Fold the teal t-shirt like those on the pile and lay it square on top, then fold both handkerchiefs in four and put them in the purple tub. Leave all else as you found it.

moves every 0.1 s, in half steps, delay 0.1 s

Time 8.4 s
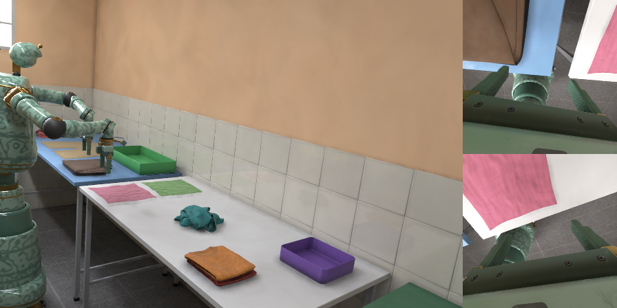C512 R353636710500600500553500415110e318577647 L299635793500600500553500415110e251566846

hold
E490499
E466498
E433496
E401493
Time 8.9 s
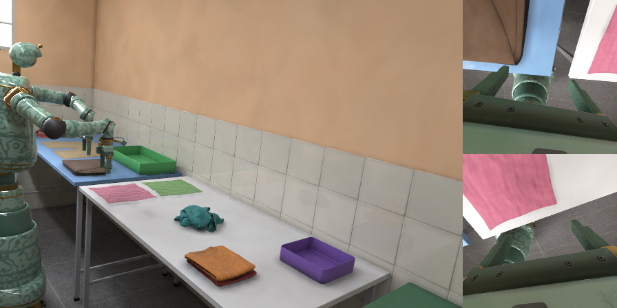C512 R353636710500600500553500415110e318577647 L299635793500600500553500415110e251566846

E380492
E374491
E385492
E413494
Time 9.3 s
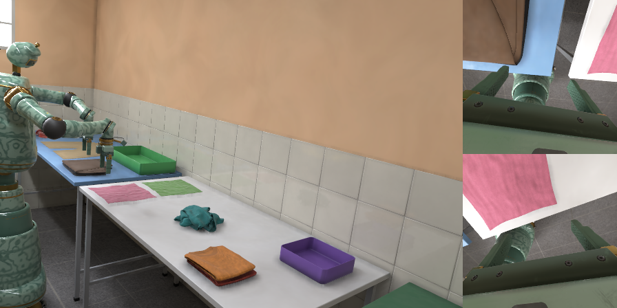C512 R353636710500600500553500415110e318577647 L299635793500600500553500415110e251566846

E449497
hold
hold
hold
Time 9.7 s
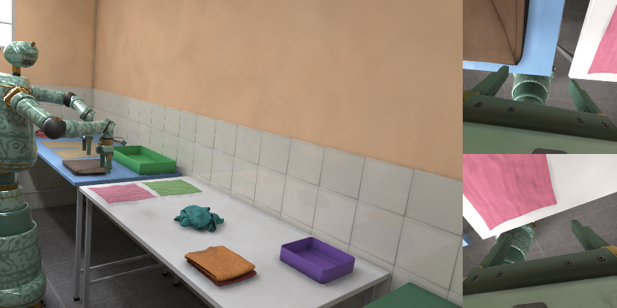C512 R353636710500600500553500415110e318577647 L299635793500600500553500415110e251566846

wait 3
E502500
E516500
E540501
E571503
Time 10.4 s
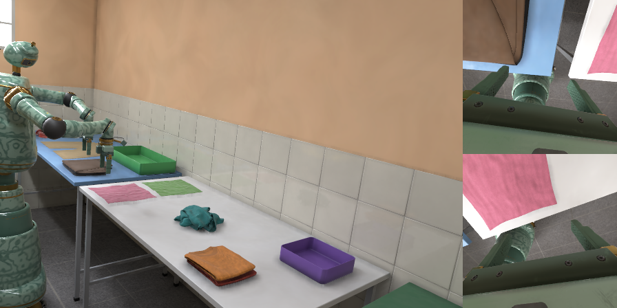C512 R353636710500600500553500415110e318577647 L299635793500600500553500415110e251566846

E601504
E627505
E647506
E660507
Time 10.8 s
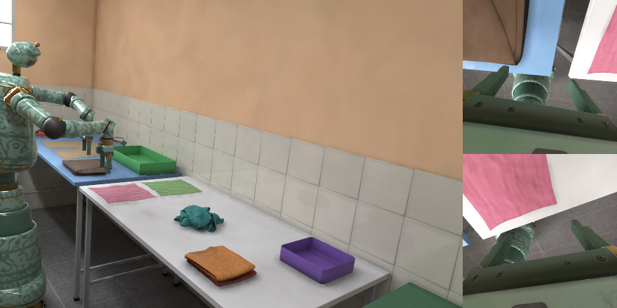C512 R353636710500600500553501415110e318577647 L299635793500600500553500415110e251566846

E666507
E664507
E654506
E637506
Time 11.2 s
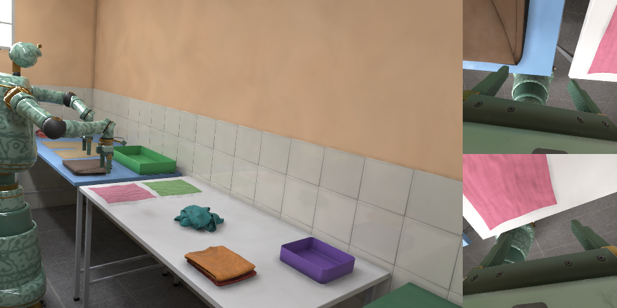C512 R353636710500600500553500415110e318577647 L299635793500600500553500415110e251566846

E614505
E585503
E553502
hold
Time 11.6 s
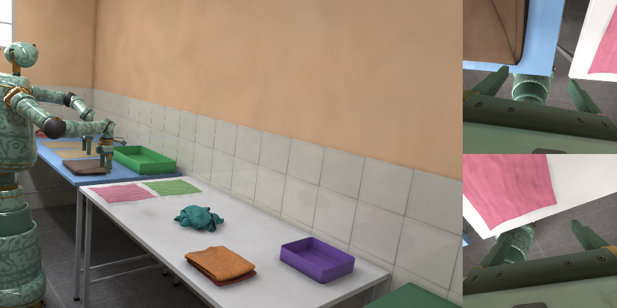C512 R353636710500600500553500415110e318577647 L299635793500600500553500415110e251566846

hold
hold
hold
hold
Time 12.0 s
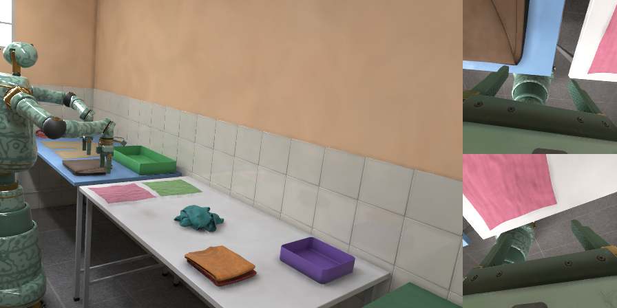C512 R353636710500600500553500415110e318577647 L299635793500600500553500415110e251566846

hold
L486498515
L475498531
R498498500 L467498544
L462498549
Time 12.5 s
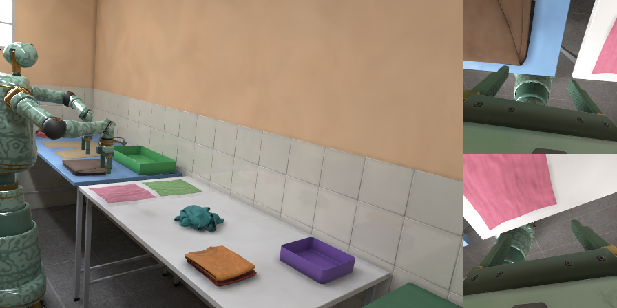C512 R353636710500600500553501415110e318577647 L296635797500600499553500415110e249566849

L457496554
L452496561
L449496566
L445496568
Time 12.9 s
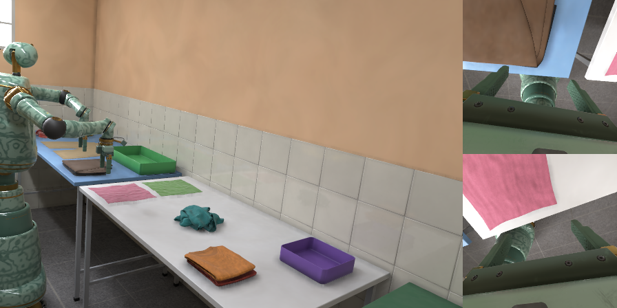C512 R353636710500600500553501415110e318577647 L286634809500600499553499415110e237564859

L444496573
L442496573
L442496575
L442496575
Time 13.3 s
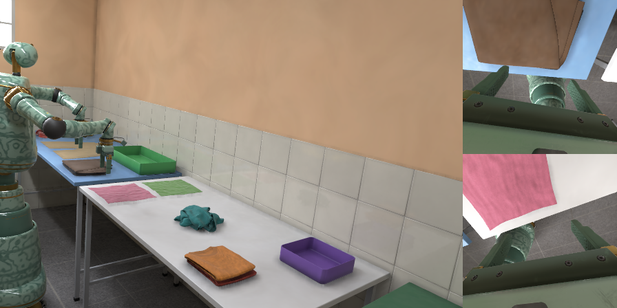C512 R353636710500600500553501415110e318577647 L274633825500600499553499415110e220563868

L443496571
L443498571
L447498566
L450496562
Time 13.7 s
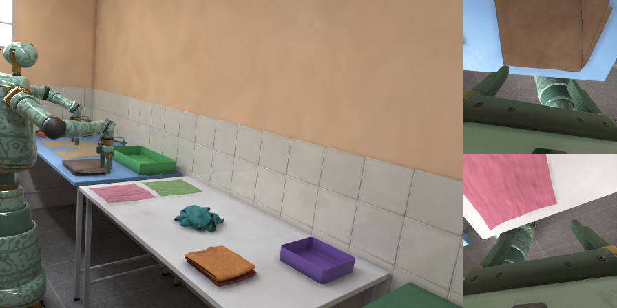C512 R353636710500600500553501415110e318577647 L262633841500600499553499415110e200563872

L455496557
L460498552502500500500
L465498545
L472498537
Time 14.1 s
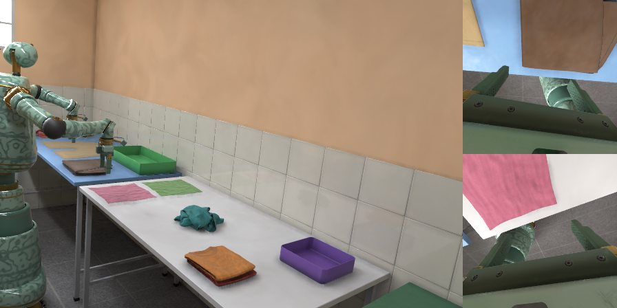C512 R353636710500600500553501415110e318577647 L253632853501600500553499415110e186562872

L483498521
hold
hold
hold
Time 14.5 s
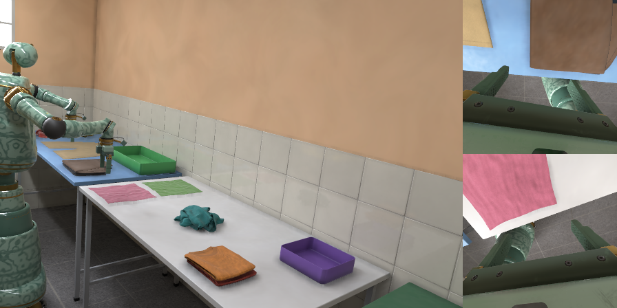C512 R353636710500600500553501415110e318577647 L250632857501600500553500415110e180562872

E498500
E482504
E453510
E419517
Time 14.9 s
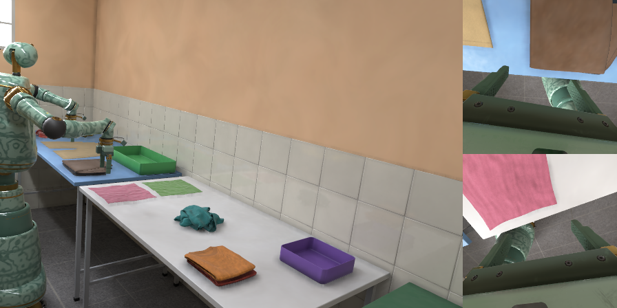C512 R353636710500600500553500415110e318577647 L250632857500600500553500415110e180562872

E390523
E374526
E374526
E390523
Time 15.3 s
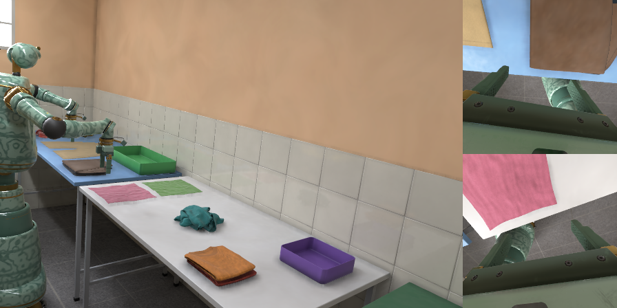C512 R353636710500600500553500415110e318577647 L250632857500600500553500415110e180562872

E420517
hold
hold
hold
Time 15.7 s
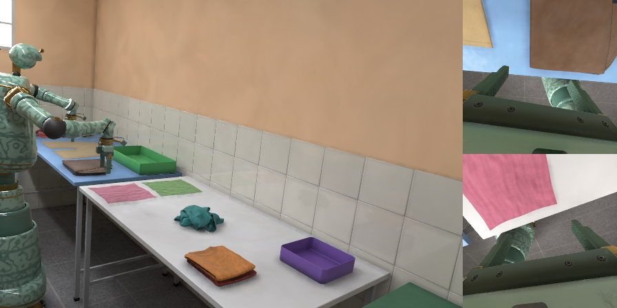C512 R353636710500600500553501415110e318577647 L250632856500600500553500415110e181562872

hold
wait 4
B500497500
B500493501
B500488501
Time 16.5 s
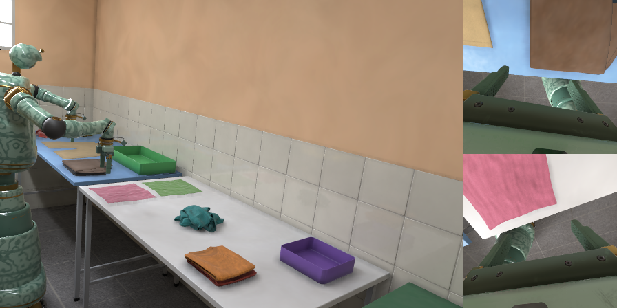C512 R353636710500600500553500415110e319577647 L250632856500600500553500415110e181562871

B501484501
B501481502
B501477502
B501473503
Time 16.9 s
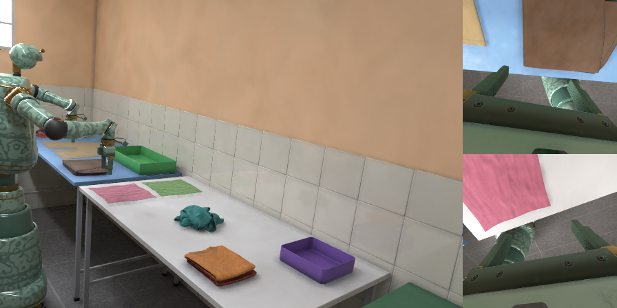C512 R357636705500600500554500416110e323577642 L254632851500600500553500415110e184562866

B501470503
B501467503
B501463503
B501459504
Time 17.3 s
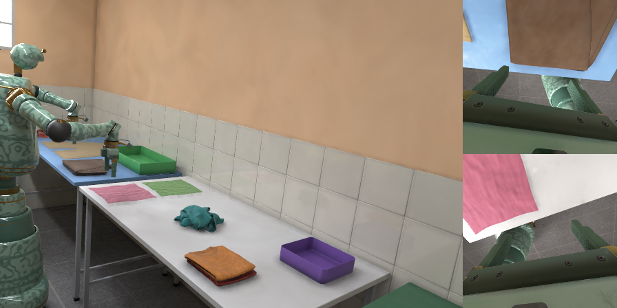C512 R364636696500600500554500416110e330577632 L260632841500600500554500416110e190562855

B501456504
B502454504
B502451504
B502449505
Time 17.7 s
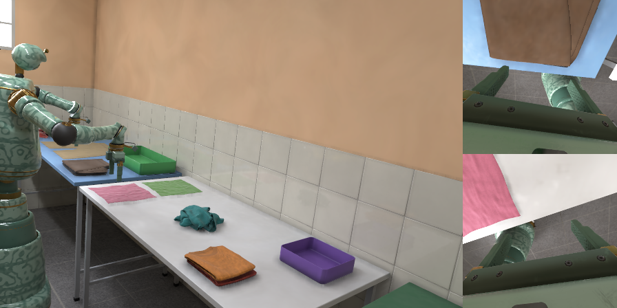C512 R375636682500600500555500417110e342577618 L269632826500600500555500417110e199562840

B501446505
B502444505
B502443505
B502441505
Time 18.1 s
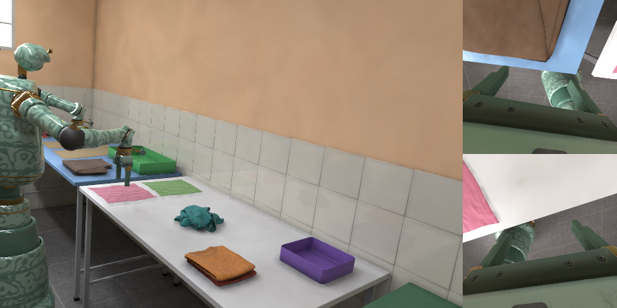C512 R388636666500600500556500417110e357577601 L280632808500600500556500417110e210562820

B502439506
B502438506
B502438506
B502437505
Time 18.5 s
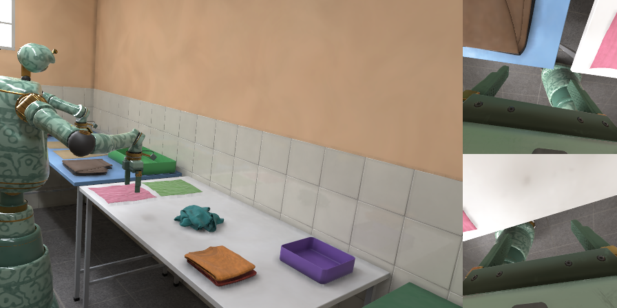C512 R404636647500600500558500418110e374577582 L294632787500600500558500418110e223562799

B502436506
B502437506
B502437506
B502437506
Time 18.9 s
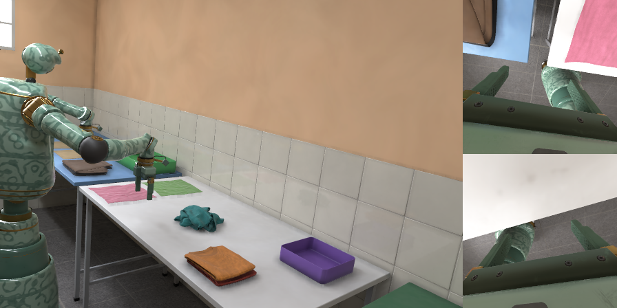C512 R421636628500600500559501419110e392577562 L308632766500600500559500419110e238562776

B502438506
B502439505
B502440505
B502441505
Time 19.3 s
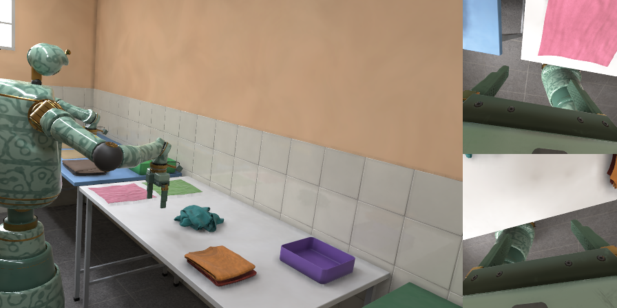C512 R438636609500600500561501420110e410577543 L323632745500600500560500420110e252562754

B502443505
B502444505
B502447505
B502449505
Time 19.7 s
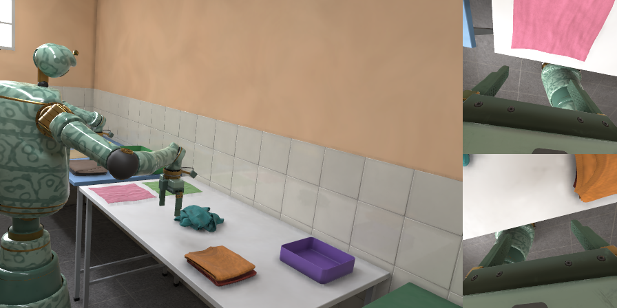C512 R454636592500600500562501421110e426577526 L337632726500600500562500421110e266562734

B502452505
B502455504
B501457504
B501460504
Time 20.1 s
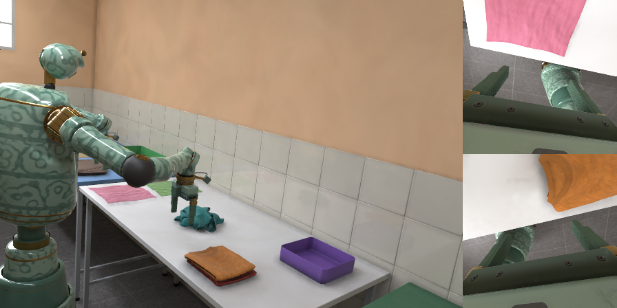C512 R468636578500600500563501422110e441577511 L349632711500600500563500422110e278562718

B501464503
B501467502
B501470503
B501474503
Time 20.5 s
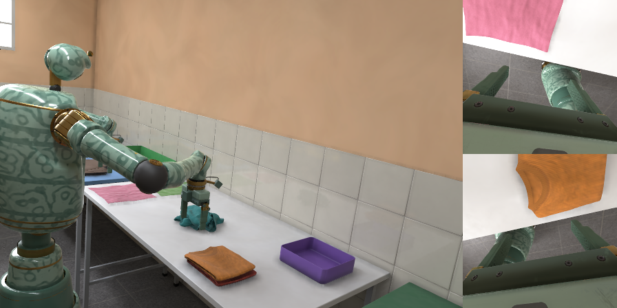C512 R478636567500600500564501423110e452577500 L358632699500600500563500423110e287562705

B501478502
B500482501
B500486501
B500490501
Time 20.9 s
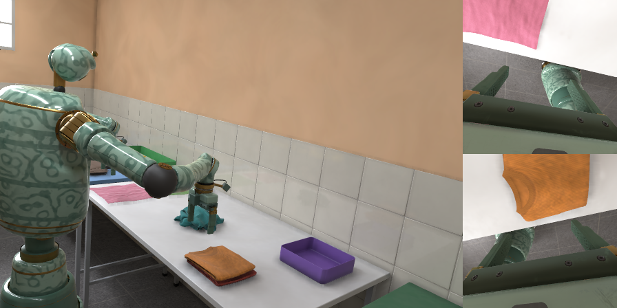C512 R485636561500600500564501423110e459577493 L364632692500600500564500423110e292562697

B501494501
hold
hold
hold
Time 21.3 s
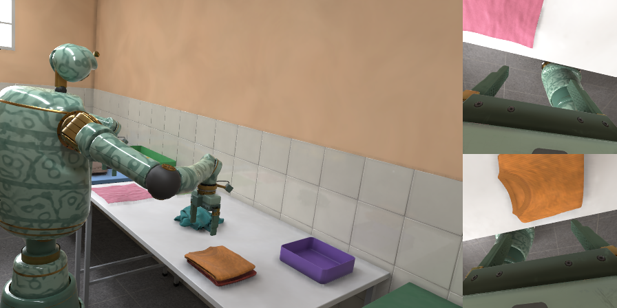C512 R487636559500600500564501423110e462577492 L366632690500600500564500423110e294562695

hold
hold
hold
hold
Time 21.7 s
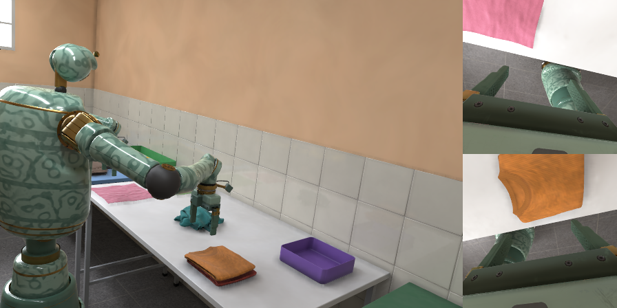C512 R487636559500600500564501423110e462577492 L365632690500600500564500423110e294562695

hold
B503500500
B508500500
B514500500
B519500500
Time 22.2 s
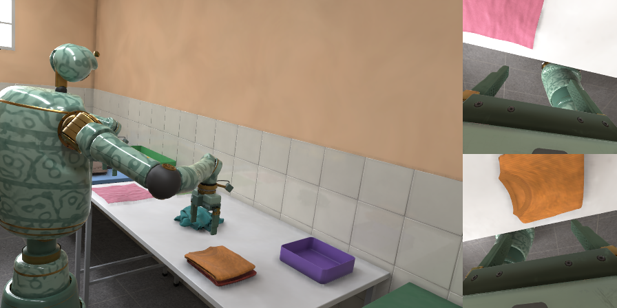C512 R488636560500600501564501423110e463577493 L366632690501600500564500423110e295561696

B522500500
B525500500
B527500501
B528500501
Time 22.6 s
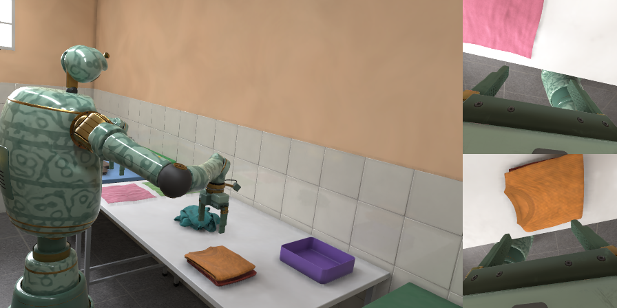C512 R495636566500600500564500423110e470577499 L373632696500600500564500423110e302562702

B527500500
B525500500
B522500500
B518500500
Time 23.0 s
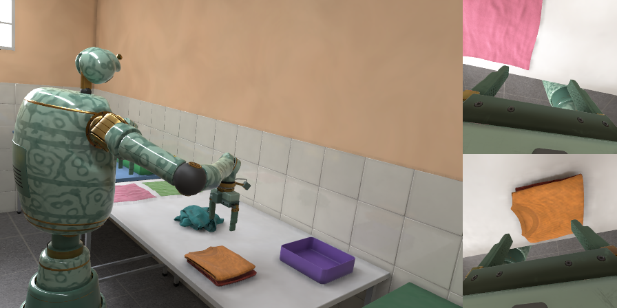C512 R504636574500600500564500424110e479577506 L382632704500600500564500423110e311562709

B514500500
B509500500
hold
hold
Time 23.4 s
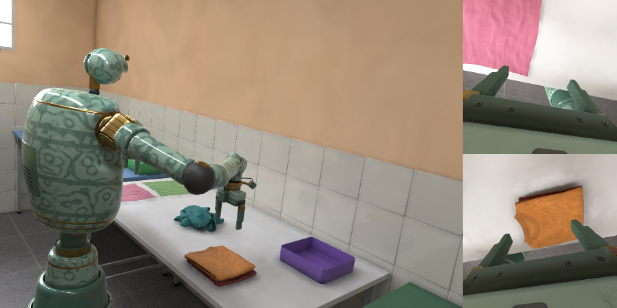C512 R509636578500600500564500424110e483577510 L387632708500600500564500423110e316562713

R497500500502500501494
R496506520506500505500
R493512539512500510493
R490518552518500515500
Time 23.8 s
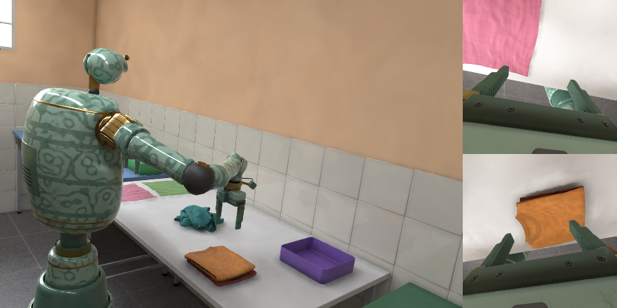C512 R508636579498600502564503424104e484578511 L387632708500600500564500423110e316561713

R490520559521500518492
R488520563523500519500
R487520568524500518490
R488522573526500519500
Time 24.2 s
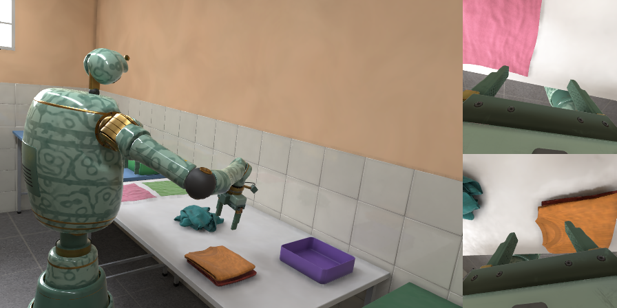C512 R506641591485597517563522425089e485584517 L387632708500600500564500423110e316562713

R487524578528500523490
R486524579528500523500
R486522579529500522491
R487520578529500522500
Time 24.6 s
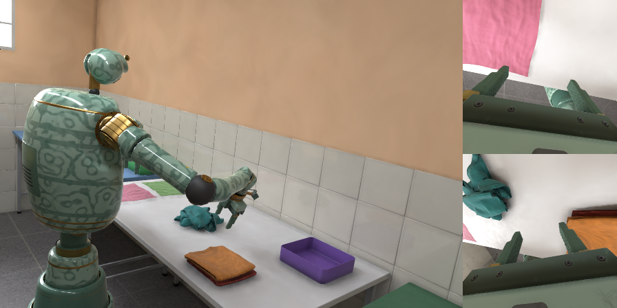C512 R504646608470589535557546432069e484592527 L387632708500600500564500423110e316562713

R485520577529500522491
R487520575527502520500
R488520571525502521493
R490516565523500519500
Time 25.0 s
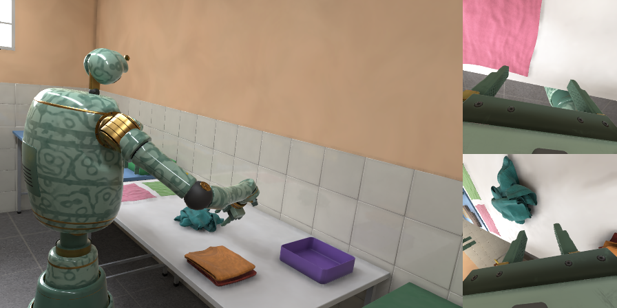C512 R501650624456574552547568444051e482600539 L387632708500600500564500423110e316562713

R491514560523500516494
R492512553521500515500
R492510543515500513500
R495504527509500508500
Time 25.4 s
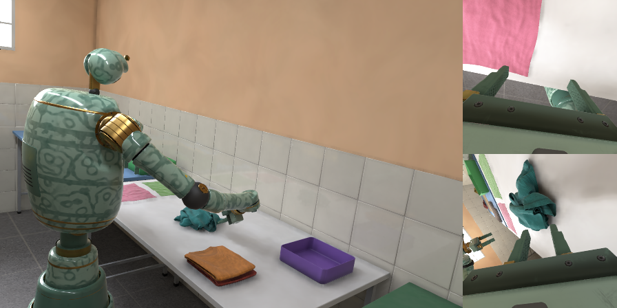C512 R499654637447558563537582456038e479604554 L387632708500600500564500423110e316562713

hold
hold
hold
hold
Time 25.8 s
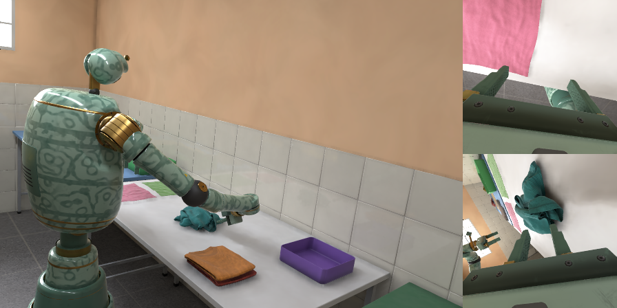C512 R499655641445553565534585459038e478604559 L387632708500600500564500423110e316562713

hold
R499500502502494494500
R496500502505488488500
R495500503506484484500
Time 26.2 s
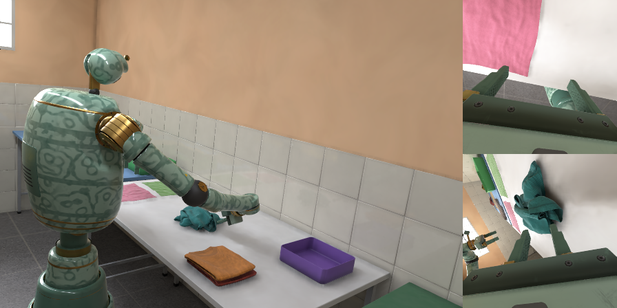C512 R499655641445554564538584461038e478604559 L387632708500600500564500423110e316562713

R495500503504482483500
R495500503504480483500
R493500505505480481500
R493502505505478478500
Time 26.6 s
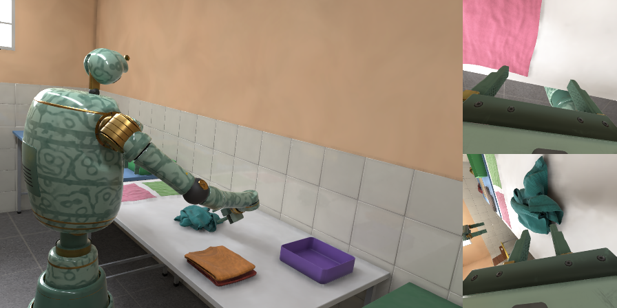C512 R498655642444559558553580470038e478603562 L387632708500600500564500423110e316562713

R493500505505476478500
R495500506506476477500
R495502506506476477500
R493502505506474477500
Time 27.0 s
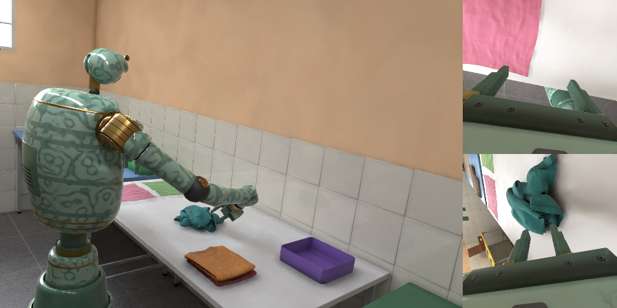C512 R496656643445566551569570485038e479602564 L387632708500600500564500423110e316562713

R493500505508472475500
R495500506508472475500
R495500506508474475500
R495502506506474474500
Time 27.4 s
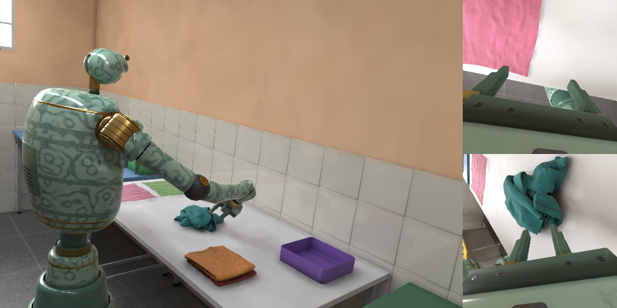C512 R495656645448573544582557504038e478601567 L387632708500600500564500423110e316562713

R495502506506472474500
R494500508508472475500
R494500508508474475500
R495502506506474477500
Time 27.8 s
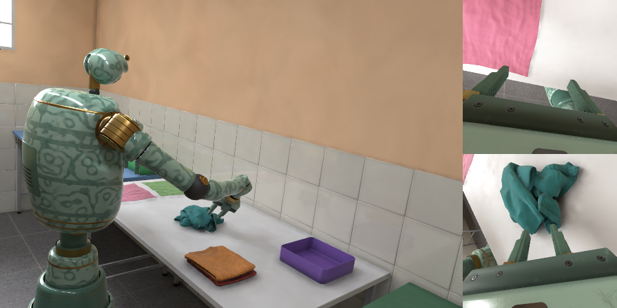C512 R494656646454580538589539524038e478601567 L387632708500600500564500423110e316562713

R498502506506474477500
R498500506506476477500
R496500505505476478500
R498500506507478480500
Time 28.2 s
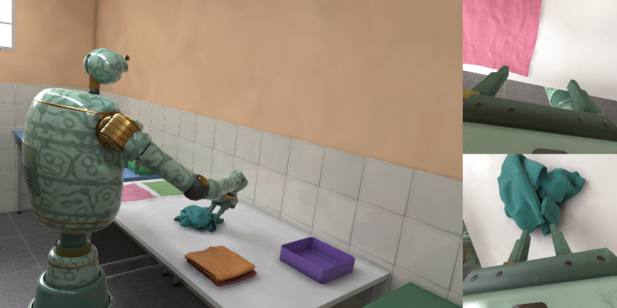C512 R493657648462586534588522543038e478602568 L387632708500600500564500423110e316562713

R496500507507480480500
R498500506505480481500
R498500506504480483500
R498500506504484485500
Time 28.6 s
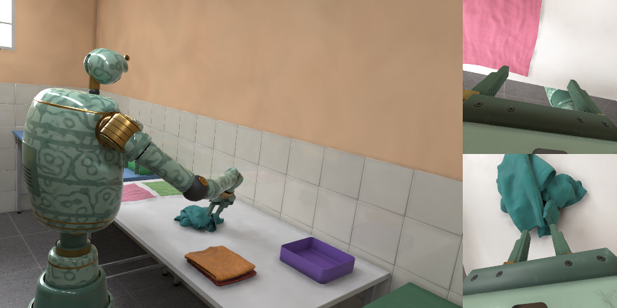C512 R493657649469589533582507557038e478602567 L387632708500600500564500423110e316562713

R497500503503486487500
R499498502502492491500
hold
hold
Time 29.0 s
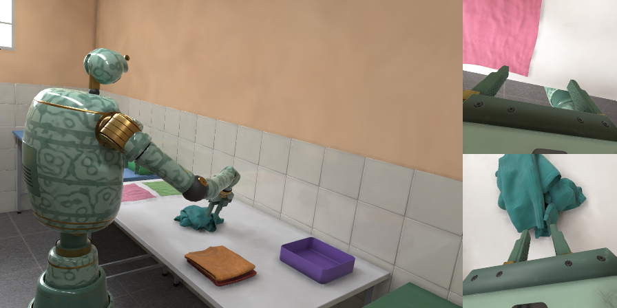C512 R492657650474591532577500563038e477603567 L387632708500600500564500423110e316562713

hold
R496508502
R492518504
R489524507502498501500
R488526508
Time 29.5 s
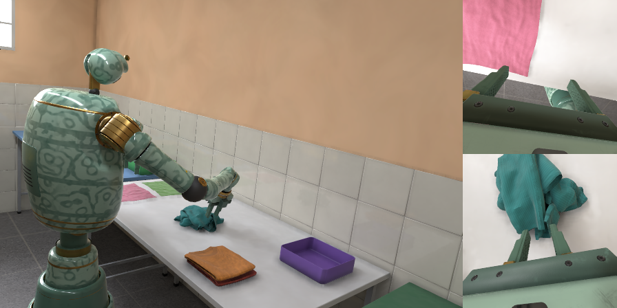C512 R492659650474591532577500563038e477603568 L387632708500600500564500423110e316562713

R488528508
R489528507
R491524508
R492518506
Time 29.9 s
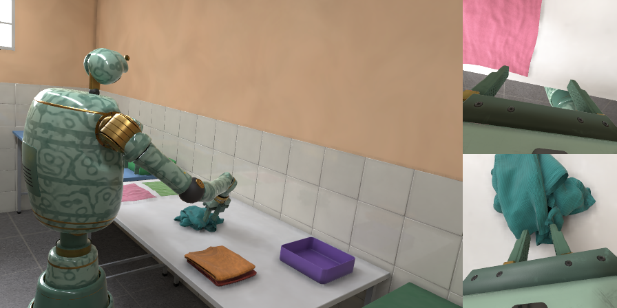C512 R489665652473591533577500564038e474605570 L387632708500600500564500423110e316562713

R495510503
hold
R498500499500498500497
hold
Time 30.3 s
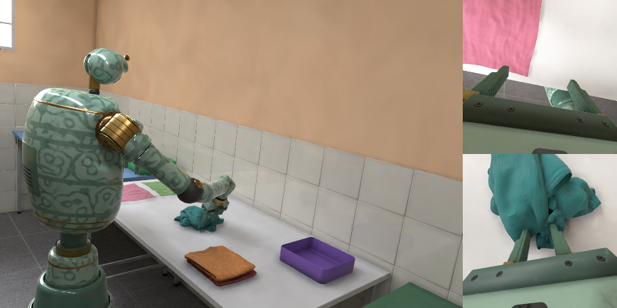C512 R488668653473591533577500564038e473606571 L387632708500600500564500423110e316562713

R500498500500500500500
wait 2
R498500499
hold
R498500499500500500490
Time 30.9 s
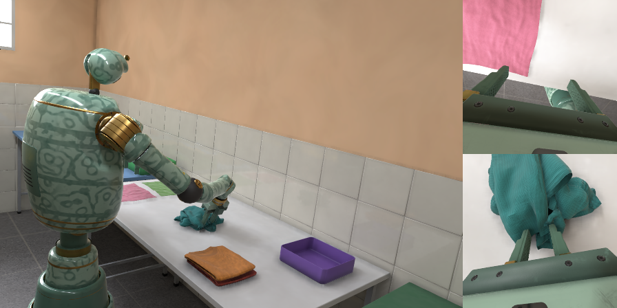C512 R488668653473591533577500564035e473606571 L387632708500600500564500423110e316562713

R500498500500500500490
R500498500500500500503
hold
R498500499500500500490
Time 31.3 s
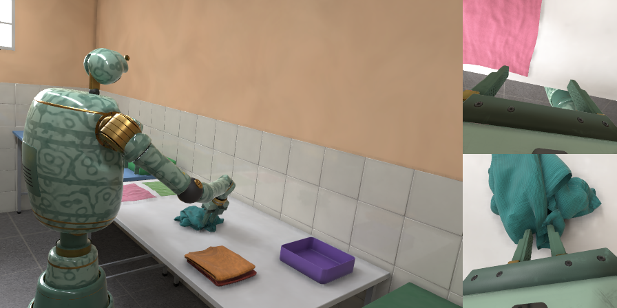C512 R488668653473591532577500564028e473606571 L387632708500600500564500423110e316562713

hold
hold
hold
R500498500500500500491
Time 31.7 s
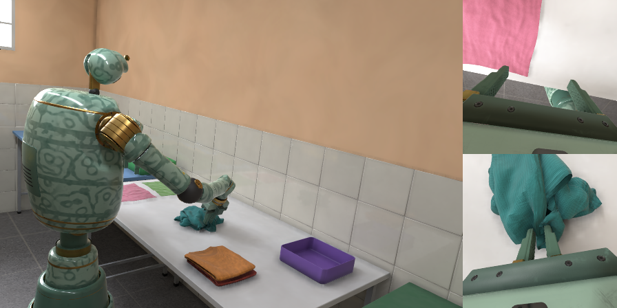C512 R488668653473591532577500564018e473606571 L387632708500600500564500423110e316562713

hold
R500498500500500500497
hold
R500500500500500500505
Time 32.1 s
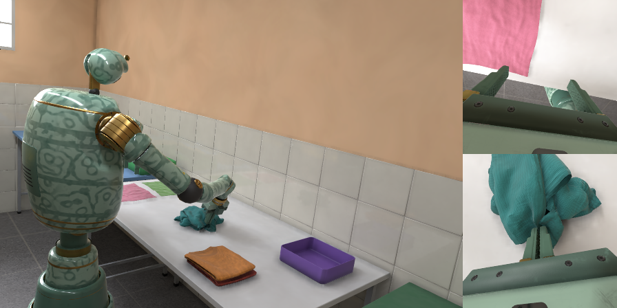C512 R488668653473591532577500564003e473606571 L387632708500600500564500423110e316562713

hold
hold
R498498499500500500495
hold
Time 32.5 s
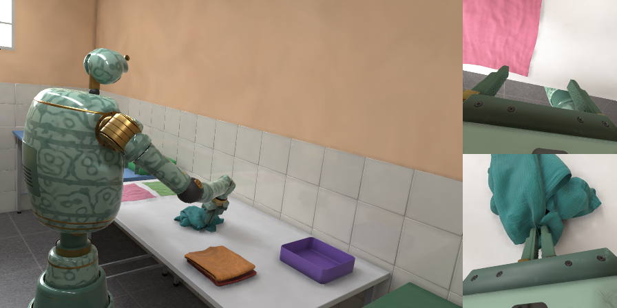C512 R488668653473591532577500564006e473606572 L387632708500600500564500423110e316562713

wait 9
R500496500
R497480503
R495462503
R493448505
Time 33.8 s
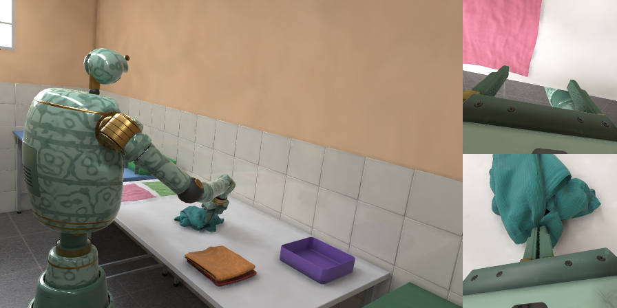C512 R488666653473591532577500564003e473606571 L387632708500600500564500423110e316562713

R493442505
R489438507500500500500
R489434507
R489428507504500501500
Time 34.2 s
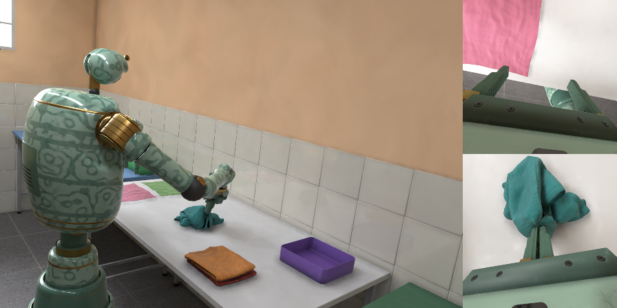C512 R486654655473591532577500564003e476603570 L387632708500600500564500423110e316562713

R489424507507502504500
R488420508510504506500
R487418510516504509500
R485414511519504508500
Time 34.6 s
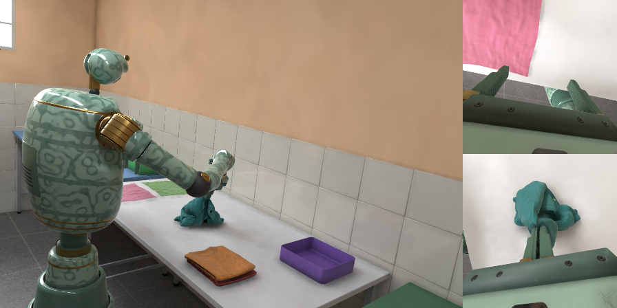C512 R484638656472589537578498563003e480598568 L387632708500600500564500423110e316562713

R485412511521506510500
R484410510521506510500
R485412508521506510500
R485410508521506510500
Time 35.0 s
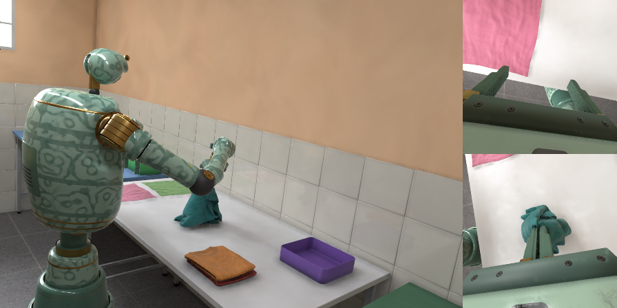C512 R481619659469580551581494559002e483595564 L387632708500600500564500423110e316562713

R485410508521504510500
R485412508521504510500
R485414508521506510500
R486416507519506508500
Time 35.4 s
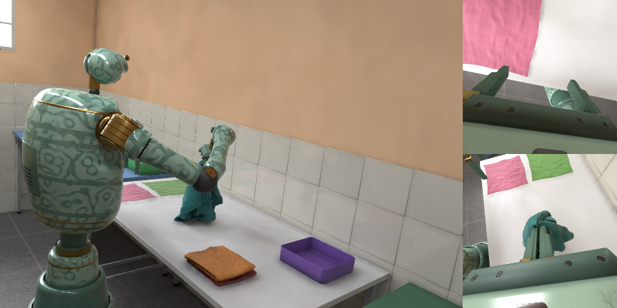C512 R478600661466569563583491555002e485592562 L387632708500600500564500423110e316562713

R488420505519504508500
R488424505518504510500
R489428504516504509500
R489432504516504506500
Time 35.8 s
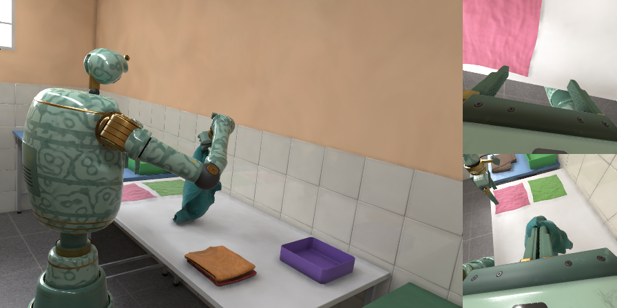C512 R476583662465558573586490550002e487589562 L387632708500600500564500423110e316562713

R490436502515504504500
R490440502513504506500e501496508
R492450501510504506500
R494472500507502504500
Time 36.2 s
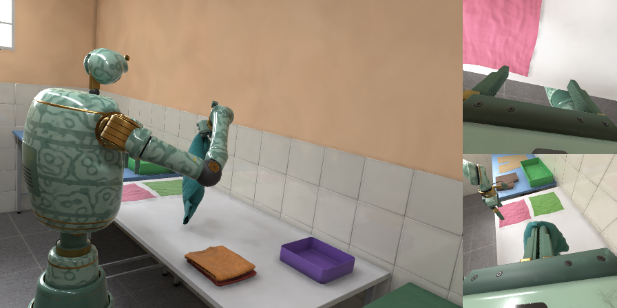C512 R474569663465548580588488546002e488586563 L387632708500600500564500423110e316562713

R497490500
R498498499
hold
hold
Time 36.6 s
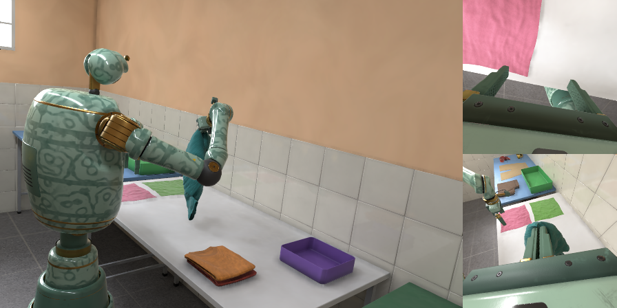C512 R473566663465545582589488545002e488586563 L387632708500600500564500423110e316562713

E500498
E500484
E500464
E500450
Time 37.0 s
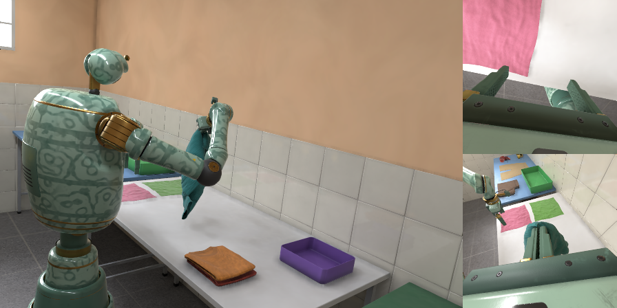C512 R473566663465545582589488545002e488586563 L387632708500600500564500423110e316562713

E500456
hold
hold
hold
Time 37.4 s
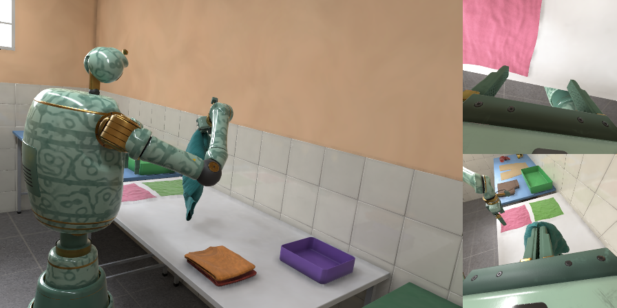C512 R473566663465545582589488545002e488586563 L387632708500600500564500423110e316562713

hold
hold
hold
hold
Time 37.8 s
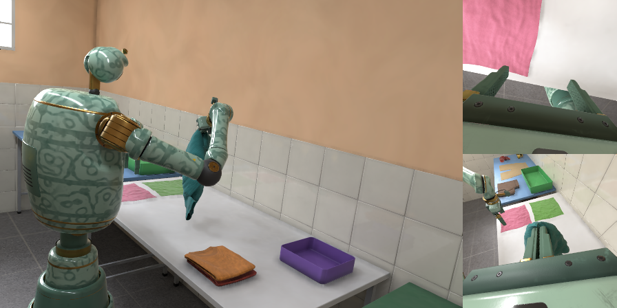C512 R473566663465545582589488545002e488586563 L387632708500600500564500423110e316562713

hold
hold
hold
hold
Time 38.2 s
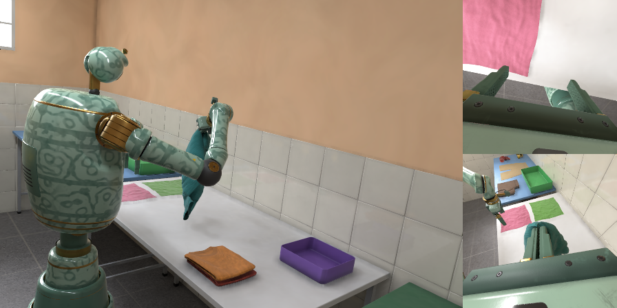C512 R473566663465545582589488545002e488586563 L387632708500600500564500423110e316562713

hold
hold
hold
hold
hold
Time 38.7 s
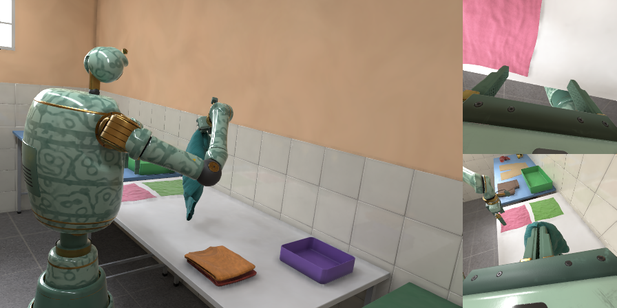C512 R473566663465545582589488545002e488586563 L387632708500600500564500423110e316562713

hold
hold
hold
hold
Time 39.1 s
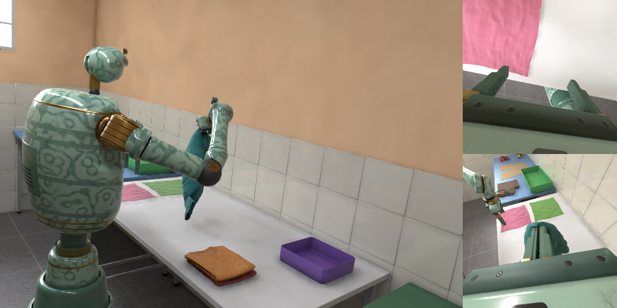C512 R473566663465545582589488545002e488586563 L387632708500600500564500423110e316562713

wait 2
R503496500500508500500
R506494502500516500500
R507492501500520500500
R508490499500520500500
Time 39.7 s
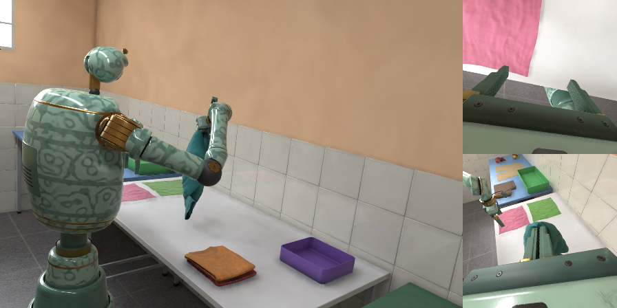C512 R474565663469545584591488540002e488586563 L387632708500600500564500423110e316562713

R508488499503522500500
R510488501501526498500
R510490501500528500500
R510488501500528500500
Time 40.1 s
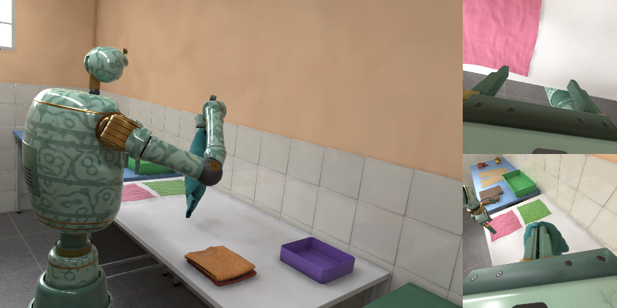C512 R476563663484545588596488524002e489585561 L387632708500600500564500423110e316562713

R511488499500528500500
R513488497500530500500
R513488497501532498500e501490511
R511486499501532498500e499488517
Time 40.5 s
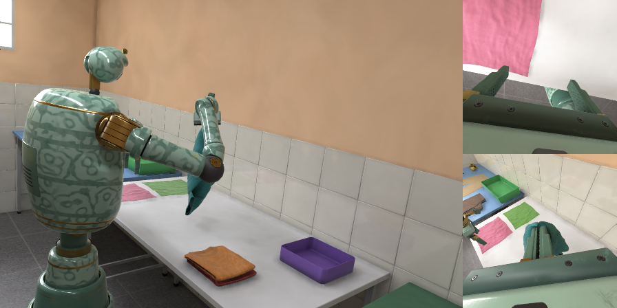C512 R478561663502545589599489503002e490582561 L387632708500600500564500423110e316562713

R511486499500532500500e500484518
R513486497500532500500
R512488495500532500500
R512484495500534500500
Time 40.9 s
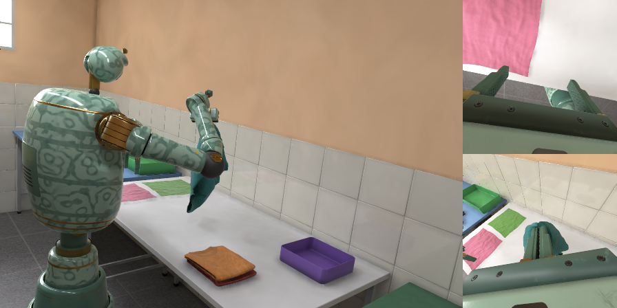C512 R481559663523545586597488480002e490579565 L387632708500600500564500423110e316562713

R512486495500534500500
R511486496501532498500
R511486496501532498500
R509486495500532500500
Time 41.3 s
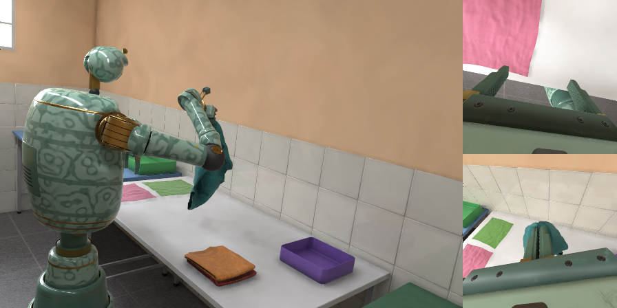C512 R484556662543545578590489457002e489574570 L387632708500600500564500423110e316562713

R509486495500530500500
R508486494501528498500
R508488494501526498500
R508490494500526500500
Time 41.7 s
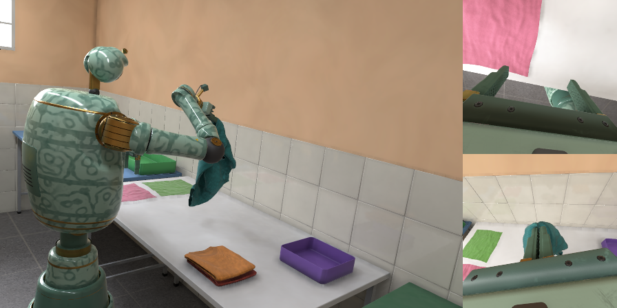C512 R486553662559545567578489439002e488569577 L387632708500600500564500423110e316562713

R507488495500524500500
R507490495500522500500
R504490495500520500500
R505492494500518500500e495474512
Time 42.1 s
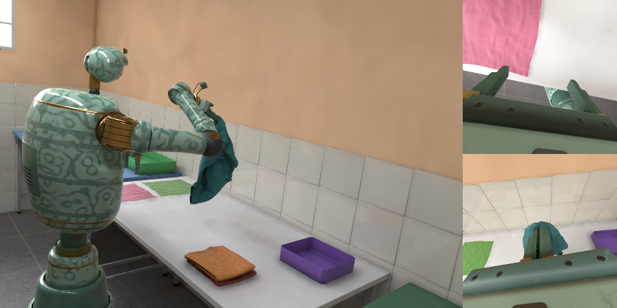C512 R488551661570545555566489426002e486564582 L387632708500600500564500423110e316562713

Re499478504
R500498497500504500500
hold
R500498500
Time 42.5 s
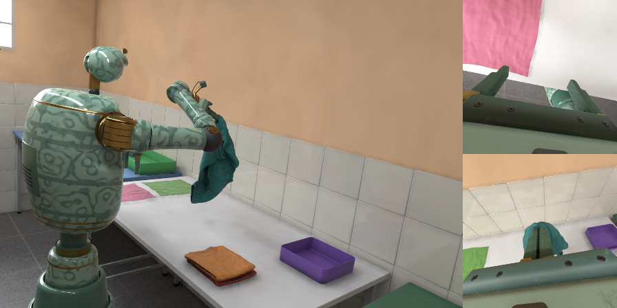C512 R488551660574546549560489420002e485561584 L387632708500600500564500423110e316562713

hold
hold
hold
hold
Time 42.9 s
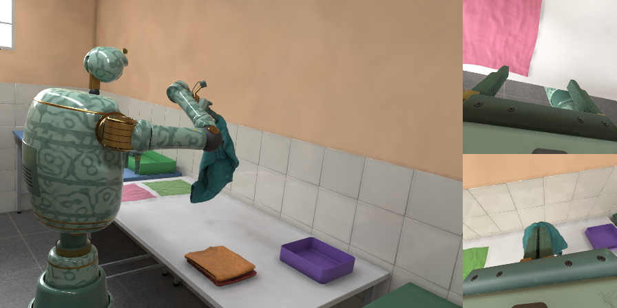C512 R488551660574546549559489420002e485561584 L387632708500600500564500423110e316562713

hold
hold
hold
hold
hold
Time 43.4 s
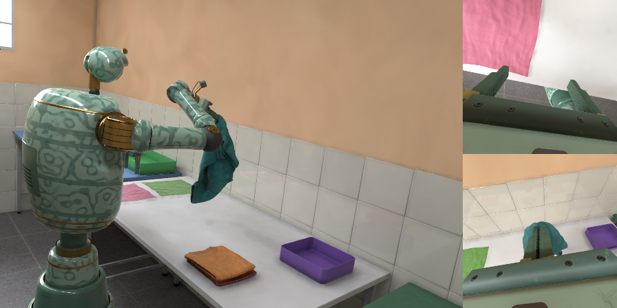C512 R488551660574546549560489420002e485561584 L387632708500600500564500423110e316562713

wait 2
L501498498
R501502498500506503500 L511496493501504493500
R504504495503512505500e500476500 L520492488503508487495
R504506495504516508500e502460494 L526490485503510484500
R505506494502518510500e501450496 L530488483503512481494
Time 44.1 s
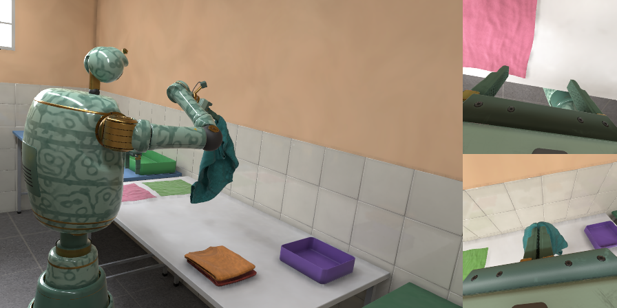C512 R489551660575547546556490418002e485559584 L389632707505600501562498422108e315562713

R505508494503520513500e500444494 L531488482504512480500
R507508495503520513500e498444493 L532488480504512480496
R508506494503522513500e494444495 L535486480504514477500
R506510492504524514500e490446499 L538486477504514477497
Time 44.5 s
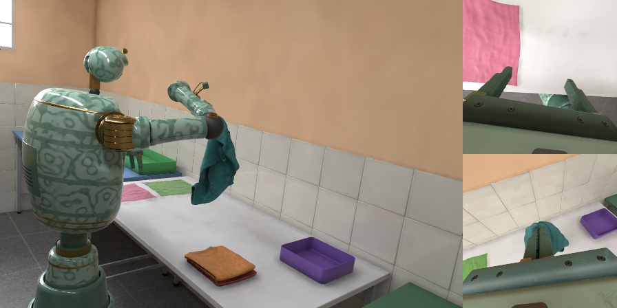C512 R490553659577552536544496411002e485547583 L396629703519598502554491416098e315562713

R505510494504524514500e487446500 L539484478505514475500
R505510494504524514500e485452503 L541484477505516475496
R505508494506526515500e483452501 L542482475505516473500
R505512494504526517500e482456503 L543482474505516473496
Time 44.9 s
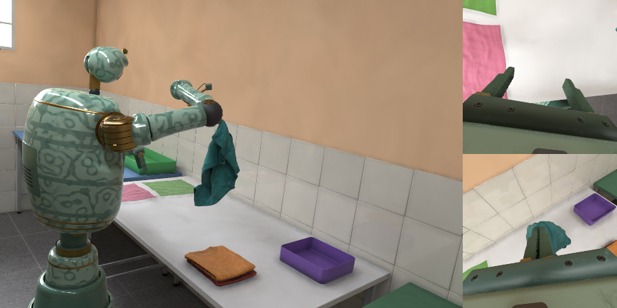C512 R492556658577559523528502404002e483536583 L405626699536593502542486411091e314563713

R506510492504526517500e478456508 L543480474505518473500
R505512494504528517500e478462508 L544480472505518473495
R505512494506528515500e478466508 L544480472504518470500
R505512494506528515500e477470512 L546480470504518470496
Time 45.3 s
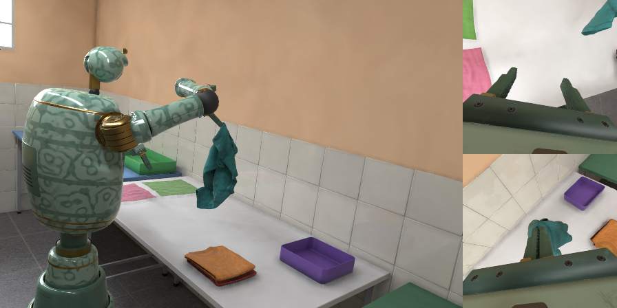C512 R493559657572568510507507400002e478527584 L414622693554584500527482405082e315564713

R502512494504528517500e480480512 L544480469506518471500
R504512495504528517500e481484513 L546480470506518471496
R504512495504528517500e481486513 L544478472504518470500
R504512495506528515500e483488511 L543478471504516470496
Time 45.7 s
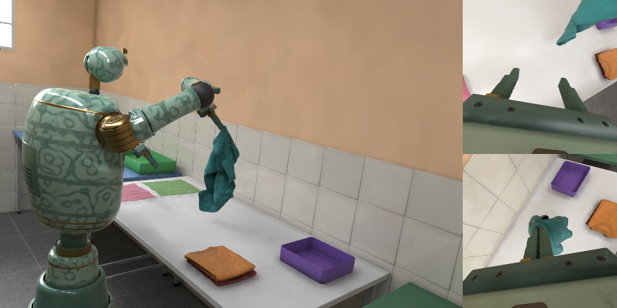C512 R494562656564576497485509402002e474522587 L424618686571571494510482402074e317567713

R502510494506526515500 L540480471505516473500
R502510494503526515500 L540480471505518473496
R504512495503526515500 L539478472505516473500
R503512497504524514500e484494513 L537480474505516475497
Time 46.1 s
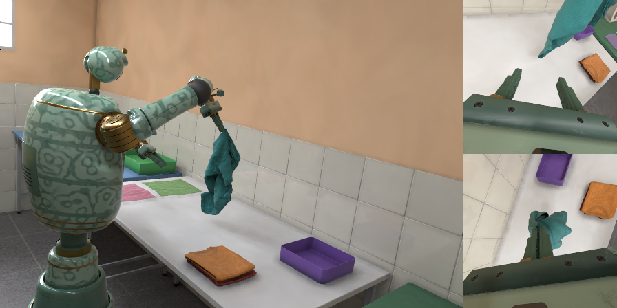C512 R495565655553584487464508407002e470521590 L433614680583554486494485401066e321571714

R501510496505524512500 L535482474505516475500
R501506496505524512500 L532482475505514475497
R500508497504522514500 L531482476504512477500
R501510498503520513500 L531482476502512478497
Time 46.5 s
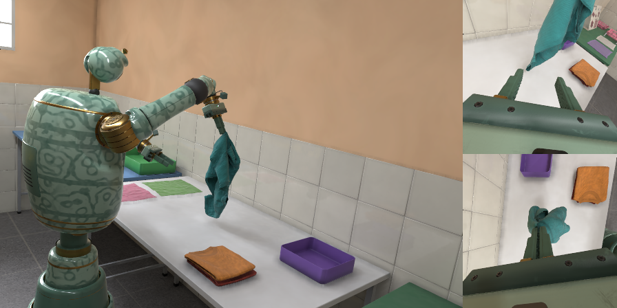C512 R495567654541589481447506416002e468521593 L441610675589539478480491402060e325576714

R501508498502518510500 L528484479504512480500
R501506498502518510500 L527486481503512481500
R501506498502518510500 L524486481504512483500
R501506498504516508500 L520488483503510484500
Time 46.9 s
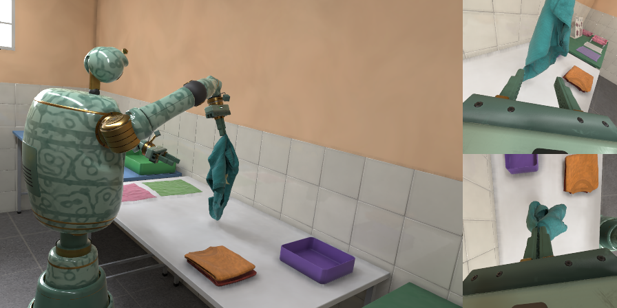C512 R496569654530592477435502424002e466523596 L447606670592526471471496404057e330582713

R500502497502508504500 L512492489
L503496497500500497497
R498498499 L498498499
hold
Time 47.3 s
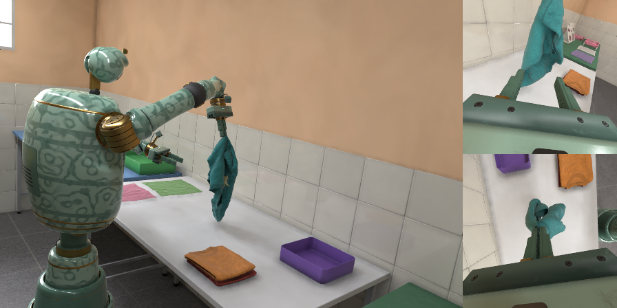C512 R496570654525594476429500429002e466524597 L450605668592520467466500406054e332585712

hold
hold
hold
hold
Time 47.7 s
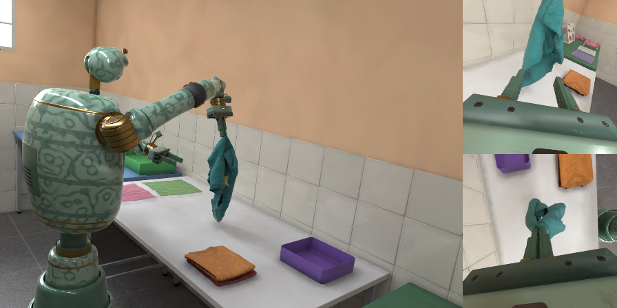C512 R496570654525594476429501429002e466524597 L450605668592520467467500406054e332585712

hold
hold
hold
hold
L512500486497494500500
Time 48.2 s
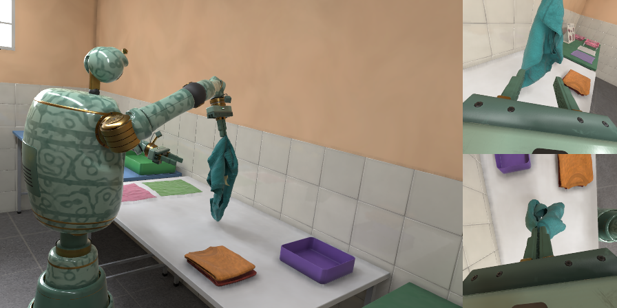C512 R496570654525594476429501429002e466524597 L450605668592520467467500406054e332585712

L526500472494486500496
L536500463492478501500
L541498461492474501497
L542498457489470501500
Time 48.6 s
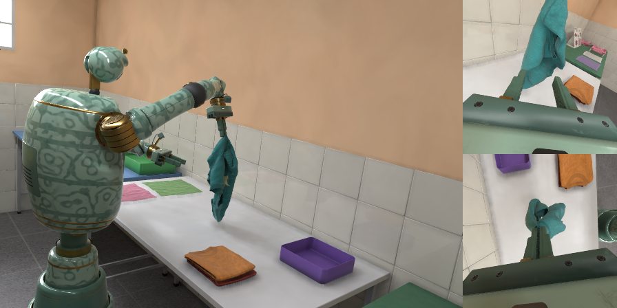C512 R496570654525594476429501429002e466524597 L456605662595519477478495403047e337595707

L543498455489470501497
L547500453489468501500e569580417
L547500453489468501500e570570407
L541500454489470501500e567562402
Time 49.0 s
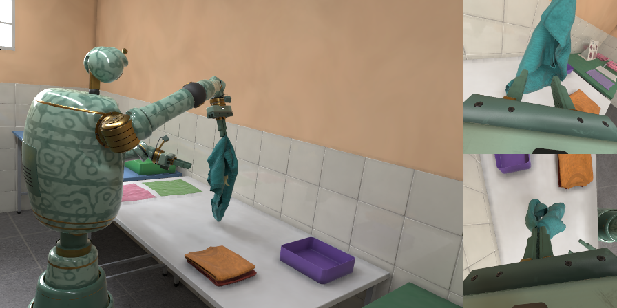C512 R496570654525594476429501429002e466524597 L466605653598519497500487401044e350613693

L538500458490472499495e560550404
L534498463490476499500
L527498468493480499500
L514500480497488500500
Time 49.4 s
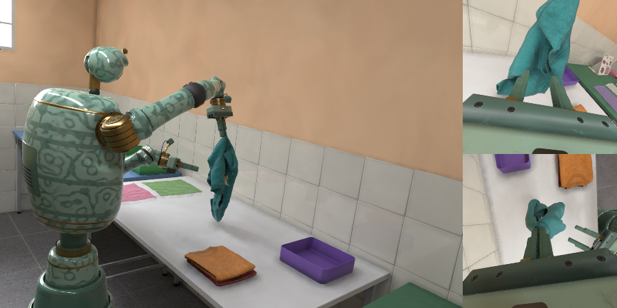C512 R496570654525594476429501429002e466524597 L474605644597520514518479404039e363624673

L504500493
hold
hold
hold
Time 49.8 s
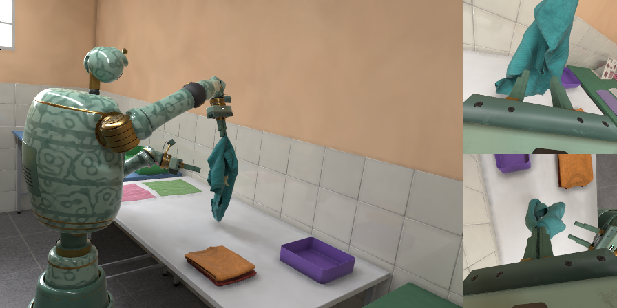C512 R496570654525594476429501429002e466524597 L475605643596520517522479405039e366626667

hold
hold
hold
hold
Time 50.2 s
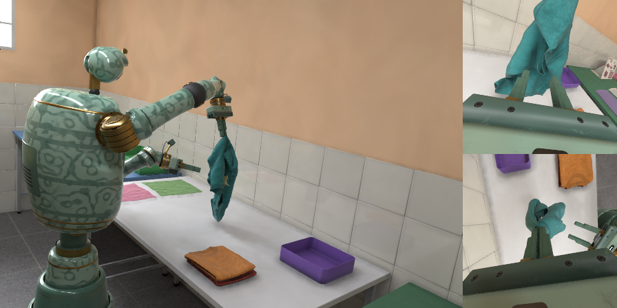C512 R496570654525594476429501429002e466524597 L475605643596520517522479405039e366626667

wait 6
L505506497
L511516496500500500497
L517520496
L518518497
L520516498
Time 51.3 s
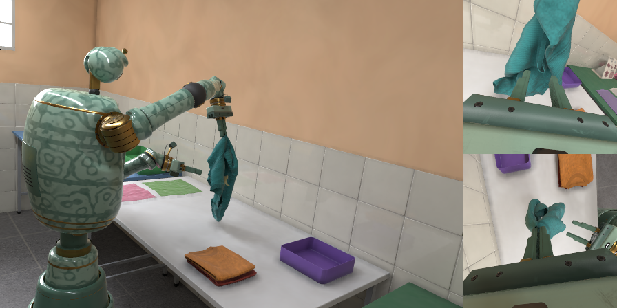C512 R496570654525594476429501429002e466524597 L478608642596520517522479405036e367626666

L524516499500500500497
L527512499
L530508502
L530506504
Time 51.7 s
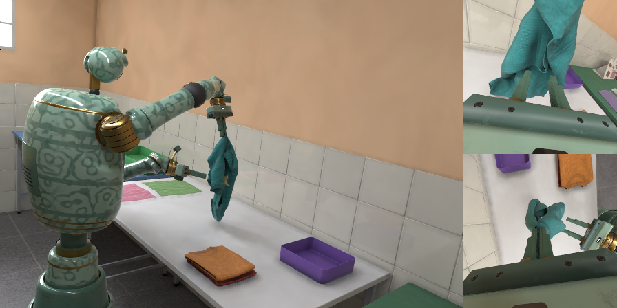C512 R496570654525594476429501429002e466524597 L483611642596520517522479405033e369625665

L529502506e520486507
L522496508
L516488509
L510484506
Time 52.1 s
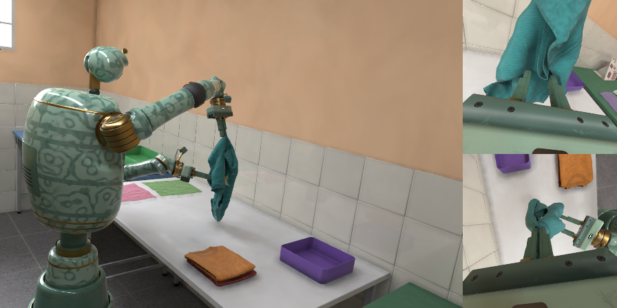C512 R496570654525594476429501429002e466524597 L489612644596520517522479405033e374622666

L507480504
L504486501
hold
L500498500
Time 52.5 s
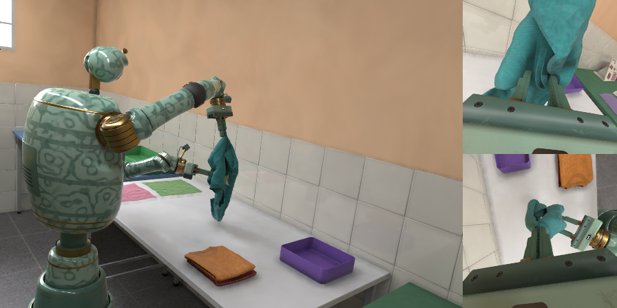C512 R496570654525594476429501429002e466524597 L491609645596520517522479405033e376621666

hold
hold
hold
hold
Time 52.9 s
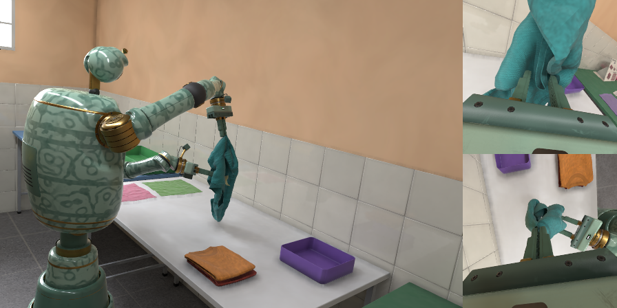C512 R496570654525594476429501429002e466524597 L491609645596520517522479405033e376621666

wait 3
L498498499500500500493
hold
L500498500
hold
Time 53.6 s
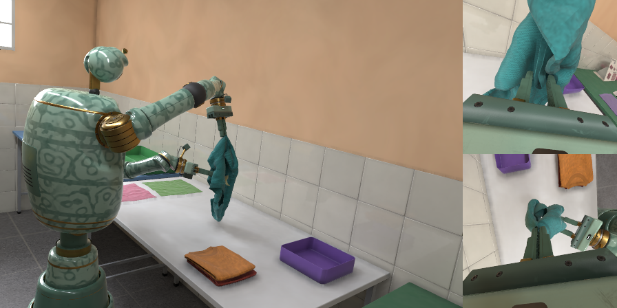C512 R496570654525594476429501429002e466524597 L491609645596520517522479405026e376621666

L500500500500500500490
L500500500
L500498500500500500492
L502496501
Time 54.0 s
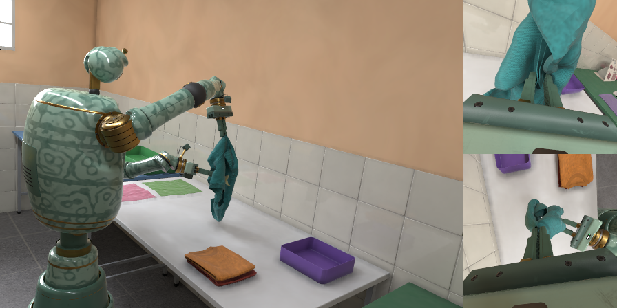C512 R496570654525594476429501429002e466524597 L491609645596520517522479405016e376621666

hold
hold
L501500498500500500495
hold
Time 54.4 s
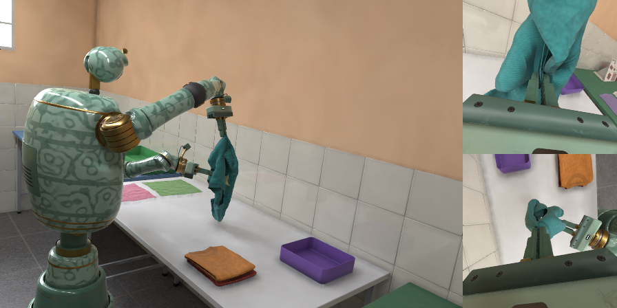C512 R496570654525594476429501429002e466524597 L492608645596520517522479405006e377620666

hold
hold
hold
hold
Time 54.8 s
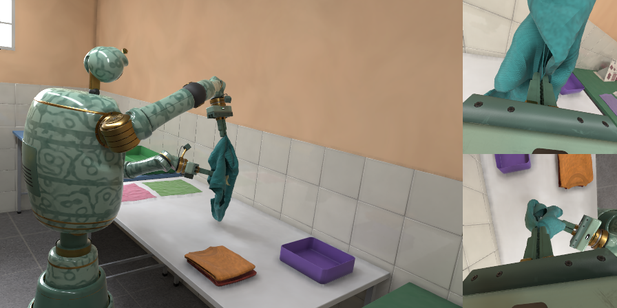C512 R496570654525594476429501429002e466524597 L492608645596520517522479405003e377620666

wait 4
R498500499502500501500 L492488506505506504500
R497504497500498503500 L484478513512512507500
R498504496500496503500 L479474519517516511500
R498504496502494501500 L478472523518516513500
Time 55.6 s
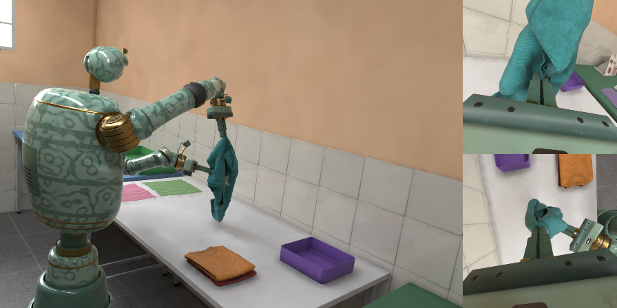C512 R496571654524594476430500428002e467524596 L490606647596523513517485403003e376619670

R498504496503494503500 L477468525520518514500e496452573
R498506496502494504500 L472464524521520515500
R498506496502494504500 L470464527523522516500
R498506496503494503500 L468464528524524518500
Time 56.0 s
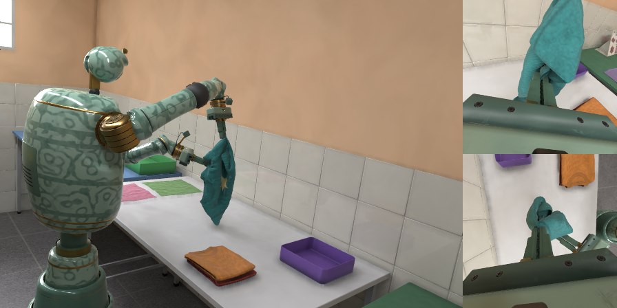C512 R496572653523595479434500425002e469524594 L484599652595532504504501400003e375609685

R498506496503494503500 L468462528524524518500
R500508494502494504500 L470462530523522519500
R500508494502494504500 L471464528523522519500
R498506496502492501500 L471466528523522516500
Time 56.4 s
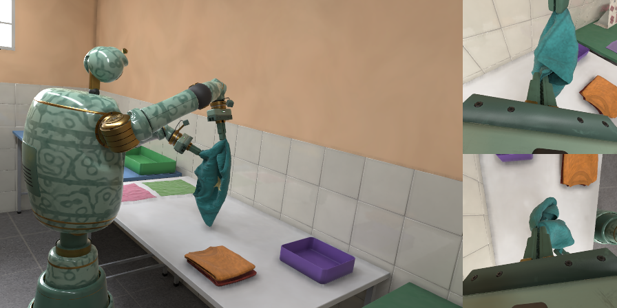C512 R496574652522596482437500422002e472524591 L478591659590544495486518403003e373595699

R498504496502494501500 L471468525520520514500
R497504495500494503500 L474470522518518513500
R498504496500496503500 L476474519517516514500
R500504497502496501500 L480478517514514512500
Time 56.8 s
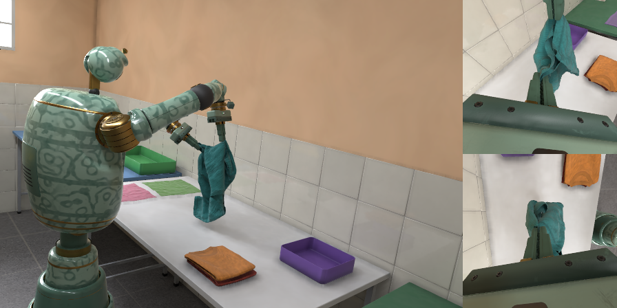C512 R495575652521596484441499419002e474525589 L472585664584554490470530409003e369581707

R498502499502498501500 L488486511508508506500
hold
R498498499
hold
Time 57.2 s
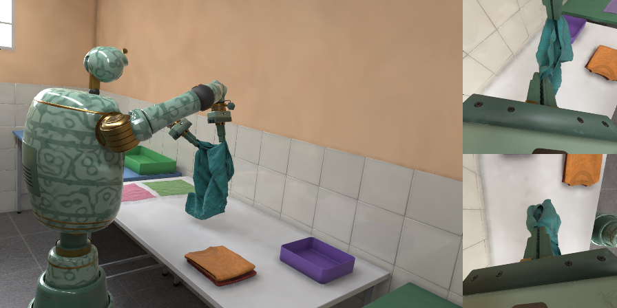C512 R495576652521597485442499419002e475525588 L470583666581558488464533413003e368576709

hold
hold
hold
R498496499500500500516
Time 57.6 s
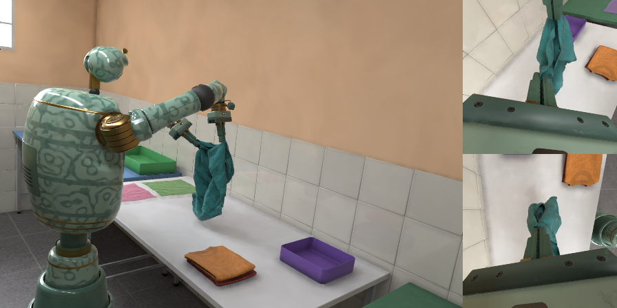C512 R495576651521597485442500419002e475525588 L470583666581558489464533413003e368576709

R500494497500500500534
R500492497
R500494497500500500519
R500494497
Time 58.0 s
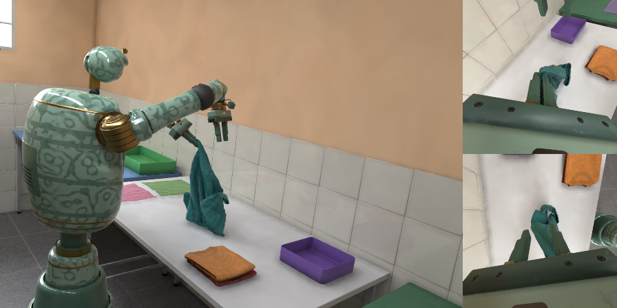C512 R496575651521597485442500419050e474524588 L470583666581558489464533413003e368576709

R500494497
hold
hold
hold
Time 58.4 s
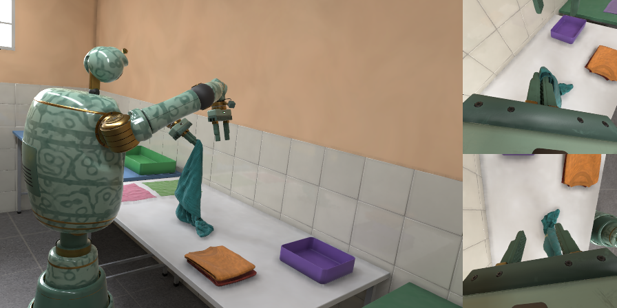C512 R496574651521597485442500419055e474524587 L470583666581558489464533413003e368576709

hold
R500498497500498500500
R505498488500492500500 L494494500499500504500
R509500476502484501500 L491490505498502509500
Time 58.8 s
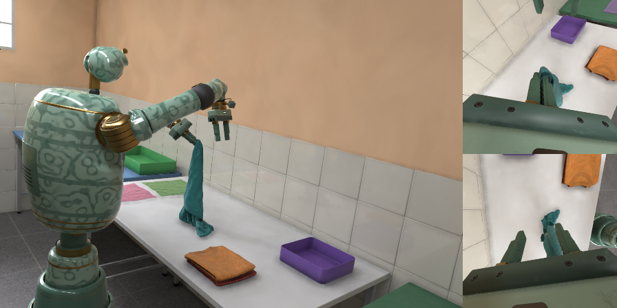C512 R496574651521597485443499418055e474524587 L470583666580558488464532413003e368576709

R513500469500480503500 L489488507497502510500
R514500468500478503500 L488486505495502512500
R514500468500476503500 L486486504495504512500
R515500466500476503500 L486484507495504512500
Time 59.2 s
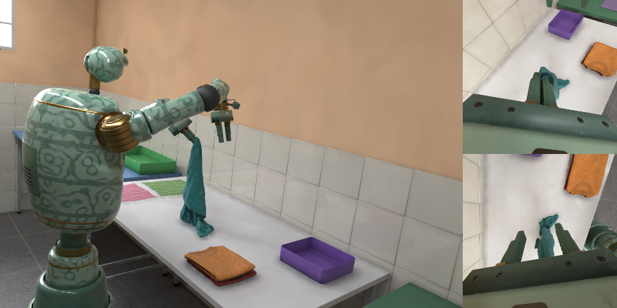C512 R499574644521597489456500410055e479524580 L468580668575564486460527412003e368572710

R517500464500474503500 L486484507496502515500
R515500463500472503500 L485484506494502516500
R514500465500472503500 L486484504493504515500
R514500465499472504500 L485484506493504515500
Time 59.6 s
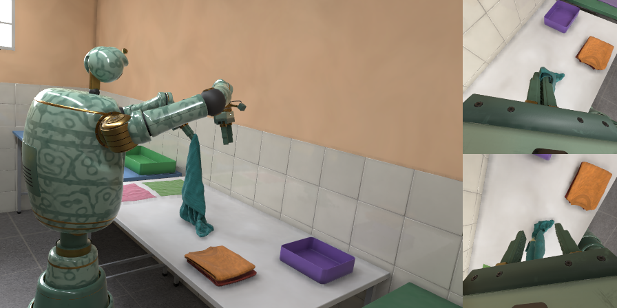C512 R502574637521598494475500403055e485526569 L465577669568571481456519412003e368566711

R513502466499470504500 L485484506494504516500
R513502466499470504500 L485482506494504516500
R510502469500470503500 L486482504493504518500
R508500472500468503500 L487480503493504518500
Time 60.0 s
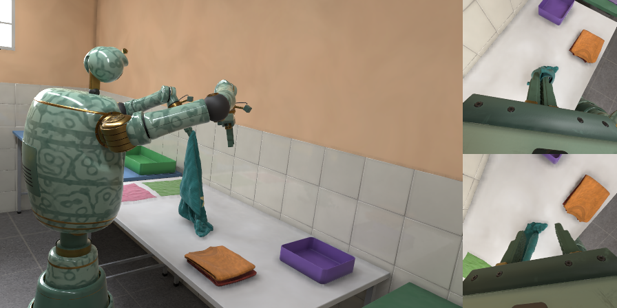C512 R505574630519598499497500400055e489530560 L462574671559577476452509413003e368560711

R504502477502466501500e514528468 L489482501494504516500
R503502481504466498500 L489482501497504513500
R502502486508468494500 L490482502499504510500
R502502488511470491500 L492482504500506506500
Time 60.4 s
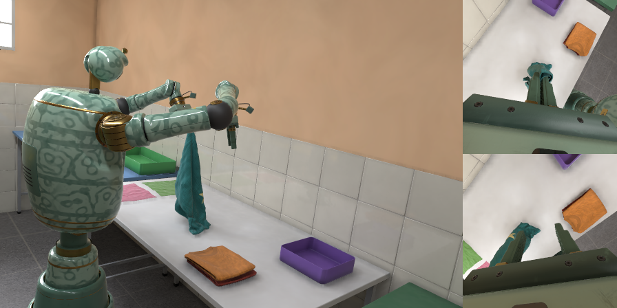C512 R506575625520598507522502403055e492535552 L460570671549583472449501414003e370555710

R502504488512470489500 L493482502503506503500
R499506489515468489500 L493480502503506503500
R499508489515468489500 L493480502505506504500
R499508489515468489500 L494480500502506504500
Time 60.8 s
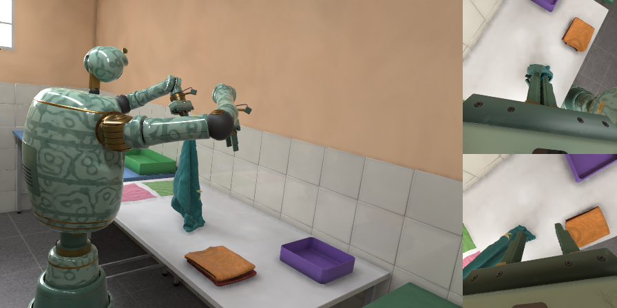C512 R507576623524594522545509411055e493542543 L458566672545584471445501416003e371551710

R498510490515466489500 L493480502502508504500
R498512490513466487497 L493482502505508504500
R496514492513468487500 L493482502505506504500
R495514491515468489500 L493482502502506504500
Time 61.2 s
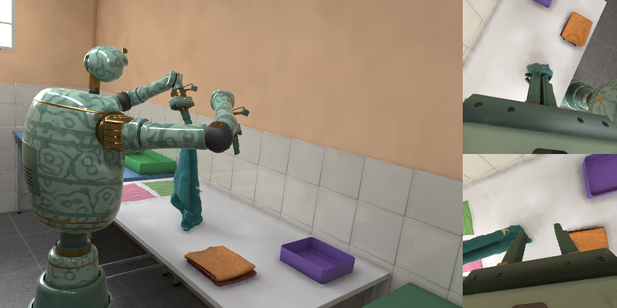C512 R506578621526589538566512426052e494550533 L457562672541586471441502420003e372547709

R495516491515466489500 L494482500502506504500
R495516491515466489500 L494482500505506504500
R494518492515468489500 L494482500505506504500
R494518492515468489500 L494482500503508503500
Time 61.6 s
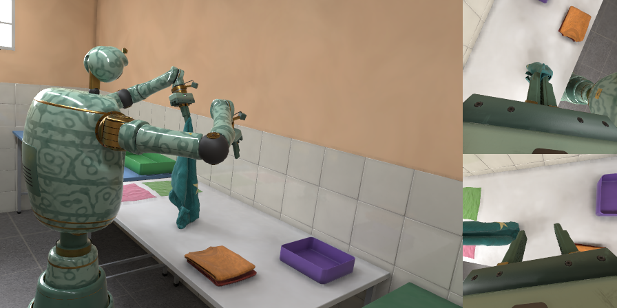C512 R505581619522582553583513446052e491557523 L456559673537588472437502422003e373544708

R494520492513468487500 L493482502503508503500
R492520494515468489500 L494484500502506504500
R491520492515470489500 L496484502502506504500
R491522492515470489500 L494486500505506504500
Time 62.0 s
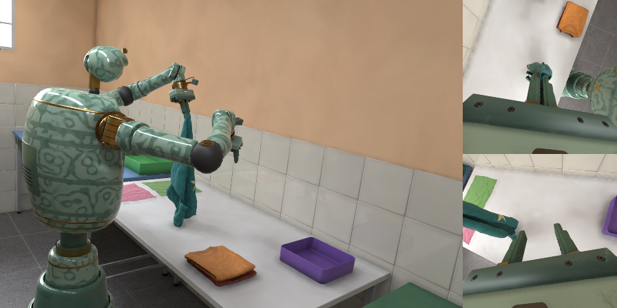C512 R504586618515574566594510468052e488562513 L455555673534590471433501426003e374540707

R491522492513470488500 L494484500505506504500
R488522493512470489500 L496486502503506503500
R490522494512470489500 L497486500502506504500
R491522495513472490500 L497486500503506503500
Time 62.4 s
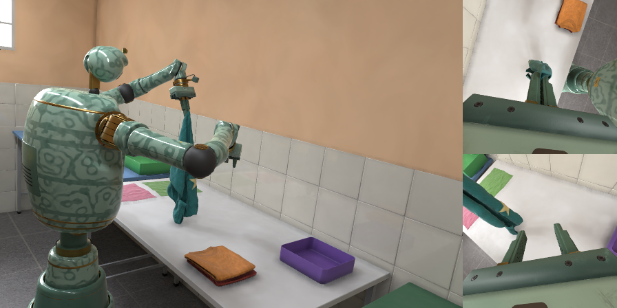C512 R502590616505566575599503490052e484564506 L454552674530591472430501429003e375537705

R490522494513474490500 L497488500503506503500
R488520493512474489497 L496490499503504503500
R490520494511474491497 L496488499502504504500
R490520494511476491500 L497488500502504504500
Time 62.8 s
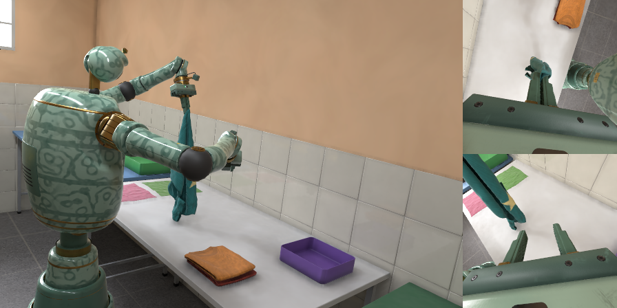C512 R500595615495559581599496510049e481565502 L454550674527593473427501431003e377534703

R488520495511476491500 L497490500502506501500
R488520495509476492500 L497490500502506501500
R490518497509478492500 L497490500502504501500
R490518497509480492500 L497492500503504503500
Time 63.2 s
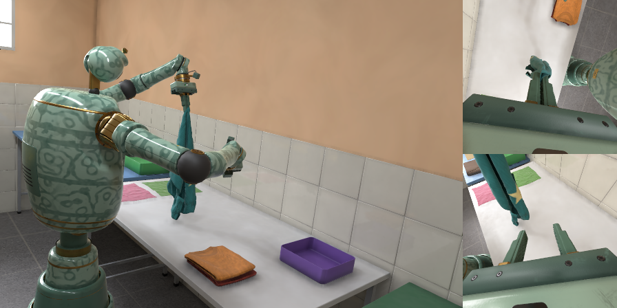C512 R498600614484553583596488526049e480567501 L453548674524593473425501434003e378532702

R490518497509482492500 L498494499
R491516495508484494500 L498494499502504501500
R493510496504490495500
R497502500501496498500
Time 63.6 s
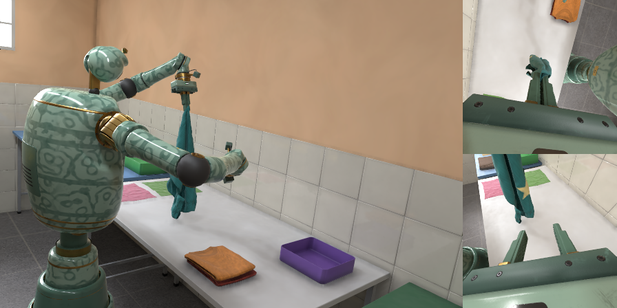C512 R496603613476549584591482537049e480570502 L453547674522594474423501436003e378530701

hold
hold
hold
hold
L500496500499492502500
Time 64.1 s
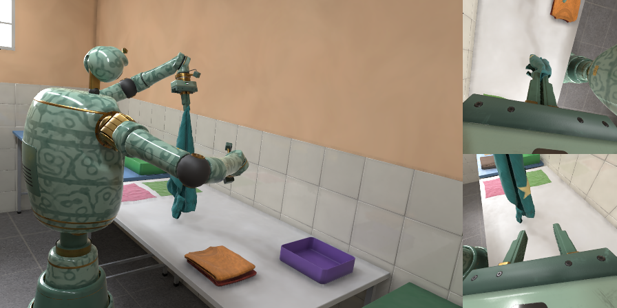C512 R496603613476549584591481537049e480570502 L453547674522594474423501436003e379530701

L500496500500482503500
L501496498500478503500
L500496500500478503500
L500496500499476502500
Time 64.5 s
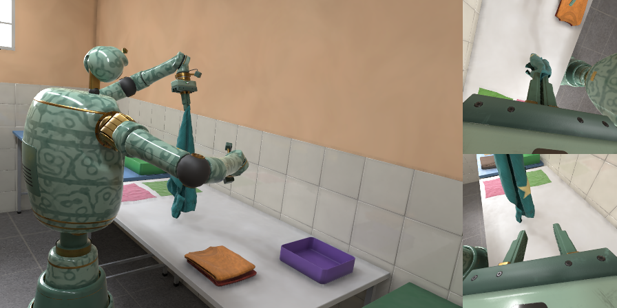C512 R496603613476549584591481537049e480570502 L454546674524594477432499427003e378529700

L500496500499474502500
L503496500499472504500
L503496500499470504500
L501494498500470503500
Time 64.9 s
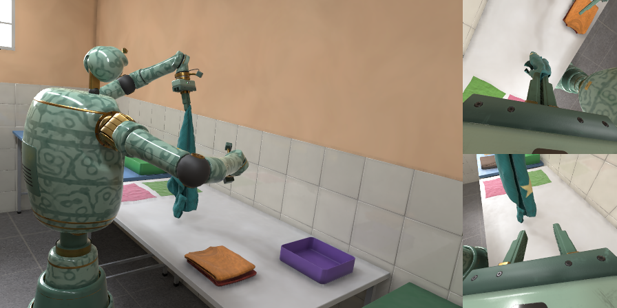C512 R496603613476549584591481537049e480570502 L454546674525595481448497415003e377526700

L500496500500468503500
L500494500497466503500
L503496500497466503500
L503496500499466504500
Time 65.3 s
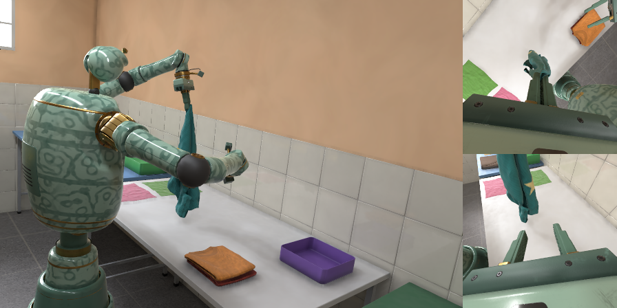C512 R496603613476549584591481537049e480570502 L455545674527595487470495405003e376523699

L501494498499464504500
L500494500499462504500
L500496500500464503500
L500494500500464503500
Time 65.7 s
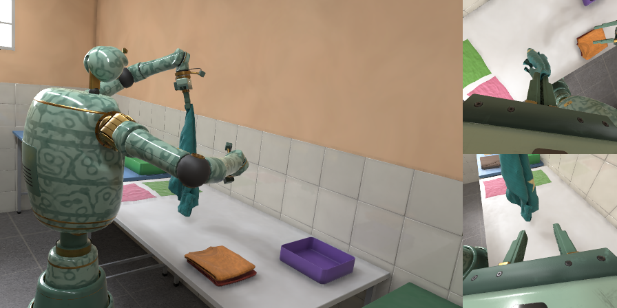C512 R496603613476549584591481537049e480570502 L455544674526596494497494400003e376518696

L500494500499462504500
L500494500499462504500
L500494500499462504500
L500496500499462504500
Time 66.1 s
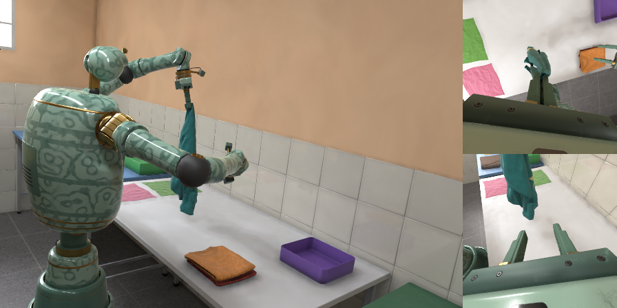C512 R496603613476549584591481537049e480570502 L456543674524597501525494403003e376514693

L500496500499464504500
L500494500499464504500
L501494498499464504500
L500494500500464503500
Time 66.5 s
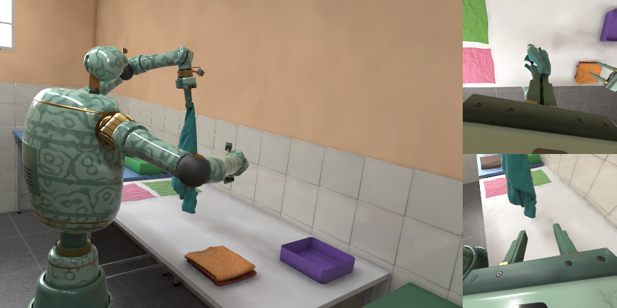C512 R496603613476549584591481537049e480570502 L456543674519598506551495414003e377509688

L498496499500466503500
L498496499499466504500
L498496499499468504500e514494480
L500494500500470503500
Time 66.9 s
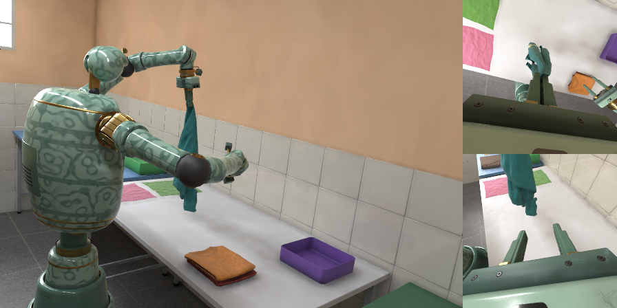C512 R496603613476549584591481537049e480570502 L456542674514598510571496430003e378506683

L500496500500470503500e514500486
R498498499 L498496499500472503500e518508494
L500498497499474504500e520520501
L500496500500474503500e522522502
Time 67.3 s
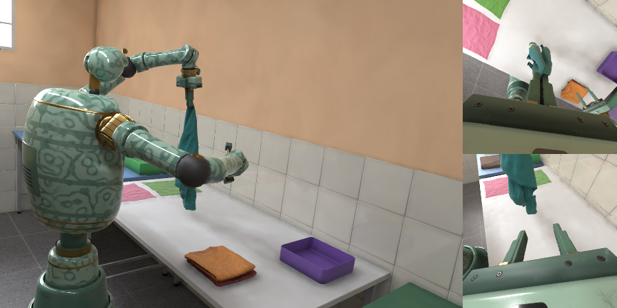C512 R496603613476549584591481537049e480570502 L456541674510599512585498447003e381506680

L500496500500476503500e520524504
L498496499499478502500e525530508
L500496500499480502500e526536509
L500498503500488500500
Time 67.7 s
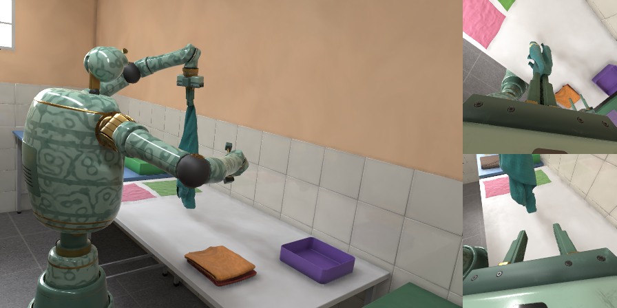C512 R496603613476549584591481537049e480570502 L456541674506599513593500462003e386512681

hold
hold
L498500499500498500500
hold
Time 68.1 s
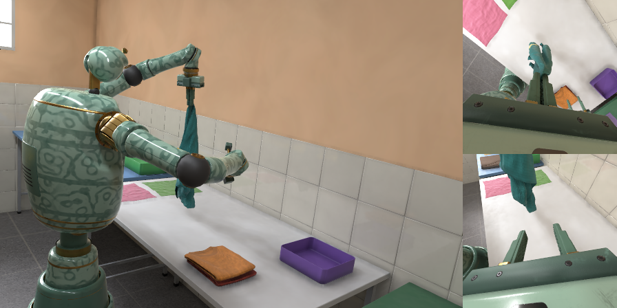C512 R496603613476549584591481537049e480570502 L456541674505599513594500465003e388515682

hold
hold
hold
hold
hold
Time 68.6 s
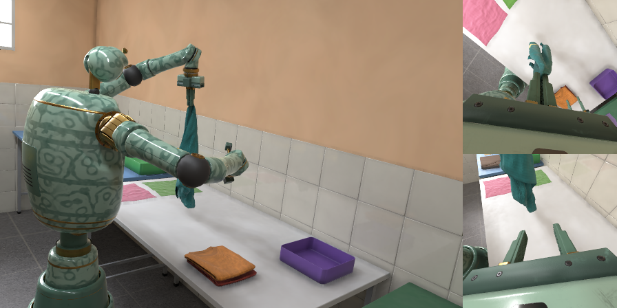C512 R496603613476549584591481537049e480570502 L456541674505599513594500466003e388514682

hold
hold
hold
hold
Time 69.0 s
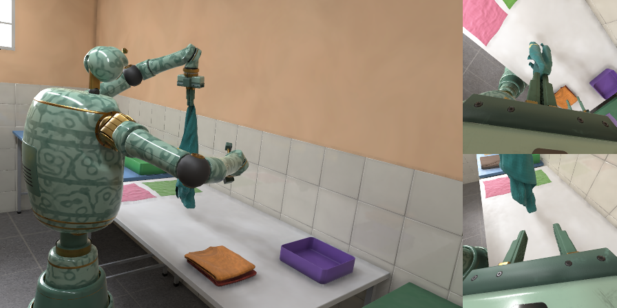C512 R496603613476549584591481537049e480570502 L456541674505599513594500466003e388514682

R497500500
R491502508500508503500 L504500498500498500500
R483506514502516504500 L511502499498496499500
R479508519502520504500 L516504500498492496500
R476508522500522506500 L517504499498492496500
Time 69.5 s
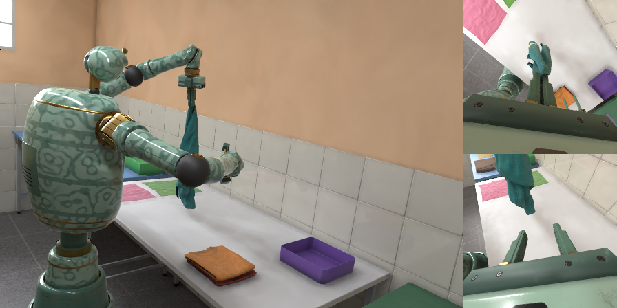C512 R494604615481548586594483530049e480570501 L458541674505599512595499468003e389515681

R474508525500524506500 L518504500498492496500
R474510525502526507500 L520504501498490493500
R473510527503528505500 L520506501498490493500
R471508528503528505497 L517506501497492495500
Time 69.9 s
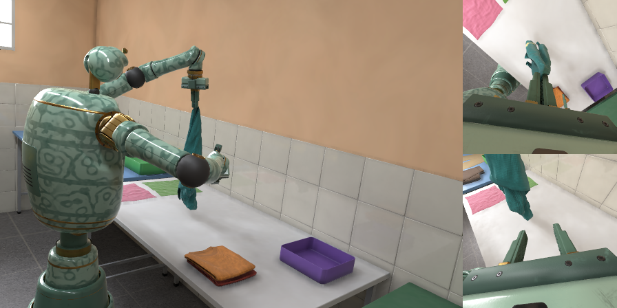C512 R488606621495547588598488513049e480570502 L463542674508599511597495475003e392516680

R469508531504528508497 L518508500497490495500
R469510534504532508500 L520510501498488493500
R469510537505534507500 L520510501498488493500
R469508540506536508500 L517510501498490493500
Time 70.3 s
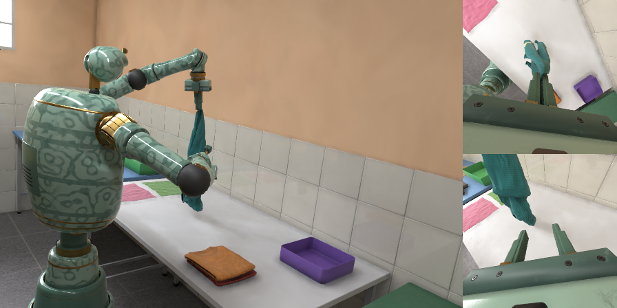C512 R481609628510545589599493492046e481578506 L467545674511599510598491482003e394518679

R469510540505536507500 L516512500497488495500
R468510541505536507500 L514512502497488495500
R467510543506534502500 L512512502497490495500
R465510541504534498500 L510514501497492497500
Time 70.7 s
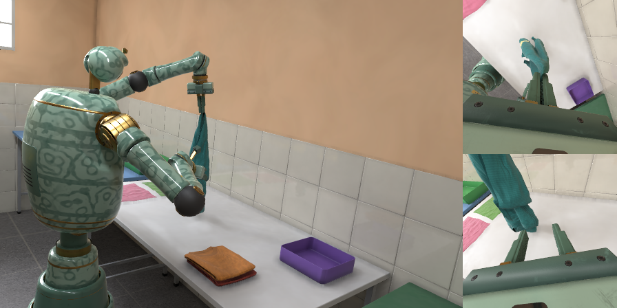C512 R475611636531542585594499466046e478598519 L471547675514599509599487491003e396520678

R467510540504534495500 L508516499497492497500
R467510540504534495500 L508516499497490497500
R467510540504532495500 L507516501498490499500
R468508538504530495500 L507516501498492499500
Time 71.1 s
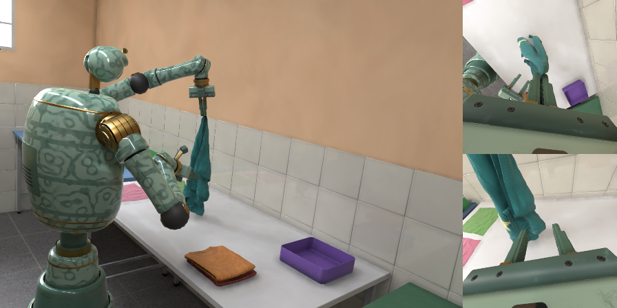C512 R468613645552539576583499444046e465618540 L473551675515599507599485498003e396522679

R469508537504528495500e430540580 L506518500498494499500
R470508535505528497500e435528574 L506518500497494497500
R472506534505526497500 L504516498497492497500
R473506532503524497500 L503514500498492499500
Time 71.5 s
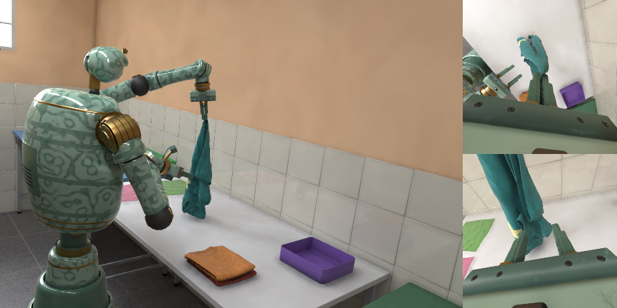C512 R462615653568535564569499427046e450628557 L474555675516599506599484503003e397525680

R476504529503522497500 L501514498498494499500
R480504527503518497500 L501512498498496499500
R486502517501512498500 L500508500
hold
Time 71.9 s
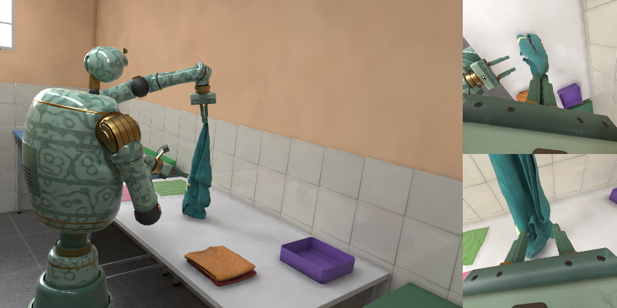C512 R458617659578533553557499418046e438629569 L475558675516598506598483507003e397526681

hold
R501500498
hold
hold
hold
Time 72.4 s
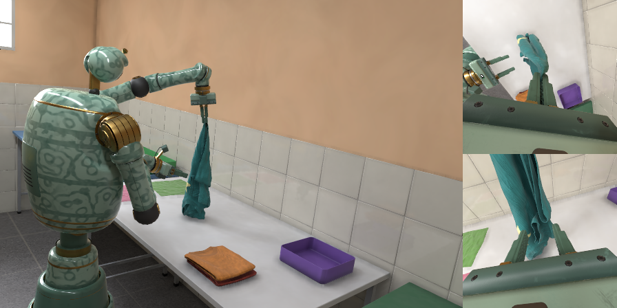C512 R458617659578533552556499417046e436629570 L475558675516598506598483507003e397526681

hold
hold
hold
hold
hold
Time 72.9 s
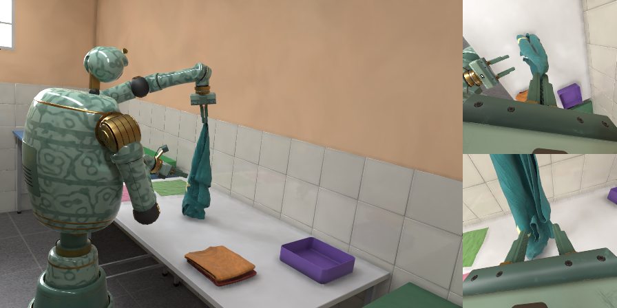C512 R458617659578533553556499417046e436629570 L475558675516598506598483507003e397526681

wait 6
R509498502502500501497
R517498504
R523500506500500500494
R528502508498500499491e526492501
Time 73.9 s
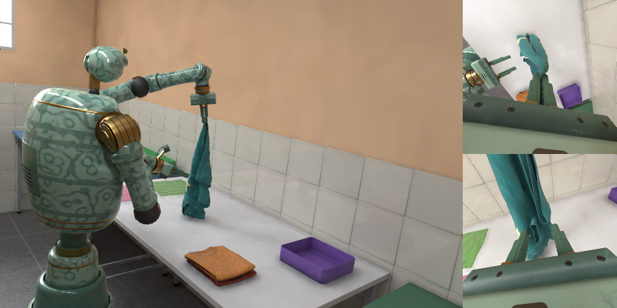C512 R459617660578533553556500417043e437629570 L475558675516598506598483507003e397526681

R529502509
R529502512500500500496
R530502514
R531502516
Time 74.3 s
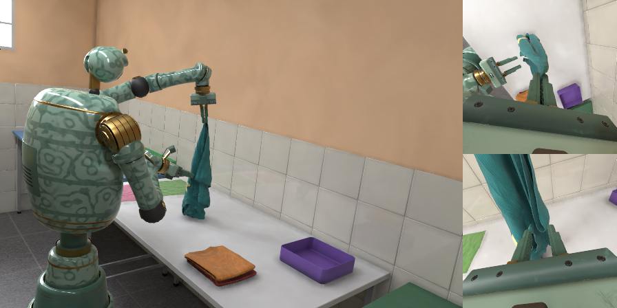C512 R466617662578533553556499417030e442627571 L475558675516598506598483507003e397526681

R530504517
R527508518
R523510516e522490505
R518514513
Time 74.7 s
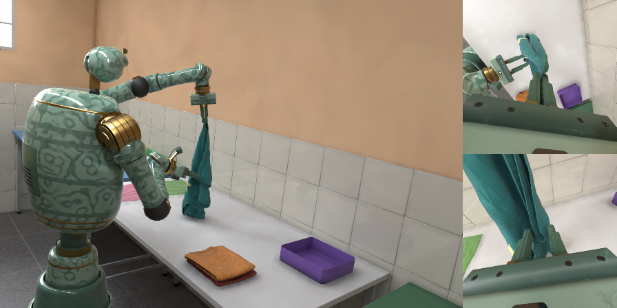C512 R472619666578533552556499417030e446625572 L475558675516598506598483507003e397526681

R512516507
R507516504
R503512500
hold
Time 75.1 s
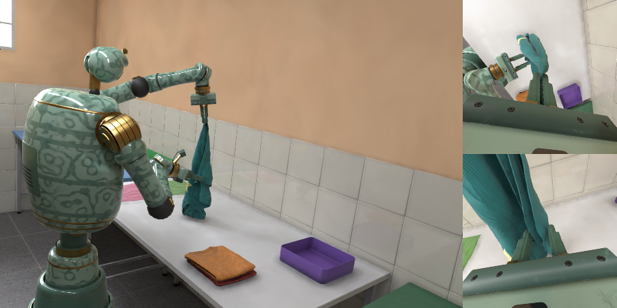C512 R475622668578533553556499417030e448624573 L475558675516598506598483507003e397526681

R498500499
hold
hold
hold
hold
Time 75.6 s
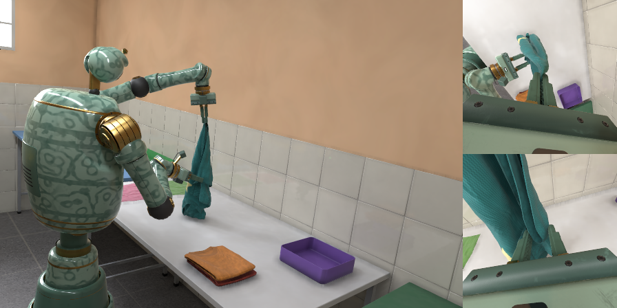C512 R475623668578533553556499417030e448624572 L475558675516598506598483507003e397526681

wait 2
R500498500500500500490
R500500500500500500490
R500500500500500500490
R498500499500500500504
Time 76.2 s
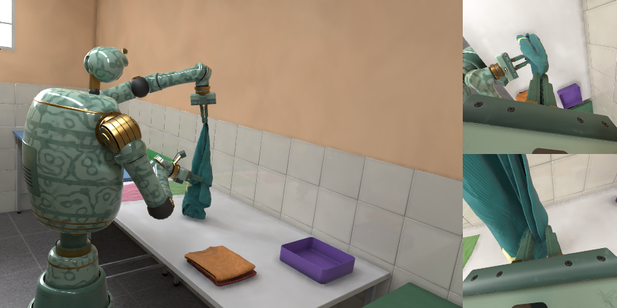C512 R475623668578533553556499417020e448624572 L475558675516598506598483507003e397526681

R498498499500500500492
R500498500500500500490
hold
hold
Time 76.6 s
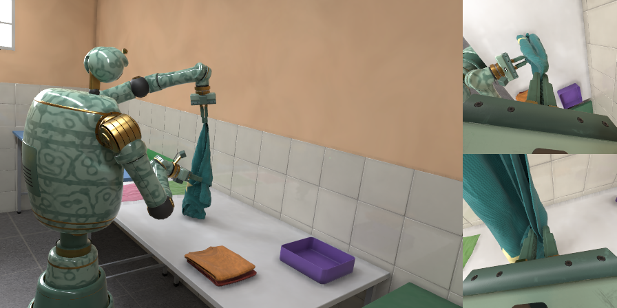C512 R475623668578533553556499417014e448624572 L475558675516598506598483507003e397526681

R500500500501500498493
hold
hold
R498498499500500500504
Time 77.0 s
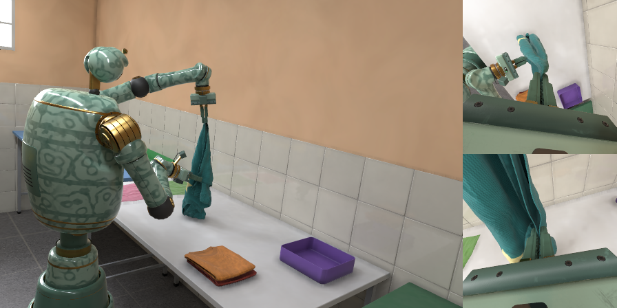C512 R476623668578532553556499417004e448624572 L475558675516598506598483507003e397526681

R498498499500500500495
R500500500
hold
hold
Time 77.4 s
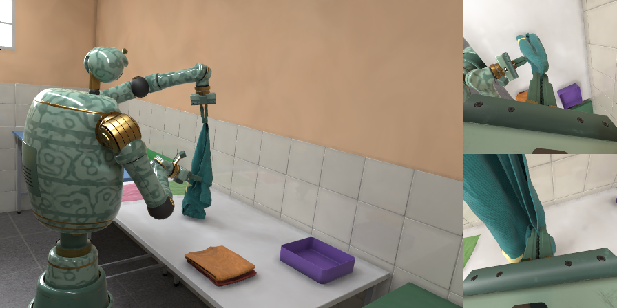C512 R476623668578532553556499417002e448624572 L475558675516598506598483507003e397526681

hold
hold
hold
hold
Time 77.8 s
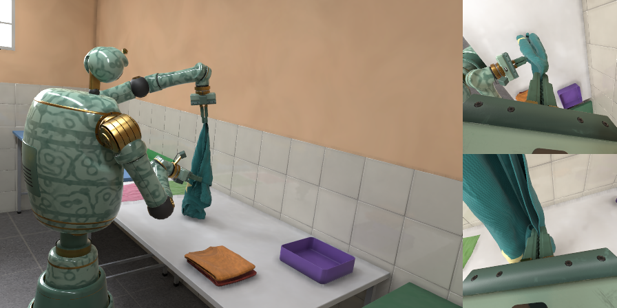C512 R476623668578532553556500417002e449624572 L475558675516598506598483507003e397526681

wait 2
R502494494497494503500 L496496502502506501500
R506488490495488503500 L492494504503516503500
R507484488492486504500 L491492505504520501500
R506484487490484502500 L491494505504522501500
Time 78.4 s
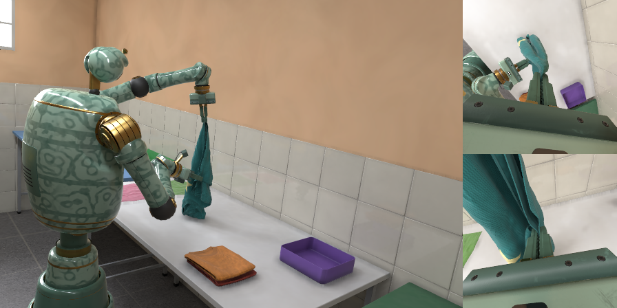C512 R477621667575535556561498420002e451624570 L474558676516599506599484499003e397526682

R504484485490484502500 L488494508504522501500
R507482485490482502500e536486476 L488492508504524501500
R509480484490482502500e539482475 L489492507504526501500
R509480484489482504500 L489492507506526502500
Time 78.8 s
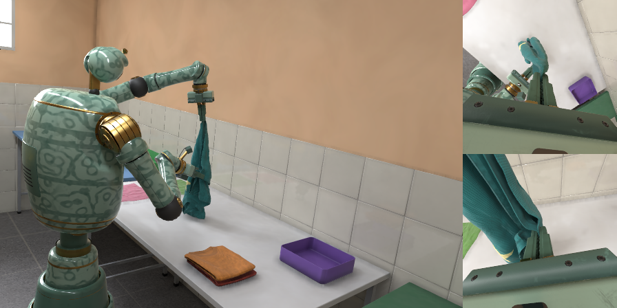C512 R478618664567540563570494429002e457622566 L471556677516598507597485482003e395527684

R509480484489480504500 L486492507506528502500
R509478484489480504500 L486492507506530502500
R507476482488480505500 L488492508506530502500
R507474482488478505500 L487492510506530502500
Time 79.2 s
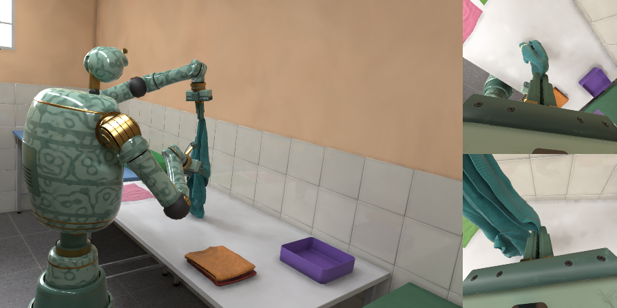C512 R480613661556547568580491441002e464618561 L469555679516598507591488461003e393527686

R508474481488476505500 L485492508506532502500
R507472482488476505500e545462478 L485492508506534502500
R507470482488476505500 L485492508507534501500
R507468482486476504500 L485494508509534502500
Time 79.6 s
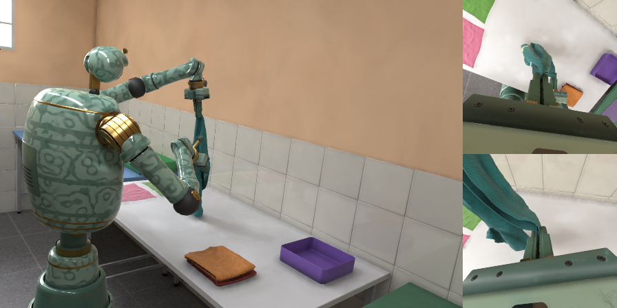C512 R481608657542555572589489456003e472612557 L466554681517598508579491440003e391528689

R504468483486474504500 L485494508507534504500
R504468483486474507500 L485494508506534502500
R504468485486474507500 L485494508506536502500
R503464487486474504500 L485496508509536502500
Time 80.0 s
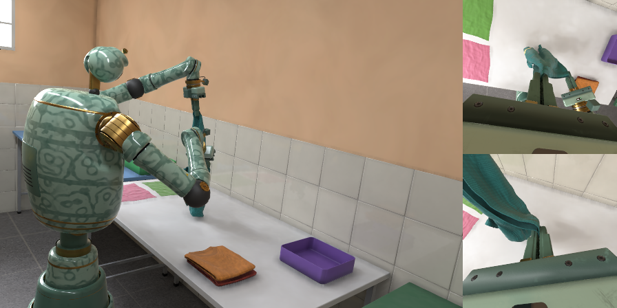C512 R483601653526564572596489475003e480603553 L463552683518598508561495421003e389529692

R502464486486474504500 L485496508507536501500
R502464486486476504500 L485496508504538501500e493520515
R502462486486476501500 L486496507501538498500
R502460488486478501500 L488498508500536497500
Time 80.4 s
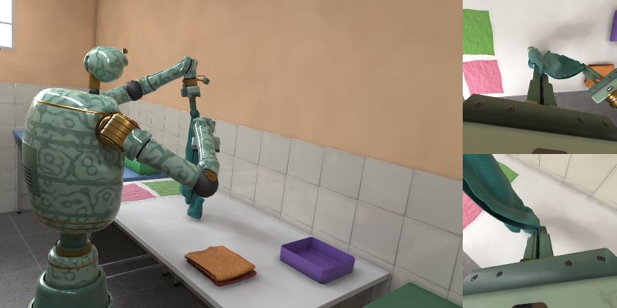C512 R483593650511571569599490494003e486593553 L460552685520598507537499407003e387532695

R502460488487478500500 L486498507500536497500
R503460487487478500500 L485496506498538496500
R503460487487478500500e510474506 L486498504500538494500e483512517
R503458490487480500500e513454516 L488498505501536496500
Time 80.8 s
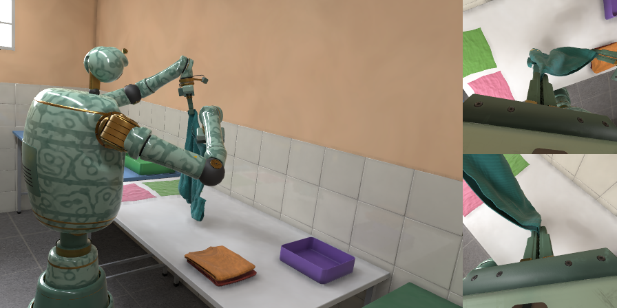C512 R484585648501578563599490511002e490583554 L458551686524597500510498400003e385536699

R505458491486480498500 L488498505500534497500
R506458490487480497500 L486498504498534496500
R503458490488480498500e505472507 L486496504498534496500e484506513
R502458491488480498500e504454517 L486498504500534497500e487502510
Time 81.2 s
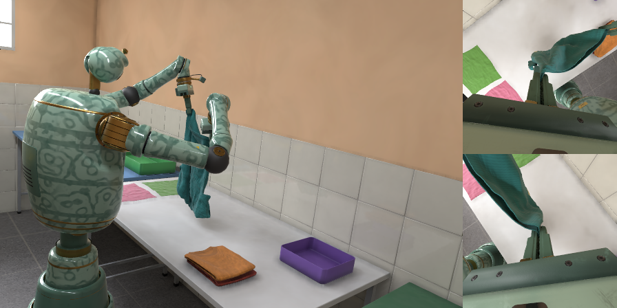C512 R485576646493583555596490527002e493573557 L455551688526596493484497401003e382539702

R504458493487480500500 L487498503500534497500
R504460493487482500500 L487498503498532496500
R504462493490484499500 L489498504500530497500e488500508
R504462493491484498500 L489498504500530497500
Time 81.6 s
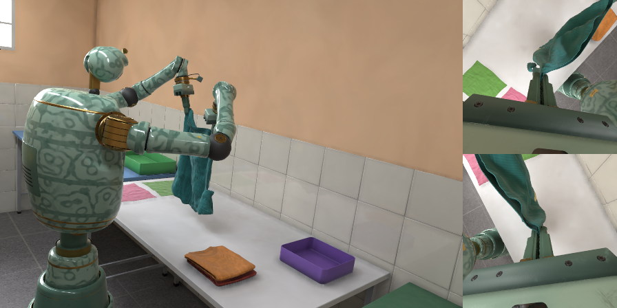C512 R486568644486588545591493541002e493563561 L453551689526595486460498408003e380541704

R502462494490484499500 L487496503500528497500
R501462496490484499500 L487498503500528497500
R503464497491484498500 L489498504500526497500e491496505
R504466495491486498500 L490498502498526499500e489494504
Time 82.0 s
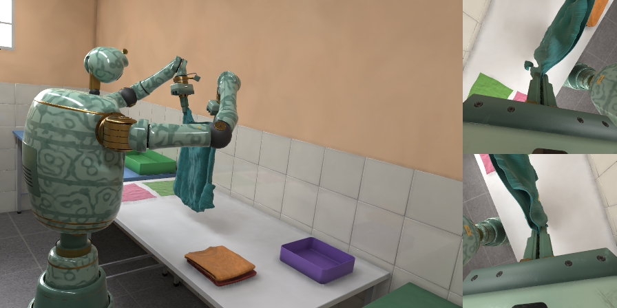C512 R487560643481591537585496553002e493553565 L450551689525595480441499419003e378541705

R502466494491488498500 L489498501500524497500e491494505
R501470496493488499500 L490500502500522497500e489496507
R501470498493488499500 L490498502500522497500
R501472498493488499500 L492498501498520499500
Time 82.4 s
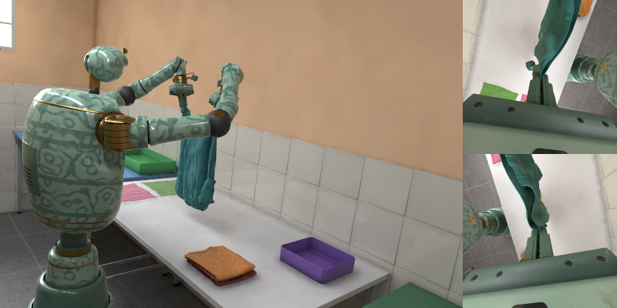C512 R488554643479593530580499561002e491544568 L449551690523594476428500430003e376540706

R498482499
hold
hold
hold
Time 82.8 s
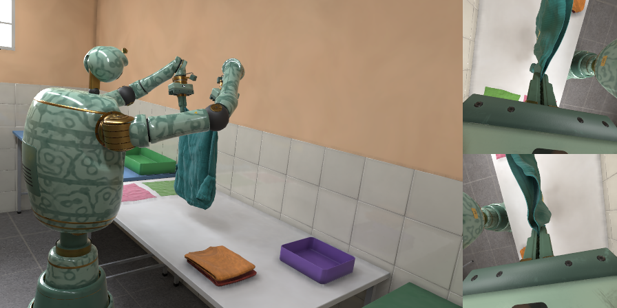C512 R488551643478594526577500564002e489539570 L448551690522594474424499435003e376540706

hold
hold
hold
hold
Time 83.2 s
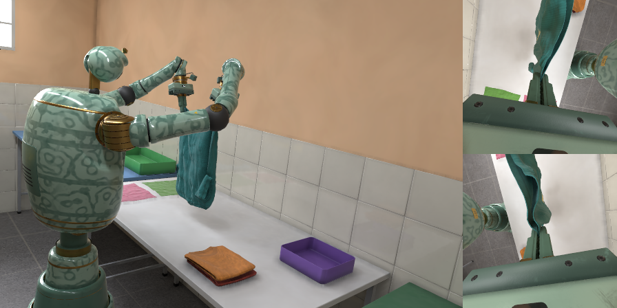C512 R488551643478594526577500564002e489539570 L448551690522594474424499435003e376540706

hold
hold
hold
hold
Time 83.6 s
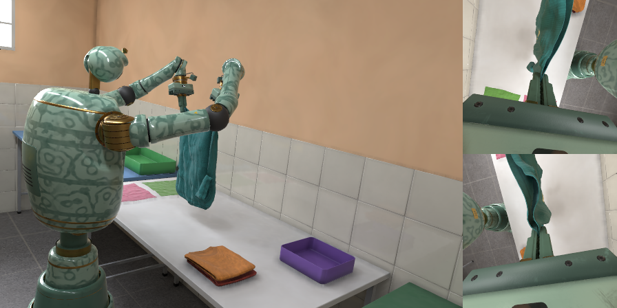C512 R488551643478594526577500564002e489539570 L448551690522594474424499435003e376540706

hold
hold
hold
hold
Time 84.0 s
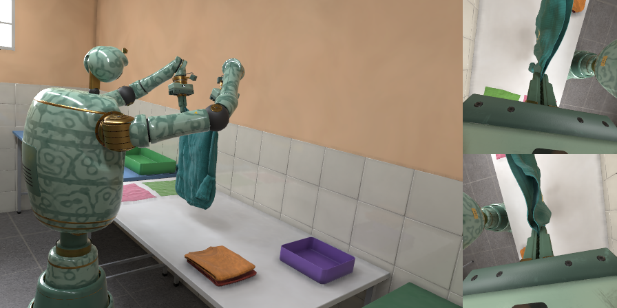C512 R488551643478594526577500564002e489539570 L448551690522594474424499435003e376540706

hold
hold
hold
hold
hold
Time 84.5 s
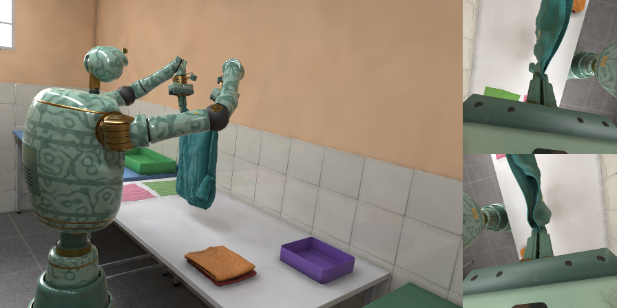C512 R488551643478594526577500564002e489539570 L448551690522594474424499435003e376540706

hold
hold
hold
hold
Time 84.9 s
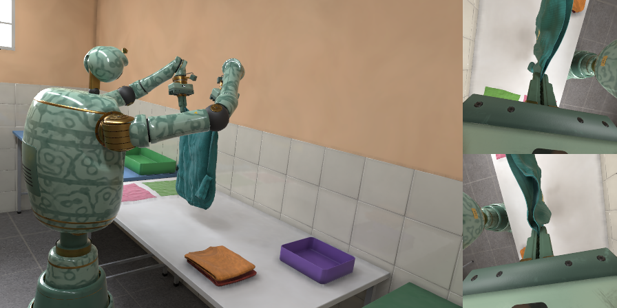C512 R488551643478594526577500564002e489539570 L448551690522594474424499435003e376540706

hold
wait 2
R501498496498500499500 L496500502502502501500
R504498493495500496500e498484493 L493500505504502501500e502498501
R505498491494500495500e496480492 L492498506507500504500e490482499
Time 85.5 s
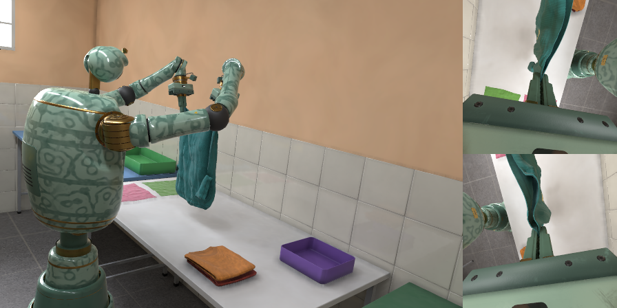C512 R488551642478594526577500564002e489539570 L447551691521594474423500436003e376540706

R505498488492500494500e495478493 L491498508508500506500e491474498
R507500488491500492500e494480495 L492498509508502506500e493478496
R507498488491500492500e494478495 L492498509508502506500e497478495
R506498490492500494500e494480495 L491500511509500508500e497478495
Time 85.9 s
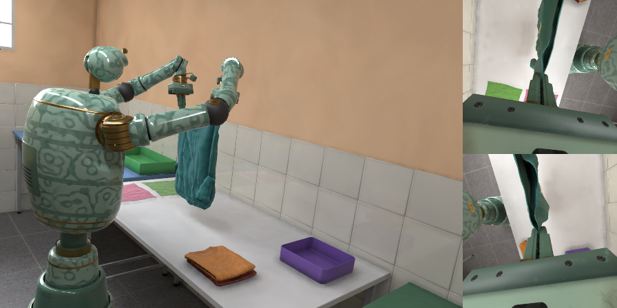C512 R490551640483597520577500564002e488535569 L446551693517596480423500436003e374536705

R506498490492500494500e494480495 L489500509509500505500e494484498
R505498488492498494500e494480498 L491498508509500505500
R503498490495498493500e497486497 L492498506506500505500
R502500494497500495500e498494499 L495500503
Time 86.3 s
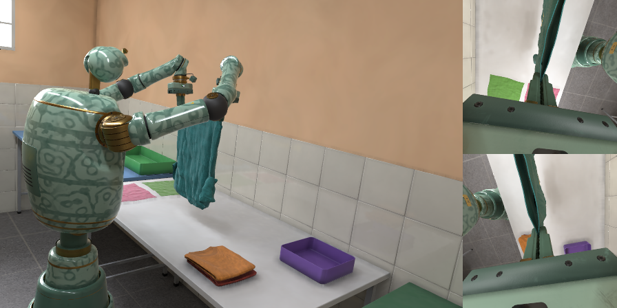C512 R491551638488598514577500564002e487530568 L444551695513598486423501436003e373532704

Re498496499 L499500502502500501500
hold
L498498499
hold
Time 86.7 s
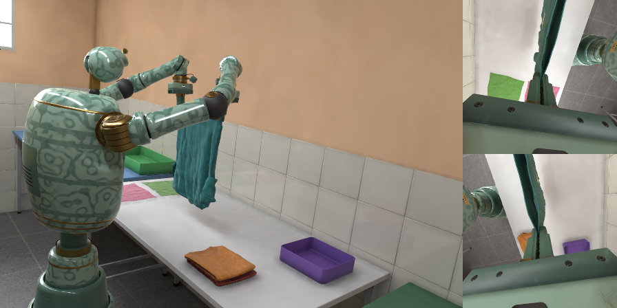C512 R491551638489599513577500564002e487529567 L444551695511598487423500436003e374531704

hold
hold
hold
hold
hold
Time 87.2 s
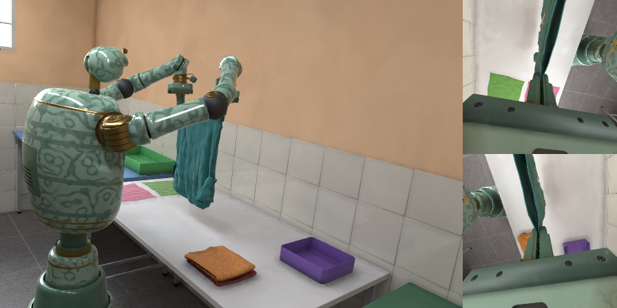C512 R491551638489599513577500564002e487529567 L444551695512598487423500436003e374531704

hold
hold
hold
hold
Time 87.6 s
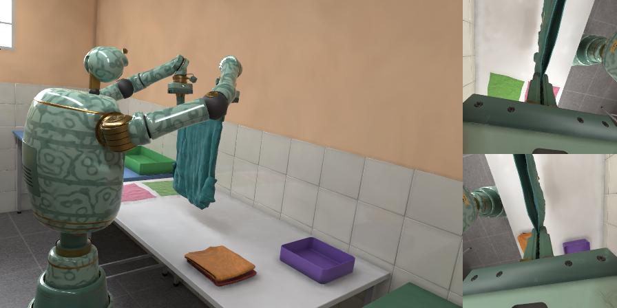C512 R491551638489599513577500564002e487529567 L444551695512598487423500436003e374531704

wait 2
B500499501
B500497508
B499493518
B498489528
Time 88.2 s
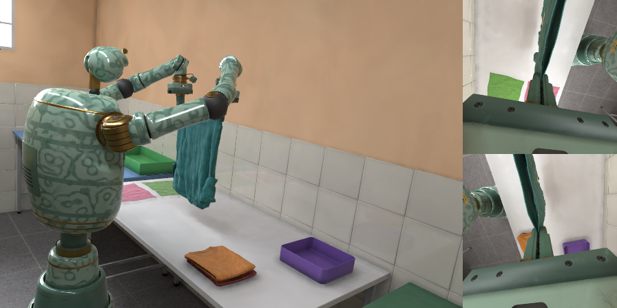C512 R491551639489599513576500565002e487529568 L443551695512598487424500435003e373531704

B497484538
B496480547
R500498497 B495477556
B495474563
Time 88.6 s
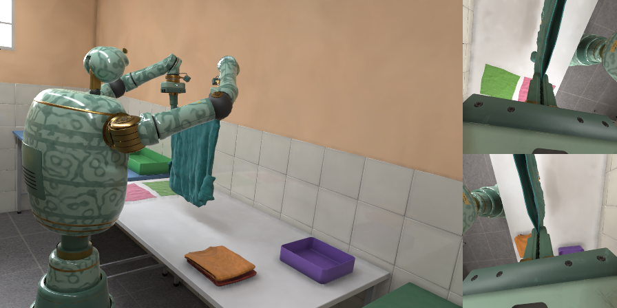C512 R488551646488599512569500573002e492529575 L434551697513598488431500428003e363531698

B495471569
B495469574
B495468578
B494467580
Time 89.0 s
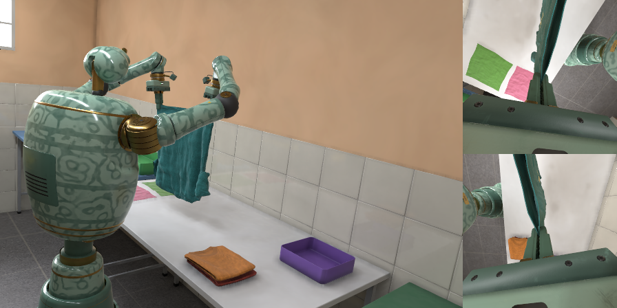C512 R479551659486599509553500585002e497529590 L416551698515598491447500415003e347531684

B494467581
B495467581
B495468578
B495469575
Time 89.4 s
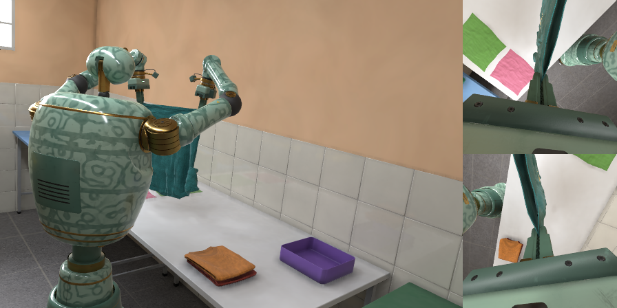C512 R466551671484599505531500595002e500529609 L395551694517598495469501405003e331531664

B495471570
B495474564
B495477556
B496480549
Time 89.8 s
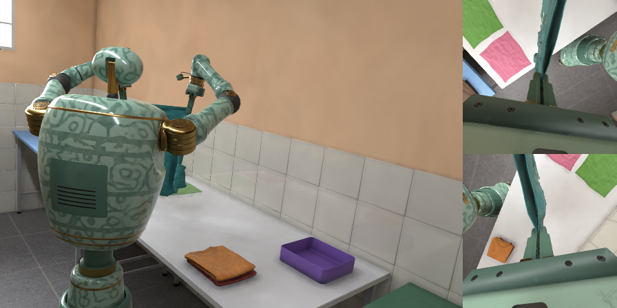C512 R452551679483599502510500599002e498529625 L379551687518598499490500401003e322531644

B497483540
B498488530
B498492519
B499496509
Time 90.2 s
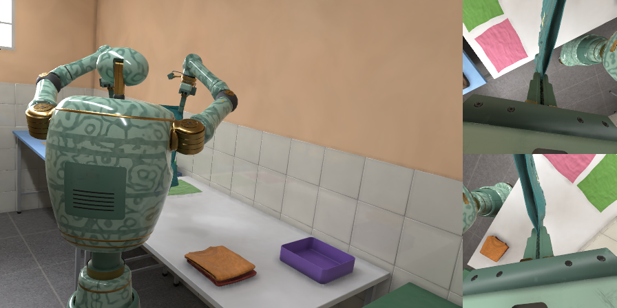C512 R444551683483599500498500600002e496529635 L370551681518598501502500400003e318531632

hold
hold
hold
hold
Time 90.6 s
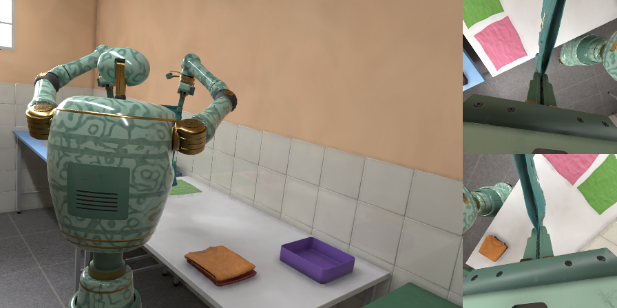C512 R443551683483599500496500600002e496529636 L368551680518598501504500400003e318531630

hold
hold
E497501
E479508
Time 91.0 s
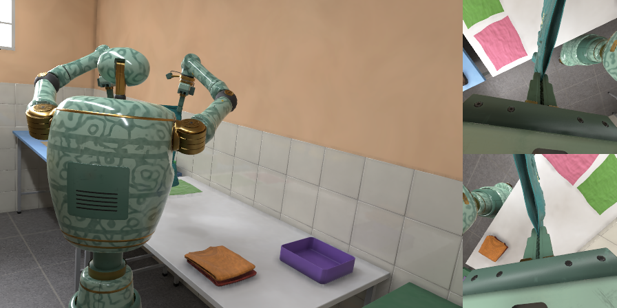C512 R443551683483599500496500600002e496529636 L368551680518598501503500400003e318531630

E450520
E422531
E411536
E422531
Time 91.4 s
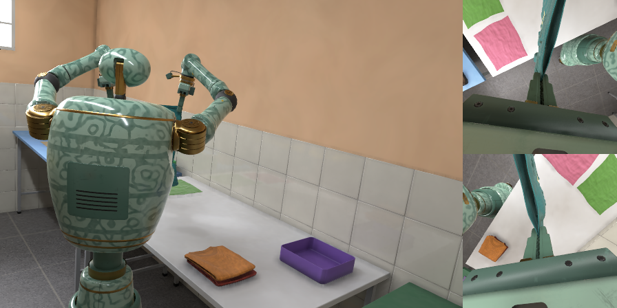C512 R443551683483599500496500600002e496529636 L368551680518598501503500400003e318531630

hold
hold
hold
hold
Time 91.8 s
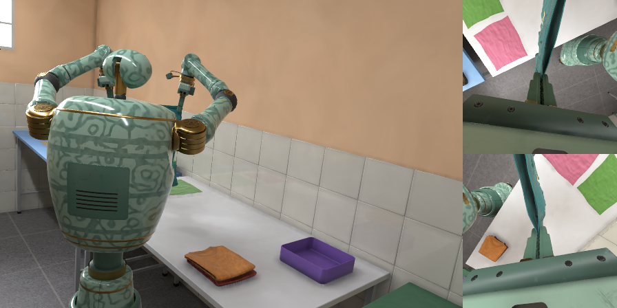C512 R443551683483599500496500600002e496529636 L368551680518598501503500400003e318531630

hold
hold
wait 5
R507500495502498499500 L507500491500498500500
R514502492502496499500 L516502482498496501500
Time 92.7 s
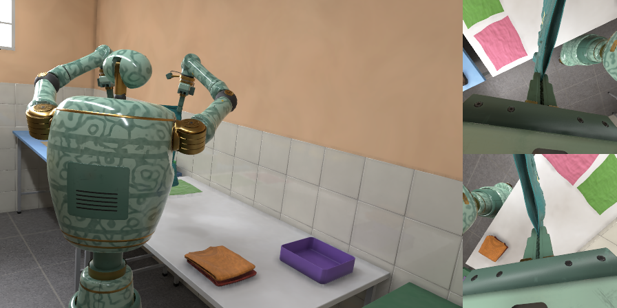C512 R443551683483599500496500600002e496529636 L369551680518598501504500400003e318531630

R521504489504494498500 L528502473496494502500
R527504487506492500500 L536504466496492502500
R534504484508490499500e539502484 L541506459496490502500
R538506482508488499500e547502476 L548506454496488500500
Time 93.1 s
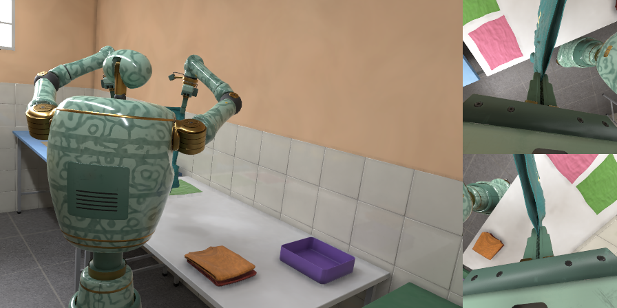C512 R447552681483599503491496600002e501531635 L375552674516599500509499400003e318530630

R544508480507486497500e545512479 L556506447494486500500
R549510477509486496500e547518478 L562508440493486503500
R553510476510484498500 L568510435493486503500
R556510473512484497500 L573510431492484501500
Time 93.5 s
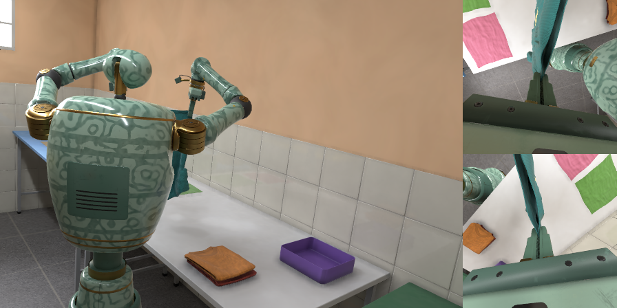C512 R457554677485599509481489598002e511533630 L387554663515599497519495402003e320528629

R558510472512482497500e555512460 L574510428492482501500
R559512471512482497500 L577510425492482501500
R561512470512482497500 L581512423492482501500
R562512472514482496500 L581512423492480501500
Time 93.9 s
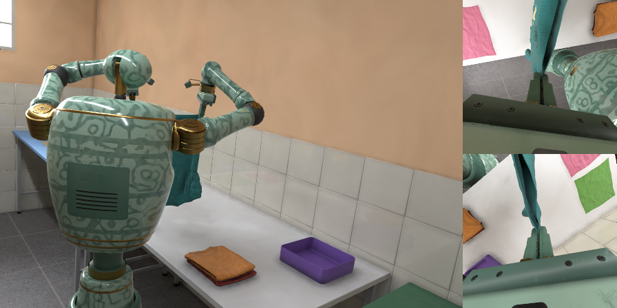C512 R470557671485598516468480593002e523537621 L403557647514599494532490406003e327523630

R562512472512480497500 L582510425492480501500
R559512471511480495500 L580510426492482501500e559484501
R558510472511482495500 L578510427492482501500
R555510475512484497500 L573510431492482501500
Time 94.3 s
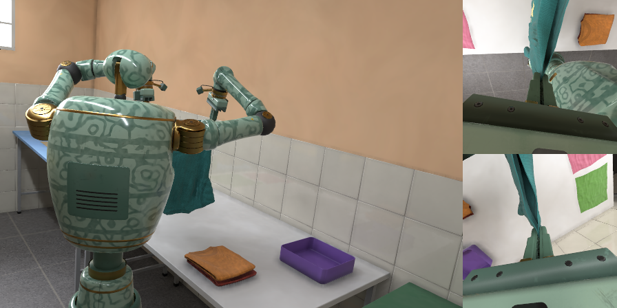C512 R483559665485596523455472585002e534544611 L420559631513599490545486412003e340518630

R553510476512484497500 L570510434492484501500
R548510476510486498500 L565508438493486499500
R543508478510486498500 L559506443494486500500
R538506482507488497500 L551506451494488500500
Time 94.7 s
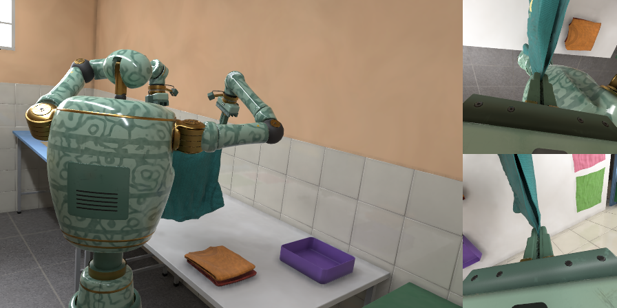C512 R494562660484594529446466577002e541550599 L435562617513598487555482419003e354514628

R532506484506490498500 L545506457496490500500
R527506487506492500500 L537506465496492500500
R521504489506494498500 L528504473497494499500
R516502491504494498500 L521502478497494499500
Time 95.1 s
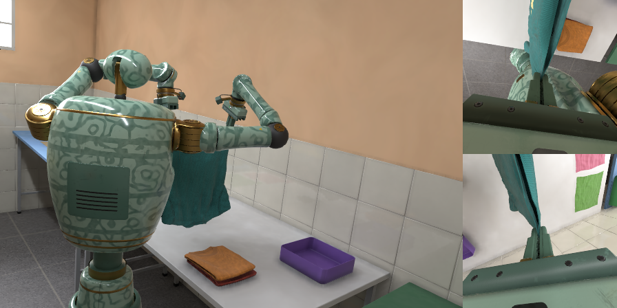C512 R501563657483593533440463571002e544552590 L444563609513598484561480423003e364513625

R507500497
R502498499
hold
L499498498
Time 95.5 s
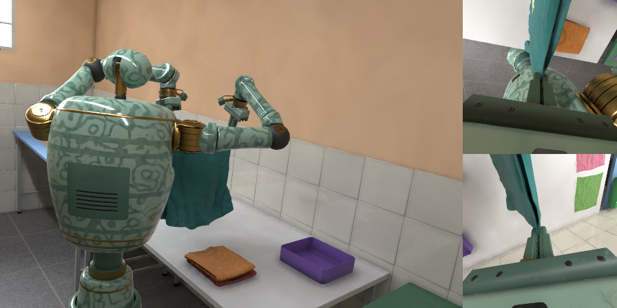C512 R503563656482592534438463569002e545553588 L446563607513598484563479425003e366512624

hold
hold
hold
R499498498 L499498498
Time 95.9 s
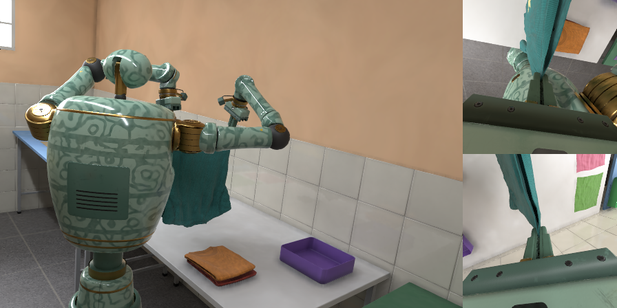C512 R502563656482592534438463569002e545552588 L446563607513598484562479425003e366512624

hold
hold
hold
hold
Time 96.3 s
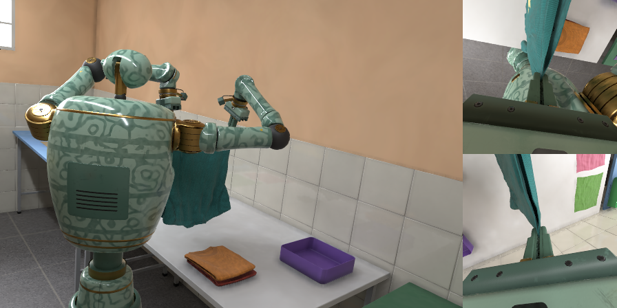C512 R502563656482592534438463569002e545552588 L446563607513598484562479425003e366512624

hold
hold
hold
hold
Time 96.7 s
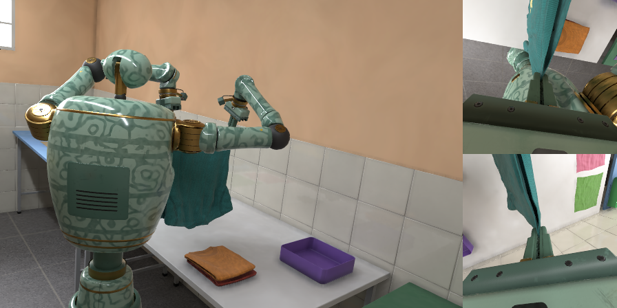C512 R502563656482593534438463569002e545552588 L446563607513598484562479425003e366512624

hold
hold
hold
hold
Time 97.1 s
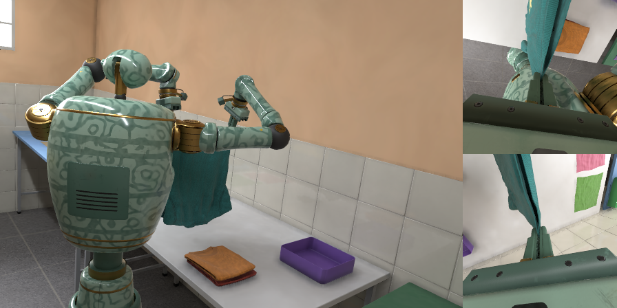C512 R502563656482593534438463569002e545552588 L446563607513598484562479425003e366512624

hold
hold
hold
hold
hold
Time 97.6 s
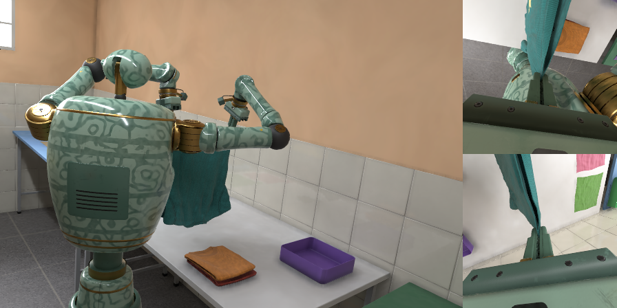C512 R502563656482593534438463569002e545552588 L446563607513598484562479425003e366512624

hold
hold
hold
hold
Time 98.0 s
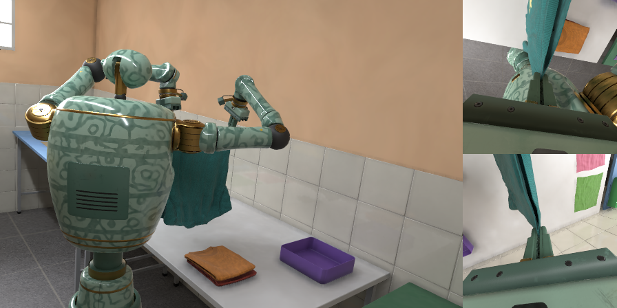C512 R502563656482593534438463569002e545552588 L446563607513598484562479425003e366512624

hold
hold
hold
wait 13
R492516508 L492518508501500502500
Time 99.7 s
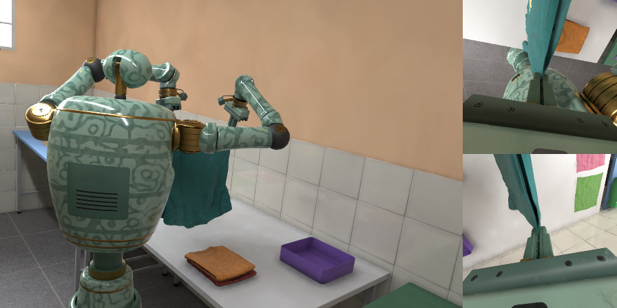C512 R502563656482593534438463569002e545552588 L446563607513598484562479425003e366512624

R485534517 L484534518
R482542525502500499500 L479542524503500501500
R478542526 L478544526503500503500
R478544526 L478546526504498505500
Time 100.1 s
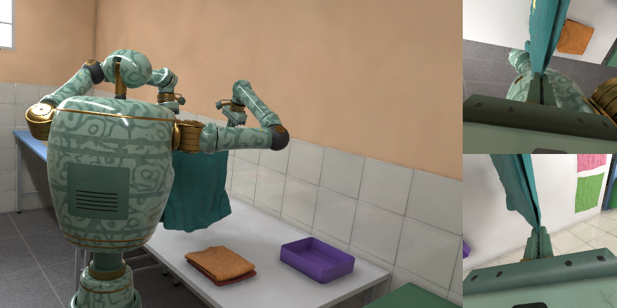C512 R500569659482592534438463569002e545554589 L443569610512598485562480424003e364515627

R477544527 L477546527504500505500
R475546530504500498500 L474546530506500504500
R474546532 L470546532506500504500
R471546534503500497500 L468546533507500506500
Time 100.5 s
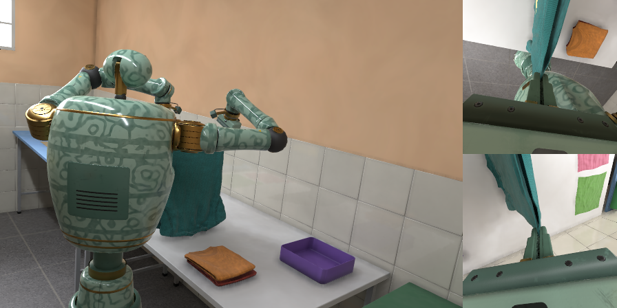C512 R495579665483592535438462569002e544556593 L439579616510599488563485424003e361520630

R470548536505500496500 L469548535507500506500
R470548538505500496500 L468550537507500506500
R469548539503500497500 L466550538507498506500
R467550540503500497500 L464550539507498506500
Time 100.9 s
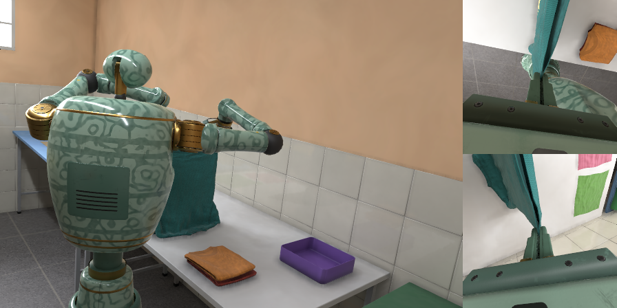C512 R489590673485592537437462568002e541560600 L432590624506600493563491423003e357525634

R465550541505500496500 L465550541509500507500
R467552540505500496500 L465552541509500507500
R467554540505500496500 L465552541509500507500
R465552541 L465554541509500507500
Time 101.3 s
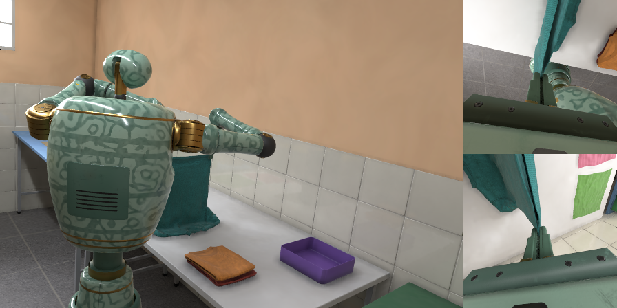C512 R482601682487591539436463567002e536566609 L424601633501600498564498423003e352530636

R465552541 L463554541510500509500
R465554541 L463556541510500509500
R466554542 L465556541511500511500
R466554542 L465554541511500511500
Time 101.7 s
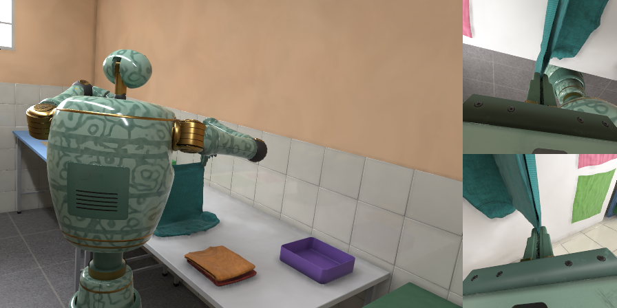C512 R474613691488591539436463567002e529573617 L417613642496600505564507423003e350536638

R465554541 L465554541512500508500
R465554541 L463554541512500508500e486540508
R467552540 L463554541510500509500e490536506
R467552540 L465552541510500509500e493534505
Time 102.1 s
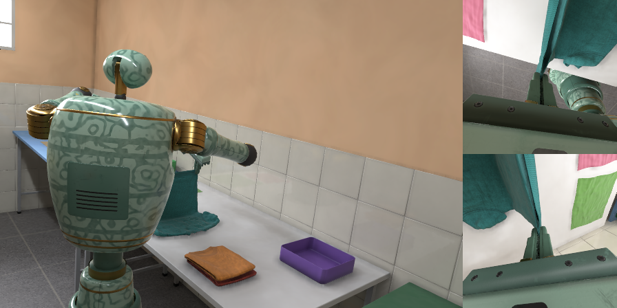C512 R466625700488591539436462567002e520580624 L409626651489599513563517424003e348544640

R467550540502500499500 L466550538512500508500
R469550539504500500500 L466550538513500510500
R469548539505500502500 L466550538511500511500
R469548539507498501500 L468550537510500509500
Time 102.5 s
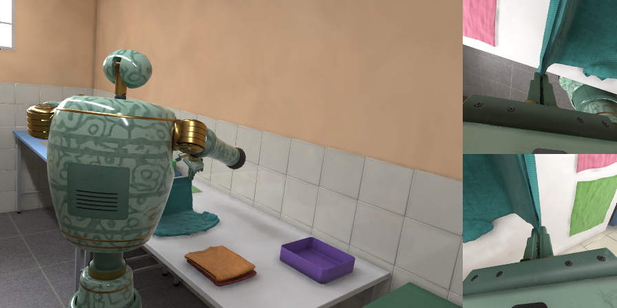C512 R459637709488591540436462567002e509585629 L402637660483596521561527426003e347551641

R470546536508498503500 L468548537512500508500
R471544536508498503500 L470546536512500508500
R471542536508500503500 L471544534510500509500
R473540535508500503500 L473542533509500507500
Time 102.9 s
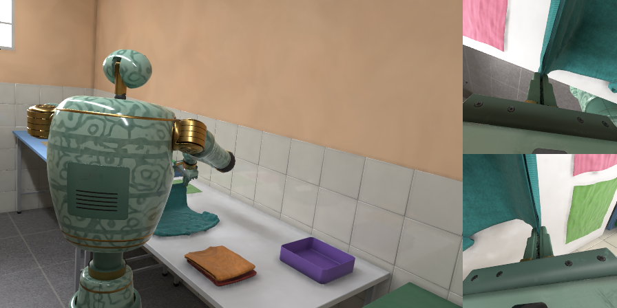C512 R453648717485589544436458564002e499590632 L395648668476593528559537428003e347558641

R473540533508498503500 L472540531509500507500
R474538532507498501500 L474538530509500507500
R476536532507500501500 L475538530509500507500
R477532529506500504500 L477536529509500507500e502538495
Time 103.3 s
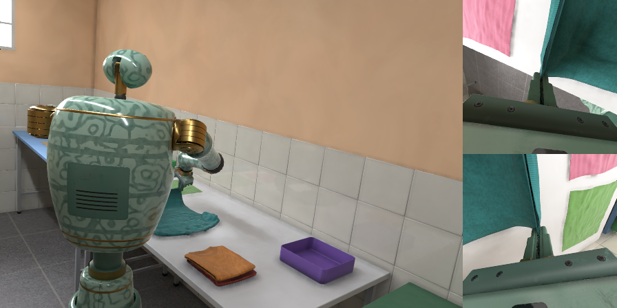C512 R447657724483586547436454561002e487593635 L389657675471590534557544431003e347566641

R480530526505500502500 L478532524507500506500e492544492
R487516516504500500500 L485518515e491530495
R495504504 L493506505503498501500
R502498499
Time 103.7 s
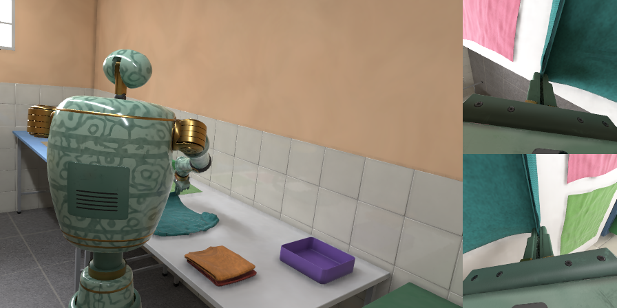C512 R442663729482585550437451560002e475594637 L384664681468587538555549433003e346573639

hold
hold
hold
hold
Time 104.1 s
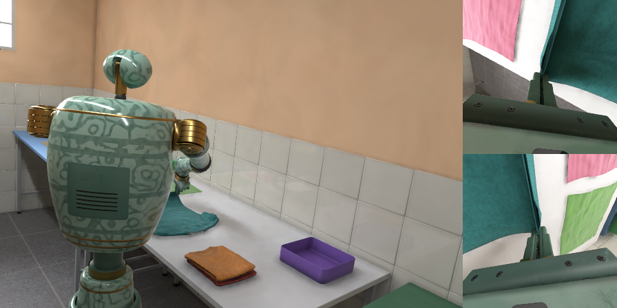C512 R442663729482584551437451560002e475594637 L385664681468587538555550434003e347573639

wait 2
L499498498
R497498499 B500501499
R497498499500498500500 L498498496 B501502498
R496498500 L498500494 B501502496
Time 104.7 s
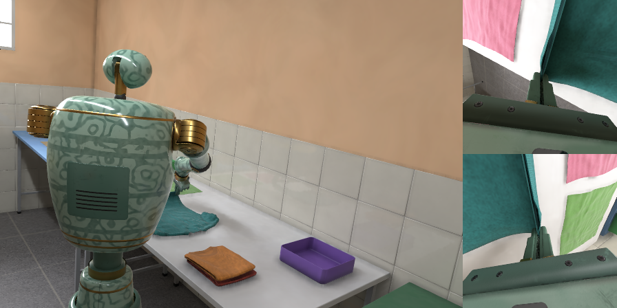C512 R442663729482584551437451560002e475594637 L385664681468587538555550433003e346573640

R494500500500498500500 L496500495500498500500 B501502495
R493500499 L498500494 B502503495
R493498499500498500500 L497498493500496500500 B502504494
R490498498500496500500 L495500493 B502505492
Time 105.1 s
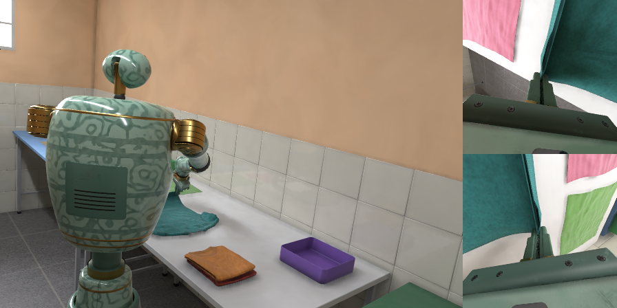C512 R442663729482584550437451560002e474594637 L385664681468587538555550433003e346573641

R490498498 L494498492501496502500 B502506491
R490498498500496500500 L495498489501496502500 B503506491
R488498499500494500500 L495498489500496500500 B503506490
R487498500 L495500489500496500500 B504507489
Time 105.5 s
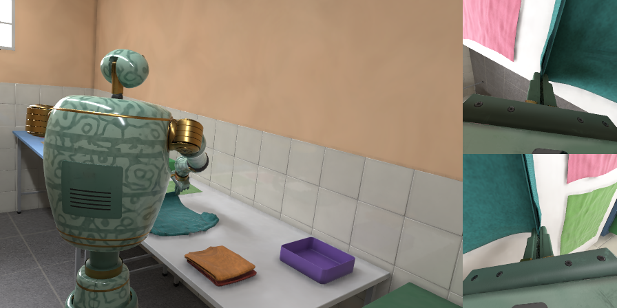C512 R442663729482585550437451560002e473594636 L385664680468586538555550434003e346573643

R486498498502496499500 L495500489500494500500 B504508487
R484498499502494499500 L494498487500494500500 B504508487
R484500499500494500500 L493498486500494500500 B504509486
R483498497501494502500 L493498486500494500500 B505509485
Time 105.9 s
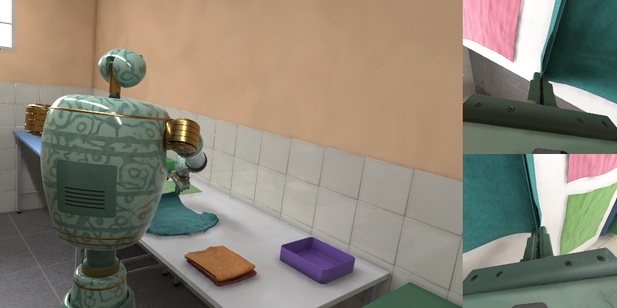C512 R442663729482584550436451560002e471594636 L385664680468587538556550434003e345573647

R483498498500494500500 L491500487500494500500 B505510484
R481500499500492500500 L492500484500494500500 B505510483
R478498498500492500500 L490498482501492502500 B505511482
R479498496500494500500 L490498483501492502500 B505511482
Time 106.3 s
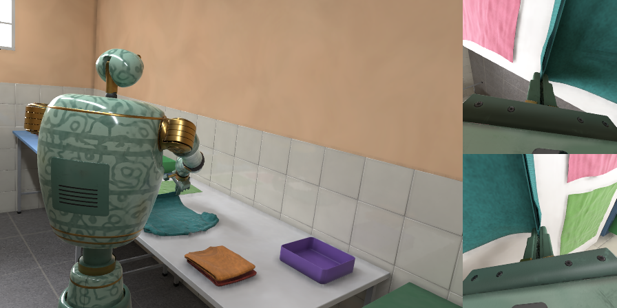C512 R443663729482584550437451560002e468593635 L385664680468587538555550433003e345572652

R479500496500494500500 L492500482500492500500 B506512482
R477500497500492500500 L491500482500492500500 B506512481
R476498499500490500500 L491498482500492500500 B506513479
R475498497500492500500 L490498480500492500500 B506513479
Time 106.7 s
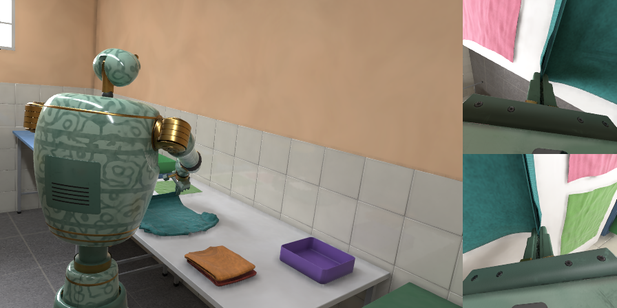C512 R443663729482585550437451560002e466593634 L385664681468586539556550434003e345572658

R476498497502492499500 L490500478500492500500 B507513478
R476500497502490499500 L490500478500492500500 B507513478
R476500497500490500500 L490500480498492501500 B507514478
R472498496500492500500 L489498478498490501500 B507515477
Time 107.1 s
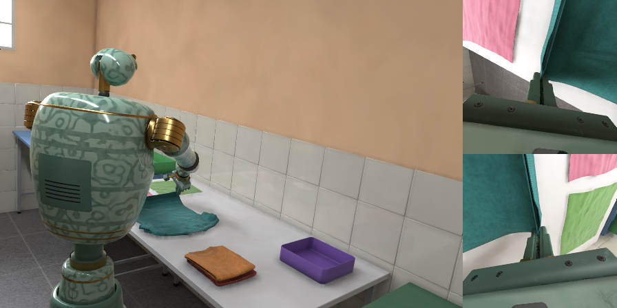C512 R444663729482584551436451560002e463593634 L386664680468587539555550433003e346571665

R472498496500492500500 L487500477500490500500 B507515476
R473500496500490500500 L488500479500490500500 B507515476
R473498496501490502500 L489500478500490500500 B508515476
R471498496501490502500 L489498478501490502500 B508515476
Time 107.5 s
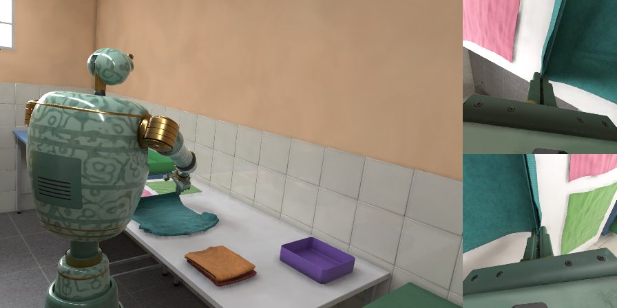C512 R444663729482584551437451560002e460593633 L385664680468587538555550433003e347571672

R470500497500490500500 L489498478501490501500 B508515475
R470500497500490500500 L488498475500490500500 B507515475
R472498497500490500500 L488498476500490500500 B507515475
R470498496500490500500 L487500476500490500500 B508516475
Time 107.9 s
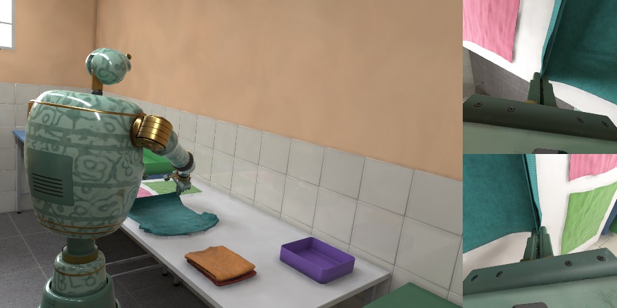C512 R444663729482584551437451560002e457594632 L386664680468586539555550434003e351570680

R470500496500490500500 L487500476500490500500 B508516474
R472500498500488500500 L488500478499490501500 B508516474
R471498496500488500500 L489498477499490501500 B508516475
R471498496500490500500 L490498475500490500500 B508516475
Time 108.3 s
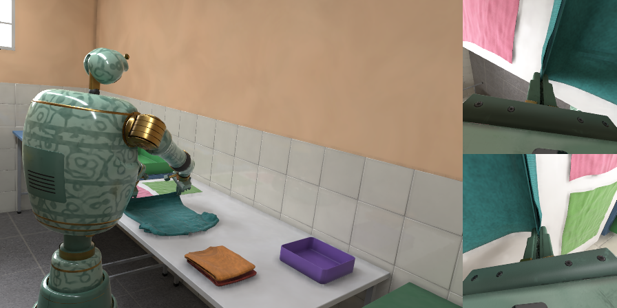C512 R444663729482584551437451560002e455594632 L386664680468587538555550433003e355570687

R471500497500490500500 L488500477500490500500 B508516474
R471500497500490500500 L488500477500490500500 B508515474
R470500497500490500500 L488500476500490500500 B508515475
R471498496500490500500 L488498476500490500500 B507515476
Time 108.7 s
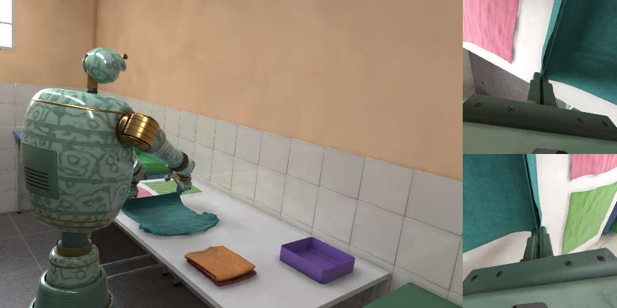C512 R445663728482584550437451560002e452595632 L386664680468587539555550433003e359569693

R472498498500490500500e502498501 L487500476500490500500 B507515476
R472498498500490500500e500496500 L487500477500490500500 B508515475
R473498497500490500500 L488500478500490500500 B508515475
R472500496500490500500 L489498479499490502500 B507515476
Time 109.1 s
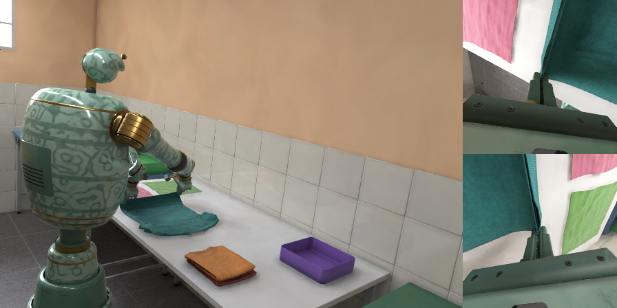C512 R445663728482585550437451560002e451595632 L387664680469587539555550433003e365569699

R473500495500490500500 L489498479499490502500 B507515477
R474498497502492501500 L489498480500492500500 B507514478
R476500498502492501500 L488500480500492500500 B507514478
R477500497500492500500 L491500479500492500500 B507513478
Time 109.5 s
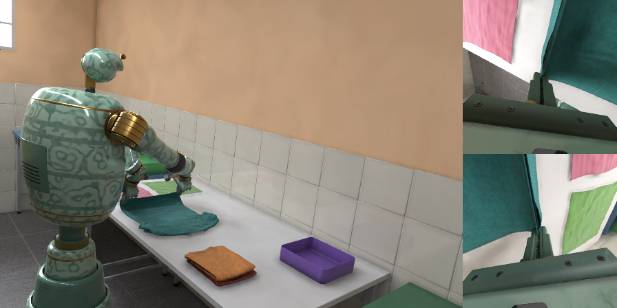C512 R445663728482584551437451560002e450596631 L386664680468587538555550433003e370569703

R474498498500490500500 L490500479500490500500 B506513479
R475498497500490500500 L490500479500490500500 B506513479
R477500498500492500500 L489500481500492500500 B506513480
R478500499500494500500 L490498482500494500500 B506512481
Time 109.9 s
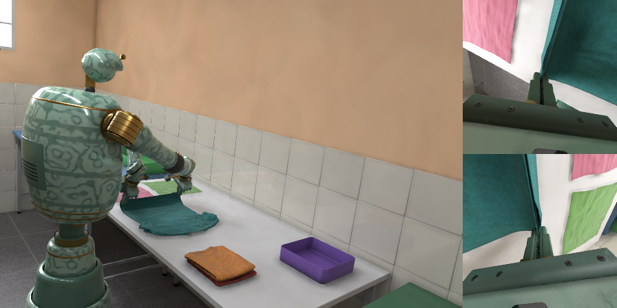C512 R445663728482584551437451560002e448597631 L387664680468587538555550433003e376569707

R478500499500494500500 L490498483500494500500 B506511482
R480498496500492500500 L490498483502492501500 B506511482
R480498496500492500500 L492500484501492503500 B505511483
R481500499500494500500 L493500484500494500500 B505510483
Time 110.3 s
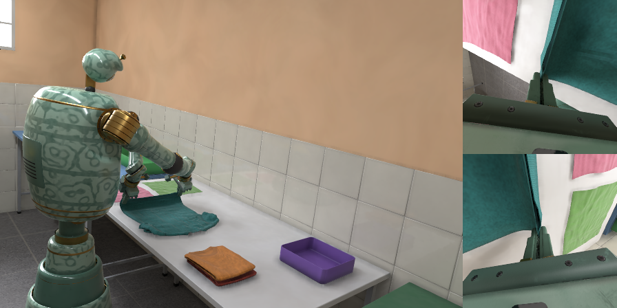C512 R445663728483584551437451560002e447598631 L387664680468586539555550433003e381569709

R481500499500494500500 L492500486498494499500 B505509484
R484498498500494500500 L492500487500494500500 B504509485
R484498497500494500500 L494500487500494500500 B504509486
R484498497500494500500 L492498487500496500500 B504508487
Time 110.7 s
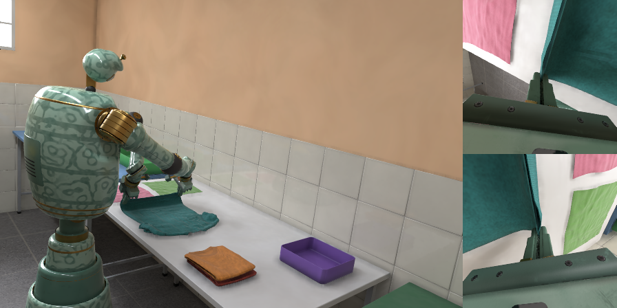C512 R446663728483585550437451561002e446598631 L387664680468587539555550433003e385570711

R485500500 L493498489500496500500 B504507489
R488500498500496500500 L495500490500496500500 B503507489
R488500498502496501500 L495500490500496500500 B503506490
R488500499502496501500 L495498490500496500500 B502506491
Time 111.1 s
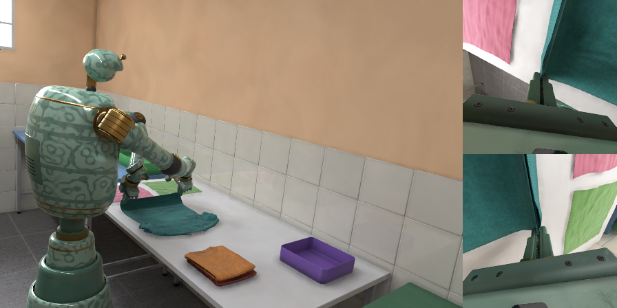C512 R446663727483585551437451561002e445599631 L387664680469587539555550433003e388570712

R490498499500496500500 L496498493 B502505492
R492498498 L495500495500496500500 B502504493
R494498500500498500500 L495500495 B502504494
R494500498500498500500 L497498495 B502503495
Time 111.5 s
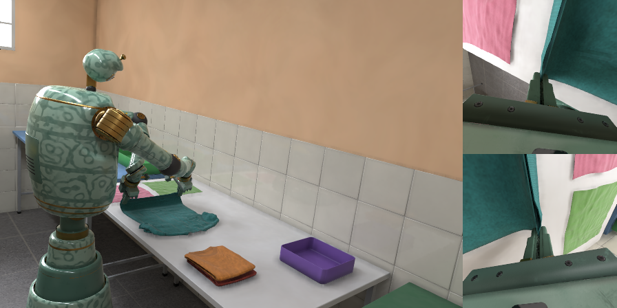C512 R445663727483584551437451561002e445599630 L387664680469587539555550433003e390570713

R494498500500498500500 L497498495 B501503496
L499500496500498500500 B501502497
R498498500
hold
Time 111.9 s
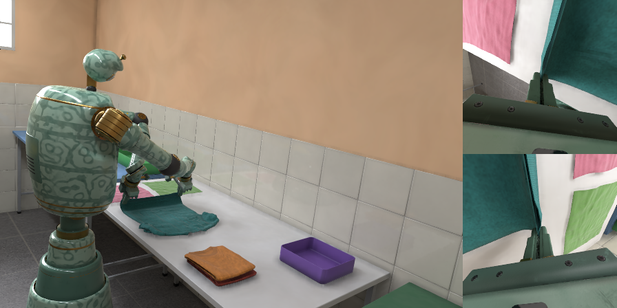C512 R446663728483585551437451561002e444599631 L387664680469587539555550433003e391570713

hold
L498498500
hold
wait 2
E514505
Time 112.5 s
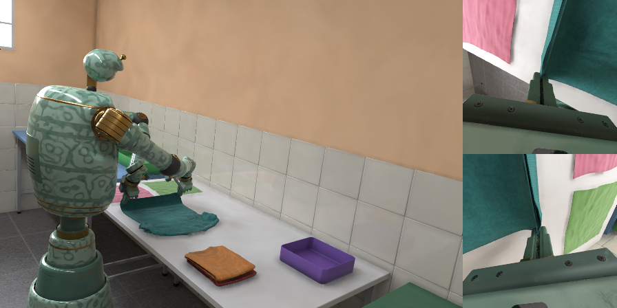C512 R446663727483585551438451561002e444599631 L387664680469587539555550433003e391570713

E539514
E565523
E576527
E563522
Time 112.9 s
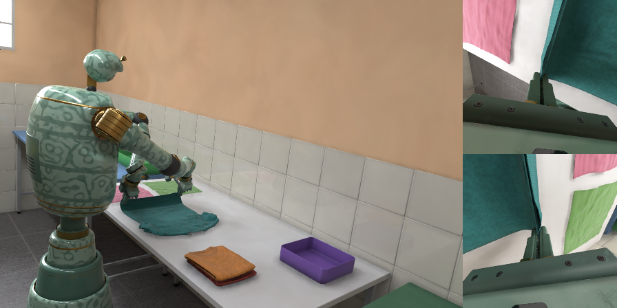C512 R446663727483585551438451561002e444599631 L387664680469587539555550433003e391570713

hold
hold
hold
hold
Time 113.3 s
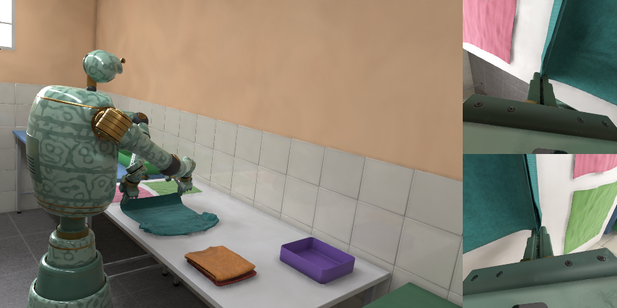C512 R446663727483585551438451561002e444599631 L387664680469587539555550433003e391570713

hold
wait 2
R494506506501500496500 L494506506492500494500
R489514512501502488500 L489514512485500487500
R484518520501502484500 L486520517479498481500
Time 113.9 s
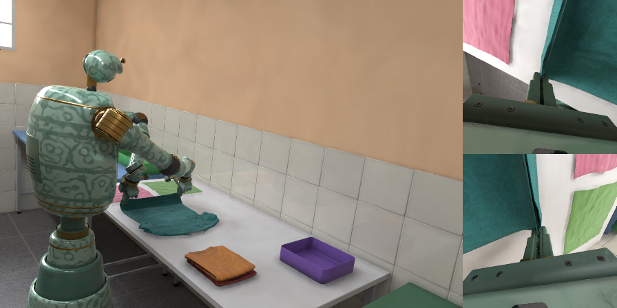C512 R445664728485585551437452561002e444599631 L387665680471589535556545431003e390570715

R483520522501502484500 L483522518476498479500
R481520521500502483500 L484522516473500479500e413534581
R482520519501502481500 L484520516473500479500e396544579
R485518519501502484500 L483518518477500480500e400536565
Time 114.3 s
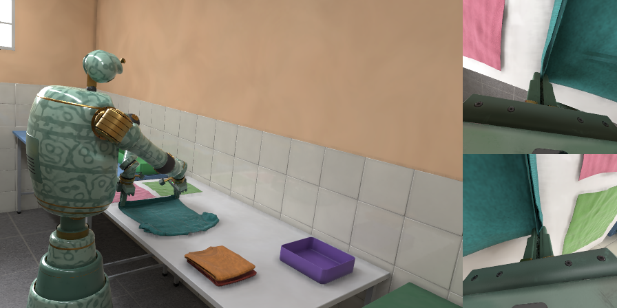C512 R441669733496586551432460562002e438599636 L384669684484597518562524425003e377575730

R487516515502502487500 L485516514482500483500e414528545
R494508508 L493508507490500490500e446518526
R499500502499500497500
hold
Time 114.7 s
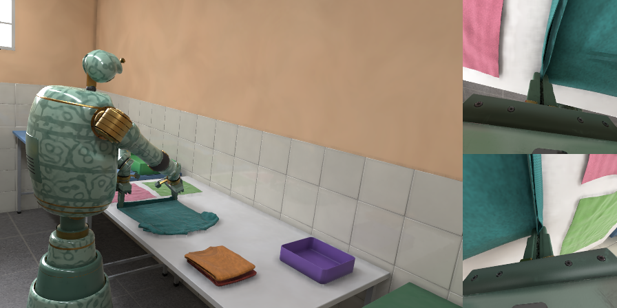C512 R439672735503586551430465562002e432599640 L381672687494600507564509423003e359581741

R500498500
L498500499
hold
hold
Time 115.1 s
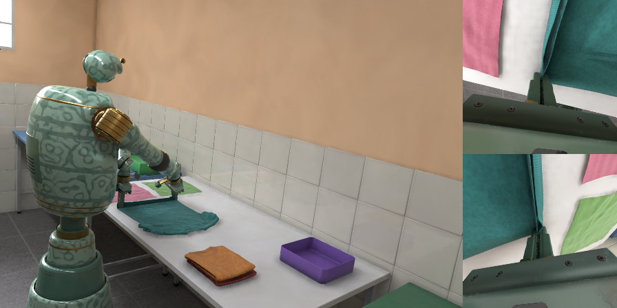C512 R439672735503586551430465562002e432599640 L381672687494600507564509423003e359581741

L500500500
L500502500
hold
L500500500498500499500
hold
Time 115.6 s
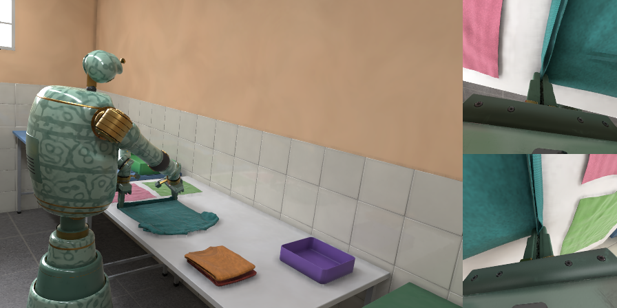C512 R439672735503586551430465562002e432599640 L381672687494600507564509423003e359581741

hold
L499500497
hold
R499498502500500500510 L498498499500500500510
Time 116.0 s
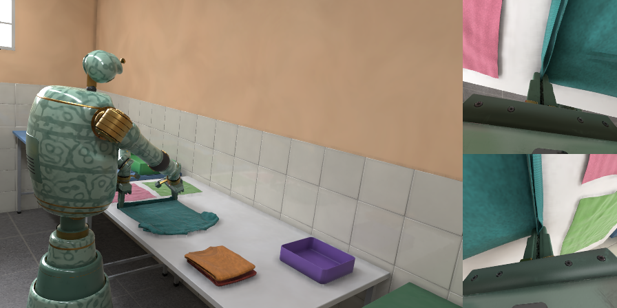C512 R439672735503586551430465562002e432599640 L382672687495600506564508423003e359581741

R496498502500500500508 L496498502500500500508
R494496506500500500513 L494496506500500500508
R494496506 L494496506
R496494507501500498520 L494496506500500500512
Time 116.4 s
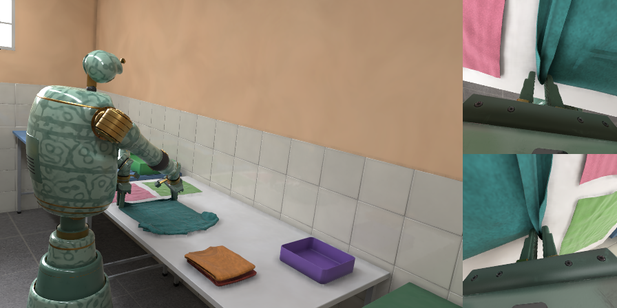C512 R438671736502586551430465562020e431598641 L381672687494600506564508423021e358581741

R494494506 L494496506
R495496504
hold
hold
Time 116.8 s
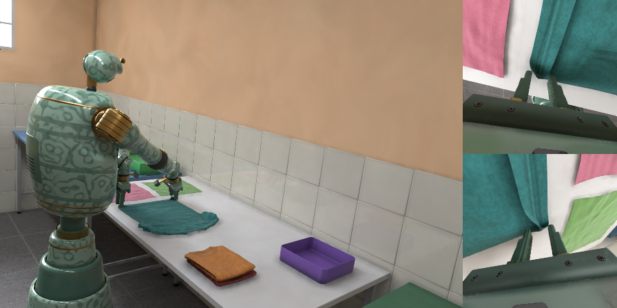C512 R437671737503586551430465562030e429597642 L380671688494600506564508423031e356580742

hold
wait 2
R493474507 L490474510
R488448514499500502503 L482450519500500500503
R488442514 L480448523
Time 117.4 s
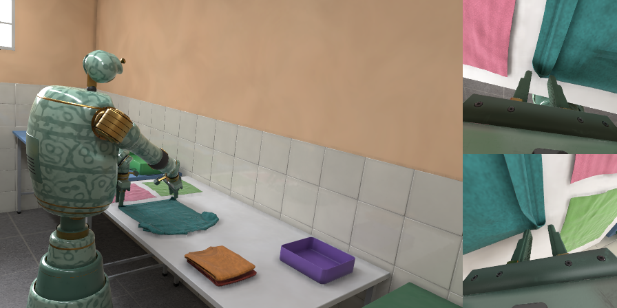C512 R436667739503586551430465562030e430597642 L379668690495600506564508423033e356579743

R490448508497504501500 L482458519502502501500
R495456497493512503500 L487468515500510500500
R503462485488518507500 L493478514498520499500
R507466471486522507500 L495484514497524501500e472492510
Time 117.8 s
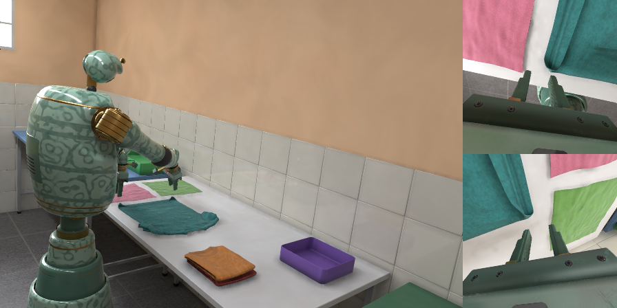C512 R435657739504588548434466567033e433594642 L375659694495600506560508420034e350571747

R511468462484524506504 L497486512497524501504e467502509
R518466449483526508500 L498486513498526499500e470498509
R523466438483526508500 L498488513498526499500e476492508
R528468427482526509500 L501488513497528501500
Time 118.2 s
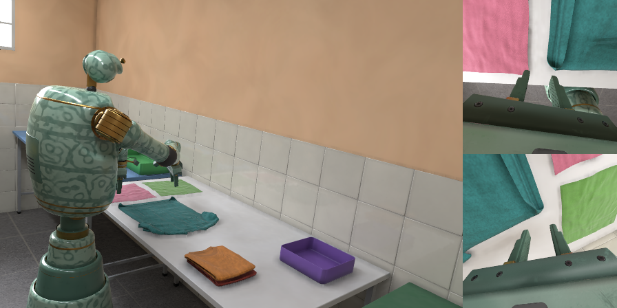C512 R438649730506593536450472582037e439593640 L375657697497600505543506410038e343570750

R530472416482528509503 L501490513497528501503
R534474407480530508500e556496453 L503490514498530499500
R536478401479530510500e556492449 L502492511497530498500
R536480397479530510500e555490443 L502492511496530499500
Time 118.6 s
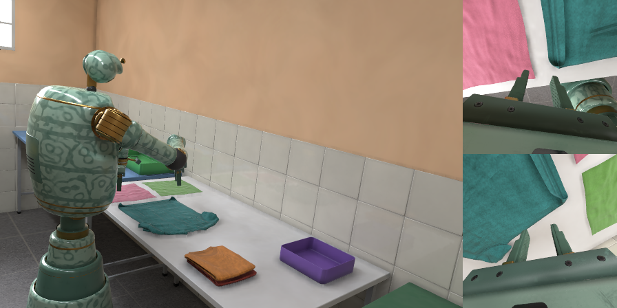C512 R445643712507597522469481593040e450593630 L375654700498600504523504403041e339567751

R536482394479530510503 L502492511497530501503
R536486394478530511500 L499490512498532499500
R535492395479530513500 L496490509498532499500
R530496399484532509500 L493490510498530499500
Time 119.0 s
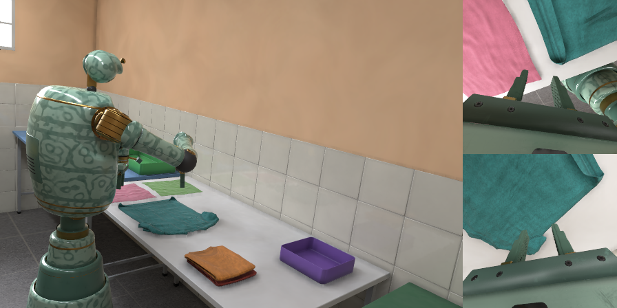C512 R453640690503600507492494599043e462590618 L376653703500600501500501400044e335565752

R526500404489534505500 L492490512497530501500
R525502406495534504500 L491490513499530502500
R522502406498532503503 L491490513500528500503
R520502403499532502500 L492488512500528500500e474496502
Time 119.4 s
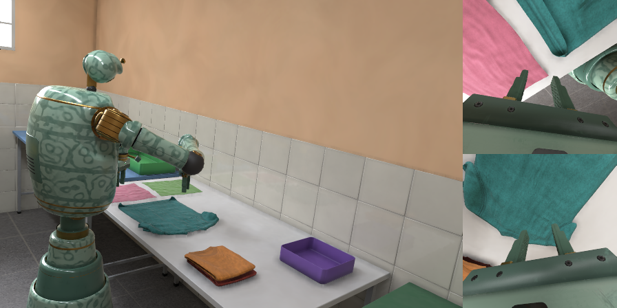C512 R459639670500600501516499599043e470588601 L374651705500600500477500403044e330563752

R519502404499532502500 L492488512500528500500
R517502403499532502500 L490490510500528500500
R517502403499530502500 L489490512502528501500
R513502405499530502500 L490492510502526501500
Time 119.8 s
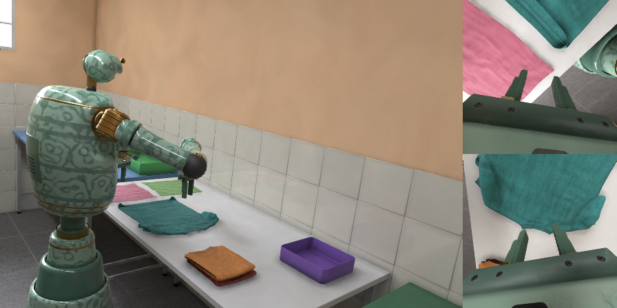C512 R463639649500600501538499592046e474586581 L372648708500600500457500410047e325562753

R513502405499528502500e491488407 L490492510500524500500e475502498
R511500409499528502500 L489492509500524500500
R510500410499526502503 L489492509500524500503
R511500416500524500500 L492492509500522500500
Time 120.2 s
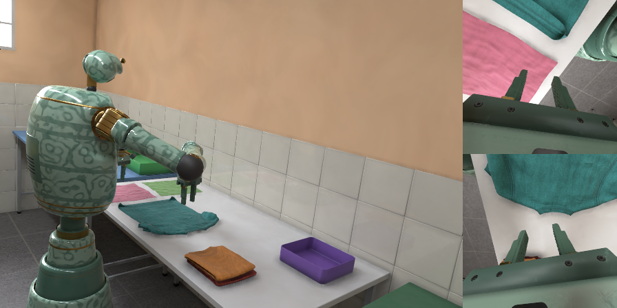C512 R466639630500600500557500582046e472583560 L370647710500600500441500419047e320561753

R510502417500524500500 L492492509500520500500
R508502424499522502500 L490492508500520500500
R509500426499522502500 L491494506500518500500
R508500431500520500500 L491496506500516500500
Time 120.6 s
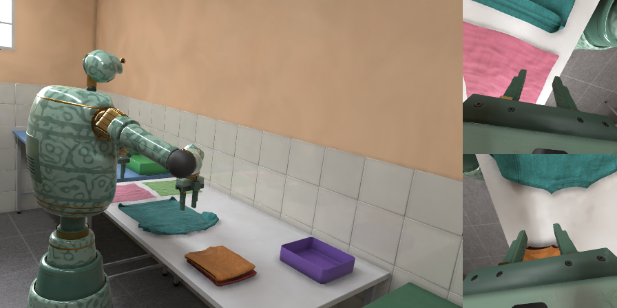C512 R468640613500600500570500572049e467576543 L368645712500600500429500429050e316560752

R507500440500516500500 L494496506502516501500
R503498463498510499500 L495496504
hold
hold
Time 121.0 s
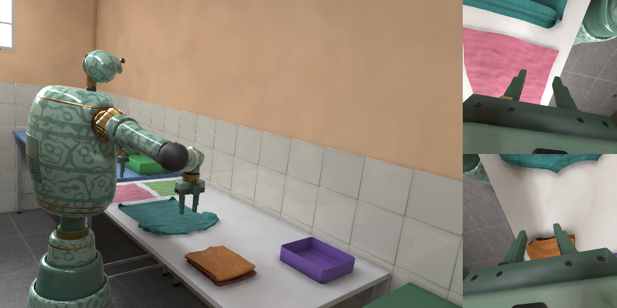C512 R469639602500600500577500564049e462569533 L367645713499600500423500436050e314560752

hold
R500500500
hold
hold
R500500500 L500498500
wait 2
R500500500
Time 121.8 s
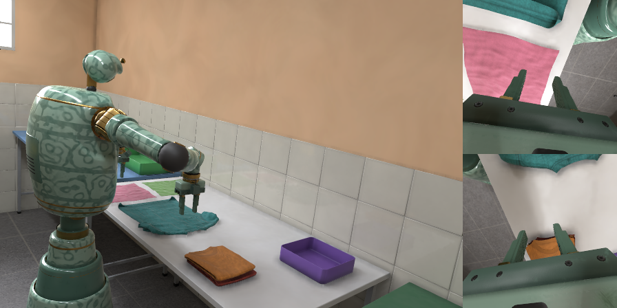C512 R469640603500600500577500564049e462569533 L367644713499600500424500436050e314560752

hold
L513500492498500499504
L536504476
L555510462500500500506
R501500498 L565516454
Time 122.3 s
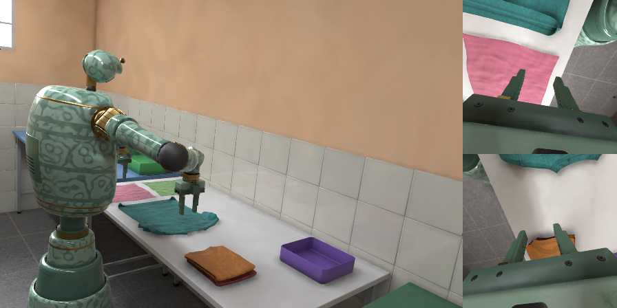C512 R469640603500600500577500564049e462569533 L372645710500600500424500436059e319560753

L567524454500502500506
L563534453
L557540454499500497506
L551544460
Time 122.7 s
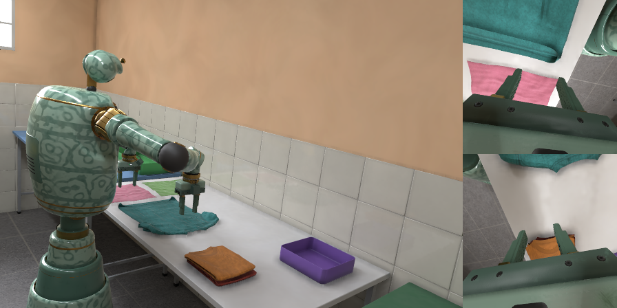C512 R469640602500600500577500564049e462569533 L386651700499600500423500436071e342564751

L541552465
L532558471
L523562477
L517560482
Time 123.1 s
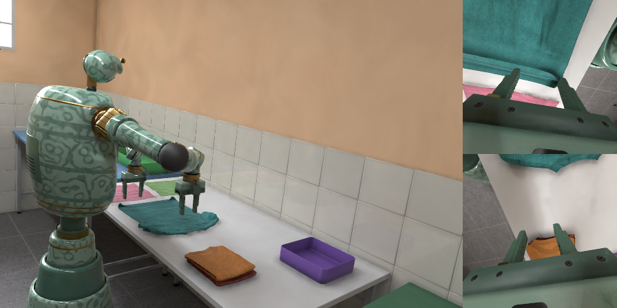C512 R469640602500600500577500564049e462569533 L395663692500600500423500436071e355573745

L510546490
L503520495
L500504500
hold
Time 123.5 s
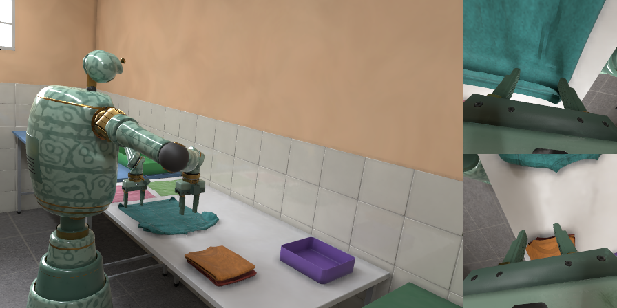C512 R469640602500600500577500564049e462569533 L397671690500600500423500436071e358580741

hold
L498502499
L498504499
L500508500
L500510500
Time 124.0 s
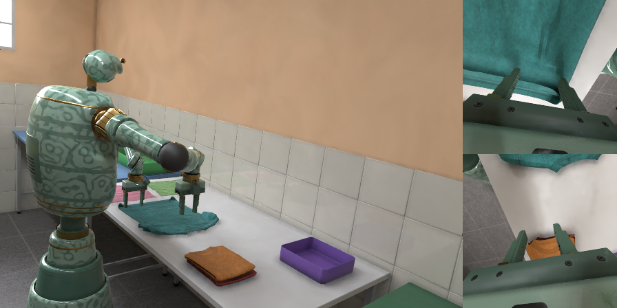C512 R469640602500600500577500564049e462569533 L397671690500600500423500436071e358581741

L498510499
L497508501
L499508502
L500508500
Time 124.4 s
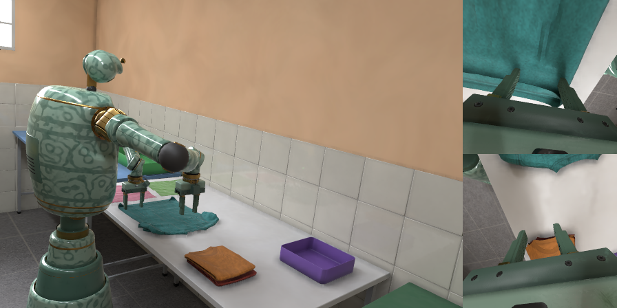C512 R469640602500600500577500564049e462569533 L396674690500600500423500436071e358582741

L500510500
L500498500
hold
hold
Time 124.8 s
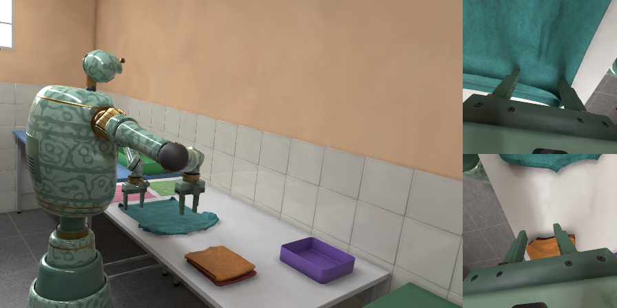C512 R469640602500600500577500564049e462569533 L396674690500600500423500436071e358582741

hold
hold
hold
hold
hold
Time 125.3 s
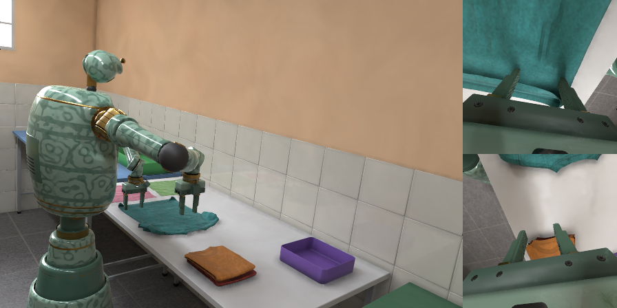C512 R469640602500600500577500564049e462569533 L397674690500600500423500436071e358583741

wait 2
L493496507
L487494513
L482494519
L480498523
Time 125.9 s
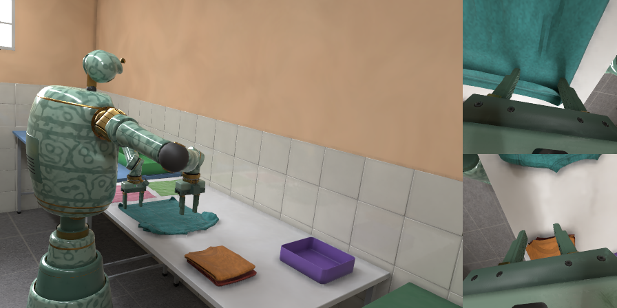C512 R469640602500600500577500564049e462569533 L395673692500600500423500436071e356582742

L476500525
L475500526
L477498528
L478498526
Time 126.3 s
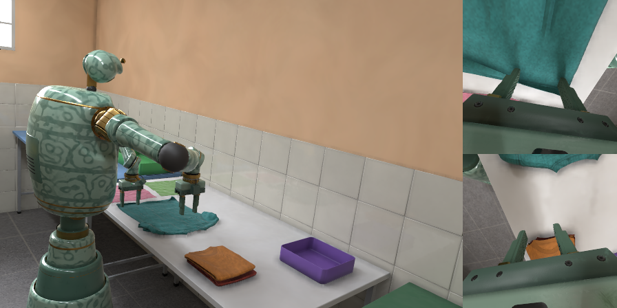C512 R469640602500600500577500564049e462569533 L390673698501600500423500436071e350581745

L479500524
L482500519
L489500512
hold
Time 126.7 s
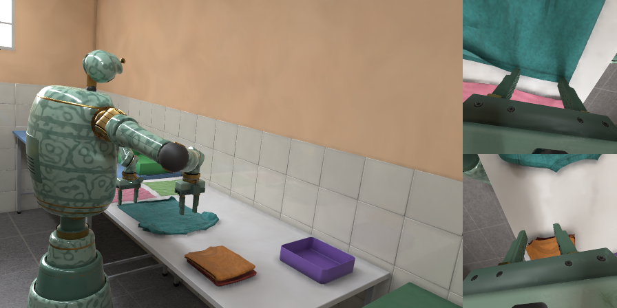C512 R469640602500600500577500564049e462569533 L386673702501600500423500436071e344579747

hold
hold
hold
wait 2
R489504505500508500500 L498496499500502500497
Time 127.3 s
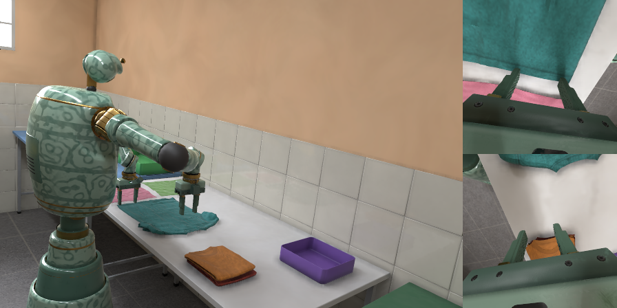C512 R469640602500600500577500564049e462569533 L386673703500600500423500436071e343579747

R478510511500516500500 L498494499500502500505
R471514514500522500500 L498492499500500500509
R468516515500524500500 L497492498
R465516515500526500500 L498492496
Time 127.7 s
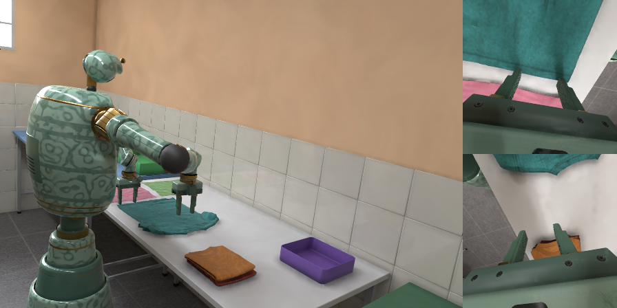C512 R466641605500600500583500556049e463571534 L386672702500600500423500436068e343578748

R466516518501526498500 L498492496500500500496
R465518520501530498500 L496492495
R462518520500530500500 L496492495500500500494
R460518519500532500500 L496492495
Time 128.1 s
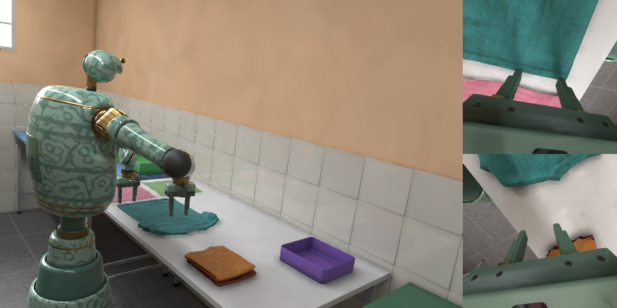C512 R458645608500600500593500538049e464576538 L385671702500600500423500436064e343578748

R460520519500534500500 L494492494500500500497
R460520519500534500500 L494492491
R461520522503534499500 L496494492
R459520521503536499500 L496496492
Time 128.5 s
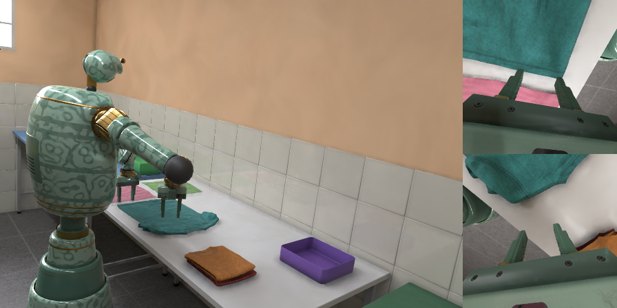C512 R450649612500600499599500514049e465582544 L384669700500600500423500436059e343577748

R460520519500536500500 L494496491499500502495
R462520520500536500500 L492498490
R462520520500536500500 L494498491
R463518519501536498500 L493500488
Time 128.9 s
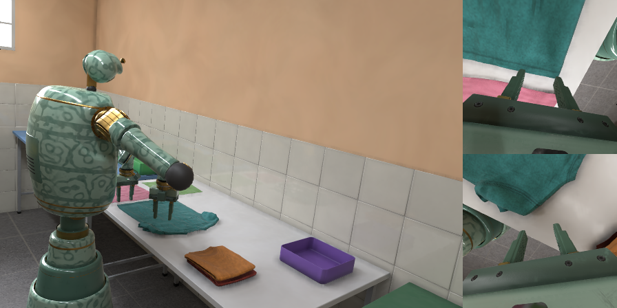C512 R442654617500600500599500487049e465589550 L383668699500600499423499436054e343577748

R466518518501536498500 L493500488500500500497
R466518518502536501500 L493500488
R467516516502534501500 L493500488
R470516516500532500500 L493500486
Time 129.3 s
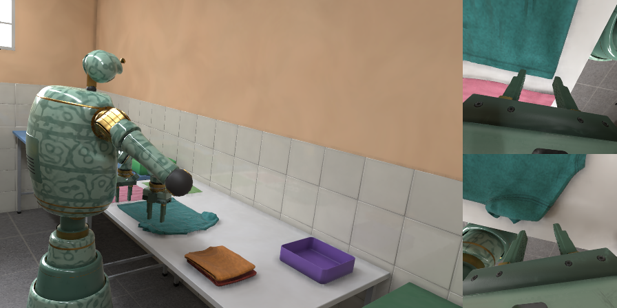C512 R434658621500600500592500461049e464596556 L382668696500600499423499436051e344578748

R472514517501532498500 L493500486500500500497
R473514515501530498500 L493502486
R475512512500528500500 L493502486
R478512511502526501500 L495502487
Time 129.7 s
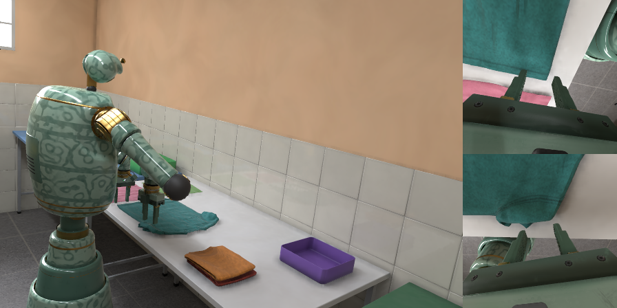C512 R428661624500600500580500440049e462602562 L380669693500600499423499436048e345579747

R481512511502524501500 L493502488
R481510511500522500500 L493502488
R484508509500518500500 L495502489
R489504505500510500500
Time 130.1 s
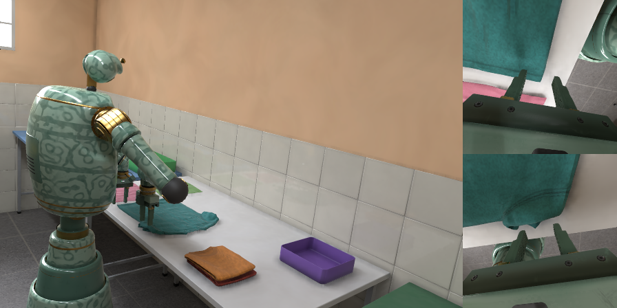C512 R423664627500600500568500426049e460606565 L379669691500600499423499436048e345581746

R497500501500504500500
L498500499
R500500500
R498502499500500500497 L500500500500500500496
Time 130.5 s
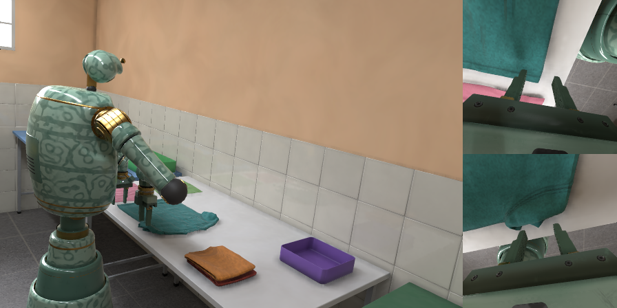C512 R422665627500600500564500423049e460607566 L379670690500600499423499436048e346581746

R497510498 L501500503
R497520498501500498496 L504500505501500498494
R496526499 L503502507
R496526499500500500496 L503506507500500500496
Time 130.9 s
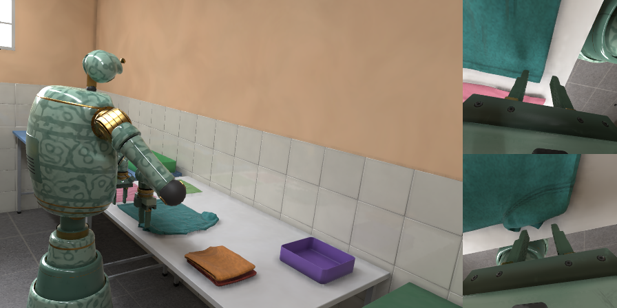C512 R422668627500600500564500423043e459608566 L379670691500600500423500436040e346581746

R497524501 L502508504502500501500
R499520502 L502510501
R504514505 L502514501
R507508507 L499514502
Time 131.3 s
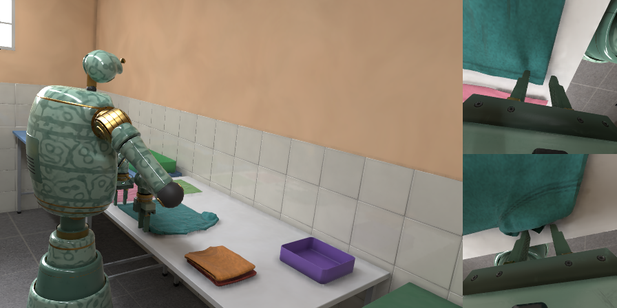C512 R421673627500600500564500423039e457610565 L380672691500600501423500436036e346582746

R508504506 L498508499
hold
L500500500
hold
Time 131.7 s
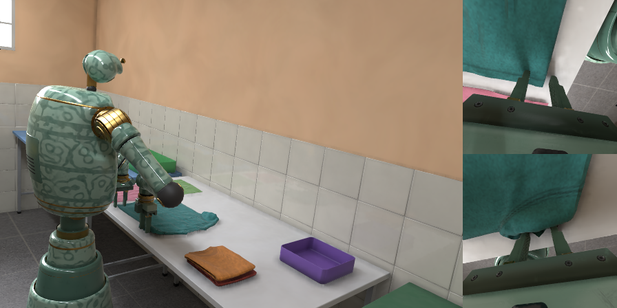C512 R423674628500600500564500423039e457610566 L379674691500600501423500436036e346583745

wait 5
R498500499
R498502499 L500502500
R500504500 L500504500
R500504500 L498504499
R500504500500498500490 L500502500500500500494
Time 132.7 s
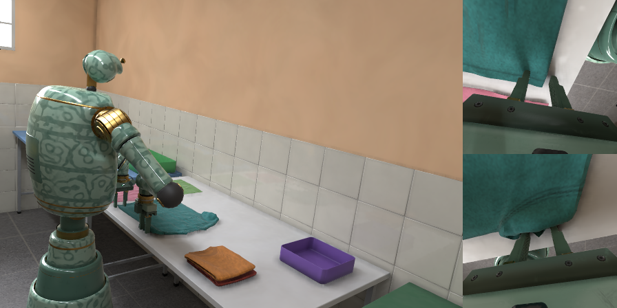C512 R423674628500600500564500423038e457610566 L380674692500600501423500436036e346583745

R500504500500498500490 L502502501
R501504498500500500495 L502502501500500500494
L503500502
R501502498498500499493 L503502502500500500490
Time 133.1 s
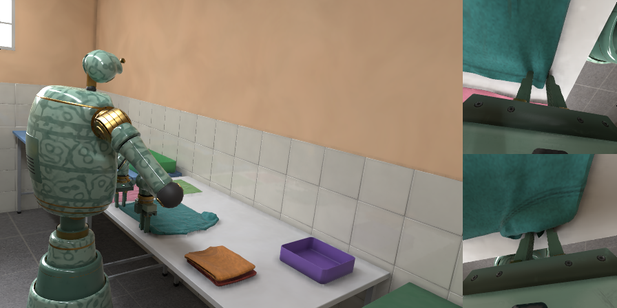C512 R422674629500600501564501423024e457610566 L380674692500600501423500436025e346584745

L503502502500500500490
R501504498500500500493 L502502501500500500496
L503504502
R501504498498500499497 L503502502500500500495
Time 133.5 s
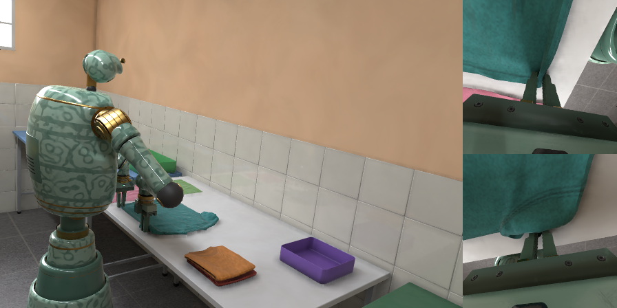C512 R422674629500600501564501423010e457610566 L380674692500600501423501436011e346583745

L503502502
R500504500500500500495 L502502504500500500495
L502504504
R501502498 L503504502
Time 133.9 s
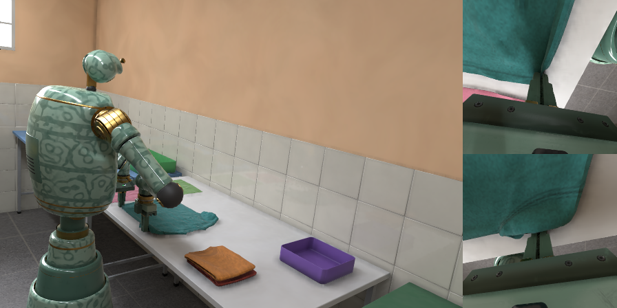C512 R422674629500600501564500423003e457610566 L381674693500600501423501436002e346583745

hold
L502502501
R500504500
hold
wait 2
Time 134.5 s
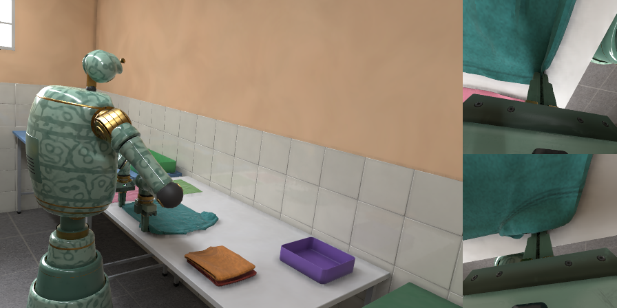C512 R422674628500600501564501423003e457610565 L381674693500600501423501436002e346583745

R497498493 L499500502
R493492488497500501500 L499496502
R494486484 L499494502
R495480482498502499500 L498492499
R497476479 L498492499
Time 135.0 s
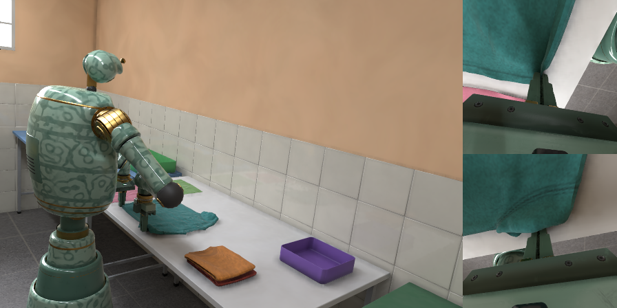C512 R422673626500600500564500423003e457610564 L381674693500600501423501436002e346583746

R501476477 L498492499
R505476479 L500490500
R504474483 L500488500
R507474490 L500488500
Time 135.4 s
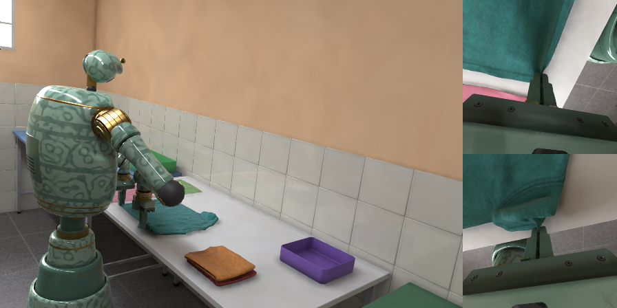C512 R422667622500600500564499423003e458607561 L381672693500600501423501436002e346582746

R511476495 L500488500
R511478498 L502488501
R511480502 L502488501
R506488502
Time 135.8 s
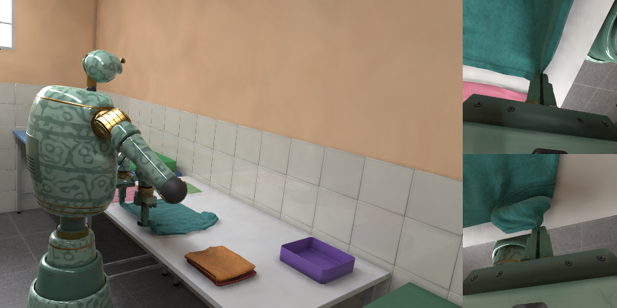C512 R424662621500600499564499423003e461604559 L381669693500600501423501436002e346580746

hold
hold
hold
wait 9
R508486506 L503494502
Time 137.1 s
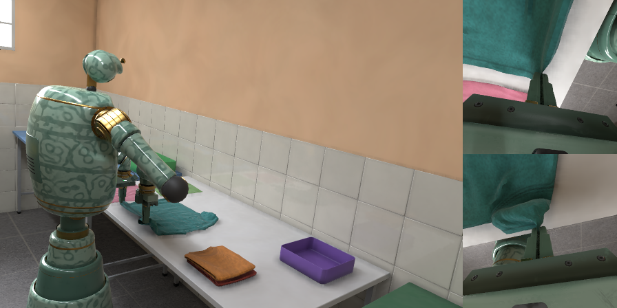C512 R424661621500600499564499423003e461603559 L381669693500600501423501436002e346580747

R517472514 L508488506
R521466519 L510486510497500501500
R523466523502500501500 L512486511
R526468525 L514488512
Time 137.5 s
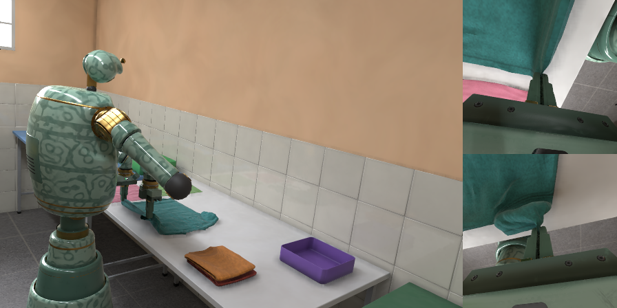C512 R428655624500600500564500423003e464600562 L383666695500600500423500436002e346578747

R530470527 L515488513
R534476532499500502500 L517490514498500503500
R537480535497500505500 L518490517496500507500
R540484537496500507500 L518492517492500509500
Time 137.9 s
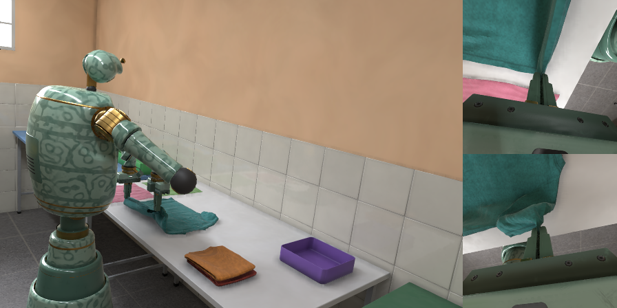C512 R435650630499600499564500423003e467596566 L387664698498600498423498436002e346575748

R544484539496500507500 L519494518490500510500
R544488542494500506500 L519496518489500512500
R544494542493500507500 L519496518490500515500
R545502540492500509500 L519500518489500517500
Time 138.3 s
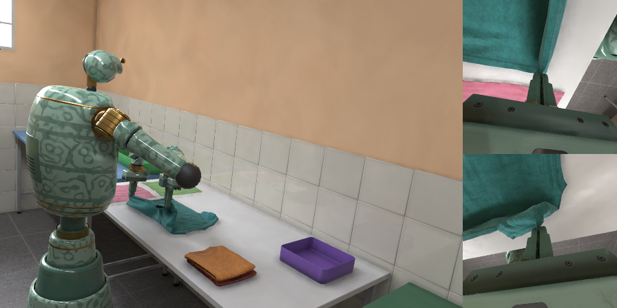C512 R444647639494600495564500423003e470593573 L391663702490599491424487437002e348573748

R544510539493500510500 L518504517485500519500
R542520538492500512500 L514508515482500519500
R540528537490500510500e490516547 L514508515483500518500
R537530535492500509500 L514510512485500519500
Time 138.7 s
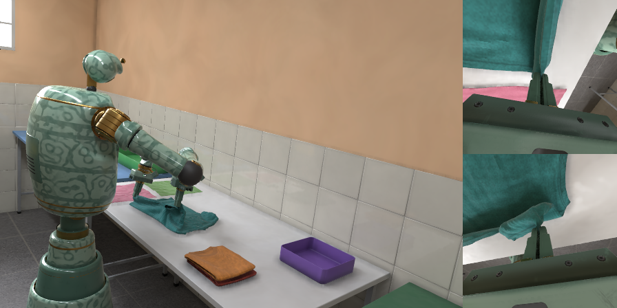C512 R454651648485598488564501423003e471593582 L395664705477595480427469439002e352573746

R532532531492500509500 L512510511485500519500
R529532525490500510500 L510510510485500519500
R524532521489500512500 L509512508485500519500
R521532519490500510500 L507510507486500517500
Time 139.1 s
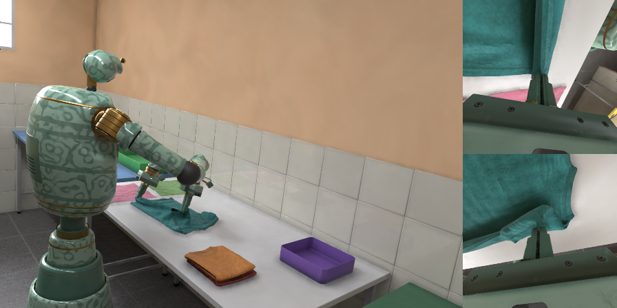C512 R461658654477595481564500423003e468596592 L398666708464588469432453444002e358577742

R518532517490500510500 L504510505487500515500
R514530515492500509500 L504510505488500514500
R511528512493500507500 L504510505491500513500
R508516506495500504500
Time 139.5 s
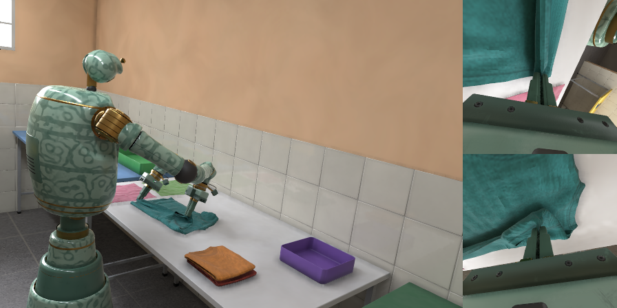C512 R464665658469591474564500423003e464598603 L399669709454580461438440449002e364583737

hold
hold
R498500499 L498500499
hold
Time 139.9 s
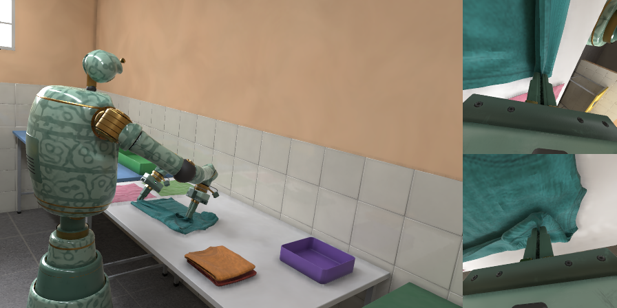C512 R465666658468591473564500423003e463598607 L399669709453579461440438449002e366584736

hold
hold
hold
R495490489502500497500 L495494497503500495500
R491480477506500494500 L490490493508500488500
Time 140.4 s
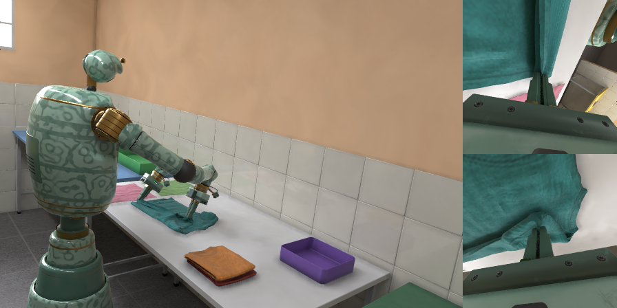C512 R465666658468591473564500423003e463598607 L399669709453579461439439449002e366584736

R485476468508500491500 L488486489512500486500
R484476467508500491500 L487486487513500485500
R482476466508500491500 L485488487514500483500
R478476465508500491500 L485490487515500481500e473470523
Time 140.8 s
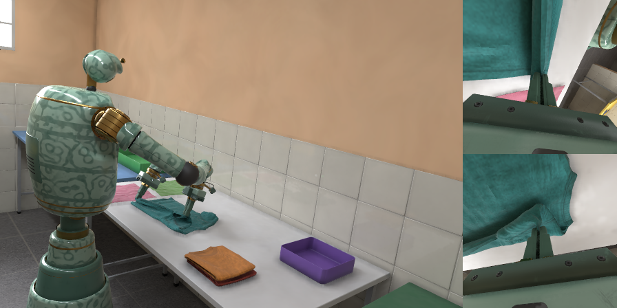C512 R462661652474594479564501423003e467597595 L397667707462587468433451444002e360579741

R472478459508500488500 L483490486515500481500
R467480456508502488500 L481490482517500482500
R462482450508502488500e500500435 L477492480517500482500
R453484444510500490500 L476494479515500481500
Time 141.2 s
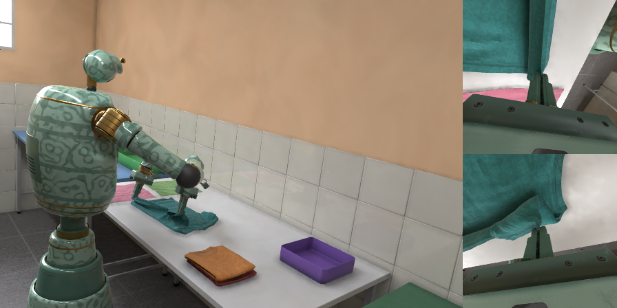C512 R456657644482597486564500423003e469596582 L393665703475595479427468439002e354574745

R450486445510500490500 L474496478515502481500
R456488451507500490500 L477494480514500483500
R468492466504500493500 L485496487512500486500
R485498483 L493498496507500493500
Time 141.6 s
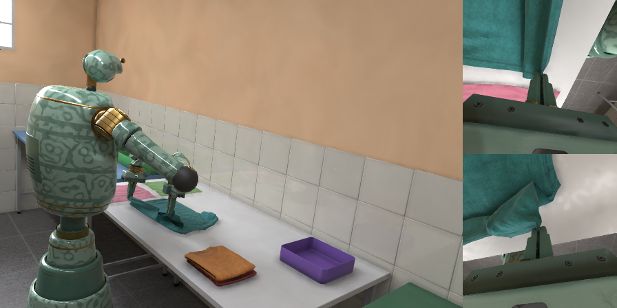C512 R446654633490599492564501423003e468595568 L388664699488599489424484437002e349572747

R509504504493500507500 L502502504496500507500
R529510522487500515500 L509506511486500517500
R543514536485500519500 L517508518483500522500
R550516544483500518500 L520510521482500524500
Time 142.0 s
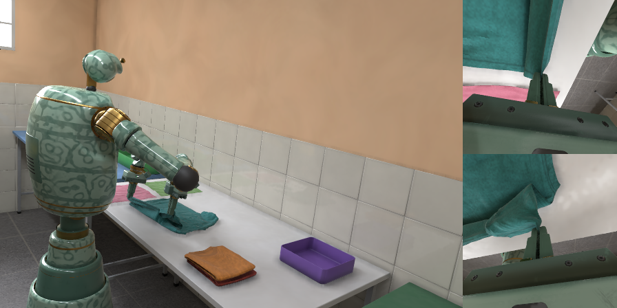C512 R449655635483598487564501423003e469595570 L389665700482597485425476438002e350572747

R549518543483500518500 L518510520482502524500
R544520539486500517500 L516508516484500520500
R538522533486500517500 L511508512485500519500
R531524526485500514500 L509510511486500517500
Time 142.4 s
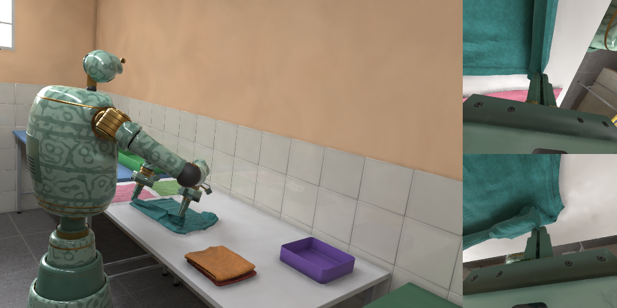C512 R459660644469592476564501423003e469596585 L393667704467590472431457442002e356575744

R526526522487500513500 L507512507486500517500
R524526521488500514500 L507512507487500515500
R519526518489500512500 L506512506488500514500
R516522516490500510500 L503510507491500513500
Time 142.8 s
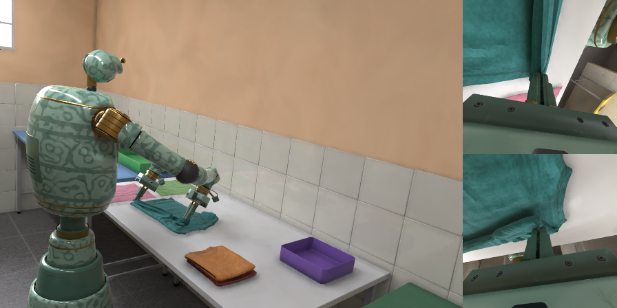C512 R464666649458585467564501423003e466597600 L395669706456582463437443448002e361580740

R509512508
R503504502497500501500 L499502502499502502500
hold
hold
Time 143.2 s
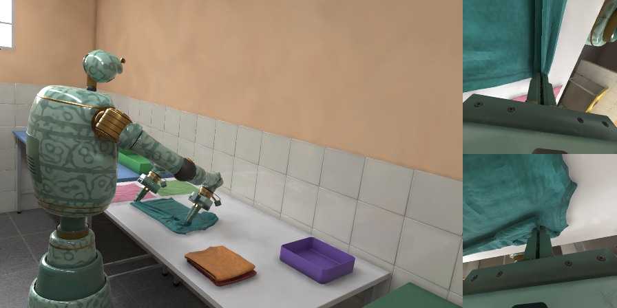C512 R465668650455582464564501423003e462597609 L396670706453579460439438450002e364583737

hold
R499500504499500497500 L498498499
R500502510501500496500
R501504513503500495500
R500504514
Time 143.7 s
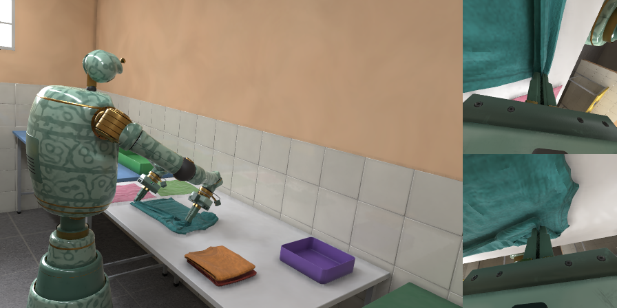C512 R465669652456582464564500423003e462597610 L396670706453579461439439450002e364583737

R500502514502500497500
R501502513501500496500 L498498499502500501500
R502502508
hold
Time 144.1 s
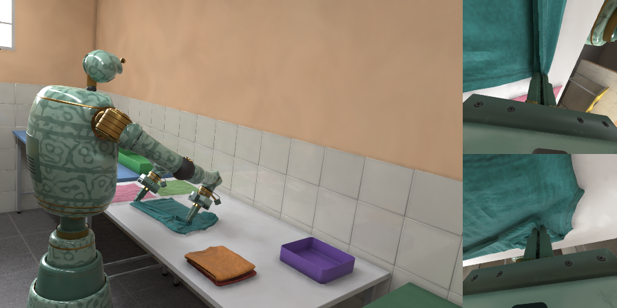C512 R466669655458584465564500423003e460597613 L396670706453579461439439450002e364583737

L500500500
hold
hold
R498498499500500500510 L500498500500500500510
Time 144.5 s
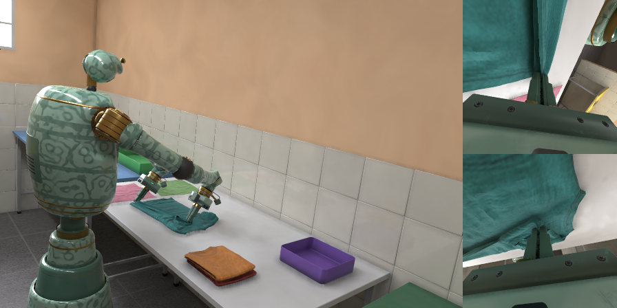C512 R466670655458584465564500423003e460597614 L396670706453579461439439450002e364583737

R500498500500500500516 L500498500500500500512
hold
R499498502502500501509 L502498501497500501508
hold
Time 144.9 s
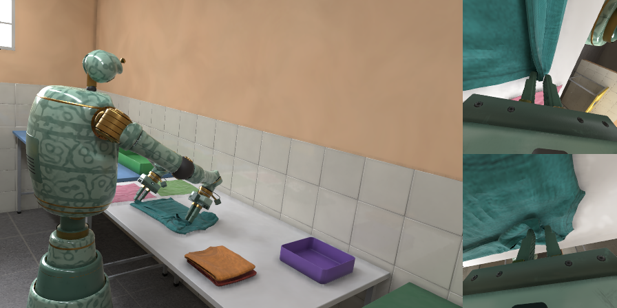C512 R466670655458584465564500423027e460597614 L396670706453579461439438450022e364583737

R500500500
L501500498
hold
hold
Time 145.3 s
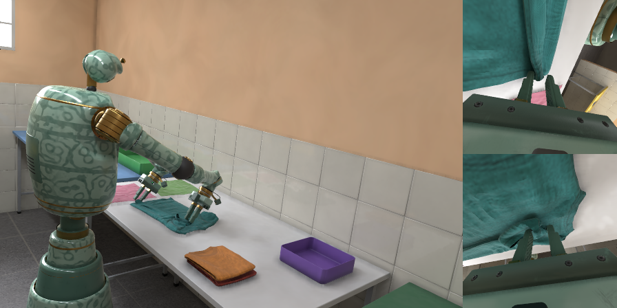C512 R466670655458584466564500423028e460597614 L396670706452578460439438450022e365583737

hold
hold
hold
R498498499
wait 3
R506494506504498493500 L507490507504498498500
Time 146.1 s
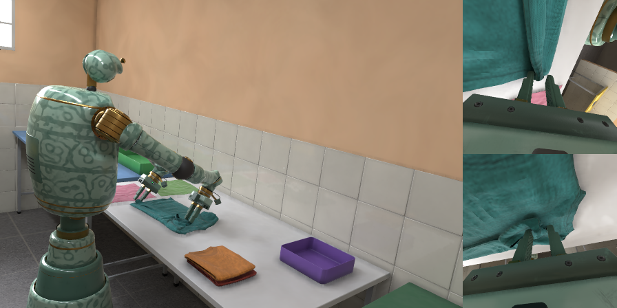C512 R466669655458584466564500423028e460597613 L396670706452578460439438450022e365583737

R513490513512498486500 L517482514505498496500
R516488516515500481500 L522478517504500493500
R517486514515500481500 L524478518506500494503
R518484512515492486500 L520476521507500493500
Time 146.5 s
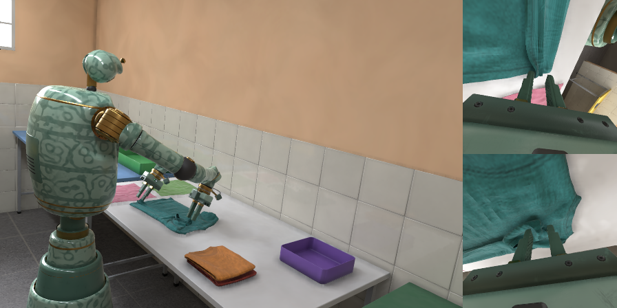C512 R469668658467590472564500423028e462596609 L400667709455581462438442448024e365581737

R521480512515484488503 L519476522510500490500
R522478507514478490500 L516476523512500486500e492468516
R524474504514474490503 L516474523513500485504
R525470502514472490500 L516472523513500485500
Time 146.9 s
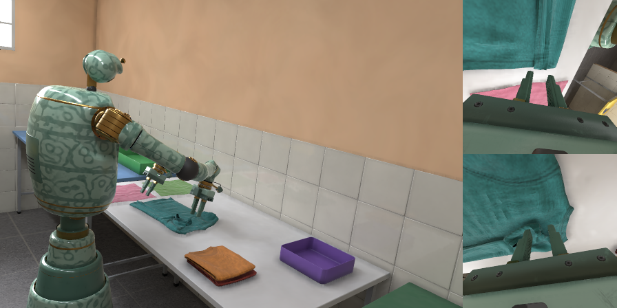C512 R473663660479595479574502432033e465595605 L404662714462587469433451444029e364576740

R527468499516472491500e509498472 L515472527513500485503
R528470497517470490500 L514474529514500483500
R529470496517468490504 L513474528514500483500
R529474496517468490500 L513476528514500483500
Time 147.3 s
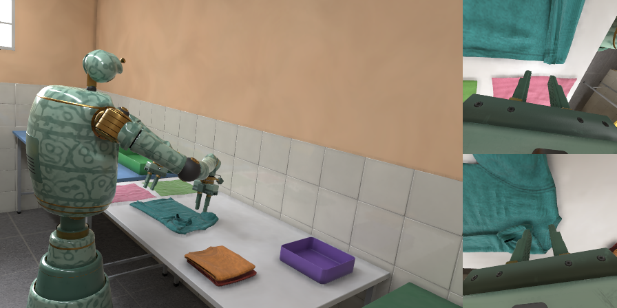C512 R479657660490599488587503451037e468594599 L408656720473594478428465440032e360569743

R529476496517468490500 L514480529514500483504
R529484496514468490500 L514486529514500483500
R530488499512466489503 L515488527513500485500
R528492497508466488500 L515492525511500488500
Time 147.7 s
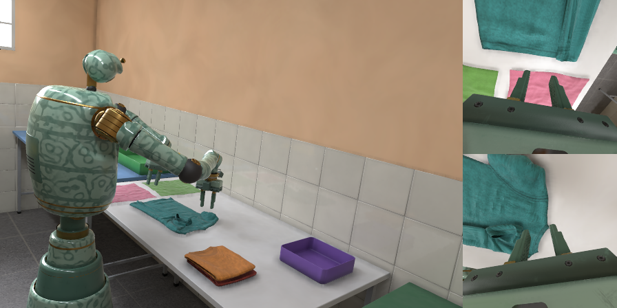C512 R486652660499600498596500473040e469594592 L411652726486598488425481437036e355565746

R528492497503464488500 L515494525510500490500
R528494497503464488500 L515494525510500490500
R528496497503464488500 L515494525508500491500
R527496496502464487500 L514494522508500491500
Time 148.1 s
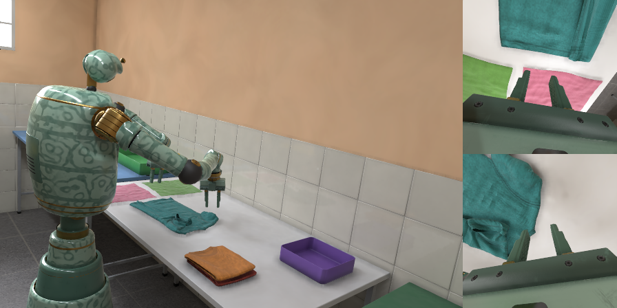C512 R492651659508600503600492499040e470594588 L414651732493600495424492436036e353564747

R527494496501464488503 L515494520508500491500
R526494498502466489500 L515496520507500490500
R526496498502468489500 L514496519507500490500
R522498496502470489500 L512496518507500493500
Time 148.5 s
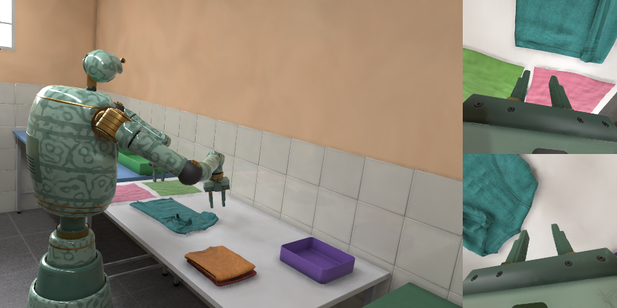C512 R498650659516598508595483525043e470594586 L418650737500600500423500436036e353564747

R521498497502470489500 L512496518507500493500
R521498497502470489500 L513498516506500492500e499494502
R521496497501472491500 L512498515506500492500
R518496498503476492500 L510498514506500494500
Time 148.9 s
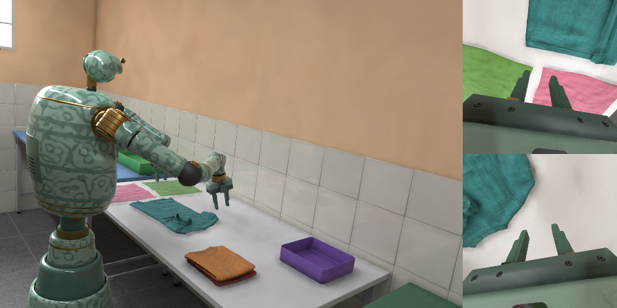C512 R503650658521597513586475545043e470594583 L420650740506600505424507436036e352563748

R516496498503478492500 L508498513506500494500
R514500497503478492500 L509498511504500493500
R514500497502480494500 L508498510503500495500
R508498498501488496500
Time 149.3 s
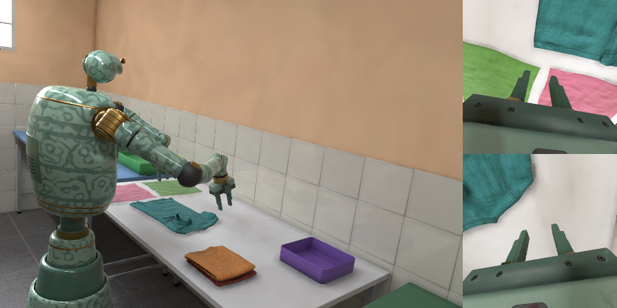C512 R507650658524595519575470559043e470594580 L423649743510599508424513436036e352563748

L502500501501500498500
R498500499
L498498499
hold
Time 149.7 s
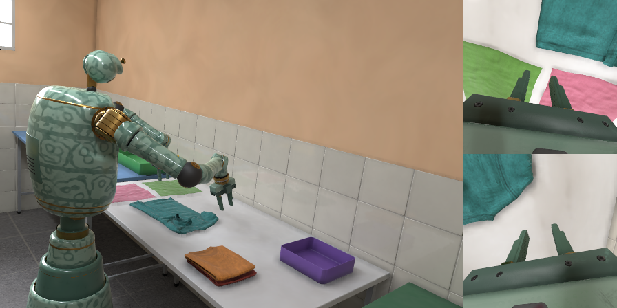C512 R508650658524595520573469561043e470594579 L423649744511599509424514436036e352563748

hold
R486500495499508504500
R472500491498516506500
R466500486497522508500
R465502488496524509497
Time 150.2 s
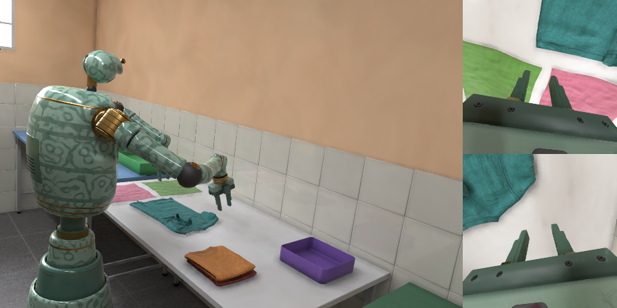C512 R505650657523596518577471557043e470594579 L423649743511599509424514436036e352563748

R462504489496524509500
R459504489498524511500
R456506487498526511500
R455508489496528509497
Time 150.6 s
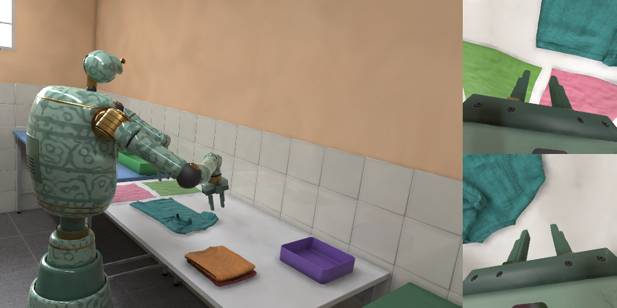C512 R497651654519597512588478543040e470595578 L423649744511599509424514436036e352563748

R452510489495530511500
R451512491495530514500
R448512491495532514500
R448514491497532512497
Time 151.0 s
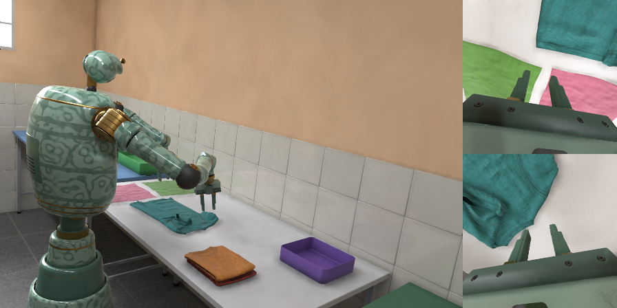C512 R486653652512599506596487523037e470596578 L423649744511599509424514436036e352563748

R447514493497534512500
R444516493497534515500
R443518495498534511500
R442520497498534506500
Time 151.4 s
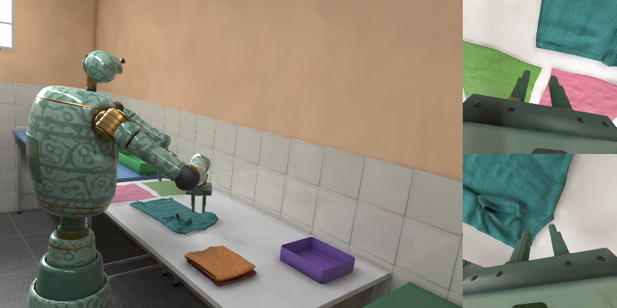C512 R475656650503600501600497499034e469597578 L423649743511599509424514436036e352563748

R438524499499534504500
R435530500501534503500
R443534502500534500500
R457538507500530500500
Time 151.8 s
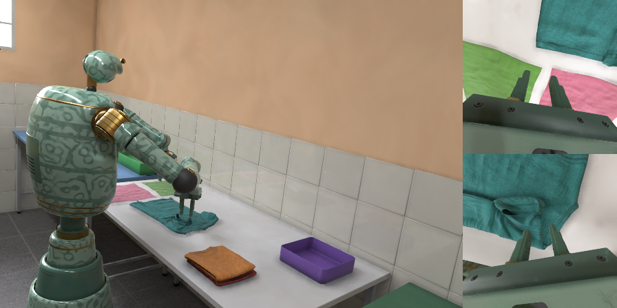C512 R462661650500600500596500473034e466601579 L423649743511599509424514436036e352563748

R477540513500520500500
R495538521500510500500
R514524536
R525508548501502498500
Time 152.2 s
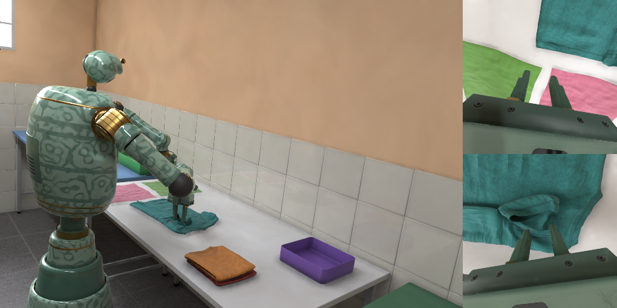C512 R456670653499600499591500458034e463606583 L423649743511599509424514436036e352563748

R528498555501500498497
R526498554500500500496
R527496552
R525496548503500499503
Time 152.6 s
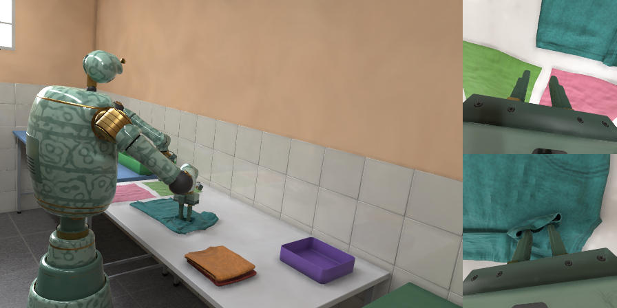C512 R462671664500600499590500457030e462606594 L423649743511599509424514436036e352563748

R527496542503498499500
R528496533501494498500
R529488525503486495500
R526482518504480493500
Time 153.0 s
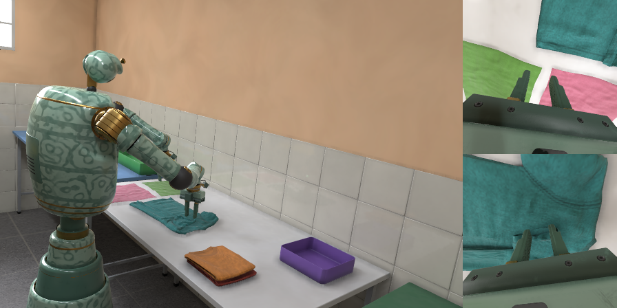C512 R468671673500600500591500459033e460604603 L423649743511599509424514436036e352563748

R527472514504478493500
R525466510504478493500
R523462506504480493500
R521464505503482495500
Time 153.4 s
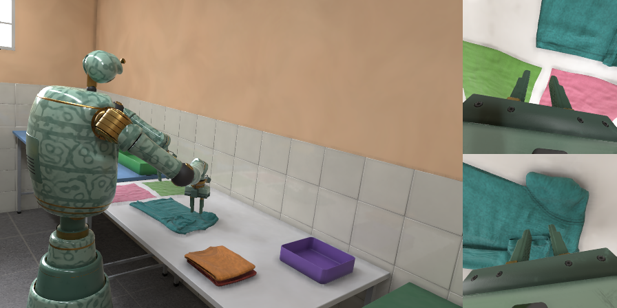C512 R474666677504600503596497474033e462601604 L423649743511599509424514436036e352563748

R513476502502488497500
hold
hold
hold
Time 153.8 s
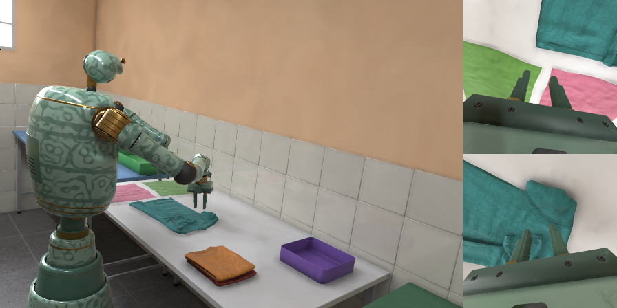C512 R477661677506600506598495482033e464599603 L423649743511599509424514436036e352563748

B501500500
B506500500
B511500500
B516500500
B518500500
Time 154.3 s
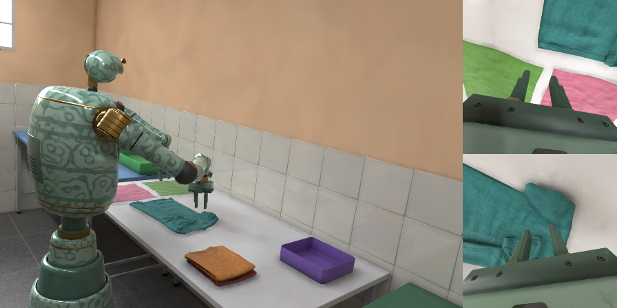C512 R478661679507600506598495482033e465599605 L424649745511599509424514436036e354563749

B518500500
B516500500
B512500500
B506500500
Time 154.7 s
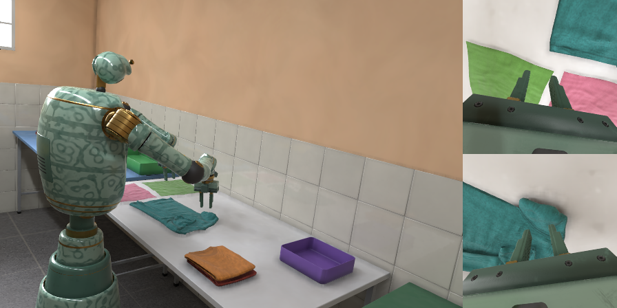C512 R484661684506600506598495482033e471599610 L431649750511599509424514436036e359563754

hold
hold
R501500498500490500500 L499506494499500502500
R507502500497480501503 L502516489
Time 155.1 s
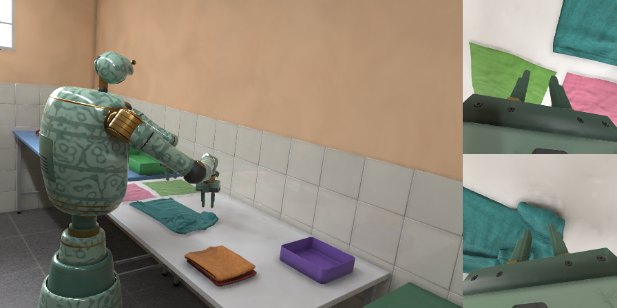C512 R485661684506600506598495482033e472599611 L432649751511599509424514436036e361563755

R513504499496474502500 L505520486498500503500
R513502499496472502506 L503522485497500505500
R513502499497468501500 L502526482495500504500
R513502499497466501500 L502528482495500504500
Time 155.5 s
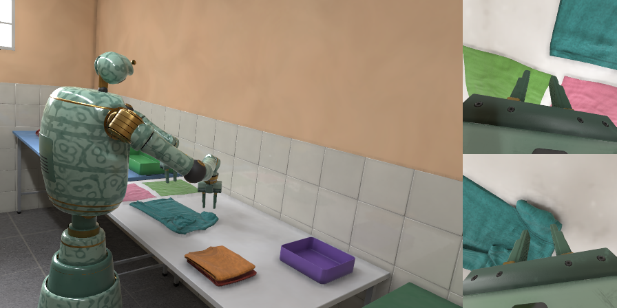C512 R488662684504600504600496500039e472599612 L432653748508599507424511436036e363566754

R514504497496464502500 L503528481497500505500
R516504498496464502504 L503528481497500505500
R513502499496464502500 L503528481497500505500
R513502499496464502500 L503528481497500505500
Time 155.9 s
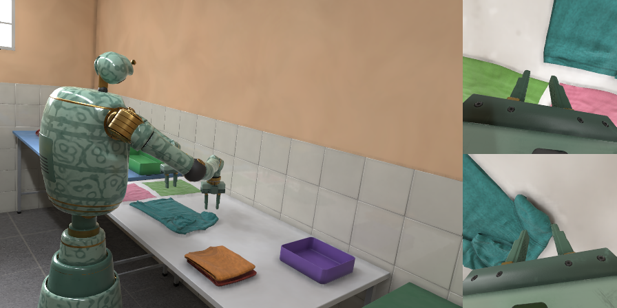C512 R491663684502600503596497526043e472598614 L433660744505600504424506436036e367570751

R514502497497466501500 L504524483498500503500
R514502497497470501503 L501522484496500502500
R511502498497474501500 L503520485496500502500
R507502500497478501500 L501518488498500503500
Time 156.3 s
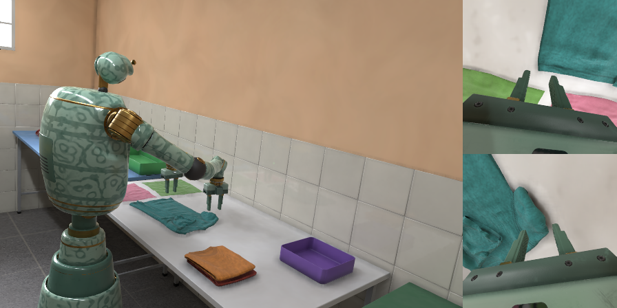C512 R494663684501600501587499549046e472597616 L434665740502600501423502436036e370574749

R504500501499486502500 L500510493
R503498499500496500500
hold
R498500499
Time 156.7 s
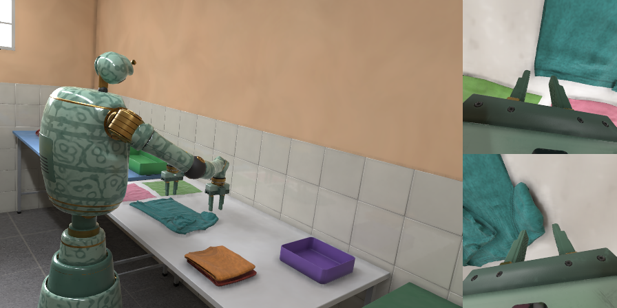C512 R495664684500600500581500559046e471596617 L434668739500600500423500436036e372576747

hold
hold
R503510495500498500497 L507506497
R507522490500496500496 L512512496499496502500
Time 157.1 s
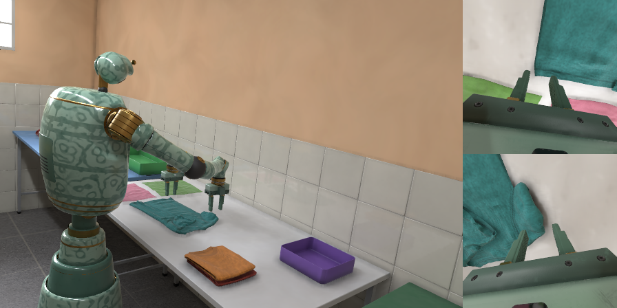C512 R495664684500600500581500558046e471596617 L434668739500600500423500436036e372576747

R506528492499496502500 L512516496
R503528495500496500500 L508516498498496499500
R501528498 L503518499
R500526500 L498516499
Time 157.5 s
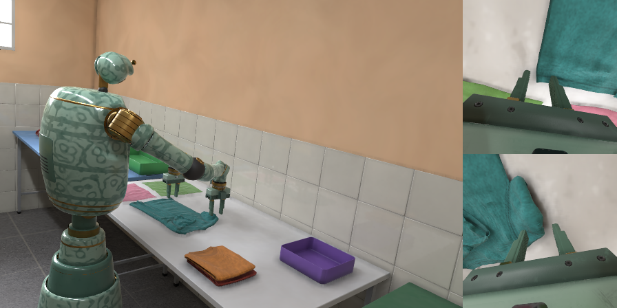C512 R496669682500600500579500561046e470598618 L437671738500600499425499434036e374579745

R500516500 L498508499
L500502500
R498498499500500500500
R498498499
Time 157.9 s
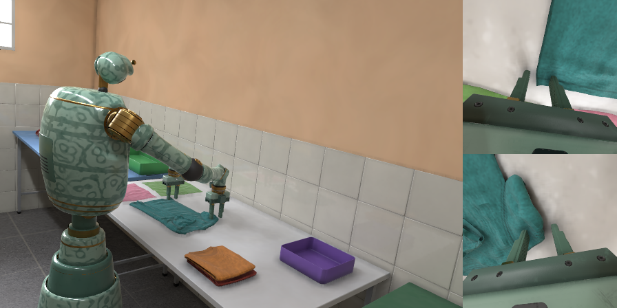C512 R496673683500600500579500561042e469599619 L437674738500600499425500434036e375580744

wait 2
R500500500
R498502499 L500502500
R498504499 L500504500
R500504500 L499504497
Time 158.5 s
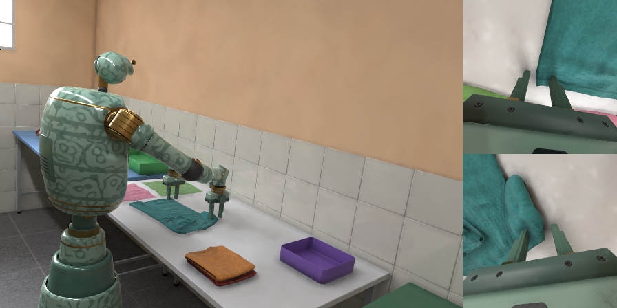C512 R496674682500600500579500561042e469599619 L437674738500600499425500434036e375580744

R498502499500500500493 L498502499500500500494
R497500498 L497502498
R495500497500500500493 L495502497502500501494
R495500497 L493502496
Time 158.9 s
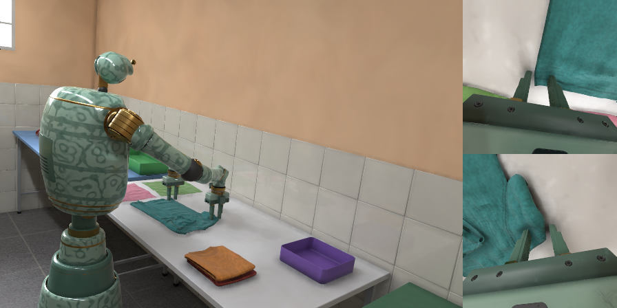C512 R496674682500600500579500561028e468600619 L436674738500600499425500434025e375581744

R494500494500500500490 L493502496500500500490
R494502494500500500490 L493502496500500500490
R496504495500500500494 L495504497500500500496
R495504497 L495504497
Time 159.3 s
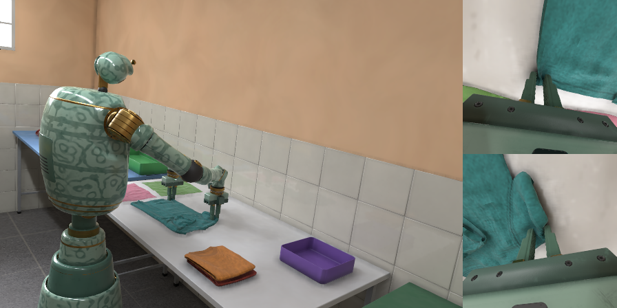C512 R495675681500600500579500561012e469600617 L435674737500600500425500434011e374581744

R493504496500500500495 L495502497500500500496
R493504496 L493504496
R493504496 L493504496500500500495
R494504494 L493504496
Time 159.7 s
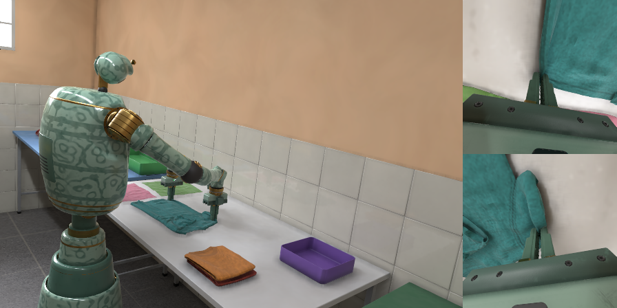C512 R494675681500600500579500561006e469601616 L435674737500600500425500434002e374580745

R496504495
hold
hold
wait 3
R498494496 L492496497
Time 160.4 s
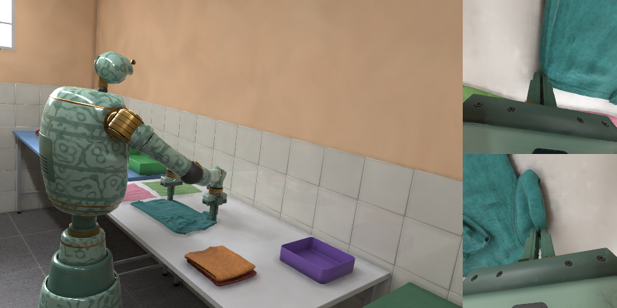C512 R493675680500600500579500561006e469601615 L434674736500600500425500434002e373580745

R494484494 L490488493501500498500
R491474492501500498500 L490484493
R488470489502498497495 L490482490502500497500
R485470487502500497500 L486482488502500497500
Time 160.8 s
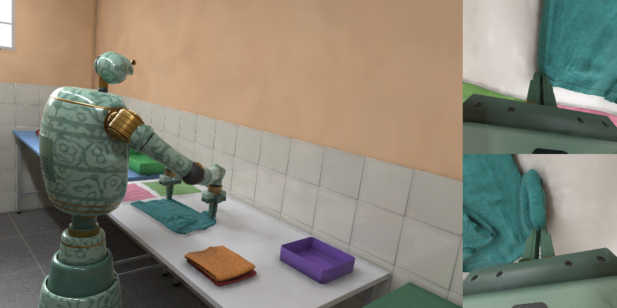C512 R492671679501600501579499561005e471601612 L432672735501600500425501434002e372578747

R481470485504500498500 L486482488505500496500
R478472483505500496500 L485486487506500494500
R477476480506500492500 L483490486507500493500
R475480476508500488500 L481492485510500490500
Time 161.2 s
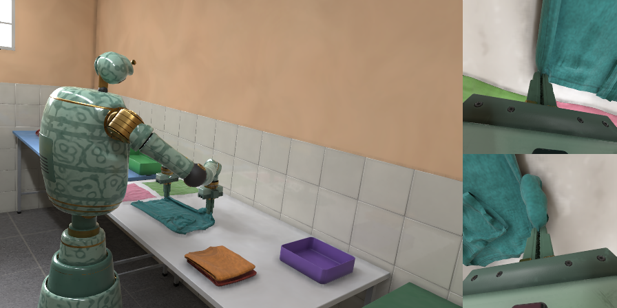C512 R488665675504600504579494561004e473601604 L429669732505600504426506434002e369575749

R474482475512500486500 L481492485512500486500
R472484474513500485500 L481494482513500485500
R470488473513500485500 L481494482513500485500
R470494473513500485500 L482498483514500483500
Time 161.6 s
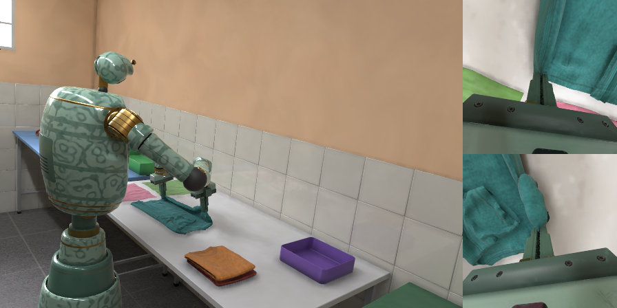C512 R482661670515598512578480560004e475601593 L425667729515598513427520435002e364574752

R472502474514500483500 L484500484515500481500
R472510474515500481500 L486502485515500481500
R472514477515500481500 L488504489515500481500
R476514479515498481500 L490506490515500481500
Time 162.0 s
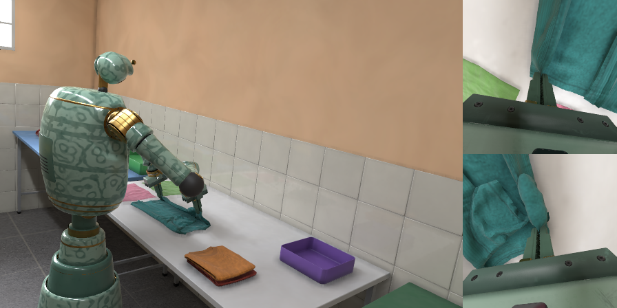C512 R476662664528593523574464557003e473604582 L422668726528593523431536438002e360576753

R479516481514498483500 L491506492514500483500
R482518483514500483500 L491506492514500483500e493524496
R486520485513500485500 L491508492513500485500
R487520487512500486500 L494508494512500486500
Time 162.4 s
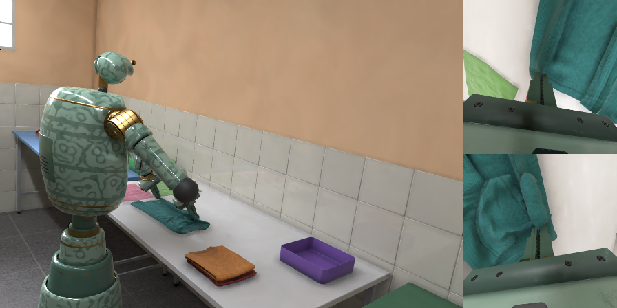C512 R472665660539586532568450553003e469607575 L420669724539586532436551442002e358582752

R490518490511500488500 L496508495511500488500
R493512496507500493500 L498504496507500493500
hold
hold
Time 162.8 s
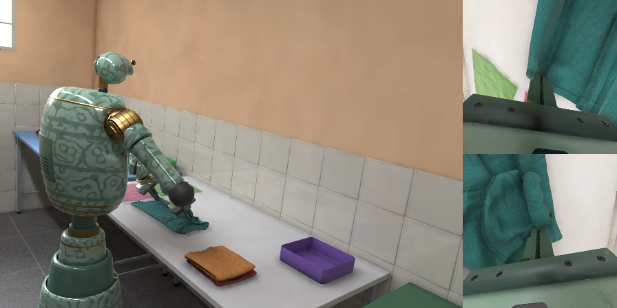C512 R470668659544581538565442549003e466610571 L420670723545581538440558445002e357587751

hold
R498498499
hold
R498500499501500498500 L498500499501500498500
R497500498 L497500498
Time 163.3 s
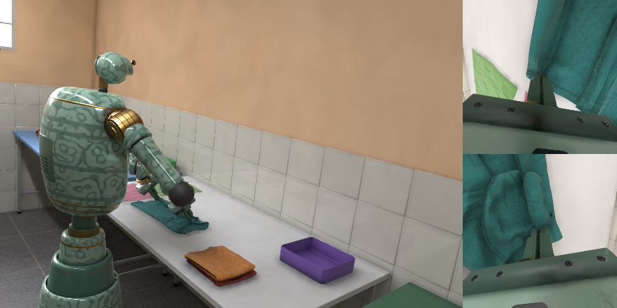C512 R470668659544581537565442549003e466610571 L420670723545581538440558445002e357587751

R492498494501500498500 L495498497501500498500
R488496492502500497500 L495498497501500498500
R487498491 L495498497502500497500
R485498490501500496500 L493498496
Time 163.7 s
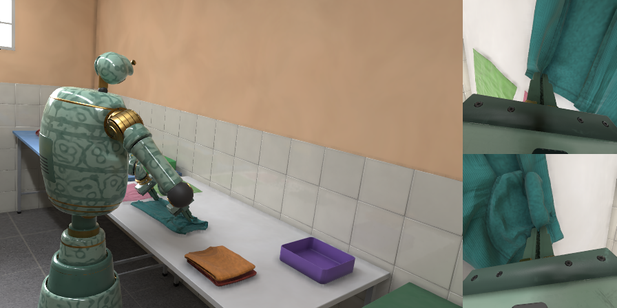C512 R468668658546580538564440548003e465610570 L419670723546580538441560446002e356587751

R485498490501500496500 L493498496502502497500
R487498491502500497500 L495500497
R490498493 L495500497501500498500
R493500496501500498500
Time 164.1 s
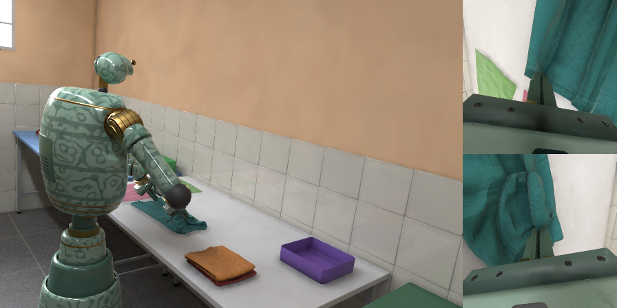C512 R465667656548579539563438548003e463611568 L418670722548579539441561447002e355588751

hold
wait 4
R502498501
hold
hold
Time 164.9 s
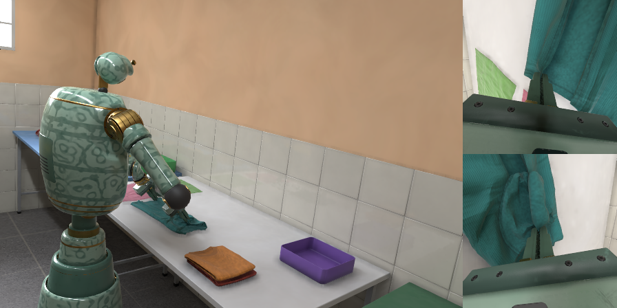C512 R465668655548578539562438548003e463612568 L417670722548579539442562447002e355589751

hold
R498500499500500500510 L500498500500500500510
R497500501500500500513 L500498500502500501512
L498498499
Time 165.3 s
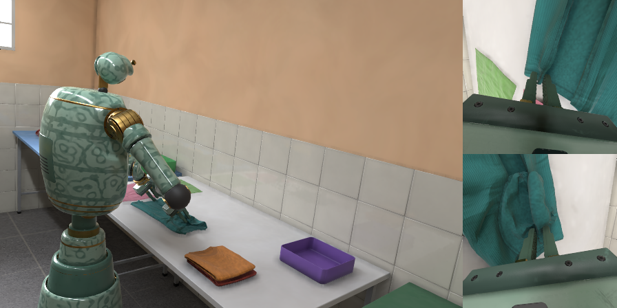C512 R465668656548579539562438548016e463612568 L418670722548579539442562447014e355589751

R500500500500500500508 L498498499500500500508
hold
R498500499501500503500 L500496500
hold
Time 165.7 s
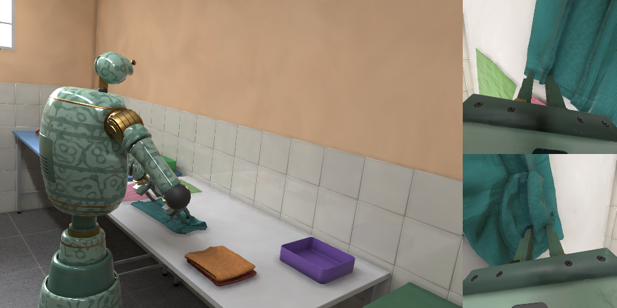C512 R465668656548579539563438548024e463612568 L417670722547579539441562447022e355589751

R500500500500500500500
hold
hold
R485486490499500502500 L488490489499498502500
R473474479498500503500 L476480479498498503503
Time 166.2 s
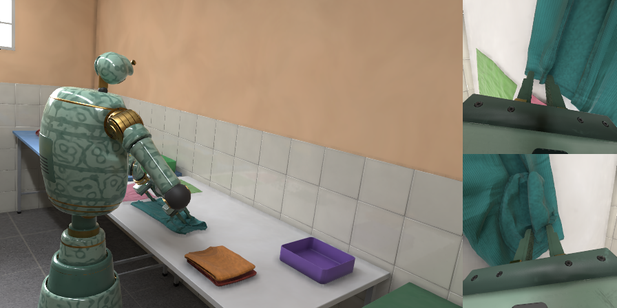C512 R465668656547579539563439548024e463612568 L417669722547579539441562447022e355588751

R474468478496500507500 L471472475496500507500e494488506
R485468480492500509503 L471470478492500509500e493478510
R499466480484500516500 L470466487487498515500
R511464476480500523504 L466464494483498522506
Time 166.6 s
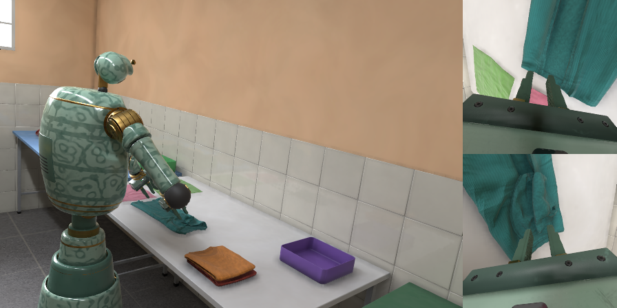C512 R460661651542583535566445551027e463610565 L411663717542583536438555444025e353586752

R519464472479500527500 L462462499478500526500
R524466468478500526500 L461462505477500528500
R529472469478500526500 L460466509479500524500
R533478469479500524504 L461472512480500523504
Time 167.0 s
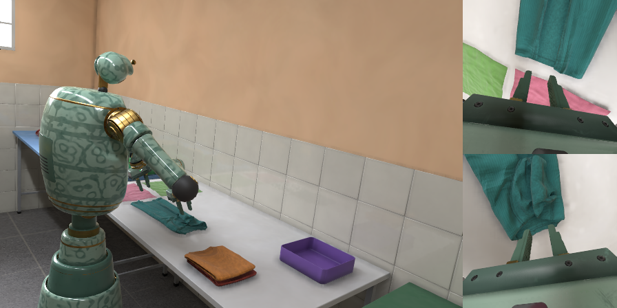C512 R464654645526594521574466558031e469603564 L403655717526594522430534437031e348576757

R541482475482500524500 L464478514485500519500
R547486481484498520500 L465484515488500514500
R551490486485498519500 L468488519489500512500
R554490491487498515503 L468490522490500510503
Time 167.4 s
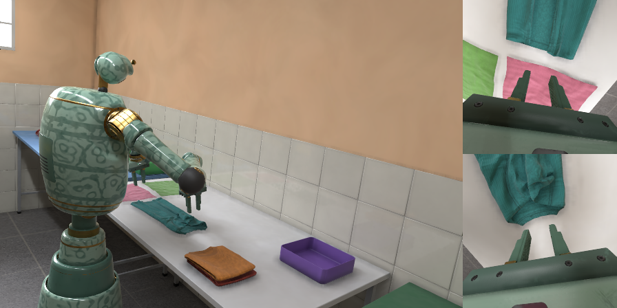C512 R474650640510599509577487562035e474595563 L395651720514598512427518434035e340568759

R552492494488498514500 L471494521493500510500
R545496494489498512500 L476496518494500508500
R527498496 L488498511497500505500
L495498504
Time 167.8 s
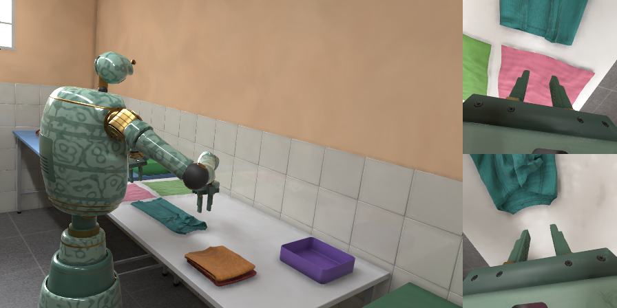C512 R484649638500600500577500564038e477591567 L390650725508599506426510433038e332565760

hold
hold
R498502511500492500500
R495506521500482500500
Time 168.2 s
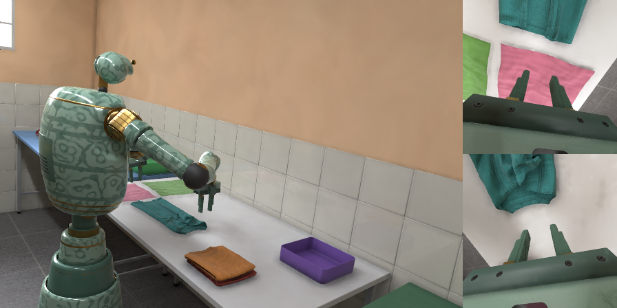C512 R484649639500600500577500564038e477591567 L389650725507600506426510433038e331565760

R494506530498478499500 L500500500
R493506532498478499500
R493506532500476500500
R494506530500476500497
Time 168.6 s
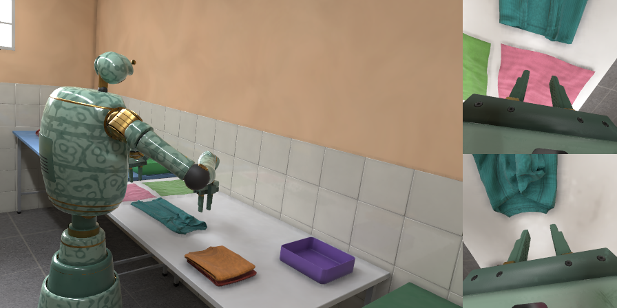C512 R483651645500600500565500576038e478594573 L389650725507600506426510433038e331565760

R493506532500474500500
R492508533500474500500
R492508533500472500500
R492510533500472500500
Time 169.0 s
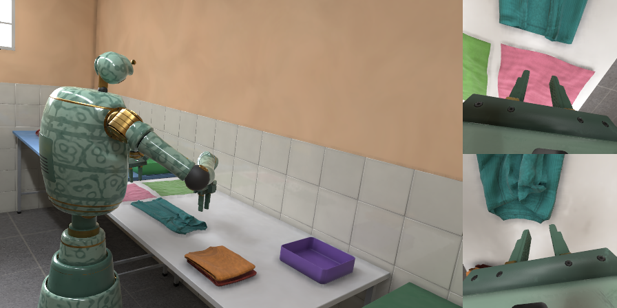C512 R482653652500600499549501587035e478596580 L389650725507600506426510433038e331565760

R490510532500470500500
R490510532500468500500
R490510529500468500500
R488512528500466500497
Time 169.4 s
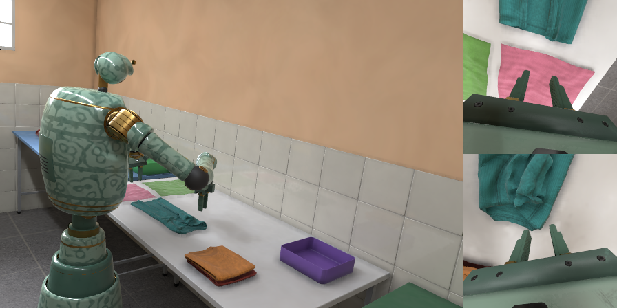C512 R480655659500600499528501596035e477599587 L390650725507600506426510433038e331565760

R488512528500466500500
R486512527500466500500
R485512526501466498500
R485512526500464500500
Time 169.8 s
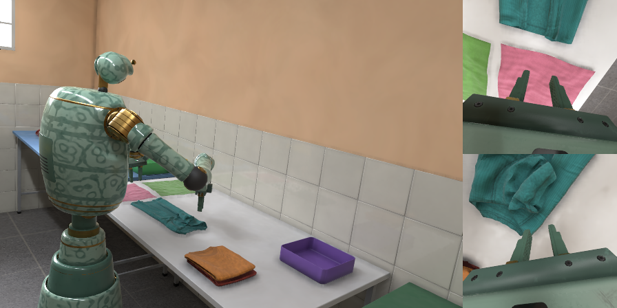C512 R477658665500600499502501600032e475601593 L390650725507600506426510433038e331565760

R484512528500464500500
R484512528500464500500
R483514525500462500500
R485516522500462500500
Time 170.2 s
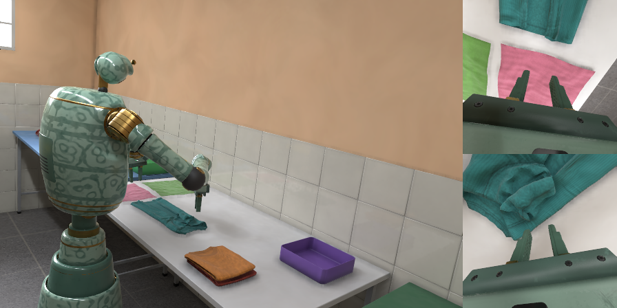C512 R474661671500600499475501597032e473603599 L390650725507600506426510433038e331565760

R488518518500462500500
R490522515500462500500
R491532506500470500500
R487538494500478500500
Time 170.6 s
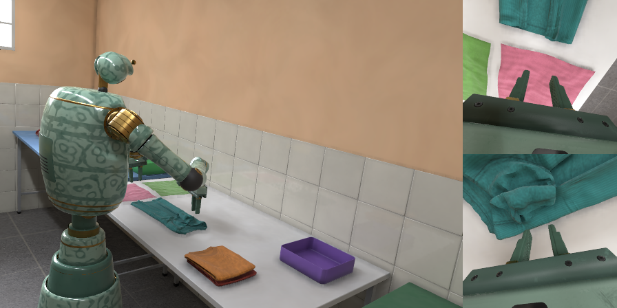C512 R472666675500600499449501586032e470605603 L390650725507600506426510433038e331565760

R476526479502488501500
R463508465
R454498457
R448500452
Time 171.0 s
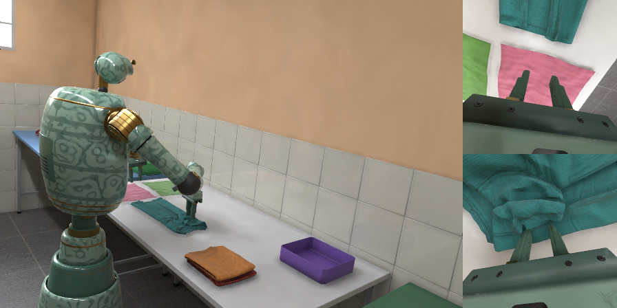C512 R465670670500600500443500582032e469608599 L390650725507600506426510433038e331565760

R442500451
R442502451498500499500
R459500458
R479496467500498500503e497504469
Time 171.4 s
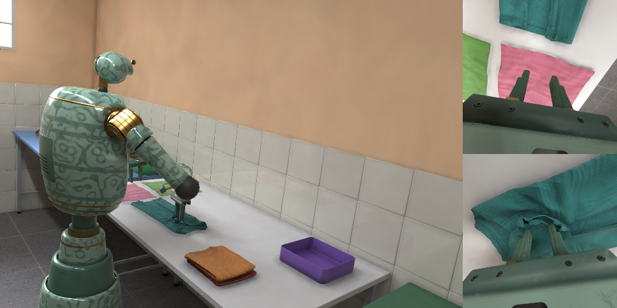C512 R453670659501600500443500582032e469610590 L389650725507600506426510433038e331565760

R504480469499496502500
R523464470499496502500
R535454470500496500500
R537454470500496500504
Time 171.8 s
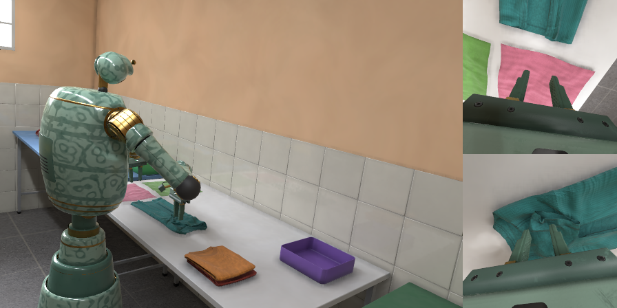C512 R455665653500600500441500581035e470608584 L390650725507600506426510433038e331565760

R540464474499496502500
R538478480499496502503
R538490487
R540494491500498500500
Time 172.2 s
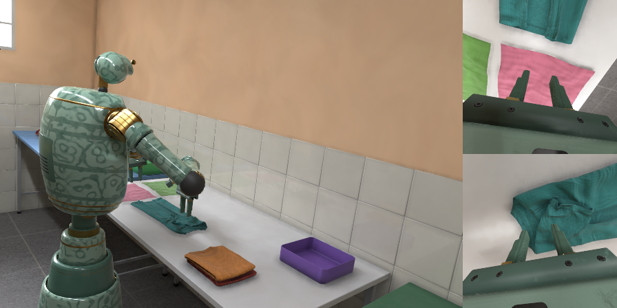C512 R464658648500600500438500579042e474601577 L390650725507600506426510433038e331565760

R544496496
R545496501500498500504
R545496504
R545498504500498500500
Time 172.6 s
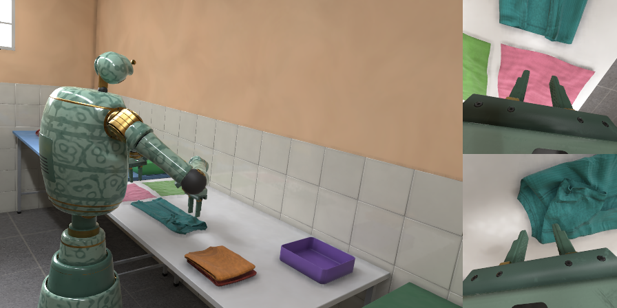C512 R473658647500600500437500578046e475599576 L389650725507600506426510433038e331565760

R546498507
R545496509500498500503
R543496512
R540498512
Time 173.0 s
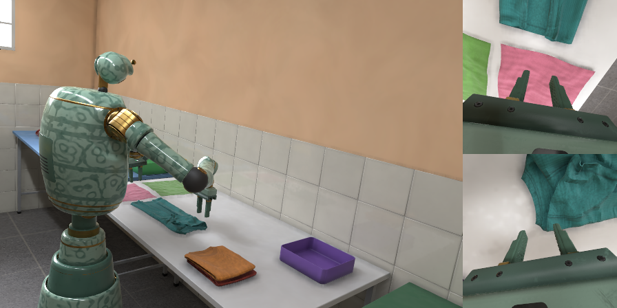C512 R483657649500600500436500577049e476598578 L390650725507600506426510433038e331565760

R524498507
hold
R500500500
hold
B500501500
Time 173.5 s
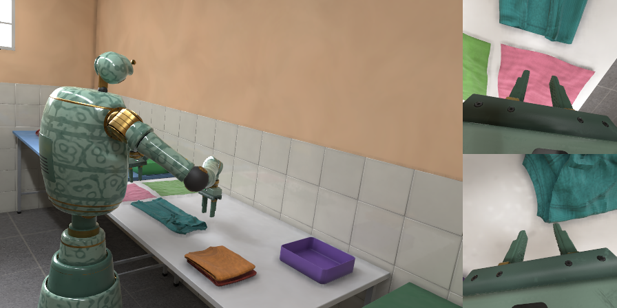C512 R488657650500600500436500577049e477597580 L389650725507600506426510433038e331565760

B501508500
B500520500
B500530500
B500532500
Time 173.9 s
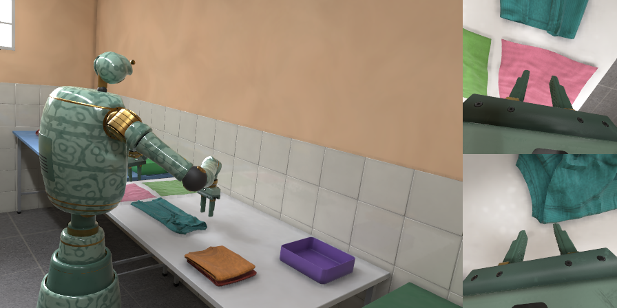C512 R485658654500600500436500577049e474597583 L387650729507600507426510433038e329565763

B500524500
hold
hold
hold
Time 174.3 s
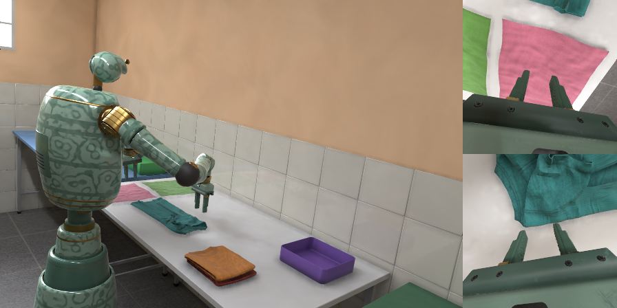C512 R479657661500600500436500577049e468597591 L381650736508600506426510433038e323565770

hold
hold
hold
hold
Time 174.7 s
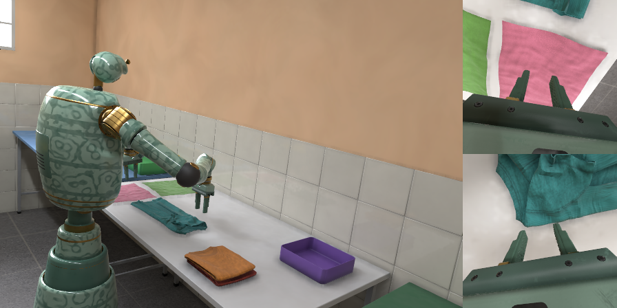C512 R479657661500600500436500577049e468597590 L381650735507600506426510433038e323565770

hold
hold
R496498502 L498500499500498500500
R489498512 L504502491500492500500
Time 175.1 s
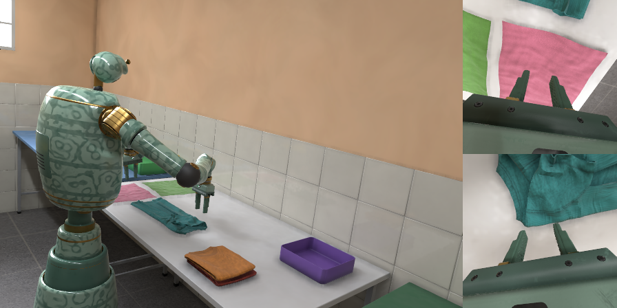C512 R479657661500600500436500577049e468597590 L381650735507600506426510433038e323565770

R479500524501500498497 L507504483497484501500
R473500533 L509506480496478502500
R470498538502500497500 L507508478496474502500
R466498540 L508508474497472501500
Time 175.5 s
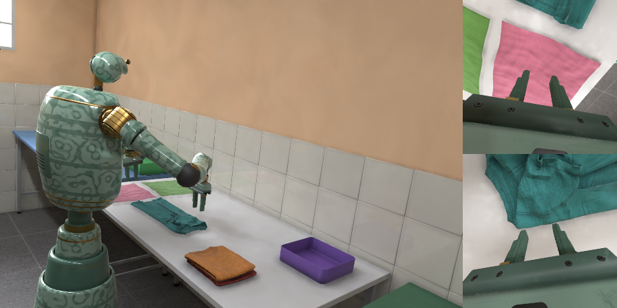C512 R475657666501600500436500577046e468598594 L383651732506600505435508424038e327566770

R464498543502500497497 L509508472497470501500
R461498546 L512510472496470502500
R459500547502500497500 L512510472496468502500
R456498550 L510512471496466502500
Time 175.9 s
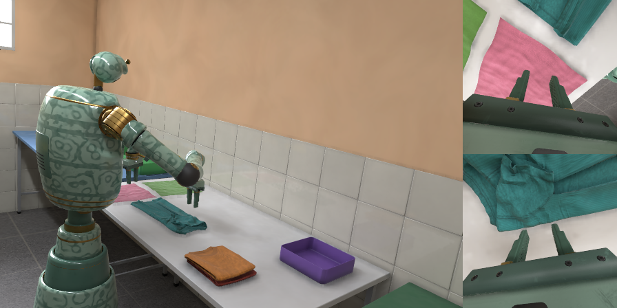C512 R467657676503600502436501577043e467600602 L385653726503600504454505411038e333568769

R454498553504498498496 L509512472496464502500
R452498557504498498500 L509512472494464501500
R449500557502500497500 L510512471494462501500
R449500557502500497500 L509514472494462501500
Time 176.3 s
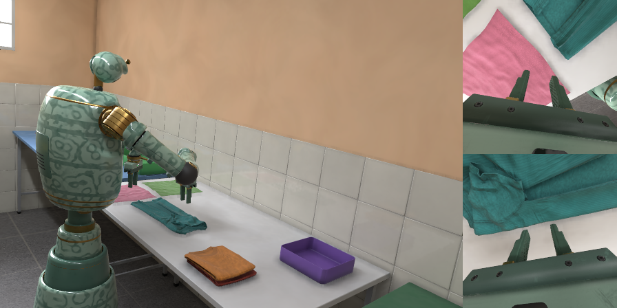C512 R457657688504600503436500577039e464602613 L387656720501600501479501402038e340571768

R451500558501500496500 L510514475496462499500
R450502560501500496500 L510514475497462498500
R448506559502500494500e460510562 L510514475497462498500
R449510557502500494500 L510514475496464499500
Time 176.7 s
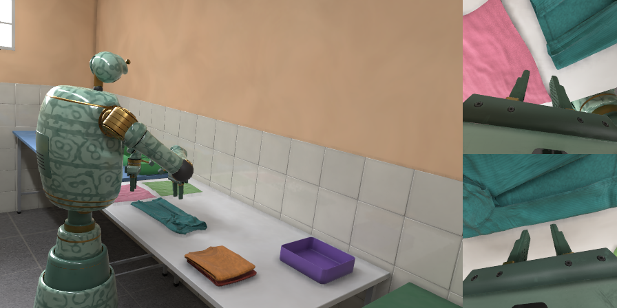C512 R446658701507600504436502577039e459603627 L389659714501600499508499400038e344575766

R449512557501500496500 L508512477496464499500
R452512557501500496500 L507514478497466498500
R451514554501500496500 L508514481498466499500
R454514551501500496500 L507512483498468499500
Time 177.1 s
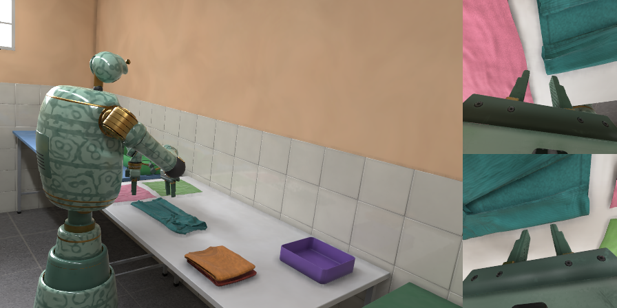C512 R435661713511599503436504577039e449604640 L391662710502600496534496406038e347579764

R458516549501500496500 L506512485497470498500
R460514545501500496500 L505512486497472498500
R462514542502500497500 L503510488498474499500
R466512540502500497500 L503510488498476499500
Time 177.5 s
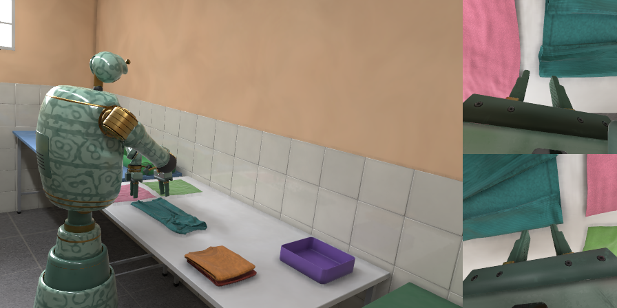C512 R426665723514599503437507577039e438603651 L392665706504600495554494416038e349583762

R472512534 L502508489498480499500
R482506519501500498500 L502504494498488499500
hold
hold
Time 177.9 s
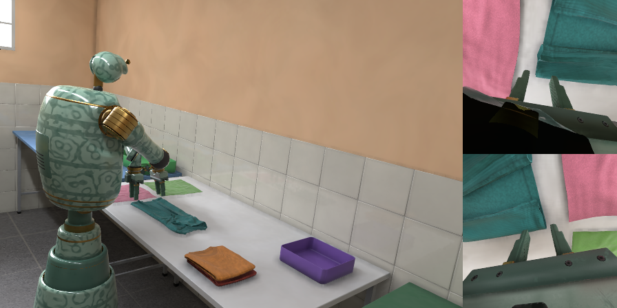C512 R421667729515599503437507577039e429600658 L393667705505600495564493424038e349585761

hold
R497506501 L499508497
R494514501 L501518496
R496520499 L503520495
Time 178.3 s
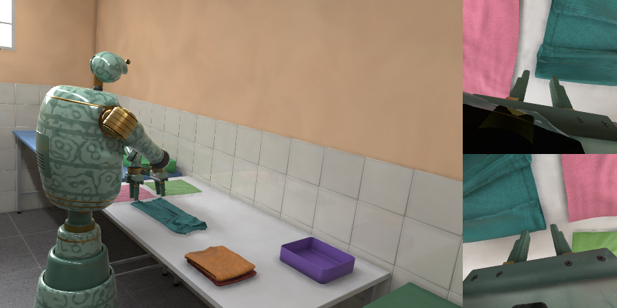C512 R421668729515599504437507577039e429601658 L393668705505600495564493423038e349585761

R498520499 L502518497
R498520499 L501518498
R500518500 L498516499
R500510500 L500510500
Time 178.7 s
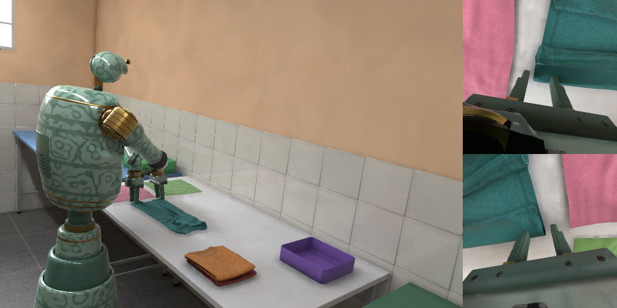C512 R420672729515599503437507577039e426601659 L394672704505600495564493423038e350588760

hold
hold
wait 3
R501500498 L498500499
R501502498 L498502499
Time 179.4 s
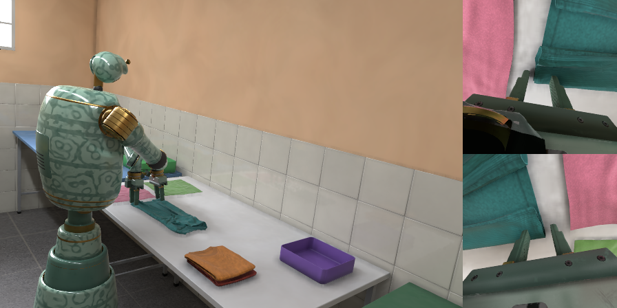C512 R420673729515599504437507577039e426602659 L394673704505600495564493423038e350589760

R500504500 L500504500
R500504500500500500493 L500504500500500500494
R501502498 L501502498
R503500495500500500486 L503500495502500501487
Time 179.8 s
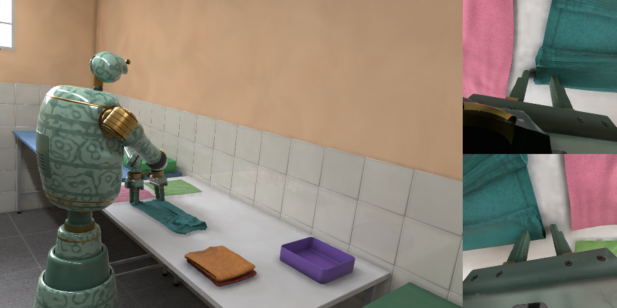C512 R420674729515599503437507577039e425602659 L394674704505600495564493423033e350589759

R503500495 L503500495
R503500495500500500494 L503500495500500500490
R503500495 L503502495500500500490
R503502495500500500490 L503502495500500500496
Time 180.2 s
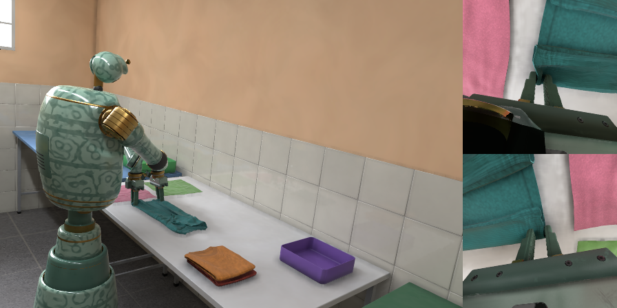C512 R421674728515599503437507577020e426602658 L394674703504600495564493423016e351590759

R503504495500500500490 L503502495
R503504495500500500497 L503502495500500500495
R504504493 L502502494
R506504494 L502504494
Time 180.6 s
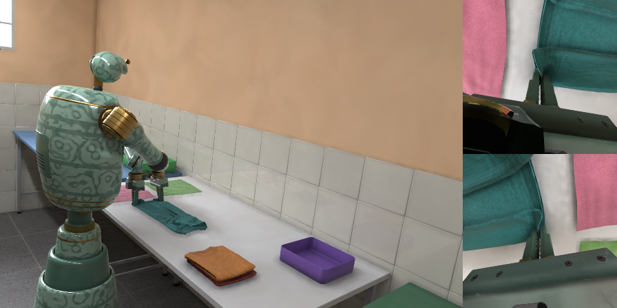C512 R422675727515599504437507577004e427603657 L395674702505600495564493423005e352590758

R506504494 L503502495
R504504493 L503502495
hold
hold
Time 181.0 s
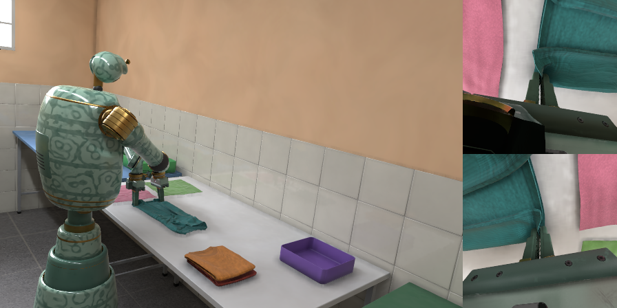C512 R423675727515599504437507577004e428603656 L396674701505600495564493423005e353590758

hold
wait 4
R508490491 L506488492
R514474483 L510474485497500501500
R515460481 L515460481497500501495
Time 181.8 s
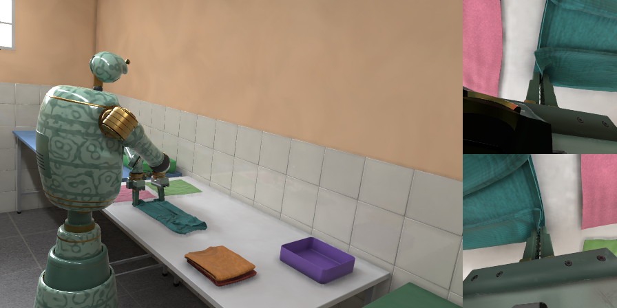C512 R424673725515599503437507577004e430604655 L397672700504600495564493423004e354590757

R514454483 L517452482
R517450482 L516450480502500501500
R520448477 L520450477
R525450471502500501500 L527448470
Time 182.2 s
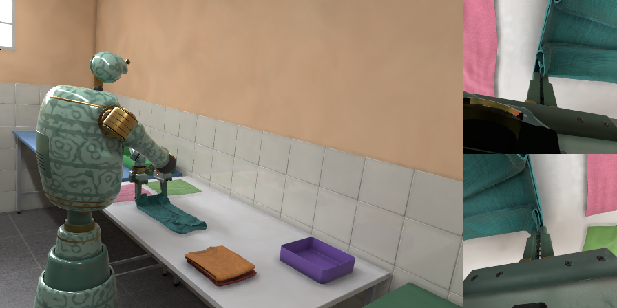C512 R427663722515599504437507577004e437603651 L400662696504600495564493423003e359585757

R529450464 L531448465502500501500
R533450462502500504500 L533450462503500502500
R535452459 L535452459502500504500
R536456457502500504500 L539456456502500504500
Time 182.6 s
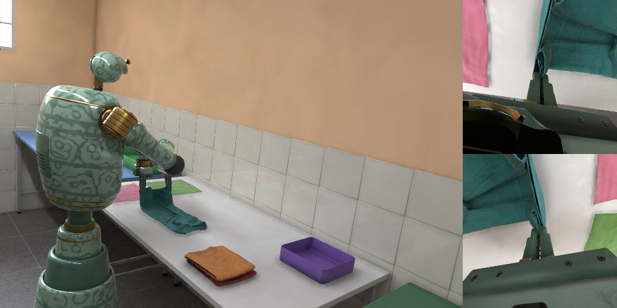C512 R434652714514599506437504577004e447602644 L407651689503600496564495423003e369579753

R537458455502500504500 L539458456505500503500
R539462456504500505500 L539460456505500503500
R540466455504498505500 L539464456505500503500
R539474456504498505500 L539472456505502503500
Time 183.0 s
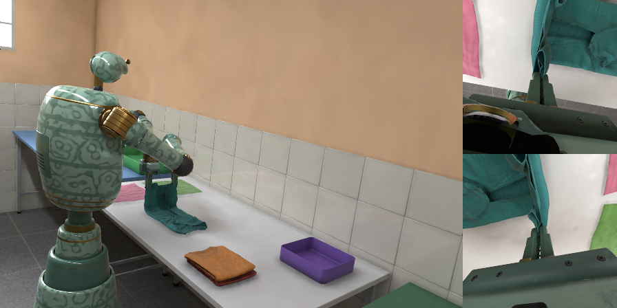C512 R442643705511599509436500577004e457599634 L415643680500600499564500423003e382571744

R538480458504500505500 L538478458507500504500
R534486460506500506500 L535484459506500506500
R531490461507498507500 L533490462507500504500
R528494466506498506500 L528494466507500504500
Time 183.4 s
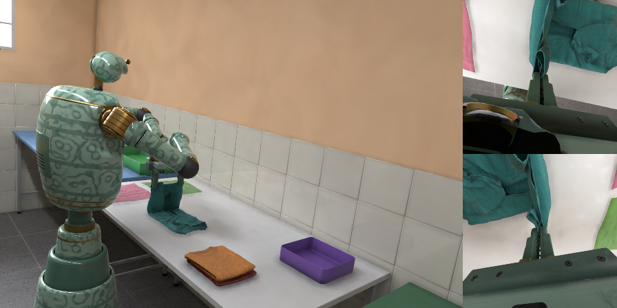C512 R450639696507599513436494576004e464598622 L423639671496600504564506423003e391566733

R525496471505500503500 L525496471507500504500
R514498483503500502500 L514498483
L504498493
hold
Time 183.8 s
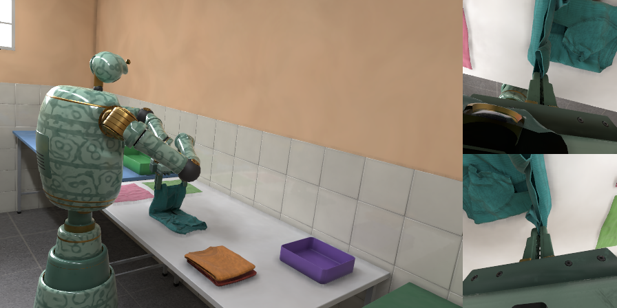C512 R455639691504598517435490576004e467598613 L428638666493599508563510423003e397565723

hold
hold
hold
R498500499
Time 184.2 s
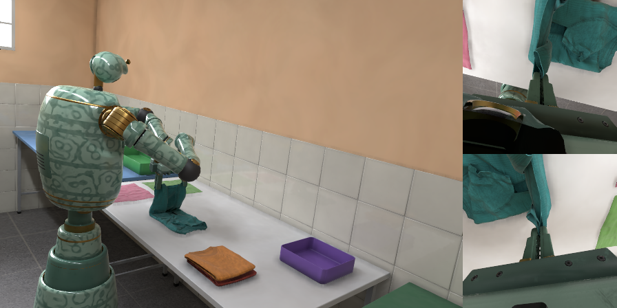C512 R455639691504599517435490576004e467598613 L428638666493600507563510423003e397565723

hold
R499500497
R499498497
hold
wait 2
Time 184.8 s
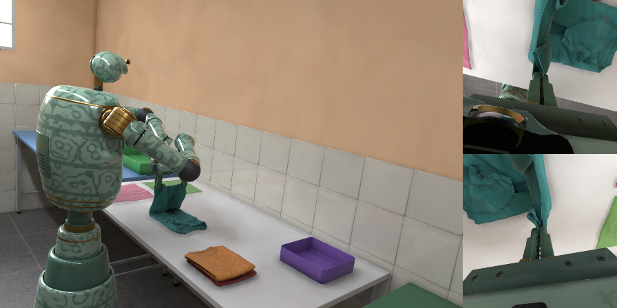C512 R455639691504599517435490576004e467598613 L428638666493600507563510423003e397565723

R499500502 L499500502
R498500503 L498500503 B500499500
R495498504 L495500504 B500497500
R495498504 L494500506502500501500 B500496500
R494500506 L494498506 B500495500
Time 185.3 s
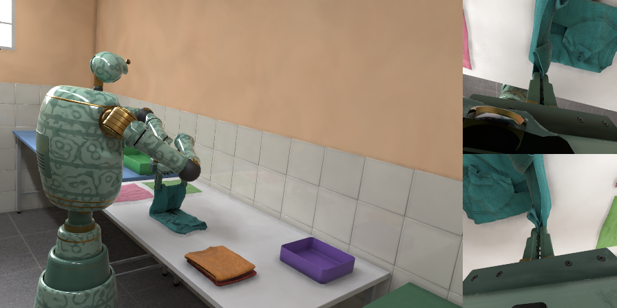C512 R454639691504599517435490576004e467598613 L428638666493600507563510423003e397565723

R492500509 L492498509 B500494500
R489498512 L489500512e492506516 B500493500
R489498512 L489500512 B500492500
R488500514 L487500513 B500491500
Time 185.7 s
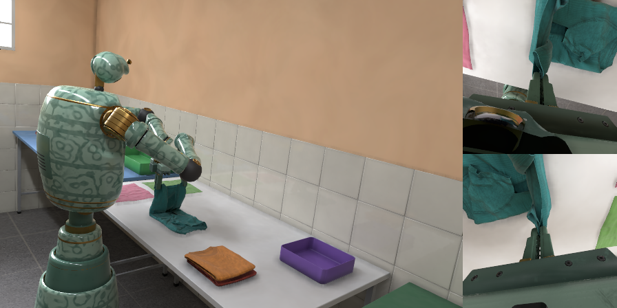C512 R454639691504599517435490576004e468598613 L427638666493599508563510423003e397565723

R485500514 L485498514 B500490500
R484500516e489508519 L484498516 B500489500
R483498518 L485500519 B500488500
R482498519 L482500519 B500487500
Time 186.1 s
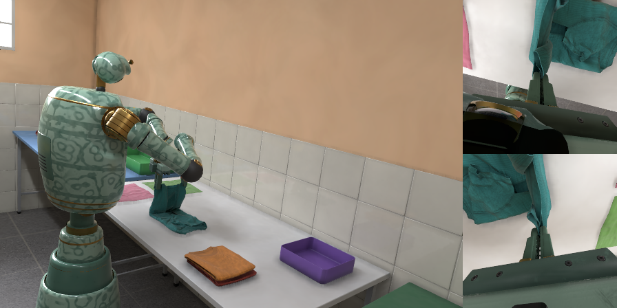C512 R454639691504599517435490576004e469599614 L427638666493599508563510423003e398565724

R481498521 L481498521 B501486500
R481500521 L480500523 B501485500
R482500524 L482500524 B500485500
R479498524 L480500523 B500484500
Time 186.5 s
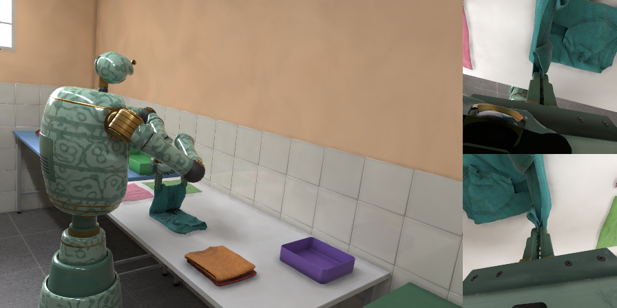C512 R455639691504599516435490576004e471599614 L428638666493599508563510423003e399564724

R477498523 L477498523 B500484500
R479498524 L478500526 B500484500
R478498526 L478500526 B500484500
R477498528 L478498526 B500483500
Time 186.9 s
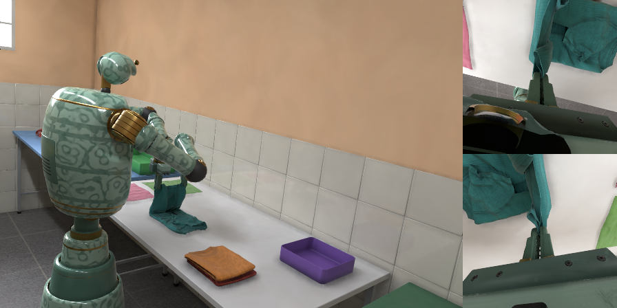C512 R454639691504599516436490576004e473599615 L427638666493599508563510423003e400563724

R478500526 L478498526e477504528 B500482500
R479500524 L477500523 B500482500
R478498526 L476500525 B500483500
R478498526 L478498526 B500483500
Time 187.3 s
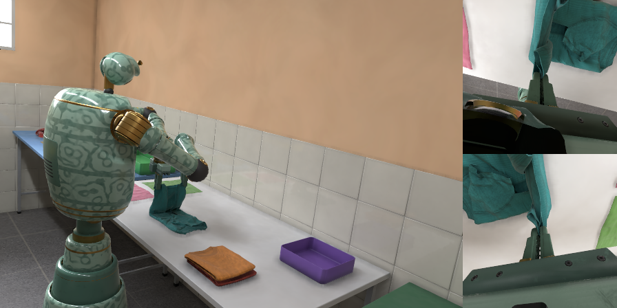C512 R455639691504599516435490576004e474598615 L427638666493599508563511423003e400564724

R476498525 L478498526 B501483500
R477498523 L479500524 B501483500
R479500524 L479500524 B500484500
R480500525 L479500524 B500485500
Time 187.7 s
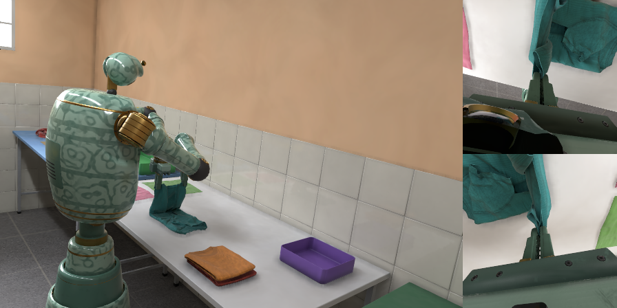C512 R455639691504599516436490576004e475597615 L428638666493599508563510423003e399563724

R477498523 L477498523 B500485500
R480498523 L480500523 B500485500
R484498520 L481500521 B500486500
R482498519e479502517 L482500519 B500487500
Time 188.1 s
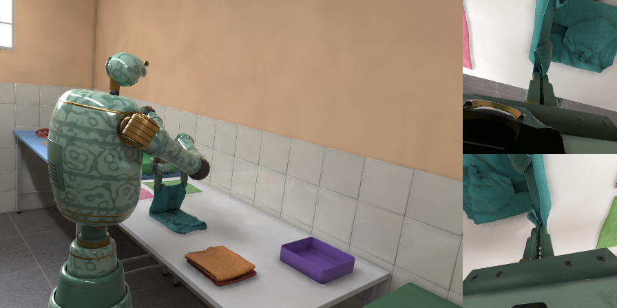C512 R454639691504599516435490576004e476596615 L427638666493599508563510423003e398562723

R482500519 L482498519 B500487500
R484500516 L483500518 B500488500
R487498515 L487500515 B500489500
R488498514 L488500514 B500490500
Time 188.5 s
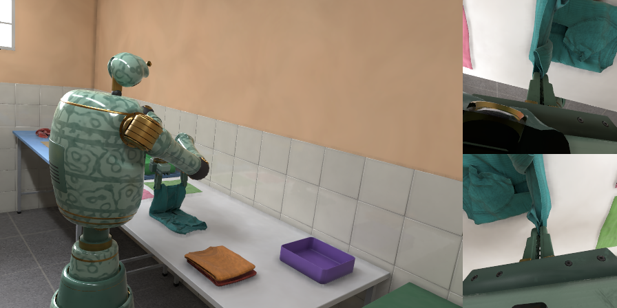C512 R454639691504599516436490576004e475596615 L427638666493599508563511423003e397562722

R487498513501500498500 L488498514 B500491500
R490498510 L489498509 B500493500
R492498509 L490498508e484508509 B500494500
R493500507 L493500507e487506508 B500495500
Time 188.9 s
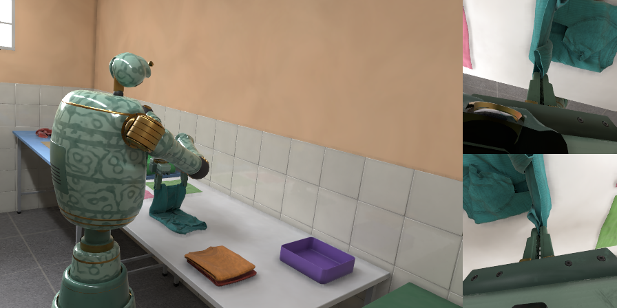C512 R455639691504598517436490576004e475595614 L427638666493599508563511423003e396562721

R494500506 L496500507 B501496500
R495500504 L497500505 B501497500
hold
hold
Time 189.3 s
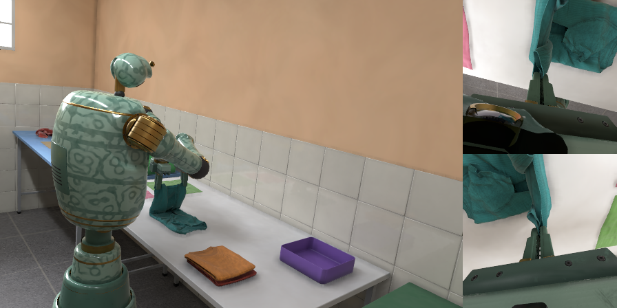C512 R455639691504598517435490576004e475595614 L428638666493599508563511423003e395562721

R498498499
L498498499
hold
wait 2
R508500488504500505500 L508500488504500501500
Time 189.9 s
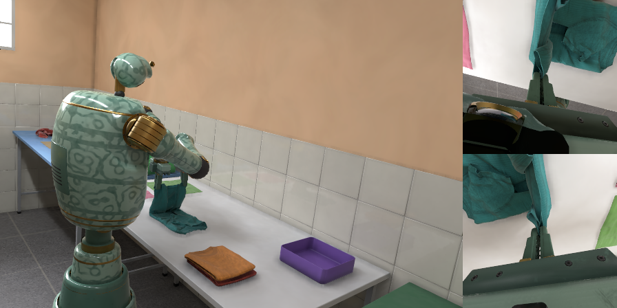C512 R454639691504598517436490576004e475595614 L428638666493599508563511423003e395562721

R518502476506498509500 L517502478508500503500
R527504467508498513500 L526504469509500504500
R527506467509498516500 L527506467509500504500
R525510466509498516500 L527510467512500503500
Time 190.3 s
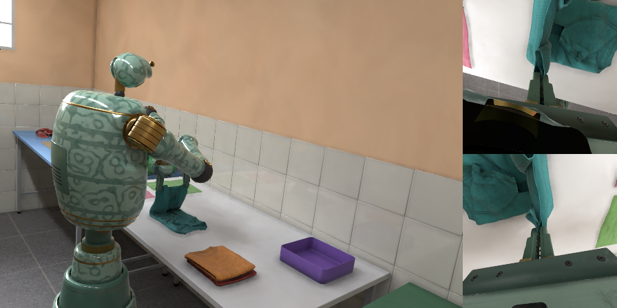C512 R458639687499598521436483575004e480598608 L431639662491599512563515424003e403561716

R528512466509498516500 L528512466512500503500
R530520462506498516500 L532518464510500507500
R530526462504498515500 L533524462509500508500
R532534464505498513500 L532532464510498507500e548526440
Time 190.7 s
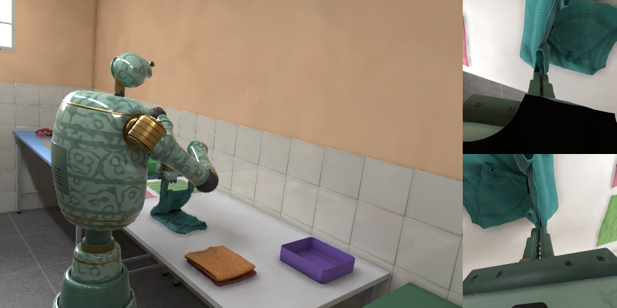C512 R464642679487596527437471572004e486604596 L437642655487597520563524426003e416561705

R532538464505500513500 L532536464510498507500e543532437
R532538464505500513500 L532538464510500507500e538532436
R531538465505500513500 L531538465510500507500
R528540466505500513500 L529540469510500507500
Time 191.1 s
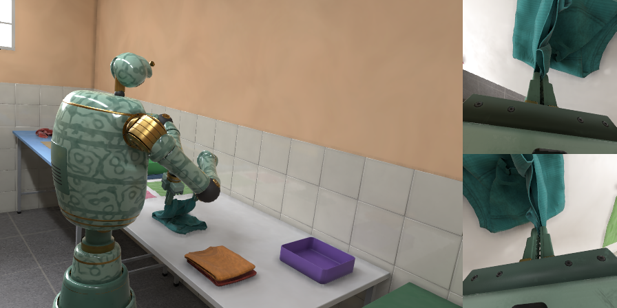C512 R471650672478593530440462571004e488609584 L444649647481594527561533428003e425567692

R527540470505500513500 L527540470509500508500
R525540471507500512500 L525540471509500508500
R521538473507500512500 L523538472508500506500e510546442
R521536476507500512500 L521534476508500506500e501556448
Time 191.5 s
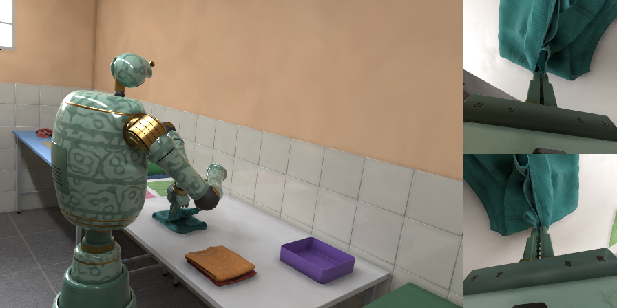C512 R477658665469589534444454569004e488613575 L450658640475591534559542431003e431575677

R519532479508500510500 L519532479508500506500e496556449
R515530481506500509500 L515530481508500506500e493552449
R511524483506500506500 L511526483508500506500e491546453
R505514489504502505500 L506516492e493528471
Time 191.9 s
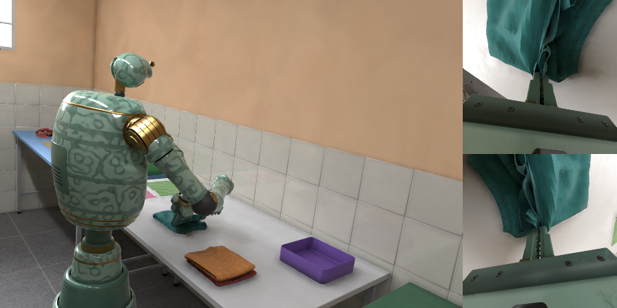C512 R482666660463584539448446566004e486616569 L455665636470587539557549434003e430586666

Le497510491
R500500500500500500500
hold
R500500500
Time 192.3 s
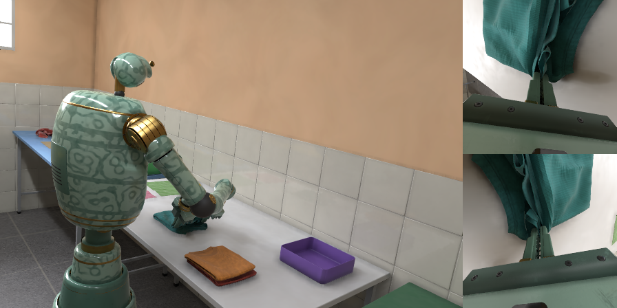C512 R482668659461583540449444566004e486617568 L455667634469586541556551435003e429590662

hold
hold
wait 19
R500500500498500499505 L501500498500502500510
R500502500498500499511 L501502498498502499512e495510504
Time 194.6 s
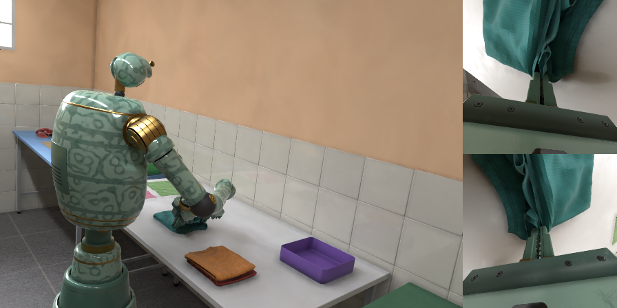C512 R482668659461583540449444566004e486617568 L455667634469586541557551435003e429590662

R500502500498500499500 Le494512506
R499502497497500498507 L499502502499500497507
L500502500499500497500
R500500500498500499500 L498502499498500499500
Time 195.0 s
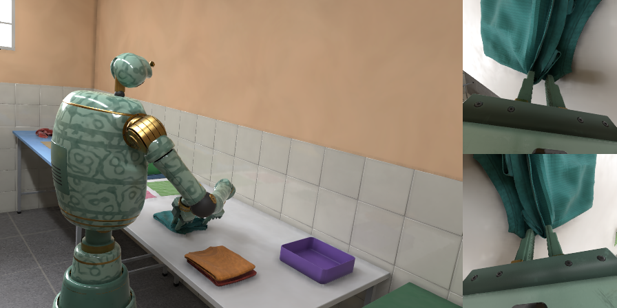C512 R483669659462584539449446567022e486617568 L456668634471587541556550434022e429591663

R500500500 L498500499498500499500
hold
hold
hold
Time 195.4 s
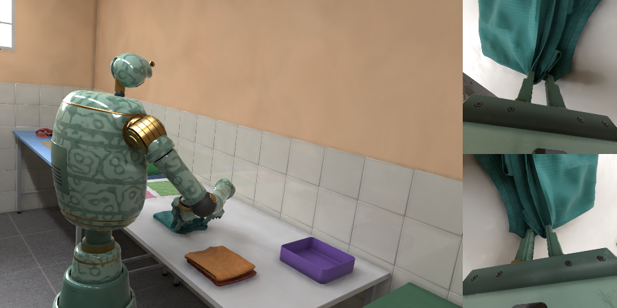C512 R483669659462584538448447567022e486616569 L455668634471587540557549434022e428592664

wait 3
R508496488493498493500 L510496490493500493500
R516492480487498487503 L518492481485500487503
R520486477485500483500 L516486480481500485500
R518482481483500482503 L513482485480500484503
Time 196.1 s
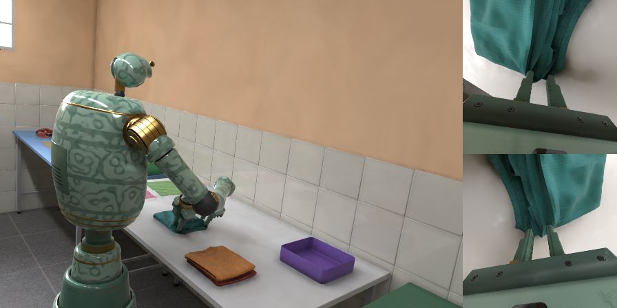C512 R485668656467589533445454569025e488615568 L458667632477591533560541431025e428591666

R516468484480498479500 L506470492477500484500
R513456487478498475505 L498458499475502483505
R513446492476500474500 L493450510474502482500
R513446495476500474500e521466536 L487450515472500484500
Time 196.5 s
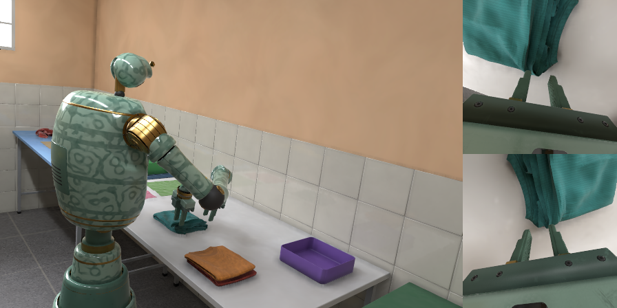C512 R488660653482597519438474574033e492610570 L459660630489598517563520425033e426589677

R511456498483500482500e513474531 L483462522482500490500
R509468501491500492505 L475476529492500497505
R508474503495500497500 L468482536497500498500
R508478506497500498500 L461484544
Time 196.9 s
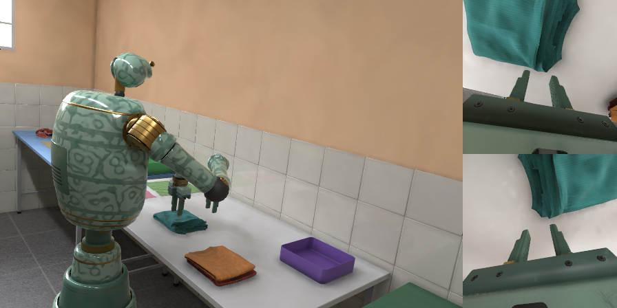C512 R491652652493599509436489576038e496604576 L455652636496600505564507423038e419586692

R509480508495500497500 L454486551498500499500
R510482507495500497505 L447488556498500499505e445496560
R512482508495500497500 L444488561498500499500
R512484508497500498500 L439490565498500499500
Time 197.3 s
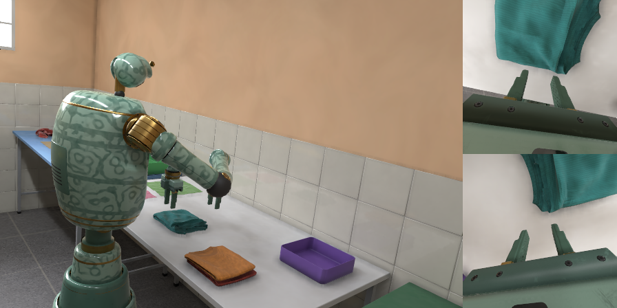C512 R493648654496600506436493577043e497600579 L444650647498600504564504423043e410584705

R512486511498500496500 L436492570498500499500
R512490511496500495504 L432492572497500501504
R511492512 L431494574497500501500e396492553
R511492512497500498500 L431496574e389494546
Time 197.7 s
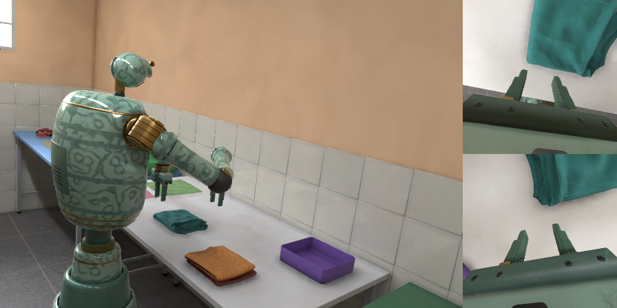C512 R496646656498600503436497577047e498597583 L431648662499600502564502423047e392582718

R512494511497500498500 L432498572498500499500
R512494511497500498500 L434498569
R509496511498500496500 L438498567
R508498510498500496503 L446498558500500500503
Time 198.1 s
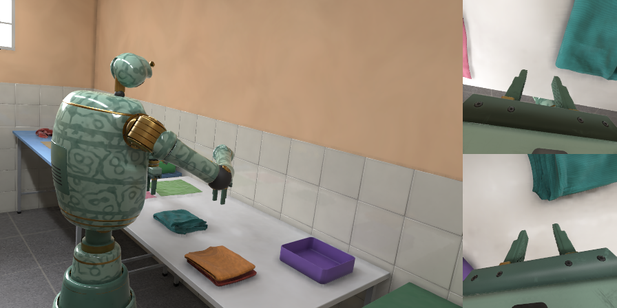C512 R498645659499600500436499577047e497596587 L417647678500600500564500423047e367580726

R506500506 L466500535
hold
R500498500
hold
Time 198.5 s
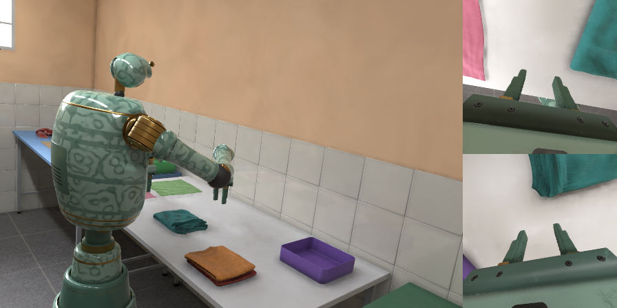C512 R499645660501600500436501577050e497595589 L411647684500600500564500423050e354577728

hold
R498500499
hold
hold
hold
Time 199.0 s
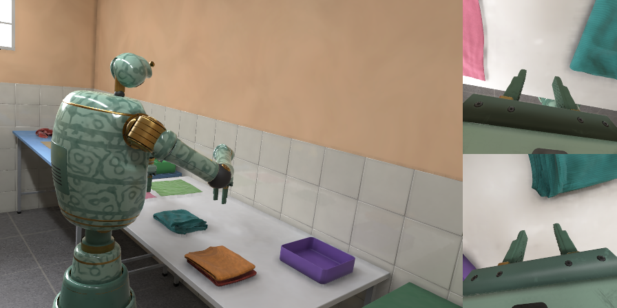C512 R499645660501600500436501577050e497595589 L411647684500600500564500423050e354577728

R480502515 L504502493
R460504534501500498500 L512504486499500497500
R448508545 L518508481
R443512546501500496497 L522512479499498497497
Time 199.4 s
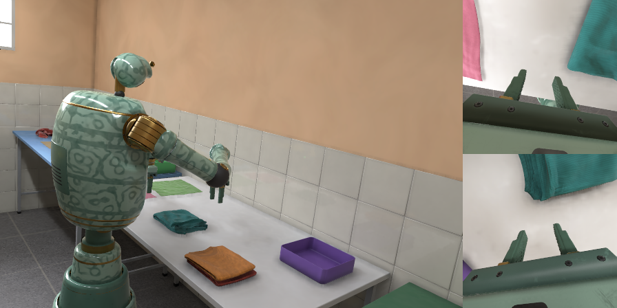C512 R494645665501600500436501577050e495595592 L413648682501600500564499423050e356578727

R436518548 L523516477
R432522551502500497500 L524518475499500497500
R429526551502500497500 L528522473501500496500
R427528547501500496500 L529526471501500496500
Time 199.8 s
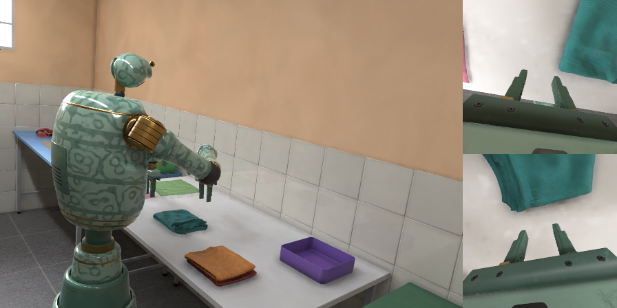C512 R480650676504600500436502577047e487596603 L418652677503600500564498423047e363582726

R428528546501500496500 L528526473501500496500
R430530542503500495500 L528526476499500494500
R438534535503500492500 L527528477499500494500
R444536530501500491500 L526530476499500494500
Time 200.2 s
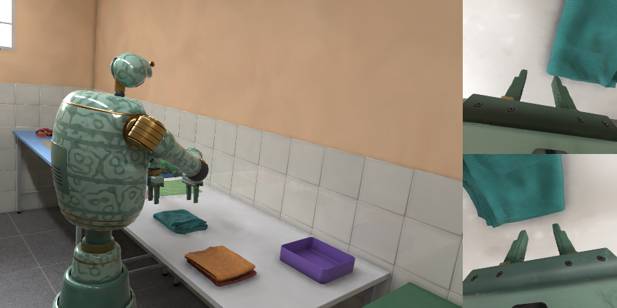C512 R464657685507600501436504577047e474597613 L424658672506600500564496423047e370587723

R450534524503500492500 L523530480499500494500
R458530520502500494500 L520526485499500494500
R475518512502500497500 L512516489
hold
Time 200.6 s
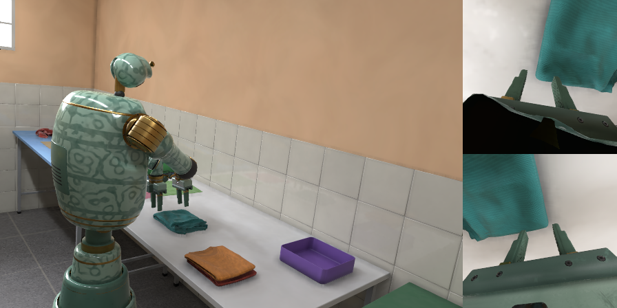C512 R454664690512599501436507577047e463598619 L429664668509600499564493424047e375593720

hold
L500498500
R498500499 L500500500501500498500
R497506498498500499500 L502506501499502497500
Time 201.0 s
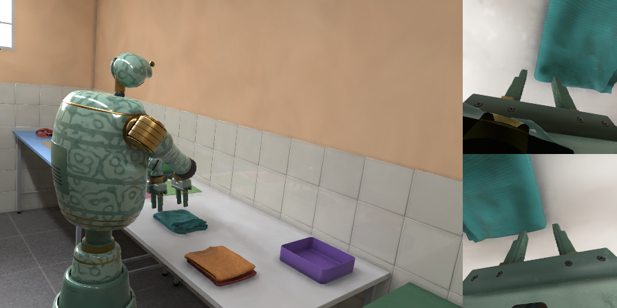C512 R454664690512599502437506577047e462598620 L429664668509600499564493424047e375593720

R496512495497500498500 L504512501
R496518495496500495500 L504518501498500496500
R498522496 L504520501498502496500
R498522499498502499500 L503522499497502498500
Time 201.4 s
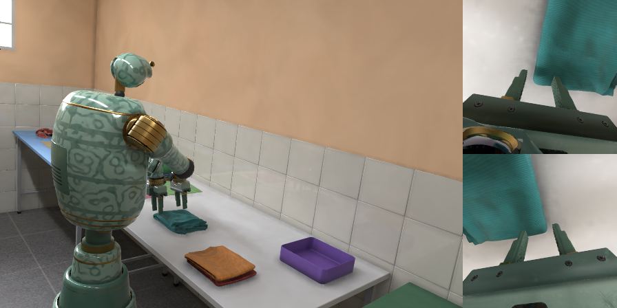C512 R453667690514599500437510577047e460598620 L430667668512599498563491423047e374595719

R498522499498502499500 L501522498
R501520498 L500518500
R500516500 L500514500
R500508500
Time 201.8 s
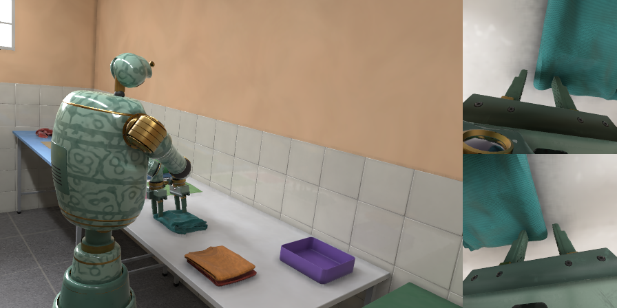C512 R453672689515599498438511577047e456599621 L431672668512599496562490423047e373597718

L500504500
hold
hold
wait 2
R500502500
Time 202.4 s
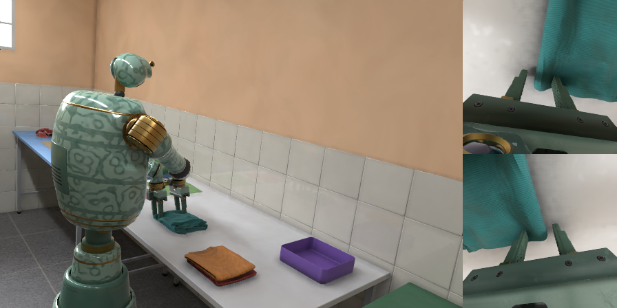C512 R453673690515599499437511577047e456599622 L431673668512599496563489423047e373598718

R500504500 L500502500
R500504500
R501504498500500500493 L499502497500500500493
R502502497 L502502497
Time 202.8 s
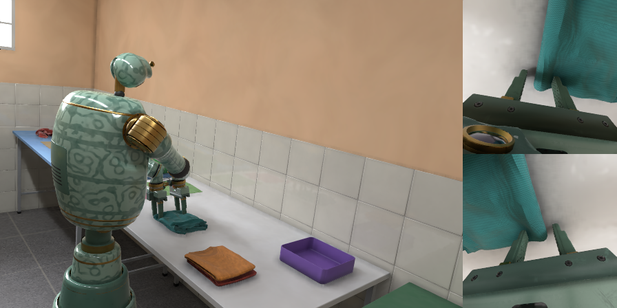C512 R453674690515599499437511577045e455599622 L431673668512599496563489423047e373598718

R503500495500500500493 L503500495500500500488
R503500495 L503500495
R503500495500500500490 L502500497500500500493
R503502495500500500490 L502502497
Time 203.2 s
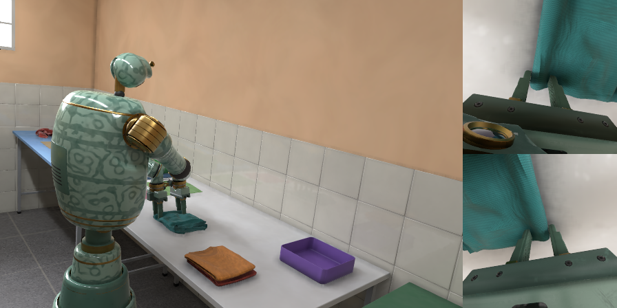C512 R454674689515599498437511577024e456599621 L431673667512599496562489423027e373598717

R503504495500500500495 L503502495500500500490
R503502495 L503502495500500500490
R503502495500500500491 L503502495500500500494
R504504493 L503502495
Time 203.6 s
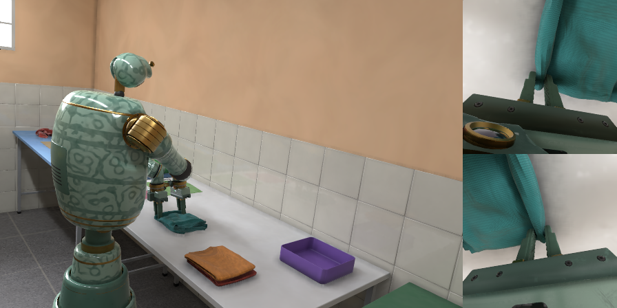C512 R455674688515599498437511577011e457600620 L432673666513599496562489423013e374599717

R504504493500500500495 L505502496502500501494
R504504493 L505502496502500501494
R506504494 L503504495
R506504494 L503502495
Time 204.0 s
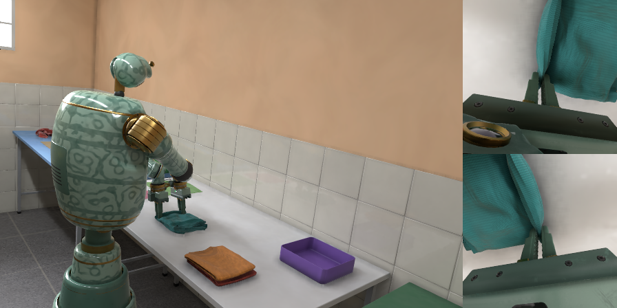C512 R455674687515599499437511577008e459601619 L433673665512599497562490423007e376599716

R506504494 L503502495
hold
R502502497
hold
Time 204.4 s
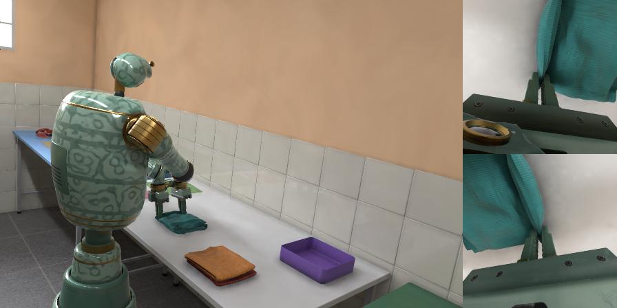C512 R456674686515599499437511577008e460601619 L433673665512599497562490423007e376599716

R501504498
L501504498
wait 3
R503488499497500505500 L498486499497498501500
R506472499493500510500 L497470498496498502500
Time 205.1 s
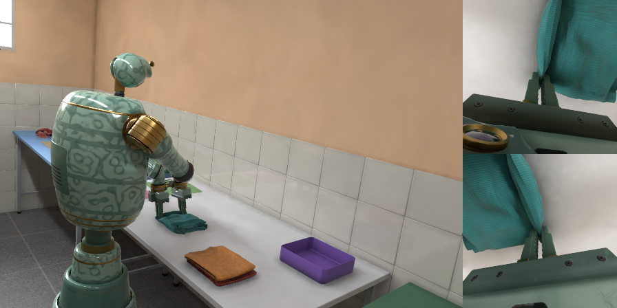C512 R456674686515599499437511577008e460601618 L434673665512599497562490423007e377599716

R508462496 L502460494
R508456491 L507454490501500503500
R512450486502500501500 L510450485
R515448481 L513448480503500502500
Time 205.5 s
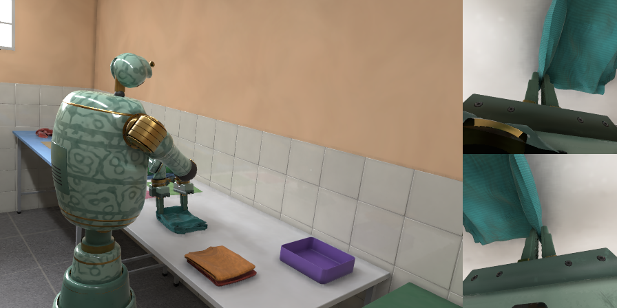C512 R457666686511599496437510577007e464600618 L434665664511599496563489423007e378596718

R516446480501500503500 L517446478
R516444477501500503500 L517444478
R517444475502500501500 L518444473501500503500
R521442473502500501500 L520442470502500504500
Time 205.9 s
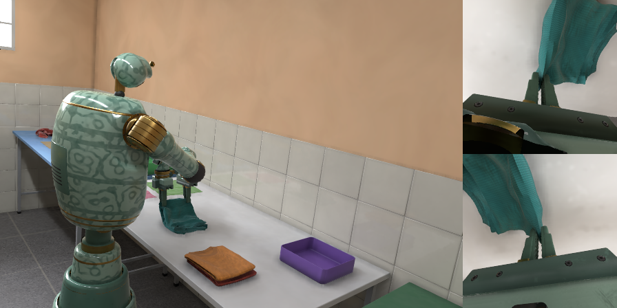C512 R461655681509600497437508577007e472599613 L437654660510599497563491423007e386590718

R523442470501500503500 L523442470
R525442466501500503500 L524442468502500501500
R525444466503500502500 L525444466503500502500
R526444465503500502500 L526446465
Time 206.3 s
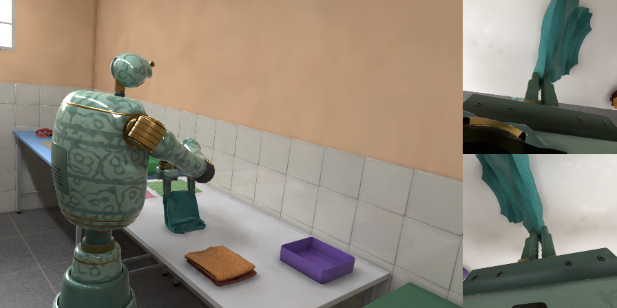C512 R466643675508600499437506577007e482596608 L442641653508600498564493423007e398582715

R526448462502500504500 L527448460502500504500
R527448460502500504500 L527448460502500504500
R527450463502500504500 L525450464503498502500
R522452467 L522452467503500502500
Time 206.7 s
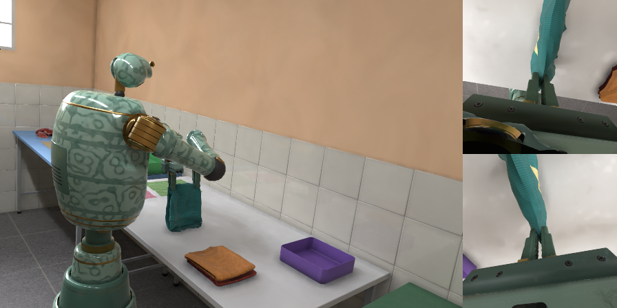C512 R471631667506600502436502577007e492591600 L448630645506600501564497423007e410571709

R515452474501500503500 L516452472e531464472
R510450478 L512450479502500501500
R506450480 L506452480
R504454483500500500500 L502454482
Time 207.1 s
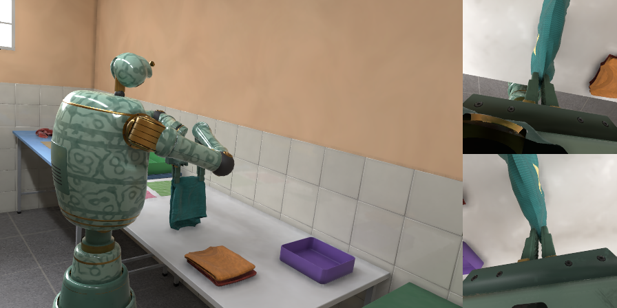C512 R475621661504600503436500577007e499583595 L452620639505600503564499423007e417562703

R500456486 L500456486
R499462487 L498462489
R497476493 L498476492
hold
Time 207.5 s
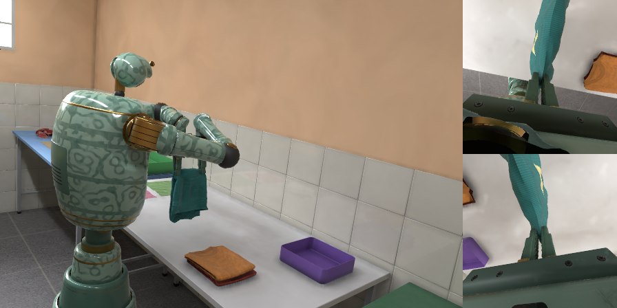C512 R476612658504600503436500577007e503575593 L452611636504600503564500423007e419554701

hold
hold
hold
hold
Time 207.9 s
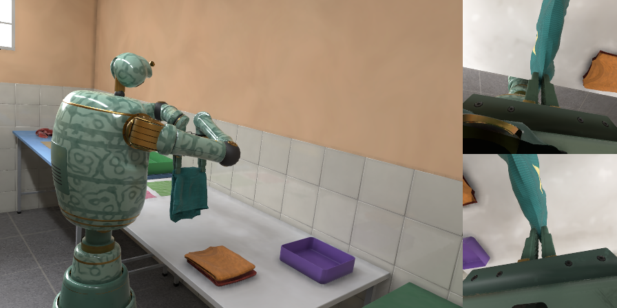C512 R476611658504600503436500577007e503574593 L452610636504600503564500423007e420553701

hold
hold
hold
hold
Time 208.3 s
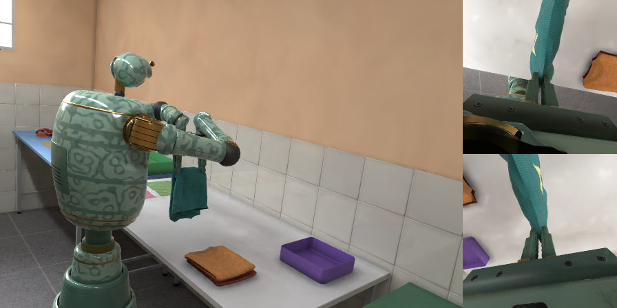C512 R476611658504600503436500577007e503574593 L452610636504600503564500423007e420553701

hold
hold
hold
hold
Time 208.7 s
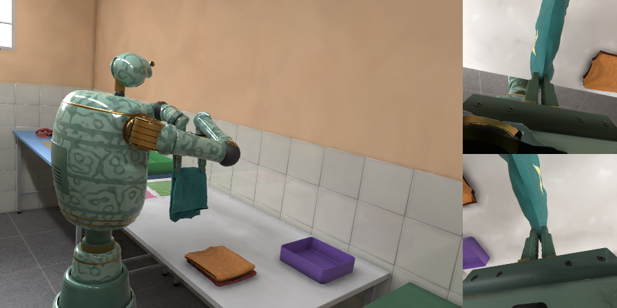C512 R476611658504600503436500577007e503574593 L452610636504600503564500423007e420553701

hold
B499498500
B498493500
B496486500
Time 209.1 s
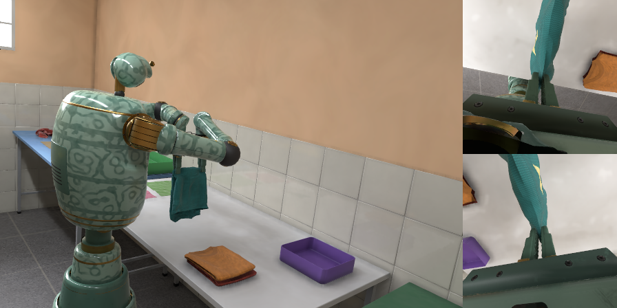C512 R476611658504600503436500577007e503574593 L452610636504600503564500423007e420553700

B494478500
B492471500
B490465500
B488461501
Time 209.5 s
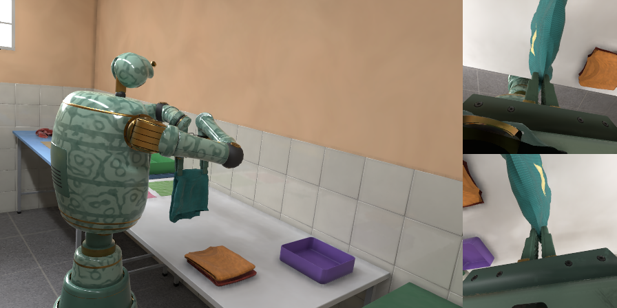C512 R479611650504600503436500577007e507574585 L456610628504600503564499423007e423553692

B487457501
B486453500
B486451500
B486451500
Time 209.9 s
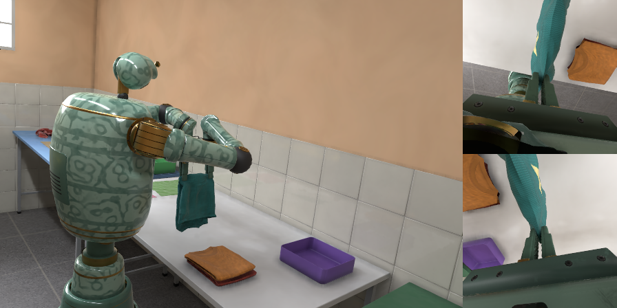C512 R486611632504600503436500577007e514574568 L463610610504600503564499423007e430553675

B486452500
B487455501
B488458501
B489462500
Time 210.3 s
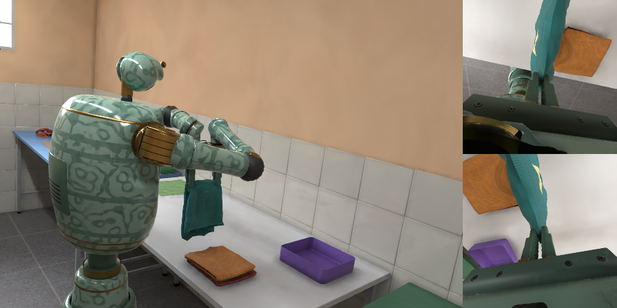C512 R495611612504600503436500577007e523574548 L471610590504600503564500423007e439553655

B490467500
B492474500
B494481500
B497488500
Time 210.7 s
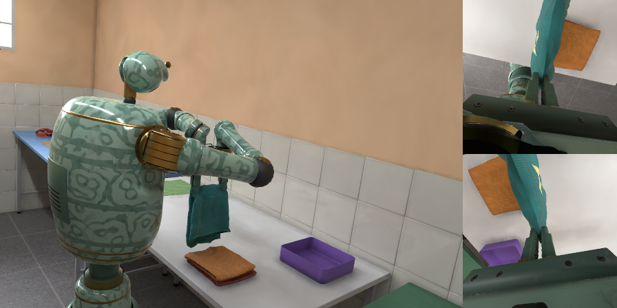C512 R501611598504600503436500577007e528574534 L477610576504600503564500423007e445553641

hold
hold
hold
hold
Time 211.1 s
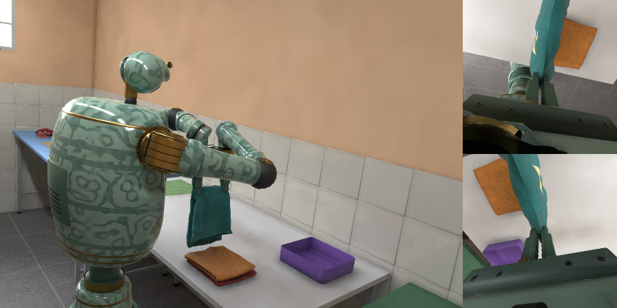C512 R502611596504600503436500577007e530574531 L479610574504600503564500423007e446553638

hold
R501498498
hold
hold
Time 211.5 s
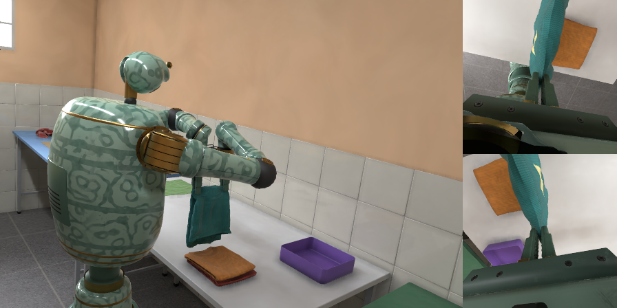C512 R502611596504600503436500577007e530574531 L479610574504600503564500423007e446553638

hold
hold
hold
hold
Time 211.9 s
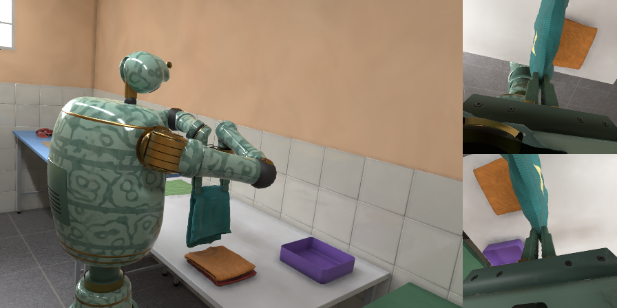C512 R502611596504600503436500577007e530574531 L479610574504600503564500423007e446553638

R496498502 L496498502 B500499500
R495498504 L495498504 B500497500
R494500505 L494500505 B500495500
R493500507 L493500507 B500494500
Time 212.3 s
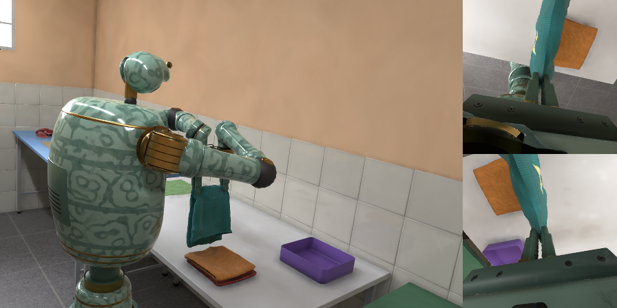C512 R502611596504600503436500577007e530574531 L478609574504600503564499423007e446553638

R490500510 L490500510 B500493500
R488498514 L488498514 B500492500
R487498515 L485498514 B500490500
R484498516 L485498514 B500489500
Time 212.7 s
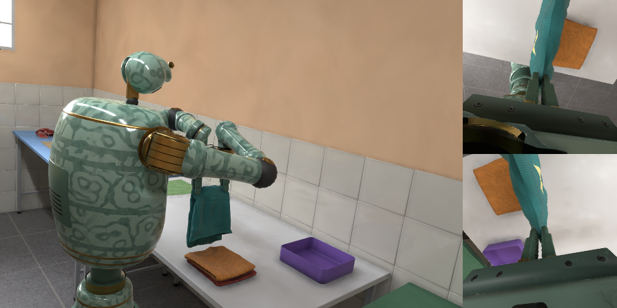C512 R502611596504600503436500577007e530573532 L478610574505600503564499423007e446553639

R484500516 L484500516 B500488500
R482500519 L482500519 B500487500
R481498521 L480500523 B500486500
R481498521 L481498521e479506520 B500486500
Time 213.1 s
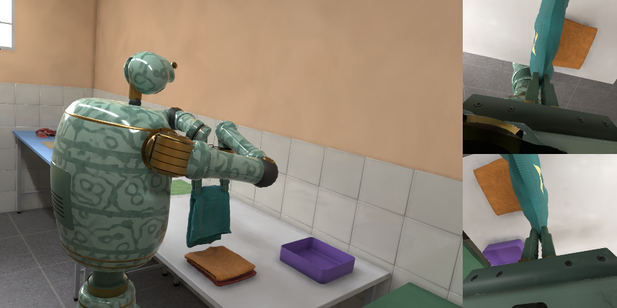C512 R502611596504600503436500577007e531573532 L478610574505600503564499423007e445552638

R481500524 L481498521 B500485500
R480500525 L479500524 B500484500
R479498524 L478500526 B500483500
R479498524 L479498524 B500483500
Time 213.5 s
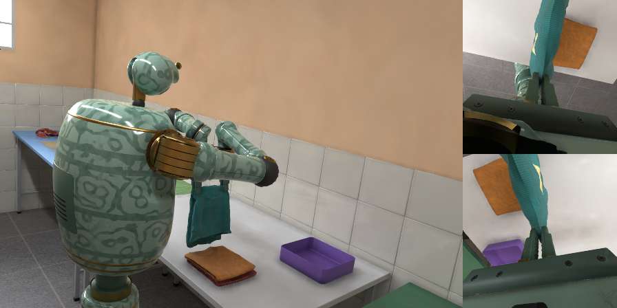C512 R502611596504600503436500577007e531572532 L478610574505600503564499423007e444553638

R479498524 L479498524 B500483500
R478498526e476506525 L478500526 B500483500
R478500526 L478500526 B500484500
R478500526 L477500523 B500484500
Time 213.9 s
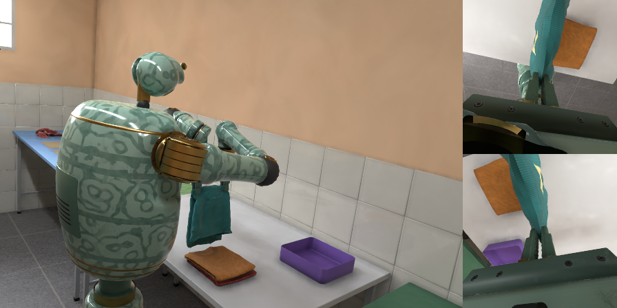C512 R502610596503600503436500577007e531572532 L479610574505600503564499423007e443553637

R479498524 L477498523 B500484500
R480498523 L479498524e469508517 B500484500
R481498521 L481498521 B500485500
R481500521 L481500521 B500485500
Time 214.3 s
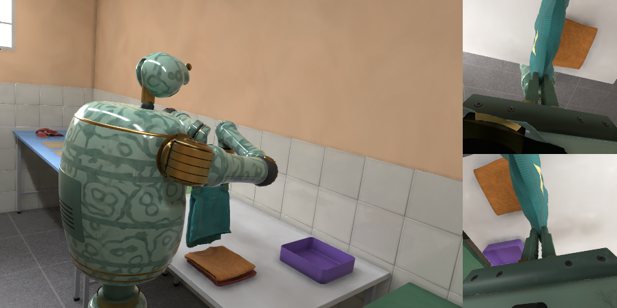C512 R502611596503600503436500577007e531572532 L478609574505600503564499423007e440554636

R481500521 L484500520 B500486500
R482498519 L483500518 B500487500
R486498517 L484498516 B500488500
R487498515501500498500 L484498516 B500490500
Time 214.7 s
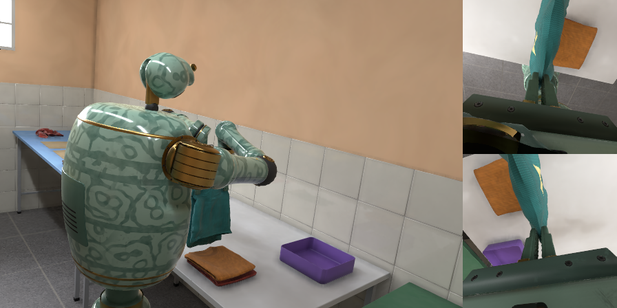C512 R502611596503600503436500577007e530572531 L479610574505600503564499423007e438555634

R488500514 L488498514 B500491500
R488498511 L489500512 B500492500
R492498509 L492500509 B500493500
R493498507 L493498507 B500495500
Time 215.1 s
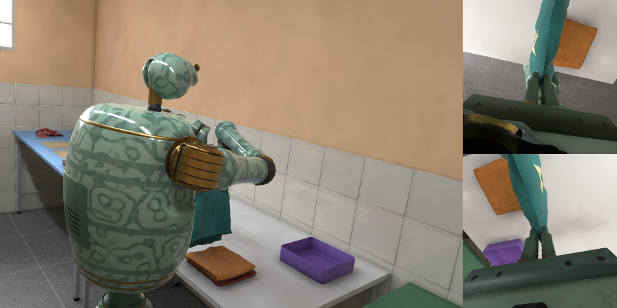C512 R502611596504600503436500577007e529571530 L478610574505600503564499423007e436555633

R494500505 L494498505 B500496500
L495500504
R499500502 L497500501
hold
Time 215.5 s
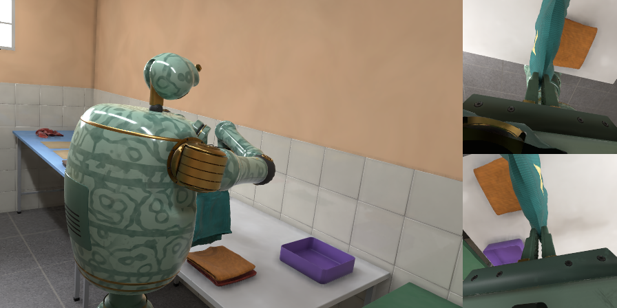C512 R502611595504600503436500577007e528571530 L479610574505600503564499423007e435555632

hold
hold
hold
hold
hold
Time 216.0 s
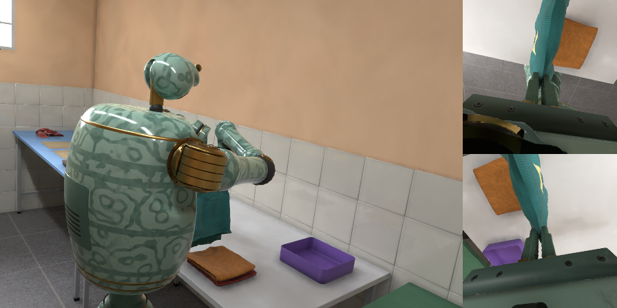C512 R502611596504600503436500577007e528571530 L478610574504600503564499423007e435555632

hold
hold
R493508507503500502500 L494510505503500502500
R485520514505500506500 L488520511507500505500
R485528514507500507500 L487528513507500507500
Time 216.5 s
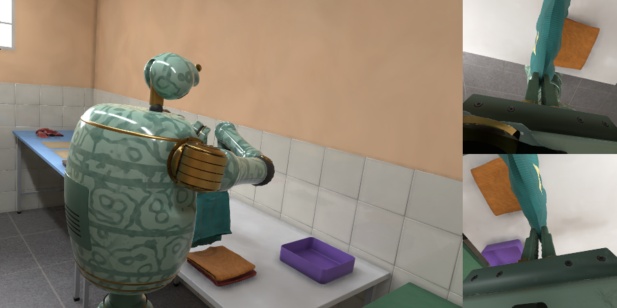C512 R501612597503600505436498577007e528572530 L478611575503600505564501423007e435555632

R490532510507500507500 L492534509507500507500
R496542502509500508500 L497542501507500507500
R501548496508500510500 L501546496508500506500
R505546493508498510500 L505544493508500506500
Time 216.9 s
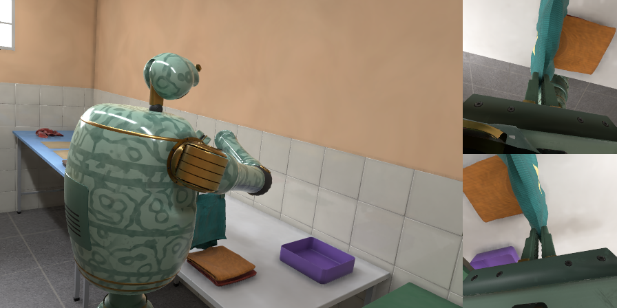C512 R499620598497599510436490576007e527579529 L476619576498599510564509424007e437558631

R507540490508498510500 L507540490508500506500
R512534486509500508500 L511534483508498506500e542524480
R516528480507500507500 L516526480507498507500e547518477
R521522473506500509500 L522520474505500506500
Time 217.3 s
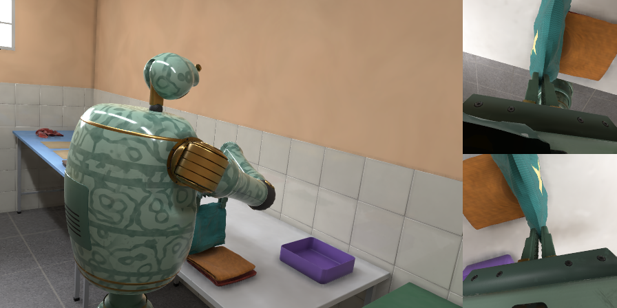C512 R502628596490598516437482575007e530589522 L478628574494599516564516425007e445563628

R524518473504500508500 L525516471507500505500
R524512473505500506500 L523512470505500503500
R521508473504500505500 L520508475503500502500
R511504483 L511504483502500501500
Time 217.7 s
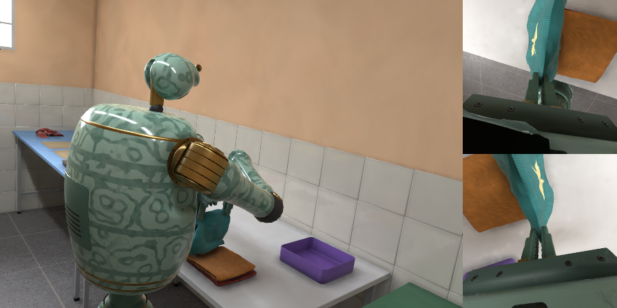C512 R507632590485597520438475574007e536595514 L483631568490597520563522426007e456564622

hold
R500500500500500500500
hold
hold
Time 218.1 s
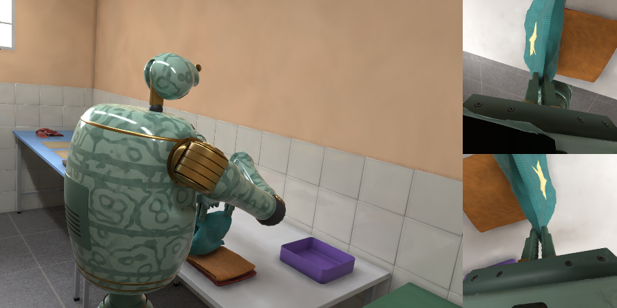C512 R508632589484597520438475574007e537596512 L484632567490597520563522426007e459564619

hold
hold
R506502492502500501500 L507502490503500502500
R515504481504500505500 L515504481505500503500
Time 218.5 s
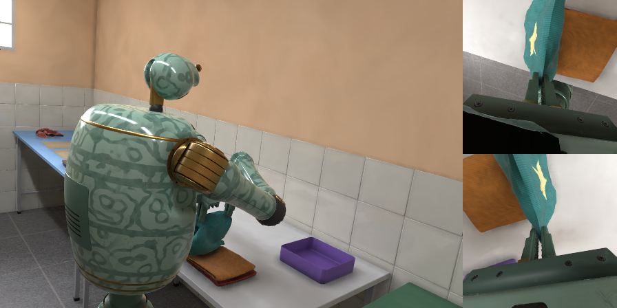C512 R508633589484597520438475574007e537596512 L485632566490597521563522426007e459564620

R522506474505500506500 L522506474505500503500
R522510474505500506500 L522508474505500506500
R521514476506500509500 L522512474505500506500e538508463
R522514474506498509500 L524514473507500505500e535516459
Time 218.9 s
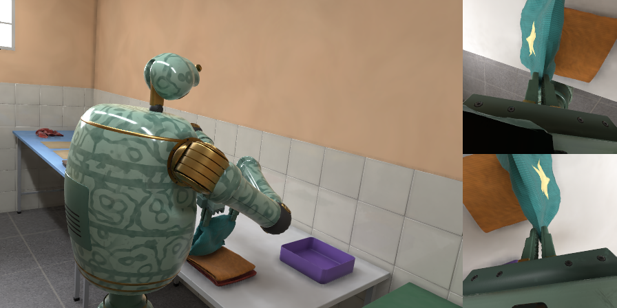C512 R512634584480595524439469573007e541599505 L489634561486596525562528427007e466564613

R525518471507498507500e506528456 L524518468507500505500e534514458
R526522469505500506500e503530453 L524522468507500505500
R524530468505500506500 L523528470505500503500
R523532470505500506500 L524532473505500503500
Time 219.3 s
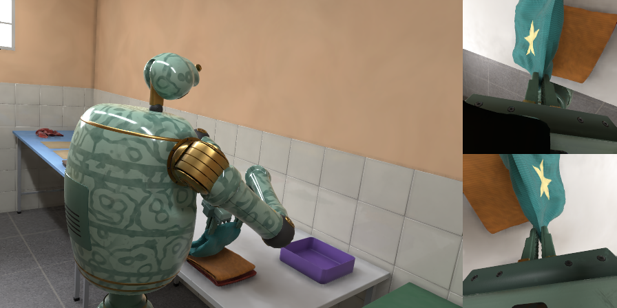C512 R518639578475593528441463572007e542605495 L495638555482594529561534429007e474567604

R522536471505500506500 L522534471505500503500
R522536471504500508500 L523534470507500505500
R524536473506500509500 L522536471507500505500
R522536474507500507500 L522536474507500505500
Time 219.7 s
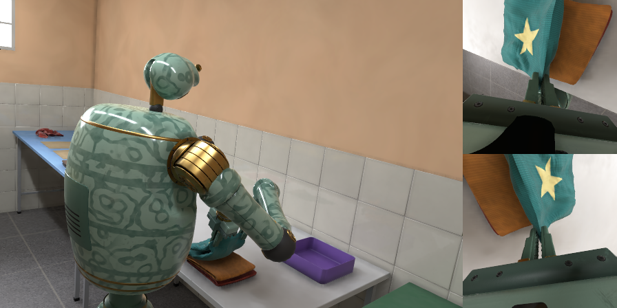C512 R523647571470590531443457570007e542610485 L500646549479592533560539430007e479572594

R520536475505502506500 L520536475505500503500
R519534476505502506500 L520534475505500503500e509534455
R517534478505500506500 L517532478505500503500
R516532480504500505500 L516532480505500503500
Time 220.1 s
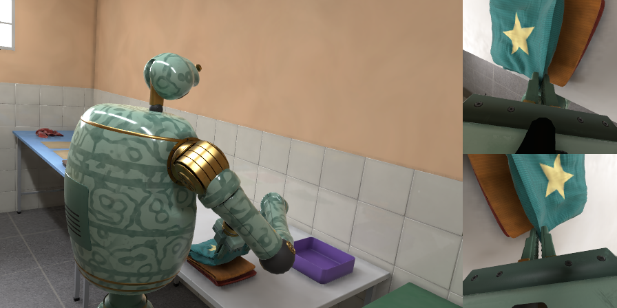C512 R528654566466587536446451568007e541614477 L504653543475589537559544432007e483578583

R517530482504500505500 L517532482505500503500
R513530485504500505500 L514530483505500503500
R512526486504500505500 L512526486505500503500
R511522488502500504500 L511522488503500502500
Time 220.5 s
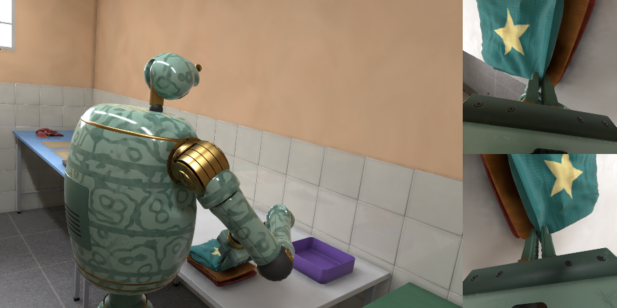C512 R531661562463585538447447567007e539617472 L508660540472587541558549434007e484584573

R507512493 L505512493
L501504498500500500500
hold
hold
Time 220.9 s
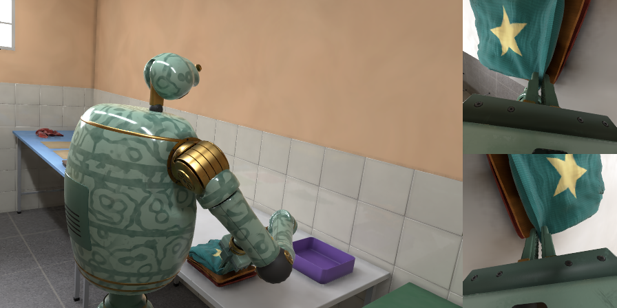C512 R532663561462584539448446566007e539617470 L509663539471586542557550435007e484586569

hold
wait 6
R499500497 L499500497498500499500
R501502496 L501500496497500498500
R502502494498500499500 L500500493495500497500
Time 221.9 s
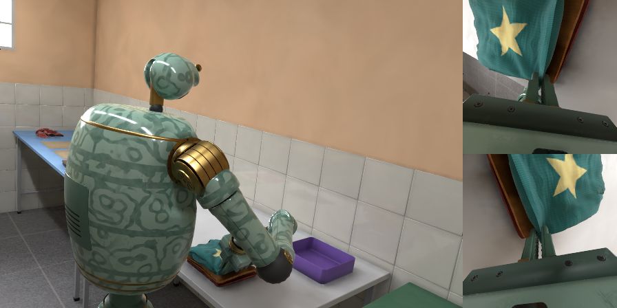C512 R532663561462584539448446566007e539617470 L509663538472587541557549435007e483586569

R501500491497500498500 L501502491495500494500
R501500491498500496500 L501502491495500494500
R501500491498500496500 L501500491495500497500
R501502491497502498500 L501500491495500497500
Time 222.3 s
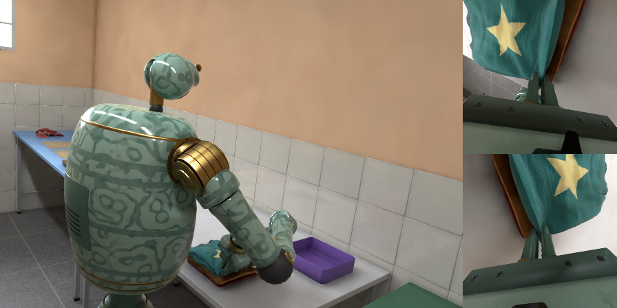C512 R533664559464585537447448567007e539617469 L509663537475589538559545433007e483586571

R502502494 L502502494495500497500
R501500496498500499500
hold
hold
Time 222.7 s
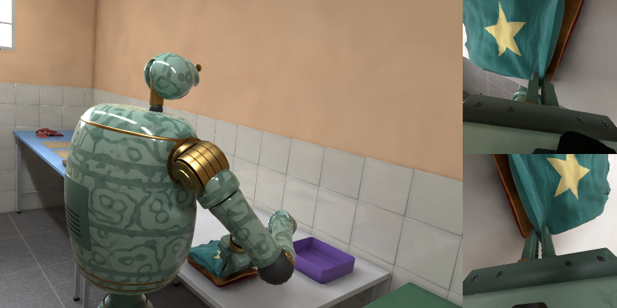C512 R533664558465586536447450568007e539617468 L509663536477591535560542432007e483587572

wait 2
L500498500
R500498500500500500510 L501498498498500499509
L499498497
R500498500500498500509 L498498499499500497510
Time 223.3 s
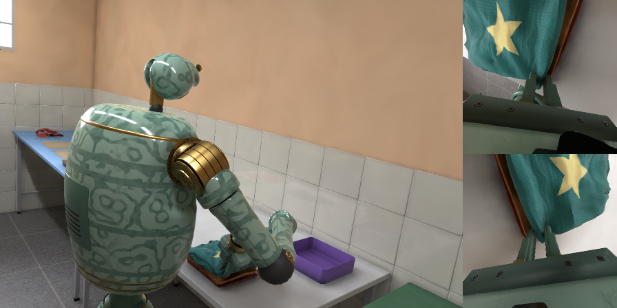C512 R533664558465586536447450568017e539617468 L510663536477591535560541431016e483587572

L500496500
R500498500
hold
hold
R498498499
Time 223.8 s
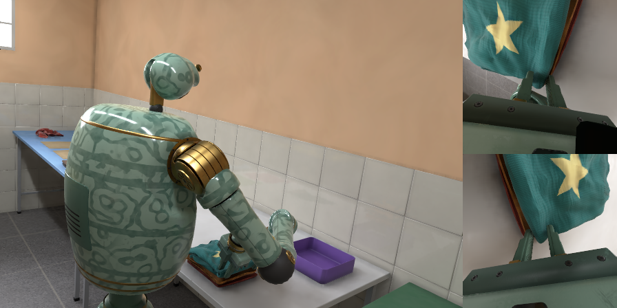C512 R533664558464586536446450568026e540617468 L510663536478591535560541431025e483586572

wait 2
R507496490495500497500 L507494490492502494500
R514490480491500492500 L515488481483502489503
R519482476488500489500 L515482481481502485500e491504530
R521474476486500488505 L510476485480502484503
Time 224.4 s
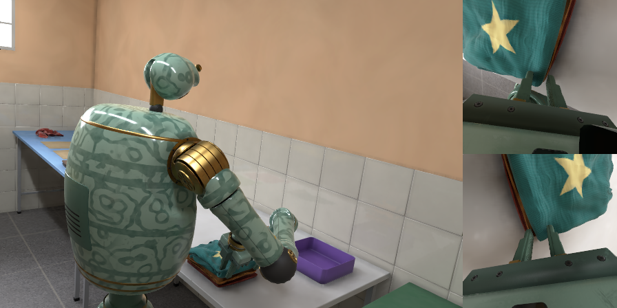C512 R534663556467588533445453569026e541615467 L511661534482594529561534429028e482586574

R522460474484500482500 L506464492477500487500
R525446474482500476500 L501454498476500489503
R526446472481504478500e529464503 L498452503478504490500
R527454470484510482503 L494458508481508492500
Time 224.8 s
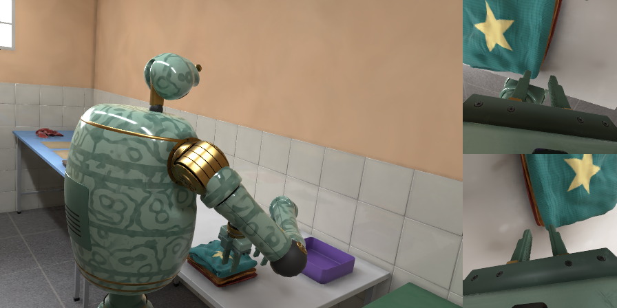C512 R539655551479595523440469574031e547609467 L513654532492599514563516424034e480585585

R526466469486520488500 L489470517488514497500
R525474471491528496500 L483478525496520499500
R526480469493532500500 L477480530497524501500
R526482469494534498500 L470482537497526501500
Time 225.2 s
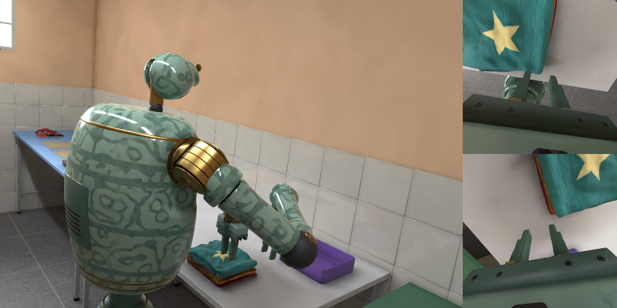C512 R545647544490598515449482584034e552603465 L511647535497600505556506417034e475583595

R524482468492534497500 L463484547497526501500e464500553
R524482468491534499500 L459484557500526500503e456500557
R524484468493534500500 L453486565500526500500
R525486466494534498503 L447488570499526502500
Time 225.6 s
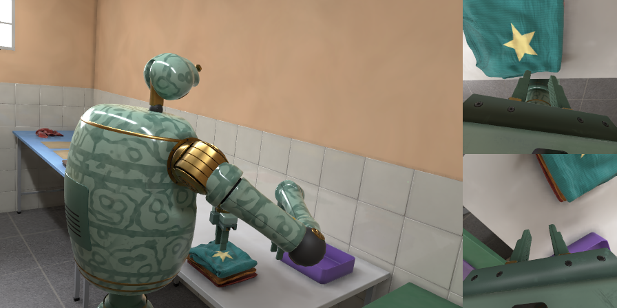C512 R551643537494599512472487595034e555598460 L503643545498600503539504408036e468582606

R524488468494532498500 L441490576497526501500
R524490468493532500500 L438490581498524499500
R521492469493532500500 L435492584500524500500e401498561
R521492469494530498500 L433494585499522502500e391500554
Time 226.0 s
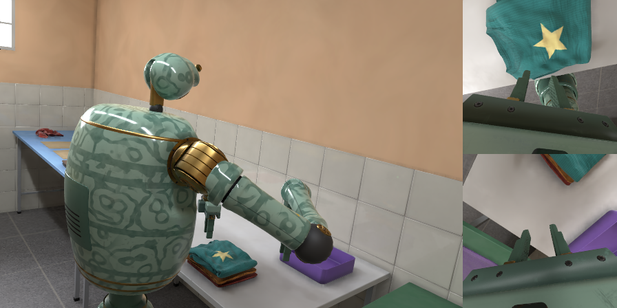C512 R556641531497600508496492600037e557594455 L491641561500600502520502402037e451581621

R520494470494528498500 L431496586499522502500e384496547
R518496474494528498500 L433496588499520502500
R518496474494526498500 L433498585499518502500
R514498476496524499500 L436498580500518500500
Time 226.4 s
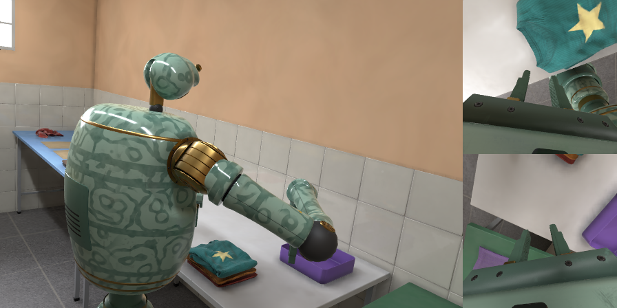C512 R560640524499600504518497598037e558590451 L477640580500600500504500400037e426580631

R514498476496522499500 L440498578500516500500
R514498480496518499500 L447500568501514503500
L467500541502508501500
R502500497498504499500 L488500514
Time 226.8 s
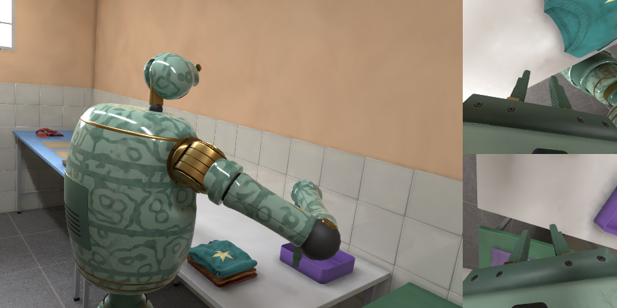C512 R564639520500600500534500594037e559588448 L465640596500600500492500400037e403575633

hold
R500500500500500500500
hold
R498498499
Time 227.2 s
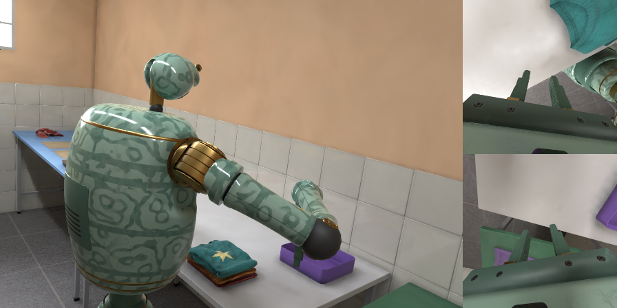C512 R564639519500600500535500594037e559588448 L463640598500600500491500400037e400575633

B500502500
B500505500
B500509500
B500513500
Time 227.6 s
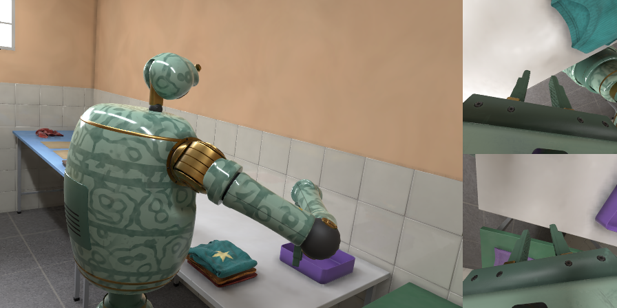C512 R563639520500600500535500594037e558588449 L463640599500600500491500400037e400575634

B500517500
B500520500
B500523500
B500527500
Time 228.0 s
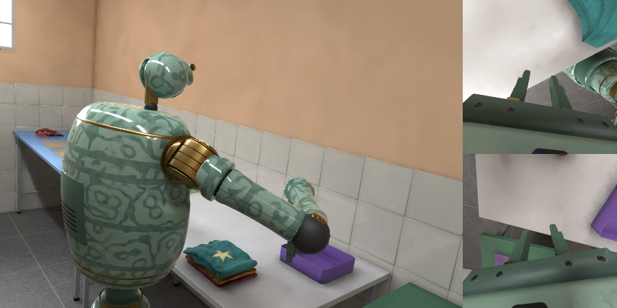C512 R558639526500600500535500594037e554588454 L458640605500600500491500400037e395575639

B500531500
B500534500
B500537500
B500540500
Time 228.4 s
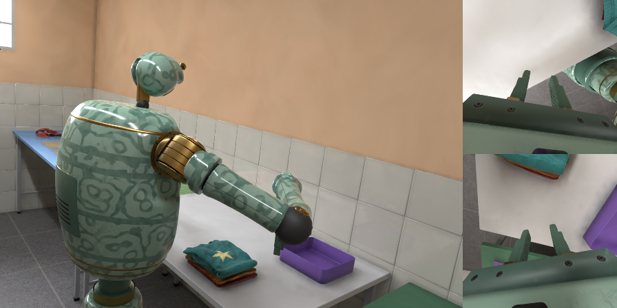C512 R550639537500600500535500594037e545588464 L449640615500600500491500400037e387575649

R500500500 B500543500
B500546500
B500548500
B500550500
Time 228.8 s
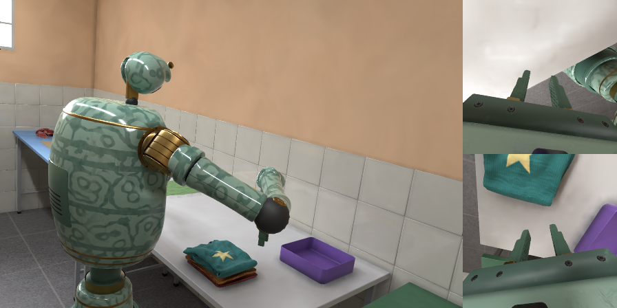C512 R538639551500600500535500594037e534588478 L437640630500600500491500400037e376575663

B500553500
B500556500
B500557500
B499558500
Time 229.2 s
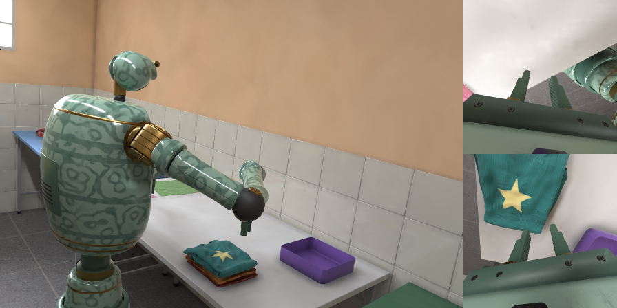C512 R523639569500600500535500594037e519588496 L422640648500600500491500400037e361575681

B499560500
B500562500
B500562501
B500563501
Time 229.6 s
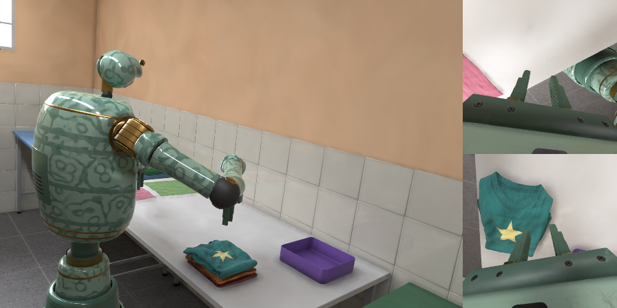C512 R506639589500600500535500594037e503588515 L406640668500600500491500400037e345575700

B500563500
B500564500
B500564500
B500564500
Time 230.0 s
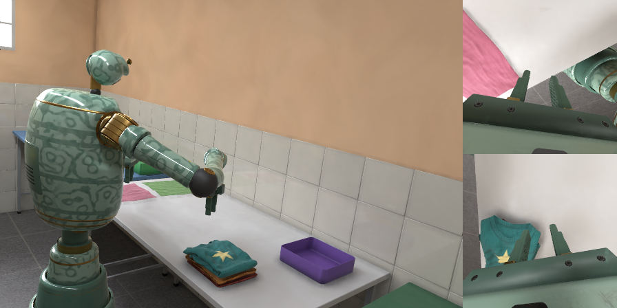C512 R489639610500600500535500594037e486588537 L388640689500600500491500400037e327575722

B500563500
B500562500
B500562500
B500561500
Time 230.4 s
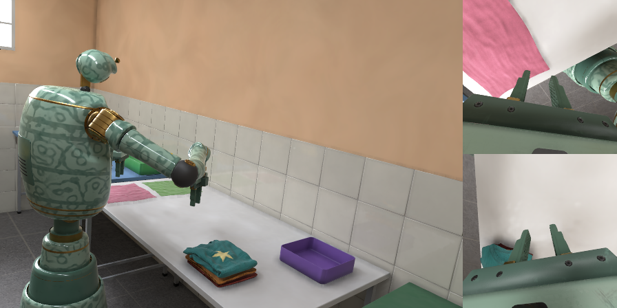C512 R472639631500600500535500594037e468588558 L371640710500600500491500400037e310575743

B500560500
B500559500
B500557500
B499555500
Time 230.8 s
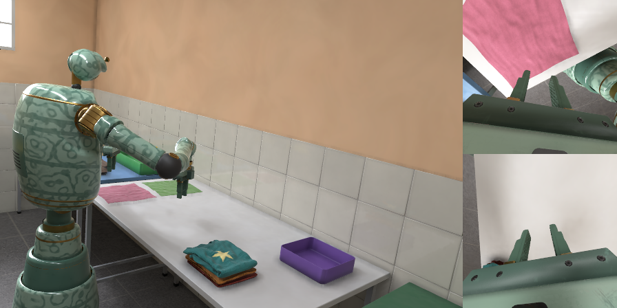C512 R455639651500600500535500594037e452588578 L354640730500600500491500400037e293575763

B499552500
B500550500
B500548500
B500546500
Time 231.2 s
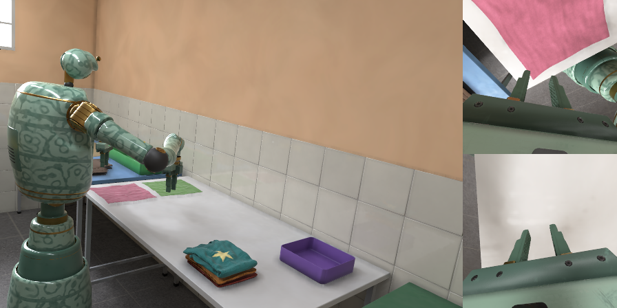C512 R441639669500600500535500594037e437588595 L340640747500600500491500400037e279575780

B500543500
B500540501
B500536500
B500533500
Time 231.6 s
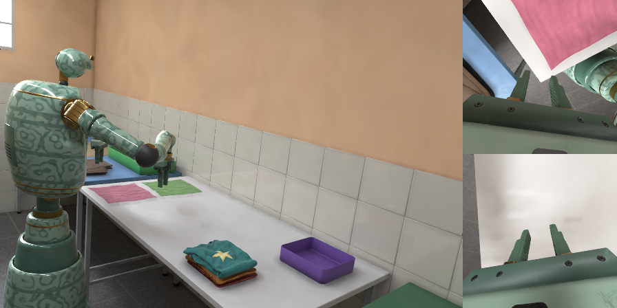C512 R429639683500600500535500594037e425588610 L328640761500600500491500400037e267575795

B500531500
B500528500
B500523500
B500520500
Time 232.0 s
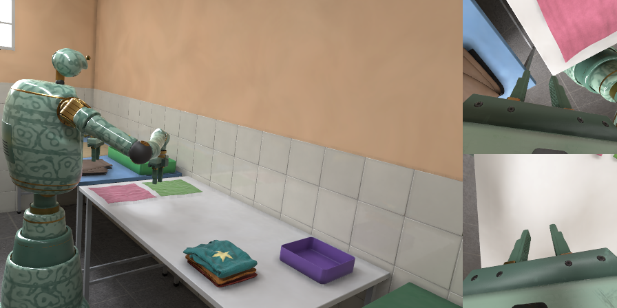C512 R421639693500600500535500594037e417588620 L320640771500600500491500400037e258575805

B500516500
B500512500
B500509500
B500505500
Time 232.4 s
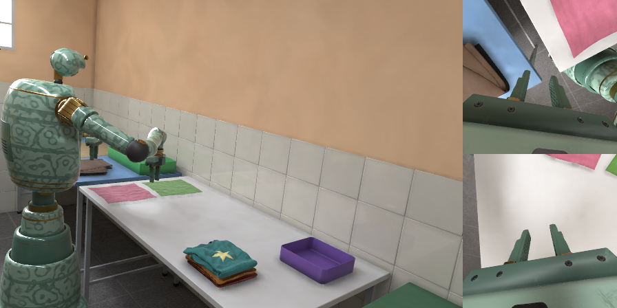C512 R417639698500600500535500594037e412588626 L316640776500600500491500400037e253575811

hold
hold
E501500
E508500
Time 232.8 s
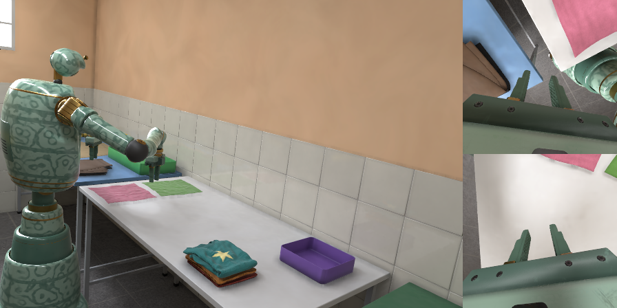C512 R417640698500600500535500594037e411588627 L316640776500600500491500400037e253575812

E518500
E523500
hold
hold
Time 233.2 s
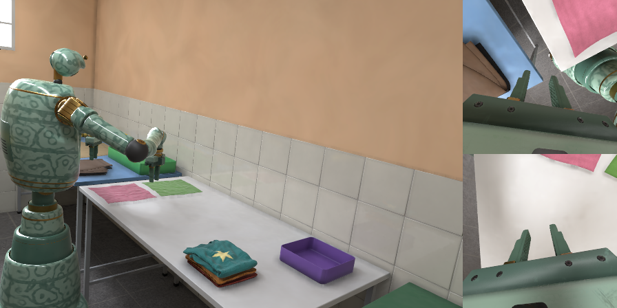C512 R417639698500600500535500594037e411588627 L316640777500600500491500400037e253575812

hold
hold
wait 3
R480508502500506500500 L503508490500508500500
R461518504500510500500 L505518478500516500500
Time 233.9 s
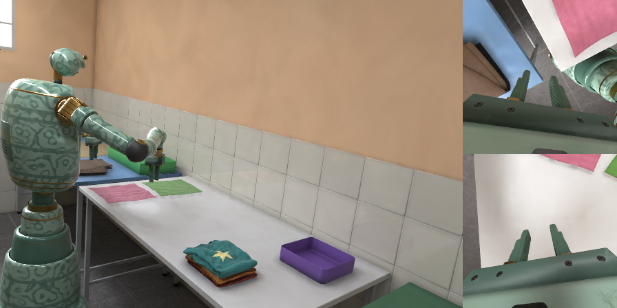C512 R417639698500600500535500594037e411588627 L316640777500600500491500400037e253575812

R448526504500514500500 L507524472499522502500
R441528503500516500500 L508526468499524502500
R435530503499518502500 L510530466498526499500
R431534505499518502500 L509534464498528499500
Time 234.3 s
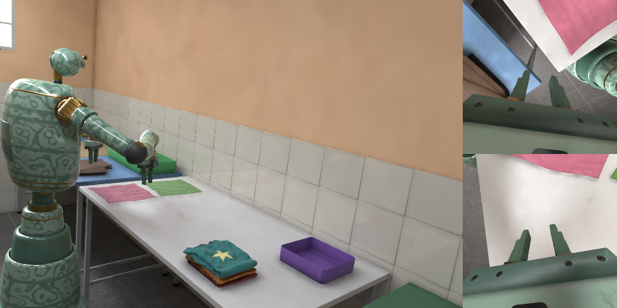C512 R406644699500600500544500590037e410591627 L317644771499600500476499403037e258579811

R425536506500520500500 L511536462499530502500
R422536506500520500500 L512534460499532502500
R422536506499520502500 L512534458499532502500
R422538506499520502500 L510536459498532499500
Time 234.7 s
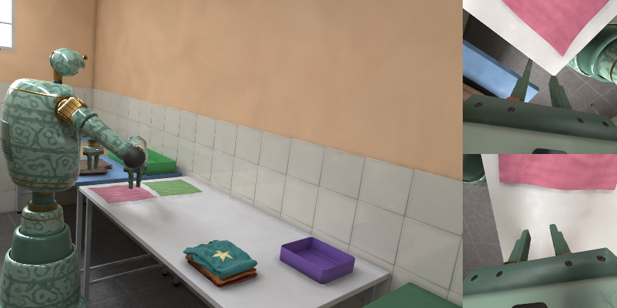C512 R391652700499600499557501582037e408596631 L320652763498600499455498411037e265586809

R425536506500520500500 L512534460498530499500
R428534506500520500500 L511534462499528502500
R434530505499518502500 L510530466499526502500
R438530503499516502500e472536521 L508528468498526499500
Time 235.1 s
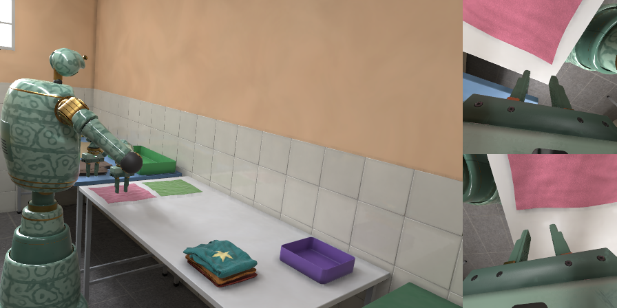C512 R374660701499600498569502573037e404604636 L322660754498600498436497423037e272593805

R445526504500514500500e473534517 L507524472498522499500
R453520503500512500500e477528515 L506522477500518500500
R473512501500508500500e488514508 L504512485500510500500
L502502494500504500500
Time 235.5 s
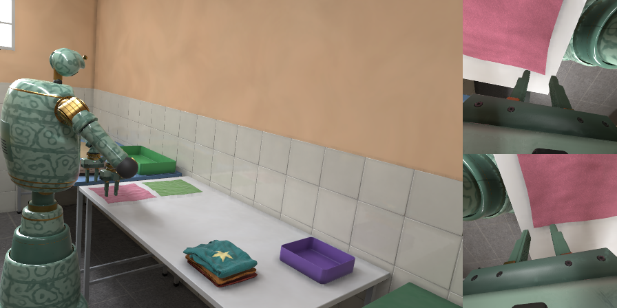C512 R362665702498600498576503565037e399611641 L324665748497600498424497435037e276598802

hold
hold
R500510503 L498510499
R500520503 L497522497
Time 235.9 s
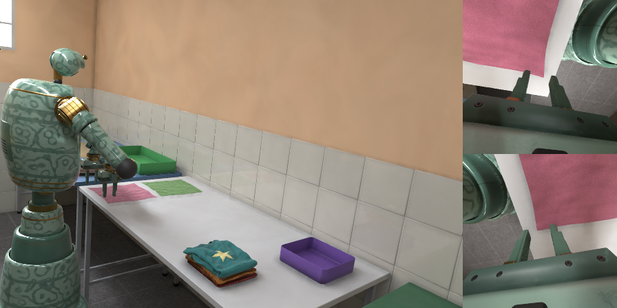C512 R361666702498600498577503564037e398611641 L324666748497600498423497436037e277598802

R499524502502498501500 L498526496
R500522500 L500524497
R500522500 L498522499
R500522500 L498520499
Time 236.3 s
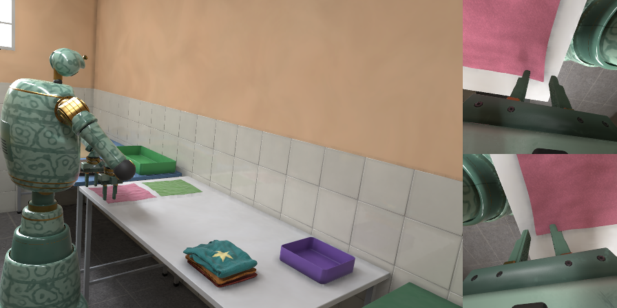C512 R361671703497600498576503564037e396613640 L324671747497600498423496436037e277601800

R500514500 L500512500
R500504500
hold
hold
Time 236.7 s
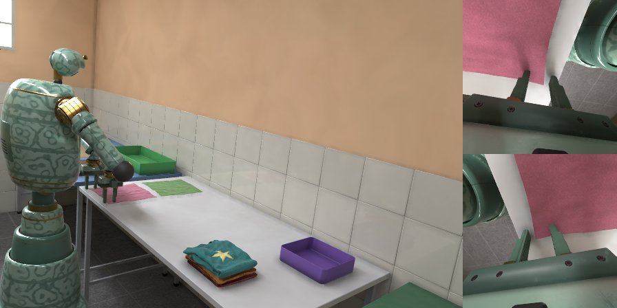C512 R361674703497600498576503564037e395614640 L324674747497600498423497436037e276602799

hold
hold
hold
R499500502
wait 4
R500502500 L498502499
L498504499
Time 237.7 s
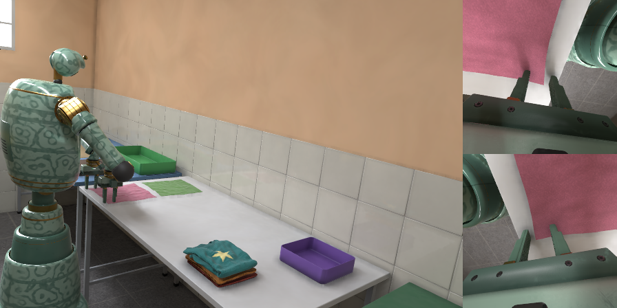C512 R361674703497600498576503564037e395614640 L324674747497600498423497436037e276602799

R498504499 L500504500
R500504500500500500493 L502502501500500500494
R502502501 L502502501
R503502503499500502494 L503502503500500500494
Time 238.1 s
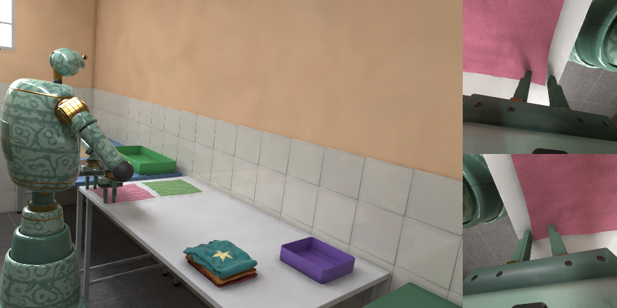C512 R361674703497600498577503564030e395614640 L324674747497600498423497436030e276602799

R505502504 L505502504
R505504504500500500490 L505502504500500500490
R505504504500500500494 L505502504500500500490
R504504501500500500497 L503502503499500502497
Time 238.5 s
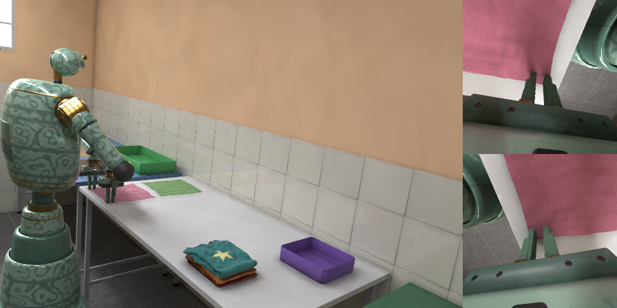C512 R362674704497600498576503564014e395614640 L325674748498600498423497436014e276602799

R506502502 L505502504
R506504502497500500491 L503502505500500500495
R505504504497500500496 L503504505500500500497
R505504504500500500500 L505504504500500500495
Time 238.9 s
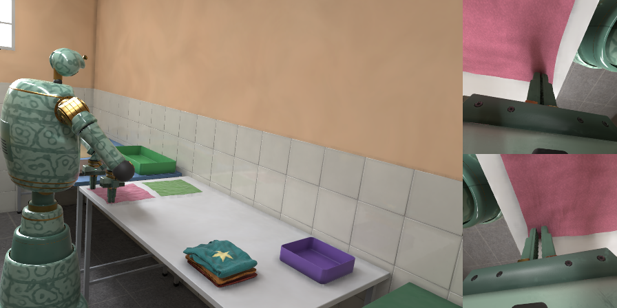C512 R363674705497600498576504564004e395614641 L326674749497600498423497436003e277602799

R505502504500500500495 L506502505
R506502502 L505502504
hold
R500504500 L500504503
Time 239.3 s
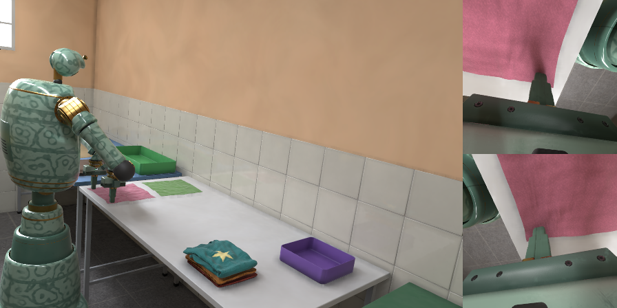C512 R364674705497600498577504564000e396614641 L327674749497600498423496436000e277602799

hold
hold
hold
R509488505500500500510 L508488506501500498510
R520474514501500498520 L517474514503498500520
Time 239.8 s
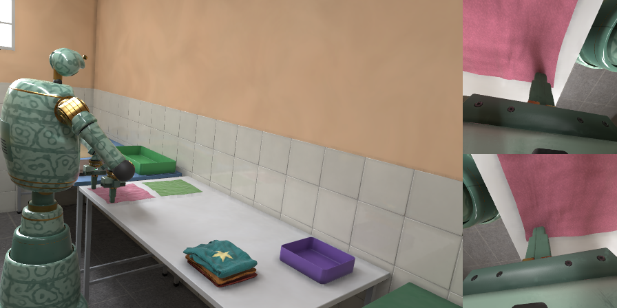C512 R364674705497600498577504564000e396614641 L327674749498600498423497436000e277602799

R539470532503500497500 L539468532504498498500
R556476546504500495531 L557474547503500497511
R563486549 L562486554
R562494548501500498510 L561496552501500498506
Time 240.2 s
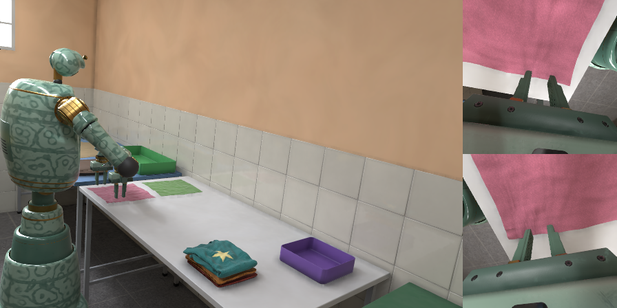C512 R374669713500600500577501564031e399610645 L336669757499600500423499436031e280598801

R554500542 L553502546
R546502532 L544504538
R526502519 L525502523
R508500506
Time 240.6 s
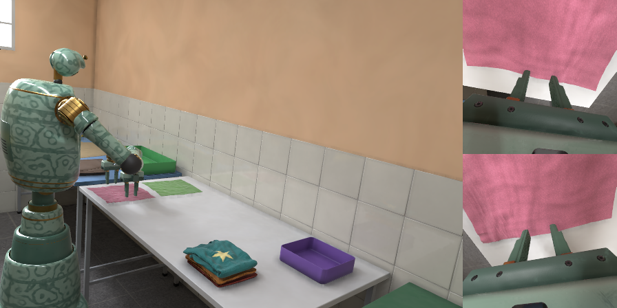C512 R385670721500600500577500564038e400608651 L347669767499600500424499436037e285596801

hold
hold
R500506497 L501508496
R501514496 L502516494
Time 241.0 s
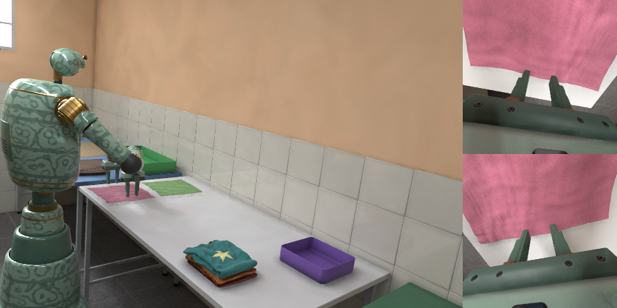C512 R385670721500600500577500564038e400608651 L347669767500600500423500436037e285596801

R499518494500502500500 L502520494
R499518494 L502518494500502497500
hold
hold
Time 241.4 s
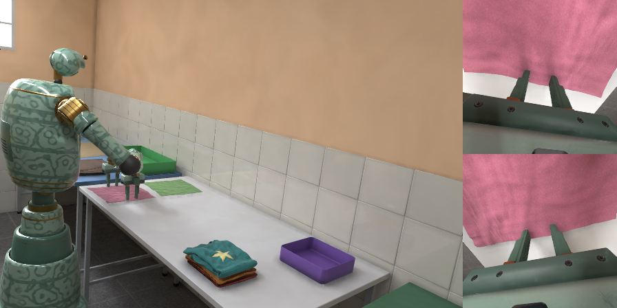C512 R385673720500600500577500564038e399609651 L348673765500600500423500436037e286598799

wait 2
R500500500 L498502499
R500504500 L498504499
R498506499 L500504500
R498504499 L500504500
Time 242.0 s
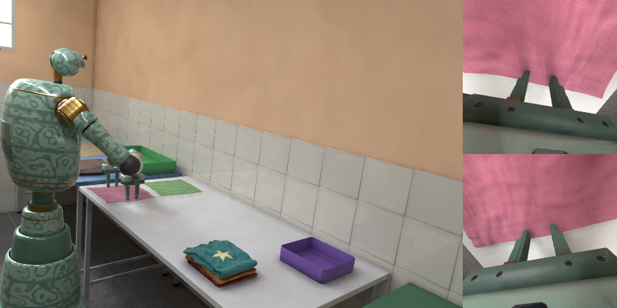C512 R385674720500600500577500564038e399610650 L348674766501600500423501436037e286599799

R500504500 L498504499
R500504500 L498504499
R498504499 L500504500
hold
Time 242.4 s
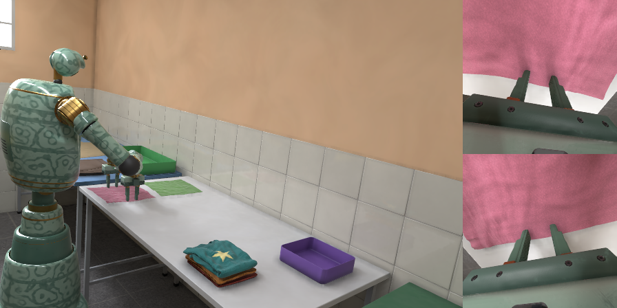C512 R385675720500600500577500564038e398610651 L348675766501600500423501436037e286599799

hold
hold
L498504499500500500500
R500504500497500500500 L498504499499500502500
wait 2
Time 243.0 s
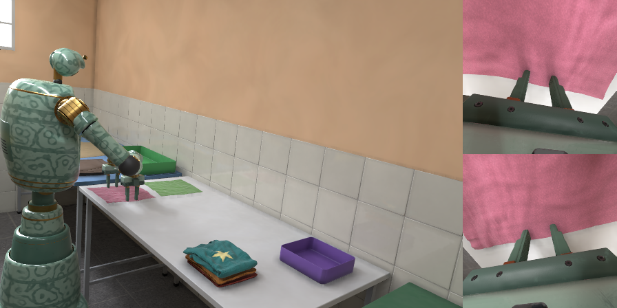C512 R385675720500600500577501564038e398610651 L348675766500600499423500436037e286599799

hold
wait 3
R501504498500500500492 L500504500500500500494
hold
L498504499500500500490
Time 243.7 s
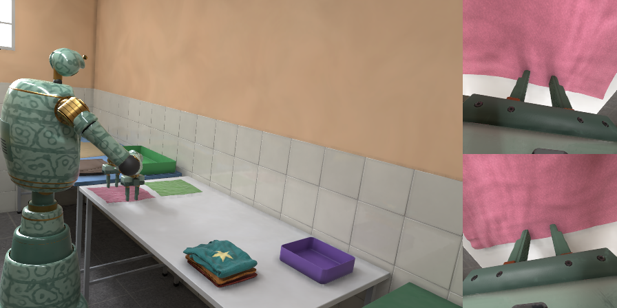C512 R385675720500600499577501564038e398610651 L348675766500600500423500436033e286599799

hold
L498504499500500500510
R498504499500500500503
hold
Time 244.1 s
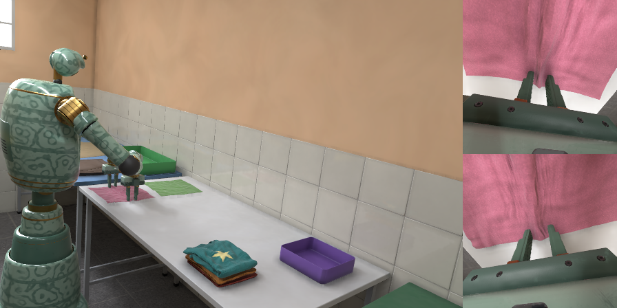C512 R385675721500600499577501564030e398610651 L348675766500600500423500436028e286599799

hold
R500506497499500502493 L500504500499500502492
hold
R501504498500500500490 L498504499500500500500
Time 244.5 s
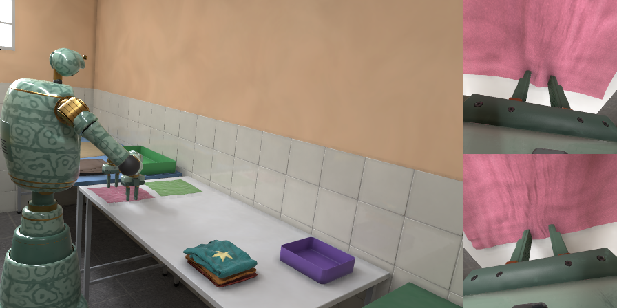C512 R385675720499600499577501564028e398610651 L348675766500600499423499436025e286599799

L498504499500500500503
R498504499500500500505 L498504499500500500497
hold
hold
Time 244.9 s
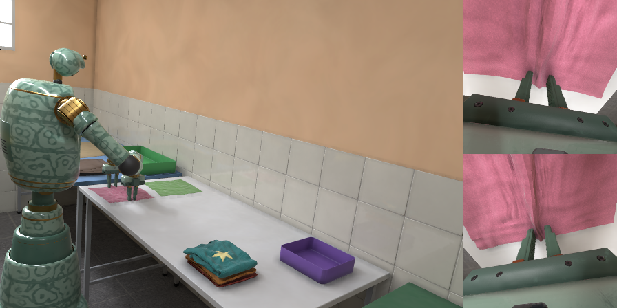C512 R385675721499600500577501564022e398610651 L348675765500600499423500436022e286599799

R500506497
R500506497497500500493 L498506499500500500495
R500504497
R501504498500500500492 L500504500
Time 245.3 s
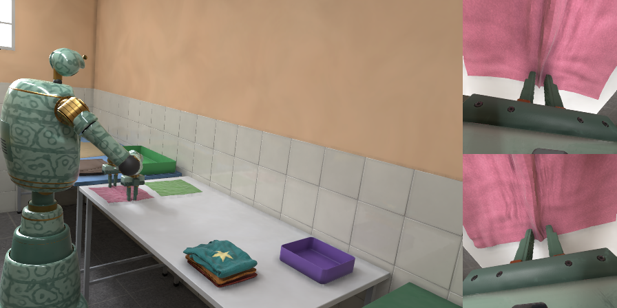C512 R385675720499600499577501564017e398610651 L348675765500600500423500436017e286599799

hold
R500506497500500500497 L498504499500500500495
hold
R498504499
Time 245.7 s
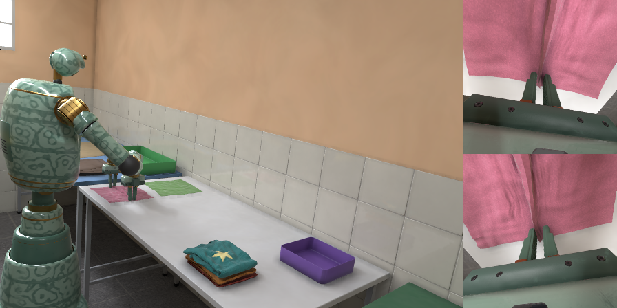C512 R385675720499600500577501564013e398610651 L348675765500600500423500436012e286599799

hold
R500504497498500499496 L499506502499500502497
L499504502500500500497
R500506500
hold
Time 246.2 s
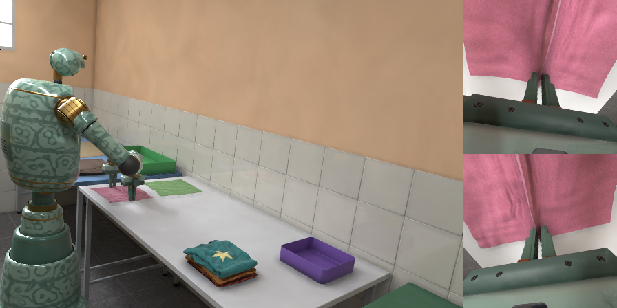C512 R385675720500600499577500564008e398610651 L348675765500600500423500436009e286599799

R501504498499500502497 L498506499499500502497
hold
R501504498500500500505 L498504499500500500504
hold
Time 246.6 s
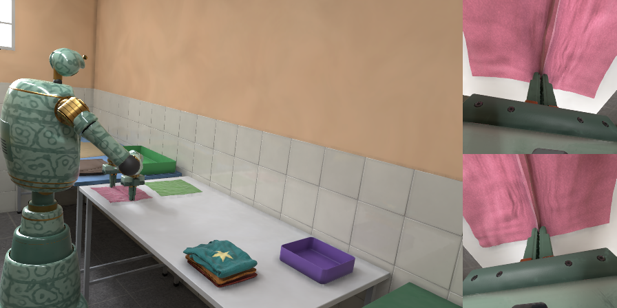C512 R385675720499600499577501564002e398610651 L348675765500600499423499436003e286599799

R500506500500500500495 L498504499500502500495
hold
R500504497 L499506502
hold
hold
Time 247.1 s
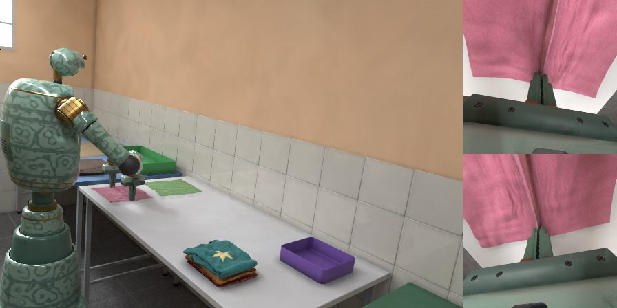C512 R385675720499600500577501564002e398610651 L348675765500600499423500436002e286599799

L498504499
hold
R500506497
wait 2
R500486497 L499486502
R500468497 L499466502
R502450501500500497500 L500450503
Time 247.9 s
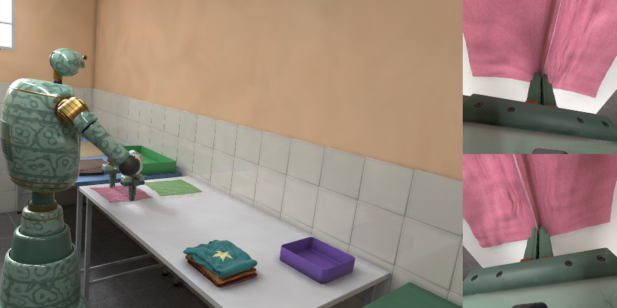C512 R385674720499600499577501564002e399610651 L348674765500600499423499436002e286598799

R500442500500498497500 L499444502502498501500
R500434500 L500436500
R502430501 L502432501
R505426504 L503426505
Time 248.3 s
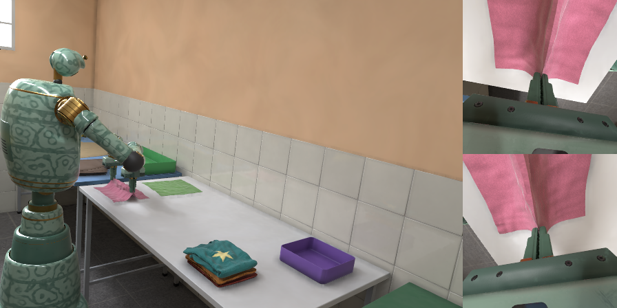C512 R385662720500600500577500564002e403604651 L348662766500600500423500436002e286592803

R508426506 L506426508
R517430514 L517432514
R528440523 L528440523
R542454534 L542454534
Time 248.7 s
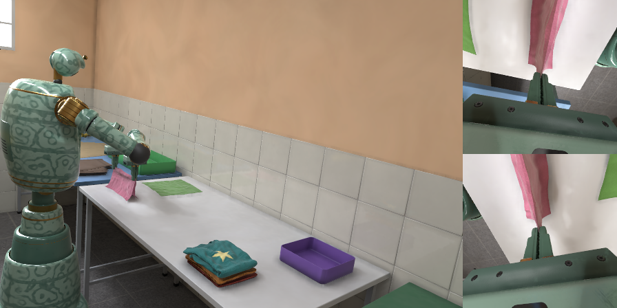C512 R387646722500600500577500564002e409595654 L350646768500600500423500436002e288583806

R551468542e503484531 L551470542
R553484543 L553484546
R551494542 L551494545
R548500539 L547500541
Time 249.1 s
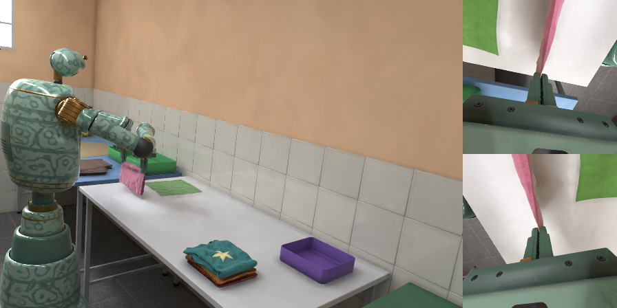C512 R398639731500600499577501564002e410591661 L360639776499600500423499436002e294578805

R545502537 L546502538
R542502534 L540504536
R536502529 L536504532
R520502517 L522504518
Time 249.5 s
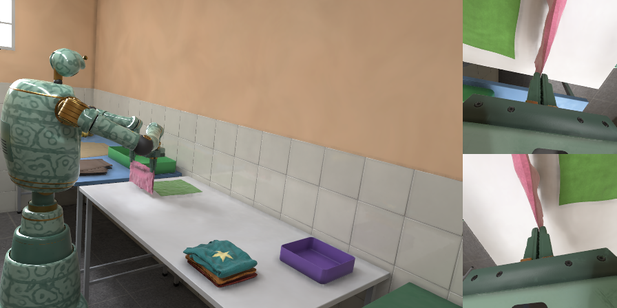C512 R407640739500600499577501564002e408589668 L370639784499600499423499436002e300579802

hold
R501500498
hold
L499500502
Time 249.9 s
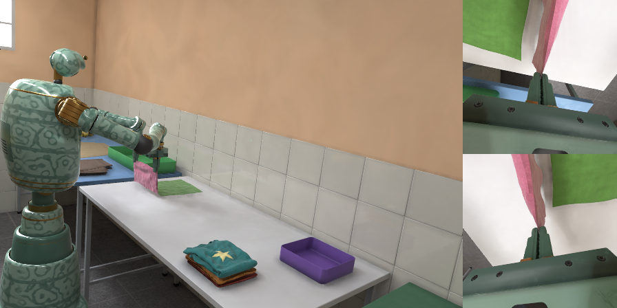C512 R410640741500600499577500564002e407589670 L373640787500600500423500436002e302579801

hold
hold
hold
hold
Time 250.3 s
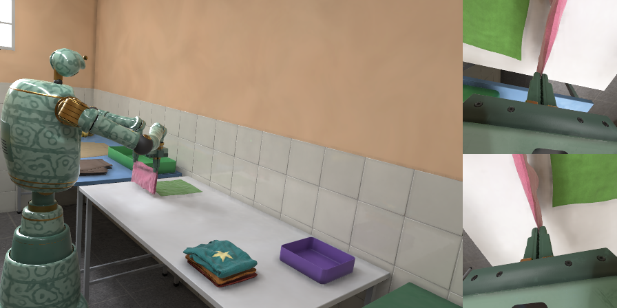C512 R410640741500600499577500564002e407589670 L373640787500600500423500436002e302579801

hold
hold
hold
hold
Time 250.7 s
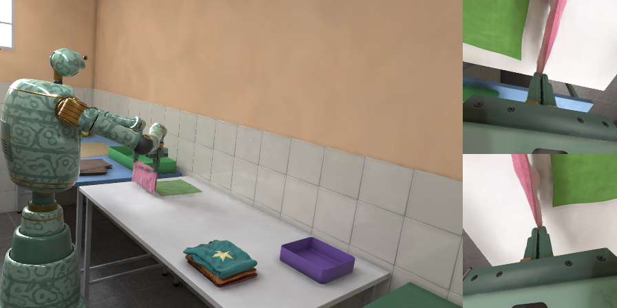C512 R410640741500600499577500564002e407589670 L373640787500600500423500436002e302579801

hold
hold
hold
hold
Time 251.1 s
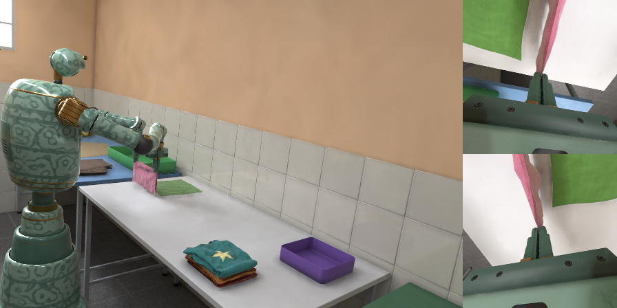C512 R410640741500600499577500564002e407589670 L373640787500600500423500436002e302579801

hold
hold
hold
hold
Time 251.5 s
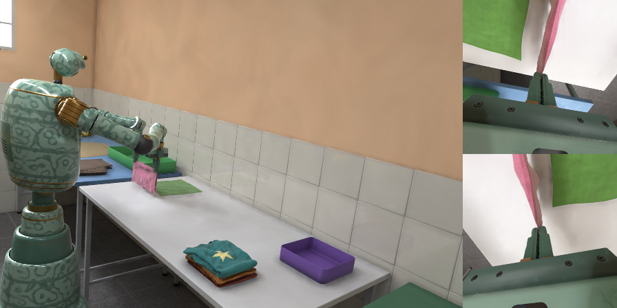C512 R410640741500600499577500564002e407589670 L373640787500600500423500436002e302579801

hold
hold
hold
R494510495504500495500 L492508494504500495500
R487520487509500492500 L485518487508500491500
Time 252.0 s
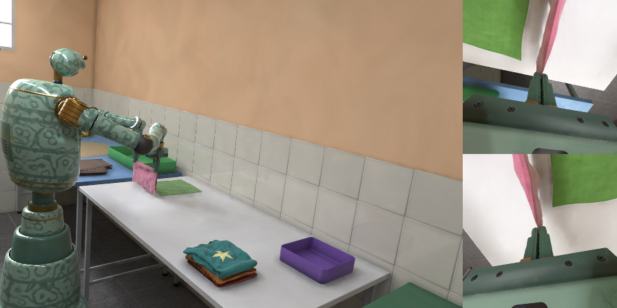C512 R410640741500600499577500564002e407589670 L373640787500600500423500436002e302579801

R481526482512500489500 L477526484511502486500
R478526479511502486500 L474526481513500485500
R475528477513502485500 L471526479513500485500
R472528474514500483500 L468526476513500485500
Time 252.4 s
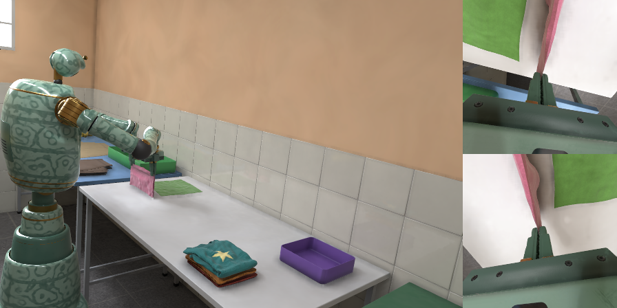C512 R407645738508599507577489563002e407595663 L369645784509599507424511436002e295583803

R467528471514500483500 L466526472514500483500
R464526468514500480500e484534453 L464526471517500483500
R464528468514500480500 L462530471517500483500
R466532469515500481500 L462532471515500481500
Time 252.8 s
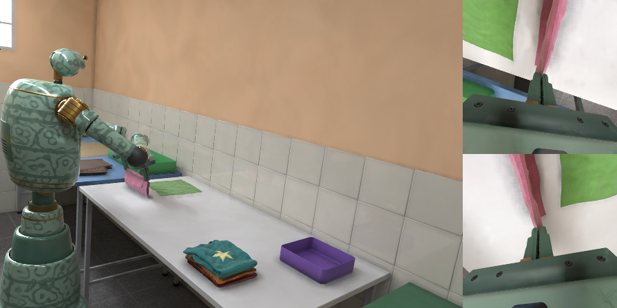C512 R400651732521596518574473561002e405601653 L362651778521596517426527439002e287588804

R466536472515500481500 L464534471515500481500
R467538470514500480500 L466536472517500483500
R469538472512500482500 L466538475516500484500
R470538473514500483500 L468536476514500483500
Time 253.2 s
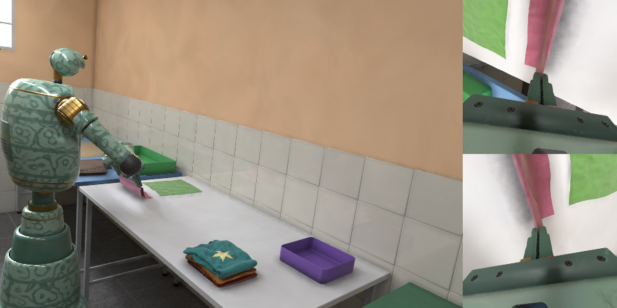C512 R392658726534590528569456557002e400608644 L354658772534590528431544443002e281595803

R471538476513500485500 L469536477513500485500
R472536477511500486500 L471536479513500487500
R474534478510500488500 L474534478512498489500
R478532479509500489500 L475530480509498489500
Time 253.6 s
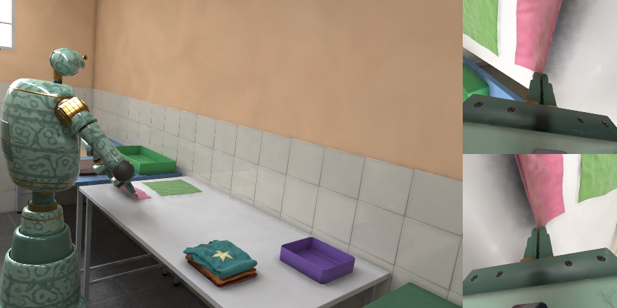C512 R386666721543583536564444552002e395614638 L348666766544583535436556447002e276603799

R480528481506500489500 L477528484508500491500
R483522486505500491500 L482524488506500492500
R489514491504500495500 L489514491
hold
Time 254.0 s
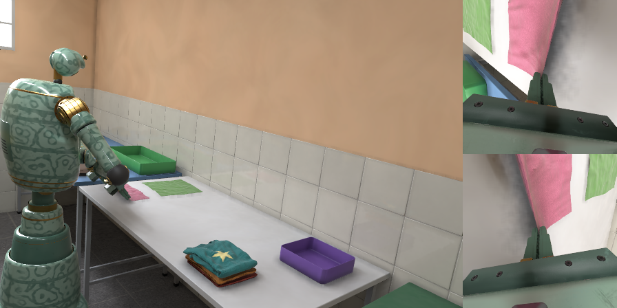C512 R381672717549577540560437549002e391617634 L343672763549577540441564450002e272609795

hold
L499500502
R500500500500500500510 L499500502501500498510
R501500498500500500509 L499500502501500498509
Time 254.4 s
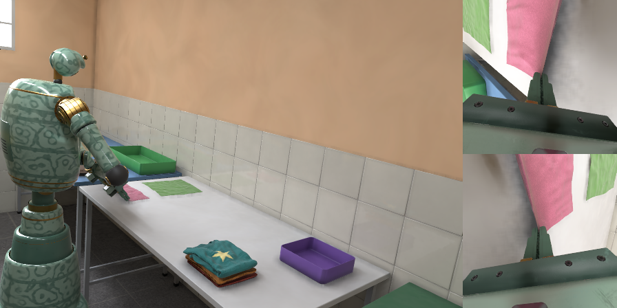C512 R381673717549577541559436549002e391617634 L343672762549577541441564451002e272609794

hold
R500498500
hold
hold
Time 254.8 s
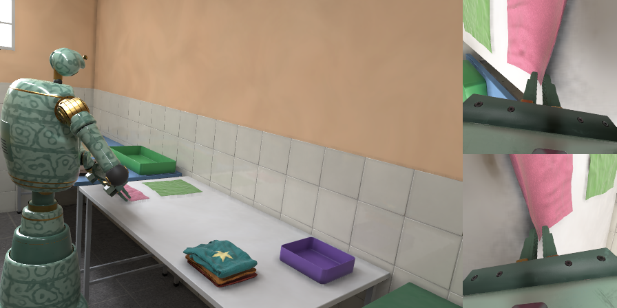C512 R381672717549577541559436549011e391617633 L343672763550576541442565451011e272609794

R496500499 L500498497
R489498494 L494496492
R483494486 L485492487
R478488479 L474488481
R474486478 L472486477
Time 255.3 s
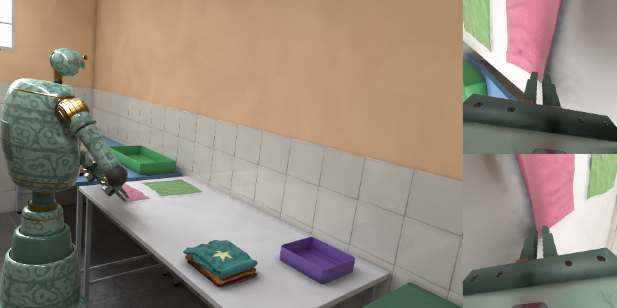C512 R379672715549577541559436549011e390618632 L341671761550576541442565451011e271610794

R481492485 L483490483
L494496495
R500500500
hold
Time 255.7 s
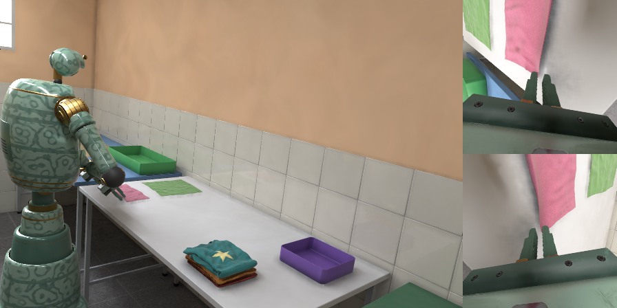C512 R376670712549577541560436549011e388619630 L338670758550576541442565451011e268611793

R499498502498498499500
R500492500494494501500 L500494497496494502500e506498502
R502486501487488503503 L502490494490488502503
R505484504485486503500 L504486493487486500500
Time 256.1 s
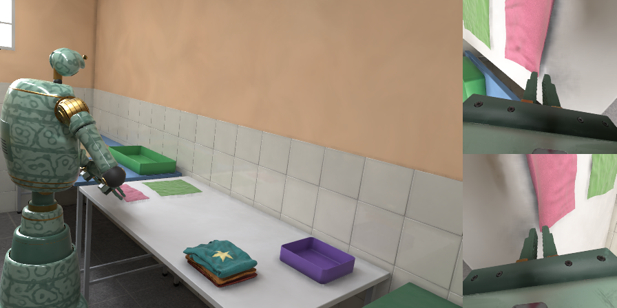C512 R376669712548578540558438552011e389618630 L338669758548578541443563448012e269611793

R505482507483484504503e524484518 L502486491486484499503
R504480508482482506500e528480520 L502486491484484500500
R505480509481480505503 L505484491484482500500
R510482510479480503500 L506484489483480502500
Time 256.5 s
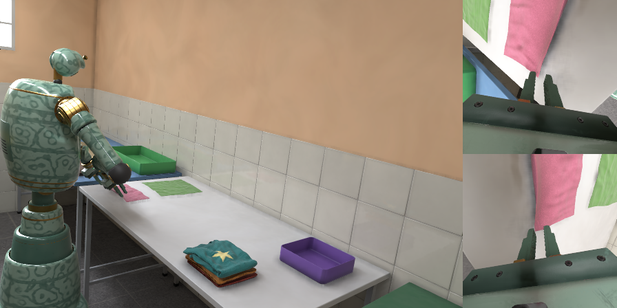C512 R377665714540584536552447567019e394615634 L338666756543582537450557435017e269612792

R508484512478480505500 L505486488482480500505
R510488513476478507500 L507490488482478500500
R510490516476476507504 L509494486482476500500
R513494519481474505500 L509496486482476500500
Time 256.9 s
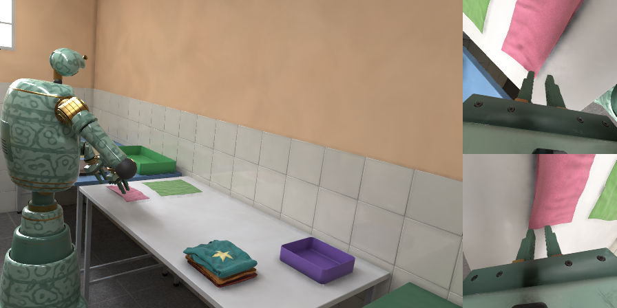C512 R379662717532591527541461582023e398611639 L340664753537587532461546420022e270615789

R515498523483470504500 L510498488483474502504
R517500530483468504500 L514498486483470502500e521514481
R522500536483468504504 L517498486483470502500
R525498542485466506500 L521500487483470502500
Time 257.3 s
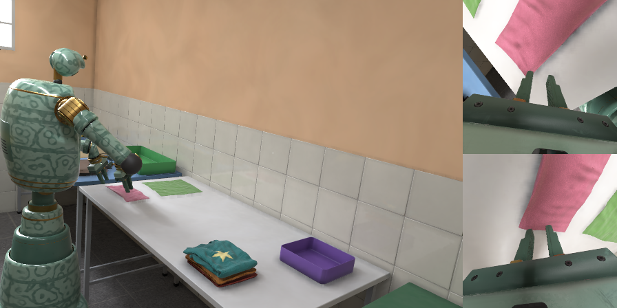C512 R382662722523595521522474594027e402607646 L343663750530591527479535409026e272618786

R523498545485466506500 L523500485483468502503
R523498545485466506500 L524500486485468503500
R522498546485466506504 L526500488485470503500
R517498545485466506500 L526500488483470502500
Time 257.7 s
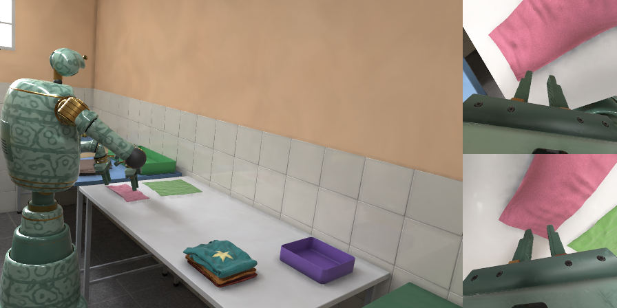C512 R388663732514598515498485599031e404602655 L348663748522595522500523403029e278621780

R511498543485466506500 L526500488484468500504
R505498541486466504500 L526500488486470501500
R499498536486468504503 L523500488486470501500
R493500533489468504500 L522500489487470503500
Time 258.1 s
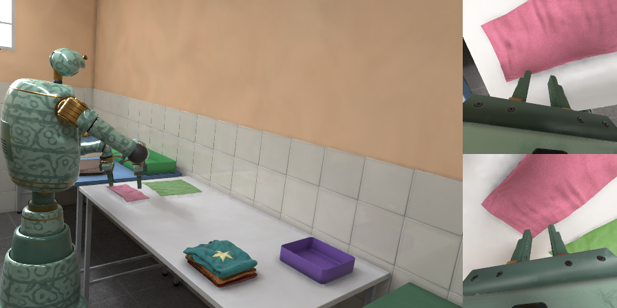C512 R390663741508599507474495596034e403599667 L353664745516598515522512403033e283623775

R489502532492470506500 L520502491489468504500
R486506533495472506500 L519506492492470504500
R486508533495474506500 L518508491492470504503
R485510531495476506500 L516510493492472504500
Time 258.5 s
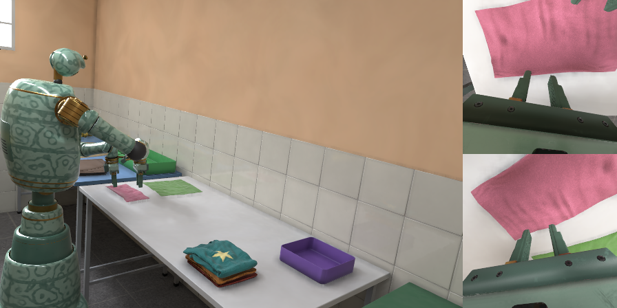C512 R388664748503600502453499588034e399598676 L358665743510599511544505410033e288624770

R485510531496476505503 L516510493492474504500
R483510530496476505500 L516510493493476502500
R484510529495478503500 L514510493493476502500
R484510526495482503500 L512510495493478502500
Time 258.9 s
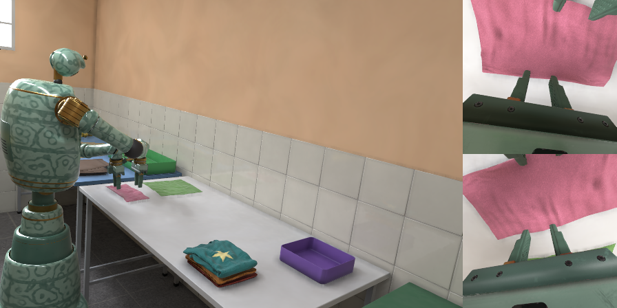C512 R384666755498600499438500578037e393598684 L361667742505600507560502420036e292624766

R485508521497484503500 L511508496496482502500
R490504512499490502500 L507504498497490500500
L503500497
hold
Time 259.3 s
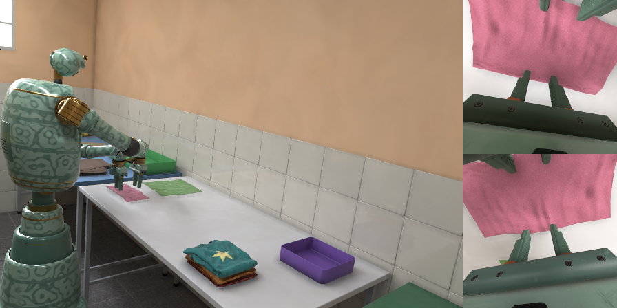C512 R382668759497600496431501572037e388598691 L363668741503600504569500427036e294624764

L498500499500500500500
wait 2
R500510503 L500508497
R499520504502500501500 L501518496
R498526506 L499522494
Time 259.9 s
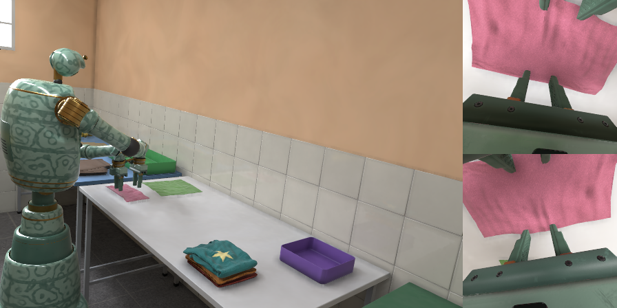C512 R382669759497600496431501572037e387598691 L363669741503600503569500428036e294625764

R500524503 L499520494
R499514502
L500502497
hold
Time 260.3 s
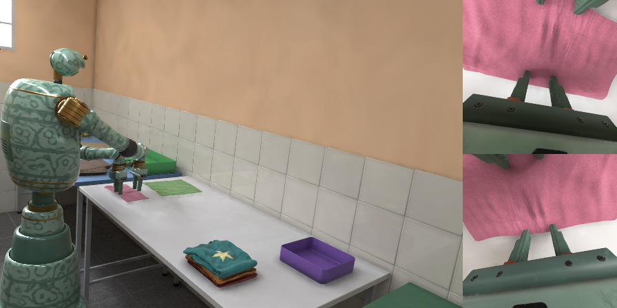C512 R382674760496600497431500572037e385599692 L363673740503600504569500428036e294625763

hold
hold
R500502500 L499502502500498500500
R500504500 L499504502
R498506499 L500506500
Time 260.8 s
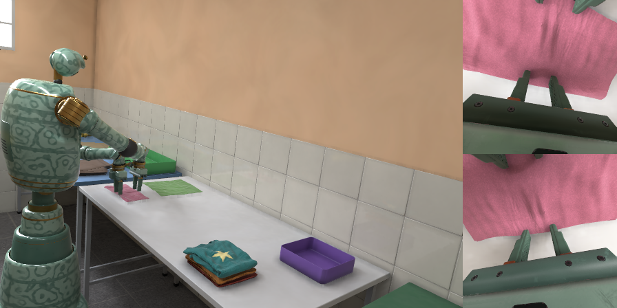C512 R382674760496600497431500572037e384599692 L363674740503600504569500428036e293625763

R498506499 L500504500
R498506499 L500504500
R500506500 L500506500
hold
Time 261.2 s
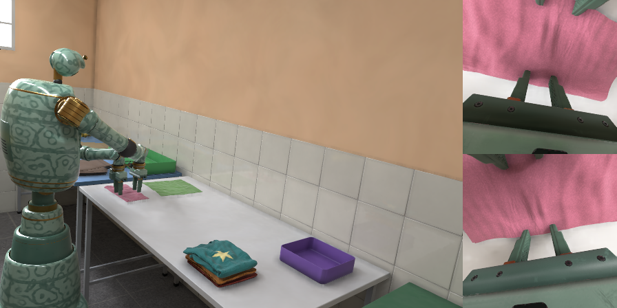C512 R382675760496600497431500572037e384600693 L364674740504600503569500428036e293625763

hold
hold
L497506500500500500500
R498506499502500501500 L497504500498500499500
hold
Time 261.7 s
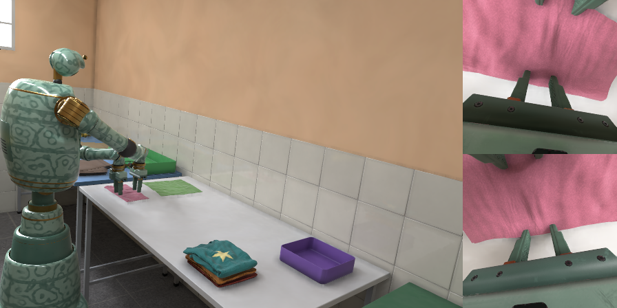C512 R382675760496600497431500572037e384600693 L364674740504600503569499428036e293625763

L500506500
hold
hold
hold
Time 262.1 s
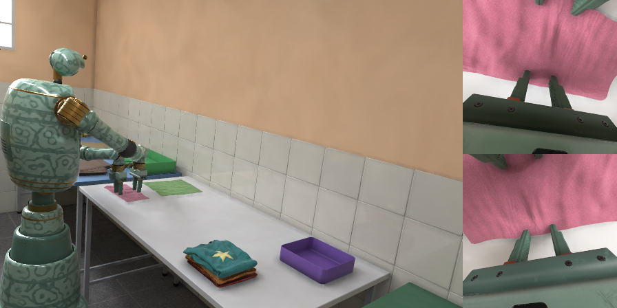C512 R382675760496600498431498572037e384600692 L364674740504600503569499428036e293625763

R500504497499502502493 L497504500500500500495
hold
R500506500500500500500 L500506500
hold
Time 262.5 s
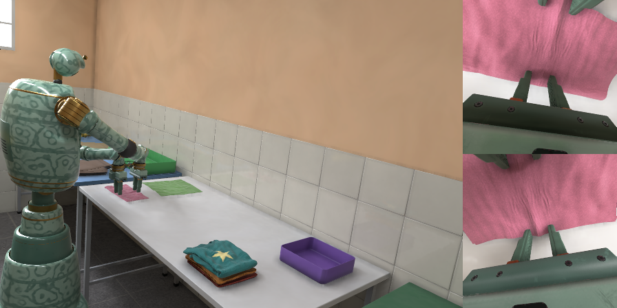C512 R382675760495600498431498572030e384600692 L363674740504600503569499428031e293625763

R500506497498500499497 L498506499500500500495
hold
L499504502
hold
R500506497500500500494 L499506502500500500495
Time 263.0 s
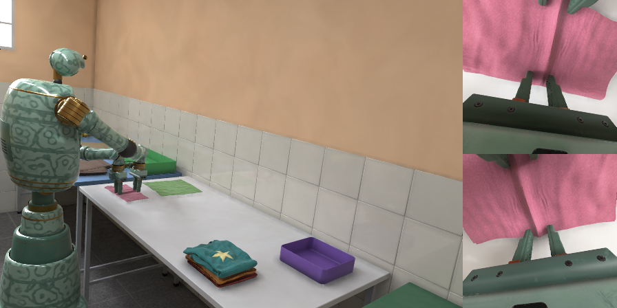C512 R381675760496600498431499572027e384600692 L364674740504600503569499428026e293625763

hold
hold
hold
R501506498500500500495 L498504499500500500495
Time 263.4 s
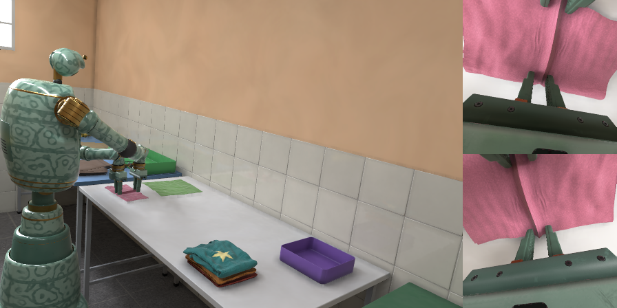C512 R381675760495600498431498572022e384600692 L364674740504600503569499428022e293625763

hold
L500506500
hold
R500506497498500499496 L497506500500500500495
hold
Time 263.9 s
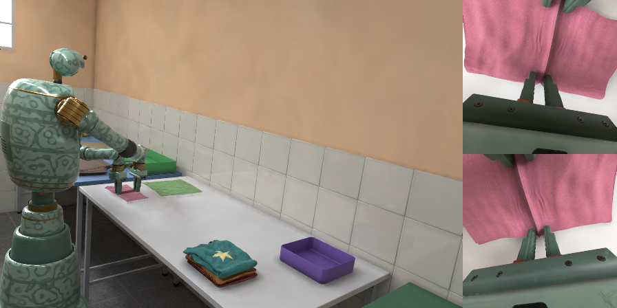C512 R381675760495600498431498572017e384600692 L364674740505600503569499428017e293625763

hold
hold
R503506497499500502496 L500506500499500502496
hold
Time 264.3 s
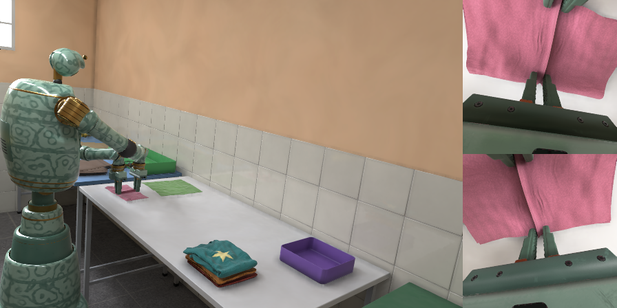C512 R381675760496600498431498572009e384600692 L364674740505600503569499428008e293625763

hold
hold
R501508498498500499497 L497504500500498500497
hold
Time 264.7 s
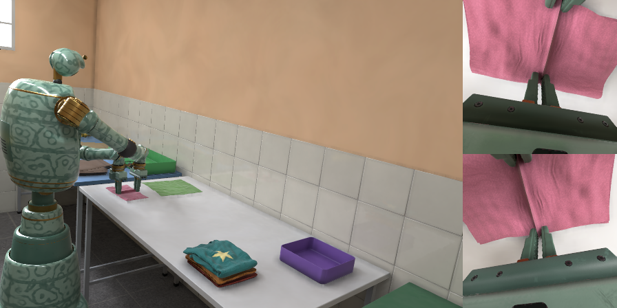C512 R382675760495600498431498572004e384600692 L364674740504600502569499428002e293625763

R500506497500502500504 L497506500500500500505
hold
R500506500500500500495 L499506502500500500495
hold
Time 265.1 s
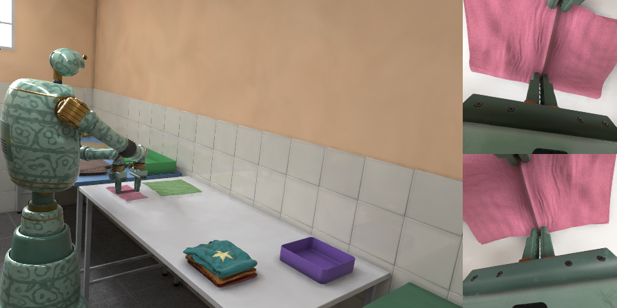C512 R382675760495600498431498572005e384600692 L364674740505600503569499428004e293625763

hold
hold
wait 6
R498488499 L497488500502500501500
R498470499498500499500 L497470500
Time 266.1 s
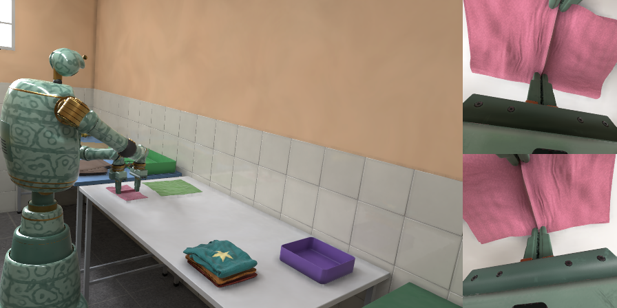C512 R382675760495600497431499572002e384600693 L363674740505600503569499428002e293625763

R501456498 L501458498503500500500
R498452499 L500456500
R498456499497500500500 L500456500503498500500
R498460499 L500458500
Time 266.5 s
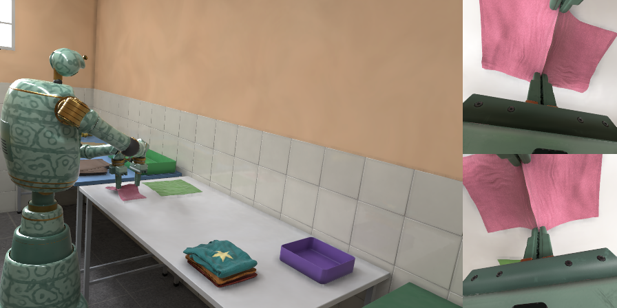C512 R382666760496600497431499572002e387598691 L363665740505600504569500428002e294625763

R498474499497498500500 L498474499502500501500
R498490499
R500498500500500500500
L500500500
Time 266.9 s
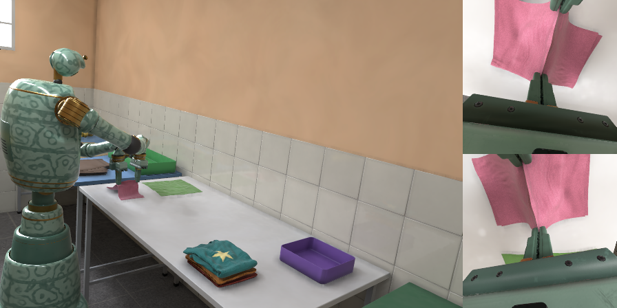C512 R382662760496600495430500572002e389596692 L363661740504600505570501428002e296624763

R500500500
hold
R498498499 L500498500
R498482499 L500482500
R500464500499498502500 L501464498501498498500e513486519
R500452500 L501456498e519472536
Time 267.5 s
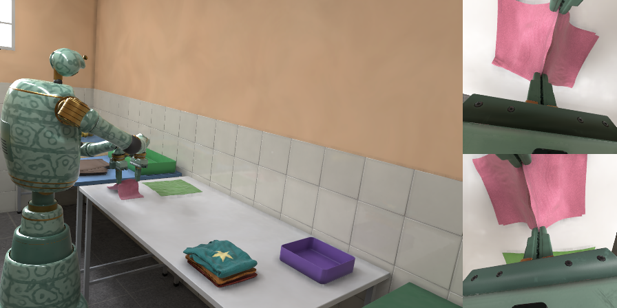C512 R382659760496600496430500572002e390595691 L364658740505600505570501428002e296624764

R500452500499498502500 L499454502500498500500e523462547
R501452498499498502500 L499454502498498499500e523456550
R500452497 L500456500e525454549
R501456498499504502500 L499460502500504500500e523454545
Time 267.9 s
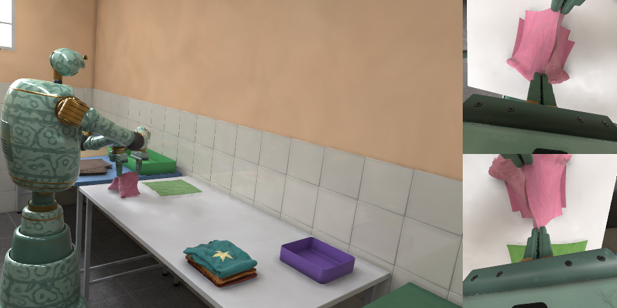C512 R382649760495600495429500571002e393590691 L364649740506600506571500429002e301616773

R504464498499512502500 L497462503501512498500e518456541
R510466498500524500500 L498466509501522498500e511460537
R512470495500530500500 L500470513501530498500e504470527
R515472491503534500500 L500472518503534500500e496484517
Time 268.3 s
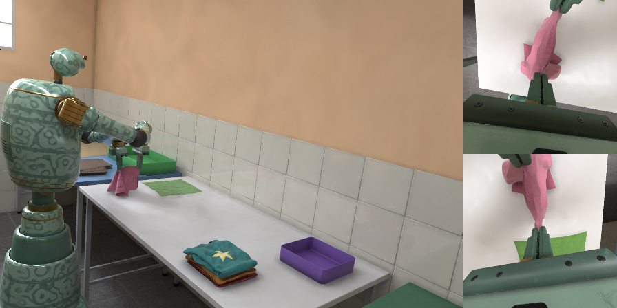C512 R383641759494600495438500579002e396586691 L363641741508600506562500422002e305607782

R519474490503536500500 L502474523504536498500e491492514
R522476489503536500500 L502476525503536497500e492490516
R522478489500536500500 L504478527503536497500e492480525
R519478490501538498500 L504478527504538498500
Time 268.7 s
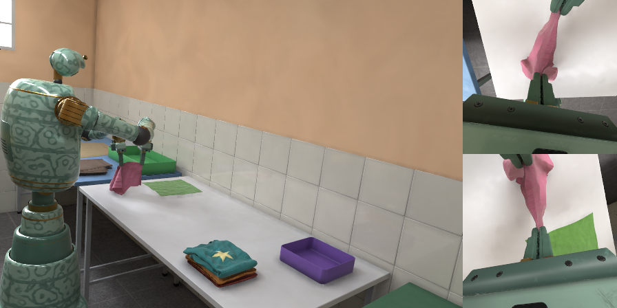C512 R388636757493600498461499592002e400582687 L364636746511599505539500408002e303604785

R519478490504538498500 L507478526504538498500
R518480491506538499500 L510480526506538499500
R516482493506538499500 L511482527507538498500
R516484493507538498500 L516482528507538498500
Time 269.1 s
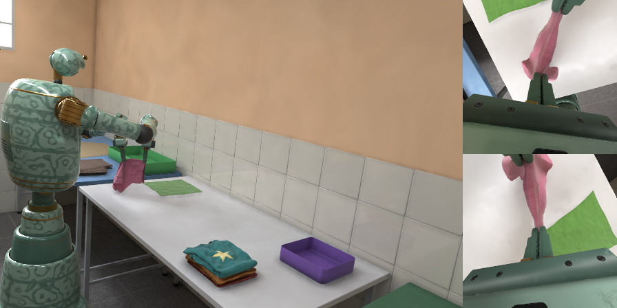C512 R392631755493600503489496599002e404579683 L366631752514599505512504401002e302601789

R514484493507538498500 L517482530507538498500e498508496
R514484493507538498500 L518484528507538498500
R514486493505536497500 L518486528507536498500e500500500
R514486496505536497500 L520488529507536498500e501488508
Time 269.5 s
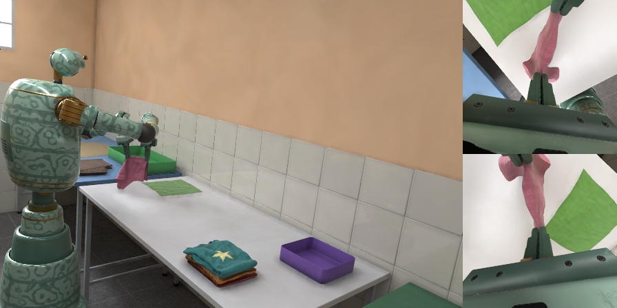C512 R395628754497600509517492598002e407577679 L370628759517598505483508402002e301602789

R511486499507536498500 L521488528508536496500e501490506
R510488500508534496500 L522488526508534496500e504498498
R507490501510532498500 L522488523508534499500e508502494
R507490501508532499500 L521490522508532499500
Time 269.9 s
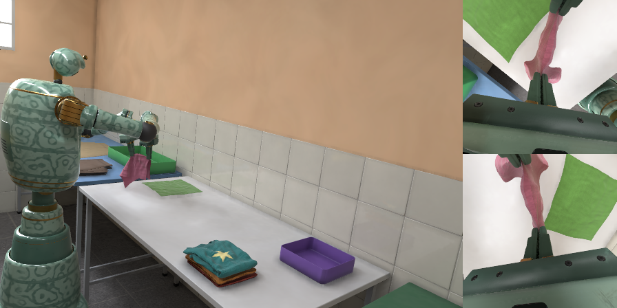C512 R397626754502599514541486590002e409575676 L374626765520598505459513410002e302600789

R507490501508530499500 L522488523510530498500
R507490501510528498500 L521490522510528498500
R507492501508528499500 L521490522508528499500
R506492502508526499500 L520492519508526499500
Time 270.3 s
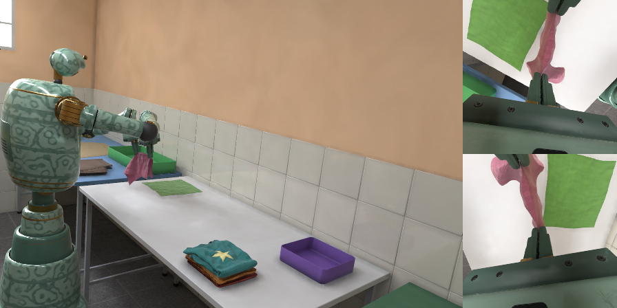C512 R399624754506598520560480578002e411574674 L379624770523597507440519422002e304600788

R506492502507524498500 L520492519507524498500
R504494501507522498500 L519494518507522498500
R502494501506520499500 L517494514506520499500
R502496501503512500500 L511496509504512498500
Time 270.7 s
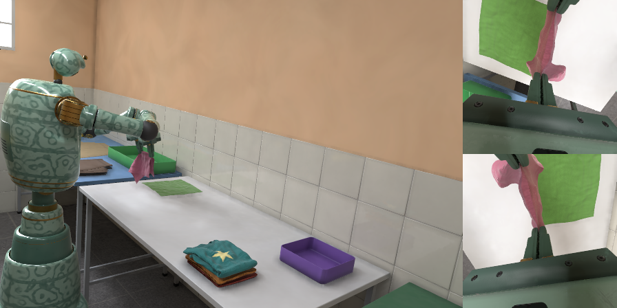C512 R400623755511597523572476565002e411573672 L384622774525597507428523435002e306600787

hold
hold
hold
hold
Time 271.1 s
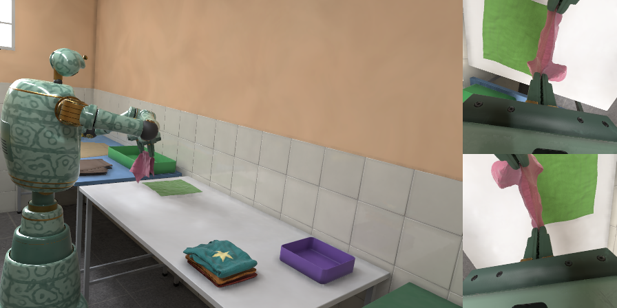C512 R401622755512597523575476562002e411573673 L385622775526596507426525438002e307600786

hold
hold
hold
hold
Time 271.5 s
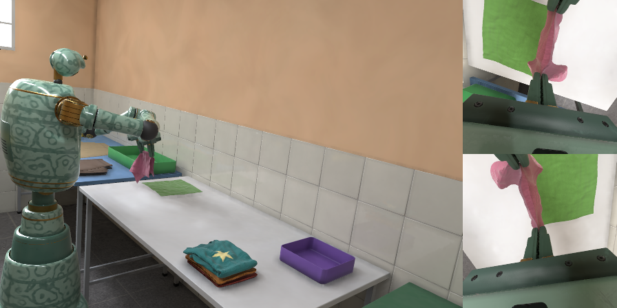C512 R401622755512597523575476562002e411573673 L385622774526596507426524438002e306600786

hold
hold
hold
hold
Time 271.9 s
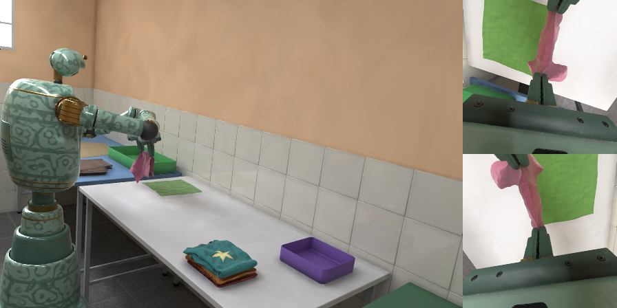C512 R401622755512597523575476562002e411573673 L385622774526596507426524438002e306600786

hold
hold
B500496500
B500490500
B500481500
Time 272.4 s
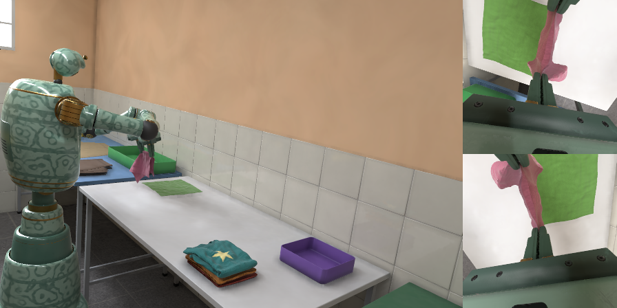C512 R401622755512597523575476562002e412573672 L385622774526596507426524438002e307600786

B500474500
B500466501
B500460501
B500454501
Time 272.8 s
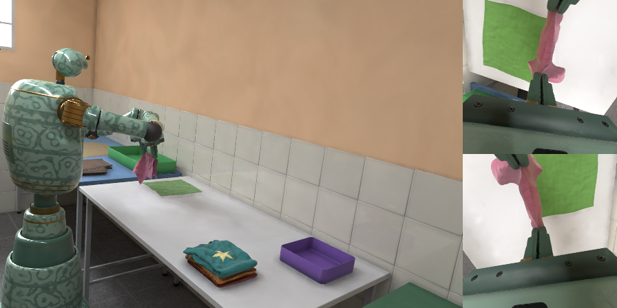C512 R408622747512597523575476562002e418573664 L391622766526596507426524438002e313600778

B500449501
B501445501
B501442500
B500440500
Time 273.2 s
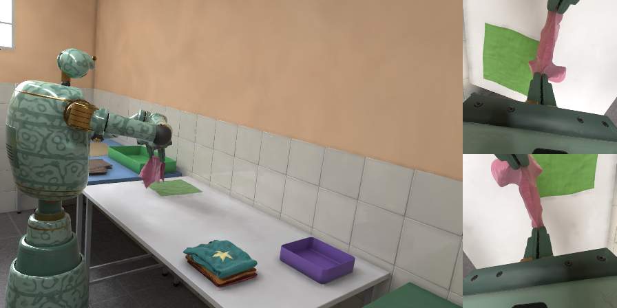C512 R421622730512597523574476562002e432573648 L405622750526596507426524437002e327600761

B500439501
B500439501
B500440501
B500442501
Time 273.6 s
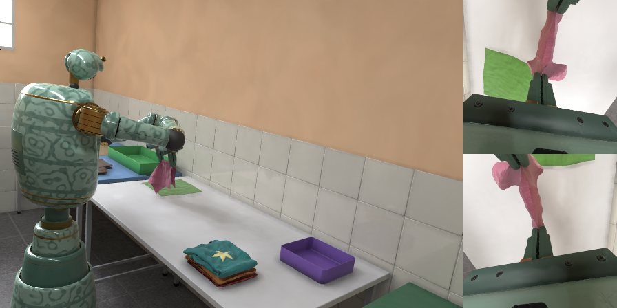C512 R438622710512597523574476562002e449573628 L422622730526596508426524437002e343600742

B500445501
B500448501
B501453501
B501459500
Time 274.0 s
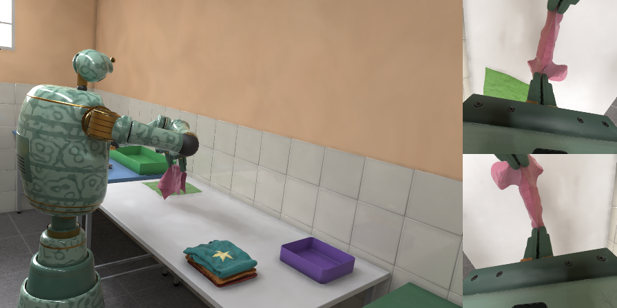C512 R453622692511597523574476563002e464573610 L437622712525596508426524437002e359600723

B500465500
B500472500
B500479501
B500487500
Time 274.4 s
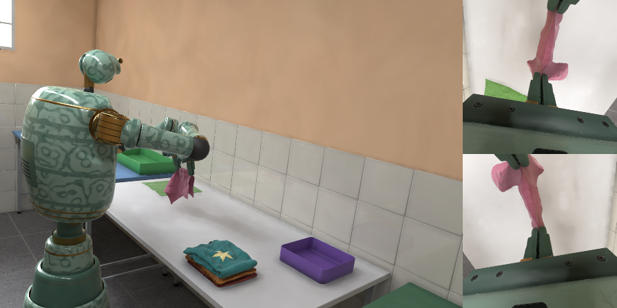C512 R463622681511597523574476563002e475573599 L447622700525596508426524437002e369600711

B500495500
hold
hold
hold
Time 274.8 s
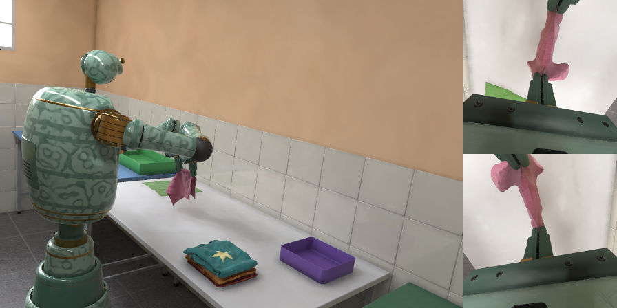C512 R465622678511597523574476563002e477573596 L449622698525596508426524437002e371600709

hold
hold
hold
hold
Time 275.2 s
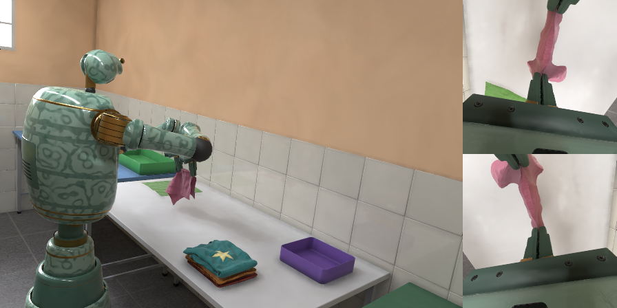C512 R465622678511597523574476563002e477573596 L449622698525596508426524437002e371600709

hold
hold
hold
hold
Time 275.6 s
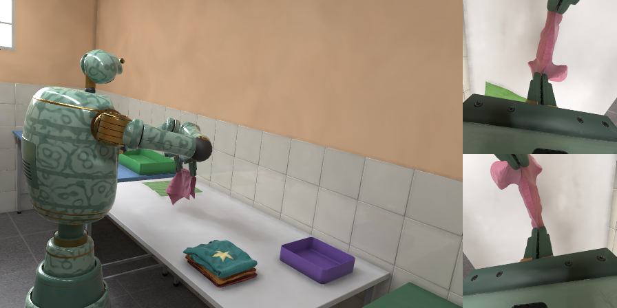C512 R465622678511597523574476563002e477573596 L449622698526596508426524437002e371600709

hold
hold
hold
hold
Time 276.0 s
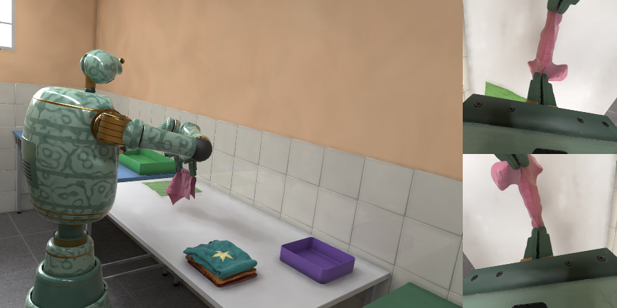C512 R465622678511597523574476563002e477573596 L449622698526596508426524437002e371600709

hold
hold
hold
hold
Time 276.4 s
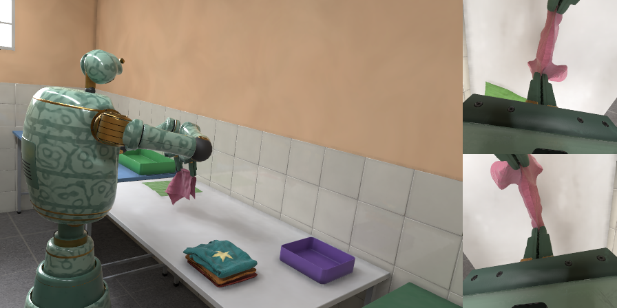C512 R465622678511597523574476563002e477573596 L449622698526596508426524437002e371600709

R497502500 L497502500
R495516503 L495516503
R489530507 L489530507
R485540508 L484540510500502500500
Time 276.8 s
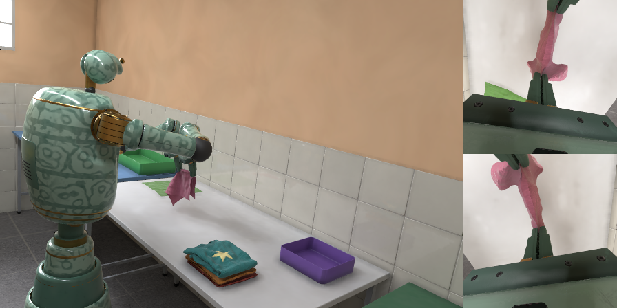C512 R465624679511597523574476563002e476574596 L448624698526596508426524437002e370601709

R481542507501502498500 L481544507
R478546505 L478546505
R473546504 L473546504
R467546501503500497500 L465546502504502498500
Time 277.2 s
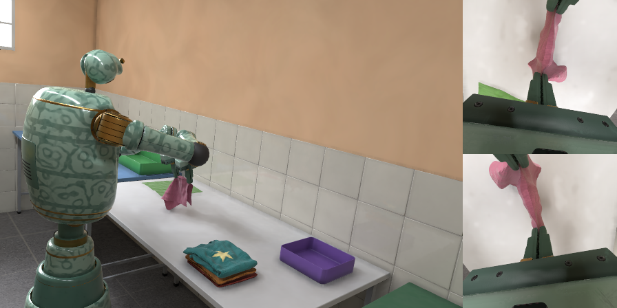C512 R461633680512597523574476562002e474579598 L445633700526596507426524437002e364606708

R460546498505500494500 L457544498507502495500
R454544493506500492500 L454544490506500492500e440538491
R450542484506500492500 L452542483506500492500e438538487
R452538476508500491500 L452538476506500492500
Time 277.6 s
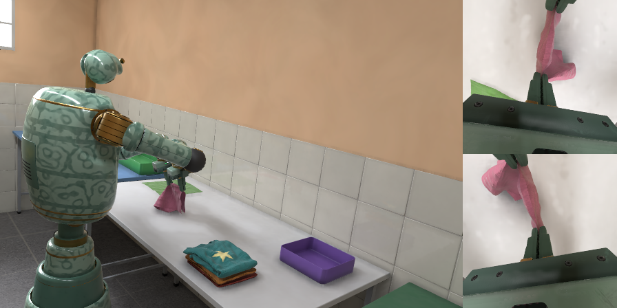C512 R453643680515595526574472561002e471586599 L436643699529595510427529439002e353613707

R452538470508500491500 L452536470506500492500
R451536464508500491500 L450534466506500492500
R451532464508500491500 L450534463508500491500
R453534466508500491500 L453534463508500491500
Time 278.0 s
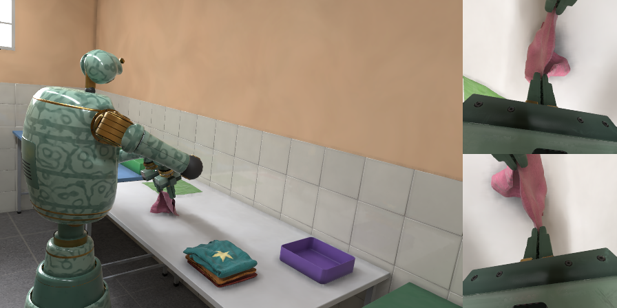C512 R442651674521593531572463560002e469592597 L426651693535593515429536440002e340620705

R455536467508500491500 L456536466509500492500
R459538468509500489500 L460538467509502492500
R463538469509500489500 L463538469509502489500
R465538470508500491500 L465536470508500491500
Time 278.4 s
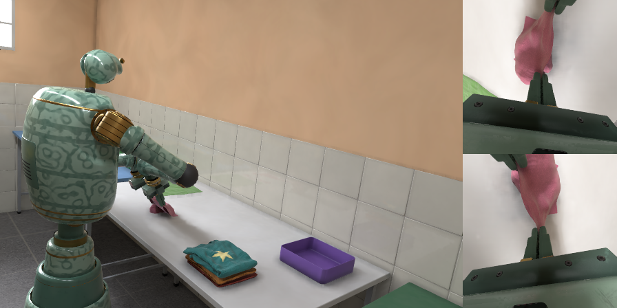C512 R432659667528589537569455557002e466600594 L417659686541589521431545443002e328623701

R468536473506500490500 L466534472508500491500
R471534476506498490500 L469534474506500492500
R474530478506498492500 L472532477505500491500
R475528479506500492500 L475530479506500492500
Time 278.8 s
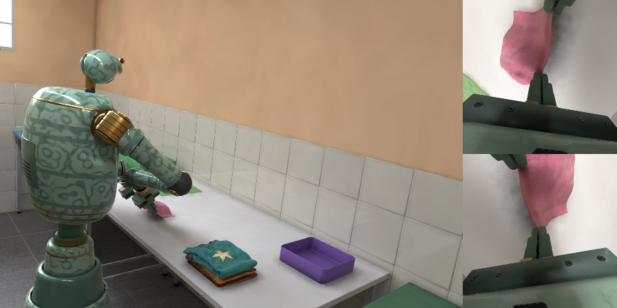C512 R425667661534585541565447555002e461608592 L409666680547585526435553446002e318624698

R479526482505500494500 L480526483505500494500
R488516490 L488514490
R498506496501500498500 L495504496
hold
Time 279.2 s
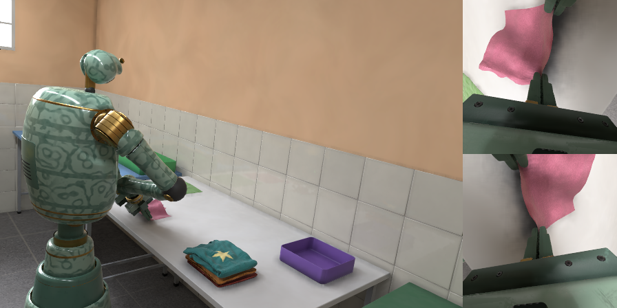C512 R421672657537582544563443553002e457612590 L405672677550582528437557447002e314625696

hold
hold
hold
R500498500500500500510 L500500500501500498510
R500498500500500500509 L500500500501500498509
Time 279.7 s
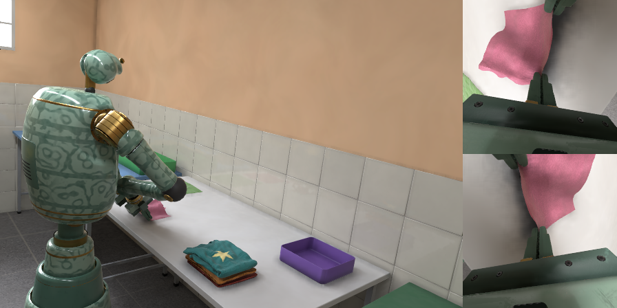C512 R421672657537581544563443553002e457612590 L405672677550582528437557447002e314625696

hold
hold
Re509484518
Re520456545
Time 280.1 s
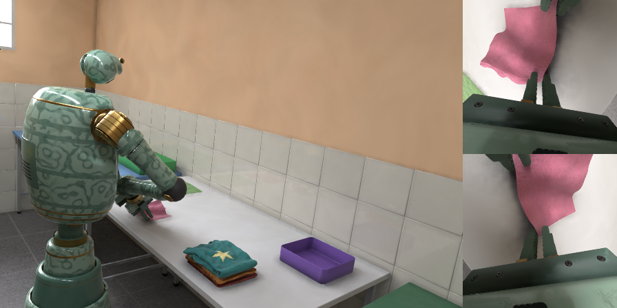C512 R421672657537582544563443553011e457612590 L405672677551581529437558447011e313625696

R500498503e523436566
Re515426575
R502498501500500500500e507422579
Re496418580
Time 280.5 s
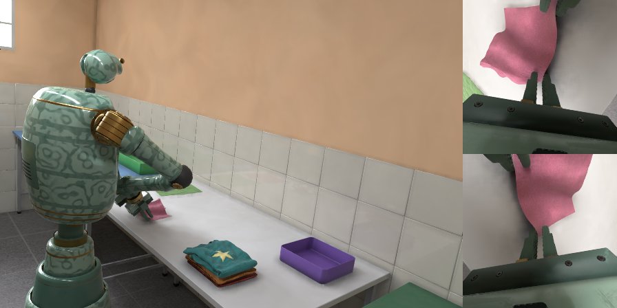C512 R421672657537582545563443553011e461600602 L405672677551581529437558447011e313625696

R502498501500500500500e483418580
Re470418579
R502498501500502500500e457420576
R502496501e445424572
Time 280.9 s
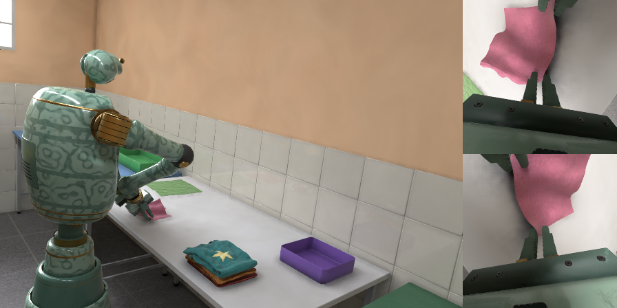C512 R421672657537581545563443553011e457583619 L405672677551581529437558447011e313625696

R500496500500500500500e448440556 L498498499
R492494494e473472527 L492496494
R485490487e497496503 L486490488
R479486482 L480486480
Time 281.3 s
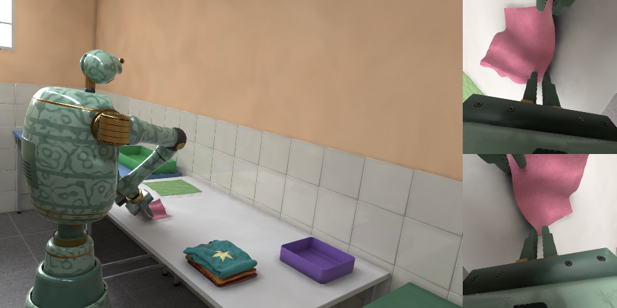C512 R421671657537581545563443552011e448571630 L405672676551581529437558447011e313625696

R477486481 L475484479
R483490489 L485490487
R493496496
hold
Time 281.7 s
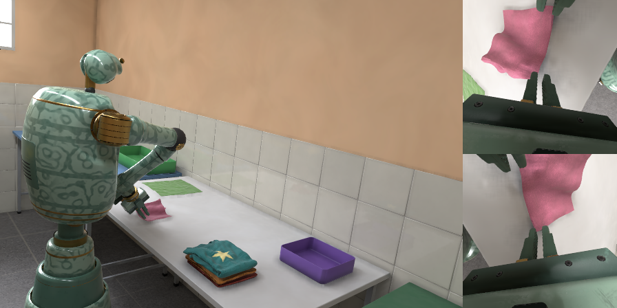C512 R417669653537582544563443553011e448572630 L401669673551581529437558447011e310625694

L500500500
R501496498 L499496502500502503500
R505488497493500502500 L499484502501506508500
R514480493487500503503e527478486 L500472503503510515503
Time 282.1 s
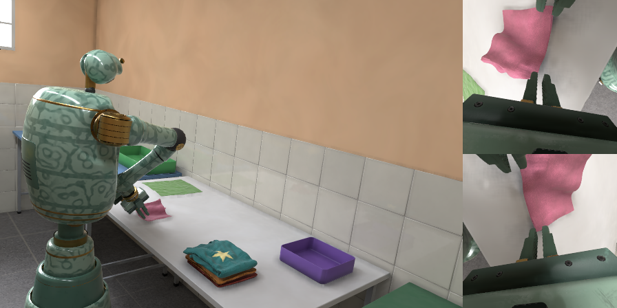C512 R417669653537582544563443553011e448572630 L401669673550582528437557448011e310625694

R518474491485500503500e543482474 L502466504503512518500
R519472490483498504500e547484466 L503464505503512521500
R522474490482498506500e546484463 L504466508505512522500
R523478488482498506504e545486462 L506470508506514524504
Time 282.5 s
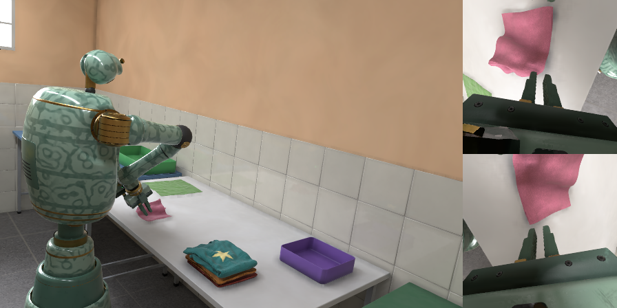C512 R420663652535587536564450559014e456567625 L401662674542587526426549455014e315626694

R526482488482496506500e543494458 L509478508505518522500
R529488488482492506500e543496455 L512484507503524521500
R532492487485488506500e540494455 L516490509500528518500
R535492490486486507504e537492453 L522492508499530517504
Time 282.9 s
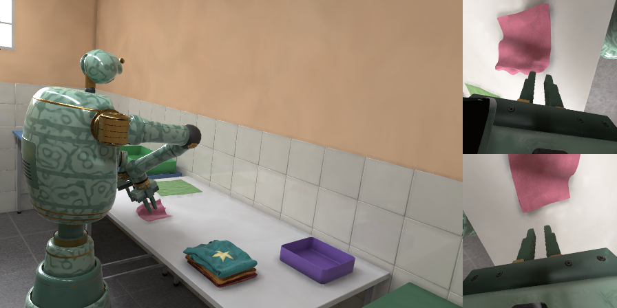C512 R426659650529592526563461567018e465565617 L403657676531592524413538468018e323628693

R539494488488486508500e537488450 L528494510499530517500
R540494487488484508500e535490449 L531494510500532516500
R541496485486484507500e531492450 L534494510499532517500
R543494486486484507504e528490451 L535494511497534516504
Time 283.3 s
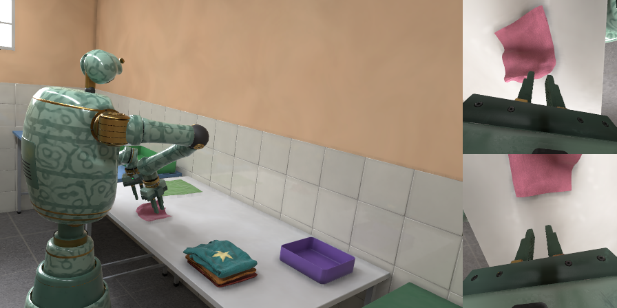C512 R434658647522596520557471577022e473563606 L408656678524596517404526489022e332626696

R544496488486484507500e524486455 L536496510497534516500
R543498486486482507500e519488461 L536498510499534517500
R542498488486482507500e518500457 L536496510500534516500
R539498488488482508500e516508456 L535498506498532514503
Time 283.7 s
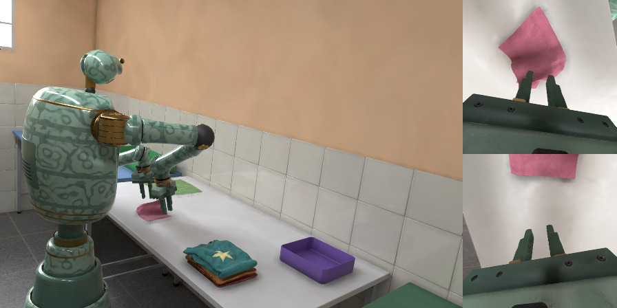C512 R443657645514598513548481586026e478561597 L416655680515598511402513514026e343623700

R536500488489478507500 L533502501498532512500
R536502488491474505503 L533508501497532510500
R535502493492472506500 L533512499496532507500
R532502493492474506500 L531516497495532506500
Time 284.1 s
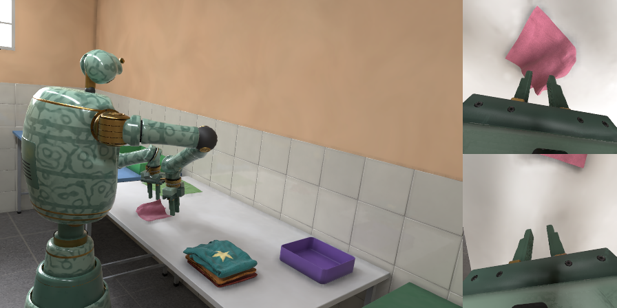C512 R451657643508599507534490594029e481562589 L424656681508600506407505538029e353619700

R531502492493476505500 L531518494495530506500
R526504493495476503500 L531518494498528506500
R525504495495478503500 L529520493498526506500
R524504494493480505500 L526520493496524505500
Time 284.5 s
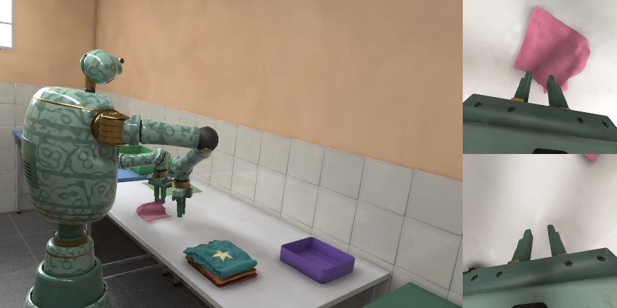C512 R458658641503600504516496599029e482562585 L431660680503600502418501557029e360618697

R521504494493482505500 L524518494497522503500
R518504494495484503500 L521516494499518504500
R510502498499490502500 L512510495499510502500
R503500500
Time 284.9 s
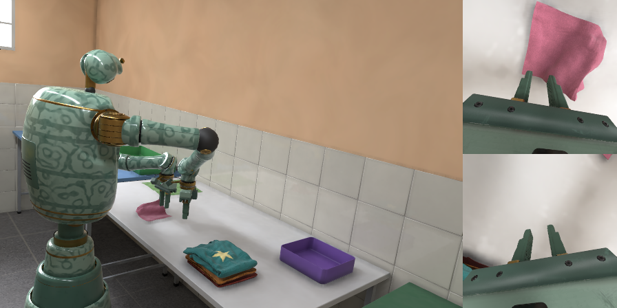C512 R463660640500600500502500600029e482562584 L436664678499600500429500570029e366616694

hold
hold
L501498498500492500500
L503498497500484500500
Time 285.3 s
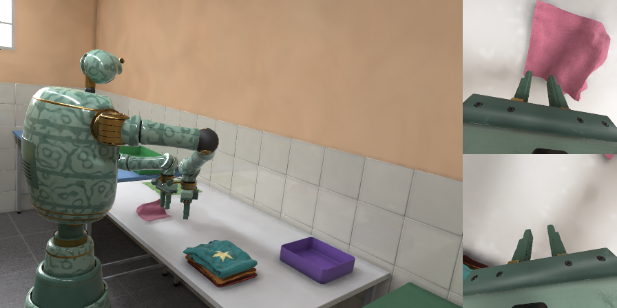C512 R463660640500600500500500600029e482563584 L436665678500600499430500571029e366616694

L501500496500478500500
L501500496500476500500
L503500497501474498500
L504500495501472498500
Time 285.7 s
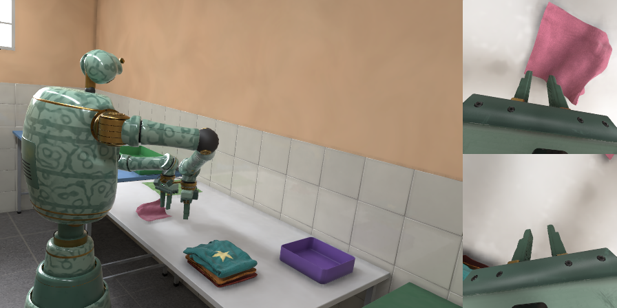C512 R463660640500600500500500600029e482563584 L437665678500600499420500560029e366617693

L502500494500470500500e504506485
L502500494500470500500
L502502494500468500500
L504502495502466501500
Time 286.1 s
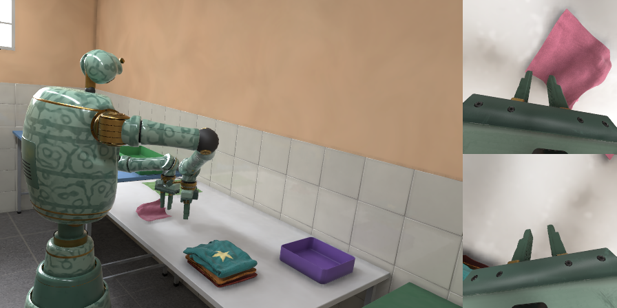C512 R463660640500600500500500600029e482563584 L438665676500600500409500541029e367618691

L504502495500466500500
L504500495501466498500
L502502494501464498500
L502502494500464500500
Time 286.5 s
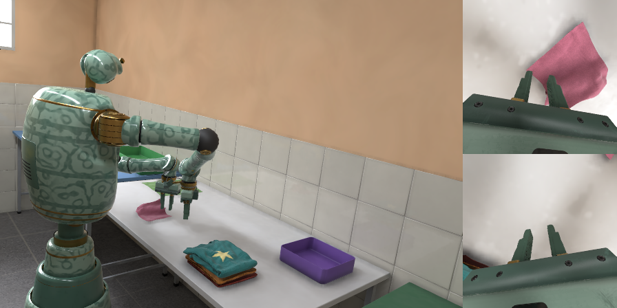C512 R463660640500600500500500600029e482563584 L439665676500600500401500517029e368618689

L503502497500464500500
L503502497500464500500
L502504494500464500500
L502504494500464500500
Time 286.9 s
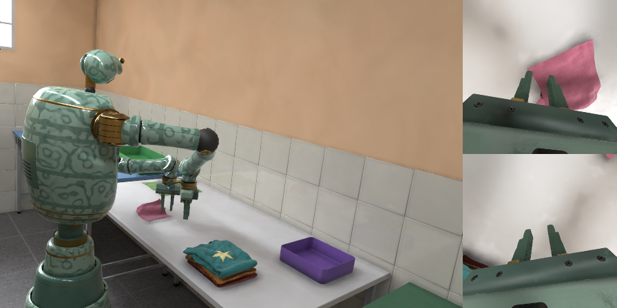C512 R463660640500600500500500600029e482563584 L439666675500600500401500489029e368619687

L503504497501466498500
L503504497500466500500
L503504497500468500500
L501506498500470500500
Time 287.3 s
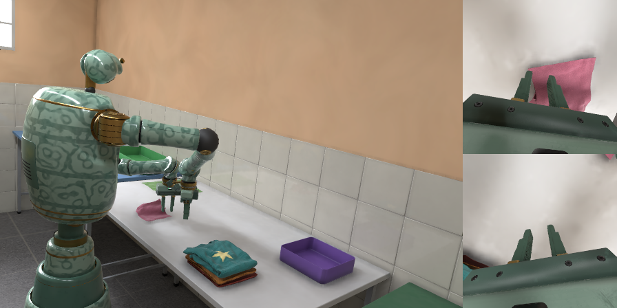C512 R463660640500600500500500600029e482563584 L440667674500600500407500464029e369619685

L500506497500470500500
L500506497500472500500
L501504498500474500500
L503504497500476500500
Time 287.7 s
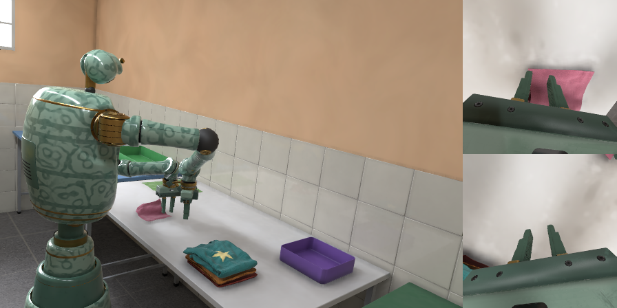C512 R463660640500600500500500600029e482563584 L440668673499600500417499444029e369620683

L503504497500478500500
L501504498500480500500
L500502500500488500500
hold
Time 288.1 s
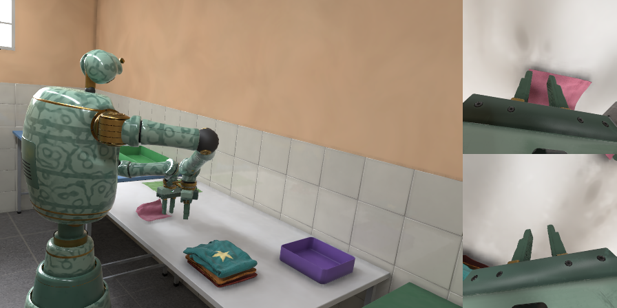C512 R463660640500600500500500600029e482563584 L441669673499600499428499431029e369620681

hold
L498506499
L500514500
L500520500
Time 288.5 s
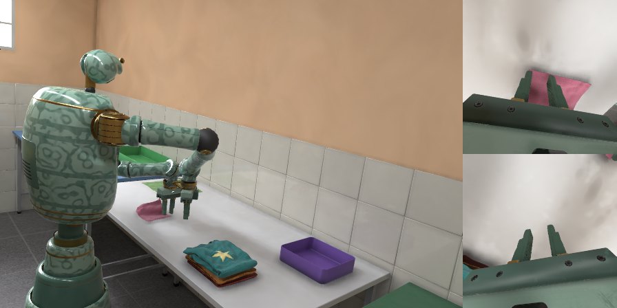C512 R463660640500600500500500600029e482563584 L441671673499600499429499430029e369620681

L503518500
L501510498
L500502500501500498500
hold
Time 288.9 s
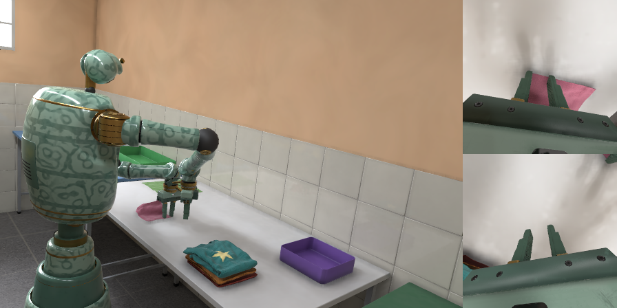C512 R463660640500600500500500600029e482563584 L441674673499600499429499430029e370620681

hold
L498500499
L498502499
L498504499
L500506500
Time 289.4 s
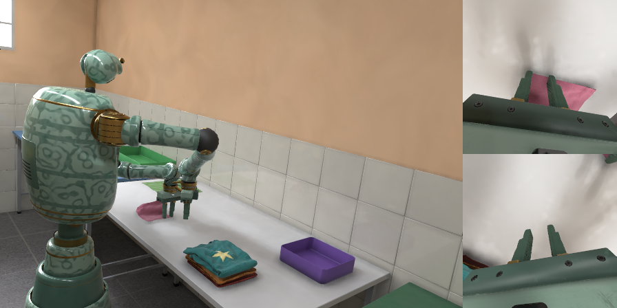C512 R463660640500600500500500600029e482563584 L441674673500600500429500430029e369621681

L500506500
hold
hold
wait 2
L497504500499500502500
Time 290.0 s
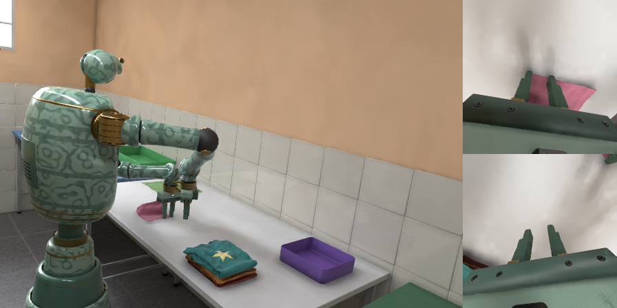C512 R463660640500600500500500600029e482563584 L441674673499600500429499430029e370620681

hold
L500504500
hold
hold
L498504499498500499495
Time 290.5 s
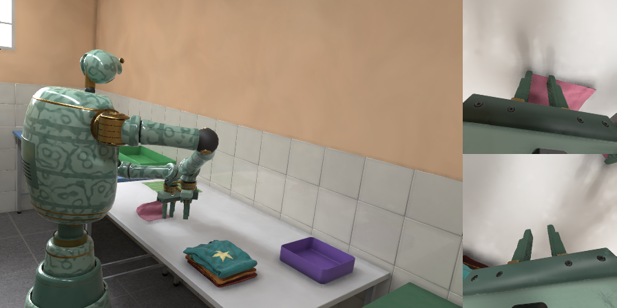C512 R463660640500600500500500600029e482563584 L441674673499600500429499430029e370620680

hold
L497504500
hold
L499504502500500500495
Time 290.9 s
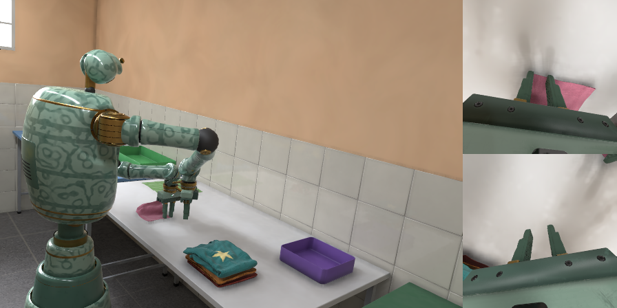C512 R463660640500600500500500600029e482563584 L441674673499600499429499430024e370620681

hold
hold
R500500500
L498504499499500502494
hold
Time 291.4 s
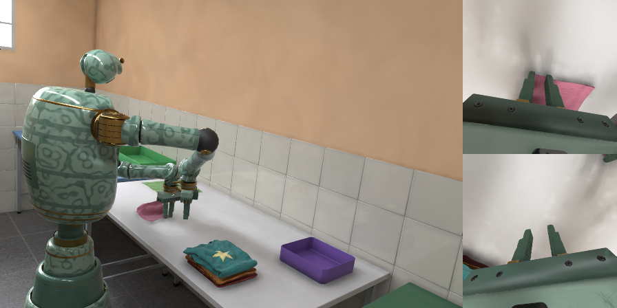C512 R463660640500600500500500600029e482563584 L442674673499600499429499430014e370620681

L497506500
hold
L497504500500500500495
hold
hold
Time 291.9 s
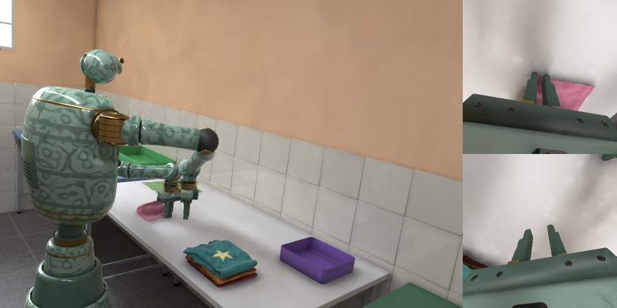C512 R463660640500600500500500600029e482563584 L442674673499600499429498429010e370620681

hold
L498506499500500500496
hold
L497504500500500500495
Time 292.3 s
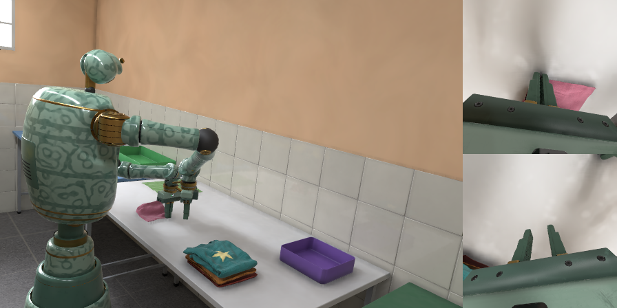C512 R463660640500600500500500600029e482563584 L442674673499600499429499429003e370620681

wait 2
L498506499
hold
L497506500499500502500
hold
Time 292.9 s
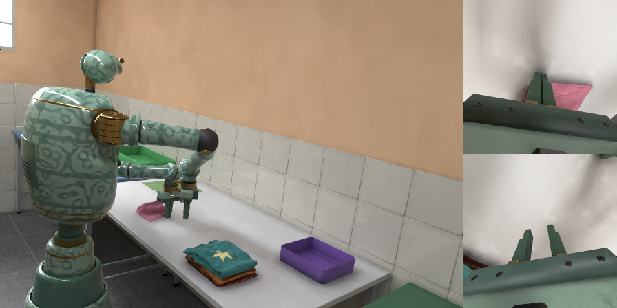C512 R463660640500600500500500600029e482563584 L442674673499600499429499429001e370620681

L498504499
hold
hold
L496488499
L496472499
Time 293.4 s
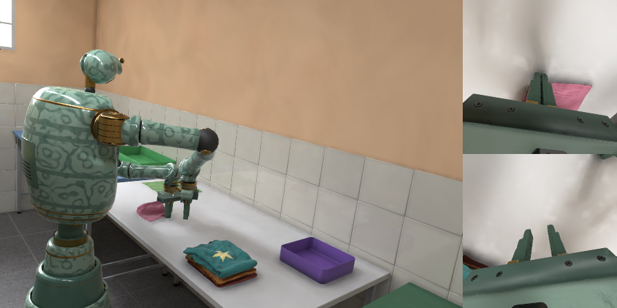C512 R463660640500600500500500600029e482563584 L442674673499600499429498429001e370620681

L496460499
L494456498501496498500
L490454494503486497500
L483454489504474495500
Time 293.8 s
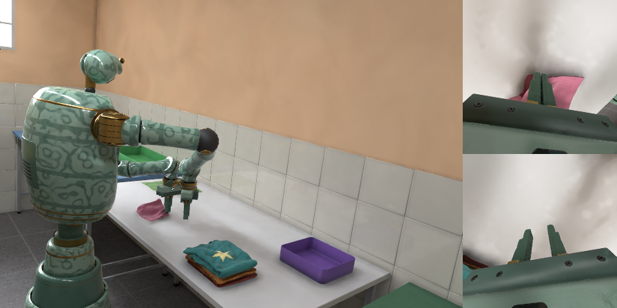C512 R464660640500600500500500600029e482563584 L440666673500600499431499428001e369621681

L476456485505468494500
L469460481505466494500
L464466480504464493500e473520482
L463476479504464493500e472516500
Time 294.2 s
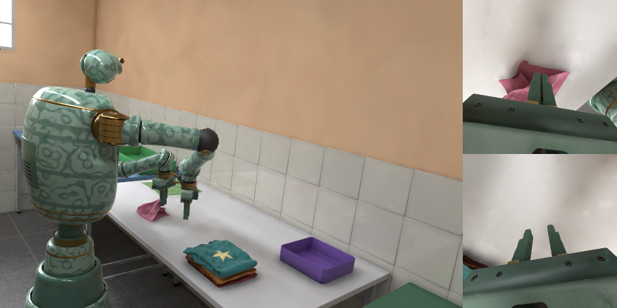C512 R464660640500600500500500600029e482563584 L435656669504600503450505414001e365625677

L461486478502464494500e471512510
L464492478500464494500e472508515
L464494478500464494500e473506519
L464494478501464493500e475504523
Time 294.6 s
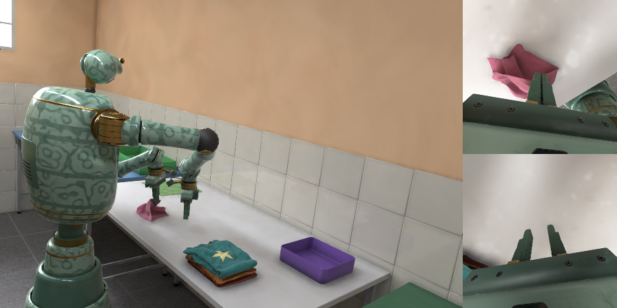C512 R464660640500600500500500600029e482563584 L427653665509599506475508404001e358627678

L464494478501466493500e477500528
L466496479500468494500e481496531
L466498482500470494500e485492534
L467498483498472496500e489490535
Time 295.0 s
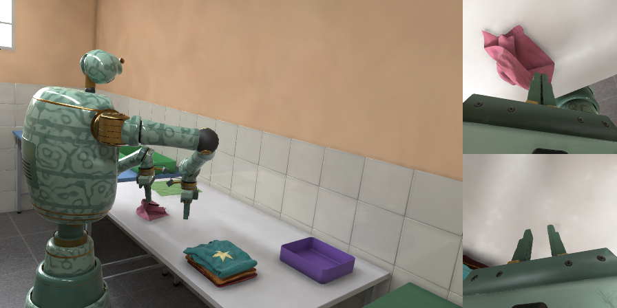C512 R464660640500600500500500600029e482563584 L419652661512599509500509400001e353628684

L472498484498476496500e494488535
L476500485500480497500e498486530
L485500493500488497500e500490518
hold
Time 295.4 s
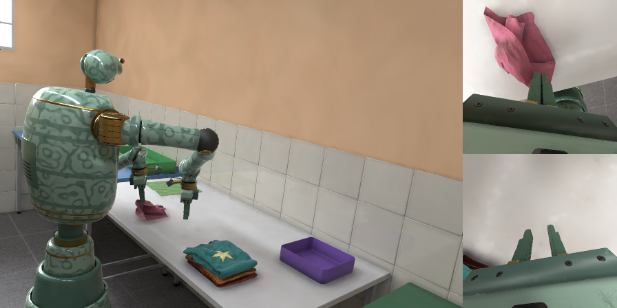C512 R464660640500600500500500600029e482563584 L414652658513599511516509402001e352625690

L498500499
hold
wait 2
R494498516498492499500
R486498535498482499500
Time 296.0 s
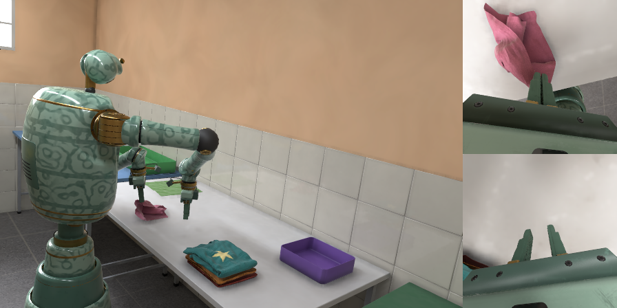C512 R463660640500600500500500600029e482563584 L413652657513599511517508402001e351625691

R479496547500474500500
R476496550500472500500
R475498552500468500500
R472498555500466500500
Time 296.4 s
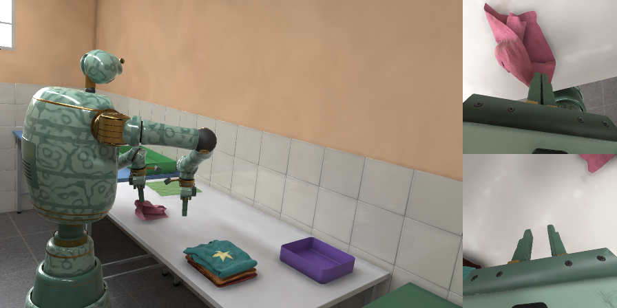C512 R460659649500600500484500599029e480564592 L413652657513599511517508402001e351625691

R468498557498464499500
R467500555498464499500e471508556
R465502551500464500500
R464506549500466500500
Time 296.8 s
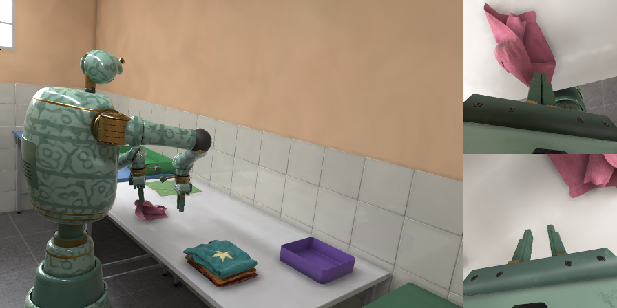C512 R454659661501600499458501591029e474566603 L413652657513599511517508402001e351625691

R466510544500468500500
R467510540500470500500
R469510531500474500500
R474510525502478501500
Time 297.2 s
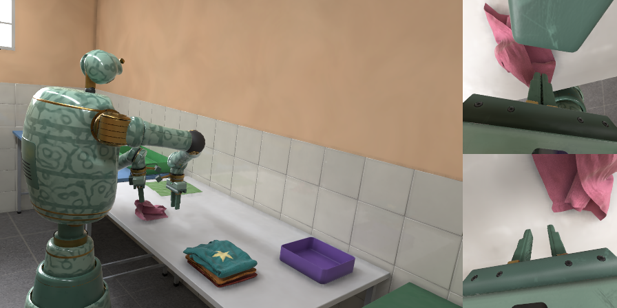C512 R446661671500600499437501578029e468570612 L413652657513599511517508402001e351625691

R484506516502488501500
hold
hold
hold
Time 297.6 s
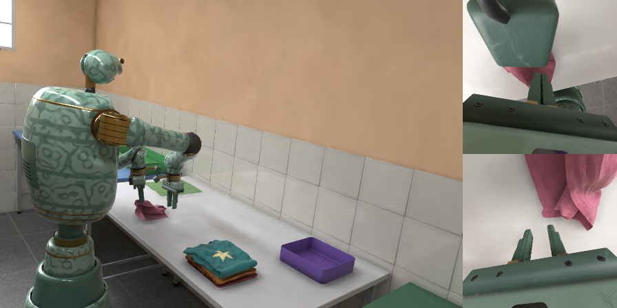C512 R443663674500600500430500571029e465573615 L413652657513599511517508402001e351625691

hold
R498500499500508500500
R498500499500518500500
R500500497501522498500
R500498497501524498500
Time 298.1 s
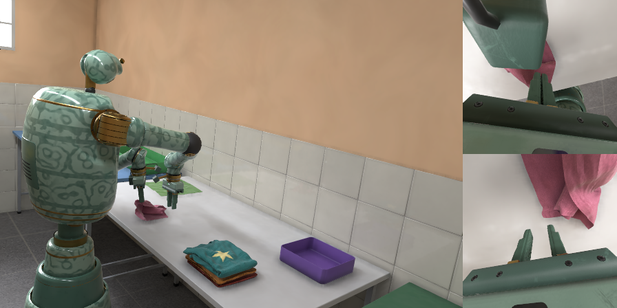C512 R442663674500600500435500576029e465573615 L413652657513599511517508402001e351625691

R497500497500528500500
R497500497500530500500e498490506
R497500497501532498500
R497500497501532498500
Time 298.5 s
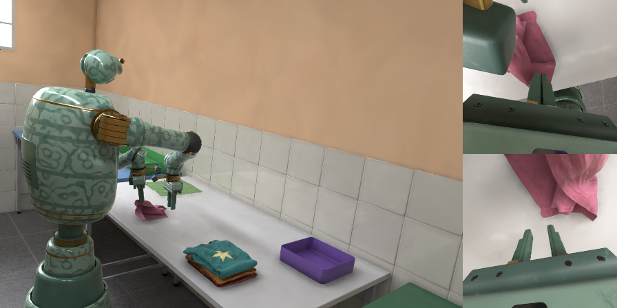C512 R442663674500600500451500587029e465571615 L413652657513599511517508402001e351625691

R495502496502534501500
R495502496502536501500
R497502497501536498500
R495502496501538498500
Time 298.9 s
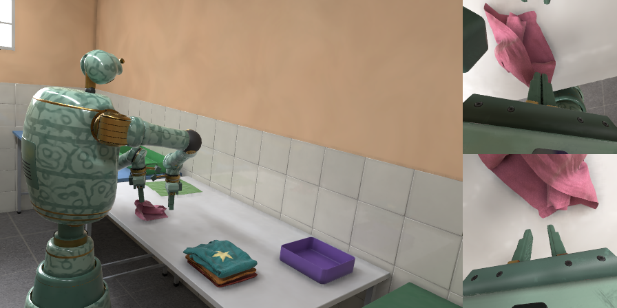C512 R441664673500600500475500597029e465570616 L413652657513599511517508402001e351625691

R494504498500538500500
R494504498502538501500
R494504498502538501500
R494504498500538500500
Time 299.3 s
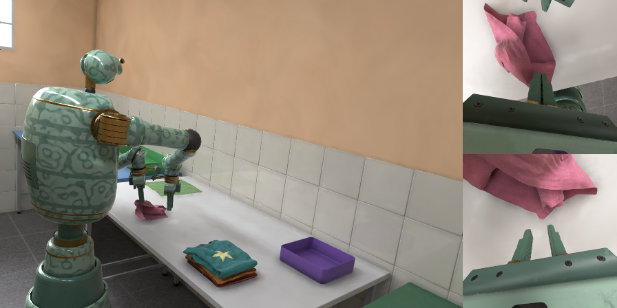C512 R440664673500600500503500600029e464570616 L413652657513599511517508402001e351625691

R491504498500536500500e491492511
R490506499501536498500
R491506498501534498500
R490508499500534500500
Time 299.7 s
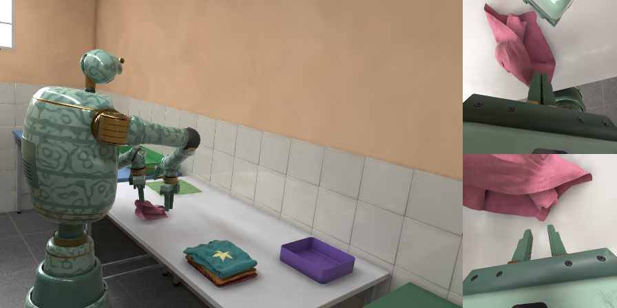C512 R439666672500600500531500595029e463569618 L413652657513599511517508402001e351625691

R492506501500532500500
R490506499502530501500
R490506499502528501500
R490506499500526500500
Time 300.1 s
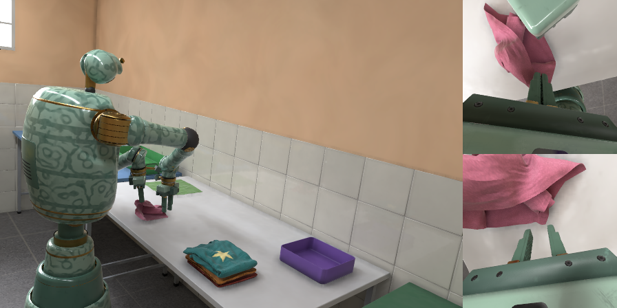C512 R437667672500600499553501585029e462569619 L413652657513599511517508402001e351625691

R492506501500524500500
R492506501500520500500
R496502499500512500500
hold
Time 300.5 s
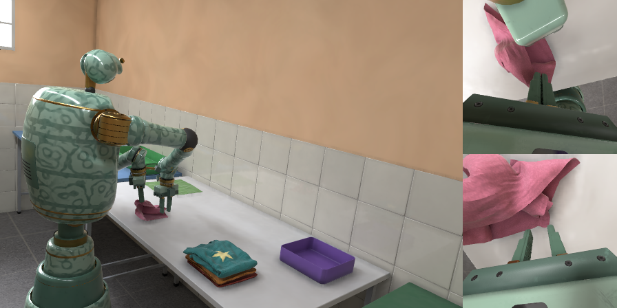C512 R435669672500600499567501574029e461570620 L413652657513599511517508402001e351625691

hold
R500500500
R500502500
R497510500
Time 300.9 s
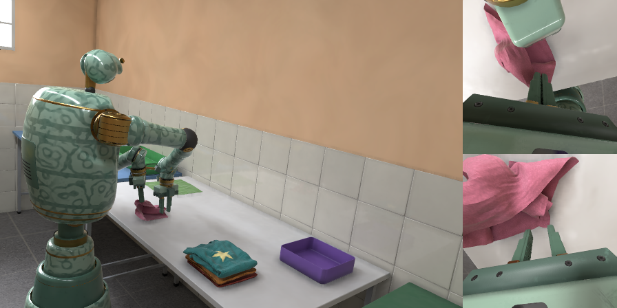C512 R435669672500600499568501573029e460570620 L413652657513599511517508402001e351625691

R494518500
R493522502
R493522502
hold
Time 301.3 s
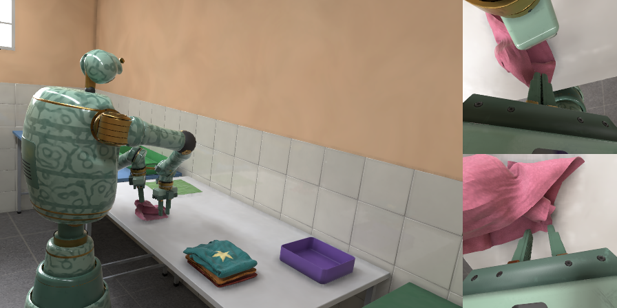C512 R434673673499600499568501573029e459573621 L413652657513599511517508402001e351625691

R498504499
hold
R498500499502500501500
hold
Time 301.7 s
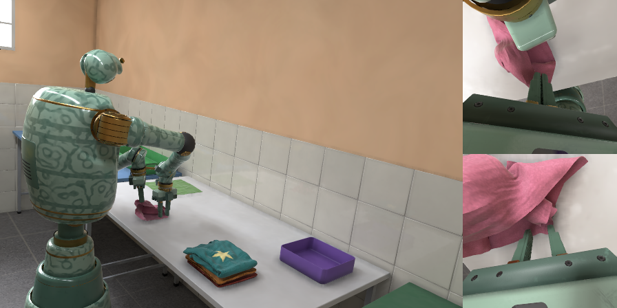C512 R434674673499600499568501573029e458574621 L413652657513599511517508402001e351625691

hold
hold
R500500500
R500504500
hold
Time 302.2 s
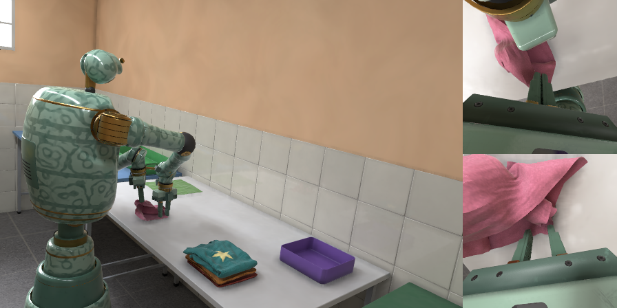C512 R434674673499600500568501573029e459574621 L413652657513599511517508402001e351625691

R498504499
R500504500
R500504500
R500502500
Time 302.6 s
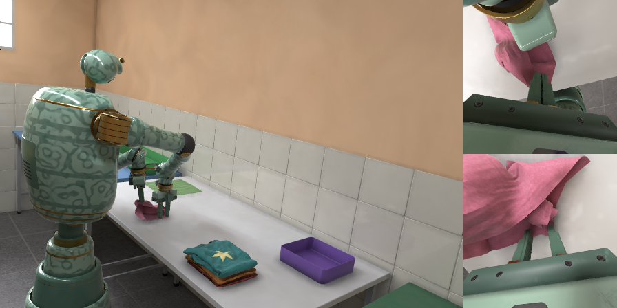C512 R434675673499600499568501573029e458575621 L413652657513599511517508402001e351625691

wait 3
R500504500
hold
hold
R500504500500500500495
hold
hold
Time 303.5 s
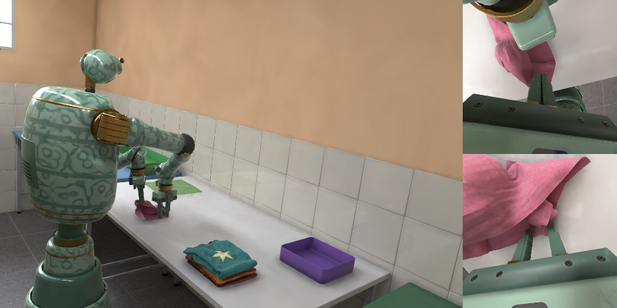C512 R434675673499600499568501573027e458576621 L413652657513599511517508402001e351625691

hold
R501504498501500498495
hold
hold
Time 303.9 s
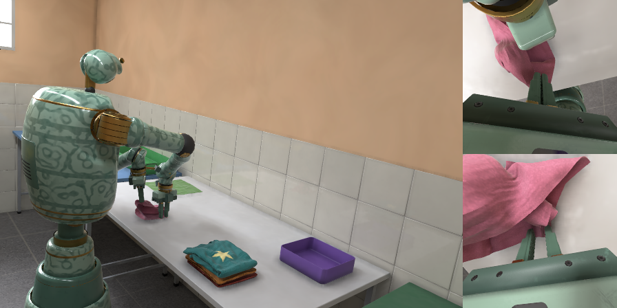C512 R434675673499600500568501573019e458576621 L413652657513599511517508402001e351625691

hold
R501504498498500499494
hold
hold
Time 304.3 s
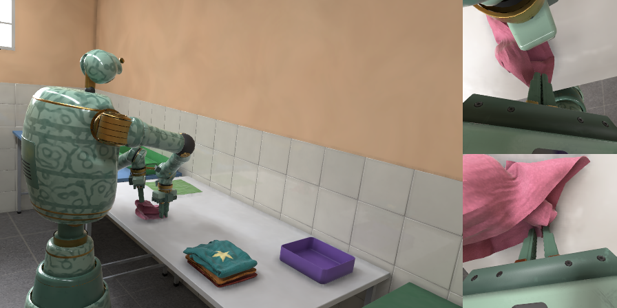C512 R434675673499600499568501573013e458576621 L413652657513599511517508402001e351625691

hold
R500506500500500500496
hold
R500504497
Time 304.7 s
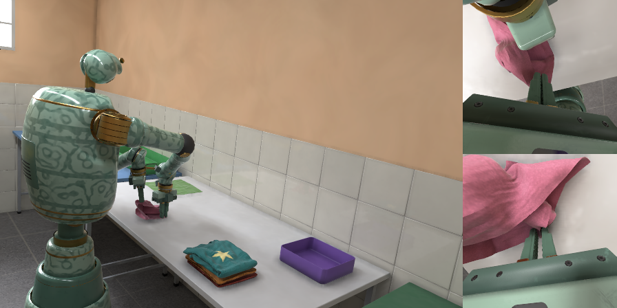C512 R434675673499600499568501573009e458576621 L413652657513599511517508402001e351625691

hold
R500504500501500498497
hold
R500504497500500500505
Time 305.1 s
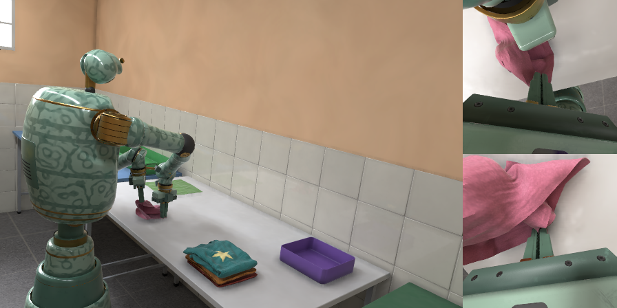C512 R434675673499600500568500573003e458576621 L413652657513599511517508402001e351625691

hold
R501504498500500500495
hold
hold
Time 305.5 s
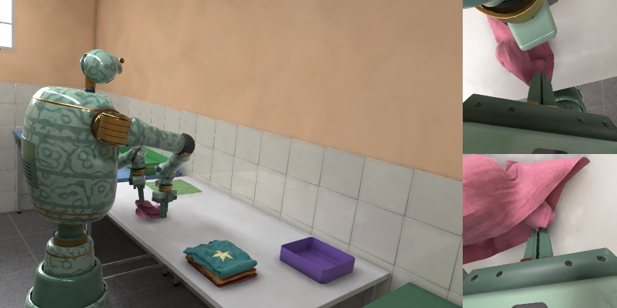C512 R434675673499600500568501573002e458575621 L413652657513599511517508402001e351625691

hold
R498506499
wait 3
R503486497498506499500 L498494506501496498500e506492515
R505468497498512499500 L497488510e508484528
R510456498500516500500 L496484515503496497500e507480532
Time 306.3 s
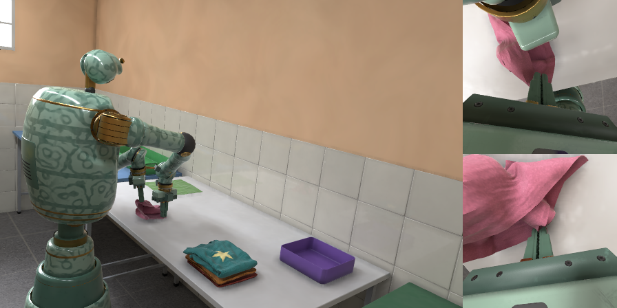C512 R434673672500600500570500571002e459575621 L413651658514598511518509402001e351624692

R511454496501516498500 L494482516503494497500e506478531
R512452495501520498500 L495480519503492497500e508472538
R515452494503524497500 L496478520501492496500e508466543
R521454494505528497500 L496476523502492494500e509462549
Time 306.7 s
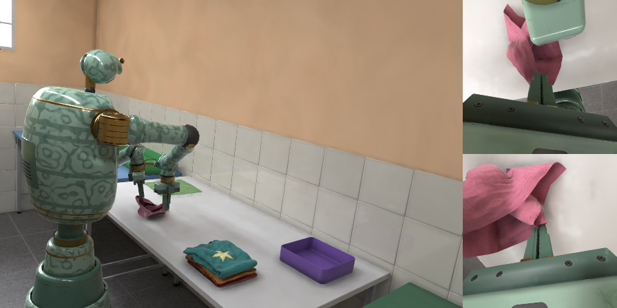C512 R437664672501600500579499561002e462566620 L412648662516598514523510403001e353619700

R525454489507530495500 L497472526502490494500e509458549
R526452488507532495500 L498470530501490496500e507454548
R527452489507532495500 L500468531501490496500e505452544
R529450490507534495500 L503468531501490496500e502460535
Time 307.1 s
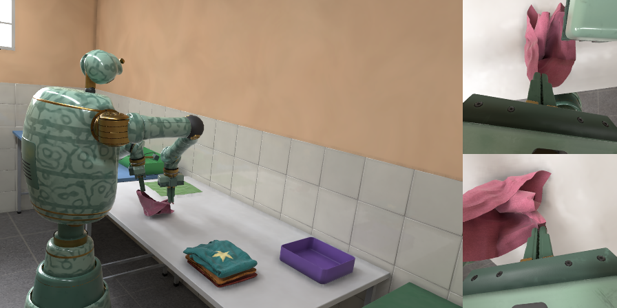C512 R442654670505600504591494541002e466556616 L412642668519597516530510405001e355610710

R532450490507534495500 L507466532501490493500e501468527
R533450491509534495500 L511466530501488493500e500474521
R535448493512536495500e517464467 L516464531501488493500
R535448496514536496500e522478461 L523462535501488493500
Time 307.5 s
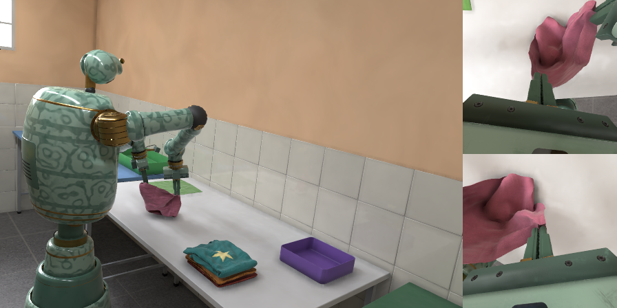C512 R449643668510599509598489516002e468546612 L414635675522596519538509408001e355603716

R538450495514536496500 L526462537502488494500
R538448498514536496500 L532462540502490494500
R538448498514536496500 L535462540501490493500
R538450501514534496500 L538462539501488493500
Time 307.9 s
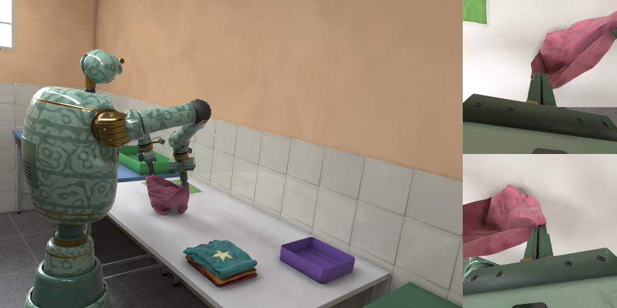C512 R457632668516598515598486488002e472539604 L420627683525594521546508411001e356597720

R536452504514534496500 L538462539501488493500e513486503
R535456506514534496500 L539464538502490491500
R532456509514532496500 L537466539502490491500
R529458512515530497500 L540466539502490491500
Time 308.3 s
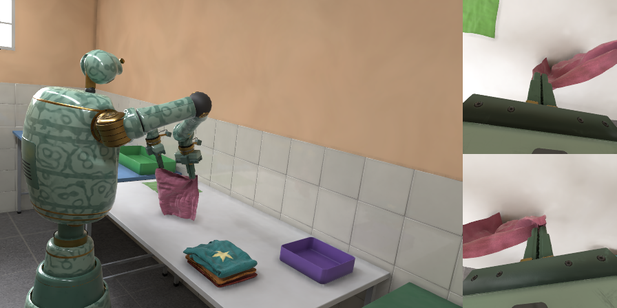C512 R465622669523595519592486462002e472532599 L428619691528593524553506415001e359594721

R528460513517528499500 L542468538501492493500
R531464513516526500500 L542470538502494494500e518496491
R529466512514524499500 L540470536504494493500
R528466513514524499500 L541472535502492491500
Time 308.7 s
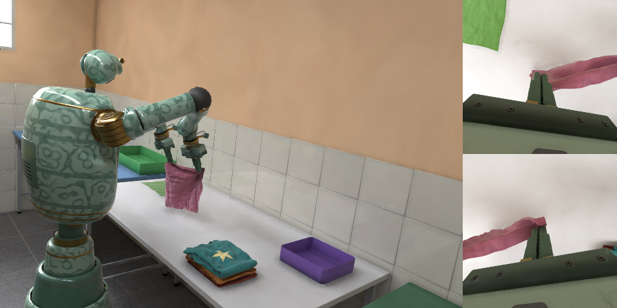C512 R472614672528593524582490443002e471528597 L437612700531591526558504419001e362591720

R525470513514524499500 L540474533501492493500
R522472514514522499500e502500494 L538476532502494494500
R521474512513518497500e508508491 L537478531502494494500
R521478510511518499500 L535480530502496494500
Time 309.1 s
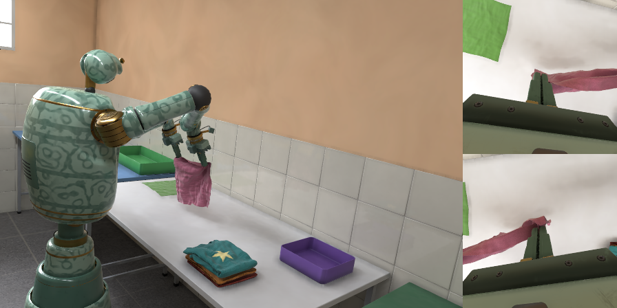C512 R477608675533590528571496429002e471526596 L446607707534590529562502422001e367589718

R518480510508516499500 L532480524502496494500
R510486506506510500500 L517488514
hold
hold
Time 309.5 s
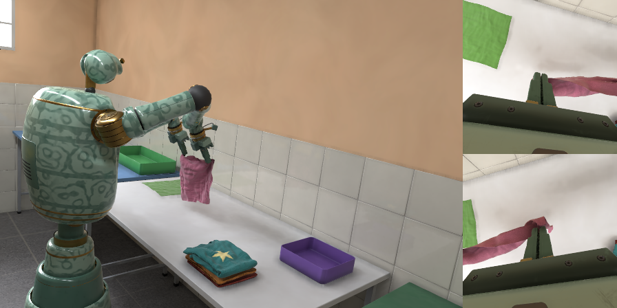C512 R481605677536588529564499423002e471526595 L452604712535588531564501423001e371587717

R498500499
hold
L500500500
hold
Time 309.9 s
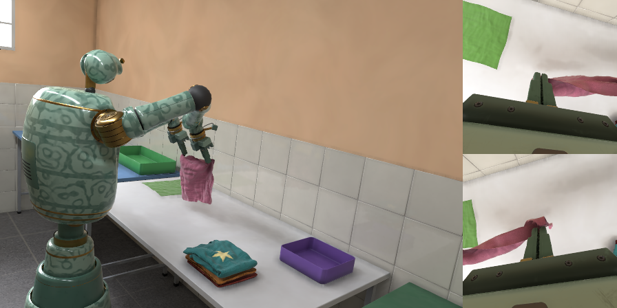C512 R481605677536588529564499423002e471526595 L451604712536588531564501423001e370588717

hold
hold
hold
hold
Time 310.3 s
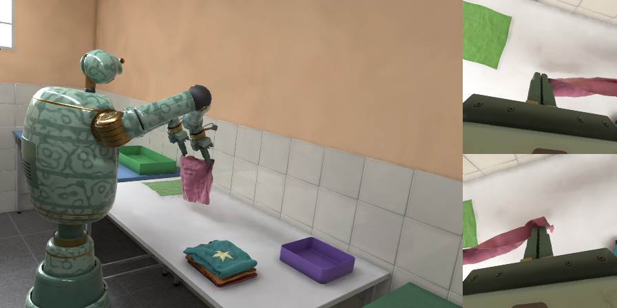C512 R481605677536588529564499423002e471526595 L452604712536588531564501423001e370588717

hold
hold
hold
hold
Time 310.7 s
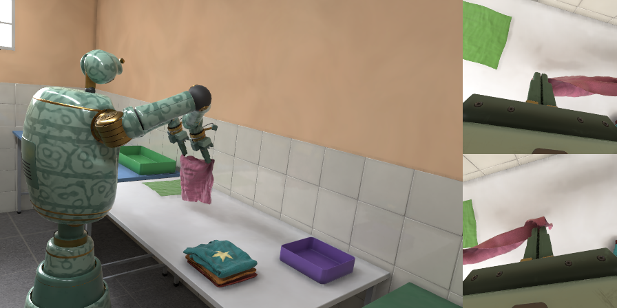C512 R481605677536588529564499423002e471526595 L452604712536588531564501423001e370588717

hold
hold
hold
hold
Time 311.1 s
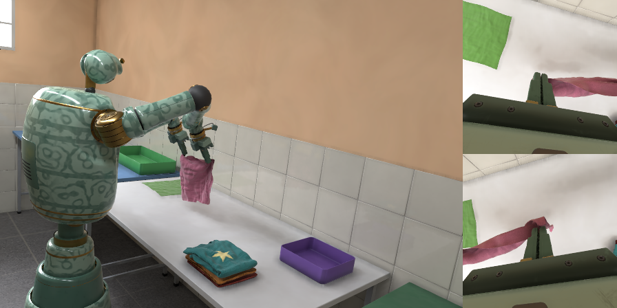C512 R481605677536588529564499423002e471526595 L452604712536588531564501423001e370588717

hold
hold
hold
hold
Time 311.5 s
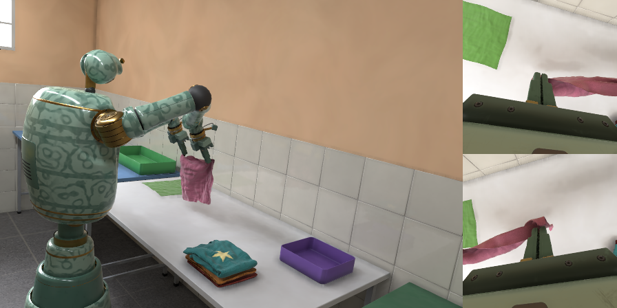C512 R481605677536588529564499423002e471526595 L452604712536588531564501423001e370588717

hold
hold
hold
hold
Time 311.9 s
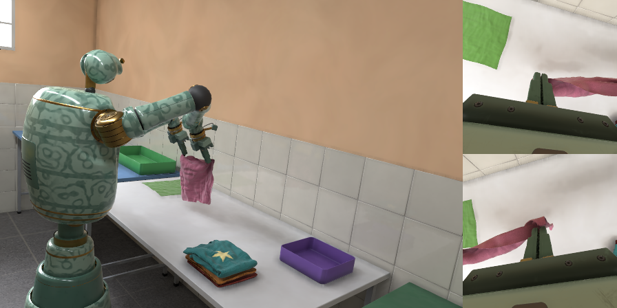C512 R481605677536588529564499423002e471526595 L452604712536588531564501423001e370588717

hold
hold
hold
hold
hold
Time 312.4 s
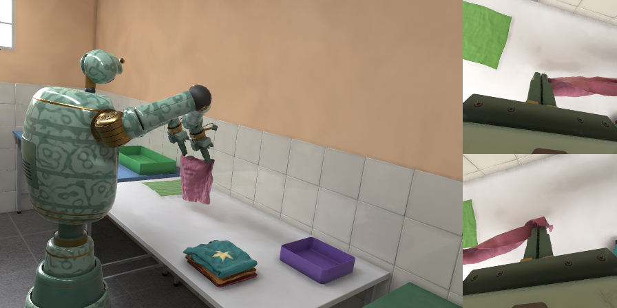C512 R481605677536588529564499423002e471526595 L452604712536588531564501423001e370588717

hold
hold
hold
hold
R503516503 L502518504498500499500
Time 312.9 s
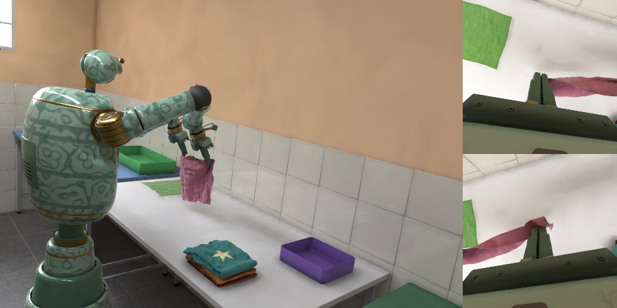C512 R481605677536588529564499423002e471526595 L452604712536588531564501423001e370588717

R507534504 L505538509
R504544501499500502500 L500548506e489536488
R495544493 L494546495
R477544481499500504500 L477544481
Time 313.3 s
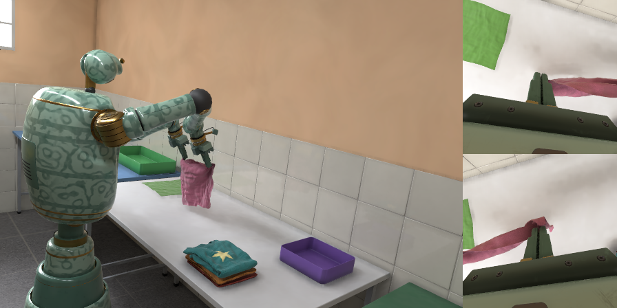C512 R482611677536589529564499423002e472530597 L452611713536588530564500423001e369592716

R463544469498500506500 L463542469
R456546463495500506500e513524490 L454544461
R453548460494500508500e515532492 L453548460
R454552461495500506500e511528496 L454552459501500498500
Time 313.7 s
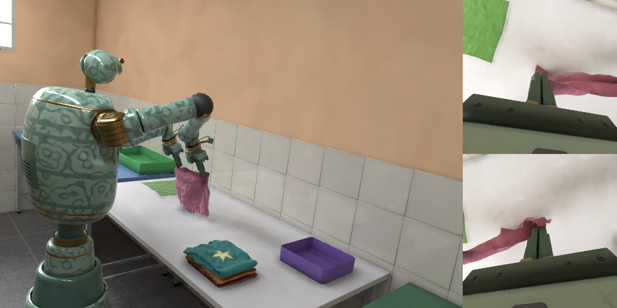C512 R475621671533591527564500423002e474534596 L445621707536588530564500423001e363599715

R454554461495500506500 L454552461503500497500
R454554461495500506500 L453554460503500497500
R451554462495500506500 L453554460503500497500
R451556462495500506500e510548501 L453554460503500497500
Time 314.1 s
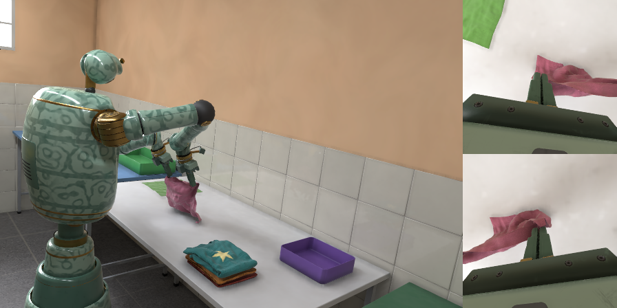C512 R465632663528593524564500423002e476540596 L435632699538587532564500423001e353607713

R453556460495500506500e512556495 L453554460503500497500
R454556459495500506500 L451556459503500497500
R453554460495500506500 L451554459504500495500
R453552463495500506500 L453554460505500494500
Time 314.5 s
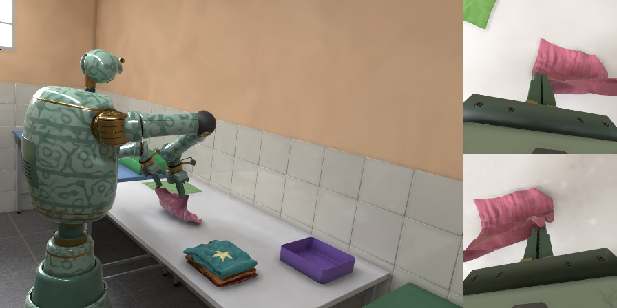C512 R455644654524595520564500423002e478550596 L425644690540585533564500423001e343614710

R454550461495500506500e503552500 L454552461505500494500
R456550463494500508500e505562491 L456552463505500494500
R457548464495500506500 L457548464505500494500
R460544467495500506500 L460542467505500494500
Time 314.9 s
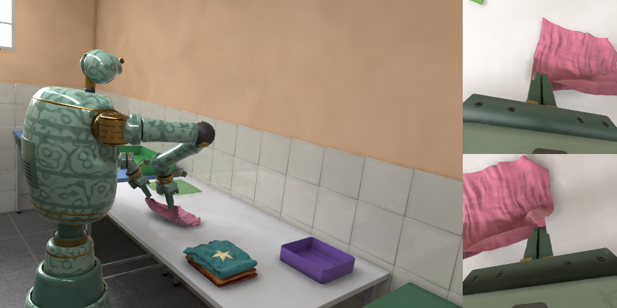C512 R445655646519597516564500423002e478561596 L415655682544582537564500423001e334619706

R463546469495500506500e495550496 L462538468505500494500
R466546472494500508500e496558489 L466534472504500495500
R469544474494500508500e495554488 L471530476503500497500
R474542478496500507500e492542494 L474524478503500497500
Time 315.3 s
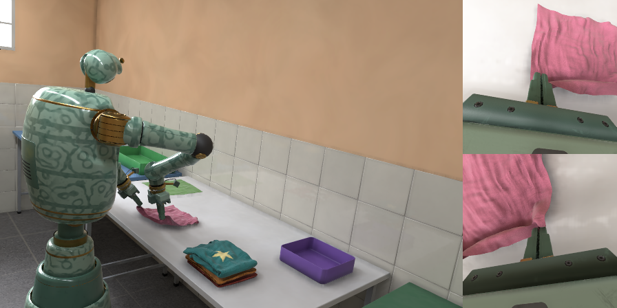C512 R437665639515598512564500423002e477571596 L407664675548578539564499423001e327622702

R477538481498500506500 L475520479503500497500
R486522488497500503500 L486512488
R495506496 L495504496
hold
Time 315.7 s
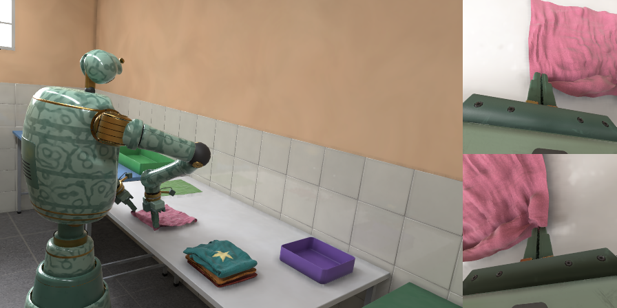C512 R432672636511599509564500423002e476578595 L403668671549577541564499423001e324624700

hold
hold
hold
L499500502500500500514
L497500503
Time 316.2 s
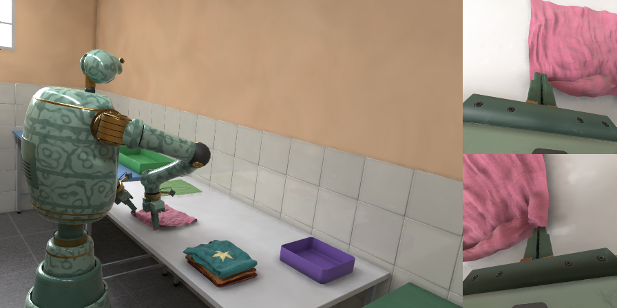C512 R432672636511599509564500423002e476578595 L403668671549577541564500423001e324624700

hold
hold
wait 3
Le517492514
Le540478533
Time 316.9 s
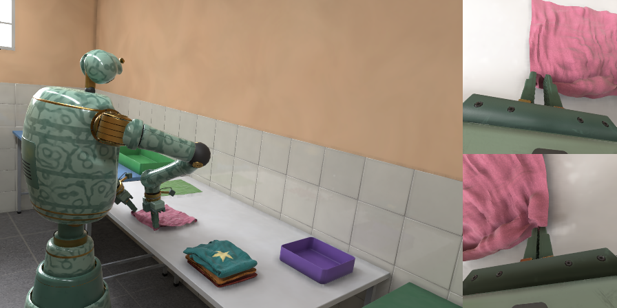C512 R432672636511599509564500423002e476578595 L402668672549577541564500423015e324623701

L501498498e553468542
Le559464542
Le563462537
Le565460534
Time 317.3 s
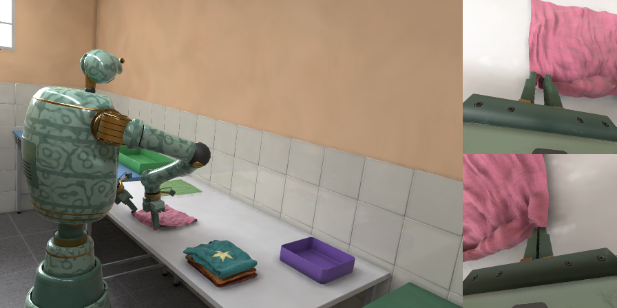C512 R432672636511599509564500423002e476578595 L403668671550577541564500423015e334617708

Le568456528
Le572454524
L493494499e550464516
L477486499500500500500e509484511
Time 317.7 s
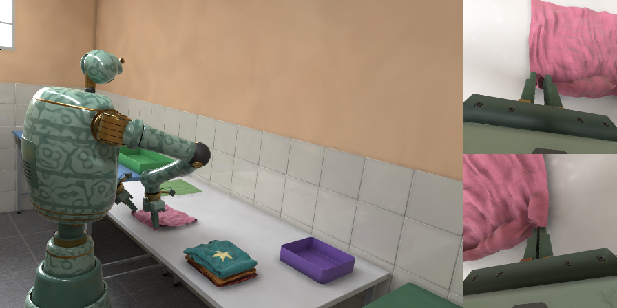C512 R432672636511599509564500423002e476578595 L402668671550577541564500423015e349608714

L469480500499504502500
L471478507501510508500e473488519
L479478516501514514503e475478526
L482478519502520520500e484462531
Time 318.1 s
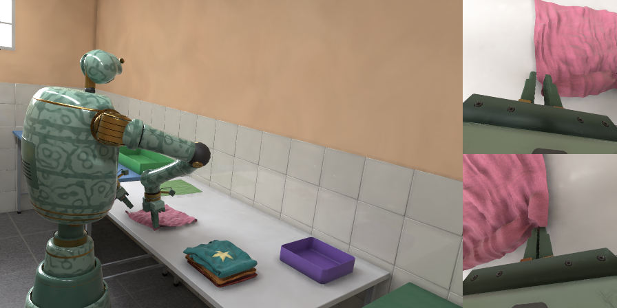C512 R432672636511599509564500423002e476578595 L397664672549578539561501421015e347605718

L482478519502522523500e494452535
L479480519501522524500e499448533
L480482520502522523503e497450529
L485484518502522520500e495452525
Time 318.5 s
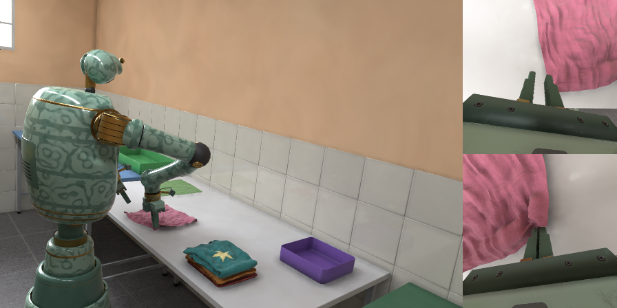C512 R432672636511599509564500423002e476578595 L393660676542585533547510412018e345595724

L484488516500520518500
L486492514500516518500
L491494511501512514500
L496498505
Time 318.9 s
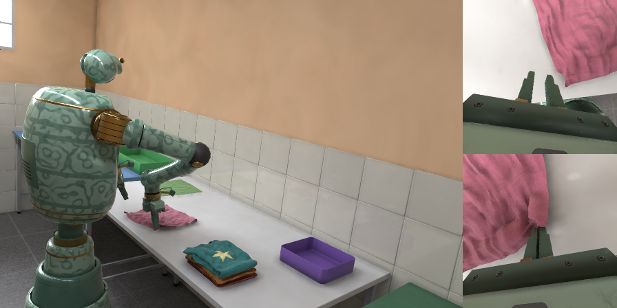C512 R432672636511599509564500423002e476578595 L390657680534590528531517407021e344586729

hold
hold
hold
R492500491497498503500
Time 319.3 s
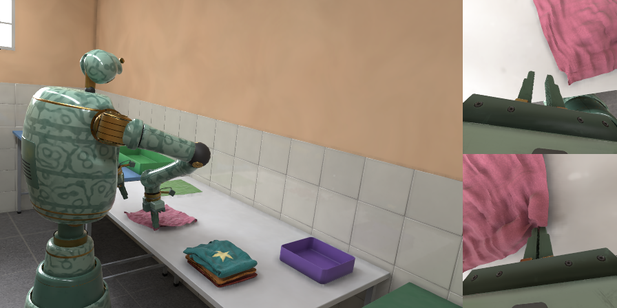C512 R432672636511599509564500423002e476578595 L389657681532591527529518406021e344585730

R483500480495494506500
R479500475494492508500
R481502473494490508500
R482508475491490508500
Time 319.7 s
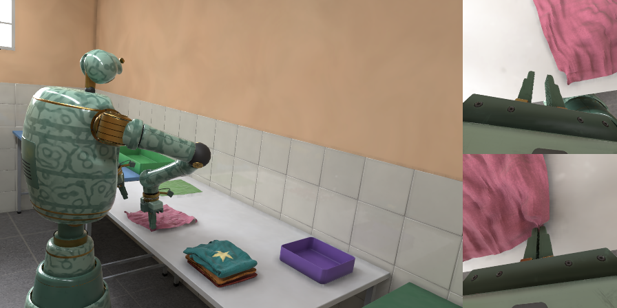C512 R429672632506600506568500426002e476578594 L389657681532591527529518406021e344585730

R485514477491492508500e501516490
R490510487495496506500e500516487
R497502495497498503500
hold
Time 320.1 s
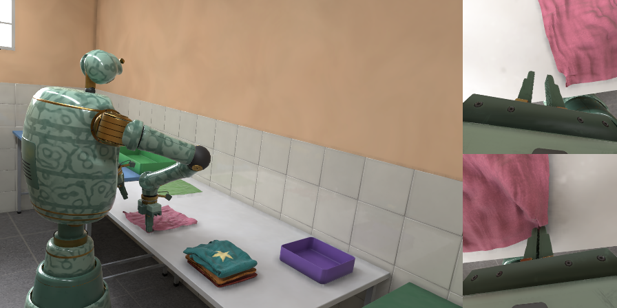C512 R426674628501600501571500430002e476581592 L389657681533591527529518406021e344585730

hold
R503500497500500500510
R504502495501500498512
R505502494
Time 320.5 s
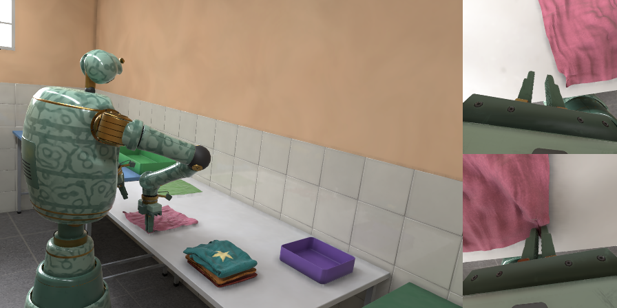C512 R427674628501600501572500430014e476581592 L389657681532591527529518406021e344585730

R505502491500500500508
R506502492
R506502492500500500505
R506502492
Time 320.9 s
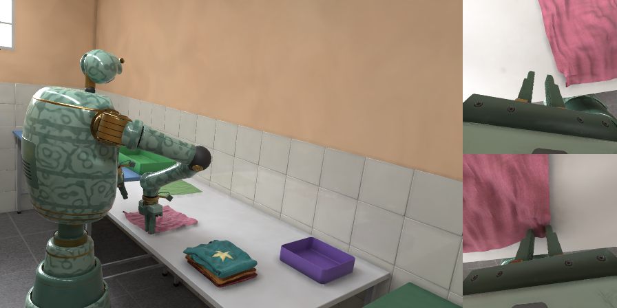C512 R428674626501600501572500430027e477580590 L389657681533591527529518406021e344585730

R504504493
R502504494
hold
hold
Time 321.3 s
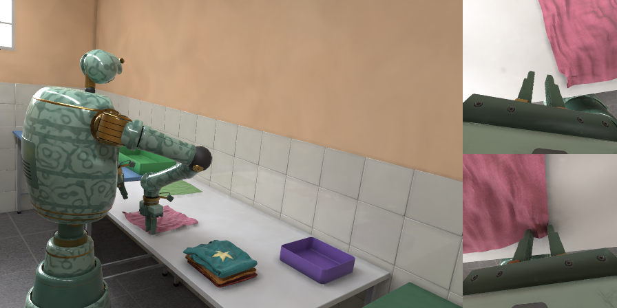C512 R428674625501600502571500430027e478580588 L389657681533591527529518406021e344585730

hold
R508482494498498499503e506496487
R513464490498494499504e513488472
R521460491500484497500e513478472
R526466491498474496500e512472479
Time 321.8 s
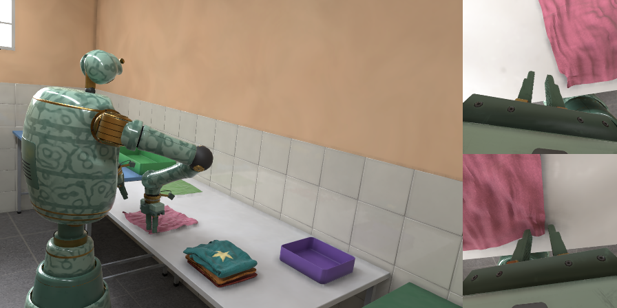C512 R430671624501600501573500431031e479579585 L389657681532591527529518406021e344585730

R531472492498468496500e512468479
R536476494500466497500
R542478496500466497500
R545482496498466496503
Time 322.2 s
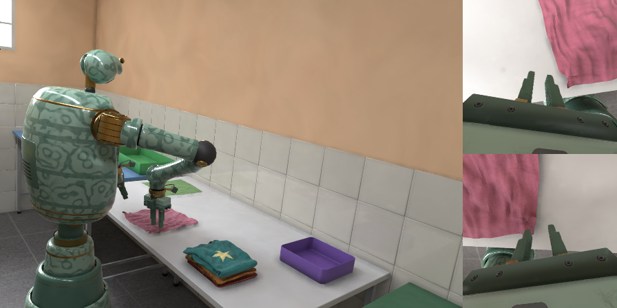C512 R437664623504600502586498449031e482573580 L389657681533591527529518406021e344585730

R545486499498466496500
R544490503498470499504e506488471
R541494503498474499500
R536498504500478497500
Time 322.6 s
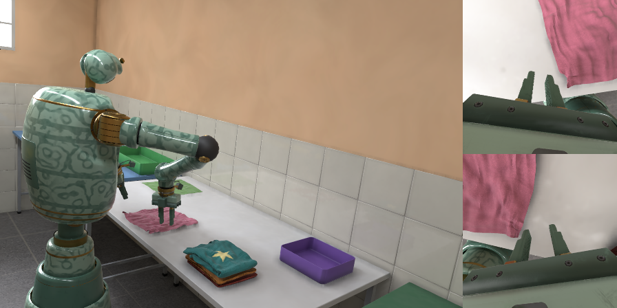C512 R446662623505600503596496472035e483568574 L389657681533591527529518406021e344585730

R522498502500486497500
hold
hold
hold
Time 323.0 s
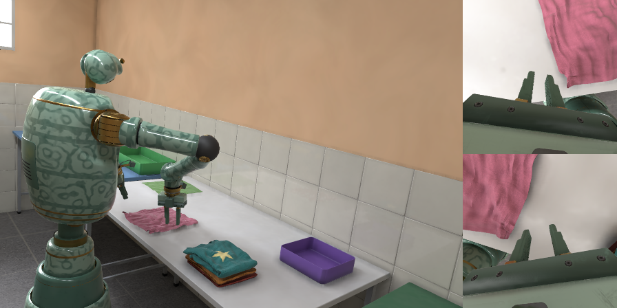C512 R451661624506600504598495482035e484567572 L389657681533591527529518406021e344585730

R486500504500492500496 L505500491499508504497
R473500511500486500490 L513502482499516510494
R466502513498480499500 L515504476498522514500
R463502513498478499494 L516504474497524516496
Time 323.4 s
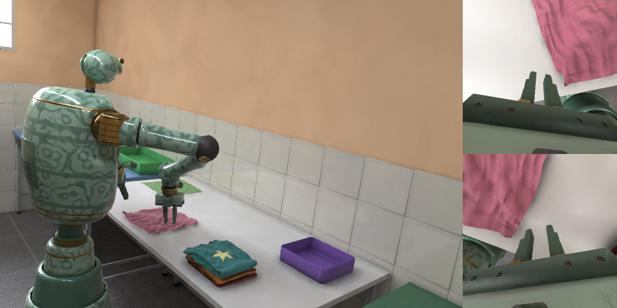C512 R448661625506600504599495489025e483567574 L391658678530592524520519404015e347585729

R459504515498476499500 L518506473497528516500
R459506515498474499493 L517508470497530519497e546484489
R462508515498472499500 L516510472497530519500e548484486
R464508514500472500497 L514512470496532520500e541490485
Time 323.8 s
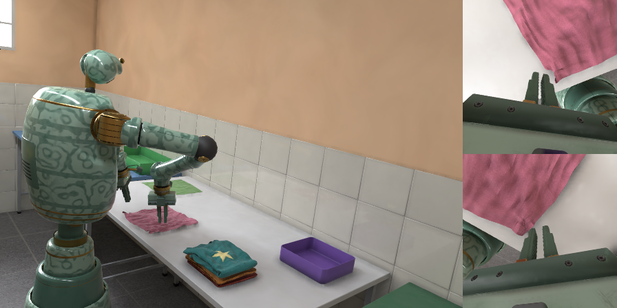C512 R439662628506600504599494508012e482569582 L394659672522596517497518402007e356582727

R464508514503472503500 L514516470493534515500e525498489
R466510513506474505500 L514516470491534508493
R468514513508478506500 L512520471488534505500
R471518512509480505492 L512522473487532503500
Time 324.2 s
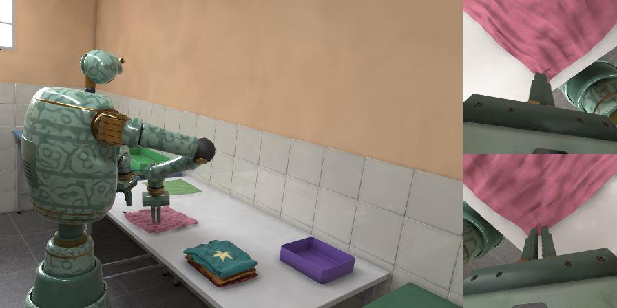C512 R432665631503600508596495528008e480572588 L398663666516598507472512405000e362581724

R477522509509480505500 L509526476487530503500
R482524506508482506500 L504530483489528501500
R489532501505486504500 L499536489492520501500
R496536499503492503500 L497536495496510502500
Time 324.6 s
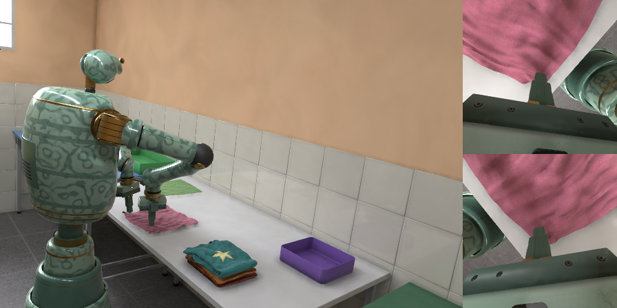C512 R427670633497599514592497540000e479577587 L399669662515599495452503413000e362584724

R497524497 L497522497499504502500
L500508497
hold
hold
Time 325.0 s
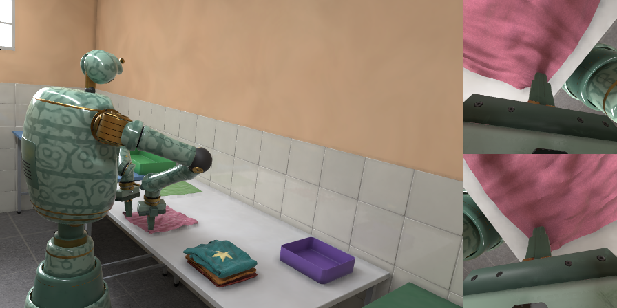C512 R427674632496599515591497542000e478581586 L399673661514599494449502414000e361587723

hold
R500500500
R499500502501500498500 L502498501
R499502502
R501502498 L499500502
R505502494 L493500505
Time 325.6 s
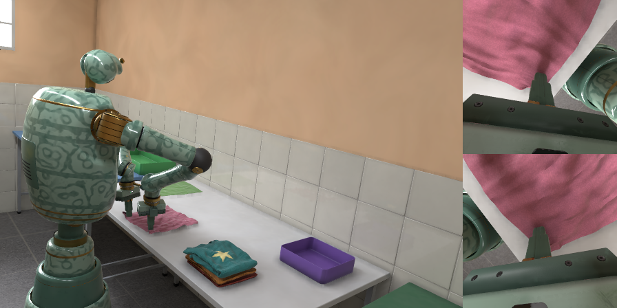C512 R427674633497599516591496542000e478582586 L399673661514599494449502414000e361587723

R506502490 L489500507498500499500
R510502482 L484500510
R514502478 L477502512
R516504474 L473500514
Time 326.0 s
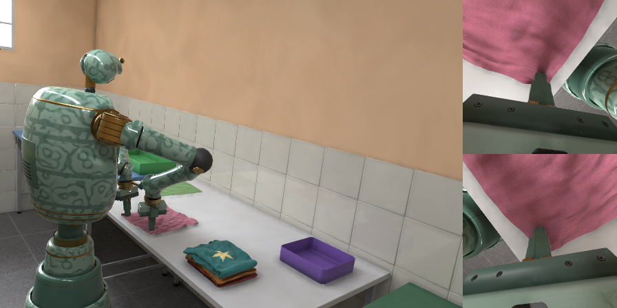C512 R428674630497599516591496542000e479581584 L397673663515599493449502414000e358587724

R519504471498500499500 L472500515
R517504470 L473502517
R515506473 L476502516
R510506482 L485502508
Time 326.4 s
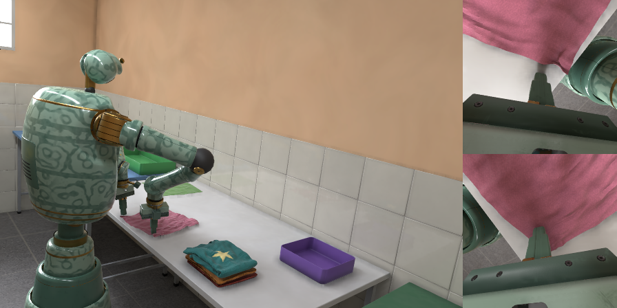C512 R432674625497599516591496542000e480580578 L391674667515599493449502414000e352586727

R505504491
hold
hold
hold
R504486495e503498484 L499476502503498500500
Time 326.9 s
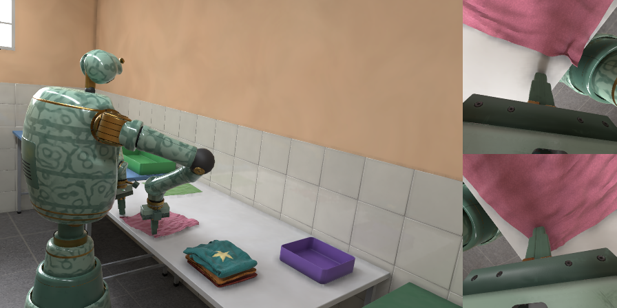C512 R433674624497599515591496542000e481580576 L390674667515599493449502414000e350586728

R508468496497498500512e506490477 L502456507503500503512
R519464511491492498500e506474505 L517460517506510508500
R531472529485482493521 L535476530511518512512
R545482549482476490500 L555488543511522515500
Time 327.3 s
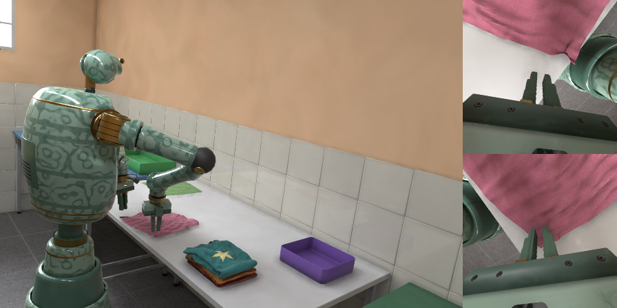C512 R435669624497599513589497545012e482577574 L391668669512599496447503415012e352581729

R553488558482476490508 L567492554511524515508
R550494558487478497500 L568498549507522511500
R544502553493480502505 L561504543499518507506
R538508548497484503500 L553508537496516505500
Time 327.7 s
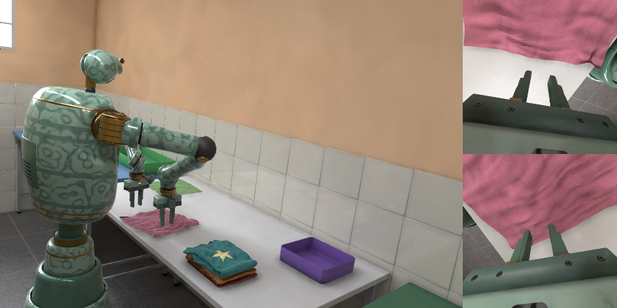C512 R445667635501600501580498560032e480570587 L404666679502600502433503425032e363574726

R532508540497486503500 L542508530497512503500
R519506521 L524506518
R505502507 L509502505500502500500
hold
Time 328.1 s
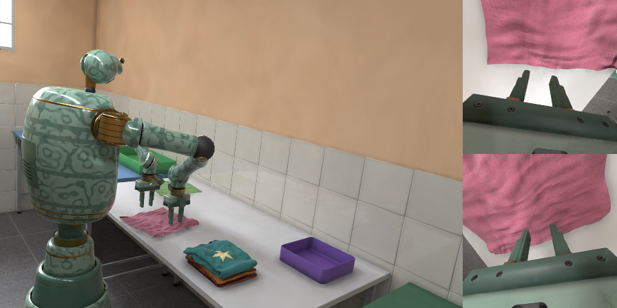C512 R452669644499600499574502568037e479571591 L413668686499600499427499431038e366574725

hold
hold
hold
R501500498
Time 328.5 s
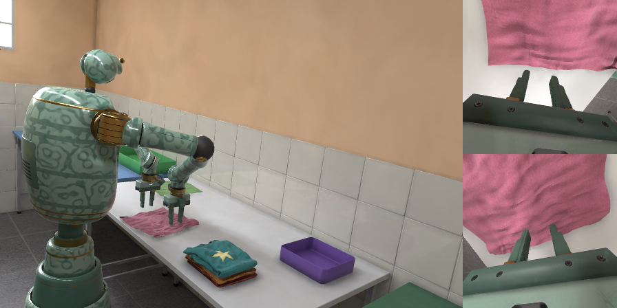C512 R452669644499600499574501568037e479571591 L413668685499600499427499432038e366574725

hold
hold
hold
R506500492500492500500 L500502479500494500500
R513502485500484500500 L501504459500486500500
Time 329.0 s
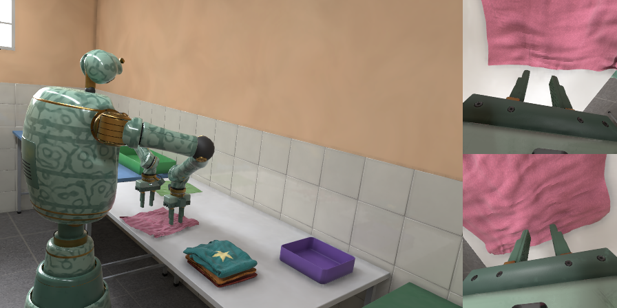C512 R452669644499600499574501568037e479571591 L413668685499600500427499431038e366574725

R514506483499480502500 L500508456500482500500
R513510488499480502500 L500514463499482502500
R509520492500486500500 L499522473499488502500
R508526494500492500500 L501526483500494500500
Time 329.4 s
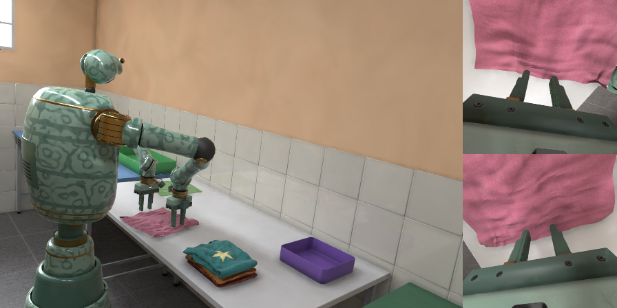C512 R455670641499600499564502577037e480572588 L413670677499600499436499423038e370576722

R504518495 L501518490
R501506498
hold
hold
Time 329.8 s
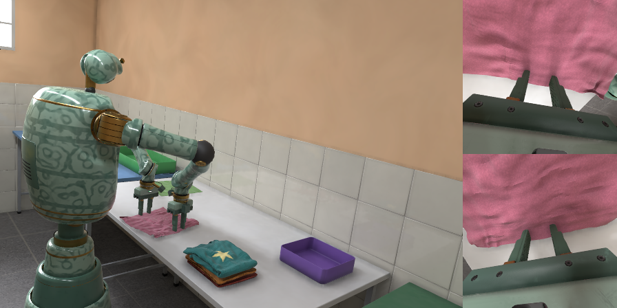C512 R456674640499600499561502579037e479575588 L414674675499600499438499422038e372579720

hold
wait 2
R497498500
hold
R500498500
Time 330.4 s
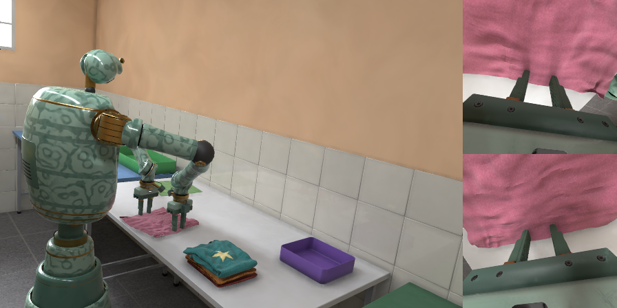C512 R456674640499600499561502579037e479575588 L414674675499600499438499422038e371579720

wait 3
R500502500 L500502500
R498504499 L500504500
R498506499 L498504499
R498506499 L498504499
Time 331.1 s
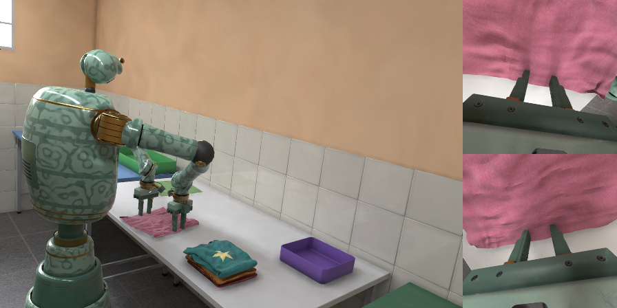C512 R456675640499600499561501579037e479575588 L414674675499600499438499422038e371580719

L498504499
R498504499 L500504500
hold
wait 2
L498504499500500500500
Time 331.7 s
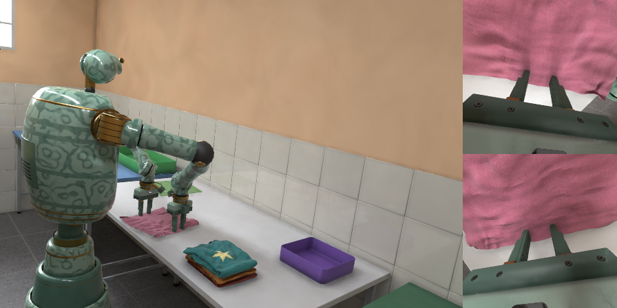C512 R456675640499600499562501579037e479575588 L414675675499600499438499422038e372580719

hold
L498502499500500500500
hold
hold
R500504500500500500492 L498502499500500500490
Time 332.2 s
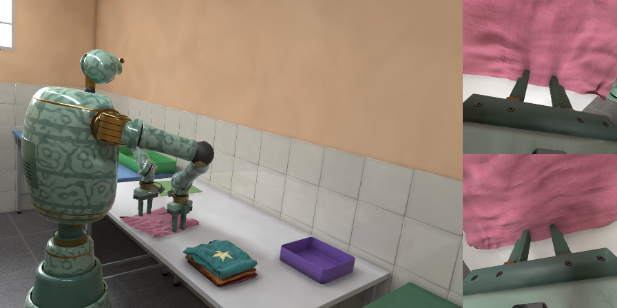C512 R456675640499600499562501579037e479575588 L414675675499600500438500422038e372580719

L500504500500500500490
L500504500500500500494
R498504499498500499503 L500504500500500500504
R498504499498500499496 L498504499500500500496
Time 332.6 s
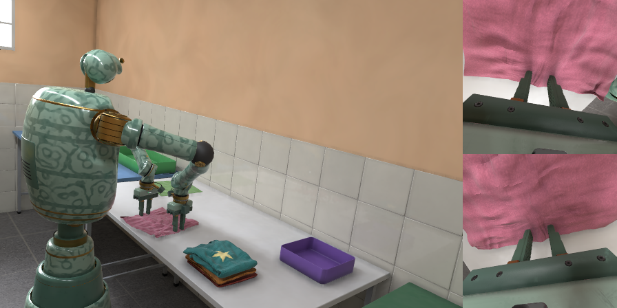C512 R456675640499600499562501579029e479575588 L414675675500600500438500422032e372580719

R498506499500500500500
hold
R501504498
R501504498500500500494 L500504500500500500493
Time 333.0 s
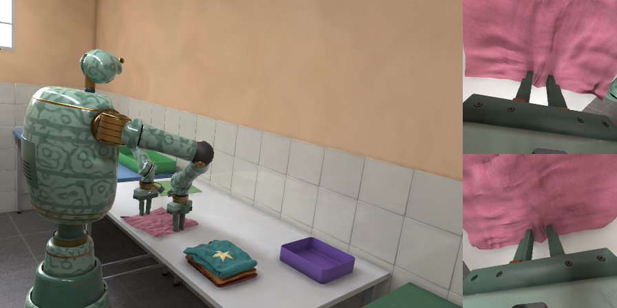C512 R456675640499600499562501579025e479575588 L414675675500600500438500422026e372580719

hold
R498504499500500500495 L500504500500500500496
hold
R500504500500500500495 L499502502500500500494
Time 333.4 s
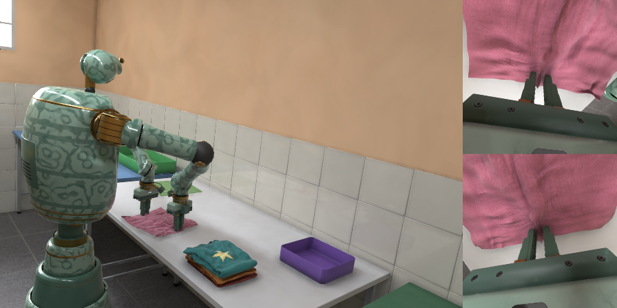C512 R456675640499600500562501579015e479575588 L414675675500600500438500422015e372580719

L499504502
R501506498498500499497 L498504499500500500497
hold
R500504497500500500495
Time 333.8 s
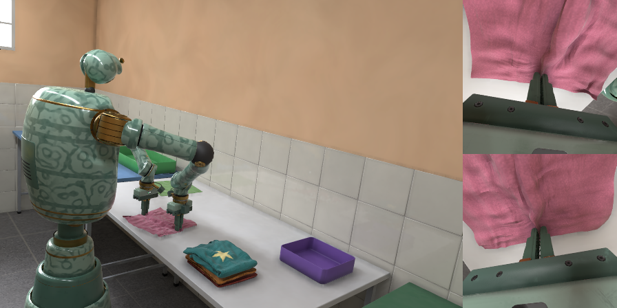C512 R456675640500600499562501579004e479575588 L414675675500600500438500422002e372580719

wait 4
R500506500
hold
R500504500
hold
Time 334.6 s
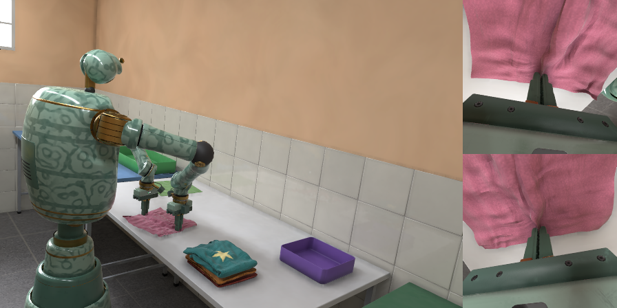C512 R456675640499600499562501579002e479575588 L414675675500600500438500422002e372580719

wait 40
R501506498
hold
R500504500
L500506500
hold
hold
R500486497 L500488500
R500466497500502500500 L500468500
R500450500500504500500 L500452500498502499500
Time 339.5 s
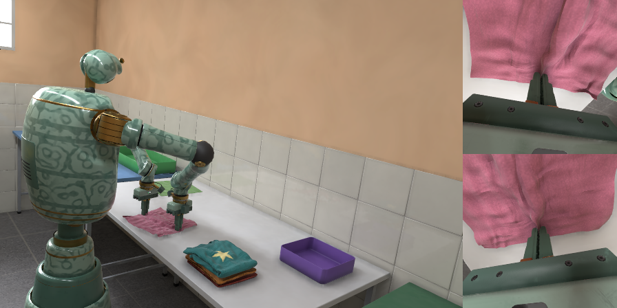C512 R456674640499600499562501579002e479575587 L414674675499600500438500422002e372580719

R500442500500504500500 L499446502
R500436500500504500500 L499438502500502500500
R500430500 L502432501500502500500
R502426501500502500500 L503428505500502500500
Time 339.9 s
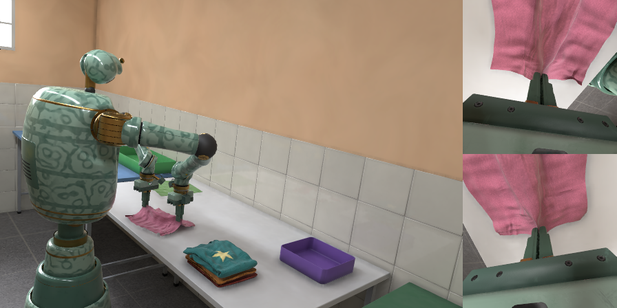C512 R456662640500600500564500577002e481567585 L414662675500600499437500423002e371572722

R503426505500502500500 L505426509500502500500
R508432512498504499500 L511432517500504500500
R515442520498506499500 L519442527502506501500
R524454531500508500500 L534454544500508503500
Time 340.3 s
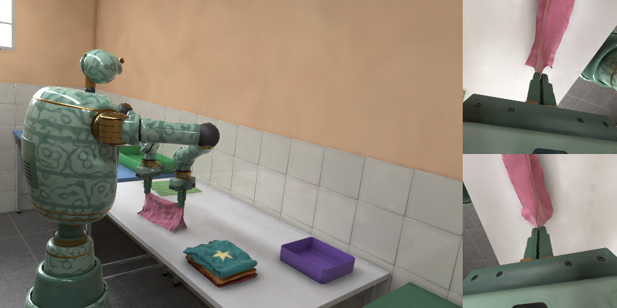C512 R457647641500600500565500576002e482557583 L415647677501600500435500424002e369561725

R533462541502510501500 L545464559499510502500
R534478544500510500500 L545480561500510500500
R531490544500510500500 L545492559501510498500
R531498541500508500500 L543498554500508500500
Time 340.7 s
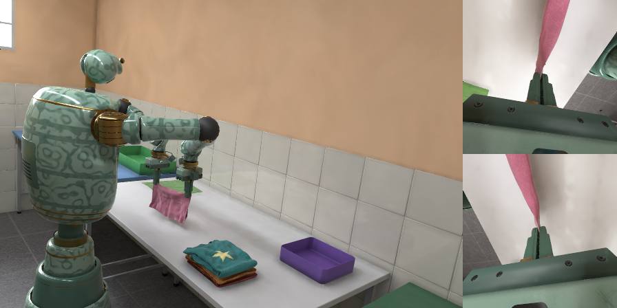C512 R464639649500600500570500571002e481553587 L424639688500600499430499428002e367557726

R530500539501508498500 L541500550500508500500
R529502537501508498500 L538502548501508498500
R527502536500508500500 L537502546501506498500
R524502533500506500500 L532502543500506500500
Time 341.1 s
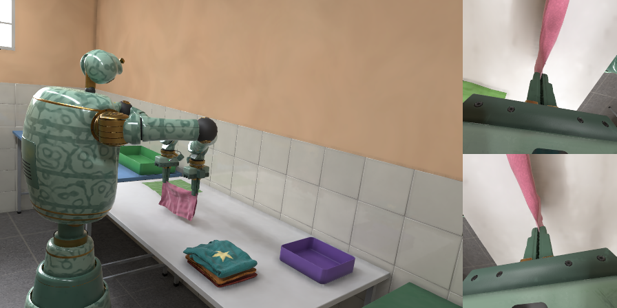C512 R470639658500600499574501567002e479555593 L433639700500600499426499433002e369559725

R521500528501506498500e489502525 L527504536500506500500
R511500517 L517502520
hold
L498498499
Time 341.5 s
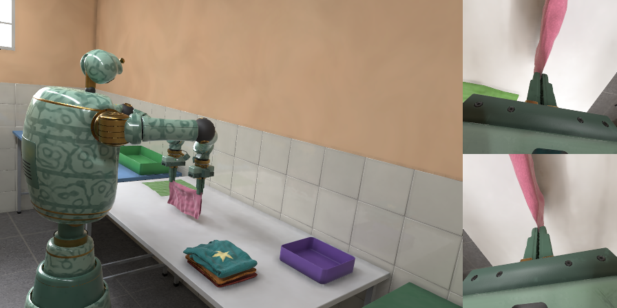C512 R475640664500600499577501564002e477556598 L439640707500600499423499436002e371562723

hold
hold
L500500500
hold
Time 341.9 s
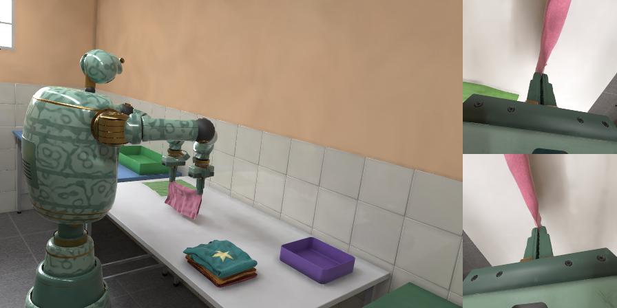C512 R475640664500600499577500564002e477556598 L439640707500600499423499436002e371562723

hold
hold
hold
hold
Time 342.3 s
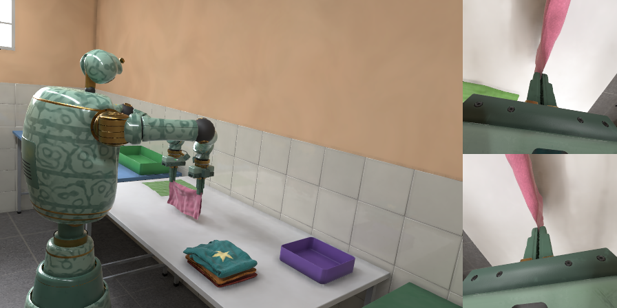C512 R475640664500600499577500564002e477556598 L439640707500600499423499436002e371562723

hold
hold
hold
hold
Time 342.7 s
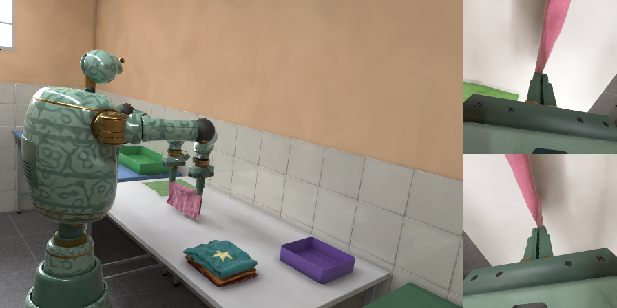C512 R475640664500600499577500564002e477556598 L439640707500600499423499436002e371562723

hold
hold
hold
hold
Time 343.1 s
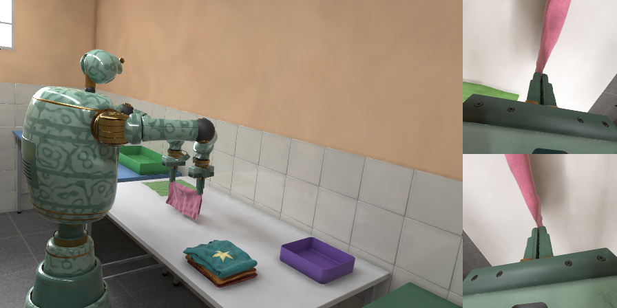C512 R475640664500600499577500564002e477556598 L439640707500600499423499436002e371562723

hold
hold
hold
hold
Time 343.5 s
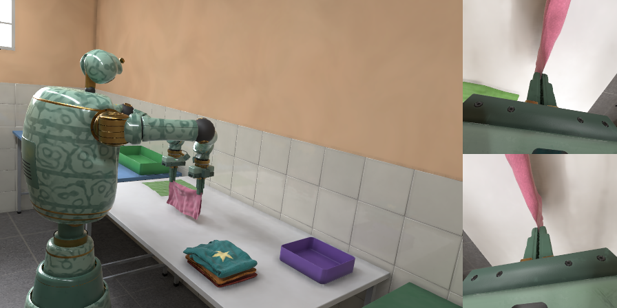C512 R475640664500600499577500564002e477556598 L439640707500600499423499436002e371562723

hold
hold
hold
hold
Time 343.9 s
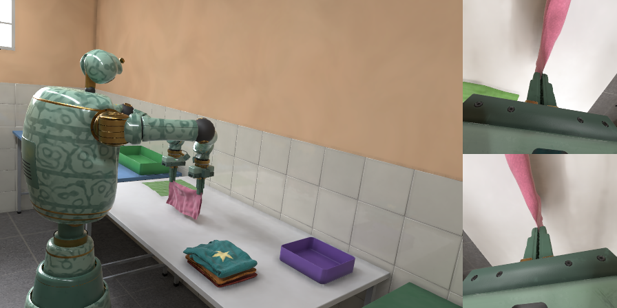C512 R475640664500600499577500564002e477556598 L439640707500600499423499436002e371562723

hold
R494510492504500495500 L492508494505500494500
R486520486508500491500 L485520487511500491500
R479526482513500487500 L477526484513500487500
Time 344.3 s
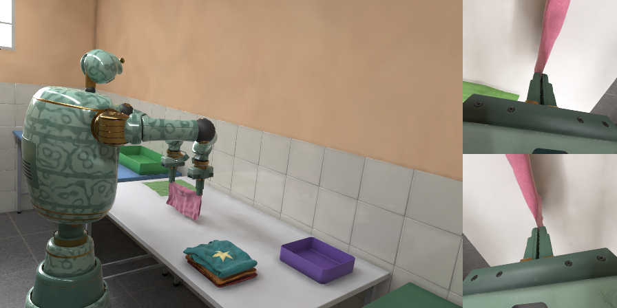C512 R474642663502600501577497564002e478556597 L438642706503600502423503436002e371562724

R477526481514500486500 L476526482513500485500
R472528477513500485500 L471526478513502485500
R469528474514500483500 L469526474514502483500
R466528472515500482500 L466526472514500483500
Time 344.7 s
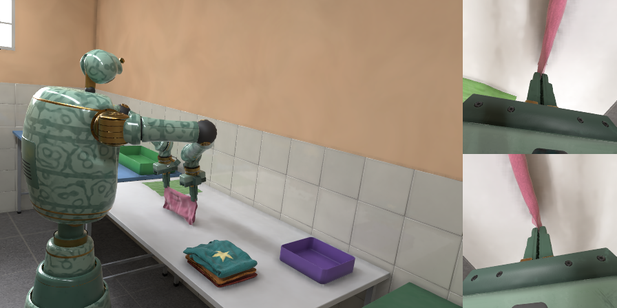C512 R468647659513599511576483563002e479557593 L432647702513598512424518437002e366563726

R465526470515500482500 L463526469515500482500
R463528469514500480500 L462530468515500482500
R465530470514500480500 L463532469515500482500e496526499
R463534472515500482500 L465532470514500483500
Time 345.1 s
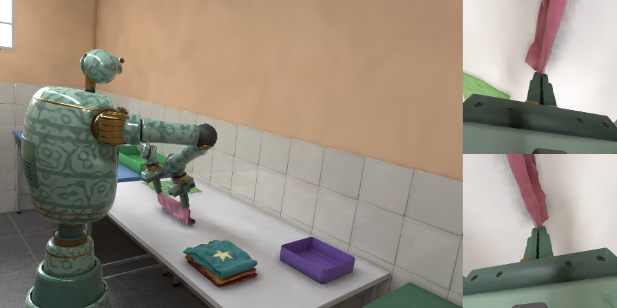C512 R461653652526594521572466560002e480560591 L425654696526594522428535440002e363568727

R463536472514498483500e497568487 L465532470514500483500
R463536472514498483500e494576485 L465534470514500483500
R466534472514500483500e489570491 L466536472513500485500
R469534474513500485500e485568490 L469536474512500486500
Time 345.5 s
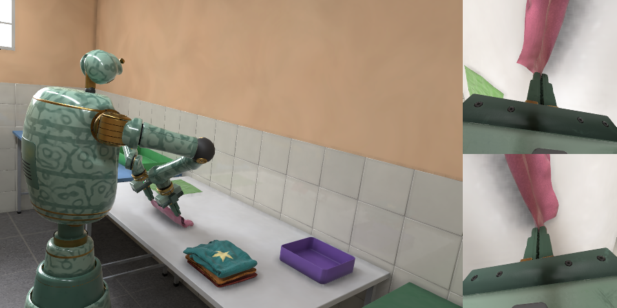C512 R453661646537587531567451556002e480572589 L417661689538587532433549445002e362576726

R470534477512500486500e483574480 L471534476512500486500
R471532478510500488500e480570480 L472532477510500488500
R475530479509500489500e478564479 L475528479509500489500e481558482
R479528482508498491500e479558475 L479528482508500491500e472560484
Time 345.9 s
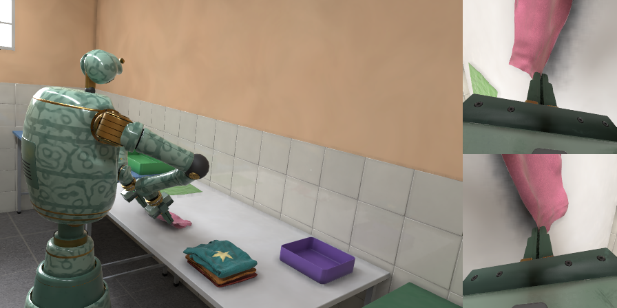C512 R447668641545581538562441551002e476587586 L411668684546580538438560449002e361588723

R482524485506498492500 L480524486506500492500e477548484
R489514491504500495500 L488514493504500495500
hold
hold
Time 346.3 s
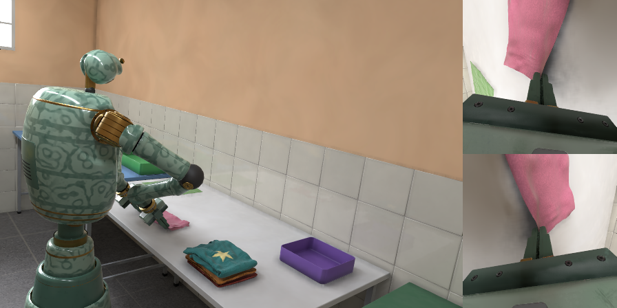C512 R444672638549577541559436549002e472596582 L408673682549577541441564451002e357597720

hold
R498500499501500498510 L500500500500500500509
R498500499501500498509
R500500500500500500500
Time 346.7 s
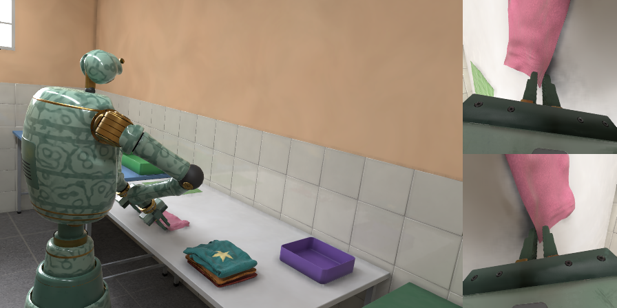C512 R444672638549577541559436549012e472597582 L408672682550576541441564451011e357597720

hold
R497498497 L495498496
R489494491 L489496491
R480490483 L482492485
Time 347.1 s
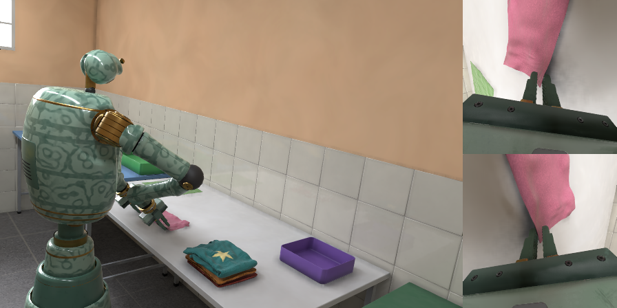C512 R443672638549577541559436549011e472597582 L407672681549577541441564451011e357597720

R474488478 L475486479
R477490481 L477488481
R488494490
hold
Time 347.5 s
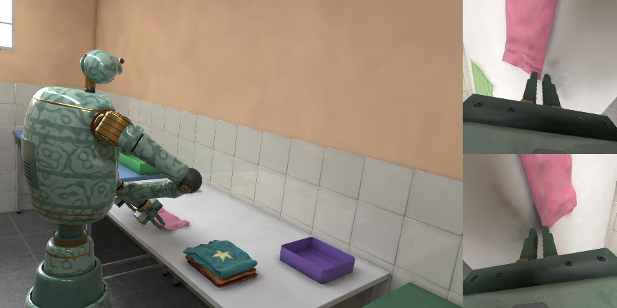C512 R439670634549577541559436549011e471600580 L403670678549577541441564451011e354600719

hold
hold
R502494501494494500503 L498492496497494500503
R503486503487488503505 L497486495492490501505
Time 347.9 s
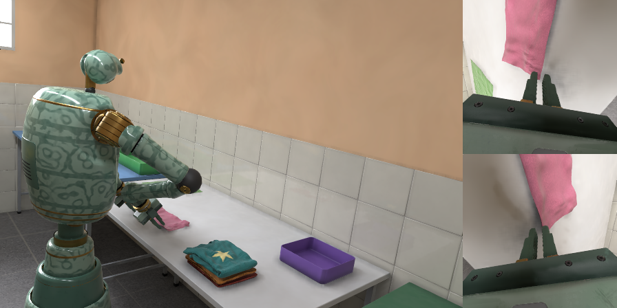C512 R439670634549577541559436549013e471600580 L403670678549577541441564451011e354600719

R505482504485486506500 L498484493487486500500
R505482504483486504504 L500484494487486500503
R506482505482484506500e519454518 L500482494486484501500e499492504
R505480507479482506503 L501482493483484501504
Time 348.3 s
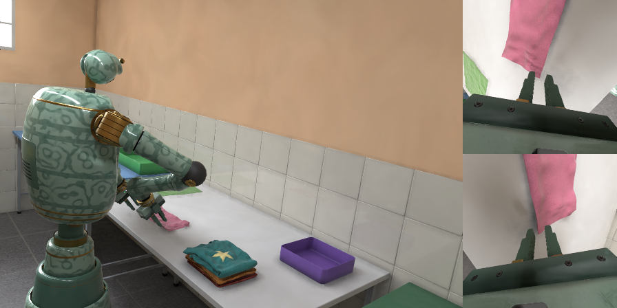C512 R440666635542583537555444562020e474593581 L403667676545581539446559440019e353600719

R506480508479482506500 L501484490483482501500
R508484509479480506504 L501486490483480501504
R511488512476480506500 L502488488482480500500
R513492513476478506504 L505492488482480500504
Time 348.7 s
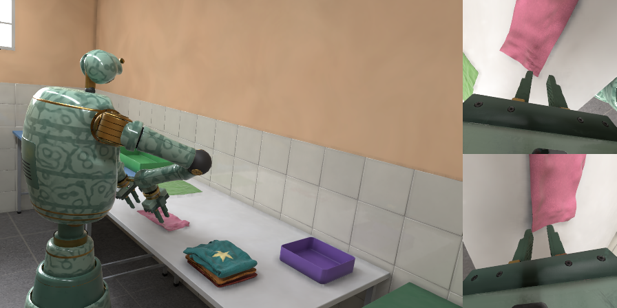C512 R441663637533590529546457578027e478583585 L403663674539586534456550425027e352599720

R511496517479476506500 L505496488483476501500
R515498520483472504504 L506498490483474501503
R519500527485468506500 L510498488483472501500
R521500534485468506504 L514500486483470501504e516504490
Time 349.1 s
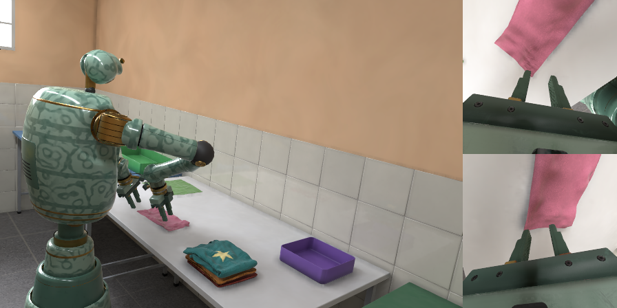C512 R444662641525594522531471591035e479575588 L404663672532590529470538413034e352600719

R525498539485468506500 L519500487485470503500
R525498542485466506503 L522498490485470503504
R522498545485466506500 L522498487483470501500
R520498545485466506504 L522500487483470501504
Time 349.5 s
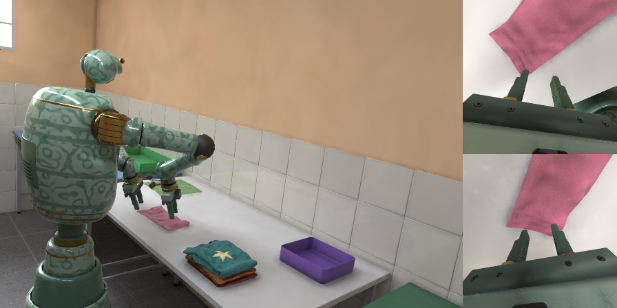C512 R449662650516597517508482598042e479570592 L409663669524594524490527404042e356601717

R515498544483466504500e485484540 L523500488483470501500
R512498542485468506504e483492538 L523500488483470501504
R505498538486468504500e483498536 L523500488483470501500
R499500533488468505504e483504533 L522500487485470503504
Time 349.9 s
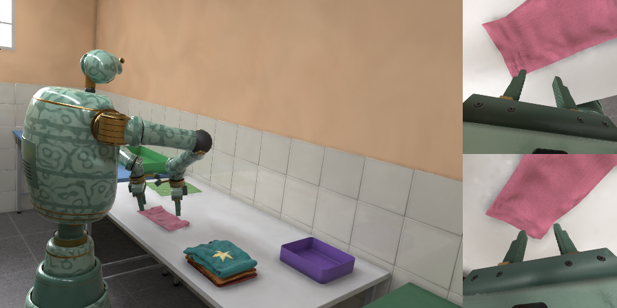C512 R453662659509599509485492599050e476567600 L414663667518597517512515402050e359602715

R491500532491470505500 L519502490487470503500
R487502531492470506504 L519504490490470502503
R486506530493472505500 L516506490492472504500
R484508531495474506503 L518506491492472504503
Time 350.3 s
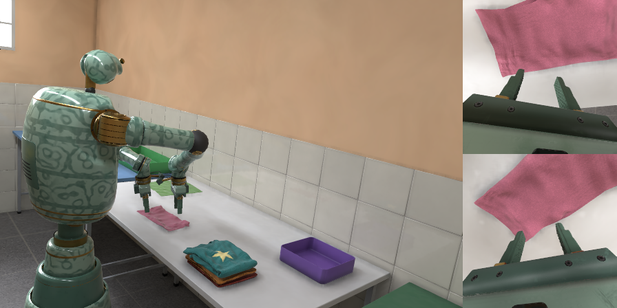C512 R451663666503600503463498593058e472569606 L418664664512599512534507406057e362603712

R484510531495476506500 L516508493492472504500
R481512531495476506503 L515510492492474504503
R483512530496478505500 L514510493492476504500
R482510527496480505500 L512510495492478504503
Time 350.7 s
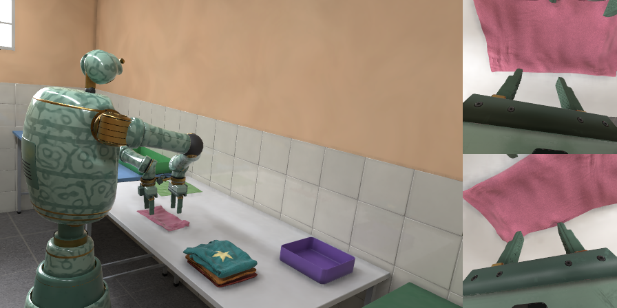C512 R448666673499600500447500585064e467574612 L422666663507599508552503415063e365604709

R484508526496482505500 L512510495493480502500
R484510523496484505500 L511508493496482502500
R491506514499490502500 L507504495
R496502505500496500503
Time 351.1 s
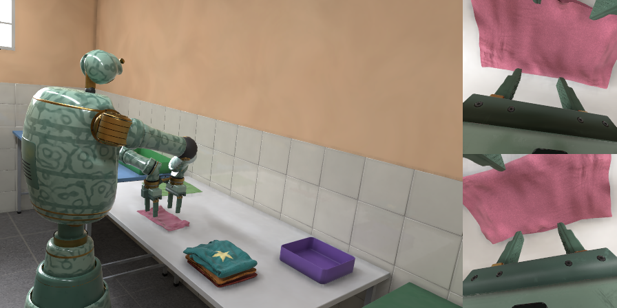C512 R444668678495600496436500577064e461578617 L424668662504600504564501423066e367606707

R500498500 L500500500500500500500
hold
hold
hold
R497510500500492500500 L506508490498492499500
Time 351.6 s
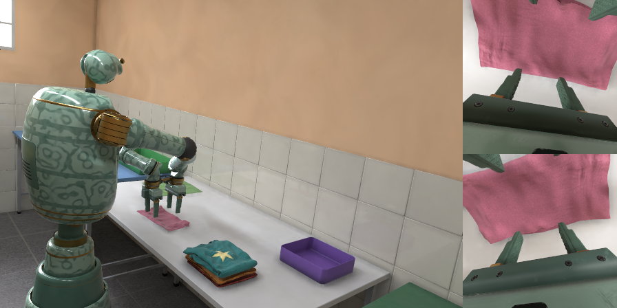C512 R444668678496600497436500577067e461579618 L424668662504600504564501423066e367606707

R494522500501486498500 L511520483497484497500
R494528500503488500500 L513526485498486499500
R496528499 L507524488
R498518499500498500500 L504514493
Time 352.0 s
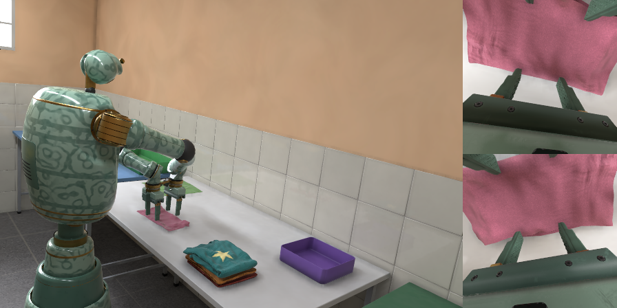C512 R443672679496600497430499572067e459582618 L426671659504600503570499429066e368608704

L501506498498500499500
L500500500
hold
hold
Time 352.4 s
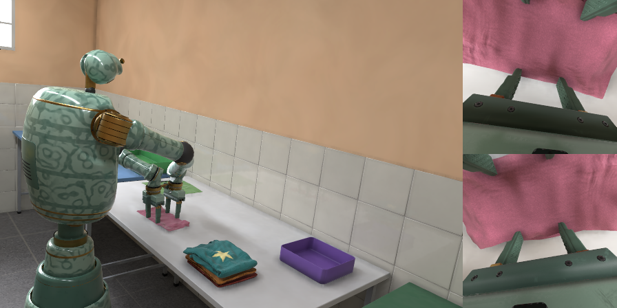C512 R443674679496600497430499571067e458583618 L427673659505600503570499429066e368609702

R498502499 L498502499
R498504499 L498504499
R498506499 L500506500
R500506500500500500497 L500506500
R500506500500500500496 L500506500
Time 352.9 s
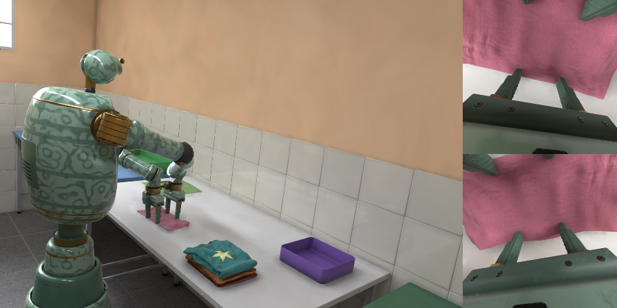C512 R443675678496600497430499571067e458584618 L427674659505600503570499429066e368609702

R500506500
R501506498500500500503
hold
hold
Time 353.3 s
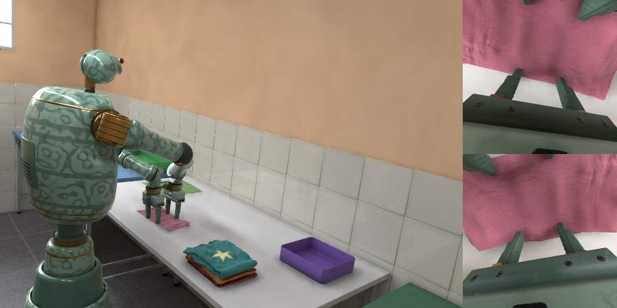C512 R443675679496600498430499571063e458584618 L427674658504600503570499429066e368609702

R498506499
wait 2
L500506500500500500500
R498506499499500502500
L500504500502500501500
hold
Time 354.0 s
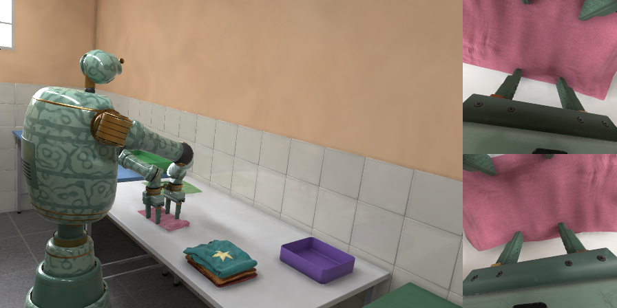C512 R443675679496600498430498571066e458584618 L427674658504600503570499429066e368609702

hold
hold
L497506500500500500500
R498504499
L499504502500500500500
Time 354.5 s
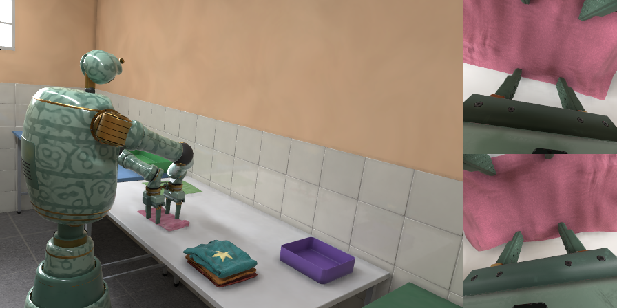C512 R443675679495600498430498571066e458584618 L427674658505600503570499429066e368609702

R498506499
hold
hold
hold
L500506500
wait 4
R498506499500500500490 L497506500502500501490
R498504499500500500490 L497506500502498501490
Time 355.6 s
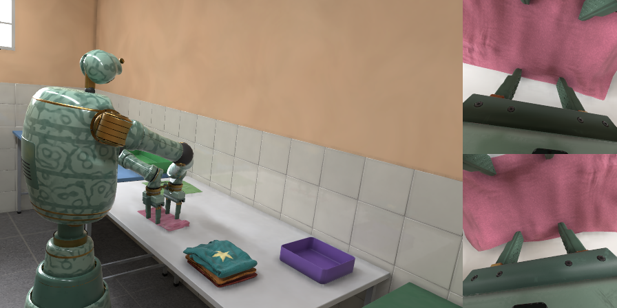C512 R443675679495600498430498571066e458584618 L427674658504600503570499429066e368609702

L499504502
R500506497499500502503 L499506502499500502503
R500506497499500502495 L499506502500500500495
L499506502502500501500
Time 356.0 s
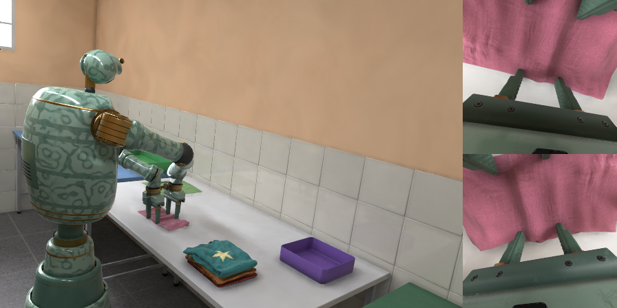C512 R443675679495600498430498571059e458584618 L427674658504600503571499429059e368609702

R498506499
L499504502
R498506499500500500492 L499506502500500500492
hold
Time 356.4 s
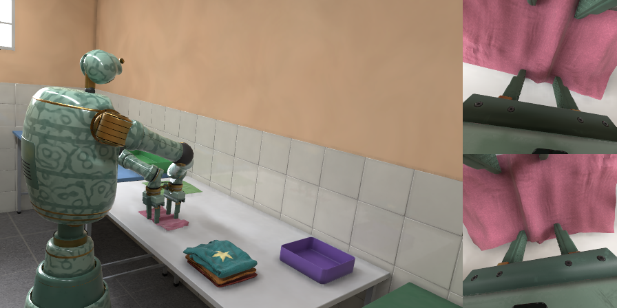C512 R443675679495600498430498571044e458585618 L427674658504600503571499429044e368609702

R498506499500500500503 L499506502502500501500
L499506502502500501503
R500506497499500502490 L499506502502500501494
R500506497499502502490 L499504502500500500490
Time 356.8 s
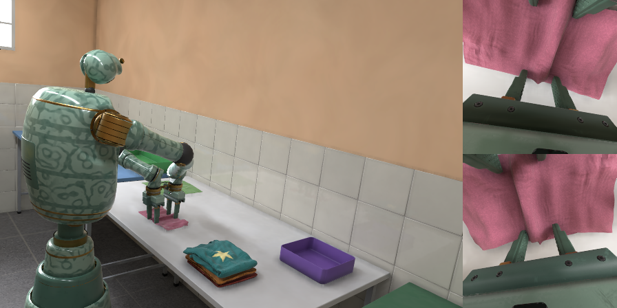C512 R443675679496600499430498571046e458584618 L427674658504600503571499429046e368609702

L500506500500500500490
R498506499500500500503 L499506502502500501503
R498506499500500500495 L499506502502500501495
R498506499499500502490 L500504500502500501490
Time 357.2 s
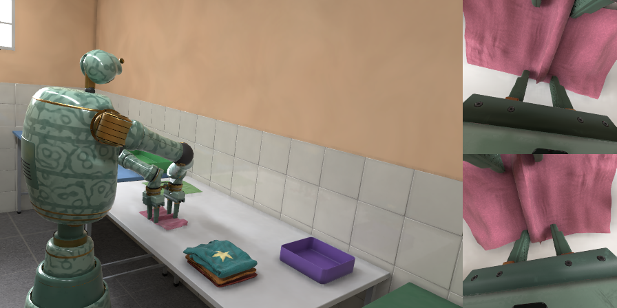C512 R443675679496600499430498571039e458584618 L427674658504600503570499429035e368609702

L497506500
R498506499497500500503 L497506500500500500504
R500506497500500500495 L497506500500500500495
R498506499500500500490 L499506502502500501490
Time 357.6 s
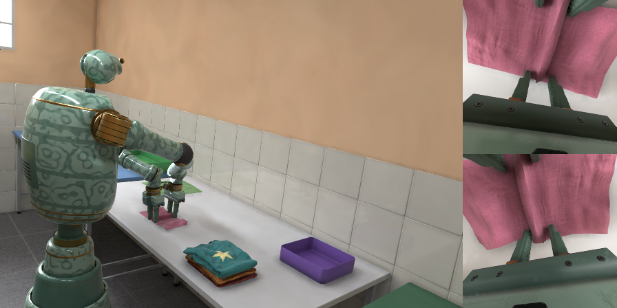C512 R443675679496600498430498571032e458585618 L427674658505600503570499429033e368609702

R500506497499500502497
R498506499499500502504 L499506502500500503503
R498506499500500500493 L499506502499500502494
R498506499500500500490 L499506502500500500490
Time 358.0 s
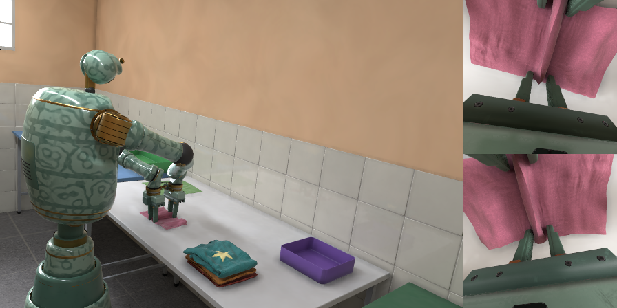C512 R443675679495600498430498571026e458585618 L427674658504600503570500429026e368609702

L500504500502500501490
R498506499499500502503 L500506500502500501490
L499506502
L497506500500500500503
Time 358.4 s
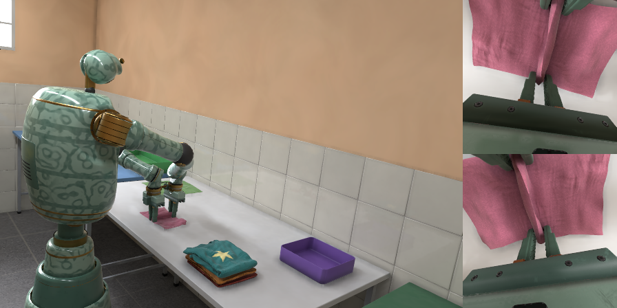C512 R443675679495600498430498571017e458585618 L427674658504600503570500429017e368609702

hold
hold
hold
hold
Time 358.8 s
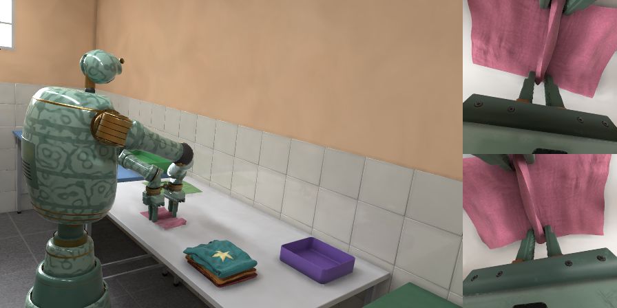C512 R443675679495600498430498571020e458585618 L427674658504600503570499429019e368609702

hold
R500506497500500500490 L499506502502500501490
R500506497500500500490 L499504502502500501490
hold
L499506502500500500503
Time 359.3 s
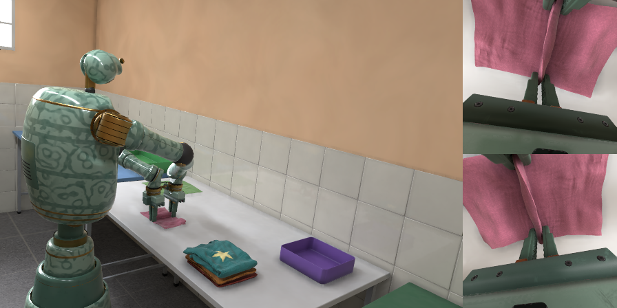C512 R443675679495600499430498571012e458585618 L427674658504600503570500429009e368609702

R498506499497500500494 L497506500500500500495
R498506499499500502494
R498506499500500500495
R498506499500500500495
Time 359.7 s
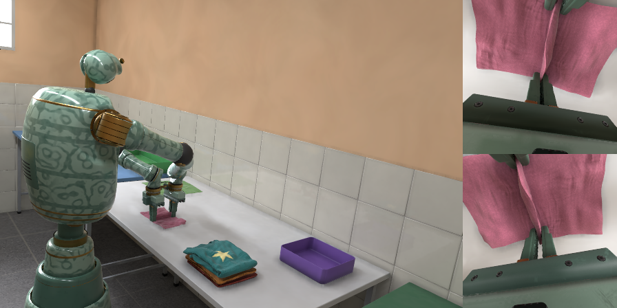C512 R443675679495600498430498571003e458585618 L427674659504600503570499429003e368609702

hold
L500506500502500501490
hold
R498506499499500502490 L498504499
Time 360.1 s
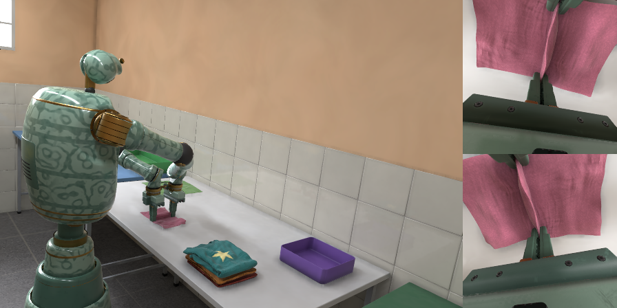C512 R443675679496600498430498571003e458585618 L427674659504600504570500429003e368609702

hold
hold
L500506500
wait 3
R500502497 L498502499
R500484497 L498484499
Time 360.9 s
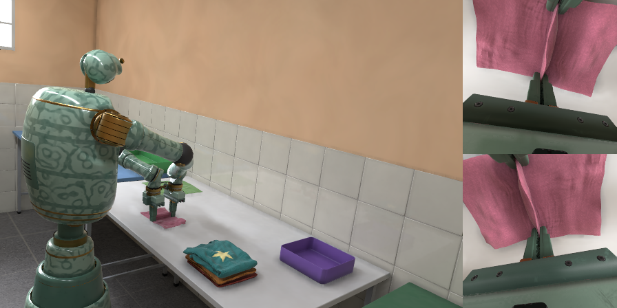C512 R443675679495600498430498571003e458585618 L427674659504600504570500429003e368609702

R498464499497500500500 L500464500
R498450499 L500450500501500498500
R497448497496500502500 L500448500
R498450499496500502500 L500450500501500498500
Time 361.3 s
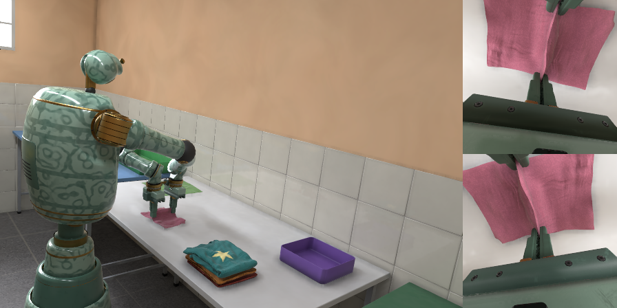C512 R443669678495600497430499571003e460581617 L427668659505600504570500429003e369607704

R498454499496500502500 L500454500
R498470499 L500472500
L498490499
hold
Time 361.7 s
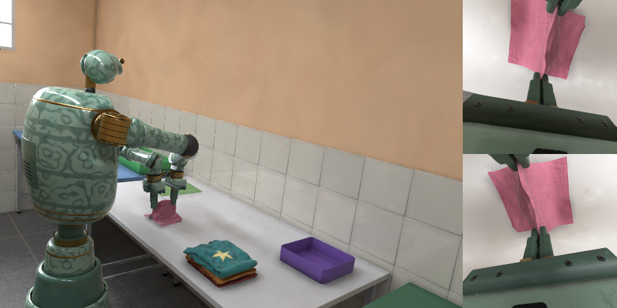C512 R443660678494600495430500571003e462575617 L427659659505600505570500429003e371602706

hold
hold
hold
R500480500500498500500 L501482498501498498500
R500462500499496502500 L501464498503496497500
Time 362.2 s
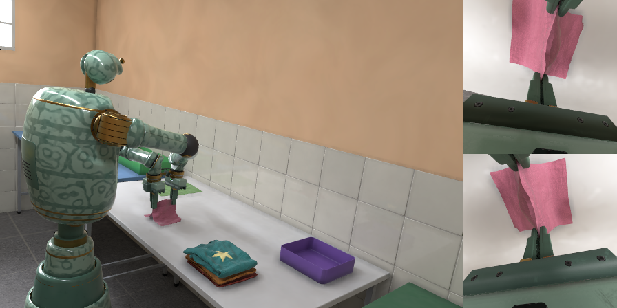C512 R443660678494600494430500571003e462575617 L427659659505600505571500429003e371602706

R501452498499494502500e508466499 L500454500504494498500
R501452498496494502500e506464500 L499456502503494500500
R500454500496494502500 L498458499501494498500
R502460501499498502500 L499462502501498498500
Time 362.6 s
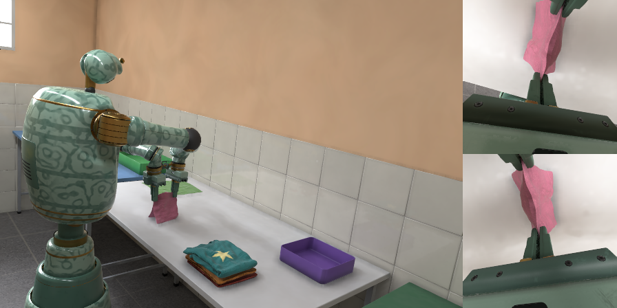C512 R444650678493600493427500568003e464569617 L427649659506600507573500432003e374597708

R506464500500510500500 L499464504503510497500
R510468498500524500500 L499468507504524498500
R513470497502530501500 L500472513503532500500
R517472496503534500500 L501474517503534500500
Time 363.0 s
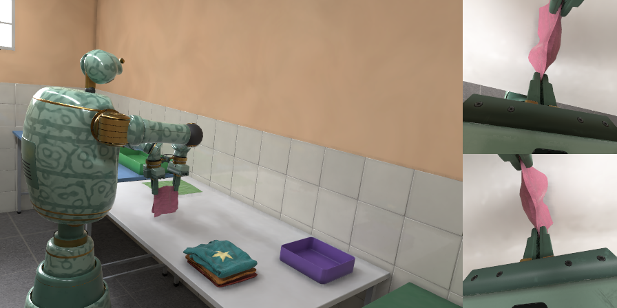C512 R445642678492599493434500575003e466564616 L427642660509599508566500424003e375592711

R521474494501534498500 L502474523501534498500e483498514
R522476492501536498500 L502476525503534497500
R522478492503538500500 L501478527504536498500
R522478492503538500500 L504478527504538498500
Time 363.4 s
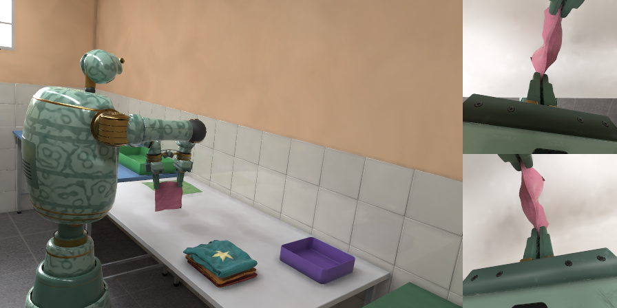C512 R450637677492600497456499590003e469559613 L427637665513599507544501410003e372590714

R519480493503536500500e511476483 L507480526504538498500
R518482494506536500500e511474483 L508482528505538497500
R518482494507538498500 L511482530507538498500
R519480495507538498500 L514482530507538498500
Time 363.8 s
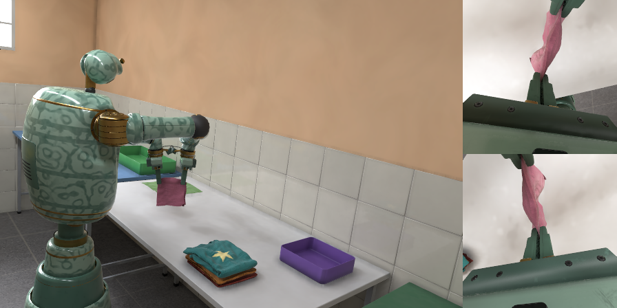C512 R454633676492600502483496598003e472554608 L429633671517598506517503402002e368589717

R519484495507538498500 L517482530507538498500
R517484496507538498500 L518486531507538495500e487508503
R515486497507538498500 L520486530507538495500e489510501
R515486497506536500500 L520486530507536498500e492506501
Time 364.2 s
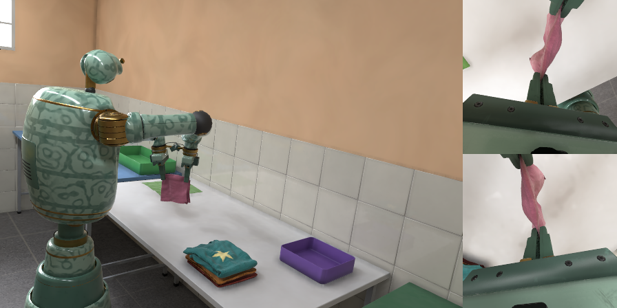C512 R458629675494599509511492599003e474550604 L433629678521598505489508401002e366590719

R514488499506536500500 L520488530507536498500
R513488500508534499500 L521488528508536496500
R512488502510534498500 L522488526510534498500
R512488502511532496500 L522488526510532498500
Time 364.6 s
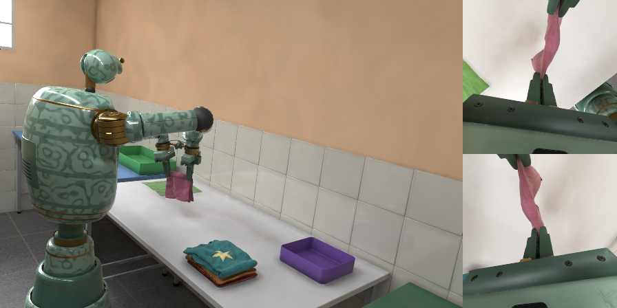C512 R461627675498599515537487592003e475546601 L438627684524597505463513408002e364590719

R510490503511530496500 L523490525510530498500
R509492505510530498500 L522492524511530496500
R510492503510528498500 L523492522510528498500
R509492502510526498500 L522492521510526498500
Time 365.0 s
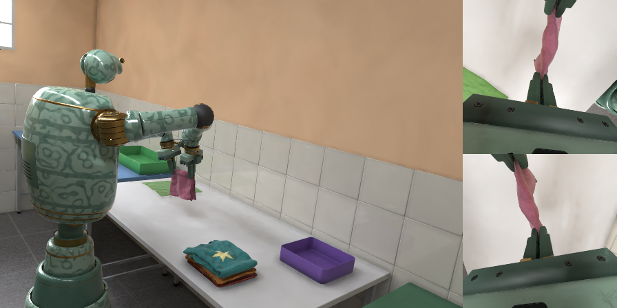C512 R463625676504598522556480580003e475543599 L443625690527596506444520420002e365590719

R506492502510526498500 L522490521510526498500
R506492502508524499500e495482503 L520492520510524498500
R507492504508522499500 L519494518508522499500
R506496502507518498500 L517496514507518498500
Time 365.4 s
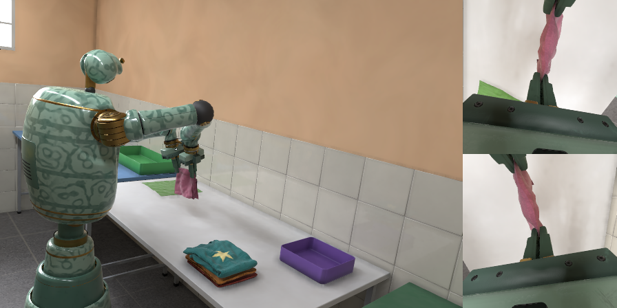C512 R465624677509596527570475567003e475539599 L448624694529595507430526433002e367590718

R502496501504510498500 L511496509504510498500
R500498500501504498500
hold
hold
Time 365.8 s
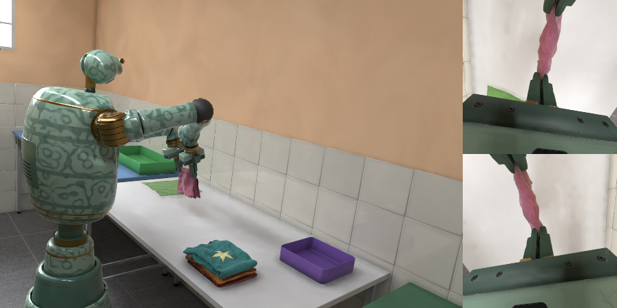C512 R465623677512595528574472561003e474538599 L450623696530595507426528438002e368590718

R498500499 L500500500500502500500
hold
L498500499500500500500
hold
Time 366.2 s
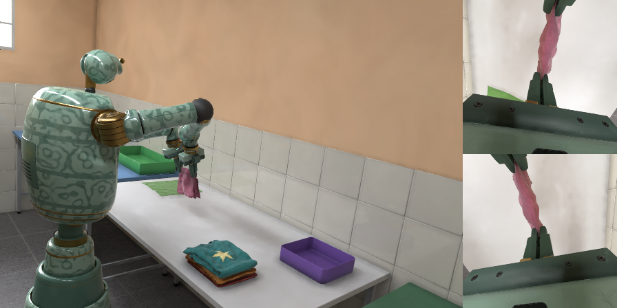C512 R465624677512595528574472561003e474538599 L450623696530595507426528439002e368590718

hold
hold
hold
hold
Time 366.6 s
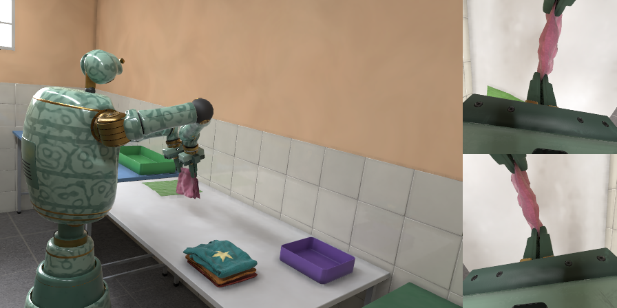C512 R465624677512595528574472561003e474538599 L450623696530595507426528439002e368590718

hold
hold
B500497500
B500491500
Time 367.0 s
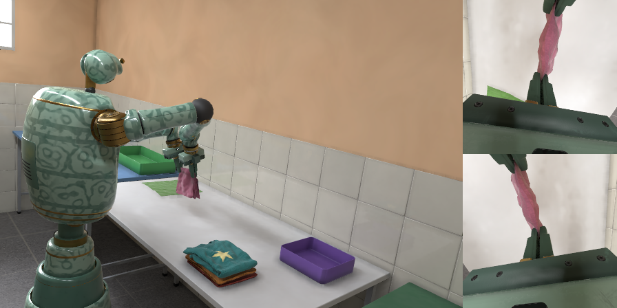C512 R465624677512595528574472561003e474538599 L450623696530595507426528439002e368590718

B501485500
B501480500
B502474500
B502468500
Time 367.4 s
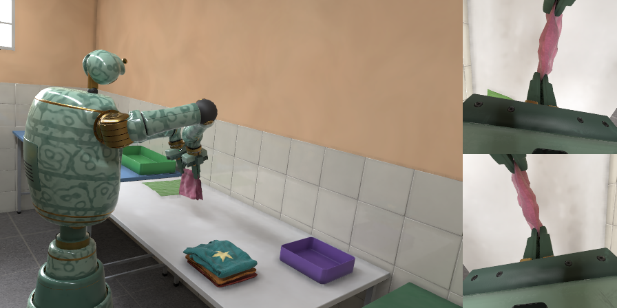C512 R470624672512595528574472561003e478538595 L455623691530595507426528439002e372590713

B502463500
B502459500
B502455500
B502450500
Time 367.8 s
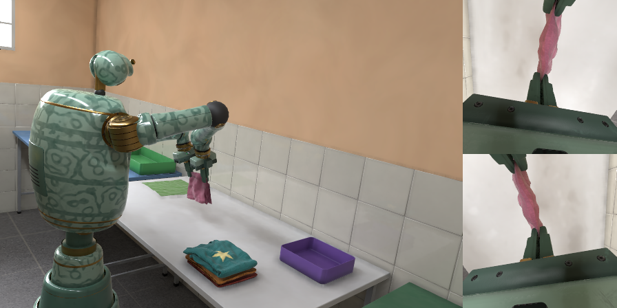C512 R481623660512595528574472561003e489538584 L466623679530595507426528439002e382590702

B503446500
B503443499
B503440499
B503438500
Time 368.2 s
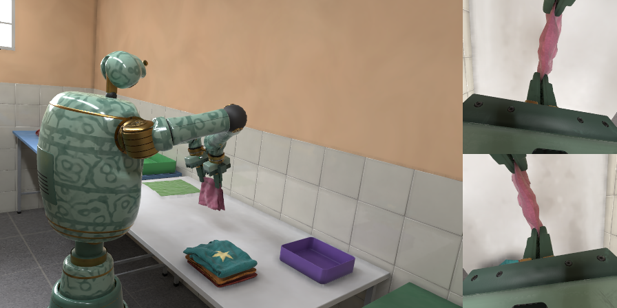C512 R498624643512595528574472561003e504538567 L482623661530595507426528439002e398590686

B503437500
B503435500
B504433500
B504433500
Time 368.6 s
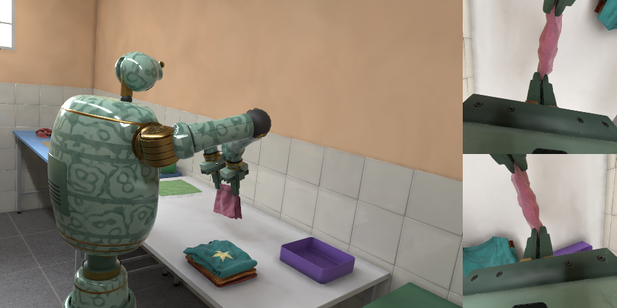C512 R516623622512595528574472561003e523538547 L501623641530595507426528439002e416590665

B503434500
B503435500
B503436500
B503438500
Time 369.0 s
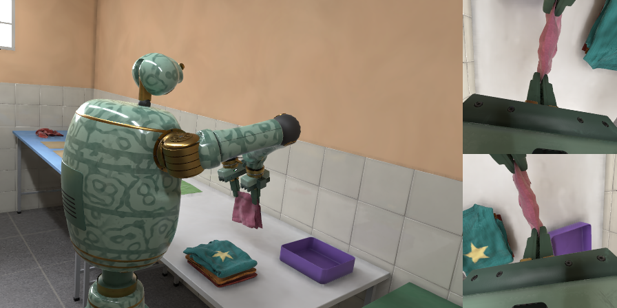C512 R536623601512595528574472561003e542538526 L520623620530595507426528439002e436590644

B503440499
B503443499
B503447500
B503450500
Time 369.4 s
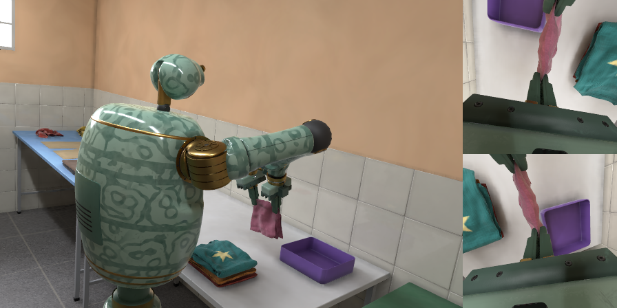C512 R553624582512595528574472561003e560538506 L538623601530595507426528439002e454590625

B503454500
B502459500
B502464500
B501468500
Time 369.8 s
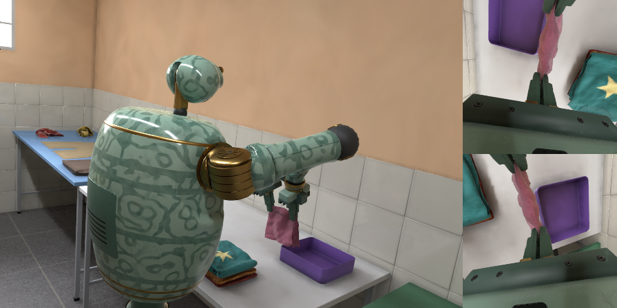C512 R567624568512595528574472561003e574538492 L551623587530595507426528439002e468590611

B501474500
B501479500
B501485500
B501491500
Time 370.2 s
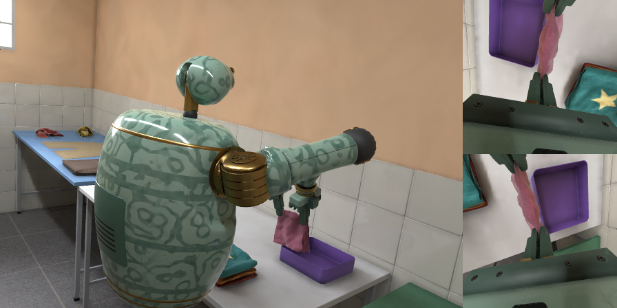C512 R574624561512595528574472561003e582538483 L558623579530595507426528439002e475590602

hold
hold
hold
hold
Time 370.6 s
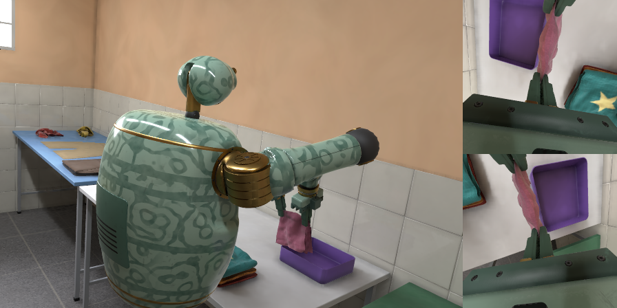C512 R574624560512595528574472561003e583538481 L559623578530595507426528439002e477590601

hold
R518500510504500495500 L517500511503500497500
R536500525506500492500 L535500527506500492500
R548502533508500491500 L547502534509500489500
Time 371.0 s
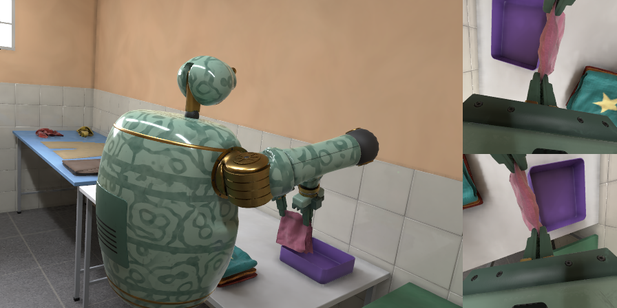C512 R577624561514594530573470561003e583538482 L562623580532595508426530439002e478590600

R556502536510500488500 L552504538510500488500
R559504539512500486500 L558506543512500486500
R562504544513500485500 L561508548513500485500
R567506548513500485500 L564508551513500485500
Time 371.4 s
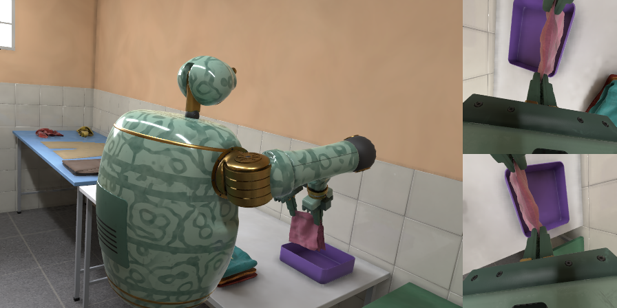C512 R589625570522591536571460558003e583543484 L573625588539591515429540442002e482590597

R570508550513500485500e491532524 L567510554513500485500
R573510553513500485500e486538533 L569512558513500485500
R570514553513500485500e482544534 L568516556513500485500
R561518546512500486500e482548531 L559520552512500486500
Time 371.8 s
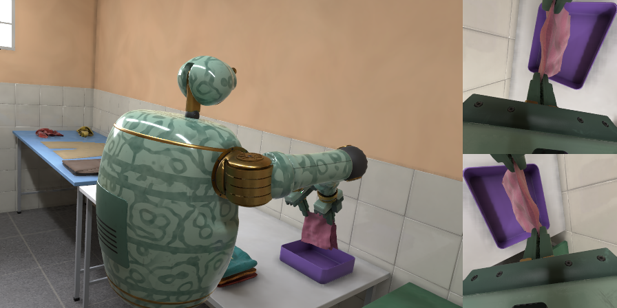C512 R604628581531585543566448555003e581551490 L588628600548585522434552445002e488589592

R549524538510500488500e480548530 L546526541510500488500
R538534529e476552529 L534536531
R529544522504500495500e473556529 L525546526504500495500
R520550517e468558526 L519552518
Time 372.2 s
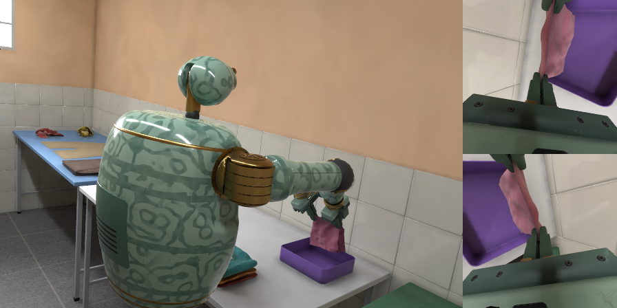C512 R614635589536580548562441552003e576562497 L598635608554580526438559448002e495587586

R512550510503500497500e471552523 L511552512504500498500
R507532504 L503532505
hold
L497500500
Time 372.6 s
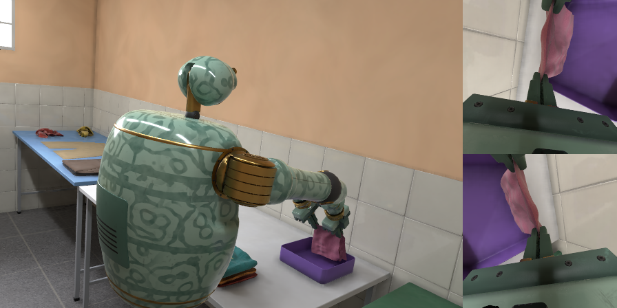C512 R616644591537579549562440551003e571572501 L600643610555579527438560449002e500586579

hold
hold
L499500502
hold
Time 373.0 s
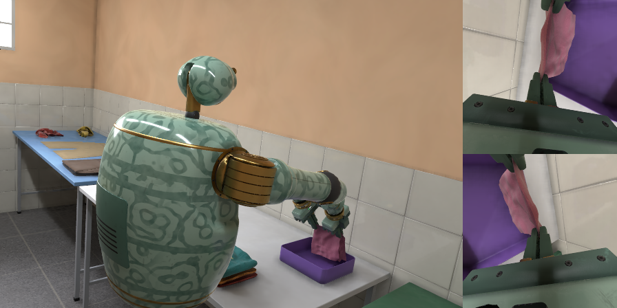C512 R616643591537579549561440551003e571572502 L600643610555579527438560449002e500586578

hold
hold
hold
hold
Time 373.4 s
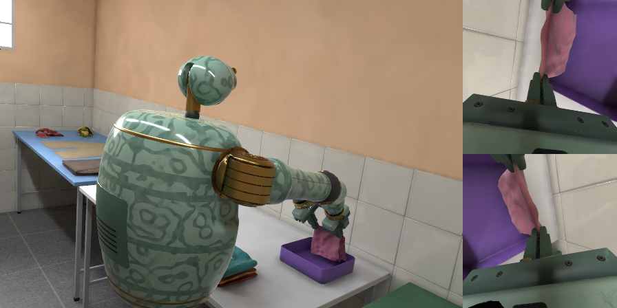C512 R616643591537579549561440551003e571572502 L600643610555579527438560449002e501586578

hold
hold
hold
hold
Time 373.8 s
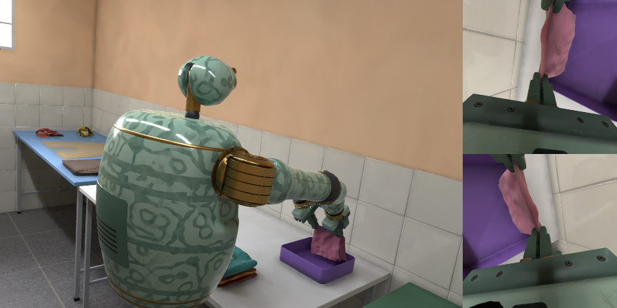C512 R616643591537579549561440551003e571572502 L600643610555579527438560449002e501586578

hold
R498506499505500494500 L506508505504498495500
R497516497508500491500 L512520507506498492500
R492526494 L507530501
R485532490500500500500 L495532493
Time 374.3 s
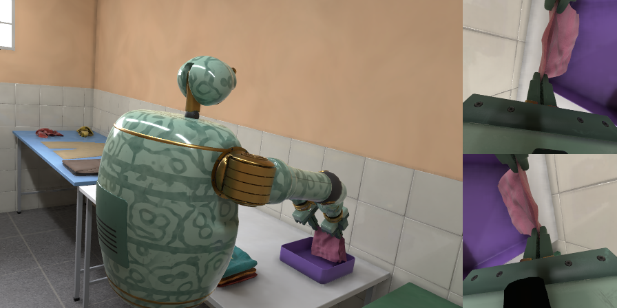C512 R616645591539576551559436549003e572572501 L601646611557577529440563450002e503585575

R479534485496500505500 L482532485496500505500
R473532480492500509500 L473532480492500509500
R468530473491500511500 L466530472491500511500
R467530467491500511500e513492487 L464528468491500511500
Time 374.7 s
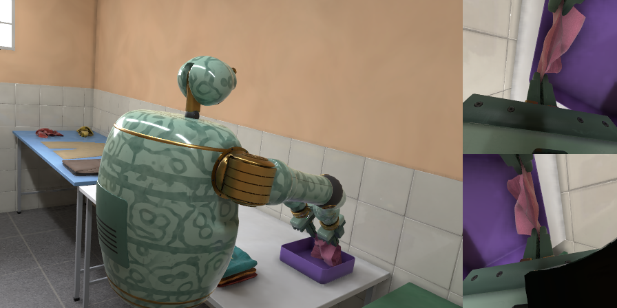C512 R611652588537579549561439551003e572574499 L599653608555579528439560449002e501589575

R466530469490500512500 L462528468490500512500
R465532471490500512500 L463530469490500512500
R468534473491500511500 L466534472491500511500
R471534476492500509500 L471534476492500509500
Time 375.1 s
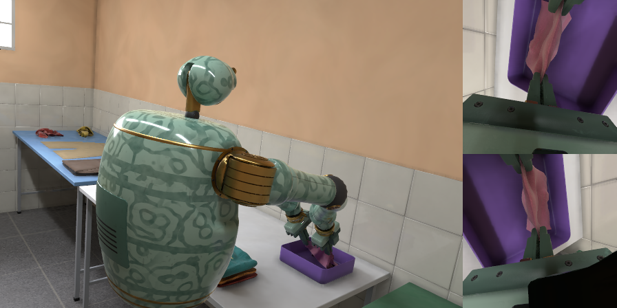C512 R604659581530585543566449555003e574574497 L591659601548585522434551445002e495596579

R475532479494500508500 L474532478494500508500
R480530483495500506500 L479530482495500506500
R483528486495500506500 L483530486496500505500
R486526488496500505500 L486526488496500505500
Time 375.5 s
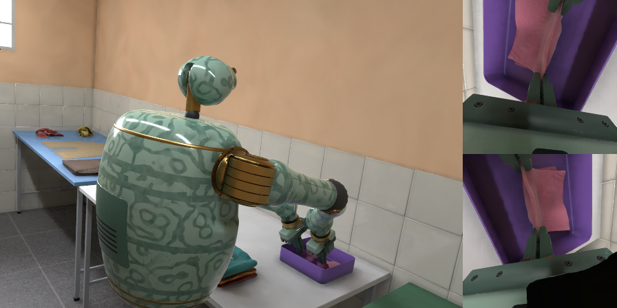C512 R599666577525589539569455557003e575577496 L585666597543589518431545442002e492600579

R492516494 L491514492
hold
hold
hold
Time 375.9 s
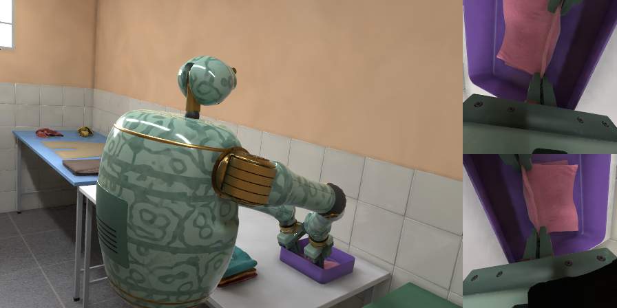C512 R597670575523590538570458558003e574579496 L583670595541590516431542442002e491601578

hold
R494502495497500503500 L495502496497502503500
R488504493495500506500 L491502492496502505500
hold
R497500497 L497500497499500502500
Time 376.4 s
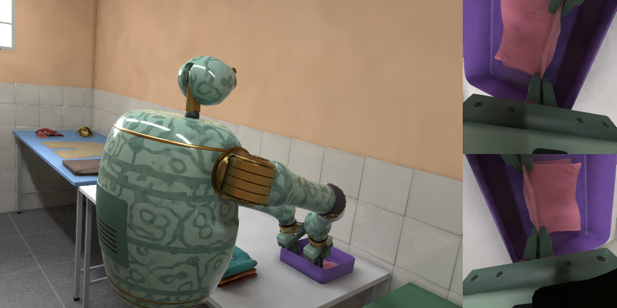C512 R596671574521591536571461559003e574579496 L582670594539591515429540441002e491601578

R498498499
hold
hold
R500498500500500500510 L498500499500500500510
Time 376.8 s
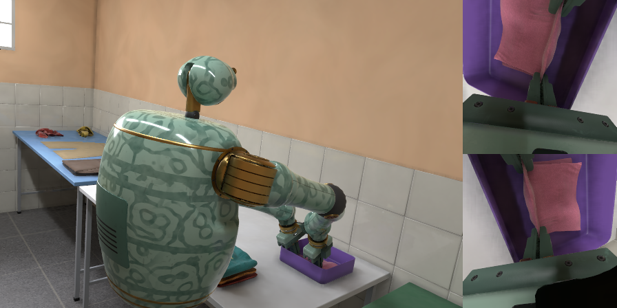C512 R596671574521591536571461559003e574579495 L582671594539591514429539441002e492601578

R500498500500502500507 L498500499500500500507
R498500499
R498500499500500500500
hold
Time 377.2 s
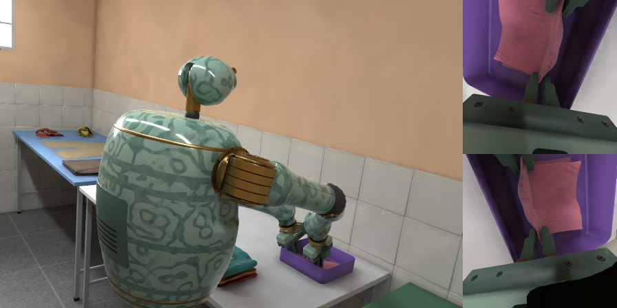C512 R596671574521591535571461559010e574579496 L582671594539591514429539441009e492601578

hold
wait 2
R492484494 L494484492
R487468487 L487468487
R484456484 L483454489
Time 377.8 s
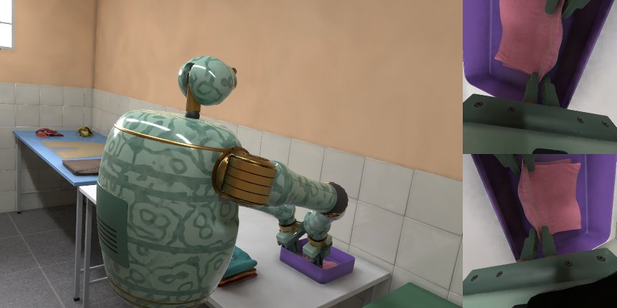C512 R595669573521591536571461559010e575578495 L582669593539591514429539441009e490601579

R486450483e526462475 L482448490e473498535
R490446481 L480446493
R494446479 L478446495
R498448475 L475448502
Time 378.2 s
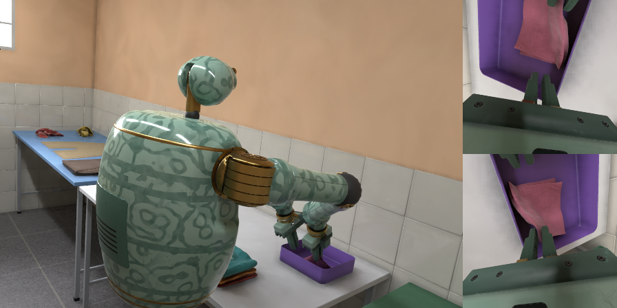C512 R592658570521591536571461559010e581569490 L578658591539591514429539441009e484602586

R503454469 L470452508
R507462467 L468460513
R508470468 L472468515
R504484480 L484482510
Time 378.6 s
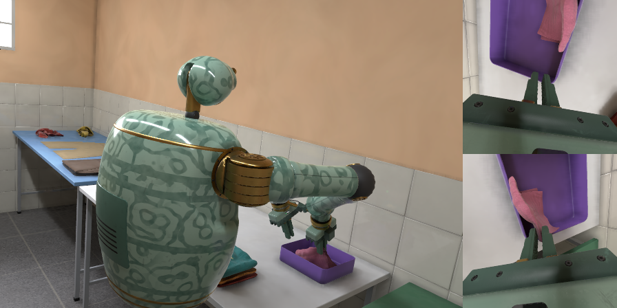C512 R593648563521591536571461559010e585561483 L571648593539591514429539441009e478601592

R501494493 L495494503
hold
hold
hold
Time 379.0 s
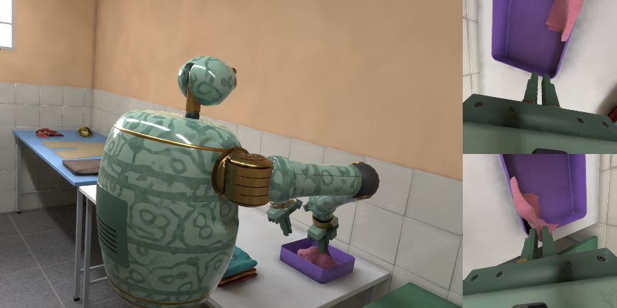C512 R594647562521591536571461559010e587559480 L570647594539591514429539441009e476601594

hold
R500498500500500500495
R500498500500500500495
hold
hold
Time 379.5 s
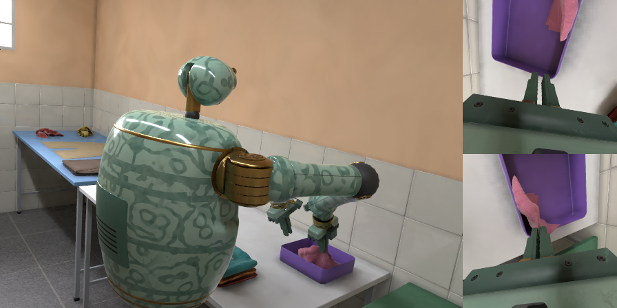C512 R594647562521591535571461559003e587559480 L570647594539591514429539441009e476601594

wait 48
R499484502 L495496503500500500506
R500470503 L491492508500500500512
R502460507 L488488511
R503458513 L488486514500500500519
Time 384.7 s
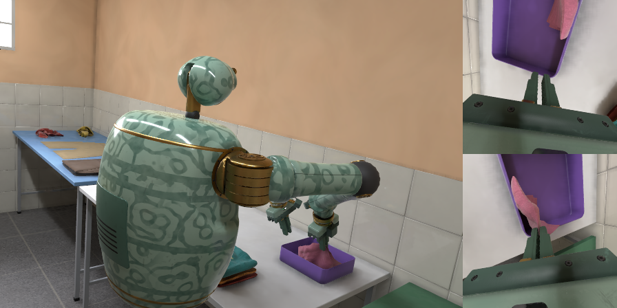C512 R594644562521591536571461559003e587558480 L569647595539591514429539441009e476600595

R506456521495504493500 L495482519
R510456529492506485500e477468543 L502480523500500500508
R510464535491508482500e471474551 L509480526498500499500
R512474539494508485500e470488548 L517480530498502496503
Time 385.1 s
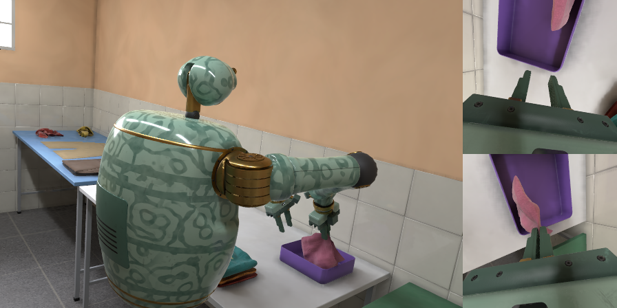C512 R596635567526591532570459558003e585552484 L568643599539591514429539441034e475599597

R519484537496504492500 L522482526498504490500
R524492533 L525484523495506488503
R524496530 L525488521493506486500
R524498525 L523490516495504488500
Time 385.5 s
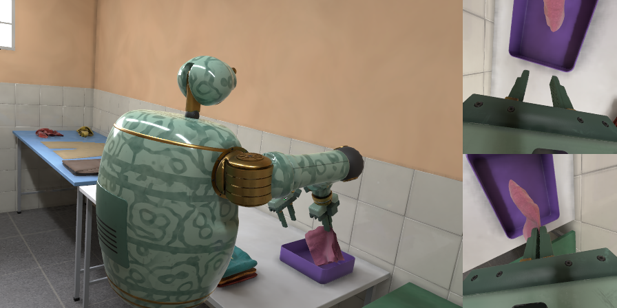C512 R600632575533590528569457558003e579553493 L573640605544589510430541442040e476596597

R514496514 L514494509
hold
L500498500501500498500
hold
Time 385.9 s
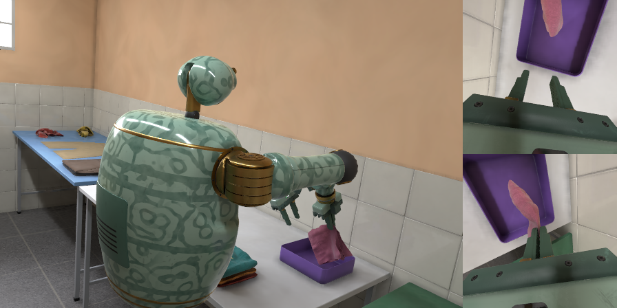C512 R603632578533590528569456558003e578555495 L576638607549587507431543442040e477596597

hold
hold
hold
hold
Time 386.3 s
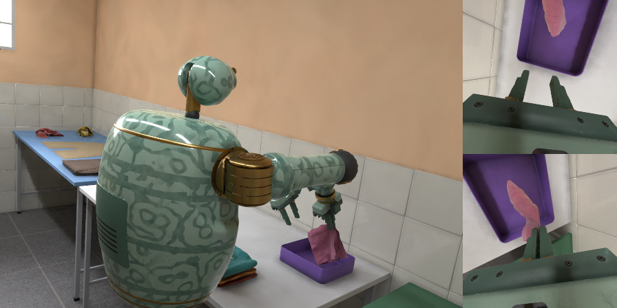C512 R603632578533590528569456558003e578555495 L576638607549587508431544442040e477596597

hold
hold
hold
hold
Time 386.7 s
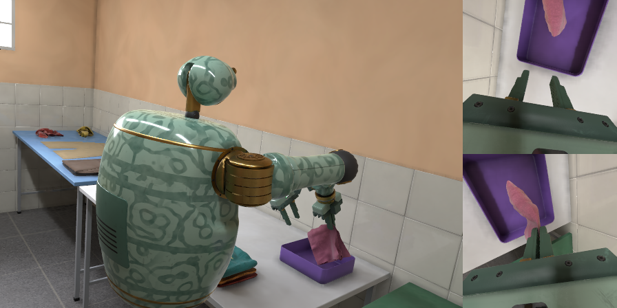C512 R603632578533590528569456557003e578555495 L576638607549587508431544442040e477596597

hold
hold
hold
hold
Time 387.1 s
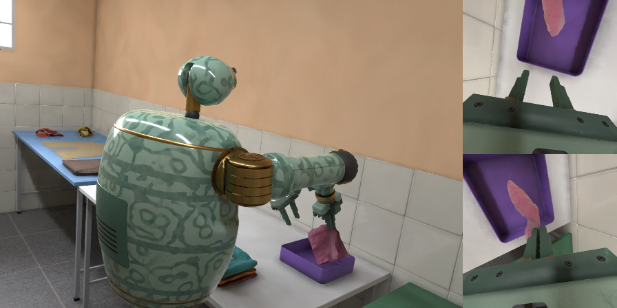C512 R603632578533590528569456557003e578555495 L576638607549587508431544442040e477596597

hold
hold
hold
hold
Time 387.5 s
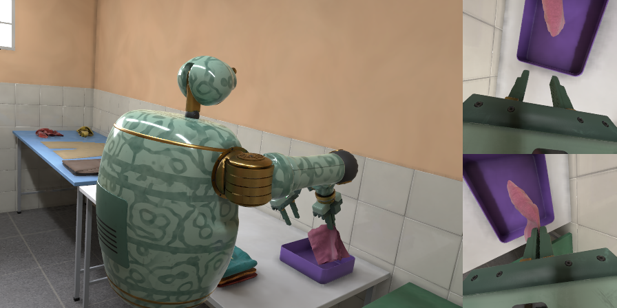C512 R603632578533590528569456557003e578555495 L576638607549587508431544442040e477596597

L506496487493504496500
L512494476485508493500
L516494469481510489500
L518494466477512486500
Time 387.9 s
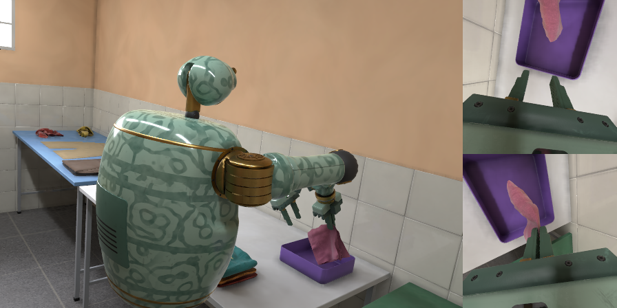C512 R603632578533590528569456557003e578555495 L577638605551586502431543442040e477596597

L519494464475512487500
L521496463475512487500
L524498462479512488500
L524504465484508492500
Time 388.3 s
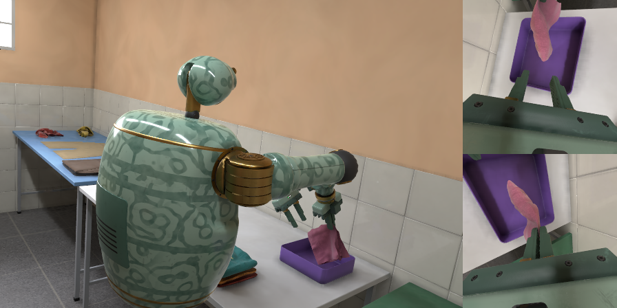C512 R603632578533590528569456557003e578555495 L582637597559579482430539441040e478598595

L527514471491504495500
L529524480
L530526486
L526526488
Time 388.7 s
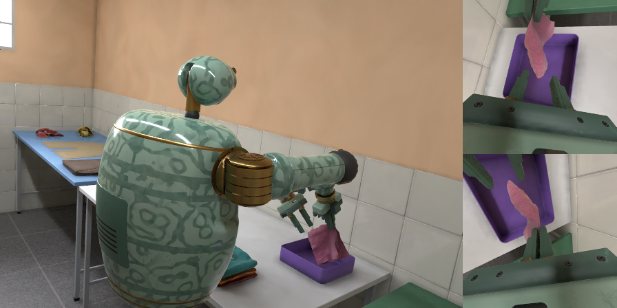C512 R603632578533590528569456557003e578555495 L588640591561575474429537441040e483599590

L520524491
L516520493
L508510496
L501502498
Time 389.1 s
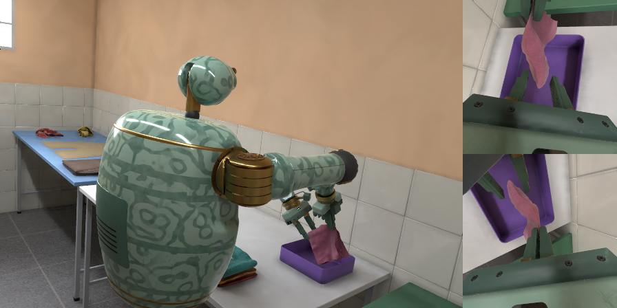C512 R603632578533590528569456557003e578555495 L593645589561575474429537441040e489597585

hold
hold
hold
L498500499500500500480
hold
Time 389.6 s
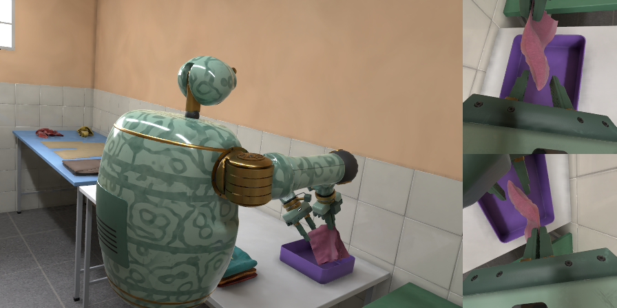C512 R603632578533590528569456557003e578555495 L593646589561575474429538441040e490597584

hold
L500498500
hold
hold
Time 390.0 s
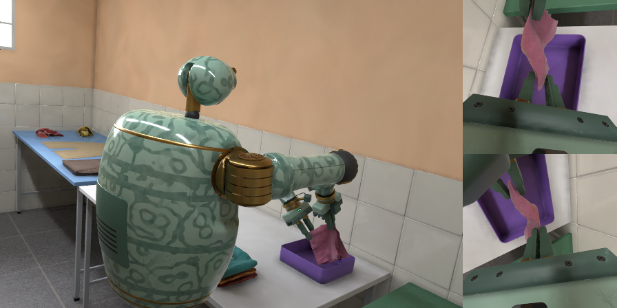C512 R603632578533590528569456557003e578555495 L593646589561575474429538441020e490597584

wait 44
L498498499500500500490
L498498499500500500490
L498500499500500500493
L500500500500500500495
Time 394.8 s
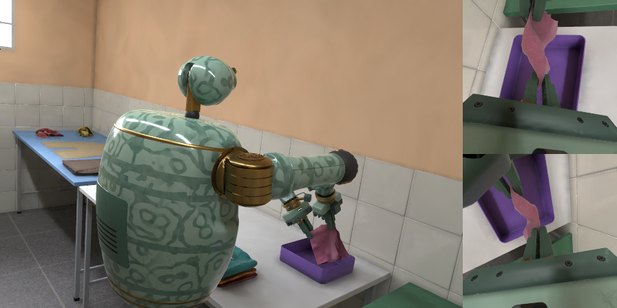C512 R603632578533590528569456557003e578555495 L593646589561575474429537441010e490597584

hold
hold
hold
hold
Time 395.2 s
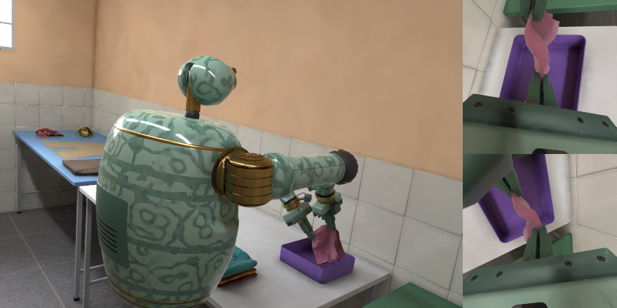C512 R603632578533590528569456558003e578555495 L593646589561575474429537441004e490597584

hold
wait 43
R499500502504498501500 L495488509509496502500
R499500504510494503500 L492478519518492507500
R502502507513492506500 L494472529524490509500
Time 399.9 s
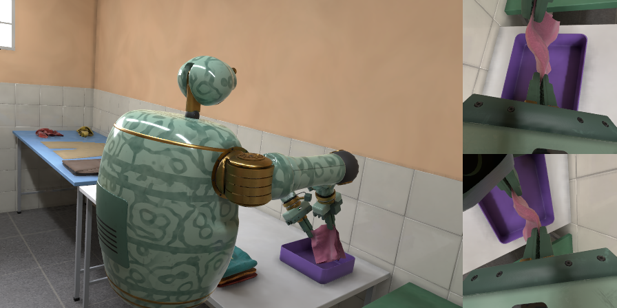C512 R603632578532590531569455557003e578555495 L593644591561577478429539441004e489597585

R506504508515492507500 L500472531526488509500
R509506511518490507500 L503476534529486509500
R511506515519490505500 L509476536532484508500
R517506520515494497500 L516480537532484506500
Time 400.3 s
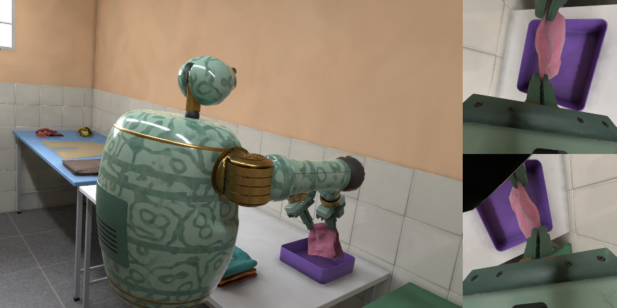C512 R605633581526587543567452556003e581558491 L593639598556583500432546443004e489594588

R525510526512498489500 L523482538533486501500
R532512530508504481500 L528488539529488496500
R534516531506508477500 L532494537526490493500
R528520526505506481500 L527506530518494494500
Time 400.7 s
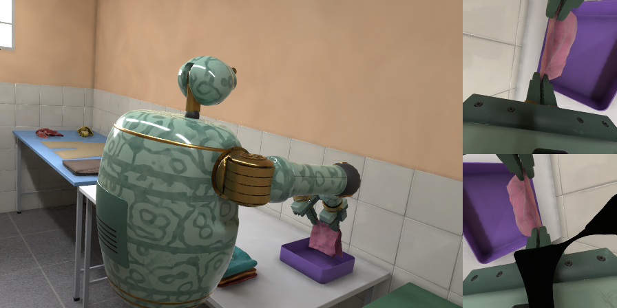C512 R610635587533580550563442552003e580563492 L598636606555580524438558448004e495589584

R521528518506504487500 L520520519508498494500
R515530513505502491500 L513532513505500494500
R512530507502500494500 L508536509504500495500
R506518502501500496500 L502524504503500497500
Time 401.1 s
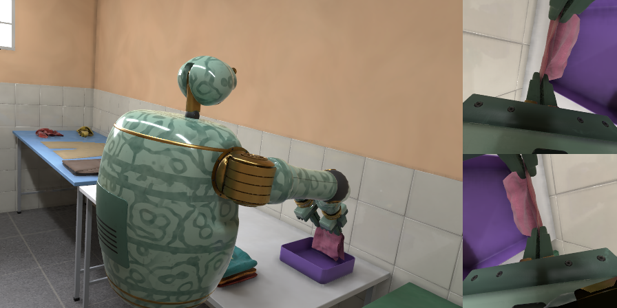C512 R614642591540576552559435549003e575570498 L603641610558576530441564452004e501586578

hold
R500498500
hold
L499500502
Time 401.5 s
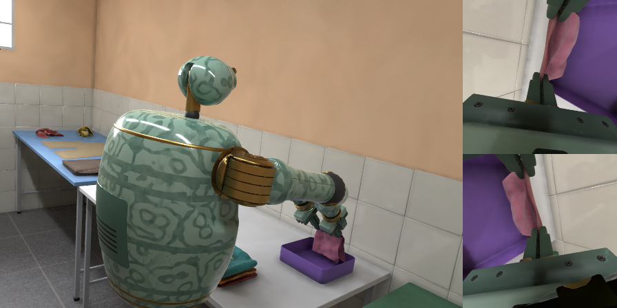C512 R615643591541575552558434549003e573572499 L603643610559575530442565452004e502586576

hold
hold
hold
hold
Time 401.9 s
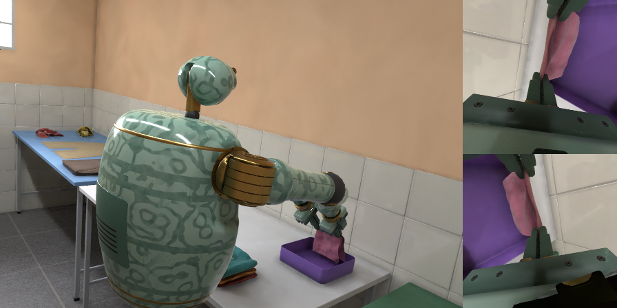C512 R615644591541575552558434549003e573572499 L603643610559575530442565452004e502586575

hold
hold
hold
hold
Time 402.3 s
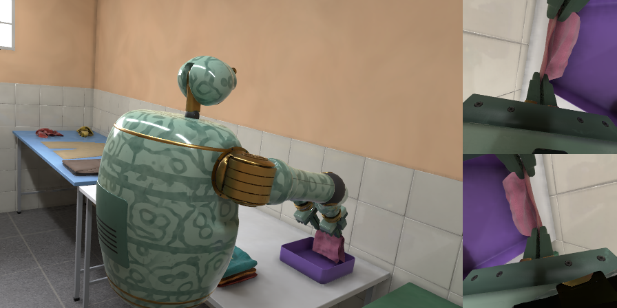C512 R615644591541575552558434549003e573572499 L603643610559575530442565452004e502586575

hold
hold
hold
hold
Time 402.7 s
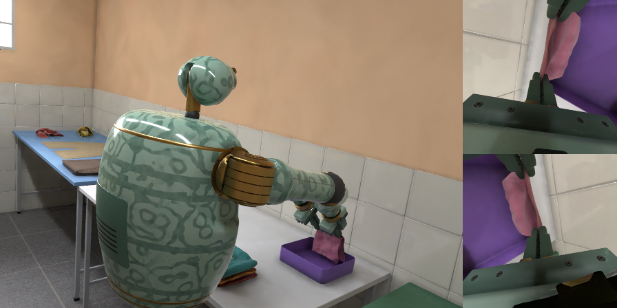C512 R615644591541575552558434549003e573572499 L603643610559575530442565452004e502586575

hold
hold
hold
hold
R498512496499502502500 L498512499
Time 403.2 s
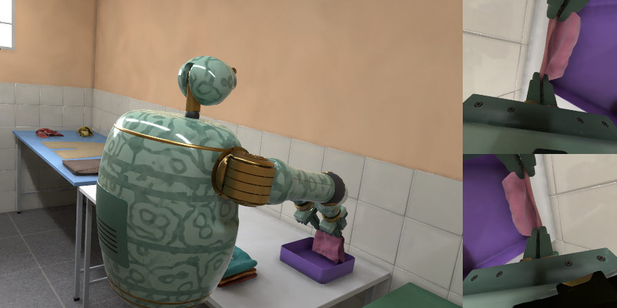C512 R615644591541575552558434549003e573572499 L603643610559575530442565452004e502586575

R498524493499502504500 L495526496499498502500
R492532488496500505500e493512505 L489532491496498505500
R484532484495500506500e497508500 L483532486494500508500
R478530479494502508500e504504495 L474530481492500509500
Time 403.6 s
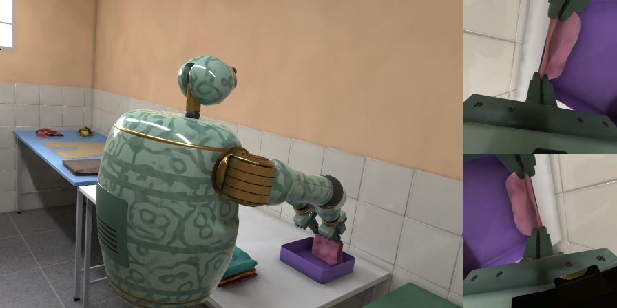C512 R613649589539577551560437550003e572574499 L602649609557577529441563450004e504586572

R472530474492502509500 L470530477492500509500
R469530472491500508500 L464530475494500508500
R467530470491500508500 L461528472492500509500
R468530470491500511500 L460530469491500511500
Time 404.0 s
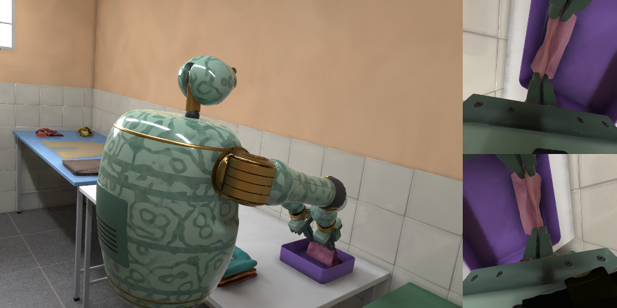C512 R607655584534582547564444553003e574575497 L595655604552582525437557447004e498592576

R468532470490500512500 L462532471490500512500
R469534472488500511500 L465534473490500512500
R471536473488500511500 L468534476490500512500
R475534477491500511500 L471532478493500512500e493510502
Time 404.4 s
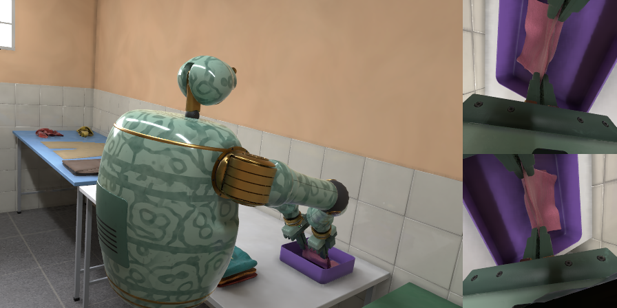C512 R600662579527587541568453556003e575576495 L588662598545587519433547443004e493598579

R480532478492502509500 L474532481494500510500e494508501
R483530483492500506500 L480530486495500506500
R487526487495500503500 L483526489496500505500
R492516491 L488516493497500503500
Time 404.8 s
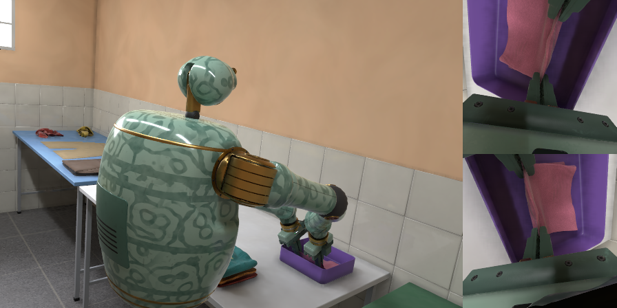C512 R596669575521591536571460558003e575580494 L584669594540590515430541441004e492600578

hold
hold
hold
R506498502499500502511 L503496505499500502511
R510494506499500502523 L506494508500500500523
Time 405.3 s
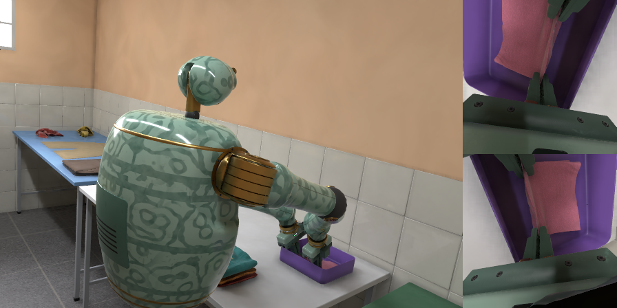C512 R595670575521591536571460558003e574581494 L583670594539591514430540441004e491601578

R510494506 L509492508500500500500
R508492506498500499511 L510492506500500500511
R506492508 L510492506
R506494508 L509494505
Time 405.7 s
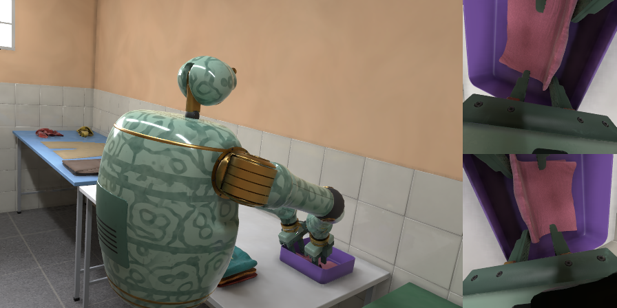C512 R597669576520591535571461559037e573582496 L585669595539591514429539441038e494599576

R505496504
hold
hold
hold
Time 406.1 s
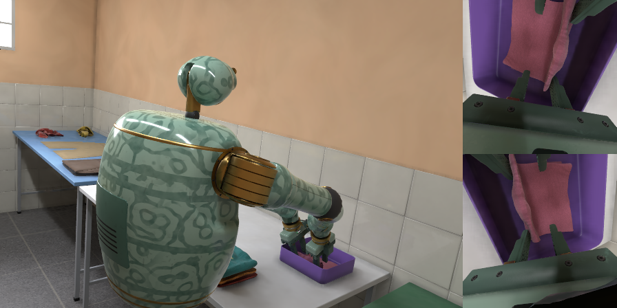C512 R598669577521591535571461559037e572582497 L586669596539591514429539441038e496597575

R494488495 L493486496
R489476488e523466485 L486474491
R489464488 L484464492
R491460489 L488460493
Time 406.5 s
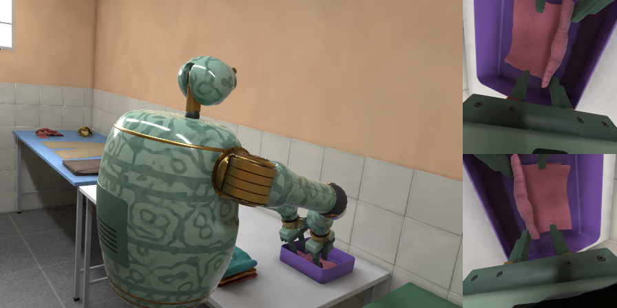C512 R597665576521591535571461559037e574579495 L584665595539591514429539441038e493599578

R498456493501500498500 L494456498501500498500
R503456497 L500456500
R503460500503500500500 L502458504
R504466501 L503466505501500498500
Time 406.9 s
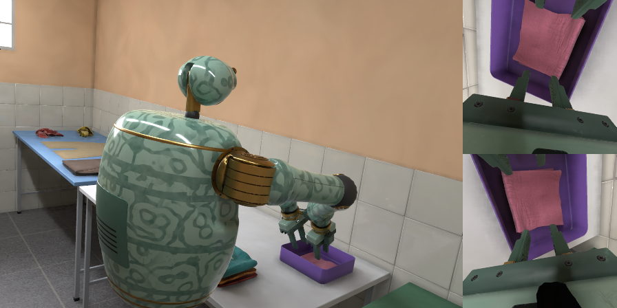C512 R597656575522591536570460559037e579571492 L583656595540591515430540441038e489599583

R503480503 L502480504
R502492501
L500498500
hold
hold
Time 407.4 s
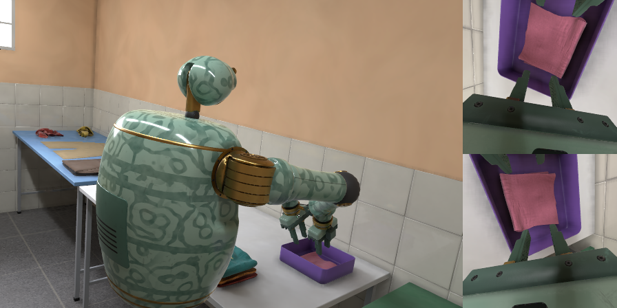C512 R598653575521590537571460558037e580569491 L584653596540590515430541441038e489598585

hold
R493478484490504497500 L474476507504496511500
R487458466480508493500e503448505 L449456512509494520500
R483460455477508496500e504446498 L434460513508494522500
R481478448477506502500 L428480515500494521500
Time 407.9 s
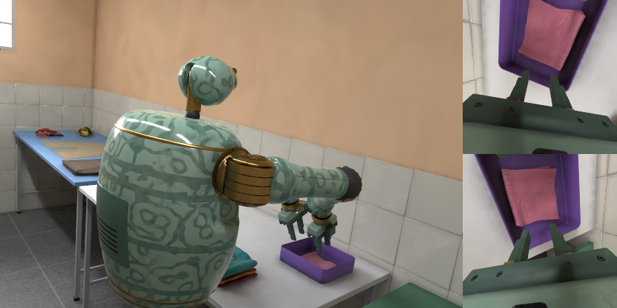C512 R597649572524592530571462559037e580563491 L579648597533592519429538441038e487597587

R480494439482504509500 L422494513495496519500e461502535
R482500438485502511500 L423498511492500516500
R486500460491500508500 L448500506494500510500
R494498485496500505500 L479500500496500505500
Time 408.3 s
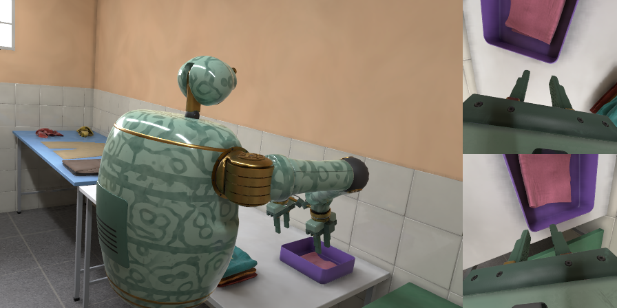C512 R593646560521596517574473561037e583558487 L563646600521596517426527439038e479598594

hold
hold
hold
B500502500
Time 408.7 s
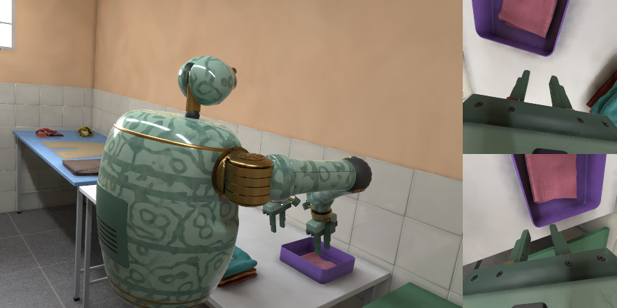C512 R592646558519597515575476562037e584557486 L561646600519597516425525438038e478598595

B500505500
B500509500
B500512500
R497498500 B499516500
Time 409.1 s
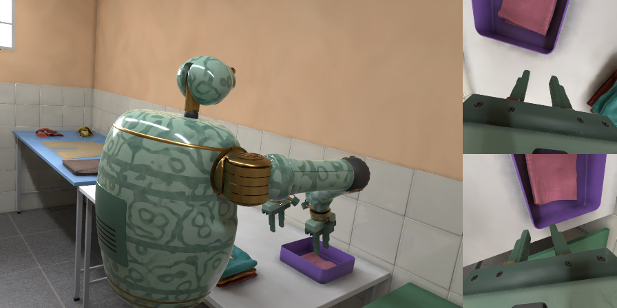C512 R591646559519597515575476562037e582557488 L559646601519597516425524438038e477598597

B499519500
B500523500
B500526500
L499500502 B499529500
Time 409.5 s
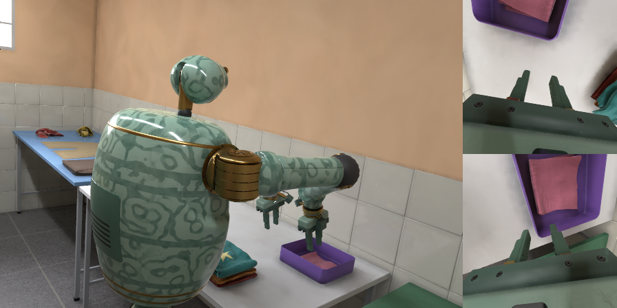C512 R585646565519597515575475562037e577557494 L554646607519597516425525438038e471598603

B499533500
B499536500
B499539500
B499541500
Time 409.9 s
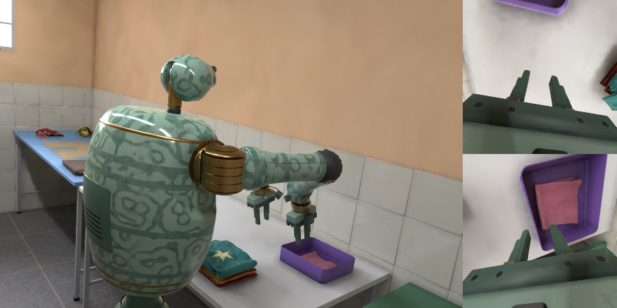C512 R576646576519597515575475562037e568557504 L545646618519597516425524438038e462598613

B499544500
B499548500
B499550500
B499552500
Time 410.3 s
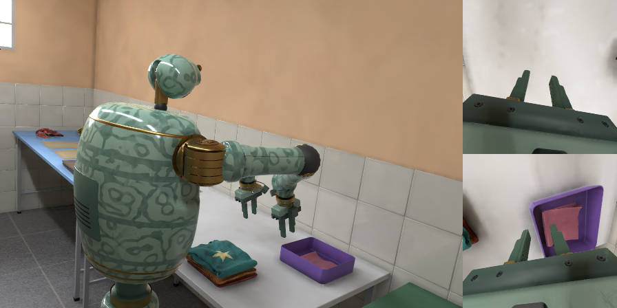C512 R564646590519597515575476562037e555557518 L532646632519597516425524438038e449598627

B499554500
B499556499
B499558500
B499560500
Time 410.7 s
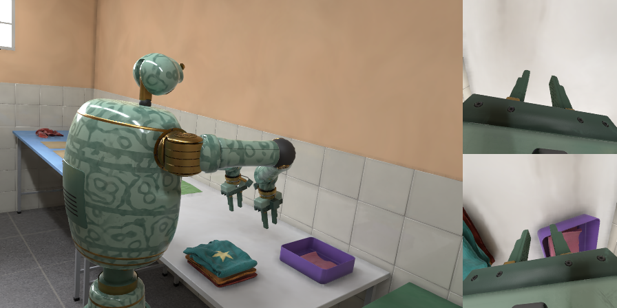C512 R549646608519597515575476562037e540557536 L517646650519597516425524438038e434598645

B498561500
B498563500
B499564500
B499564500
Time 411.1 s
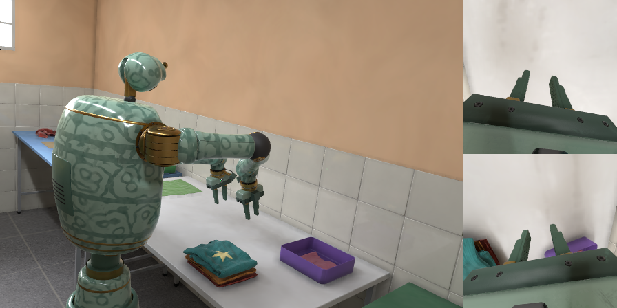C512 R531646627519597515575476562037e523557556 L500646669519597516425524438038e417598665

B499566500
B498566500
B498567499
B498567500
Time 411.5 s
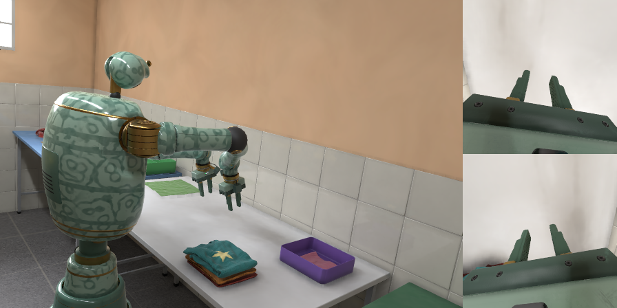C512 R513646649519597515575476562037e504557577 L481646691519597516425524438038e398598686

B499567500
B499567500
B499566500
B498565500
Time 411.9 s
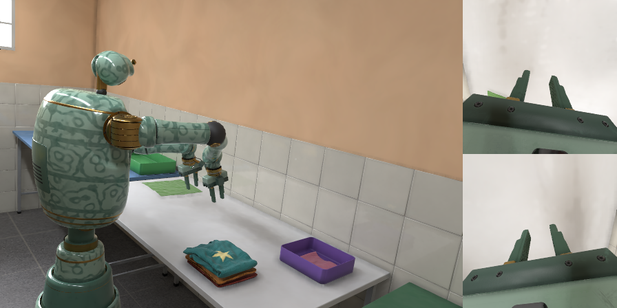C512 R494646671519597515575476562037e485557598 L462646713519597516425524438038e379598708

B498564500
B499564500
B499563500
B499561499
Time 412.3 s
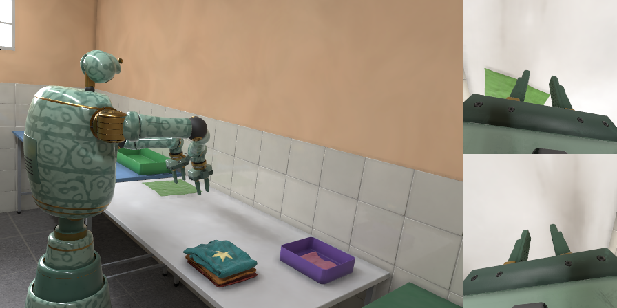C512 R475646691519597515575475562037e467557620 L444646733519597516425525438038e361598729

B499559500
B499558500
B498556500
B498554500
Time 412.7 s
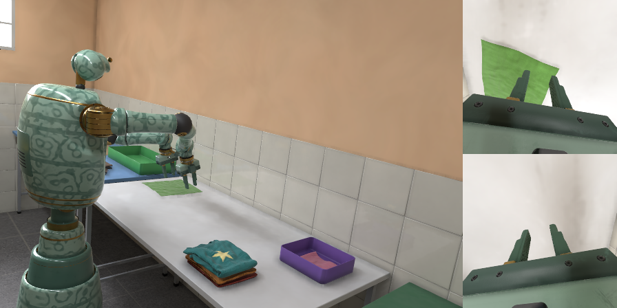C512 R459646711519597515575476562037e450557639 L427646753519597516425524438038e344598748

B499551500
B499550500
B499547500
B499544500
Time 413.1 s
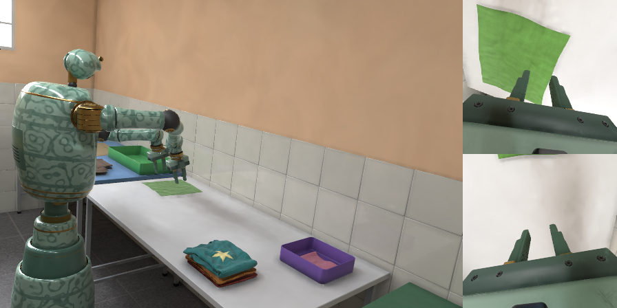C512 R444646728519597515575476562037e435557656 L412646770519597516425524438038e329598765

B499541500
B499539500
B499535500
B500532500
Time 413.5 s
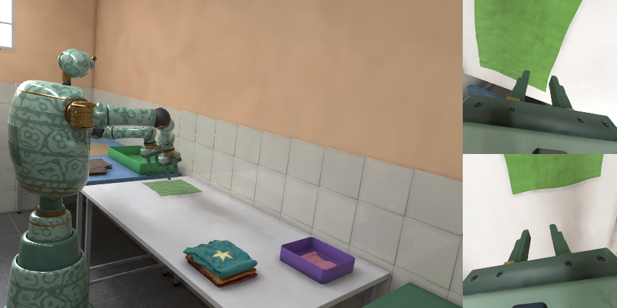C512 R432646741519597515575476562037e423557669 L400646783519597516425524438038e318598779

B500529500
B499526500
B499522500
B500519500
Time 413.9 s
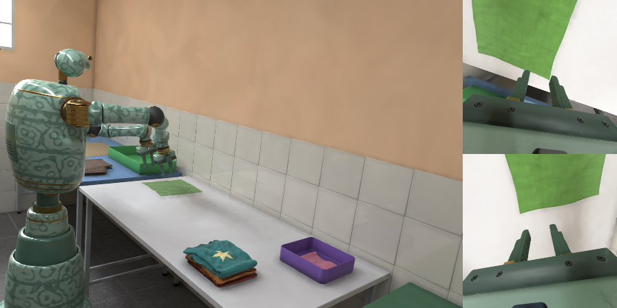C512 R424646751519597515575476562037e415557679 L392646793519597516425524438038e309598788

B500515500
B500512500
B500508500
B500504500
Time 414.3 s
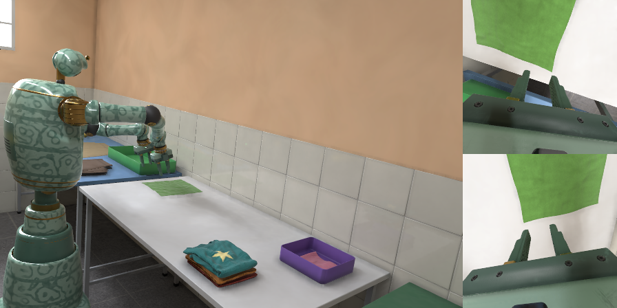C512 R419646756519597515575476562037e411557684 L388646798519597516425524438038e305598794

hold
hold
hold
hold
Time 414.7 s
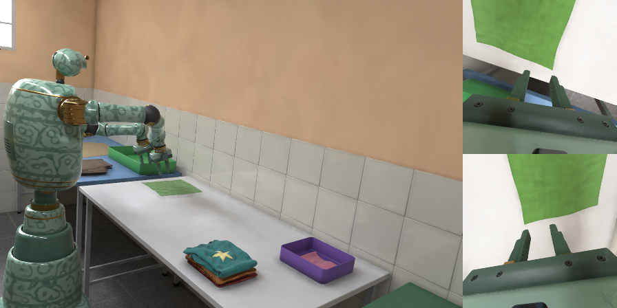C512 R418646757519597515575476562037e410557685 L387646799519597516425524438038e304598794

R505520504 L505520504
R511542506 L512544507
R514558509 L515562510
R512564510500498500500 L517566511
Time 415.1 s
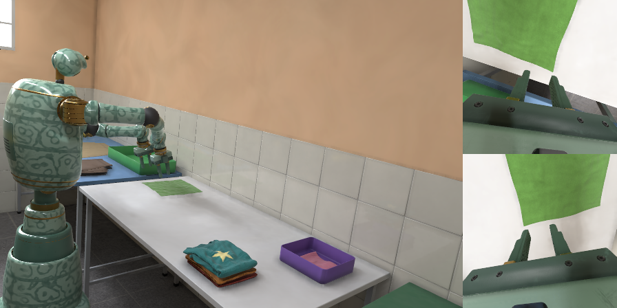C512 R419651758519597515575476562037e409561686 L388650800518597516425524438038e305599793

R509568508 L512568510
R507568504 L508568506
R503562503 L505560504
R500552503 L503548503
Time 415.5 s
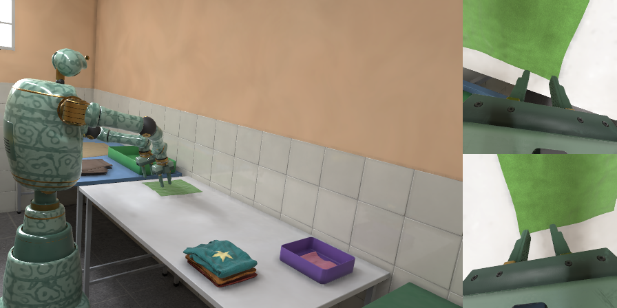C512 R422665759519597515575476562037e405573690 L391665802518597516425524438038e309601787

R500530500 L502526501
L500508500
hold
hold
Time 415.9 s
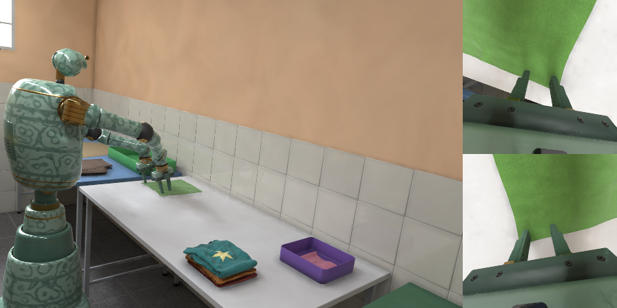C512 R422672760519597515575476562037e403579691 L392672803519597516425525438038e311602784

hold
R500500500 L500500500
R500502500 L500502500
R500504500 L500502500
L500502500
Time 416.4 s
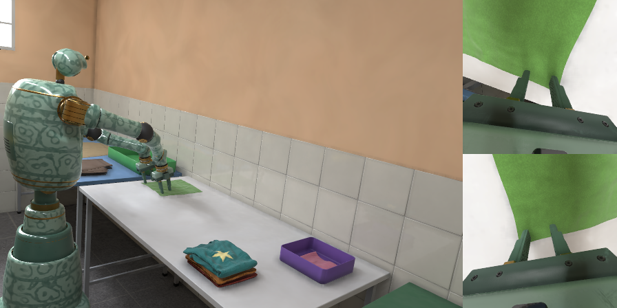C512 R422673760519597515575476562037e403579691 L392672803519597516425525438038e311602784

hold
hold
hold
R498500499 L498500499
R495502496 L495502496
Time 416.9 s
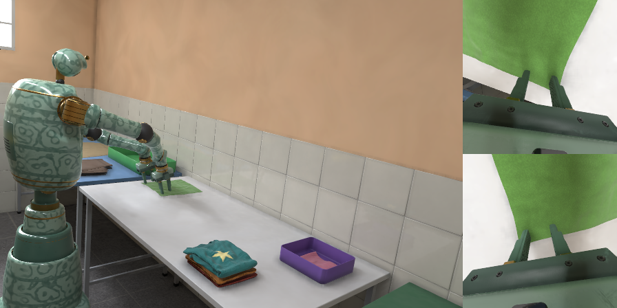C512 R422673760519597515575476562037e402579691 L392673803519597516425525438038e311602784

R491504492 L489502491
R486504486 L484504484
R480502481 L478504479
R475504474 L472508474
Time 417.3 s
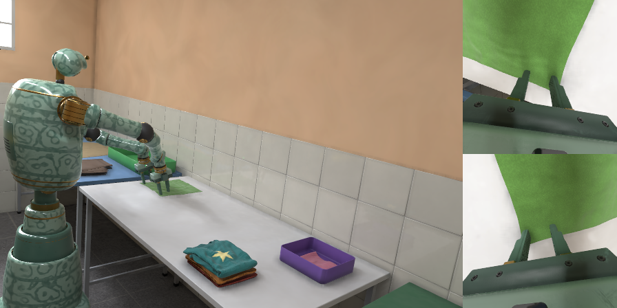C512 R420674757519597515574476562037e403579690 L390673800519597516425525438037e309604785

R470504470 L466510469
R466504466 L460512464
R463504464 L454514459
R458506460 L452516455
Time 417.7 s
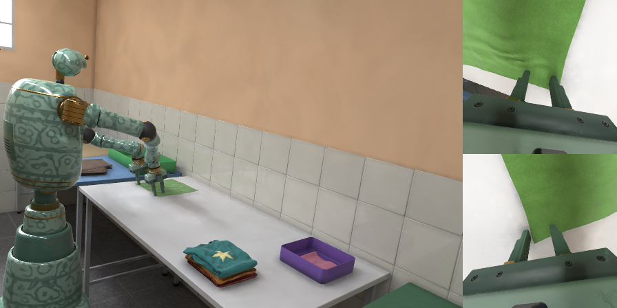C512 R413674751519597516574475562037e407576686 L383673794519597516425525438037e301608787

R455510457 L450518453
R453514453 L449520452
R450518451 L444520451
R448520447 L446522450
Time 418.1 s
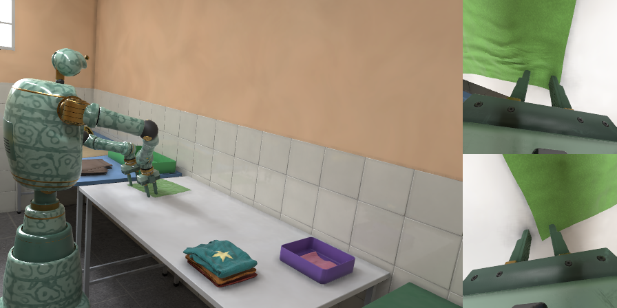C512 R405674743520597517575474561034e410574681 L373673784520597516425525438036e292613788

R447522445 L449522452
R447524445 L450522453
R450526448 L452522458
R451526449 L457520461
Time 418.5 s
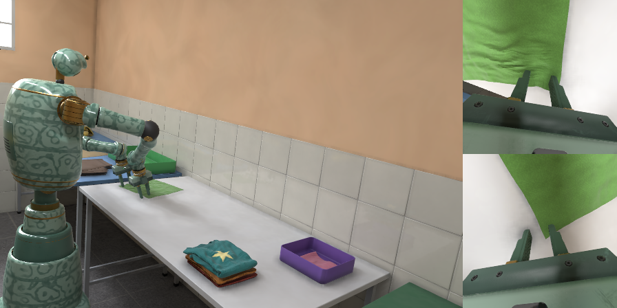C512 R397674736521596518575472561032e412574677 L364673775519597516425525438036e285616788

R453526450 L460520467
R456526456 L467518470
R462526461 L474516478
R467524465 L480514483
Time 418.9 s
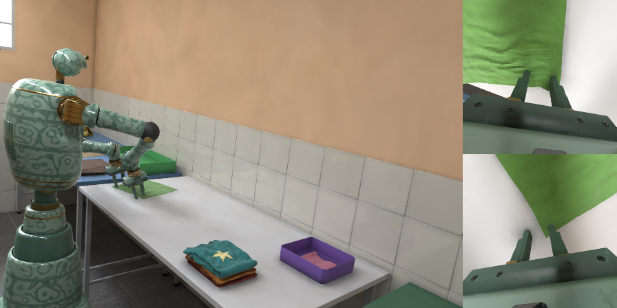C512 R392674731521596519575472560032e413575675 L358673769519597515425525438036e280618788

R473522470 L486512488
hold
hold
hold
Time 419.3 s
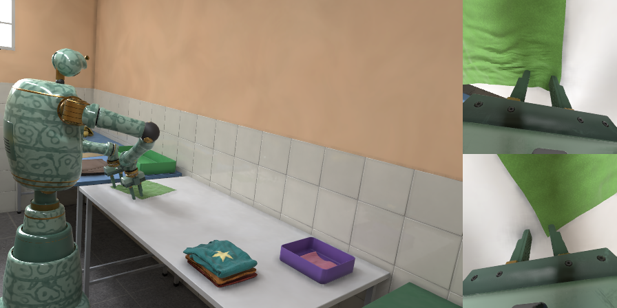C512 R390674729520596518575473560033e413575674 L356673768519597515425524438036e278619787

R482502477489496507500e501504496 L496494499
R482482477485494508500e503498490 L497478500499498502500
R503474503486490507500e503486500 L507472511496490502500
R524480528486486507500 L512480520492484506500
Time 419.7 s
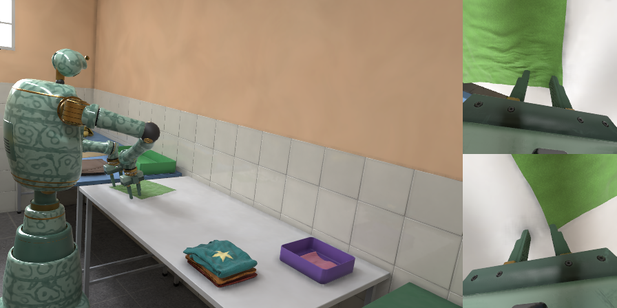C512 R388671726516598513574479564037e414575672 L356670768518597515426523437038e278619788

R543490551487482510500 L517490535488482511500
R558494568485480511500 L524492549487482510500
R558496571487480513500 L524496549487482510500
R553500568488482511500 L523500545490482509500
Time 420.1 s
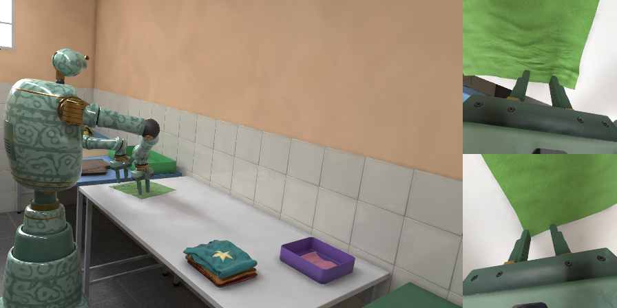C512 R398669738508600505566491575037e412572678 L360668776509599508434512426038e283616789

R545506561490484509500 L521504541490482509500
R539512556491484511500 L519508537491484508500
R533514551492486509500 L516510534492488506500
R526514540495488506500 L511510527495490506500
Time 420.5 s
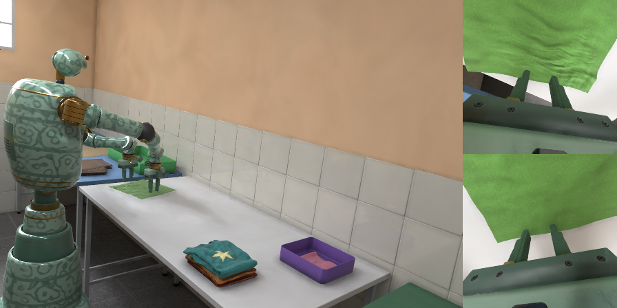C512 R408671751500600498557502582037e405578689 L364669785502600501443502418038e290613790

R513510521497494503500 L506506515497494503500
L502502504
hold
hold
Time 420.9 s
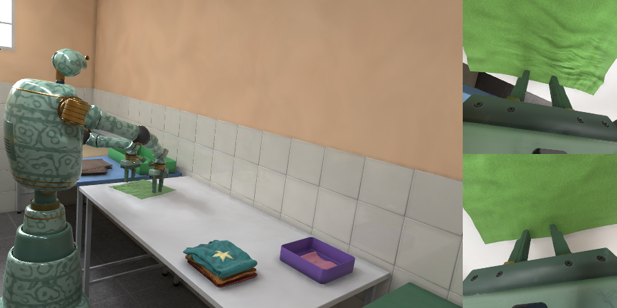C512 R410673755497600496553505584037e397584696 L366670788499600499446499416038e293611790

R500500500
hold
R504500501501500498500 L499504502
R512500505505502497500 L497510503
R513504506505504497500 L497514503
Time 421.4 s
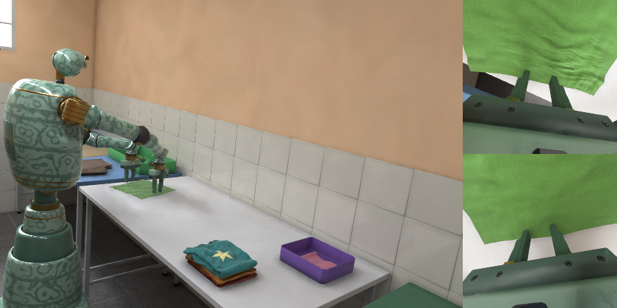C512 R411673756498600496553504584037e398583696 L366671788500600499446499416038e293611790

R509510502 L497516500499500502500
R503510500501502498500 L497514500
hold
hold
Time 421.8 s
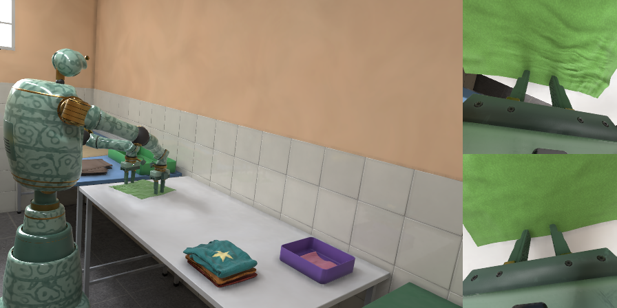C512 R413675756500600499555501583037e397585696 L365674788499600499446498416038e293612789

hold
R500502500 L500502500
R500504500 L500504500
R497504500 L500504497
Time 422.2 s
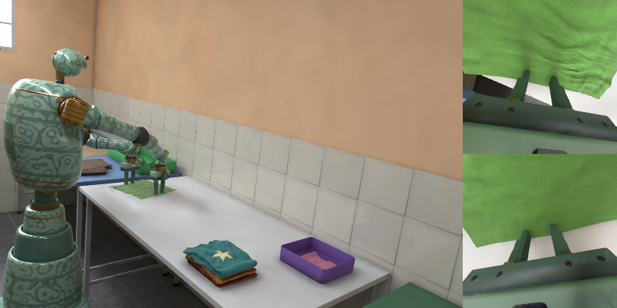C512 R413675756500600499555501583037e397585696 L365674789499600499446498416038e293612789

R497504500 L498504499
R498506499 L498506499
R500506500
R500506500
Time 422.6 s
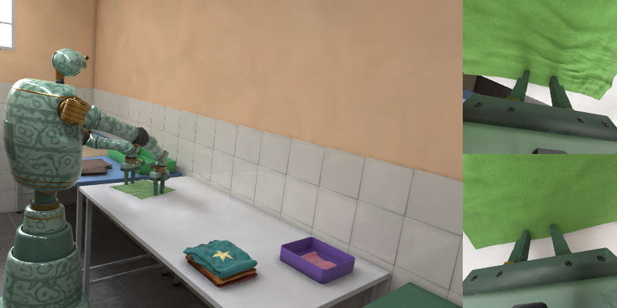C512 R413676756500600499556501583037e396586696 L365675788499600499446499416038e294612788

hold
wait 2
L498506499500500500500
R501504498
L498504499
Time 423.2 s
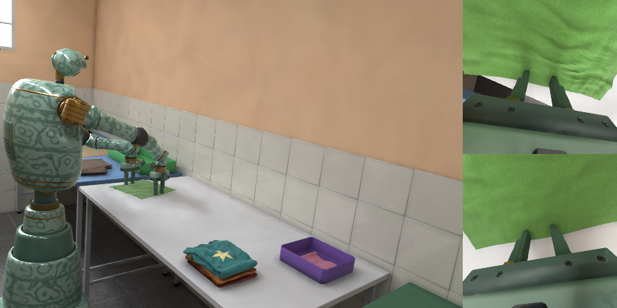C512 R413676757500600499555501583037e396586696 L365675788500600500446500416037e293612788

hold
hold
R500504500500500500490 L498504499500498500490
R498504499500500500490 L498506499500498500490
L500506500500500500503
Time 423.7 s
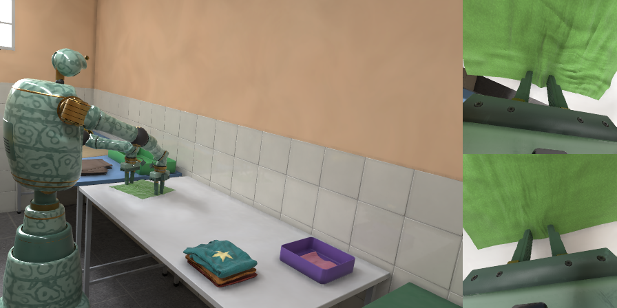C512 R413676757500600499555501583027e396586696 L365675788500600500447500415028e293612789

R501506498498500499504
R501506498498500499496 L498504499500500500490
L498504499500500500490
R500504497
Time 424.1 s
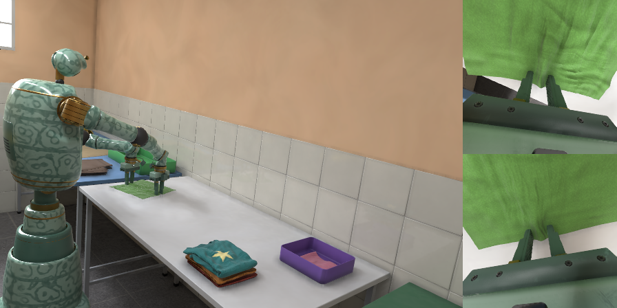C512 R413676757500600499556501583027e396586696 L365675788500600500446500416021e293612788

L499506502500500500503
hold
R500506500
R500506500499500502492 L500504500502500501491
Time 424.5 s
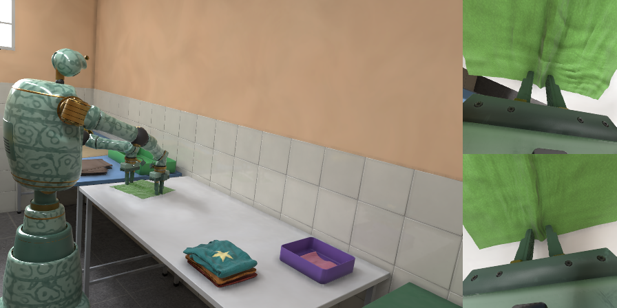C512 R413676757500600499556501583023e396586696 L365675788500600500446500416024e293612789

hold
R500504497500500500503
L499506502500500500503
R501506498500500500491 L499506502500500500496
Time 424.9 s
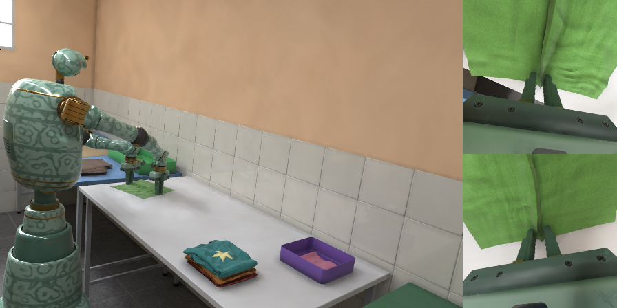C512 R413676757500600499556501583018e396586696 L365675788499600500446500416017e293612788

R501506498500498500491
R500506497500500500491
L500504500
R500504500498500499503
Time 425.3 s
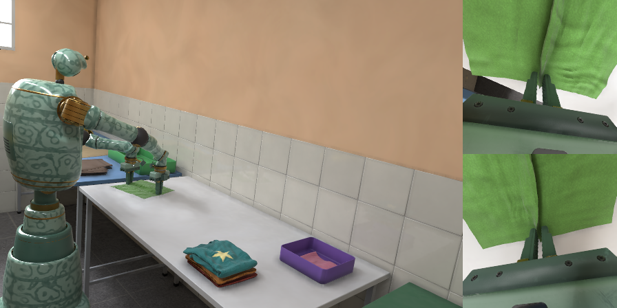C512 R413676756500600500556500583009e396586696 L365675788500600500446500416011e293612788

hold
R498506499500500500494 L499506502500500500494
R500506497500500500494 L499506502500500500494
R501506498500500500495 L499504502500500500494
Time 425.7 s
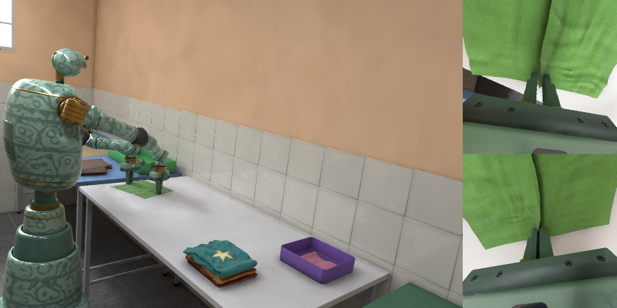C512 R413676757500600499556500583002e396586696 L365675788500600500446500416011e293612788

hold
L500506500
R500504497
hold
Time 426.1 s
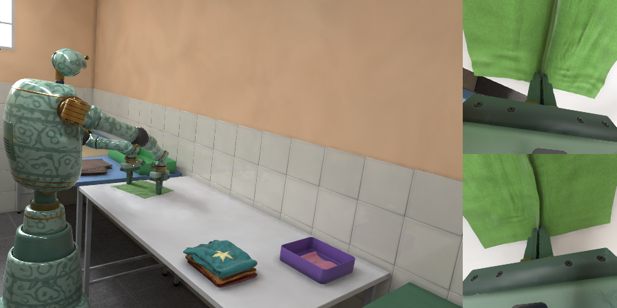C512 R413676757500600500556500583002e396586696 L365675788500600500446500416002e293612788

hold
R500506500 L498504499
hold
hold
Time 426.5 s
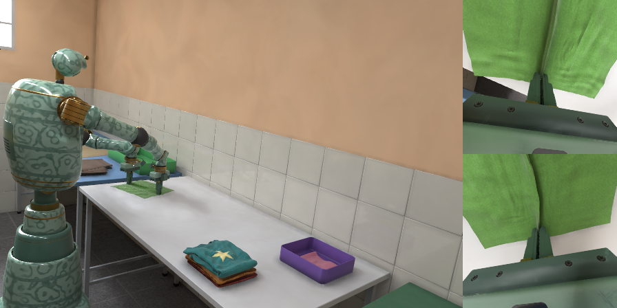C512 R413676757500600499556501583002e396586696 L365675788500600500446500416002e293612788

hold
L500506500
R500504497
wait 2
R500506500
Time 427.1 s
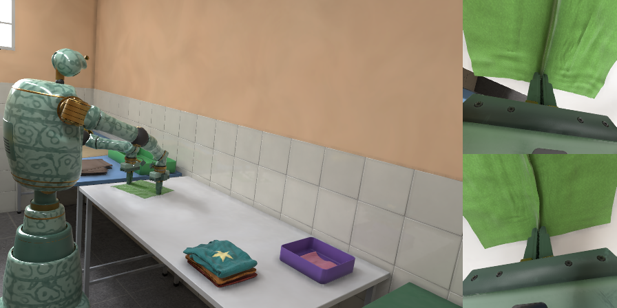C512 R413676756500600500556500583002e396586696 L365675788500600500446500416002e293612788

L499504502
hold
hold
L500506500
R501504498
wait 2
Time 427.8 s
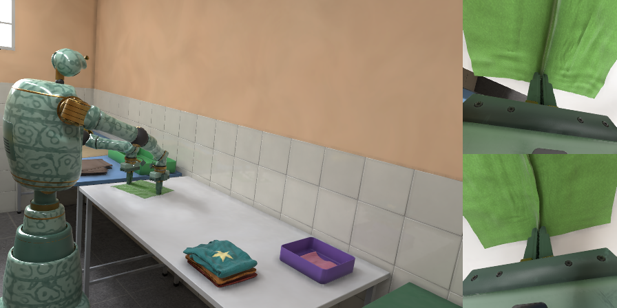C512 R413676757500600499555500583002e396586696 L365675788500600500446500416002e293612788

R500506500
L500504500
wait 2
L500506500
R500504497
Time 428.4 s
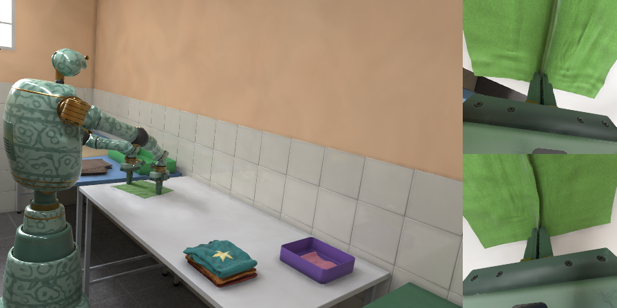C512 R413676757500600499555501583002e396586696 L365675788500600500446500416002e293612788

hold
R500506500
L499504502
hold
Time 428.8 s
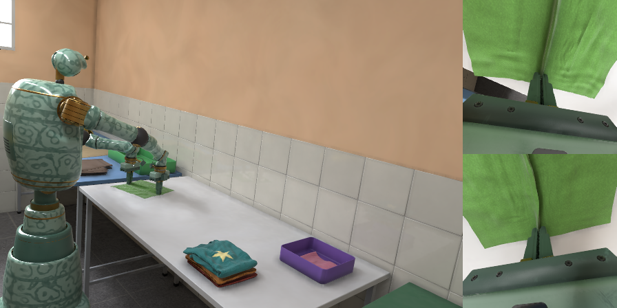C512 R413676757500600499556500583002e396586696 L365675788500600500446500416002e293612788

hold
L500506500
R500504500
hold
hold
R498506499
L500504500
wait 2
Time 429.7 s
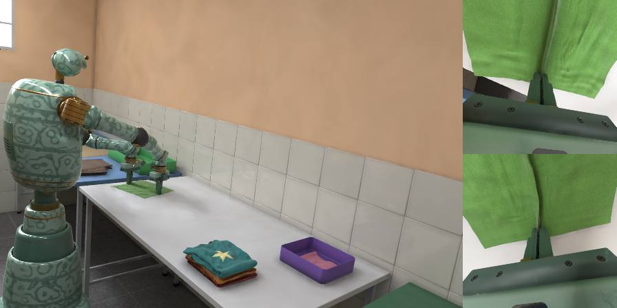C512 R413676757500600499556500583002e396586696 L365675788499600500446500416002e293612788

R500504500
L500506500
hold
R498506499
L499504502
hold
L500506500
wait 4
R498488499 L499490502
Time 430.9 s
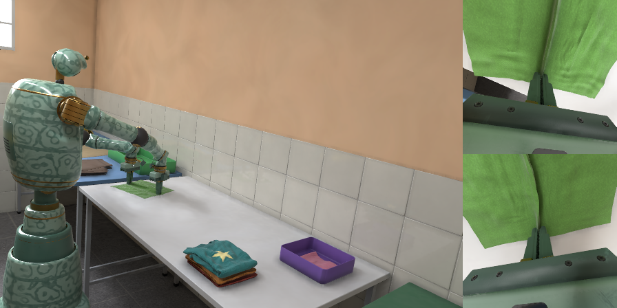C512 R413676757500600499556500583002e396586696 L365675788500600500446500416002e293612788

R498472499 L499472502
R501456498 L500456500500502500500
R500448497 L498450499
R500442497499502502500 L500444500500504500500
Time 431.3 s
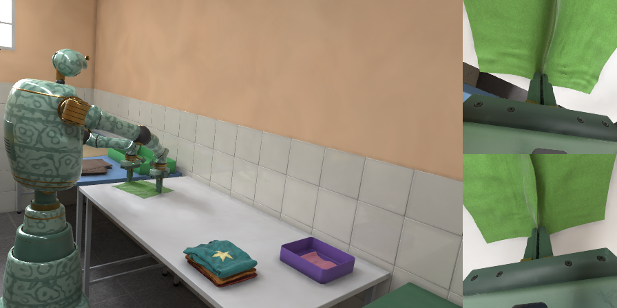C512 R413671757500600499555500583002e400582694 L365670788499600500445500416002e293611790

R498440499500504503500 L502440501500506500500
R497436495500506500500 L502434501500506500500
R493432489500506500500e524448481 L503432500500506500500
R493438484500510500500e522450479 L503438500500510500500
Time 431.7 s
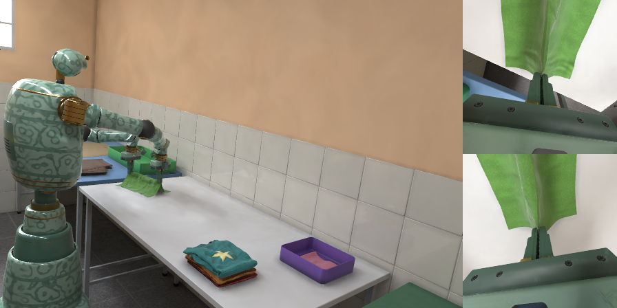C512 R413658756500600500558500582002e405574690 L366657789500600500443500418002e293607794

R494448482500514500500e519458480 L504448501500512500500
R492460478499518502500 L509460502499516502500
R490466474499520502500 L514466502499522502500
R489472470500522500500 L518472500500522500500
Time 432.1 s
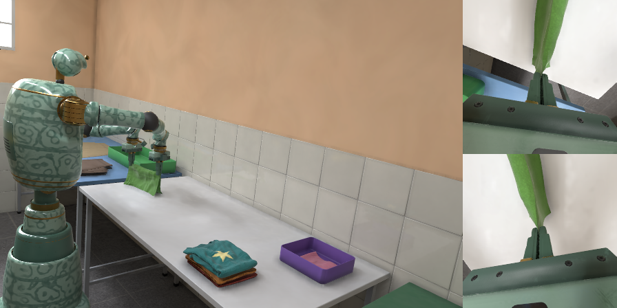C512 R411646753500600500565500576002e409564685 L367645789500600500435500424002e295601797

R487478469500520500500 L518478500500520500500
R489484470500518500500 L520484501500518500500
R490490474499516502500 L517490501500516500500
R494494485 L510494500
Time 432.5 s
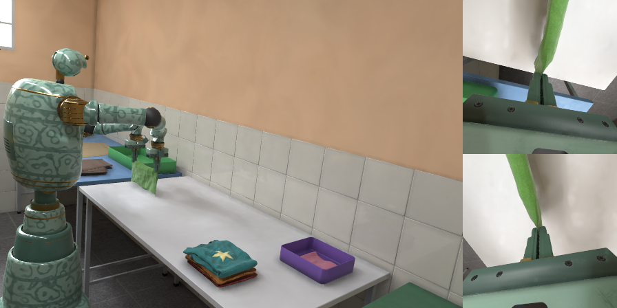C512 R409642746500600500576500565002e413559679 L371640789500600500424499434002e300598797

hold
R498500499500500500500
hold
hold
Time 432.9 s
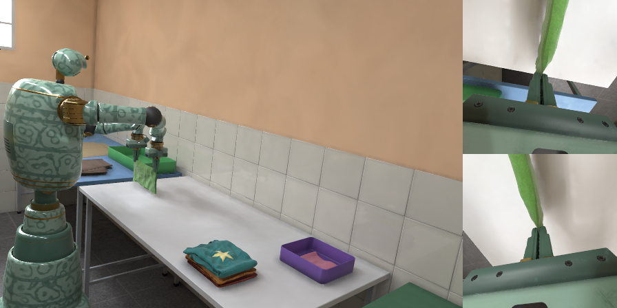C512 R408641744499600499578501562002e413558678 L372640789500600500422500437002e301597797

hold
hold
hold
hold
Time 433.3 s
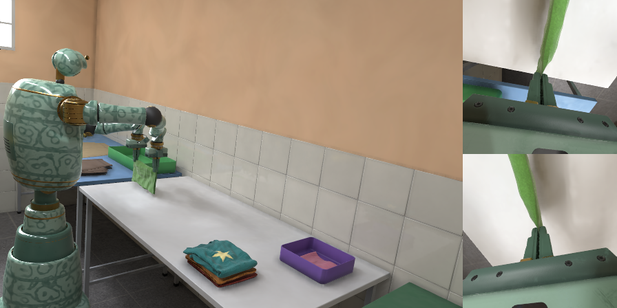C512 R408641744499600499578501562002e413558678 L372640789500600500422500437002e301598797

hold
hold
hold
hold
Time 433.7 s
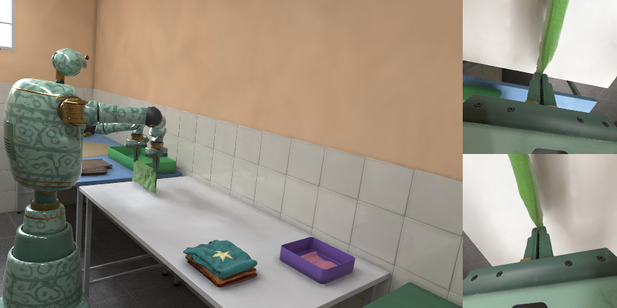C512 R408641744499600499578501562002e413558678 L372640789500600500422500437002e301598797

hold
hold
hold
hold
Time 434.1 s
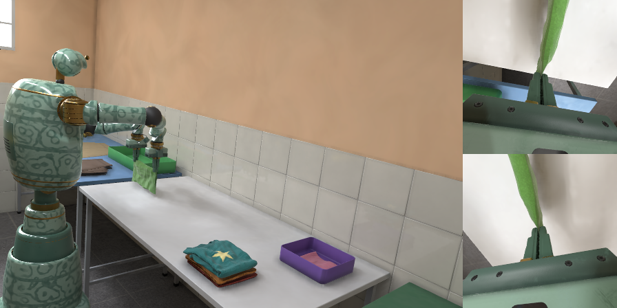C512 R408641744499600499578501562002e413558678 L372640789500600500422500437002e301598797

hold
hold
hold
R498500499501500498500 L498500499
R492508494505500494500 L492510494504500495500
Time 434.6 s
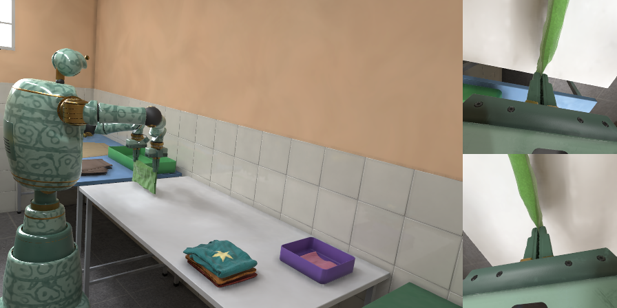C512 R408641744499600499578501562002e413558678 L372640789500600500422500437002e301598797

R487516487509498489500 L485520487509500489500
R484522482512498486500 L478526482512498486500
R480524481512498486500 L477526478512498486500
R475526477511498483500 L472526477513498485500
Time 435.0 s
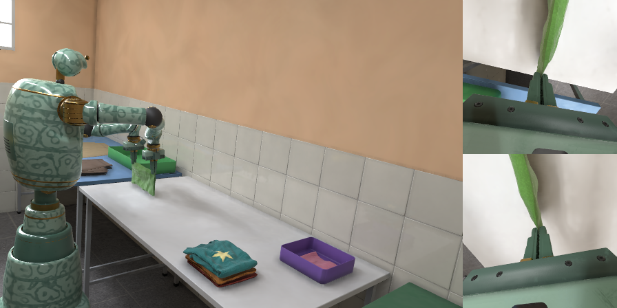C512 R406644742506600505577492563002e415558675 L370644787506600505423508437002e296602797

R472528474513498482500 L469526474513500485500e451540490
R468528473515500482500 L466526472514500483500
R465528471515500482500 L465526471515500482500
R463530469515500482500 L463528469515500482500
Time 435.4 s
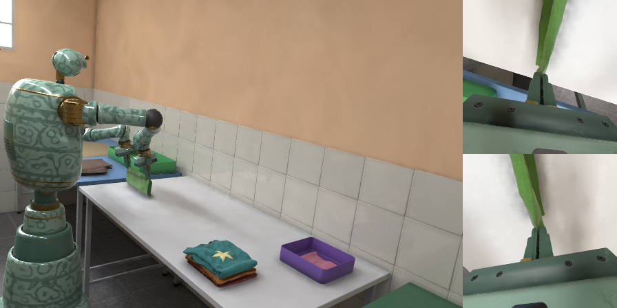C512 R400650737518597515575476562002e416560671 L363649782518597515425523438002e285610795

R465532471515500482500 L462532468515500482500
R466534472515500482500 L465534471514500483500
R466536472515498482500 L466536472514500483500
R466538475515498482500 L466538472516500484500
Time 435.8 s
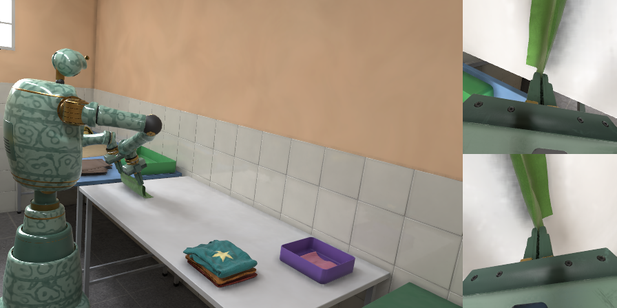C512 R392657730531592525571460558002e416568670 L356656775531592525430540441002e273616792

R468536476514500483500e486574488 L468538473516500484500
R469536474513500485500e483576486 L469536477513500485500
R472534477512500486500e481566489 L472534477512500486500
R473532480510498488500e479564485 L474532478510500488500
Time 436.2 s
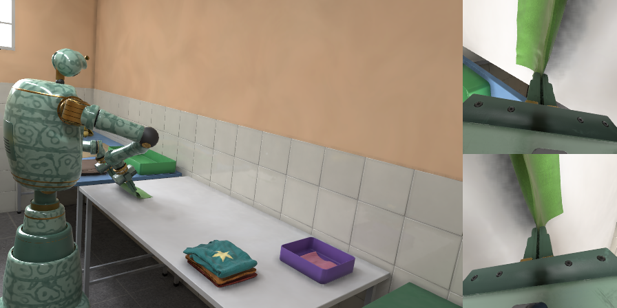C512 R385665725541584534565446554002e413582668 L349664770541584534435554446002e264620788

R475530480509500489500e476564475 L477530481509502489500
R480528481508500491500e477556481 L478528482508502491500
R483524486506500492500e481540492 L482522485506500492500
R488514493504500495500 L489514491
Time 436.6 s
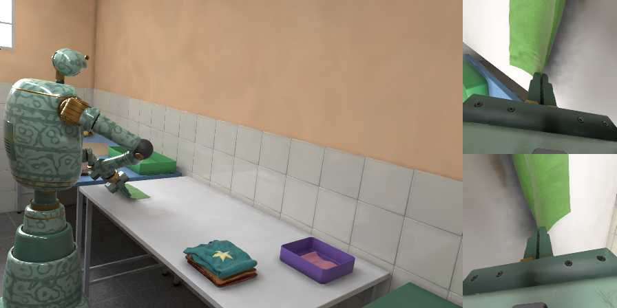C512 R380671720548578540560438550002e408595664 L344671765548578540440563451002e258621786

R495504496 L497504497
hold
hold
hold
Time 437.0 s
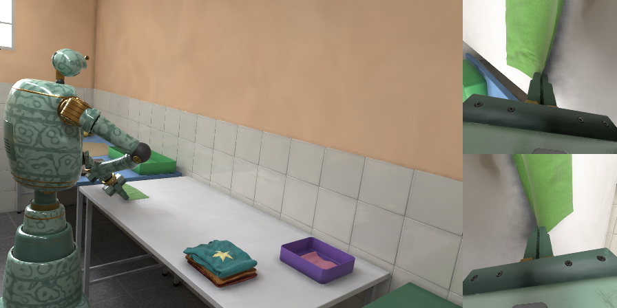C512 R379673719550577541559436548002e407597664 L342673764550577541441564451002e257622785

hold
R503498503501500498515 L503496503501500498514
R505496504 L505494504
R503496503
R498500499 L500500500
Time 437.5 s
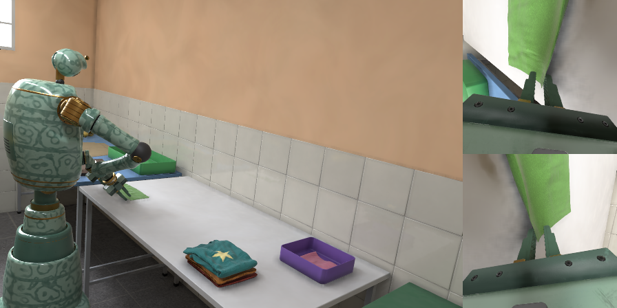C512 R379672720550576542559435548016e407597664 L343672765550576541441565452016e257622785

R491498492 L494498495
R483496486 L485494487
R473490480 L474488478
R468486476 L469486474
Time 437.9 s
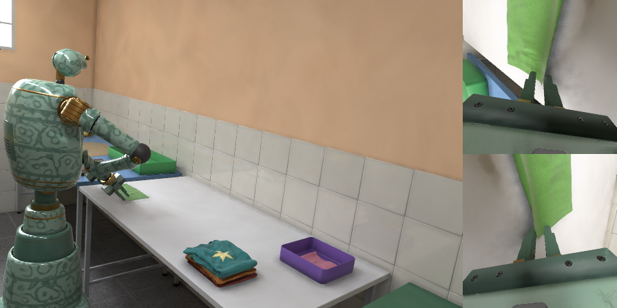C512 R377672718550576541559435548017e407598663 L341671763550576541441565452016e256622784

R478490482 L480490483
L492496494
hold
hold
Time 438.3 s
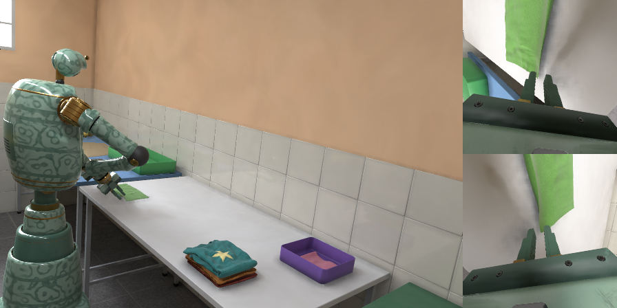C512 R374670715550576541559435548017e406601661 L337669760550576541441565452016e253623783

R500492500493494502500e508480512 L500494497494494501500
R502486501487488503503 L501488496489488501504
R503482505483484504500 L502486494486486501500
R503482505481482505500 L502484494486484501500
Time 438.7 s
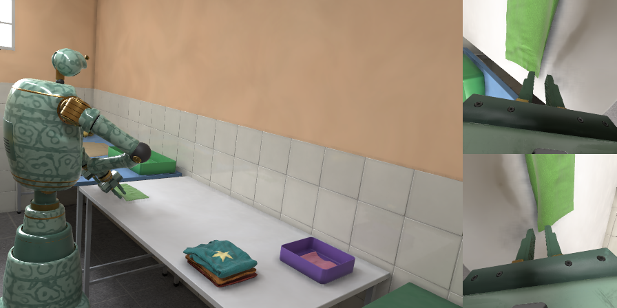C512 R374668715547579540557439555020e407597663 L337668759547579540444562445020e253624782

R506480505481482505500 L502484491484482500500
R508478506481482505504 L503484490484482500504
R509480510479482506500 L505484491484482500500
R508482512476480506503 L503486490483480502503e511514478
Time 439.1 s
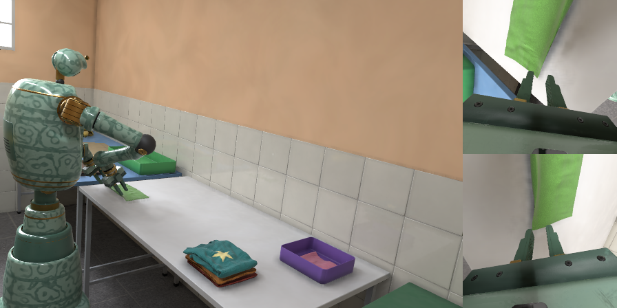C512 R375664717538586534550450571024e411588665 L338665758542583536452554431024e254626777

R510486513476478506500 L505488488482478500500
R513490513476476506504 L507490488482478500503
R514494517478474505500 L509494486482476500500
R518498523481470505504e503460518 L510496485483472502504
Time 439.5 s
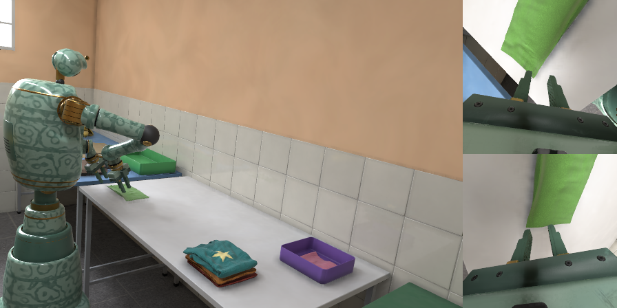C512 R378661720529592525537465586031e414578669 L340662755536588530464543418030e256630771

R521500531483468504500 L514498486483470502500
R525500536485466506504 L519498487483470502504
R525498542485466506500 L521498487485470503500
R525498545485466506504 L524498486485468503504
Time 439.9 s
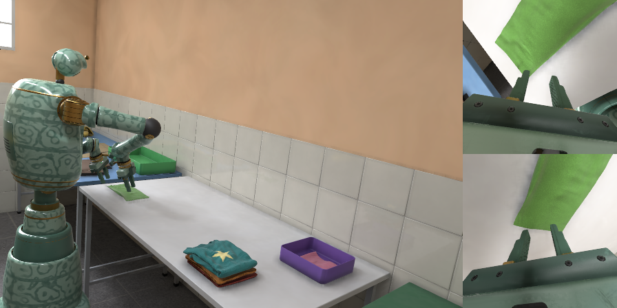C512 R382662727520596520516477596039e414570672 L343662752528592526483532407038e261634760

R524498546485466506500 L526498488485468503500
R523498548483464504503 L527498489483468502504
R519498547483464504500 L530500489483468502500
R512500541485468506500 L527500489485472503500e541498464
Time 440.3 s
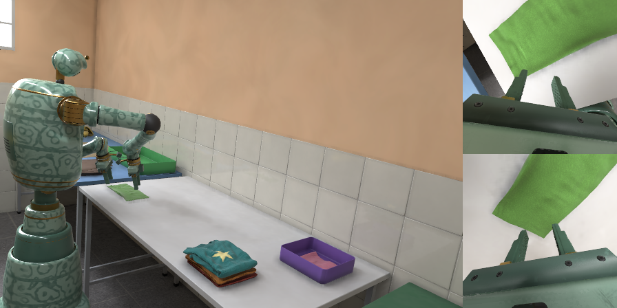C512 R387662737512598513491488599046e413566679 L349662750521596520505519402046e269636747

R507498526492480504500 L516498493492482501500e525498498
Le508498528
R501498506497494500504 L504500498498494499504
R499500517493482502500 L512500495492484501500
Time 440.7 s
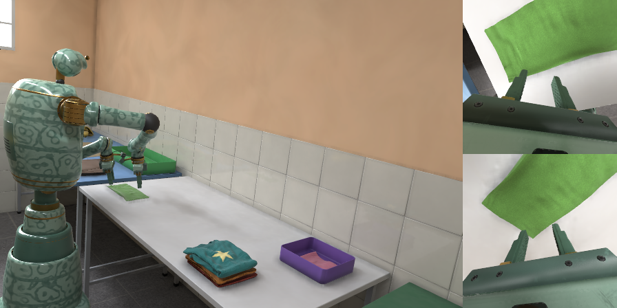C512 R389662742509599509479493598050e411566683 L352662749518597517516514402050e275635745

R496502530489472504504 L519500490487474503504
R490502534489470507500 L520502488489470504500e534494478
R490502528492474506500 L516504493492472504500e528494507
R494502513 L510502498e515494544
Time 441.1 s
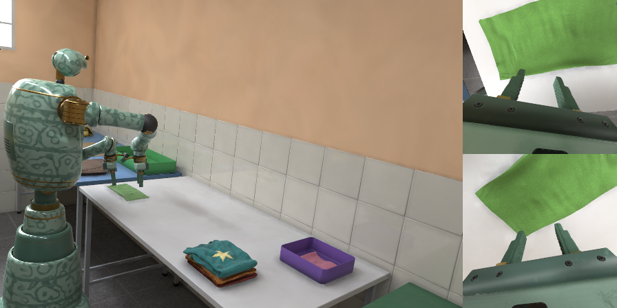C512 R388662748504600503461499592054e407568688 L356662747513598512534507406054e280634741

R497500503 L503498500498496499500e507492573
L500498500e507488586
Le511480590
Le517472592
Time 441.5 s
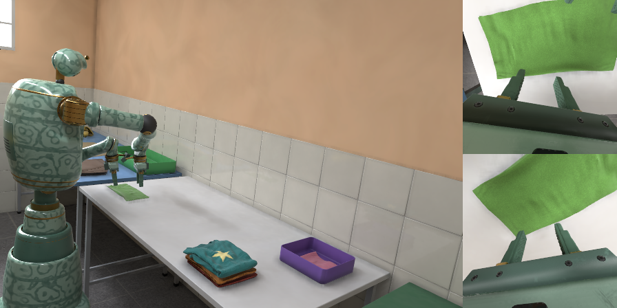C512 R387663749503600503458499591054e406569690 L357662747512599512538506408054e283633754

L500498500e520462592
Le525456589
R499500502500498500504 L501500498497498500503e529452578
R494504513497488503500 L505504497495488503500e529462550
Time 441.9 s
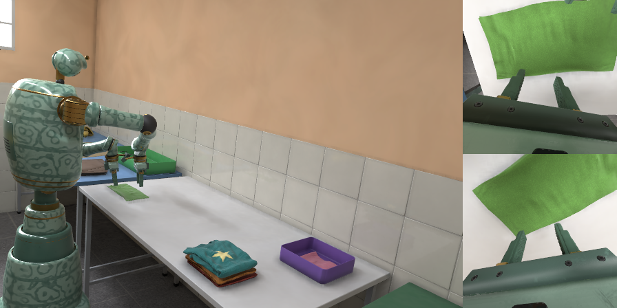C512 R387663749503600503458499591054e406569689 L357662747512599512539506408054e287625773

R488508527496478505504 L514506493492478504507
R484510531495476506500 L515510492492474504500
R484510531495476506500 L515512492492472504500
R484510528495478503500 L515512492492474504500
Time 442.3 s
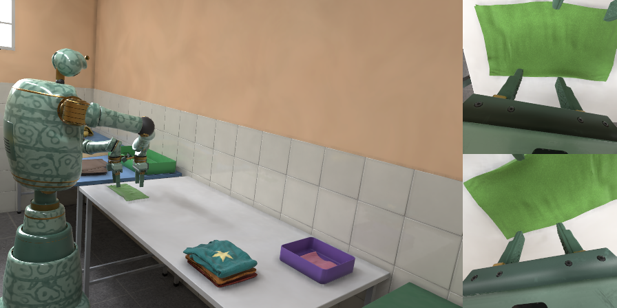C512 R385665754500600500445500583061e403572693 L359664745507599509553503415061e293621777

R483510527496480505505 L514510493493476502505
R483510527496482505500 L512508495493478502500
R485510521497484503500 L509508495493482502500
R491504514499490502500 L507506495497490500500
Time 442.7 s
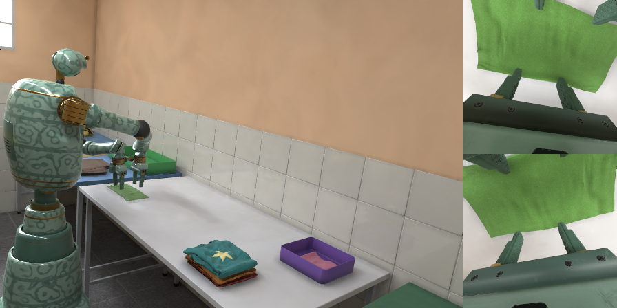C512 R382667760496600496433500574066e397577699 L362667744504600504567501426066e295621774

L503502497500496500500
hold
hold
R497506503 L502510501
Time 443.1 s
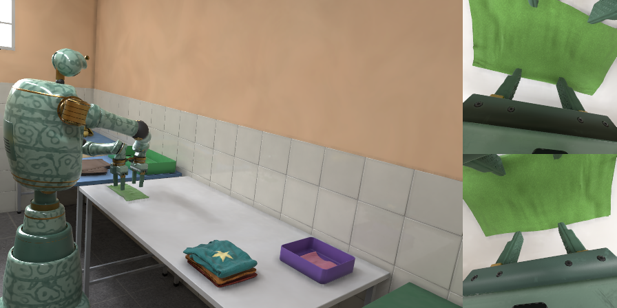C512 R381668761496600496431500572066e395579701 L363667744503600503569500428066e296621773

R498512506502500501500 L503522503500502497500
R496514505 L500522497
R496512502503500500500 L494518492
R493512496 L487514484
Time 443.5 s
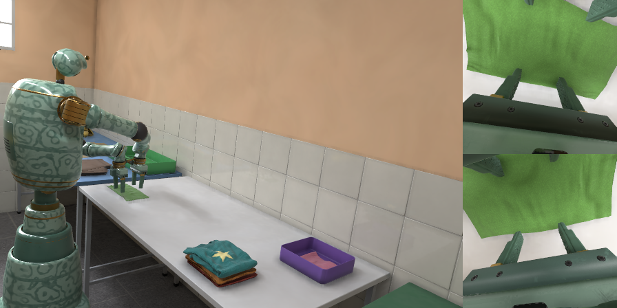C512 R380670762495600497431499572066e394580701 L363671744504600503569499427066e295622773

R489512494 L484512484
R491508495 L489508491
L495504496
hold
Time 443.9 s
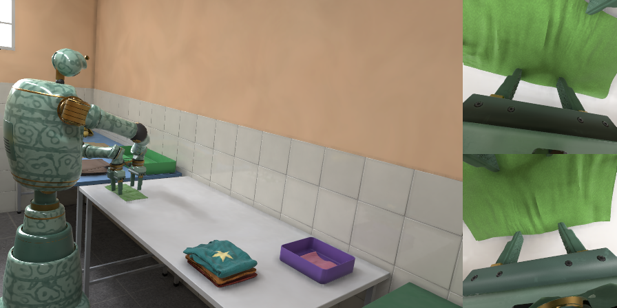C512 R379672762496600498431499572066e393582701 L361674741505600503569499427066e293624772

hold
hold
R494502495499500502500e500494500
R488506490
R486510491500500503500
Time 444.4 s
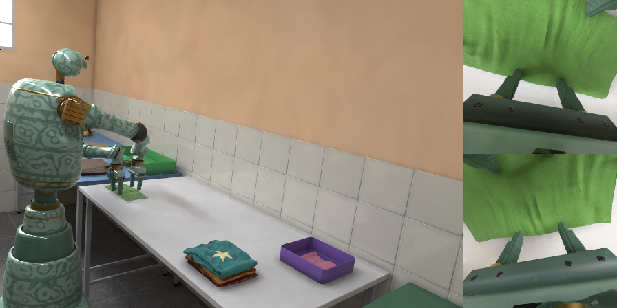C512 R378673761495600497431499572066e393581701 L361674741505600503569499427066e293624771

R492514494
R495510496
hold
hold
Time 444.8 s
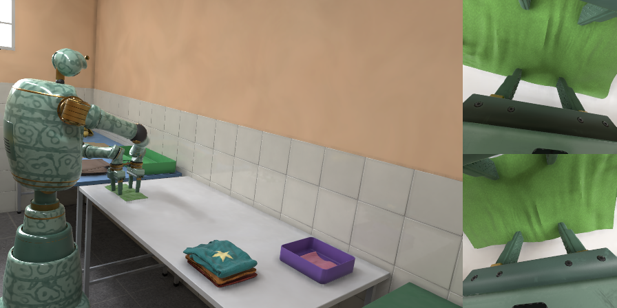C512 R376675760494600497431498572066e393583700 L361674741504600503569499427066e293624771

hold
R500500500
R500502500 L500502500
R499504502 L500506500
R500506500 L498506499
R498506499 L498506499
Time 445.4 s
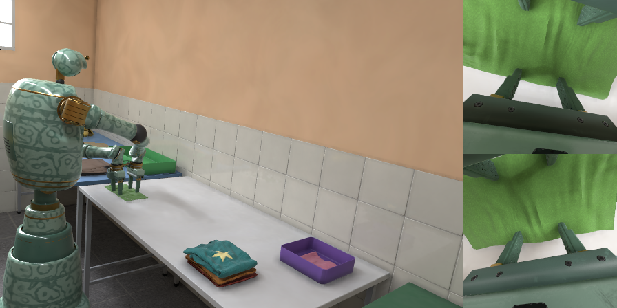C512 R376675760494600497431498572066e393583701 L361674741505600503569499427066e293624771

hold
hold
hold
R498506499500500500490 L498506499500500500490
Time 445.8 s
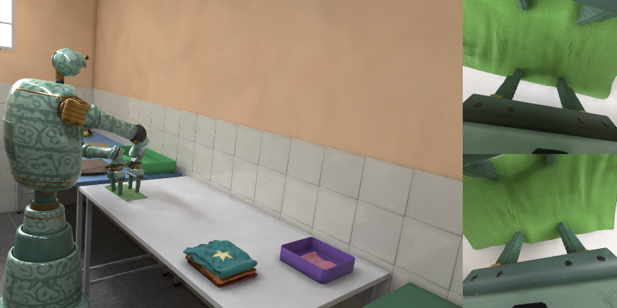C512 R376675760494600497431498572066e393583701 L361674741505600503569499428066e293624771

R498506499499500502490 L498506499500500500490
L499504502500500500503
R501506498500500500503
R501506498500500500495 L499504502500500500490
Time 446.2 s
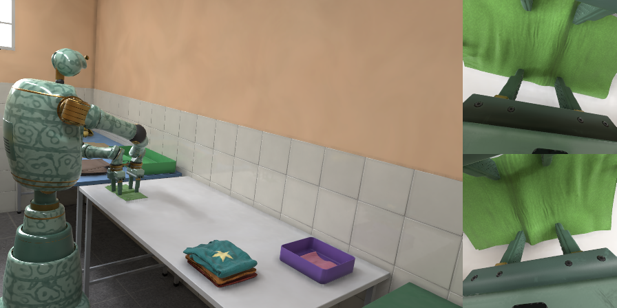C512 R376675760494600497431498572059e393583701 L361674741505600503569499428059e293624771

R501504498500500500490 L500506500500500500490
hold
R501506498499500502504 L497504500500500500503
R500506497499500502496 L497504500500500500495
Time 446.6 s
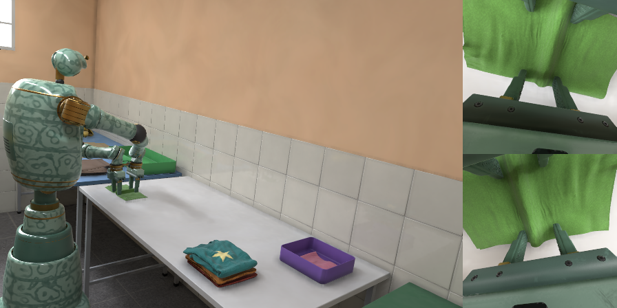C512 R376675760494600498431498572050e393583701 L361674741505600503569499428052e293624771

L499504502500500500490
L500506500
R501504498 L500506500500500500504
R501504498500502500490 L500504500500500500495
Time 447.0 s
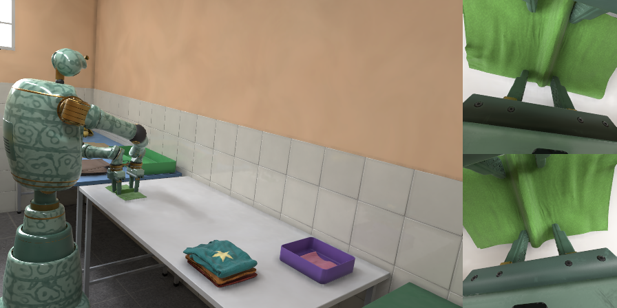C512 R376675760494600497431498572045e393583701 L361674741505600503569499428045e293624771

R501506498500502500490 L499504502500500500490
R500506500500500500504
L497506500500500500503
hold
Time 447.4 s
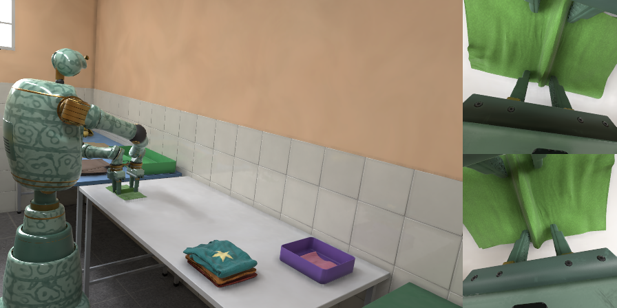C512 R376675760494600498431498572039e393583701 L361674741505600503569499428036e293624771

hold
R501506498499500502490 L499506502500500500490
R501504498499500502490 L499506502500500500490
hold
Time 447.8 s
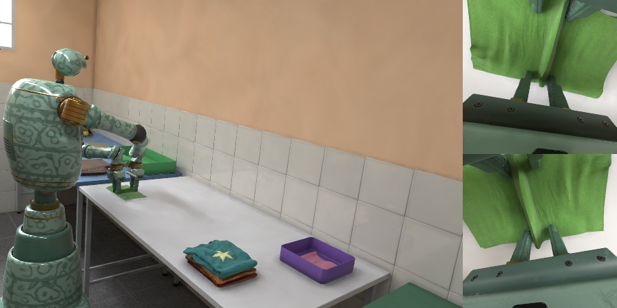C512 R376675760494600497431498572030e393583701 L361674741505600503569499428030e293624771

R500506497500500500503 L498506499500500500503
R500506497500500500495 L498504499500500500495
R501506498500500500490 L499504502500500500490
L499506502
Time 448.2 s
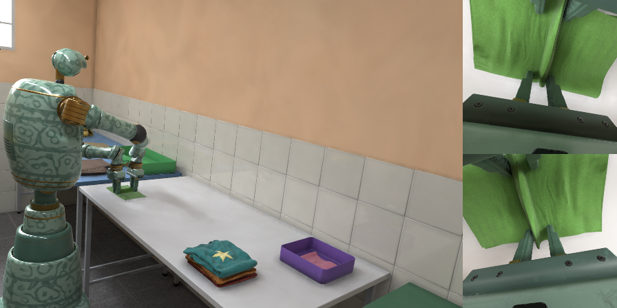C512 R376675760494600497431498572023e393583701 L361674741505600503569499428023e293624771

R501504498500500500504 L499506502500500500504
R501506498500500500496 L499506502500500500496
hold
hold
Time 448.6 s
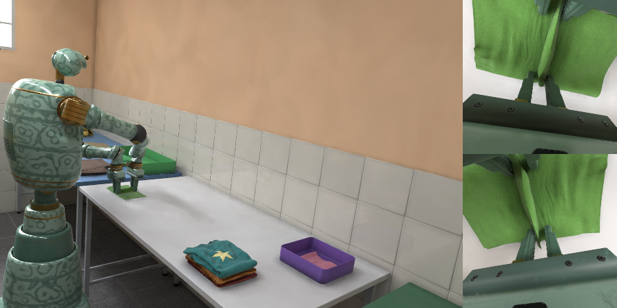C512 R376675760494600498431498572019e393583700 L361674741505600503569499428019e293624771

L498506499
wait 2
R500506500499500502490 L498506499499500502490
R500504500499500502490 L498504499499500502490
L498506499500500500497
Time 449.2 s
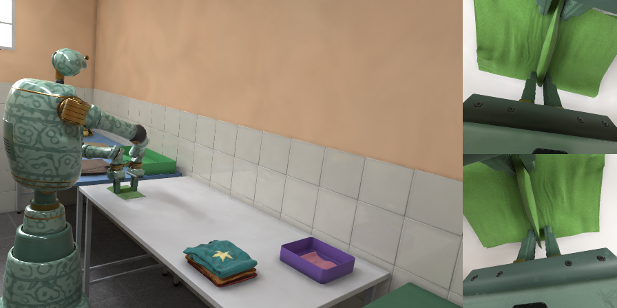C512 R376675760494600497431498572010e393583700 L361674741505600503569499428009e293624771

R501506498 L500504500500500500503
R500506497500502500495 L497506500500500500495
R501506498500502500495 L499506502500500500494
R500504500
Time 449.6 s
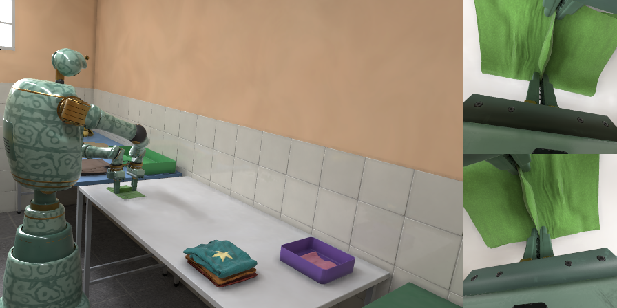C512 R376675760494600498431498572003e393583700 L361674741505600503569499428004e293624771

hold
R500506500
L497504500
hold
L499506502
hold
hold
hold
hold
hold
R500504500
hold
R500506500
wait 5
R500504500
hold
R500506500
L497504500
hold
L499506502
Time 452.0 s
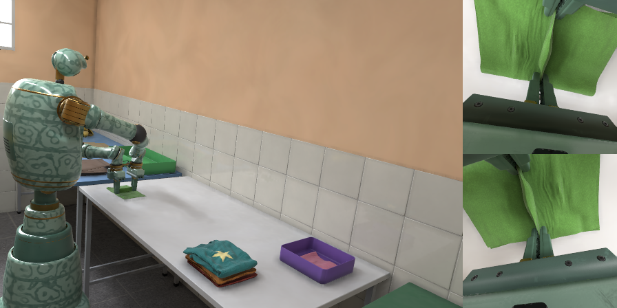C512 R376675760494600497431498572003e393584700 L361674741505600503569499428004e293624771

hold
R500504500
hold
R500506500
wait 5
R500504500
hold
R500506500
hold
L499504502
hold
L499506502
R500504500
hold
R500506500
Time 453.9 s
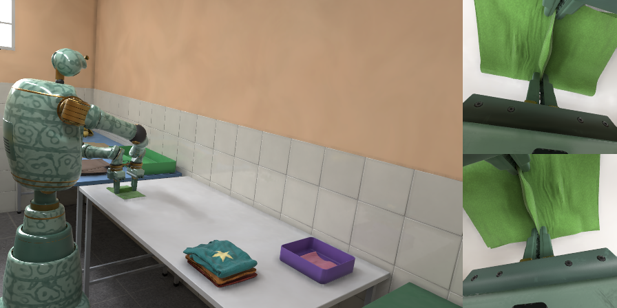C512 R376675760494600497431498572003e393584700 L361674741505600503569499428004e293624771

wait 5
R500504500
hold
hold
R498484499497500500500 L499484502
R498462499 L499464502503500500500
R500450500497500500500 L500450500504500498500
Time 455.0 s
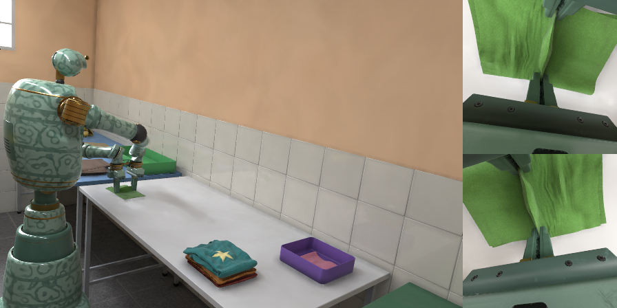C512 R376673760494600496431499572003e393583700 L361672741505600503569499428004e293624771

R498448499 L498448499504500498500
R498450499497500500500 L500450500
R500454500496500499500 L500454500503500500500
R500470500 L501472498
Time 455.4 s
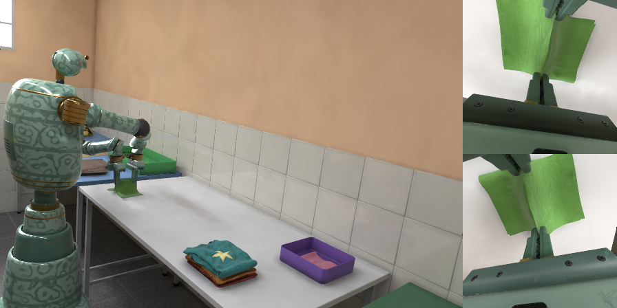C512 R376662760494600495431500572003e396576700 L361661741506600506569500428004e295622773

hold
L498500499
hold
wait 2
R500480500499496502500 L500482500501496498500
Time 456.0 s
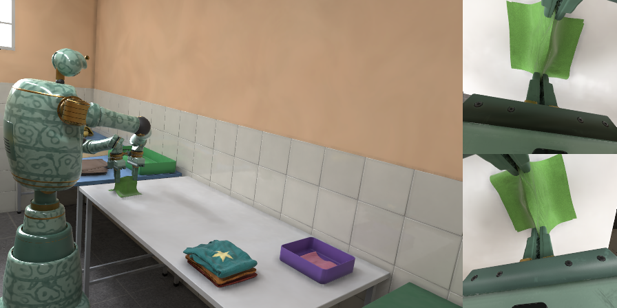C512 R376660760494600494431501572003e397574700 L361659741506600506569501428004e297621774

R500462500497494503500 L500464500501494498500
R501452498497492503500e510466498 L500456500501492496500e520474527
R501452498497492503500e508466499 L500456500501492496500e525460539
R501456498497494503500 L500458503501492498500e528452541
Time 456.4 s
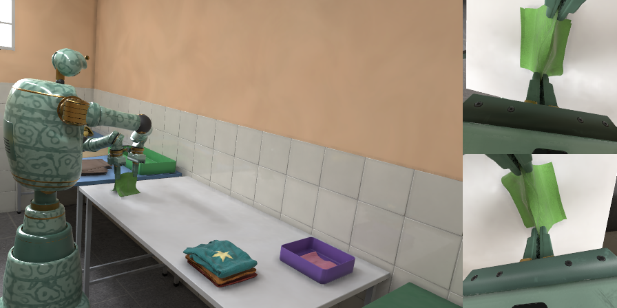C512 R377653760493599493428500570003e398569700 L361653741507599507572500430004e299618777

R504460498 L500460503501496498500e526452537
R507464498499510502500 L500466503501510498500e517464530
R508468496500524500500 L501470506501524498500e510470526
R513470497502530501500 L500470513501532498500e505470528
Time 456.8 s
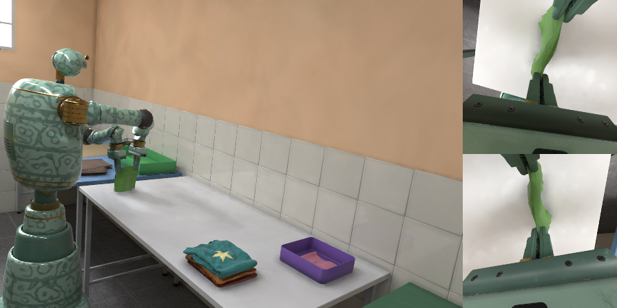C512 R378645760491599491428500570003e400564699 L361645742509599509572500431004e304608785

R518474497502532501500 L500472518504534498500
R522476495501534498500 L502474523504534498500
R524476494501536498500 L505476525501534498500
R524476494503538500500 L505478528501536498500
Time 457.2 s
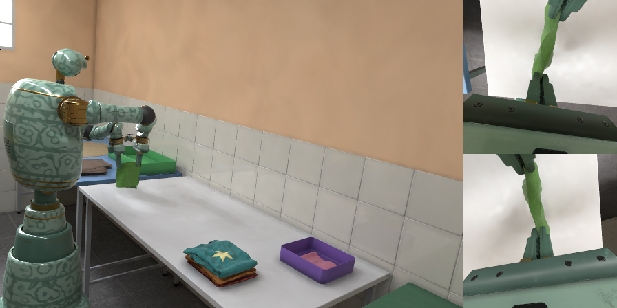C512 R381639759490599494447499585003e403559696 L362639746513599508553500415004e304604790

R521480494503538500500 L507480526504538498500
R521480497503536500500 L507480526505538497500
R518480497506536499500 L510480526505538497500e487506503
R519482495507538498500 L511482527507536498500e490508500
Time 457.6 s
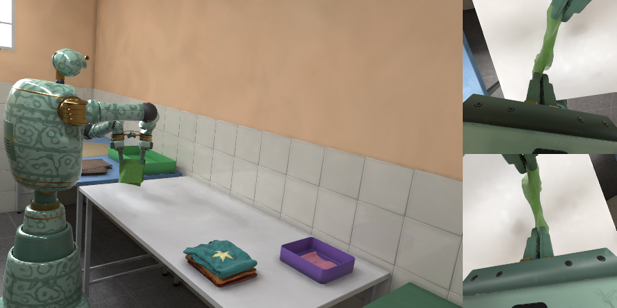C512 R386634758489599499472498596003e406555692 L363634752517598506528501404004e301603793

R519482495507538498500 L514484527507538498500
R519484495507538498500e508476484 L515486528507538498500
R518484497507538498500e507472482 L517486530508538496500
R518484497507538498500 L517486530508536496500
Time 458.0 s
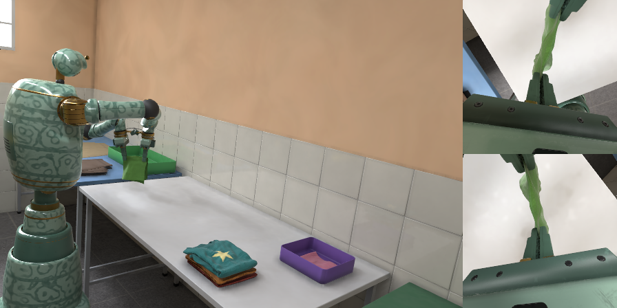C512 R390631757491599507500493600003e408550687 L366631758520598505500505400004e299604793

R515486497506536499500 L518486528507536498500
R514488499507536498500 L521488528507536498500
R513488500507534498500 L521488528507534498500
R513488500510534498500 L521490528510534498500e505508491
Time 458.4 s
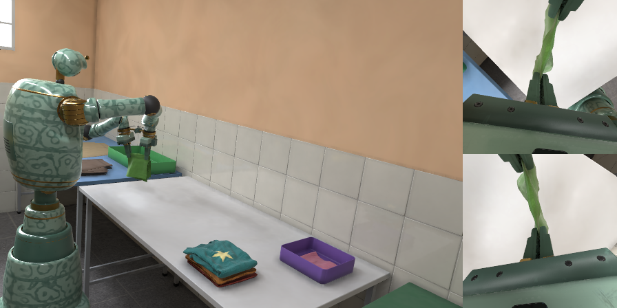C512 R393628757494599513528489595003e409546684 L371628764524597504473510404004e299605792

R512490502510532498500 L521490525511532496500
R512490502510530498500 L522492524510530498500
R512490502510530498500 L524490525510530498500
R509492502510528498500e497476497 L524490525511528499500
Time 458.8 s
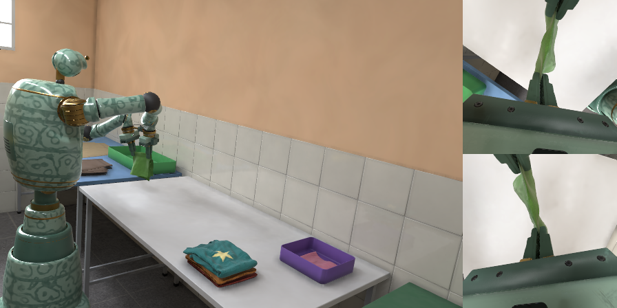C512 R396626758499598520549483585003e410542682 L376626769527596504451517415004e300606791

R507492501510526498500e496478499 L523492522511526499500
R506494499508524496500 L522494521510524498500
R507494501508524496500 L522494521508524496500
R505494504507522498500 L520494519507522498500
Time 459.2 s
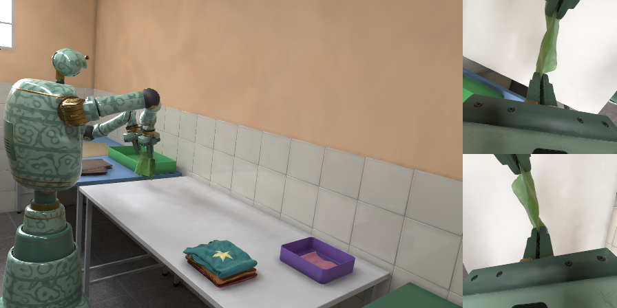C512 R398624758506596526565477572003e409538681 L381624774529596505435523428004e303605790

R505494504507518498500 L518494515507518498500
R503496500504510498500 L511496509504510498500
R501498498503504500500 L503498503503504500500
hold
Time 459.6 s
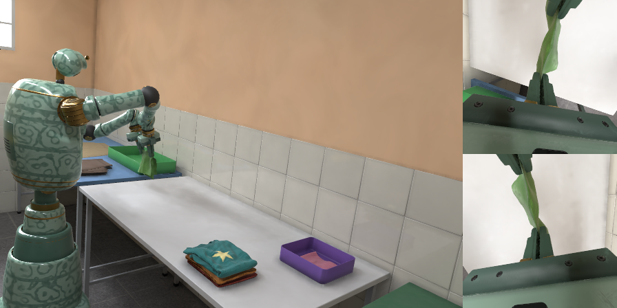C512 R399624759510595529573473562003e408536681 L385624778531595505427527438004e304604789

hold
hold
hold
R498498499
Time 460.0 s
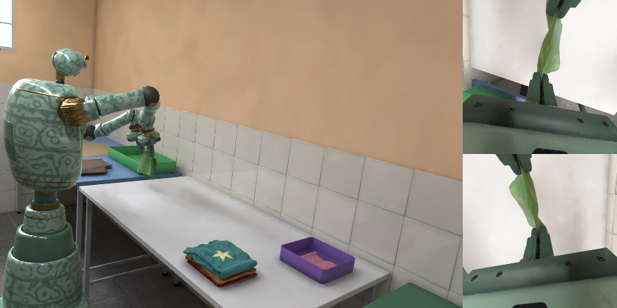C512 R399624759510595530574472562003e409536681 L385624778531595505426527438004e304604789

hold
hold
hold
hold
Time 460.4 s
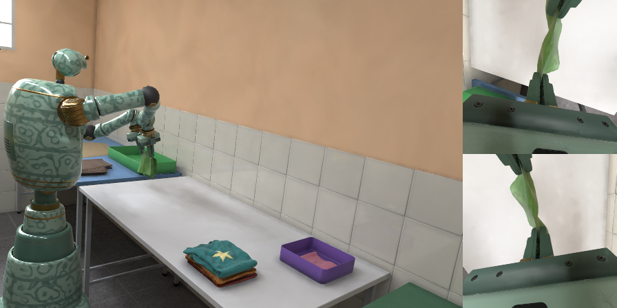C512 R399623759510595530574473562003e409536681 L385624778531595505426528438004e304604789

hold
hold
hold
hold
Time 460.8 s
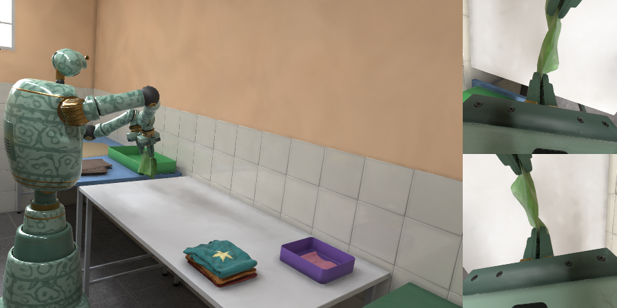C512 R399623759510595530574472562003e409536681 L385624778531595505426528438004e304604789

hold
hold
hold
hold
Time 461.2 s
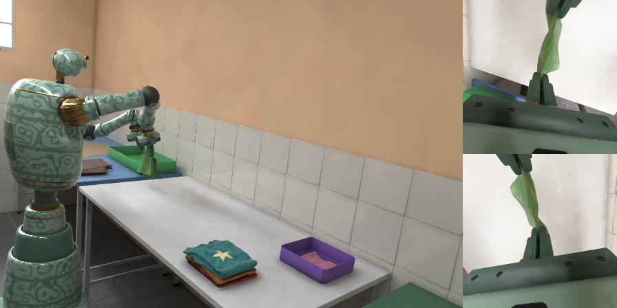C512 R399623759510595530574472562003e409536681 L385624778531595505426528438004e304604789

hold
hold
B500497500
B500493500
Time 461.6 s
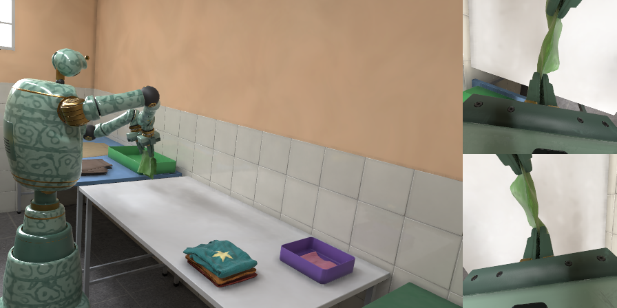C512 R399623759510595530574472562003e409536681 L385624778531595505426528438004e304604789

B500490500
B500487500
B501483500
B501479500
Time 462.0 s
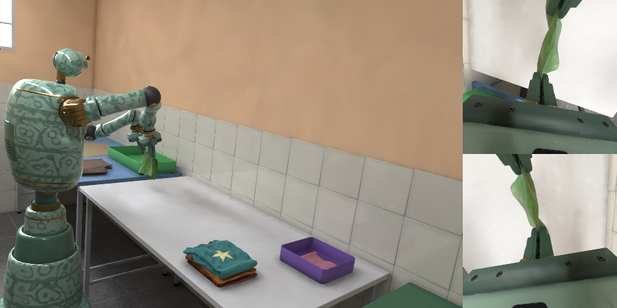C512 R401623756510595530574472562003e411536678 L387624775531595505426528438004e307604786

B501476500
B501472500
B501469500
B500466500
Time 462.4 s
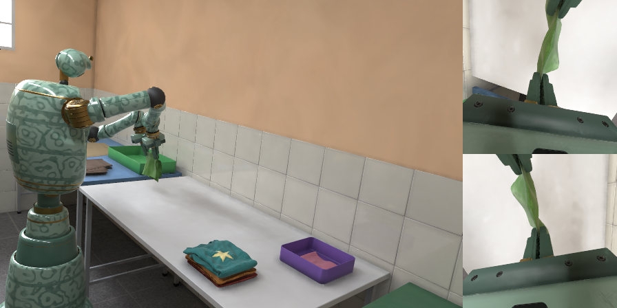C512 R408623748511595530574472562003e418536670 L394624767531595505426528438004e314604779

B501463500
B501460500
B501457500
B501454500
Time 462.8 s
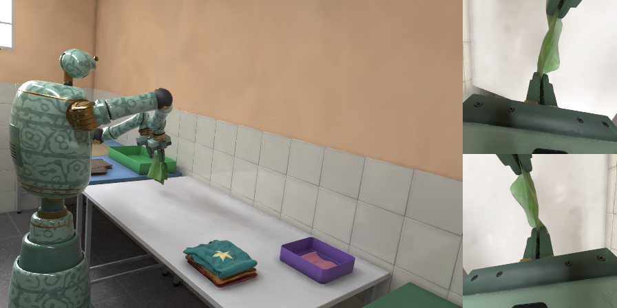C512 R418623736511595530574472562003e428536658 L404623755531595505426528438004e324604767

B501452500
B501449500
B502447500
B502445500
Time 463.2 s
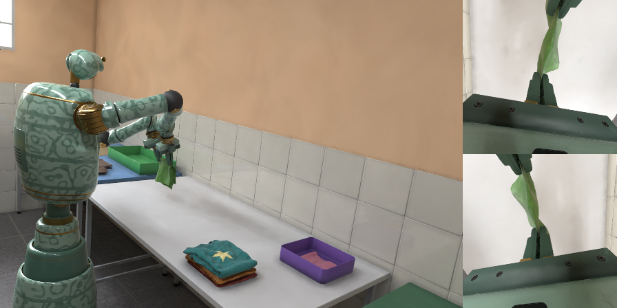C512 R432623721510595530574472562003e442536643 L418624740531595505426528438004e338604751

B501443500
B501441500
B502440500
B502438500
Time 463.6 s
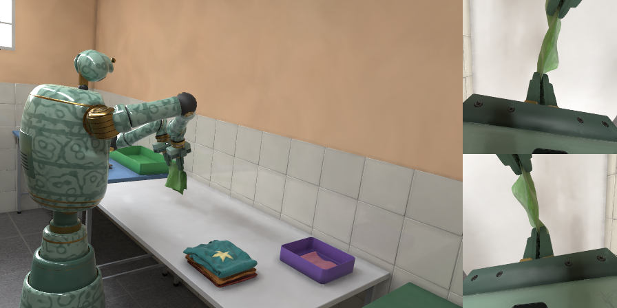C512 R448623702510595530574472562003e458536624 L434624721531595505426528438004e354604733

B502437500
B501435500
B501435500
B502434500
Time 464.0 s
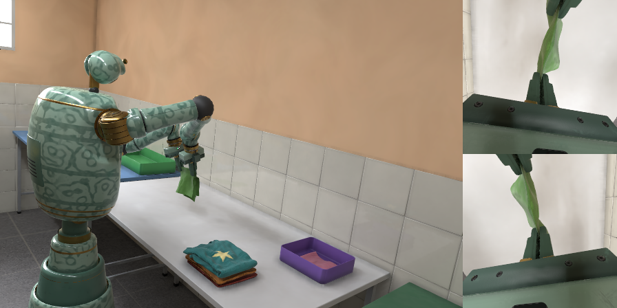C512 R466624682510595530574473562003e476536604 L452624701531595505426527438004e372604712

B502434500
B502433500
B502432500
B502432500
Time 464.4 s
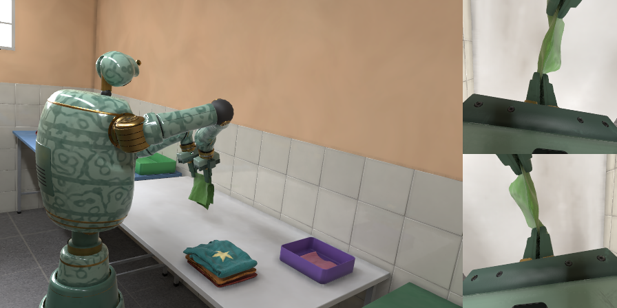C512 R485624660510595530574473562003e495536582 L471624679531595505426527438004e391604691

B501433500
B501433500
B502434500
B502435500
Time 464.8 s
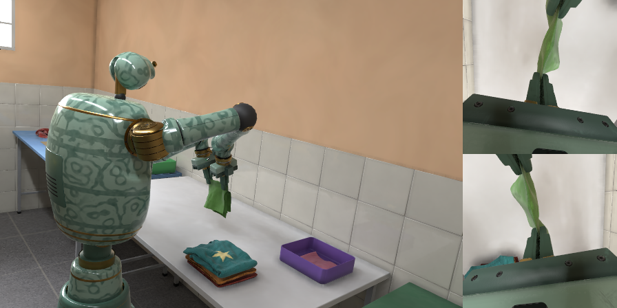C512 R504623638510595530574473562003e514536560 L490624657531595505426527438004e410604669

B502436500
B502437500
B502438500
B501440500
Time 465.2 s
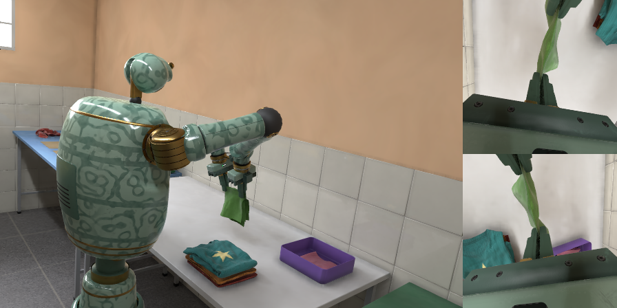C512 R523623618510595530574472562003e533536539 L509624636531595505426528438004e428604648

B501442500
B501444500
B501446500
B502449500
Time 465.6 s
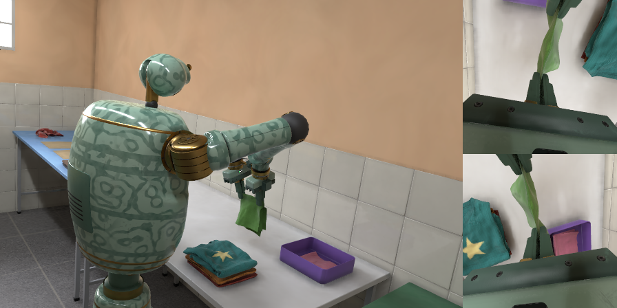C512 R539623598510595530574472562003e549536520 L525623617531595505426528438004e445604629

B502451500
B501453500
B501455500
B501458500
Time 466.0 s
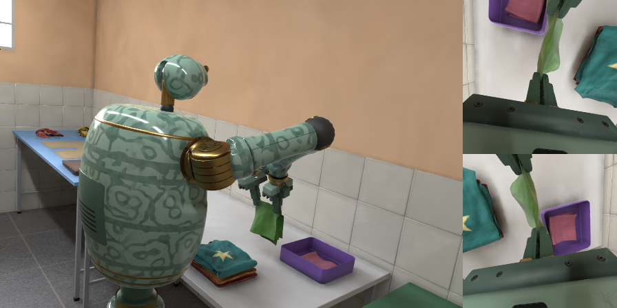C512 R554624582510595530574473562003e563536504 L539624601531595505426527438004e459604613

B501461500
B501465500
B501468500
B501471500
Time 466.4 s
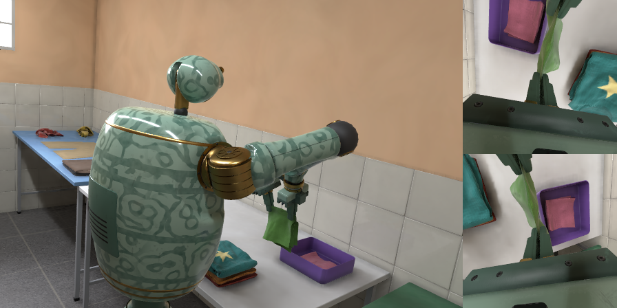C512 R565623569510595530574473562003e574536492 L551624588531595505426527438004e470604600

B500474500
B500477500
B501481500
B501484500
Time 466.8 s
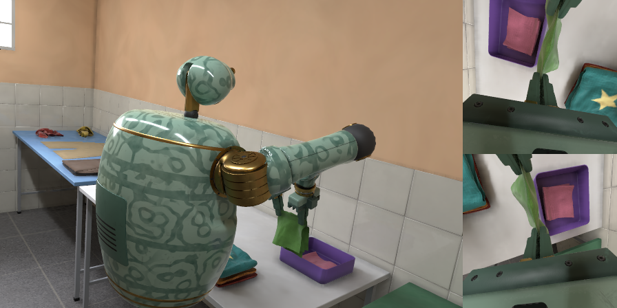C512 R572623561510595530574473562003e582536483 L558624580531595505426527438004e478604591

B500488500
B500492500
B500495500
hold
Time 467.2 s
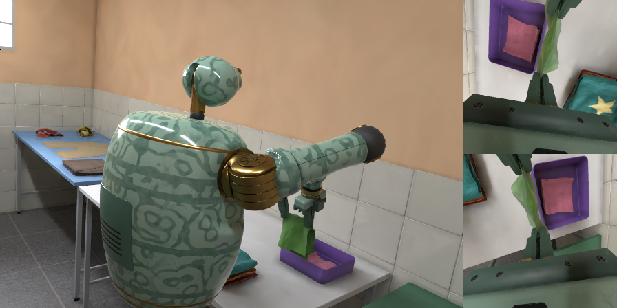C512 R576623557510595530574473562003e586536479 L562624576531595505426527438004e481604587

hold
hold
hold
hold
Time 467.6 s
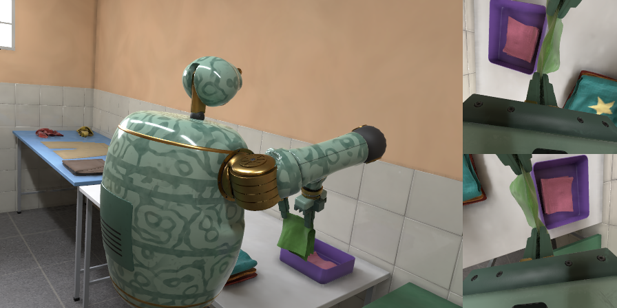C512 R576623556510595530574473562003e586536478 L562624575531595505426528438004e482604587

hold
R514498514503500497500 L514498514503500497500
R530498530506500492500 L533498530506500492500
R538498539509500489500 L545498540509500489500
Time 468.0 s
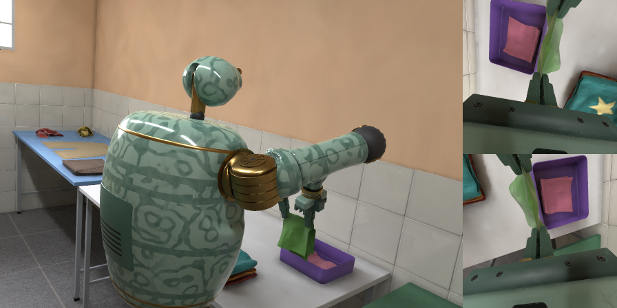C512 R577623558511595531573471562003e586536479 L563623576532595506427529438004e482604587

R544498544510500488500 L549498544510500488500
R548496548510500488500 L554498548512500486500
R553496552512500486500 L559498551512500486500
R558498556513500485500 L563498555513502485500
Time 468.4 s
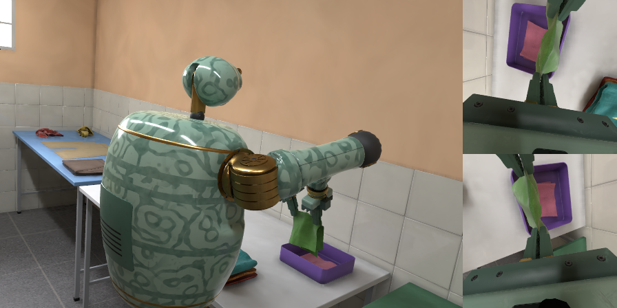C512 R587623567519591536571462559003e585540483 L574623586539591512429538441004e485602586

R561500555513500485500e489528529 L568500556513502485500
R563504555513500485500e484528531 L569504558514500483500
R566508555514500483500 L571510556514500483500
R560514550513500485500 L564516551513500485500
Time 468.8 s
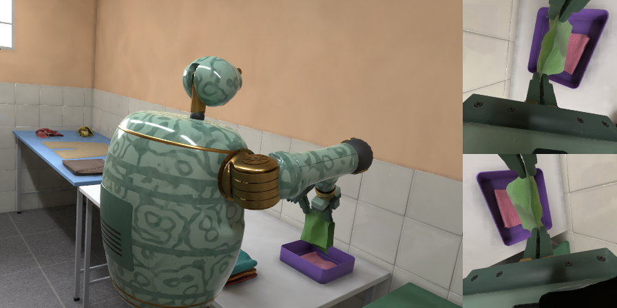C512 R600624579528585544566450556003e583546489 L588624598548585520433551445004e491596585

R549520541512500486500 L554520542512500486500
R538530532509500489500 L538532532510500488500
R526542525508500491500 L528544523506500489500
R519550518508500494500 L520552517504500493500
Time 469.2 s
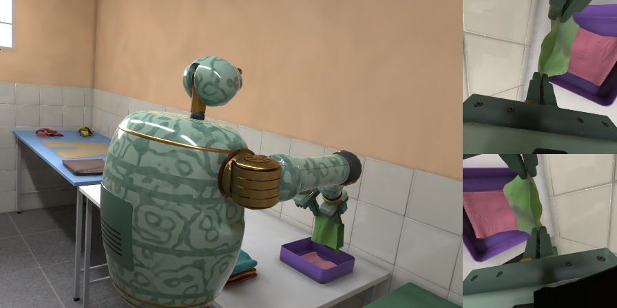C512 R611629588536579550561440551003e579557495 L600629607556579527439561450004e497591582

R513550513507500495500 L514550512504500495500
R506532505503500497500e491540505 L506532505
hold
L498500499501500498500
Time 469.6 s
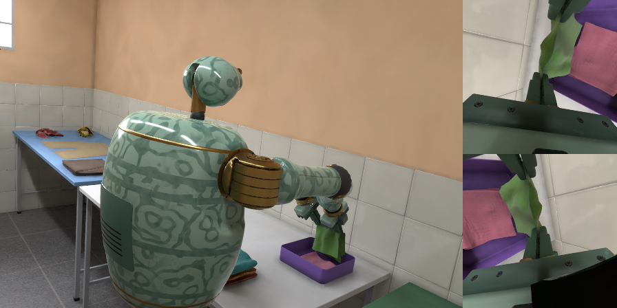C512 R614639591538576553559436549003e576567498 L603639610558576528441564451004e500591578

hold
hold
hold
L498498499
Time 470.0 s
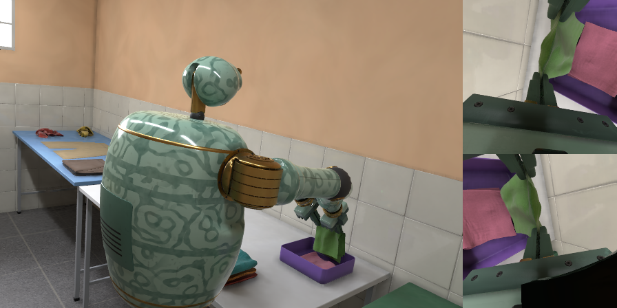C512 R614639591539576553559436549003e576568498 L603639610559576529441564451004e500591578

hold
hold
hold
hold
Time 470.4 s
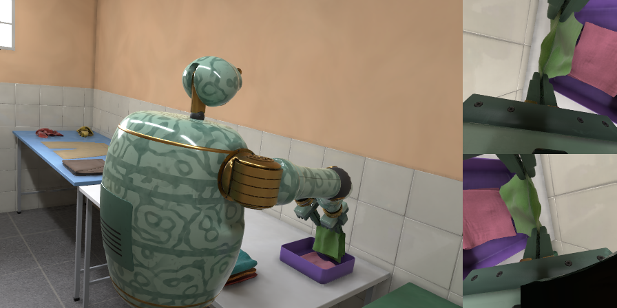C512 R614639591539576553559436549003e576568498 L603639610559576529441564451004e500591578

hold
hold
hold
hold
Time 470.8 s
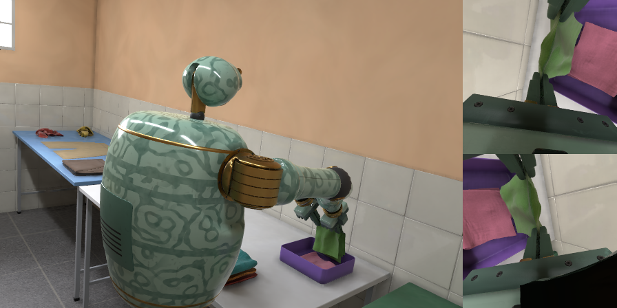C512 R614639591539576553559436549003e576568498 L603639610559576529441564451004e500591578

hold
hold
hold
R500512500 L500512500
R500526500 L498526499
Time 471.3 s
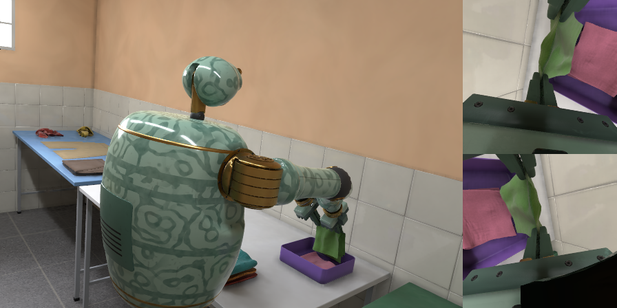C512 R614639591539576553559436549003e576568498 L603639610559576529441564451004e500591578

R494534495499500502500 L495534493497500503500
R488534490496500505500 L487534487496500505500
R480534481495500506500 L477530481495500506500
R472532477494500508500 L469530477494500508500
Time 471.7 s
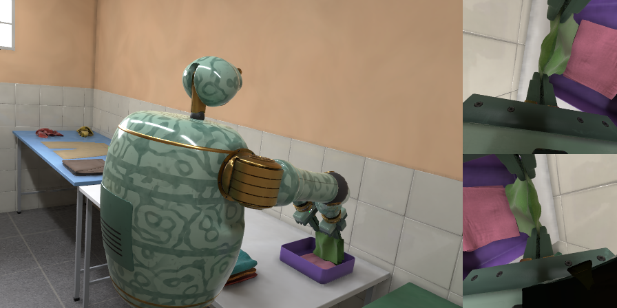C512 R613646590537577552560438550003e574572498 L602646608557577527440562450004e500593576

R468530473492500509500 L466530472492500509500
R465530471492500509500 L463530469491500511500
R466530469492500509500e510496491 L463530469491500511500
R466532472491500511500 L463532472491500511500
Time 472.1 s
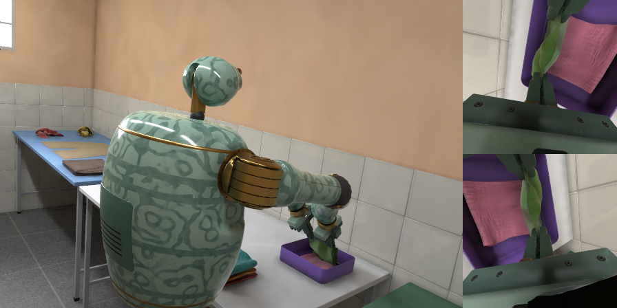C512 R606653584532582547564444553003e577573495 L595653603552582523436556447004e495599577

R469534474491500511500 L465532473491500511500
R471536476491500511500 L469534474491500511500
R475532480492500509500 L474532478494500508500
R477532481495500506500 L477532481495500506500
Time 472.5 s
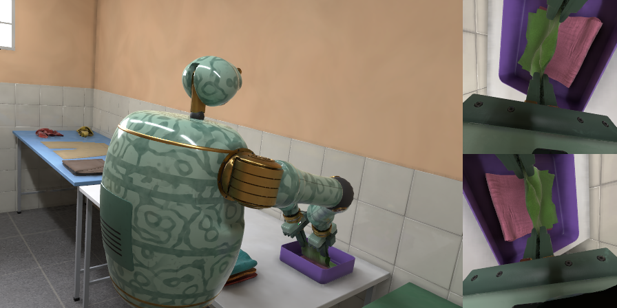C512 R600660579526587542567452556003e578574494 L587660597546587518432547443004e491604577

R482530485496500505500 L482528485496500505500
R486526488 L485526487496500505500
R492514494499500502500 L492514494
R497504497499500502500 L497504497
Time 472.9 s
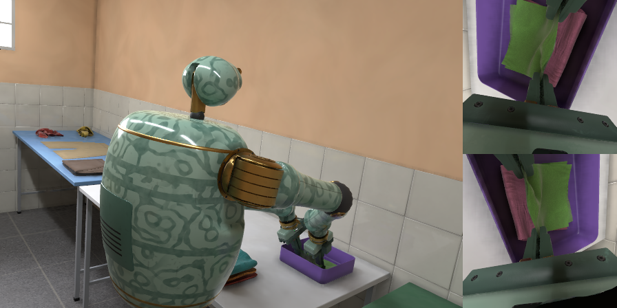C512 R596666575523589539569457558003e577577493 L583666594542590515430542442004e489607576

hold
hold
R503496503500500500512 L505496504500500500512
R508492506500500500524 L509494508500500500524
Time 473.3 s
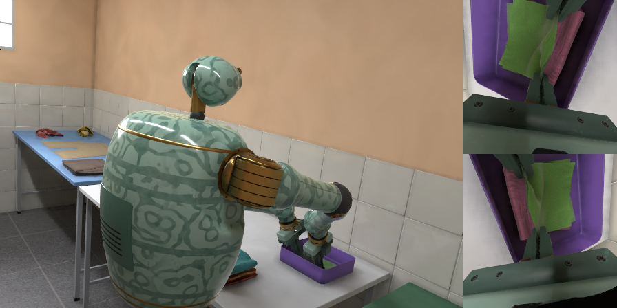C512 R596667575522589539570458558003e577578493 L583667594542590515430542442004e489607576

R509492508 L511492509
R509492508500500500513 L509492508501500498512
R509492508 L508492506
R509492508 L508492506
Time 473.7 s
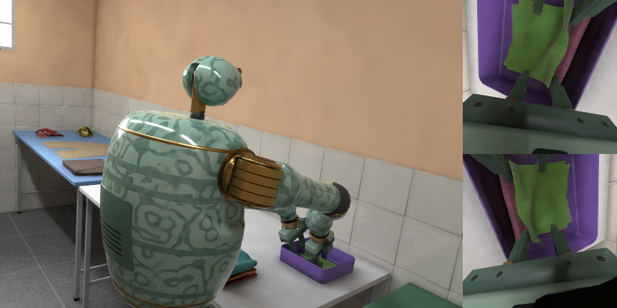C512 R598666577522589539570458558040e576578494 L585666595542590515430542442040e491605576

hold
L502498501
hold
L500498500
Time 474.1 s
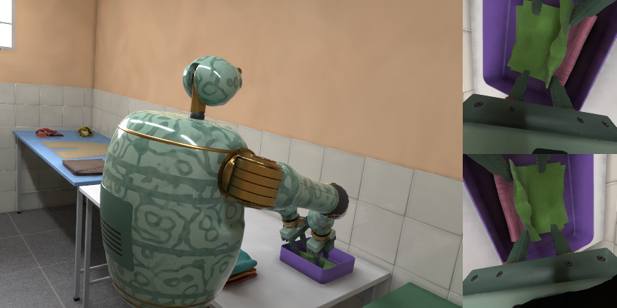C512 R599665578522589539570458558040e575579495 L586665596542589515431543442040e492604575

hold
R498496499 L498496499
R494488495 L494488495
R489480491 L489480491
R489472488e519464490 L488472490
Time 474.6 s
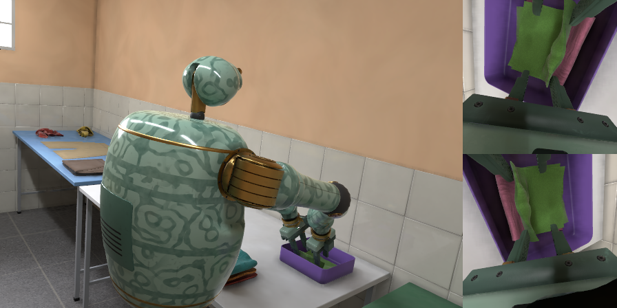C512 R598663577522589539570458558040e576577494 L586663596542589515431542442040e492604576

R492468491500500500496 L492468494499502502496
R497466497 L497466500
R503466503499500502497 L503466503499500502497
R506470505 L509470505499500502500
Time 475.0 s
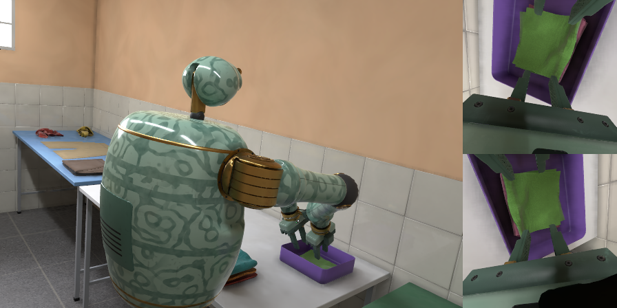C512 R597657576522589539570458558033e580571493 L584657595542590514430542442033e489605578

R508476506499500502500 L511474506499500502500
R505486504499500502500
hold
hold
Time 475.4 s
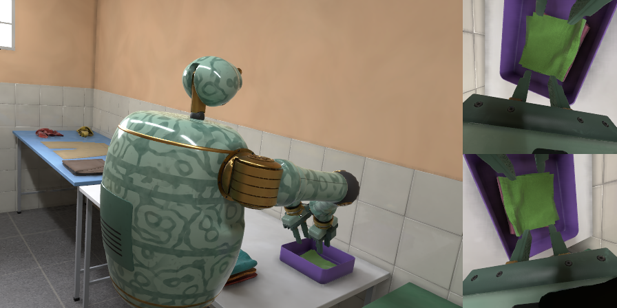C512 R598653577521590538570459558033e580569493 L586653596541590514429541442033e492602579

R498500499500500500494 L497496500500500500504
R501506498 L491490498500498503500
R503512500497500500493 L483484496502496504505
R504516501 L474480497504496508500
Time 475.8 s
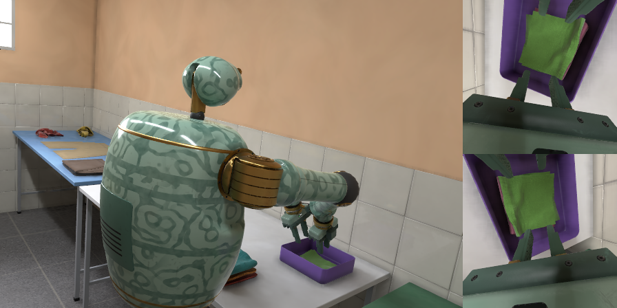C512 R599654577521590538570459558020e580569493 L585651596539591514430540441042e491602579

R506518499497500500491 L471478497504498508506
R504520498497502503500 L468478497505496509500
R503522497497502503496 L464478499504496511507
R501522496497500500500 L463476501504496511500
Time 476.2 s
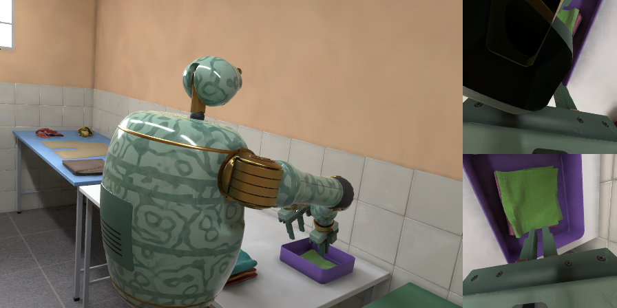C512 R600658577520591536571462559005e578573494 L578647595533593518429537441054e488604580

R498524496497500500495 L462476502505496512513e488500514
R497524495499500502500 L461478504502496510500
R494526492499500502500 L461480504498498509513
R491520490499500502500 L460482508496500507500
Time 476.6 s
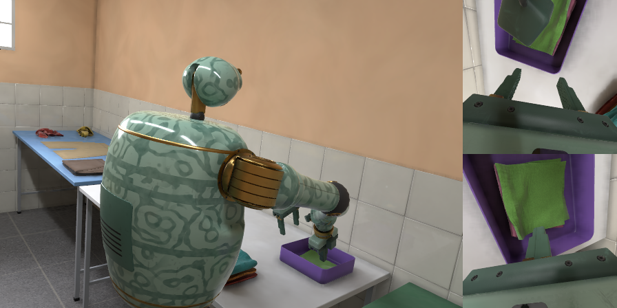C512 R599664576519592534571463560000e576577495 L570642596526594521428533439080e485605583

R485516487497500503500 L460484508495500506511
R483510486497500503500 L460486511495500506500
R482506485497500503500e507490495 L461488512496500505511
R484506484497500503500 L464488515496500505500
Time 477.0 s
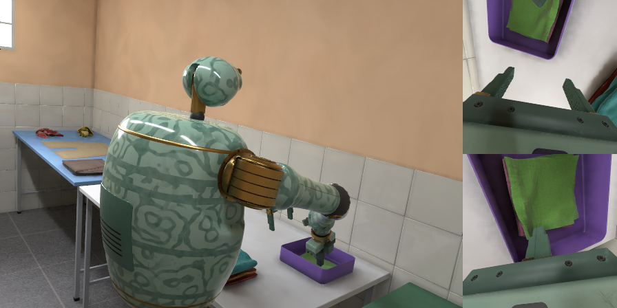C512 R596667574517593532572466560000e576579494 L562639598522596518426528439102e480606586

R485508487497500503500 L467490514496500505507
R488510490497500503500 L471494513496500505500
R491510492497500503500 L475494511
R494506495 L485496506
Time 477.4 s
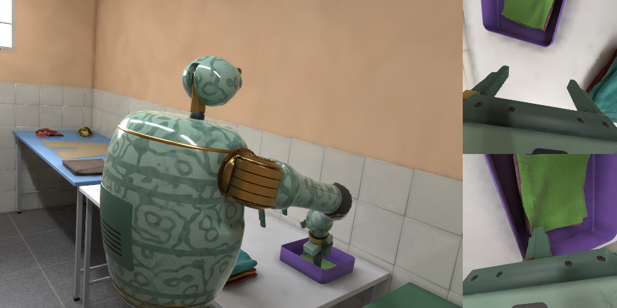C512 R594669571515594531573468561000e577578493 L555637601520597515426525438110e476606589

hold
hold
L500498500
R500496500
R500480500
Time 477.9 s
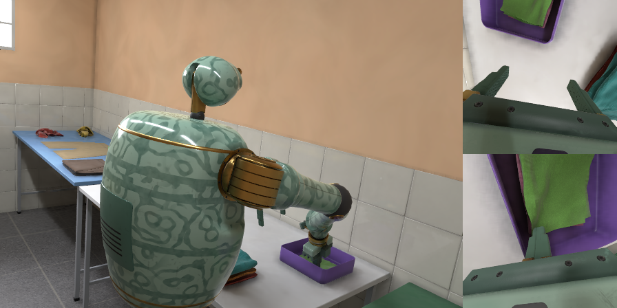C512 R593669571515594530573469561000e577578493 L554637602519597515426524438110e474606590

R500460500
R500444500
R500438497497500500500
R498434493e518448491
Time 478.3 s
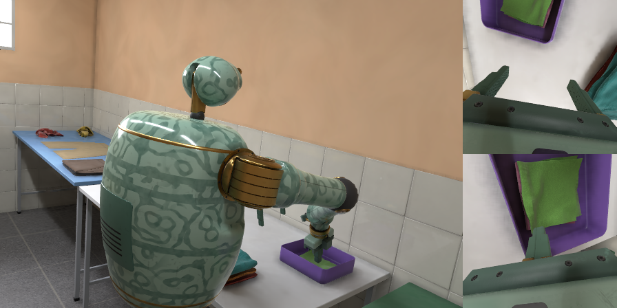C512 R593660571515594530573469561000e580573492 L554637602519597515426524438110e474606590

R499432489494502501532e515444492
R502438478493504499500
R504444470491502498540
R510452456490502500531
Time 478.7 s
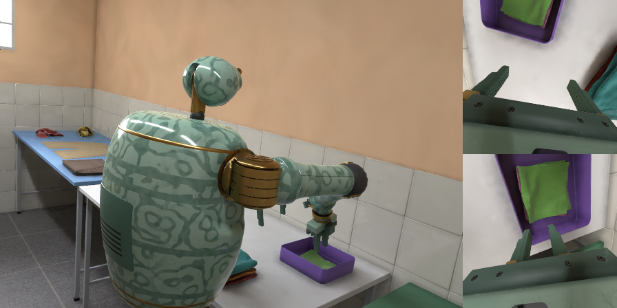C512 R593647568516595526574471561046e583562489 L554637602519597515426524438110e475606590

R516458446490504500540
R521466437490502497500
R522472433491502498521
R521480434491502498500e518468453
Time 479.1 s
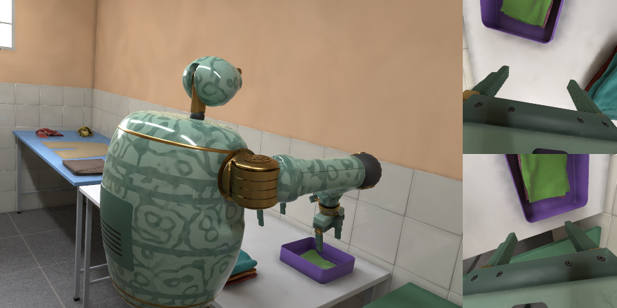C512 R597638556518596519574474562104e588553482 L554637602519597515426524438110e475606590

R519486440493502499500e515476460
R511492462e509488476
hold
hold
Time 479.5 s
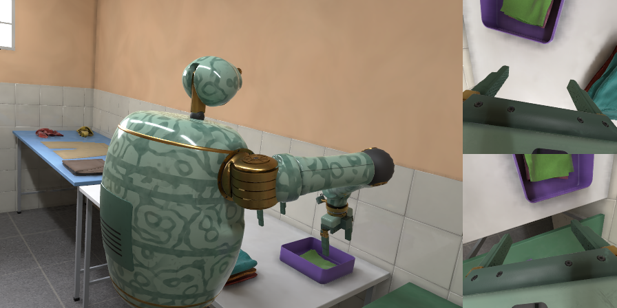C512 R600636546518597516575476562110e591548473 L554637602519597515426525438110e474606590

hold
hold
hold
hold
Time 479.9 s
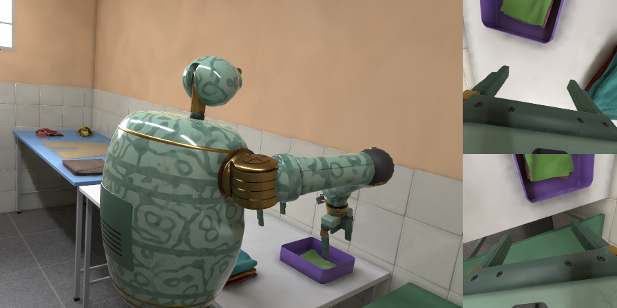C512 R600636546518597516575476562110e591548473 L554637602519597515426524438110e474606590

hold
hold
hold
hold
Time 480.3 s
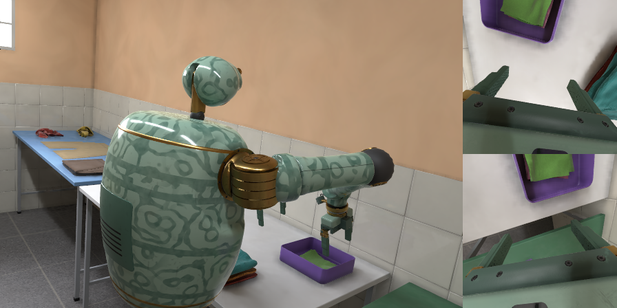C512 R600636546518597516575476562110e591548473 L554637602519597515426524438110e475606590

hold
hold
hold
hold
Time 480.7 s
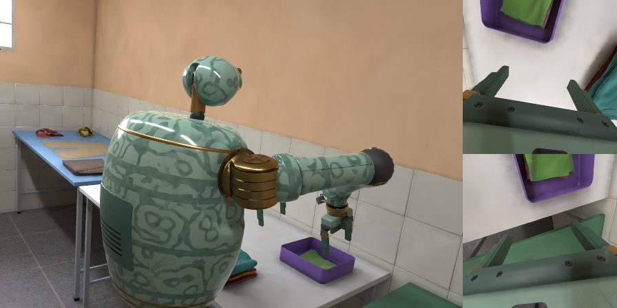C512 R600636546518597516575476562110e591548473 L554637602519597515426524438110e475606590

done
